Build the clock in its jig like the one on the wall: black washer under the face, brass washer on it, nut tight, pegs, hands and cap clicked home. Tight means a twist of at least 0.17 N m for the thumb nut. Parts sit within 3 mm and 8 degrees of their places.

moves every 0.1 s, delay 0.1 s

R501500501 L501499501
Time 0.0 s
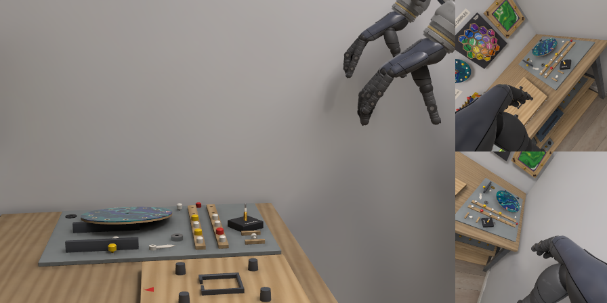C511 R582527616500600500402500520096t515488623i521606624m504606625r487607622l472604602e646524569 L573539525500600500598500481096t515512623i521394624m504394625r487393622l472396602e635535469

Rm500498500
Ri498500500m500481499r500489501l500498501
R502499501i496500500m500456485r500458494l502476507
Ri495500500m502445462r502437467l506446496
Rm502459456r503450448l507439468
Ri498500500m502483469r502477457l505462455
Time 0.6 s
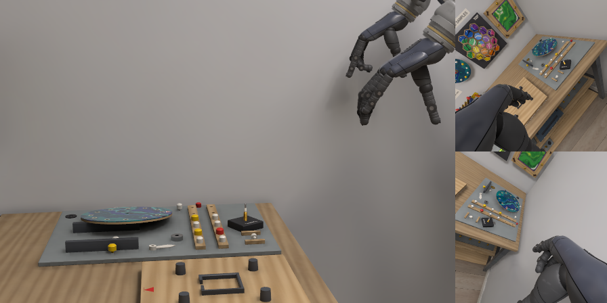C511 R582527616500600500402500520076t515488623i517605624m505552599r488550602l476562605e646524569 L573539525500600500598500481096t515512623i521394624m504394625r487393622l472396602e635535469

Rl501489465
Rm500499494l500500486
Rt500501500i500499500m500500496r500501495l500501494 Lt500499500i500501500m500501500r500501500
R501498501t500509501i500491501m500500497 L502495501t500491501i500509501m500509500r500509500l500507504
R501495501t500513501i500489501 L502487501t500488501i500513501m500512500r500512500l500509505
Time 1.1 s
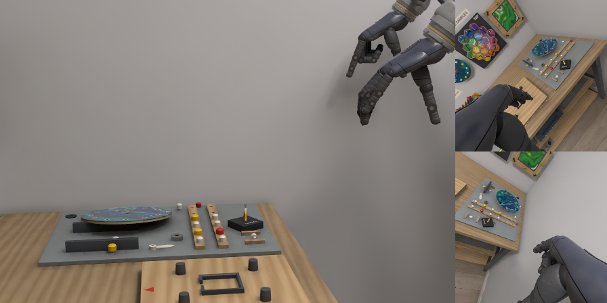C511 R582527616500600500402500519070t515489623i516604624m506544575r490540568l478539561e646524569 L573539525500600500598500481096t515511623i521396625m504394625r487394622l472396602e635535469

R502495501t500514499i500485495 L501477501t500485501i500514501m500512500r500512500l501509504
Rt500512493i500486489 L501469501t500487500i500512500m500512500r500512500l501510504e480475493
R501499501t500513486i500486483 L502465501t500488500i500511500m500512500r500512500l500508503e480463486
Rt501511485i501489488 L502465501t500487500i500511500m500512500r500512500l500513502e484455483
Rt501512489i501490494 L501470501t500488500i500512500m500512500r500512500l500512500e490458484
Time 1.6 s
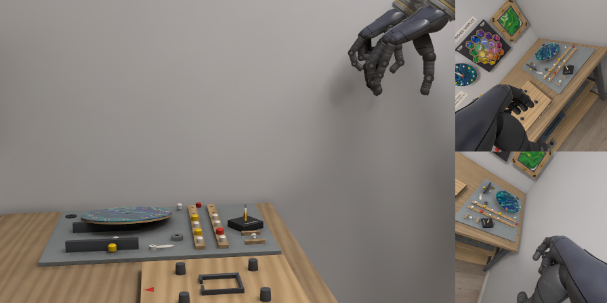C511 R582525616500600500402500519032t516513612i516577609m506544575r490540566l478539560e646523569 L573523525500600500598500481056t515488624i521418626m504417625r488416622l472414610e625519464

Rt501512495i501490499 L501478500t500490500i500512500m500512500r500512500l500509499e496466488
Ri501495500 L502487500t500491500i500511500m500512500r500512500l500509499e499480493
Rt500503499i500495500 L501494501t500492500i500506500m500505500r500505500l500505500e500492497
Ri500497500 Lt500497500i500504500m500505500r500505500l500506500
Lm500501500l500504500
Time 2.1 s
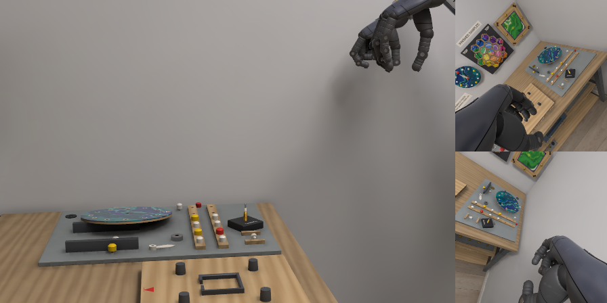C511 R582525616500600500402500519017t517524607i517568608m506544575r490540566l478539560e646523569 L573516525500600500598500481029t515475625i521432626m504430625r488430622l473427609e624509460

Rt500502500 L502500501t500493498i500505499m500504499
Rt501500500i500499499 Lt500499500i500501500m500501500
Rt501504499i501495498m500500498r500500498l501500498 Lt500493499i500503499m500502500
R503499502t501502500i500500499m500500499r500500499l501500499 L503499501t500502501i500498500m500500501
Rt500504499i500497499
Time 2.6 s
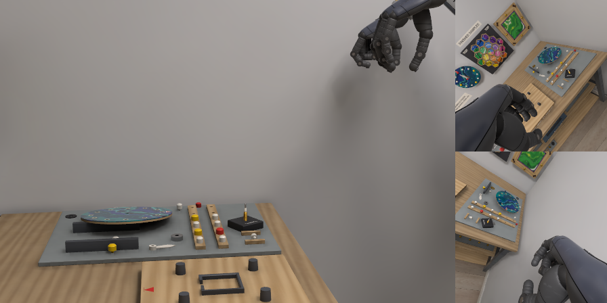C511 R582525616500600500402500519013t517526606i518565607m506544573r490540565l479539559e646523569 L573516525500600500598500481021t515470624i521436625m504434625r488433622l472431609e624509460

Rt500501501i500502501m500500501r500500501l500500501
Lm500500499
Li500499500
hold
B504502504
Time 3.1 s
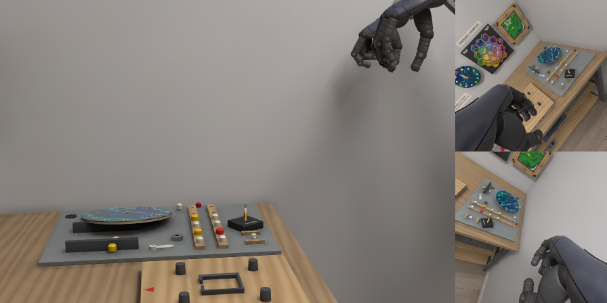C511 R583525616500600500402500519012t517528607i518566608m506544574r490540566l479539560e646523569 L574516525500600500598500481025t515473625i521433625m504434625r488433622l472431609e624509460

B511506512
R500500500 B519511521
B527516529
B534520536
B539523543
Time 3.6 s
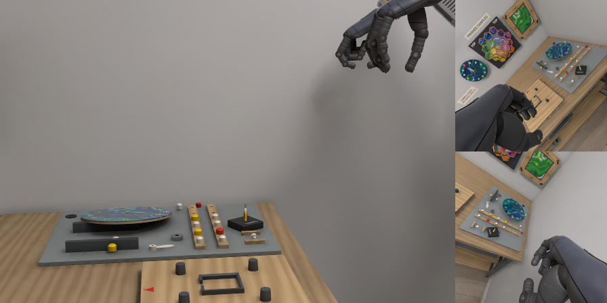C511 R569525604500600500401500512012t517528607i518566608m506544574r490540566l479539560e637523564 L567516513500600500599500488025t515473625i521433625m504433625r488433622l472431609e622509453

B544527549
B548530553
L503499500 B551531556
B552532559
B553534560
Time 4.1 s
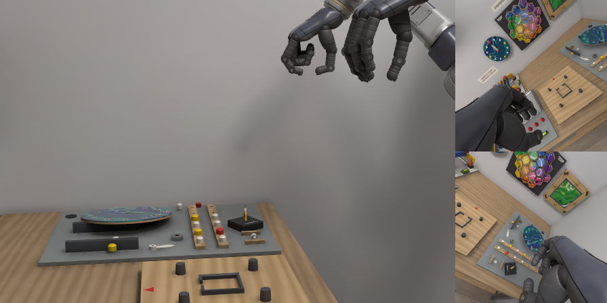C511 R536525566500600500400500492012t517528607i518566608m506544574r490540566l479539560e612523541 L552516477500600500600500508025t515473625i521433625m504433625r488433622l472431609e618509430

B553534560
B553533559
B550531556
B547528552
B542525547
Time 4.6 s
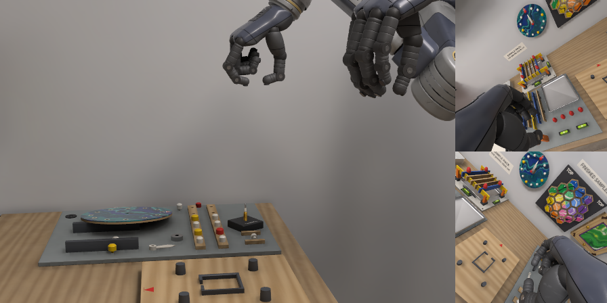C511 R509525516500600500405500470012t517528607i518566608m506544574r490540566l479539560e589523509 L545516432500600501595500530025t515473625i521433625m504433625r488433622l472431609e620509402

B537522541
B531519534
B524514527
B517510519
B509505510
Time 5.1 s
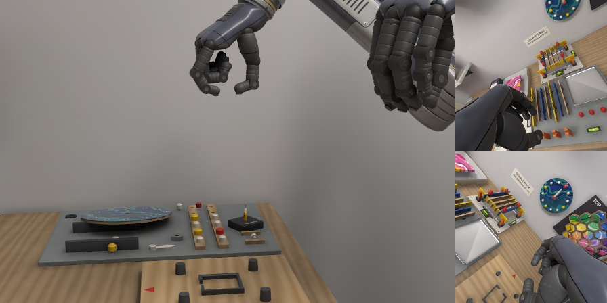C511 R499525484500600501410500457012t517528607i518566608m506544574r490540566l479539560e578523485 L545516405500600501590500543025t515473625i521433625m504433625r488433622l472431609e624509384

hold
hold
hold
hold
hold
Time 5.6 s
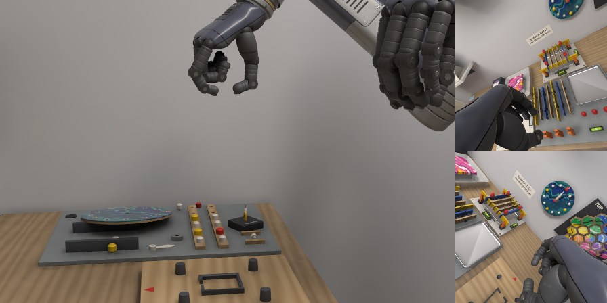C511 R499525483500600500410500457012t517528607i518566608m506544574r490540566l479539560e577523482 L546516405500600500590500543025t515473625i521433625m504433625r488433622l472431609e625509382

hold
hold
hold
hold
hold
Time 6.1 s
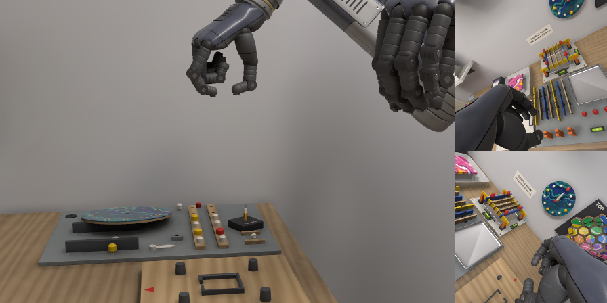C511 R498525482500600500410500457012t517528607i518566608m506544574r490540566l479539560e577523482 L546516404500600500590500544025t515473625i521433625m504433625r488433622l472431609e625509382

R500501501 L500501501
R500505501e500505500 L500505501e500506500
R501511501e499512500 L501511501e500512500
R501517502e499518500 L501517502e500518500
R500522502e500522501 L501522502e500522501
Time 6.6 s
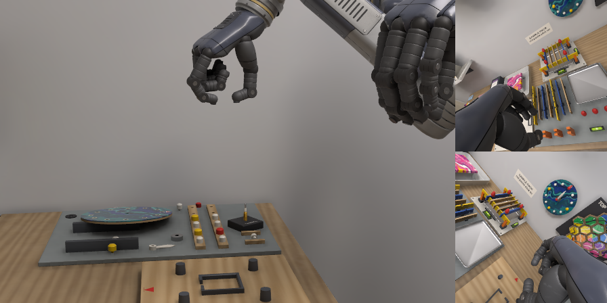C511 R498529482500600500410500457012t517528607i518566608m506544574r490540566l479539560e577526483 L546520404500600500590500544025t515473625i521433625m504433625r488433622l472431609e625512382

R500525501e502524502 L500525501e501525501
R501523501e501522501 L500522501e501523501
R501520502e500520500 L501519502e500520500
R501519502e499519500 L501518502e499519500
R501519502e500520500 L501519502e500520500
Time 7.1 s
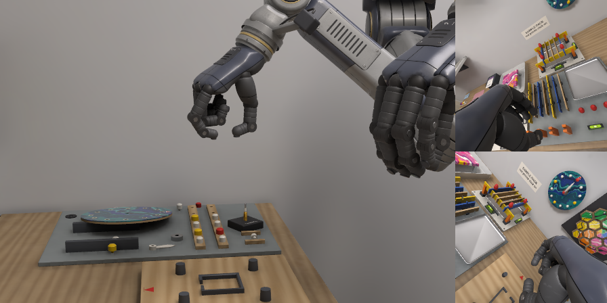C511 R498542482500600500410500457012t517528607i518566608m506544574r490540566l479539560e577538483 L546533404500600500590500544025t515473625i521433625m504433625r488433622l472431609e625524383

R501518501e499519499 L501517502e499519500
R500519501e499520499 L501519501e499520500
R500521501e499521500 L500521501e500522500
R501520502e499520500 L500520501e499520500
R501520502e500520500 L500519502e499520500
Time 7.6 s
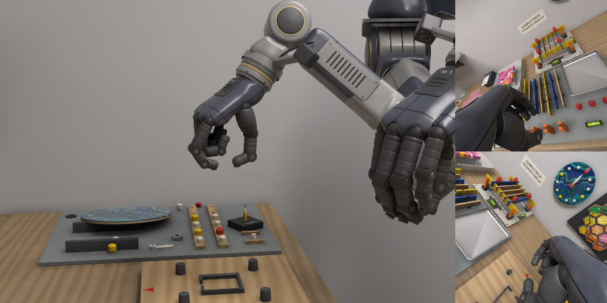C511 R498553482500600500410500457012t517528607i518566608m506544574r490540566l479539560e577550483 L546544404500600500590500544025t515473625i521433625m504433625r488433622l472431609e626535383

R500519501e500520500 L501519502e499520500
R500519501e499519500 L501519502e500520500
R501516502e498517498 L501515501e499517499
R501510502e497512497 L500510501e497512498
hold
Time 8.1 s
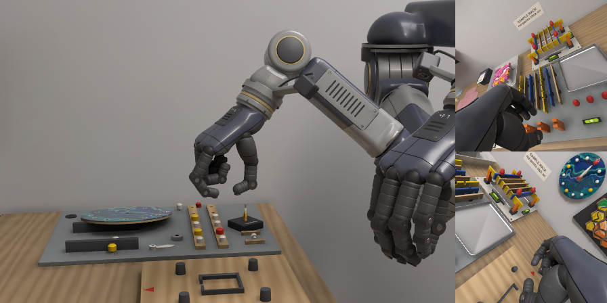C511 R498563482500600500410500457012t517528607i518566608m506544574r490540566l479539560e577560483 L546554404500600500590500544025t515473625i521433625m504433625r488433622l472431609e625546382

R500500501
L501499502
hold
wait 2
R500499501
R498497502499500501500
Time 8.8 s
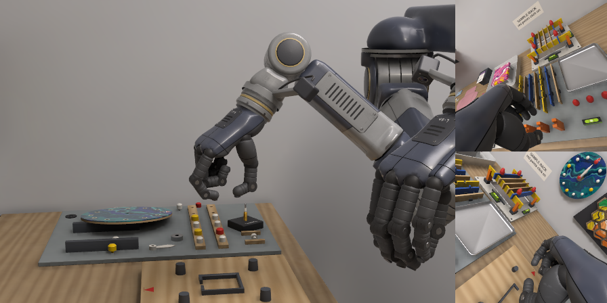C511 R498563482500600500410500457012t517528607i518566608m506544574r490540566l479539560e577562482 L546555404500600500590500544025t515473625i521433625m504433625r488433622l472431609e625547382

R495494502499501502500e493501501
R492492502498501503500e489502502
R489489501498501504500e486502502
R487486502497501504500e483502502
R485484503497501505500e480502503
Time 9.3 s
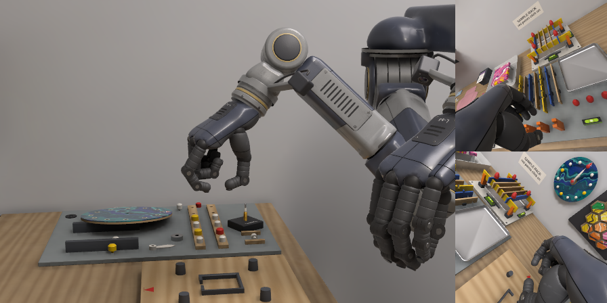C511 R494560482496600498409495458012t517528607i518566608m506544574r490540566l479539560e572562483 L546555404500600500590500544025t515473625i521433625m504433625r488433622l472431609e625547382

R483482504497501506500e478502505
R482480504497501507500e475503507
R481478505497501508500e473503508
R480477506498501508500e470503510
R479476507498501508500e468503513
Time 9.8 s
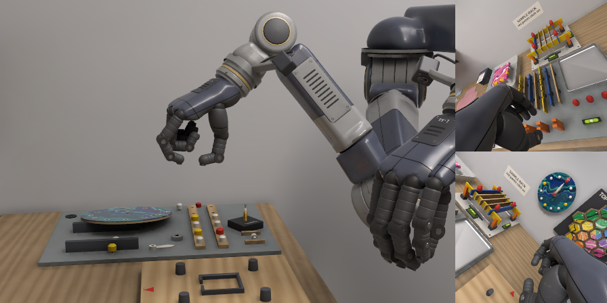C511 R484549483484598493410483460012t517528607i518566608m506544574r490540566l479539560e559563486 L546555404500600500590500544025t515473625i521433625m504433625r488433622l472431609e625547382

R479477509499501508500e467503517
R479479511500500508500e466503520
R480481512501500507500e466504523
R480483512502500507500e466504526
R481487513503500506500e466504530
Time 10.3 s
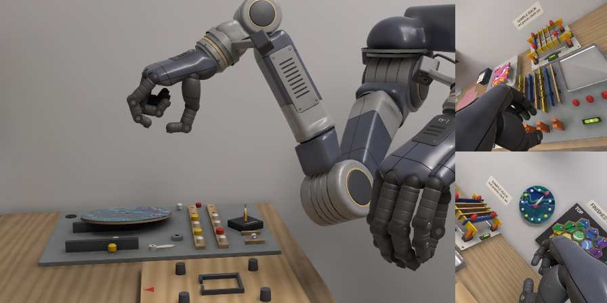C511 R472537487470595494413470461012t517528607i518566608m506544574r490540566l479539560e541564495 L546555404500600500590500544025t515473625i521433625m504433625r488433622l472431609e625547382

R482491516504501505500e467504535
R482495519505501503500e469503538
R482498522506501502500e472502540
R483501526505501502500e475502543
R484503530504501501500e479503546
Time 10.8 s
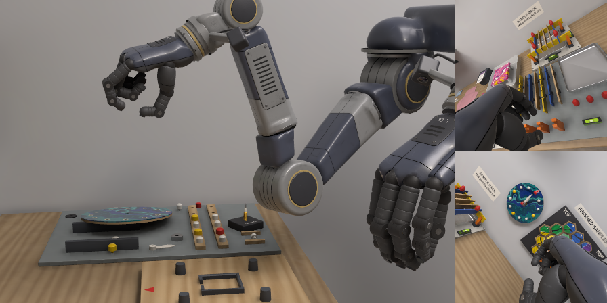C511 R461533496463593503415467459012t517528607i518566608m506544574r490540566l479539560e523566515 L546555404500600500590500544025t515473625i521433625m504433625r488433622l472431609e625547382

R486504533504501500500e482501548
R489504536503500500500e486501550
R492504539502500500500e490501551
R495505540502501500500e495501551
R497506541502501499500e499500551
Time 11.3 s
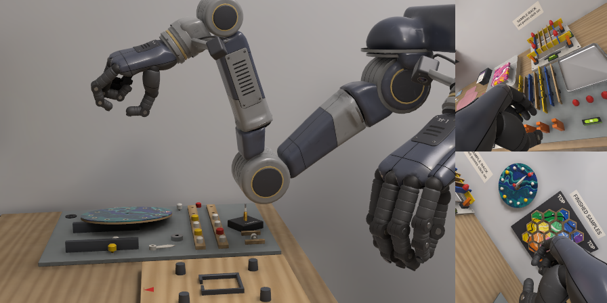C511 R453535517462592511414470458012t517528607i518566608m506544574r490540566l479539560e513567547 L546555404500600500590500544025t515473625i521433625m504433625r488433622l472431609e625547382

R500508541502500498500e503500550
R503510540501500497500e508500549
R506512539501501496500e512500547
R508514539501502495500e515500545
R510516538500502494500e518500542
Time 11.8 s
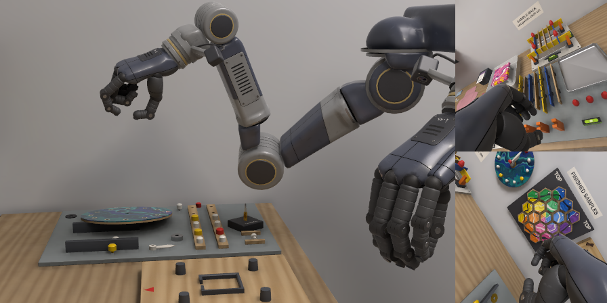C511 R454541539467593515412476458012t517528607i518566608m506544574r490540566l479539560e518566574 L546555404500600500590500544025t515473625i521433625m504433625r488433622l472431609e625547382

R512516537499502494500e521500540
R514516535498502494500e523500537
R516517532498502493500e525500533
R517516530497502493500e525500529
R518515527497502494500e526500526
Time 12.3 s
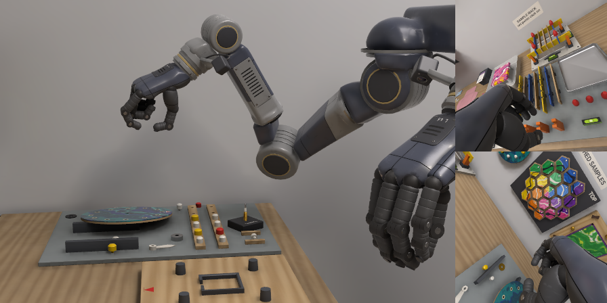C511 R461550556478597514409484462012t517528607i518566608m506544574r490540566l479539560e529567591 L546555404500600500590500544025t515473625i521433625m504433625r488433622l472431609e625547382

R518515525497502494500e525499523
R518514522497502494500e524499519
R518513520496503494500e523499517
R517511517496503494500e522498515
R516509515496502495500e520498512
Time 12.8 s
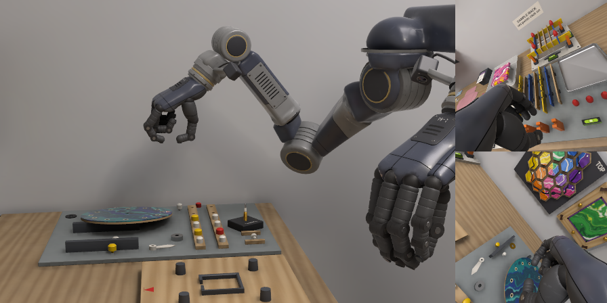C511 R471559569490599508406493467012t517528607i518566608m506544574r490540566l479539560e543567603 L546555404500600500590500544025t515473625i521433625m504433625r488433622l472431609e625547382

R515508512497502496500e518499510
R514508510497502496500e516500508
R512506508497501497500e513499506
R510504507498501497500e511499505
R508503505498501498500e507499503
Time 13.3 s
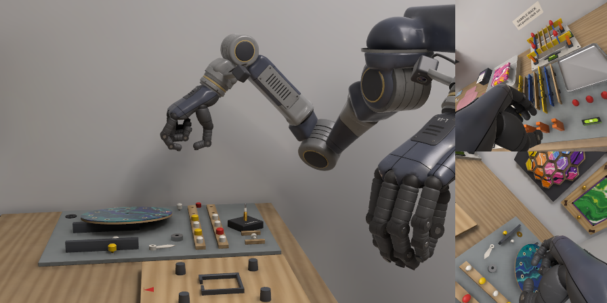C511 R478564576498600502404498470012t517528607i518566608m506544574r490540566l479539560e553567608 L546555404500600500590500544025t515473625i521433625m504433625r488433622l472431609e625547382

R505502503e505500502
R503501501
hold
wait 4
R501499499
hold
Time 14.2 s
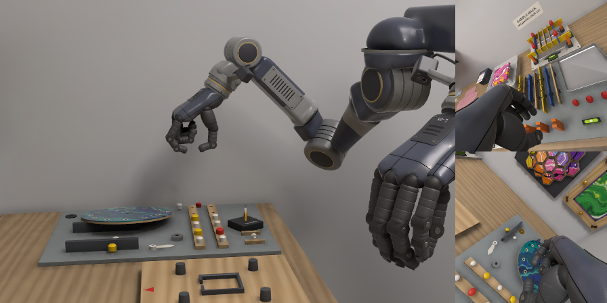C511 R481565577500600500404500471012t517528607i518566608m506544574r490540566l479539560e556567609 L546555404500600500590500544025t515473625i521433625m504433625r488433622l472431609e625547382

hold
hold
R504502501500503500500 L499501502501502502500
R508505502500507500500 L496502504501504504500
R513508502500511500500 L494504506502507505500
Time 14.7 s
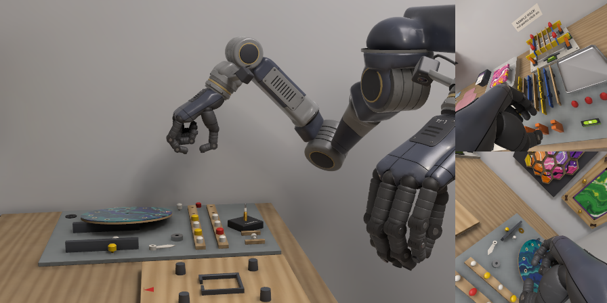C511 R481566577500600500403500475012t517528607i518566608m506544574r490540566l479539560e556567609 L545555405498600501591501542025t515473625i521433625m504433625r488433622l472431609e625548382

R516511503500514500500 L491505509503510507500
R517513504500517500500 L488506511503511509500
R519514504500519499500 L487507511503512510500
R520514504500519499500 L486508512504513511500
R519515504500519500500e517514491 L486508512504513511500
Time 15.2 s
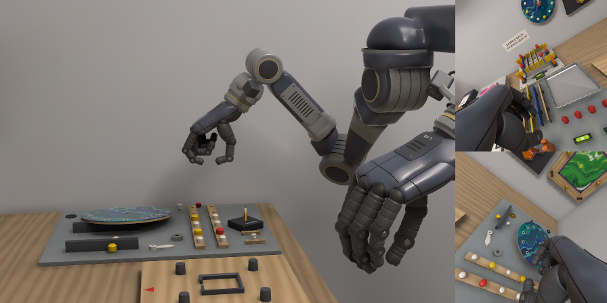C511 R490573579500600500400500505012t517528607i518566608m506544574r490540566l479539560e564575605 L538558411484598508596514523025t515473625i521433625m504433625r488433622l472431609e627559387

R519515504500519500500 L487508511503513510500
R520514504500518500500 L487508511503513510500
R519514504500518500500e510521477 L486509512504513510500
R519515504500519499500e506527467 L485509512504514510500
R519515504500519499500e505528461 L485508512504514511500
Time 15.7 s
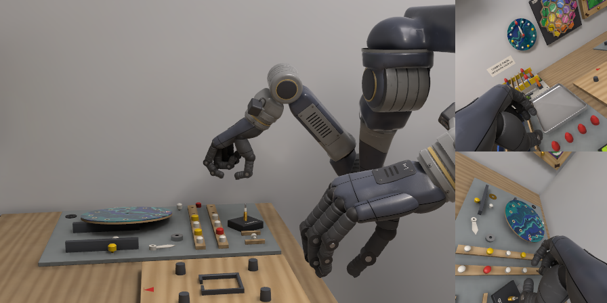C511 R502582581500600499410500544012t517528607i518566608m506544574r490540566l479539560e573588593 L528563418468592522594533497025t515473625i521433625m504433625r488433622l472431609e628575397

R519516504501518499500e507526457 L486508511504513511500
R518518504501517499500e510524453 L488507510503511509500
R515520504500515500500e513521449 L490506509503509508500
R510519503500510500500e511517447 L493504507502507506500
R506517502501505500500e508511452 L495502504501505504500
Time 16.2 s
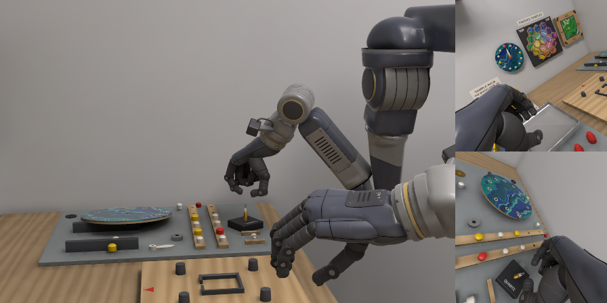C511 R509591583500600499426501567012t517528607i518566608m506544574r490540566l479539560e578598571 L521567424460585534586548483025t515473625i521433625m504433625r488433622l472431609e626581403

R503511501e505505471 L498501502
Re501501491
R501500501
hold
hold
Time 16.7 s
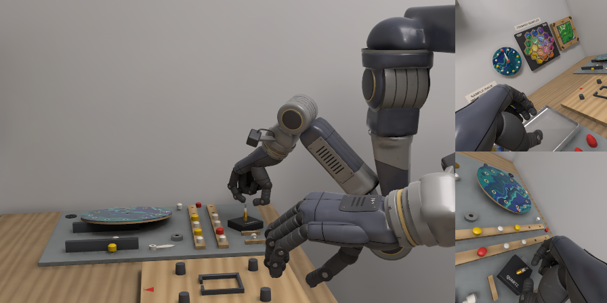C511 R510595583500600500427500568012t517528607i518566608m506544574r490540566l479539560e580601558 L520567424459584536584550480025t515473625i521433625m504433625r488433622l472431609e625582404

hold
hold
L501499500
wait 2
L500500500
hold
Re499499499
Re497500494
Re496500491
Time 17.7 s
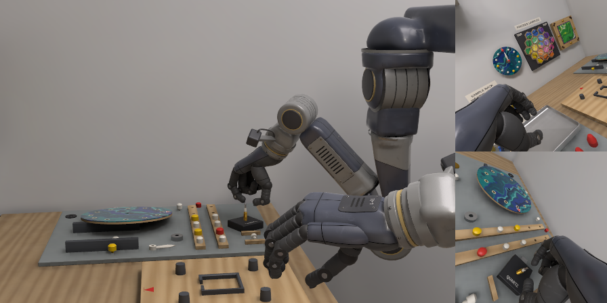C511 R510595583500600500427500568012t517528607i518566608m506544574r490540566l479539560e580601557 L520567424459584536584550480025t515473625i521433625m504433625r488433622l472431609e625582403

Re496501492
Re496500493
Re497500494
hold
Re497500495
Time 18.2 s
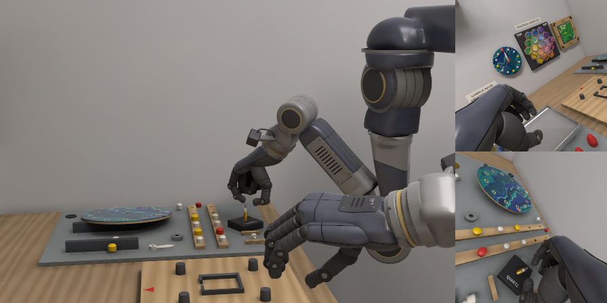C511 R510595583500600500427500568012t517528607i518566608m506544574r490540566l479539560e579602553 L520567424459584536584550480025t515473625i521433625m504433625r488433622l472431609e625582403

hold
Re498499495
hold
hold
Re497500496
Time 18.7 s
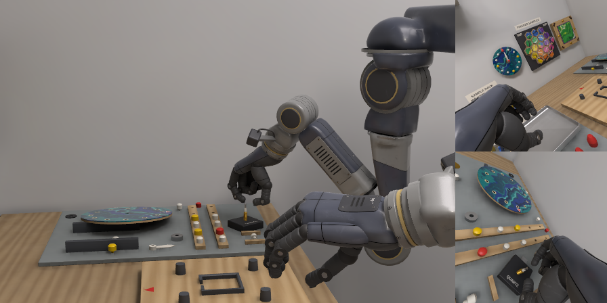C511 R510595583500600500427500568012t517528607i518566608m506544574r490540566l479539560e578602551 L520567424459584536584550480025t515473625i521433625m504433625r488433622l472431609e625582403

hold
hold
Re498499496
hold
hold
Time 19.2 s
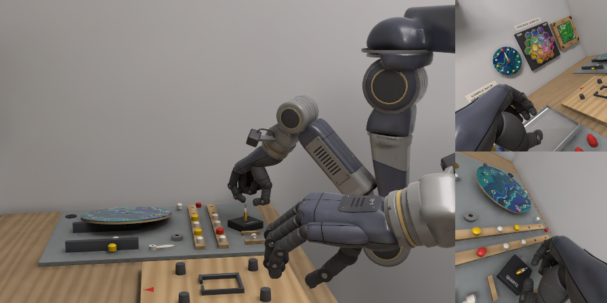C511 R510595583500600500427500568012t517528607i518566608m506544574r490540566l479539560e577602549 L520567424459584536584550480025t515473625i521433625m504433625r488433622l472431609e625582403

Re497500495
hold
hold
Re497499494
hold
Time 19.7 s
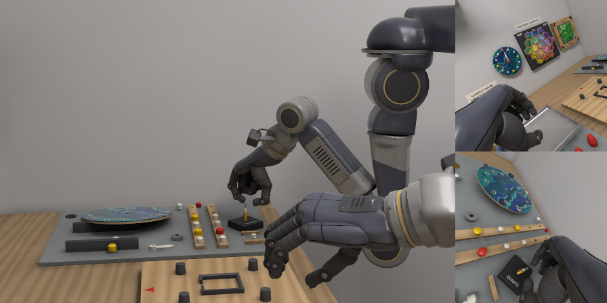C511 R510595583500600500427500568012t517528607i518566608m506544574r490540566l479539560e576602547 L520567424459584536584550480025t515473625i521433625m504433625r488433622l472431609e625582403

hold
Re496499493
hold
Re495499491
hold
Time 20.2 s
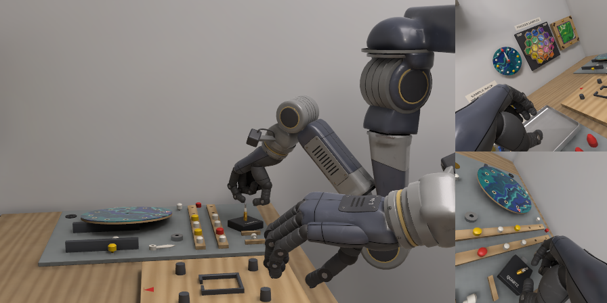C511 R510595583500600500427500568012t517528607i518566608m506544574r490540566l479539560e575602544 L520567424459584536584550480025t515473625i521433625m504433625r488433622l472431609e625582403

R501499500e492497487
R501491501e478494478
R500483500e463491475
R501473501500500499500e448485476
R501466501
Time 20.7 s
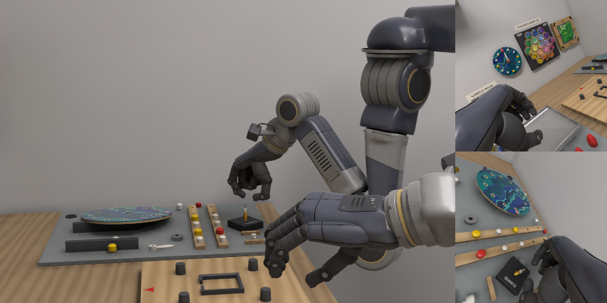C511 R510591583500600500427500568012t517528607i518566608m506544574r490540566l479539560e565600535 L520567424459584536584550480025t515473625i521433625m504433625r488433622l472431609e625582403

R501468501
R501477501
R501488501 L502499501
R501496501
hold
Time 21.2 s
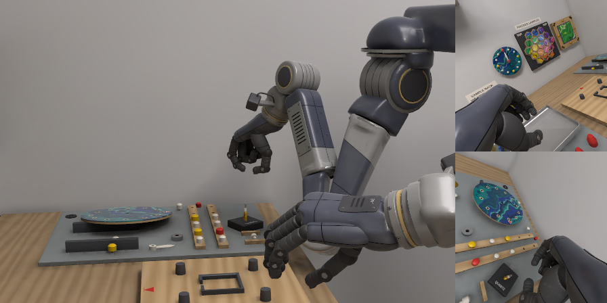C511 R510577583500600500427500568012t517528607i518566608m506544574r490540566l479539560e542590530 L520567424459584536584550480025t515473625i521433625m504433625r488433622l472431609e625582404

hold
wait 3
R500501501
hold
hold
hold
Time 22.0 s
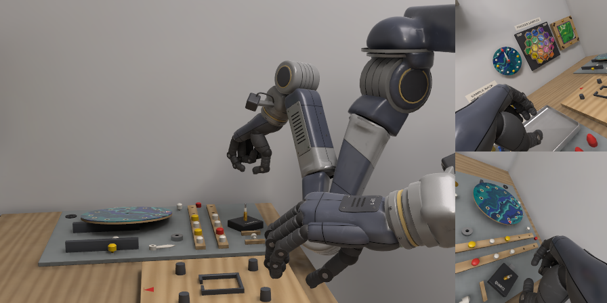C511 R510578583501600500427501568012t517528607i518566608m506544574r490540566l479539560e542590530 L520567424459584536584550480025t515473625i521433625m504433625r488433622l472431609e625582404

hold
R498498500500500501500
R493495499500499503500
R488492498501498505500e497498502
R483488498501497506500e495499506
R479485497501495508500e492497507
R474481495501494510500e490496507
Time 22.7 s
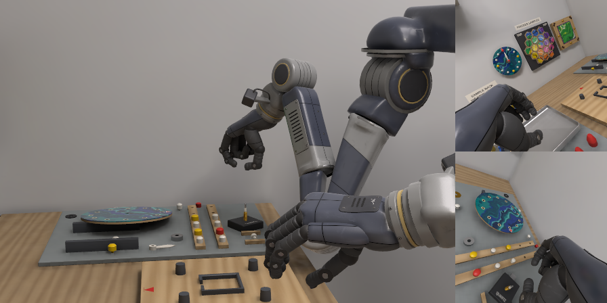C511 R505574582494600501425495566012t517528607i518566608m506544574r490540566l479539560e540590531 L520567424459584536584550480025t515473625i521433625m504433625r488433622l472431609e625582404

R470477493501494511500e489495508
R468472490502493512500e488494510
R466468487502492513500e488494513
R465465485502491513500e486493515
R466463482503490514500e486492517
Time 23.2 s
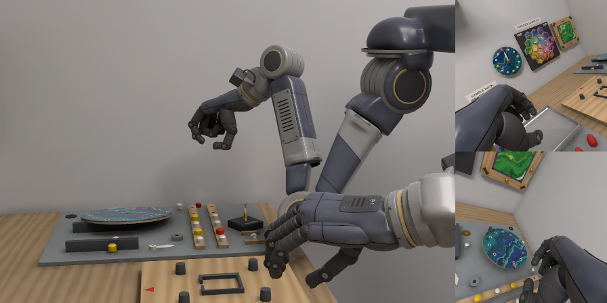C511 R486560577474596502420477555012t517528607i518566608m506544574r490540566l479539560e534586536 L520567424459584536584550480025t515473625i521433625m504433625r488433622l472431609e625582404

R467461478503489514500e486492519
R469461475503488513500e486490522
R471462472503487512500e487489525
R474466469504487510500e488489527
R477471467504487508500e489488529
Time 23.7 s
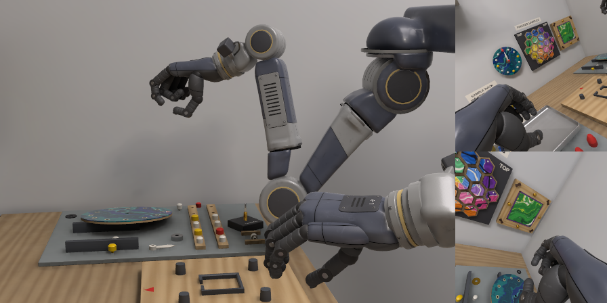C511 R467539564452588499418455535012t517528607i518566608m506544574r490540566l479539560e525581547 L520567424459584536584550480025t515473625i521433625m504433625r488433622l472431609e625582404

R479477466504487506500e491487530
R482485466504488503500e493486532
R484494468504489500500e495485533
R486503472504490498500e498485534
R488511476503491495500e500485534
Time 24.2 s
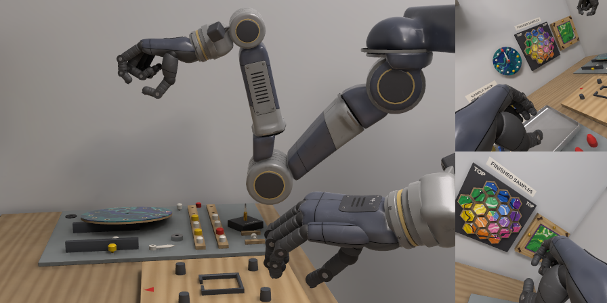C511 R455529545446584495416447512012t517528607i518566608m506544574r490540566l479539560e520573565 L520567424459584536584550480025t515473625i521433625m504433625r488433622l472431609e625582404

R490519481503493493500e502484534
R491526487503495491500e504484533
R493532494502497489500e506483531
R495536501502499488500e508483530
R497538507501501487500e509484528
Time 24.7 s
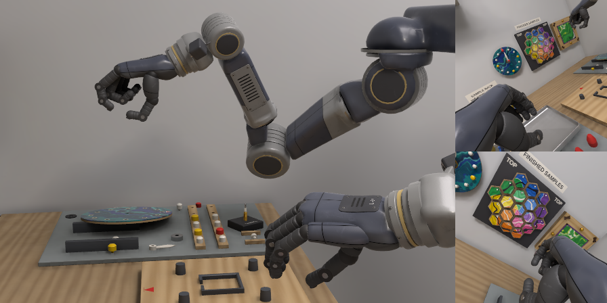C511 R450541536460592495408460499012t517528607i518566608m506544574r490540566l479539560e521563583 L520567424459584536584550480025t515473625i521433625m504433625r488433622l472431609e625582404

R499538512501503487500e509484525
R501537515501504488500e509485522
R503536517500505488500e510486521
R504533519500506489500e510487519 L501499500
R505528520500506491500e509488515
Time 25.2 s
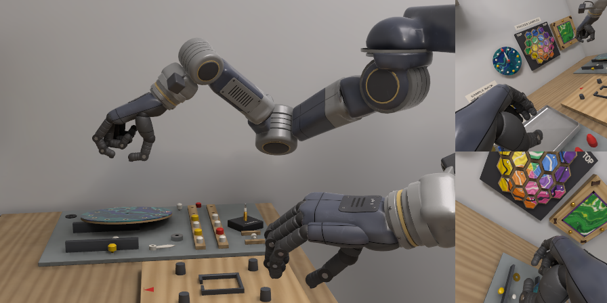C511 R450563542484599499401484504012t517528607i518566608m506544574r490540566l479539560e527555597 L520567424459584536584550480025t515473625i521433625m504433625r488433622l472431609e625582404

R506524518500506492500e508490512
R505520516500505493500e506492509
R505515513500504495500e504494506
R504510509500503496500e502495504
R503505505e501497502
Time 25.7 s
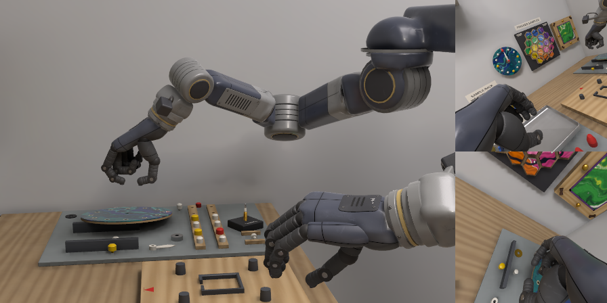C511 R453576552498600500401498515012t517528607i518566608m506544574r490540566l479539560e531550603 L520567424459584536584550480025t515473625i521433625m504433625r488433622l472431609e625582404

hold
hold
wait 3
R501498500
hold
hold
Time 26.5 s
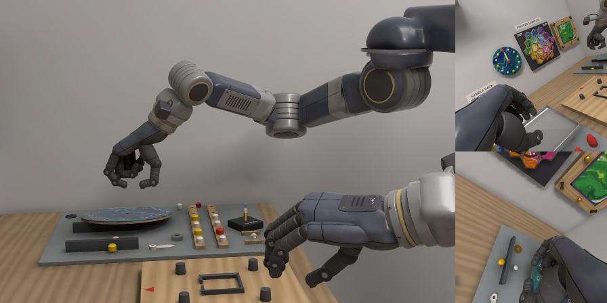C511 R453578553500600500401500516012t517528607i518566608m506544574r490540566l479539560e532549604 L520567424459584536584550480025t515473625i521433625m504433625r488433622l472431609e625582404

hold
R509501503500503500500
R517502508500506500500
R525504513500510500500
R532506517500512500500e519507510
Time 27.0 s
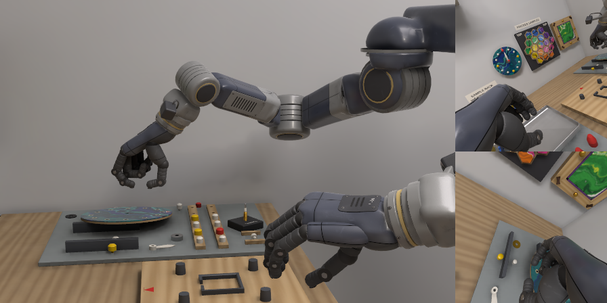C511 R459579556500600500403500524012t517528607i518566608m506544574r490540566l479539560e536552606 L520567424459584536584550480025t515473625i521433625m504433625r488433622l472431609e625582404

R539508520500514500500e525509512
R543508522500516500500e528511511
R545508523500517499500e529512510
R545508524501517499500e531512509
R545509523501517499500e532513506
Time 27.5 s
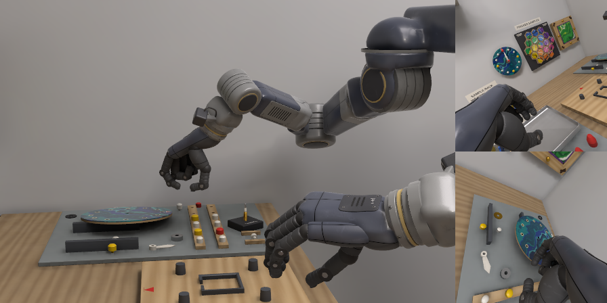C511 R480583567500600500413500549012t517528607i518566608m506544574r490540566l479539560e549557612 L520567424459584536584550480025t515473625i521433625m504433625r488433622l472431609e625582403

R545509523500517499500e535512505
R544510523500517499500e537512503
R541509522500516500500e538516498
R528506515501510500500e528541477
R516505508501506500500e516564451
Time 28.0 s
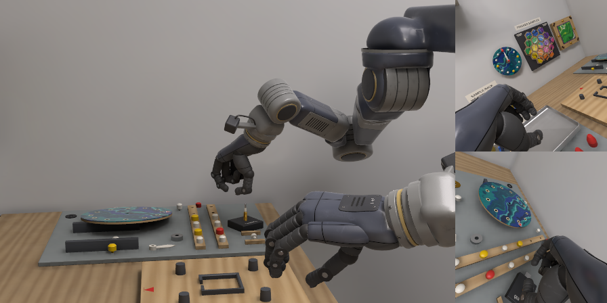C511 R502588579499600500432499573012t517528607i518566608m506544574r490540566l479539560e570564614 L520567424459584536584550480025t515473625i521433625m504433625r488433622l472431609e625582404

R509505505500504500500e508567434
R511507505500504499500e506555430
R513508506500504498500e507536442
R512508506501504499500e508522455
R509510505501503500500e509519451
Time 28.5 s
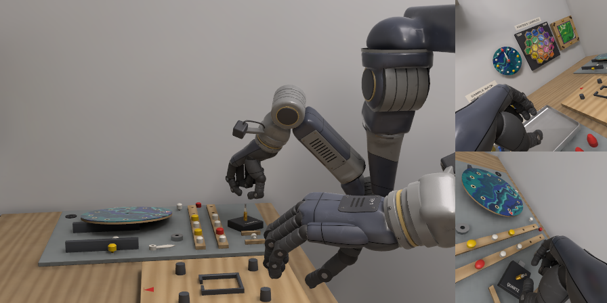C511 R509591582500600500438500579012t517528607i518566608m506544574r490540566l479539560e576594582 L520567424459584536584550480025t515473625i521433625m504433625r488433622l472431609e625582403

R506512503500502500500e508516449
R503508501e504508469
Re501502490
hold
hold
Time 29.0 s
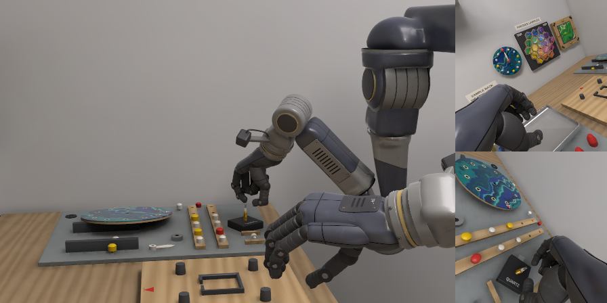C511 R511595583500600500440500580012t517528607i518566608m506544574r490540566l479539560e580600563 L520567424459584536584550480025t515473625i521433625m504433625r488433622l472431609e625582403

hold
hold
R500500501
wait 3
Re499501494
Re497503487
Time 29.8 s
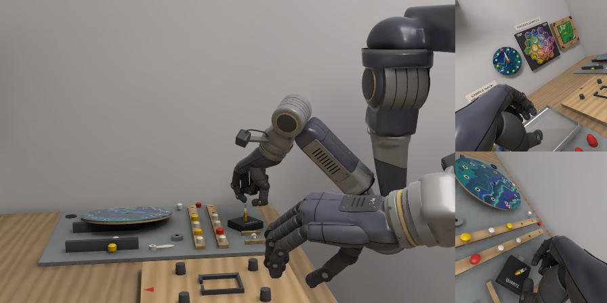C511 R510595584500600500440500580012t517528607i518566608m506544574r490540566l479539560e580600564 L520567424459584536584550480025t515473625i521433625m504433625r488433622l472431609e625582404

Re496503485
Re497502486
Re497501488
hold
Re498501492
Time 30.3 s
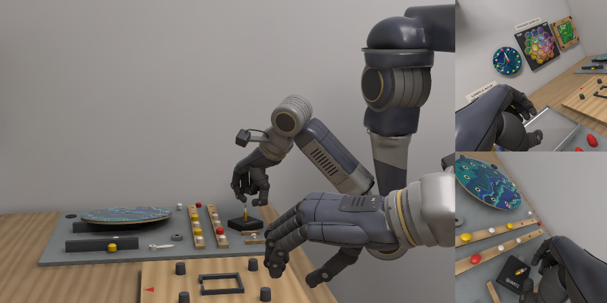C511 R510595583500600500440500580012t517528607i518566608m506544574r490540566l479539560e578601556 L520567424459584536584550480025t515473625i521433625m504433625r488433622l472431609e625582404

hold
Re498501493
R501500501
Re498501494
hold
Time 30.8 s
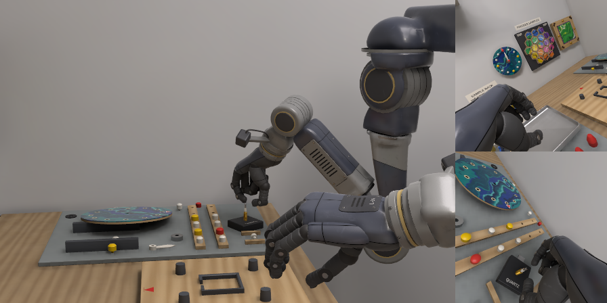C511 R510595583500600500440500580012t517528607i518566608m506544574r490540566l479539560e577602553 L520567424459584536584550480025t515473625i521433625m504433625r488433622l472431609e625582404

Re498500495
hold
Re499500495
hold
Re498500495
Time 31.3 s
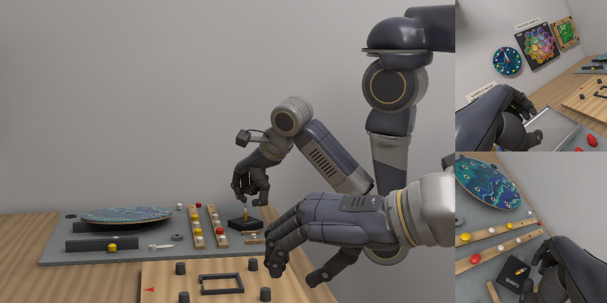C511 R511595584500600500440500580012t517528607i518566608m506544574r490540566l479539560e576602550 L520567424459584536584550480025t515473625i521433625m504433625r488433622l472431609e625582403

hold
Re498500495
hold
Re498500495
hold
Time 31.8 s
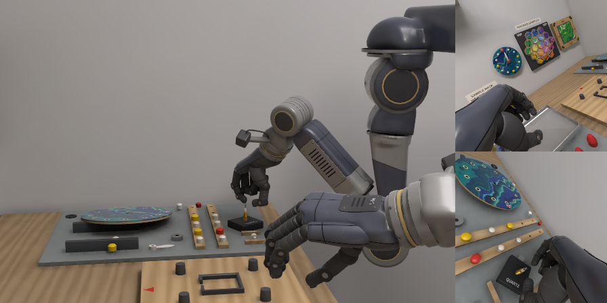C511 R510595583500600500440500580012t517528607i518566608m506544574r490540566l479539560e575602548 L520567424459584536584550480025t515473625i521433625m504433625r488433622l472431609e625582404

Re498500494
hold
Re498499493
hold
Re497499491
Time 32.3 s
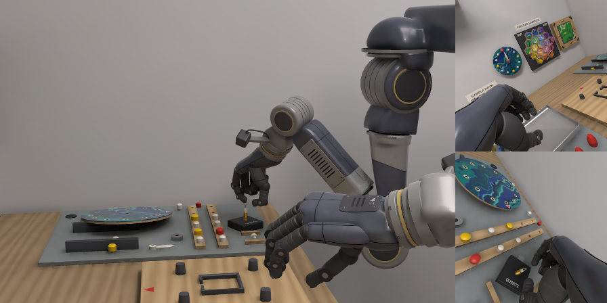C511 R511595584500600500440500580012t517528607i518566608m506544574r490540566l479539560e574602545 L520567424459584536584550480025t515473625i521433625m504433625r488433622l472431609e625582403

Re495499488
R500498500
R501493501e487498487
R501487501e477495482
R501480500
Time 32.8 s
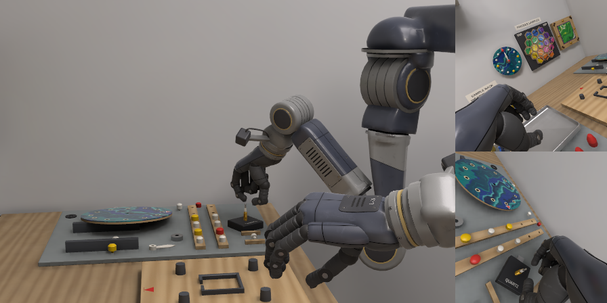C511 R511594584500600500440500580012t517528607i518566608m506544574r490540566l479539560e571601539 L520567424459584536584550480025t515473625i521433625m504433625r488433622l472431609e625582404

R501475500
R500473501
R500474501
R501480501e469485490
R501487501e480488491
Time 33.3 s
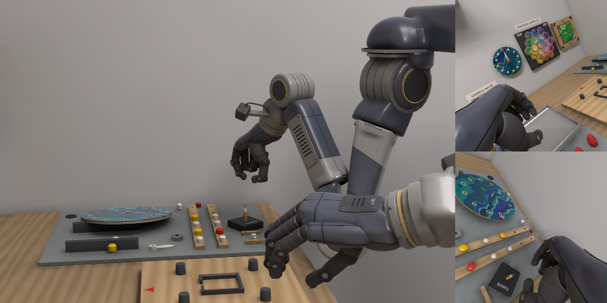C511 R510581583500600500440500580012t517528607i518566608m506544574r490540566l479539560e549594530 L520567424459584536584550480025t515473625i521433625m504433625r488433622l472431609e625582404

R501494501e490494495
R501498501
hold
hold
hold
R499499500
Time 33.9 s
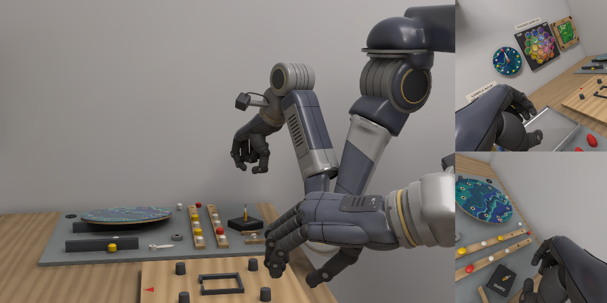C511 R510577584500600500440500580012t517528607i518566608m506544574r490540566l479539560e544591528 L520567424459584536584550480025t515473625i521433625m504433625r488433622l472431609e625582404

R495497499501499502500
R489493498501497504500e498500503
R483490497501496506500e494498505
R478486497501495508500e492497505
R473482494501494509500e490496506
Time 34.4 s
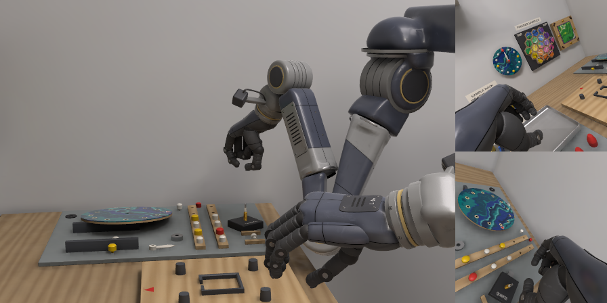C511 R505575582495600501437496578012t517528607i518566608m506544574r490540566l479539560e542590529 L520567424459584536584550480025t515473625i521433625m504433625r488433622l472431609e625582403

R470478492501492511500e489495508
R467473490502491512500e487495510
R464469487502490513500e486494512
R463466484502489514500e485493514
R464463480503488515500e485493517
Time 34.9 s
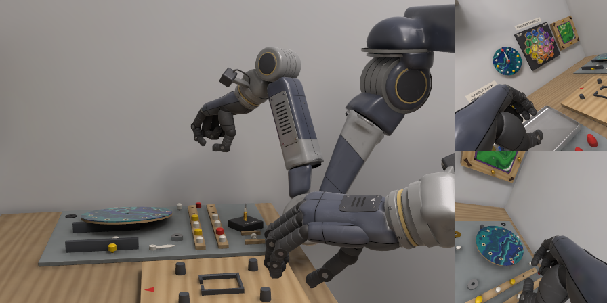C511 R487561577474597502428480567012t517528607i518566608m506544574r490540566l479539560e535587534 L520567424459584536584550480025t515473625i521433625m504433625r488433622l472431609e625582404

R465460477503488515500e485492519
R466459474503487514500e484490522
R469461471504486512500e485489525
R473465468505485510500e487489527
R476469465505485509500e488488529
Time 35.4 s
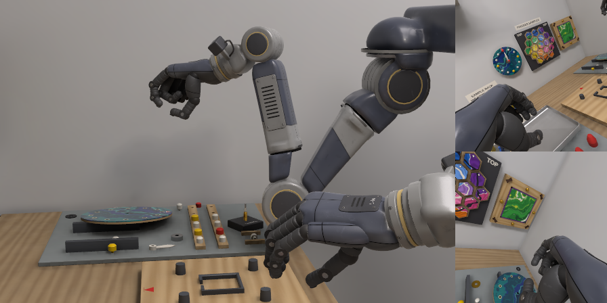C511 R466540563451587499422457546012t517528607i518566608m506544574r490540566l479539560e526581545 L520567424459584536584550480025t515473625i521433625m504433625r488433622l472431609e625582404

R478476464505485507500e489487532
R481484465505485504500e491486534
R484493468505486501500e494485534
R487502471505488498500e497484535
R488511476505490495500e499483536
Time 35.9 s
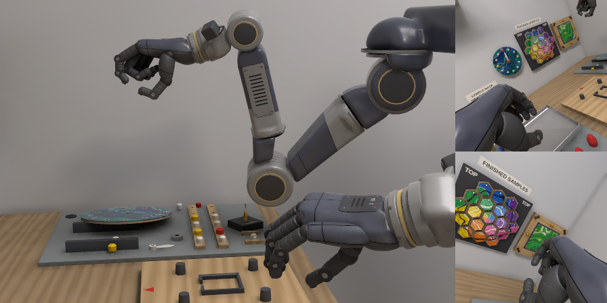C511 R454529544445583493418446519012t517528607i518566608m506544574r490540566l479539560e520573563 L520567424459584536584550480025t515473625i521433625m504433625r488433622l472431609e625582403

R490520482505492493500e501483536
R492528489504494490500e504483535
R494533496503496488500e506482533
R496536502503498488500e508483532
R498539508502500487500e509484529
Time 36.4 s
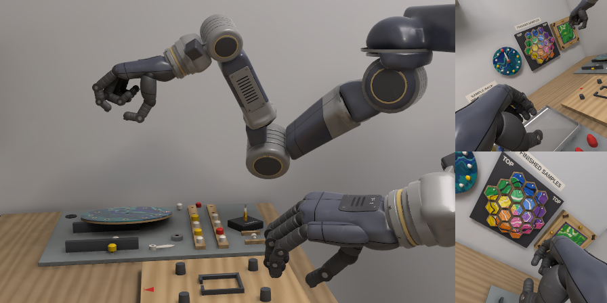C511 R449541535460591495408460503012t517528607i518566608m506544574r490540566l479539560e521563582 L520567424459584536584550480025t515473625i521433625m504433625r488433622l472431609e625582404

R500539513501502487500e510484527
R502537517501503487500e510484524
R504536520501504487500e510485521
R505532520500505489500e510487518
R506528520500505490500e509488515
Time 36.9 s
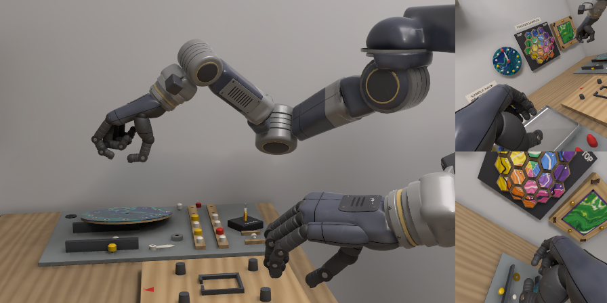C511 R449563543484599499402484506012t517528607i518566608m506544574r490540566l479539560e526555597 L520567424459584536584550480025t515473625i521433625m504433625r488433622l472431609e625582404

R507524519500505491500e508489513
R506519516500505493500e506493509
R505514512500504495500e504495506
R504509508501502497500e503495505
R503503505501501499500
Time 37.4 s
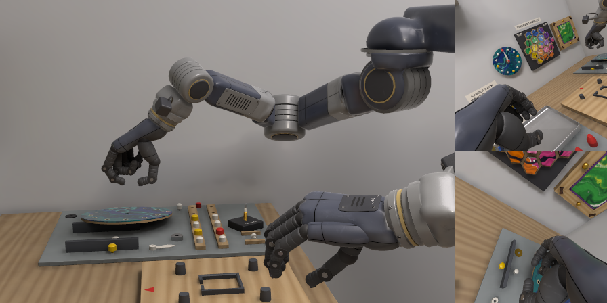C511 R453576552499600500401499515012t517528607i518566608m506544574r490540566l479539560e531550603 L520567424459584536584550480025t515473625i521433625m504433625r488433622l472431609e625582404

R502500501
hold
hold
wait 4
R502499500
hold
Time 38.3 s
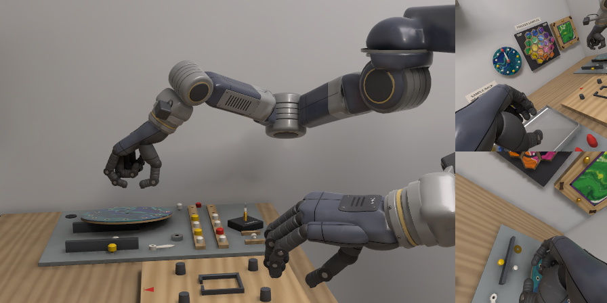C511 R453577553500600500401500516012t517528607i518566608m506544574r490540566l479539560e531549604 L520567424459584536584550480025t515473625i521433625m504433625r488433622l472431609e625582403

R501499500
hold
R501499500
R507500503500502500500
R514502507500505500500
R523504512499509500500
R531505516500512500500e519507511
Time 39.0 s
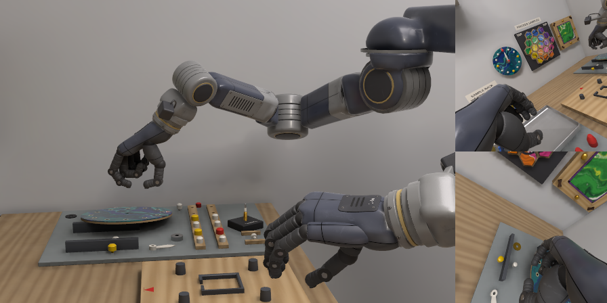C511 R456578554500600500402500519012t517528607i518566608m506544574r490540566l479539560e533550605 L520567424459584536584550480025t515473625i521433625m504433625r488433622l472431609e625582403

R538507519500514500500e524508512
R542508522500516500500e528511512
R544508523500517499500e529513510
R545508523500517499500e531513508
R545509523500516499500e533512507
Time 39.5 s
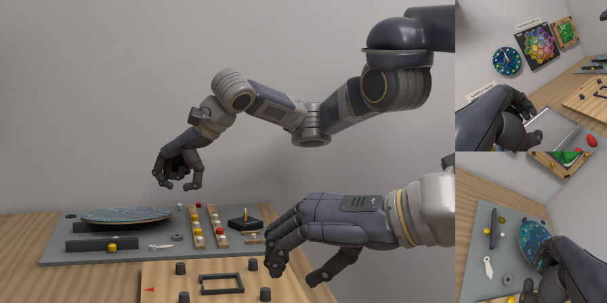C511 R476582565499600500411500546012t517528607i518566608m506544574r490540566l479539560e548556611 L520567424459584536584550480025t515473625i521433625m504433625r488433622l472431609e625582404

R545509524500517499500e535512506
R544509524500517499500e537512503
R542509522500516499500e538513500
R529507515501511500500e529536482
R516505509501506500500e517562456
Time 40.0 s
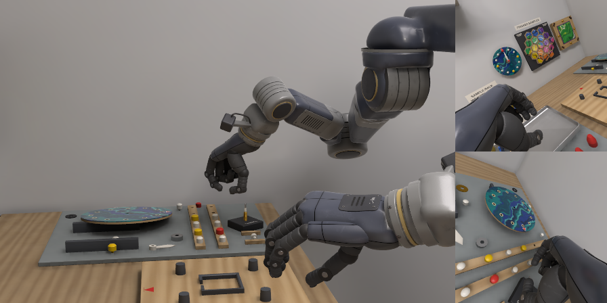C511 R500587578499600499430500571012t517528607i518566608m506544574r490540566l479539560e569564614 L520567424459584536584550480025t515473625i521433625m504433625r488433622l472431609e625582404

R511505506500504499500e509564442
R511506505500504499500e507550442
R511506505501504499500e507536449
R511506505501504499500e506525457
R509507505500503500500e507520459
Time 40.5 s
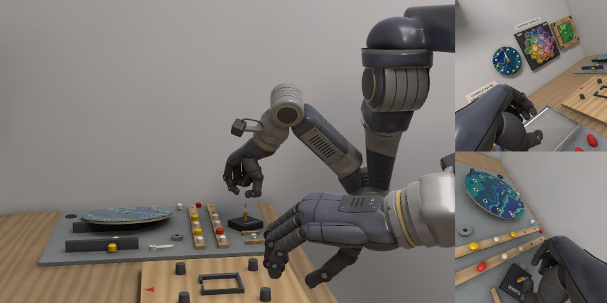C511 R507590582500600499437500578012t517528607i518566608m506544574r490540566l479539560e576592586 L520567424459584536584550480025t515473625i521433625m504433625r488433622l472431609e625582403

R507510504500502500500e508519451
R505511503e507514453
R503507501501501500500e504507474
Re501502493
hold
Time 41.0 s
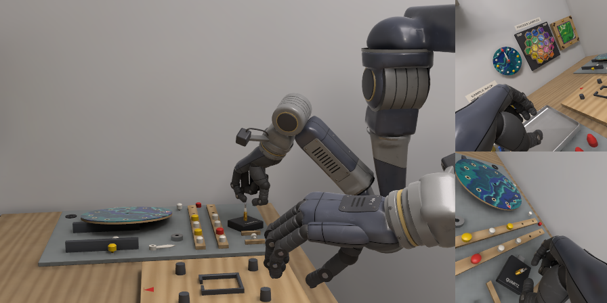C511 R511595583500600500440500580012t517528607i518566608m506544574r490540566l479539560e580600564 L520567424459584536584550480025t515473625i521433625m504433625r488433622l472431609e625582403

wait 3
R500500500
hold
hold
R501500501
Re498501493
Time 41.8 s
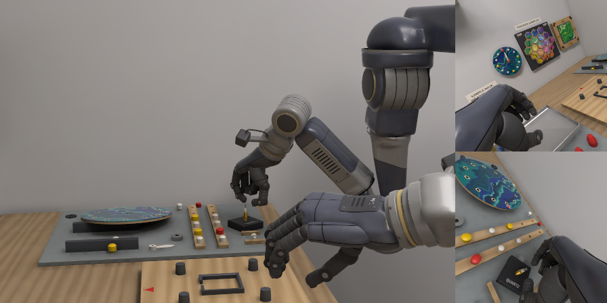C511 R510595583500600500440500580012t517528607i518566608m506544574r490540566l479539560e579600564 L520567424459584536584550480025t515473625i521433625m504433625r488433622l472431609e625582403

Re496502486
Re495502484
Re496502486
Re497501488
Re497501490
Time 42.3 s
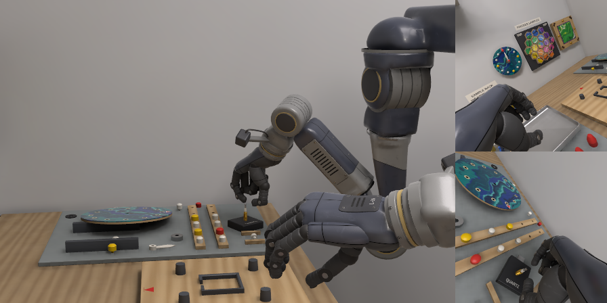C511 R510595583500600500440500580012t517528607i518566608m506544574r490540566l479539560e578601558 L520567424459584536584550480025t515473625i521433625m504433625r488433622l472431609e625582403

Re497500492
hold
Re498500493
hold
Re498500494
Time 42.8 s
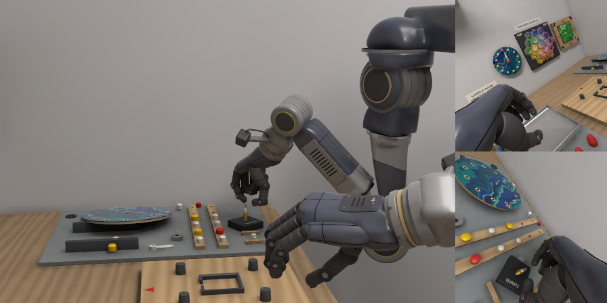C511 R510595584500600500440500580012t517528607i518566608m506544574r490540566l479539560e577602554 L520567424459584536584550480025t515473625i521433625m504433625r488433622l472431609e625582403

hold
Re498500494
hold
Re498500495
hold
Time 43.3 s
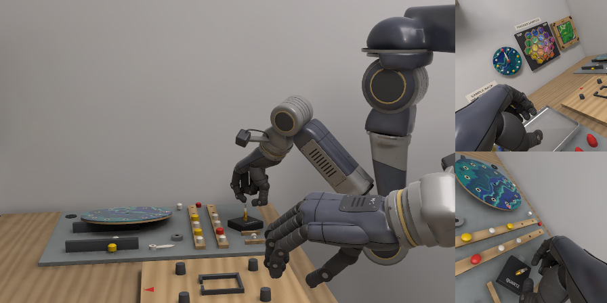C511 R510595583500600500440500580012t517528607i518566608m506544574r490540566l479539560e576602551 L520567424459584536584550480025t515473625i521433625m504433625r488433622l472431609e625582403

Re498500495
hold
Re498500495
hold
Re497499494
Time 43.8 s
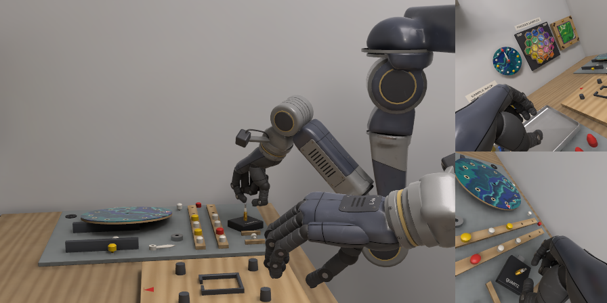C511 R510595584500600500440500580012t517528607i518566608m506544574r490540566l479539560e575602548 L520567424459584536584550480025t515473625i521433625m504433625r488433622l472431609e625582403

hold
Re498499494
hold
Re497499493
hold
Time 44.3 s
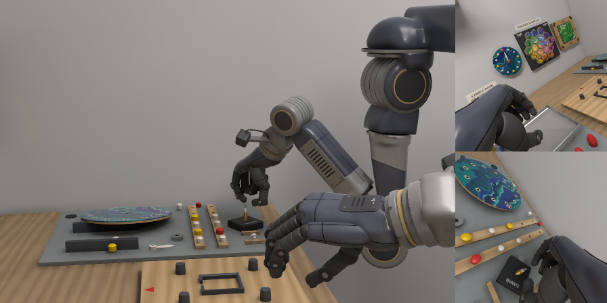C511 R510595584500600500440500580012t517528607i518566608m506544574r490540566l479539560e574602545 L520567424459584536584550480025t515473625i521433625m504433625r488433622l472431609e625582404

Re496499490
hold
R500498500e492498487
R501492501
R501485500
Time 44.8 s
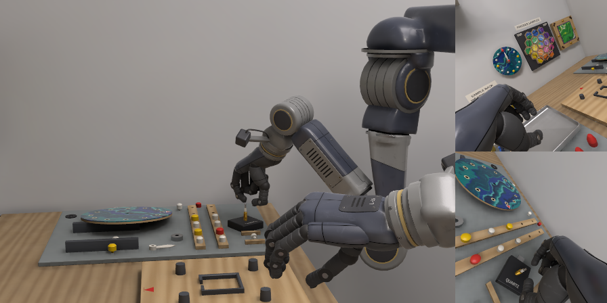C511 R510594583500600500440500580012t517528607i518566608m506544574r490540566l479539560e570601538 L520567424459584536584550480025t515473625i521433625m504433625r488433622l472431609e625582403

R501478501
R501474501
R500474501
R500476501
R501481501e471484490
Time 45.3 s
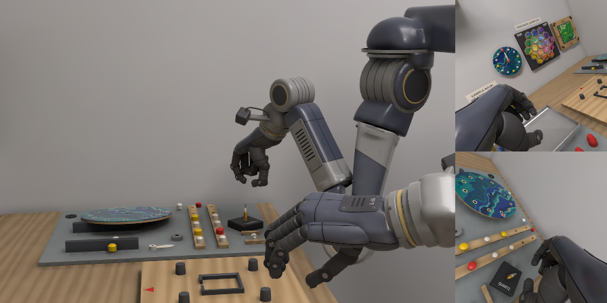C511 R510583583500600500440500580012t517528607i518566608m506544574r490540566l479539560e553596531 L520567424459584536584550480025t515473625i521433625m504433625r488433622l472431609e625582403

R501488501e481488491
R501495500
hold
hold
hold
R500499501
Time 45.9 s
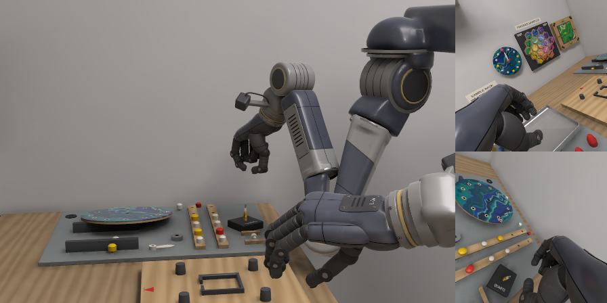C511 R510577583500600500440500580012t517528607i518566608m506544574r490540566l479539560e544591528 L520567424459584536584550480025t515473625i521433625m504433625r488433622l472431609e625582404

R496497500500499501500
R490495499500498503500e497499502
R485491497500496506500e496499504
R480487496501495507500e494498504
R475483495501494509500e491497505
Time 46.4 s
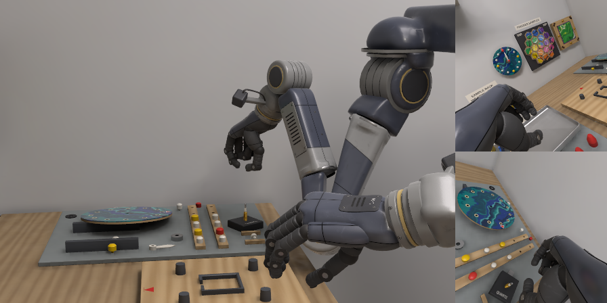C511 R506575583495600500437497578012t517528607i518566608m506544574r490540566l479539560e542590529 L520567424459584536584550480025t515473625i521433625m504433625r488433622l472431609e625582404

R470479493501493511500e489496507
R467475491502492512500e488495509
R465470488502491513500e487494511
R463466484503490514500e486494514
R463464481503489514500e485493516
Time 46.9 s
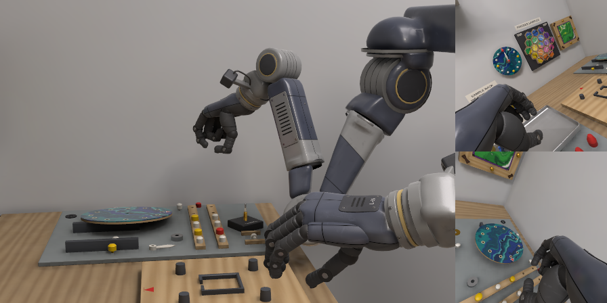C511 R488562578475597501429481568012t517528607i518566608m506544574r490540566l479539560e535587533 L520567424459584536584550480025t515473625i521433625m504433625r488433622l472431609e625582404

R464462478503488514500e485492518
R466460474503487514500e485490521
R468461471504486513500e485490523
R471463468504485511500e486489526
R474468466504485509500e487488528
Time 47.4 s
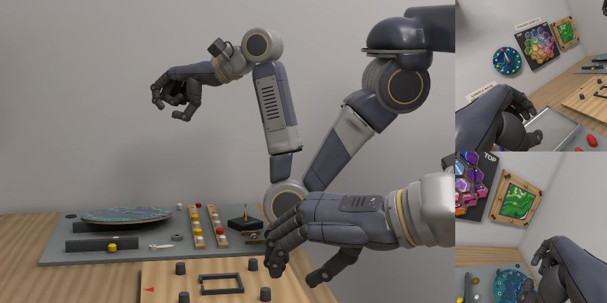C511 R467541564452588499423459548012t517528607i518566608m506544574r490540566l479539560e526582544 L520567424459584536584550480025t515473625i521433625m504433625r488433622l472431609e625582404

R477474465505486507500e489488530
R480481464505486505500e491487532
R483490465505486502500e493486534
R485500469505487499500e495485535
R487509474504489496500e498484535
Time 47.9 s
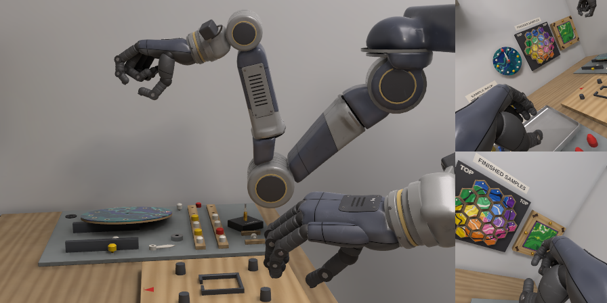C511 R454529544445583494418447522012t517528607i518566608m506544574r490540566l479539560e520574561 L520567424459584536584550480025t515473625i521433625m504433625r488433622l472431609e625582404

R489517479504491494500e501485535
R491525486504493492500e503483535
R494532493504495489500e505483534
R496536500503497488500e507482532
R498538507502499487500e508482530
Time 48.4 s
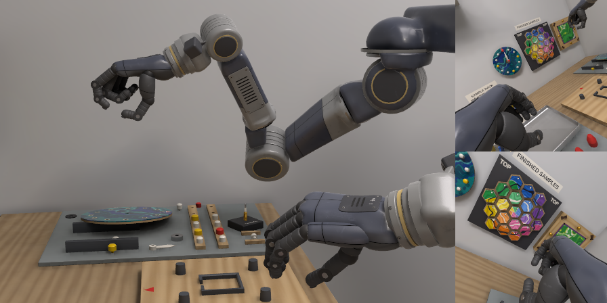C511 R448540534458591494409458504012t517528607i518566608m506544574r490540566l479539560e520564580 L520567424459584536584550480025t515473625i521433625m504433625r488433622l472431609e625582404

R500538513502501487500e509483528
R502538517502503487500e510484526
R505537520501504487500e511485523
R506533521501504488500e511487520
R507529522501505490500e510488517
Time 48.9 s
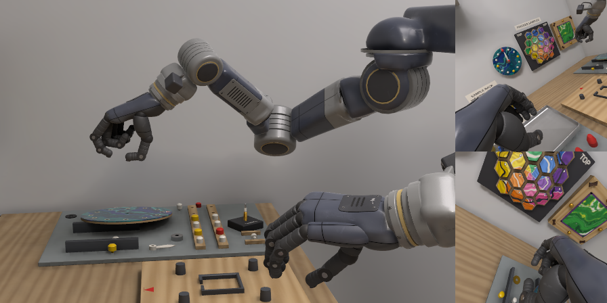C511 R449562541482598498402482506012t517528607i518566608m506544574r490540566l479539560e526555596 L520567424459584536584550480025t515473625i521433625m504433625r488433622l472431609e625582403

R507525520500505491500e509489514
R507520517500505492500e507491511
R506516514500504494500e505494507
R505511510500503496500e504494506
R503505506
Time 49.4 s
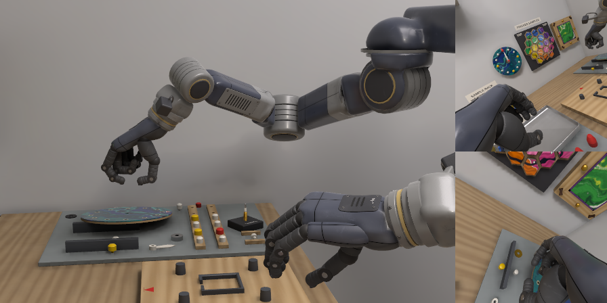C511 R453577552499600500401499516012t517528607i518566608m506544574r490540566l479539560e531549604 L520567424459584536584550480025t515473625i521433625m504433625r488433622l472431609e625582404

hold
hold
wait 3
R502498499
hold
hold
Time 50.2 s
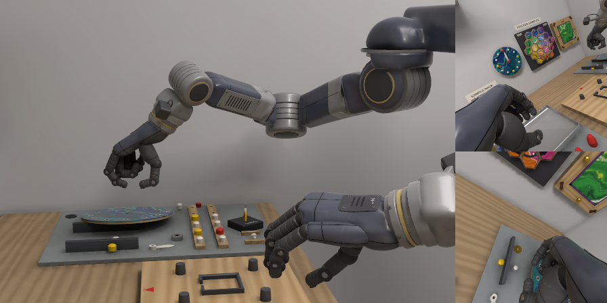C511 R453577553500600500401500516012t517528607i518566608m506544574r490540566l479539560e532549604 L520567424459584536584550480025t515473625i521433625m504433625r488433622l472431609e625582404

hold
R508501504500503500500
R516502508500506500500
R525504513500509500500
R533506517500512500500
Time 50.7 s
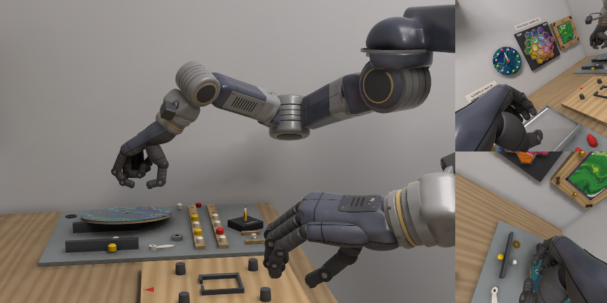C511 R458578555500600500402500522012t517528607i518566608m506544574r490540566l479539560e534550605 L520567424459584536584550480025t515473625i521433625m504433625r488433622l472431609e625582404

R540508520500514499500e525509512
R543508522500516499500e527508512
R544508524500517500500e530511510
R545509524500517500500e532513508
R545509523500517499500e533512506
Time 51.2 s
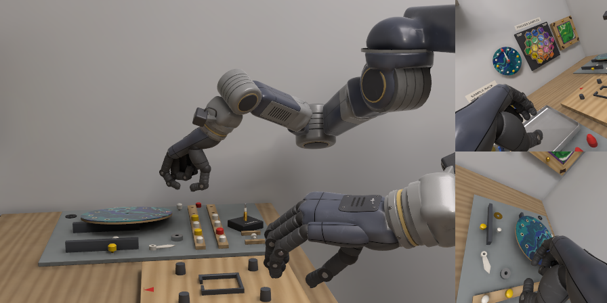C511 R482583568499600500415499552012t517528607i518566608m506544574r490540566l479539560e553558613 L520567424459584536584550480025t515473625i521433625m504433625r488433622l472431609e625582403

R545509523500517499500e534512504
R545509523500517499500e537512503
R541509522501515499500e537516498
R526506515501510500500e527540477
R515505508500506500500e515564451
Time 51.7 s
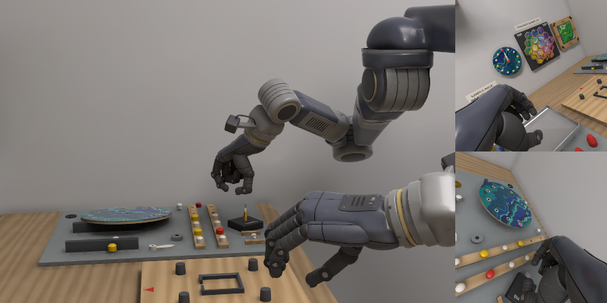C511 R502588579499600500431499573012t517528607i518566608m506544574r490540566l479539560e570565613 L520567424459584536584550480025t515473625i521433625m504433625r488433622l472431609e625582403

R510506505500504499500e508564439
R511507505501504499500e507551437
R512506505501504499500e507535446
R512506506500504499500e507522458
R509509505500503500500e508519456
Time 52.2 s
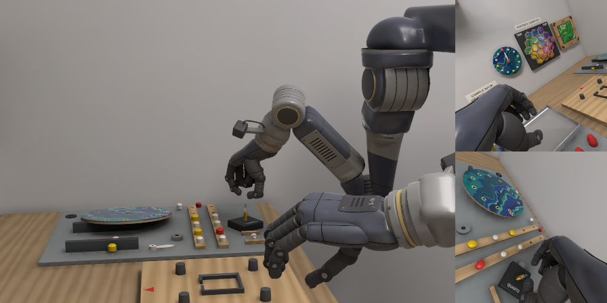C511 R508591582500600500438500578012t517528607i518566608m506544574r490540566l479539560e576593584 L520567424459584536584550480025t515473625i521433625m504433625r488433622l472431609e625582403

R506512504500502500500e508518447
R504510502e505511460
Re502504483
R501500501501501500500
hold
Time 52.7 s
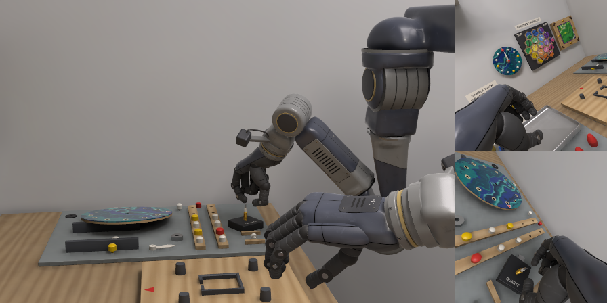C511 R511595583500600500440500580012t517528607i518566608m506544574r490540566l479539560e579600564 L520567424459584536584550480025t515473625i521433625m504433625r488433622l472431609e625582403

hold
hold
R501500500
hold
hold
hold
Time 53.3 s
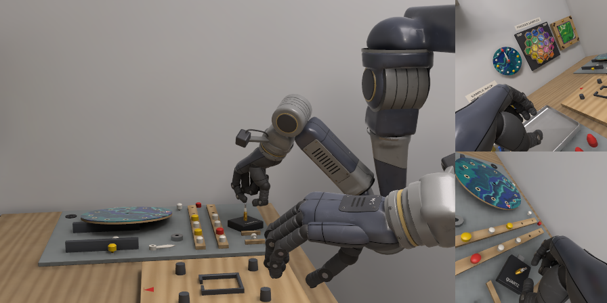C511 R511595583500600500440500580012t517528607i518566608m506544574r490540566l479539560e579600564 L520567424459584536584550480025t515473625i521433625m504433625r488433622l472431609e625582403

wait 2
R497501500
R493503499500499500500
R494506499e500502490
R497508499
R500510499
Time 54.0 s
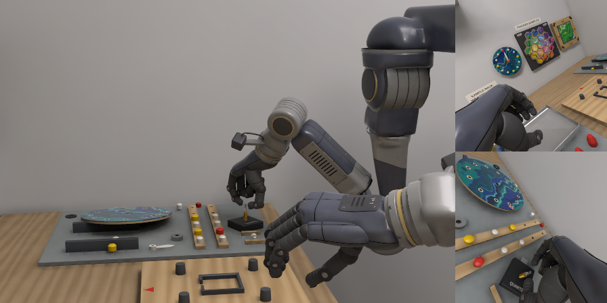C511 R508597583500600500440500580012t517528607i518566608m506544574r490540566l479539560e579601563 L520567424459584536584550480025t515473625i521433625m504433625r488433622l472431609e625582403

R501510500
R501510501500500501500
R501510501
R501506500
hold
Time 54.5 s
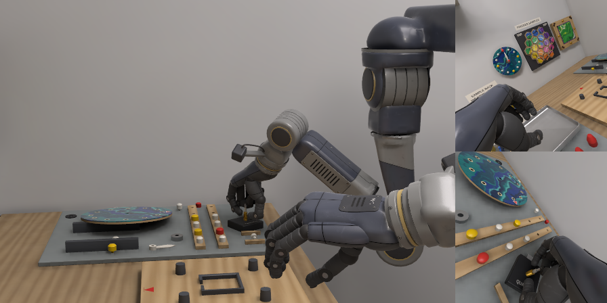C511 R508602583500600500439500580012t517528607i518566608m506544574r490540566l479539560e582602549 L520567424459584536584550480025t515473625i521433625m504433625r488433622l472431609e625582404

hold
R501500501
hold
Rt500505499i500495500
hold
Ri500495500
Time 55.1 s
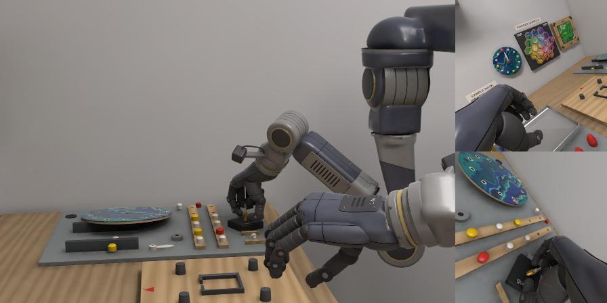C511 R508603583500600500439500580011t517528607i518565608m506544574r490540566l479539560e582602547 L520567424459584536584550480025t515473625i521433625m504433625r488433622l472431609e625582404

Rt500502500i500495500
Ri501495500
Rt500502500i501495500
Rt500503500i501495500
Rt500503500i500495500
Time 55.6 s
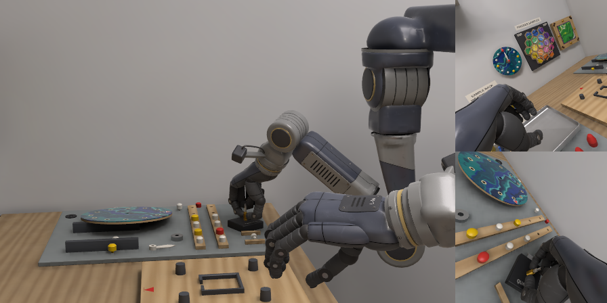C511 R508603583500600500439500580002t517533606i519558608m506543574r490540566l479539560e582602547 L520567424459584536584550480025t515473625i521433625m504433625r488433622l472431609e625582404

Rt500503500i500495499
Rt500500499i500498498
Rt501502498i501497497m500500498r500500498l500500498
Rt501505496i501495496m500500497r500500497l501500497
Rt501505497m500500497
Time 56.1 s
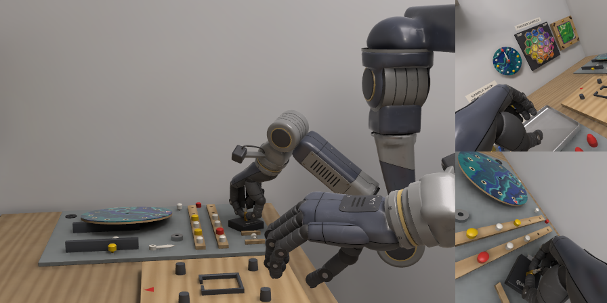C511 R508603583500600500439500580000t517535606i519554608m506543573r490540566l479539559e582602547 L520567424459584536584550480025t515473625i521433625m504433625r488433622l472431609e625582404

Rt500506498i501494498m500500497r500500497l501501497
Rm500500497r500500497
Rm500500497l500500498
Rm500500497r500500497l500500498
hold
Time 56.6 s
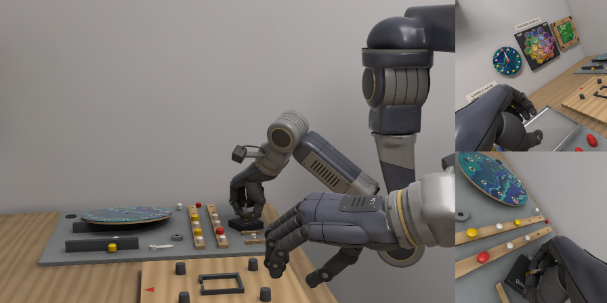C511 R508602583500600500439500580000t517535606i519553608m506544568r490540561l479540555e582602547 L520567424459584536584550480025t515473625i521433625m504433625r488433622l472431609e625582404

Rm500500497r500501497l500501498
R500501502
Rm500500497r500501498l500501498
hold
hold
R501493500m500501499r500501499l500501499
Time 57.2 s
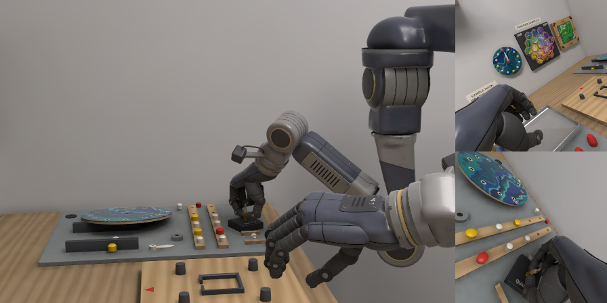C511 R508603583500600500439500580000t517535606i519553608m506544563r490541557l478541552e582602547 L520567424459584536584550480025t515473625i521433625m504433625r488433622l472431609e625582404

R501484499e491500531
R500478492500497500500t501507497i501493496r499501499e484498534
R497476481500492500500e480497529
R495483469499488500500e484497515
R494492459499484500500e490499505
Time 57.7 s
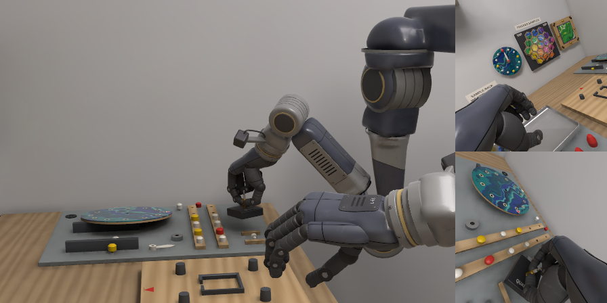C511 R507593577500600500433499575000t517536606i519554608m506545563r490542556l478542551e576601560 L520567424459584536584550480025t515473625i521433625m504433625r488433622l472431609e625582403

R494497455500483500500e493500502
R494499455500483500500e492499504
R494500455499482500500
R494500455499482500500
R494500455499483500500
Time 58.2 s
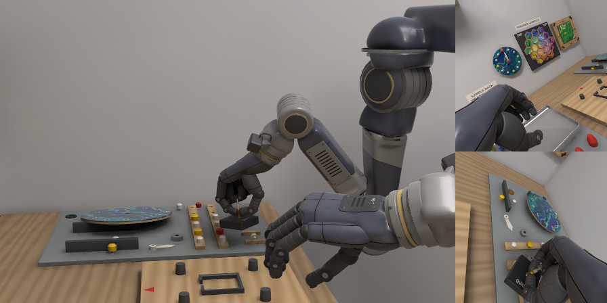C511 R503592552500600500413500549000t517536606i519554608m506545563r490542556l478542551e571600562 L520567424459584536584550480025t515473625i521433625m504433625r488433622l472431609e625582403

R494500455499483500500
R494499455499483500500
R494499455499483500500
R494500455499482500500e470491503
R493500455499482500500e470490501
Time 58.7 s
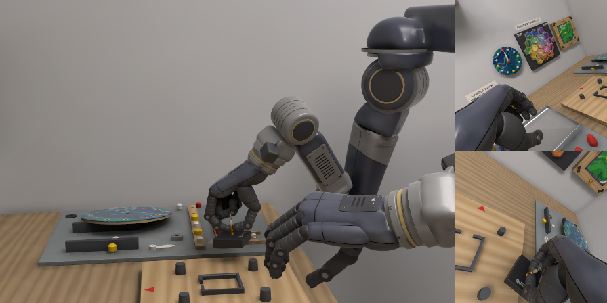C511 R500592526501600500402501518000t517536606i519554608m506545563r490542556l478542551e558598565 L520567424459584536584550480025t515473625i521433625m504433625r488433622l472431609e625582404

R493499456499483500500
R494500457499483500500
R495502460499485500500
R495505467499487500500
R497509479499491501500
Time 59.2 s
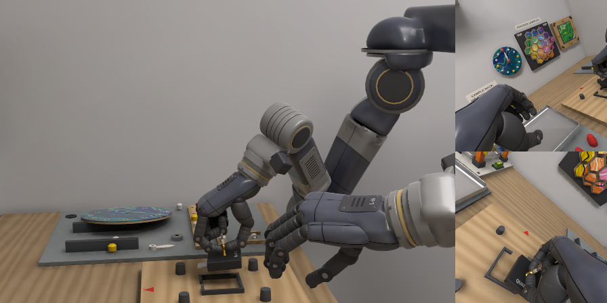C511 R496593502502600500401502487000t517536606i519554608m506545563r490542556l478542551e543592563 L520567424459584536584550480025t515473625i521433625m504433625r488433622l472431609e625582404

R499510490499496501500
R500506497499499500500
R500502500
hold
hold
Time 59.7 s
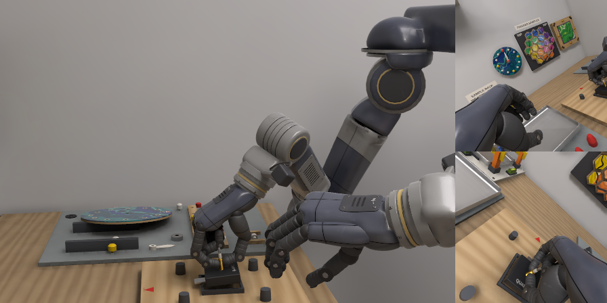C511 R495597498501600499402501481000t517536606i519554608m506545563r490542556l478542551e543593562 L520567424459584536584550480025t515473625i521433625m504433625r488433622l472431609e625582404

hold
hold
R501499501
hold
R501499501
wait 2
R501499501500499502500
R501499500500498503500
R501499500500498503500
R500499501500499504500
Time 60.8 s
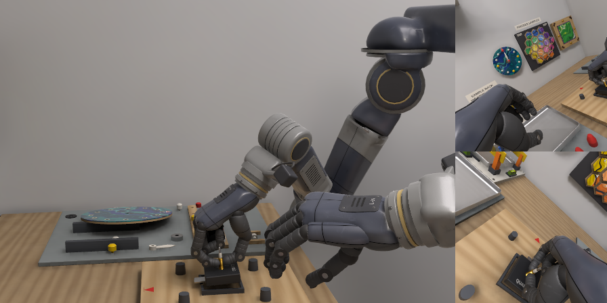C511 R495597498499600499402499479000t517536606i519554608m506545563r490542556l478542551e544593562 L520567424459584536584550480025t515473625i521433625m504433625r488433622l472431609e625582404

R500500501500499504500e504501504
R501500501500499503500
R501499501500499503500
R501500500500499503500
R501500501500499502500
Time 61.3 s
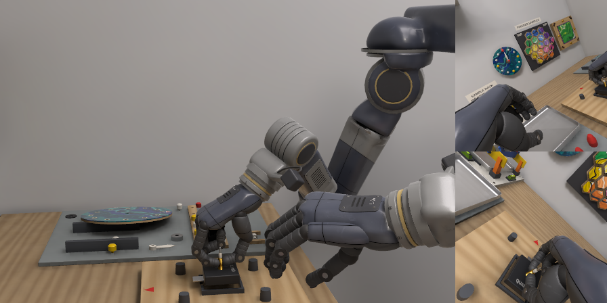C511 R495597498493600499403493477000t517536606i519554608m506545563r490542556l478542551e547594563 L520567424459584536584550480025t515473625i521433625m504433625r488433622l472431609e625582404

hold
hold
hold
R501502500499500501500
R501505500
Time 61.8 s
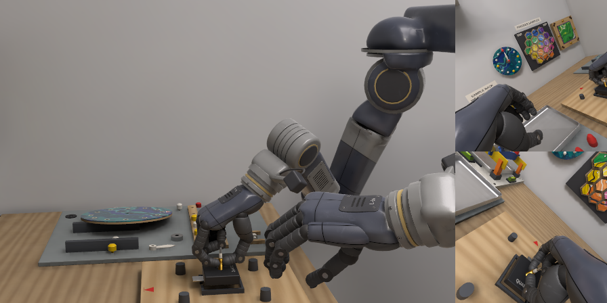C511 R495597498491600499403491476000t517536606i519554608m506545563r490542556l478542551e548595564 L520567424459584536584550480025t515473625i521433625m504433625r488433622l472431609e625582404

R501507500500501501500
R501507500
hold
hold
hold
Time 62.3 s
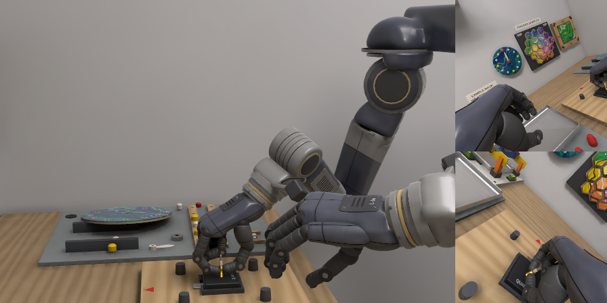C511 R495600498490599499403490477000t517536606i519554608m506545563r490542556l478542551e552596563 L520567424459584536584550480025t515473625i521433625m504433625r488433622l472431609e625582404

R501500501t500503499i501496498
Rt501500500i500499500
Rt500498500i500501500
Rt500497500i500503500
Rt500496500i500504499
Rt500493501i499510499m500499503r500499502l500499501
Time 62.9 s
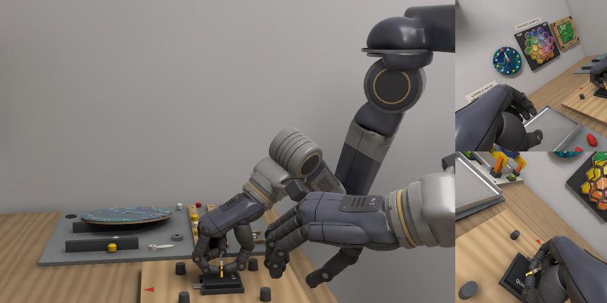C511 R495600498490599499403490477001t518534606i519555609m506545563r490542556l478542551e553596563 L520567424459584536584550480025t515473625i521433625m504433625r488433622l472431609e625582404

Rt500496500m500499506r501497503l501498505
Rt500499500r500499506l500499503
Rm500500506r500500504l501498505
Rm500500506r500500503l501499504
Rr500500502
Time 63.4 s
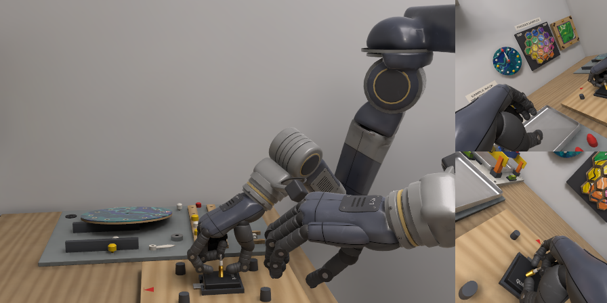C511 R495600498490599499403490477010t518529606i518565608m506544569r490540561l478540555e553596563 L520567424459584536584550480025t515473625i521433625m504433625r488433622l472431609e625582404

Ri500499500m500500503r500500502
Rr500500502l500500502
Rr500500502
Rr500500502
R500496501
R500491501
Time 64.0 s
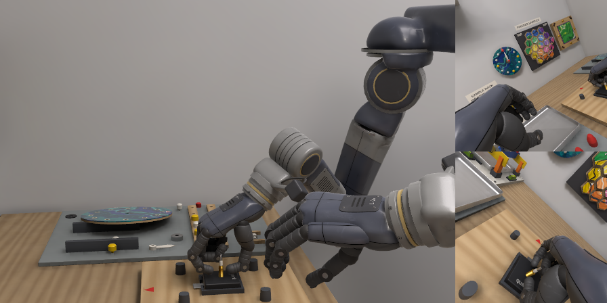C511 R495600498490599499403490477009t518530606i518564608m506543574r490540565l479539560e553596563 L520567424459584536584550480025t515473625i521433625m504433625r488433622l472431609e625582404

R501484501
R501477501
R500473501
R500472500
R501476500e474485496
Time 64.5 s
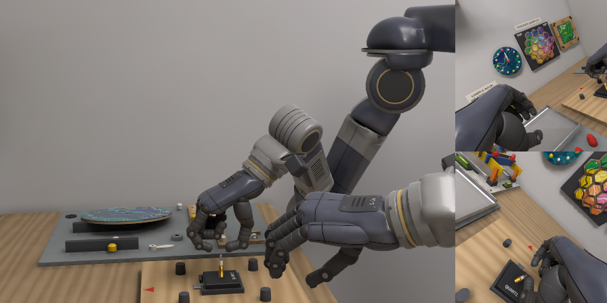C511 R495589498490599498403490477009t518530606i518564608m506543574r490540566l479539560e543592562 L520567424459584536584550480025t515473625i521433625m504433625r488433622l472431609e625582404

R501482501
R501489501
hold
hold
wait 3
R500500501
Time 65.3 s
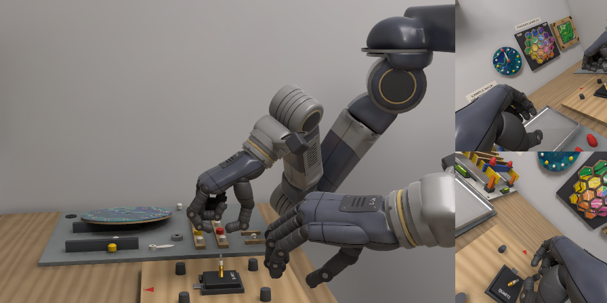C511 R495582498490599499403490477009t518530606i518564608m506543574r490540566l479539560e535587561 L520567424459584536584550480025t515473625i521433625m504433625r488433622l472431609e625582404

hold
hold
R501500501
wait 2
Re490491509
Re482482518
R500499501e479477521
Re480474521
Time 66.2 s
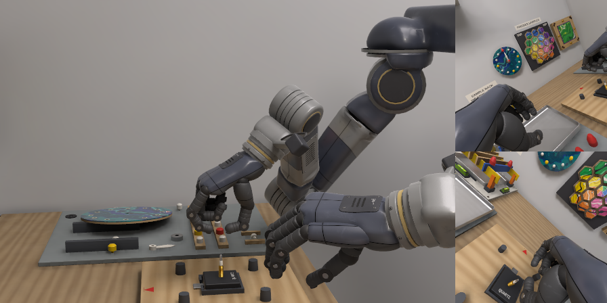C511 R495582498490599499403490477009t518530606i518564608m506543574r490540566l479539560e531584565 L520567424459584536584550480025t515473625i521433625m504433625r488433622l472431609e625582404

Re480472520
Re480469519
Re481467518
Re483465516
Re488473511
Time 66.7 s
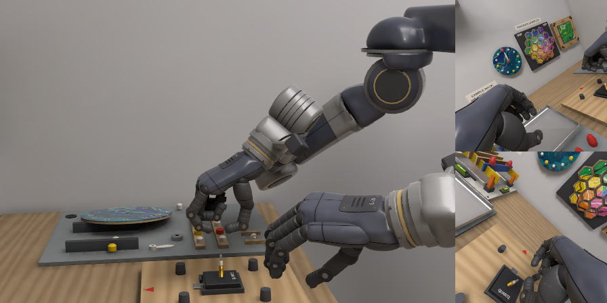C511 R495582498490599499403489477009t518530606i518564608m506543574r490540566l479539560e518564577 L520567424459584536584550480025t515473625i521433625m504433625r488433622l472431609e625582404

hold
hold
hold
R501499501 B500500501
R501500503 B500499503
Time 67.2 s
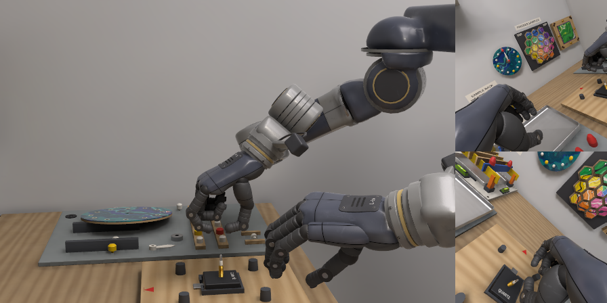C511 R495582498490599499403490477009t518530606i518564608m506543574r490540566l479539560e517561578 L520567424459584536584550480025t515473625i521433625m504433625r488433622l472431609e625582404

R501500504500501500500 B500498506
R501499505500502500500 B499497508
R500499506500503500500 B499496511
R501499508500503500500 B499495513
R501500509500503500500 B499494515
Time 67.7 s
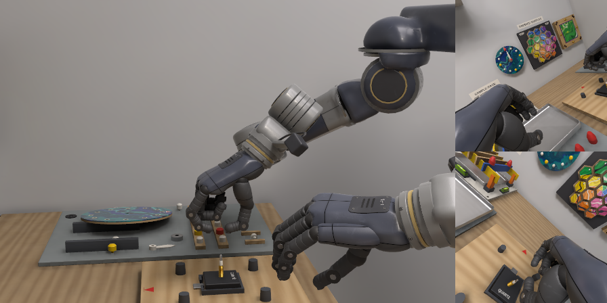C511 R495582498490599499403490478009t518530606i518564608m506543574r490540566l479539560e515561578 L523567422458584535585550483025t515473625i521433625m504433625r488433622l472431609e629582406

R501500510500503500500 B499494517
R501499511500504500500e502499506 B499494519
R501499511500504500500e501498506 B499493520
R501500511500504500500 B499492521
R501500512500505500500 B499492522
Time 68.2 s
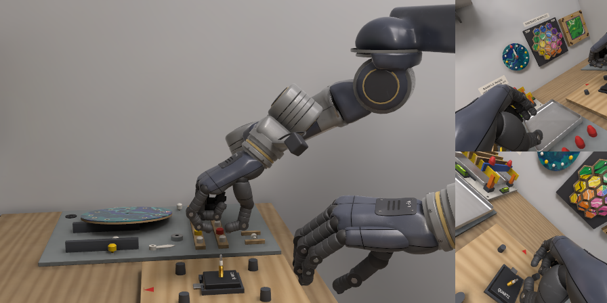C511 R495582498490599498403490477009t518530606i518564608m506543574r490540566l479539560e512561577 L528567419455584532586550489025t515473625i521433625m504433625r488433622l472431609e634582409

R501500513500505500500 B499492523
R501499512500504500500 B498492523
R501499512500504500500 B498492523
R502499512500505500500 B499492522
R501500512500505500500 B499493521
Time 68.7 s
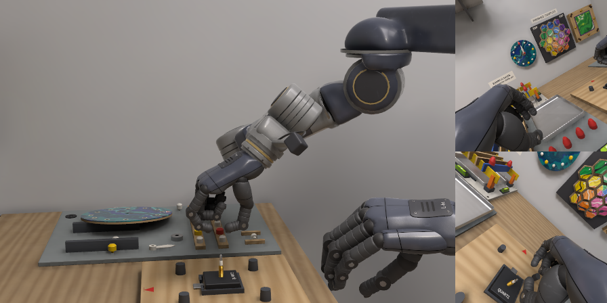C511 R495582498490599498403490477009t518530606i518564608m506543574r490540566l479539560e507563576 L535567416453584528587550497025t515473625i521433625m504433625r488433622l472431609e641582415

R500500510500504500500 B499493520
R501500509501503500500 B499494518
R502500509501503500500 B499494517
R501499509500503500500 B499495515
R501499507500503500500 B499495513
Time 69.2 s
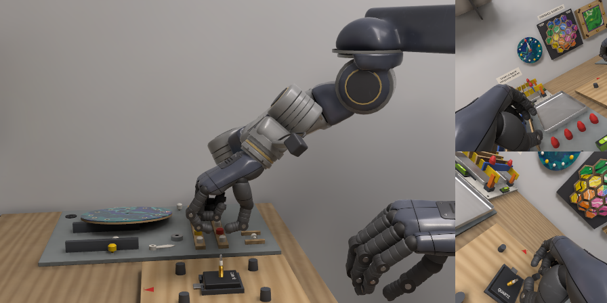C511 R495582498490600499403490477009t518530606i518564608m506543574r490540566l479539560e503564574 L540567414451584524587550503025t515473625i521433625m504433625r488433622l472431609e647582421

R501499506 B499496510
R501500504500501500500 B499497508
R500500503 B500498505
R501499502500501501500 B500499503
hold
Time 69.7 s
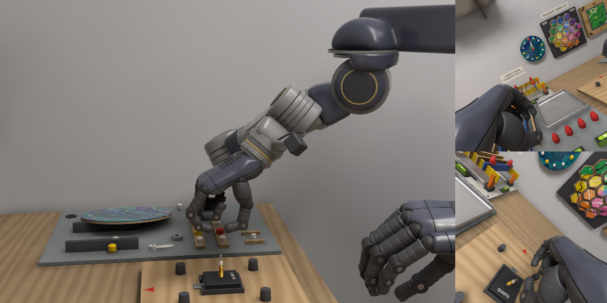C511 R495582498490600499403490477009t518530606i518564608m506543574r490540566l479539560e501564573 L543567413450584523586550506025t515473625i521433625m504433625r488433622l472431609e650582424

hold
hold
R496500507500502500500t499495500i499505500
R489502515500505500500t499491501i499508500
R482504524499508499500
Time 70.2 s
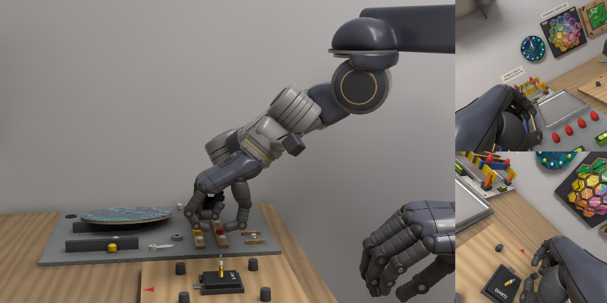C511 R493582500490599499403490480013t517527606i517567608m506543574r490540566l479539560e501564574 L543567413450584523586550506025t515473625i521433625m504433625r488433622l472431609e650582424

R476504531499511499500t500496500e517502530
R472505536500513499500e519500532
R470506539500514499500e521500530
R468506541499514499500e523501527
R468505541499514500500e521501523
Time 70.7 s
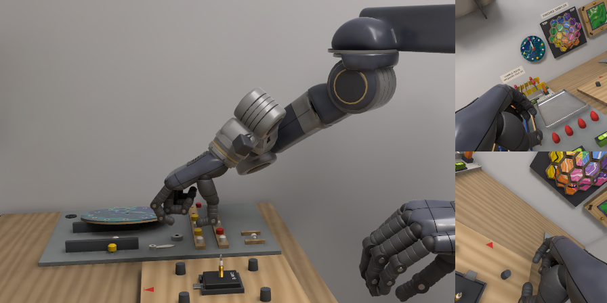C511 R477586521492600500400492505022t517521607i517572608m506543574r490540566l479539560e514566593 L543567413450584523586550506025t515473625i521433625m504433625r488433622l472431609e650582424

R468505541500514500500e518500518
R468505540500515500500e515501514
R468506540499515499500e512499510
R469506540499514499500e509498508
R468505541500514500500e505498506
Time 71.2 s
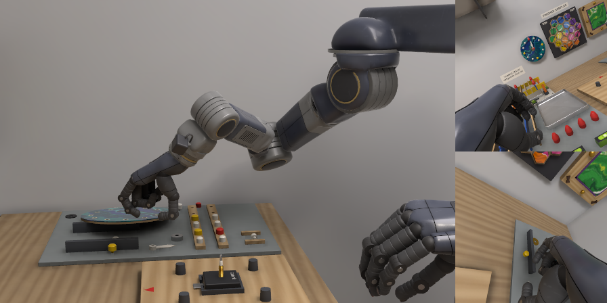C511 R460589541494600501405494530022t517521607i517572608m506543574r490540566l479539560e521566599 L543567413450584523586550506025t515473625i521433625m504433625r488433622l472431609e650582424

R468505541500515500500e501497504
R469505540500515500500e498496502
R469505540500514499500e496495500
R468505540499514499500e493494499
R468506540499514500500e491493498
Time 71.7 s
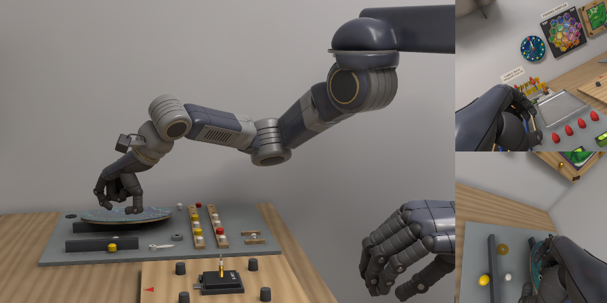C511 R442592564497600501416496555022t517521607i517572608m506543574r490540566l479539560e522564601 L543567413450584523587550506025t515473625i521433625m504433625r488433622l472431609e650582424

R469506540500515500500e488492496
R469505540500515500500e485490493
R468505540500514500500e483489491
R468505540500514500500e480487489
R468505540500514500500e477485486
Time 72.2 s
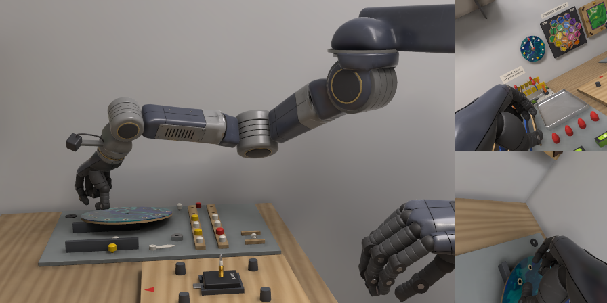C511 R422597588499600500437499577022t517521607i517572608m506543574r490540566l479539560e512557597 L543567413450584522587550506025t515473625i521433625m504433625r488433622l472431609e650582424

R469505539500514500500
R473508534500513500500
R478511527500510500500
R487513516501506500500
R495513506
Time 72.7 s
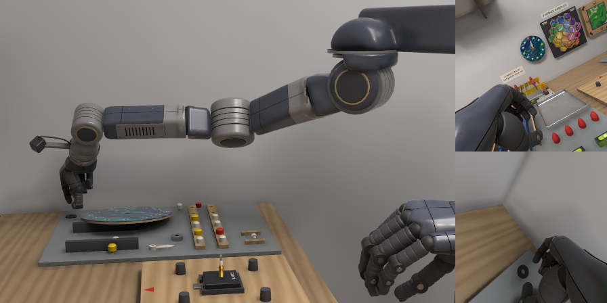C511 R409602605501600500454501589022t517521607i517572608m506543574r490540566l479539560e502550588 L543567413450584522587550506025t515473625i521433625m504433625r488433622l472431609e650582424

R499508500
R501502499500500501500
hold
hold
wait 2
R502498499
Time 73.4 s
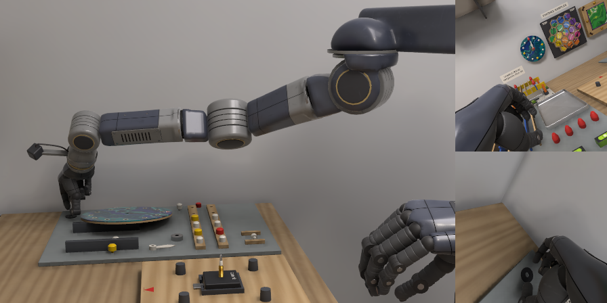C511 R408605605500600500454500589022t517521607i517572608m506543574r490540566l479539560e500551585 L543567413450584522587550506025t515473625i521433625m504433625r488433622l472431609e650582424

R502497499
hold
hold
hold
R502502500
R503506500
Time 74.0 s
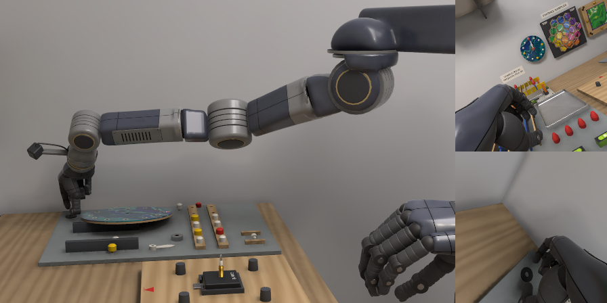C511 R408605605500600500454500589022t517521607i517572608m506543574r490540566l479539560e500551585 L543567413450584522587550506025t515473625i521433625m504433625r488433622l472431609e650582424

R503508500
R502507500
R501504500
hold
hold
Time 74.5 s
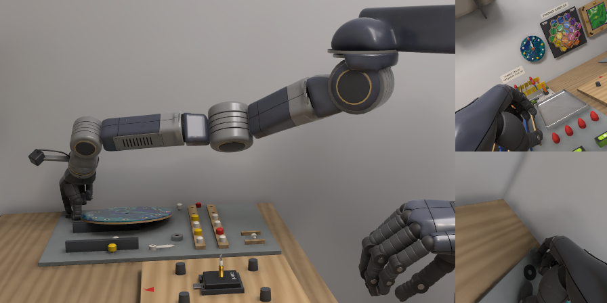C511 R409608605500600500454500589021t517521607i517572607m506543574r490540566l479539560e501552585 L543567413450584522587550506025t515473625i521433625m504433625r488433622l472431609e650582424

hold
Rt500505500i500496501
hold
Ri500495500
Rt500502500i500495500
Ri500495500
Rt500502500i500495500
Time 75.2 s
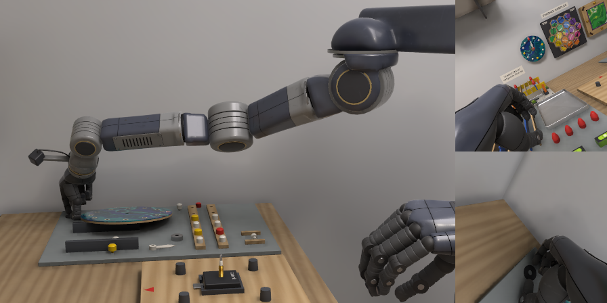C511 R409608605500600500454500589014t517526606i517567607m506543574r490540566l479539560e501552585 L543567413450584523587550506025t515473625i521433625m504433625r488433622l472431609e650582424

Rt501503500i501495500
Rt501504500i501496501
Rt501500500i500500501
Rt500502499i500498499m500500499r500500499l500500499
Rt500503498i500497498m500500497r500500497l501500497
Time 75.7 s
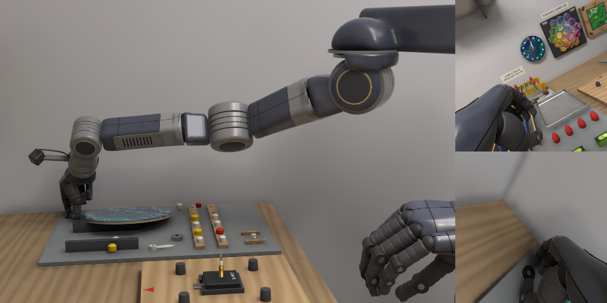C511 R409608605500600500454500589010t517528607i518563608m506543574r490540566l479539560e501552585 L543567413450584522586550506025t515473625i521433625m504433625r488433622l472431609e650582424

hold
Rt500504498i501495498m500500497r500500497
Rm500500497r500500497l500500498
Rm500500497l500500498
Rm500500497r500500497l500500498
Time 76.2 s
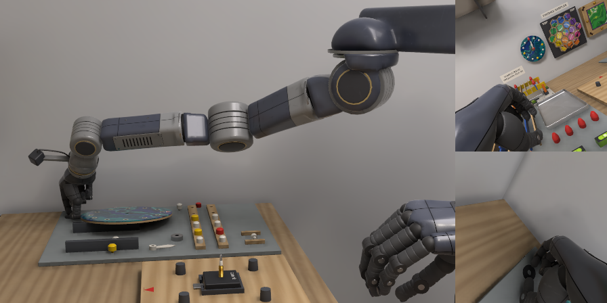C511 R409608605500600500454500589010t517529607i518563608m506544570r490540562l479539556e501552585 L543567413450584523587550506025t515473625i521433625m504433625r488433622l472431609e650582424

Rm500500497l500501498
R502496500
R502488500m500501498r500501499l500501498
R503477497500499500500
R509469491500497500500t500502498m500501499r500501499l500501499e506492515
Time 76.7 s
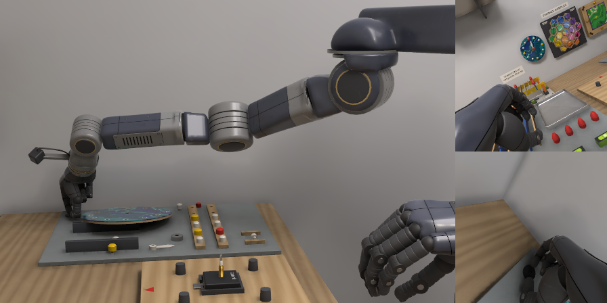C511 R409605605500600500454500589010t517529607i518563608m506544566r490540559l478540553e501551587 L543567413450584522587550506025t515473625i521433625m504433625r488433622l472431609e650582424

R517470480500493500500t500501499i500496499r500501500
R528480468500488500500m500499501r500501501l501500501
R534490460500485500500m500499502l501499502
R536494457500484500500t500502499i501495498e524517516
R536495456499483499500e520513512
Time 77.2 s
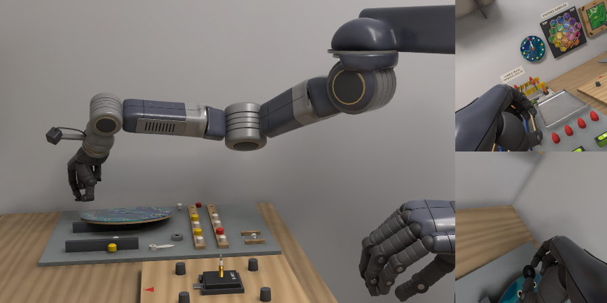C511 R420594592499600501440499580010t517529607i518563608m506544566r490542559l479541554e510555596 L543567413450584522587550506025t515473625i521433625m504433625r488433622l472431609e650582424

R536496456499483499500i501495497l500500499e518512509
R536496457500484499500t500503498i501494497m500501499r499500499e515511506
R536496457500484500500m500501498l500501499e512510503
R536496456499484500500i501495498r500501498l500501499e509509502
R536495456499483499500e506508500
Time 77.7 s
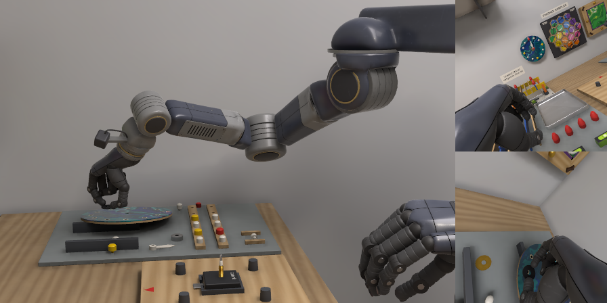C511 R439592568499600501419499558010t517529607i518563608m506545566r490542559l478541553e520562601 L543567413450584523587550506025t515473625i521433625m504433625r488433622l472431609e650582424

R536495456500483499500e503506498
R535496457500484499500e500505496
R535496457499484499500e497504494
R536496457499484500500e494503493
R536495457500484500500e490502490
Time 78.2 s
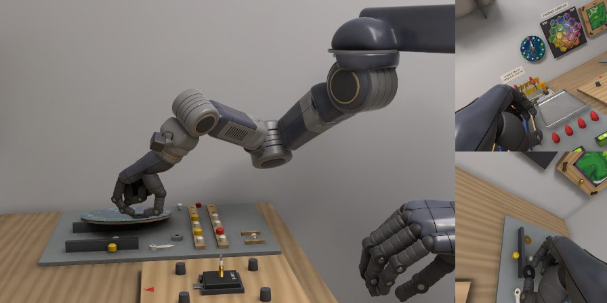C511 R458590544500600500405500530010t517529607i518563608m506545565r490543558l478541552e522565600 L543567413450584523587550506025t515473625i521433625m504433625r488433622l472431609e650582424

R535495457500484499500e487503488
R535496457500484499500e484501484
R535496458500484500500t500501498i501496498m500500501r500499501e482501481
R535495458500484500500m500499502r500499502l500499501e479501477
R535496458500483499500t500501499l501499502e478499473
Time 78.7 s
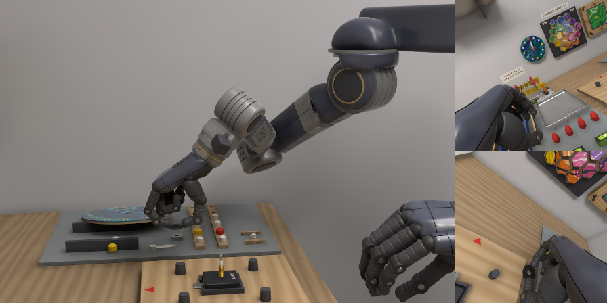C511 R479587518499600500400499497010t517529607i518563608m506545566r490542558l478541553e512566590 L543567413450584523587550506025t515473625i521433625m504433625r488433622l472431609e650582424

R533498460499484499500e480498471
R530500463499486500500e482500471
R524504472500490500500
R515509483500494500500
R507509493499497500500
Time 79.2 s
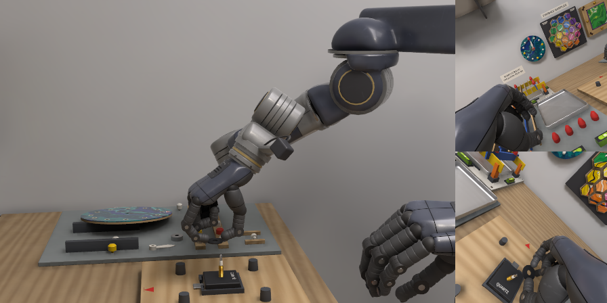C511 R494587499499600501404499473010t517528607i518563608m506544567r490542560l479540554e504566577 L543567413450584523587550506025t515473625i521433625m504433625r488433622l472431609e650582424

R503504498
hold
hold
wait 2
R500500501
R500500502
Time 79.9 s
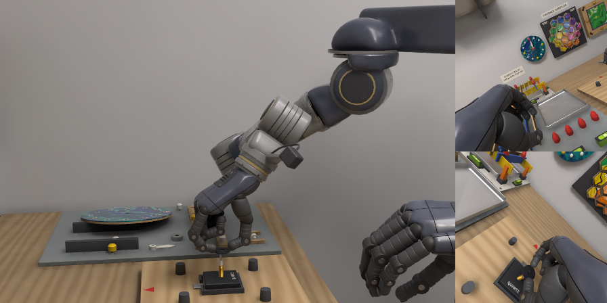C511 R496590497499600500404499471010t517528607i518563608m506544567r490542560l479540554e504567576 L543567413450584523587550506025t515473625i521433625m504433625r488433622l472431609e650582424

R500500502
hold
hold
R500501502
R500503503
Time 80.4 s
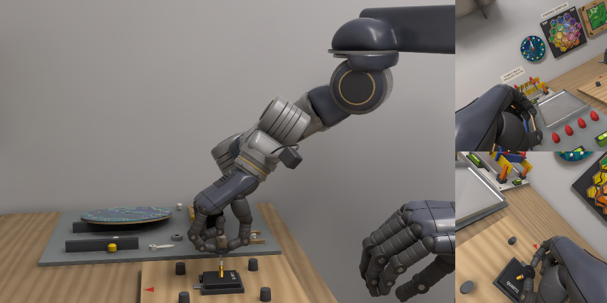C511 R496590498499600500404499471010t517528607i518563608m506544567r490542560l479540554e505567577 L543567413450584523586550506025t515473625i521433625m504433625r488433622l472431609e650582424

hold
hold
hold
R500504501
R500509501
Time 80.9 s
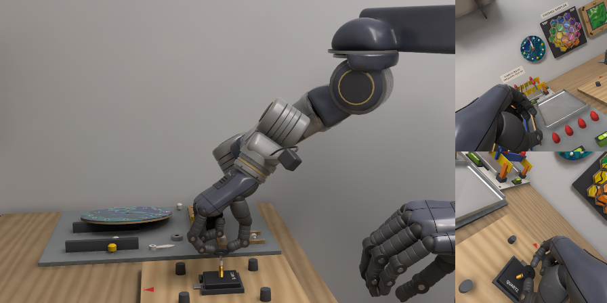C511 R495591498499600500404499471010t517528607i518563608m506544567r490542560l479540554e505568578 L543567413450584523587550506025t515473625i521433625m504433625r488433622l472431609e650582424

R501514501
R501517501
R501517500e505502506
R500515500e504501505
R500509501
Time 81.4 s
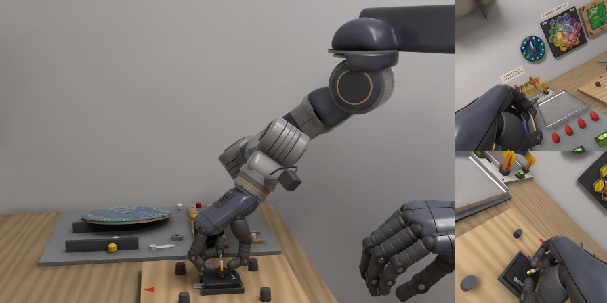C511 R495600498499600500404499471010t517528607i518563608m506544567r490542560l479540554e509570581 L543567413450584523586550506025t515473625i521433625m504433625r488433622l472431609e650582424

hold
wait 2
Ri500498499
Rt500500499i500499500
Rt500498500i500502500
Rt500497500i500503500
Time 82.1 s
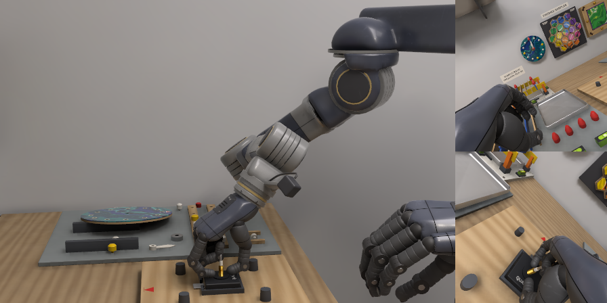C511 R495601498499600500404499471010t517528607i518563608m506544567r490542560l479540554e510570582 L543567413450584523587550506025t515473625i521433625m504433625r488433622l472431609e650582424

Rt499495500i499507500m500500501r500500501
Rt499495500i499507500m500500504r500499503l500500502
Rm500500505r500499504
Rt500499500m500500505r500499504
Rl500500502
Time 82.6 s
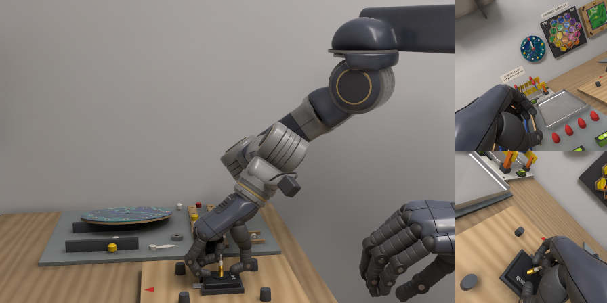C511 R495601498499600500404499471020t517522607i517570608m506544570r490541562l479540556e510570582 L543567413450584523586550506025t515473625i521433625m504433625r488433622l472431609e650582424

Rm500500502r500500502
Rl500500502
Ri499501500
Rl500499501
R501497500 L501497501
R501491500l500499501e499491499 L501491501e500491499
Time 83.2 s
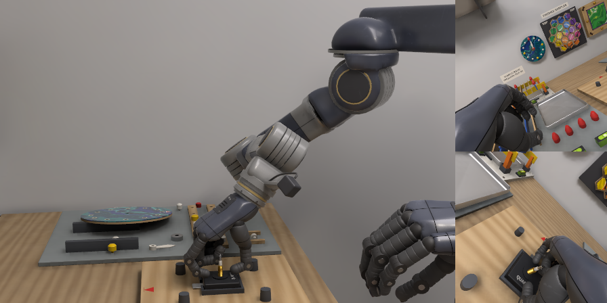C511 R495601498499600500404499471020t517522607i517572608m506544574r490540566l478540559e510570582 L543567413450584523586550506025t515473625i521433625m504433625r488433622l472431609e650582424

R501483501e500482500 L501483501e499483500
R501476501e499478499 L501476501e499478499
R501474501e498479498 L501474501e499477497
R501476500e499480498 L500476500e499478497
R501480500e500480499 L500479500e499479499
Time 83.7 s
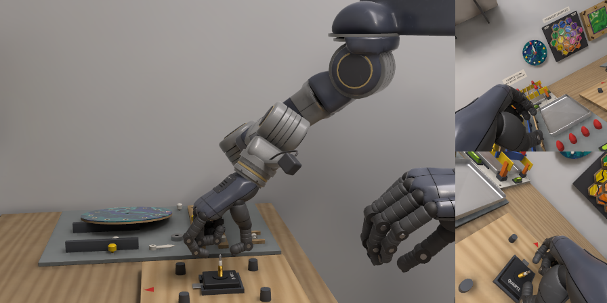C511 R495591498499600500404499471021t517522607i517572608m506544574r490540566l478539559e509562581 L543557413450584522586550506025t515473625i521433625m504433625r488433622l472431609e650573423

R500484501e501480501 L501484501e500482503
R500492501e502486502 L501492501e501489504
R501498501e501495501
Re500500499
hold
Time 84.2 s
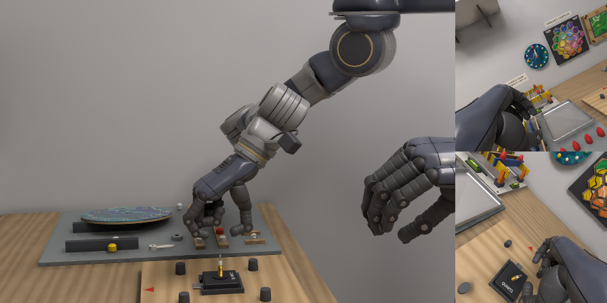C511 R495585498499600500404499471021t517522607i517572608m506544574r490540566l478539559e510553582 L543551413450584523586550506025t515473625i521433625m504433625r488433622l472431609e650565424

hold
hold
Rt500499503i499502504
Rt501492511i498511513
Rt501480517i498523516
Rt501471513i500525511
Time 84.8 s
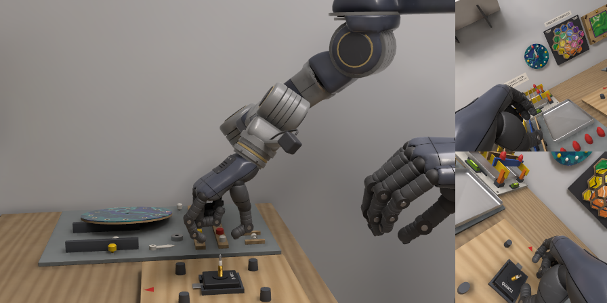C511 R495584498499600500404499471029t517517614i515580618m506544574r490540566l478539559e510554582 L543551413450584523586550506025t515473625i521433625m504433625r488433622l472431609e650565424

Rt500474505i501520503
Rt497485500i501510499
hold
hold
Rt499499500
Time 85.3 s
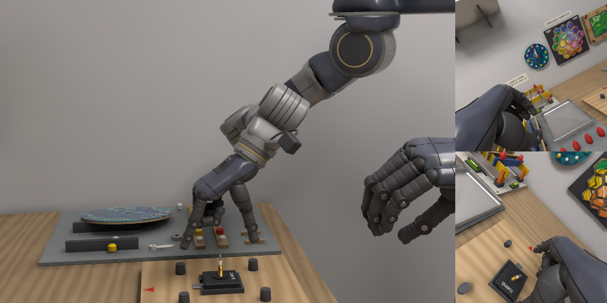C511 R495584498499600500404499471071t515488623i515605624m506544574r490540566l478539559e510554582 L543551413450584523587550506025t515473625i521433625m504433625r488433622l472431609e650565424

hold
R500498502501499500500t500513502i500493502
R499495504502497499500t500517502i500489502
R497494508504494499500t500514501i500488501
R494496513506491499500t500509500i500489500
R492497515507489498500t500509499i500490499
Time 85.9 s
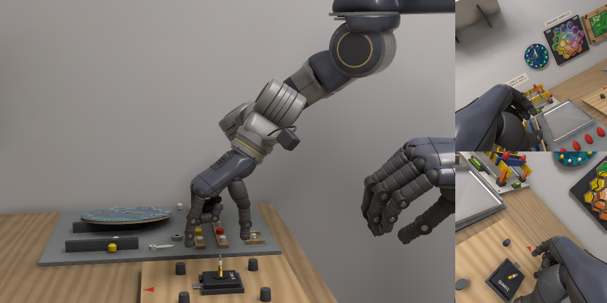C511 R495583500500600503406501466051t515503625i515594626m506544574r490540566l478539559e509552583 L543551413450584523586550506025t515473625i521433625m504433625r488433622l472431609e650565424

R491498517508488498500t500511500i500489500
R491499519508487498500t500511500i500488500
R491500520509487497500t500510500i500488500
R490500520509486497500t500509500i500488500
R490500519509486498500t500509500i500488500e500479514
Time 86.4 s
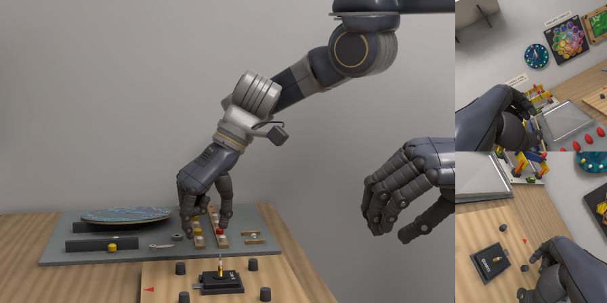C511 R489582510502598519416512446027t515518625i515576625m506544574r490540566l478539559e510543592 L543551413450584523586550506025t515473625i521433625m504433625r488433622l472431609e650565424

R491500519509486498500t500509500i500495500
R491500519509486498500t500504500i500495500
R491499520509486498500t500502499i500496499
R491499520509487497500t501511497i502486497m500500499r500500499l501500499
R491500520509487497500t500504499i500496499m500500501r500500501l501500500
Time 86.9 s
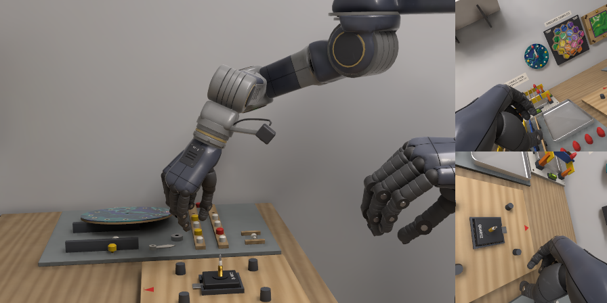C511 R484582521499593536434526429012t515528625i515565625m506544574r490540566l478539559e511533599 L543551413450584523587550506025t515473625i521433625m504433625r488433622l472431609e650565424

R491500519510486498500t501511497i501491497m500500498r500500498l500500498
R491500519510486498500t499496502i498507502m500500501r500500501l500500501
R491500520509486498500i499507502
R492500520509486498500t499493502e501486505
R492501520509486498500e500484504
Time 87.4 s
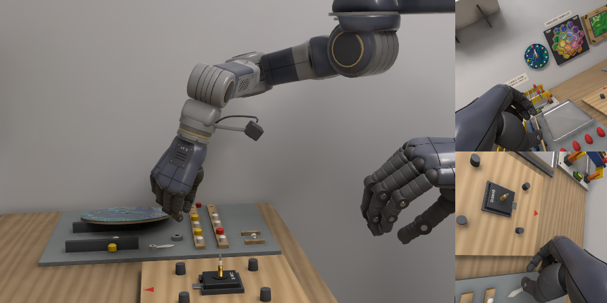C511 R478582533491585551456543421005t515532624i515562625m507544574r490540566l479539559e511526603 L543551413450584523587550506025t515473625i521433625m504433625r488433622l472431609e650565424

R491500520509486497500
R492500520510486497500
R492500520510486498500
R492500520509487498500
R492500520509487498500
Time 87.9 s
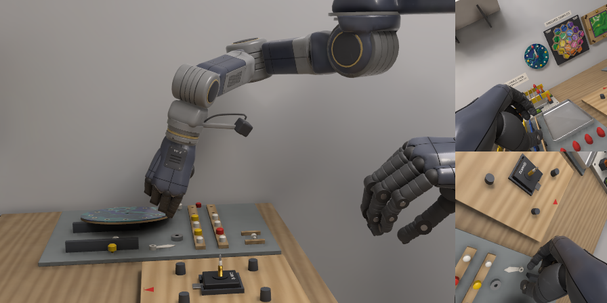C511 R472583544480576562480559422010t515529625i515564626m507544575r490540566l479539560e511518605 L543551413450584523587550506025t515473625i521433625m504433625r488433622l472431609e650565424

R492500521509486498500
R492500521509486498500
R492500520509486497500
R492501520510486497500
R492501520510486498500e499488500
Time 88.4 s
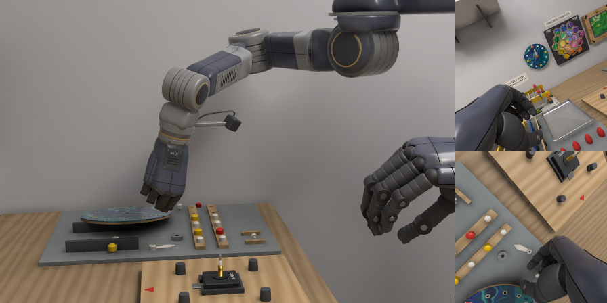C511 R467583555466566567503572431010t515529625i515564626m507544575r490540566l479539560e513513606 L543551413450584522587550506025t515473625i521433625m504433625r488433622l472431609e650565424

R492501521509487498500
R492501520508487498500
R493503519508487498500
R494507517508489498500
R495511513506492499500
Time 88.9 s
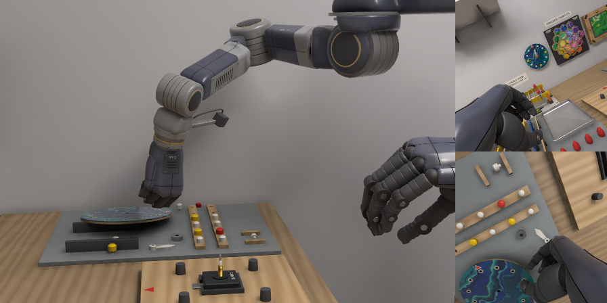C511 R461584566451556567522582448010t515529625i515564626m507544575r490540566l479539560e514509607 L543551413450584523587550506025t515473625i521433625m504433625r488433622l472431609e650565424

R498514507503495499500
R500512503
R501505501501499500500
hold
R501499500
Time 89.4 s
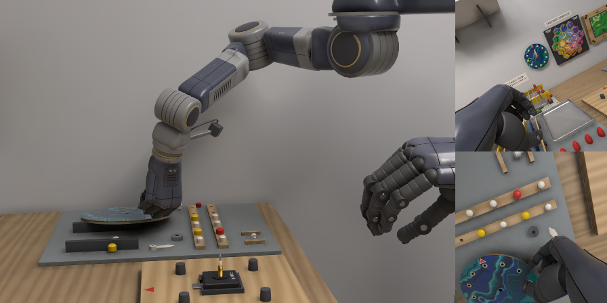C511 R459589570446552566528585455010t515529625i515564626m507544575r490540566l479539560e513511607 L543551413450584523587550506025t515473625i521433625m504433625r488433622l472431609e650565424

hold
R501503500
R501509500499500501500
R501513500
R501516500499501501500
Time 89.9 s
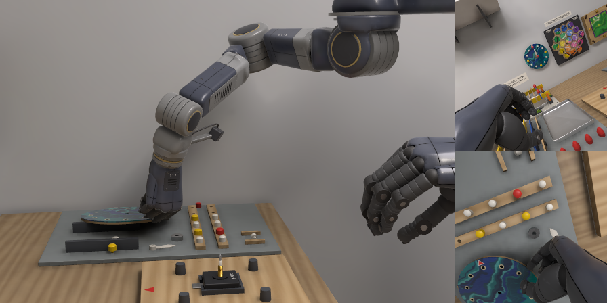C511 R459592570446552566527585455010t515529625i515564626m507544575r490540566l479539560e513512607 L543551413450584523587550506025t515473625i521433625m504433625r488433622l472431609e650565424

R499515502
R497510506500500501500
R495505509
R494502511e501497501
R493500510
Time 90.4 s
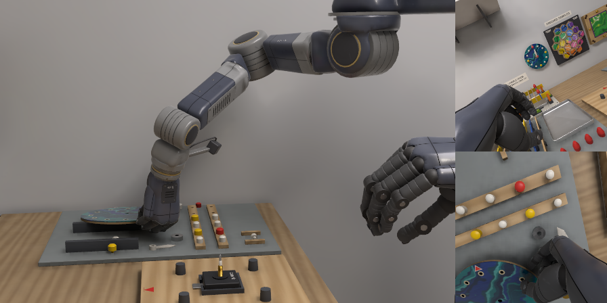C511 R457598573446552566526585454010t515529625i515564626m507544575r490540566l479539560e514516607 L543551413450584523587550506025t515473625i521433625m504433625r488433622l472431609e650565424

R493500510
R496500507
R499500504
R500499501
R501499500
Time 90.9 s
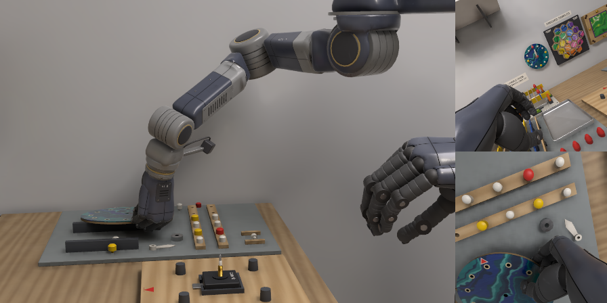C511 R454599577445552566526585454010t515529625i515564626m507544575r490540566l479539560e514515607 L543551413450584523587550506025t515473625i521433625m504433625r488433622l472431609e650565424

hold
hold
hold
R502499499
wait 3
Rt500506500i500495500
hold
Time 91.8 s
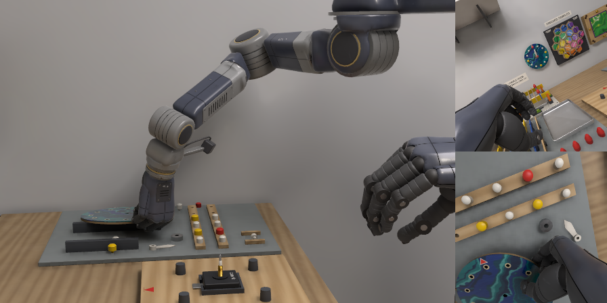C511 R454598576445552566526585454010t515529625i515564626m507544575r490540566l479539560e514515607 L543551413450584522587550506025t515473625i521433625m504433625r488433622l472431609e650565424

Rt500506500i500494500
Rt500505500i500498500
Rt500505500i500500499
Rt500505500
Rt500505500
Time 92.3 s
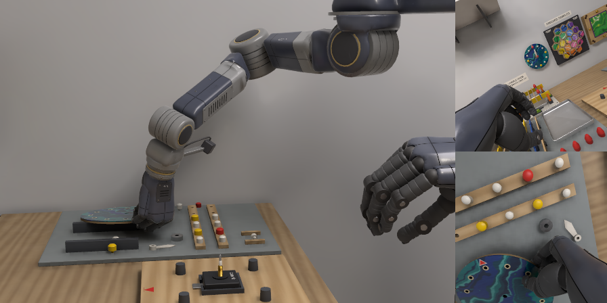C511 R454598576445552566526585454000t515538625i516560625m507544575r490540566l479539560e514515607 L543551413450584523587550506025t515473625i521433625m504433625r488433622l472431609e650565424

Rt502516493i503483494m500500499r500500499l500500499
Rt505534481i507465482m500500497r500500497l500500497
Rt508546465i511453466l501500497
Rt508545467i511455467m500500497r500500497
Rt508543468m500500497r500500497l501501497
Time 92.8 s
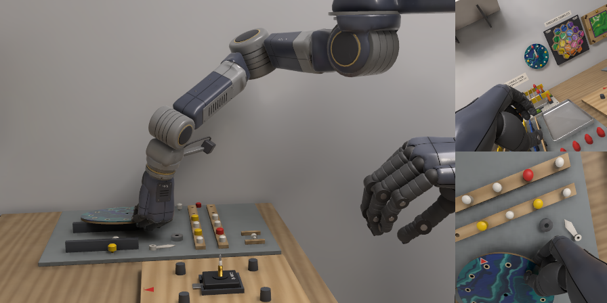C511 R454598577445551566526585455000t515545623i516558625m507544572r491540563l479539557e514515607 L543551413450584523587550506025t515473625i521433625m504433625r488433622l472431609e650565424

Rt508540471i511453466m500500497
Rm500500497r499500497l500500498
Rt507535475i512451464m500500497r499500497l500500498
R501501499500500499500
R501498499502500501500t506534476m500500497r500501497l500501498
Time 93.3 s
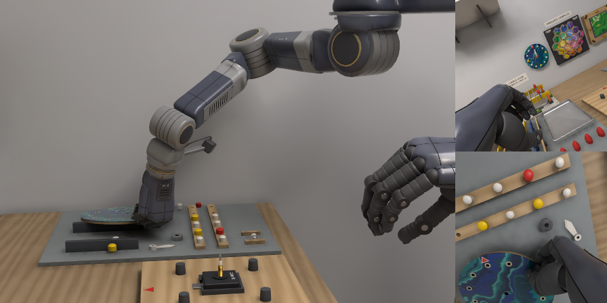C511 R454598577445551566525586455000t516549620i516560625m507544567r490540559l479540554e514515607 L543551413450584523586550506025t515473625i521433625m504433625r488433622l472431609e650565424

R501496499505500503500
R501495499508500504500i512450463m500500497l500501498
R502495498509500504500
R502495499510500505500m500501498r500501499l500501499
R502495499510500506500
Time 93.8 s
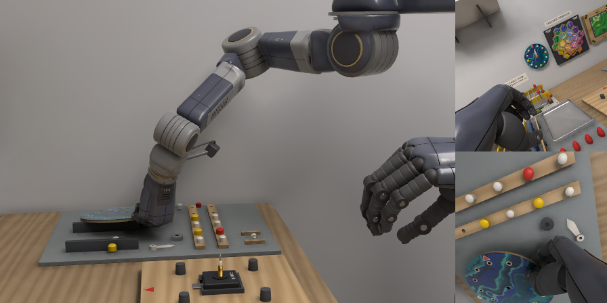C511 R454595576442536573519593469000t516548621i516560625m507544563r490541557l478541551e509515603 L543551413450584522587550506025t515473625i521433625m504433625r488433622l472431609e650565424

R502495499510500505500
R502495499511500505500i512451464r500502499
R502496499511500506500
R501496499510500505500
R501496500508500504500
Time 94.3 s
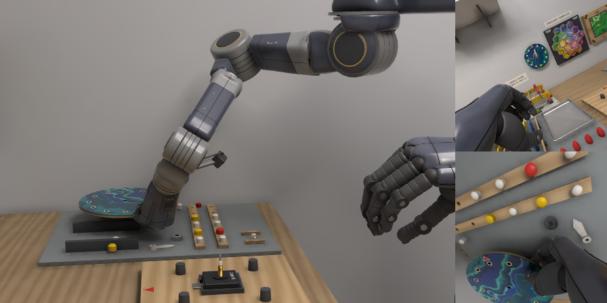C511 R455593576439517578510598486000t516548621i516560624m507545563r490543556l478542551e504516598 L543551413450584522587550506025t515473625i521433625m504433625r488433622l472431609e650565424

R502497500505500503500
hold
R501499500501500501500t506534477i512451463
hold
R501499500
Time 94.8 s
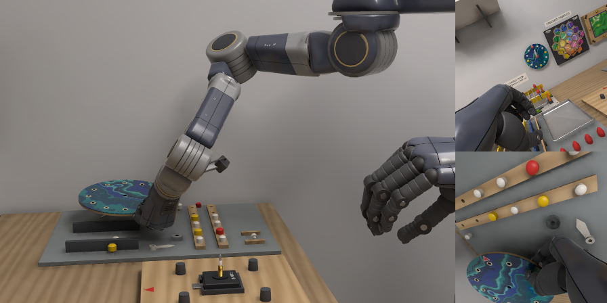C511 R455592576439510578507599492000t516548621i516560624m507545563r490543555l478542551e502517595 L543551413450584522587550506025t515473625i521433625m504433625r488433622l472431609e650565424

R501495500
R502486500
R502477499500503500500
R503470495500507500500e495484495
R503472491500511500500
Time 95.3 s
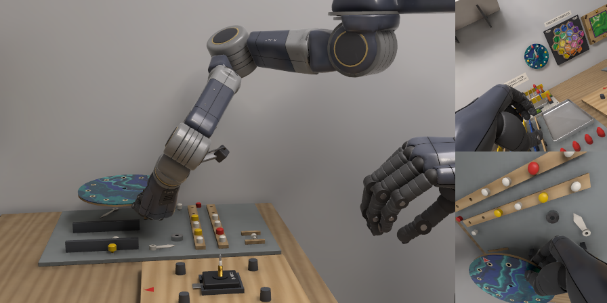C511 R455585575441511580507599491000t515547621i516559624m507545563r490543555l478542551e503514595 L543551413450584522587550506025t515473625i521433625m504433625r488433622l472431609e650565424

R503482488500515501500
R504493487500517501500
R504498487499518500500
R504499487499518500500
R505499487500517500500e489506479
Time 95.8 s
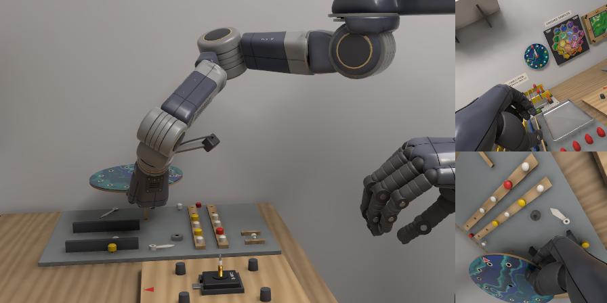C511 R457579569468513594504599488000t515547621i516559624m507545563r490543555l478542551e497514588 L543551413450584522587550506025t515473625i521433625m504433625r488433622l472431609e650566424

R505499488500517500500e489500478
R504499488500517500500e490497478
R504499488499517501500e491496479
R504499488499517501500e492493480
R504499489500517500500e493494480
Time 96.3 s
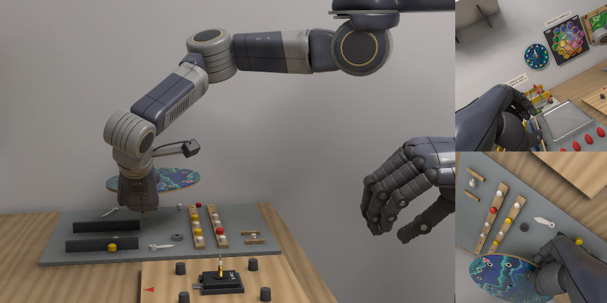C511 R461579562500514599500599486000t515547621i516559624m507545563r490543555l478542551e492514577 L543551413450584523587550506025t515473625i521433625m504433625r488433622l472431609e650565424

R504498489500517500500e494497481
R504499489499517500500e496501485
R504500489499517500500e496502485
R504499489499517500500e497500486
R504498489500517501500e498502488
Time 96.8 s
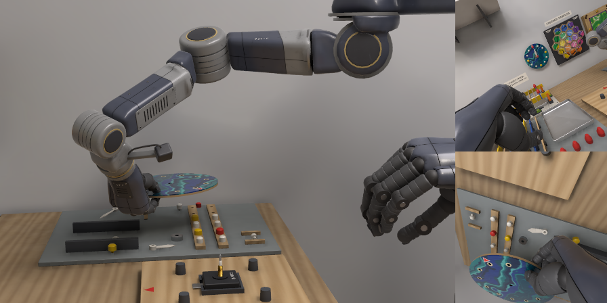C511 R464579555532515593495599485000t515547621i516559624m507545563r490543555l478542551e489513568 L543551413450584522587550506025t515473625i521433625m504433625r488433622l472431609e650566424

R505499490500517501500e497505488
R505499490500517500500t506534477e499507491
R504498490500517501500e499502491
R505499490500517501500e498499490
R505499490500517501500
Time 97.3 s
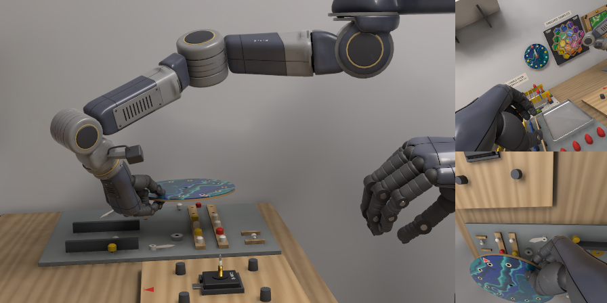C511 R467579549561517578489599487000t515547621i516559624m507545563r490543555l478542551e488515563 L543551413450584522587550506025t515473625i521433625m504433625r488433622l472431609e650565424

R505499490499517501500
R505499491499517501500
R505499492500518500500
R506499491500518500500
R506498491500517501500
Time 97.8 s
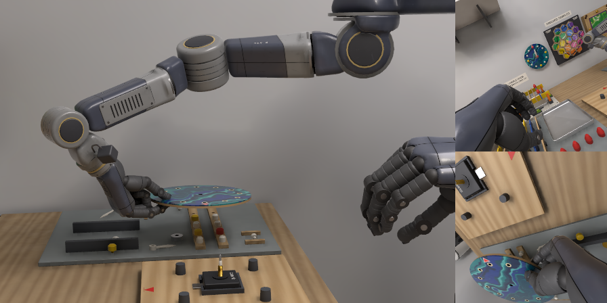C511 R470579542583519553484598490000t515547621i516559624m507545563r490543555l478542551e488517562 L543551413450584522587550506025t515473625i521433625m504433625r488433622l472431609e650566424

R506498491500517501500e502500506
R506499491500517500500
R506499491500517500500
R507499491499517501500
R507499491499517501500t506534478
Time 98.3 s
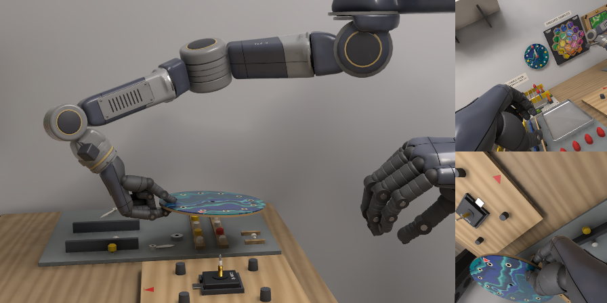C511 R473579536595520524480598496000t515547621i516559624m507545563r490543555l478542551e489518567 L543551413450584523587550506025t515473625i521433625m504433625r488433622l472431609e650565424

R507499491500517500500
R507499491500517500500
R507499491500518501500e507500518
R507498491501518501500
R507498491501517501500
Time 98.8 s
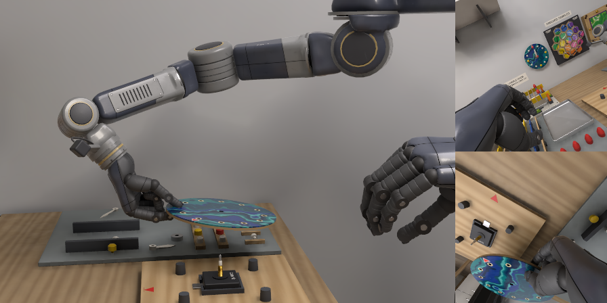C511 R476579529597522491478597503000t515547622i516559624m507545563r490543555l478542551e493520577 L543551413450584523587550506025t515473625i521433625m504433625r488433622l472431609e650565424

R508499491500517500500
R508499491500517500500
R508499491500517501500
R508499491500517501500e512502519
R508499491501517500500e513503518
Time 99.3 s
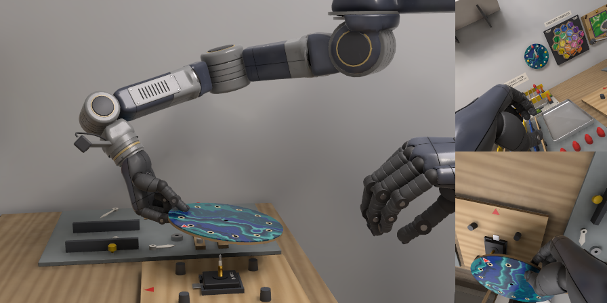C511 R479579523589524461478597510000t515547622i516559624m507545563r490543555l478542551e499522588 L543551413450584523587550506025t515473625i521433625m504433625r488433622l472431609e650565424

R508499490501518501500e514507518
R508499490500518501500e515506518
R508499491500517500500
R507499492500514500500
hold
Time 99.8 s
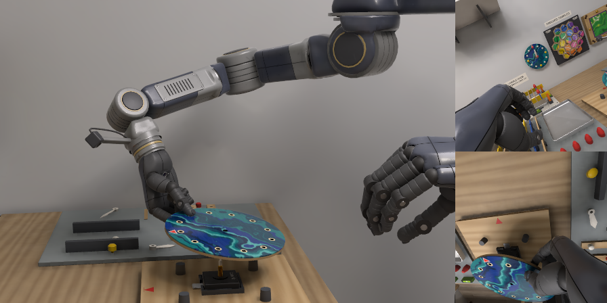C511 R483579516569526433482597519000t515546622i516558624m507545563r490543555l478542551e508524600 L543551413450584522587550506025t515473625i521433625m504433625r488433622l472431609e650565424

hold
hold
hold
R505500497499506500500
R507501494500512501500
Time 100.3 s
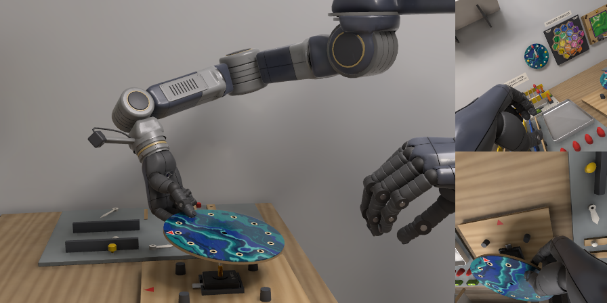C511 R483579515568526431482597519000t515546622i516558624m507545563r490543555l478542551e508524600 L543551413450584523587550506025t515473625i521433625m504433625r488433622l472431609e650565424

R507504494500511501500t506534478i512452463
R505506496500507500500
R502505498
hold
hold
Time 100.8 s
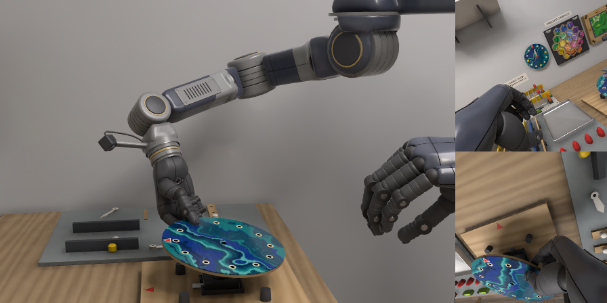C511 R484582513557527423485596522000t515546622i516558624m507545563r490543555l478542551e512527604 L543551413450584523587550506025t515473625i521433625m504433625r488433622l472431609e650565424

hold
hold
hold
R501501501499501499500
R501503501498502498500
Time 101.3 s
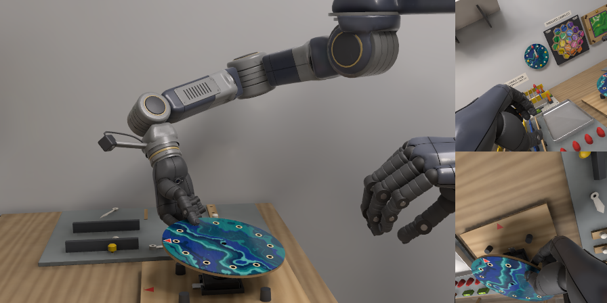C511 R484582513557526423485596522000t515546622i516558624m507545563r490543555l478542551e512527604 L543551413450584522587550506025t515473625i521433625m504433625r488433622l472431609e650565424

R501504501498502497500
R501504501498501496500
R500504501497501496500
R500504501497502496500
R500504501498502497500
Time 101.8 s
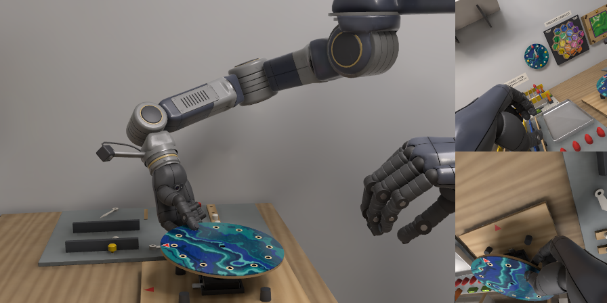C511 R484584513556520420492598518000t515546622i516558624m507545563r490543555l478542551e513530603 L543551413450584523587550506025t515473625i521433625m504433625r488433622l472431609e650565424

R501503501499501497500
R501501501499501498500
hold
hold
hold
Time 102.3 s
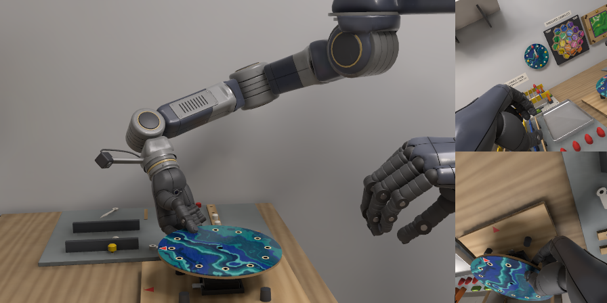C511 R484585513555516418495598517000t515546622i516558624m507545563r490543555l478542551e514532603 L543551413450584523587550506025t515473625i521433625m504433625r488433622l472431609e650565424

R501499499500499500500
R501500499500498500500
hold
hold
R501501500
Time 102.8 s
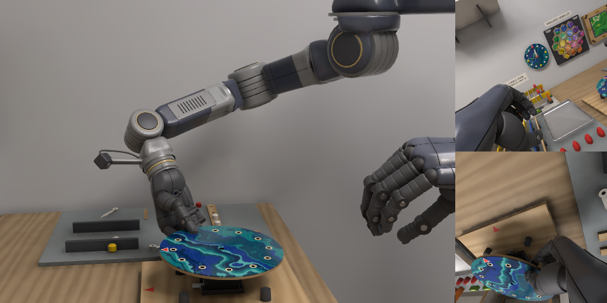C511 R484586513557517419495598517000t515546622i516558624m507545563r490543555l478542551e513532602 L543551413450584523587550506025t515473625i521433625m504433625r488433622l472431609e650565424

R501504500
R501506500
R501506500
hold
hold
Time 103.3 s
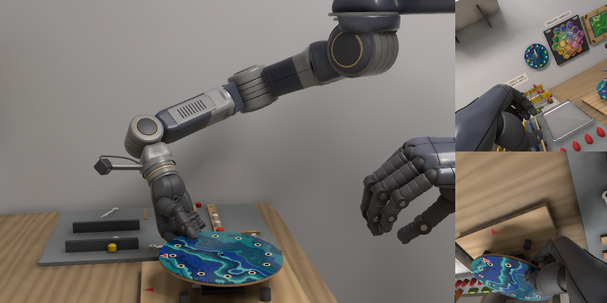C511 R484588513557517419495598517000t515546622i516558624m507545563r490543555l478542551e513534602 L543551413450584523587550506025t515473625i521433625m504433625r488433622l472431609e650565424

R502499501
hold
R501500500
R501503500500499499500e496498497
R501507500
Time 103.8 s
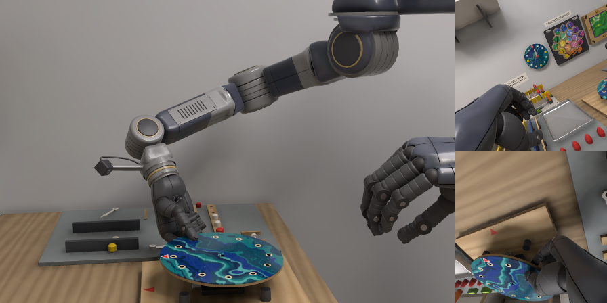C511 R484589513557517419495598517000t515546622i516558624m507545563r490543555l478542551e513534602 L543551413450584522587550506025t515473625i521433625m504433625r488433622l472431609e650565424

R500508501
R501508501
R502508501
R502507500
R501504500
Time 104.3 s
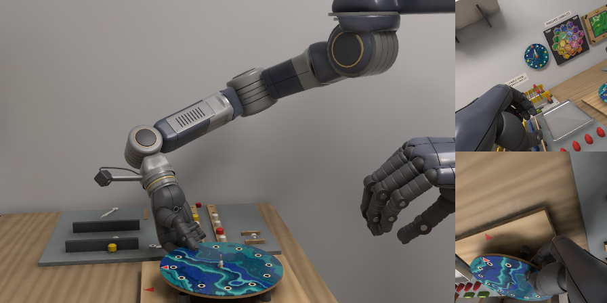C511 R484594513558516420496598517000t515546622i516558624m507545563r490543555l478542551e513535600 L543551413450584523587550506025t515473625i521433625m504433625r488433622l472431609e650565424

hold
hold
hold
R501498500502500502500t503519491i506472486
R502497499504500504500t500501500i500499500
R502496498506499506500t500499500i500502500
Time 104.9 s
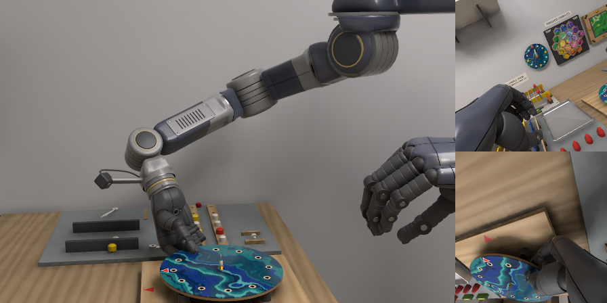C511 R484594513557519420494598519000t515545622i516558624m507545563r490543555l478542551e512535601 L543551413450584523587550506025t515473625i521433625m504433625r488433622l472431609e650565424

R503496498507499508500t500498500i500503500
R503498497508499509500t500497500i500502500
R503500498508499509500t500487501i500506500m500500502r500499502l500499501
R503501498508499508500t500485501i500509500m500497504r500496504l501497503e493483499
R503502498508499508500t500487501i500509500m500498507r500499505l501498505
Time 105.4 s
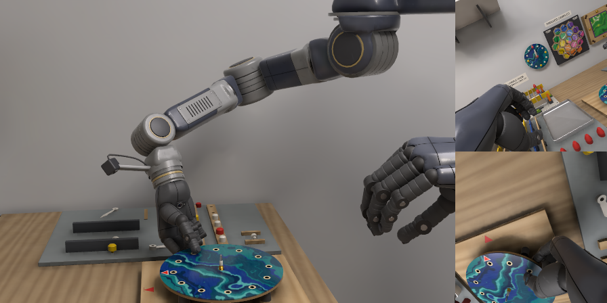C511 R484594512555537425480593531000t515541623i516565625m507545563r490543556l478541551e511529601 L543551413450584523587550506025t515473625i521433625m504433625r488433622l472431609e650565424

R503503499506499507500t500493501i500507500m500499507r500499503
R502502499504500505500i499504501m499500506r500500506l500500502
R501501500t500498501i499500501m499501504l500500502
Ri500499501m500501503r500499504
Ri500499500m500501502l500500502
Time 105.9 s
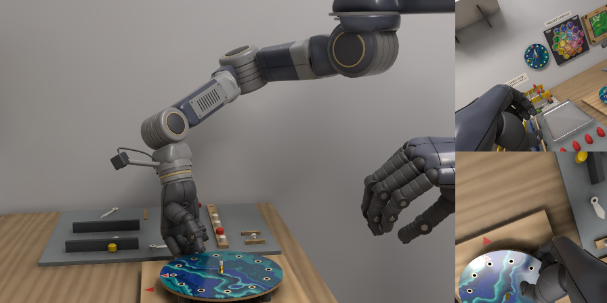C511 R485596512551550429470587540016t515527624i515573625m506543573r490541565l479539557e508523600 L543551413450584522586550506025t515473625i521433625m504433625r488433622l472431609e650565424

Rl500500502
hold
Ri499500500l501500502
R499500504501500500500
R494500510
R490497516501500501500
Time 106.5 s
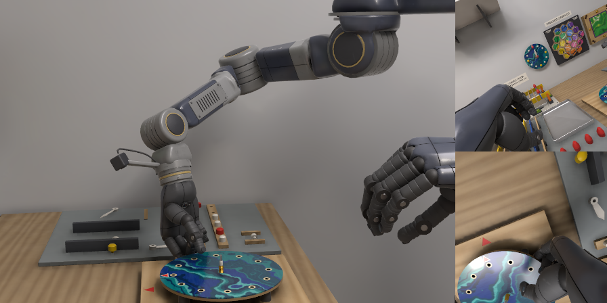C511 R485596512551550430471587540016t515526625i515571625m506544574r490540566l479539560e508523601 L543551413450584523587550506025t515473625i521433625m504433625r488433622l472431609e650565424

R488493518502500502500
R491486514506500504500i500498500
R496477507510500507500i500496500e494469499
R500473501512500509500e490462494
R501473500512500509500
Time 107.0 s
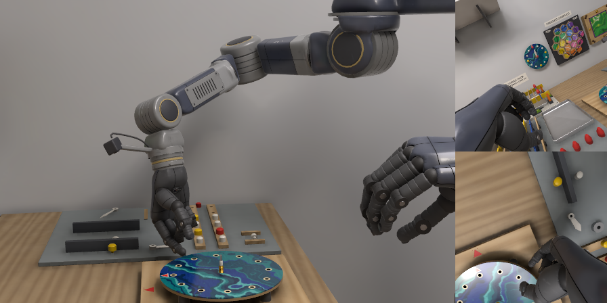C511 R479591520547559435465581548016t515526625i515570625m506544574r490540566l479539560e508516602 L543551413450584522587550506025t515473625i521433625m504433625r488433622l472431609e650566424

R501478500510500507500
R501485501507500505500i500499500
R501491500
R501496500501500501500
hold
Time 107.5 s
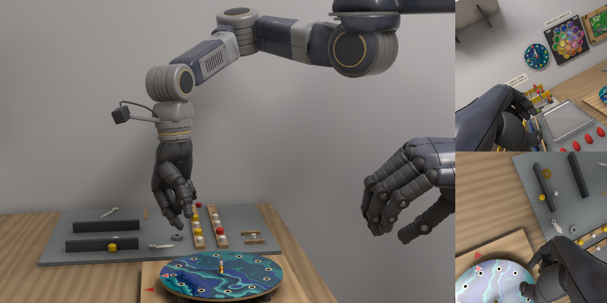C511 R479581520539574445457567560014t515526625i515568625m506544574r490540566l479539560e506503599 L543551413450584523587550506025t515473625i521433625m504433625r488433622l472431609e650565424

hold
hold
Rt500496501i500505501
Rt499484502i499518502
Rt500471500i500530500
Rt500468498i500531497
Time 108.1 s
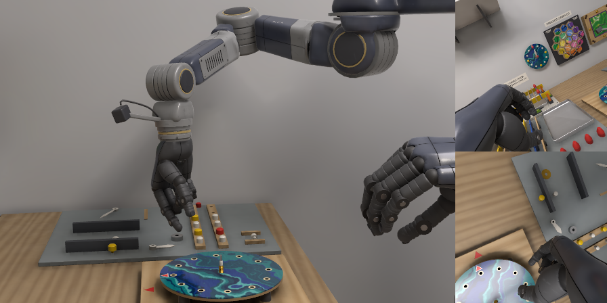C511 R479581520539574446456567560030t514517626i514580628m506544574r490540566l479539560e506503599 L543551413450584523587550506025t515473625i521433625m504433625r488433622l472431609e650565424

Rt501476496i501520496
hold
hold
hold
hold
R497500503501497501500t500511502i500495501 L495503503500502500500
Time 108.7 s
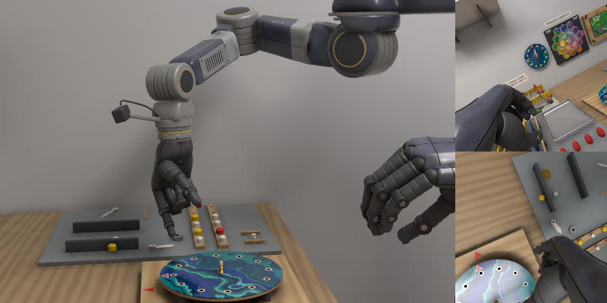C511 R479581520539574446456567560071t515488623i515603625m506544574r490540566l479539560e506503599 L543551413450584523587550506025t515473625i521433625m504433625r488433622l472431609e650565424

R492501506501494503500t500516501i500488501 L489507506500504500500
R487502509502491506500t500517497i500489500 L481511509500506500500
R482503512503489508500t500513491i500493498 L475514511500508500500
R479504514503486509500t501513484i500492489 L469518513500511500500
R478505515503485509500t501510486i501488482e500498500 L466520515500512501500
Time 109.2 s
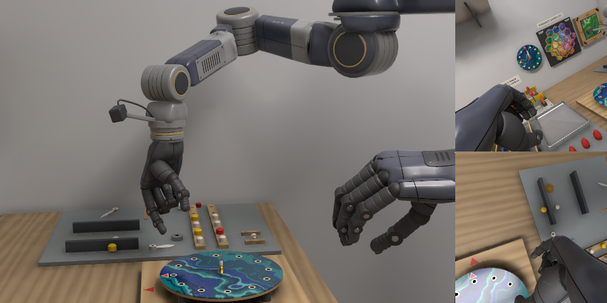C511 R473582524540579453444561556045t516507620i515590625m506544574r490540566l479539560e506503599 L535555417453584527587550498025t515473625i521433625m504433625r488433622l472431609e644565422

R477505515503485510500t500505492i501490485e501498501 L469517514500510501500
R477505515503485510500t499503497i500497493e501500501 L474514512500508501500
R478504515503485510500t500503499i500497498 L482511508500506501500
R478504515503484510500t500504499i500499500l500500499 L488507506500504500500
R478505515504484510500t501510498i501492498m500500497r500501498l500500498 L495503503500502500500
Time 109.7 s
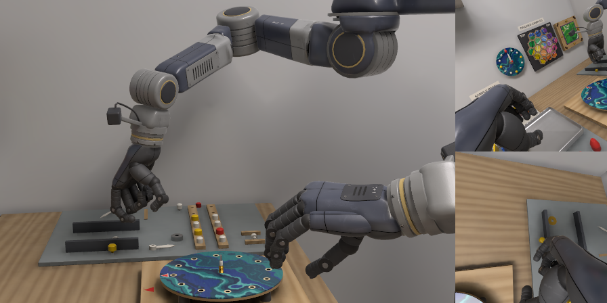C511 R458586534535589471418544536027t516518607i516576608m506544574r490540566l479539560e507503600 L518565424458584536585550481025t515473625i521433625m504433625r488433622l472431609e630563418

R478505515504485511500t500502500i500496499m500500499r499500500l500500499
R478504515503485510500t500498500i500500499m500500501l500500501e502502502
R478504515503485510500i500503501r500500502
R478504515503485510500m500500501
R479505515503485510500
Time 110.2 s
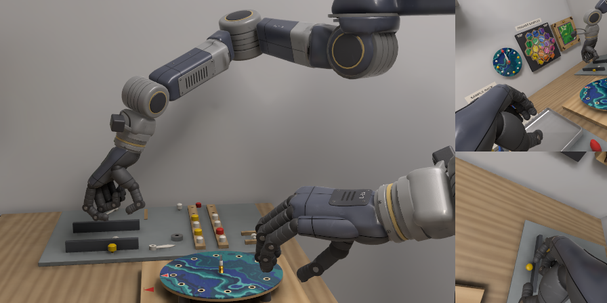C511 R446589542526595485405528514023t516520606i517574607m506544574r490540566l479539560e508505602 L517566424459584536584550480025t515473625i521433625m504433625r488433622l472431609e629563418

R478505516503485510500
R478505515503484510500e502509503
R479506515503484511500e501508502
R480509515503485510500
R482517513503487509500
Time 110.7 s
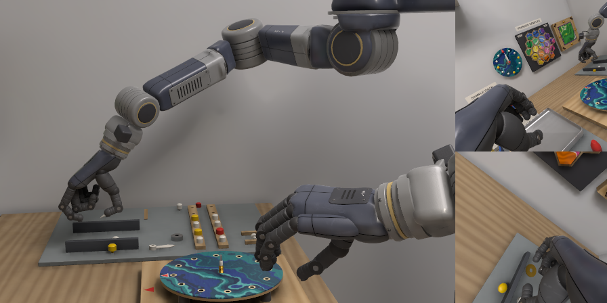C511 R433593550510599496402510485025t516520606i517574608m506544574r490540566l479539560e510510604 L517566424459584536584550480025t515473625i521433625m504433625r488433622l472431609e629562419

R485523511502490507500
R493524506501494504500
R498518502501498502500
R501509500
hold
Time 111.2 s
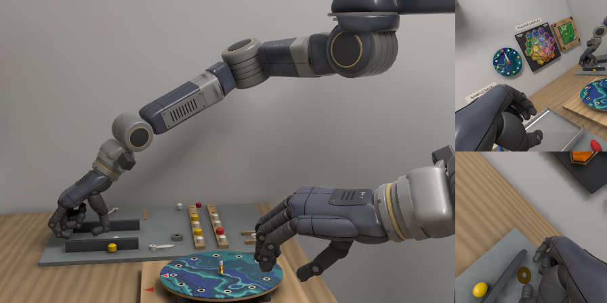C511 R426605555501600500404501470025t516520606i517574608m506544574r490540566l479539560e510521603 L517566424459584536584550481025t515473625i521433625m504433625r488433622l472431609e629563418

hold
hold
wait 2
R502502500500500501500e499500499
R502506500e500502499
R502507500e499504498
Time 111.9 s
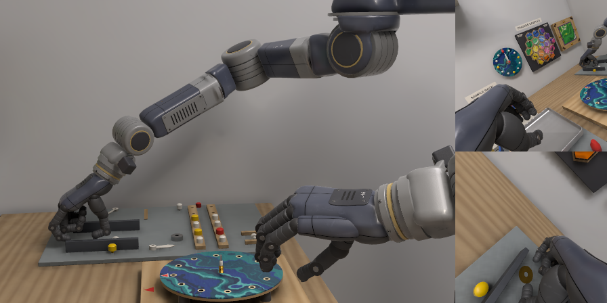C511 R426606555500600500404500471025t516520606i517574608m506544574r490540566l479539560e510521603 L517566424459584536584550481025t515473625i521433625m504433625r488433622l472431609e629563418

R502506500e499504498
R501503500e499503498
Re500503499
R502501500
Ri499501500
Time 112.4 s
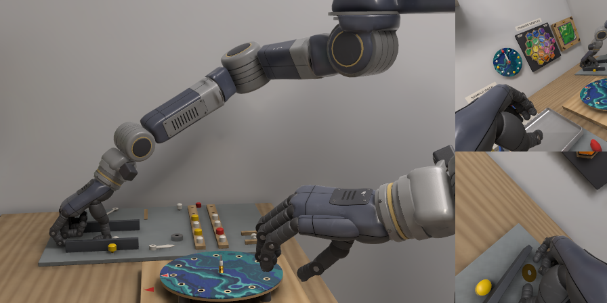C511 R426608555499600500404499471024t516520606i517574607m506544574r490540566l479539560e510522602 L518566424459584536584550480025t515473625i521433625m504433625r488433622l472431609e629563418

Rt501503500i500496500
Rt500504500
Ri500496501
Ri500496501
Rt500503500i500496501
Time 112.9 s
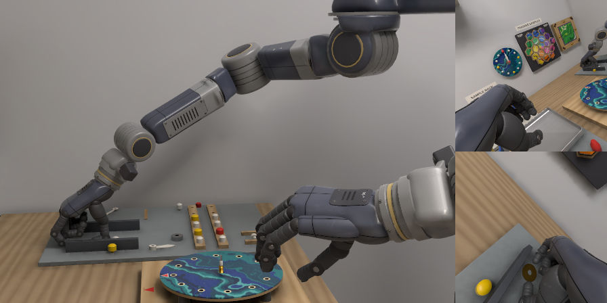C511 R426608555499600500404499471019t517523606i517570607m506544574r490540566l479539560e510523603 L517566424459584536584550481025t515473625i521433625m504433625r488433622l472431609e629563418

Rt501503500i501495500
Rt501503500i501495500
Rt501503500i501495500
Rt500503500
Rt500500499i500499500r500500499
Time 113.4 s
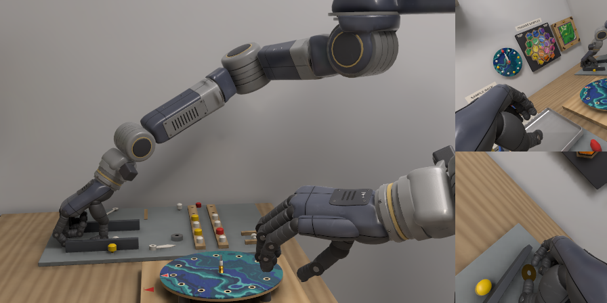C511 R426608556499600500404500471013t517526606i518565608m506544574r490540566l479539560e510523603 L517566424459584536584550481025t515473625i521433625m504433625r488433622l472431609e629563418

Rt500502499i500497499m500500497r500500497l500500498
hold
Rt500504499i500496499m500500497r500500497l501500497
Rm500500497r500500497
Rm500500497r500500497l501501497
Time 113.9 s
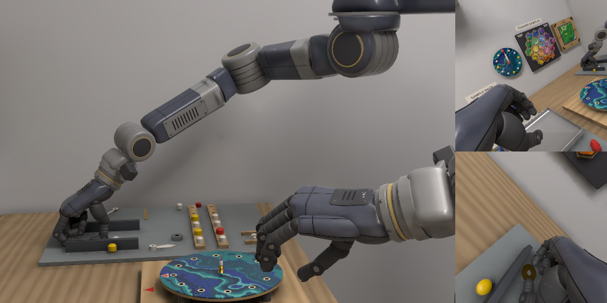C511 R426608555499600500404500471013t517527607i517565608m506544571r490540563l479539557e510523603 L518566424459584536584550481025t515473625i521433625m504433625r488433622l472431609e629563418

Rm500500497r500500497
hold
R501500500m500500497r500501498l500500498
R501493500
R502485499e500489502
R504474498i501495498m500501498r499501499l500501499e501483504
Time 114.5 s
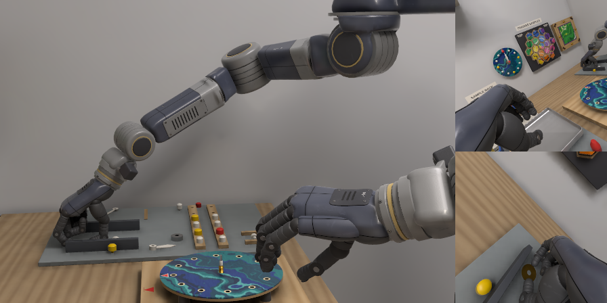C511 R426607555500600500404500471013t517527607i517565608m506544566r491541559l479540554e510522603 L517566424459584536584550481025t515473625i521433625m504433625r488433622l472431609e629563418

R509467495e503478506
R521473484e504479506
R534484473
R540491468
R540493468
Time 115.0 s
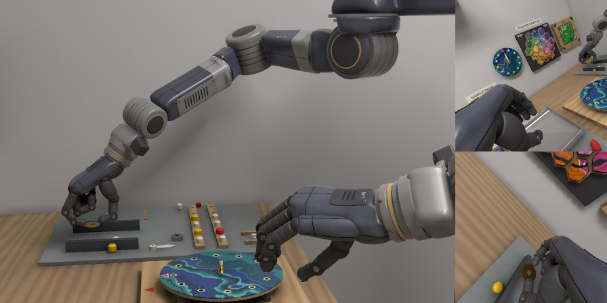C511 R434595548500600501404500471013t517527607i518565608m506545564r490542558l478541553e513512606 L518566424459584536584550481025t515473625i521433625m504433625r488433622l472431609e629563418

R540494467e502504502
R540494468e499506499
R540495467e496511496
R541495467e493512493
R541494468e490510490
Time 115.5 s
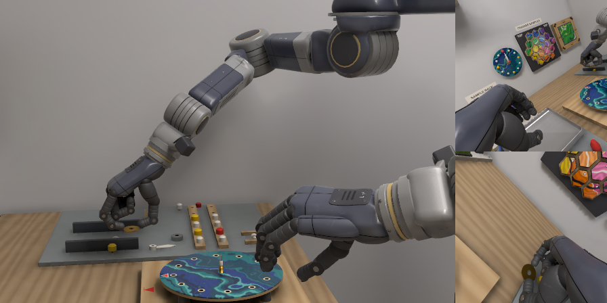C511 R456591531499600500404499471013t517527607i518565608m506545564r490542558l478541553e514516607 L517566424459584536584550481025t515473625i521433625m504433625r488433622l472431609e629563418

R540494468e486511485 L501499500
R540494467e483513482
R540494467e480514477
R540495468e478514472
R540496469e477515465
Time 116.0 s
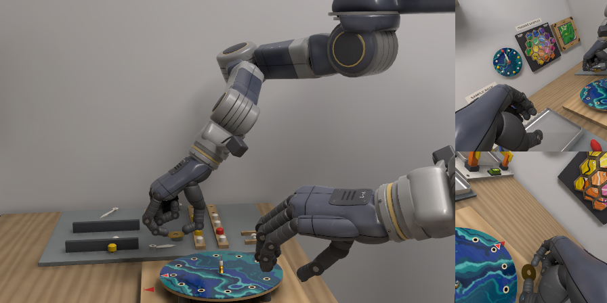C511 R480588511499600500404499471013t517527607i518565608m506545564r490542558l478541553e504524595 L517566424459584536584550481025t515473625i521433625m504433625r488433622l472431609e629563418

R536497472e479515465
R530500476e483514467
R519507485
R510511493
R504508499
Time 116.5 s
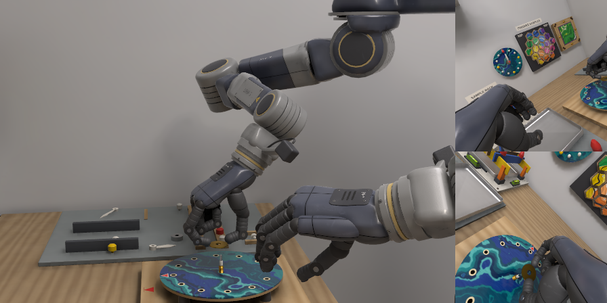C511 R495588499499600500404500471013t517527607i518565608m506545564r490542558l478541553e497530581 L517566424459584536584550481025t515473625i521433625m504433625r488433622l472431609e629563418

hold
R501500501
hold
R501500500
R500503500
R500507500
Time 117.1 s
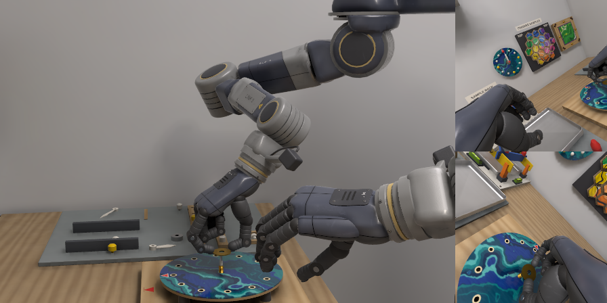C511 R496591498500600500404500471013t517527607i518565608m506545564r490542558l478541553e497532580 L517566424459584536584550481025t515473625i521433625m504433625r488433622l472431609e629563418

R500511501
R501514501
R501515500
R501512500
R501507500
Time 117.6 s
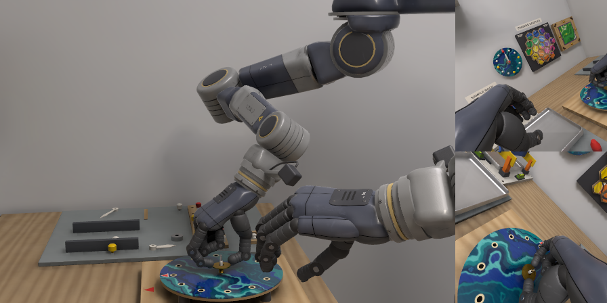C511 R496598498500600501404500471013t517527607i518565608m506545564r490542558l478541553e498536580 L517566424459584536584550481025t515473625i521433625m504433625r488433622l472431609e629563418

hold
hold
Rt499502499i500496499r500501499
Rt500501500i500499500r500500499
Rt500499500i500501500r500499500
R501500501t500497500i500502500r500500501
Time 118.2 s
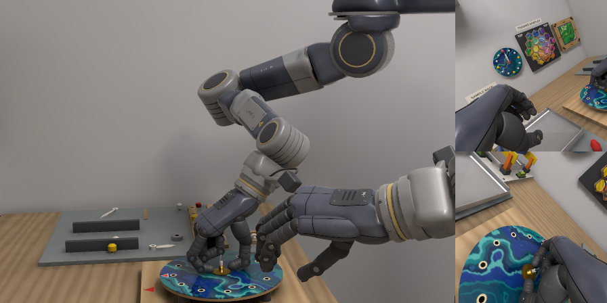C511 R496599498500600500404500471013t517527607i517565608m506545564r490542558l478541553e498536580 L517566424459584536584550481025t515473625i521433625m504433625r488433622l472431609e629563418

Rt500496500i500504500
Rt499495500i499505500
Rt499493501i499508500m500499504r500499503l500498502
Rt499495500i499508500m500499507r500498503l501498503
Rt500498499m500499507r500498504l500499505
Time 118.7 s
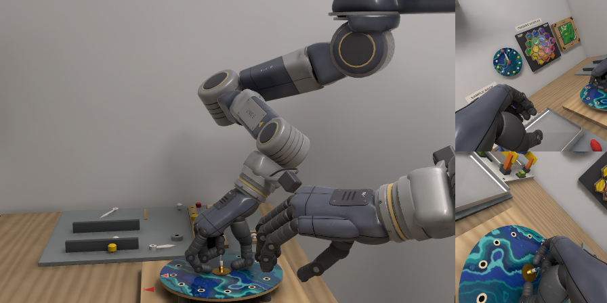C511 R496599498500600500404500471021t516521607i517570607m506544565r490541559l479540553e498536580 L517566424459584536584550481025t515473625i521433625m504433625r488433622l472431609e629563418

Ri499504500m500500506r500499503l500500504
Rt500501499i499502500
Rt500501500i500501500r500500502l500500502
Ri500499500m500500501r500500502
Ri500499501
Ri500498501r500501501
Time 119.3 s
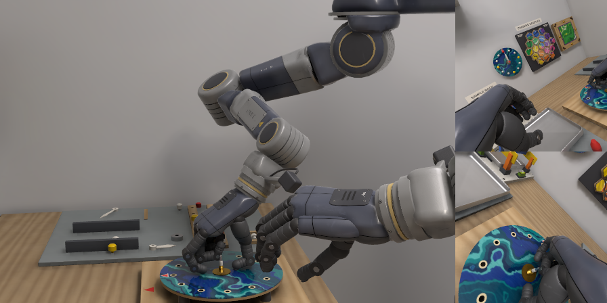C511 R496599498500600500404500471025t516520606i516576607m506544574r490540565l478539559e498536580 L517566424459584536584550481025t515473625i521433625m504433625r488433622l472431609e629563418

Rr500501501l501500500
Ri500498500e508514505
Ri500498500e519531509
Re526538509
Re528537506
Re530536503
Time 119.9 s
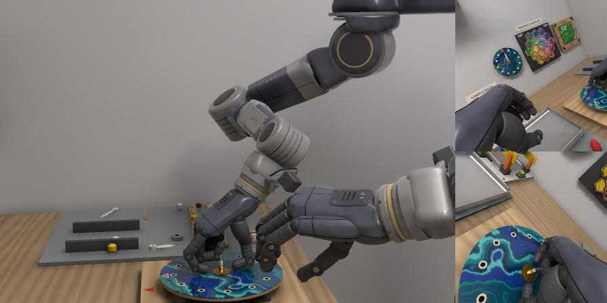C511 R496599498500600500404500471024t516520606i516574608m506544574r490540566l479539559e505547583 L517566424459584536584550481025t515473625i521433625m504433625r488433622l472431609e629563418

Re532535500
Re533533497
Re533531494
Re534530491
Re536528489
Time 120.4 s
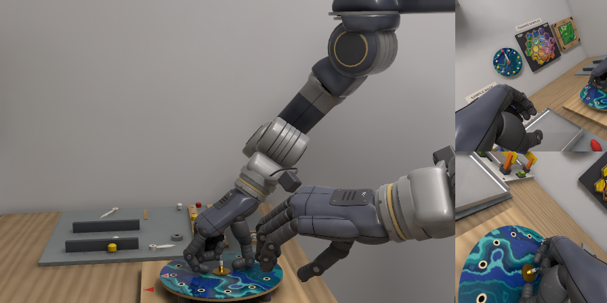C511 R496599498500600500404500471023t516520606i517573607m506544574r490540566l479539559e527568582 L517566424459584536584550481025t515473625i521433625m504433625r488433622l472431609e629563418

Re536525486
Re536522484
Re536520481
Re535517479
Re534514478
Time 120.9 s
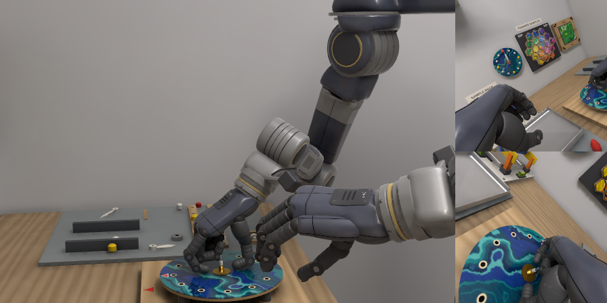C511 R496599498500600500404500471023t516520606i516573608m506544574r490540566l479539559e543578575 L518566424459584536584550481025t515473625i521433625m504433625r488433622l472431609e629563418

Re531511478
Rt500499500i500499500e527508480
R501496501t500501500i500498500
R501489500t500505499i501494498m500500498r500500498l500500499
R500485500t501511497i502490496m500500497r500500497l500500497
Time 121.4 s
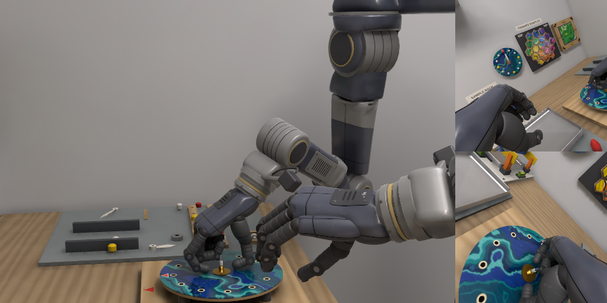C511 R496598498500600500404500471023t516520606i517572607m506544574r490540566l479539559e558584565 L518566424459583536584550481025t515473625i521433625m504433625r488433622l472431609e629563418

R501483500t500501500i500502500m500500501r500500501l500500501
R500484504500499500500t500497501i499505502m500500502r500500502e532501452
R499486510500497500500l500500502e524497460
R494489521500493500500e511498479
R489495533500488500500e494501509
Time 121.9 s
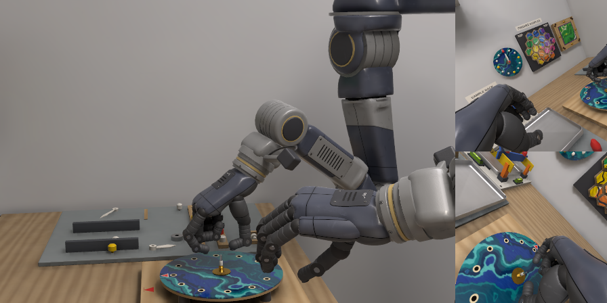C511 R495589500500600500406500467020t517522606i517572607m506544574r490540566l479539560e572585542 L518566424459583536584550481025t515473625i521433625m504433625r488433622l472431609e629563418

R485499542500484500500e485503525
R484499546500482500500e483502528
R484500547500482500500e481500529
R484500546500482500500e478499530
R484500547500483500500e477497528
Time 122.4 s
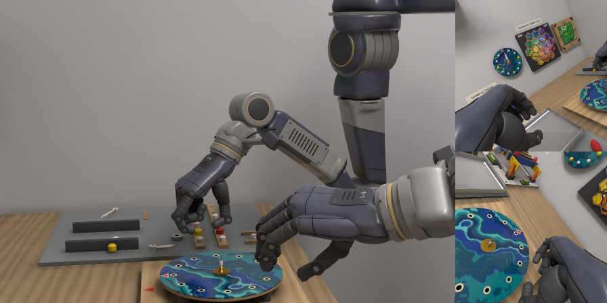C511 R487589521500600501418500442021t517522606i517572607m506544574r490540566l479539560e565585554 L517566424459583536584550481025t515473625i521433625m504433625r488433622l472431609e629563418

R484499547500483500500e476496525
R484499547500482500500e474494522
R484499546499482500500e473491525
R484503545499483500500
R484509545500483500500
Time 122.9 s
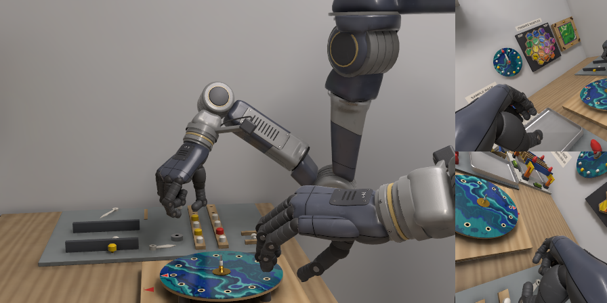C511 R478589547500600500442500419021t517522606i517572607m506544574r490540566l479539560e551582568 L517566424459583536584550481025t515473625i521433625m504433625r488433622l472431609e629563418

R487518537501486500500
R492527524501491501500
R497528512500495501500
R500521504e502504491
R501512501e501504490
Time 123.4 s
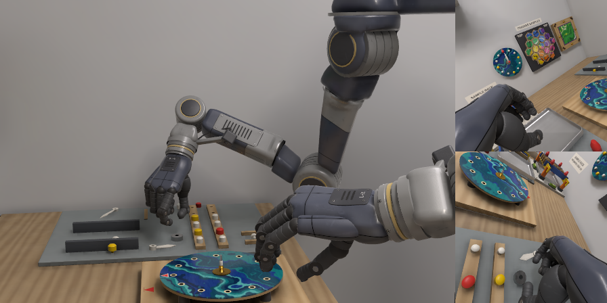C511 R471600563500600500461500408021t517522606i517572607m506544574r490540566l479539560e546579576 L517566424459584536584550481025t515473625i521433625m504433625r488433622l472431609e629563418

R501505500
hold
hold
hold
R502502500
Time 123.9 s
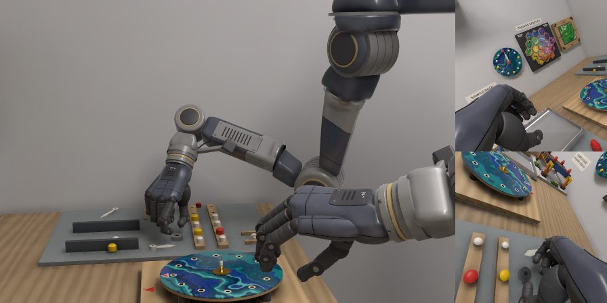C511 R471603564500600500461500408021t517522606i517572607m506544574r490540566l479539560e546580573 L517566424459584536584550481025t515473625i521433625m504433625r488433622l472431609e629563418

R503506499501501500500
R502508500
R501507500500500500500
R501504500
hold
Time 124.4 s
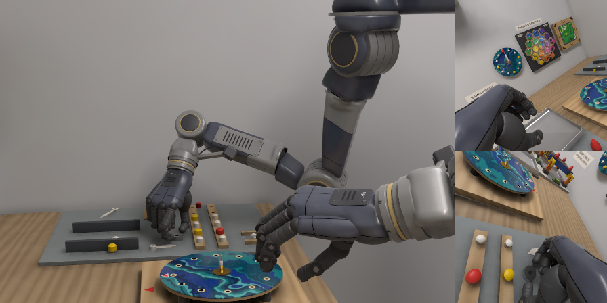C511 R472607563500600501461500408021t517522606i517572607m506544574r490540566l479539560e548581572 L517566424459584536584550481025t515473625i521433625m504433625r488433622l472431609e629563418

hold
Rt500504500i500496500
R501499501i501495500
Rt501504500
Ri501495500
Rt500502500i500495500
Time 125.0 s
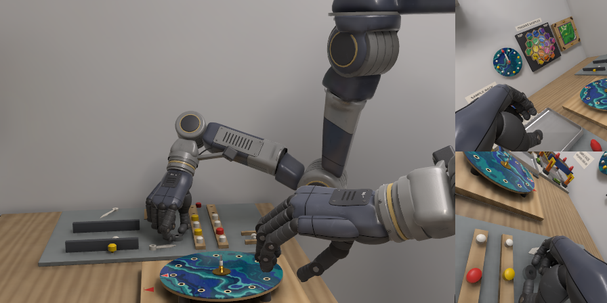C511 R472607564500600501461500408014t517526606i518567607m506544574r490540566l479539560e548581572 L517566424459584536584550481025t515473625i521433625m504433625r488433622l472431609e629563418

Rt500502500i500495500
Rt500503500i500495500
Rt500503500i500495500
Rt500501499i500498499
Rt500503498i501497497m500500498r500500498l500500498
Rm500500497r500500497
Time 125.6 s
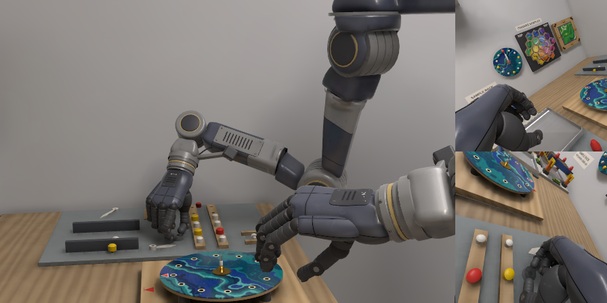C511 R472607564500600501461500408010t517528607i518562608m506544574r490540566l479539560e548581572 L517566424459584536584550481025t515473625i521433625m504433625r488433622l472431609e629563418

Rt500505499i501494498m500500497l501500497
Ri501493498m500500497r500500497
Rt500505498i501492497m500500497r500500497l501501498
Rt500506497i501492496m500500497r500500497l500500498
hold
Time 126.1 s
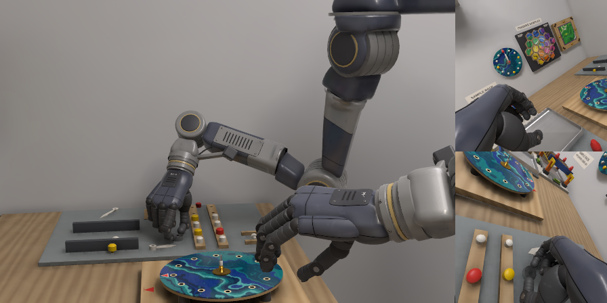C511 R472606564500600501461500408009t517529607i518563608m506544569r490540562l479540556e548581572 L517566424459584536584550481025t515473625i521433625m504433625r488433622l472431609e629563418

Rt501507497i502490496m500500497r500500497l500500498
R501499500
R501492500i502490495m500500497r500501498l501501498
R501484499
R503476493500497500500t500508496m500501498r499501498l500501498
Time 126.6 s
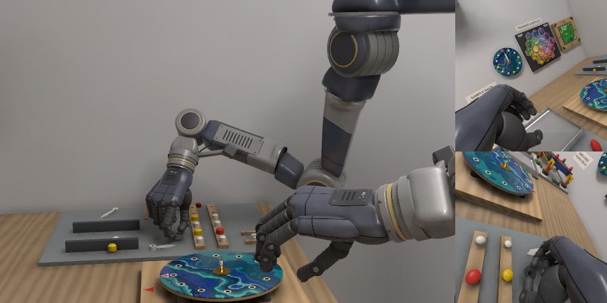C511 R472604563500600501461500408009t518529607i518562609m506544565r491541558l479540553e547581572 L517566424459584536584550481025t515473625i521433625m504433625r488433622l472431609e629563418

R507472485500493500500
R511479473500488500500
R514489464500483500500m500501499r500501499l500501499
R516493460500481500500
R516493460500482500500
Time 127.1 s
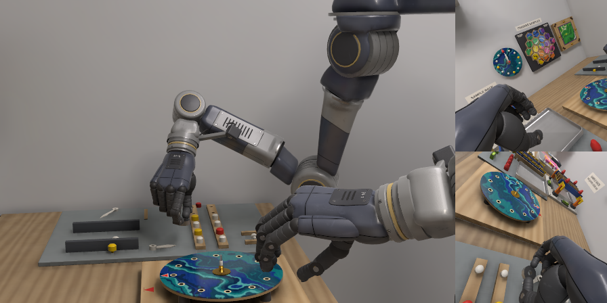C511 R478594548499600501485501401010t518529607i518562609m506545563r490542556l478542551e544580572 L517566424459584536584550481025t515473625i521433625m504433625r488433622l472431609e629563418

R515493460499482500500
R516494460499482499500e490497500
R515494460500482500500e488493509
R515493460500482500500e483489515
R516493460499482500500e478485517
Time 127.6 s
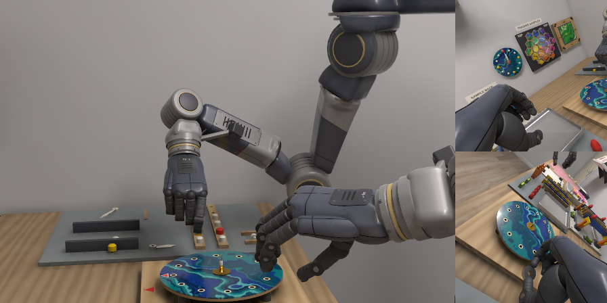C511 R485591527499600501516501401010t518529607i518562609m506545563r490542556l478542551e540578572 L517566424459584536584550481025t515473625i521433625m504433625r488433622l472431609e629563418

R516493460499482500500e473482515
R515493461499482500500e470484504
R515494461499482500500e471488492
R514495463499484500500e473490486
R512496469500486500500
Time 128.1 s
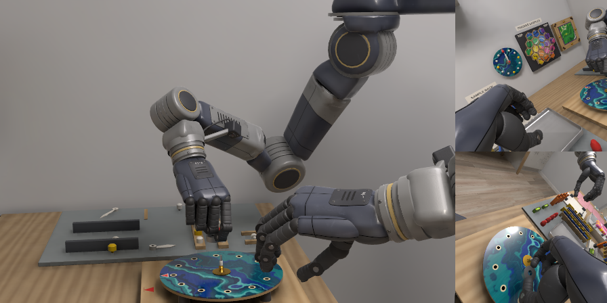C511 R493588505499600501549501413010t518529607i518562609m506546563r490542556l478542551e525571576 L517566424459584536584550481025t515473625i521433625m504433625r488433622l472431609e629563418

R509501479500490500500
R505506488499494500500
R503505495
hold
hold
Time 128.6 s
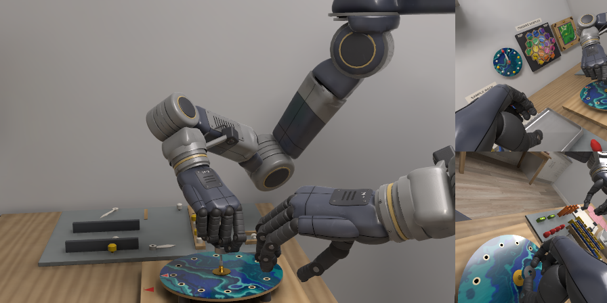C511 R496589497500600500561501420010t518529607i518562609m506545563r490542556l478542551e519568571 L517566424459584536584550481025t515473625i521433625m504433625r488433622l472431609e629563418

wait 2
Rt499508496r500501500
R500501500
R499504499
R500508499
R500511500
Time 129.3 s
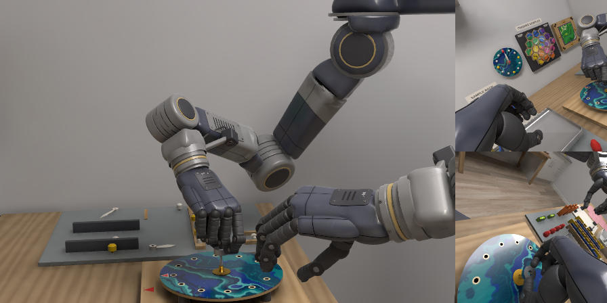C511 R496590497500600500560500420010t518529607i518562609m506545563r490543556l478542551e519569571 L517566424459584536584550481025t515473625i521433625m504433625r488433622l472431609e629563418

R500511501
R501511501
R501509500
hold
hold
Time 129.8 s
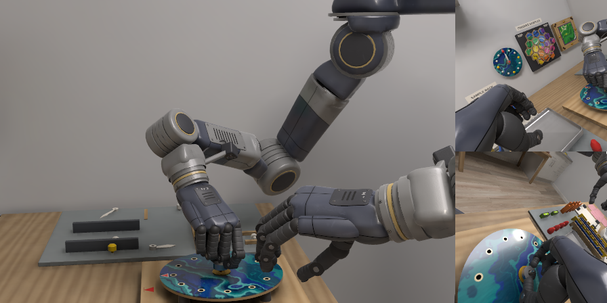C511 R496596496500600500560500420010t518529607i518563609m506545563r490543556l478542551e522571571 L517566424459584536584550481025t515473625i521433625m504433625r488433622l472431609e629563418

hold
R501500501500512500500
R500500501500525500500
R500500501500537500500
R500501501500546500500
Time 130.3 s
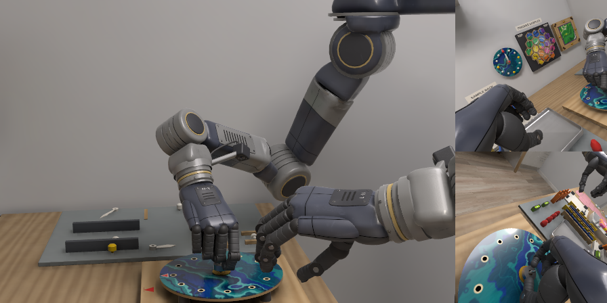C511 R495596497500600501538501408010t517529607i518563609m506545563r490543556l478542551e527574571 L517566424459584536584550481025t515473625i521433625m504433625r488433622l472431609e629563418

R500501501500551500500e557523484
R500501501500551500500
R500501501500551501500
R501500501500551501500
R501500501500551500500
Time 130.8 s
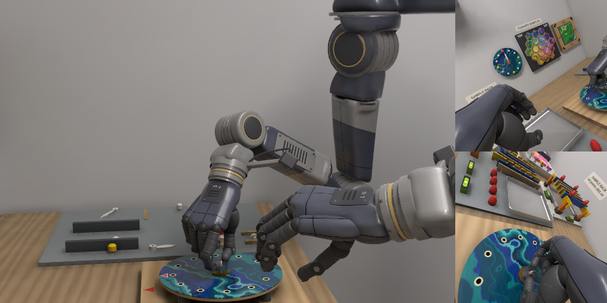C511 R495596497500600500447500415010t517529607i518563609m506545563r490543556l478542551e558585559 L518566424459584536584550481025t515473625i521433625m504433625r488433622l472431609e629563418

R501501502500550500500e537496470
R502501502500547500500e519497484
R502501502501545500500e510497482
R501501501501539500500e518492465
R501500501500533500500
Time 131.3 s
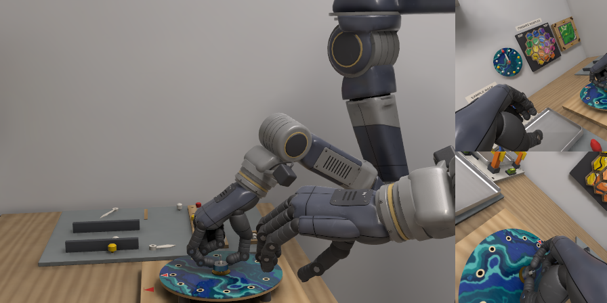C511 R495596498501600500400501495010t517529607i518563609m506545563r490543556l478542551e578583538 L518566424459584536584550481025t515473625i521433625m504433625r488433622l472431609e629563418

R501500500500522501500
hold
hold
Rt501507497
Rt501503499i501495498
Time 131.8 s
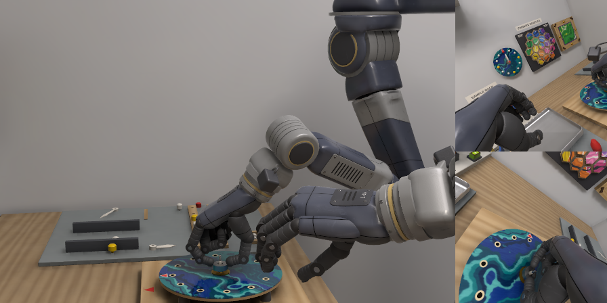C511 R496596498500600500401500514010t517529607i518563609m506545563r490543556l478542551e582580531 L518566424459583536584550481025t515473625i521433625m504433625r488433622l472431609e629563418

Rt500499500i500501500
Rt500498500i500502500
Rt499497500i499503500
Rt499496500i499504500
Rt499495500i499506500m500499503r500499502l500499502
Rt501497500i500504499m500498507r500499504l500499503
Rm500498507r500497505l501498506
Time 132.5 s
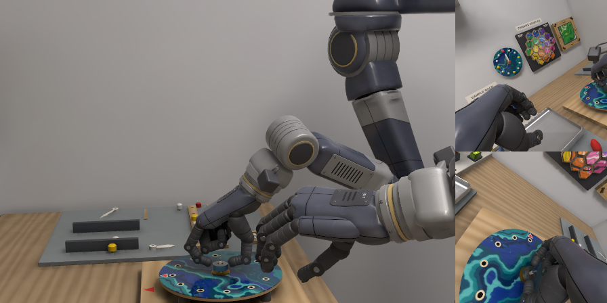C511 R496596498500600500401500514017t516525607i517568609m506545563r490542556l478542551e582580531 L518566424459583536584550481025t515473625i521433625m504433625r488433622l472431609e629563418

Rm500499507r500499506l500499504
Rl500500503
R500500502500493499500m500500503r500501503l500500502
R500500502500481499500r500500502
R500501502500468500500r500500502
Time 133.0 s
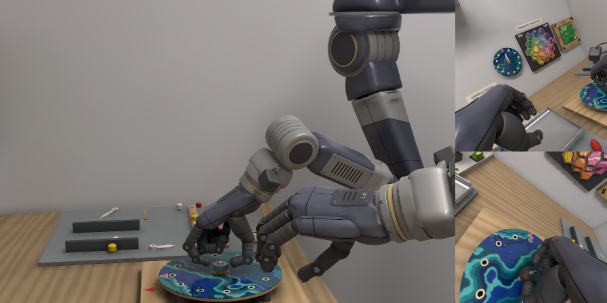C511 R496596498500600500400500510018t517523607i517570608m506543573r490541564l478540557e581581532 L518566424459583536584550481025t515473625i521433625m504433625r488433622l472431609e629563418

R500501501500456500500l500500501e482509537
R499499500499450500500r500500501
R500499500499448500500
R500499499499448500500l501499501
R500500499499448500500m500500501e442498548
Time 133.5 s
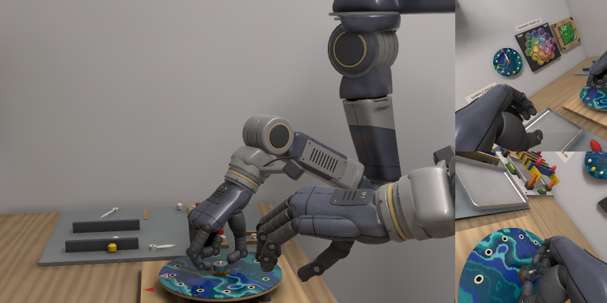C511 R495597498500600501424501435018t517523607i517570608m506543574r490541566l478540559e570585548 L518566424459583536584550481025t515473625i521433625m504433625r488433622l472431609e629563418

R501500501500448500500
R502501502500448499500
R502501501500448499500
R502501500500448499500
R502501500500449499500
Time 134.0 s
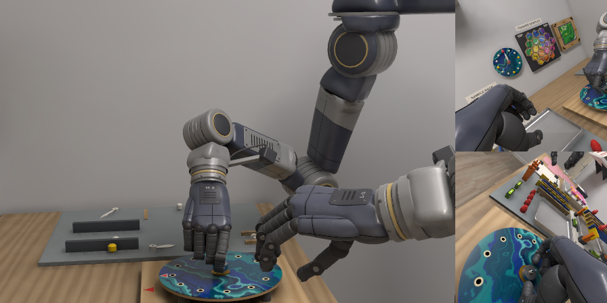C511 R495596497499600501514501401018t517523607i517570608m506543574r490541566l479539560e537578570 L517566424459584536584550481025t515473625i521433625m504433625r488433622l472431609e629563418

R502500500500449499500
R503500500500448499500e451468488
R503500500500448500500e448457488
R503500500499449500500e448446487
R502499501499449500500e452440480
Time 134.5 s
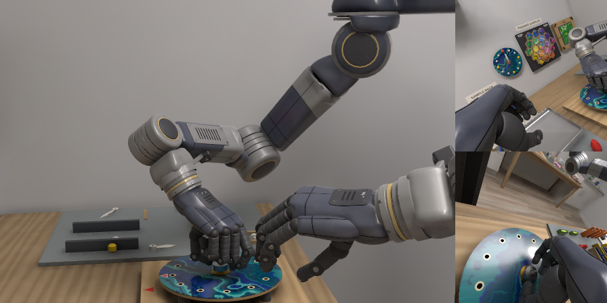C511 R496597497499600500594501466018t517523607i517570608m506543574r490541566l479539560e503554566 L517566424459584536584550481025t515473625i521433625m504433625r488433622l472431609e629563418

R502499502500455500500e463445475
R501499502500465500500e476460474
R501499501500478499500e488477482
R501500501500491499500
R501500501
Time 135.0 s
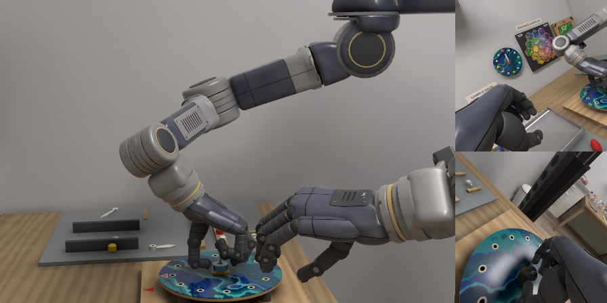C511 R496597497500600500596500529018t517523607i517570608m506543574r490541566l479539560e491536557 L517566424459583536584550481025t515473625i521433625m504433625r488433622l472431609e629563418

hold
Rt500501500i500499500
Rt500505500i500495500
hold
Ri500495500
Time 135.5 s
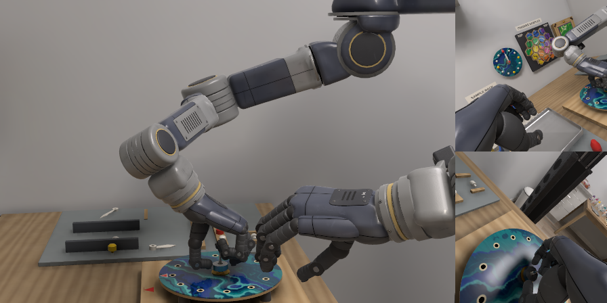C511 R496597497500600500595500531014t517526607i517567608m506543574r490541566l479539560e491535557 L517566424459584536584550481025t515473625i521433625m504433625r488433622l472431609e629563418

Rt500498500i501495500
Ri501495500
Rt500500499i500498499m500500499
Rt500504498i500498498m500500497r500500497l500500498
Rt500503499
R501499500500507501500t501503499i501497498m500500497r500500497l501500497
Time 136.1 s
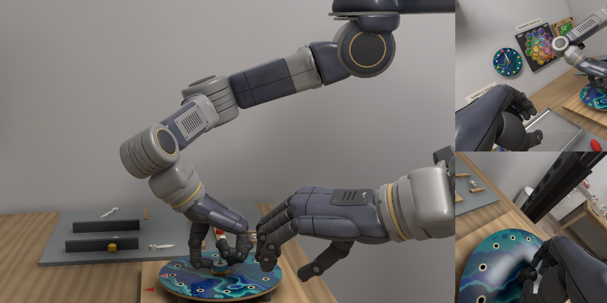C511 R496597497500600500595500531012t517526606i518563608m506543573r490541566l479539559e491535557 L518566424459584536584550481025t515473625i521433625m504433625r488433622l472431609e629563418

R501499500500519501500i501496499m500500497r500500497
R500500501500533500500t500502499m500500497l500500498e508510525
R500500501500544500500m500500497r500500497l500500498
R500500501499550500500i500495498m500500497l500501498e519515542
R499500501499552500500t500503499r500501498l500501498
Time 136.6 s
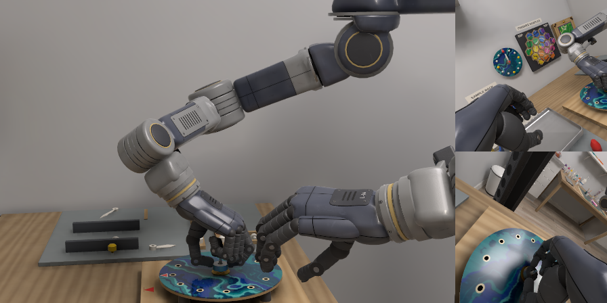C511 R496597497500600500599501485010t517528606i518563608m506543568r490540561l479539555e495540568 L518566424459583536584550481025t515473625i521433625m504433625r488433622l472431609e629563418

R499500501500552500500i501494498m500500497r499501498l500501498
R499500501500552500500t501504498i501493497m500501498r499501498l500501498e531515538
R499500501500552500500t501504498i501492497m500501498r500501498l500501498
R499500502500552500500i501493497m500501498r500501498
R499501502500551500500m500501498l500501499
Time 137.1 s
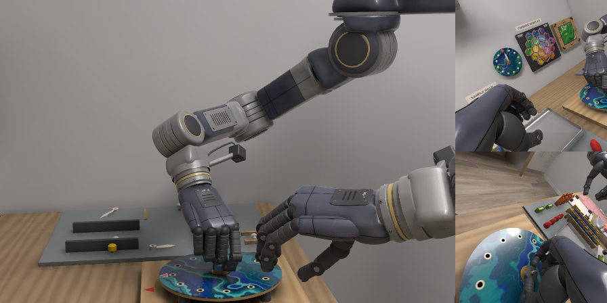C511 R495597497500600501541501409010t517529607i518564608m506544565r490542558l478541552e511548590 L518566424459583536584550481025t515473625i521433625m504433625r488433622l472431609e629563418

R500501502500550500500t500505497i502492496r500501499
R500501502500550500500
R501501502500550500500
R501500502500551500500t500505498i501492497
R500500502501553500500
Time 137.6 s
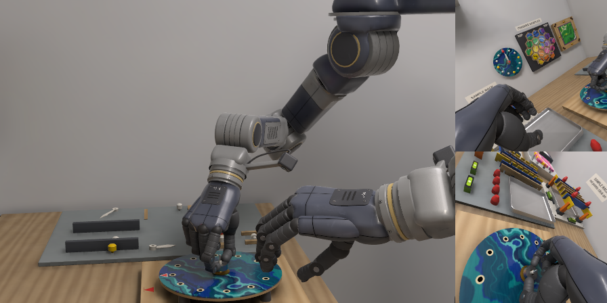C511 R495597498500600500449500414011t517529606i518564608m506545563r490543556l478542551e529561594 L517566424459584536584550481025t515473625i521433625m504433625r488433622l472431609e629563418

R500500502501552500500
R500500502501551501500
R501500503501546500500
R502501503501538500500
R502501502501526500500t501504497
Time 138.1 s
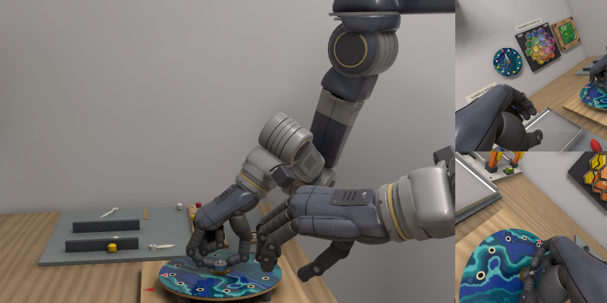C511 R495597498500600499400500491011t517528607i518563608m506545563r490543556l478542551e541580569 L518566424459584536584550481025t515473625i521433625m504433625r488433622l472431609e629563418

R502501502501512500500t500505497
Ri500493497
hold
hold
hold
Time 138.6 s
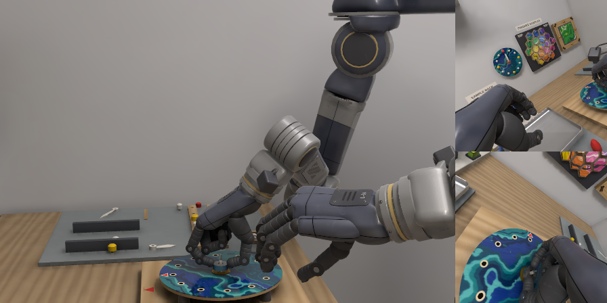C511 R496597498500600500401500515011t518529607i518563608m506545563r490543556l478542551e541582561 L518566424459583536584550481025t515473625i521433625m504433625r488433622l472431609e629563418

Rt500502499i501497499
Rt500499500i500501500
Rt500498500i500502500
Rt499496501i499503500
Rt499495500i499504500
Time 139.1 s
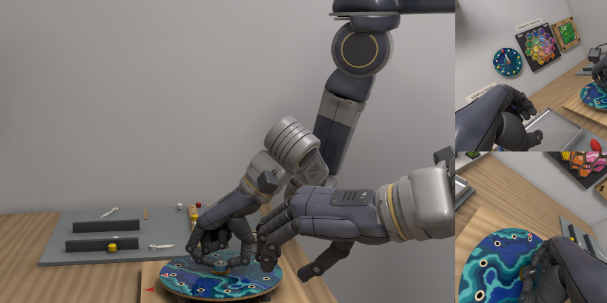C511 R496597498500600501401500515013t518527607i518565608m506545563r490543556l478542551e541582561 L518566424459583536584550481025t515473625i521433625m504433625r488433622l472431609e629563418

Ri499505500m500499504r500499502l501498502
Rt500499499m500499506r500498506l500499503
R501500500500499500500m500500506l500498506
R500499501500490500500i500500499m500500506r500499503e503499509
R500499501500478500500m500500505r500500502l500500503
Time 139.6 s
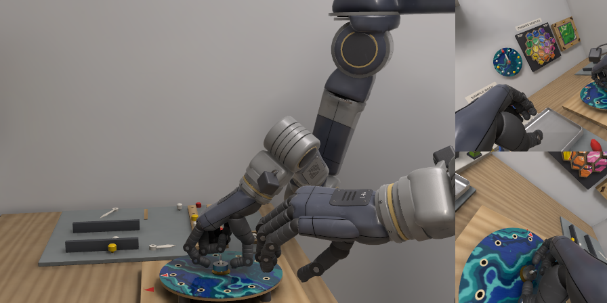C511 R496597498500600501401500512019t517523607i517570608m506544569r490541562l478540556e541582562 L517566424459583536584550481025t515473625i521433625m504433625r488433622l472431609e629563418

R499499500499466500500m500499504r500500502l501500502e501492534
R499499500499458500500
R500500501500453500500m500500501r500500502
R501500500500450500500m500500501r500500502l500500501
R501500499500448499500
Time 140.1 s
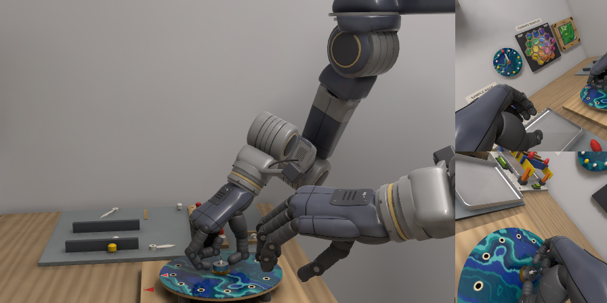C511 R495597498500600501418501442018t517524606i517570607m506543574r490541564l479539559e539575581 L518566424459583536584550481025t515473625i521433625m504433625r488433622l472431609e629563418

R500500499499448499500
R500499498499448499500
R499498498499450500500
R499497498498450500500
R500497498498449499500
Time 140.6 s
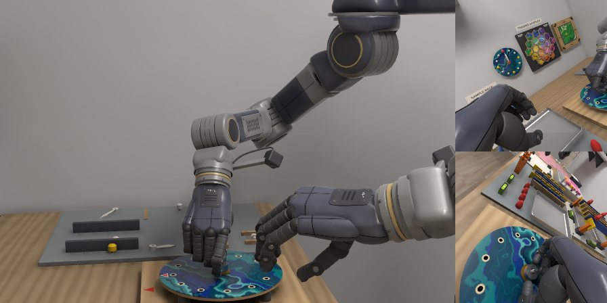C511 R495598498500600502501502400018t517524606i517570607m506543574r490541566l479539559e520552596 L517566424459584536584550481025t515473625i521433625m504433625r488433622l472431609e629563418

R502498497499448500500
R503498497499448500500
R502499498500448500500
R502499499500448500500e469483456
R503499500500448500500
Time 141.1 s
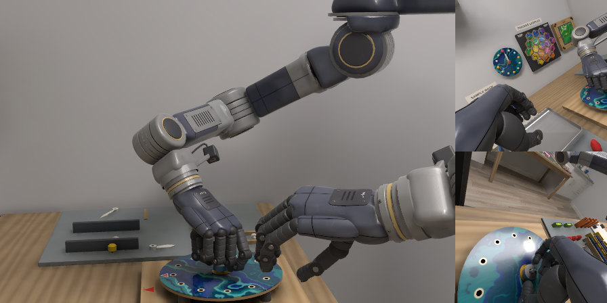C511 R495597496500600500584500446018t517524606i517570607m506543574r490541566l479539559e502544580 L517566424459584536584550481025t515473625i521433625m504433625r488433622l472431609e629563418

R502499500500448500500e478483453
R502499500500453500500
R502499500500463500500
R502500501500476500500e495492480
R501500501500490500500
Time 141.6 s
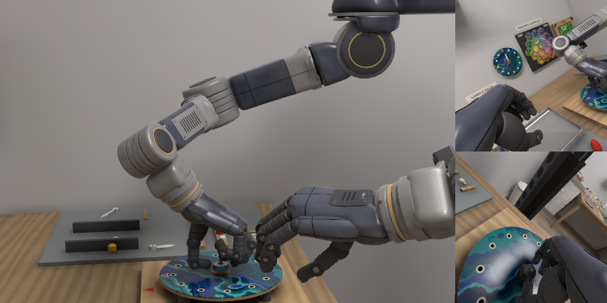C511 R496597496500600500596500526018t517524606i517570607m506543574r490541566l479539559e492536558 L517566424459584536584550481025t515473625i521433625m504433625r488433622l472431609e629563418

hold
hold
hold
Rt500505500i500495500
hold
hold
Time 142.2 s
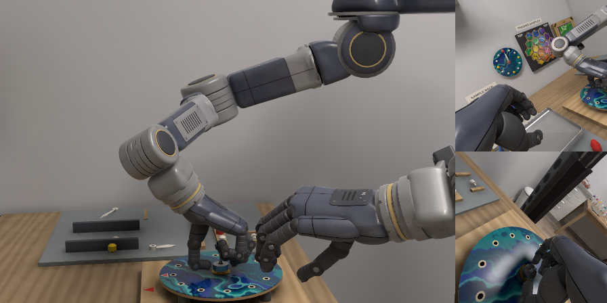C511 R496597496500600500595500531017t517524606i517569607m506543574r490541566l479539559e491535556 L517566424459584536584550481025t515473625i521433625m504433625r488433622l472431609e629563418

Rt500502500i500495500
Ri501495500
Rt500502500i500501500
Rt500500499i500499499
Rt500502498i500496498m500500498r500500499l500500499
Rt500505497i501493497m500500497r500500497l501500497
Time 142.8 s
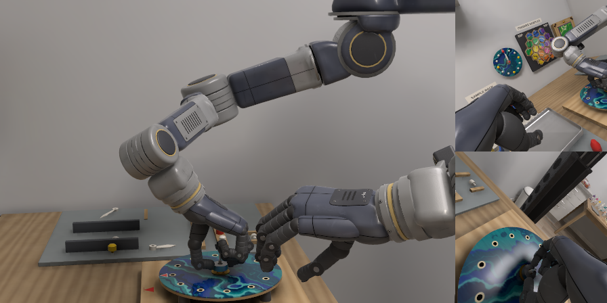C511 R496597496500600500595500531010t517529606i518564608m506543574r490541566l479539559e491535556 L517566424459584536584550481025t515473625i521433625m504433625r488433622l472431609e629563418

Rm500500497
R501499501500506500500t500506498i501492497m500500497r500500497
R501499501500518500500m500500497r500500497l500500498
R500500501500531500500t501506498m500500497l500500498e507509525
R500500501500543500500m500500497r500500497l500500498
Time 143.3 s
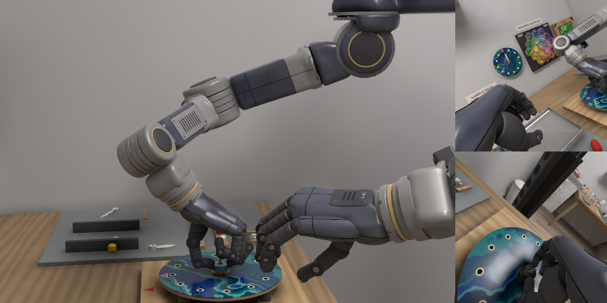C511 R496597496500600500599500512009t517530606i518563608m506543569r491540561l479540556e492536559 L517566424459583536584550481025t515473625i521433625m504433625r488433622l472431609e629563418

R500500501500550501500m500500497l500501498e518515543
R500500502500552501500m500500497r499501497l500501498
R500501502500552500500e528515544
R500501502499552500500m500501497l500501498
R500501502499552500500
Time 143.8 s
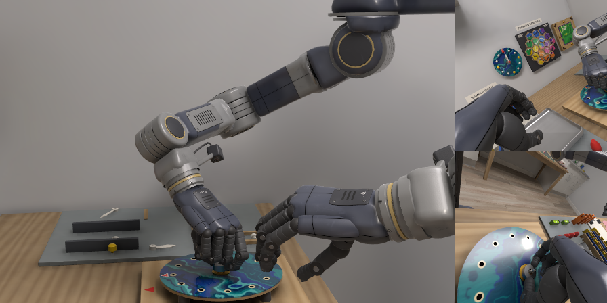C511 R495597497499600500560501420009t517530606i518563608m506544565r490541557l478541552e506545586 L517566424459584536584550481025t515473625i521433625m504433625r488433622l472431609e629563418

R501501502500552500500r500501499e533511531
R501501503500551500500
R502501503500549500500
R502501502500548500500r500501499
R502501502501549500500e532538490
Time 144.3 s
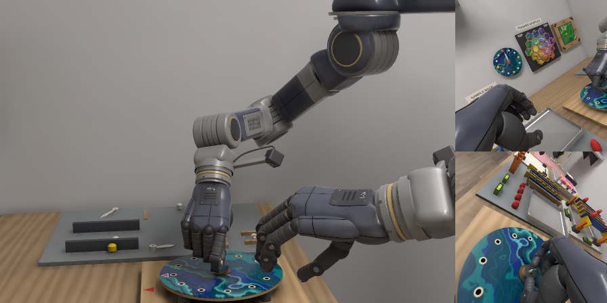C511 R495597498500600500479501402009t517530606i518563608m506544563r490542557l478541551e520551597 L517566424459584536584550481025t515473625i521433625m504433625r488433622l472431609e629563418

R502501502501551501500
R502501502500553501500
R502500501500553501500
R501500501501552500500
R501500502501549500500e515528444
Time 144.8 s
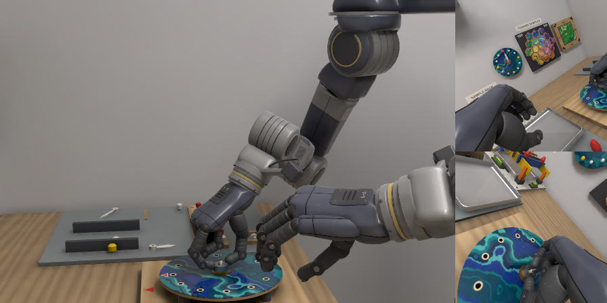C511 R495597498500600500407500462009t517530607i518563608m506544563r490543556l478541551e537573582 L518566424459584536584550481025t515473625i521433625m504433625r488433622l472431609e629563418

R503501503501540501500
R503501502501528501500
R502501502501514500500
hold
hold
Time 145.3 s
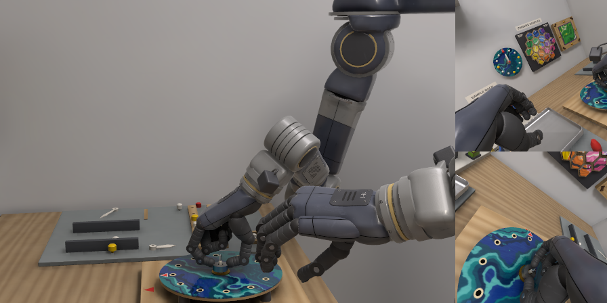C511 R496597499500600500401500515009t517530607i518563608m506544563r490543556l478541551e541581562 L518566424459583536584550481025t515473625i521433625m504433625r488433622l472431609e629563418

hold
Rt501504498i501495498
Rt500501500i500499500
Rt500499500i500501500
Rt500497500i500503500
Rt499495501i499504500
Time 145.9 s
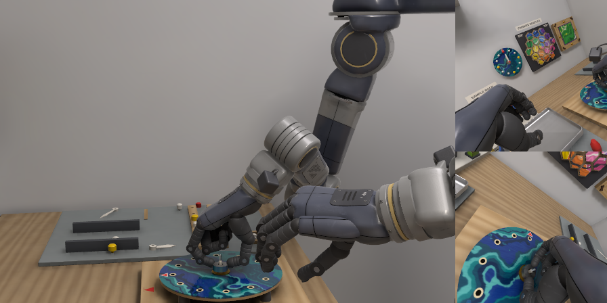C511 R496597499500600500401500515010t518529607i518564608m506544563r490543556l478541551e541581562 L518566424459583536584550481025t515473625i521433625m504433625r488433622l472431609e629563418

Rt499494500i499506500m500500502r500499501l500499501
Rt499497500m500499506r500497503l500499504
Rm500498507r500498506l500499503
R500499501500495500500m500499507l501499506
R500499501500484500500m500500505r500500503l501499504e504498514
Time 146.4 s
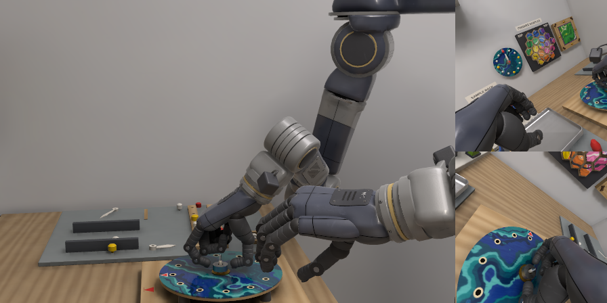C511 R496597499500600501401500514018t517524607i517570608m506543569r490540560l478540555e541581562 L518566424459583536584550481025t515473625i521433625m504433625r488433622l472431609e629563418

R499499500499472500500r500500502l501499504e501494528
R499499500499461500500m500501502r500500502
R500500500500453500500r500500502e483474552
R500500500500449500500r500500502
R500500500500448499500r500500502
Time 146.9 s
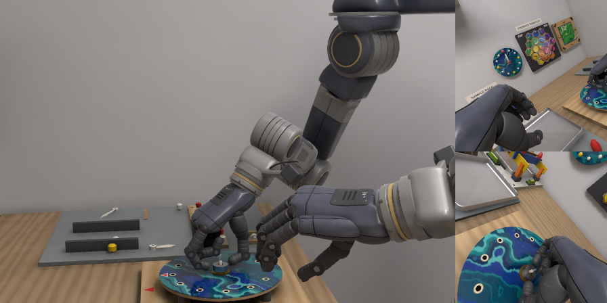C511 R495597498500600501414501449019t517524607i517571608m506544574r490540564l479539559e539575580 L518566424459583536584550481025t515473625i521433625m504433625r488433622l472431609e629563418

R501500499499449499500
R501499499499450500500
R500498499499451500500e464460511
R499498498499451499500
R499497497498450499500
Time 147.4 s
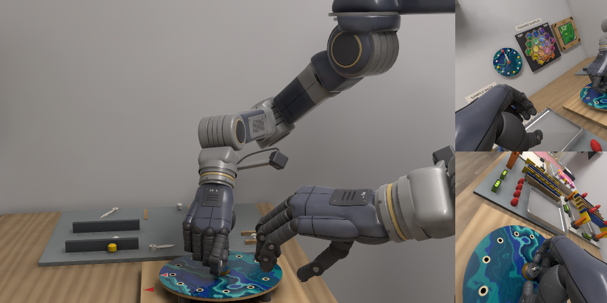C511 R495598498500600502492502400019t517524607i517571608m506544574r490540566l479539559e521552597 L517566424459584536584550481025t515473625i521433625m504433625r488433622l472431609e629563418

R500497497498448500500
R502498497499448500500
R503499498500448500500
R503499499500448500500e468485457
R502499499499448500500
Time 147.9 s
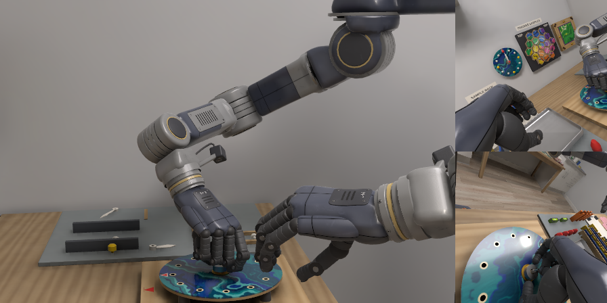C511 R495597497500600501578501438019t517524607i517571608m506544574r490540566l479539559e503544583 L517566424459584536584550481025t515473625i521433625m504433625r488433622l472431609e629563418

R502499499499448500500e476484452
R502499500500450500500
R502499500500458500500
R502500501500469500500e492491473
R501500501500483501500
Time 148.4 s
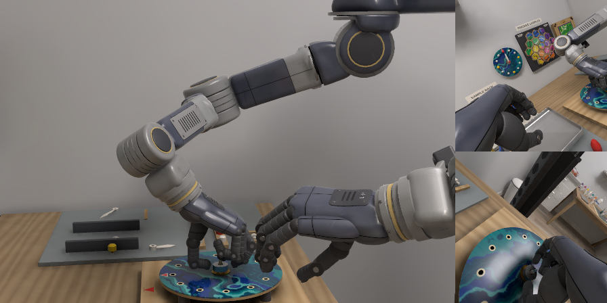C511 R496597497501600499598500522019t517524607i517571608m506544574r490540566l479539559e492536560 L517566424459584536584550481025t515473625i521433625m504433625r488433622l472431609e629563418

hold
hold
hold
Rt501504500i501495500
Rt501505500
Ri501494500
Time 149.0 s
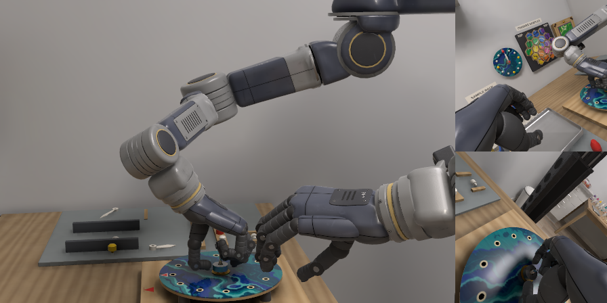C511 R496597497500600499595500531017t517524607i517570608m506544574r490540566l479539559e491534557 L517566424459584536584550481025t515473625i521433625m504433625r488433622l472431609e629563418

Ri500494500
Rt500500499i500499500
Rt500499499i501498498
Rt500502498i501495497m500500497r500500498l500500498
Rt500505498i501493497r500500497l501500497
R501499501500502500500m500500497r500500497
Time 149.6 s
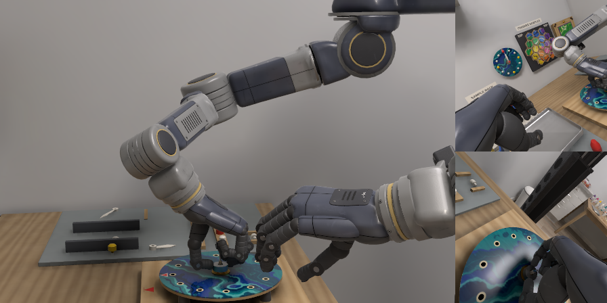C511 R496597497500600499595500531012t517527606i518564608m507544573r490540565l479539559e491534557 L517566424459584536584550481025t515473625i521433625m504433625r488433622l472431609e629563418

R501499501500512500500t500506498i501492497m500500497r500500497l501501497
R500500500500524500500t501505498i501493497m500500497r500500497
R500500501500537500500t501502499i501495498m500500497r500500497l500500498e509509529
R500500501500547500500t500501499m500500497r500500497l500500498
R499500501500551500500t500502499m500500497r500501498e521515544
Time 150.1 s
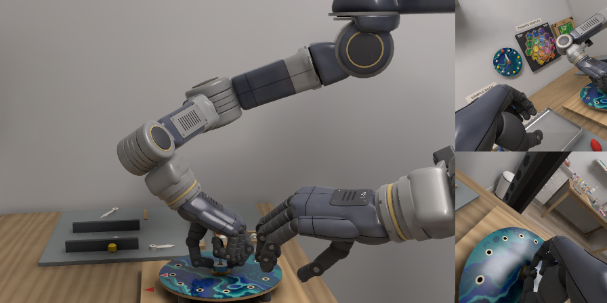C511 R496597497499600500600501496010t518529606i518564608m507544568r490540561l479540555e493537565 L517566424459583536584550481025t515473625i521433625m504433625r488433622l472431609e629563418

R499500502500552500500t500503499i501494498m500500497l500501498
R500500502500552500500i501493497r500501498e529514543
R500501502500552500500t500504498i501492497m500501498
R500501502500552500500t500505498i501491496r499501498l500501499e532510535
R500501503500552501500
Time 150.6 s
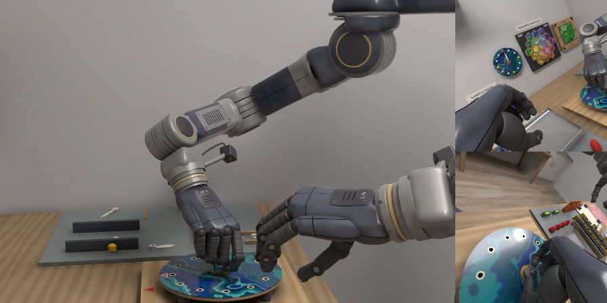C511 R495597497500600501552501415010t517529606i518564608m507544564r491541558l479540552e508545588 L518566424459583536584550481025t515473625i521433625m504433625r488433622l472431609e629563418

R500501503500550501500m500500499r499501499l500501499
R501501503500548500500r500502499
R501501503500548500500e530532498
R501501503500549501500
R501501503501550501500
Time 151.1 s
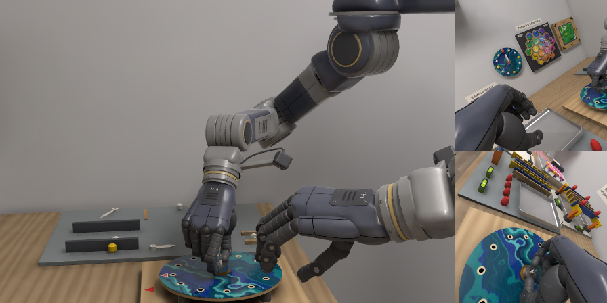C511 R495597498501600500462501408010t517529606i518564608m507545563r490543556l478542551e524554597 L517566424459584536584550481025t515473625i521433625m504433625r488433622l472431609e629563418

R501501503501552500500
R501500503500552500500
R500500502500552501500
R501500503501545501500
R502501503501535500500
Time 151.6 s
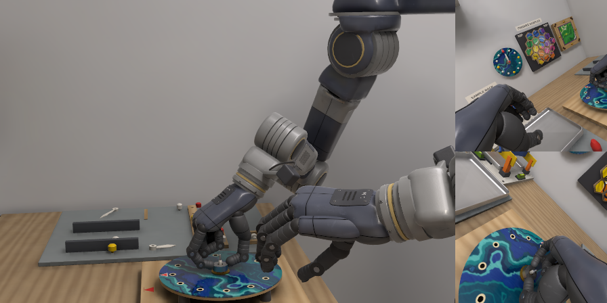C511 R495597498500600499401500488010t518529607i518564608m507545563r490543556l478542551e540580569 L518566424459584536584550481025t515473625i521433625m504433625r488433622l472431609e629563418

R502501503501522500500
hold
hold
Ri502492497
Rt499502499i500496499
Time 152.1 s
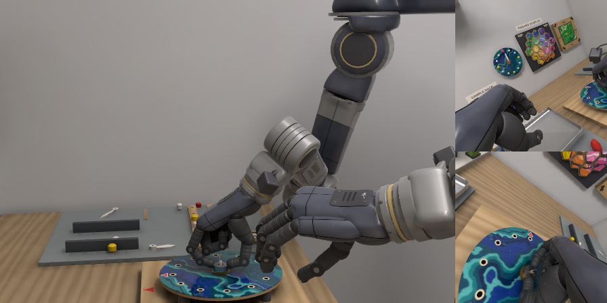C511 R496597498500600500401500515010t519529606i518563608m507545563r490543556l478542551e540581563 L518566424459583536584550481025t515473625i521433625m504433625r488433622l472431609e629563418

Rt500499500i500501500
Rt499498500i499502500
Rt500496501i500503500
Rt499495500i499504500
Ri499505500m500499504r500499502l500499501
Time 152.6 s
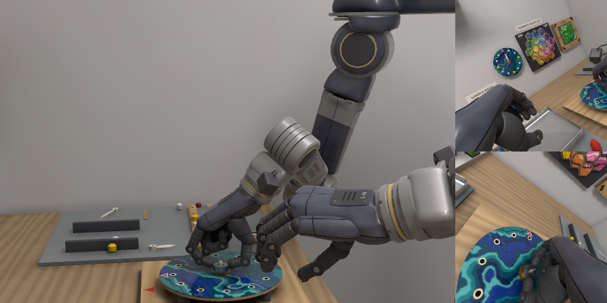C511 R496597499500600501401500515013t518527607i517565608m507545563r490543556l478542551e540581563 L518566424459583536584550481025t515473625i521433625m504433625r488433622l472431609e629563418

Rm500498507r500498506l500499503
Rt499500500i500502499m500499509r500499504l501497504
R500499500500491500500i500500499r500497504l501498505e500498509
R500499500500479500500m500501504r500498504l500500503e501495521
R499499500500466500500m500500502l500500503e496488537
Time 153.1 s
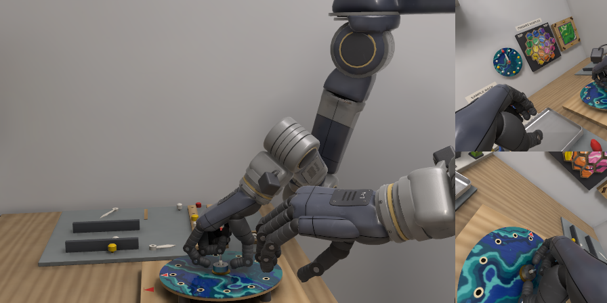C511 R496597498500600501400500505018t517524606i517570608m507543572r490540562l479539556e541580567 L518566424459583536584550481025t515473625i521433625m504433625r488433622l472431609e629563418

R499500500500455500500m500500502
R500500501499450500500r500500502
R501500500499448499500l501500502
R501500499500448499500r500501501
R500499499499450500500r500501501
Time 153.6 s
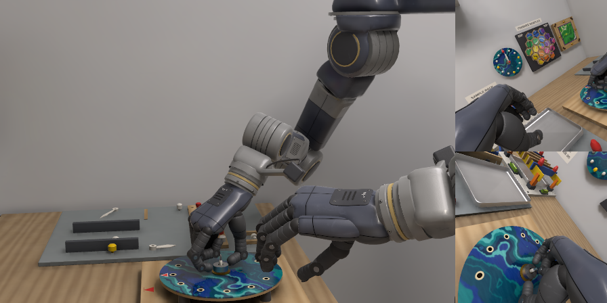C511 R495598498500600501426501433018t517524606i517570607m507543574r490539565l479539559e533567589 L518566424459583536584550481025t515473625i521433625m504433625r488433622l472431609e629563418

R500498499499451500500
R499498499499452500500e464462504
R499497498499452499500
R500497497499450499500
R501498497499448500500
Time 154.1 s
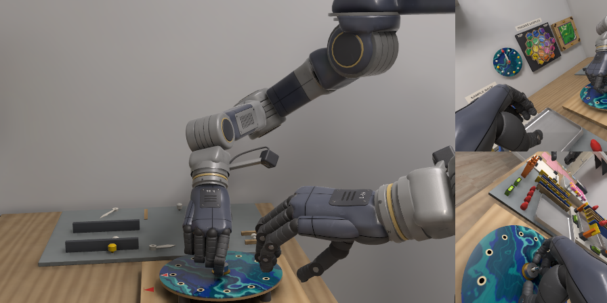C511 R495598498500600502509502400018t517524606i517570607m507543574r490540566l479539560e515546596 L517566424459584536584550481025t515473625i521433625m504433625r488433622l472431609e629563418

R502499497499448500500
R503499498499448500500e469489459
R502499499499448500500
R502499500500448500500
R503499500500448500500e478484452
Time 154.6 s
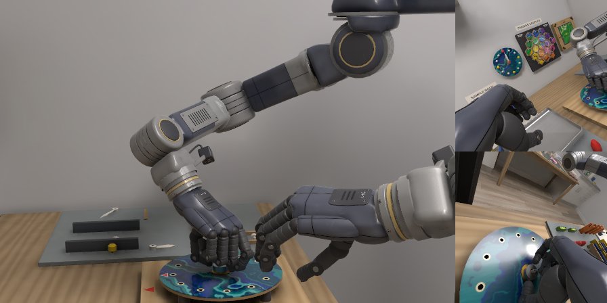C511 R495598497499600500593500462018t517524606i517570607m507543574r490540566l479539560e496539571 L517566424459584536584550481025t515473625i521433625m504433625r488433622l472431609e629563418

R502499500500453500500
R502500501500462500500
R502500501500475500500
R501499501500489500500
hold
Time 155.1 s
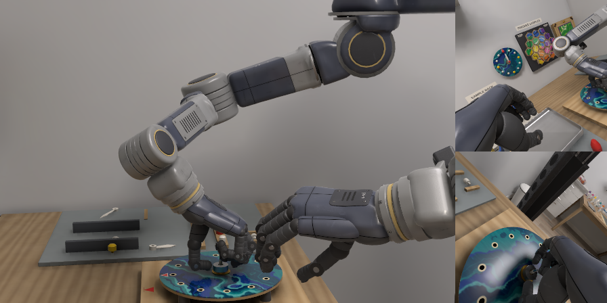C511 R496597497500600499596500528018t517524606i517570607m507543574r490540566l479539560e491534557 L517566424459584536584550481025t515473625i521433625m504433625r488433622l472431609e629563418

hold
R501500500500500501500
hold
hold
Rt501505500i501495500
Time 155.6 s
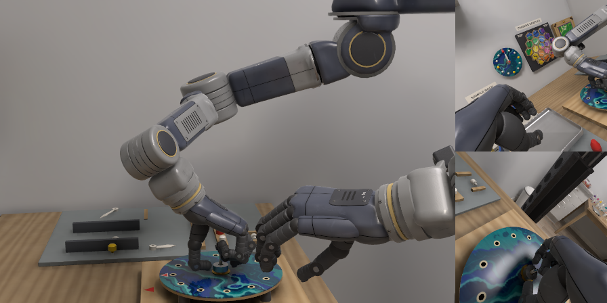C511 R496597497500600499595500531018t517524606i517570607m507543574r490540566l479539560e491534557 L517566424459584536584550481025t515473625i521433625m504433625r488433622l472431609e629563418

hold
Ri500495500
Rt500502500i500495500
Rt499497500i500499500
Rt499500499i500498499m500500499r500500499l500500499
Rt500504498i501496498m500500497r500500497l500500497
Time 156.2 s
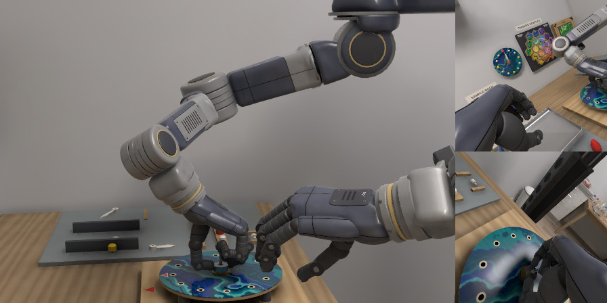C511 R496597497500600499595500531012t517527607i518564608m507543574r490540566l479539560e491534557 L517566424459584536584550481025t515473625i521433625m504433625r488433622l472431609e629563418

Rt500506498i501494497
R500499501500506500500m500500497r500500497l501500497e499498502
R500499501500517500500t500506498i501492497m500500497r500500497l501501497
R500500501500529500500t501506498m500500497r500500497
R500500501500542500500t502506498m500500497r500500497l500500498e512512534
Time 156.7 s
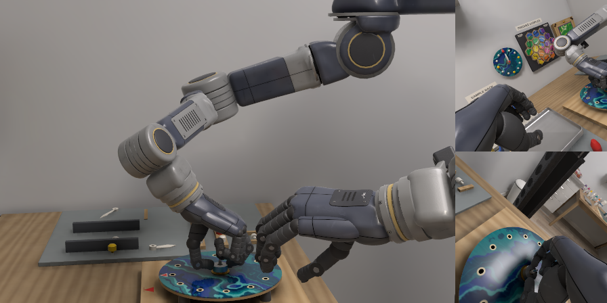C511 R496597497500600500599501513009t516529606i518563607m507544570r490540562l479540555e491534559 L517566424459583536584550481025t515473625i521433625m504433625r488433622l472431609e629563418

R500500501500549500500m500500497r500500497l500500498
R500500501500552500500e522514545
R500501502500552500500m500500497r500501498l500501498
R500501502500552500500e529512542
R500501502500552500500
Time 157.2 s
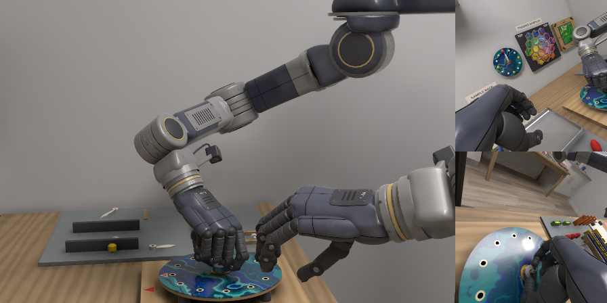C511 R495597497500600501570501428009t516529606i518563608m507544565r491540558l479540552e501541582 L517566424459583536584550481025t515473625i521433625m504433625r488433622l472431609e629563418

R500501502499551500500m500501498r499501499l500501499
R500501503500549501500
R501501503500547501500
R502501503500546500500i501492497r500501499
R502501503500546500500
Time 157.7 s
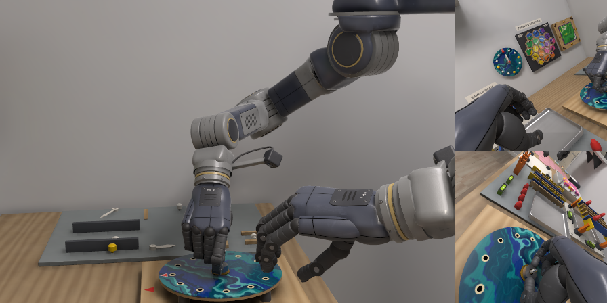C511 R495597498500600501484501401010t516530606i518564608m507545563r490541557l478542551e517547598 L518566424459583536584550481025t515473625i521433625m504433625r488433622l472431609e629563418

R501501503500548500500
R501501502500551501500
R501501502501552501500
R501500502501553500500
R501500502501552500500
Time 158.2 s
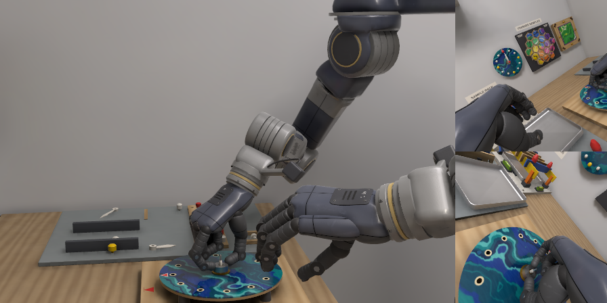C511 R495597498501600500407501464009t517529607i518563608m507545563r490542556l478542551e535573581 L518566424459584536584550481025t515473625i521433625m504433625r488433622l472431609e629563418

R502501502501544501500
R503501502501533501500
R502501502501519500500
hold
R501501502
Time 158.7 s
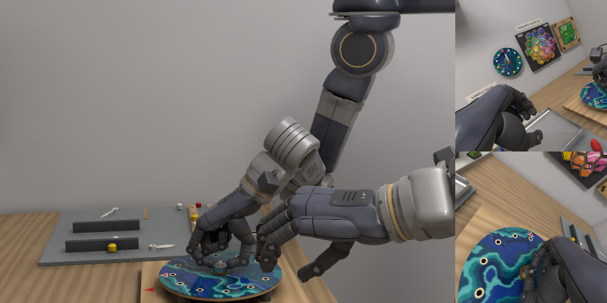C511 R496597498500600500401500515010t517529607i518563608m507545563r490542556l478542551e539580564 L518566424459583536584550481025t515473625i521433625m504433625r488433622l472431609e629563418

hold
Rt501505498i501494498r500501500
Rt500502499i500498499
Rt500499500i500501500r500499500
Rt500498500i500502500r500499500
Rt500496501i500503500
Rt499495501i499504500
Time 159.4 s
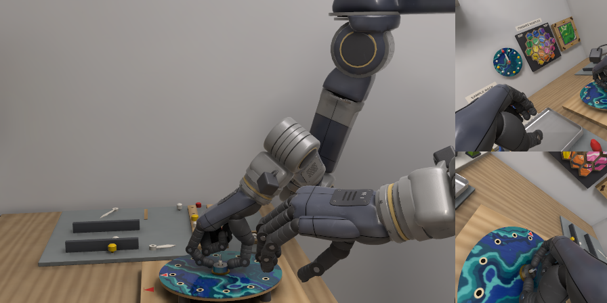C511 R496598499500600500401500515012t518528607i518565608m507545563r490542556l478542551e539581564 L518566424459583536584550481025t515473625i521433625m504433625r488433622l472431609e629563418

Rt499495500i499505500m500499505r500499502l501498502
Rt499498499m500499506r500499506l500498505
Rm500500507l501498505
Rm500500506l500499503
R501499501500499500500m500500505r500500502l500500502
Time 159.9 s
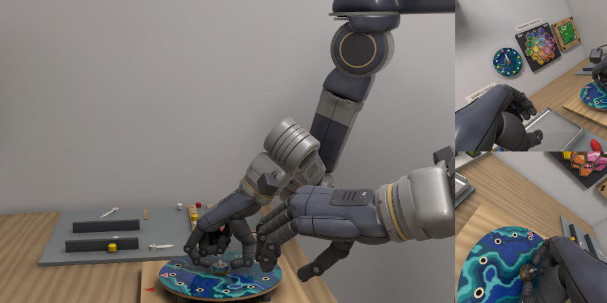C511 R496598499500600500401500515019t517523607i517570608m507544570r490541562l479539556e539581564 L518566424459583536584550481025t515473625i521433625m504433625r488433622l472431609e629563418

R500499501500489500500r500500502l500500502e499497512
R499500500500477500500r500500502
R499500500500464500500r500500502l500500502e493485541
R500499500499453500500r500500502
R500500501499449500500
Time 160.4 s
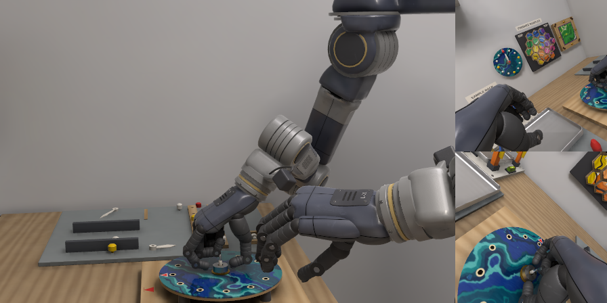C511 R495598498500600501404500472019t517523607i517570608m507544574r490541565l478539559e537577574 L518566424459583536584550481025t515473625i521433625m504433625r488433622l472431609e629563418

R501500500500448499500l501500501
R501500499500449499500
R500499498499452500500
R500498498499454500500
R500498498499454499500
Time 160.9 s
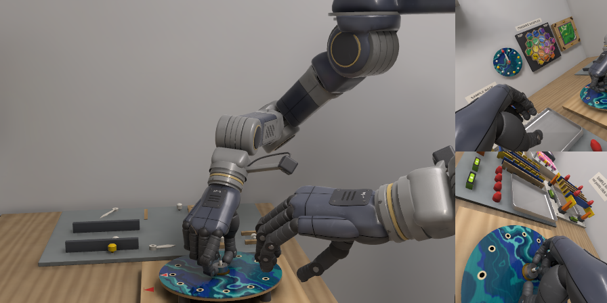C511 R495598498500600502466502406019t517523607i517570608m507544574r490541566l479539560e524554597 L517566424459584536584550481025t515473625i521433625m504433625r488433622l472431609e629563418

R499498498499454499500e471476490
R499497498498452500500
R502498497499450500500
R502499498499449500500
R502499498499448500500e469491459
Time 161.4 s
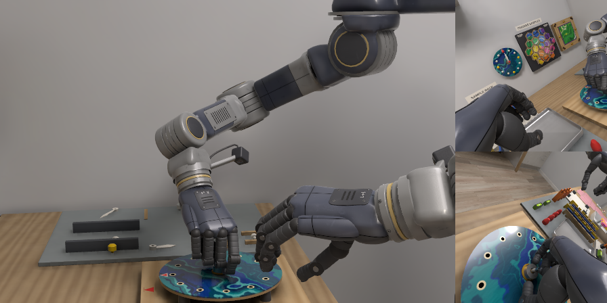C511 R495598497499600501554501416019t517523607i517570608m507544574r490541566l479539560e508542591 L517566424459584536584550481025t515473625i521433625m504433625r488433622l472431609e629563418

R503499499500448500500
R502499499500448500500e474486452
R502499500500448500500
R503499500500452500500e484486456
R502499500500461500500
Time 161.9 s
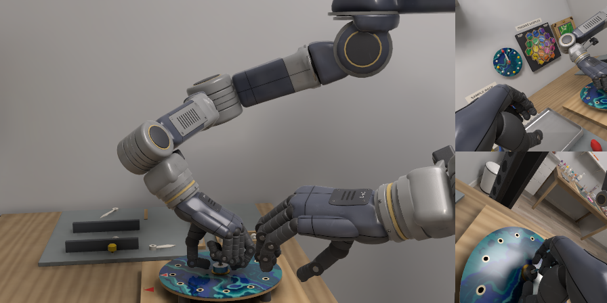C511 R496598497500600499600500498019t517523607i517570608m507544574r490541566l479539560e493536567 L517566424459584536584550481025t515473625i521433625m504433625r488433622l472431609e629563418

R501499501500473500500
R501500501500487500500
hold
hold
hold
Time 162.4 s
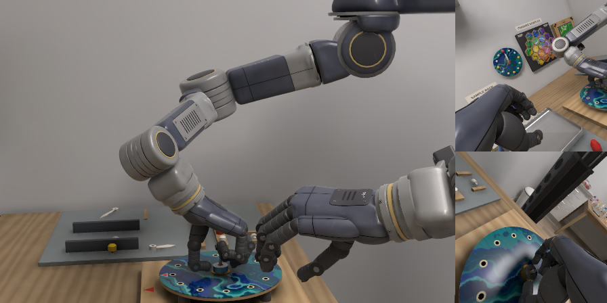C511 R496598497500600499595500531019t517523607i517570608m507544574r490541566l479539560e490533556 L517566424459584536584550481025t515473625i521433625m504433625r488433622l472431609e629563418

hold
Rt500503500i500497500
Rt501505500i501495500
Ri501495500
Ri501495500
Rt500502500i500495500
Rt500501500i499500500
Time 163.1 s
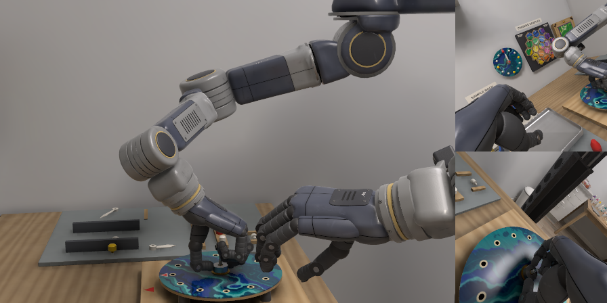C511 R496598497500600500595500531011t517528607i518564608m507544574r490541566l479539560e490533556 L517566424459584536584550481025t515473625i521433625m504433625r488433622l472431609e629563418

Rt500500499i500498499l500500499
Rt500503498i501495497m500500498r500500497l500500498
R501499501500501500500t500505497i501493496m500500497l500500497
R501499501500510501500m500500497r500500497l501500497
R500499500500522500500t501506498i502492497m500500497r500500497e503504515
R500499501500535500500m500500497l501501498
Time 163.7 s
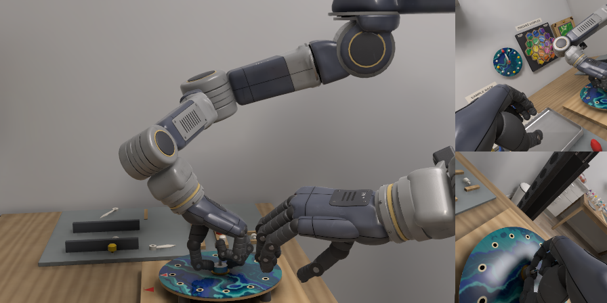C511 R496598497500600500598500521010t517529606i518564608m507544571r490540563l479539556e491533558 L517566424459583536584550481025t515473625i521433625m504433625r488433622l472431609e629563418

R500500501500546500500m500500497r500500497l500500498e513511539
R499500502500551500500i501491496m500500497l500500498
R499500502500552500500m500500497r500500497l500500498e523513545
R499500502500552500500
R499500502500552501500m500500497r499501498l500501498e529510542
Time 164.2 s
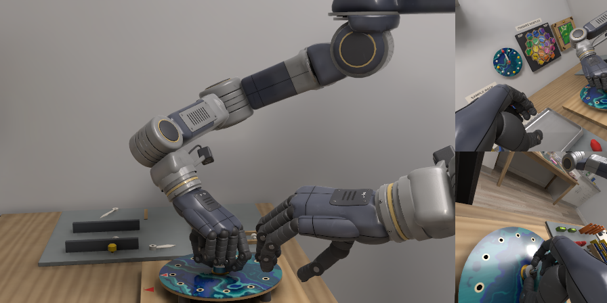C511 R495598497500600500578500437009t518529606i518564608m507544566r491540559l479539553e499539579 L518566424459583536584550481025t515473625i521433625m504433625r488433622l472431609e629563418

R500500502500551501500
R500501503500550500500
R501501503500549500500m500501499r500501499l500501499e533519521
R501501503500547500500
R501501503500546500500e532532502
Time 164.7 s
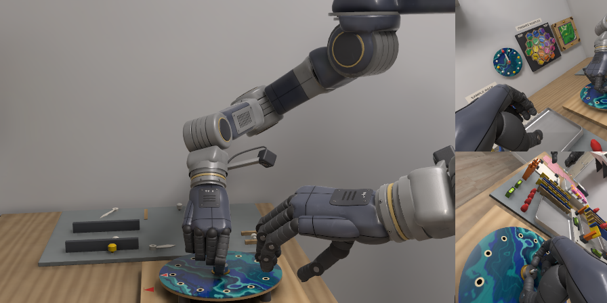C511 R495598497500600501485501401010t518529606i518564608m507545563r490542557l478541551e518548598 L517566424459583536584550481025t515473625i521433625m504433625r488433622l472431609e629563418

R501501503500547501500r500501499
R501501503501550501500
R501500503501552501500
R501500503500552501500
R501500502500552501500
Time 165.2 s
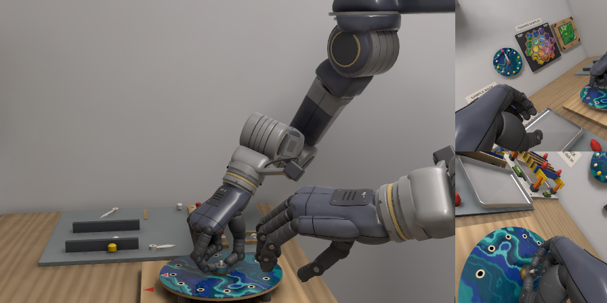C511 R495598498500600500416500445010t519529606i518563608m507545563r490542556l478541551e532567589 L518566424459584536584550481025t515473625i521433625m504433625r488433622l472431609e629563418

R501500502501549500500e516531442
R502500502501540500500
R502500502500527500500
R502500502500513500500
hold
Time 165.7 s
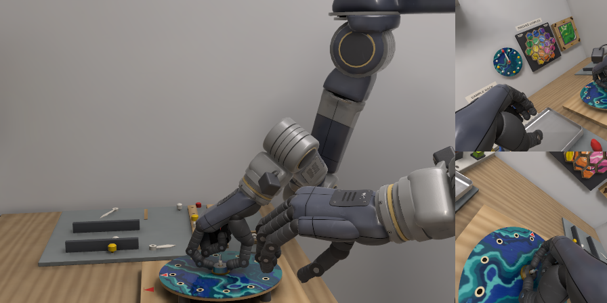C511 R496598498500600500401500514010t519529606i518563608m507545563r490542556l478541551e541581564 L517566424459583536584550481025t515473625i521433625m504433625r488433622l472431609e629563418

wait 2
Rt499503499i501495498
Rt500501500i500499500
Rt500499500i500501500
Rt500497500i500503500
Rt499496500i499504500
Rt499494501i499506500m500500502r500499501l500499501
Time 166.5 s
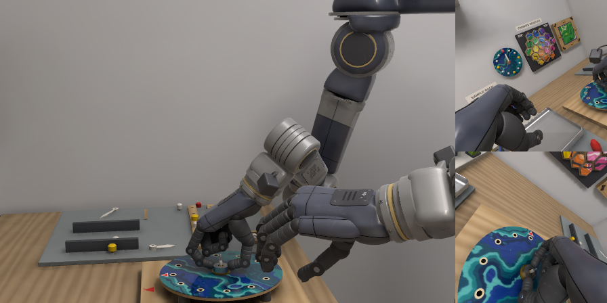C511 R496598499500600500401500515013t519527607i518565608m507545563r490542556l478541551e540581563 L518566424459583536584550481025t515473625i521433625m504433625r488433622l472431609e629563418

Rt498497500m500499506r500497503l501498503
Ri500502499r500498506l500498505
R501500501500495500500m500500506
R500500501500484500500m499500506r500500503l500500502e502497516
R499499500500472500500r500500502l501500502
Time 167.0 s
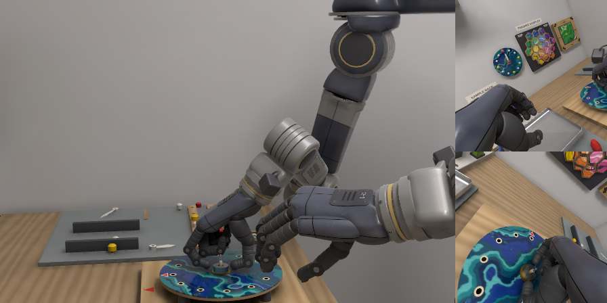C511 R496598499501600500400500508019t517523607i517570608m507544570r490540562l478539556e541581564 L517566424459583536584550481025t515473625i521433625m504433625r488433622l472431609e629563418

R498499500500459500500r500500502e488481546
R500499500499451500500m500500501r500500502
R501500501499449500500r500500502l500500502
R501500500500448500500r500500502
R501500499500449499500
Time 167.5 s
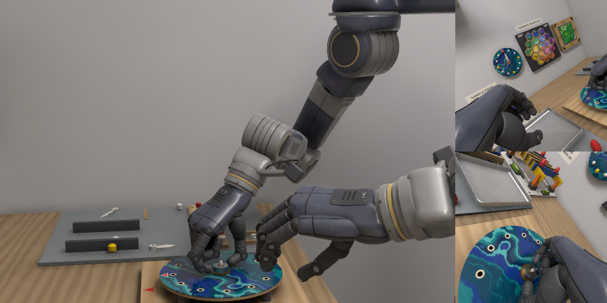C511 R495598498500600501427501432018t517523607i517570608m506544574r490540565l479539558e534569588 L517566424459583536584550481025t515473625i521433625m504433625r488433622l472431609e629563418

R500499498499451499500
R499498498499452500500e464457508
R499497498499452500500
R499497497498452499500
R500498497498451499500
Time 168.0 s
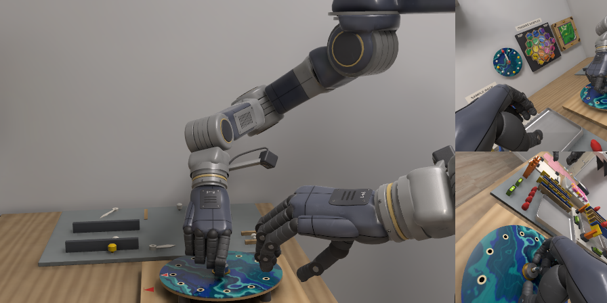C511 R495598498500600502511502401018t517523607i517570608m506544574r490540566l478539559e515545597 L517566424459584536584550481025t515473625i521433625m504433625r488433622l472431609e629563418

R502499498499449500500
R503499498499448500500
R503498499500448500500e469489456
R503499499500448500500
R502499499500448500500e476485452
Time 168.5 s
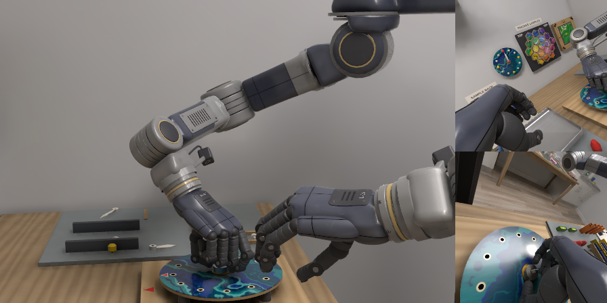C511 R495598497500600500588500453018t517523607i517570608m506544574r490540566l478539559e500540579 L517566424459584536584550481025t515473625i521433625m504433625r488433622l472431609e629563418

R502499500500449500500
R502499501500457500500e487486461
R502500501500468500500
R501500501500482501500
hold
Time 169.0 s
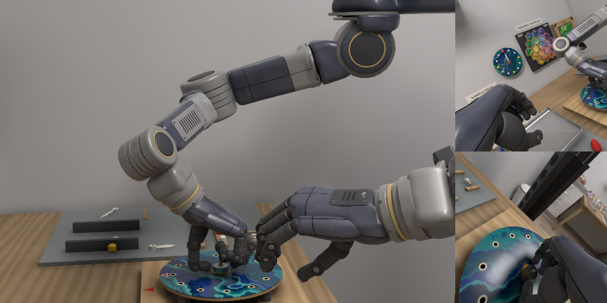C511 R496598497500600500596500529018t517523607i517570608m506544574r490540566l478539559e491533558 L517566424459584536584550481025t515473625i521433625m504433625r488433622l472431609e629563418

hold
hold
hold
Rt500505500i500495500
hold
Ri500495500
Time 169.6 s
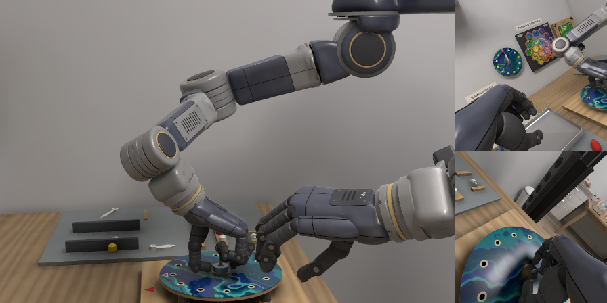C511 R496598497500600500595500531015t517526607i517568608m506544574r490540566l478539559e490533556 L517566424459584536584550481025t515473625i521433625m504433625r488433622l472431609e629563418

Rt500502500i500495500
Rt500499500i500499500
Rt500500499i500498499
Rt500503498i501495498m500500497r500500498l501501498
Rt500505498i501493497r500500497
R501499501500505500500i501494497m500500497l501500497
R501499501500517500500t501507498i501492497m500500497r500500497l500500498
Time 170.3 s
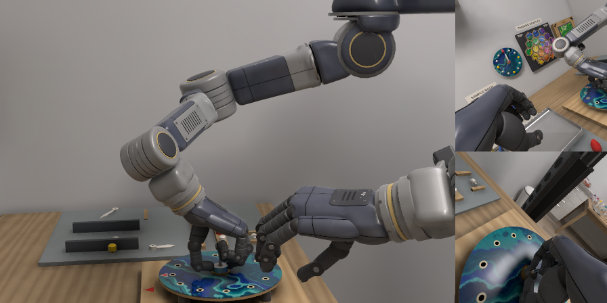C511 R496598497500600500595500530011t517528606i518564608m506544571r490540563l479540557e490533557 L517566424459584536584550481025t515473625i521433625m504433625r488433622l472431609e629563418

R500499500500530500500m500500497r500500497l500500498e506507523
R500500501500542500500m500500497r500500497l500500498
R500500501499549500500m500500497r500500497l500501498e517513543
R499500502499551500500m500500497l500501498
R499500502500552500500m500500497r500501497l500501498e526514544
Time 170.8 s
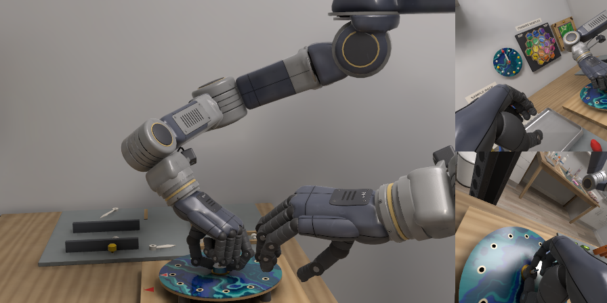C511 R496598497500600500592500460010t516529607i518563608m506544566r490540559l479540554e496538572 L517566424459584536584550481025t515473625i521433625m504433625r488433622l472431609e629563418

R500500502500552500500
R500500502500552500500m500501498l500501498e530509538
R500501502500552500500r499501499
R500501503500550501500e531512525
R501501503500547501500
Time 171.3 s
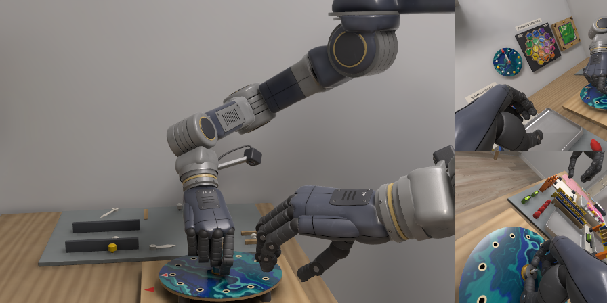C511 R495598497500600501517501402010t516529606i518564608m506545563r490541557l478542551e511544594 L518566424459583536584550481025t515473625i521433625m504433625r488433622l472431609e629563418

R501501503500546501500r500502499e529526506
R501501503500547500500
R501501503500549500500
R501500503501551501500
R501500502501552501500
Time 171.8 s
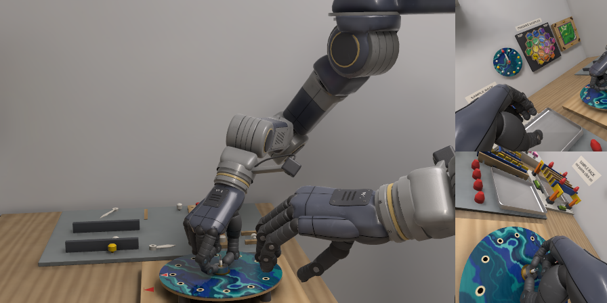C511 R495598498501600500433500426010t517530606i518564608m506545563r490543556l478542551e528560595 L517566424459584536584550481025t515473625i521433625m504433625r488433622l472431609e629563418

R501500502501552501500
R501499502501551501500
R502500502501543500500e520526445
R503501502501532500500
R502501502501517500500
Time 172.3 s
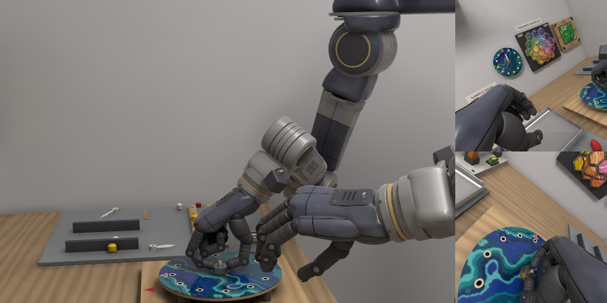C511 R496598498500600499401500510010t517529607i518563608m506545563r490543556l478542551e542581564 L518566424459584536584550481025t515473625i521433625m504433625r488433622l472431609e629563418

R502501502501505500500
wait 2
Rt501505498i501495498
Rt500502499i500498499
Rt500499500i500501500
Rt500497500i500502500
R500500501t500496500i500503500
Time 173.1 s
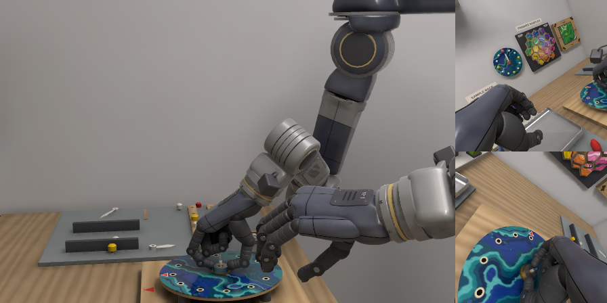C511 R496598499500600500401500514010t518529607i518564608m506545563r490543556l478542551e542582563 L518566424459583536584550481025t515473625i521433625m504433625r488433622l472431609e629563418

Rt499495500i499504500
Ri499505500m500499505r500498504l500498504
Rm500498507r500499504l500499503
R501499501500498500500m500499507r500498507l501498506
R500500501500488500500t500501500m500500506
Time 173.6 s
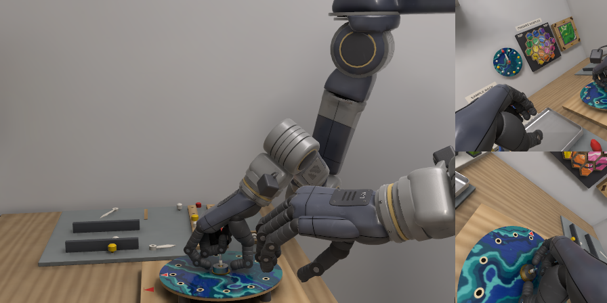C511 R496598499500600500401500514018t517523607i517570608m506543567r490541559l478540554e542582563 L517566424459583536584550481025t515473625i521433625m504433625r488433622l472431609e629563418

R499500500500475500500r500500504l500500503e503495525
R499499500499462500500r500500502l500500502
R500499500499452500500m500500501r500500502l500500502e482474555
R501500500500447500500m500500501
R501500500500446500500
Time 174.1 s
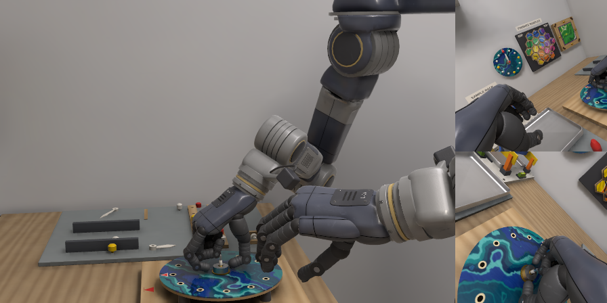C511 R495598498500600501408500460018t517524607i517570608m506543573r490541565l478539559e539575580 L518566424459583536584550481025t515473625i521433625m504433625r488433622l472431609e629563418

R500500499499448499500r500500501
R500499499499450499500
R500498498499451500500e463457511
R499498498499452500500
R499498498499451499500
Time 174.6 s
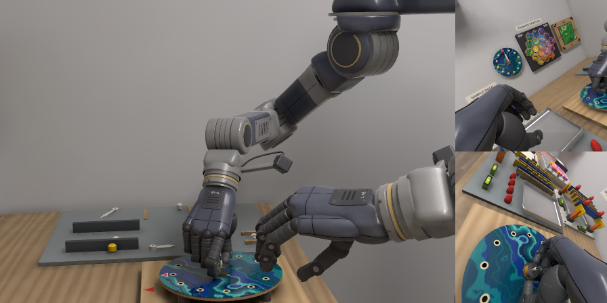C511 R495599498500600502482502402018t517524607i517570608m506543574r490541566l478539559e521551597 L517566424459584536584550481025t515473625i521433625m504433625r488433622l472431609e629563418

R500497497499448500500
R502497497498446500500
R503498498499445499500
R503499498500445500500e467487454
R502499499500446500500
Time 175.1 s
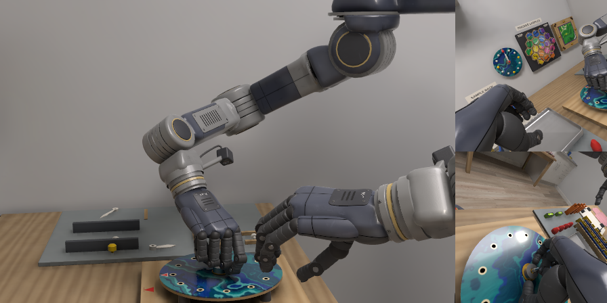C511 R495598497500600500572500431018t517524607i517570608m506543574r490541566l478539559e503543583 L517566424459584536584550481025t515473625i521433625m504433625r488433622l472431609e629563418

R502499500500446500500e476484450
R503500500500446500500
R503500500500450500500e486484456
R502499501500460500500
R501499501500474500500
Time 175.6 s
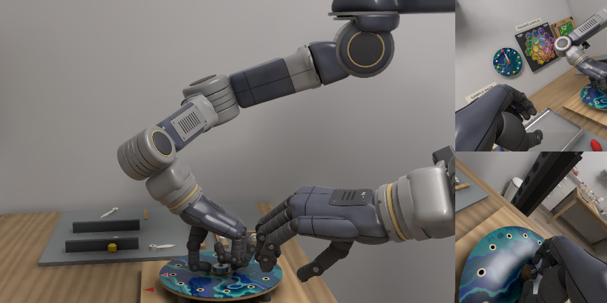C511 R496598497500600500597500524018t517524607i517570608m506543574r490541566l478539559e491534558 L517566424459584536584550481025t515473625i521433625m504433625r488433622l472431609e629563418

R501500501500488500500
hold
hold
hold
hold
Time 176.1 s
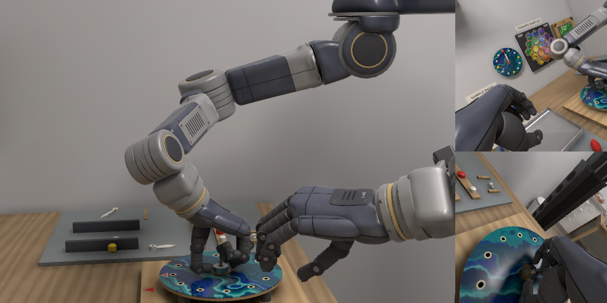C511 R496598497500600500588500547018t517524607i517570608m506543574r490541566l478539559e490533553 L517566424459584536584550481025t515473625i521433625m504433625r488433622l472431609e629563418

Rt501503500i501497500
Rt501505500i501495500
hold
Ri500495500
Ri500495500
Rt500497500i500499500
Rt501507496i502491495m500500499r500500499l501500499
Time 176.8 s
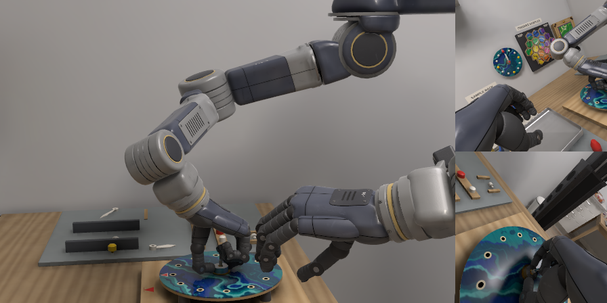C511 R496598497500600500588500547011t518528607i518564608m506543574r490541566l478539559e490533553 L517566424459584536584550481025t515473625i521433625m504433625r488433622l472431609e629563418

Rt502519490i504482488m500500497r500500497l501500497
R500499500500501500500t503528484i506475482
R500499500500511500500m500500497r500500497
R500499501500523500500t503529483i506473481m500500497r500500497l501500498
R500500501500536500500m500500497l501501498e506507528
R500500501500547500500m500500497r500500497l500500498
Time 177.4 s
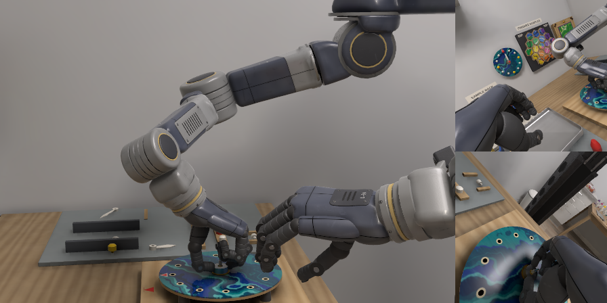C511 R496598497500600500595500531009t518530607i518564608m506543570r490541562l479539556e491534556 L518566424459583536584550481025t515473625i521433625m504433625r488433622l472431609e629563418

R500500501500551500500i506472480m500500497l500500498
R500500501500552500500m500500497r500501497l500500498e521516545
R500500501500552500500
R500500502500552500500i506472479m500501497r500501498l500501498e529513543
R500500502500552501500
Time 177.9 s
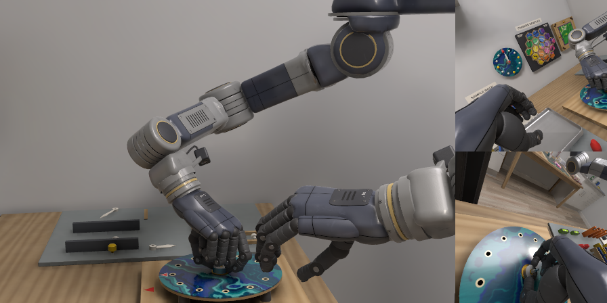C511 R495598497500600501581500441008t518530607i518564608m506543565r490541558l479540553e500542580 L517566424459583536584550481025t515473625i521433625m504433625r488433622l472431609e629563418

R500500502500552501500r499501498e531508535
R500501502499549500500
R500501503500546500500t504527481m500501499r499501499l500501499
R501501503500545500500
R501501503500545500500
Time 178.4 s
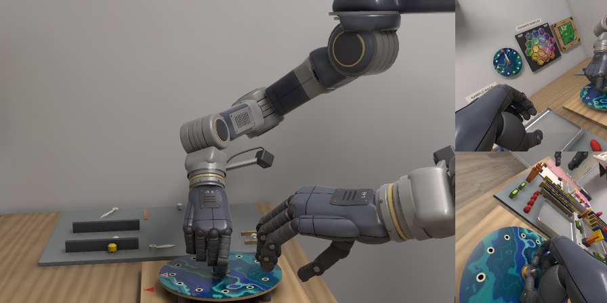C511 R495598497500600501491501400009t517531607i518564608m506545563r490542556l478541551e519549598 L518566424459583536584550481025t515473625i521433625m504433625r488433622l472431609e629563418

R501500503500543500500
R500500502501537500500
R500500502501528500500
R499500503501515501500
hold
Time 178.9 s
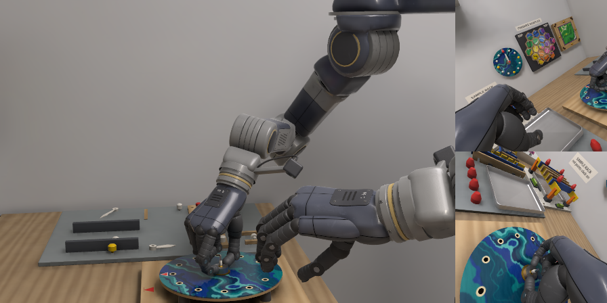C511 R495598498500600500434500425009t516531607i519564608m506545562r490542556l478542551e530562593 L518566424459583536584550481025t515473625i521433625m504433625r488433622l472431609e629563418

R499500503
R499500503500500500500
hold
hold
R499500503501508500500
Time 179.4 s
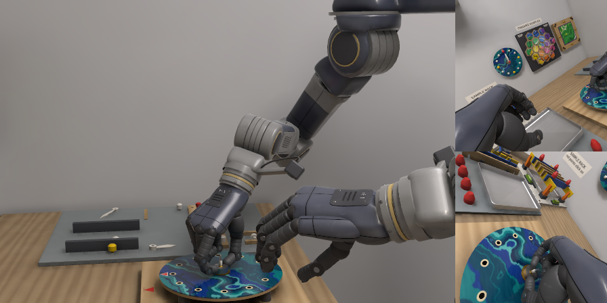C511 R495598498500600500432500427009t516531607i519564608m506545562r490542556l478542551e530563593 L518566424459583536584550481025t515473625i521433625m504433625r488433622l472431609e629563418

R499500503501514500500
R499500503500517500500
R499500503500516500500
R499500503501510500500
hold
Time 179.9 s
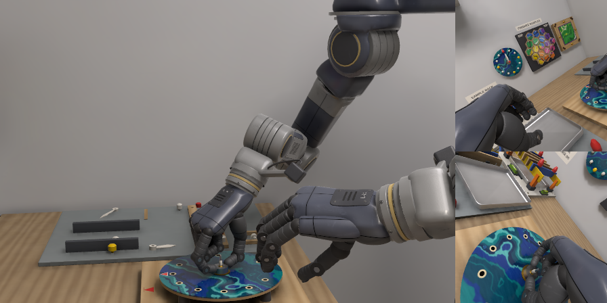C511 R496598498500600500418500443009t515531607i519564608m506545562r490542556l478542551e534569587 L518566424459583536584550481025t515473625i521433625m504433625r488433622l472431609e629563418

hold
R499500503500493500500t507526483i505473481
R499500503500486500500t506522486i504476485r500501499
R499500503500483500500t505518489i503480488
R499500502500483500500t503513492i502484491
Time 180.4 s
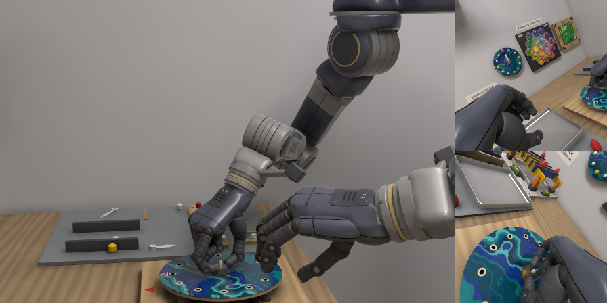C511 R495598498500600500423500437009t517531607i518564609m506545562r490543556l478542551e533567590 L518566424459583536584550481025t515473625i521433625m504433625r488433622l472431609e629563418

R500500502500489500500t502510494i502487493
Rt501509495i502489494
Rt500508496i502490495
Rt499507497
Rt500505498i501493497
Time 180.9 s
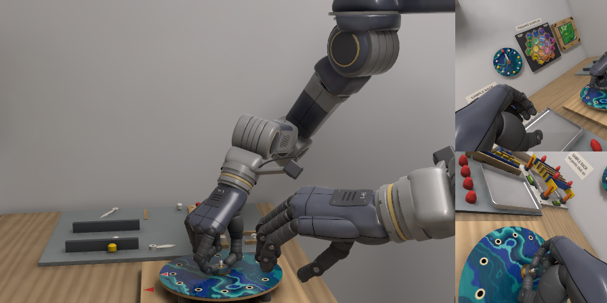C511 R495598498500600500434500425009t520530607i518563608m506545562r490543555l478542551e530562593 L517566424459583536584550481025t515473625i521433625m504433625r488433622l472431609e629563418

Rt500502499i500498499
Rt500499500i500501500
Rt500498500i500502500
Rt500496500i500503500
Rt500495500i500504500
Rt498496500i499505500m500499505r500498504l500499504
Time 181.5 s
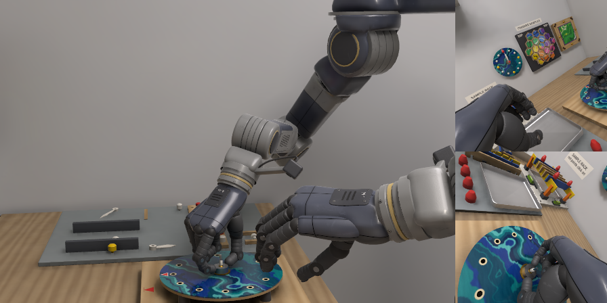C511 R495598498500600500434500425014t520527607i518566608m506545562r490543555l478542551e530562594 L517566424459584536584550481025t515473625i521433625m504433625r488433622l472431609e629563418

R501499500m500498507r500499503l500499503
Rt498499500i500501499m500499508r500498507l501498506
Rt498500500i500500499m500500506r500499503l500500503
Rm500500505r500497504l500500503
Rr500499503l500500502
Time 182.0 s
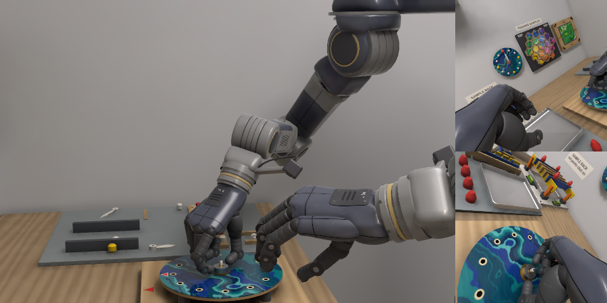C511 R495598498500600500434500425018t517524607i517570608m506544572r490541562l478540556e530562593 L517566424459584536584550481025t515473625i521433625m504433625r488433622l472431609e629563418

Rr500501503
Rr500500502
Rr500500502l501500501
R501498500r500500501
R501491500
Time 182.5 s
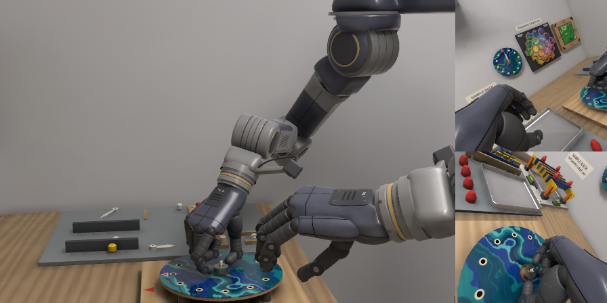C511 R495598498500600500434500425018t517524607i517570607m506543574r490540566l478540558e530562593 L517566424459584536584550481025t515473625i521433625m504433625r488433622l472431609e629563418

R501483501l500499501
R501474501
R501468500
R501472500
R501480501
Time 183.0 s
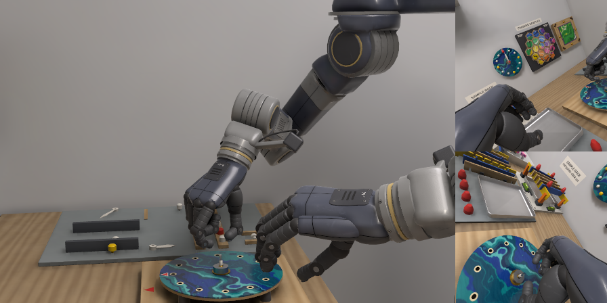C511 R495586498500600500434500425018t517524607i517570607m506543574r490540566l478539560e525560592 L517566424459584536584550481025t515473625i521433625m504433625r488433622l472431609e629563418

R501489501
hold
hold
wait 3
R500500501
hold
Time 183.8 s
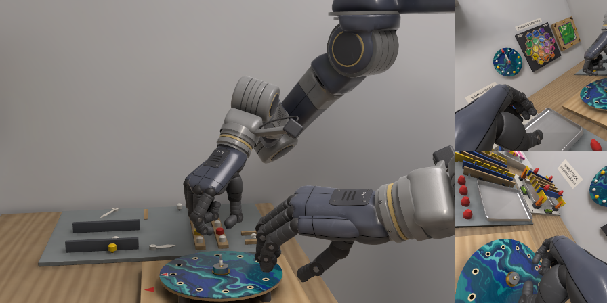C511 R495582498500600500434500425018t517524607i517570607m506543574r490540566l478539560e522559591 L517566424459584536584550481025t515473625i521433625m504433625r488433622l472431609e629563418

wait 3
L502499500 B500500499
L504499499 B500501497
L505499498500499500500 B501502494
L505500497500498500500 B501502492
L506500497500498500500 B501502491
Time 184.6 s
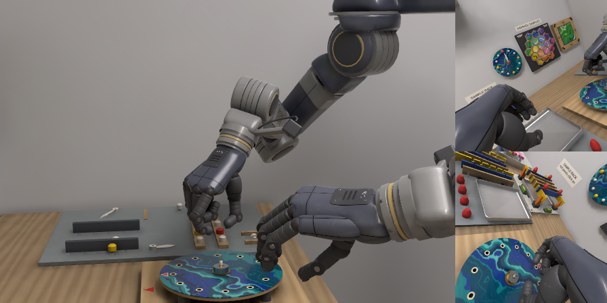C511 R495582499500600500433500426018t517524607i517570607m506543574r490540566l478539560e523559592 L518565424459584536584550480025t515473625i521433625m504433625r488433622l472431609e629563418

L507500497500498500500 B501503490
L509499497500498500500 B501503488
L510499495500497500500e509501500 B502503487
L510500495500497500500 B502504485
L510500494499497500500 B502505484
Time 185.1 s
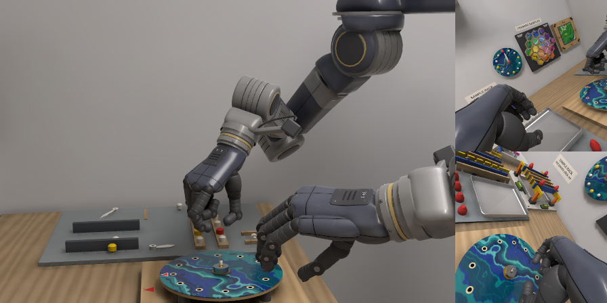C511 R494582503500600500430500428018t517524607i517570607m506543574r490540566l478539560e527559594 L518566424459584536584550481025t515473625i521433625m504433625r488433622l472431609e629564417

L512500494500497500500 B502505482
L513499494500496500500 B502505481
L513499493500496500500 B502505480
L513499493500496500500 B502505480
L514500493500496500500 B502506479
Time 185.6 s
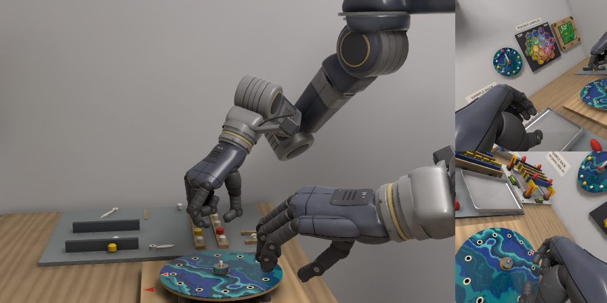C511 R494582508500600500425500434018t517524607i517570607m506543574r490540566l478539560e532559597 L518566424459584536584550480025t515473625i521433625m504433625r488433622l472431609e629567415

L514500493500496500500 B503506478
L515499492500496500500 B503506477
L515499491500495500500 B503506476
L515499492500495500500e514504506 B502506476
L515500492500496500500 B502506476
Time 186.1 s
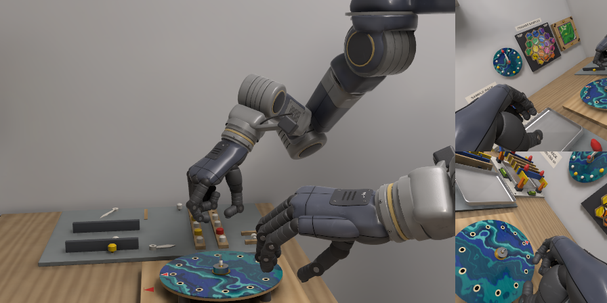C511 R494582515500600500419500441018t517524607i517570607m506543574r490540566l478539560e542559601 L517566424459583536584550481025t515473625i521433625m504433625r488433622l472431609e627570415

L516500492500496500500 B503507476
L516499492500495500500 B503507476
R501500500501500500500 L514500491500495500500 B503506477
R501500500 L514500492500496500500 B503506477
L515499493500496500500 B502506478
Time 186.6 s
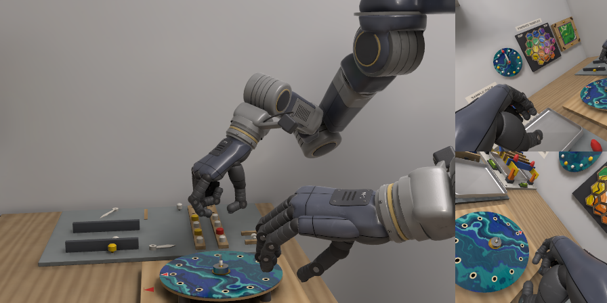C511 R495582522500600500415500448018t517524607i517570607m506543574r490540566l478539560e548559603 L517566424458583536584550481025t515473625i521433625m504433625r488433622l472431609e625573415

L514499493500496500500 B502506478
L514499493500496500500 B502505479
L513500493500496499500 B503505479
L512500493500496499500 B502505481
L511500494500497500500 B502505482
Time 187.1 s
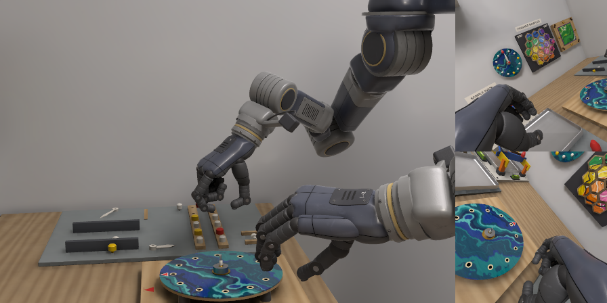C511 R497582529500600501411500455018t517524607i517570607m506543574r490540566l478539560e556559605 L517566425459583537584550480025t515473625i521433625m504433625r488433622l472431609e622576417

R501499500 L511500494500497500500 B502505483
L511499495499497500500e508502506 B502504484
L510499495499497500500 B501504486
L508499495500498500500 B501503487
L507500497500498500500 B501503489
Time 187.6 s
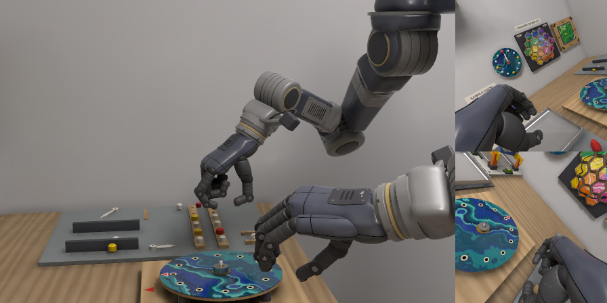C511 R498582533500600501408500461018t517524607i517570607m506543574r490540566l478539560e562558605 L517566425459584536584550480025t515473625i521433625m504433625r488433622l472431609e621578419

L507500497500498500500 B501503490
L506500497 B501502492
L505499498500499500500 B501501494
L503499499 B501501496
L502499500 B501501497
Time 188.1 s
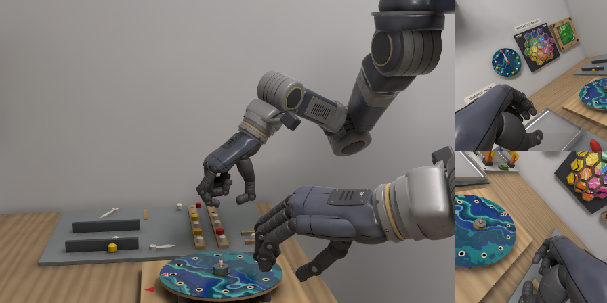C511 R499582536500600501407500464018t517524607i517570607m506543574r490540566l478539560e565558606 L517566425459584536584550480025t515473625i521433625m504433625r488433622l472431609e619579421

hold
hold
hold
R501500501t500501500i500499500
R498502503500498500500t500503499i500498499
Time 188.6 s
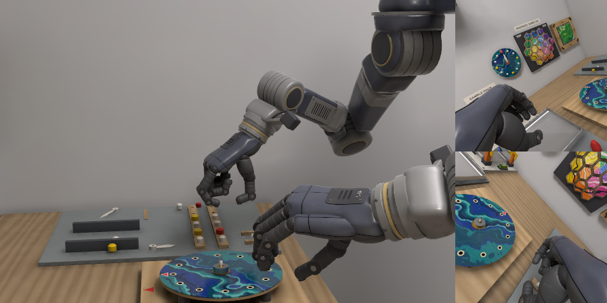C511 R499582537500600501406500465018t517524607i517570607m506543574r490540566l478539560e566558606 L517566425459584536584550479025t515473625i521433625m504433625r488433622l472431609e618579420

R495504506500495500500t501511496i502490496m500500498r500500498l501501498
R492507510500492500500t500502499i500498499m500500501r500501500l501500500
R489510514500489500500t501510497i502491497m500500498r500500498l500500499
R486512517500486500500t500497502i499502503m500500501r500500501l500500501
R484514519499485500500t500501500i500496500m500500499r500500499l500500499
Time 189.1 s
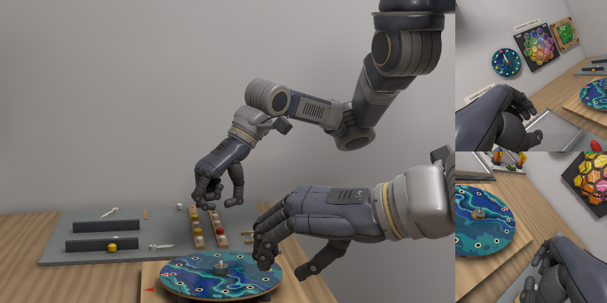C511 R494586542501600501413501451005t518533604i519562605m506543573r490540565l479539559e568556608 L517566425459584536584550479025t515473625i521433625m504433625r488433622l472431609e618579420

R484515520499485501500t500495502i499504502m500500502r500500501l500500501
R484515519499485501500r500500501
R486517517500487501500
R489519513500489501500
R494518508500493500500
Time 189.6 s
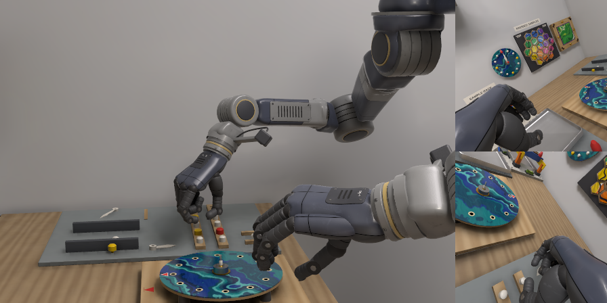C511 R485595552500600500429500430011t518528606i518565607m506543574r490540566l478539560e568552611 L517566425459584536584550479025t515473625i521433625m504433625r488433622l472431609e618579420

R498514503
R501507500
Re499498501
R501499500
hold
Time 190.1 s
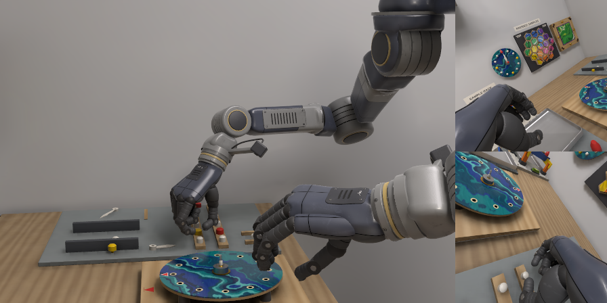C511 R484600553500600500431500427011t518528606i518566607m506543574r490540566l478539560e568553610 L517566425459584536584550479025t515473625i521433625m504433625r488433622l472431609e618579420

R501500500500499500500
R501503500
R501506500
R501508500
R501507501
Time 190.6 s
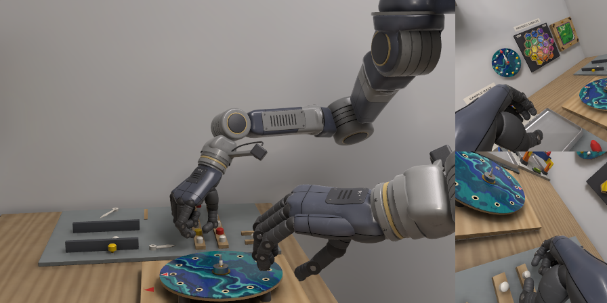C511 R484602553500600500432500426011t518528606i518566607m506543574r490540566l478539560e568553610 L517566425459584536584550479025t515473625i521433625m504433625r488433622l472431609e618579420

R501504501
R501501500
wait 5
R501499499
hold
R501499500
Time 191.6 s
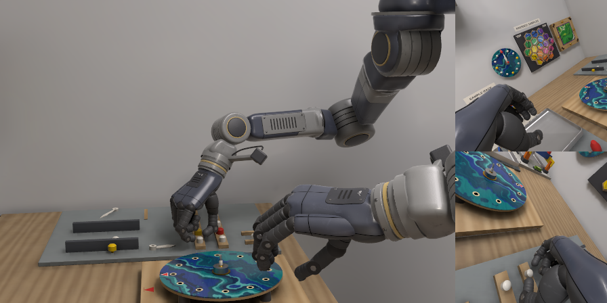C511 R484604553500600500432500427011t518528606i518566607m506543574r490540566l478539560e568554610 L517566425459584536584550479025t515473625i521433625m504433625r488433622l472431609e618579420

hold
Rt500504500i500497500
Rt500505500i500496500
Ri500496500
Ri501496500
Ri501496500
Rt500501500i501496500
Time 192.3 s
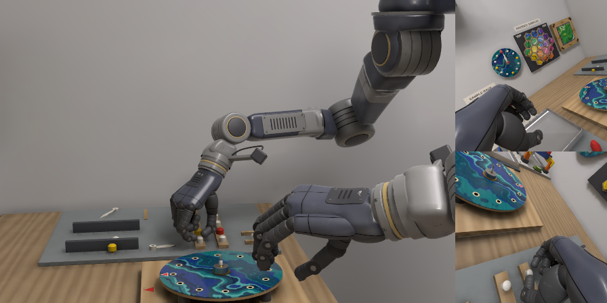C511 R484604553500600500432500427004t518533606i518561607m506543574r490540566l478539560e568554610 L517566425459584536584550479025t515473625i521433625m504433625r488433622l472431609e618579420

Rt500502500i500496500
Rt500503500i500496500
Rt500499500i499500500
Rt500501499i500498499m500500499r500500499
Rt501504497i501496497m500500497r500500497l501500497
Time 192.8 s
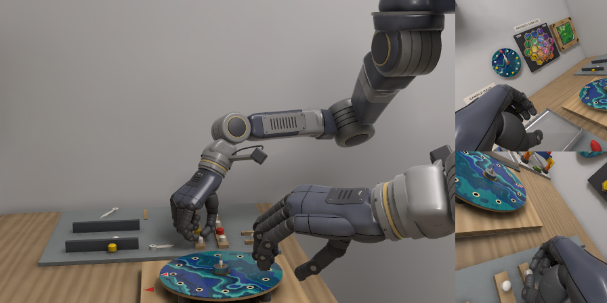C511 R484604553500600500432500427001t517534607i518557608m506543574r490540566l478539560e568554610 L517566425459584536584550479025t515473625i521433625m504433625r488433622l472431609e618579420

Rt501506497i501494497
Rm500500497r500500497
Rm500500497r500500497l501501497
Ri501494497m500500497
Rm500500497r500500497
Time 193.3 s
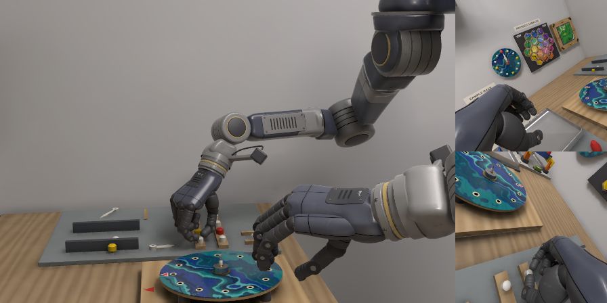C511 R484604553500600500432500427001t518534606i518557608m506543570r490540562l479539556e568554610 L517566425459584536584550479025t515473625i521433625m504433625r488433622l472431609e618579420

Rm500500497r500500497l500500498
R501498500
R501491500m500500497r500501497l500500498
R501483498
R501476492
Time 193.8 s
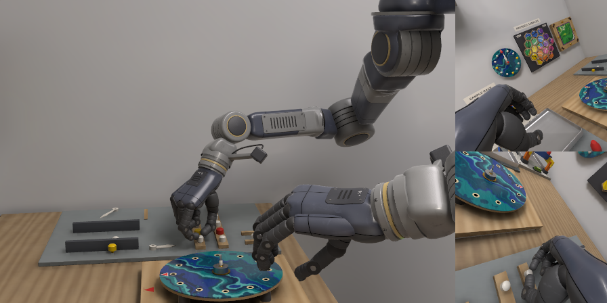C511 R484603553500600500432500427001t518534606i518557608m507544566r490540558l479540553e568554610 L517566425459584536584550479025t515473625i521433625m504433625r488433622l472431609e618579420

R501473483m500501498r499501499l500501499
R501480467e478493498
R500490453e471498492
R500497447m500501499r500502499l500501499e467503485
R500499447499500500500e468505481
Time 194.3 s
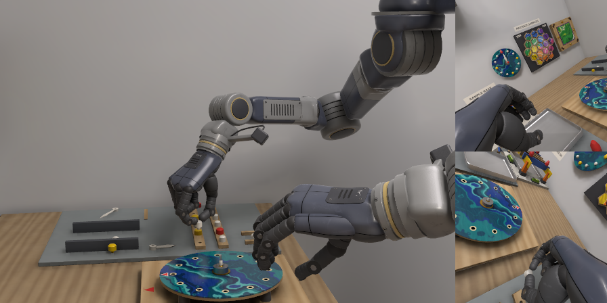C511 R484592539500600500432500427002t518534606i518557608m507544563r490542556l478541551e559551609 L517566425459584536584550479025t515473625i521433625m504433625r488433622l472431609e618579420

R501501452e471505480
R501503460
R501505472
R501506483
R501504493
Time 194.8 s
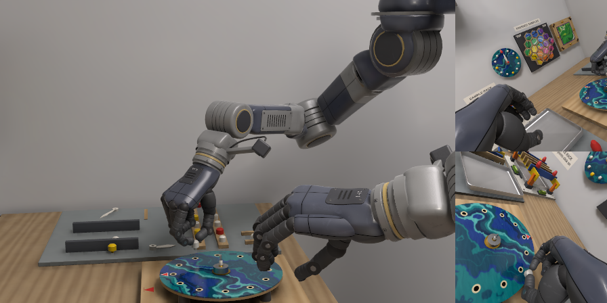C511 R484594516501600500432500427002t518534606i518557608m506545562r490543556l478542551e544553599 L517566425459584536584550479025t515473625i521433625m504433625r488433622l472431609e618579420

R501502499
R501500500
hold
hold
R501500501499500499500
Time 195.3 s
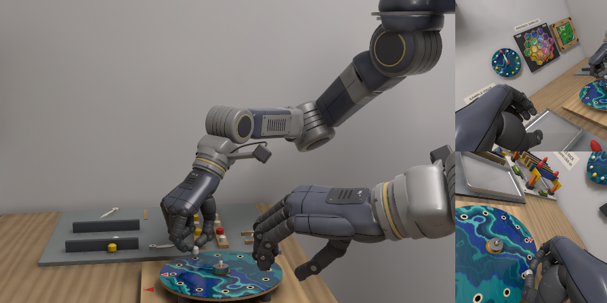C511 R484595513500600499432500427002t518534606i518557608m506545562r490543556l478542551e544554598 L517566425459584536584550479025t515473625i521433625m504433625r488433622l472431609e618579420

R501501501
R501502500
R501503500
R502503500
R502503501
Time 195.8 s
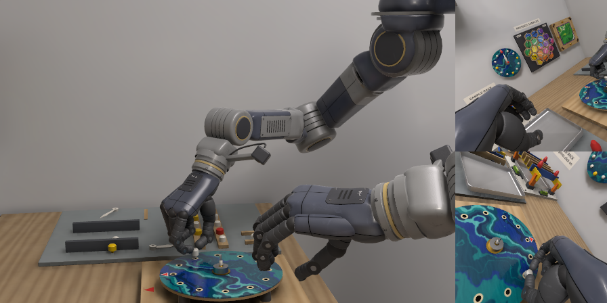C511 R484596513501600498432500427002t518534606i518557608m506545562r490543556l478542551e544555598 L517566425459584536584550479025t515473625i521433625m504433625r488433622l472431609e618579420

R502503501
hold
hold
R502510502t500508496i501492496
R503516503t500509496
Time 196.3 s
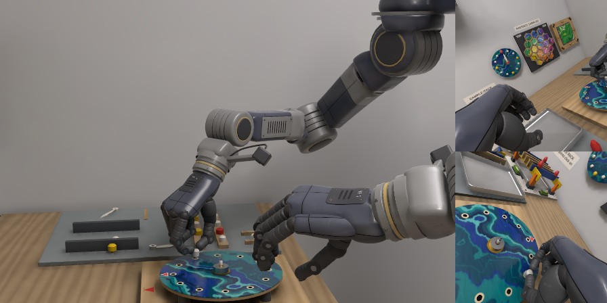C511 R484596514501600498432499427002t518534606i519557607m506545562r490543556l478542551e545555598 L517566425459584536584550479025t515473625i521433625m504433625r488433622l472431609e618579420

R503514503
R502510502t501508497
R502503499
R501497498
R501496498
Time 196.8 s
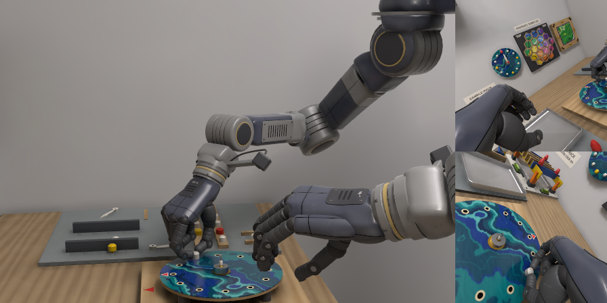C511 R484598514501600498432499427001t516535605i518558608m506545562r490543556l478542551e546556598 L517566425459584536584550479025t515473625i521433625m504433625r488433622l472431609e618579420

hold
hold
Ri502491495
Rt502506498i502493496
Rt501502499i501498499
Rt500499500i500501500
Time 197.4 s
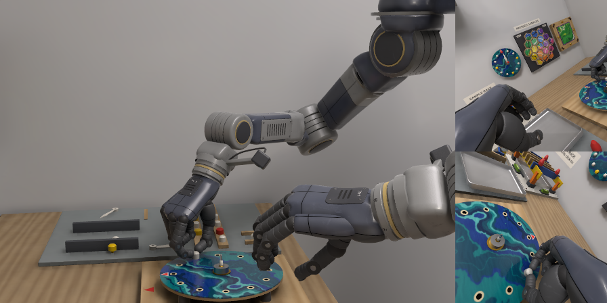C511 R484598514501600498432500427002t517535606i519557608m506545562r490543556l478542551e545556597 L517566425459584536584550479025t515473625i521433625m504433625r488433622l472431609e618579420

Rt499498500i499502500
Rt500496501i499504500
Rt500495501i499505500
Rt500493501i499508500m500499505r500498504l500498504
Rt500495500m500498507r500499504l500499503
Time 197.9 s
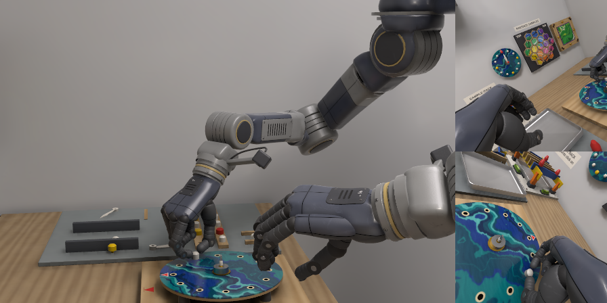C511 R484598513501600498432500427008t517530607i518562608m506545563r490543556l478542551e545556597 L517566425459584536584550479025t515473625i521433625m504433625r488433622l472431609e618579420

Ri499504499m500499508r500498507l501498505
Rm500500506r500499504l501499502
R501498501m500500505r500500503l500500502
R501492501r500500502l500500502
R501486502r500500502e495491504
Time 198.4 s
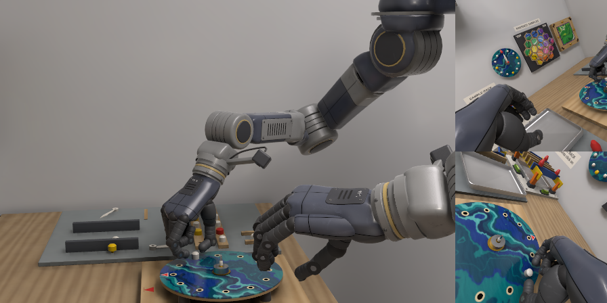C511 R484597514501600498432500427014t517527607i517568607m507544573r490541563l478540556e545556597 L517566425459584536584550479025t515473625i521433625m504433625r488433622l472431609e618579420

R500487513500499500500r500500502
R500490527500497500500r500500502l500500502
R500494541500496501500
R500498550501495501500r500499501
R499499554501495500500l501500501
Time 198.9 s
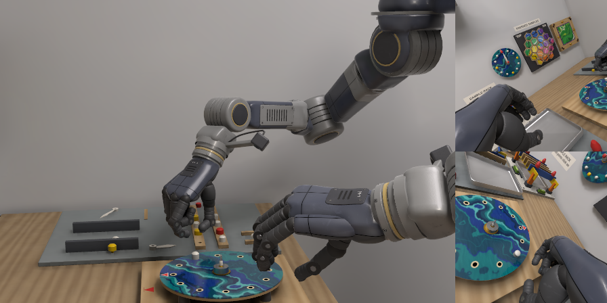C511 R483592527500600499436499424014t517526607i517568607m507543574r490541566l478539559e550552604 L517566425459584536584550479025t515473625i521433625m504433625r488433622l472431609e618579420

R499499554500495500500e524491517
R499501554500495500500e523492514
R499503553501495500500e519494510
R500508547501495500500e515499505
R500515538501496500500e511502502
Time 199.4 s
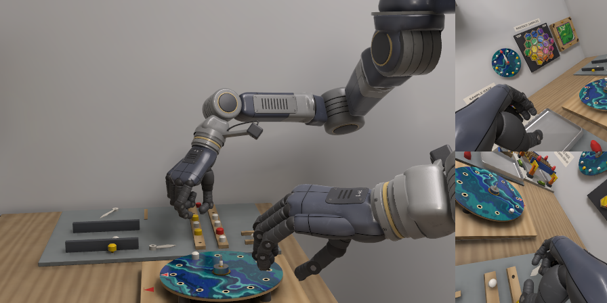C511 R483593557500600499443500418014t517526607i517568607m507543574r490540566l479539560e564548613 L517566425459584536584550479025t515473625i521433625m504433625r488433622l472431609e618579420

R500518522
R501517508
R501510501
hold
hold
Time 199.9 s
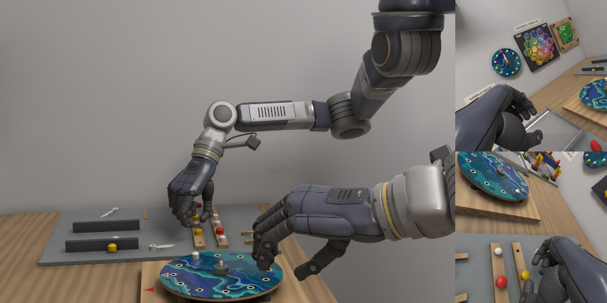C511 R482601565500600500445500416014t517526607i517568607m507543574r490540566l479539560e567551612 L517566425459584536584550479025t515473625i521433625m504433625r488433622l472431609e618579420

R501499500500499501500
R501499500
R501499500500500500500
hold
R501503500
R501507500
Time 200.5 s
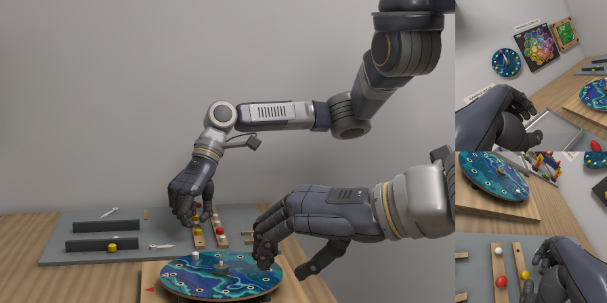C511 R482601565500600500446500416014t517526607i517568607m507543574r490540566l479539560e567551612 L517566425459584536584550479025t515473625i521433625m504433625r488433622l472431609e618579420

R501508500500501500500
R501507500
hold
hold
hold
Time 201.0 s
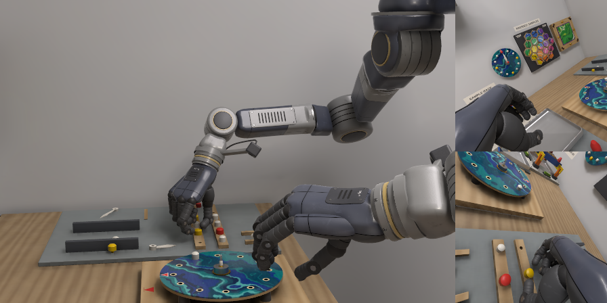C511 R482604566500600500445500416014t517526607i517568607m507543574r490540566l479539560e568552611 L517566425459584536584550479025t515473625i521433625m504433625r488433622l472431609e618579420

Rt501505500i501495501
R501499499
Ri501495500
Ri500494500
Rt500501500i500494500
Rt500502500i501495500
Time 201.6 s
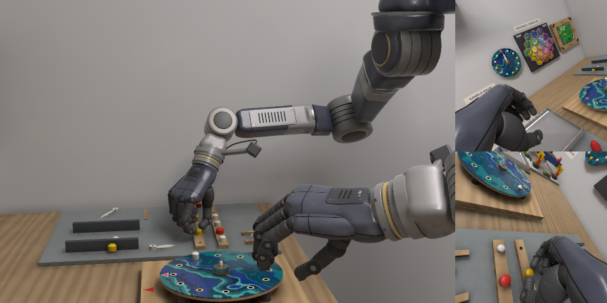C511 R482604565500600500445500416005t518531607i518560608m507543574r490540566l479539560e568552611 L517566425459584536584550479025t515473625i521433625m504433625r488433622l472431609e618579420

Rt500503500i501494500
Rt500500499i500498499
Rt500503497i500496497m500500499r500500498l500500499
Rt501506496i501494496m500500497r500500497l500500497
Rr500500497
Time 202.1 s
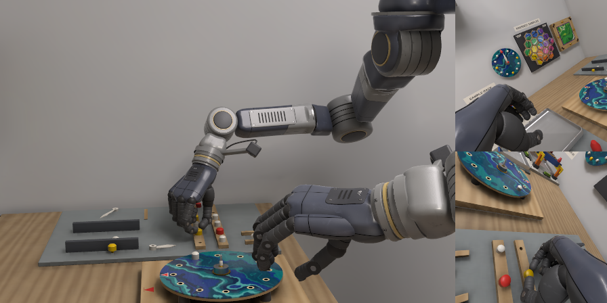C511 R482604565500600500445500416004t518532607i518558608m507544574r490540565l479539559e568552611 L517566425459584536584550479025t515473625i521433625m504433625r488433622l472431609e618579420

Rm500500497r500500497l501500497
Ri501493496m500500497r500500497
Rm500500497r500500497l501501498
Rm500500497r500500497l500500498
Rt500503498i501495497m500500497l500500498
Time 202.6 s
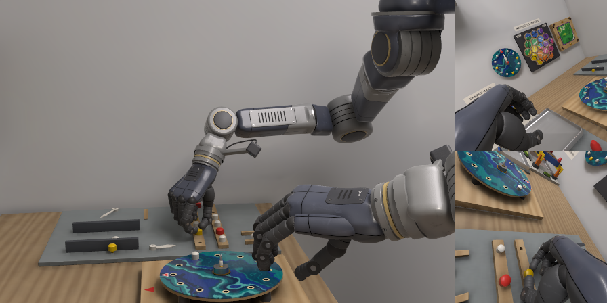C511 R482604565500600500445500416004t518532607i518558609m507544568r490540561l479540555e568552611 L517566425459584536584550479025t515473625i521433625m504433625r488433622l472431609e618579420

Rt500501498i501497498m500500497r500501498l500500498
R501496500m500501498l500501499
R501488500m500501500r499502500
R502479496m500500501l500500501
R503472490i500496498e495487507
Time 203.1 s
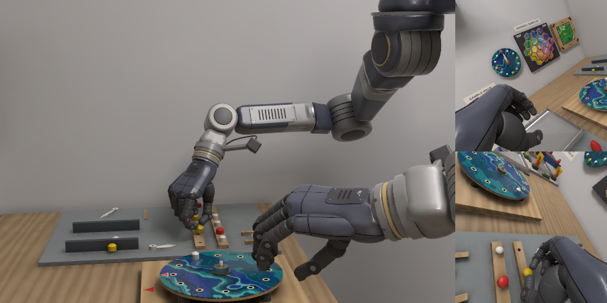C511 R482601565500600500445500416004t518532606i519558608m507544566r490541559l479541553e568552611 L517566425459584536584550479025t515473625i521433625m504433625r488433622l472431609e618579420

R506476478e493489505
R510487462e491497499
R512496451e487502495
R512499448
R512500448
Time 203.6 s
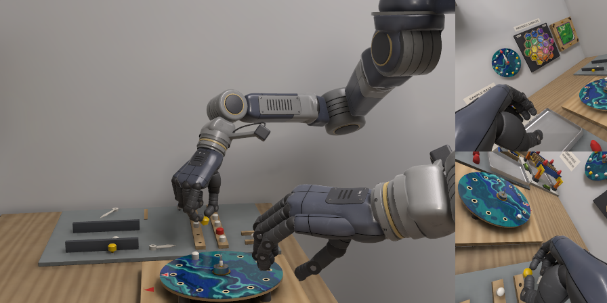C511 R487593544500600500445500416004t518532606i518558608m507544566r490542559l478540554e562549612 L517566425459584536584550479025t515473625i521433625m504433625r488433622l472431609e618579420

R512499449
R512499452
R511500457
R509502467e482504488
R506505478
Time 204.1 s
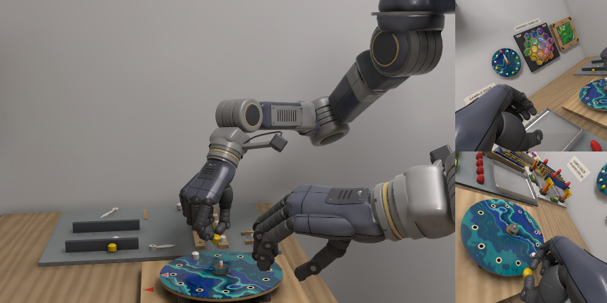C511 R492593521500600500445500416004t518532606i518558608m507544566r490542559l478540554e553553605 L517566425459584536584550479025t515473625i521433625m504433625r488433622l472431609e618579420

R503505489
hold
R501500500
hold
hold
R500495503499500499500
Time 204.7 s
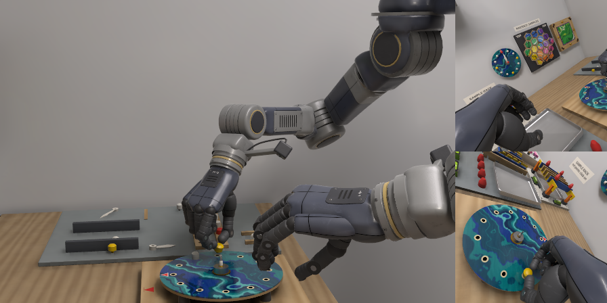C511 R493595517500600500445500416004t518532606i518558608m507544566r490542559l478540554e550554603 L517566425459584536584550479025t515473625i521433625m504433625r488433622l472431609e618579420

R499490509498500498500
R495492521496501496500
R491496533494503493500
R489498542492503491500
R487500547490503490500t499501500m500500501
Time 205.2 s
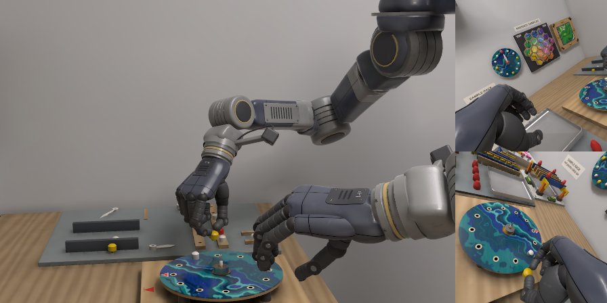C511 R491592527508599493443499418004t518532606i518558608m507544566r490542559l478540554e554553606 L517566425459584536584550479025t515473625i521433625m504433625r488433622l472431609e618579420

R487502549490504490500t499502500i501495498e512498506
R488505547491503491500e506497504
R490512538493502493500t500503498m500500499
R493518527495502494500
R496519514497501497500
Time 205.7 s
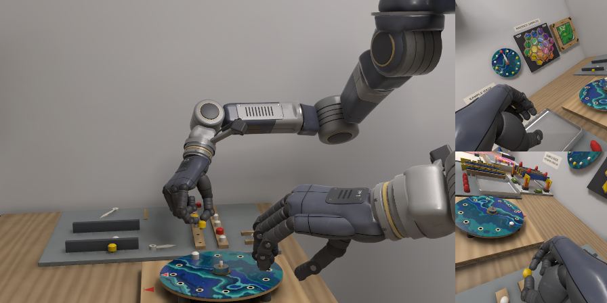C511 R484596550523594475438495422003t518532607i518557608m507544567r490542559l478540554e560553608 L517566425459584536584550479025t515473625i521433625m504433625r488433622l472431609e618579420

R499515505499500499500l501500499
R501508501t500502499i501496498l501500500
hold
Rt500502498m500500501
hold
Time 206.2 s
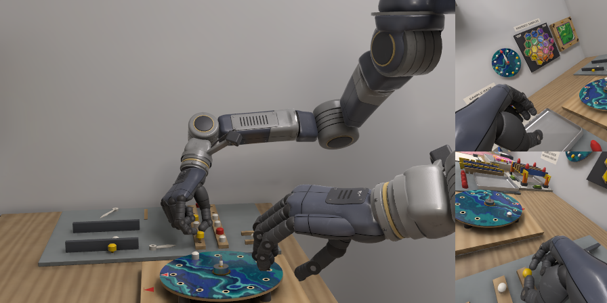C511 R484601553525593473437495422003t518533607i519557609m507544566r490542559l479540554e559555607 L517566425459584536584550479025t515473625i521433625m504433625r488433622l472431609e618579420

hold
R501500500501500500500
R501500500502500499500
R501500499503500498500
R500500499503500498500
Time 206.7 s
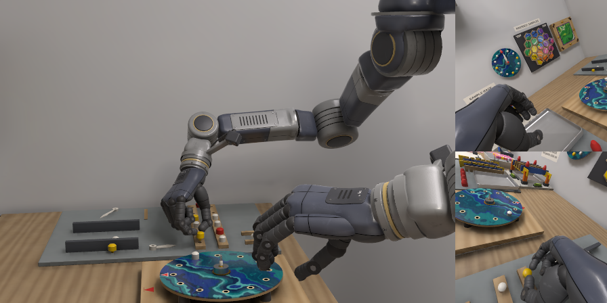C511 R484601553526593475437497422003t518533607i519558609m507544567r490542559l479540554e559555607 L517566425459584536584550479025t515473625i521433625m504433625r488433622l472431609e618579420

R500500500503500499500
R501500500503500499500
R501500500502500499500
R501500500502500499500
R501500500503500498500
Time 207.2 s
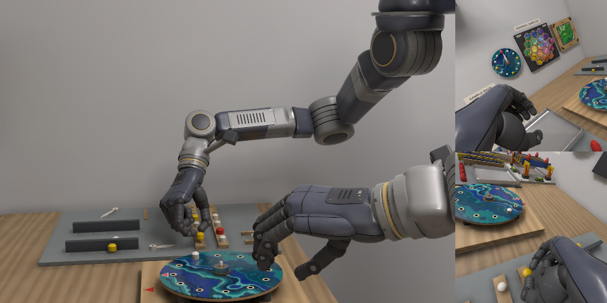C511 R483602553529594480437503422003t518533607i519558609m507544567r490542559l479540554e557553607 L517566425459584536584550479025t515473625i521433625m504433625r488433622l472431609e618579420

hold
R500500500
R500500500501500500500
hold
hold
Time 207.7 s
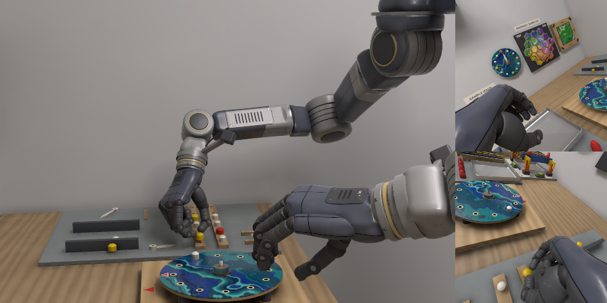C511 R483602553530594483437506422003t518533607i519558609m507544567r490542559l479540554e555552607 L517566425459584536584550479025t515473625i521433625m504433625r488433622l472431609e618579420

R502499500499500501500
hold
R501500500499501502500
R501501500
R501503500
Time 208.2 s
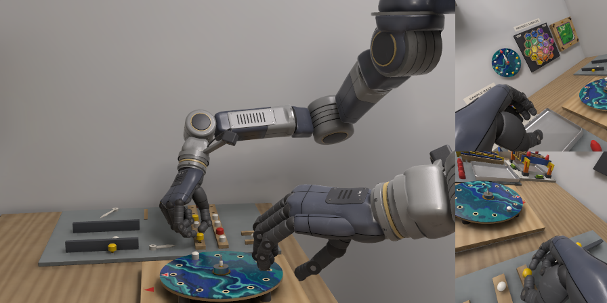C511 R483602553528594481437504423003t518533607i519558609m507544567r490542559l479540554e557552607 L517566425459584536584550479025t515473625i521433625m504433625r488433622l472431609e618579420

R501504500e499499500
Re499498501
R501500500
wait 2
Rt500501499i500498499
Rt500501500i500499500
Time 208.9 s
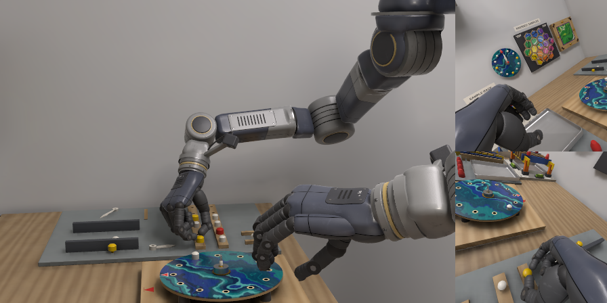C511 R483604553528594481437504423003t518533607i519558609m507544567r490542559l479540554e557552607 L517566425459584536584550479025t515473625i521433625m504433625r488433622l472431609e618579420

Rt500498500i500502500
Rt500496501i500503500
Rt500495500i500507500m500500501r500500501l500500501
Ri499507499m500500504r500500502l500500502
Rt500499499m500500505l500500503
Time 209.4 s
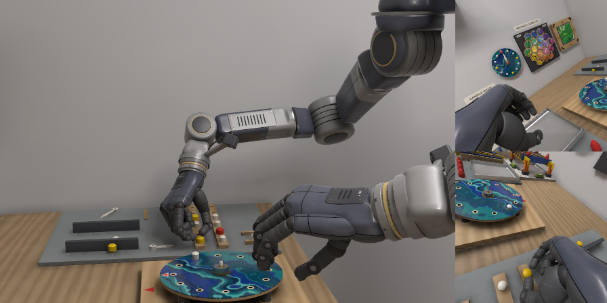C511 R483604553528594481437504423008t518529607i519561609m507544567r490542559l479540554e557552607 L517566425459584536584550479025t515473625i521433625m504433625r488433622l472431609e618579420

Rm500500505r500500502l500500503
Rr500500502
Rm499500502r500500502l500500502
Rr500500502
Rr500500502
Rl501499501
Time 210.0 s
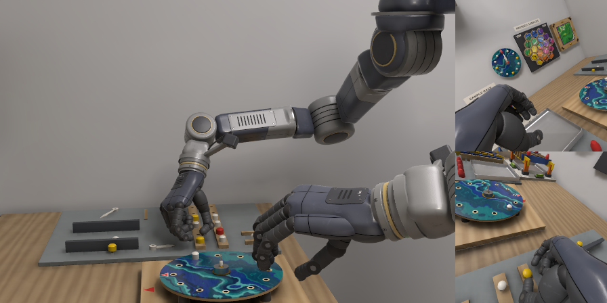C511 R483604553528594481437504423012t518528607i518566608m506544574r490542564l478540558e557552607 L517566425459584536584550479025t515473625i521433625m504433625r488433622l472431609e618579420

R501496500t499498500i499501500r500499501
R501490500r500499501
R501488500501500502500i500501500
R502491499503501506500r500499501
R503495499506502509500
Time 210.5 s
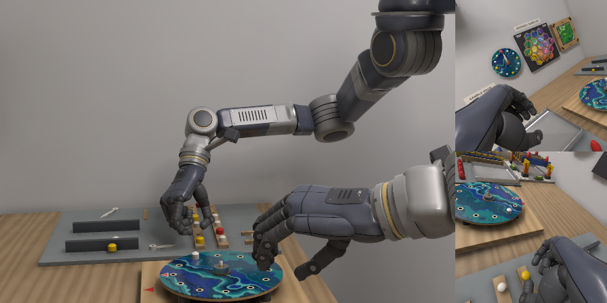C511 R483600553524596483436503423014t517526606i517567608m506544574r490540565l479539559e558552609 L517566425459584536584550479025t515473625i521433625m504433625r488433622l472431609e618579420

R504498498508502511500
R504499498509502512500
R503500498509502512500e514500504
R502501499507502510500
R502503499504502507500
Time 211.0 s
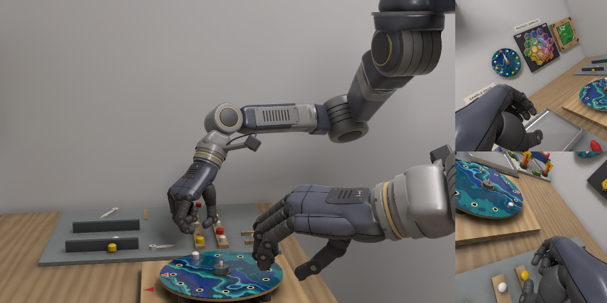C511 R484600553505600497433501426014t517526606i518567608m506544574r490540566l479539559e565552610 L517565425459584536584550479025t515473625i521433625m504433625r488433622l472431609e618579420

R502503499502501504500
hold
hold
R501503500
R501506501501500500500
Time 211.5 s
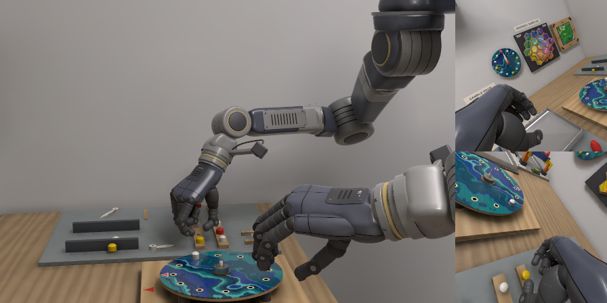C511 R484601553500600500432500427014t517526606i518567608m506544574r490540566l479539559e568553610 L517566425459584536584550479025t515473625i521433625m504433625r488433622l472431609e618579420

R502507501
R502506500
R501504500
hold
hold
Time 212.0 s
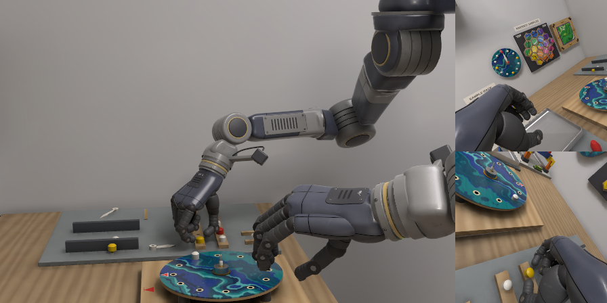C511 R484604553500600501432500427014t517526606i518567608m506544574r490540566l479539559e569555609 L517566425459584536584550479025t515473625i521433625m504433625r488433622l472431609e618579420

hold
R501499499t500505500i500495500
hold
R501499499i500495500
Ri501495500
Rt501501500i501495500
Rt501502500i501495500
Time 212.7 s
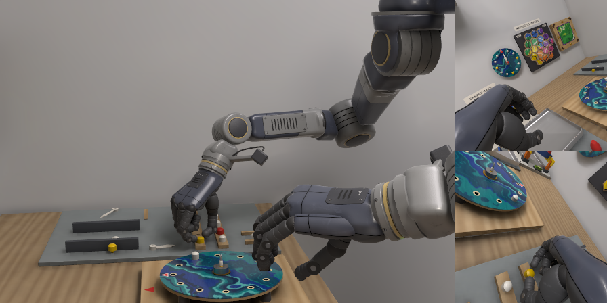C511 R484604553500600501432500427007t517531607i518562608m506543574r490540566l479539559e568555609 L517566425459584536584550479025t515473625i521433625m504433625r488433622l472431609e618579420

Rt500503500i500495500
Rt500501500i500499500
R501499500t500501498i500497498
R501493500t501503498i501496497m500500498r500501498l500500498
R501484499m501500497r500500497
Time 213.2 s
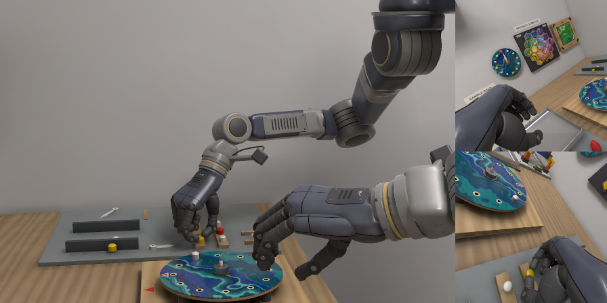C511 R484604553500600501432500427004t517532607i518558609m506544574r490540566l479539559e568555609 L517566425459584536584550479025t515473625i521433625m504433625r488433622l472431609e618579420

R503476493500499500500t500505497i501494497r500500497l501500497
R505473484500498500500t500506497m500500497r500500497e489489505
R508480470500496500500t500507497i501493497m500500497r500500497l501501498e484492501
R511490457500494500500t500507496m500500497r500500497l501501498e480499495
R514496451500493500500e477503490
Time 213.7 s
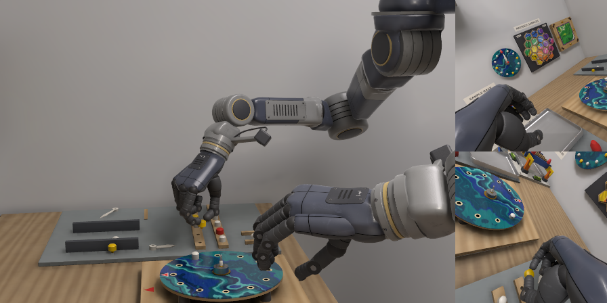C511 R486593546500600501434500425004t518532607i518558608m506544569r490540562l479540556e564551611 L517565425459584536584550479025t515473625i521433625m504433625r488433622l472431609e618579420

R514499451499493500500m500500497r500501497l500500498e476505487
R513501455499494500500e477505486
R511503462500495500500i502492496m500500497r500501497l500500498
R508505474500496500500
R505507485
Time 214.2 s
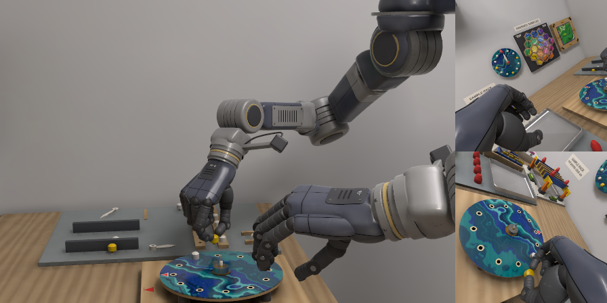C511 R492593521500600501444501417004t518533607i518558609m507544565r490541558l479540553e551553604 L517566425459584536584550479025t515473625i521433625m504433625r488433622l472431609e618579420

R503505493499499500500m500501498r500501499l500501499
hold
hold
Rr499501499
hold
R500500501499500501500
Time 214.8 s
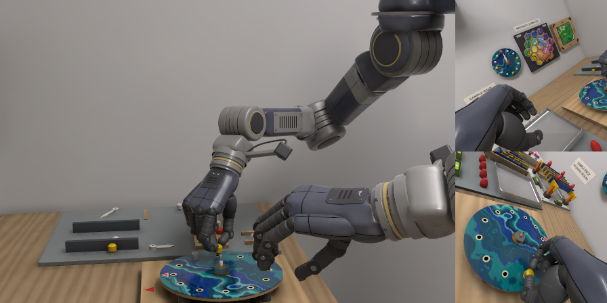C511 R494595516500600500446500416004t518533607i519558609m507545562r490542556l478541551e550554602 L517566425459584536584550479025t515473625i521433625m504433625r488433622l472431609e618579420

R500500502498500501500
R501501502
R501502501
R501502500
R501503500
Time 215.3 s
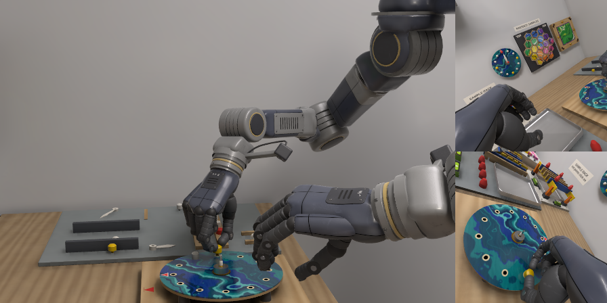C511 R493596517500600498446498416004t518533607i519558609m507545562r490542556l478541551e552555603 L517566425459584536584550479025t515473625i521433625m504433625r488433622l472431609e618579420

R501503501
hold
hold
R502510502t501508496i501490495r500501500
R503516503i501490494
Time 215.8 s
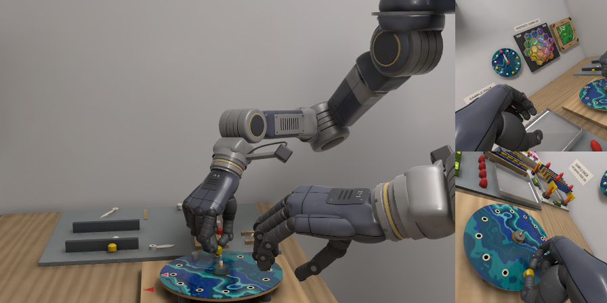C511 R493596517499600498446498416004t518533607i519559609m507545562r490542556l478541551e552555603 L517566425459584536584550479025t515473625i521433625m504433625r488433622l472431609e618579420

R503514503
hold
R501504501
R500498500
R500497500500500500500
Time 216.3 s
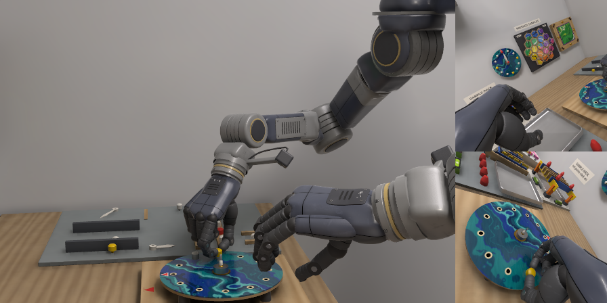C511 R494598517499600498446498416004t518533606i519559608m507545562r490543556l478541551e553556602 L517566425459584536584550479025t515473625i521433625m504433625r488433622l472431609e618579420

hold
hold
R501498500
hold
hold
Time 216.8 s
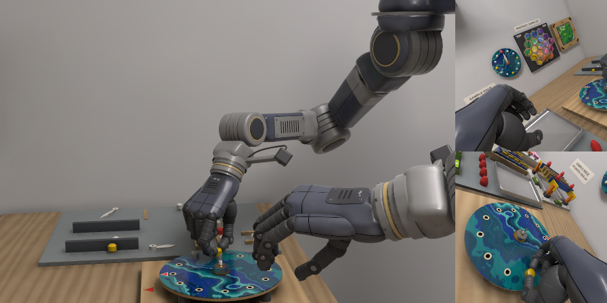C511 R494598517500600498446498416004t518533607i519559608m507545562r490543556l478541551e553556602 L517565425459584536584550479025t515473625i521433625m504433625r488433622l472431609e618579420

R501499500
Rt500505498i500495498
Rt500500499i500499500
Rt500498500i500502500
Rt500497501i500503500
R501499500t500496500i500505499
Rt500496500i499507500m500499503r500499502l500499502
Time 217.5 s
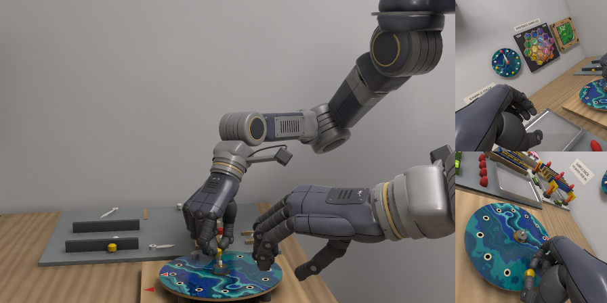C511 R494598517500600498446498416008t518530607i519561609m507545562r490543556l478541551e553556602 L517566425459584536584550479025t515473625i521433625m504433625r488433622l472431609e618579420

Rt500498499i499505499m500499507r500497504l500499503
Rm500499509r500498506l501497504
R501496500r500500504l501499505
R501489500m500500505r500500503
R501486507500498500500r500500502l500501503
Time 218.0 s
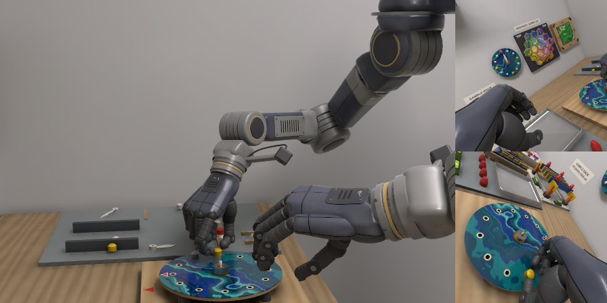C511 R494597517500600498446498416012t518528606i518566608m507543571r490541562l479539556e552556602 L517566425459584536584550479025t515473625i521433625m504433625r488433622l472431609e618579420

R502488519500495500500r500500502l500500502
R502492534501492500500r500500502
R503496546501488500500r500500502e520485520
R503499552501486500500l501500501e522486518
R503500554501486500500e521489514
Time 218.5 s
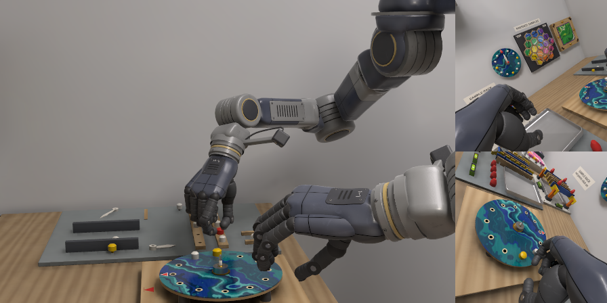C511 R494592533500600499459499409012t518528606i518567608m507543574r490541565l478539559e561549611 L517566425459584536584550479025t515473625i521433625m504433625r488433622l472431609e618579420

R503505549501487500500e517493509
R503513539501489500500e511498504
R502518526501492500500
R501519511
R501514502
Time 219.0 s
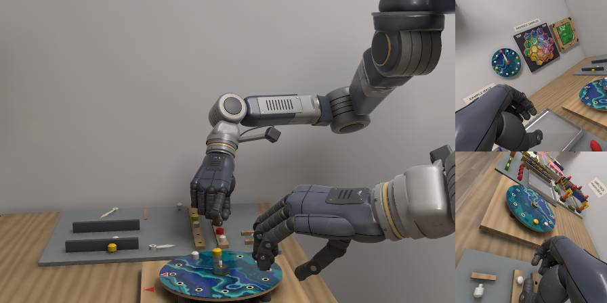C511 R495597554499600500477500403012t518528606i518567608m507543574r490541566l479539560e567548614 L517566425459584536584550479025t515473625i521433625m504433625r488433622l472431609e618579420

hold
R501501500500500500500
hold
hold
R500503499
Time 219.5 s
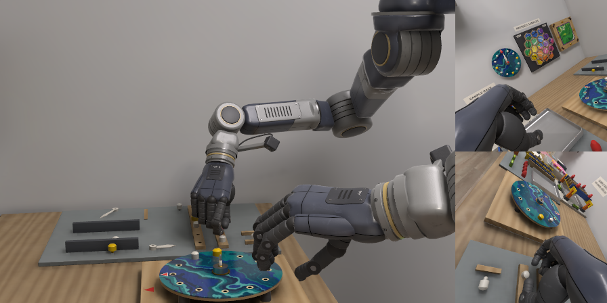C511 R495601554500600500478500403012t518528606i518567608m507543574r490541566l479539560e567550613 L517566425459584536584550479025t515473625i521433625m504433625r488433622l472431609e618579420

R500506499
R501508499
R501507500
R501504500
hold
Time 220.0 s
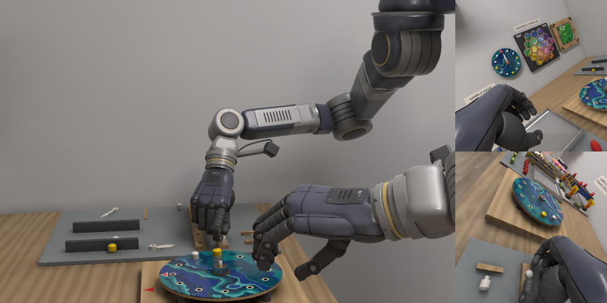C511 R495604554500600500478500403012t518528606i518567608m507543574r490541566l479539560e568551612 L517566425459584536584550479025t515473625i521433625m504433625r488433622l472431609e618579420

hold
hold
Rt500505500i500495500
hold
Ri501495500
Ri501495500
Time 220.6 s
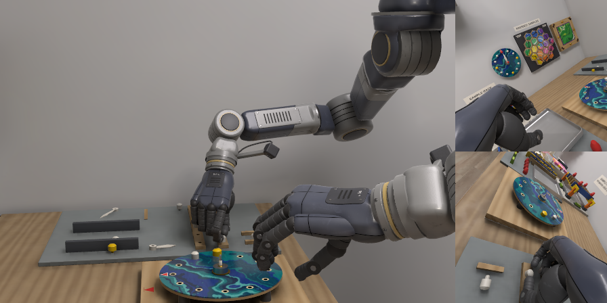C511 R495604554500600500478500403006t518532606i518562608m507543574r490541566l479539560e568552612 L517566425459584536584550479025t515473625i521433625m504433625r488433622l472431609e618579420

Rt500501500i501495500
Rt500502500i500495500
Rt500503500i500495500
Rt500501500i500499500
Rt500501498i500498498l500500499
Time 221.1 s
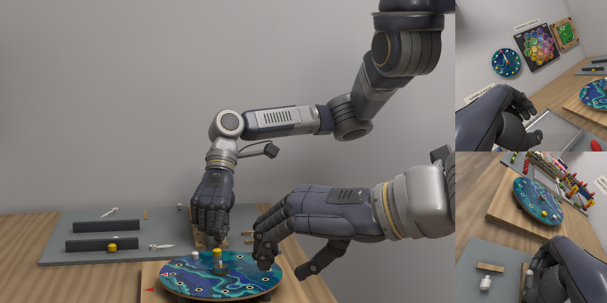C511 R495604554500600500478500403002t518533607i518557608m507543574r490541566l479539560e568551612 L517566425459584536584550479025t515473625i521433625m504433625r488433622l472431609e618579420

Rt501503497i501497497m500500497r500500498l500500498
Rr500500497l500500497
Rt500504498i501495498m500500497
Rt499503499i500496499m500500497r500500497l501500497
Rt499502499m500500497r500500497
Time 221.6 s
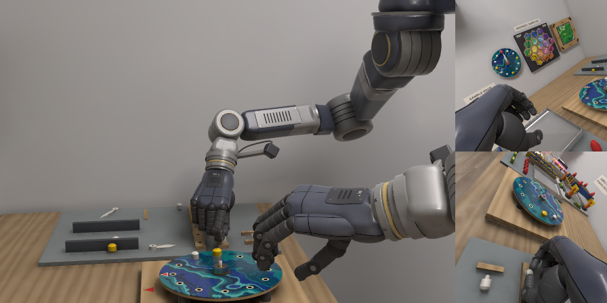C511 R495604554500600500478500403001t518534606i519557608m507543570r490541562l479539556e568551612 L517566425459584536584550479025t515473625i521433625m504433625r488433622l472431609e618579420

Rm500500497l500501498
R501495500m500501498r500501498
R501488500l500501499
R501479496e495490505
R503472488e492487506
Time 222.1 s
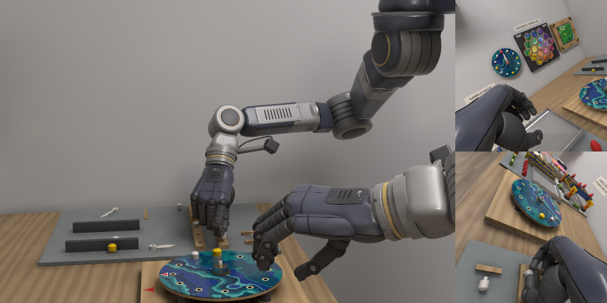C511 R495599553500600500477500403002t518534606i518557608m507544567r490541559l479540554e567549613 L517566425459584536584550479025t515473625i521433625m504433625r488433622l472431609e618579420

R507475475
R510486460
R511494451
R511498447e476503490
R511500450
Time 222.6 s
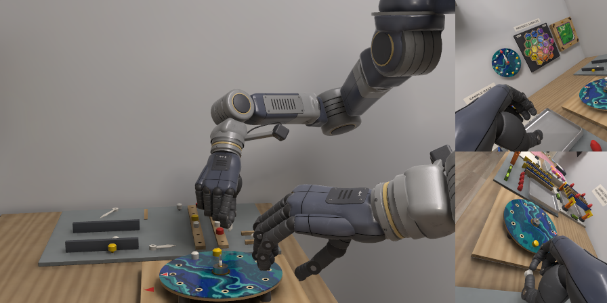C511 R499592535500600500478500403002t518534606i518557608m507544567r490541559l479540554e561548612 L517566425459584536584550479025t515473625i521433625m504433625r488433622l472431609e618579420

R511501456499500500500i501496498
R509504465
R506507477
R504506489
R501503497t500502499
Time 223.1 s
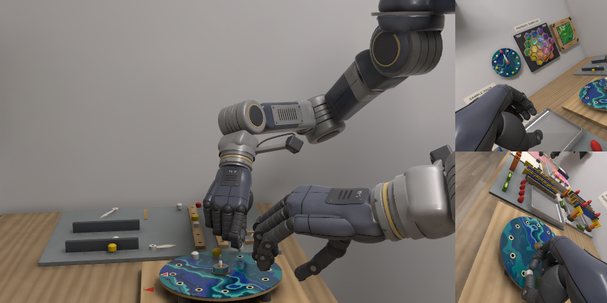C511 R503595515500600499478500403002t518534606i519557608m507544567r490541559l479540554e550551605 L517566425459584536584550479025t515473625i521433625m504433625r488433622l472431609e618579420

hold
R501499500
hold
R501500500
R501501500499500501500
R501502500498500502500
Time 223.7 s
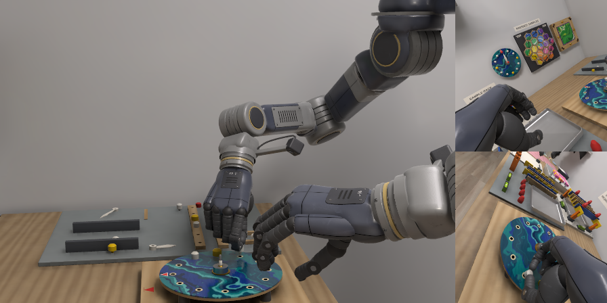C511 R503595515500600499478499403002t518534607i519557608m507544567r490541559l479540554e550552604 L517566425459584536584550479025t515473625i521433625m504433625r488433622l472431609e618579420

R501502500
R501503500
R501503501
R501503501
Rt500503498m500500499
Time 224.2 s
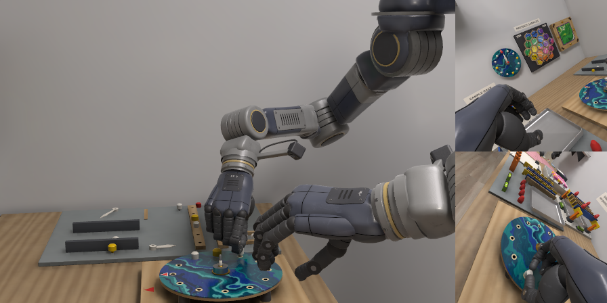C511 R503596515498600497478497403002t518534606i519557608m507544567r490541559l479540554e552553604 L517566425459584536584550479025t515473625i521433625m504433625r488433622l472431609e618579420

Rt501504498i501495498m500500498r500501499l500501499
Rm500500497r500501498l500501498
Rt501505498i501494497r500501498
Rt501506497r500501498l500500498
R500502501m500501499
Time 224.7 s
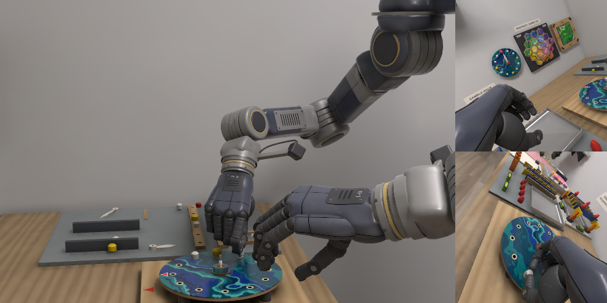C511 R503596515498600497478497403002t518534606i519557608m507544564r490542558l478541552e552553604 L517566425459584536584550479025t515473625i521433625m504433625r488433622l472431609e618579420

Ri501493497
Rr499500499
hold
hold
R501509503t500508497i501492496
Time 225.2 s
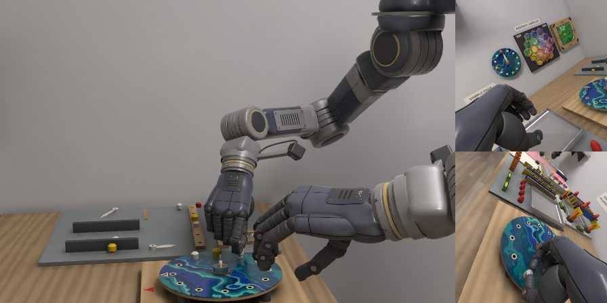C511 R503596515498600497478497403002t518534606i519557608m507545563r490543556l478541551e552553604 L517566425459584536584550479025t515473625i521433625m504433625r488433622l472431609e618579420

R501516504t500508496i501491495e505502501
R501514504e503501500
R502508503
R502502500
R501497499
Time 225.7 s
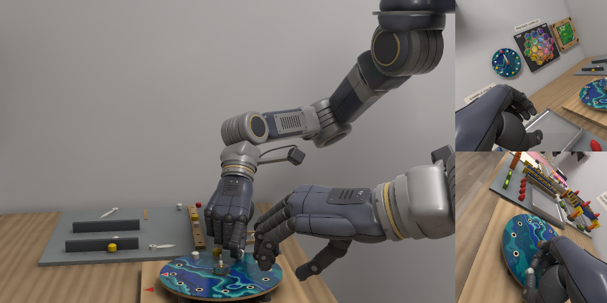C511 R503599515498600497477496403002t517535604i518558607m507545563r489543556l478541551e553554605 L517566425459584536584550479025t515473625i521433625m504433625r488433622l472431609e618579420

R501497499
Ri502492496m500500499
Rt501504498i501495497l500501500
Rt501503498i501496498m500499500
Rt500503499i500497499m500500501l501500500
R501499500t500501500i500499500l500499500
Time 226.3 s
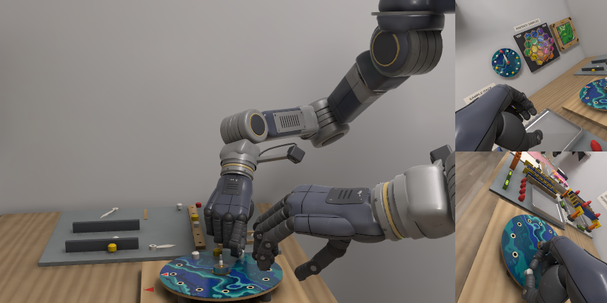C511 R503598515498600497478497403002t517534606i518557608m507545563r489543556l478542551e552553605 L517566425459584536584550479025t515473625i521433625m504433625r488433622l472431609e618579420

Rt500499500i500501500m500501500
R501499500t500498500i500502500
Rt500496501i500504500
Rt500494500i499507500m500499501r500499501l501500501
Rt500494500i499509499m500499505r500498504l501499504
Ri499506499m500500506l501499503
Rm499500506r500499507l501499505
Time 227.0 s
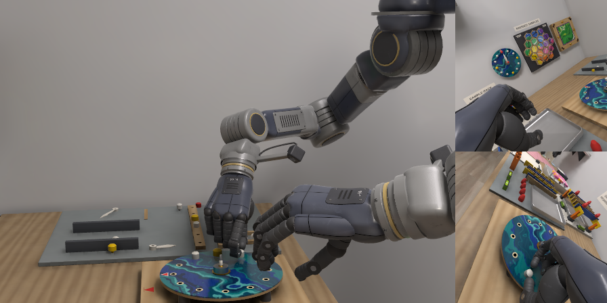C511 R503598515498600497478497403012t517528606i518565608m507545565r490542557l478541552e552553605 L517566425459584536584550479025t515473625i521433625m504433625r488433622l472431609e618579420

Rm499499505
R501498500m500499504r500500504l500500503
R501493500m500499503r500500502l500500502
R501488502500499500500m500500502r500500502
R499487510500496500500l501500501
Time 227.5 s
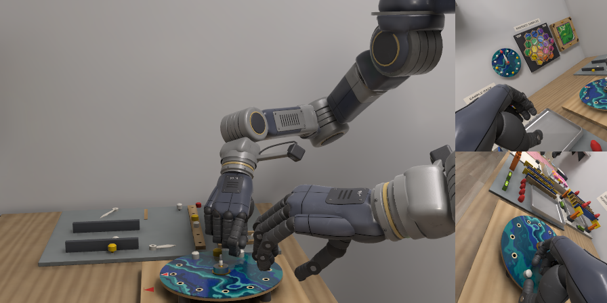C511 R503596515498600497478497403015t517526606i517567608m506544573r490541565l478540558e552553605 L517566425459584536584550479025t515473625i521433625m504433625r488433622l472431609e618579420

R497489519500492500500m500500501l501500501
R495494531501488500500
R494498540501485500500l500499501
R493499544500483500500
R492500545500482499500e500488508
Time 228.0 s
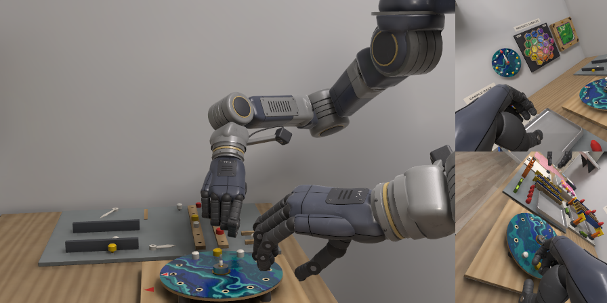C511 R501592528499600498495498400014t517526606i517568608m506543574r490541566l479539559e554548609 L517566425459584536584550479025t515473625i521433625m504433625r488433622l472431609e618579420

R492500545501482499500e496486507
R492500545501482500500e494486505
R493500544501483500500
R493503543502483500500
R494510537501485500500
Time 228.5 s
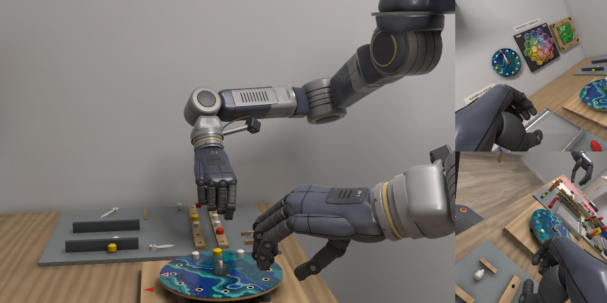C511 R496592553500600498528498404014t517526606i517568608m506543574r490541566l478539560e553542612 L517565425459584536584550479025t515473625i521433625m504433625r488433622l472431609e618579420

R495516530501488500500
R498518517501492500500
R500515506e497501498
R501508501
R501502500
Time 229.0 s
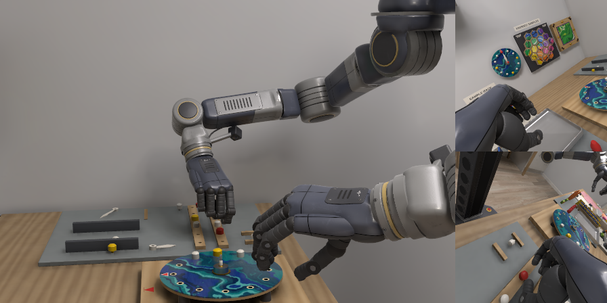C511 R494600566501600499546499411014t517526606i517568608m506543574r490541566l478539560e550541611 L517566425459584536584550479025t515473625i521433625m504433625r488433622l472431609e618579420

hold
hold
R501503499501500501500
R501507498
R501509498
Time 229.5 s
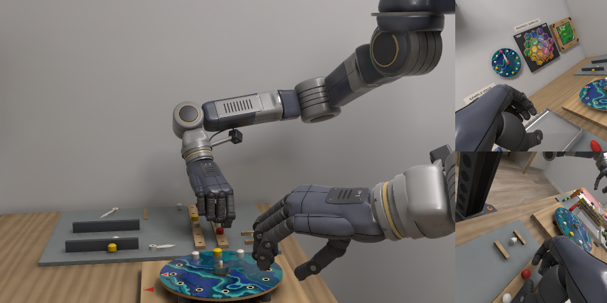C511 R494602566500600500546500411014t517526606i517568608m506543574r490541566l478539560e550541611 L517566425459584536584550479025t515473625i521433625m504433625r488433622l472431609e618579420

R501508499
R501504500
R501501500
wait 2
Rt500504500i500496500
R502499500t500505500i500495500
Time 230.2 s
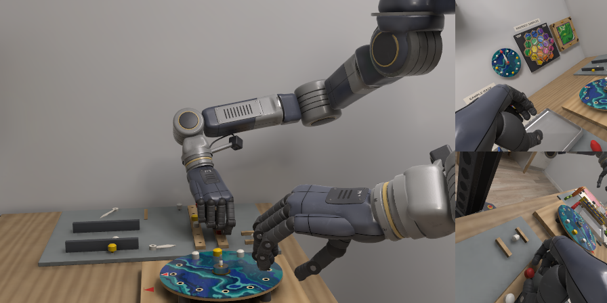C511 R494605566500600500546501411014t517526606i517568608m506543574r490541566l478539560e550543610 L517566425459584536584550479025t515473625i521433625m504433625r488433622l472431609e618579420

hold
Ri500495500
Rt500501500i500495500
Rt500502500i500495500
Rt500503500i501495500
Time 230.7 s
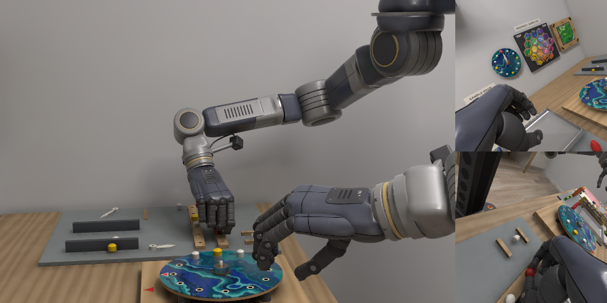C511 R494605566500600500546501411006t517531606i518561608m506543574r490541566l478539560e550543610 L517566425459584536584550479025t515473625i521433625m504433625r488433622l472431609e618579420

Rt500499500i500499500
R501499500t501501499i501497498m500500499r500500499l501500499
Rt501504497i501495496m500500497r500500497l501500497
Rt501504498i501497498
Rm500500497r500500497l501500497
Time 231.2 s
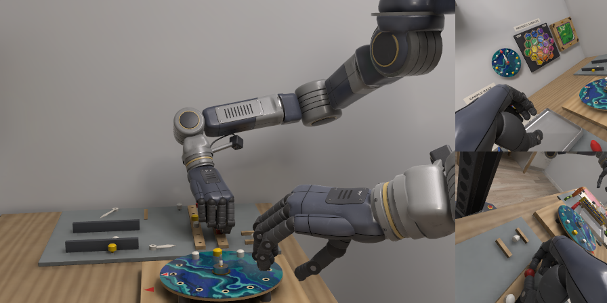C511 R494605566500600500546501411004t518532606i519559608m506544572r490541564l479539558e550543610 L517566425459584536584550479025t515473625i521433625m504433625r488433622l472431609e618579420

Ri500496498m500500497r500500497l501501497
Rm500500497
Rt500504498i501495498m500500497r500500497l500501498
hold
Ri501494497m500500497r500501497l500500498
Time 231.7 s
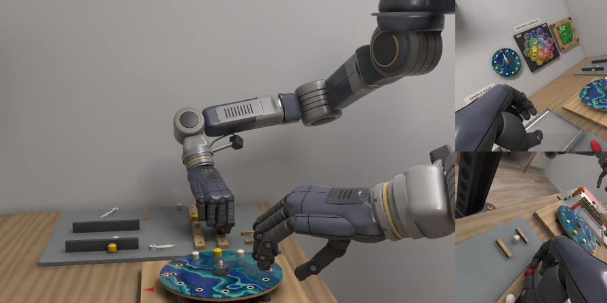C511 R494604566500600500546501411004t518533606i518559608m506544568r490540561l479540554e550543610 L517566425459584536584550479025t515473625i521433625m504433625r488433622l472431609e618579420

R501498500
R501492500m500500497r500501498l500501498
R501482499
R500471496t499504497m500501498r500501498e497486505
R498466489
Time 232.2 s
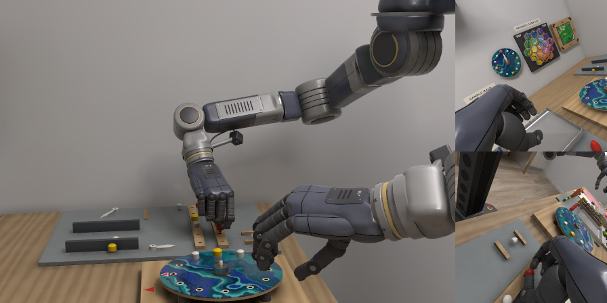C511 R494601566500600500546500411004t518533607i518559608m506544564r490541557l478541552e550542611 L517566425459584536584550479025t515473625i521433625m504433625r488433622l472431609e618579420

R494476472
R490489456
R488496448e471500481
R487499447e470499478
R488500447e470500475
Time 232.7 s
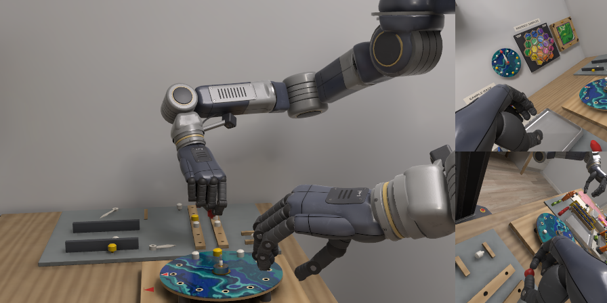C511 R489590549500600501546501411004t518533606i518559608m506545563r490542556l478541551e540538607 L517566425459584536584550479025t515473625i521433625m504433625r488433622l472431609e618579420

R488499447e471500472
R488499448e471499469
R488499448500500500500e472498466
R488499448e473497463
R488500449e476496462
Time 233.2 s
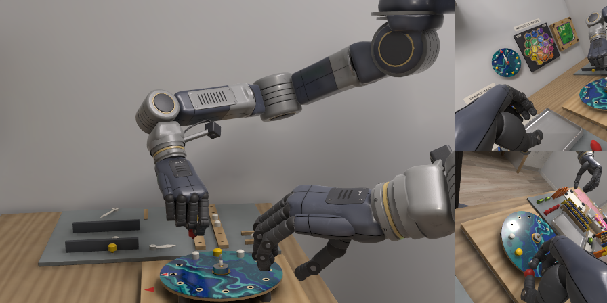C511 R482591519501600501546501411004t518533606i518559608m506545563r490542556l478541551e524537590 L517566425459584536584550479025t515473625i521433625m504433625r488433622l472431609e618579420

R489502454
R491503460
R495508475
R498512489
R500509497
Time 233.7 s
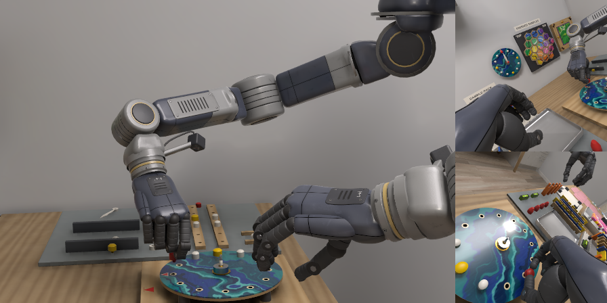C511 R476593496501600501546501411004t518533606i518559608m506545563r490542556l478541551e515537572 L517566425459584536584550479025t515473625i521433625m504433625r488433622l472431609e618579420

hold
hold
hold
R501500500
R502502500
R502503500
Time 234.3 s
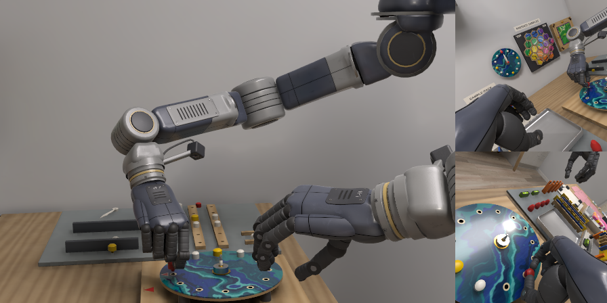C511 R476595495500600501546501411004t518533606i518559608m506545563r490542556l478541551e515538570 L517566425459584536584550479025t515473625i521433625m504433625r488433622l472431609e618579420

R501503501
R500503501
R500503501
R501503501
hold
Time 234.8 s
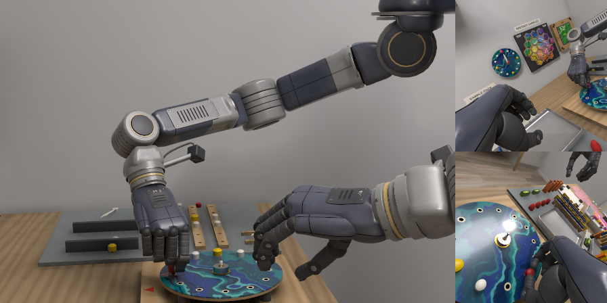C511 R476597495500600501546501411004t518533606i518559607m506545563r490542556l478541551e515539570 L517566425459584536584550479025t515473625i521433625m504433625r488433622l472431609e618579420

hold
R500509503t500506497i501492497r500501500l500501500
R500516504
R500514504500500500500t500506497
hold
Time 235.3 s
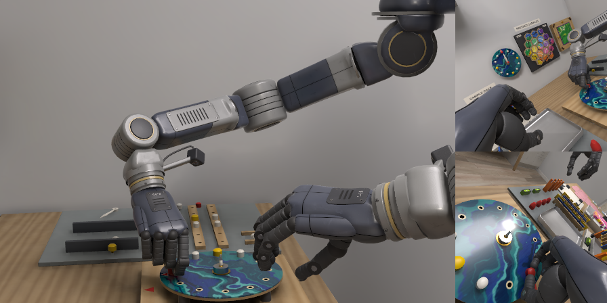C511 R476599496500600500546500411004t518534604i518561608m506545563r490543556l478542551e515540570 L517565425459584536584550479025t515473625i521433625m504433625r488433622l472431609e618579420

R501502501e499497500
R502497500
R502496500i502490495
hold
hold
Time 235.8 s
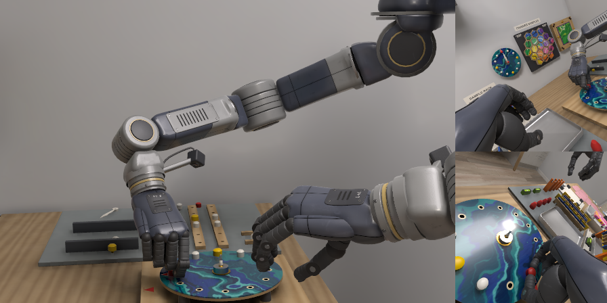C511 R476599495500600500546500411004t518534606i518560609m506545563r490543556l478542551e515539570 L516566425459584536584550479025t515473625i521433625m504433625r488433622l472431609e618579420

hold
R501498500
Rt500503498i501495497
Rt500501500i500499500
Rt500498500i500501500
Rt500497500i500503500
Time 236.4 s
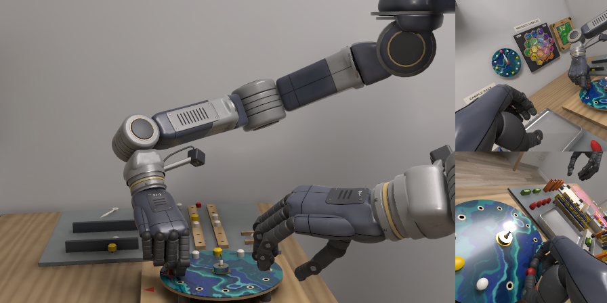C511 R476598495500600500546500411004t518534606i518560609m506545563r490543556l478542551e515539570 L517566425459584536584550479025t515473625i521433625m504433625r488433622l472431609e619579421

Rt500495501i500504499
Rt500496500i499506499m500499502r500499502l500499501
Ri499504499m500499506l501498503
Rt500499500m500498507r500498506l501498506
R501496501m500500506r500499504l500500504
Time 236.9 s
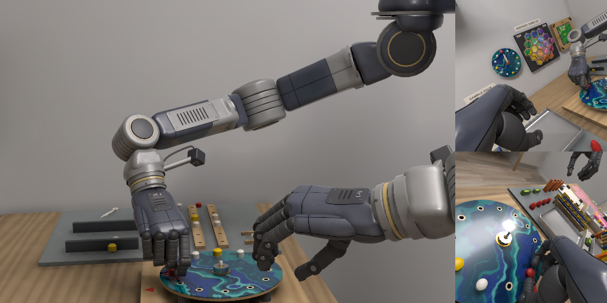C511 R476598495500600500546500411012t517528606i517566608m506544565r490542558l478541552e515539570 L517566425459584536584550479025t515473625i521433625m504433625r488433622l472431609e619579421

R501490501m500500505l500500502
R502485505m500501504r500500502l500500502
R504483515
R506485528i500499500r500500502
R509492542r500500502l500500501e513498533
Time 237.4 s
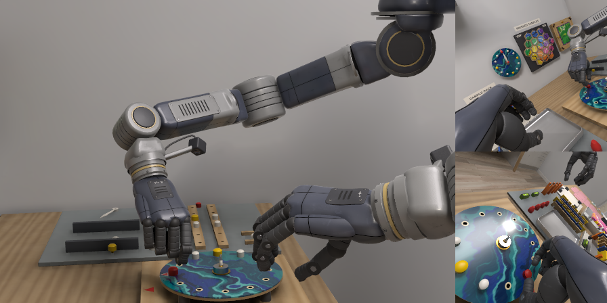C511 R477592498500600500546500411012t517528606i517567608m506544574r490541563l478540558e515537574 L517566425459584536584550479025t515473625i521433625m504433625r488433622l472431609e619579421

R511497550e519500537
R511499553r500500502e522502536
R511500553r500499501l501499501e524503533
R511500553e525502530
R511500553e525500527
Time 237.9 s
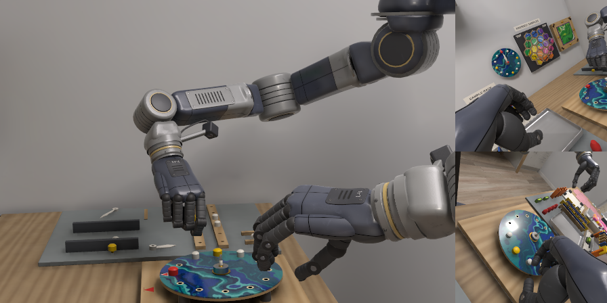C511 R482590524500600500545500411012t517528606i517566608m506544574r490541566l478540559e527538593 L517566425459584536584550479025t515473625i521433625m504433625r488433622l472431609e618579420

R511500553e525499525
R511499553e525498523
R511499553e524497520
R511500553e524496518
R511502553500500500500e522497515
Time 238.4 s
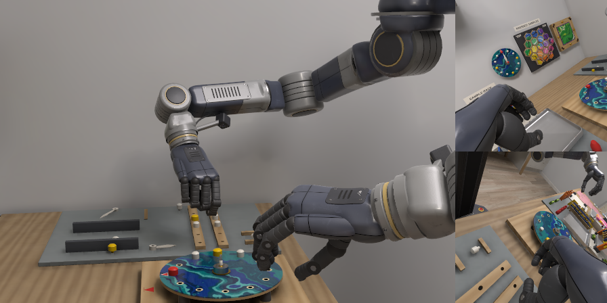C511 R488590554500600500546500411012t517528606i517566608m506544574r490540566l479539559e541537608 L517565425459584536584550479025t515473625i521433625m504433625r488433622l472431609e618579420

R510507548e518499511
R509516539e513503506
R506521527e507505502
R503520513
R502514503
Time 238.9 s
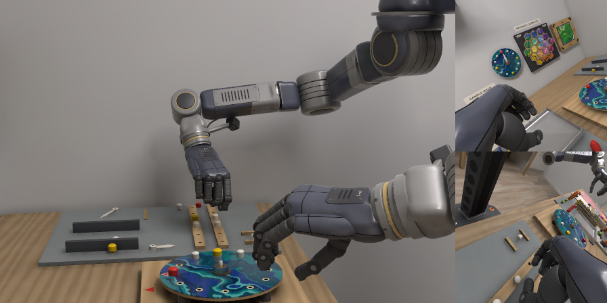C511 R492597578500600499545499411012t517528606i517566608m506544574r490540566l479539559e551538613 L517566425459584536584550479025t515473625i521433625m504433625r488433622l472431609e618579420

R501506499
hold
hold
R501503499
R501507499
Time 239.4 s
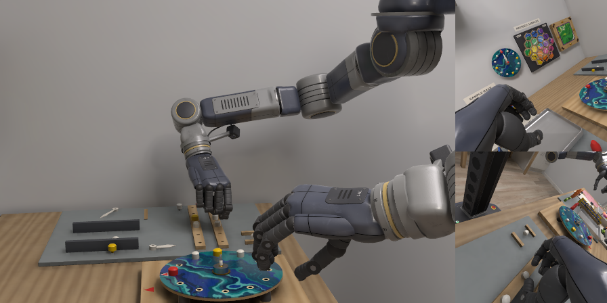C511 R492601579500600500546500411012t517528606i517566608m506544574r490540566l479539559e551540612 L517566425459584536584550479025t515473625i521433625m504433625r488433622l472431609e618579420

R500508499
R500507500
R501504500
hold
hold
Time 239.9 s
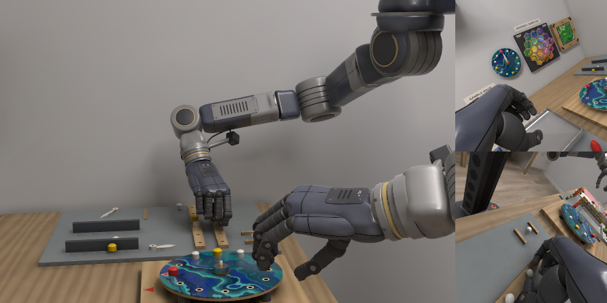C511 R492604578500600500546500411012t517528606i517566608m506544574r490540566l479539559e550541611 L517566425459584536584550479025t515473625i521433625m504433625r488433622l472431609e618579420

Rt500504500i500496500
Rt500505500i501495500
Ri501495500
Ri501495500
Rt500501500i500495500
Rt500502500i500495500
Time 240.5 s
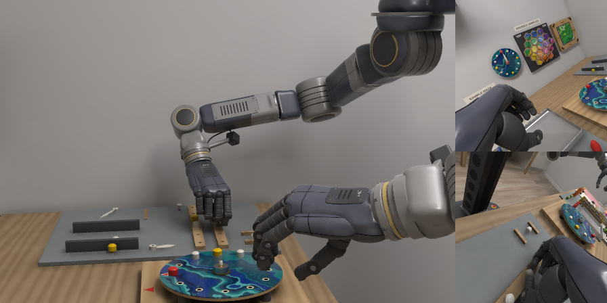C511 R492604579500600500546500411005t517533606i518560608m506544574r490540566l479539559e550541611 L517566425459584536584550479025t515473625i521433625m504433625r488433622l472431609e618579420

Rt500503500i500495500
Rt500499500i500499500
Rt500501498i500498498l500500499
Rt501503498i501497497m500500497r500500498l500500498
Rr500500497l500500497
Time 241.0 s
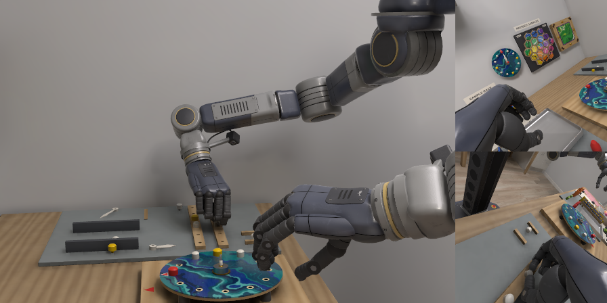C511 R492604578500600500546500411002t517533606i518557608m506544574r490540566l479539559e550541611 L517566425459584536584550479025t515473625i521433625m504433625r488433622l472431609e618579420

Rt501504498i501495498m500500497r500500497
Rt500504498m500500497r500500497l501501497
Rt500502499i500496499m500500497r500500497
Rm500500497l500501498
R501499500t500503498m500500497r500501498l500501498
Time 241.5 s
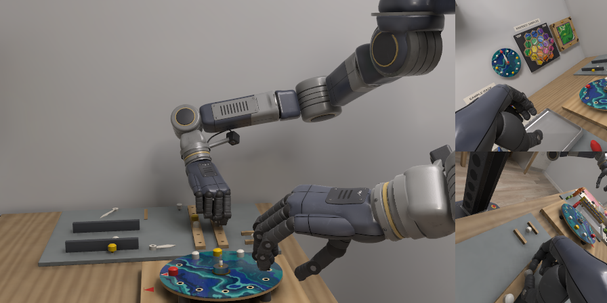C511 R492604578500600500546500411002t518534606i519557608m506544569r490540561l479540555e550541611 L517566425459584536584550479025t515473625i521433625m504433625r488433622l472431609e618579420

R501492500t500504498i501495498m500500497r500501498
R501483499t500503498i501496498m500500497r500501498l500501498
R500472494t500502499i501497498m500501499e498486505
R498467485r499501499l500501500
R495475469m500500501r499501500l500500501
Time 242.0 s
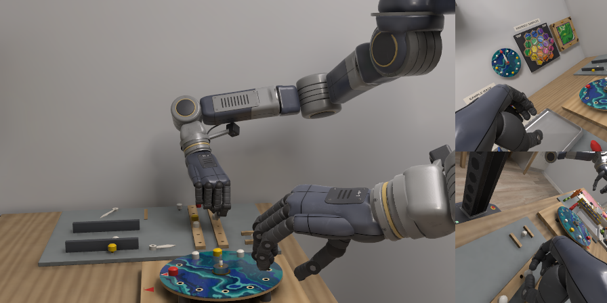C511 R492597578500600500545500411002t518534606i519557608m507544565r491541558l479541552e550538613 L517565425459584536584550479025t515473625i521433625m504433625r488433622l472431609e618579420

R492487454m500500502
R490495447e477502485
R490499446e475501483
R491499447r500500501e474502480
R492499447t500503498i500496498m500500499e473503477
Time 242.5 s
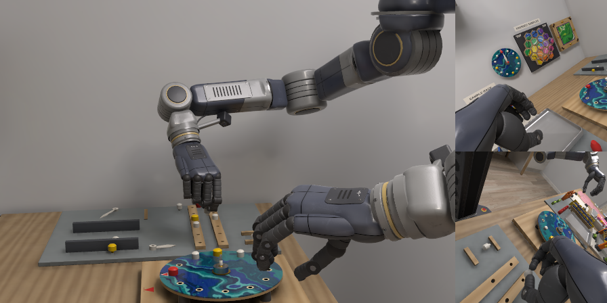C511 R487590554500600500546500411002t518534606i519557608m506545567r490542559l478541553e540537607 L517566425459584536584550479025t515473625i521433625m504433625r488433622l472431609e618579420

R491499447t500502499i500497499e473502475
R490500447e473501472
R490499447e473499469
R491500448499500500500t500503498i501496498r500500499e475499467
R492502452e478500467
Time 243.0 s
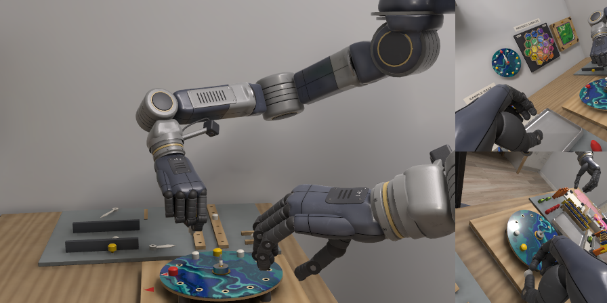C511 R481590524500600500546500411002t518534607i518556608m507545566r490542559l478541553e526537593 L517565425459584536584550479025t515473625i521433625m504433625r488433622l472431609e618579420

R493505459t500504497i501495497m500500499r500501498l500500499e482501469
R495509473t500505497m500500498r500501498l500500498
R498511486t500504498m500500498r500501498
R500507495t500503498i501496497
Rt500502499i500497499l501500500
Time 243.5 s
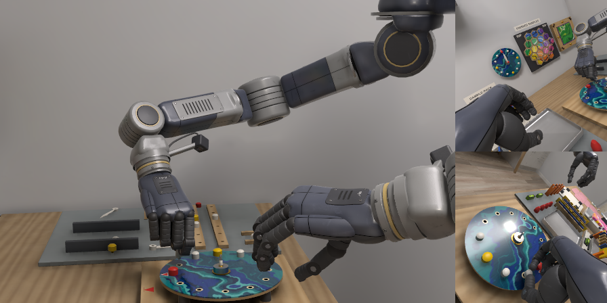C511 R478594505501600500546499411002t518534606i519557608m507545564r490542557l478541552e518538579 L517566425459584536584550479025t515473625i521433625m504433625r488433622l472431609e618579420

Rm500500502r500500501l501500501
Rr500499502l501500502
R501499501500500499500i501497498
R501500500501500496500
R500500499501500494500
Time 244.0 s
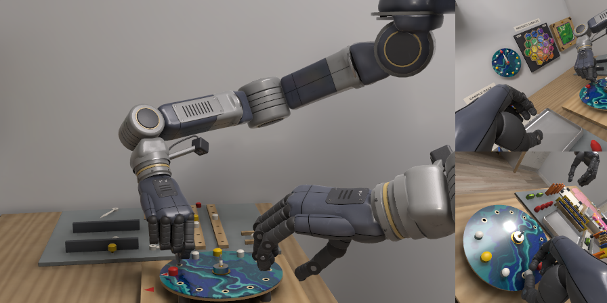C511 R478595505501600499546499411002t518534606i518557609m507544566r490542558l479541553e518539578 L517566425459584536584550479025t515473625i521433625m504433625r488433622l472431609e618579420

R500500500501500496500
R501501501
R501502501
R501503501
R501503501
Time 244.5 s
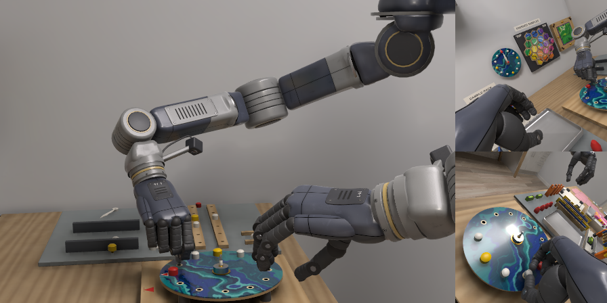C511 R478596505507600501546498411002t518534607i519557608m507545566r490542559l479541553e517538575 L517566425459584536584550479025t515473625i521433625m504433625r488433622l472431609e618579420

R501503501
R501503501i500496498m500500501
Rt500503498m500499500
Rt500504498m500500499r500501499l500500499
Ri501495498m500500498r500501498l500500498
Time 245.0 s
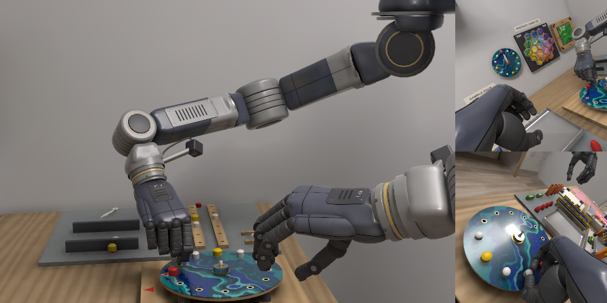C511 R478596505507600501546498411002t517534606i519557608m507544566r490542559l479541553e517539575 L517566425459584536584550479025t515473625i521433625m504433625r488433622l472431609e618579420

Rt500506497i501494497m500501498
R501500500m500501498r500501498l500501499
R501498500
R501496500
R502495500t501504498i501496498
Rt500502499i500497499m500499501r500499501
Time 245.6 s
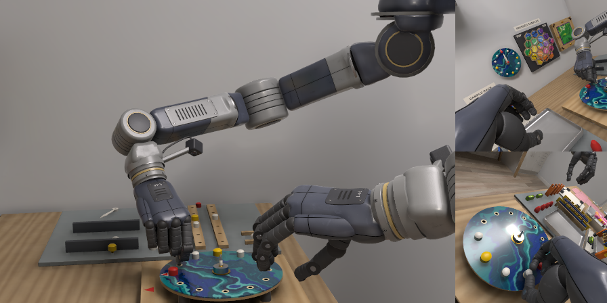C511 R478595505507600501546498411002t517534606i519557608m507545563r490543556l478542551e517539576 L517566425459584536584550479025t515473625i521433625m504433625r488433622l472431609e618579420

Rm500499502r500499502l501499501
Rm500499503l501499502
Rr500499502
R500499501
R501494504500501500500
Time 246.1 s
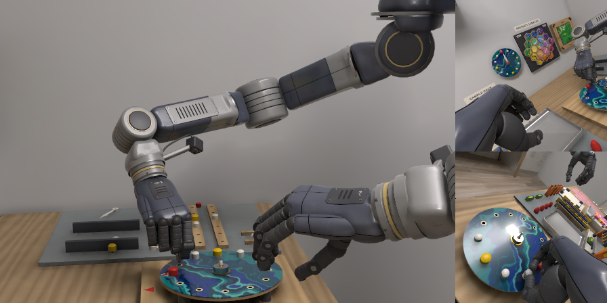C511 R478595505507600501546498411001t517534606i518556608m507544566r490542558l479541553e517538576 L517566425459584536584550479025t515473625i521433625m504433625r488433622l472431609e618579420

R502490509500503499500
R504492521500508499500e509498522
R505496533500512500500e518502533
R506498542499515500500e525505538
R506499545499517499500e529506537
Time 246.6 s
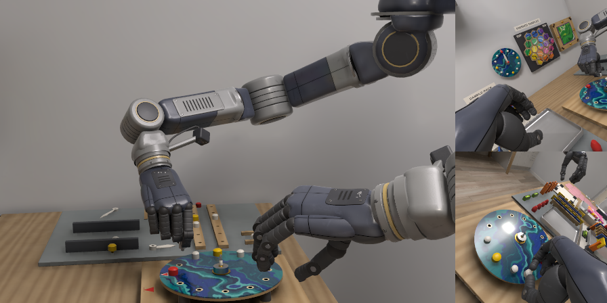C511 R479592514508600500535498406001t517534606i518556608m507544566r490541559l479541553e521538585 L517566425459584536584550479025t515473625i521433625m504433625r488433622l472431609e618579420

R507500547500517498500e532506534
R507500547500517499500t501503498e533505531
R506501546500517499500t501502499e534505528
R506504544500516499500t501503498i501497498e533505523
R506510538500514499500t500502499i501497499
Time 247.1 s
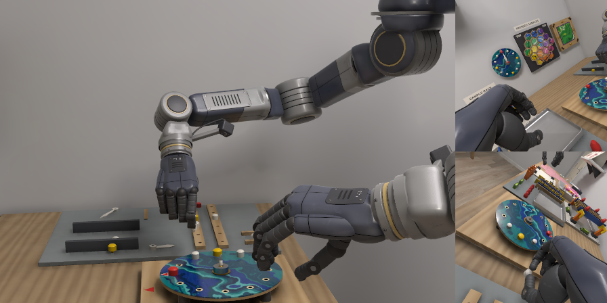C511 R482592539509600496503496400001t518534606i518557608m507544566r490541559l479541553e540541604 L517566425459584536584550479025t515473625i521433625m504433625r488433622l472431609e618579420

R505516530500511499500
R503518517501506499500
R501516506501502500500
R500509500
R501502500
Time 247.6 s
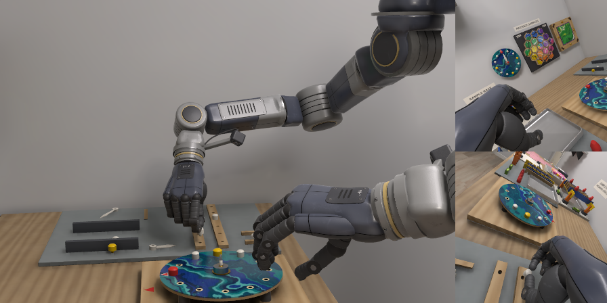C511 R484600552509599495486496401001t518534606i519556609m507544566r490541559l479541553e550546609 L517565425459584536584550479025t515473625i521433625m504433625r488433622l472431609e618579420

hold
hold
R501500500499500501500
R500501500498500501500
R500501500498500501500
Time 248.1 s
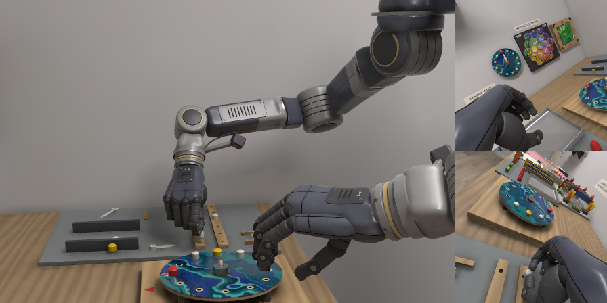C511 R484601553509599495486496401001t518534606i519556609m507544566r490541559l479541553e551547608 L517566425459584536584550479025t515473625i521433625m504433625r488433622l472431609e618579420

R501501499498500501500
R501501500498500501500
R501502500498500501500
R501504500
R501505500
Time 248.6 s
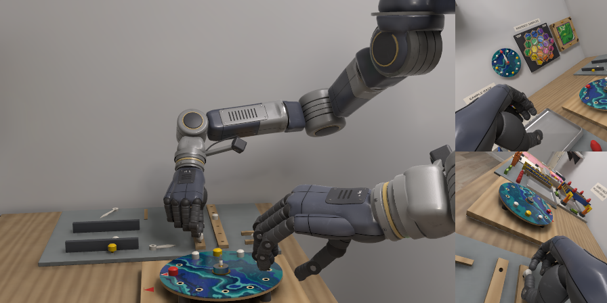C511 R483602552507599491486492401001t518534606i519556609m507544566r490541559l479541553e552549608 L517566425459584536584550479025t515473625i521433625m504433625r488433622l472431609e618579420

R501503500
hold
hold
Rt500501499i500498499
Ri500499500
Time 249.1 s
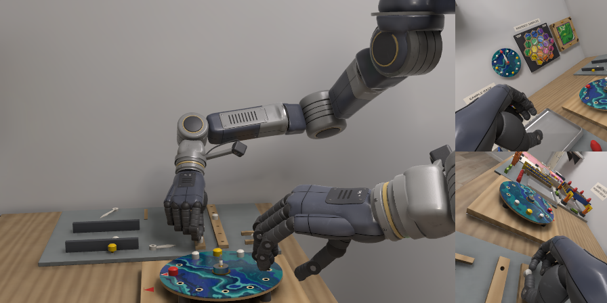C511 R483604552507599490486492401001t518534606i519556609m507544566r490541559l479541553e552549607 L517566425459584536584550479025t515473625i521433625m504433625r488433622l472431609e618579420

Rt500499500i500501500
Rt500497500i500502500
Rt500496501i500504500
Rt500496500i499507499m500500503r500500502l500499502
Rt500498500m500499505r500498503l500498503
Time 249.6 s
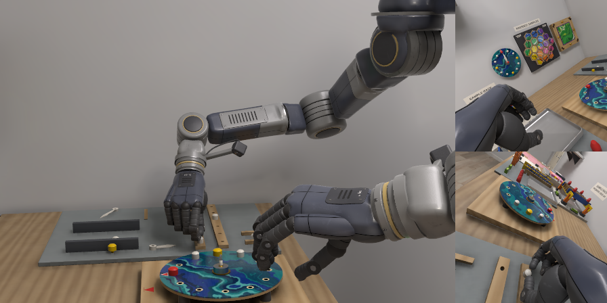C511 R483604552507599490486492401006t518531607i519559609m507544566r490541559l479541553e552549607 L517566425459584536584550479025t515473625i521433625m504433625r488433622l472431609e618579420

Rm500500506r500498504l500498503
Rm500500505l501499503
Rr500500502
Rr500500502l500500502
hold
Rr500500502l500500501
R501499500t499498500i499502500l500500501
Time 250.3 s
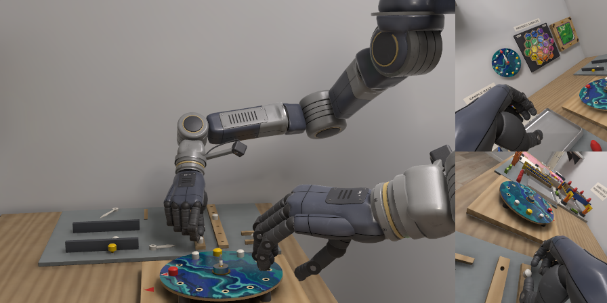C511 R483604552507599490486492401010t518529606i518564608m507544574r490539565l478539559e552549607 L517566425459584536584550479025t515473625i521433625m504433625r488433622l472431609e618579420

R501494500
R501489500500500501500t500499500e499493504
R502490500502499502500
R502493500503497502500
R502496499504496503500
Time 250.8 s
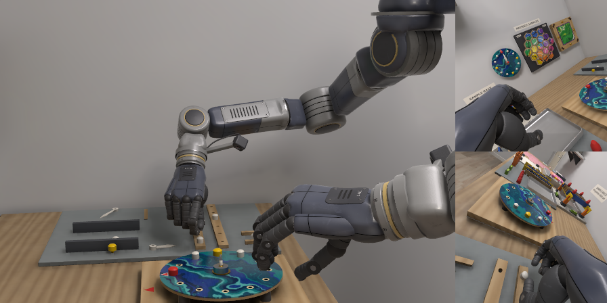C511 R484600553505600492488493401012t517528606i517566608m507544574r490540566l478539559e552547609 L517566425459584536584550479025t515473625i521433625m504433625r488433622l472431609e618579420

R503498499505495504500
R503501500505496504500
R502503500503497503500
hold
hold
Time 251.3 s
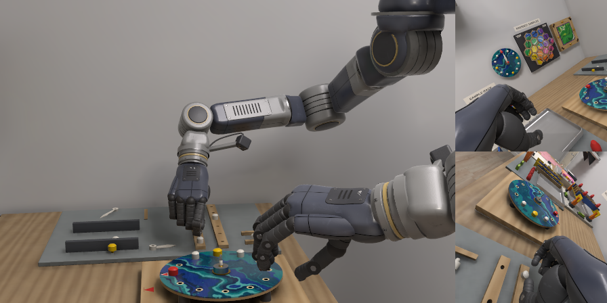C511 R484601553500600500495500400012t517528606i517566608m507544574r490540566l478539559e552546610 L517566425459584536584550479025t515473625i521433625m504433625r488433622l472431609e618579420

hold
R501503500501500500500
R502506499
R502507499
R501507500
R501504500
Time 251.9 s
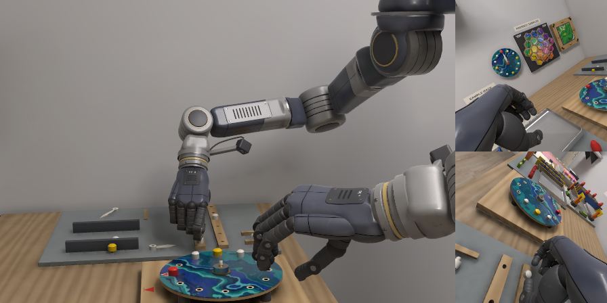C511 R484603553500600500495500400012t517528606i517566608m507544574r490540566l478539559e552547609 L517566425459584536584550479025t515473625i521433625m504433625r488433622l472431609e618579420

hold
hold
Rt500504500i501496500
Rt500505500i501495500
Ri501495500
Ri500495500
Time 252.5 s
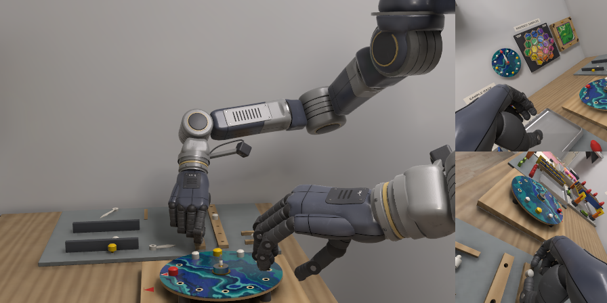C511 R484604553500600500495500400008t518531606i518563608m507544574r490540566l478539559e552547609 L517566425459584536584550479025t515473625i521433625m504433625r488433622l472431609e618579420

Rt500501500i500495500
Rt500501500i500495500
Rt500503500i501495500
Rt500503500i501495500
R501500500t500501499i500498499
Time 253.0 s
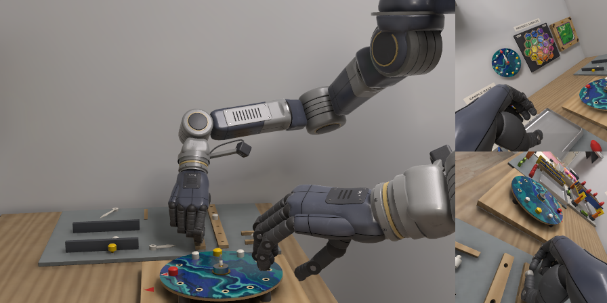C511 R484604553500600500495500400002t517533607i519557609m507544574r490540566l478539559e552547609 L517566425459584536584550479025t515473625i521433625m504433625r488433622l472431609e618579420

Rt501503497i501496497m500500498r500501498l501501498
Rt501506496i501494496m500500497r500500497
Rm500500497l501501497
Rm500500497r500500497
Rm500500497r500500497l500500498
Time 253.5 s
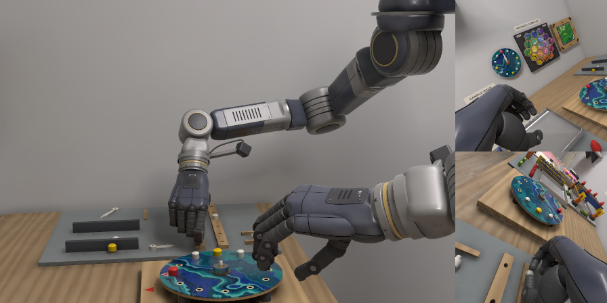C511 R484604553500600500495500400002t517534607i519556608m507544571r491540563l479540557e552547609 L517566425459584536584550479025t515473625i521433625m504433625r488433622l472431609e618579420

Rm500500497r500500497l500500498
hold
Rm500500497r500500497l500501498
R501498500
R501492500m500500497r499501498l500501498
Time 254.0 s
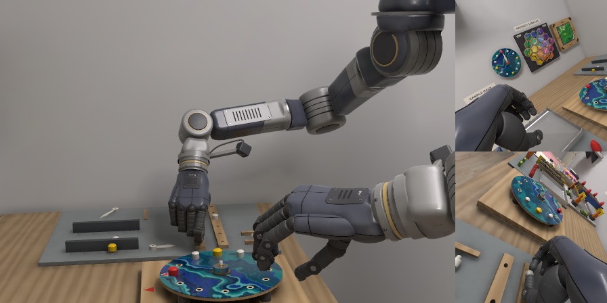C511 R484604553500600500495500400002t517534607i519556608m507544566r491540559l479540554e552547609 L517566425459584536584550479025t515473625i521433625m504433625r488433622l472431609e618579420

R501483499
R500474495500499500500i501494496m500501498r500501499l500501498e494487504
R499469487500496500500e487484502
R497476471500491500500m500501499r500501499e475488493
R495487456500486500500e465492482
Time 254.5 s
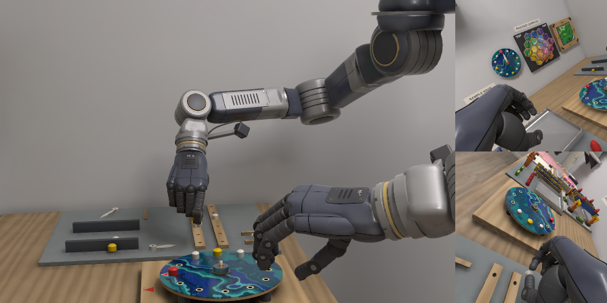C511 R484593549500600500499500400002t518534607i518556608m507545563r490541557l478542551e549542610 L517566425459584536584550479025t515473625i521433625m504433625r488433622l472431609e618579420

R494494449500484500500e460494474
R494498447500483500500r499501499e460496468
R495500448500483500500e462496464
R495500450499484500500e465495461
R495502454499486500500e470496461
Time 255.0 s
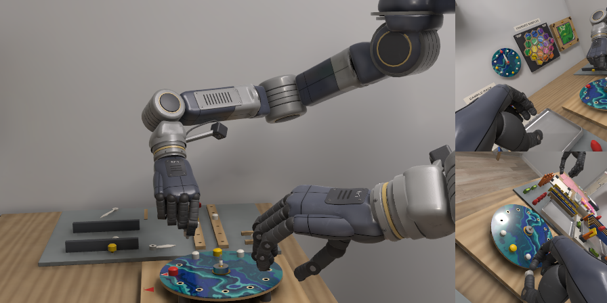C511 R480591520500600501530501405002t518534607i518557608m507545563r490542556l478542551e529539595 L517566425459584536584550479025t515473625i521433625m504433625r488433622l472431609e618579420

R496506461500488500500e476498463
R498509474500492501500
R499510487499496501500
R500507496
hold
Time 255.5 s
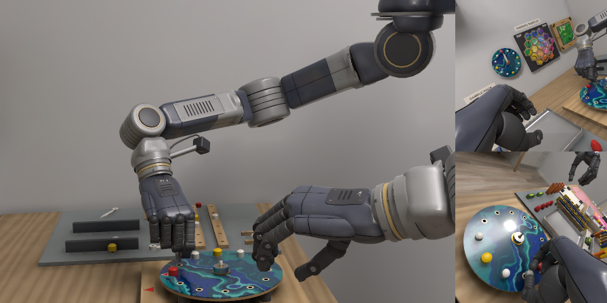C511 R478595505501600500545500411002t518534607i518557608m507545563r489542556l478542551e518539579 L517566425459584536584550479025t515473625i521433625m504433625r488433622l472431609e618579420

R501500501500500500500
hold
R501499500
R501499500501500500500
R501500500502500501500
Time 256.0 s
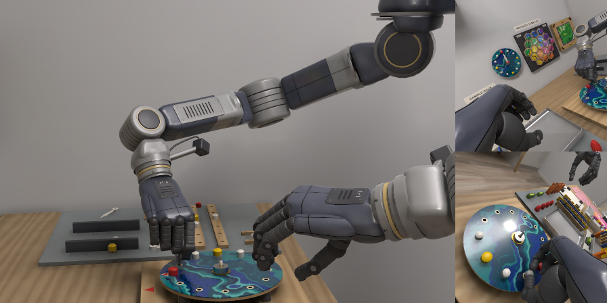C511 R478595505501600500545500411002t518534607i518557608m507545563r489542556l478542551e518539579 L517566425459584536584550479025t515473625i521433625m504433625r488433622l472431609e618579420

R501502500502500501500
R501503500
R501503501
R501503502
R501503502
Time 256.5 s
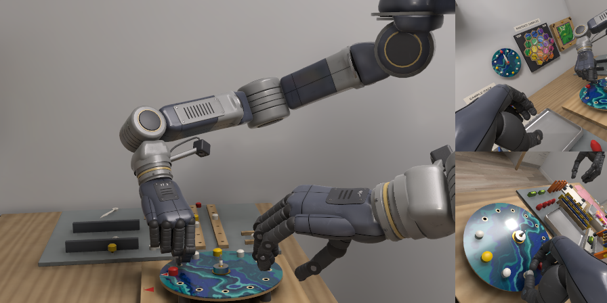C511 R478596505500600502545502411002t518534606i518557608m507545563r489542556l478542551e518539578 L517566425459584536584550479025t515473625i521433625m504433625r488433622l472431609e618579420

hold
hold
R500510502t501507496i502492496r500501500
R499516504t501508496
R500514504
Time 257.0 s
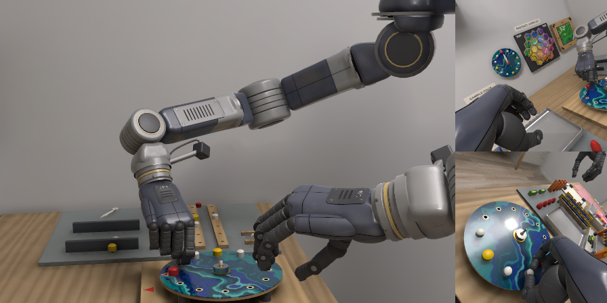C511 R478598505500600502545502411002t518534605i519558608m507545563r490542556l478542551e518539578 L517565425459584536584550479025t515473625i521433625m504433625r488433622l472431609e618579420

R501509503t501506498
R502501502
R502496500
R502496500
Rt501505498
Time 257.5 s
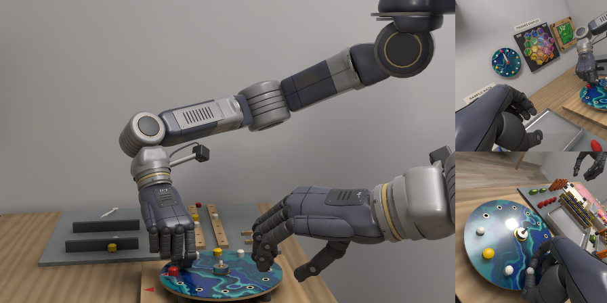C511 R478598505500600503545502411002t518534606i520557608m507545563r490543556l478542551e518540577 L516566425459584536584550479025t515473625i521433625m504433625r488433622l472431609e618579420

Rt501502499i500495497m500500499r500501499
Rt500502499m499500500
Rm500500501r500500501
Rt500501499i500496498l500499501
R500498500m500499502
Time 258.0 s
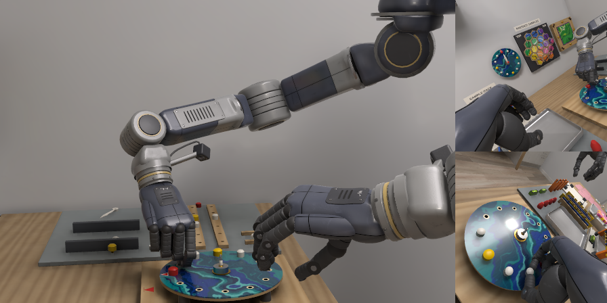C511 R478598505500600502545502411002t518534606i519557608m506545563r490543556l478542551e518540578 L517566425459584536584550479025t515473625i521433625m504433625r488433622l472431609e618579420

R499498499r500499501l501499502
Rm500499502r500499501
R500497500r500499501
R500495500r500500501
R501494500e497494499
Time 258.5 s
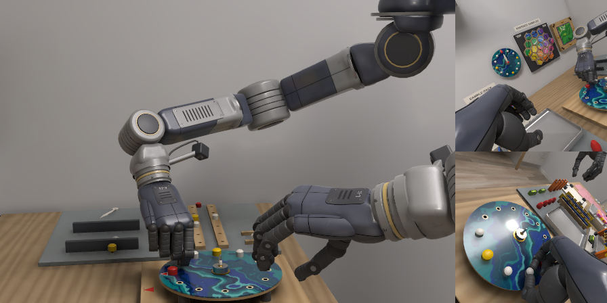C511 R477597505500600503545502411001t518534606i518557608m507544566r490542558l479541553e518540577 L517566425459584536584550479025t515473625i521433625m504433625r488433622l472431609e618579420

R501494500m500500501
R501495501
R501497501
R501498501
hold
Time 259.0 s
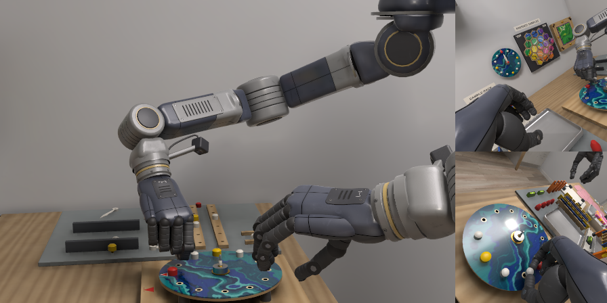C511 R477595505500600502545502411001t518534606i518557608m507544567r490542559l479541553e517538578 L517566425459584536584550479025t515473625i521433625m504433625r488433622l472431609e618579421

R501499500
hold
R501499501
R501494505500501499500
R502490510500504498500
R504492522500508497500
R505496534499512495500
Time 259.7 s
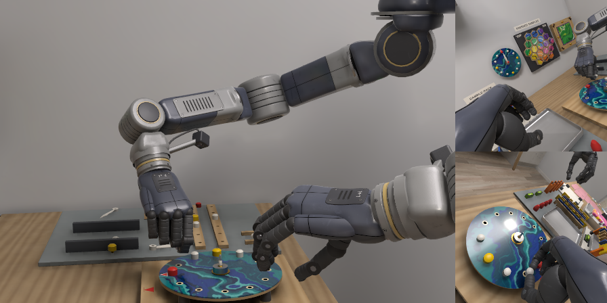C511 R478592508502600503542501409001t518534606i518557608m507544567r490542559l479541553e518537580 L517566425459584536584550479025t515473625i521433625m504433625r488433622l472431609e619579421

R505499542499515493500e520504530
R506500546500517492500e522502531
R506500547500517492500e525503529
R507500546500517492500e526504526
R507501546500517492500e526504523
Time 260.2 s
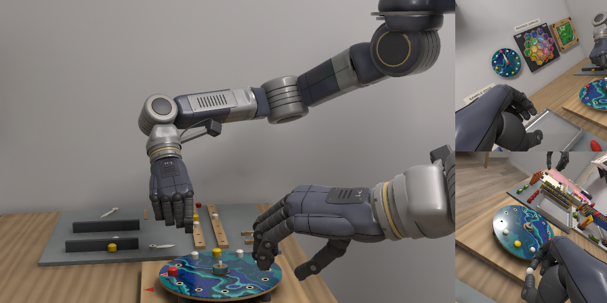C511 R481592532515599499512497401001t518534606i518557608m507544567r490542559l479541553e530539596 L517565425459584536584550479025t515473625i521433625m504433625r488433622l472431609e618579420

R506504545500516493500t500501500l500500501e525504520
R505513538500514494500e521506513
R504521530500511495500e515509506
R503522517500506497500e508509500
R502519505e502507497
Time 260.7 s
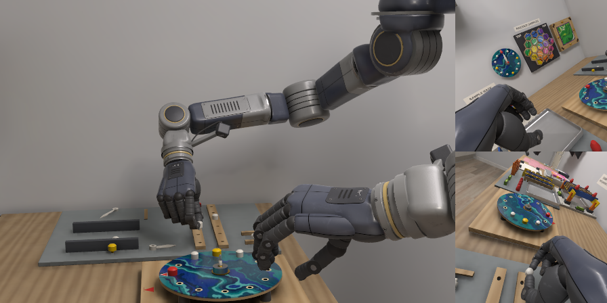C511 R484599552526596493486496401002t518534607i518557608m507544567r490542559l478541554e543543606 L517566425459584536584550479025t515473625i521433625m504433625r488433622l472431609e618579420

R501510500
hold
hold
R501500500501500500500
R500501500
R500501499502500500500
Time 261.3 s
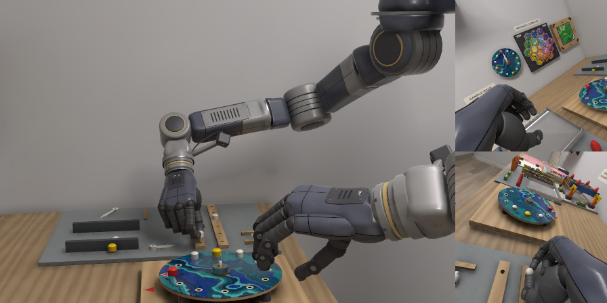C511 R484603553526596493485497401002t518534607i518557608m507544567r490542559l478541554e543545605 L517566425459584536584550479025t515473625i521433625m504433625r488433622l472431609e618579420

R500501499
R501502499502500500500
R501503500
R501503500501500501500
R501504500
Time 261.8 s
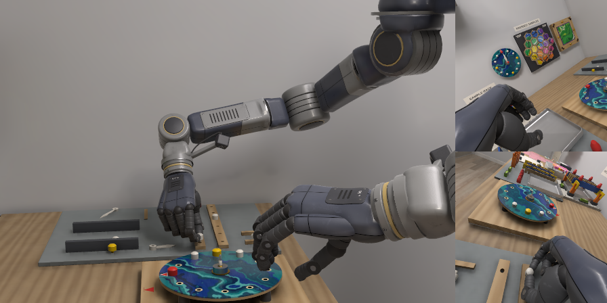C511 R484604553527596496485500401002t518534607i518557608m507544567r490542559l478541554e542545604 L517566425459584536584550479025t515473625i521433625m504433625r488433622l472431609e618579420

hold
hold
hold
Rt500501500i500498499
Rt500500501i500499500
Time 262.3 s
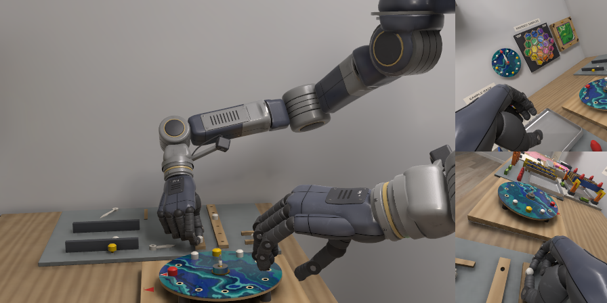C511 R484605553526597496485500401002t518534607i518557608m507544567r490542559l478541554e543545604 L517566425459584536584550479025t515473625i521433625m504433625r488433622l472431609e618579420

R501500500t500498500i500502500
Rt500497500i500503500
Rt500496499i499504499
Ri499506500m500500502r500499502l500500501
Rt500499500m500500504r500498503l501499503
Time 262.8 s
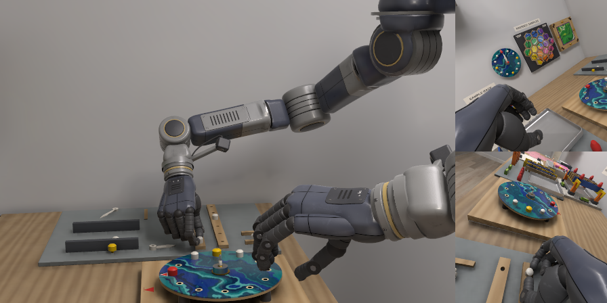C511 R484606553526597496485500401008t518529607i518561608m507544567r490542559l478541554e543545604 L517566425459584536584550479025t515473625i521433625m504433625r488433622l472431609e618579420

Rt500501500i500502500m500500505r500498503l501498503
Rm500500505r500498503l501499504
Rr500500502l500500502
Rr500500502l500500502
Rr500500502
Rm500500501r500500502
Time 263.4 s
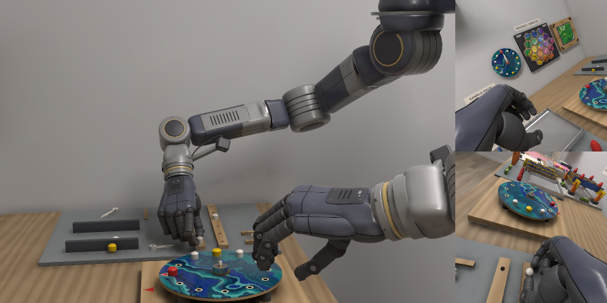C511 R484606553526597496485500401009t518530607i518564608m507544573r490540565l479539559e543545604 L517566425459584536584550479025t515473625i521433625m504433625r488433622l472431609e618579420

R501496500t500498500i500502500
R501490500
R501488500500499501500
R502491499500498504500
R503494499501498508500
R503497500501497511500
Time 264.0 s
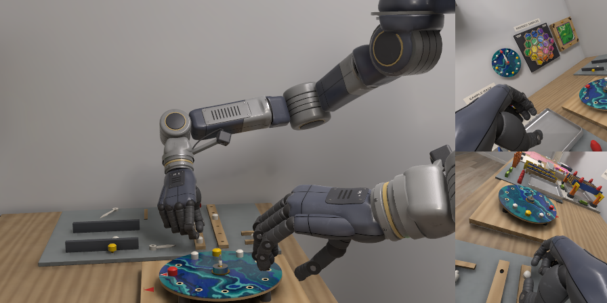C511 R484601552522598497487500401012t518528607i518566608m507544574r490540566l479539559e545544606 L517566425459584536584550479025t515473625i521433625m504433625r488433622l472431609e618579420

R503498500501495512500e512501507
R503498500501496511500
R503498500501497509500
R502499500500497507500
R502500500500498504500
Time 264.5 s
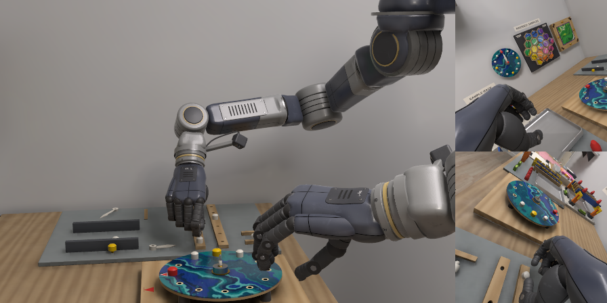C511 R484601553504600500493500400012t518528607i518566608m507544574r490540566l479539559e551545609 L517566425459584536584550479025t515473625i521433625m504433625r488433622l472431609e618579420

hold
hold
hold
R500502500
R500506500500500501500
R500507500
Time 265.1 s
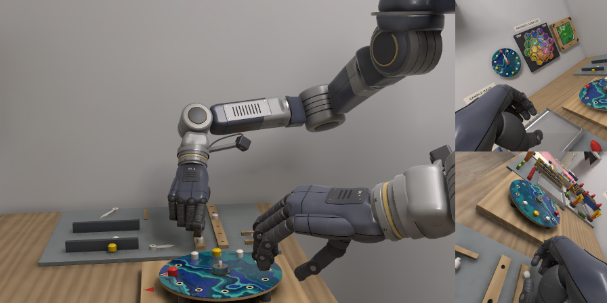C511 R484601553500600500495500400012t518528607i518566608m507544574r490540566l479539559e552546609 L517566425459584536584550479025t515473625i521433625m504433625r488433622l472431609e618579420

R501506500
hold
R501501499
R501500500
hold
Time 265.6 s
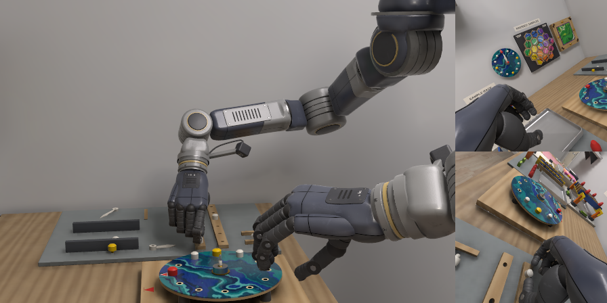C511 R484604553500600500495500400012t518528607i518566608m507544574r490540566l479539559e552548608 L517566425459584536584550479025t515473625i521433625m504433625r488433622l472431609e618579420

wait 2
Rt499505500i500495500
hold
R502499499t500504500i501495500
Ri501494500
Rt500501500
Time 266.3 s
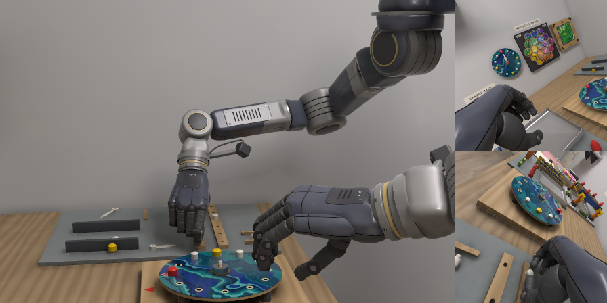C511 R484604553499600500495500400005t517533607i518561608m507544574r490540566l479539559e552548609 L517566425459584536584550479025t515473625i521433625m504433625r488433622l472431609e618579420

Rt500502500i500495500
Rt500503500i500494500
Rt500500499i500499499
Rt501502498i501497497m500500499r500501499l500500499
Rt501505497i501495496m500500497r500500497l501500497
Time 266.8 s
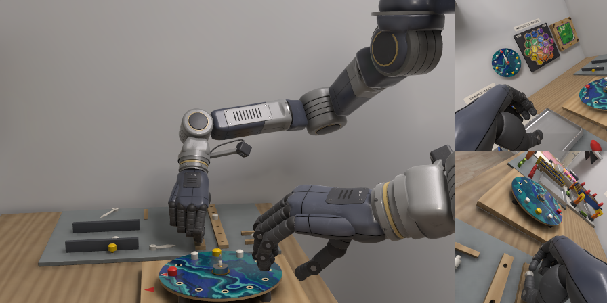C511 R484604552499600500495500400002t517533607i518556609m507544574r490540566l479539559e552548609 L517566425459584536584550479025t515473625i521433625m504433625r488433622l472431609e618579420

Rt501506497i501494497
Rm500500497r500500497l501501497
Rm500500497r500500497l501501497
Rm500500497r500500497
Rm500500497r500500497l500500498
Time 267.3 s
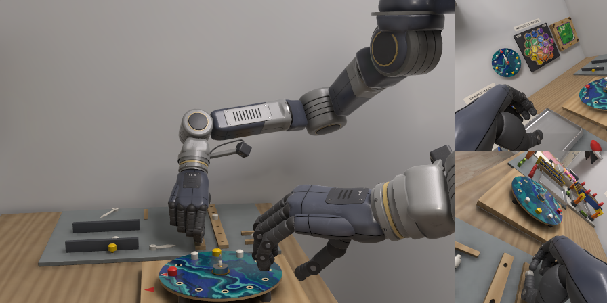C511 R484604553499600500495500400002t518533607i518557608m507544570r490540561l479540555e552548609 L517566425459584536584550479025t515473625i521433625m504433625r488433622l472431609e618579420

hold
Rm500500497r500501497l500500498
R501495500
R501488500m500500497l500501498
R500478497e495488505
R500470492500498500500m500501498r499501499
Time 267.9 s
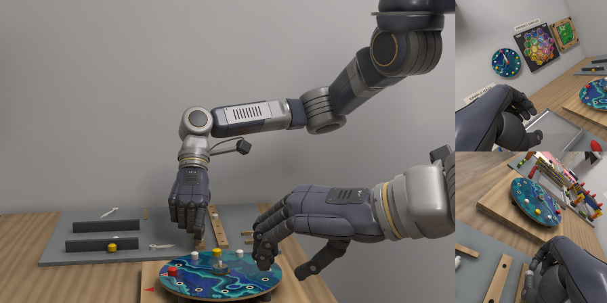C511 R484602553500600500495500400002t518533607i518557608m507544565r491541557l479540552e552547609 L517566425459584536584550479025t515473625i521433625m504433625r488433622l472431609e618579420

R498472479500493500500
R496482462500488500500t500505497r499502499l500501500
R494491451500485500500e461492478
R494497448500484500500e459492472
R495499448500484500500e461496466
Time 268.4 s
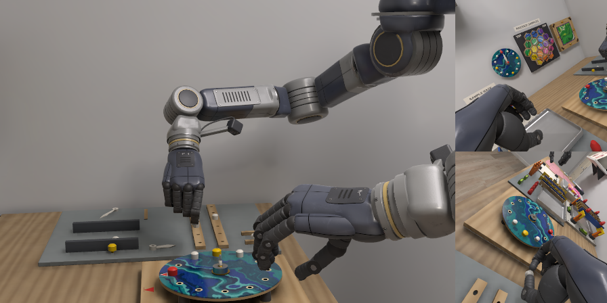C511 R482591537500600500511500401002t518533607i518557608m507545563r490542556l478541551e540541605 L517566425459584536584550479025t515473625i521433625m504433625r488433622l472431609e618579420

R495500448500483500500e463495462
R495501451500484500500e467495460
R495504457500486500500e473496461
R497507468500490501500
R499510481499494501500
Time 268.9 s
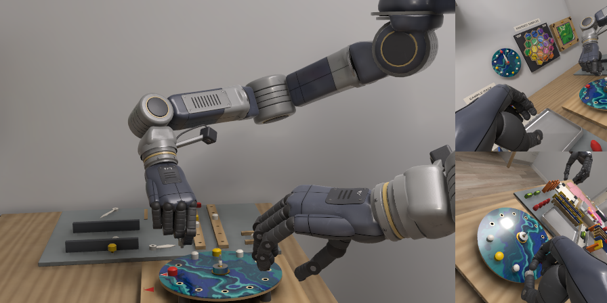C511 R479592510501600501541500409002t518533607i518557608m507545563r490543556l478542551e520538584 L517566425459584536584550479025t515473625i521433625m504433625r488433622l472431609e618579420

R500509492
R500504498
R501500500500500500500
hold
hold
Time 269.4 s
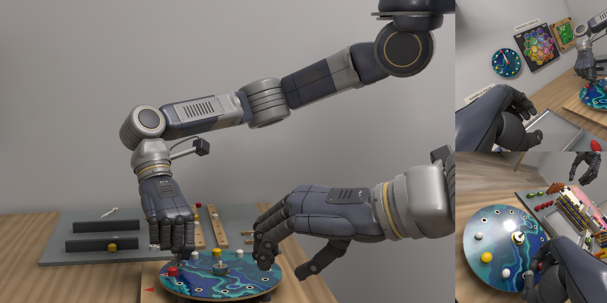C511 R478595505500600500546500411002t518533607i518557608m507545563r490543556l478542551e518539579 L517565425459584536584550479025t515473625i521433625m504433625r488433622l472431609e618579420

R501500500501500501500
R501501501502500501500
R501502501502500501500
R501503501
R501503501
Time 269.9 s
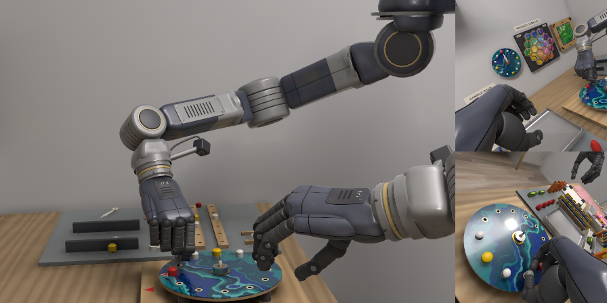C511 R478596505499600502546502411002t518533607i518557608m507545563r490543556l478542551e518538578 L517566425459584536584550479025t515473625i521433625m504433625r488433622l472431609e618579420

R501504501
hold
hold
R500510502t500506497i502492496
R499516504t500507496i502491495
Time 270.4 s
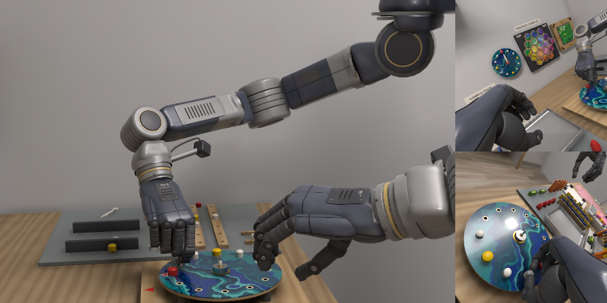C511 R478596505499600502546503411002t518534606i518557608m507545563r490543556l478542551e518539578 L517566425459584536584550479025t515473625i521433625m504433625r488433622l472431609e618579420

R500515504
R501509502
R502503501t501506499
R503498499
R503497499
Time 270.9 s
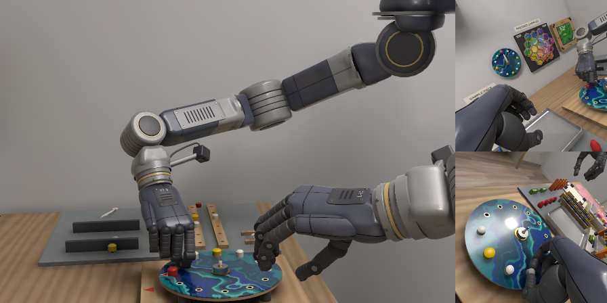C511 R477599505499600502546503411002t517535604i519558609m507545563r490543556l478542551e518540577 L517566425459584536584550479025t515473625i521433625m504433625r488433622l472431609e618579420

hold
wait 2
Rt501506497i501493495
Rt500502499i500498499
Rt500499500i500501500
Rt500497500i500502500
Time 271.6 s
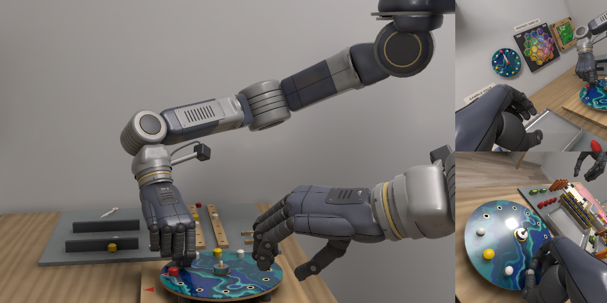C511 R478598505499600503546503411002t517534606i519558609m507545563r490543556l478542551e518540578 L517566425459584536584550479025t515473625i521433625m504433625r488433622l472431609e618579420

Rt500496501i500503499
Rt500495500i500504499
R500499501t500495500i499508499m500499505r500499502l501498502
Rt501498500i499506500m500500506r500498506l501497503
Ri499503500m500500506r500499504l500498505
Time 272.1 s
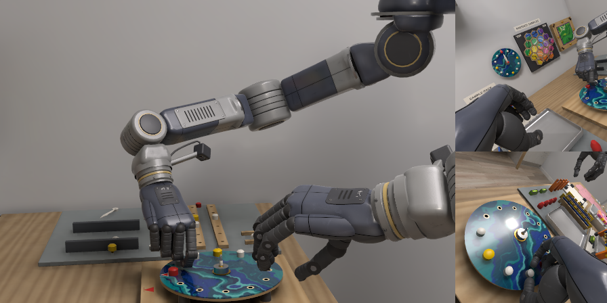C511 R478598505499600503546503411012t517528606i518566608m507544567r490541559l479540553e518540578 L517566425459584536584550479025t515473625i521433625m504433625r488433622l472431609e618579420

Rm499500506r500499503
R501498500r500500502l501500503
R501492500m500499503r500500502l501500502e497493500
R501486502500501500500m500500502r500500502
R502484510500504500500r500500502l500500502
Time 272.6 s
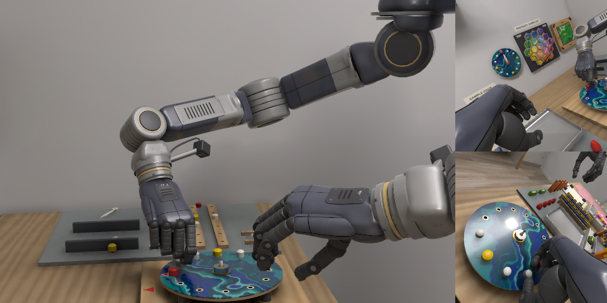C511 R478595505499600503546503411012t518528606i518566608m506543573r490541563l479539557e518539578 L517565425459584536584550479025t515473625i521433625m504433625r488433622l472431609e618579420

R502484520500508500500r500500502
R502489533500513500500r500500502
R503496542499517500500e525503537
R503499546499519500500e530505537
R503499546499519500500e532505533
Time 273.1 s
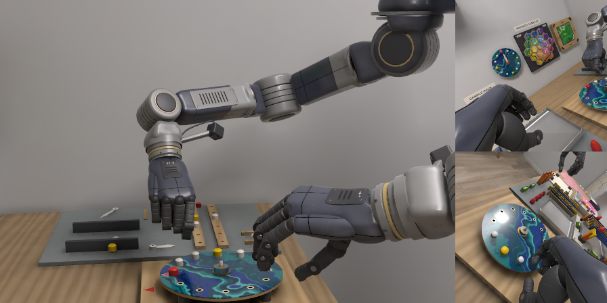C511 R479590521499600502524502403012t518528606i518566608m506544574r490541565l478539559e526538592 L517566425459584536584550479025t515473625i521433625m504433625r488433622l472431609e619579421

R503500546499519500500e533504530
R503500546500519500500e533503526
R502500545500518500500e533503522
R503499545500518500500e532503519
R503499546500519500500e533503517
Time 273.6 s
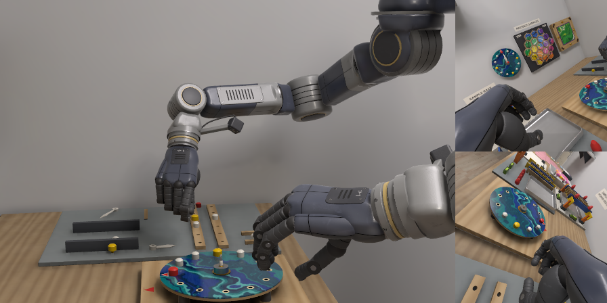C511 R479590546500600501488501401012t518528606i518566608m506544574r490541565l478539559e545540608 L517566425459584536584550479025t515473625i521433625m504433625r488433622l472431609e618579421

R503500546500519500500e532502514
R503501545499519500500e530502511
R502503544499518500500e528503508
R502512539500516500500e523506504
R502520531500513500500e518509500
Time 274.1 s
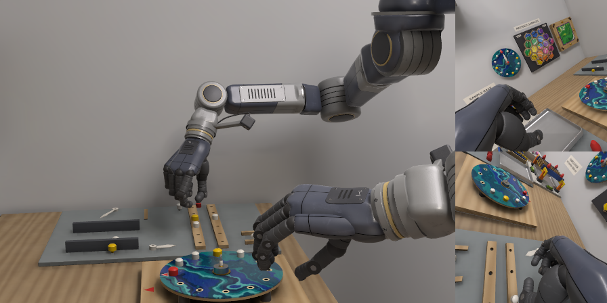C511 R481593573500600500451500413012t518528606i518566608m506544574r490541565l478539559e565543616 L517565425459584536584550479025t515473625i521433625m504433625r488433622l472431609e618579420

R502522517500507500500
R501518506
R501510500501500500500
hold
R501499499
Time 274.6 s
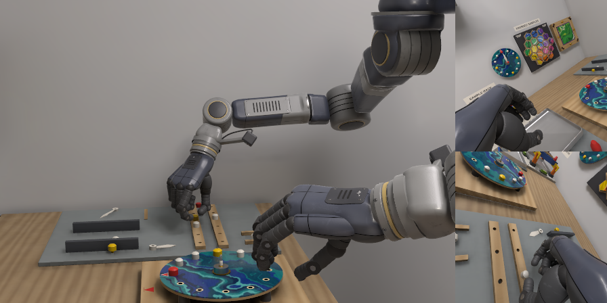C511 R481601578500600500446500416012t518528606i518566608m506544574r490541565l478539559e568546615 L517566425459584536584550479025t515473625i521433625m504433625r488433622l472431609e618579420

hold
R501500500
R501503500
R502506499500501501500
R502507499
R501506500500500500500
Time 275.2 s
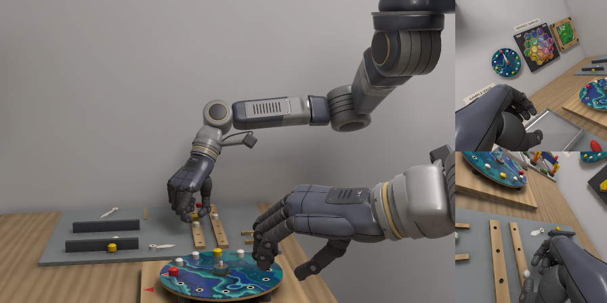C511 R481603578499600500445500416012t518528606i518566608m506544574r490541565l478539559e569548614 L517566425459584536584550479025t515473625i521433625m504433625r488433622l472431609e618579420

R501504500
hold
hold
hold
Rt500505500i501494499
hold
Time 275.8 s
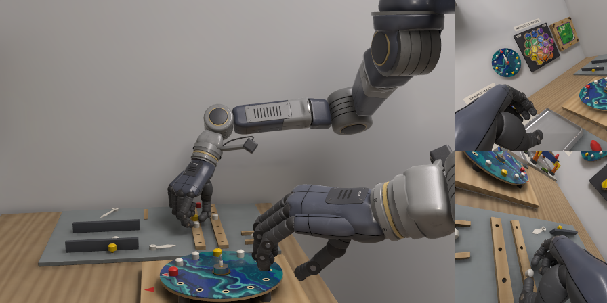C511 R481604578500600500445500416012t518528606i518566608m506544574r490541565l478539559e568548614 L517566425459584536584550479025t515473625i521433625m504433625r488433622l472431609e618579420

Ri500495500
Ri500495500
Ri500495500
Rt500502500i501495500
Rt500503500i501495500
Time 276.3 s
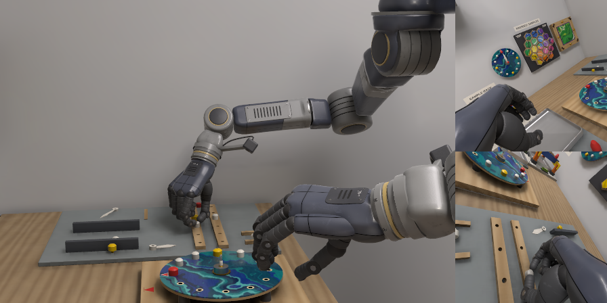C511 R481604578500600500445500416002t518533606i518557608m506544574r490541565l478539559e568548614 L517566425459584536584550479025t515473625i521433625m504433625r488433622l472431609e618579420

Rt500499500i500499500
Rt500502498i500497497m500500499
Rt500503498i500496497m500500497r500500498l501501498
Rt501505498i501496498r500500497
Rt500505498i501495498m500500497l501500497
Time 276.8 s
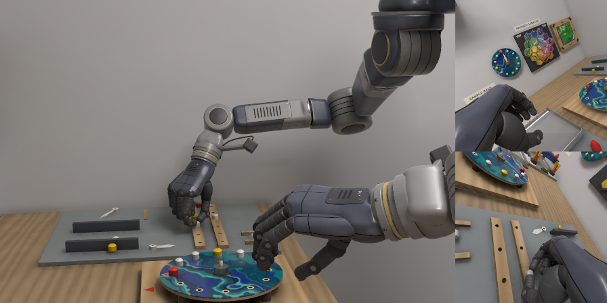C511 R481604578500600500445500416002t518534606i518557608m506544572r490541564l479539558e568548614 L517566425459584536584550479025t515473625i521433625m504433625r488433622l472431609e618579420

Ri501494497m500500497r500500497l500500498
Rt500506497i501493497m500500497r500500497l500500498
Rm500500497l501501498
R501496500t501507497m500500497r500501497l501501498
R501489500
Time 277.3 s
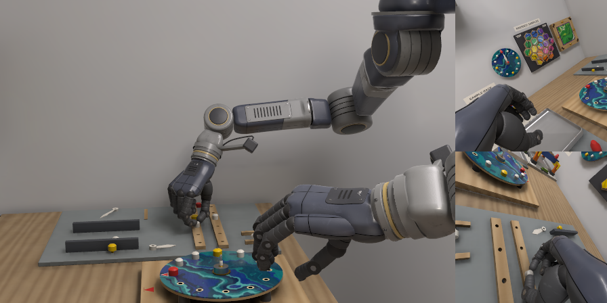C511 R481604578500600500445500416002t518534607i518557608m506544568r490541560l479540555e568548614 L517566425459584536584550479025t515473625i521433625m504433625r488433622l472431609e618579420

R501478499m500500497r500501497l500500498e499489506
R502468498e498485508
R506468488500501500500m500500497r500501498l500501498e501487507
R513475471500502500500e504492505
R518485459500503500500e505496503
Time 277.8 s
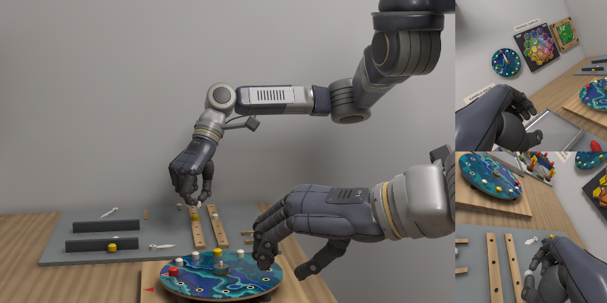C511 R483591574500600500445500417002t518534607i518556608m506544564r490542557l479541552e569543617 L517565425459584536584550479025t515473625i521433625m504433625r488433622l472431609e618579420

R521493455500503500500
R521497453500503500500
R521499453500504499500
R521500453500504499500
R521500453500503500500e487505495
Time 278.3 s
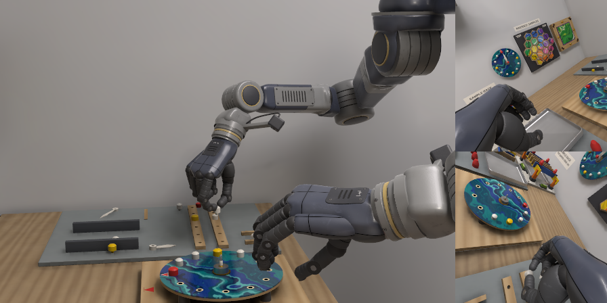C511 R494588549501600501439501421002t518534607i518556608m506544563r490542557l479541551e570544617 L517566425459584536584550479025t515473625i521433625m504433625r488433622l472431609e618579420

R521499453500503500500
R521499454500503500500
R521500454500504500500
R521501454500504500500
R519504457500503500500
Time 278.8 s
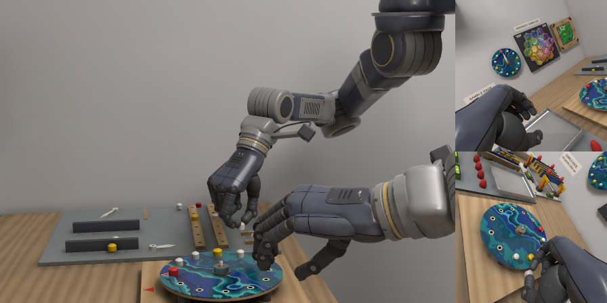C511 R505588523500600501434501424002t518534607i518556608m506544563r490542557l479541551e560549611 L517566425459584536584550479025t515473625i521433625m504433625r488433622l472431609e618579420

R516509463500503499500
R512513475
R507515488500501500500
R503512496
hold
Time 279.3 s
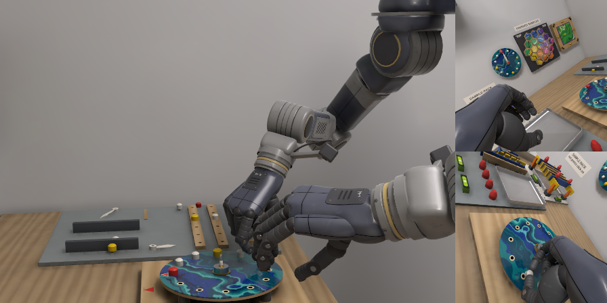C511 R511595508502600502432502427002t518534607i518556608m506544563r490542557l479541551e552559600 L517566425459584536584550479025t515473625i521433625m504433625r488433622l472431609e618579420

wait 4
R500500501
hold
hold
hold
R502500501501500499500
R502500501502500498500
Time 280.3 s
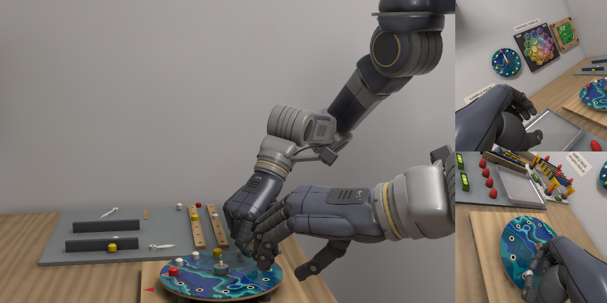C511 R511595509501600502432502427002t518534607i518556608m506544563r490542557l479541551e553559600 L517566425459584536584550479025t515473625i521433625m504433625r488433622l472431609e618579420

R501501501502500498500
R501503500
R501503500
R502503501
hold
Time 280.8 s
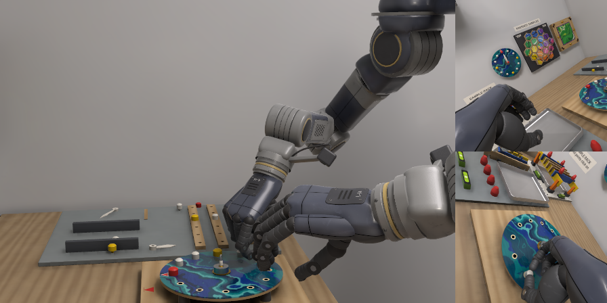C511 R511596509504600504432505427002t518534607i518556608m506544563r490542557l479541551e551559599 L517566425459584536584550479025t515473625i521433625m504433625r488433622l472431609e618579420

hold
R502510501t501509495m500501500r499501499
R503516502t501510495i502492496
R503513502
R502508501i502489495
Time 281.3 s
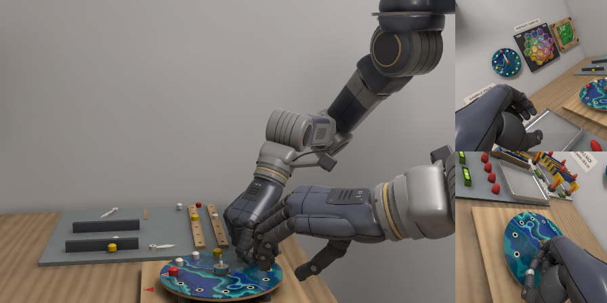C511 R511599509503600503432505427002t518535605i519558608m506545563r490543556l479542551e553560600 L517566425459584536584550479025t515473625i521433625m504433625r488433622l472431609e618579420

R501502500t500508498
R500497499
R500497499e495497500
R500498499
hold
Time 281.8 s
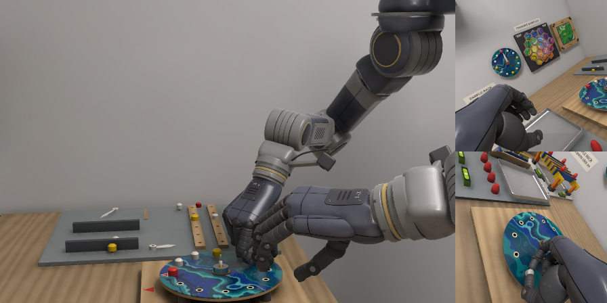C511 R511598509504600504432506427002t518534606i519557609m506545563r489543556l478542551e552559599 L517566425459584536584550479025t515473625i521433625m504433625r488433622l472431609e618579420

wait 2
R501499500
Rt500505498i500495497
Rt500500499i500499500
Rt500498500i500502500
Rt500497501i500503500
Rt500496500i500504499
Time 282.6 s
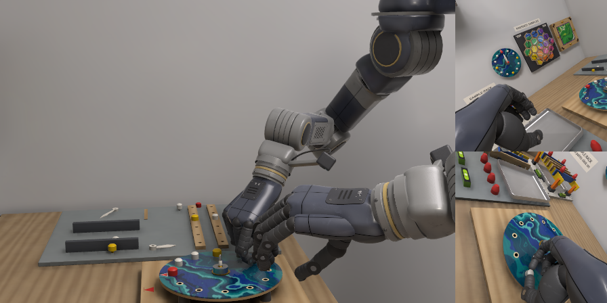C511 R511598509504600504432505427004t518532606i519559610m506545563r489543556l478542551e552559599 L517566425459584536584550479025t515473625i521433625m504433625r488433622l472431609e618579420

Rt500493500i499509499m500499503r500499502l500499502
Rt500497500i499507499m500499507r500500504l500499504
Ri499504499m500498507r500499504l500499503
Rm500500506r501497504l501499505
Rm500500505r501497504
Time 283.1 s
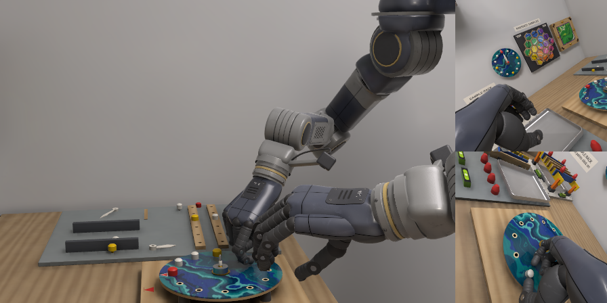C511 R511598509504600504432505427012t518528607i518567608m506543570r490542560l478540555e552559599 L517566425459584536584550479025t515473625i521433625m504433625r488433622l472431609e618579420

R501495500r500498504l501499504
R501489500l500500502
R496487504499501500500r500500502
R486488511500503500500r500501501l500500501
R475492519500506501500r500501501
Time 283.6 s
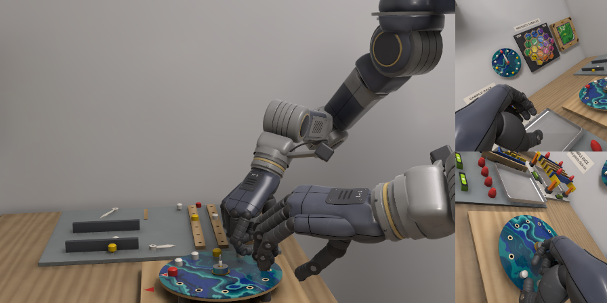C511 R509594510504600503431505428012t518528607i518566608m506543574r490539565l478539559e551558600 L517566425459584536584550479025t515473625i521433625m504433625r488433622l472431609e618579420

R465496525499508501500
R459499529499509501500r500500501
R458500530500509501500e498491506
R457499530500510501500e495490505
R458499530500510501500e495492503
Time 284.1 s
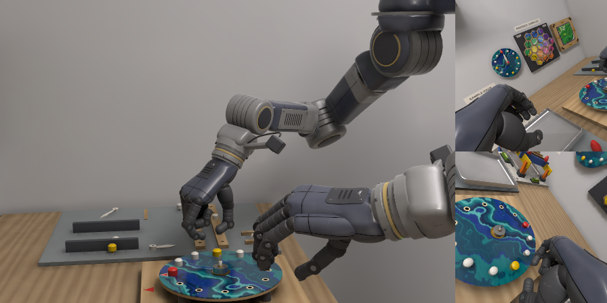C511 R488592524503600502421504439012t518528607i518566608m506543574r490540566l479539560e551554603 L517565425459584536584550479025t515473625i521433625m504433625r488433622l472431609e618579420

R458500530500509502500e494494501
R458500530499509502500e492494500
R458499530499510501500e488493498
R458499530500510501500e486492497
R458500529500509502500e485492495
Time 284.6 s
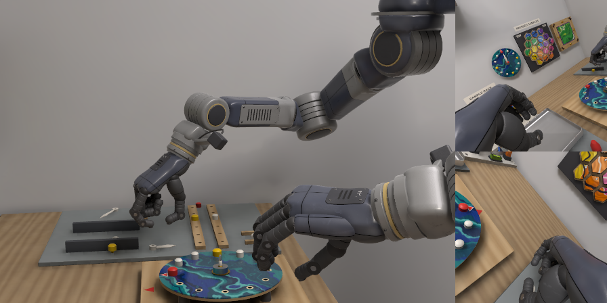C511 R464592541502600501411502455012t518528607i518566608m506543574r490540566l479539560e546550604 L517566425459584536584550479025t515473625i521433625m504433625r488433622l472431609e618579420

R458501529500509502500e484492493
R462506528500509502500e485495492
R469514523500507501500
R479518515500505501500
R490518507
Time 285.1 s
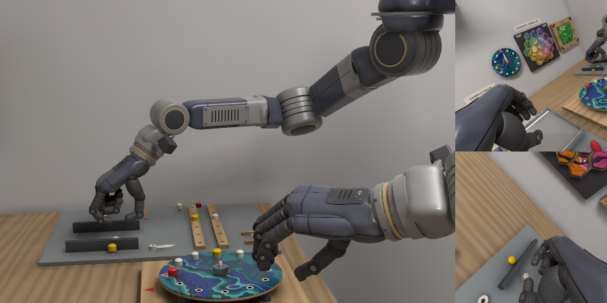C511 R443597555501600500405501469012t518528607i518566608m506543574r490540566l479539560e538546600 L517566425459584536584550479025t515473625i521433625m504433625r488433622l472431609e618579420

R498513502
hold
R502501499
hold
hold
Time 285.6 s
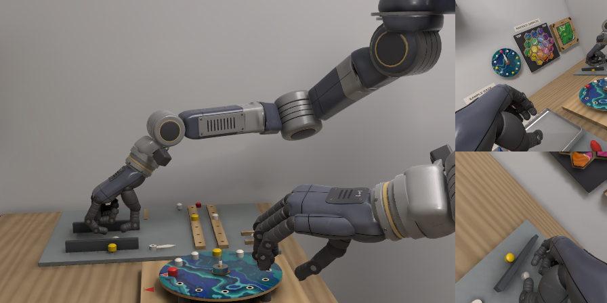C511 R442602556500600500404500470012t518528607i518566608m506543574r490540566l479539560e537548598 L517565425459584536584550479025t515473625i521433625m504433625r488433622l472431609e618579420

hold
hold
R502498499
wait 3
R500503501
R500506502
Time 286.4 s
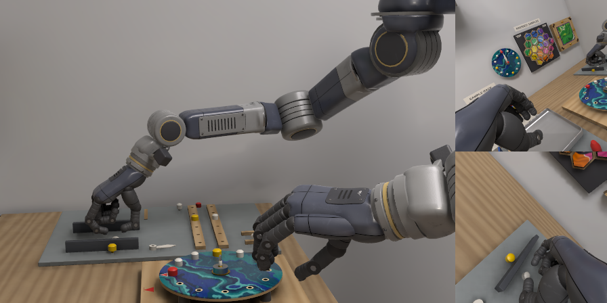C511 R442601556500600500404500470012t518528607i518566608m506543574r490540566l479539560e538548598 L517566425459584536584550479025t515473625i521433625m504433625r488433622l472431609e618579420

R501507501
R501507501500501500500
hold
R501501500
hold
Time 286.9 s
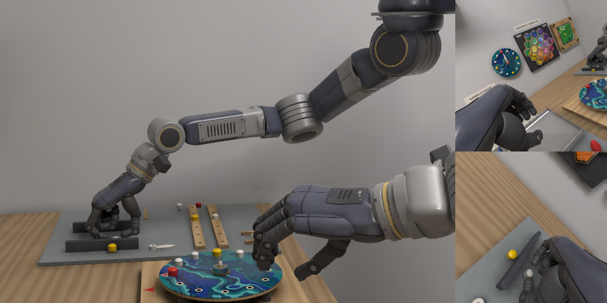C511 R442605557500600500404500471012t518528607i518566608m506543574r490540566l479539560e538550597 L517566425459584536584550479025t515473625i521433625m504433625r488433622l472431609e618579420

hold
Rt500504500i500496500
R502499499t500505500i500495500
Ri500495500
Ri501495500
Ri501495500
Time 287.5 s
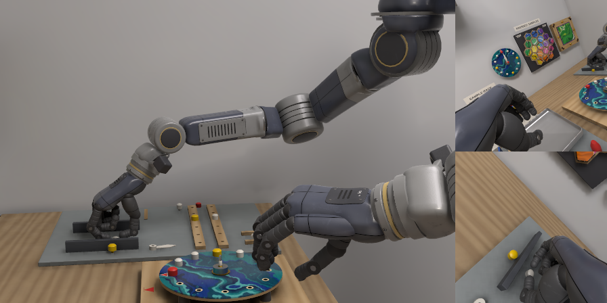C511 R442605556500600500404500471006t518532607i518562608m506543574r490540566l479539560e538550597 L517566425459584536584550479025t515473625i521433625m504433625r488433622l472431609e618579420

Rt500501500i501495500
Rt500502500i500495500
Rt500501499i500499499
Rt500501498i500498498r500500499l500500499
Rt501503497i501497497m500500497r500500497l500500497
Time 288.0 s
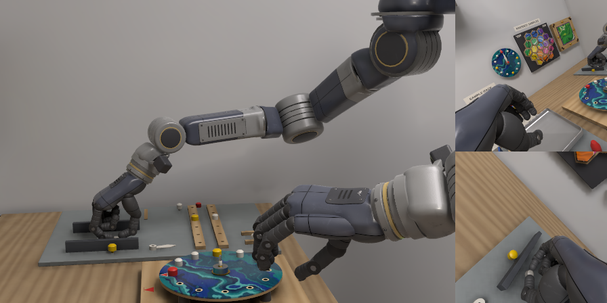C511 R442605556500600500404500471002t518533607i518557609m506543574r490540566l479539560e538550597 L517566425459584536584550479025t515473625i521433625m504433625r488433622l472431609e618579420

Ri501496498l501500497
Rt500504498i501495498m500500497r500500497
Rt499502499i500496499m500500497r500500497l501501498
Rm500500497l500500498
Rt500502499m500500497r500501498l500500498
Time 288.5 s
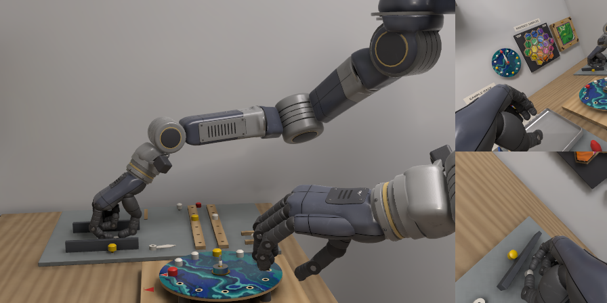C511 R442605556500600500404500471001t518534606i519557608m506543570r490540562l479540556e538550597 L517566425459584536584550479025t515473625i521433625m504433625r488433622l472431609e618579420

Rl500501498
hold
R501499500
R501492500
R501482500
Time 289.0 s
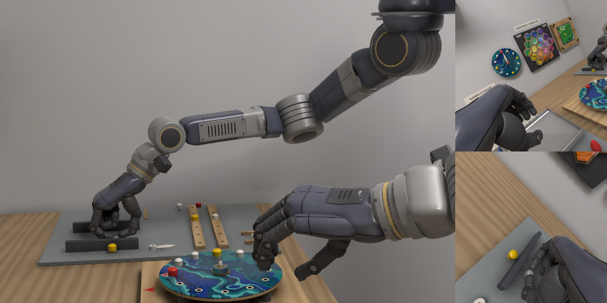C511 R442605556500600500404500471001t518534606i518557608m506543567r490541560l479541554e538550597 L517566425459584536584550479025t515473625i521433625m504433625r488433622l472431609e618579420

R502471498e497487507
R504465493500498500500e496484508
R512470479500495500500e496489504
R520479464500492500500e497496500
R524489456500491500500e497500497
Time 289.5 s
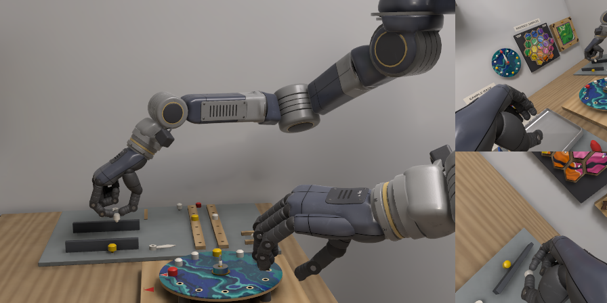C511 R444591552500600500405500468001t518534606i518557608m506543567r490541560l479541554e537544600 L517565425459584536584550479025t515473625i521433625m504433625r488433622l472431609e618579420

R525495454499490500500i501496498m500501499r499501499e496503494
R526499453499490500500e495505491
R526500453500490500500e493505489
R526500453500490500500e491504488
R525499454500490500500e489503486
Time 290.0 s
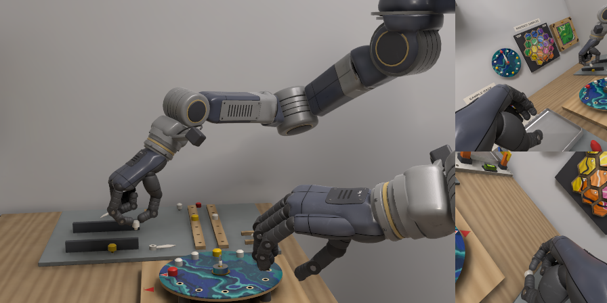C511 R459588524499600500414499449002t518534607i519557608m506544566r490541559l479541554e533546595 L517566425459584536584550479025t515473625i521433625m504433625r488433622l472431609e618579420

R525499453499490500500e488502484
R525499453499490500500e487502482
R526500454499490500500e486502480
R526502455500490500500e486502478
R523506460500491500500e488503478
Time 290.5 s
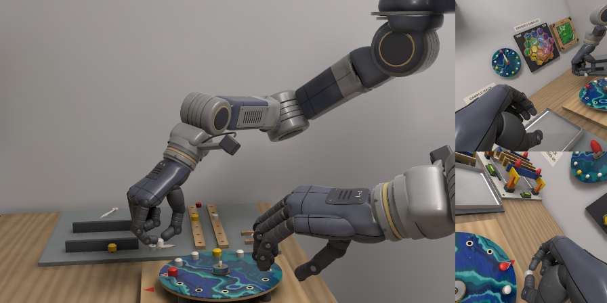C511 R471588501499600499424499435002t518534607i519557608m506544566r490541559l479541554e528547588 L517566425459584536584550479025t515473625i521433625m504433625r488433622l472431609e618579420

R519511467499493500500e492505481
R511514480499496500500
R505514492
R502509498
R501503501500500501500
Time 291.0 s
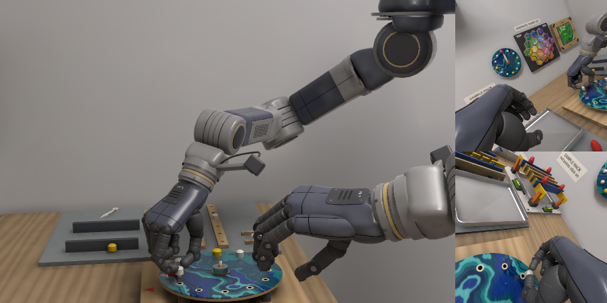C511 R479594486500600499431499427002t518534607i519557608m506544566r490541559l479541554e525550579 L517566425459584536584550479025t515473625i521433625m504433625r488433622l472431609e618579420

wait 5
R500499501
hold
hold
hold
R501500500500500499500
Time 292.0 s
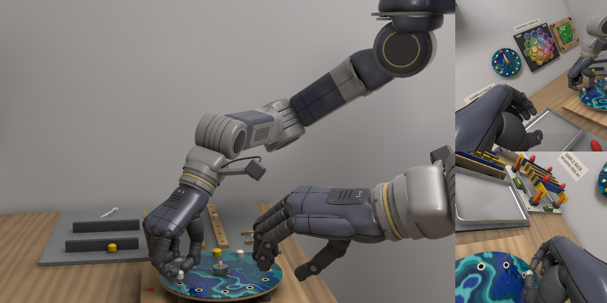C511 R479595486499600499431499427002t518534607i519557608m506544566r490541559l479541554e525551579 L517566425459584536584550479025t515473625i521433625m504433625r488433622l472431609e618579420

R501501499
R501502500
R501502501
R501503501
R502504501
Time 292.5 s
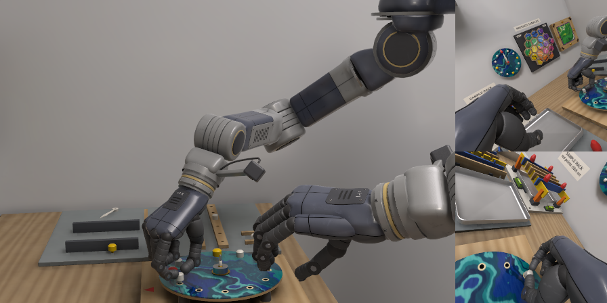C511 R479596486500600499431499427002t518534606i519557608m506544566r490541559l479541554e525551579 L517566425459584536584550479025t515473625i521433625m504433625r488433622l472431609e618579420

Ri501496497
Rt500503499i501495497r500501499
Rt500504498m500500498r500501498l500500499
Ri500494497l500501498
R501503501t500506497i501493496m500500498r500501498
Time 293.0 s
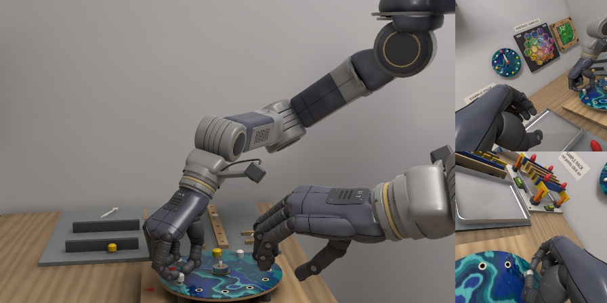C511 R479596486500600499431499427002t518534606i519557607m506544565r490542558l478541553e525551579 L517566425459584536584550479025t515473625i521433625m504433625r488433622l472431609e618579420

R502510502t501508496i502491495m500500498r500501498
R502516502l500500499
R502514502
R502510501i501490496
R501504500
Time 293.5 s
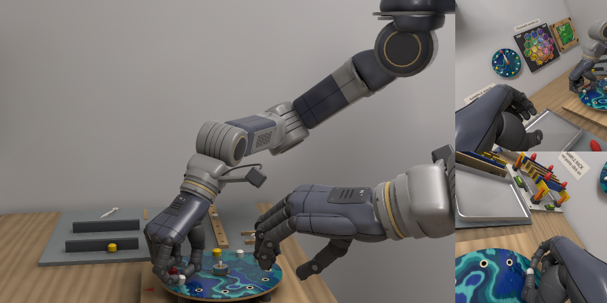C511 R480598486499600498431498427002t518534605i520558607m507544563r490543556l478542551e527552579 L517565425459584536584550479025t515473625i521433625m504433625r488433622l472431609e618579420

R499499499
R499499499
R500499499
hold
hold
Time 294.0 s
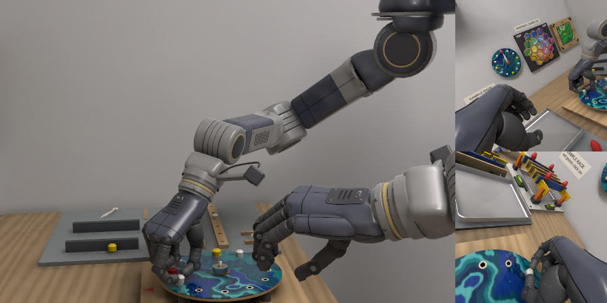C511 R479598486500600499431499427002t518534606i519557609m507544563r490543556l478542551e526552579 L517566425459584536584550479025t515473625i521433625m504433625r488433622l472431609e618579420

Rt501506497i501493495
R501499500t500502499i500498499
R501496500t500499500i500501500
R502494500t500497500i500502500
R502493500501500500500t500496500i500503500
R502494501t500498500i500505500m500499502r500499502l500500501
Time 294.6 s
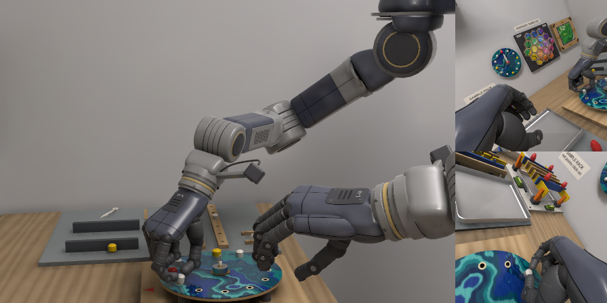C511 R480596486500600499431499427004t518532606i519558609m507544563r490543556l478542551e525551579 L517566425459584536584550479025t515473625i521433625m504433625r488433622l472431609e618579420

R502496501t500501500i499503499m500499506r500498503l501498503
Rr500497505l501498506
Rm500500506r500499506l500499503
Rm500500506l500500502
Rt500504501i500496500r500500505l501499504
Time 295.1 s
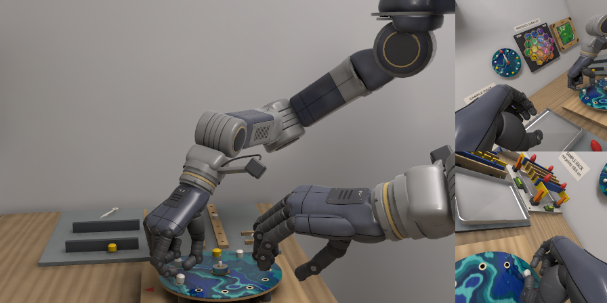C511 R480595486500600500431500427005t518532606i518562608m507543569r490540561l478540556e525551579 L517566425459584536584550479025t515473625i521433625m504433625r488433622l472431609e618579420

Ri500495500
Rt500504500i501495500
R501500500i501495500
Ri501495500
Rt499501500i500495500
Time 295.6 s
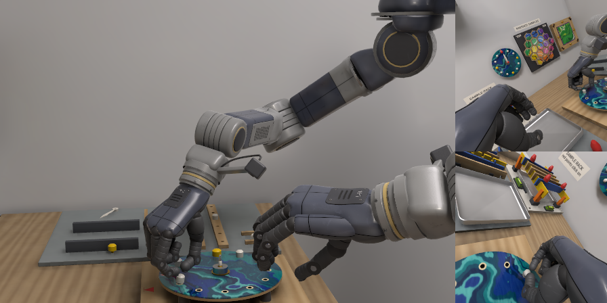C511 R480595486500600500431500427000t518537606i519555608m507543574r490540566l479539560e525551579 L517566425459584536584550479025t515473625i521433625m504433625r488433622l472431609e618579420

Rt500502500
Rt500503500
Rt500504500
Rt500504500
Rt500502499i501496498r500500499
Ri501496498m500500498r500500497l500501498
Rm500500497l500500497
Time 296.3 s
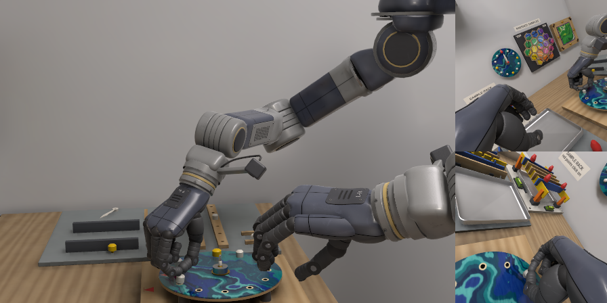C511 R480595486500600500431500427000t517540607i519552608m507543574r490540566l479539560e525551579 L517566425459584536584550479025t515473625i521433625m504433625r488433622l472431609e618579420

R501502501m500500497r500500497
R501505502m500500497r500500497l500500498
R502511503r500501498e503502502
R502518504t501507496i501494496l500501499
R501517504t503518490i503485490m500500499r500501499
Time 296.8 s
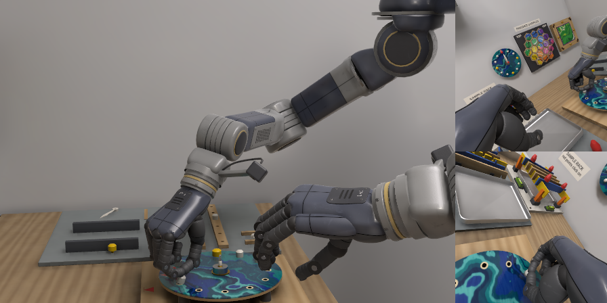C511 R480596486499600498432498427000t517539605i520550605m507543569r490541562l478539556e526551580 L517565425459584536584550479025t515473625i521433625m504433625r488433622l472431609e618579420

R501514504t505527482i505478483m500501498r500501498l501501498
R499506502t505527481i505477482m500500497r500500497l501501498
R498498501m500500497r500500497l501501498
R498497501i506476480m500500497r500501497l500501498
Rt505526479i506476479l500500498
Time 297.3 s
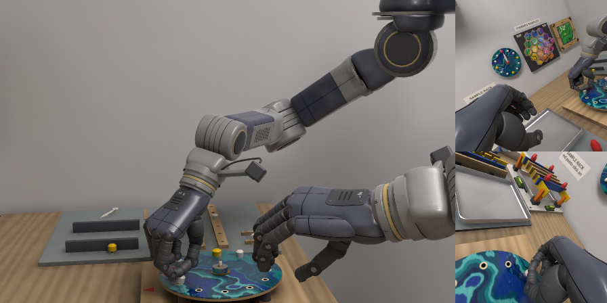C511 R479596486500600500431500427000t517541606i520551607m507544566r490541559l479541553e525551579 L517566425459584536584550479025t515473625i521433625m504433625r488433622l472431609e618579420

Rm500501498l500501498
Ri506477479m500501498r499501498
Rt505524481i505478481
R501498500
R502497501r500500501
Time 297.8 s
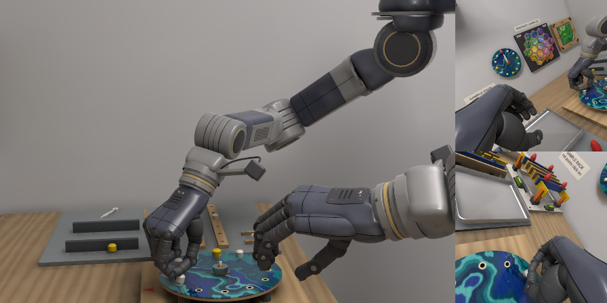C511 R480596486500600500431500427000t517542606i520551607m507545563r490543556l478542551e525551579 L517565425459584536584550479025t515473625i521433625m504433625r488433622l472431609e618579420

R502499501t505523482i505479482m500500501
R501504501t505522483i505479483l500499501
R502514503
R503522505t505524481i505478481
R503522505t506526478i506476478
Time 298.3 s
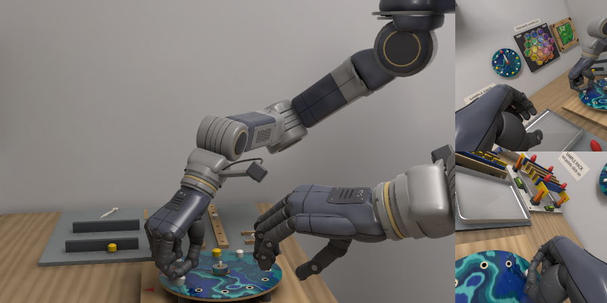C511 R480596486499600498431498427000t517542605i520551607m507545564r490543557l478541552e526552579 L517565425459584536584550479025t515473625i521433625m504433625r488433622l472431609e618579420

R502519504t506526479i506475479m500500499r500500499l500501499e501503500
R502508501t506525480i506475480e497497499
R502497500i506474481
R501495499
Ri506474479
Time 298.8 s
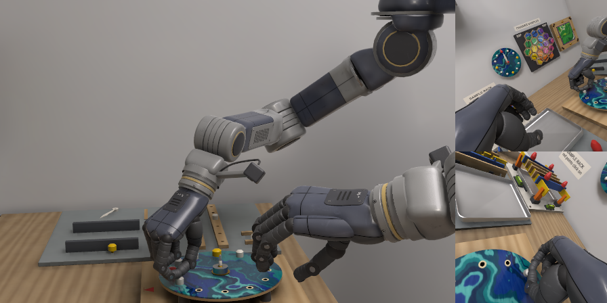C511 R479596486500600500431500427000t517543606i519551607m507545563r490543556l478542551e525551579 L516566425459584536584550479025t515473625i521433625m504433625r488433622l472431609e618579420

R502497500t506525478i506475478
Rt505523481i505478481
hold
Rm500500501
Ri505477481
Rt505522481i505478481
Rt504518486i504482486m500501497r500501498l500501498
Rt503512490i503488490
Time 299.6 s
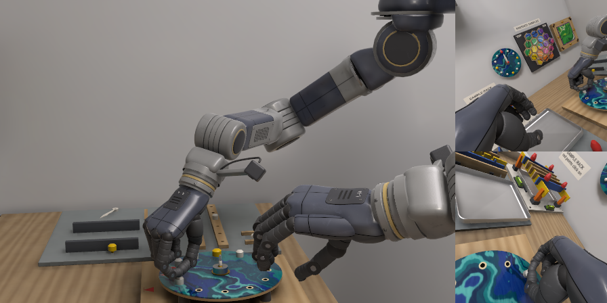C511 R480596486500600500431500427000t517542606i520551607m507545564r490543556l478542551e525550579 L517566425459584536584550479025t515473625i521433625m504433625r488433622l472431609e619579421

Rt502509492i503490493r500501498
Rt502508493i503492494m500501498r500501498l500501498
Rt501505495i502495496
R500495502t501501497i501500498m500499500r500499500l500499500
R498489505500501500500t500492500i499511501m500497507r500498506l501497505
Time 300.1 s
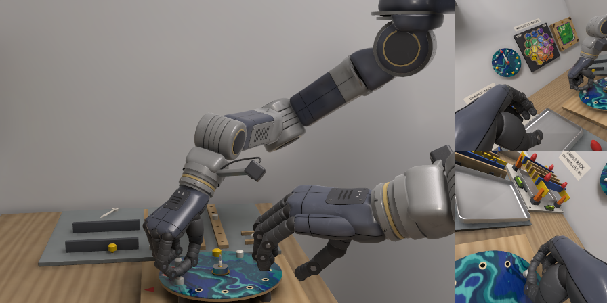C511 R480596486500600500431500427000t517541605i521550606m507547559r490544553l477544548e525550579 L517566425459584536584550479025t515473625i521433625m504433625r488433622l472431609e619579421

R492489514500505500500t499484501i497519502m499498510r500496509l502496510
R485494526500509500500t500484502i498518502m499499512r500498511l501497507
R479498535500511500500t500490501i498510501m500500509e508498516
R476499540500513500500t500497501m500500505l500500502e508497517
R474499541500514501500i499499500e509499515
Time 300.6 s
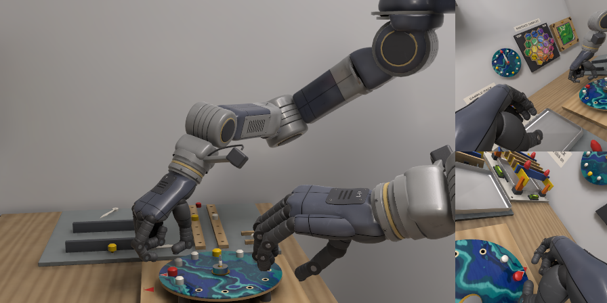C511 R470592501500600500420500440018t517524606i518570608m506544574r490540565l478539557e528549586 L517566425459584536584550479025t515473625i521433625m504433625r488433622l472431609e618579420

R474499541500514501500t500501500e509500513
R475500541500514500500l501500502e507498511
R475500542500514500500
R475499542500514500500t500501500i500499500
R474499542501514500500
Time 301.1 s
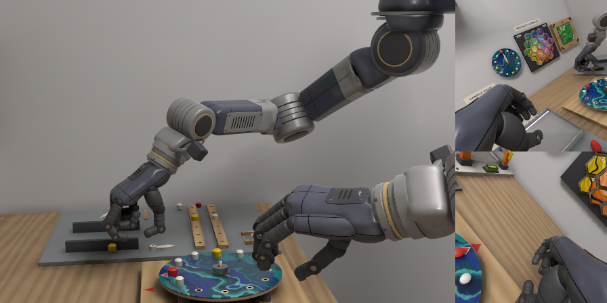C511 R457592522500600499408500461017t517525606i517569608m506544574r490540566l479539559e532549592 L517566425459584536584550479025t515473625i521433625m504433625r488433622l472431609e618579420

R474501541501514500500t500501500e500495505
R475503540500514500500e500495504
R480510534500511501500e501500501
R485517526501509501500e501504498
R492519515e500505496
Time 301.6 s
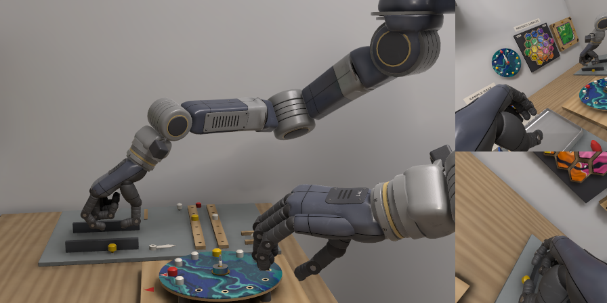C511 R443597544500600500401500486015t517526606i518568608m506544574r490540566l479539559e533548594 L517566425459584536584550479025t515473625i521433625m504433625r488433622l472431609e618579420

R497516505500502500500
R500509501
hold
hold
hold
hold
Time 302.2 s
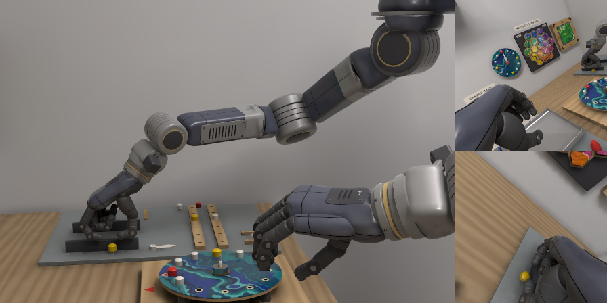C511 R442601545500600500401500488015t517526606i518568608m506544574r490540566l479539559e534549593 L517566425459584536584550479025t515473625i521433625m504433625r488433622l472431609e618579420

R501500499
hold
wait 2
R503502500
R503505501
R502507501
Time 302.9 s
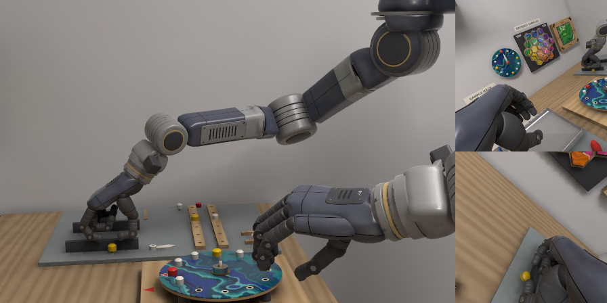C511 R442602545500600500401500488015t517526606i518568608m506544574r490540566l479539559e534550593 L517566425459584536584550479025t515473625i521433625m504433625r488433622l472431609e618579420

R502507501
R501504500
hold
R501499500
hold
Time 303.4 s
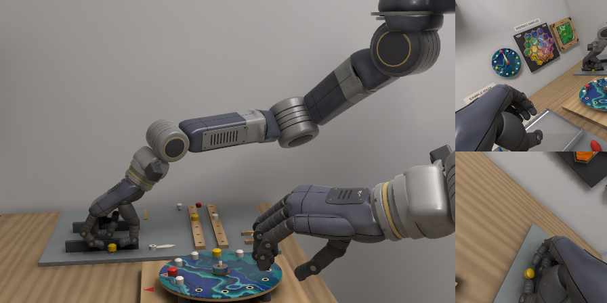C511 R442605545500600500401500488015t517526606i518568608m506544574r490540566l479539559e535551592 L517566425459584536584550479025t515473625i521433625m504433625r488433622l472431609e618579420

Rt500504500i500496500
Ri500495500
Ri500495500
Rt501502500i501495500
Rt501502500i501495500
Rt500502500i500495500
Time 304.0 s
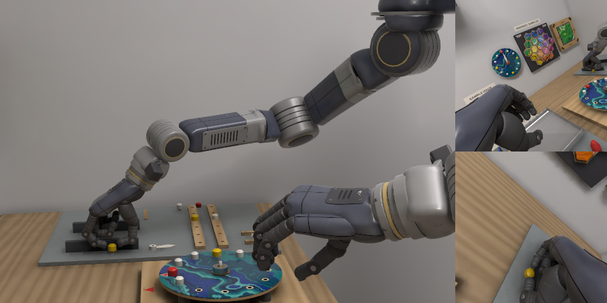C511 R443605545500600500401500488008t517530606i518563608m506544574r490540566l479539559e535551592 L517566425459584536584550479025t515473625i521433625m504433625r488433622l472431609e618579420

Rt500503500i500495500
Rt500503500i501495500
Rt500499500i500499499
Rt500502498i500497497m500500499r500500499l500500499
Rt501505497i501495497m500500497r500500497l500500497
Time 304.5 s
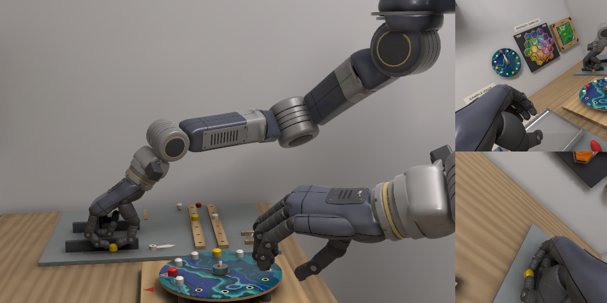C511 R443605545500600500401500488004t517531607i519558609m506544574r490540566l479539559e535551592 L517566425459584536584550479025t515473625i521433625m504433625r488433622l472431609e618579420

Rt501506497i501495497
Ri501494497m500500497r500500497l501500497
Rt500504497i501494497m500500497r500500497l501501498
Rm500500497l501501498
Rm500500497r500500497l500500498
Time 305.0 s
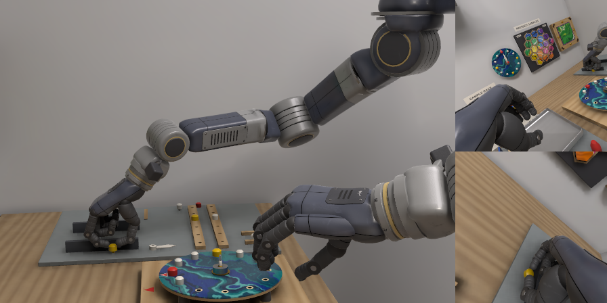C511 R443605545500600500401500488004t518533607i518558608m506544570r490540562l479540556e535551592 L517566425459584536584550479025t515473625i521433625m504433625r488433622l472431609e618579420

Rm500500497l500500498
Rm500500497r500501497l500500498
hold
R501499500i501494497m500500497r500501498l500501498
R501492500
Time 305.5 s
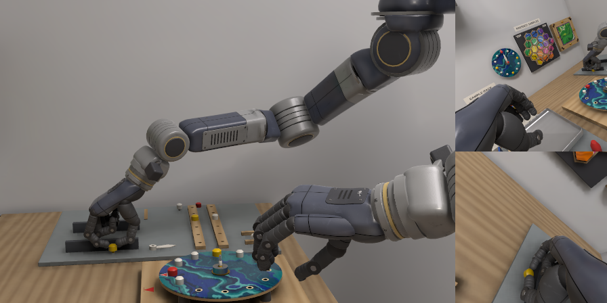C511 R443605545500600500401500488004t518533606i518559608m506544565r490541558l479540552e535551592 L517566425459584536584550479025t515473625i521433625m504433625r488433622l472431609e618579420

R501484500m500501498r499501499
R501473500
R505466498e496487507
R518469489500499501500r500501499l500501500e501491509
R531477480500497501500e507499508
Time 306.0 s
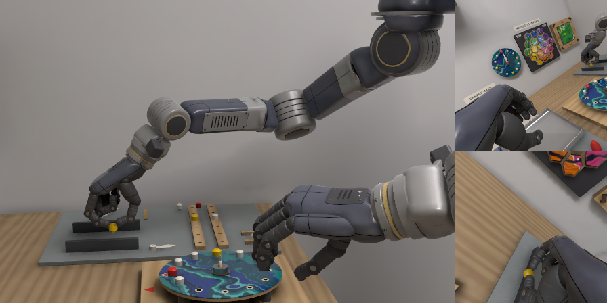C511 R446591543499600500401499487004t518533606i518559608m506545563r490542556l478541551e534547596 L517566425459584536584550479025t515473625i521433625m504433625r488433622l472431609e618579420

R540487475500497500500e510506505
R543495474500497499500t499505497i501493496e511509503
R543499473500497500500e510511501
R543500473500497500500e509511499
R543500472500497500500t500505497e507511497
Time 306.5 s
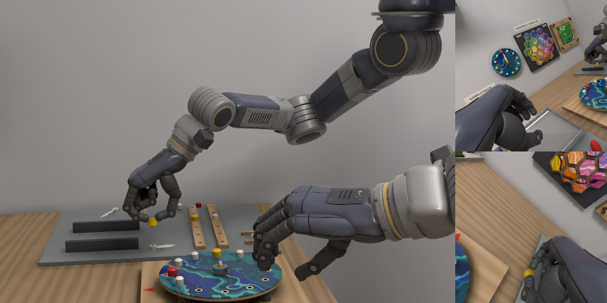C511 R466588530498600500402498482004t517533607i518559608m506545563r490543556l478542551e539551598 L517566425459584536584550479025t515473625i521433625m504433625r488433622l472431609e618579420

R543500473500497500500e505510495
R544500473500497499500e503510493
R543500473500497499500e501510491
R543500473500497500500e499510489
R543500473500497500500e497510486
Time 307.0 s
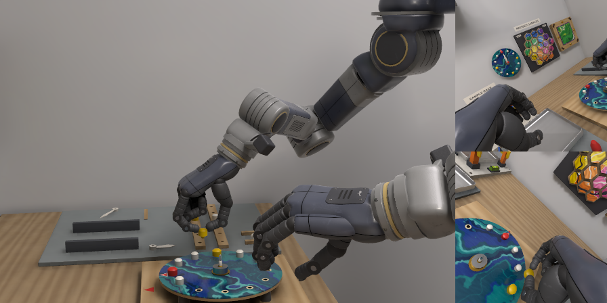C511 R490588515498600500403498477004t517533607i518559608m506545563r490543556l478542551e542557594 L517566425459584536584550479025t515473625i521433625m504433625r488433622l472431609e618579420

R543500473500497500500t500504497i501494497e496511483
R542502473500497500500t500505497e495511481
R537507477500497500500t500504497e497511483
R530512482t500505497i501493497e500510486
R519514489500499499500t500504497i501494497e503508493
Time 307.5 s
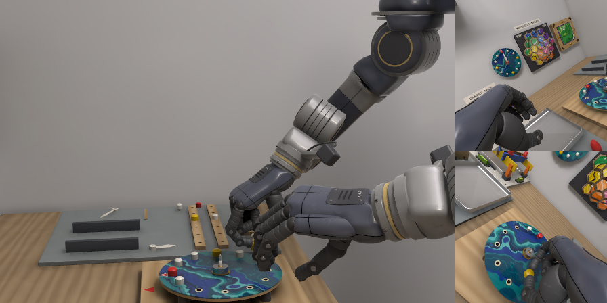C511 R511590501498600500404498472004t517533607i518559608m506545563r490543556l478542551e541563586 L517566425459584536584550479025t515473625i521433625m504433625r488433622l472431609e618579420

R509514496t500502498i501496498e504504500
R503509499t500501498i501497498m500500502r500500501l501499501
Rm500500503r500499502l501499502
Rr500499502
Rt500501499r500500502
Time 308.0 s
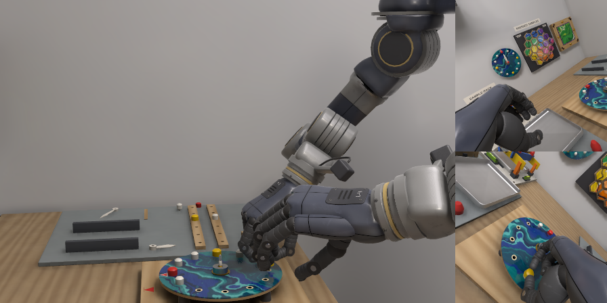C511 R515595499499600500404498471004t518533606i519559608m506545565r490542558l479541552e542565583 L517566425459584536584550479025t515473625i521433625m504433625r488433622l472431609e618579420

hold
hold
R500500502
hold
hold
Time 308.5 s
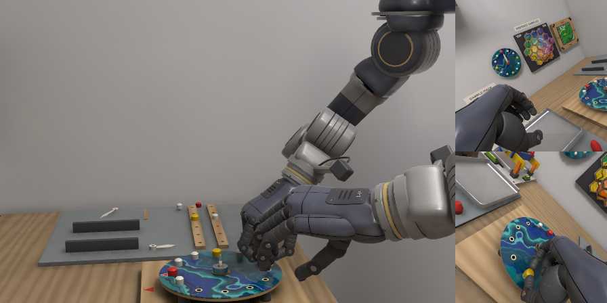C511 R515595500499600500404499471004t518533606i519559608m506545566r490542559l479541553e542565584 L517566425459584536584550479025t515473625i521433625m504433625r488433622l472431609e618579420

hold
R501499501498500504500m500499501l500500501
R501499501497500506500
R502500501498500504500
R501501501
R501503500
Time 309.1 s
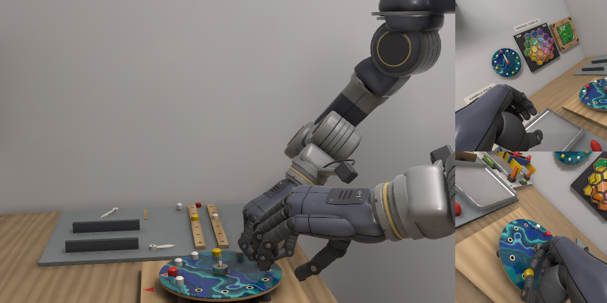C511 R515595500493600497405492471004t518533606i519559608m506544567r490542559l478541554e544564586 L517566425459584536584550479025t515473625i521433625m504433625r488433622l472431609e618579420

R501503500
R501503501
R501504501
Ri500496499
Rt500502499i500495498m500501499r500500499l500500499
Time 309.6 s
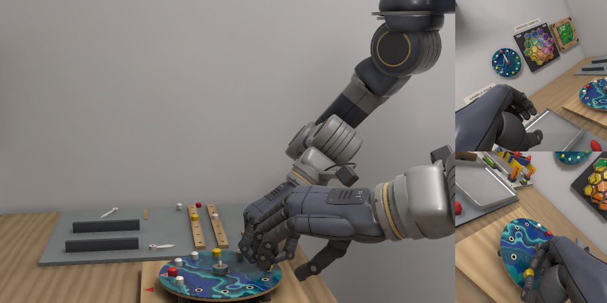C511 R515596500492600497405492471004t518533606i519559608m506544567r490542559l478541554e544565586 L517566425459584536584550479025t515473625i521433625m504433625r488433622l472431609e618579420

Rt501503499m500501498r500500498l500500498
Ri501494497m500501498
R501503501t500505498i501492497m500500498r500501498
R503510501t501507497i502491496l500501499
R504516501m500500499
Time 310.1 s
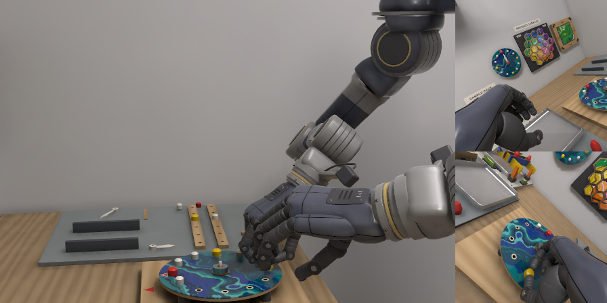C511 R515596500492600496405492471004t518533606i518559608m506545564r490542557l478541552e544565587 L517566425459584536584550479025t515473625i521433625m504433625r488433622l472431609e618579420

R504515501
R502509501t500506498m500500499
R501501500
R500495500
R500495500500499500500
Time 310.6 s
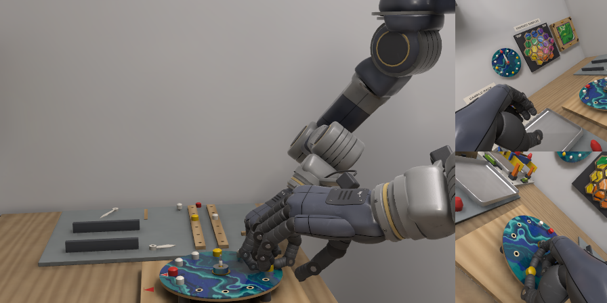C511 R515599500493600497405492471004t518534605i519560608m506545563r490543557l478542551e545565587 L517566425459584536584550479025t515473625i521433625m504433625r488433622l472431609e618579420

hold
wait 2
R500499500t501506497i501493497r500500499
Rt500502499i500498499r500500499
Rt500499500i500501500r500500501
Rt500498500i500502500r500500501
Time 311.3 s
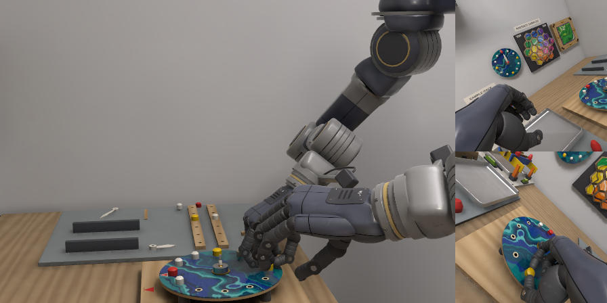C511 R515598500493600497405492471004t518533607i519559609m506545563r490543556l478542551e545565587 L517566425459584536584550479025t515473625i521433625m504433625r488433622l472431609e618579420

Rt500496501i500503500
Rt500495500i500504499
Rt500495499i499507499m500499505r500498503l501498502
Rt499497499m500498507r500499503l500499503
Rm500498507r500497504l501498505
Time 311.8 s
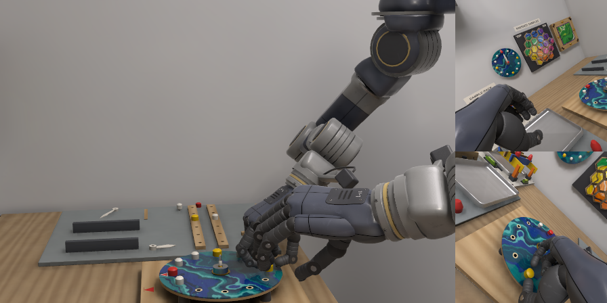C511 R515598500493600497405492471013t518526606i518566608m506544565r490542558l478541552e545565587 L517566425459584536584550479025t515473625i521433625m504433625r488433622l472431609e618579420

Ri499501500m500500506r500497504l500499503
R501498501m500501504l500500502
R501492501m500501503r500500502l500500502
R500487502r500500502
R497487511500498500500r500502503l501499503
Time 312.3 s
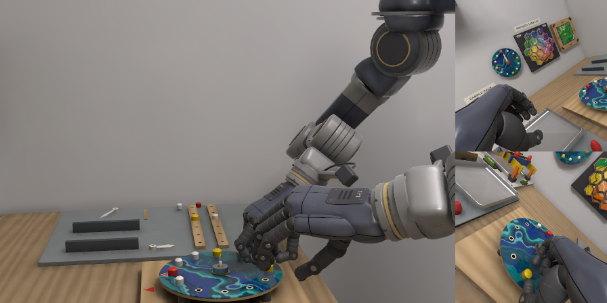C511 R515596500493600496405492471015t517526606i517568608m506543573r490539563l478540557e545565587 L517566425459584536584550479025t515473625i521433625m504433625r488433622l472431609e618579420

R492490524500496500500r500501501l500500502
R486495537501494499500r500501501l500500501
R483498546501493499500e521461551
R482499550500492499500
R482499550500492499500
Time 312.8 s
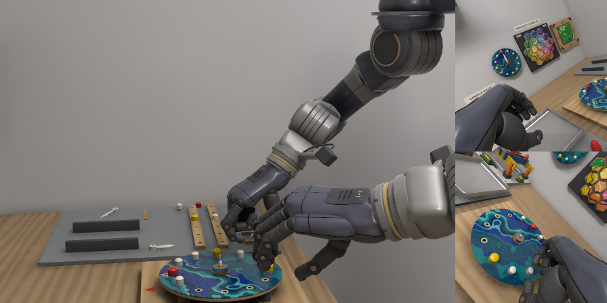C511 R508592517494600497408493461015t517526606i517568608m506543574r490540565l478539559e550553604 L517566425459584536584550479025t515473625i521433625m504433625r488433622l472431609e618579420

R482500549501492499500
R482500549501491499500
R481500549501491499500e513439521
R482499548500492499500
R484499543500493499500
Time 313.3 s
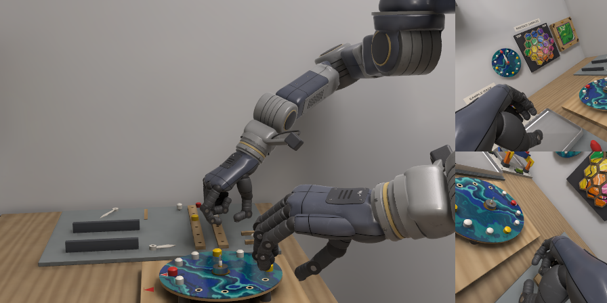C511 R497593545497600498416496447015t517526606i517568608m506543574r490540566l478539559e563524622 L517566425459584536584550479025t515473625i521433625m504433625r488433622l472431609e618579420

R485499539500494499500e497454500
R485499538501494500500e506483501
R484499539501494500500e515511503
R485499540500493499500e516524504
R484500543500492499500e513530502
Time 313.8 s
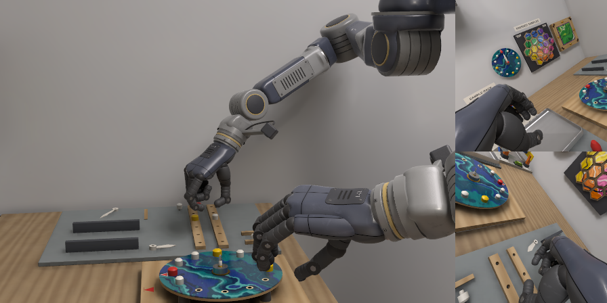C511 R487592570499600499423498436015t517526606i517568608m506543574r490540566l478539559e568511624 L517565425459584536584550479025t515473625i521433625m504433625r488433622l472431609e618579420

R483501545501491499500e504529499
R485508541501492499500e496525497
R488515534501493500500e492521496
R493517521e493518496
R498516508e495512497
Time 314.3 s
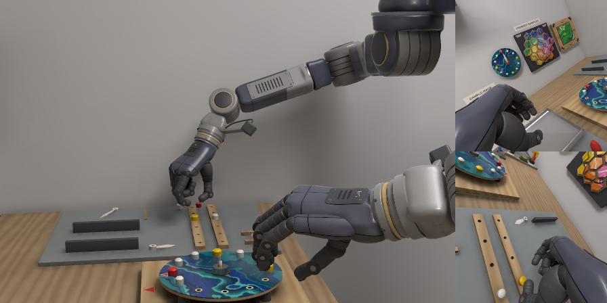C511 R480597590500600499431500427015t517526606i517568608m506543574r490540566l478539559e568522623 L517566425459584536584550479025t515473625i521433625m504433625r488433622l472431609e618579420

R500510501501499500500
R501503500
hold
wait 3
R501498499
hold
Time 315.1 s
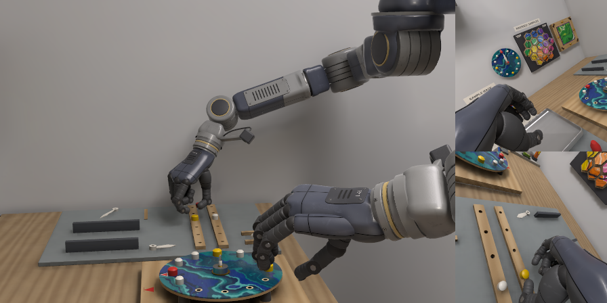C511 R479601591500600500432500427015t517526606i517568608m506543574r490540566l478539559e567526622 L517566425459584536584550479025t515473625i521433625m504433625r488433622l472431609e618579420

R501499499
hold
hold
R502503499
R503507499
R502508499500501501500
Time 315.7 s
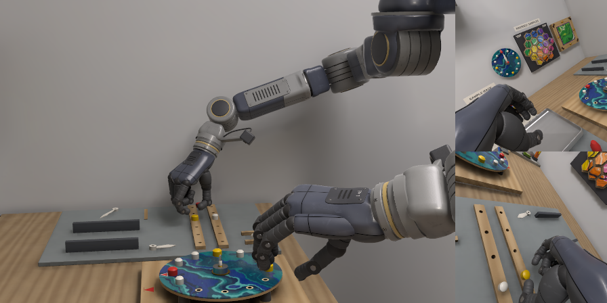C511 R479602590500600500432500427015t517526606i517568608m506543574r490540566l478539559e567526622 L517566425459584536584550479025t515473625i521433625m504433625r488433622l472431609e618579420

R501507500
R501504500500500500500
hold
R501499499
hold
Rt500504500i500496500
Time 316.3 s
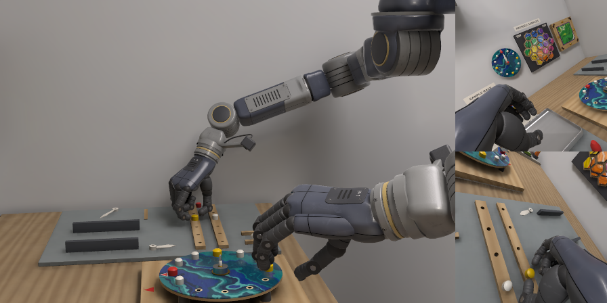C511 R480605590500600500432500427015t517526606i517568608m506543574r490540566l478539559e567528622 L517566425459584536584550479025t515473625i521433625m504433625r488433622l472431609e618579420

Rt501505500i501495500
Ri501495500
Ri500495500
Rt500501500i500495500
Rt500502500i501495500
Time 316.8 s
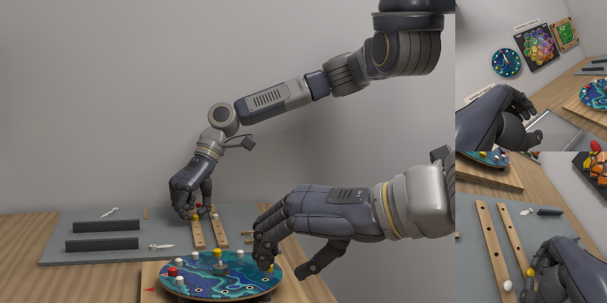C511 R480605590500600500432500427007t518531606i518561608m506543574r490540566l478539559e567528622 L517566425459584536584550479025t515473625i521433625m504433625r488433622l472431609e618579420

Rt500503500i501495500
Rt500504500i500497500
Rt500501499i500498498
Rt500503498i500496497m500500498r500500498l501500498
Ri501496497m500500497r500500497
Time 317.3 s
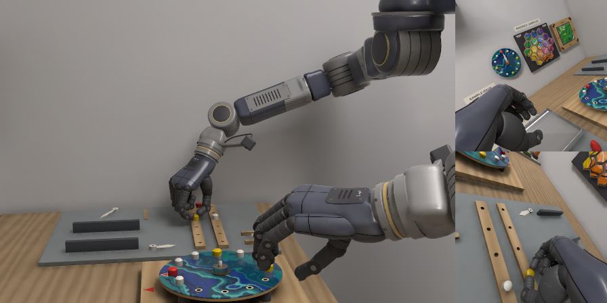C511 R480604590500600500432500427004t518532607i518558608m506543574r490540565l478539559e567528622 L517566425459584536584550479025t515473625i521433625m504433625r488433622l472431609e618579420

Rt500504498i501495498m500500497l501500497
Rt500504498i501494497m500500497r500500497
Rm500500497r500500497l500500498
Rt500502499i501495498m500500497l500500498
R501498499m500500497r499501498l500501498
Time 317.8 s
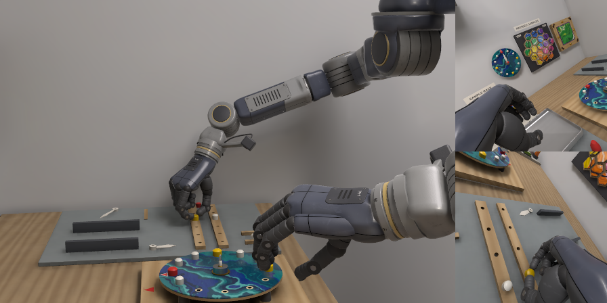C511 R480604590500600500432500427004t518533606i518559608m506544569r491540561l479539555e567528622 L517566425459584536584550479025t515473625i521433625m504433625r488433622l472431609e618579420

R501491499
R501482500e501488503
R501470500e502481504
R502462495500499500500e502478504
R504464479500495500500e499477503
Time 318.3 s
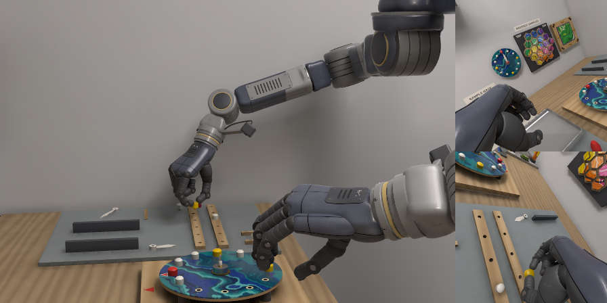C511 R480595590500600500432500427004t518533607i518559609m506544566r490541559l479541554e568523623 L517565425459584536584550479025t515473625i521433625m504433625r488433622l472431609e618579420

R507472463500490500500e491482500
R508484452500487500500e487491498
R509494447499486500500e481495496
R510499446499486500500
R509499446500486500500
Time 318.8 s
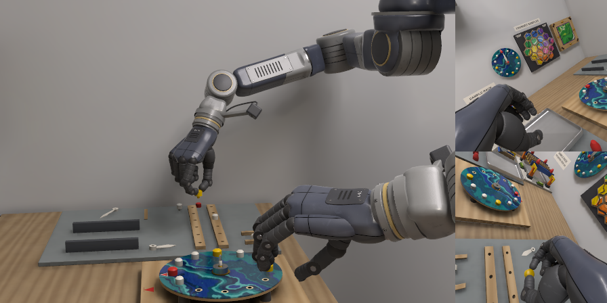C511 R484585564500600500451500413004t518533607i518559609m506544566r490541559l479541554e561515622 L517566425459584536584550479025t515473625i521433625m504433625r488433622l472431609e618579420

R509499446500485500500e469499489
R510499446500485500500e469498488
R510499446500486500500e467499485
R510500446500486500500e465503481
R509499447500486500500e464501478
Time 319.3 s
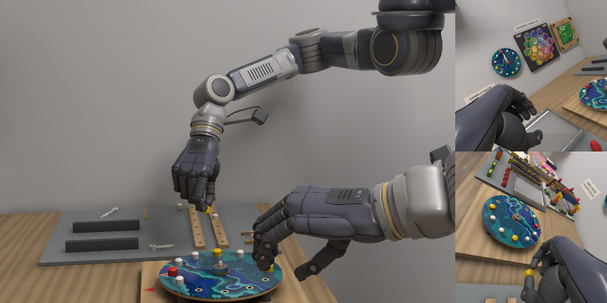C511 R488585537500600501474501403004t518533607i518559609m506544566r490541559l479541554e547514617 L517566425459584536584550479025t515473625i521433625m504433625r488433622l472431609e618579421

R509499446499486500500e463501474
R509499447500486500500e464503471
R509499447500486500500e464505465
R510499446499486500500e467507463
R510500446499486500500e468506458
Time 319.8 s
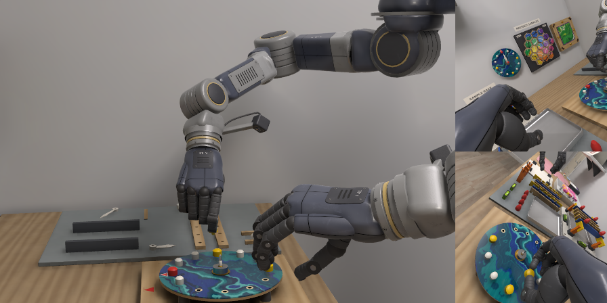C511 R493585507501600501502501400004t518533607i518559609m506544566r490541559l479541554e527515601 L517565425459584536584550479025t515473625i521433625m504433625r488433622l472431609e618579420

R510501447500486500500r500501500e471508455
R509503449500486500500e475510453
R508512457500488501500t501503498m500501500r500501499e482511459
R506520467499491501500t501504497i501494497m500501499l500500499e489515467
R504522482499495500500t500505497m500501498r500501498l500501498
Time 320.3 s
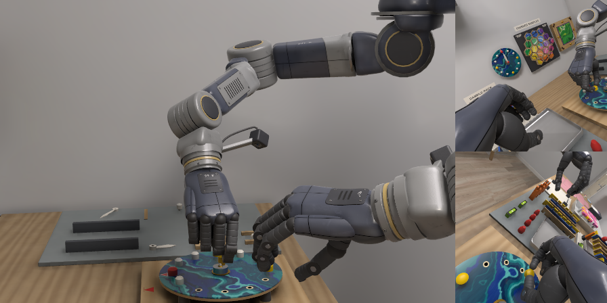C511 R497589480500600501526501404004t518533607i518559608m506544566r490542559l479541554e512520577 L517566425459584536584550479025t515473625i521433625m504433625r488433622l472431609e619579420

R502518495i501493497m500501497r500501498
R501510501r500501498l500501498
Rt500502498i501495497m500500499l500500499
Ri501496498m500499501r500500501l501500501
Rm500499502l501499502
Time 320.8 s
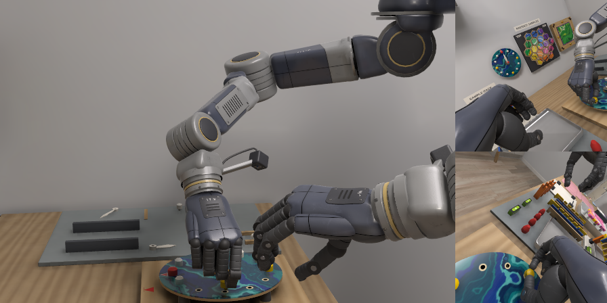C511 R498595477501600500529500404004t518533607i518559609m506545563r490543557l478542551e511525572 L517566425459584536584550479025t515473625i521433625m504433625r488433622l472431609e619579420

Rm500499503r500499502
hold
R500499501
hold
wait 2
R500500501499500501500
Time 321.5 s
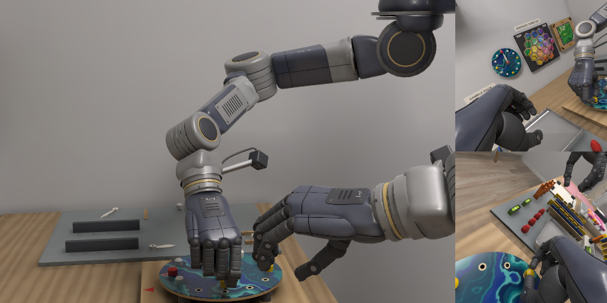C511 R498595477500600500529500404004t518533607i519559609m506544566r490542559l479541553e511525572 L517566425459584536584550479025t515473625i521433625m504433625r488433622l472431609e619579420

R500501501499500502500
R501502501
R501503501
R501503501
R501504501
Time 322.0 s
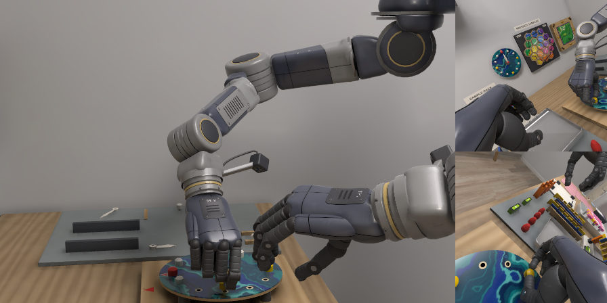C511 R497596477499600499529500404004t518533606i519559609m506544566r490542559l479541553e512526573 L517566425459584536584550479025t515473625i521433625m504433625r488433622l472431609e619579420

Rt500503498i501494497
Rm500501499r500501499l500500499
Rt500504499i501493497m500501498r500501498l500501499
Rt500505498i501492496m500501497l500501498
R501503502t500506497i501491495
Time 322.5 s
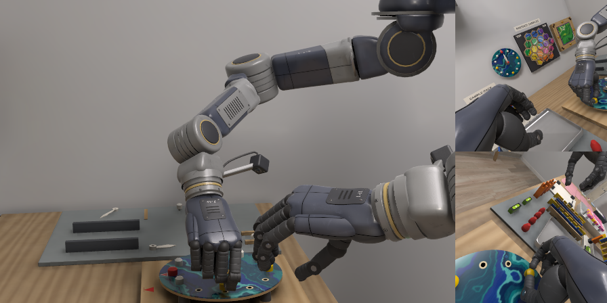C511 R497596477499600499529500404004t518533606i519559608m506545565r490542558l478541552e512526572 L517566425459584536584550479025t515473625i521433625m504433625r488433622l472431609e618579420

R500510503t500508497i501490495r500501499
R500516504t500508496i502490495
R500515504
R501510503m500500499
R501503502e498497497
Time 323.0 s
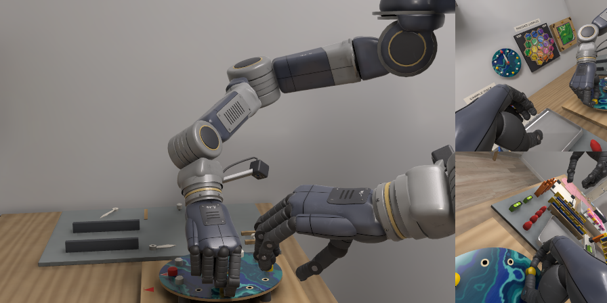C511 R497599478499600499529499404004t518534604i518560608m507545563r490543556l478542551e512528573 L517565425459584536584550479025t515473625i521433625m504433625r488433622l472431609e618579420

R501498500
R501497500
hold
Rt501506497i502491495r499500499
Rt500504498i501493497
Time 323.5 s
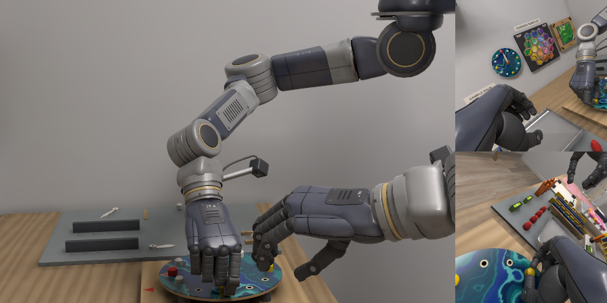C511 R497598478499600500529500404004t518533606i518559609m507545562r490543556l478542551e512527572 L517566425459584536584550479025t515473625i521433625m504433625r488433622l472431609e618579420

Rt500503498i501494497m500500501
R501499500i501495497r500500501
Rt500502499i500497499r500500501
Rt501500500i501500500m500500499r500500499
Rt500498500i500502500m500500499r500500499
Rt500497500i500503500
Rt500495501i499504499
Rt499496500i499506499m500499503r500499502l500499502
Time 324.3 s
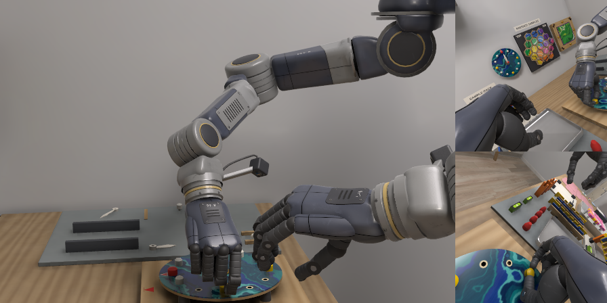C511 R497598477499600500529500404007t518531606i518561609m507545562r490543556l478542551e512526572 L517566425459584536584550479025t515473625i521433625m504433625r488433622l472431609e618579420

Ri499504499m500498507r500499504l500499503
R501499501m500499509r500497505l501497504
R501495501r500498506l501499505
R501488501m500500505r500500504
R501482504r500501503l500500503
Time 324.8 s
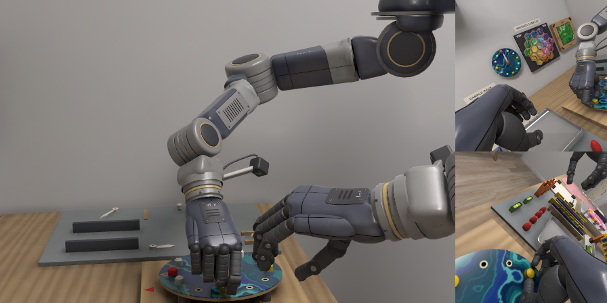C511 R497597478499600500529500404012t517528606i517566608m507543571r490540562l479539555e512526572 L517566425459584536584550479025t515473625i521433625m504433625r488433622l472431609e619579420

R501478510r500500502
R499480524500499500500l500500502e506489521
R498488541500498500500r500499501e513494533
R498496551500497500500r500500501e519499539
R499499554500497500500r500500501e522501538
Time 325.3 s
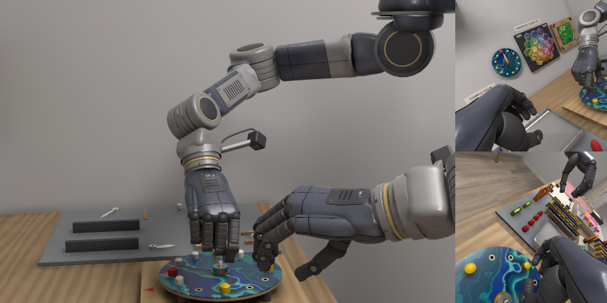C511 R496588488498600500530500405012t517528606i517566608m507543574r490540565l478539559e515521582 L517566425459584537584550479025t515473625i521433625m504433625r488433622l472431609e619579420

R499500554500497499500e523502534
R498500553e524502531
R498499552501498499500e524500528
R498500553501497500500e524499525
R497500553500497500500e524501522
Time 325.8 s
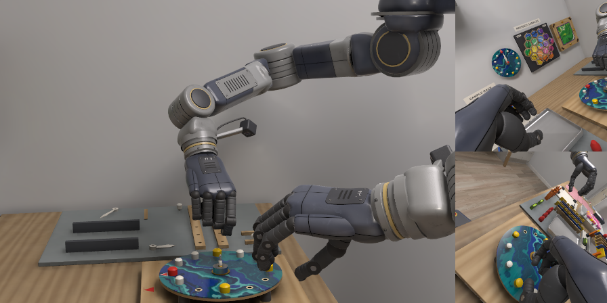C511 R495588518499600499535500406012t517528606i517566608m507543574r490540566l478539560e528522602 L517566425459584536584550479025t515473625i521433625m504433625r488433622l472431609e619579420

R498500553501498499500e523501519
R498499552501498499500e522498517
R498499552501497500500e519497514
R498500553501497500500e518498512
R497500553500498500500e514497509
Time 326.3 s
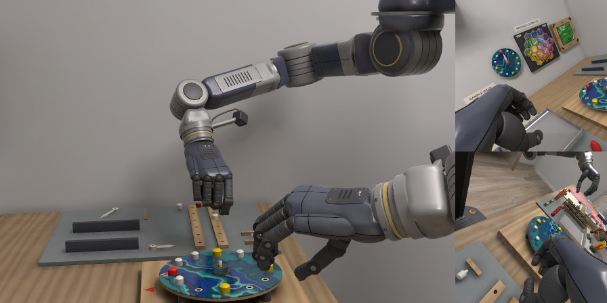C511 R493588547499600499539500408012t517528606i517566608m507543574r490540566l478539560e541521613 L517566425459584536584550479025t515473625i521433625m504433625r488433622l472431609e618579420

R497499552500498499500e512496507
R498500552501497499500e509497505
R498502552501497500500e505498503
R498505552501498500500e504498502
R499513543501498500500
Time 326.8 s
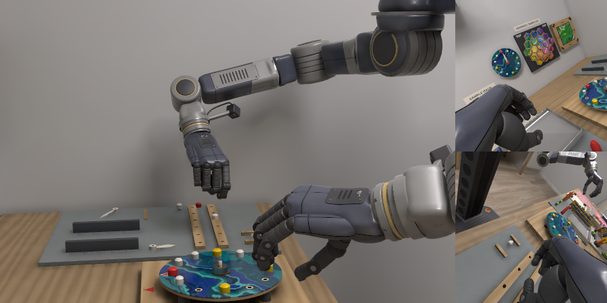C511 R492588576500600499544499410012t517528606i517566608m507543574r490540566l478539560e548520617 L517566425459584536584550479025t515473625i521433625m504433625r488433622l472431609e618579420

R499524531
R500527517
R501522506
R501513501
hold
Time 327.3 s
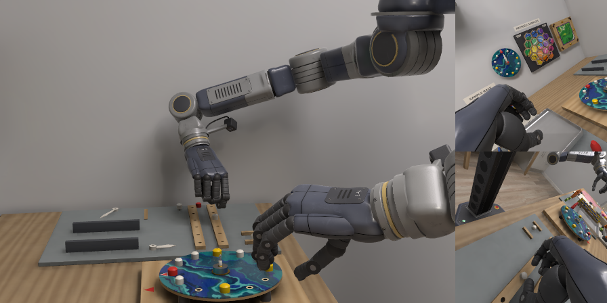C511 R491599592500600499545499411012t517528606i517566608m507543574r490540566l478539560e547526615 L517566425459584536584550479025t515473625i521433625m504433625r488433622l472431609e618579420

hold
hold
hold
hold
R501499498
hold
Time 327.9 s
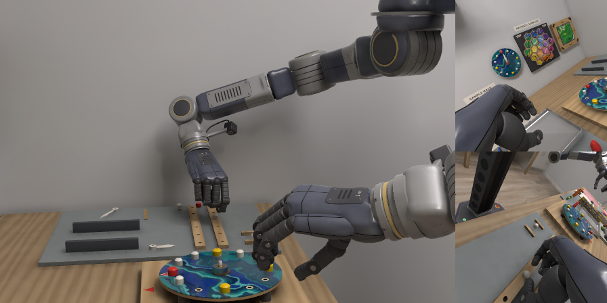C511 R491601591500600500545500411012t517528606i517566608m507543574r490540566l478539560e547527615 L517566425459584536584550479025t515473625i521433625m504433625r488433622l472431609e618579420

hold
hold
R501503499500499500500
R501507498e497500498
R501508499
R501507500
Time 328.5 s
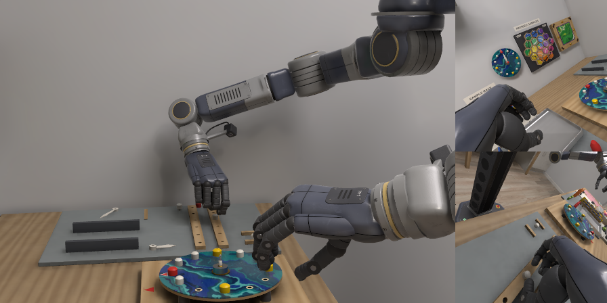C511 R491602591500600500546500411012t517528606i517566608m507543574r490540566l478539560e546527615 L517566425459584536584550479025t515473625i521433625m504433625r488433622l472431609e618579420

R501504499
hold
hold
Rt501504500i501496500
Rt501505500i501495500
Ri500495500
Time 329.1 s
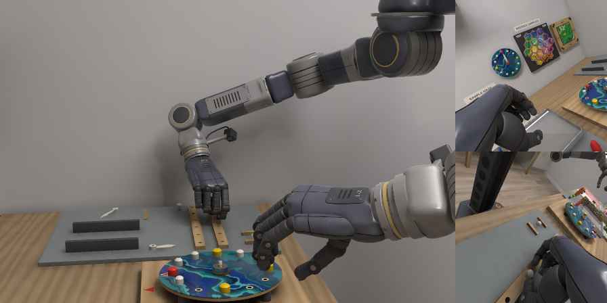C511 R491605591500600500546500411011t517528606i517566608m507543574r490540566l478539560e546528614 L517565425459584536584550479025t515473625i521433625m504433625r488433622l472431609e618579420

Ri500495500
Rt500501500i501495500
Rt500502500i501495500
Rt500503500i501495500
Rt500501500i500499500
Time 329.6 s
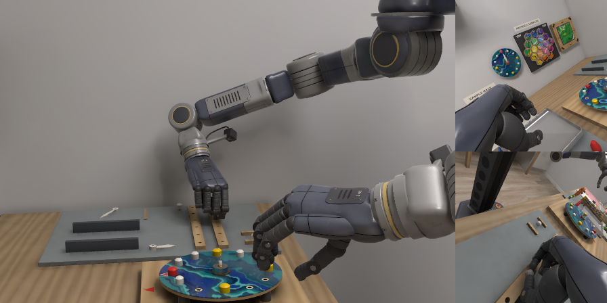C511 R491605591500600500546500411002t518533606i519558608m507543574r490540566l478539560e546528614 L517566425459584536584550479025t515473625i521433625m504433625r488433622l472431609e618579420

Rt500501499i500498498r500500499
R501500500t500503498i500496497m500500498r500500497l501500498
Rm500500497
Rt500504498i501495498m500500497r500500497l501500497
Rt500505498i501494498m500500497r500500497
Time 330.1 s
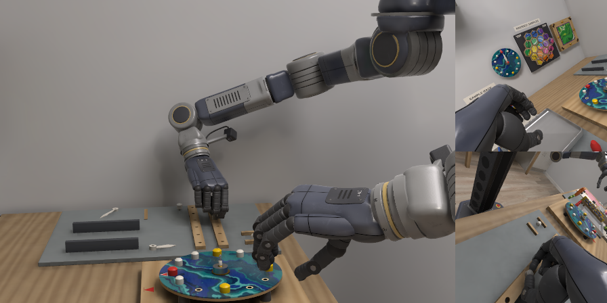C511 R491604591500600500546500411001t518534606i518557608m507543572r490540564l479539558e546528614 L517566425459584536584550479025t515473625i521433625m504433625r488433622l472431609e618579420

Rt500503499i501496499m500500497l500500498
Rt500504498i501495498m500500497r500500497l500500498
R501499500t500505497m500500497l500501498
R501492500t500506497i501494497m500500497r500501497l501501498
R501483499t500505497m500500497l501501498
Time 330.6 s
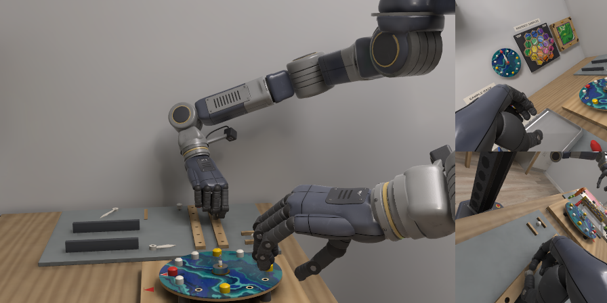C511 R491604591500600500546500411001t518534607i519557608m507543567r490540560l479540555e546528614 L517566425459584536584550479025t515473625i521433625m504433625r488433622l472431609e618579420

R501472497t500503498i500496498m500501498l500501498
R503465492500498500500i500497498r500502499e503481505
R507470476500494500500m500501501r500501500l500500501e500483503
R510480459500490500500r500500501e495491499
R512490450500488500500m500500502e491496496
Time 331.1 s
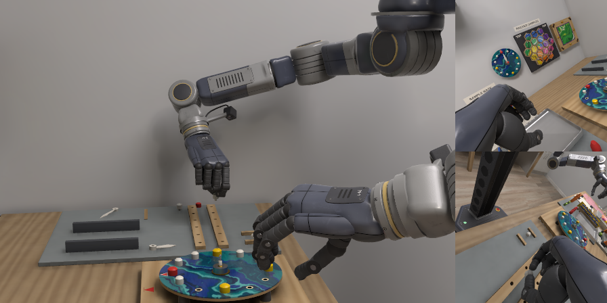C511 R492590586500600500550500413002t518534606i518557608m507544565r490542558l478541552e548520617 L517565425459584536584550479025t515473625i521433625m504433625r488433622l472431609e618579420

R512496448500487500500e487498493
R513499448500487499500e482502489
R513500448499487499500e480502487
R513500448499487500500e477503484
R513499448500488500500e474504480
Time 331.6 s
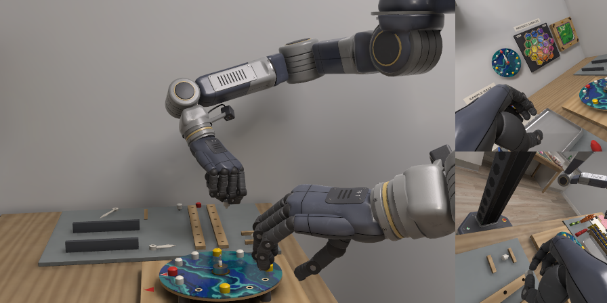C511 R498588558501600500569500428002t518534606i518557608m507544566r490541559l479541554e540520612 L517566425459584536584550479025t515473625i521433625m504433625r488433622l472431609e618579420

R512499448500488500500e473503477
R512499448499487500500e472504473
R513499448499487500500e472503470
R513500448500488500500i501496498e471504464
R513500448500488500500i501495498e473505461
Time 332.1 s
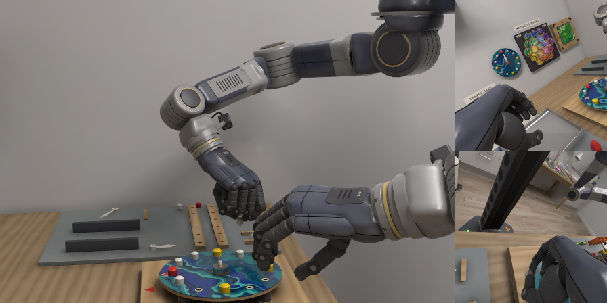C511 R505588529501600500585500447002t518534606i518557608m507544566r490541559l479541554e525521598 L517566425459584536584550479025t515473625i521433625m504433625r488433622l472431609e618579420

R513500449499487500500i501496498m500500499r499501500l500500499e475504458
R512500449499487500500t500502499e476503452
R512500449499488500500m499500500l501500500e480503451
R511505455500489500500m500500501r500500501e485505452
R510511464500491500500l500500501e491507460
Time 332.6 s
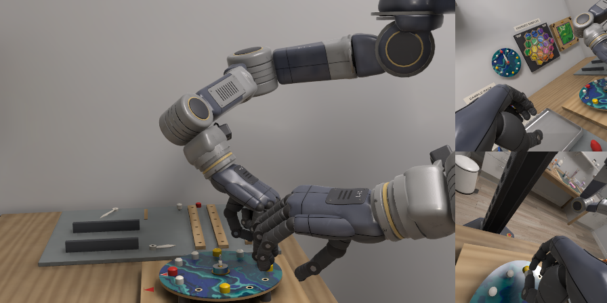C511 R511588500501600500595499469002t518534606i519557608m506544566r490542559l478541553e511523574 L517566425459584536584550479025t515473625i521433625m504433625r488433622l472431609e619579420

R506515478499494501500
R503515491
R501509499
hold
R501499501500500500500
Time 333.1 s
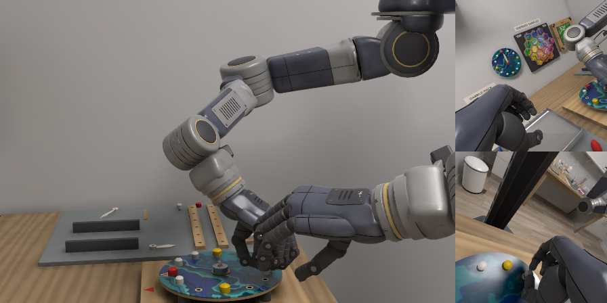C511 R514595489500600500598500478002t518534606i519557608m507544567r490542560l478541554e509527561 L517566425459584536584550479025t515473625i521433625m504433625r488433622l472431609e619579420

hold
hold
R500499501498500498500
R499500501496500496500
R499501501497500497500
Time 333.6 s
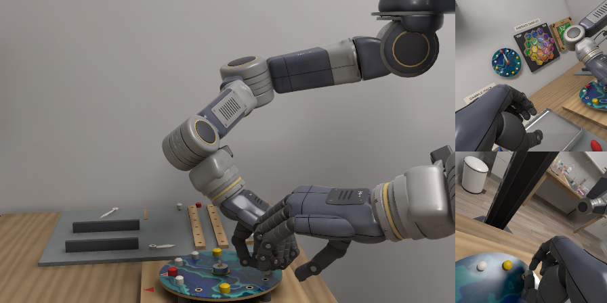C511 R514595489502600499598498478002t518534606i519557608m507544567r490542560l478541554e509527561 L517566425459584536584550479025t515473625i521433625m504433625r488433622l472431609e619579420

R501501500
R502502500
R501503500
R500503501
R500503501
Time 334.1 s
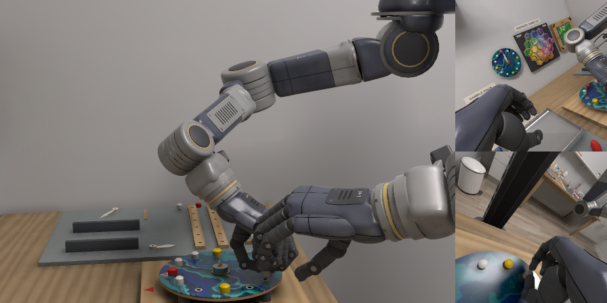C511 R514596488505600497597495478002t518534606i519557608m507544567r490542560l478541554e510529562 L517566425459584536584550479025t515473625i521433625m504433625r488433622l472431609e619579420

R500503501t501504498r500500499
Ri501495498m500500499r500500498l501500499
Rt501505498i501494498m500501498l501501498
Rm500500497r500501498l500501498
Rt501506497i501493497m500501497r500501498
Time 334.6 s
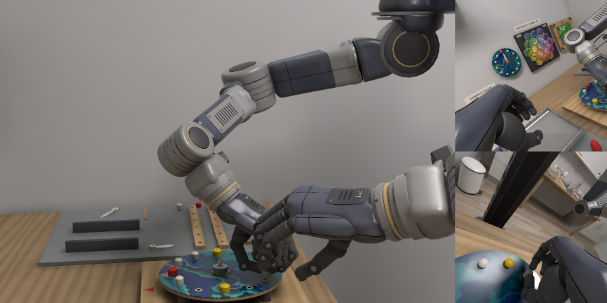C511 R514596488505600497597495478002t518534606i519557608m507544566r490542558l478541553e510529561 L517566425459584536584550479025t515473625i521433625m504433625r488433622l472431609e618579420

R500500502l500500499
R500498501
R501497501
R501497501t500505497i500494497
R501497501t500503498i500496498
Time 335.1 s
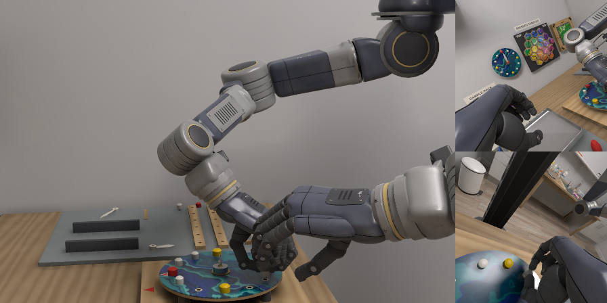C511 R514596488504600497597495478002t518534606i519557608m507545563r490543556l478542551e510529562 L517566425459584536584550479025t515473625i521433625m504433625r488433622l472431609e618579420

Ri500497498m500499502r500500501l501500501
Rm500499503r500499502l501499502
hold
Rt500502499m500500502
hold
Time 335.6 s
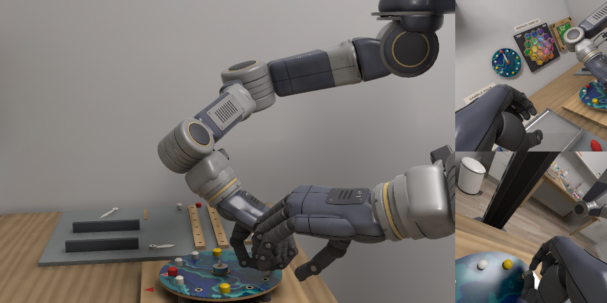C511 R514595488504600497597495478002t518534606i518557608m507544565r490542558l479541553e510529562 L517566425459584536584550479025t515473625i521433625m504433625r488433622l472431609e619579420

R501500501
hold
hold
R501501501500500501500
R501502501499500502500
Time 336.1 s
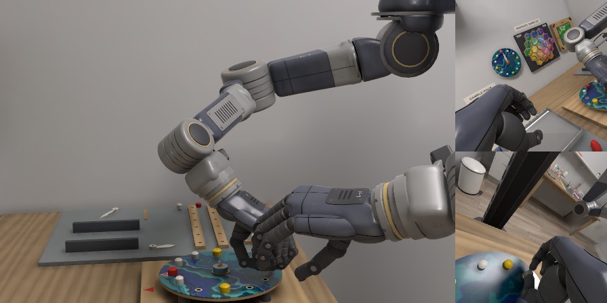C511 R514595489504600497597495478002t518534606i518557608m507544566r490542558l479541553e510529562 L517566425459584536584550479025t515473625i521433625m504433625r488433622l472431609e619579420

R501502501499500502500
R500502501500500501500
R500503501e499498497
R500504501t500503498i501496498r500500501
R500504501t500504498i501495498m500500499r499500500
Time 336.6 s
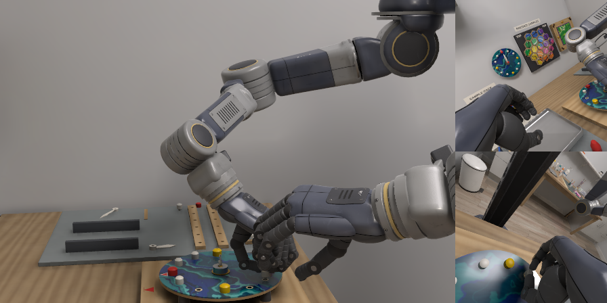C511 R514596489502600496598497478002t518534606i518557608m507544566r490542558l479541553e510529562 L517565425459584536584550479025t515473625i521433625m504433625r488433622l472431609e618579420

Rm500500498r500501499l500501499
Rt500505498i501494498r500501498
Ri501493498m500500498r500501498l500501498
R500504501t500507497i501492497
R498510502t500508496i501491496r500500499
R497517502i502491496
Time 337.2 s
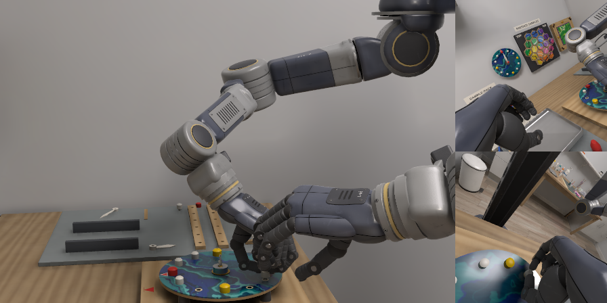C511 R514596489502600496598497478002t518534606i518557608m507544564r490543557l478542551e510529562 L517566425459584536584550479025t515473625i521433625m504433625r488433622l472431609e618579420

R498515502m500501499
R500510502
R501501502
R503496502
R502496502
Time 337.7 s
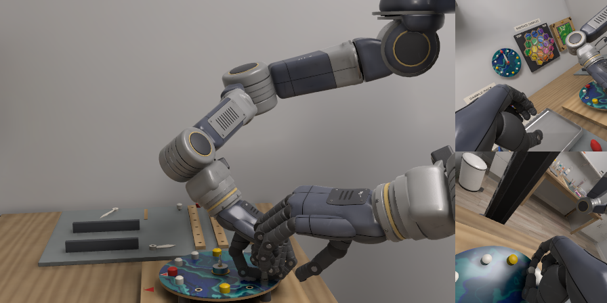C511 R513599488502600496598497478001t517535605i520557607m507545563r490543556l478542551e510530561 L517566425459584536584550479025t515473625i521433625m504433625r488433622l472431609e618579420

hold
Rt501505498i500493497r500501499
Rt502503499i500496498
Rm500499501r499500500
R501499500r500499501l501500501
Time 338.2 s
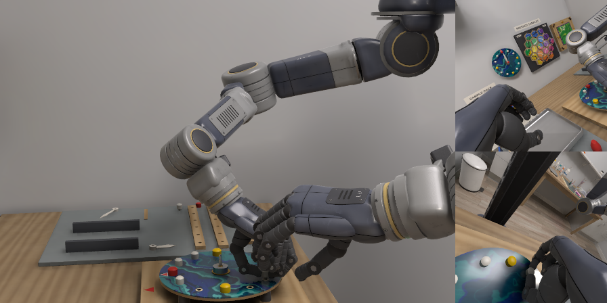C511 R514598489502600496598497478002t517535606i518557609m507545563r490543556l478542551e510530562 L517566425459584536584550479025t515473625i521433625m504433625r488433622l472431609e619579420

R501499499m500499502r500499502l501499501
Ri500496498l501499502
R501499499m500500502
R501498500l500500501
R501497500t500504498i501495498
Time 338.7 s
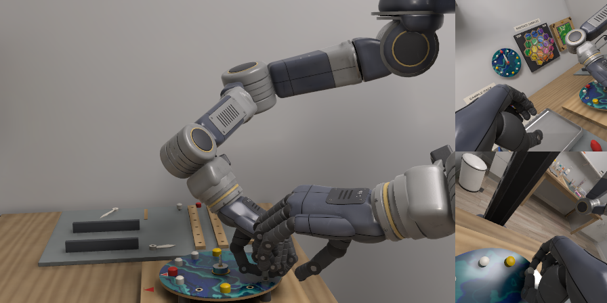C511 R514598488502600496598497478001t518535605i518557609m507544565r490542558l479541553e510530562 L517566425459584536584550479025t515473625i521433625m504433625r488433622l472431609e619579420

R501495500t500503499i501497499
R501494501e498494499
R501495501r500499501
R501497501m500500501
R501498501
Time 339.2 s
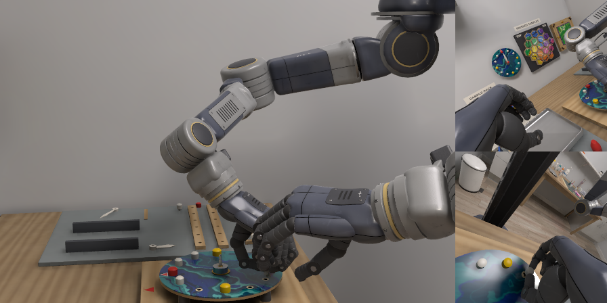C511 R514595488502600496598497478002t518535606i519558609m507544566r490542558l478541553e509528562 L517566425459584536584550479025t515473625i521433625m504433625r488433622l472431609e618579420

hold
hold
R500492502500501500500
R498485505500503500500
R494487515500508499500
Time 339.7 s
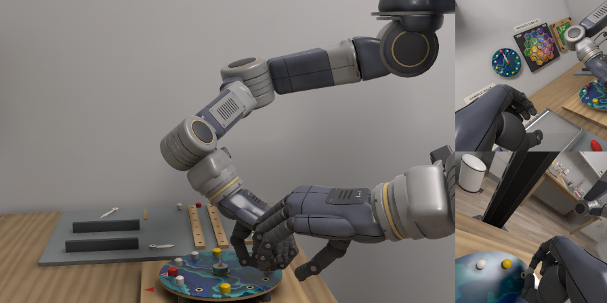C511 R514594488502600496597497478002t518535606i519558609m507544567r490541559l478541553e509527563 L517566425459584536584550479025t515473625i521433625m504433625r488433622l472431609e619579420

R490493525501513498500e507497530
R487497532501516498500e510498535
R485499534501518498500e513500536
R484500534501519498500e515501535
R485500534501519498500e516501532
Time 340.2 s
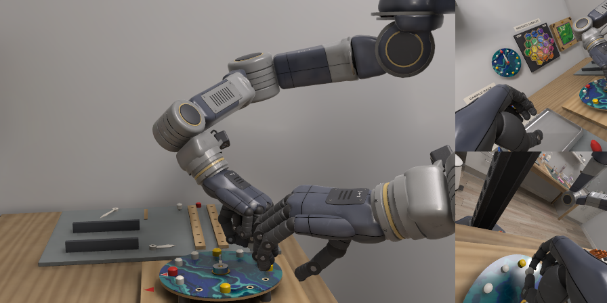C511 R508590502504600497589495454002t518535606i519558609m507544567r490541559l478541553e514526578 L517566425459584536584550479025t515473625i521433625m504433625r488433622l472431609e618579420

R485499534501518498500e517500530
R485499535501518497500e518500528
R485500535501519498500e518500526
R485500534501519498500e518500523
R485500534501518498500e517499520
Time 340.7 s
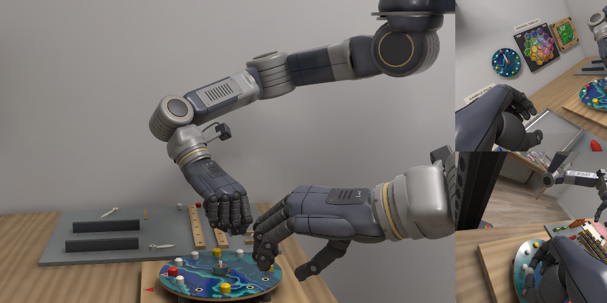C511 R499590521507600496566492426002t518535606i519558609m507544567r490541559l478541553e524526596 L517566425459584536584550479025t515473625i521433625m504433625r488433622l472431609e619579420

R485500534501518498500
R485500534502519498500
R484499533502519498500e516498515
R484501534501518498500e515498513
R485506533501517498500e513502510
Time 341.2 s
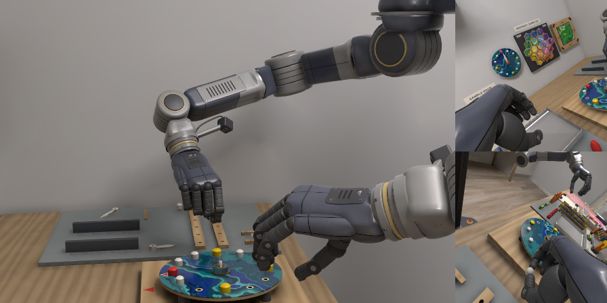C511 R490590539510599495535492407002t518535606i519558609m507544567r490541559l478541553e534526606 L517566425459584536584550479025t515473625i521433625m504433625r488433622l472431609e619579420

R488517527501515499500e511508506
R492526520501511499500e507513501
R496526511500506499500e502513497
R499520503500502500500
R501510499
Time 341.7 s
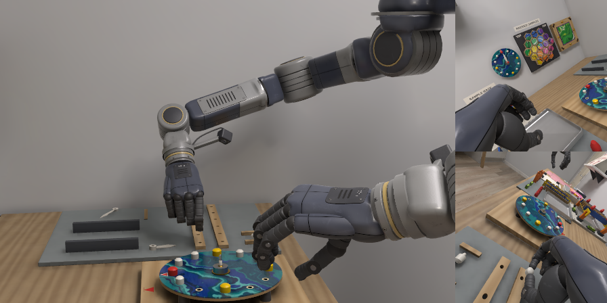C511 R484600553512599493512492401002t518535606i519558609m507544567r490541559l478541553e539530609 L517565425459584536584550479025t515473625i521433625m504433625r488433622l472431609e618579420

R501503499
R501499500
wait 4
R501499499
hold
hold
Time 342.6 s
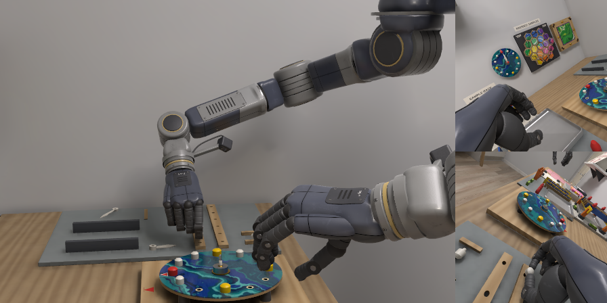C511 R483603552512599494511492401002t518535606i519558609m507544567r490541559l478541553e539532608 L517566425459584536584550479025t515473625i521433625m504433625r488433622l472431609e618579420

R501499500
hold
R501501500
R501503500
R501505500501500500500
R501506500
R501504500
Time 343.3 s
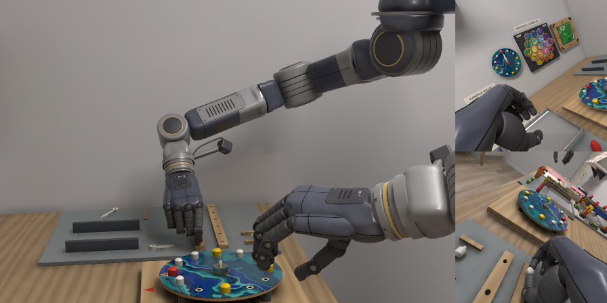C511 R483605553512599495511493401002t518535606i519558609m507544567r490541559l478541553e538532608 L517566425459584536584550479025t515473625i521433625m504433625r488433622l472431609e619579420

hold
hold
Rt500502499l500500501
Rt500501500i500499500l500500501
Rt500499500i500501500l500500499
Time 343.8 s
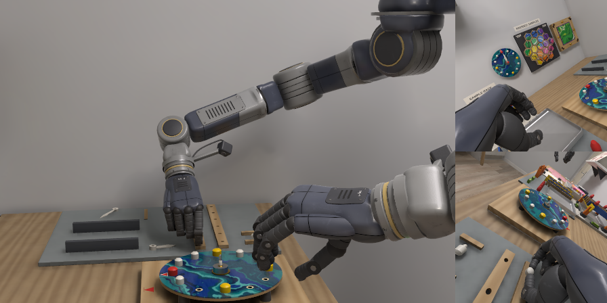C511 R483605553512599495511493401002t518534606i519558609m507544567r490541559l478541554e538533607 L517566425459584536584550479025t515473625i521433625m504433625r488433622l472431609e619579420

Rt500498500i500502500l500500499
Rt500496501i500503499
Rt500495500i500504499
R501500499i499505499m500499503r500500502l501499502
Rt500499500m500499505r500499505l501499504
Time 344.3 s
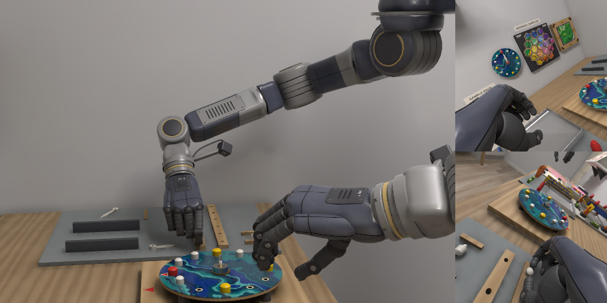C511 R483605553512599495511493401009t518529606i519562609m507544567r490541559l478541553e538533607 L517566425459584536584550479025t515473625i521433625m504433625r488433622l472431609e619579420

Ri499501499m500500506l500500503
Rr500499504l500500503
Rt499501500m499500503r500500502
Rr500500502l500500502
Rl500500501
R501498500t500498500i500502500
R501492500l501499501
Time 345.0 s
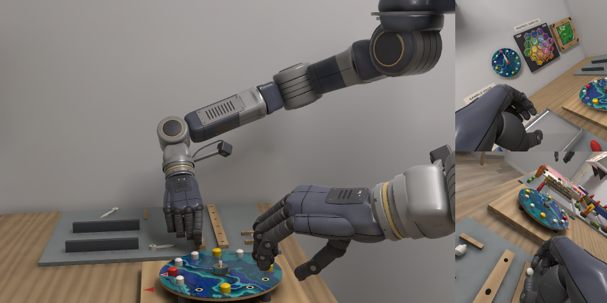C511 R483606552512599495511493401009t517530606i518564608m506543574r490540566l478540558e538533607 L517566425459584536584550479025t515473625i521433625m504433625r488433622l472431609e619579420

R502487500500500501500
R503489500502500505500
R504493500504500508500
R504496499503500507500e506492507
R503498499502500506500
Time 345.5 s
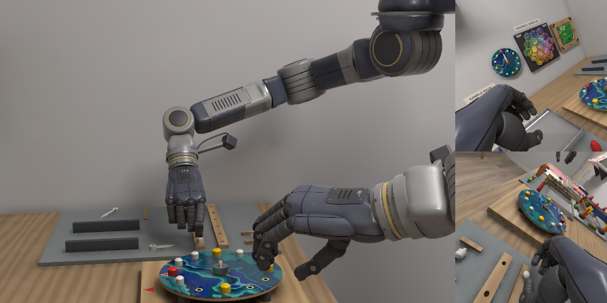C511 R484601553505600498512497401012t517528606i518566608m506543574r490540566l479539559e541530610 L517566425459584536584550479025t515473625i521433625m504433625r488433622l472431609e618579420

hold
hold
hold
hold
R501503501501499500500
R501506501
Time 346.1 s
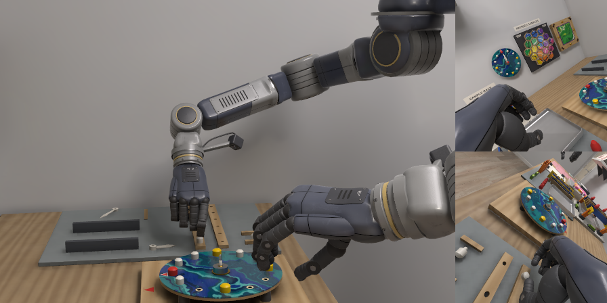C511 R484601552500600499512499401012t517528606i518566608m506543574r490540566l479539559e543529612 L517566425459584536584550479025t515473625i521433625m504433625r488433622l472431609e618579420

R501507500501500500500
R501507500
R501504500
hold
hold
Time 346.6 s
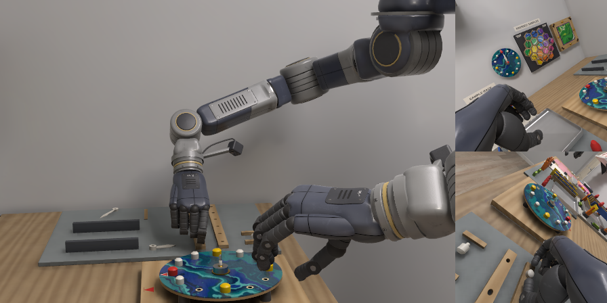C511 R484604553500600501513501401012t517528606i518566608m506543574r490540566l479539559e542530611 L517566425459584536584550479025t515473625i521433625m504433625r488433622l472431609e618579420

R501499500t500504500i500496500
Rt500505500i500495500
Ri500495500
Ri501495500
Ri501495500
Rt500501500i501495500
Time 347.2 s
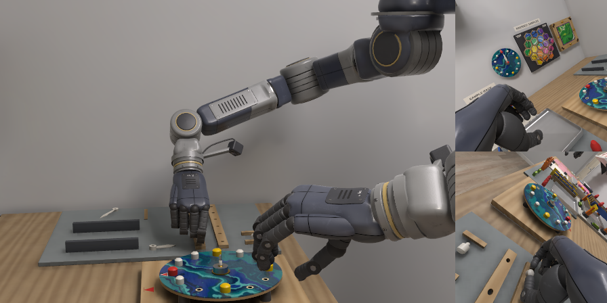C511 R484604553500600501512501401004t517533606i518560608m506543574r490540566l479539559e542530611 L517566425459584536584550479025t515473625i521433625m504433625r488433622l472431609e618579420

Rt500502500i500495500
Rt500503500i500499499
Rt500501500i500499499
Rt501501499i501496498
Rt501503497i501494497m500500497r500500497l500500498
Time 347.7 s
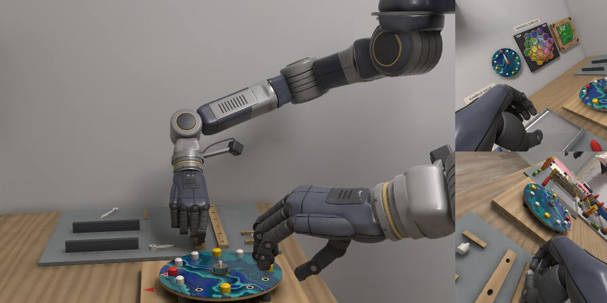C511 R484604553500600501512501401001t517534607i519558608m506543574r490540566l479539559e542530611 L517566425459584536584550479025t515473625i521433625m504433625r488433622l472431609e618579420

Rt501505497i501493497
Rm500500497r500500497l501500497
Rm500500497r500500497
Rm500500497r500500497l501501498
Rm500500497r500500497l500500498
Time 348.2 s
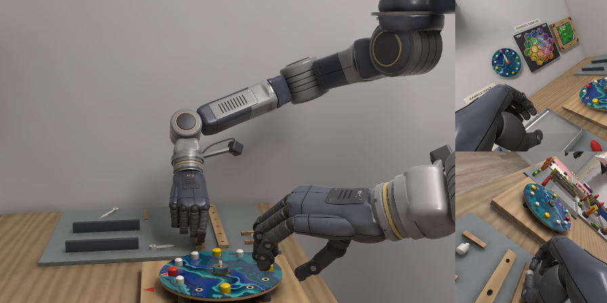C511 R484604553500600501513501401001t518534606i519557608m506543570r490540562l479539556e542530611 L517566425459584536584550479025t515473625i521433625m504433625r488433622l472431609e618579420

Rm500500497r500500497l500500498
R501499501
R501493501m500500497r500501497l500501498
R501484500
R501474499m500501497l500501498e500485504
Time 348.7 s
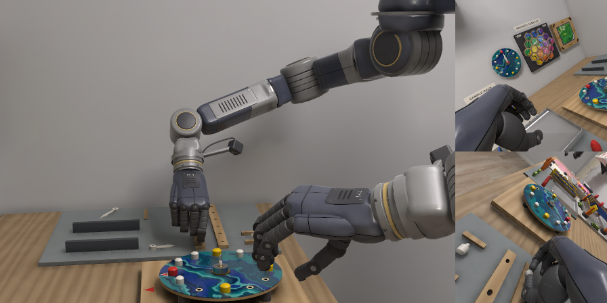C511 R484603553500600501513501401001t518534606i519557608m506544566r491540559l479540553e542530611 L517566425459584536584550479025t515473625i521433625m504433625r488433622l472431609e618579420

R501468495e499482504
R502471479t500506497r499501499l500501499e492483499
R503478462e484488492
R502488453e480494487
R502495451r500502499e477498483
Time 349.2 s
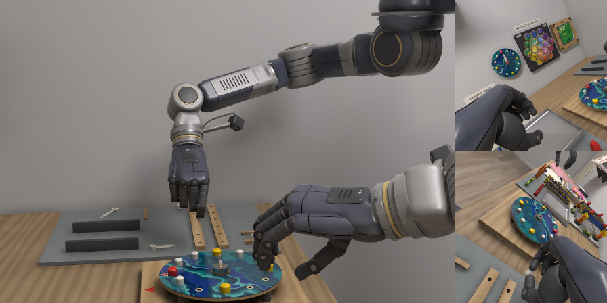C511 R485589544500600501513501401002t518534606i518557608m506545563r490541556l478541551e539522611 L517565425459584536584550479025t515473625i521433625m504433625r488433622l472431609e618579420

R503499450e476500480
R504500450e475500477
R504500450e475499475
R503499450e476500473
R503499451e475500468
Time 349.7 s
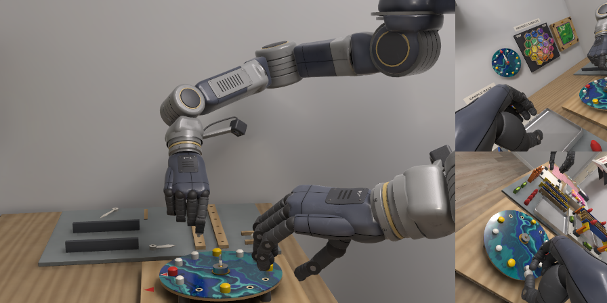C511 R486588514500600501513501401002t517534606i518557608m506545563r490543556l478541551e523521597 L517566425459584536584550479025t515473625i521433625m504433625r488433622l472431609e618579420

R503499451e477499467
R503500451500500500500e478500464
R503502452e480501462
R502506458499500500500e485504466
R502511467e490506472
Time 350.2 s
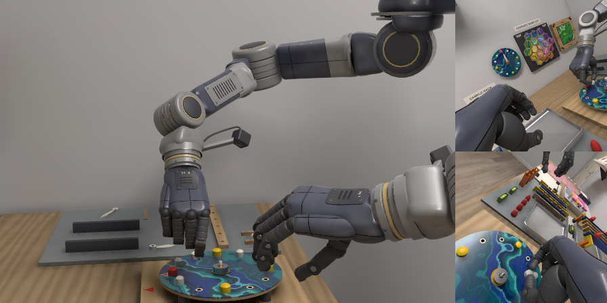C511 R487589489501600502513501401002t517534606i518557608m506545563r490543556l478541551e514520581 L517566425459584536584550479025t515473625i521433625m504433625r488433622l472431609e619579420

R502514481e495508482
R502513493e499509492
R501508499e500508496
hold
hold
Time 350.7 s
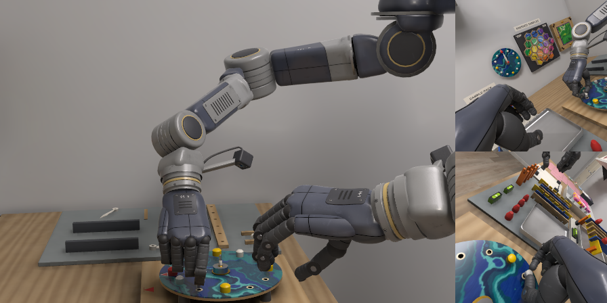C511 R487595479501600501513501401002t517534606i518557608m506545563r490543556l478541551e511524572 L517566425459584536584550479025t515473625i521433625m504433625r488433622l472431609e619579420

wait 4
R501500502
hold
hold
R501499500
hold
R501499500501500499500
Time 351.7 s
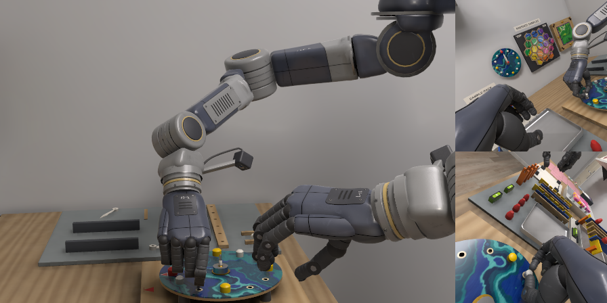C511 R487595479501600501513501401002t517534606i518557608m506545563r490543556l478541551e511524573 L517566425459584536584550479025t515473625i521433625m504433625r488433622l472431609e619579420

R501499500502500498500
R500499500502500497500
hold
R501499500501500498500
R501499500502500497500
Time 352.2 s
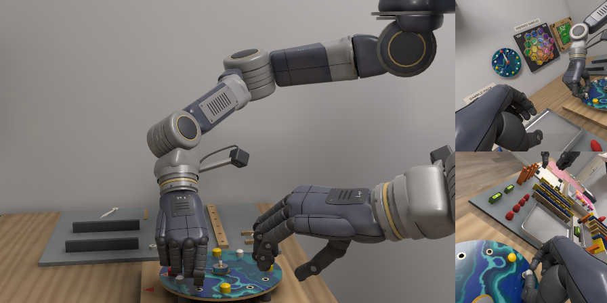C511 R487595479504600503513503401002t517534606i518557608m506545563r490543556l478541551e511524571 L517566425459584536584550479025t515473625i521433625m504433625r488433622l472431609e619579420

R501499500502500497500
R501499500502500498500
R501500500502500498500
R501500500501500498500
hold
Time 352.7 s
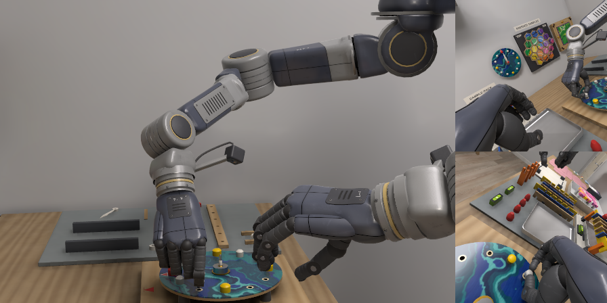C511 R487595479509599507513506401002t517534606i518557608m506545563r490543556l478541551e510523568 L517566425459584536584550479025t515473625i521433625m504433625r488433622l472431609e619579420

hold
hold
R501500502501500500500
hold
R500501501
R500503501
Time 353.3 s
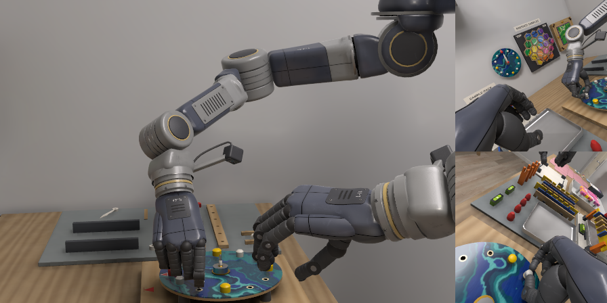C511 R487595479510599508513507401002t517534606i518557608m506545563r490543556l478541551e510524567 L517566425459584536584550479025t515473625i521433625m504433625r488433622l472431609e619579420

R501503501
R501504502
hold
hold
hold
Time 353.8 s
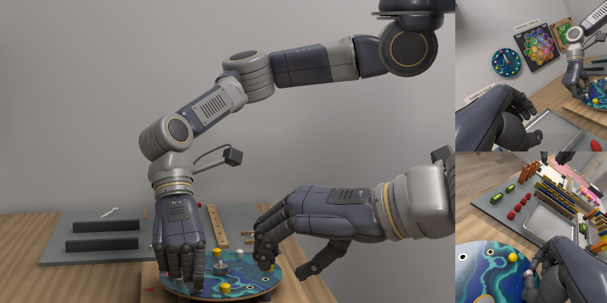C511 R487596479510599508513506401002t517534606i519557608m506545563r490543556l478541551e510524567 L517566425459584536584550479025t515473625i521433625m504433625r488433622l472431609e619579420

R501500501
R501498501
R501496501
R501496501
R501497500
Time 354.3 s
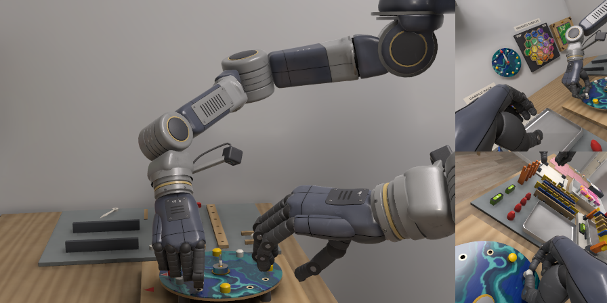C511 R487596479510599508513507401002t517534607i518557608m506545563r490543556l478541551e510524567 L517566425459584536584550479025t515473625i521433625m504433625r488433622l472431609e619579420

hold
hold
hold
R501499501496500499500
R501500501493500499500
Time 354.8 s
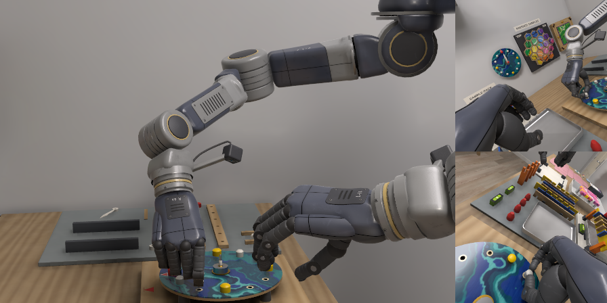C511 R487595479510599507513506401002t517534607i518557608m506545563r490543556l478541551e510524567 L517566425459584536584550479025t515473625i521433625m504433625r488433622l472431609e619579420

R501501501494500499500
R501501501e501503501
R501502501e499497499
R501503500e500500499
R501503500
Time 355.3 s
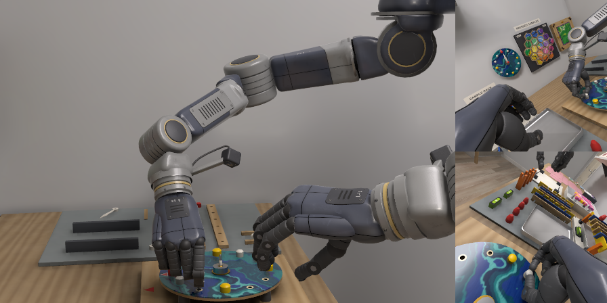C511 R487596479512599501513499401002t517534606i518557608m506544563r490543556l478541551e511527570 L517566425459584536584550479025t515473625i521433625m504433625r488433622l472431609e619579420

R501504501
hold
hold
R501503502500500507500
R502502502499500512500
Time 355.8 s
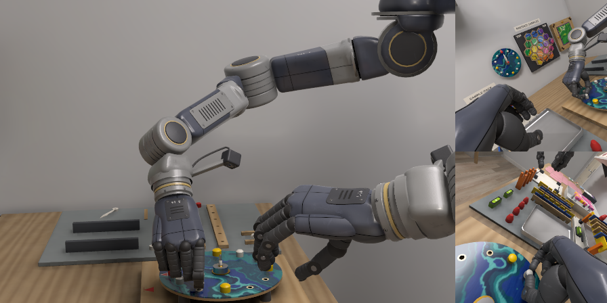C511 R487596479508600500513499401002t517534606i519557608m506545563r490543556l478541551e511527571 L517566425459584536584550479025t515473625i521433625m504433625r488433622l472431609e618579420

R502502502499500509500
hold
hold
hold
R501510503t500508495i501493497
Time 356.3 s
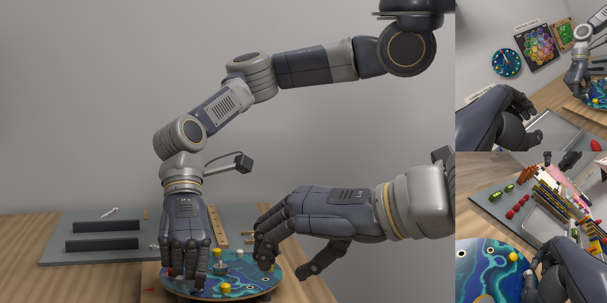C511 R487596479500600499513499401002t517534606i519557608m506544563r490543556l478541551e512526573 L517566425459584536584550479025t515473625i521433625m504433625r488433622l472431609e619579420

R501516504i501492497
R502516505
R502512504t502506498i502490496
R501506503
R502498500e498495498
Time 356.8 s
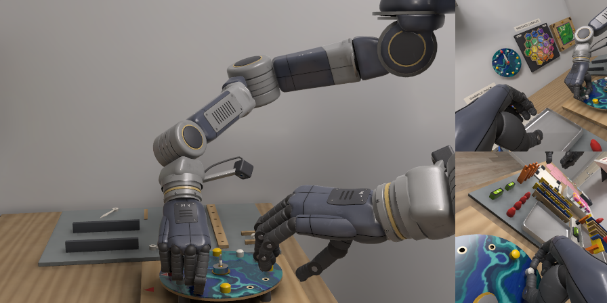C511 R487599479500600499513499401001t517535604i518558608m506545563r490543556l478541551e512528573 L517566425459584536584550479025t515473625i521433625m504433625r488433622l472431609e618579420

R502497499
hold
Rt501505498i501493497
Rt500503499i500496498
Rt500502499i500497498
R501499501t500501499i500499499
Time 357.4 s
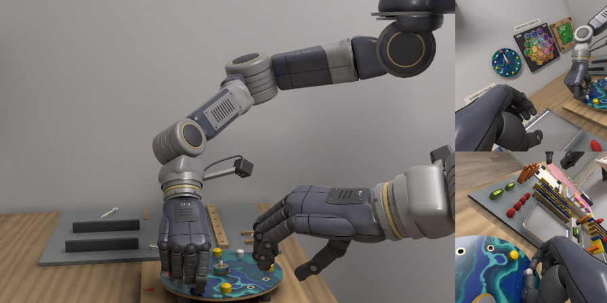C511 R487598479500600499513499401001t517534606i519557608m506545563r490543556l478541551e512526573 L517565425459584536584550479025t515473625i521433625m504433625r488433622l472431609e619579420

R501499501t500499500i500501500
Rt500498500i500502500
Rt500496501i500503500
Rt500495501i500504500
Rt500495500i499507500m500499505r500498504l500500503
Rm500500506l500499503
Rm500501507r500498507l501497504
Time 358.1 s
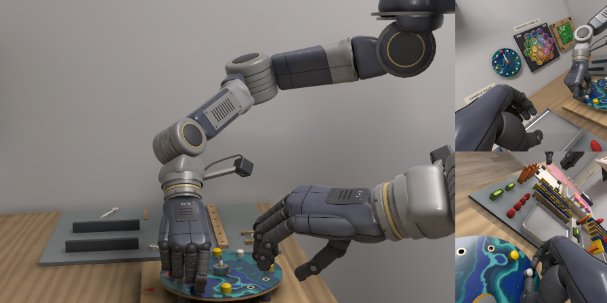C511 R487598479500600499513499401011t517528606i518564608m506544566r490542558l478541553e512526573 L517566425459584536584550479025t515473625i521433625m504433625r488433622l472431609e619579420

Rt501500500m500500506r500500504l501498505
R501498501m500499505r500500504l500500503
R501492501i500500499r500500502l500500503
R501486502500501500500r500500502
R500483510500504500500r500500502
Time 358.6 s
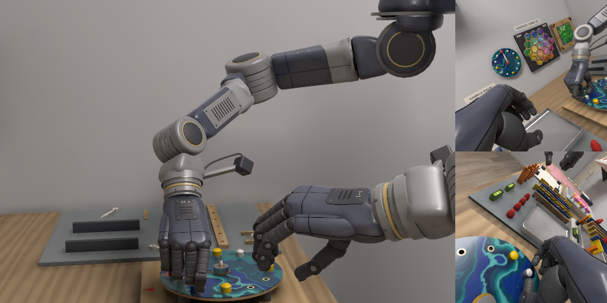C511 R487596479500600499513499401012t517528606i517566608m506543574r490541564l478539558e512524574 L517566425459584536584550479025t515473625i521433625m504433625r488433622l472431609e619579420

R498484522500508500500
R496490536500513500500r500499501e512485533
R494495547500517500500l500500501e518484540
R494498551500518500500e522488540
R495500552500518500500e525490538
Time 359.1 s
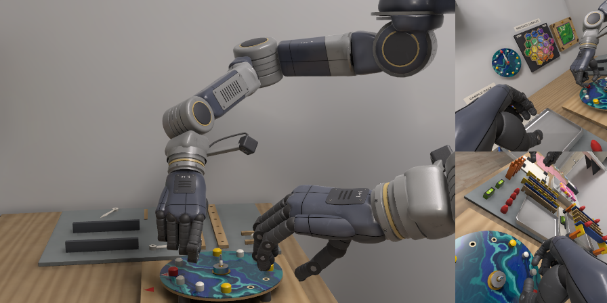C511 R485590497500600499490499400012t517528606i518566607m506543574r490540566l478539559e520517592 L517566425459584536584550479025t515473625i521433625m504433625r488433622l472431609e619579420

R495500552500519500500e527490535
R494500551500519500500e528488532
R494500551500518500500e527487527
R494500551501518500500
R494499551501519500500
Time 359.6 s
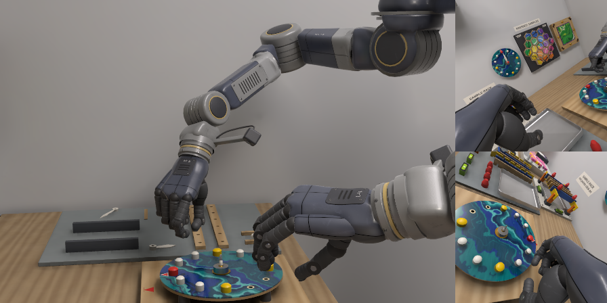C511 R481590523500600499459499409012t518528606i518566607m506543574r490540566l478539560e532511607 L517566425459584536584550479025t515473625i521433625m504433625r488433622l472431609e619579420

R495499550500519500500e528490519
R494499551500519500500e527490516
R494500551500519499500e523491512
R494500550501518500500
R494500550501518500500
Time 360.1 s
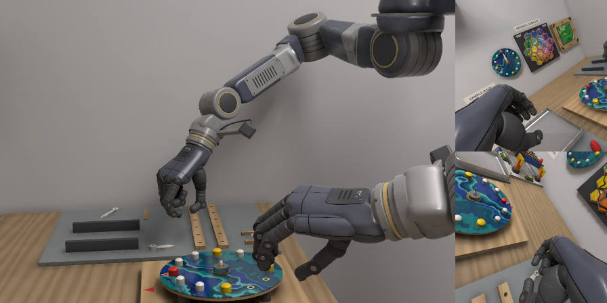C511 R478590551500600499429499430012t518528606i518566607m506543574r490540566l478539560e548506617 L517565425459584536584550479025t515473625i521433625m504433625r488433622l472431609e618579420

R494499551500519500500e519493507
R494499551500519500500e516490505
R495499551501519500500
R494499551501519500500
R494499551500518500500e509495502
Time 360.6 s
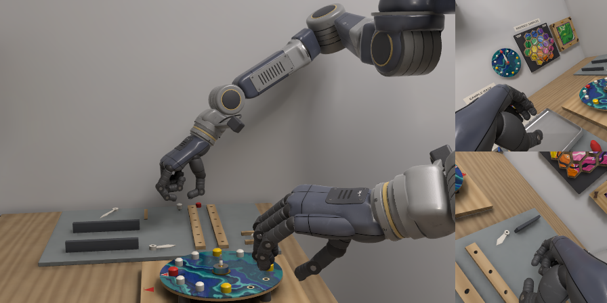C511 R474590582500600500407500463012t518528606i518566607m506543574r490540566l478539560e560501622 L517566425459584536584550479025t515473625i521433625m504433625r488433622l472431609e618579420

R495500550500518500500e506495501
R494501550501519500500
R494504549501519500500
R496513542500515500500
R497522531500511500500e494514500
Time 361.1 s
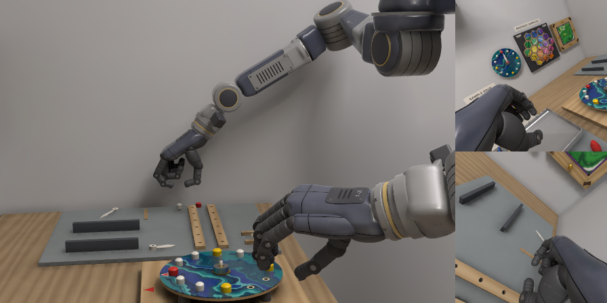C511 R470591608500600500400500494012t518528606i518566607m506543574r490540566l478539560e562501622 L517565425459584536584550479025t515473625i521433625m504433625r488433622l472431609e618579420

R498523517501507500500e490510498
R500518505e492507498
R501510500e497504499
hold
hold
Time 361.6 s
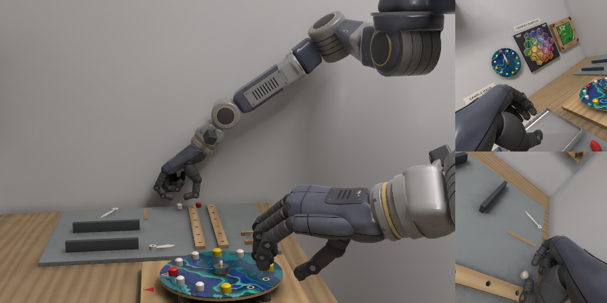C511 R469602616500600500400500506012t518528606i518566607m506543574r490540566l478539560e560507622 L517566425459584536584550479025t515473625i521433625m504433625r488433622l472431609e618579420

hold
hold
hold
R501499498
hold
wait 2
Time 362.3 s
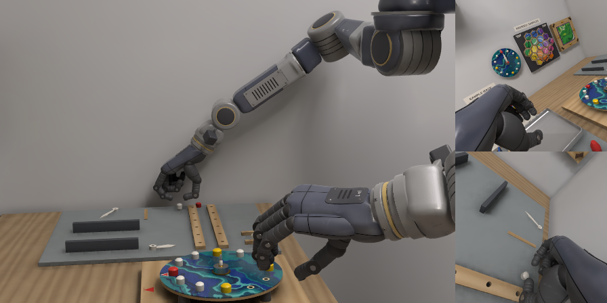C511 R469602616500600500400500505012t518528606i518566607m506543574r490540566l478539560e559506622 L517566425459584536584550479025t515473625i521433625m504433625r488433622l472431609e618579420

R502502499500500501500
R502506499
R502507499
R501506499
R501503499
hold
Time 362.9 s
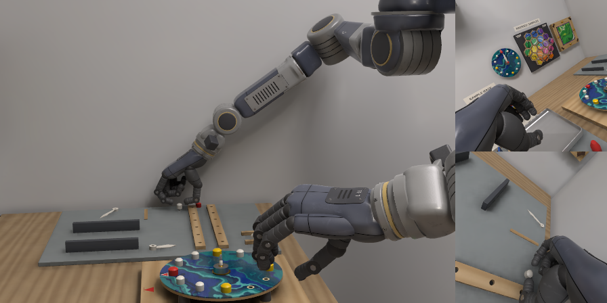C511 R469605616500600500400500505012t518528606i518566607m506543574r490540566l478539560e559508622 L517566425459584536584550479025t515473625i521433625m504433625r488433622l472431609e618579420

hold
R501499500t500505500i500495500
hold
hold
Ri501495500
Rt500501500i501495500
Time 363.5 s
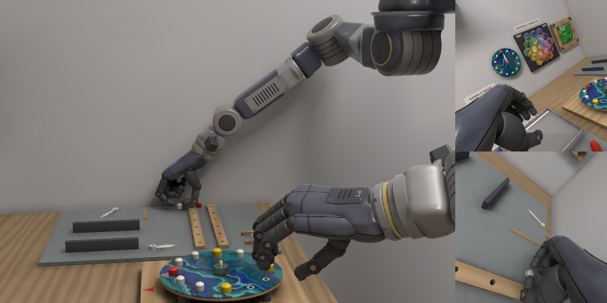C511 R469605616500600500400500505006t518532606i518562608m506543574r490540566l478539560e559509622 L517566425459584536584550479025t515473625i521433625m504433625r488433622l472431609e618579420

Rt500502500i501495500
Rt500503500i500495500
Rt500503500i500495500
Rt500500499i500498499
Rt501503497i501497497m500500498r500500498l501501498
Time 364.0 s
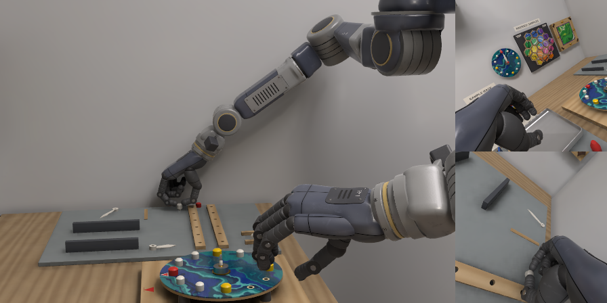C511 R469605616500600500400500505001t517534607i518557609m506543574r490540566l478539560e559509622 L517566425459584536584550479025t515473625i521433625m504433625r488433622l472431609e618579420

Rt501506496i501495496m500500497r500500497
Rm500500497r500500497l501501497
Rt500506497i501493497m500500497r500500497
Rm500500497r500500497l500500498
Rm500500497r500500497l500500498
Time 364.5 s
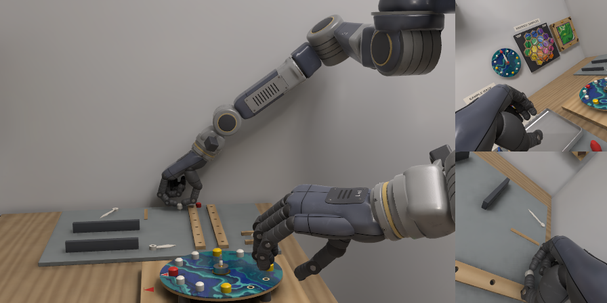C511 R469605616500600500400500505001t518534606i518557608m506543570r490540563l479540557e559509622 L517566425459584536584550479025t515473625i521433625m504433625r488433622l472431609e618579420

hold
Rm500500497r500500497l500501498
hold
Rm500500497r500501497l500501498
R501495500
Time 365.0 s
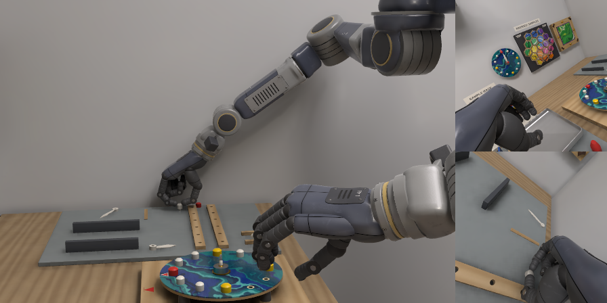C511 R469605616500600500400500505001t518534606i518557608m506543565r490540558l478541554e559509622 L517566425459584536584550479025t515473625i521433625m504433625r488433622l472431609e618579420

R501487500m500501498l500501498
R502475498r499501499
R503465495e505473499
R506465483500499500500e502466496
R513475464m500501499r500502499e502469495
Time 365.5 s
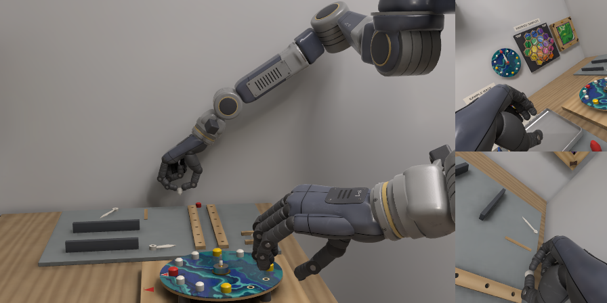C511 R470593615499600500400499505002t518534606i518557608m506544563r490541556l478542551e561501622 L517566425459584536584550479025t515473625i521433625m504433625r488433622l472431609e618579420

R518486452499498500500e504481497
R519495448499498500500e505499501
R519499447500498500500
R519499448500498500500
R518499448500498500500
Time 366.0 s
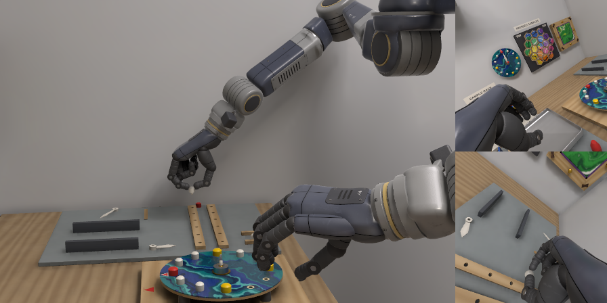C511 R479588588500600500400500501002t518534606i518557608m506545562r490543556l478542551e564495622 L517566425459584536584550479025t515473625i521433625m504433625r488433622l472431609e618579420

R518500448500498500500e493522502
R518500448500498500500e485521498
R519499447500498500500e480521496
R519499447500498500500e474522493
R519500448500498500500e469524488
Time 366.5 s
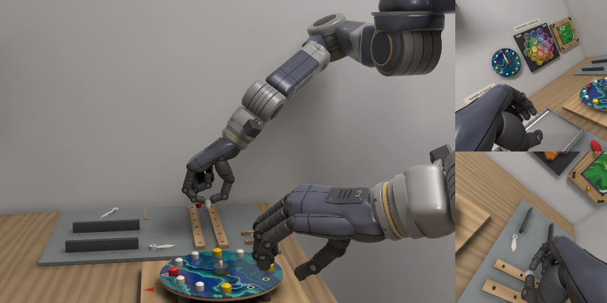C511 R489588559499600500400499498002t518534606i518557608m506545562r490543556l478542551e559507622 L517565425459584536584550479025t515473625i521433625m504433625r488433622l472431609e618579420

R519500448500498500500e465523485
R519500448500498500500e460523478
R519500448500498500500e457522472
R519500448500497500500e456521464
R519500448e457522458
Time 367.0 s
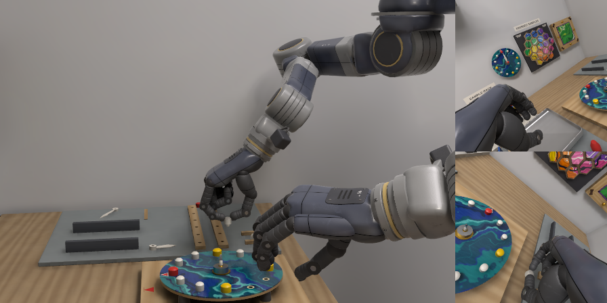C511 R499588530499600500400499494002t518534606i518557608m506545562r490543556l478542551e538520611 L517566425459584536584550479025t515473625i521433625m504433625r488433622l472431609e618579420

R519499448500498500500e460523451
R519500448500498500500e464521447
R519500448500498500500e469519443
R518503451500498500500e477517444
R516508456500498500500e485516449
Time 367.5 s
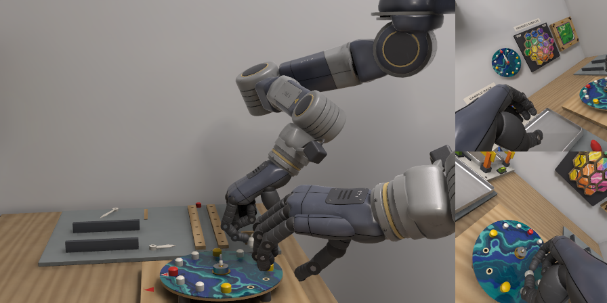C511 R509588501499600500401499490002t518534606i518557608m506545562r490543556l478542551e518532583 L517566425459584536584550479025t515473625i521433625m504433625r488433622l472431609e618579420

R512513468499498500500e493513464
R507516484e499509481
R503513495
hold
hold
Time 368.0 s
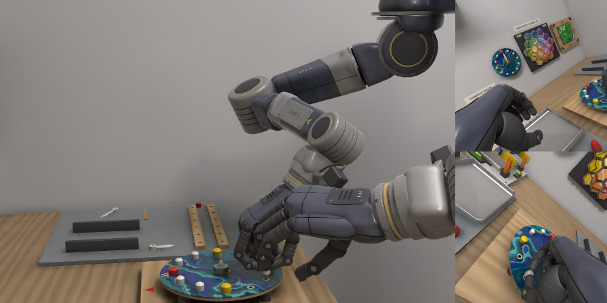C511 R513595489499600499401499488002t518534606i518557608m506545562r490543556l478542551e514538566 L517566425459584536584550479025t515473625i521433625m504433625r488433622l472431609e619579420

hold
hold
hold
R501500501
R500500502
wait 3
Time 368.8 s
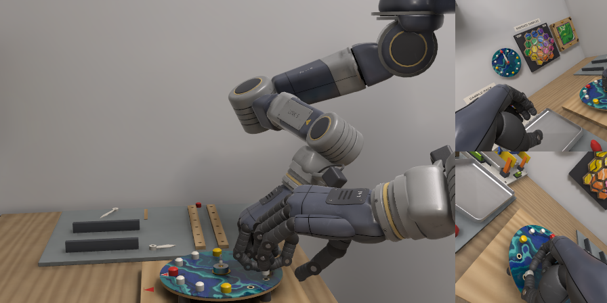C511 R513595490499600499401499488002t518534606i518557608m506545562r490543556l478542551e514538567 L517566425459584536584550479025t515473625i521433625m504433625r488433622l472431609e619579420

R502500501500500502500
R503501502
R502503502500500501500t499506497i501493495
R501503501
R501503501
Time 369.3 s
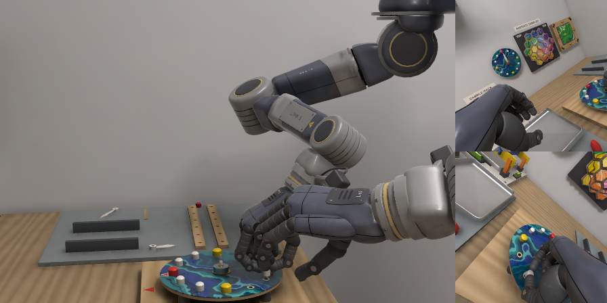C511 R513596490497600499401497488002t517534607i518557608m506545562r490543556l478542551e514539567 L517566425459584536584550479025t515473625i521433625m504433625r488433622l472431609e619579420

R502504501
hold
hold
hold
R500499501i501494498
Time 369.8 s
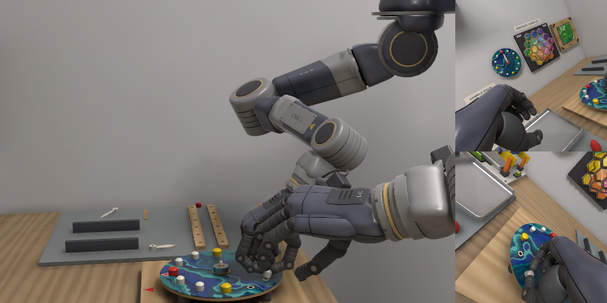C511 R514597490497600499401497488003t517533607i519556606m506545562r490543556l478542551e514539567 L517566425459584536584550479025t515473625i521433625m504433625r488433622l472431609e618579420

R500497501
R500496500
R500496500
R501497501
hold
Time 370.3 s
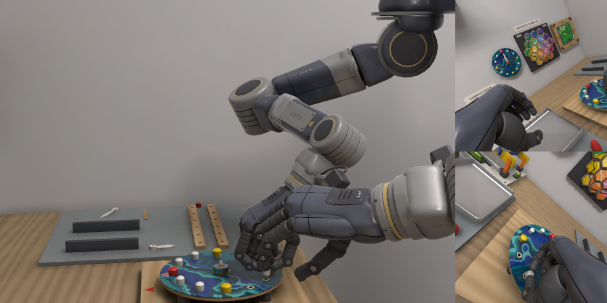C511 R513595490497600499401497488003t516533607i519556607m506545562r490543556l478542551e514539567 L517566425459584536584550479025t515473625i521433625m504433625r488433622l472431609e618579420

hold
hold
R500500500500500499500
R500500500500500498500
R500500501500500498500
R500499501500500498500t501507496i501494498
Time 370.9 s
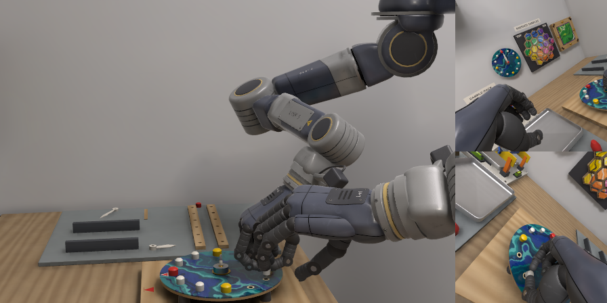C511 R513595490499600499401499488003t516533607i519556607m506545562r490543556l478542551e514539567 L517566425459584536584550479025t515473625i521433625m504433625r488433622l472431609e619579420

R501499500500500497500
R501500500500500497500
R500500500501500498500
R500500500501500497500
R500500500500500497500
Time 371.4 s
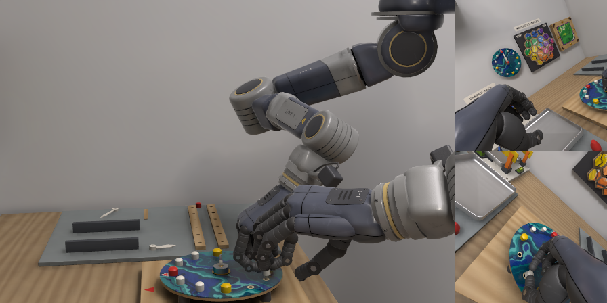C511 R513595490504600501401504488002t517534607i518557609m506545562r490543556l478542551e514539568 L517566425459584536584550479025t515473625i521433625m504433625r488433622l472431609e619579420

R500500501500500498500
R501500501500500498500
R501499501500500497500
R501499500500500497500
R500500500500500498500
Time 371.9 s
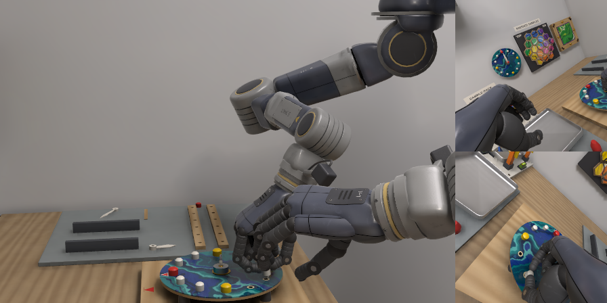C511 R513595490510599501401510488002t517534607i518557609m506545562r490543556l478542551e515539569 L517566425459584536584550479025t515473625i521433625m504433625r488433622l472431609e619579420

hold
hold
hold
R501499501500500501500
R501499501500500502500
R501499501500500503500e498496498
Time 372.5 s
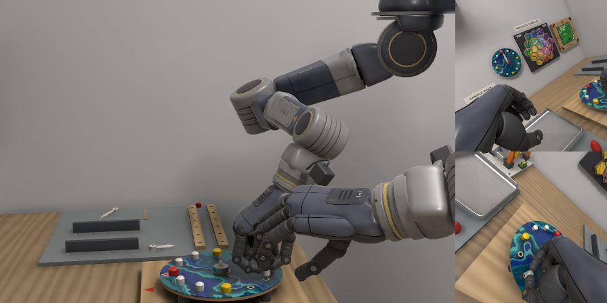C511 R513596490510599501401510488002t517534607i518557609m506545562r490543556l478542551e515539569 L517566425459584536584550479025t515473625i521433625m504433625r488433622l472431609e619579420

R501499501499500503500
R501499500499500503500
R502499500500500503500
R501499501500500503500
R501499501499500503500
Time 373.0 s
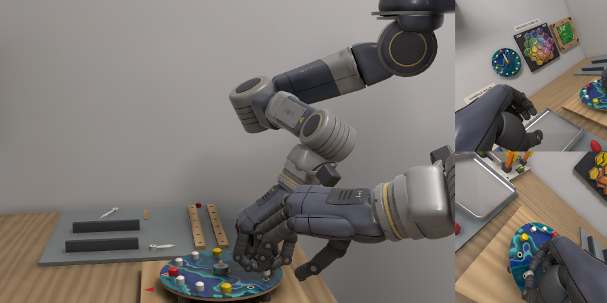C511 R513595490505600500401505488002t517534607i518557609m506545562r490543556l478542551e514538568 L517566425459584536584550479025t515473625i521433625m504433625r488433622l472431609e619579420

R501500501499500503500
R501500501500500503500
R502499501500500503500
R501499500500500503500
hold
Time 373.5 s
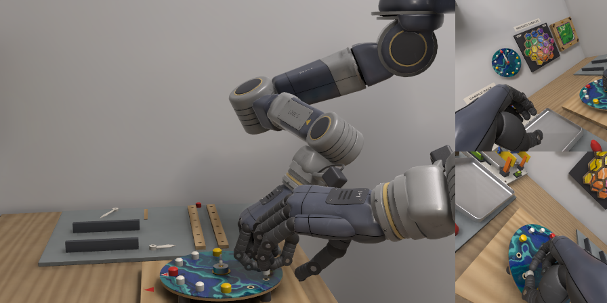C511 R513595490499600499401499488002t517534607i518557609m506545562r490543556l478542551e514539568 L517566425459584536584550479025t515473625i521433625m504433625r488433622l472431609e619579420

hold
R501499501
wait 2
R501500501499500500500
R501501501
R502502501
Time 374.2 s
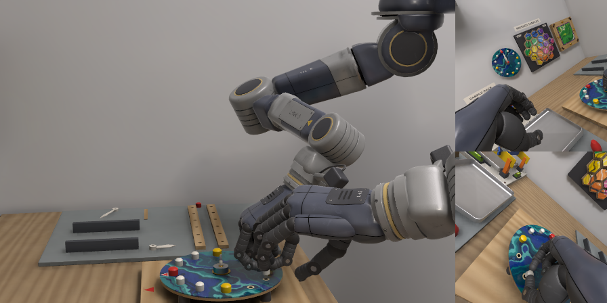C511 R513595490498600499401498488002t517534607i518557609m506545562r490543556l478542551e514539567 L517566425459584536584550479025t515473625i521433625m504433625r488433622l472431609e619579420

R502503501
R501503500
R501503500
R501503501
hold
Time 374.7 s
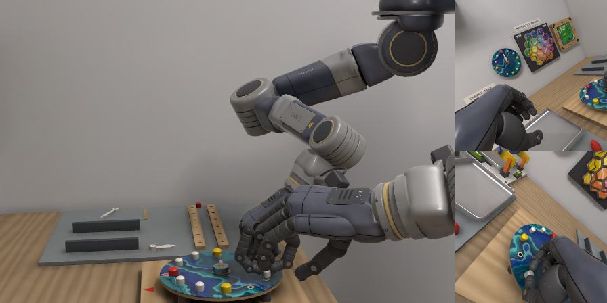C511 R514596490498600499401498488002t517534607i518557608m506545562r490543556l478542551e515539568 L517566425459584536584550479025t515473625i521433625m504433625r488433622l472431609e619579420

hold
R503510501t501507496i501492495
R504516501t502508496i502491495
R503513501500500500500
R503508500e499500498
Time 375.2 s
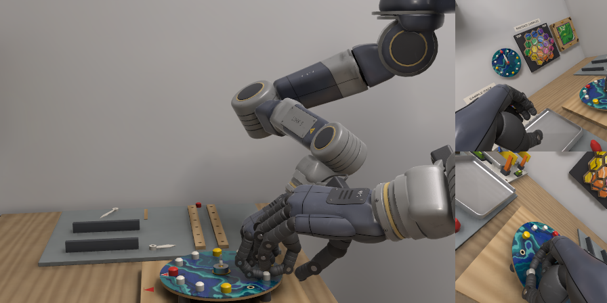C511 R514599490497600498401497488002t517535604i518559608m506545562r490543556l478542551e515541568 L517565425459584536584550479025t515473625i521433625m504433625r488433622l472431609e618579420

R501501500t501507498
R499495499
R499495499
hold
R501498501
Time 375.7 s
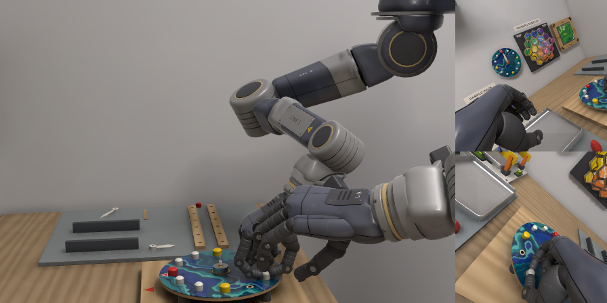C511 R513598490498600499401498488002t517534606i519557609m506545562r490543556l478542551e515540567 L517566425459584536584550479025t515473625i521433625m504433625r488433622l472431609e618579420

hold
Rt501509496
hold
Rt501507497i501493496
Rt500502499i500497499
Rt500499500i500501500
Rt500497500i500502500
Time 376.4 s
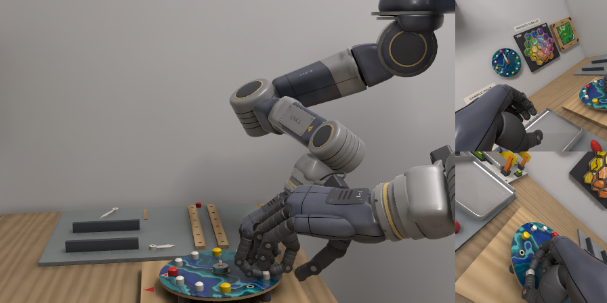C511 R513598490498600498401498488002t517534606i519558609m506545562r490543556l478542551e515540567 L517566425459584536584550479025t515473625i521433625m504433625r488433622l472431609e619579420

Rt500496500i500503499
R501499501t500495500i500504499
Rt500496500i499507499m500499505r500498504l501498503
Rm500498507r500499504l500499503
Rm500499508r500498507l501498505
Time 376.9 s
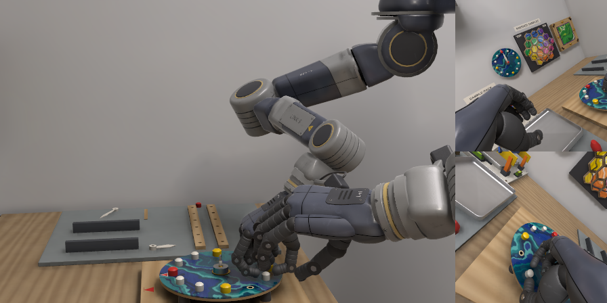C511 R513598490498600498401498488011t517528606i518564608m506544565r490542558l478541553e515540567 L517566425459584536584550479025t515473625i521433625m504433625r488433622l472431609e619579420

Rm500500506r500500504l500499503
R501499501m500500505r500500504l500500503
R501493501r500500502l500500502
R501487502r500500502
R500487513r500500502
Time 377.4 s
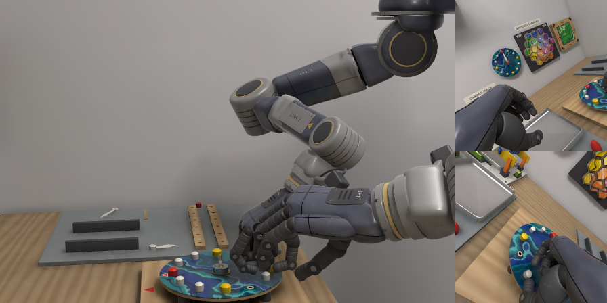C511 R513596490498600498401498488012t517528606i518566608m506543574r490541564l478540558e515539568 L517566425459584536584550479025t515473625i521433625m504433625r488433622l472431609e618579420

R500490526l501500501e504489527
R500494539r500499501e510485541
R499498549e518481552
R499499553l500499501
R499499554501499499500
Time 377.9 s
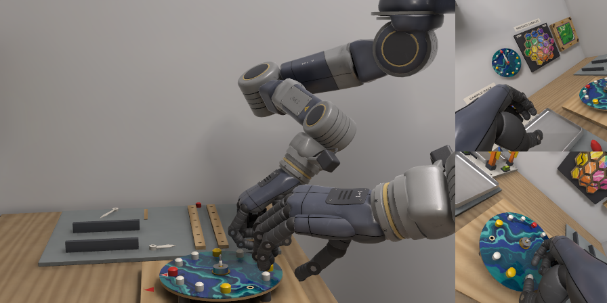C511 R513592509498600498401498488012t517528606i518566608m506543574r490540566l479540559e519532585 L517566425459584536584550479025t515473625i521433625m504433625r488433622l472431609e618579420

R499500554e541470556
R499500554e546465548
R500499553e551462543
R500500553e554459535
R500502553501500499500e554461527
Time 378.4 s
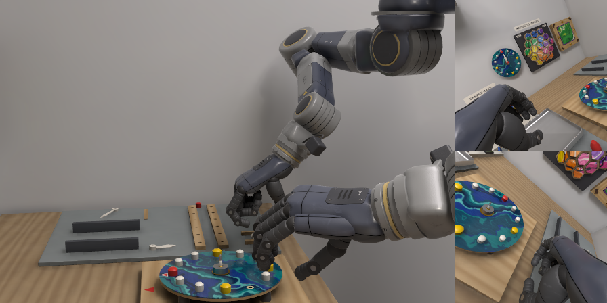C511 R512592538499600499401499487012t517528606i518566608m506543574r490540566l479539560e543515614 L517566425459584536584550479025t515473625i521433625m504433625r488433622l472431609e618579420

R499504552e550466517
R499512543e539482511
R500520532
R500521518
R500518506
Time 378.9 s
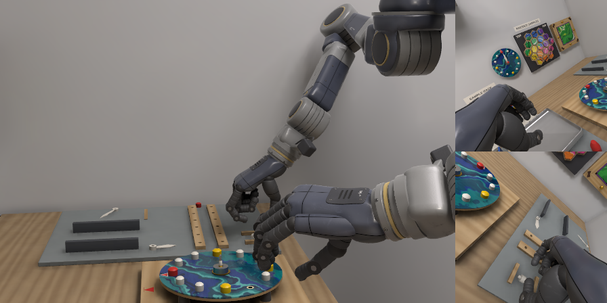C511 R511599562500600500401500487012t517528606i518566608m506543574r490540566l479539560e567503623 L517566425459584536584550479025t515473625i521433625m504433625r488433622l472431609e618579420

R500510500
hold
hold
hold
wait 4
R502503499
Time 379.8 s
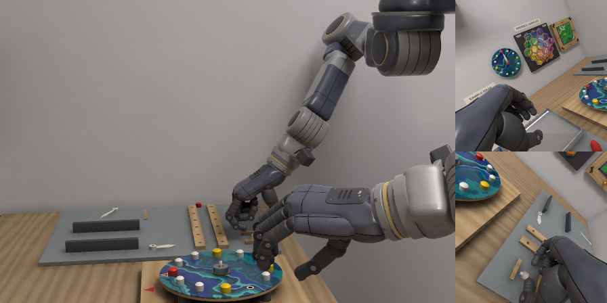C511 R511603562500600500401500487012t517528606i518566608m506543574r490540566l479539560e568508624 L517566425459584536584550479025t515473625i521433625m504433625r488433622l472431609e618579420

R503508499500501500500
R503510500
R501508500
R501504500
R501501500
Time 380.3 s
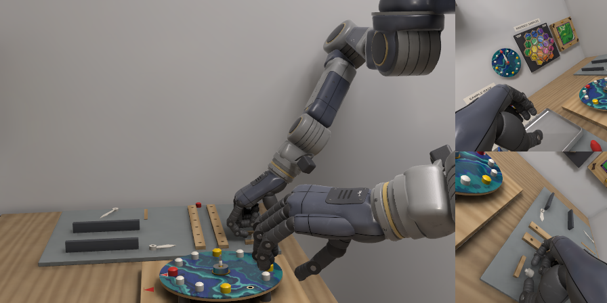C511 R512606562500600500401500488012t517528606i518566608m506543574r490540566l479539560e569512624 L517566425459584536584550479025t515473625i521433625m504433625r488433622l472431609e618579420

hold
hold
Rt500505501i500495500
hold
Rt500504500i500495500
Ri500495500
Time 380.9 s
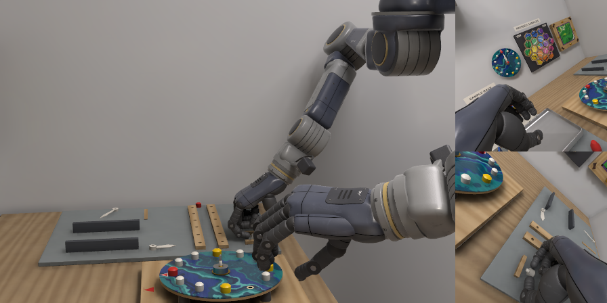C511 R512607562500600500401500488006t517532607i518562608m506543574r490540566l479539560e569513624 L517566425459584536584550479025t515473625i521433625m504433625r488433622l472431609e618579420

Rt500501500i501495500
Rt500502500i501494500
Rt500503500i501494500
Rt500499499i500499499
Rt500501498i500497497m500500499r500500499l500500499
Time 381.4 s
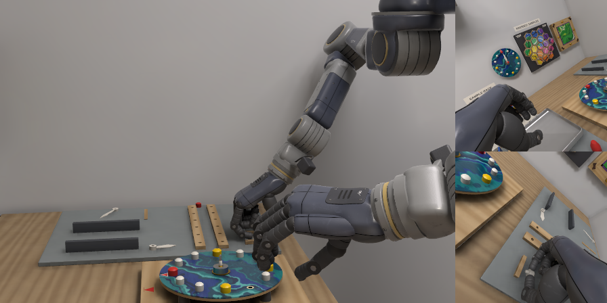C511 R512607562500600500401500488002t517533607i519557609m506543574r490540566l479539560e569513624 L517566425459584536584550479025t515473625i521433625m504433625r488433622l472431609e618579420

Rt501504497i501496496m500500497r500500497l501500497
hold
Rm500500497r500500497l501501497
Rt500504498i501495497m500500497r500500497l501501497
Rm500500497
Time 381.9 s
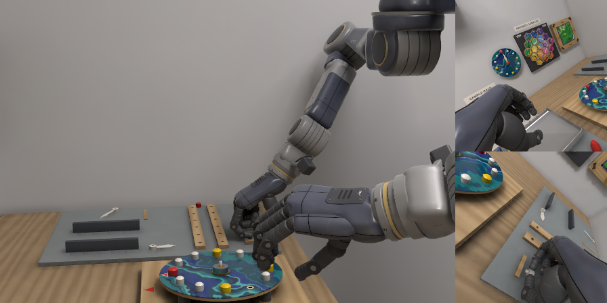C511 R512607562500600500401500488002t518534606i519557608m506544570r490540562l479539556e569513624 L517566425459584536584550479025t515473625i521433625m504433625r488433622l472431609e618579420

Rm500500497r500500497l500500498
R501496500
R501488500i500495498m500500497r500501497l500500498
R497484500500503500500
R491485500500507500500m500500497l500501498e488488498
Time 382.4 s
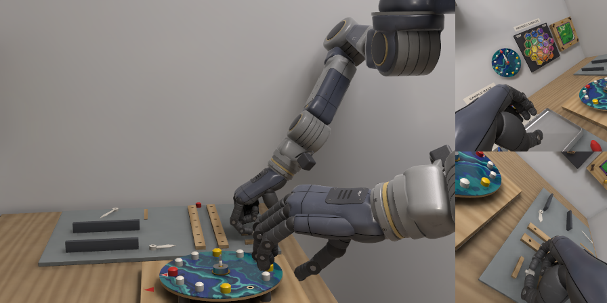C511 R512603562500600500401500488002t518534606i518557608m506544566r490540558l479540553e569510624 L517566425459584536584550479025t515473625i521433625m504433625r488433622l472431609e618579420

R484489500499512500500m500501498r499501499
R478494501499516501500
R475498502499518501500
R475499502499518500500m500501499r500501499l500501499e478516493
R475499502499518501500e476514491
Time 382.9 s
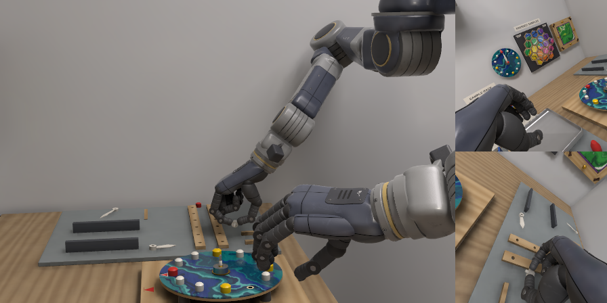C511 R500600563499600498401499515002t518534606i518557608m506545563r490541557l478541551e561512622 L517566425459584536584550479025t515473625i521433625m504433625r488433622l472431609e618579420

R475500502499518501500
R475500502499519501500
R475499502500519501500
R475499502500518501500
R475499501499518501500e477512485
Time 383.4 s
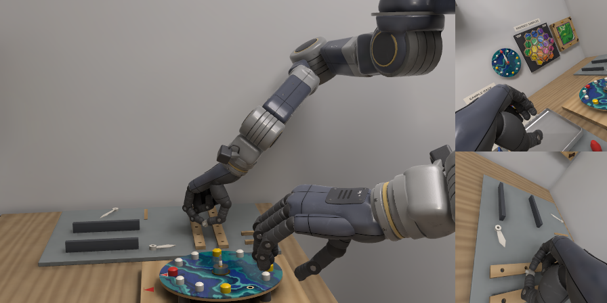C511 R486600564497600497413499549003t518534606i518557608m506545563r490542556l478542551e549521617 L517566425459584536584550479025t515473625i521433625m504433625r488433622l472431609e618579420

R475499501499518501500e477508485
R475499502499518501500
R475500502499519500500
R475500502499519500500
R476501502500517501500
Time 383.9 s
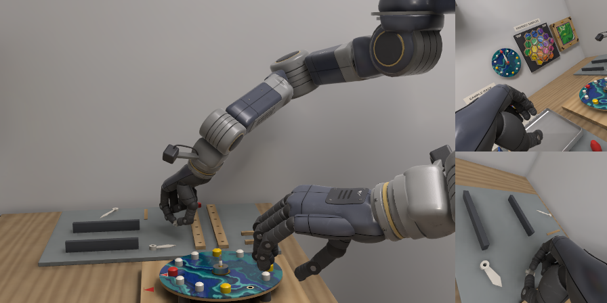C511 R471600565496600496435500576003t518534606i518557608m506545563r490542556l478542551e537527608 L517566425459584536584550479025t515473625i521433625m504433625r488433622l472431609e619579420

R479503501500515501500e481505481
R484507501500512501500
R491510501500508501500
R496510501
hold
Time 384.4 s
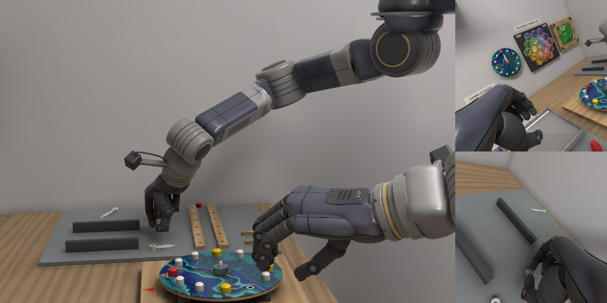C511 R462604565494600497454500589003t518534606i518557608m506545563r490542556l478542551e528531599 L517566425459584536584550479025t515473625i521433625m504433625r488433622l472431609e619579420

R501500500
hold
hold
R501501500
R501503500
R501503500
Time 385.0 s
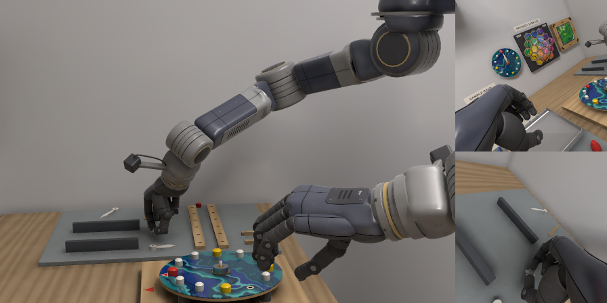C511 R462605566494600497454500589003t518534606i518557608m506545563r490542556l478542551e528532599 L517566425459584536584550479025t515473625i521433625m504433625r488433622l472431609e619579420

R501503500
hold
hold
hold
Rt500502499i501497499
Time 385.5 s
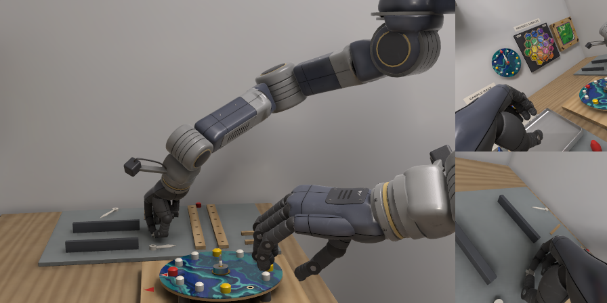C511 R462606566494600497454500589003t518534606i518557608m506545563r490542556l478542551e528533598 L517566425459584536584550479025t515473625i521433625m504433625r488433622l472431609e619579420

Rt500501500i500499500
Rt500498500i500502500
Rt500497501i499503500
Rt500495500i499505500
Rt500495500i499508500m500499504r500500503l500499503
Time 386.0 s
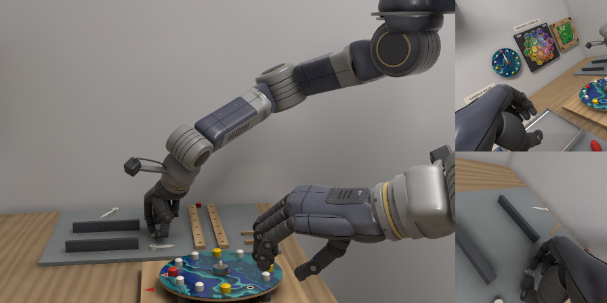C511 R462606566494600497454500589006t518531607i518559608m506545563r490542556l478542551e528533598 L517566425459584536584550479025t515473625i521433625m504433625r488433622l472431609e619579420

Ri499506499m500498507r500499504
Rt500499500m500498507r500497505l501498506
Rm500499507r500499505l500499504
Rm500500505r500500504l500500503
Rr500501503l500500502
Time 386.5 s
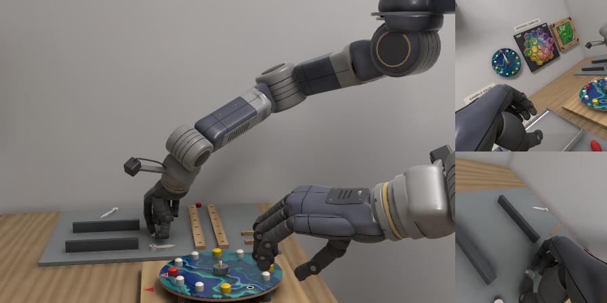C511 R462606566494600497454500589012t518528607i517566608m506543572r490540563l478540557e528533598 L517566425459584536584550479025t515473625i521433625m504433625r488433622l472431609e619579420

Rr500500502
Rr500500502l501500501
Rl501500501
Rr500500501
R501496500m500500501
R501489500
R501485500500498500500
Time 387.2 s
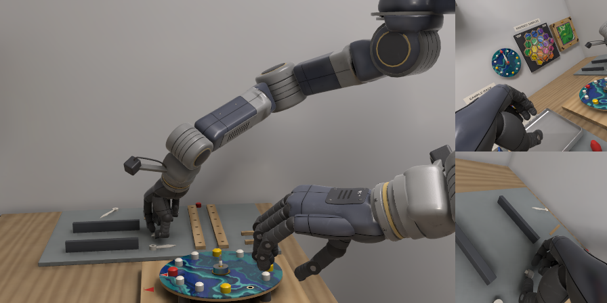C511 R462605566494600497454500589012t518528607i517566608m506543574r490540566l479540559e528533598 L517566425459584536584550479025t515473625i521433625m504433625r488433622l472431609e619579420

R501487500501495499500
R500491500503490498500e499489503
R500496499504485498500e499489503
R500499499505483497500e501491504
R500499499505482497500
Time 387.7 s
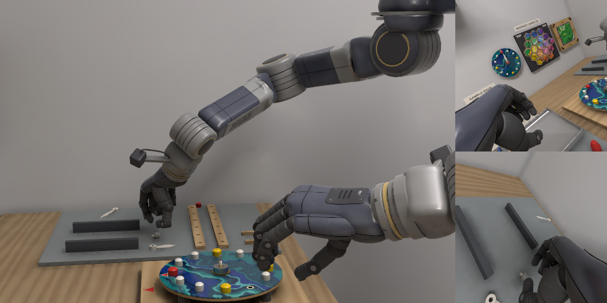C511 R462601565497600501439497579012t518528607i517566608m506543574r490540566l479540559e529528601 L517566425459584536584550479025t515473625i521433625m504433625r488433622l472431609e619579420

R500499499505482497500
R501499499504483497500
R501499498504482497500e501489504
R500499499505482497500
R500499499505482497500
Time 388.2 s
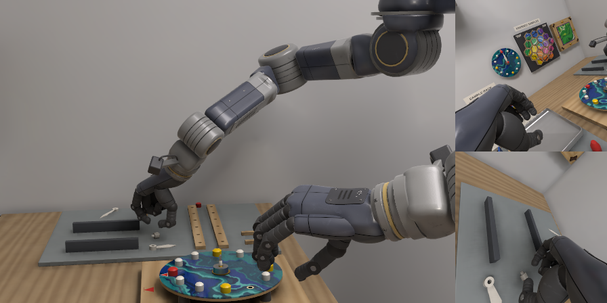C511 R461600565502599510415496553012t518528607i517566608m506543574r490540566l479540559e530523603 L517566425459584536584550479025t515473625i521433625m504433625r488433622l472431609e619579420

R501500499504482497500
R501500499505482497500
R500499499505482497500e500488502
R500499499504483498500
R501499499504483498500
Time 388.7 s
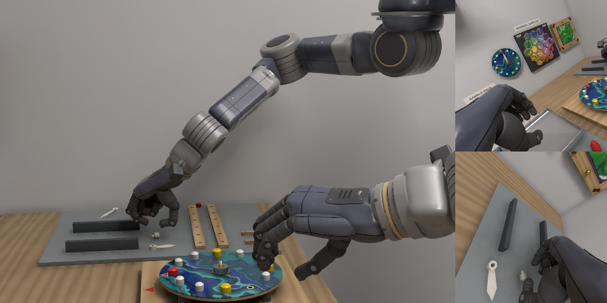C511 R461600565502598520402498521012t518528607i517566608m506543574r490540566l479540559e531518605 L517566425459584536584550479025t515473625i521433625m504433625r488433622l472431609e619579420

R502500498505482499500
R501499498505482500500e502489503
R501499499505482501500 Le500500500
R502499499505482502500
R502500499505482503500
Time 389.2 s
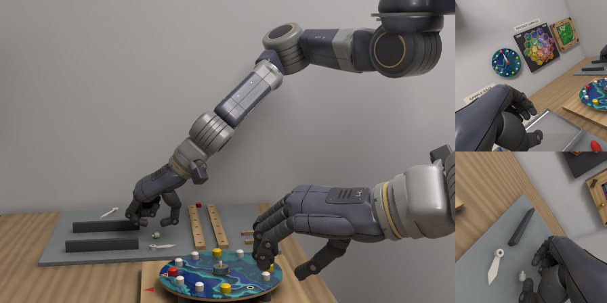C511 R461600565494595529401498486012t518528607i517566608m506543574r490540566l479540559e533513607 L517565425459584536584550479025t515473625i521433625m504433625r488433622l472431609e618580420

R502500500505482503500
R502499499505482503500
R502500499505482503500
R502500499505482503500e504494503
R502500500505483503500
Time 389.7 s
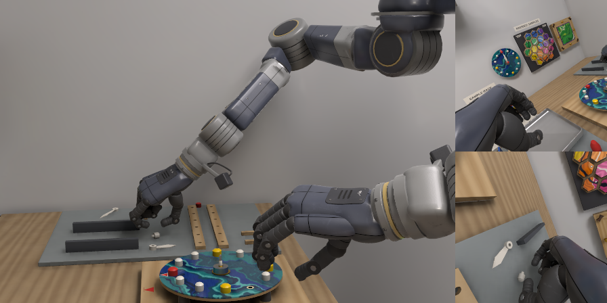C511 R461600564478591534412496453012t518528607i517566608m506543574r490540566l479540559e536510610 L517566425459584536584550479025t515473625i521433625m504433625r488433622l472431609e618579420

R502499500504483503500
R502500500504482502500
R501500501505482503500
R502500500505482503500
R502500500504482503500
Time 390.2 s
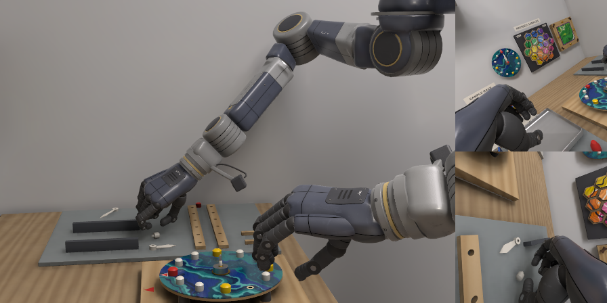C511 R461601564461587532433498426012t518528607i517566608m506543574r490540566l479540559e539507612 L517566425459584536584550479025t515473625i521433625m504433625r488433622l472431609e618579420

R502499500503482504500
R502500501502482505500
R502500501502482505500
R502500501501483505500
R501499501500483506500
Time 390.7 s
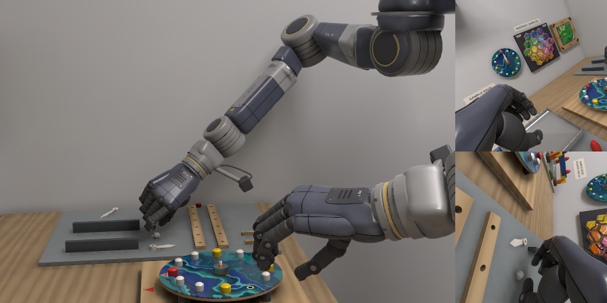C511 R461601564444581518466498406012t518528607i517566608m506543574r490540566l479540559e545510616 L517566425459584536584550479025t515473625i521433625m504433625r488433622l472431609e618579420

R501500501500482506500
R502500502500482506500
R501500501500482506500
R501500501500482505500
R501500501500482505500
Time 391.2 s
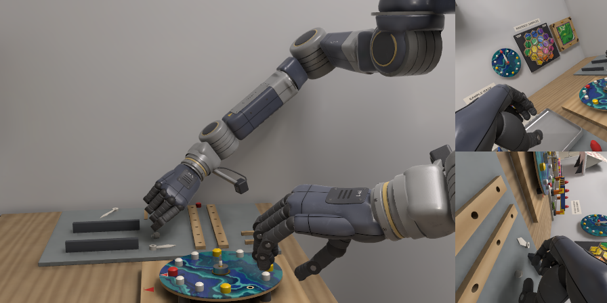C511 R460601564433574499497496400012t518528607i517566608m506543574r490540566l479540559e549516618 L517566425459584536584550479025t515473625i521433625m504433625r488433622l472431609e618579420

R501499501500482506500
R501500501500482506500
R500500501500482506500
R500500501500483505500
R501500501500485504500
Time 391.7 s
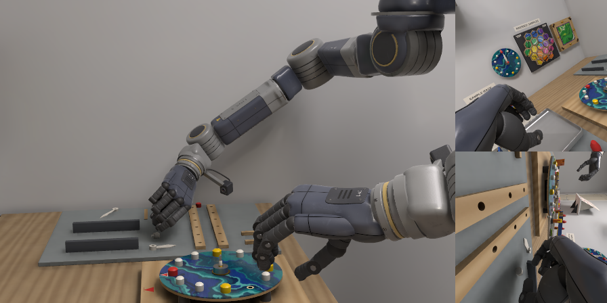C511 R460601564430567475531498405012t518528607i517566608m506543574r490540566l479540559e547521616 L517566425459584536584550479025t515473625i521433625m504433625r488433622l472431609e618579420

R501500500500489504500
hold
R501499500
hold
hold
R501501500500497501500
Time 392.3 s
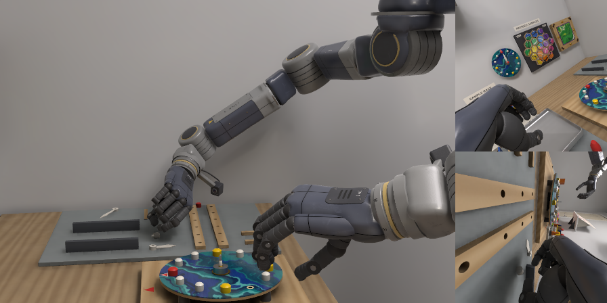C511 R460601564431564466543499410012t518528607i517566608m506543574r490540566l479540559e544524614 L517565425459584536584550479025t515473625i521433625m504433625r488433622l472431609e618579420

R500502500500495501500
hold
hold
R502499500
hold
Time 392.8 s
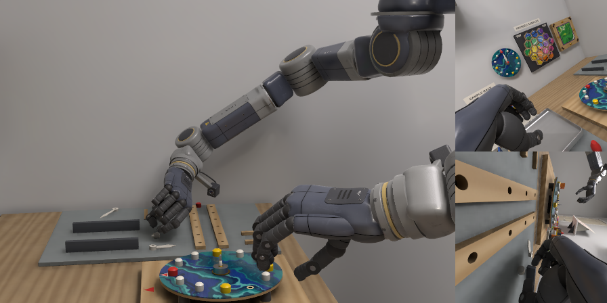C511 R460602564432563463547499412012t518528607i517566608m506543574r490540566l479540559e543525613 L517566425459584536584550479025t515473625i521433625m504433625r488433622l472431609e618579420

hold
hold
R500504500501500501500
R500508501
R501509500
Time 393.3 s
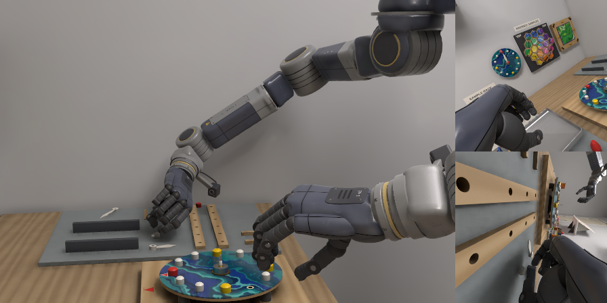C511 R460602564431563463547500412012t518528607i517566608m506543574r490540566l479540559e543525613 L517566425459584536584550479025t515473625i521433625m504433625r488433622l472431609e618579420

R501508500
R501505500
hold
hold
R502499499t500504500i501496500
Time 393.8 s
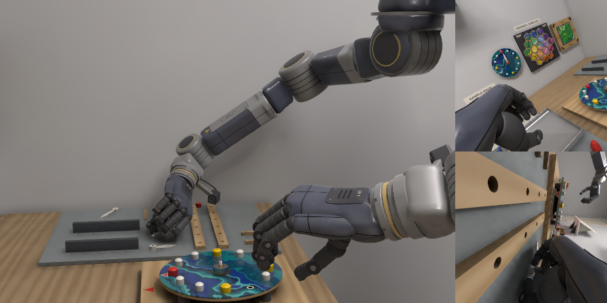C511 R460606564431563463547500412012t518528607i517566608m506543574r490540566l479540559e542528612 L517566425459584536584550479025t515473625i521433625m504433625r488433622l472431609e618579420

Rt500505500i501495500
Ri501495500
Ri500495500
Ri500495500
Rt499502500i500495500
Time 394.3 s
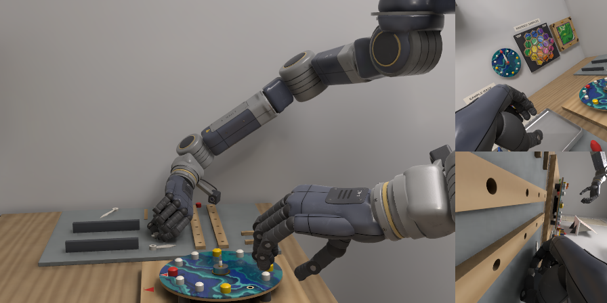C511 R460606564431563463547500412004t518533607i518560608m506543574r490540566l479540559e543528612 L517566425459584536584550479025t515473625i521433625m504433625r488433622l472431609e618579420

Rt500503500i501497500
R501499500t500501499i500499499m500500499
R501498500t501503497i501497497m500500497r500500498l500500498
R501492500t501504497i501495497r500500497
R501485500m500500497l501500497
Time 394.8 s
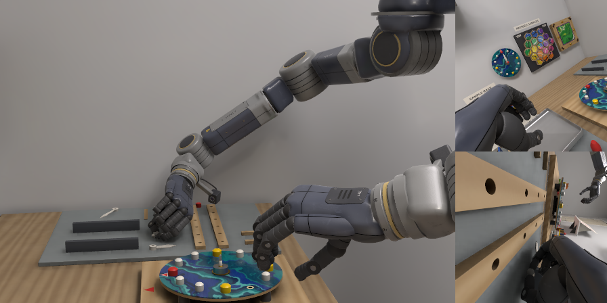C511 R460605564431563463547500412002t518534606i519558607m506543572r490540564l479540558e543527612 L517566425459584536584550479025t515473625i521433625m504433625r488433622l472431609e618579420

R501477500t500505498i501494498m500500497r500500497
R502469499m500500497r500500497l501501498
R501462499t500506498i501493497m500500497l500500498
R501459500m500500497r500500497l500500498
R501462500t501506497m500500497l500500498
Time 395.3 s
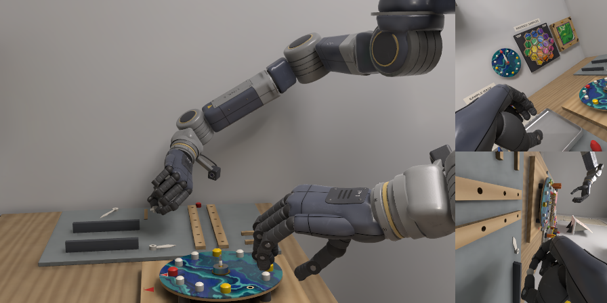C511 R460590564431563464547501412002t518534606i519557608m507543568r490540561l479540555e545518615 L517566425459584536584550479025t515473625i521433625m504433625r488433622l472431609e618579420

R501468499m500500497r500501497l500501498
R501476499
R501484499m500501498r500501498l500501498
R501492500
R501497500
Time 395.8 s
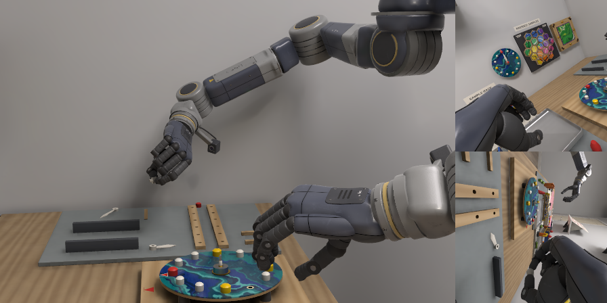C511 R460576564431563464547501412002t518534606i519557608m507544564r490541557l479541551e548508617 L517566425459584536584550479025t515473625i521433625m504433625r488433622l472431609e618579420

Rm500501499r499501499
hold
R501499499
R500498497499503499500
R496496494496509494500e497494498
R491493490491518488500e495491497
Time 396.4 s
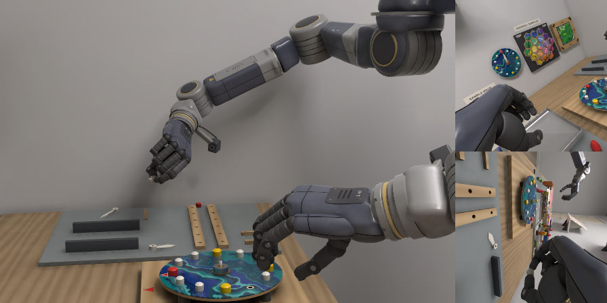C511 R460576564431564465544498410003t518534606i519557608m507545563r490542556l478541551e548508617 L517566425459584536584550479025t515473625i521433625m504433625r488433622l472431609e618579420

R487490486484526483500e497494498
R486490486478531480500e502502501
R489492490477531483500e507507504
R493494494480525488500
R497497497487516494500
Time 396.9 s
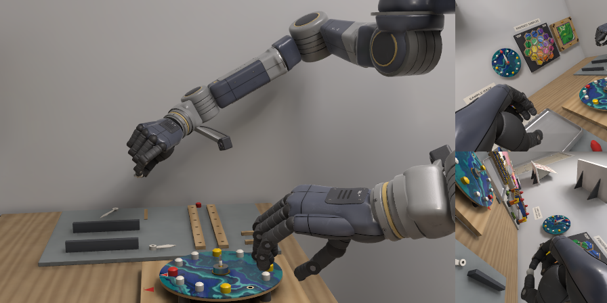C511 R453572558439575474486457411003t518534606i519557608m507545563r490542556l478541551e549508618 L517565425459584536584550479025t515473625i521433625m504433625r488433622l472431609e619579421

R500499499494507498500
hold
hold
R501499499
R501499499500502499500
R500499498497507493500
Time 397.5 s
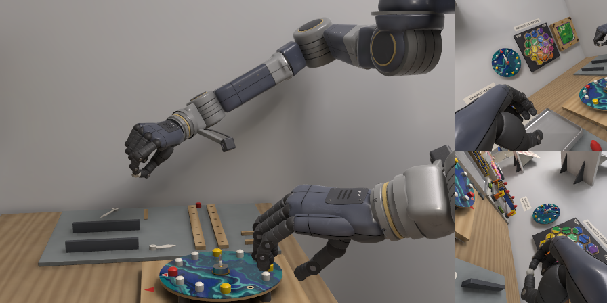C511 R452572557439575474479453414003t518534606i519557608m507545563r490542556l478541551e551510619 L517566425459584536584550479025t515473625i521433625m504433625r488433622l472431609e618579420

R499500498492514485500
R499502497486522478500e492481495
R502506497481527474500
R506510498477528474500
R509512498477526479500
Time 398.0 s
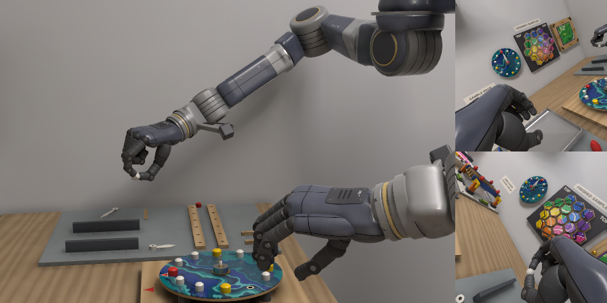C511 R452574556457586474439451437002t518534606i519557608m507545563r490542556l478541551e548503617 L517566425459584536584550479025t515473625i521433625m504433625r488433622l472431609e618579420

R509511499483519486500
R506506499491509494500
hold
R501499499500500500500
hold
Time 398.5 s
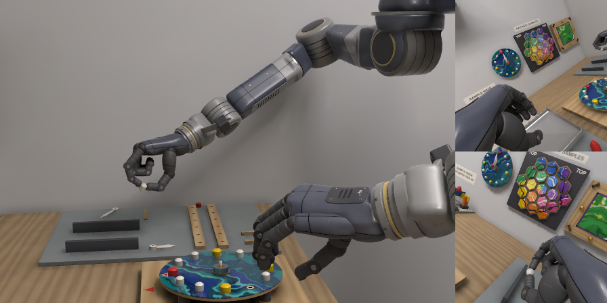C511 R456578555468586461415456471002t518534606i519557608m507545563r490542556l478541551e552510619 L517565425459584536584550479025t515473625i521433625m504433625r488433622l472431609e618579420

hold
R501499500500500500500
R499498501500502499500
R494497503500506496500
R489495504499510493500
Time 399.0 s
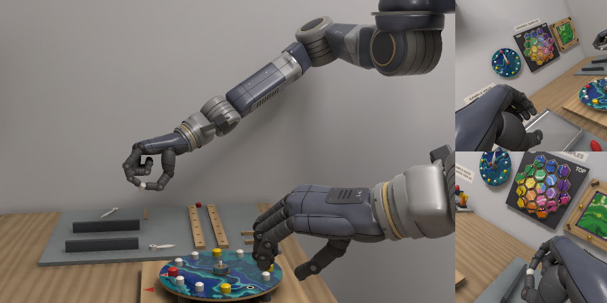C511 R455578556469587462414457473002t518534606i519557608m507545563r490542556l478541551e552509619 L517566425459584536584550479025t515473625i521433625m504433625r488433622l472431609e618579420

R487494506498513491500
R488495507498514490500e490489494
R490496508497515489500e493496496
R494497508496515488500e500511501
R497498507495514488500e504527504
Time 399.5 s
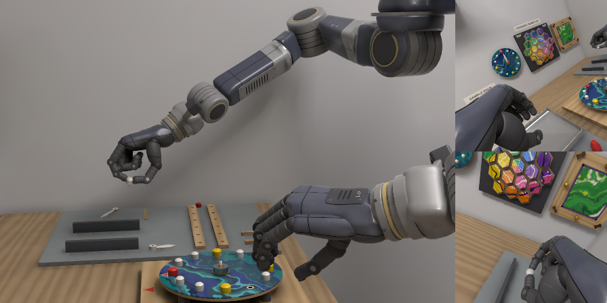C511 R449576560476591465403474499002t518534606i519557608m507545563r490542556l478541551e546504616 L517566425459584536584550479025t515473625i521433625m504433625r488433622l472431609e618579420

R501499506494513488500e508538504
R505500504493513488500e509541502
R509500503492512488500e508538499
R513500500492510488500e507534497
R516500498492508489500e507530496
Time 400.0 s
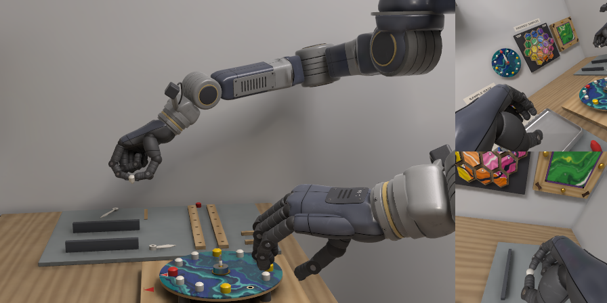C511 R451576562488590457403499524002t518534606i519557608m507545563r490542556l478541551e551522618 L517565425459584536584550479025t515473625i521433625m504433625r488433622l472431609e619579420

R517499497493505491500t501505498i501493495r500501499e507523497
R514499497495503493500e504515497
R509499497497502496500e502509498
R504499498
hold
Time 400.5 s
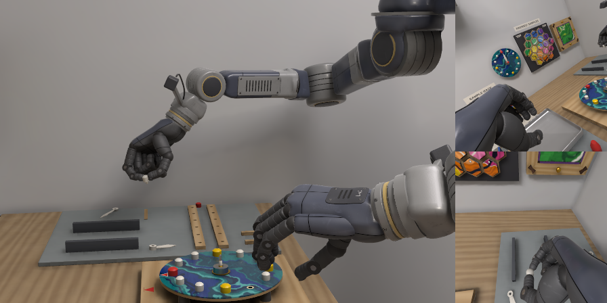C511 R458576560496586449406514531003t519533607i519557608m507545563r490543556l478541551e554534616 L517566425459584536584550479025t515473625i521433625m504433625r488433622l472431609e618579420

hold
R501500499501499500500
R499500496504497500500e493502496
R496501492510495500500e484507490
R492503488516494500500e476510484
R490502486521493500500e471513478
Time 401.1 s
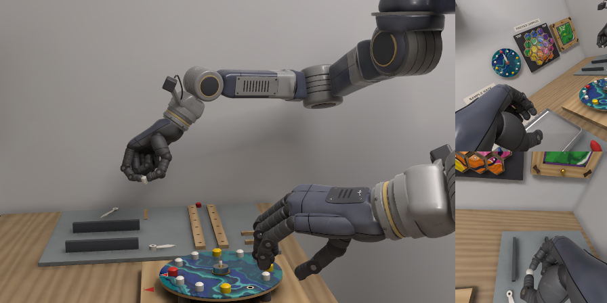C511 R457577559499589455405512528003t519533607i519557608m507545563r490543556l478541551e551535614 L517565425459584536584550479025t515473625i521433625m504433625r488433622l472431609e618579420

R489499486523494501500e470515474
R490497487522496501500e472514473
R493496490518498501500e477512475
R496496493514499501500e484509480
R499497496508500501500e491506487
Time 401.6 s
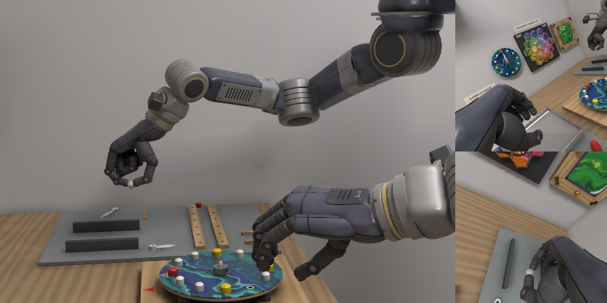C511 R451577553501600492402502522003t519533607i519557608m507545563r490543556l478541551e537542601 L517566425459584536584550479025t515473625i521433625m504433625r488433622l472431609e618579420

R501498499503500500500e496502494
R501499500501500500500
hold
hold
R505501500498498500500
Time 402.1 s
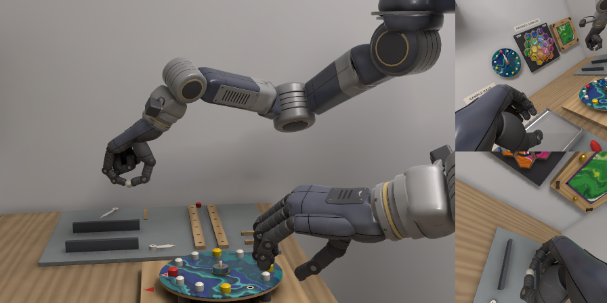C511 R451576553500600500402500522003t519533607i519557608m507545563r490543556l478541551e534544598 L517566425459584536584550479025t515473625i521433625m504433625r488433622l472431609e619579421

R509504501495496499500
R513507502492494499500
R516509502490492499500
R520511501489491498500
R522512501487489498500
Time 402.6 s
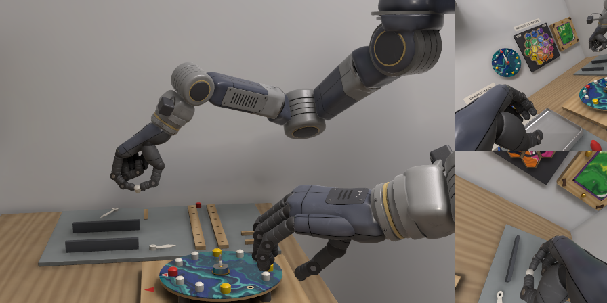C511 R456579553502599490401503513003t519533607i519557608m507545563r490543556l478541551e542549601 L517566425459584536584550479025t515473625i521433625m504433625r488433622l472431609e619579421

R522512501487489498500
R522512502487489498500e527514504
R522513501487489498500
R522513501486489497500
R522513501486489497500
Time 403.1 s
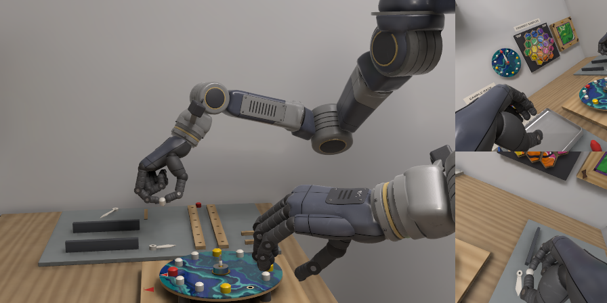C511 R468586552510594467401508491003t519533607i519557608m507545563r490543556l478541551e557558603 L517566425459584536584550479025t515473625i521433625m504433625r488433622l472431609e619579420

R522513501487489498500
R522514501487489498500
R521515501487489498500
R519517501489490499500
R516518501491492499500e507507495
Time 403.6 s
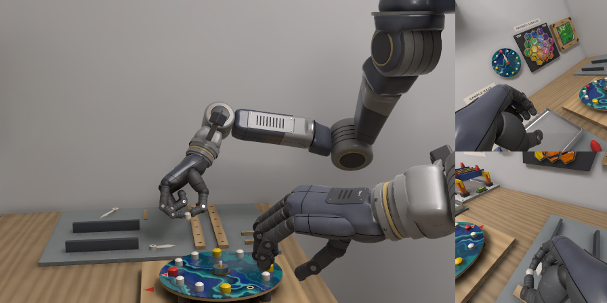C511 R480594552523582448405507468003t519533607i519557608m507545563r490543556l478541551e568566599 L517566425459584536584550479025t515473625i521433625m504433625r488433622l472431609e618579420

R511518500494494499500t499506497i501493497e503504497
R506515500497497499500
R503509499
R501503500
hold
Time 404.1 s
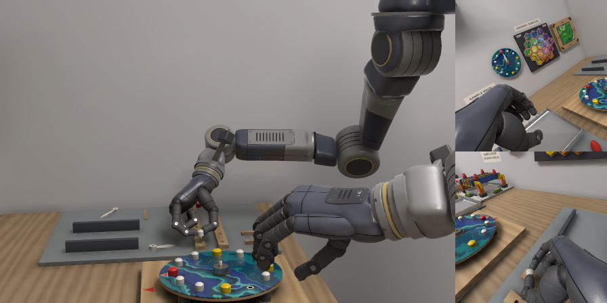C511 R485602552529576442409504459003t518533607i518557608m507545563r490543556l478541551e570569596 L517566425459584536584550479025t515473625i521433625m504433625r488433622l472431609e618579420

hold
R501499500500500501500
R500500500499500502500
R500501500499500503500
R501501500500500503500
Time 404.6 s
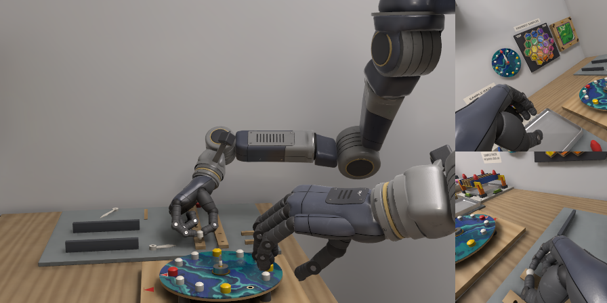C511 R484603552527576441409501459003t518533607i518557608m507545563r490543556l478541551e570569596 L517566425459584536584550479025t515473625i521433625m504433625r488433622l472431609e618579420

R501501500500500503500
R501501501499500503500
hold
hold
hold
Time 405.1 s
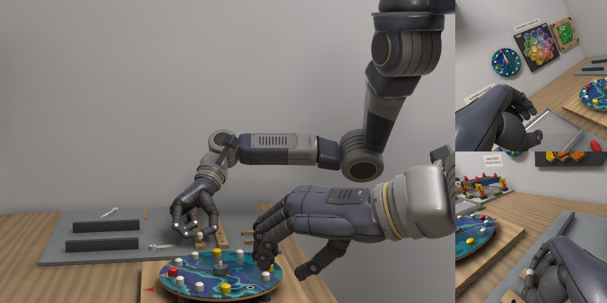C511 R484603552525577441409498459003t518533607i518557608m507545563r490543556l478541551e572570595 L517566425459584536584550479025t515473625i521433625m504433625r488433622l472431609e618579420

R500501499500500499500
R500502499
R501504500
R501505500
hold
hold
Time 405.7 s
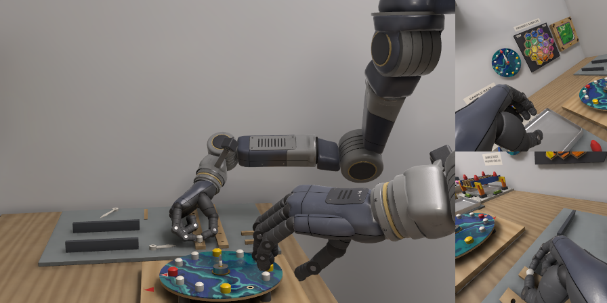C511 R484605552525576441409499459003t518533607i518557608m507545563r490543556l478541551e571571594 L517566425459584536584550479025t515473625i521433625m504433625r488433622l472431609e618579420

hold
Rt500503499i501496498
Rt500501500i500499500
Rt500498500i500502500
Rt500497500i500503500
Rt500496499i499504499
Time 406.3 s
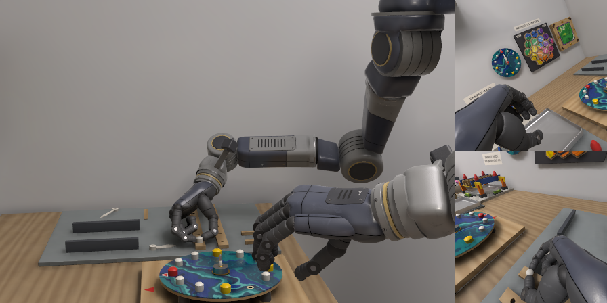C511 R484605552525576441409499459005t518532607i518558609m507545563r490543556l478541551e571571594 L517566425459584536584550479025t515473625i521433625m504433625r488433622l472431609e618579420

Rt500496500i499506500m500499503r500499502l500499502
Rt500499500m500499507r500497503l500498505
Ri500503500m500498507r500498506l500499504
Rm500499507r500499504
Rl501500502
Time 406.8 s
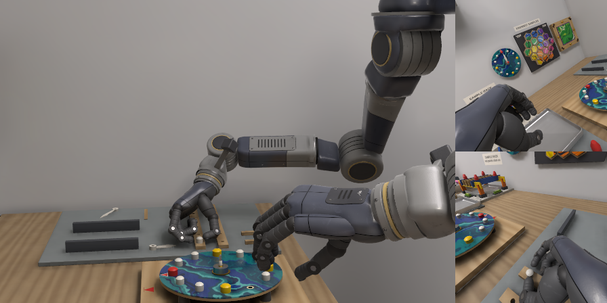C511 R484605552525576441409499459010t518529607i518565608m507543570r490540560l478540555e571571594 L517566425459584536584550479025t515473625i521433625m504433625r488433622l472431609e618579420

Rm500501503r500500502
Rr500500502
Ri500499500m500500501r500500502l500500502
R501496500t500499500i500501500r500500502
R501490500r500500502l500500502
R501488500502499501500r500500502
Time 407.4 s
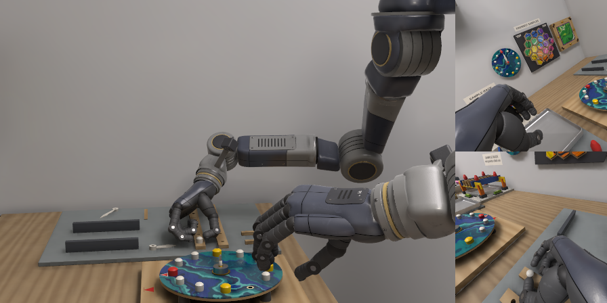C511 R484604552525576441409499459010t518529607i518565608m507543574r490540564l478540558e571570594 L517566425459584536584550479025t515473625i521433625m504433625r488433622l472431609e618579420

R501491500505498502500
R502495499508497504500
R502497499511496507500
R501498499513495508500e502495506
R501498499514495508500l501499501
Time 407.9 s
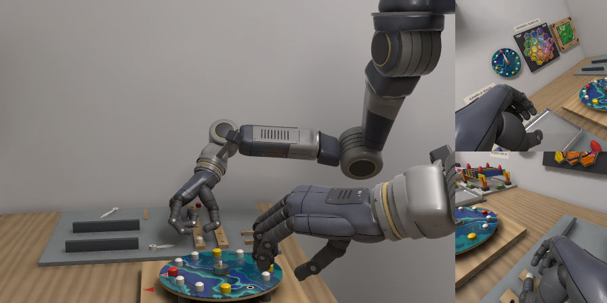C511 R484601552522586454411498454011t518528607i518566608m507543574r490540566l478540559e571569596 L517566425459584536584550479025t515473625i521433625m504433625r488433622l472431609e618579420

R502498499514495508500
R502498499514495509500
R502498499514495509500
R502498498514495508500
R502499498514496507500
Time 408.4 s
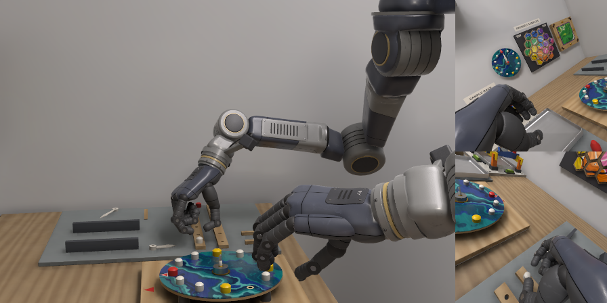C511 R484601553510598480416497445011t518528607i518566608m507543574r490540566l479539560e573567598 L517566425459584536584550479025t515473625i521433625m504433625r488433622l472431609e618579420

R502500499512496507500e500496505
R502499499509496506500
R502499500507498504500
R501499500504499502500
hold
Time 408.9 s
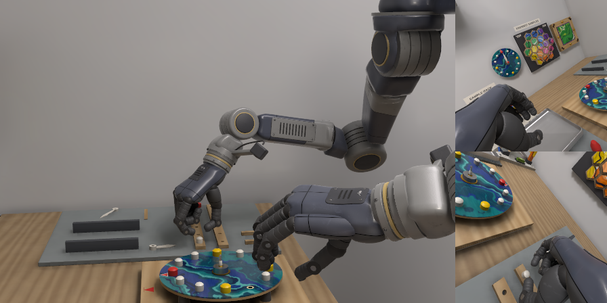C511 R484601553500600499420500440011t518528607i518566608m507543574r490540566l479539560e573566600 L517566425459584536584550479025t515473625i521433625m504433625r488433622l472431609e618579420

hold
hold
R501503500
R500507500
R500508500501500501500
R501507500
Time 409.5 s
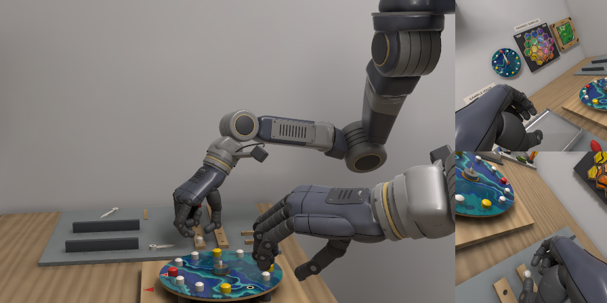C511 R484602553500600499420500440011t518528607i518566608m507543574r490540566l479539560e573567600 L517566425459584536584550479025t515473625i521433625m504433625r488433622l472431609e618579420

R501504500500500500500
hold
hold
hold
Rt499505500i500494500
R501498499
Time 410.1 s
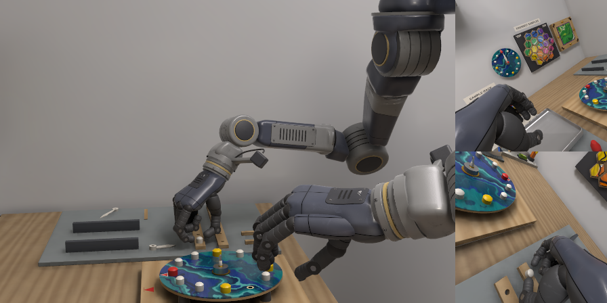C511 R484604553500600500420500440010t518529607i518564608m507543574r490540566l479539560e574567599 L517566425459584536584550479025t515473625i521433625m504433625r488433622l472431609e618579420

Rt500504500i501494500
Ri501494500
Rt501501500i501494500
Rt500502500i500494500
Rt500499499i500499499
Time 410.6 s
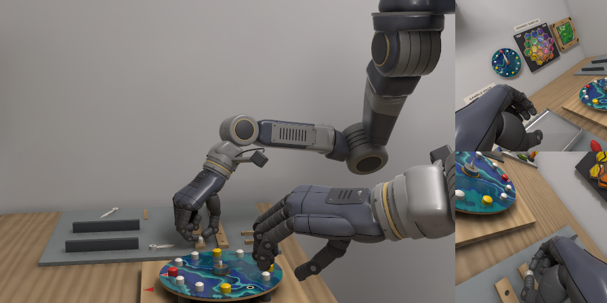C511 R484604553500600500420500440002t518533607i519556609m507543574r490540566l479539560e574567599 L517566425459584536584550479025t515473625i521433625m504433625r488433622l472431609e618579420

Rt500502498i500497498m500500499r500500499l500501499
Rt500505496i501495496m500500497r500500497l500500497
Rt500506497l501500497
R502496500t500503498i501496497m500500497r500500497l501500497
R501489500t500501499i501497498m500500497r500500497l501500497
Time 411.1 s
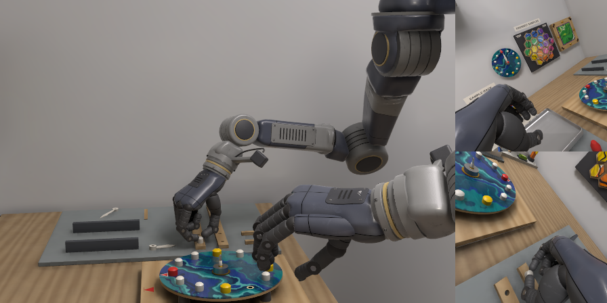C511 R484604553500600500420500440001t518533607i518556609m507543571r490540563l479539557e574567599 L517566425459584536584550479025t515473625i521433625m504433625r488433622l472431609e618579420

R501479500m500500497
R502469498500499500500m500500497r500501498l500501498
R505468489500495500500m500501498
R509475473500489500500
R512485462500485499500r500501499e478491503
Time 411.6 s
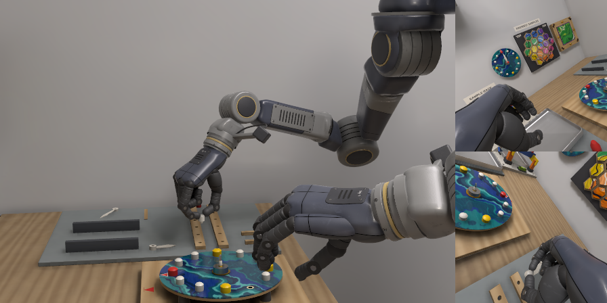C511 R486590547500600500426500433002t518533607i519556608m507544567r490541560l479540554e568563602 L517566425459584536584550479025t515473625i521433625m504433625r488433622l472431609e618579420

R514493459500483499500e478492500
R515498459500482499500
R514499458499482499500
R514500458499483499500
R514500459499483500500
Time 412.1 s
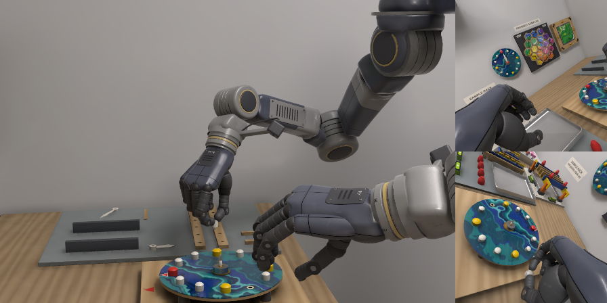C511 R493588526502600500449501414002t518533607i519556608m507544567r490541559l479540554e558560601 L517566425459584536584550479025t515473625i521433625m504433625r488433622l472431609e618579420

R514499459500483500500e472495488
R514499458500483499500e470493486
R514500458499483499500e470494482
R514500459499483499500
R514499459499483500500
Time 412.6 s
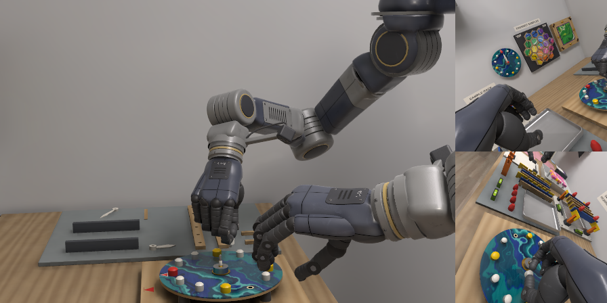C511 R500588503503600501480501402002t518533607i519556608m507544567r490541559l479540554e542558593 L517566425459584536584550479025t515473625i521433625m504433625r488433622l472431609e618579420

R514500459499483500500
R514504462500484499500
R512509467500486499500
R508513476499490500500t500502498i500496498e489499482
R505515488499495500500t500503498i500495497m500500499r499501498l500501499
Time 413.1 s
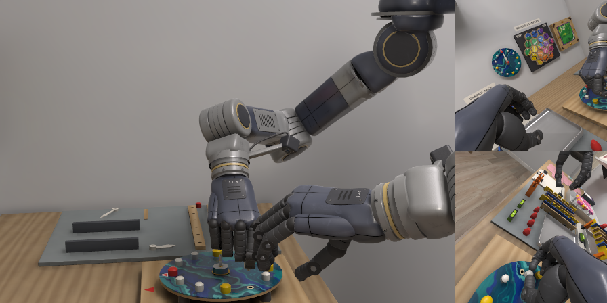C511 R507592481504600502511501401002t518533607i519556608m507544567r490541559l479540554e527556576 L517566425459584536584550479025t515473625i521433625m504433625r488433622l472431609e618579420

R502511497t500502498m500500498
R501505501t500501499i501497498m500500499
Rr500500501
Rm500500501l500499501
hold
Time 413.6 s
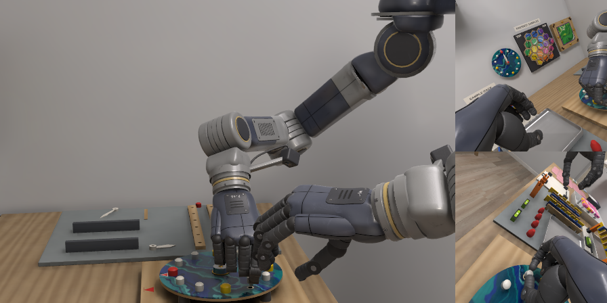C511 R507595481504600501512501401002t518533607i519556608m507544565r490542558l478541553e528557576 L517566425459584536584550479025t515473625i521433625m504433625r488433622l472431609e619579420

R501499501500499501500
R501499501501499502500
R500500501502500502500
R500500501502500502500
R500500501502500502500
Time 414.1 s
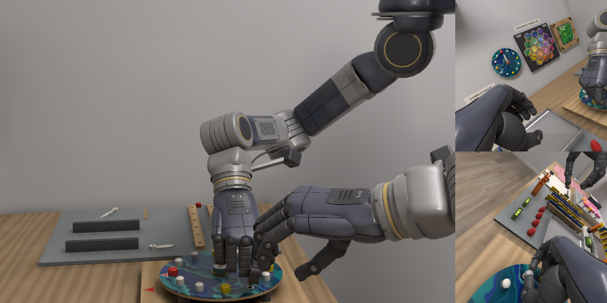C511 R507595481502600503512503401002t518533607i519556608m507544566r490542559l478540554e527556576 L517566425459584536584550479025t515473625i521433625m504433625r488433622l472431609e619579420

hold
hold
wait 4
R502500501
hold
hold
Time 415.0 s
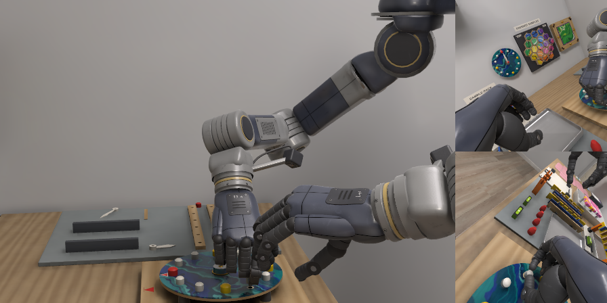C511 R507595481500600505512505401002t518533607i519556608m507544566r490542559l478540554e527556575 L517566425459584536584550479025t515473625i521433625m504433625r488433622l472431609e619579420

hold
R500500500
hold
R500501500
hold
R501502501
R501504502
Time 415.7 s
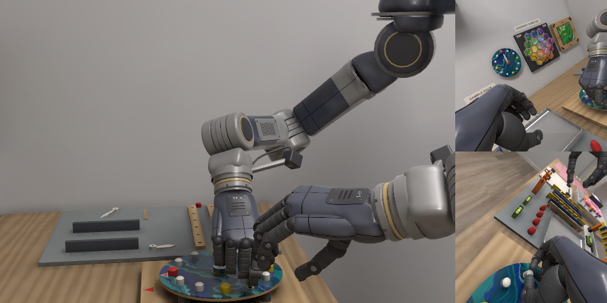C511 R507596481500600505512505401002t518533607i519556608m507544566r490542559l478540554e527556575 L517566425459584536584550479025t515473625i521433625m504433625r488433622l472431609e619579420

Rm500500501
Rt500502498i500496499m499500500
Rt500503498i500495499m500500499r500500499l501501499
Ri501495498m500500498r500501498l501501498
R501503501t500505497i501493497m500500498
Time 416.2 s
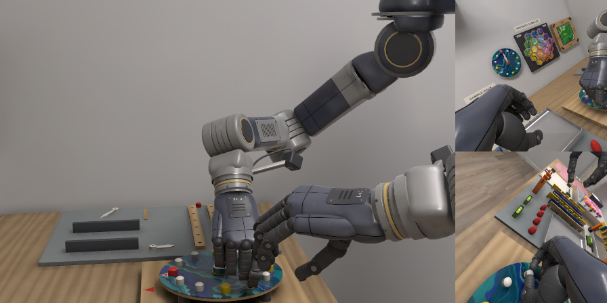C511 R507596481500600504512504401002t518534606i518557608m506544566r490542559l478540554e527556575 L517566425459584536584550479025t515473625i521433625m504433625r488433622l472431609e618579420

R500509503t500507496i501491496m500501498r500501498
R500515504l500501499
R500515504i502491496
R501511503m500500499
R501502501
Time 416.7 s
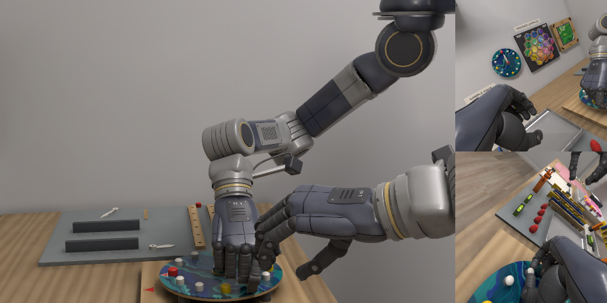C511 R507599481500600504512504401002t517535604i518558608m506545564r490543557l478542551e529557576 L517565425459584536584550479025t515473625i521433625m504433625r488433622l472431609e618579420

R502497499
R502496499501500500500
hold
hold
hold
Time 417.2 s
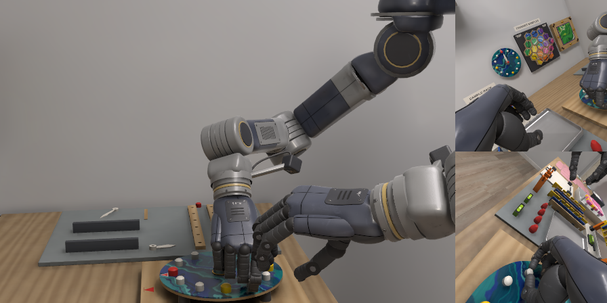C511 R507598481501600505512505401002t518534606i519557609m506545563r490543556l478542551e528557575 L517566425459584536584550479025t515473625i521433625m504433625r488433622l472431609e618579420

hold
Rt500505497i500494496
Rt500501499i500498499
Rt500499500i500501500
Rt500497500i500503500
Rt500495502i500504500
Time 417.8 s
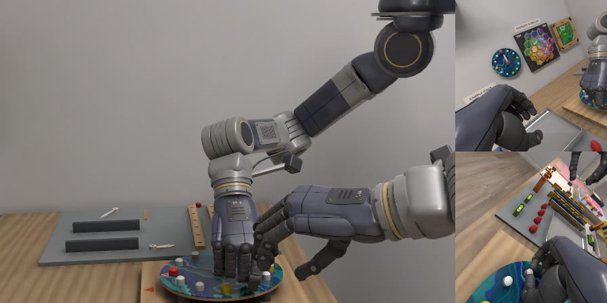C511 R507598481500600505512505401002t518534606i519558609m506545563r490543556l478542551e528557575 L517566425459584536584550479025t515473625i521433625m504433625r488433622l472431609e619579420

Rt500494500i500507499m500500501r500500501l500500501
Ri499507499m500499505r500499502l500498503
Rm500500506r500497504l501497504
Rt500499500m500500506r500499503l500499504
Rm500500506r500498504l500500503
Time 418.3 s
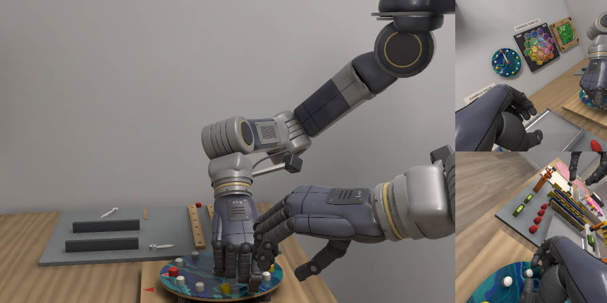C511 R507598481500600505512505401013t517527606i518567608m506545568r490541560l479540554e528557575 L517566425459584536584550479025t515473625i521433625m504433625r488433622l472431609e619579420

R501498500m500499505r500498503l500500503
R501492500r500498503
R500485502r500500502
R498479506500502500500m500500501l500500501e495490505
R493478513500505500500r500501501e497490510
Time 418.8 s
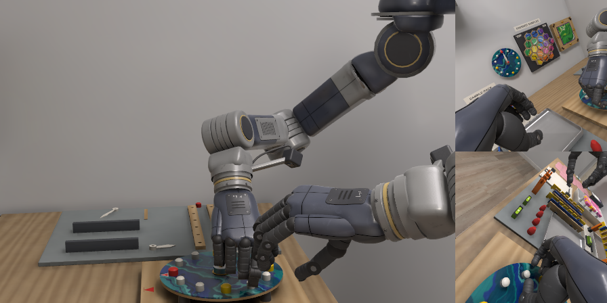C511 R507594481500600505512505401013t518527606i518567608m506544574r490539564l478540558e527556575 L517566425459584536584550479025t515473625i521433625m504433625r488433622l472431609e619579420

R484485525499509500500r500501502l501500501e506495518
R476493537499513500500e514500525
R473497542499515501500
R473499543499515501500l500499501
R473499543499515500500
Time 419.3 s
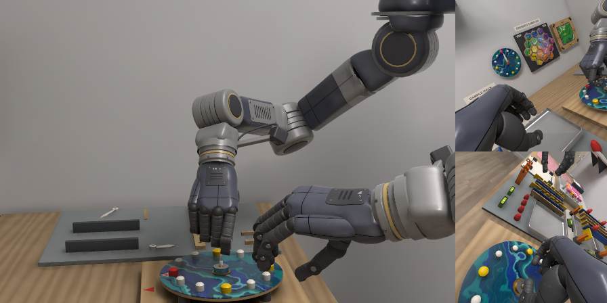C511 R497588496501600504493504400013t518527606i518567608m506544574r490540566l479540559e532554586 L517566425459584536584550479025t515473625i521433625m504433625r488433622l472431609e619579420

R472500542500516500500e516500518
R472500542500516500500e514498516
R472499542500515501500e513498514
R473499542500515501500e512499512
R473500542499515501500e510499510
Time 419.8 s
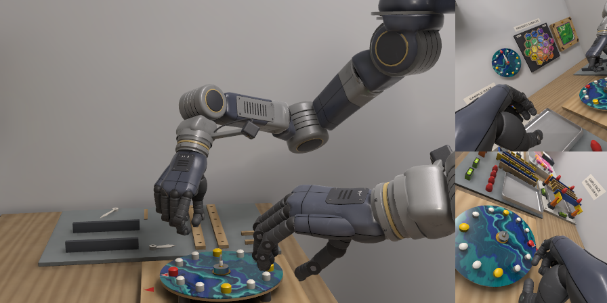C511 R481588519501600502464502407013t518527606i518567608m506544574r490540566l479539560e541554595 L517566425459584536584550479025t515473625i521433625m504433625r488433622l472431609e619579420

R472500543499516501500e508498509
R473502542500515500500e506498507
R475509539500514500500e505500503
R478518534500513501500e506504500
R485527523500509501500e506508497
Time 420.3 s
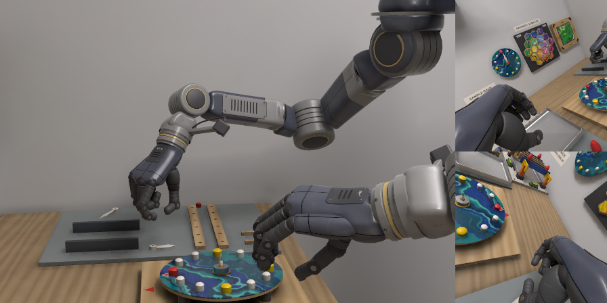C511 R465590542501600500439501421013t517527606i518567608m506544574r490540566l479539560e545554600 L517565425459584536584550479025t515473625i521433625m504433625r488433622l472431609e618579420

R493530512500505501500e505510495
R498525504
R501516501
R502508500
R501501500500500500500
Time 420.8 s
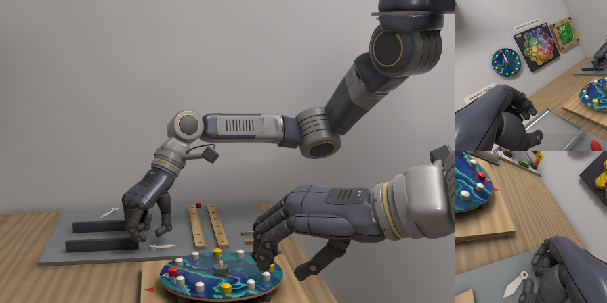C511 R461603549500600500432500427013t517527606i518567608m506544574r490540566l479539560e549559597 L517566425459584536584550479025t515473625i521433625m504433625r488433622l472431609e619579420

hold
hold
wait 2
R501499499
hold
hold
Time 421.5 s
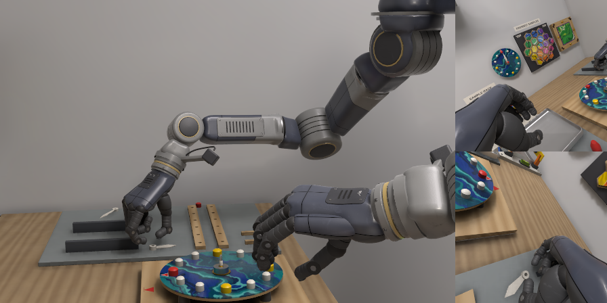C511 R461603549500600500432500427013t517527606i518567608m506544574r490540566l479539560e548558597 L517566425459584536584550479025t515473625i521433625m504433625r488433622l472431609e619579420

R501502499
R502505499
R502506499
R501506500
R501504500
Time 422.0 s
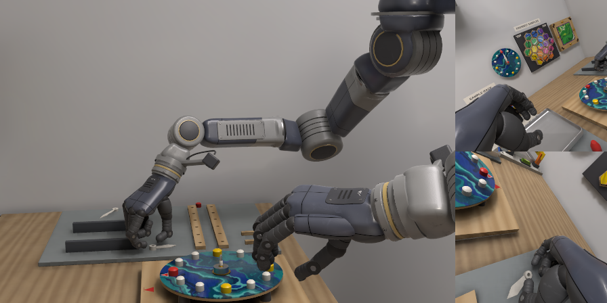C511 R461606549500600500432500427013t517527606i518567608m506544574r490540566l479539560e549559597 L517566425459584536584550479025t515473625i521433625m504433625r488433622l472431609e619579420

hold
R501499500500500501500
hold
Rt500504501i500495500
hold
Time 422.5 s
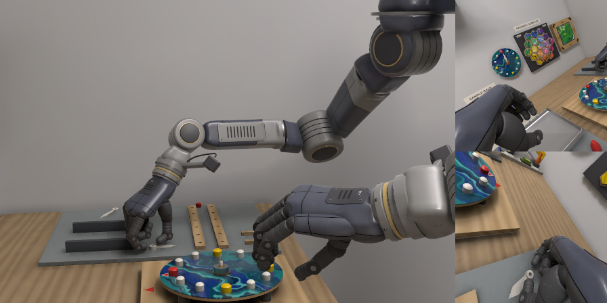C511 R461606549500600500432500427012t517528606i518566608m506544574r490540566l479539560e549560597 L517566425459584536584550479025t515473625i521433625m504433625r488433622l472431609e619579420

Rt500504500i500495500
Rt500503500i501495500
Ri501495500
Rt500502500i501494500
Rt500503500i500494500
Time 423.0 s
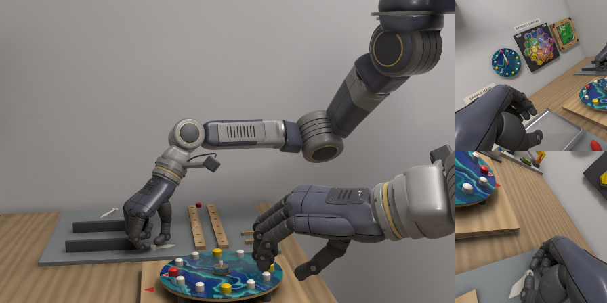C511 R461606549500600500432500427003t517533607i519558608m506544574r490540566l479539560e549560597 L517566425459584536584550479025t515473625i521433625m504433625r488433622l472431609e619579420

Rt500503500i500495500
Rt500500498i500498498
Rt501503497i501496496m500500498r500500498l500501498
Rt501506496i501494495m500500497r500500497l501500497
Rm500500497l501500497
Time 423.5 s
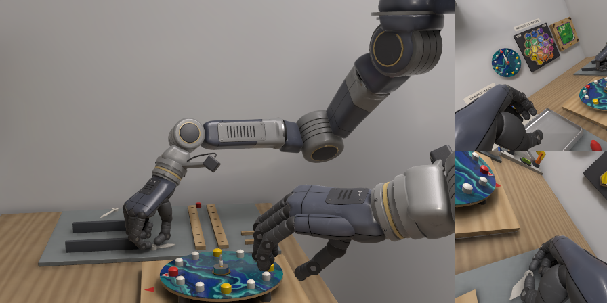C511 R461606549500600500432500427002t518533607i519556608m507544573r490540565l479539559e549560597 L517566425459584536584550479025t515473625i521433625m504433625r488433622l472431609e619579420

Rm500500497r500500497l501501497
Rm500500497r500500497l501500497
Rm500500497r500500497l500500498
Rm500500497r500500497l500500498
hold
R501498500m500500497r500501497l500501498
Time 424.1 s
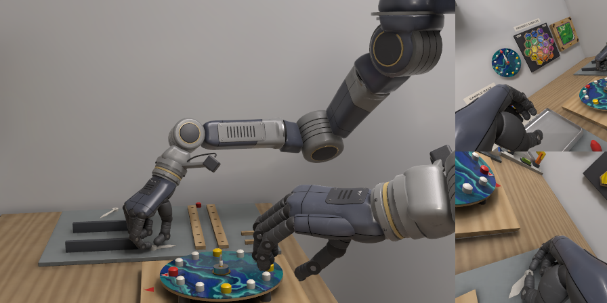C511 R461606549500600500432500427002t518533607i518557608m507544568r491540560l479539554e549560597 L517566425459584536584550479025t515473625i521433625m504433625r488433622l472431609e618579420

R501491500
R501484500500499500500m500500497l500501498
R503481497500495500500m500501498r499501499
R506481493500490500500
R508487490501486500500
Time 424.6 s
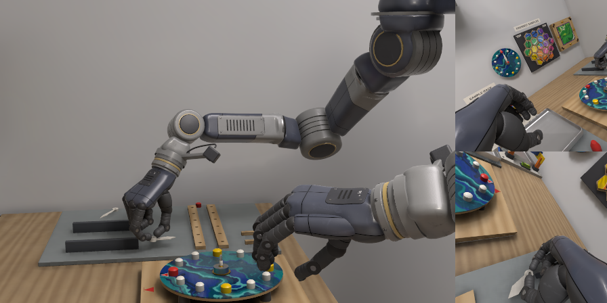C511 R461601548500600500434500425002t518533607i518557608m507544564r490541557l479541552e548558598 L517566425459584536584550479025t515473625i521433625m504433625r488433622l472431609e619579420

R508493489500483499500m500500499r500501499l500501499e489490501
R508496488500481499500
R509497488500481500500
R509497488500482500500
R509496488500482500500
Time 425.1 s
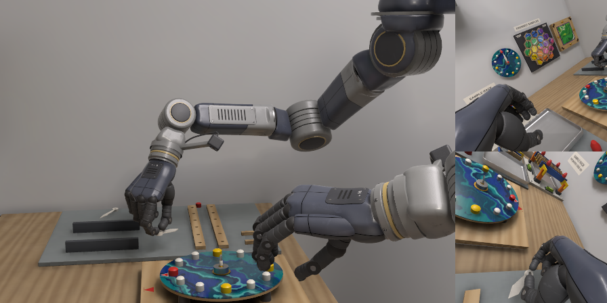C511 R465597542500600501461501408002t518533607i518557608m507545563r490542556l478542551e543554597 L517566425459584536584550479025t515473625i521433625m504433625r488433622l472431609e619579420

R509496488500482499500
R509497488501482499500
R509497488501482500500
R509497488500481500500
R509497489500482500500e486491493
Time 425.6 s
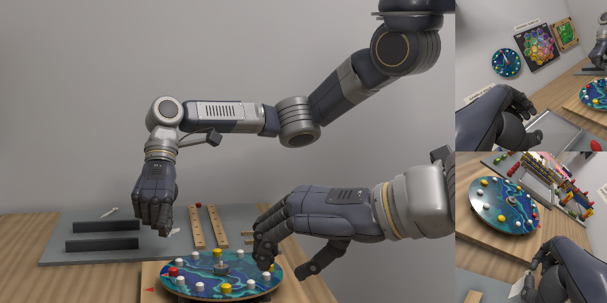C511 R470595536500600502495502400002t518533607i518557608m507545563r490542556l478542551e536551594 L517566425459584536584550479025t515473625i521433625m504433625r488433622l472431609e619579420

R509497489500482500500
R509497488500482499500
R509496488500482500500
R510496488501482500500
R510497488501481500500
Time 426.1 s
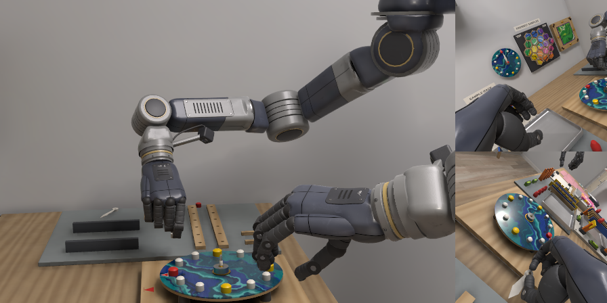C511 R474594529500600502530502405002t518533607i518557608m507545563r490542556l478542551e529547589 L517566425459584536584550479025t515473625i521433625m504433625r488433622l472431609e619579420

R509497488501481500500
R509497489500482500500e487491488
R509497489500482500500
R509497489501482500500
R509497488501482500500
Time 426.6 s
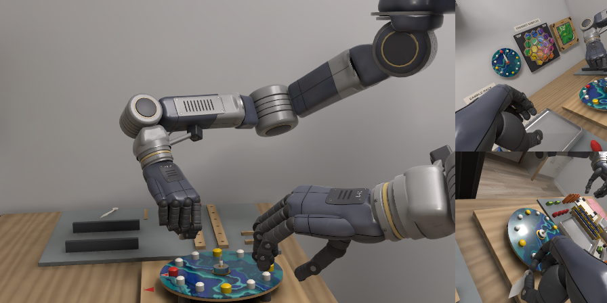C511 R479592522499600503565503424002t518533607i518557608m507545563r490542556l478542551e521543581 L517566425459584536584550479025t515473625i521433625m504433625r488433622l472431609e619579420

R509496488500482500500
R509497488500482500500
R510497488500482500500
R510497489500482500500
R509497489501481501500e491491484
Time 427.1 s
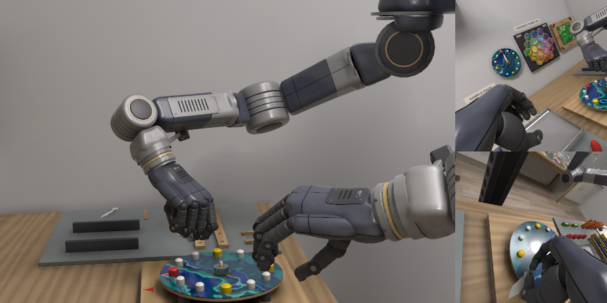C511 R484591516498600503585503448002t518533607i518556608m507545563r490542556l478542551e517541574 L517566425459584536584550479025t515473625i521433625m504433625r488433622l472431609e619579420

R509497489501481501500e491490484
R509496488500482500500
R509497489500482500500e492491483
R509497489500482500500e492486485
R509497489500482500500e492484485
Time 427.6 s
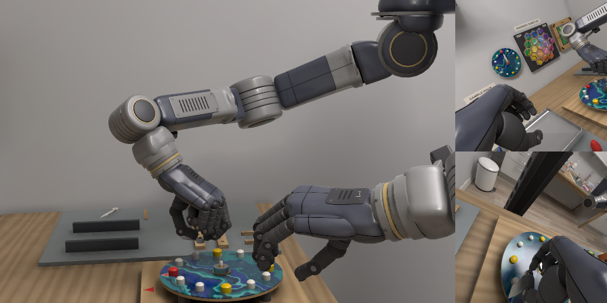C511 R488590509496600502598504481002t518533607i518556608m507545563r490542556l478542551e513536566 L517566425459584536584550479025t515473625i521433625m504433625r488433622l472431609e619579420

R509497489500482501500e492483484
R509497489500482501500t499506496i501494497r500501500e493485483
R509496488500482500500e494486481
R510497488500482500500e495486481
R509497489500482501500e496490481
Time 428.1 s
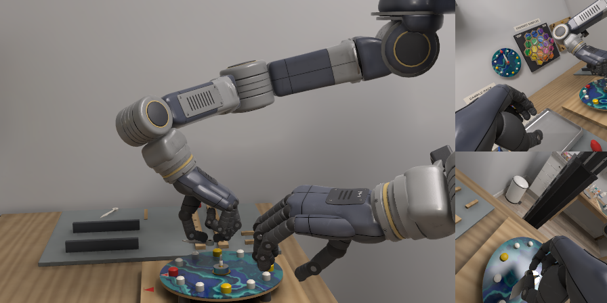C511 R492588503495600501599505516002t517534607i518557609m507545563r490543556l478542551e509527557 L517566425459584536584550479025t515473625i521433625m504433625r488433622l472431609e619579420

R508498491500483501500e497489484
R507499492500486500500e498488486
R506502494500490500500e499493488
R504504496500493500500
hold
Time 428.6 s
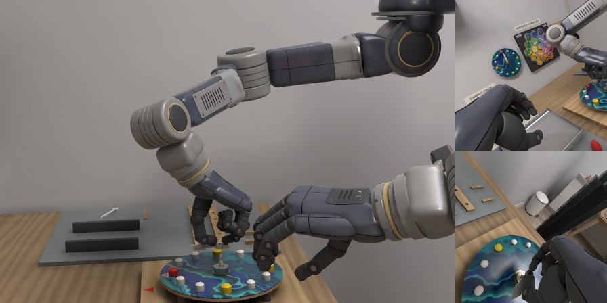C511 R496588497494600500590506543002t517534606i518557609m507545563r490543556l478542551e507522549 L517566425459584536584550479025t515473625i521433625m504433625r488433622l472431609e619579420

R501501501
hold
hold
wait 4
R501500502
hold
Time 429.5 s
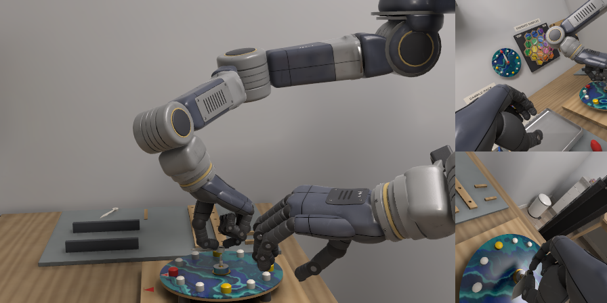C511 R496589497494600500589506546002t517534606i518557609m507545563r490543556l478542551e507522548 L517566425459584536584550479025t515473625i521433625m504433625r488433622l472431609e619579420

hold
hold
R501499500500501500500
R501500500501502499500
R501500500501502498500
R501500500501502498500
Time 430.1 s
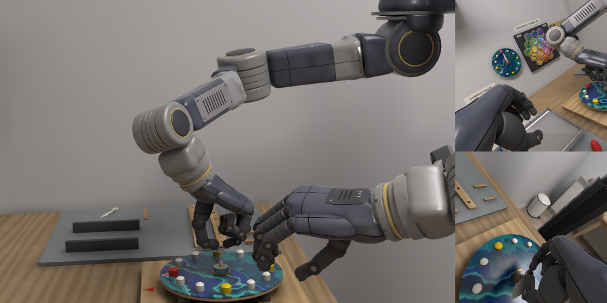C511 R497589497495600500589505545002t517534606i518557609m507545563r490543556l478542551e507522548 L517566425459584536584550479025t515473625i521433625m504433625r488433622l472431609e619579420

R501500500501502499500
R501501501501502499500
R501504501t500504497i501493496
R501508501
R501511501
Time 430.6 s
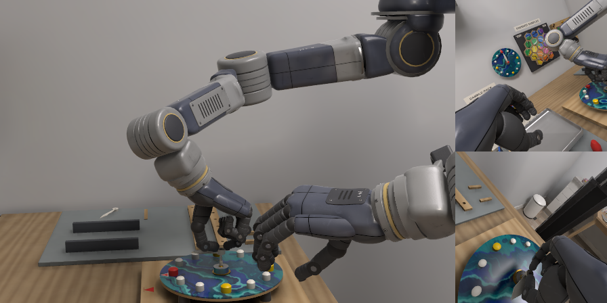C511 R497591497497600502591501542002t517534606i518557609m507545563r490543556l478542551e508524546 L517566425459584536584550479025t515473625i521433625m504433625r488433622l472431609e619579420

R501511501
R501506501
hold
hold
R500504500
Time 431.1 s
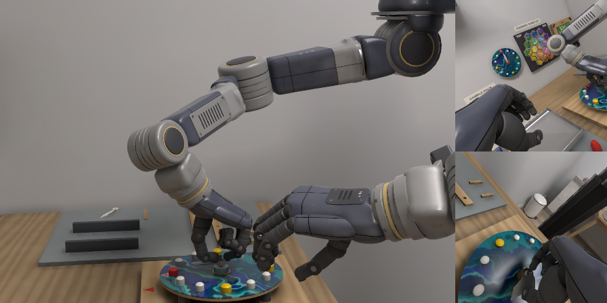C511 R497594497497600502591501542002t517534606i518557609m507545563r490543556l478542551e508526546 L517566425459584536584550479025t515473625i521433625m504433625r488433622l472431609e619579420

R499507500
hold
hold
R500502501
R501500501
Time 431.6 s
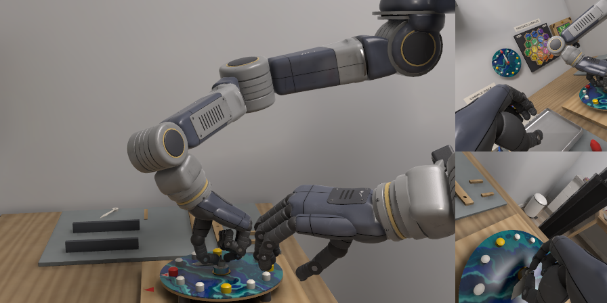C511 R497595497497600502591502542002t517534606i518558608m507545563r490543556l478542551e508526545 L517566425459584536584550479025t515473625i521433625m504433625r488433622l472431609e619579420

hold
R501500501
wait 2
Rt500503498i501494497
Rt500501499i500498499
R501499501t500499500i500501500
R501493501
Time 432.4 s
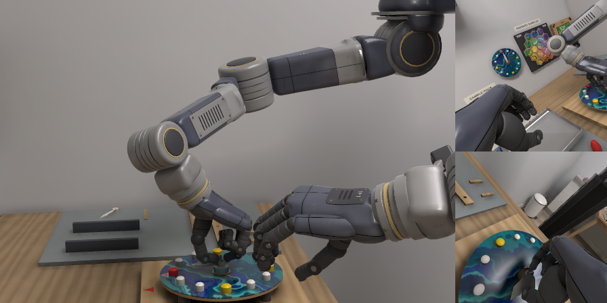C511 R497595497497600502591502542002t517534606i518557608m507545563r490543556l478542551e508526546 L517566425459584536584550479025t515473625i521433625m504433625r488433622l472431609e619579420

R501486501500501500500e498491501
R500483502t500501500i500502500m500499503r500499502l500499501e498489503
R499483504499503500500m500499507r500500504l501498505e498492506
R496489511499508500500m500499508r500499504l500499504e499496514
R492495518498513500500m500500506r500498506l501498504
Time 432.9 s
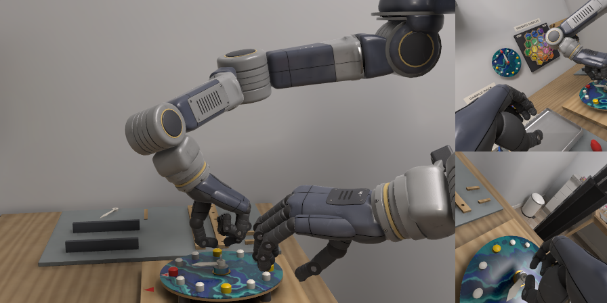C511 R496588498497600502593502538003t517534606i518559608m507543567r490542559l478540553e507523548 L517566425459584536584550479025t515473625i521433625m504433625r488433622l472431609e619579420

R490498522498516500500m499500505r500498505l500499504
R489499523498518500500r500499504l501499504
R489500523497519500500l500500503
R489500523497518500500r500500502
R489500523498518500500e505500524
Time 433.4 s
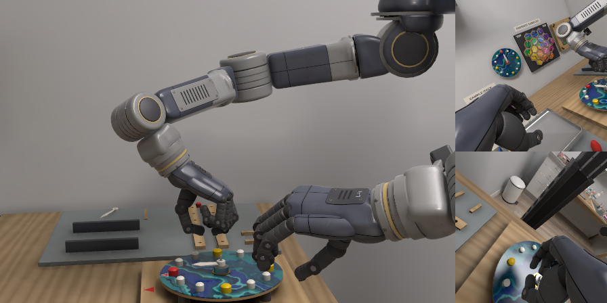C511 R490587510497600498600503506003t517534606i518560608m506543573r490540565l479539559e509524563 L517566425459584536584550479025t515473625i521433625m504433625r488433622l472431609e619579420

R489500524498518500500
R489499524498518501500
R489499523498518501500m500500501
R489500523498518501500
R489500523498518500500
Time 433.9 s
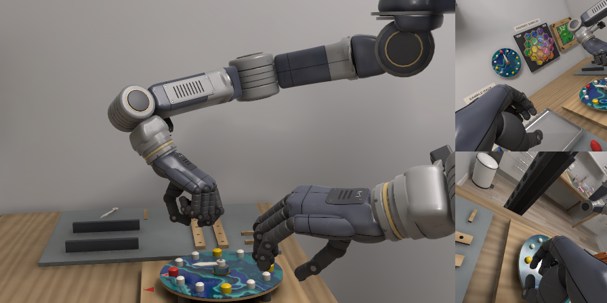C511 R483587522496600495596503471003t517534606i518560608m506543574r490540566l478539559e513525577 L517566425459584536584550479025t515473625i521433625m504433625r488433622l472431609e619579420

R489499522497518500500e510501520
R489499522497518501500
R489499523498519501500
R490500523498519501500
R490500523499518501500
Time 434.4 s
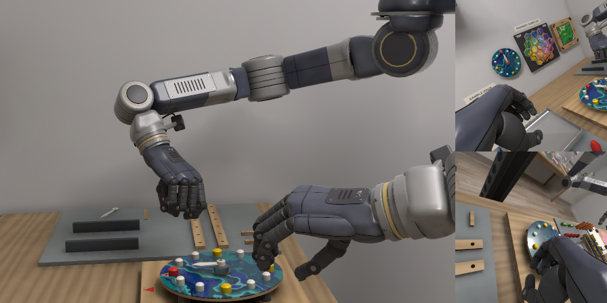C511 R476587535493599493580501439002t517534606i518560608m506543574r490540566l478539559e520527589 L517566425459584536584550479025t515473625i521433625m504433625r488433622l472431609e619579420

R489500522499518502500e512501516
R489499522499518502500e512499516
R490499522499518502500
R489499522499518503500
R489499522499518503500
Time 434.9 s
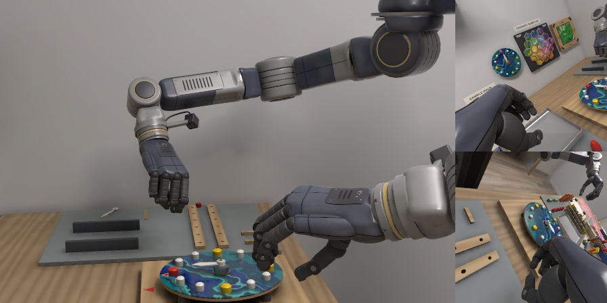C511 R469587547488599494554502416002t517534606i518560608m506543574r490540566l478539559e527528599 L517566425459584536584550479025t515473625i521433625m504433625r488433622l472431609e619579420

R490499522500518502500
R490500522500518502500e512500511
R490500522499518503500e514500512
R490499522499518503500
R489499521500518502500
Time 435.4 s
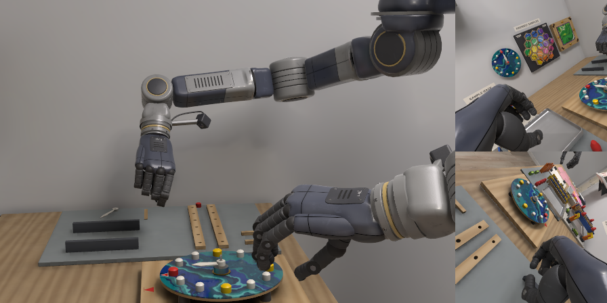C511 R463587560482598498521502402002t517534606i518560608m506543574r490540566l478539559e535529606 L517566425459584536584550479025t515473625i521433625m504433625r488433622l472431609e619579420

R489499521500518502500
R489499521499518503500
R489499522499518503500
R489499522500518502500e509499506
R490500521500518502500e508497506
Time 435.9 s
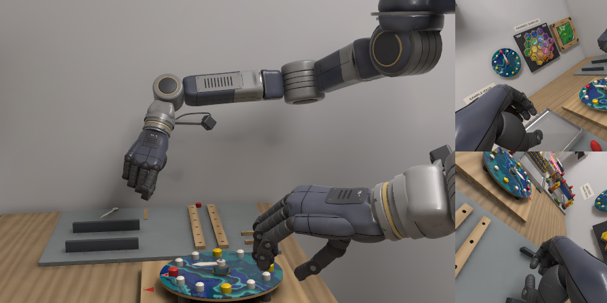C511 R456587572478598504486501401002t517534606i518560608m506543574r490540566l478539559e541531610 L517566425459584536584550479025t515473625i521433625m504433625r488433622l472431609e619579420

R490499521501518503500e508498506
R489499521501518503500e507498505
R489499521501519502500
R489499522502519502500
R488499521502518502500
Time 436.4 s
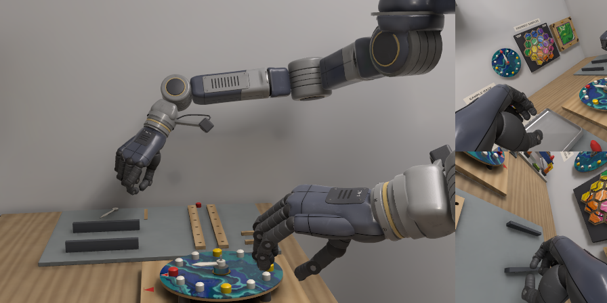C511 R449587586478596515450502414002t517534606i518560608m506543574r490540566l478539559e546530614 L517566425459584536584550479025t515473625i521433625m504433625r488433622l472431609e619579420

R489499521502518502500
R489499521502518502500e498490502
R489499521502518502500e496490501
R488499521502518502500e495492499
R489499519502517502500e494492498
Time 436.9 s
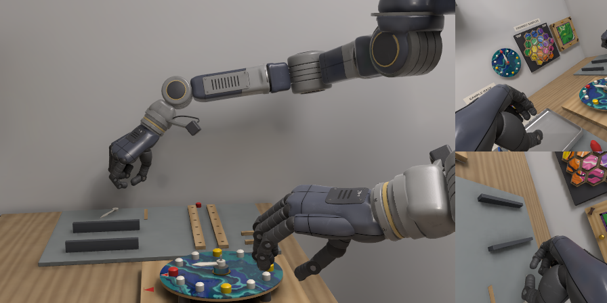C511 R442587597482595524425502434002t517534606i518560608m506543574r490540566l478539559e546526614 L517566425459584536584550479025t515473625i521433625m504433625r488433622l472431609e618579420

R494498511501510501500
R499499503
hold
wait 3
R502499499
R502499498
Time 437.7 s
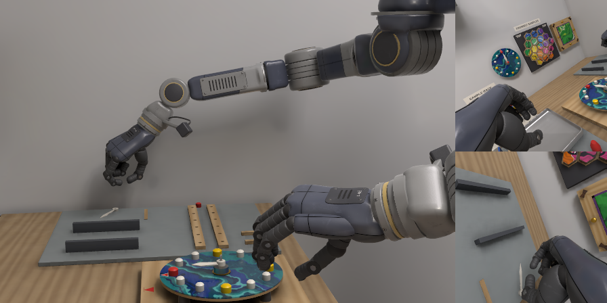C511 R440587601484595527418502443002t517534606i518560608m506543574r490540566l478539559e544524614 L517566425459584536584550479025t515473625i521433625m504433625r488433622l472431609e619579420

hold
hold
hold
R496499509501508501500
R490499518502516502500
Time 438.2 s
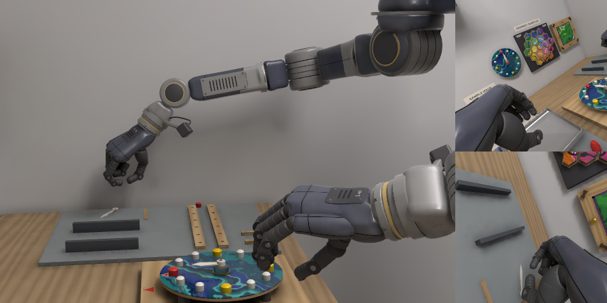C511 R440587601484595527417502445002t517534606i518560608m506543574r490540566l478539559e544524614 L517566425459584536584550479025t515473625i521433625m504433625r488433622l472431609e619579420

R488499521502519502500
R488500522502519501500
R488504522502518502500e483494490
R489511520502517502500
R492522515502513501500
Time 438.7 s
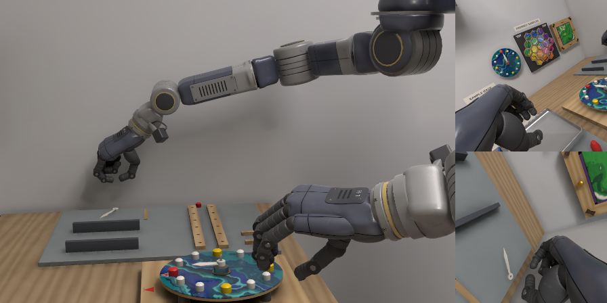C511 R433589614492593535403501477002t517534606i518560608m506543574r490540566l478539559e538521610 L517565425459584536584550479025t515473625i521433625m504433625r488433622l472431609e619579420

R495532509501509501500
R498530504
R501521501
R502509500
hold
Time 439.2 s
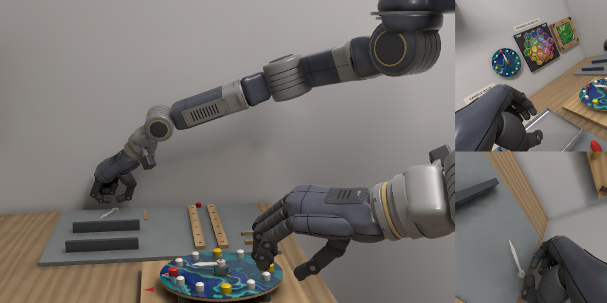C511 R431603618496593536401500488002t517534606i518560608m506543574r490540566l478539559e533528604 L517566425459584536584550479025t515473625i521433625m504433625r488433622l472431609e619579421

hold
hold
R502501500501501500500
R503504501
R503506500
R502506500
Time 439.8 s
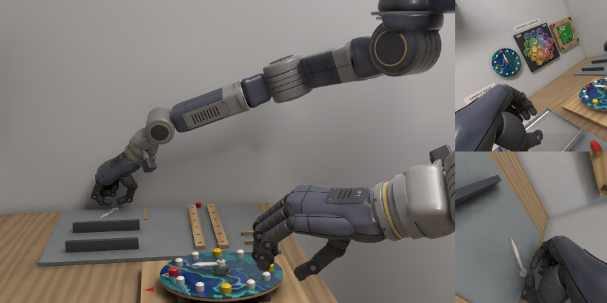C511 R431604618496593537401500488002t517534606i518560608m506543574r490540566l478539559e532529604 L517566425459584536584550479025t515473625i521433625m504433625r488433622l472431609e619579421

R501505499
R501503499
R501501499
hold
R504499496e500495502
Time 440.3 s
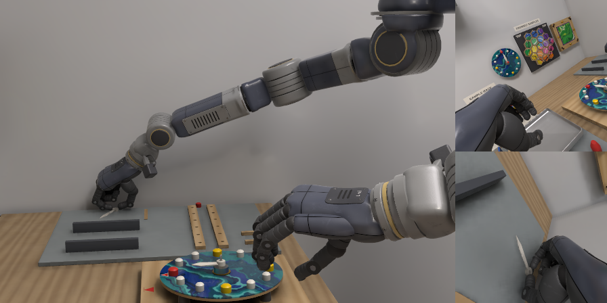C511 R431607618496593537401500488002t517534606i518560608m506543574r490540566l478539559e532530603 L517566425459584536584550479025t515473625i521433625m504433625r488433622l472431609e619579421

R506499492
R507498491
R507498491
R507499491
R507499491
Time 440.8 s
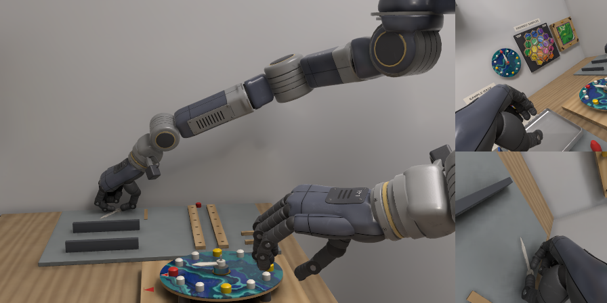C511 R434607615496593538401500488002t517534606i518560608m506543574r490540566l478539559e534528605 L517565425459584536584550479025t515473625i521433625m504433625r488433622l472431609e619579420

R507499491
R507499491
R507499491
R507499491
R507499491
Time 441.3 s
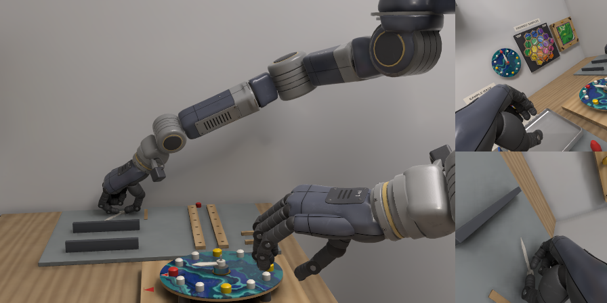C511 R437607610496593537401500488002t517534606i518560608m506543574r490540566l478539559e536527607 L517566425459584536584550479025t515473625i521433625m504433625r488433622l472431609e619579420

R507499492e501496502
R504499495
R502498498
R501495499
R501491499
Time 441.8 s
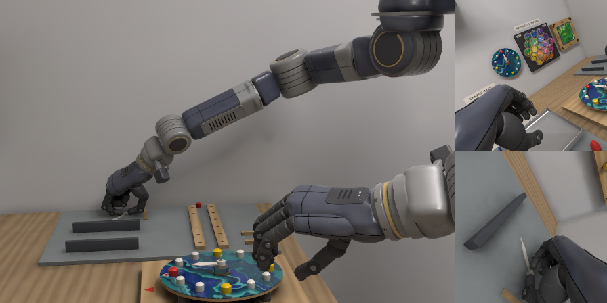C511 R439607607496593537401500488002t517534606i518560608m506543574r490540566l478539559e537526609 L517566425459584536584550479025t515473625i521433625m504433625r488433622l472431609e619579420

R501490499
R501491500
R501494500
hold
hold
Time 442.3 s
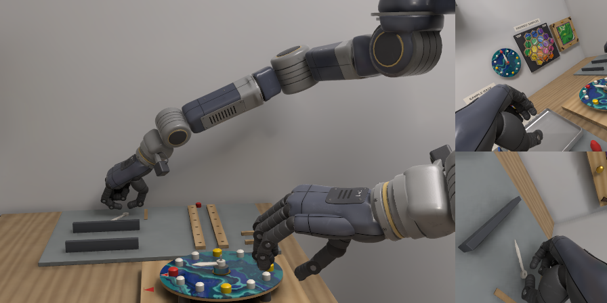C511 R439603607496593537401500488002t517534606i518560608m506543574r490540566l478539559e537524609 L517565425459584536584550479025t515473625i521433625m504433625r488433622l472431609e618579420

R501499500498500500500t500496500i499504499
R501499501495500499500t500493502i499507500
R501498501491500499500t500494501i499506500
R501498501488500499500t500497500
R501499502486500499500t500499499
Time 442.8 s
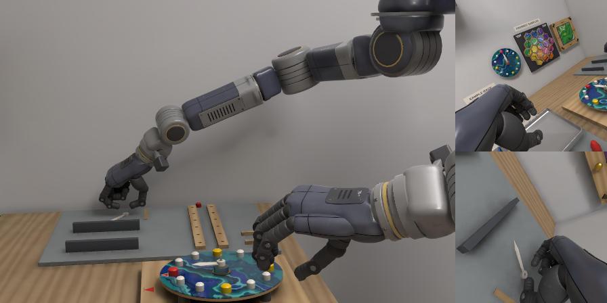C511 R439603606497595530401500488011t517528607i518566608m506543574r490540566l478539559e538525610 L517566425459584536584550479025t515473625i521433625m504433625r488433622l472431609e618579420

R501499502485500499500
R501499501486500499500
R501500501488499499500
R501501501491499499500
R501503500494500499500
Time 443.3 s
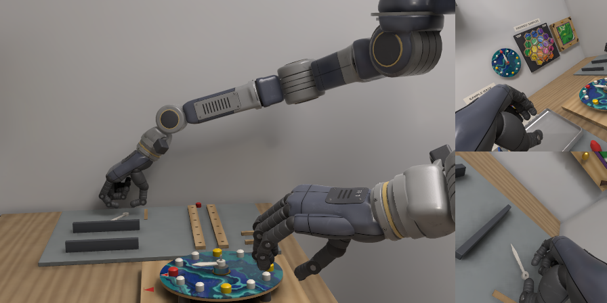C511 R439603607499600505401500488012t517528606i517567608m506543574r490540566l478539559e540532609 L517565425459584536584550479025t515473625i521433625m504433625r488433622l472431609e618579420

hold
hold
hold
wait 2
R501498500
hold
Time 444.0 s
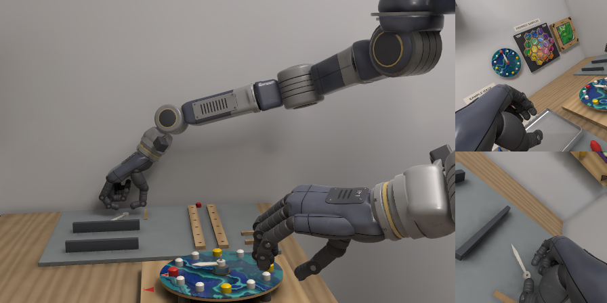C511 R439604607500600499401500488012t517528606i517567608m506543574r490540566l478539559e540534608 L517566425459584536584550479025t515473625i521433625m504433625r488433622l472431609e618579420

hold
R501499500
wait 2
R501502499e497497499
R501505499501500500500e497498498
R501506499
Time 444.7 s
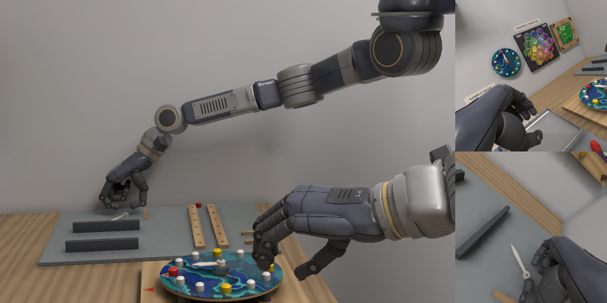C511 R439604607500600499401500488012t517528606i517567608m506543574r490540566l478539559e540533608 L517565425459584536584550479025t515473625i521433625m504433625r488433622l472431609e618579420

R501506500
R501503500
hold
hold
hold
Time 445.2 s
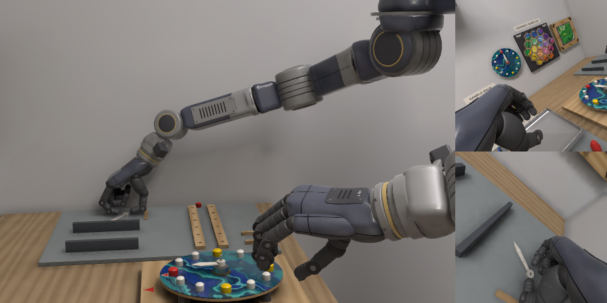C511 R439607607500600500401500488012t517528606i517567608m506543574r490540566l478539559e539534607 L517566425459584536584550479025t515473625i521433625m504433625r488433622l472431609e619579420

Rt500505500i500495500
hold
Ri501495500
Ri501494500
hold
Rt500501500i500494500
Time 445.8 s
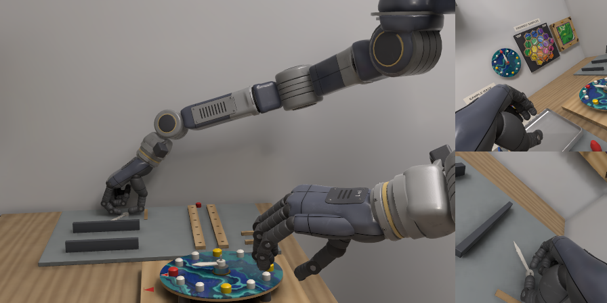C511 R439607607500600500401500488003t517533606i518559608m506543574r490540566l478539559e539534607 L517566425459584536584550479025t515473625i521433625m504433625r488433622l472431609e619579420

Rt500502500i500494500
Rt500503500i500494499
Rt501501498i501498498
Rt501504497i501496497m500500498r500500498l501500499
Rt501506496i501495496m500500497r500500497l501500497
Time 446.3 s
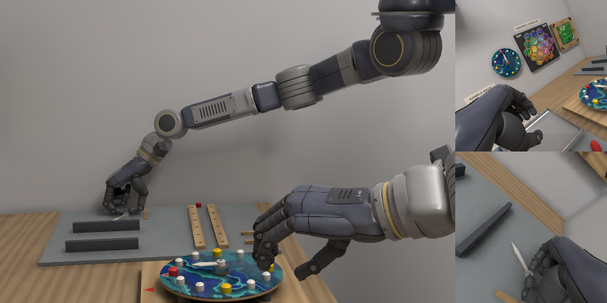C511 R439607607500600500401500488002t517533606i519556608m506543574r490540566l479539559e539534607 L517566425459584536584550479025t515473625i521433625m504433625r488433622l472431609e619579420

Rm500500497
Rt501503498i501496498m500500497r500500497l501500497
Rt501501498i501497498m500500497r500500497
Rm500500497l500500498
Rt500501499m500500497r500501498l500501499
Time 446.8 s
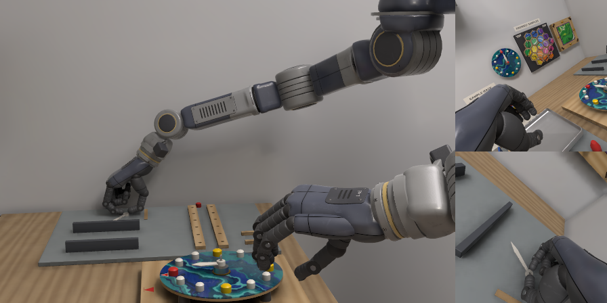C511 R439607607500600500401500488002t518533606i519557608m506543569r490540561l479539555e539534607 L517566425459584536584550479025t515473625i521433625m504433625r488433622l472431609e619579420

Rm500501498l500501499
R501495500
R501487500
R501477500
R502468499
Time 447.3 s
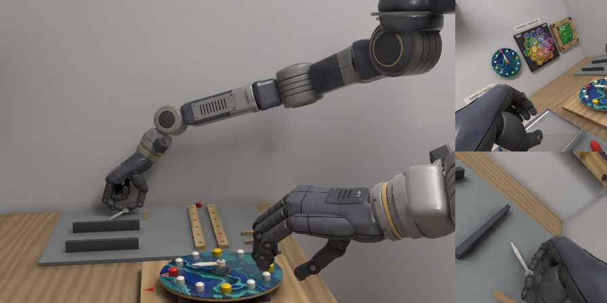C511 R439603607500600500401500488002t518533606i519557608m506544567r491541560l479540554e539533608 L517566425459584536584550479025t515473625i521433625m504433625r488433622l472431609e619579420

R505463491500502500500
R512465478500506500500e510471514
R519475465500509500500t500502498e511467513
R524488457499511500500i500496498m500500499r499501499l500501499e509472509
R525496454499513501500t500503498r499501498e503479504
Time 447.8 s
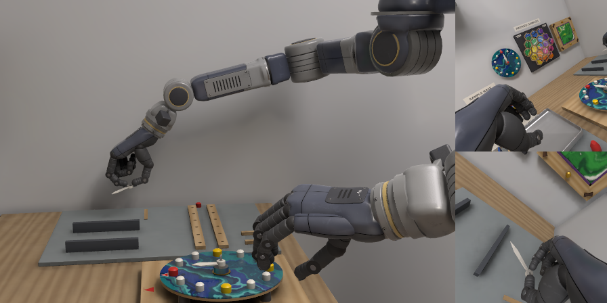C511 R445588596500600501400500498002t518533606i519557608m506544567r491541560l479540554e544519615 L517565425459584536584550479025t515473625i521433625m504433625r488433622l472431609e619579420

R525499453499513500500i501495498m500500498l500501498e497487499
R525499452499513500500t500504498i501494497m500501498r500501498e493496496 Le500499501
R524500453499513500500t500505497i501493496m500501498r500501498e491502495
R524500454499513501500m500501498r500501498l500500499e486508491
R524498454499513501500t501505497e482507488
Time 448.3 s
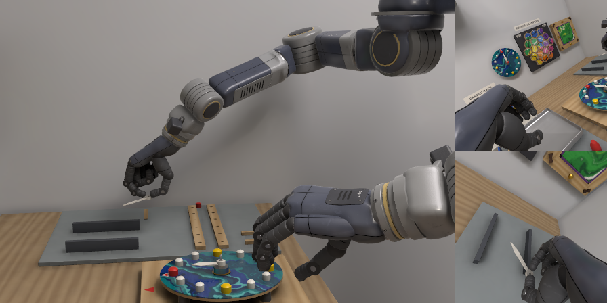C511 R458588571499600500402499522002t517534606i518557608m506545564r490543557l478541552e543514615 L517566425459584536584550479025t515473625i521433625m504433625r488433622l472431609e618579420

R525499454499513500500e476509482
R525499454500513500500e474511480
R524500454500513500500e471511475
R524500454500513500500e469512469
R525500454500513500500e469514464
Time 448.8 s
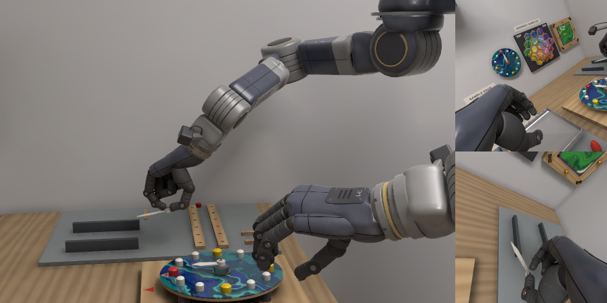C511 R471587545497600500411498545003t517534606i518557608m506545563r490543556l478541551e531519605 L517565425459584536584550479025t515473625i521433625m504433625r488433622l472431609e618579420

R525500455500513500500e471515461
R525499455500512500500e473515455
R525499455500512500500e476515451
R525500455499513500500e479513448
R525500455499513500500e480501445
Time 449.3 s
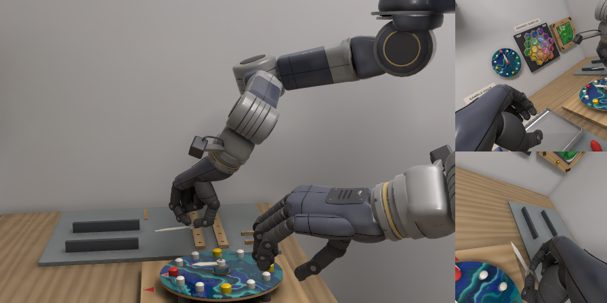C511 R485587520497600500424497565003t518534606i518557608m506545563r490543556l478541551e516527582 L517566425459584536584550479025t515473625i521433625m504433625r488433622l472431609e619579420

R523501458500512500500e482488445
R520501462500510500500e487484450
R516502470500508500500e493487459
R512504481500506500500e497491470
R507504490499503500500e499494484
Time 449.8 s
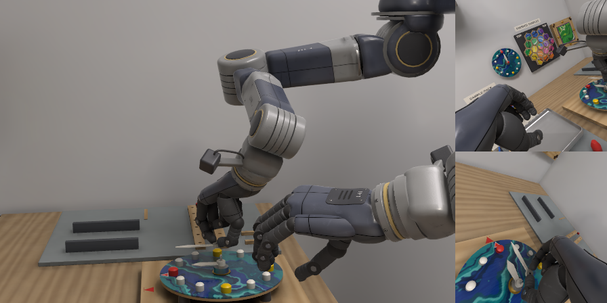C511 R496589498496600501439497579003t518534606i518557608m506545563r490543556l478541551e507522551 L517566425459584536584550479025t515473625i521433625m504433625r488433622l472431609e619579420

Rt500503498i501495498e499495495
R500500501t500501498i501497498m500499501
Rm500499502r500499501l501500501
Rt500501499m500499503r500499502l501499502
Rr500499502
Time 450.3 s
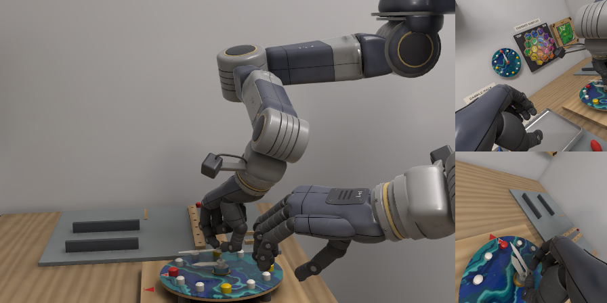C511 R496589498496600500439498579002t517533606i519557608m506544564r490542557l478541552e507521550 L517566425459584536584550479025t515473625i521433625m504433625r488433622l472431609e618579420

hold
R501501501
hold
hold
hold
R501500501500501500500
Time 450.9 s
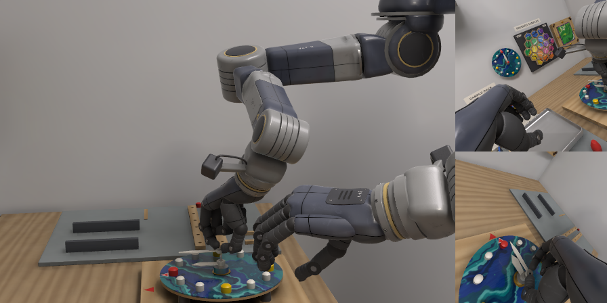C511 R496590498496600500439498579002t517533606i519557608m506544566r490542559l479540553e507521550 L517566425459584536584550479025t515473625i521433625m504433625r488433622l472431609e618579420

R501500502500502500500e499493498
R501500502500503500500e499491496
R501500502e499493497
R501503501500501500500e500498497
R501505501
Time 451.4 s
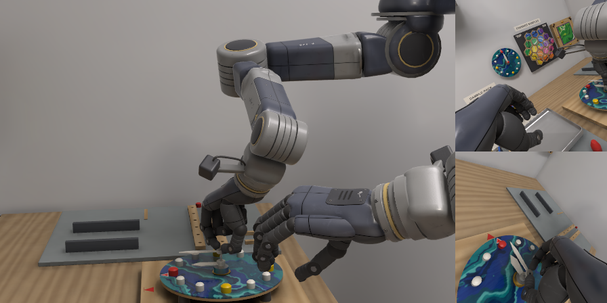C511 R496590498496600500442498581002t517533606i519557608m506544566r490542559l479540553e507519549 L517566425459584536584550479025t515473625i521433625m504433625r488433622l472431609e618579420

R501506501
R501506501
R501503501
hold
Rm500500501
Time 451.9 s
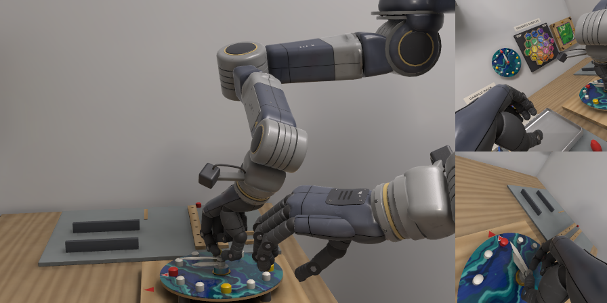C511 R496593498496600500442498582002t518533606i519557608m506544566r490542559l479540553e507520548 L517566425459584536584550479025t515473625i521433625m504433625r488433622l472431609e619579421

hold
Rt500503498i500496499
R501502500m500500499
R501506500i501495498
R502507500t500503498r500501499l500501499
R502506500t500504498i501494498m500501498
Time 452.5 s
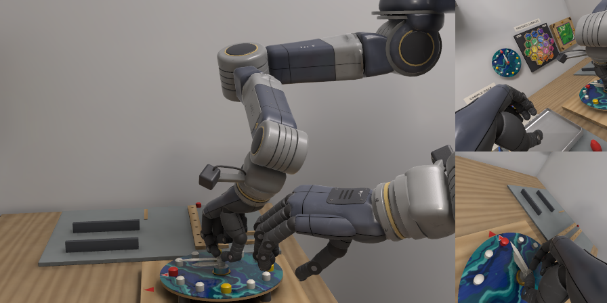C511 R496593498496600500442497582002t518534606i519557608m506544566r490542559l479540553e507520548 L517565425459584536584550479025t515473625i521433625m504433625r488433622l472431609e619579421

R501504500t500505498r500501498
R501501501i501493498m500501498l500501499
R501500501t500506497i501492497
hold
hold
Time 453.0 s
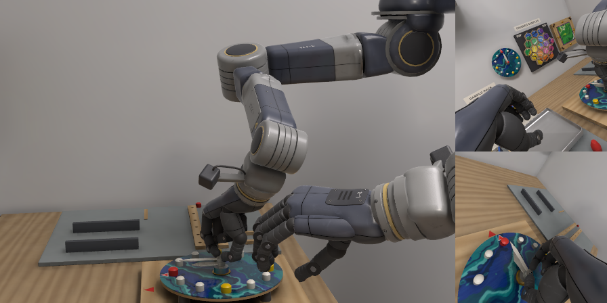C511 R496593498496600500442498582003t517534607i518557608m506545563r490543557l478542551e507521548 L517566425459584536584550479025t515473625i521433625m504433625r488433622l472431609e619579421

Rt500503498i501496498
Rt501500500i501500500
Rt500498500i500501500
Rt500496500i500503500
Rt500495500i499505500
Rt500493501i499509500m500499503r500499502l500499501
Rt500497500m500498506r500498504l501497503
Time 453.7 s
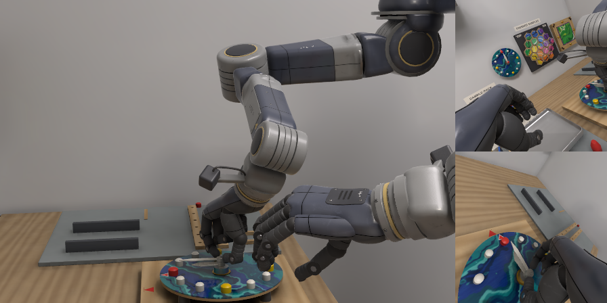C511 R496594498496600500442498582011t518528607i518562608m506545564r490542557l478542552e507521548 L517566425459584536584550479025t515473625i521433625m504433625r488433622l472431609e619579421

Rm500498507r500499503l500498503
Rm500500506r500497504l501498503
Rm500500505r500498504l500500505
R500495501
R500489501r500500502
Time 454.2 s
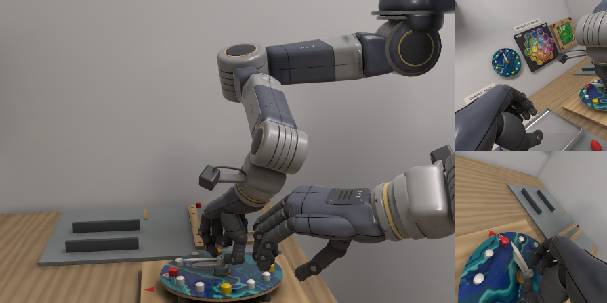C511 R496593498496600500442498582013t518527607i518567608m506543573r490539563l478539557e507521548 L517566425459584536584550479025t515473625i521433625m504433625r488433622l472431609e619579421

R500484506500499500500r500501502
R499483515501497500500l501500501e498481514
R497486528502494499500e499470523 Le499500498
R495492542502490498500r500500501e502473538
R494497551503488498500r500500501e507478548 Le500500499
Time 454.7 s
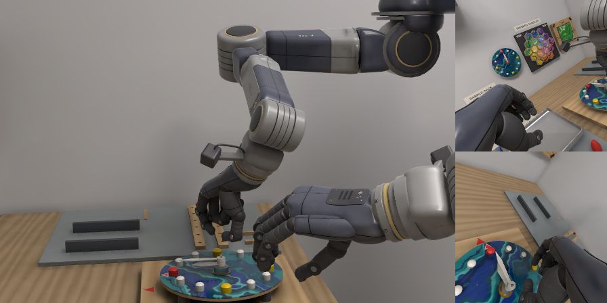C511 R495586509498600502435497576013t518527607i518567608m506543574r490540565l479539560e507510560 L517566425459584537584550479025t515473625i521433625m504433625r488433622l472431609e619579421

R494500554503487499500e512482552
R494500554503487499500e517483552
R493499554504487498500e522485552
R493499553504487498500e527485550
R494499553503487498500e533482548
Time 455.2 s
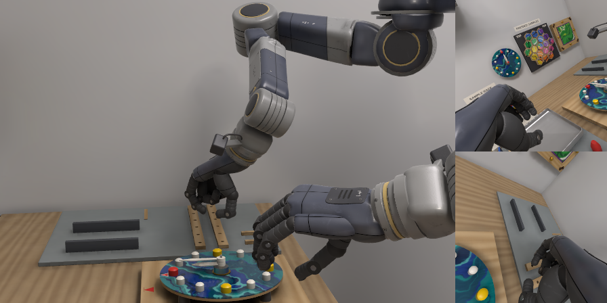C511 R491586536500600508419495559013t518527607i518567608m506543574r490540566l479539560e514502583 L517565425459584536584550479025t515473625i521433625m504433625r488433622l472431609e619579421

R494499553503487498500e537480544
R494500553503487499500e544492546
R494500553503487499500e548498543
R494499554503487499500
R493499554504487499500e547490528
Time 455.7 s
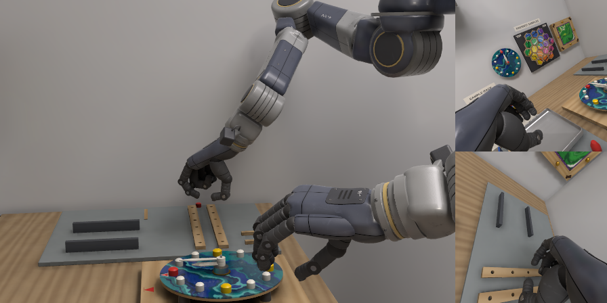C511 R487586566500599513407495536013t518527607i518567608m506543574r490540566l479539560e537495609 L517565425459584536584550479025t515473625i521433625m504433625r488433622l472431609e618579420

R494499553504487498500e545493522
R494499553503487498500e543496517
R494499553503487499500e537495512
R494500552503487499500e530494508
R494500552503486498500e523497505
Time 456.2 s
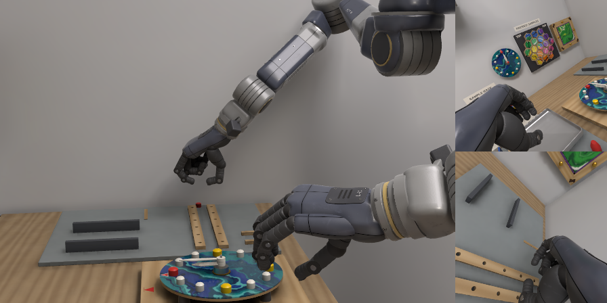C511 R483586596500598520401497512013t518527607i518567608m506543574r490540566l479539560e561491620 L517565425459584536584550479025t515473625i521433625m504433625r488433622l472431609e618579420

R494504551503486498500e515500503
R494511549503487499500e501499500
R495521540503490500500e494507501
R497530526503493500500e492522504
R499532512e499533507
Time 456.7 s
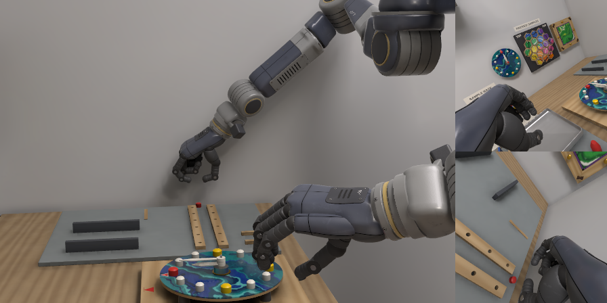C511 R480593622497597525400500490013t518527607i518567608m506543574r490540566l479539560e565490621 L517566425459584536584550479025t515473625i521433625m504433625r488433622l472431609e618579420

R500525504e505533507
R502514501e504522504
R502505499e501507501
Re500502500
R500499499500499500500
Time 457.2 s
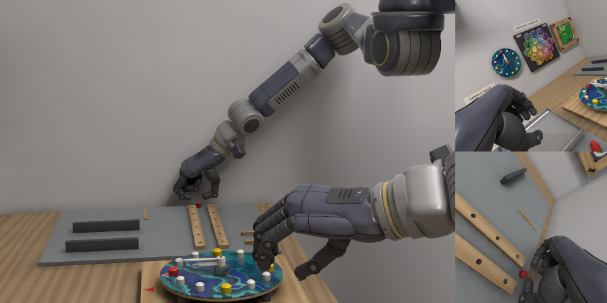C511 R480603624497597525401500488013t518527607i518567608m506543574r490540566l479539560e566503623 L517566425459584536584550479025t515473625i521433625m504433625r488433622l472431609e618579420

hold
hold
hold
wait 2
R501498498
hold
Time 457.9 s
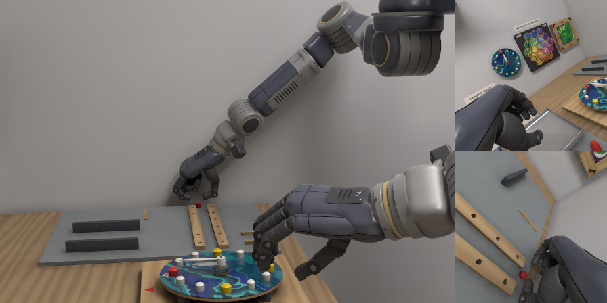C511 R479603624497597525401500488013t518527607i518567608m506543574r490540566l479539560e565502623 L517565425459584536584550479025t515473625i521433625m504433625r488433622l472431609e618579420

hold
R502499499
hold
hold
R502503500
R503506499501500501500
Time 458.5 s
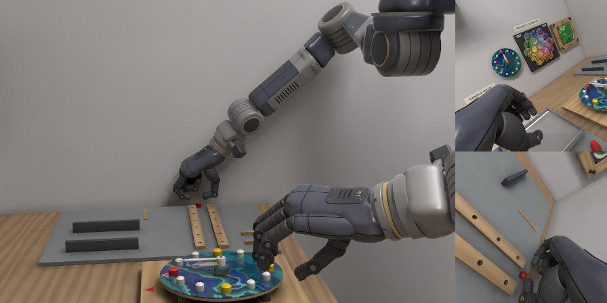C511 R480603623497597525401500488013t518527607i518567608m506543574r490540566l479539560e565502623 L517566425459584536584550479025t515473625i521433625m504433625r488433622l472431609e618579420

R503507499
R502507500
hold
hold
hold
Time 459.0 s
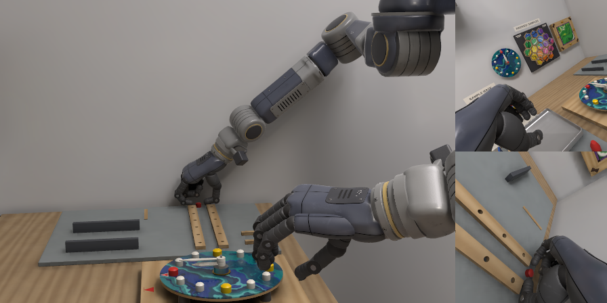C511 R480606623496597526401500488013t518527607i518567608m506543574r490540566l479539560e568507624 L517565425459584536584550479025t515473625i521433625m504433625r488433622l472431609e618579420

R500499499t500505500i500495500
hold
Ri500495500
Rt500502500i501495500m500500501
Ri501495500
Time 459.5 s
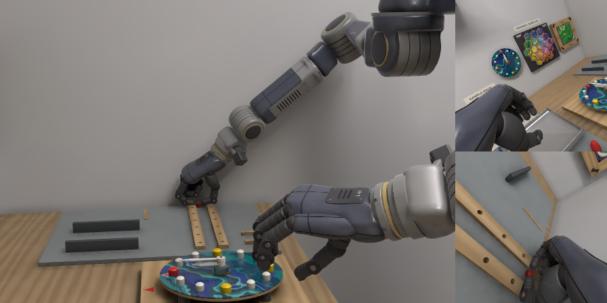C511 R480606623496597526401500488006t518532607i518562608m506543574r490540566l479539560e567507624 L517566425459584536584550479025t515473625i521433625m504433625r488433622l472431609e618579420

Rt500502500i501494500
Rt500503500i500494500
Rt500504500i500494500
R501498500t500501499i500498498m500500499
R501492500t500503497i501496496m500500497r500501498l500500498
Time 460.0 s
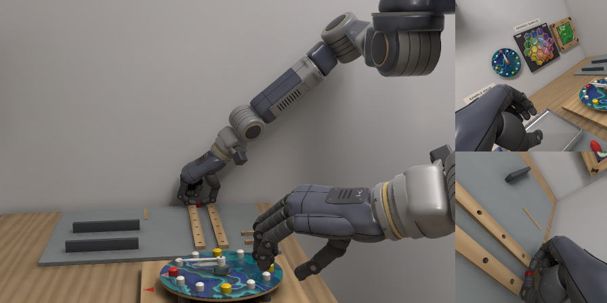C511 R480606623496597526401499488002t517533608i518557610m506543574r490540566l479539560e567507624 L517566425459584536584550479025t515473625i521433625m504433625r488433622l472431609e618579420

R501484497t500504496i501495495r500500497
R502479487499500500500t501507496i501493496m500500497l500500497
R504479474498500500500m500500497r500500497
R506485460498500499500m500500497r500500497l501500498
R507491451497500499500m500500497r500500497l501501498
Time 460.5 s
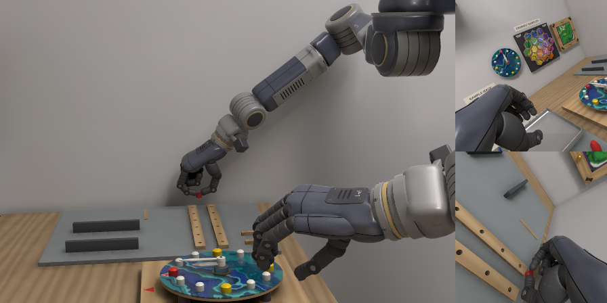C511 R481597615497597524401500487002t518533607i518557608m506543570r490540562l479540556e570503624 L517566425459584536584550479025t515473625i521433625m504433625r488433622l472431609e618579420

R507494447497500500500
R507495447497500500500m500500497r500500497l500500498e497518501
R507495447496500500500e490516498
R508494446496500500500m500500497r500501497l500500498e487517497
R508494447497500499500e483519496
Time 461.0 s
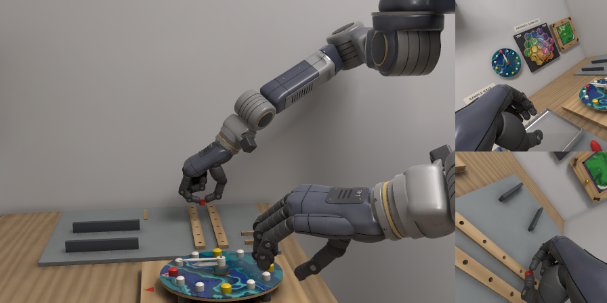C511 R484595586497598518401499488002t518533607i518557608m506543566r491540559l479540554e570512624 L517566425459584536584550479025t515473625i521433625m504433625r488433622l472431609e618579420

R507495447497500499500e477518494
R508495447497500499500m500501499r499501499l500501499e473519491
R508494447497499500500e472519489
R508495447496499500500e468518485
R507495447496500500500m500501499r500502499l500501499e464518481
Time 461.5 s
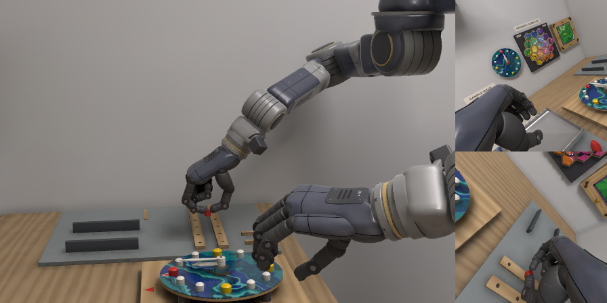C511 R488592556498599512401499487002t518533607i518557608m506544564r490541557l478541552e558522621 L517565425459584536584550479025t515473625i521433625m504433625r488433622l472431609e618579420

R507495447497500499500e461518477
R507495447497500499500e461518473
R508495447497500500500e462518469
R508495447497499500500e463516464
R508494447496499500500e465514460
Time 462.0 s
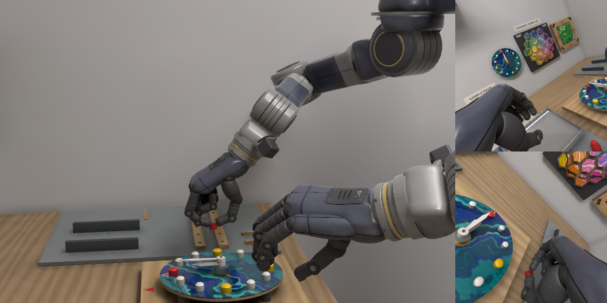C511 R492589527499600506401499487003t518533607i518557608m506545563r490543556l478542551e537532607 L517566425459584536584550479025t515473625i521433625m504433625r488433622l472431609e618579420

R507495448496500500500e468512458
R507496453497500500500e473510458
R506497459497500500500e479507462
R505501470
R503504482
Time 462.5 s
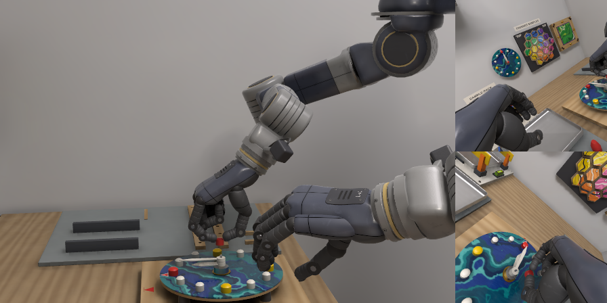C511 R495587501499600500401499487003t518533607i518557608m506545563r490543556l478542551e521538585 L517566425459584536584550479025t515473625i521433625m504433625r488433622l472431609e618579420

R502503493499500500500
hold
hold
hold
hold
hold
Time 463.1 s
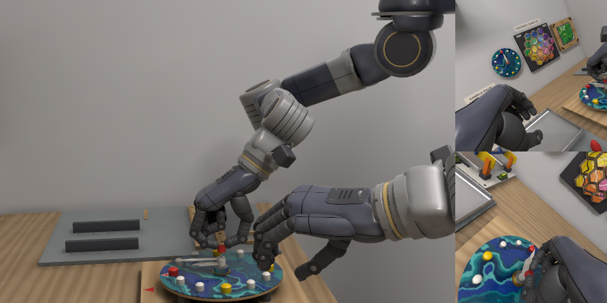C511 R496589497499600499401499487003t518533607i518557608m506545563r490543556l478542551e519540580 L517566425459584536584550479025t515473625i521433625m504433625r488433622l472431609e619579420

R500500501
hold
R501500501
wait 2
R501499501501500500500
R501500500503500500500
R501500500503500500500
R501500500503500500500
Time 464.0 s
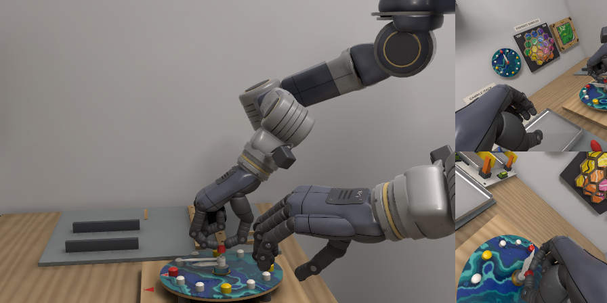C511 R496589498500600501401500487003t518533607i518557608m506545563r490543556l478542551e519540580 L517566425459584536584550479025t515473625i521433625m504433625r488433622l472431609e618579420

R500500500503500500500
R500500500502500500500
R501503500502500500500
R501505500
R501504501
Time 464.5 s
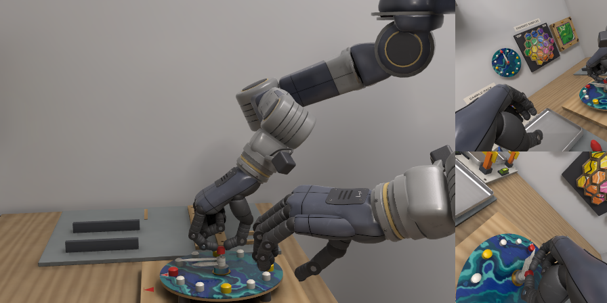C511 R496590498500600506401500487003t518533607i518557608m506545563r490543556l478542551e518539577 L517566425459584536584550479025t515473625i521433625m504433625r488433622l472431609e619579420

hold
hold
R504510501t500508496i502491496
R506518501t500511494i502488494
R506517502
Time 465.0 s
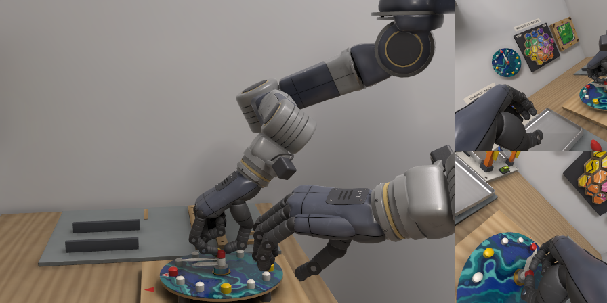C511 R496591497499600506401500487003t518534606i518558608m506545563r490543556l478542551e518540577 L517566425459584536584550479025t515473625i521433625m504433625r488433622l472431609e619579420

R505510502t501510496i502487494
R502501502e498496500
R501494501
R498492501i497494498
R498494502t501507497i497497499
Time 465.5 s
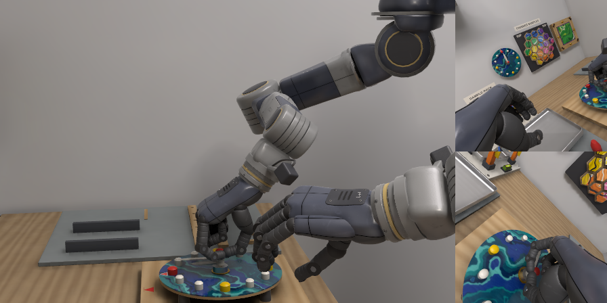C511 R496593497500600506401501487000t517539604i523548604m506545563r490543556l478542551e518540577 L517566425459584536584550479025t515473625i521433625m504433625r488433622l472431609e619579420

Rt502507497i498495498
Rt502508497i500493497
Rt503509496i502492496
R501500500t502510495i501492495
Rt503511494i502491494
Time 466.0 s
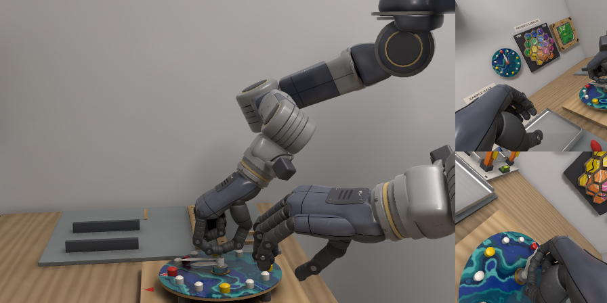C511 R496591498500600507401501487000t516540605i520549606m506545563r490543556l478542551e518540577 L517566425459584536584550479025t515473625i521433625m504433625r488433622l472431609e619579420

R501497502497500500500t504518489i503485489m500500501r500500501
R501493504494500500500t503513493i502489493m500501498r499501498l500501498
R502495504495500500500t503508496i502494496
R502501502t502503498i501498498m500501497
R503509500t501500499i500501499m500500499
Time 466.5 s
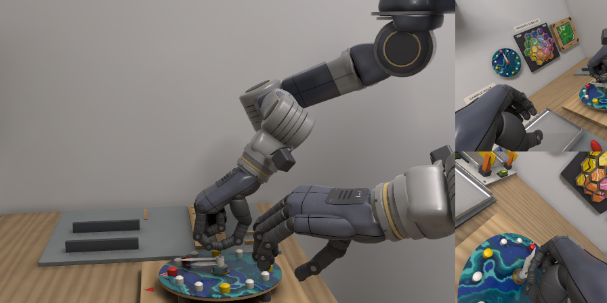C511 R496590498500600500401500487000t516540606i519550607m506546561r489544554l478543549e520541581 L517565425459584536584550479025t515473625i521433625m504433625r488433622l472431609e619579420

R504516501m500499503r500499502l501498502
R504513501m500498505r500498504l501498504
R504510501500500499500i500500502m500498506r500498505l501498504
R502502501l501499503
R499491501m500500503r500500502e496493499
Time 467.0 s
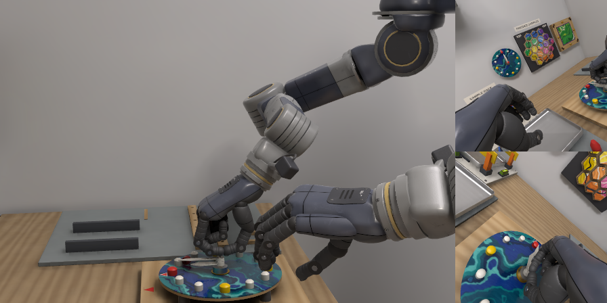C511 R496593498499600499401499487000t517539604i520551604m506544566r490542559l478541553e521542581 L517566425459584536584550479025t515473625i521433625m504433625r488433622l472431609e618579420

R498489500e495492499
Rt501501500l500500501
hold
hold
R501497501i500499500l501500500
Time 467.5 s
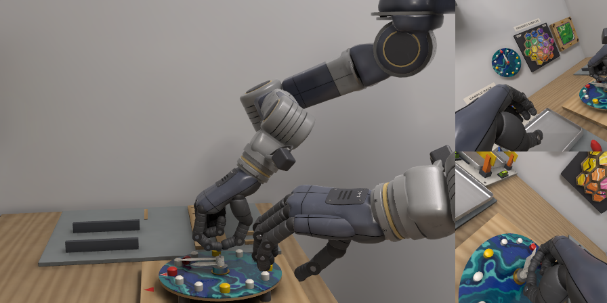C511 R496590498500600500401500487000t517539605i520551607m506544568r490542560l478540555e520541581 L517566425459584536584550479025t515473625i521433625m504433625r488433622l472431609e619579420

R502496500t501502500
R502499500i500498499
R501505501
R503516502
R505523502
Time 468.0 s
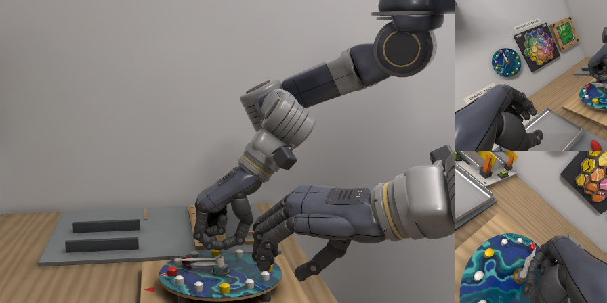C511 R496590498500600500401500487000t517539606i519551607m506544568r490542560l479540555e520541581 L517566425459584536584550479025t515473625i521433625m504433625r488433622l472431609e619579420

R505517502
R505513501t500502500i500499502
R502501501e496495498
R499490500
R498489500
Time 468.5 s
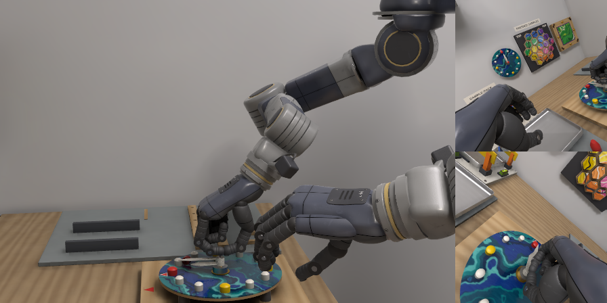C511 R497592498499600499401499487000t517539605i520551605m507544568r490542560l479540555e521542581 L517566425459584536584550479025t515473625i521433625m504433625r488433622l472431609e618579420

hold
hold
hold
R501498500
R501498500
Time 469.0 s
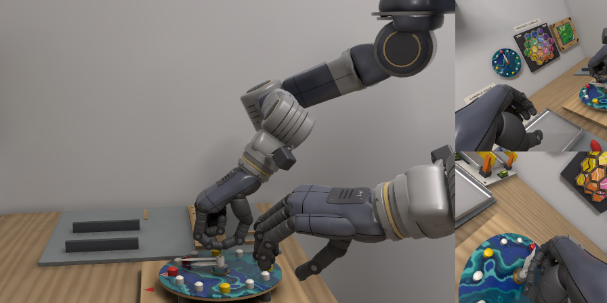C511 R496590498500600500401500487000t517539606i520551607m506544568r490542560l479540555e520540581 L517565425459584536584550479025t515473625i521433625m504433625r488433622l472431609e619579420

R501500500
R502505501
R505518501
R507527502
R507522502
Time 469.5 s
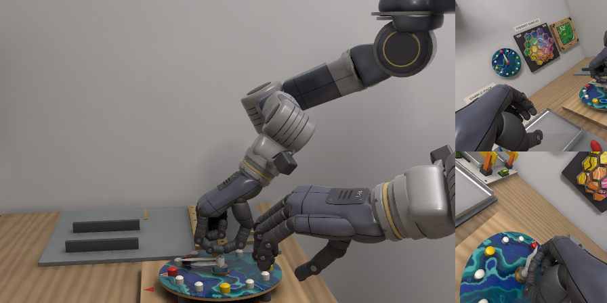C511 R496592498499600500401499487000t517539606i520550606m507544568r490542560l479540555e521542581 L517566425459584536584550479025t515473625i521433625m504433625r488433622l472431609e619579420

R506518502e501503499
R503503501e496496498
R500489500e494492497
R498488500
R500492500
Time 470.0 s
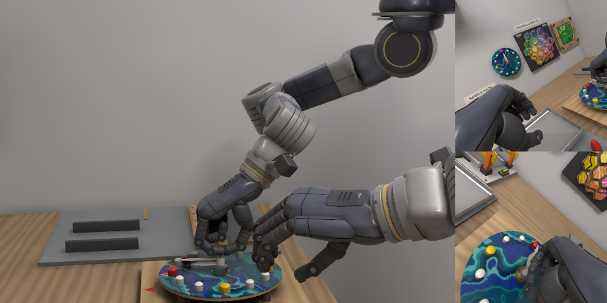C511 R496592498500600500401500487000t517539606i520550606m506544568r490542560l479540555e520541581 L516566425459584536584550479025t515473625i521433625m504433625r488433622l472431609e618579420

hold
hold
hold
Re509517499
Re518534497
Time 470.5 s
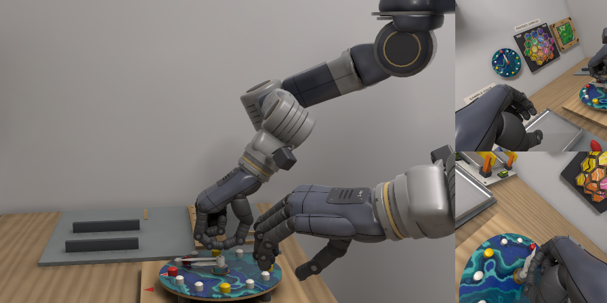C511 R496590498500600500401500487000t517539606i520550607m507544568r490542560l479540555e520540581 L517565425459584536584550479025t515473625i521433625m504433625r488433622l472431609e619579420

Re522538495
R501499501e523537492
Re525535489
Re525532487
Re525530485
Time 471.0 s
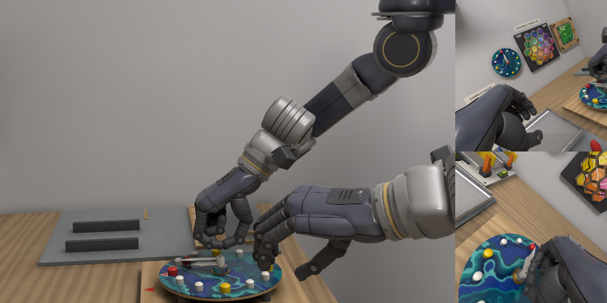C511 R496589498500600500401500487000t517539606i520550607m506544568r490542560l479540555e532560577 L517565425459584536584550479025t515473625i521433625m504433625r488433622l472431609e619579420

Re526528483
Re526524481
Re525521480
Re524519480
Re523516480
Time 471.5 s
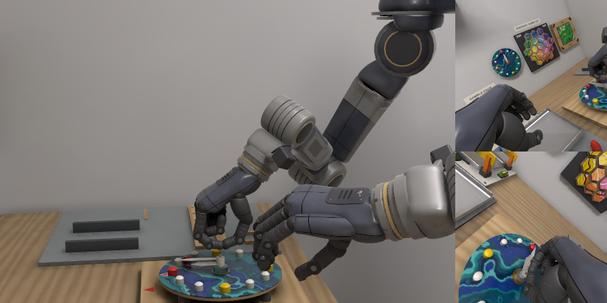C511 R496589498500600500401500487000t517539606i520550607m507544568r490542560l479540555e546574568 L517566425459584536584550479025t515473625i521433625m504433625r488433622l472431609e619579420

Re521513480
Re519511481
Re517509483
R500494501t501500499i500502500m500500501r500499501l500500501
R500487501500499501500t500494501i498509501m500499503r500500502l501499502
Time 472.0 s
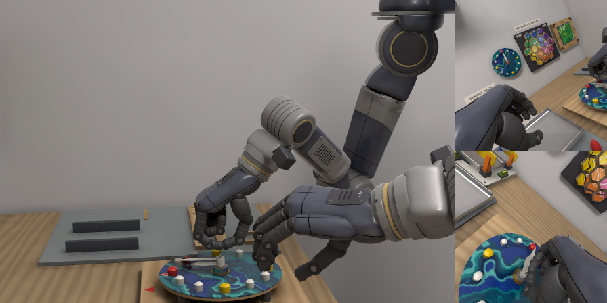C511 R496589498500600500401500487000t517539606i520550607m506544568r490542560l479540555e557581557 L517566425459584536584550479025t515473625i521433625m504433625r488433622l472431609e618579420

R500487501501495501500t500490500i498515501m500500505r500500502l501498503
R499493501503490502500t500490502i498513501m500500505r500500502l501498503
R498497501504486503500t500493501m500500502r500500502l500500502
R499499501505483503500t500497500m500500502r500500502
R499500502505483503500t500499499r500500502l500500501
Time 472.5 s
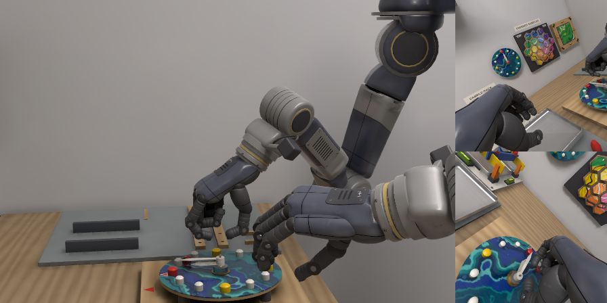C511 R495585499497600504404498473012t517528608i518566608m507544573r490541563l479538558e555580558 L517566425459584536584550479025t515473625i521433625m504433625r488433622l472431609e618579420

R498500502505483503500l500500501
R498500502505483504500
R498500502505483504500r500499501
R499500501505482503500
R498499502505482503500
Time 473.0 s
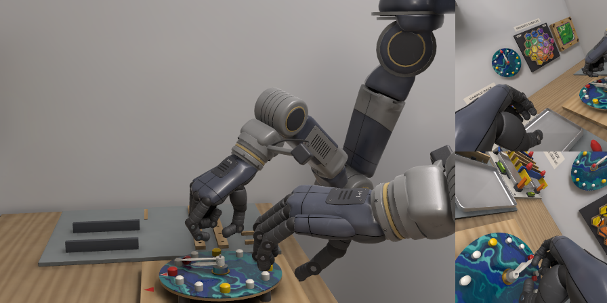C511 R493585500487598512420497440013t517527607i517566608m507544574r490541565l478539559e556580562 L517566425459584536584550479025t515473625i521433625m504433625r488433622l472431609e618579420

R498499502504483503500
R498500502504483503500
R498500503504483504500
R499500503504483505500
R499500502503483505500
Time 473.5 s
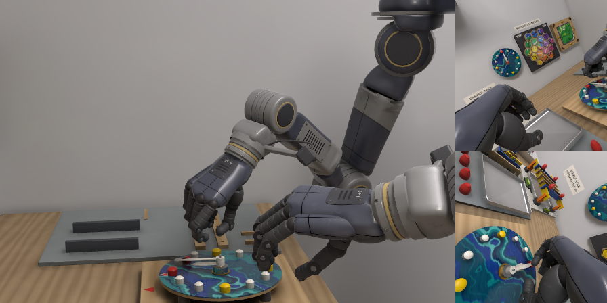C511 R491585500477596515441498419013t517527607i517566608m507544574r490540566l478539559e556580564 L517566425459584536584550479025t515473625i521433625m504433625r488433622l472431609e618579420

R499499502502483505500
R498499503501483506500
R498500504501482506500
R499501503501482506500
R499500503500483506500
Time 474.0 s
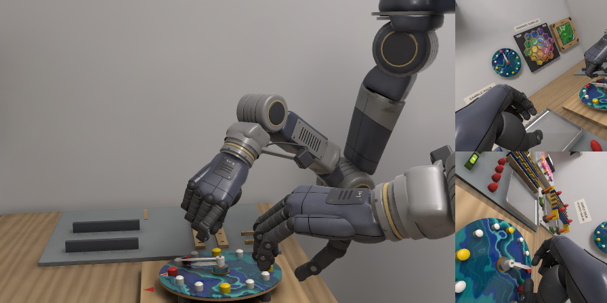C511 R490585501463593508472497404013t517527607i517566608m507544574r490540566l478539559e559580567 L517566425459584536584550479025t515473625i521433625m504433625r488433622l472431609e618579420

R498500503500483506500
R498500504501483506500
R498500504501483506500
R498500504500483506500
R498500503500482506500
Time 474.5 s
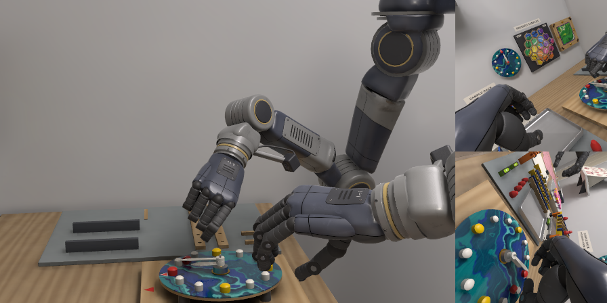C511 R488585502452588495504497400013t517527607i517566608m507544574r490540566l478539559e559579571 L517566425459584536584550479025t515473625i521433625m504433625r488433622l472431609e618579420

R498500504500482506500e492493511
R498500504499483506500
R497500504498483505500
R497500504498483505500
R497500504497483505500
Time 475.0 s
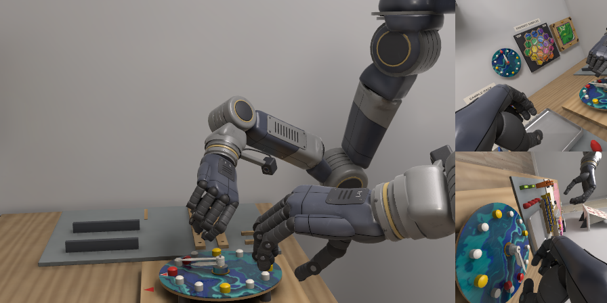C511 R486585503447582477537498407013t517527607i517566608m507544574r490540566l478539559e557576576 L517566425459584536584550479025t515473625i521433625m504433625r488433622l472431609e619579420

R497500504496483504500
R497500504496482504500
R497501504496482505500
R497501503496483505500
R497500503496483504500
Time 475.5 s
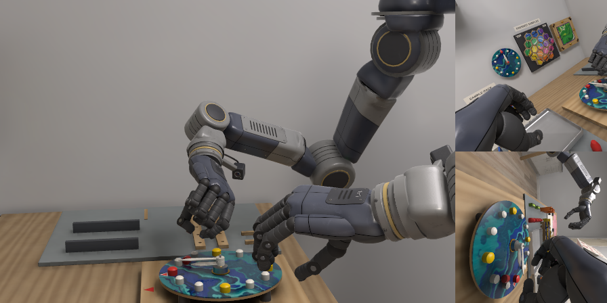C511 R484585504452575454566497425013t517527607i517566608m507544574r490540566l478539559e551573579 L517566425459584536584550479025t515473625i521433625m504433625r488433622l472431609e619579420

R497500504496483504500
R496500504495483505500
R496501503496483505500
R497506503496484504500
R497512502497486503500
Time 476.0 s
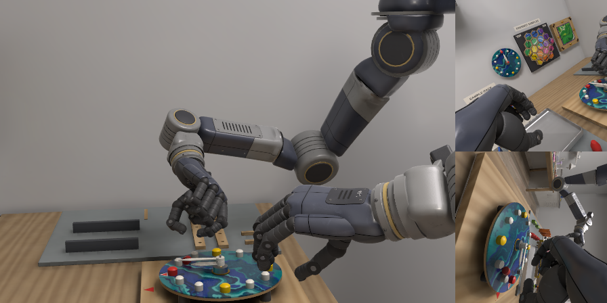C511 R482585505464566434587498451013t517527607i517566608m507544574r490540566l478539559e542567579 L517566425459584536584550479025t515473625i521433625m504433625r488433622l472431609e618579420

R498515501498491502500
R500516501499496501500e496497499
R502512501500498501500
R501504501
hold
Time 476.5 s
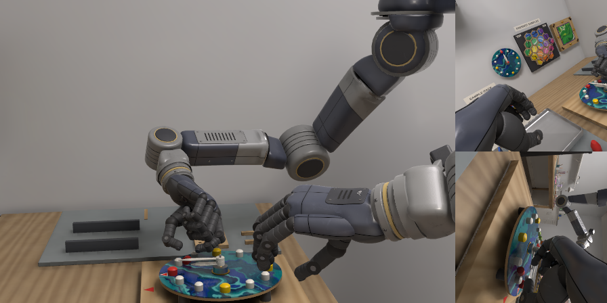C511 R481593506473563427594500465013t517527607i517566608m507544574r490540566l478539559e539565578 L517566425459584536584550479025t515473625i521433625m504433625r488433622l472431609e619579421

hold
R500503498500501500500
R500507496
R501509497
R501508500
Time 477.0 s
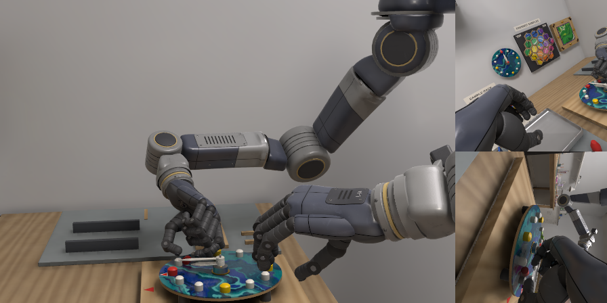C511 R481595505472563427593500464013t517527607i517566608m507544574r490540566l478539559e539565577 L517566425459584536584550479025t515473625i521433625m504433625r488433622l472431609e619579421

R501505501
hold
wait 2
R501500499t501505500i501495500
R501500498
Ri501495500
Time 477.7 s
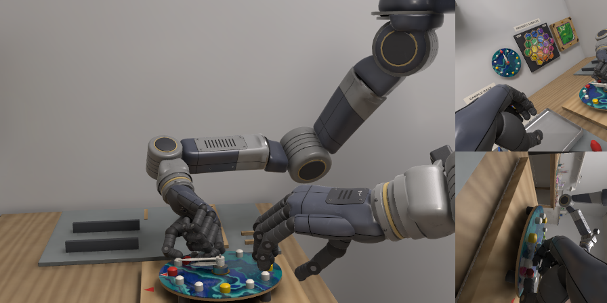C511 R481597505472563427593500464011t517528606i518565608m507544574r490540566l478539559e539566577 L517566425459584536584550479025t515473625i521433625m504433625r488433622l472431609e619579420

R500499499i500495500
Ri500495500
Rt500502501i500495500
Rt500499500i500499499
Rt500501499i501498498m500500499
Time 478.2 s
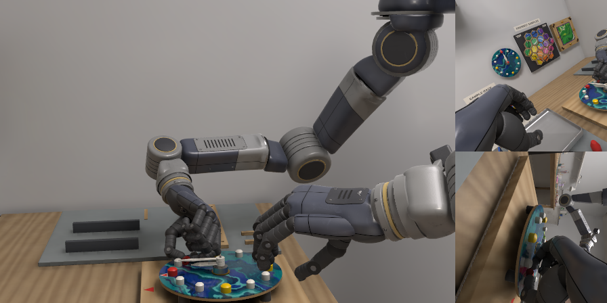C511 R481597504472563427593500464003t518533606i518558608m507544574r490540566l478539559e539566577 L517566425459584536584550479025t515473625i521433625m504433625r488433622l472431609e619579420

R501499499t500503498i501496497m500500497r500500497l501501498
R501493500t500505498i501495498
R501485500m500500497r500500497l501501497
R502478500502501498500t500505498i501493497m500500497r500500497
R503476500504502496500m500500497l500500498
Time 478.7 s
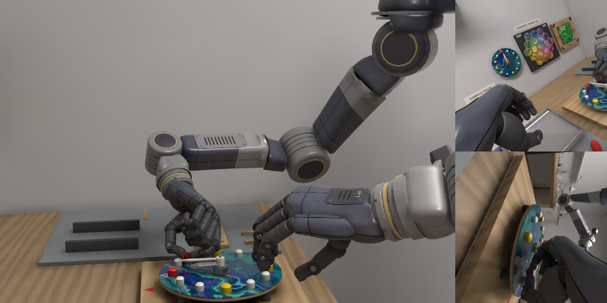C511 R481594504472563427593500464002t518534606i519557608m507544571r490540563l479540557e538565577 L517566425459584536584550479025t515473625i521433625m504433625r488433622l472431609e619579420

R504482498507504492500t500506498m500500497r500500497l500500498
R505490497509506489500m500500497l500500498
R506496496510506488500t500506497m500500497r500501497l500501498e490492501
R506498497511506487500
R506498497511507487500m500500497r500501498l500501498
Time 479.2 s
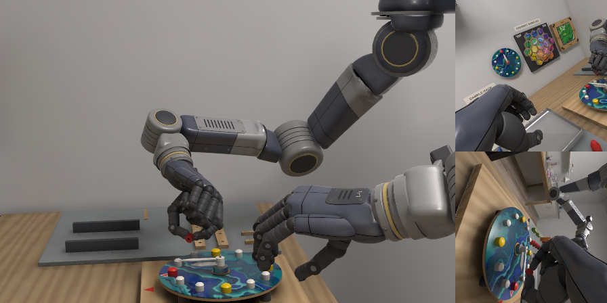C511 R483587503478576439589491456002t518534606i518557608m507544566r490540559l479540554e534562578 L517566425459584536584550479025t515473625i521433625m504433625r488433622l472431609e619579420

R506498496511507487500
R506498496511506487500
R505498497511506487500m500501499r500501499l500501499
R505499497511507487500
R505499496511507488500
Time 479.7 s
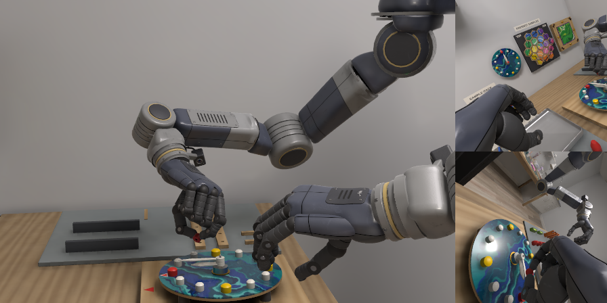C511 R486586502493591460579481442002t518534606i518557608m507544563r490542557l478541552e529558575 L517566425459584536584550479025t515473625i521433625m504433625r488433622l472431609e618579420

R505499497511506488500r499501499
R506499497511506487500
R505499496511507487500
R505499497511507487500e491490492
R505499497511507487500e491490492
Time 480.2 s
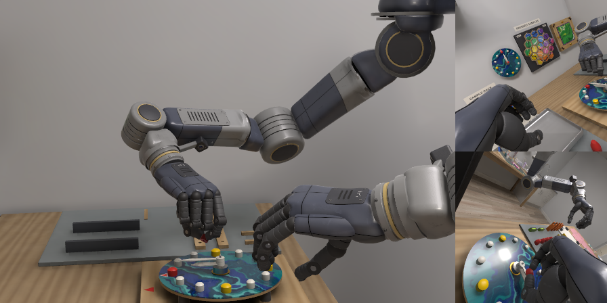C511 R490587501513597480565477428002t518534606i518557608m507545563r489543556l478542551e524554571 L517566425459584536584550479025t515473625i521433625m504433625r488433622l472431609e619579420

R505500497511506488500
R505500497510506488500
R505500497511507487500
R505500497511507487500
R505500497511506487500
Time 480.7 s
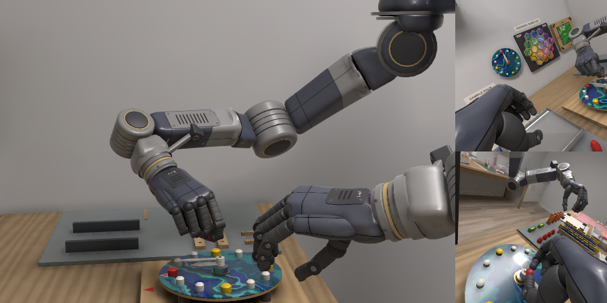C511 R493586499535594497550479416002t518534606i518557608m507545563r489543556l478542551e520550565 L517566425459584536584550479025t515473625i521433625m504433625r488433622l472431609e619579420

R505500497511506488500
R505501497511507488500
R505502498510506489500
R504502499508505490500
R503504499506504493500
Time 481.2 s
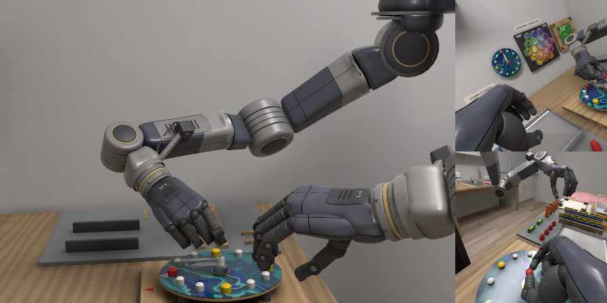C511 R496587498558580511534488407002t518534606i518557608m507545563r489543556l478542551e517548558 L517566425459584536584550479025t515473625i521433625m504433625r488433622l472431609e619579420

R503506499504502496500
R502504500502501498500
hold
hold
R500502499
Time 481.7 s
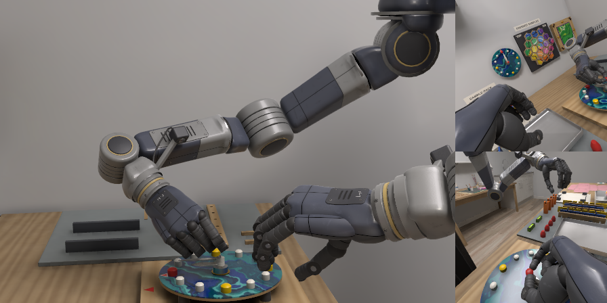C511 R497589498564576513530491405002t518534606i518557608m507545563r489543556l478542551e517548556 L517566425459584536584550479025t515473625i521433625m504433625r488433622l472431609e619579420

R499504497
R499503498
hold
hold
hold
R502503501
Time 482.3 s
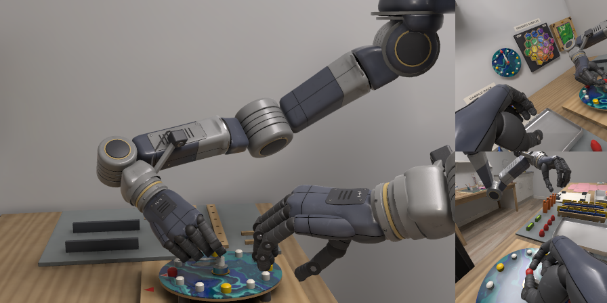C511 R496590497564576513530491405002t518534606i518557608m507545563r489543556l478542551e517548555 L517566425459584536584550479025t515473625i521433625m504433625r488433622l472431609e619579420

R502506501
R501505500
hold
hold
hold
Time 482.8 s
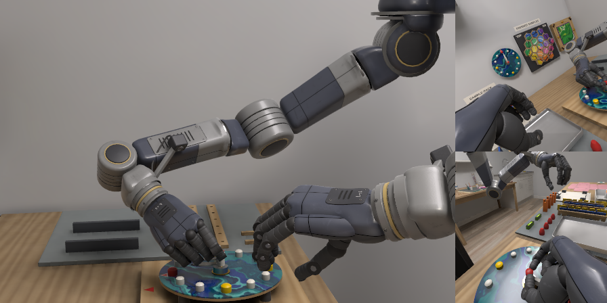C511 R496592497564576513530491405002t518534606i518557608m507545563r489543556l478542551e517548554 L517566425459584536584550479025t515473625i521433625m504433625r488433622l472431609e619579420

R501499501t500503499i500497499
R501498501t501500500i500499500
R502498501499500502500t500498500i500502500
R502498501499500504500t500497500i500503500
R501498501499500504500t500497500e500499507
R501498501499500504500t500498500i500502500e500498507
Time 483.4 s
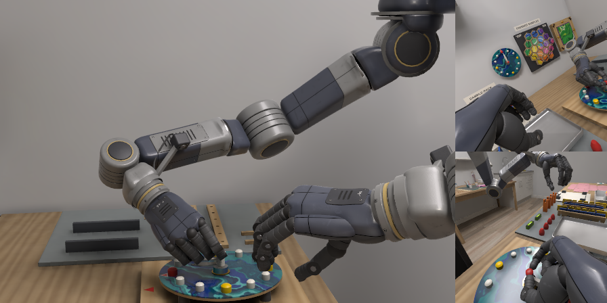C511 R496591497561578513530491405005t518532606i518559608m507545563r489543556l478542551e517549556 L517566425459584536584550479025t515473625i521433625m504433625r488433622l472431609e619579420

R501498501499500504500t500501500i500502499m500499505r500498504l501498503
R502499501499500504500m500498507r500499504l500499503
R502499501499500505500m500498507r500498507l500499504
R501498500499500505500m500500506
R501498500499500504500r500499505l501498504
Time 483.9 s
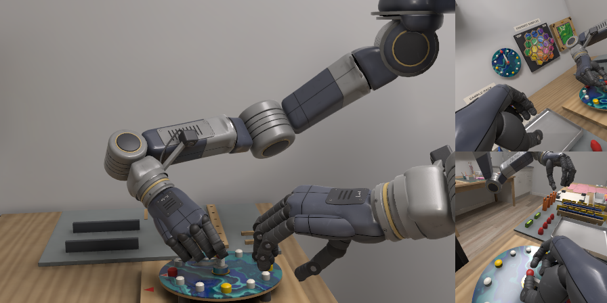C511 R496591497555583511531492405005t518532606i518562608m507543569r490541560l478541554e518550560 L517566425459584536584550479025t515473625i521433625m504433625r488433622l472431609e619579421

R501499501499500504500m499501503r500500502
R501499501499500505500r500500502l501499503
R501499501499500505500
R502498501499500504500
R502498501499500504500
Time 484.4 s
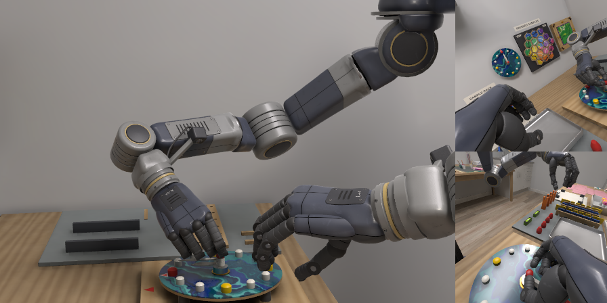C511 R496591497547588510532493405006t518532606i518562608m506543574r490540566l478539559e520551563 L517566425459584536584550479025t515473625i521433625m504433625r488433622l472431609e619579421

R501499501499500504500
R501499501499500504500
R501498501499500505500
R501498501499500505500
R501499500499500504500
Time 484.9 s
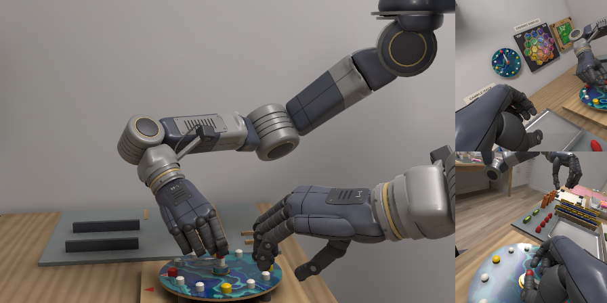C511 R496590497540591508532494406006t518532606i518562608m506543574r490540566l479539559e521552566 L517566425459584536584550479025t515473625i521433625m504433625r488433622l472431609e619579421

R502499500499500504500
R502499501499500504500
R501499501499500505500
R501498501499500505500
R501498501499500504500
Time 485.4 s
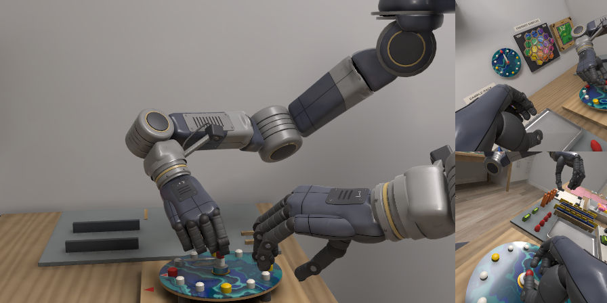C511 R496590497532594506533495406006t518532606i518562608m506543574r490540566l479539559e523553569 L517566425459584536584550479025t515473625i521433625m504433625r488433622l472431609e619579421

R501499501499500504500
R501499500499500504500e501499505
R502498500499500505500
R502498501499500505500
R501499501499500504500
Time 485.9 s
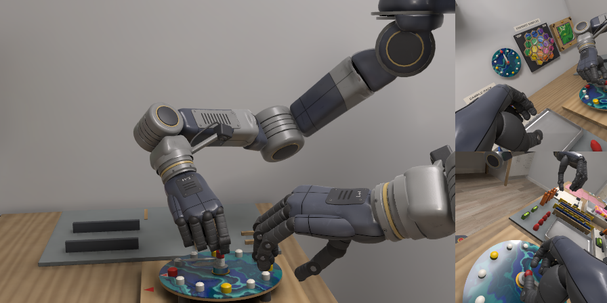C511 R496590497523597505533497406006t518532606i518562608m506543574r490540566l479539559e525554572 L517566425459584536584550479025t515473625i521433625m504433625r488433622l472431609e619579420

R501499501499500504500
R501499501499500504500
R502499500499500504500
R501499500499500505500
R501499501499500505500
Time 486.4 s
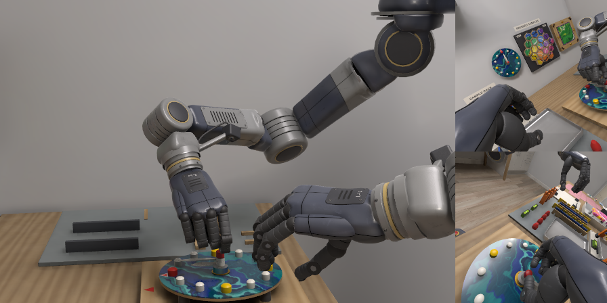C511 R495589497516599503533497406006t518532606i518562608m506543574r490540566l479539559e526555574 L517566425459584536584550479025t515473625i521433625m504433625r488433622l472431609e619579420

R502499501499500504500
R502499501500500504500
R501499501500500504500
R501499500499500504500
R501499500
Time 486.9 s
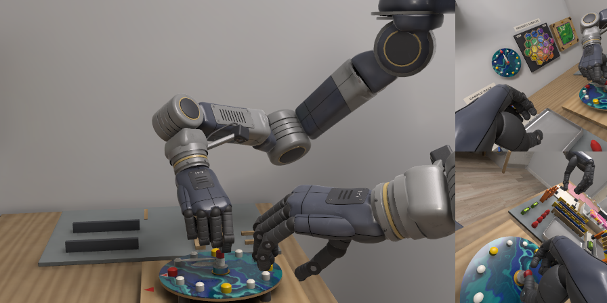C511 R495589497507600502533499406006t518532606i518562608m506543574r490540566l479539559e528557576 L517566425459584536584550479025t515473625i521433625m504433625r488433622l472431609e619579420

R501499501
hold
hold
Rt499504500i500496500
Rt499505500i500495500
Ri500495500
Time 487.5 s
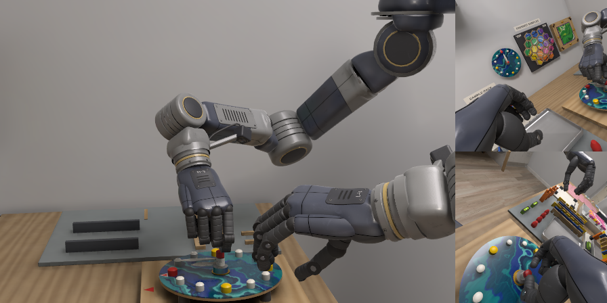C511 R495589497506600501533499406003t518534606i518560608m506543574r490540566l479539559e529557576 L517566425459584536584550479025t515473625i521433625m504433625r488433622l472431609e619579420

R501500500t500502500i500495500
Ri500495500
Rt501501500i501495500
Rt500502500i500495499
Rt500503500i500497499
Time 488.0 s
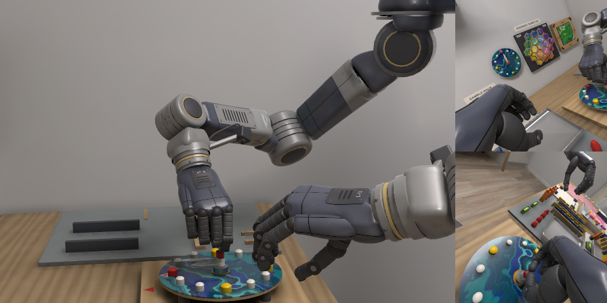C511 R495589497506600501533499406000t518537606i519553608m506543574r490540566l479539559e529557576 L517566425459584536584550479025t515473625i521433625m504433625r488433622l472431609e619579420

Rt500504500
Rt500504500i500499500
Rt500502498i500497498
Rm500500498r500501498l500500498
R501500501i501496498m500500497r500500497
R501502501m500500497l501500497
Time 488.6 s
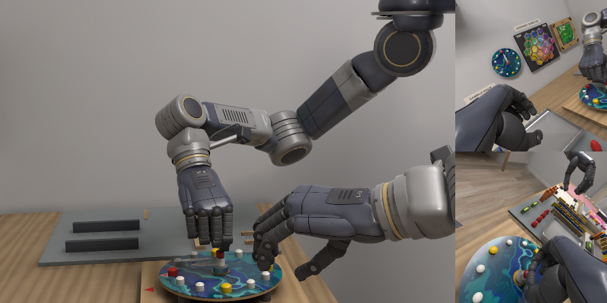C511 R495589497506600501533499406000t517540606i519552607m506543572r490540565l478539558e529557576 L517566425459584536584550479025t515473625i521433625m504433625r488433622l472431609e619579420

R500505502m500500497r500500497l501501498
R500512503
R499518505t501507497i501494497r500501498
R499518505t503517491i503485491l500500499
R499515505t505525483i505478484m500501498r500501498l500500498
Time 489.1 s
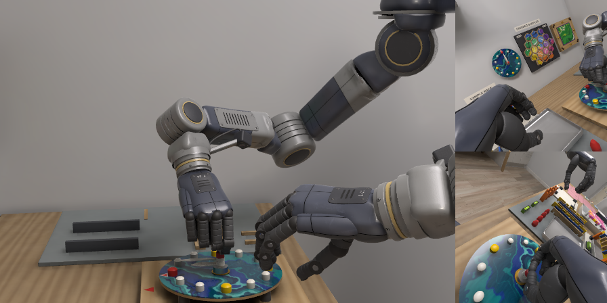C511 R495591497506600500533498406000t517540603i520551604m506543569r490541561l479540556e530558576 L517565425459584536584550479025t515473625i521433625m504433625r488433622l472431609e619579421

R500506502t505526482i505476483m500500497r500501497
R501497500l500501498e496496501
R501496500i506476481m500500497r500501497l500501498
R501497500t506527478i506476478
Rt504521486i504482486
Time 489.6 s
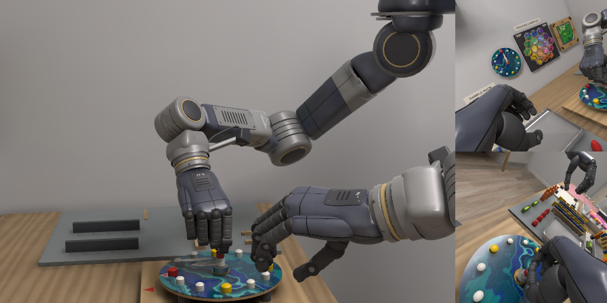C511 R495590497506600501533499406000t517541606i519550607m506544565r490542558l478541552e529557576 L516566425459584536584550479025t515473625i521433625m504433625r488433622l472431609e618579420

R502498500500500501500t504520486i504483486m500501500
Rt504518488i504485488r500500501
Ri503485488m500500501l501500501
Rt504521485i504482485
Rt505522484i505481484
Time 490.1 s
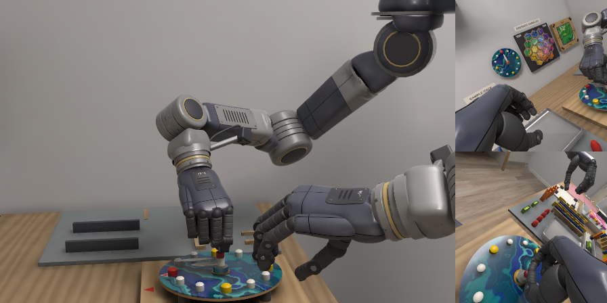C511 R495590497506600501533499406000t517541606i520550608m506544565r490542558l478541552e529557576 L517566425459584536584550479025t515473625i521433625m504433625r488433622l472431609e619579420

Rt504521484i504482485m500500499
Rt504517487i504485488m500500497r500501497l500501498
Rt503514490i503488491
Rt503511492i503491493m500501497
Rt502508494i502494495m500501497r500501498l500501498
Rt502504496i502497497r499501498
R501496501t501501498i501500499l500500499
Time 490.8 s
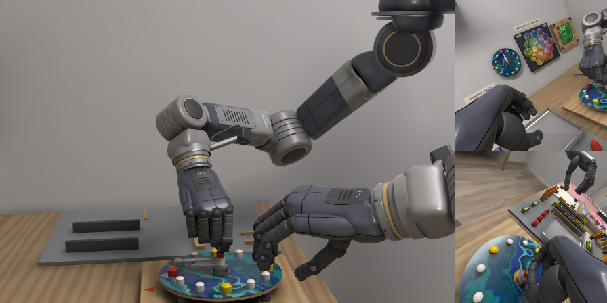C511 R495590497506600501533499406000t517541606i519551607m506545561r490543555l478542550e529557576 L517566425459584536584550479025t515473625i521433625m504433625r488433622l472431609e619579420

R501488501t499489505i499513505m500499505r500500503l501498503
R501477501t496474509i496529510m500498511r500497508l502497507
R502466502500502500500t496470509i495534509m500499512r500497510l501497507
R504464506500506500500t498478504i496523504m500500509
R507471514500512500500t500489501i498509500r500499505
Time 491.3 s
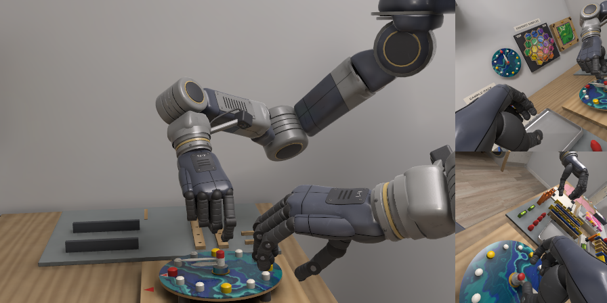C511 R495580498505600501532499405026t514519614i517577616m506543570r490541561l479540555e526554577 L517566425459584536584550479025t515473625i521433625m504433625r488433622l472431609e619579420

R509480519501516501500r500500502l500500502e513501521
R510488521501518501500e517505521
R510493521500518500500t501500500i500499500e520509519
R510495520500518500500l500500501
R510495520501518501500
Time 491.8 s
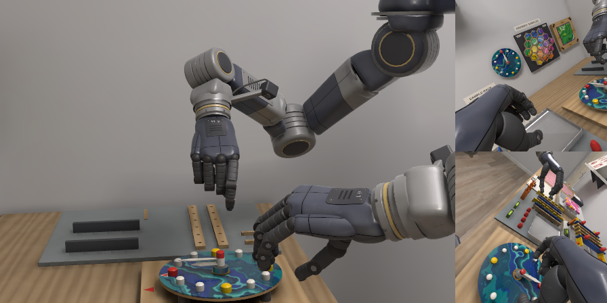C511 R500570507504600500503500400042t514508615i515586616m506544574r490540566l478539558e534555587 L517566425459584536584550479025t515473625i521433625m504433625r488433622l472431609e619579420

R510494520501518501500
R510494520500518500500t500501500i500499500l501500501
R510495520500518500500
R510495520501518501500
R510494520501518501500
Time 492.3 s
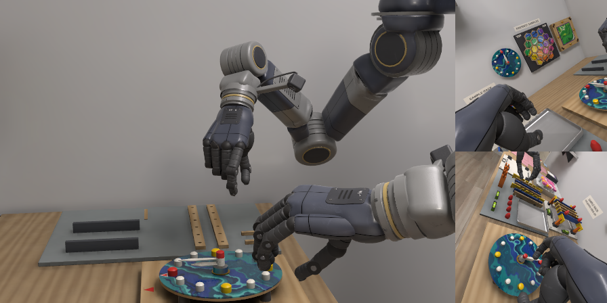C511 R505567519503600499465500406040t515509615i515585617m506544574r490540566l479539560e549562594 L517566425459584536584550479025t515473625i521433625m504433625r488433622l472431609e618579420

R510494520501518500500
R510494520501517500500
R510494520501517501500e518503506
R510495520501518501500e518503506
R510495520500518500500
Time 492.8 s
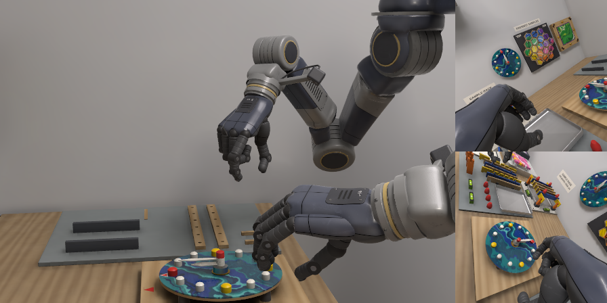C511 R510564529502600500438501421040t515509615i515585617m506544574r490540566l479539560e557565596 L517566425459584536584550479025t515473625i521433625m504433625r488433622l472431609e618579420

R509494520500518500500
R509494519501517501500e512500505
R509495517501515501500e512494511
R507496514501513500500e510491512
R505497510501509500500e506494507
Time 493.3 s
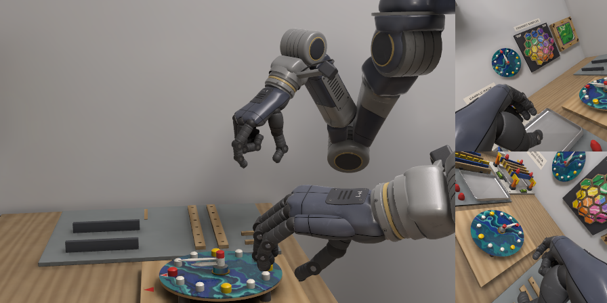C511 R514561540500600500416500446040t515509615i515585617m506544574r490540566l479539560e566565599 L517566425459584536584550479025t515473625i521433625m504433625r488433622l472431609e618579420

R504498506500505500500e503498503
R502499503500502500500e500500501
L501499500
hold
hold
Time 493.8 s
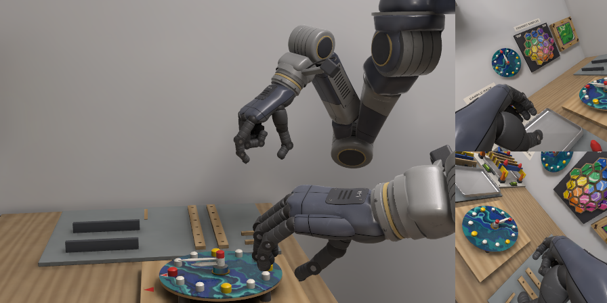C511 R515561543500600500411500454040t515509615i515585617m506544574r490540566l479539560e568564601 L517566425459584536584550479025t515473625i521433625m504433625r488433622l472431609e618579420

hold
hold
hold
hold
hold
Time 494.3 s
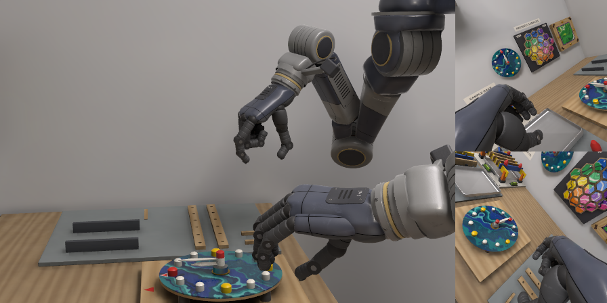C511 R516561543500600500411500454040t515509615i515585617m506544574r490540566l479539560e568564601 L517565425459584536584550479025t515473625i521433625m504433625r488433622l472431609e618579420

hold
hold
hold
hold
hold
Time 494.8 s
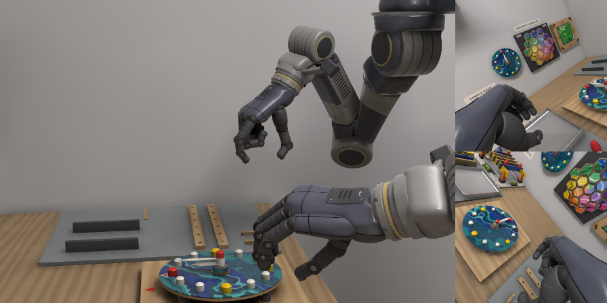C511 R515561543500600500411500454040t515509615i515585617m506544574r490540566l479539560e568564601 L517565425459584536584550479025t515473625i521433625m504433625r488433622l472431609e618579420

done
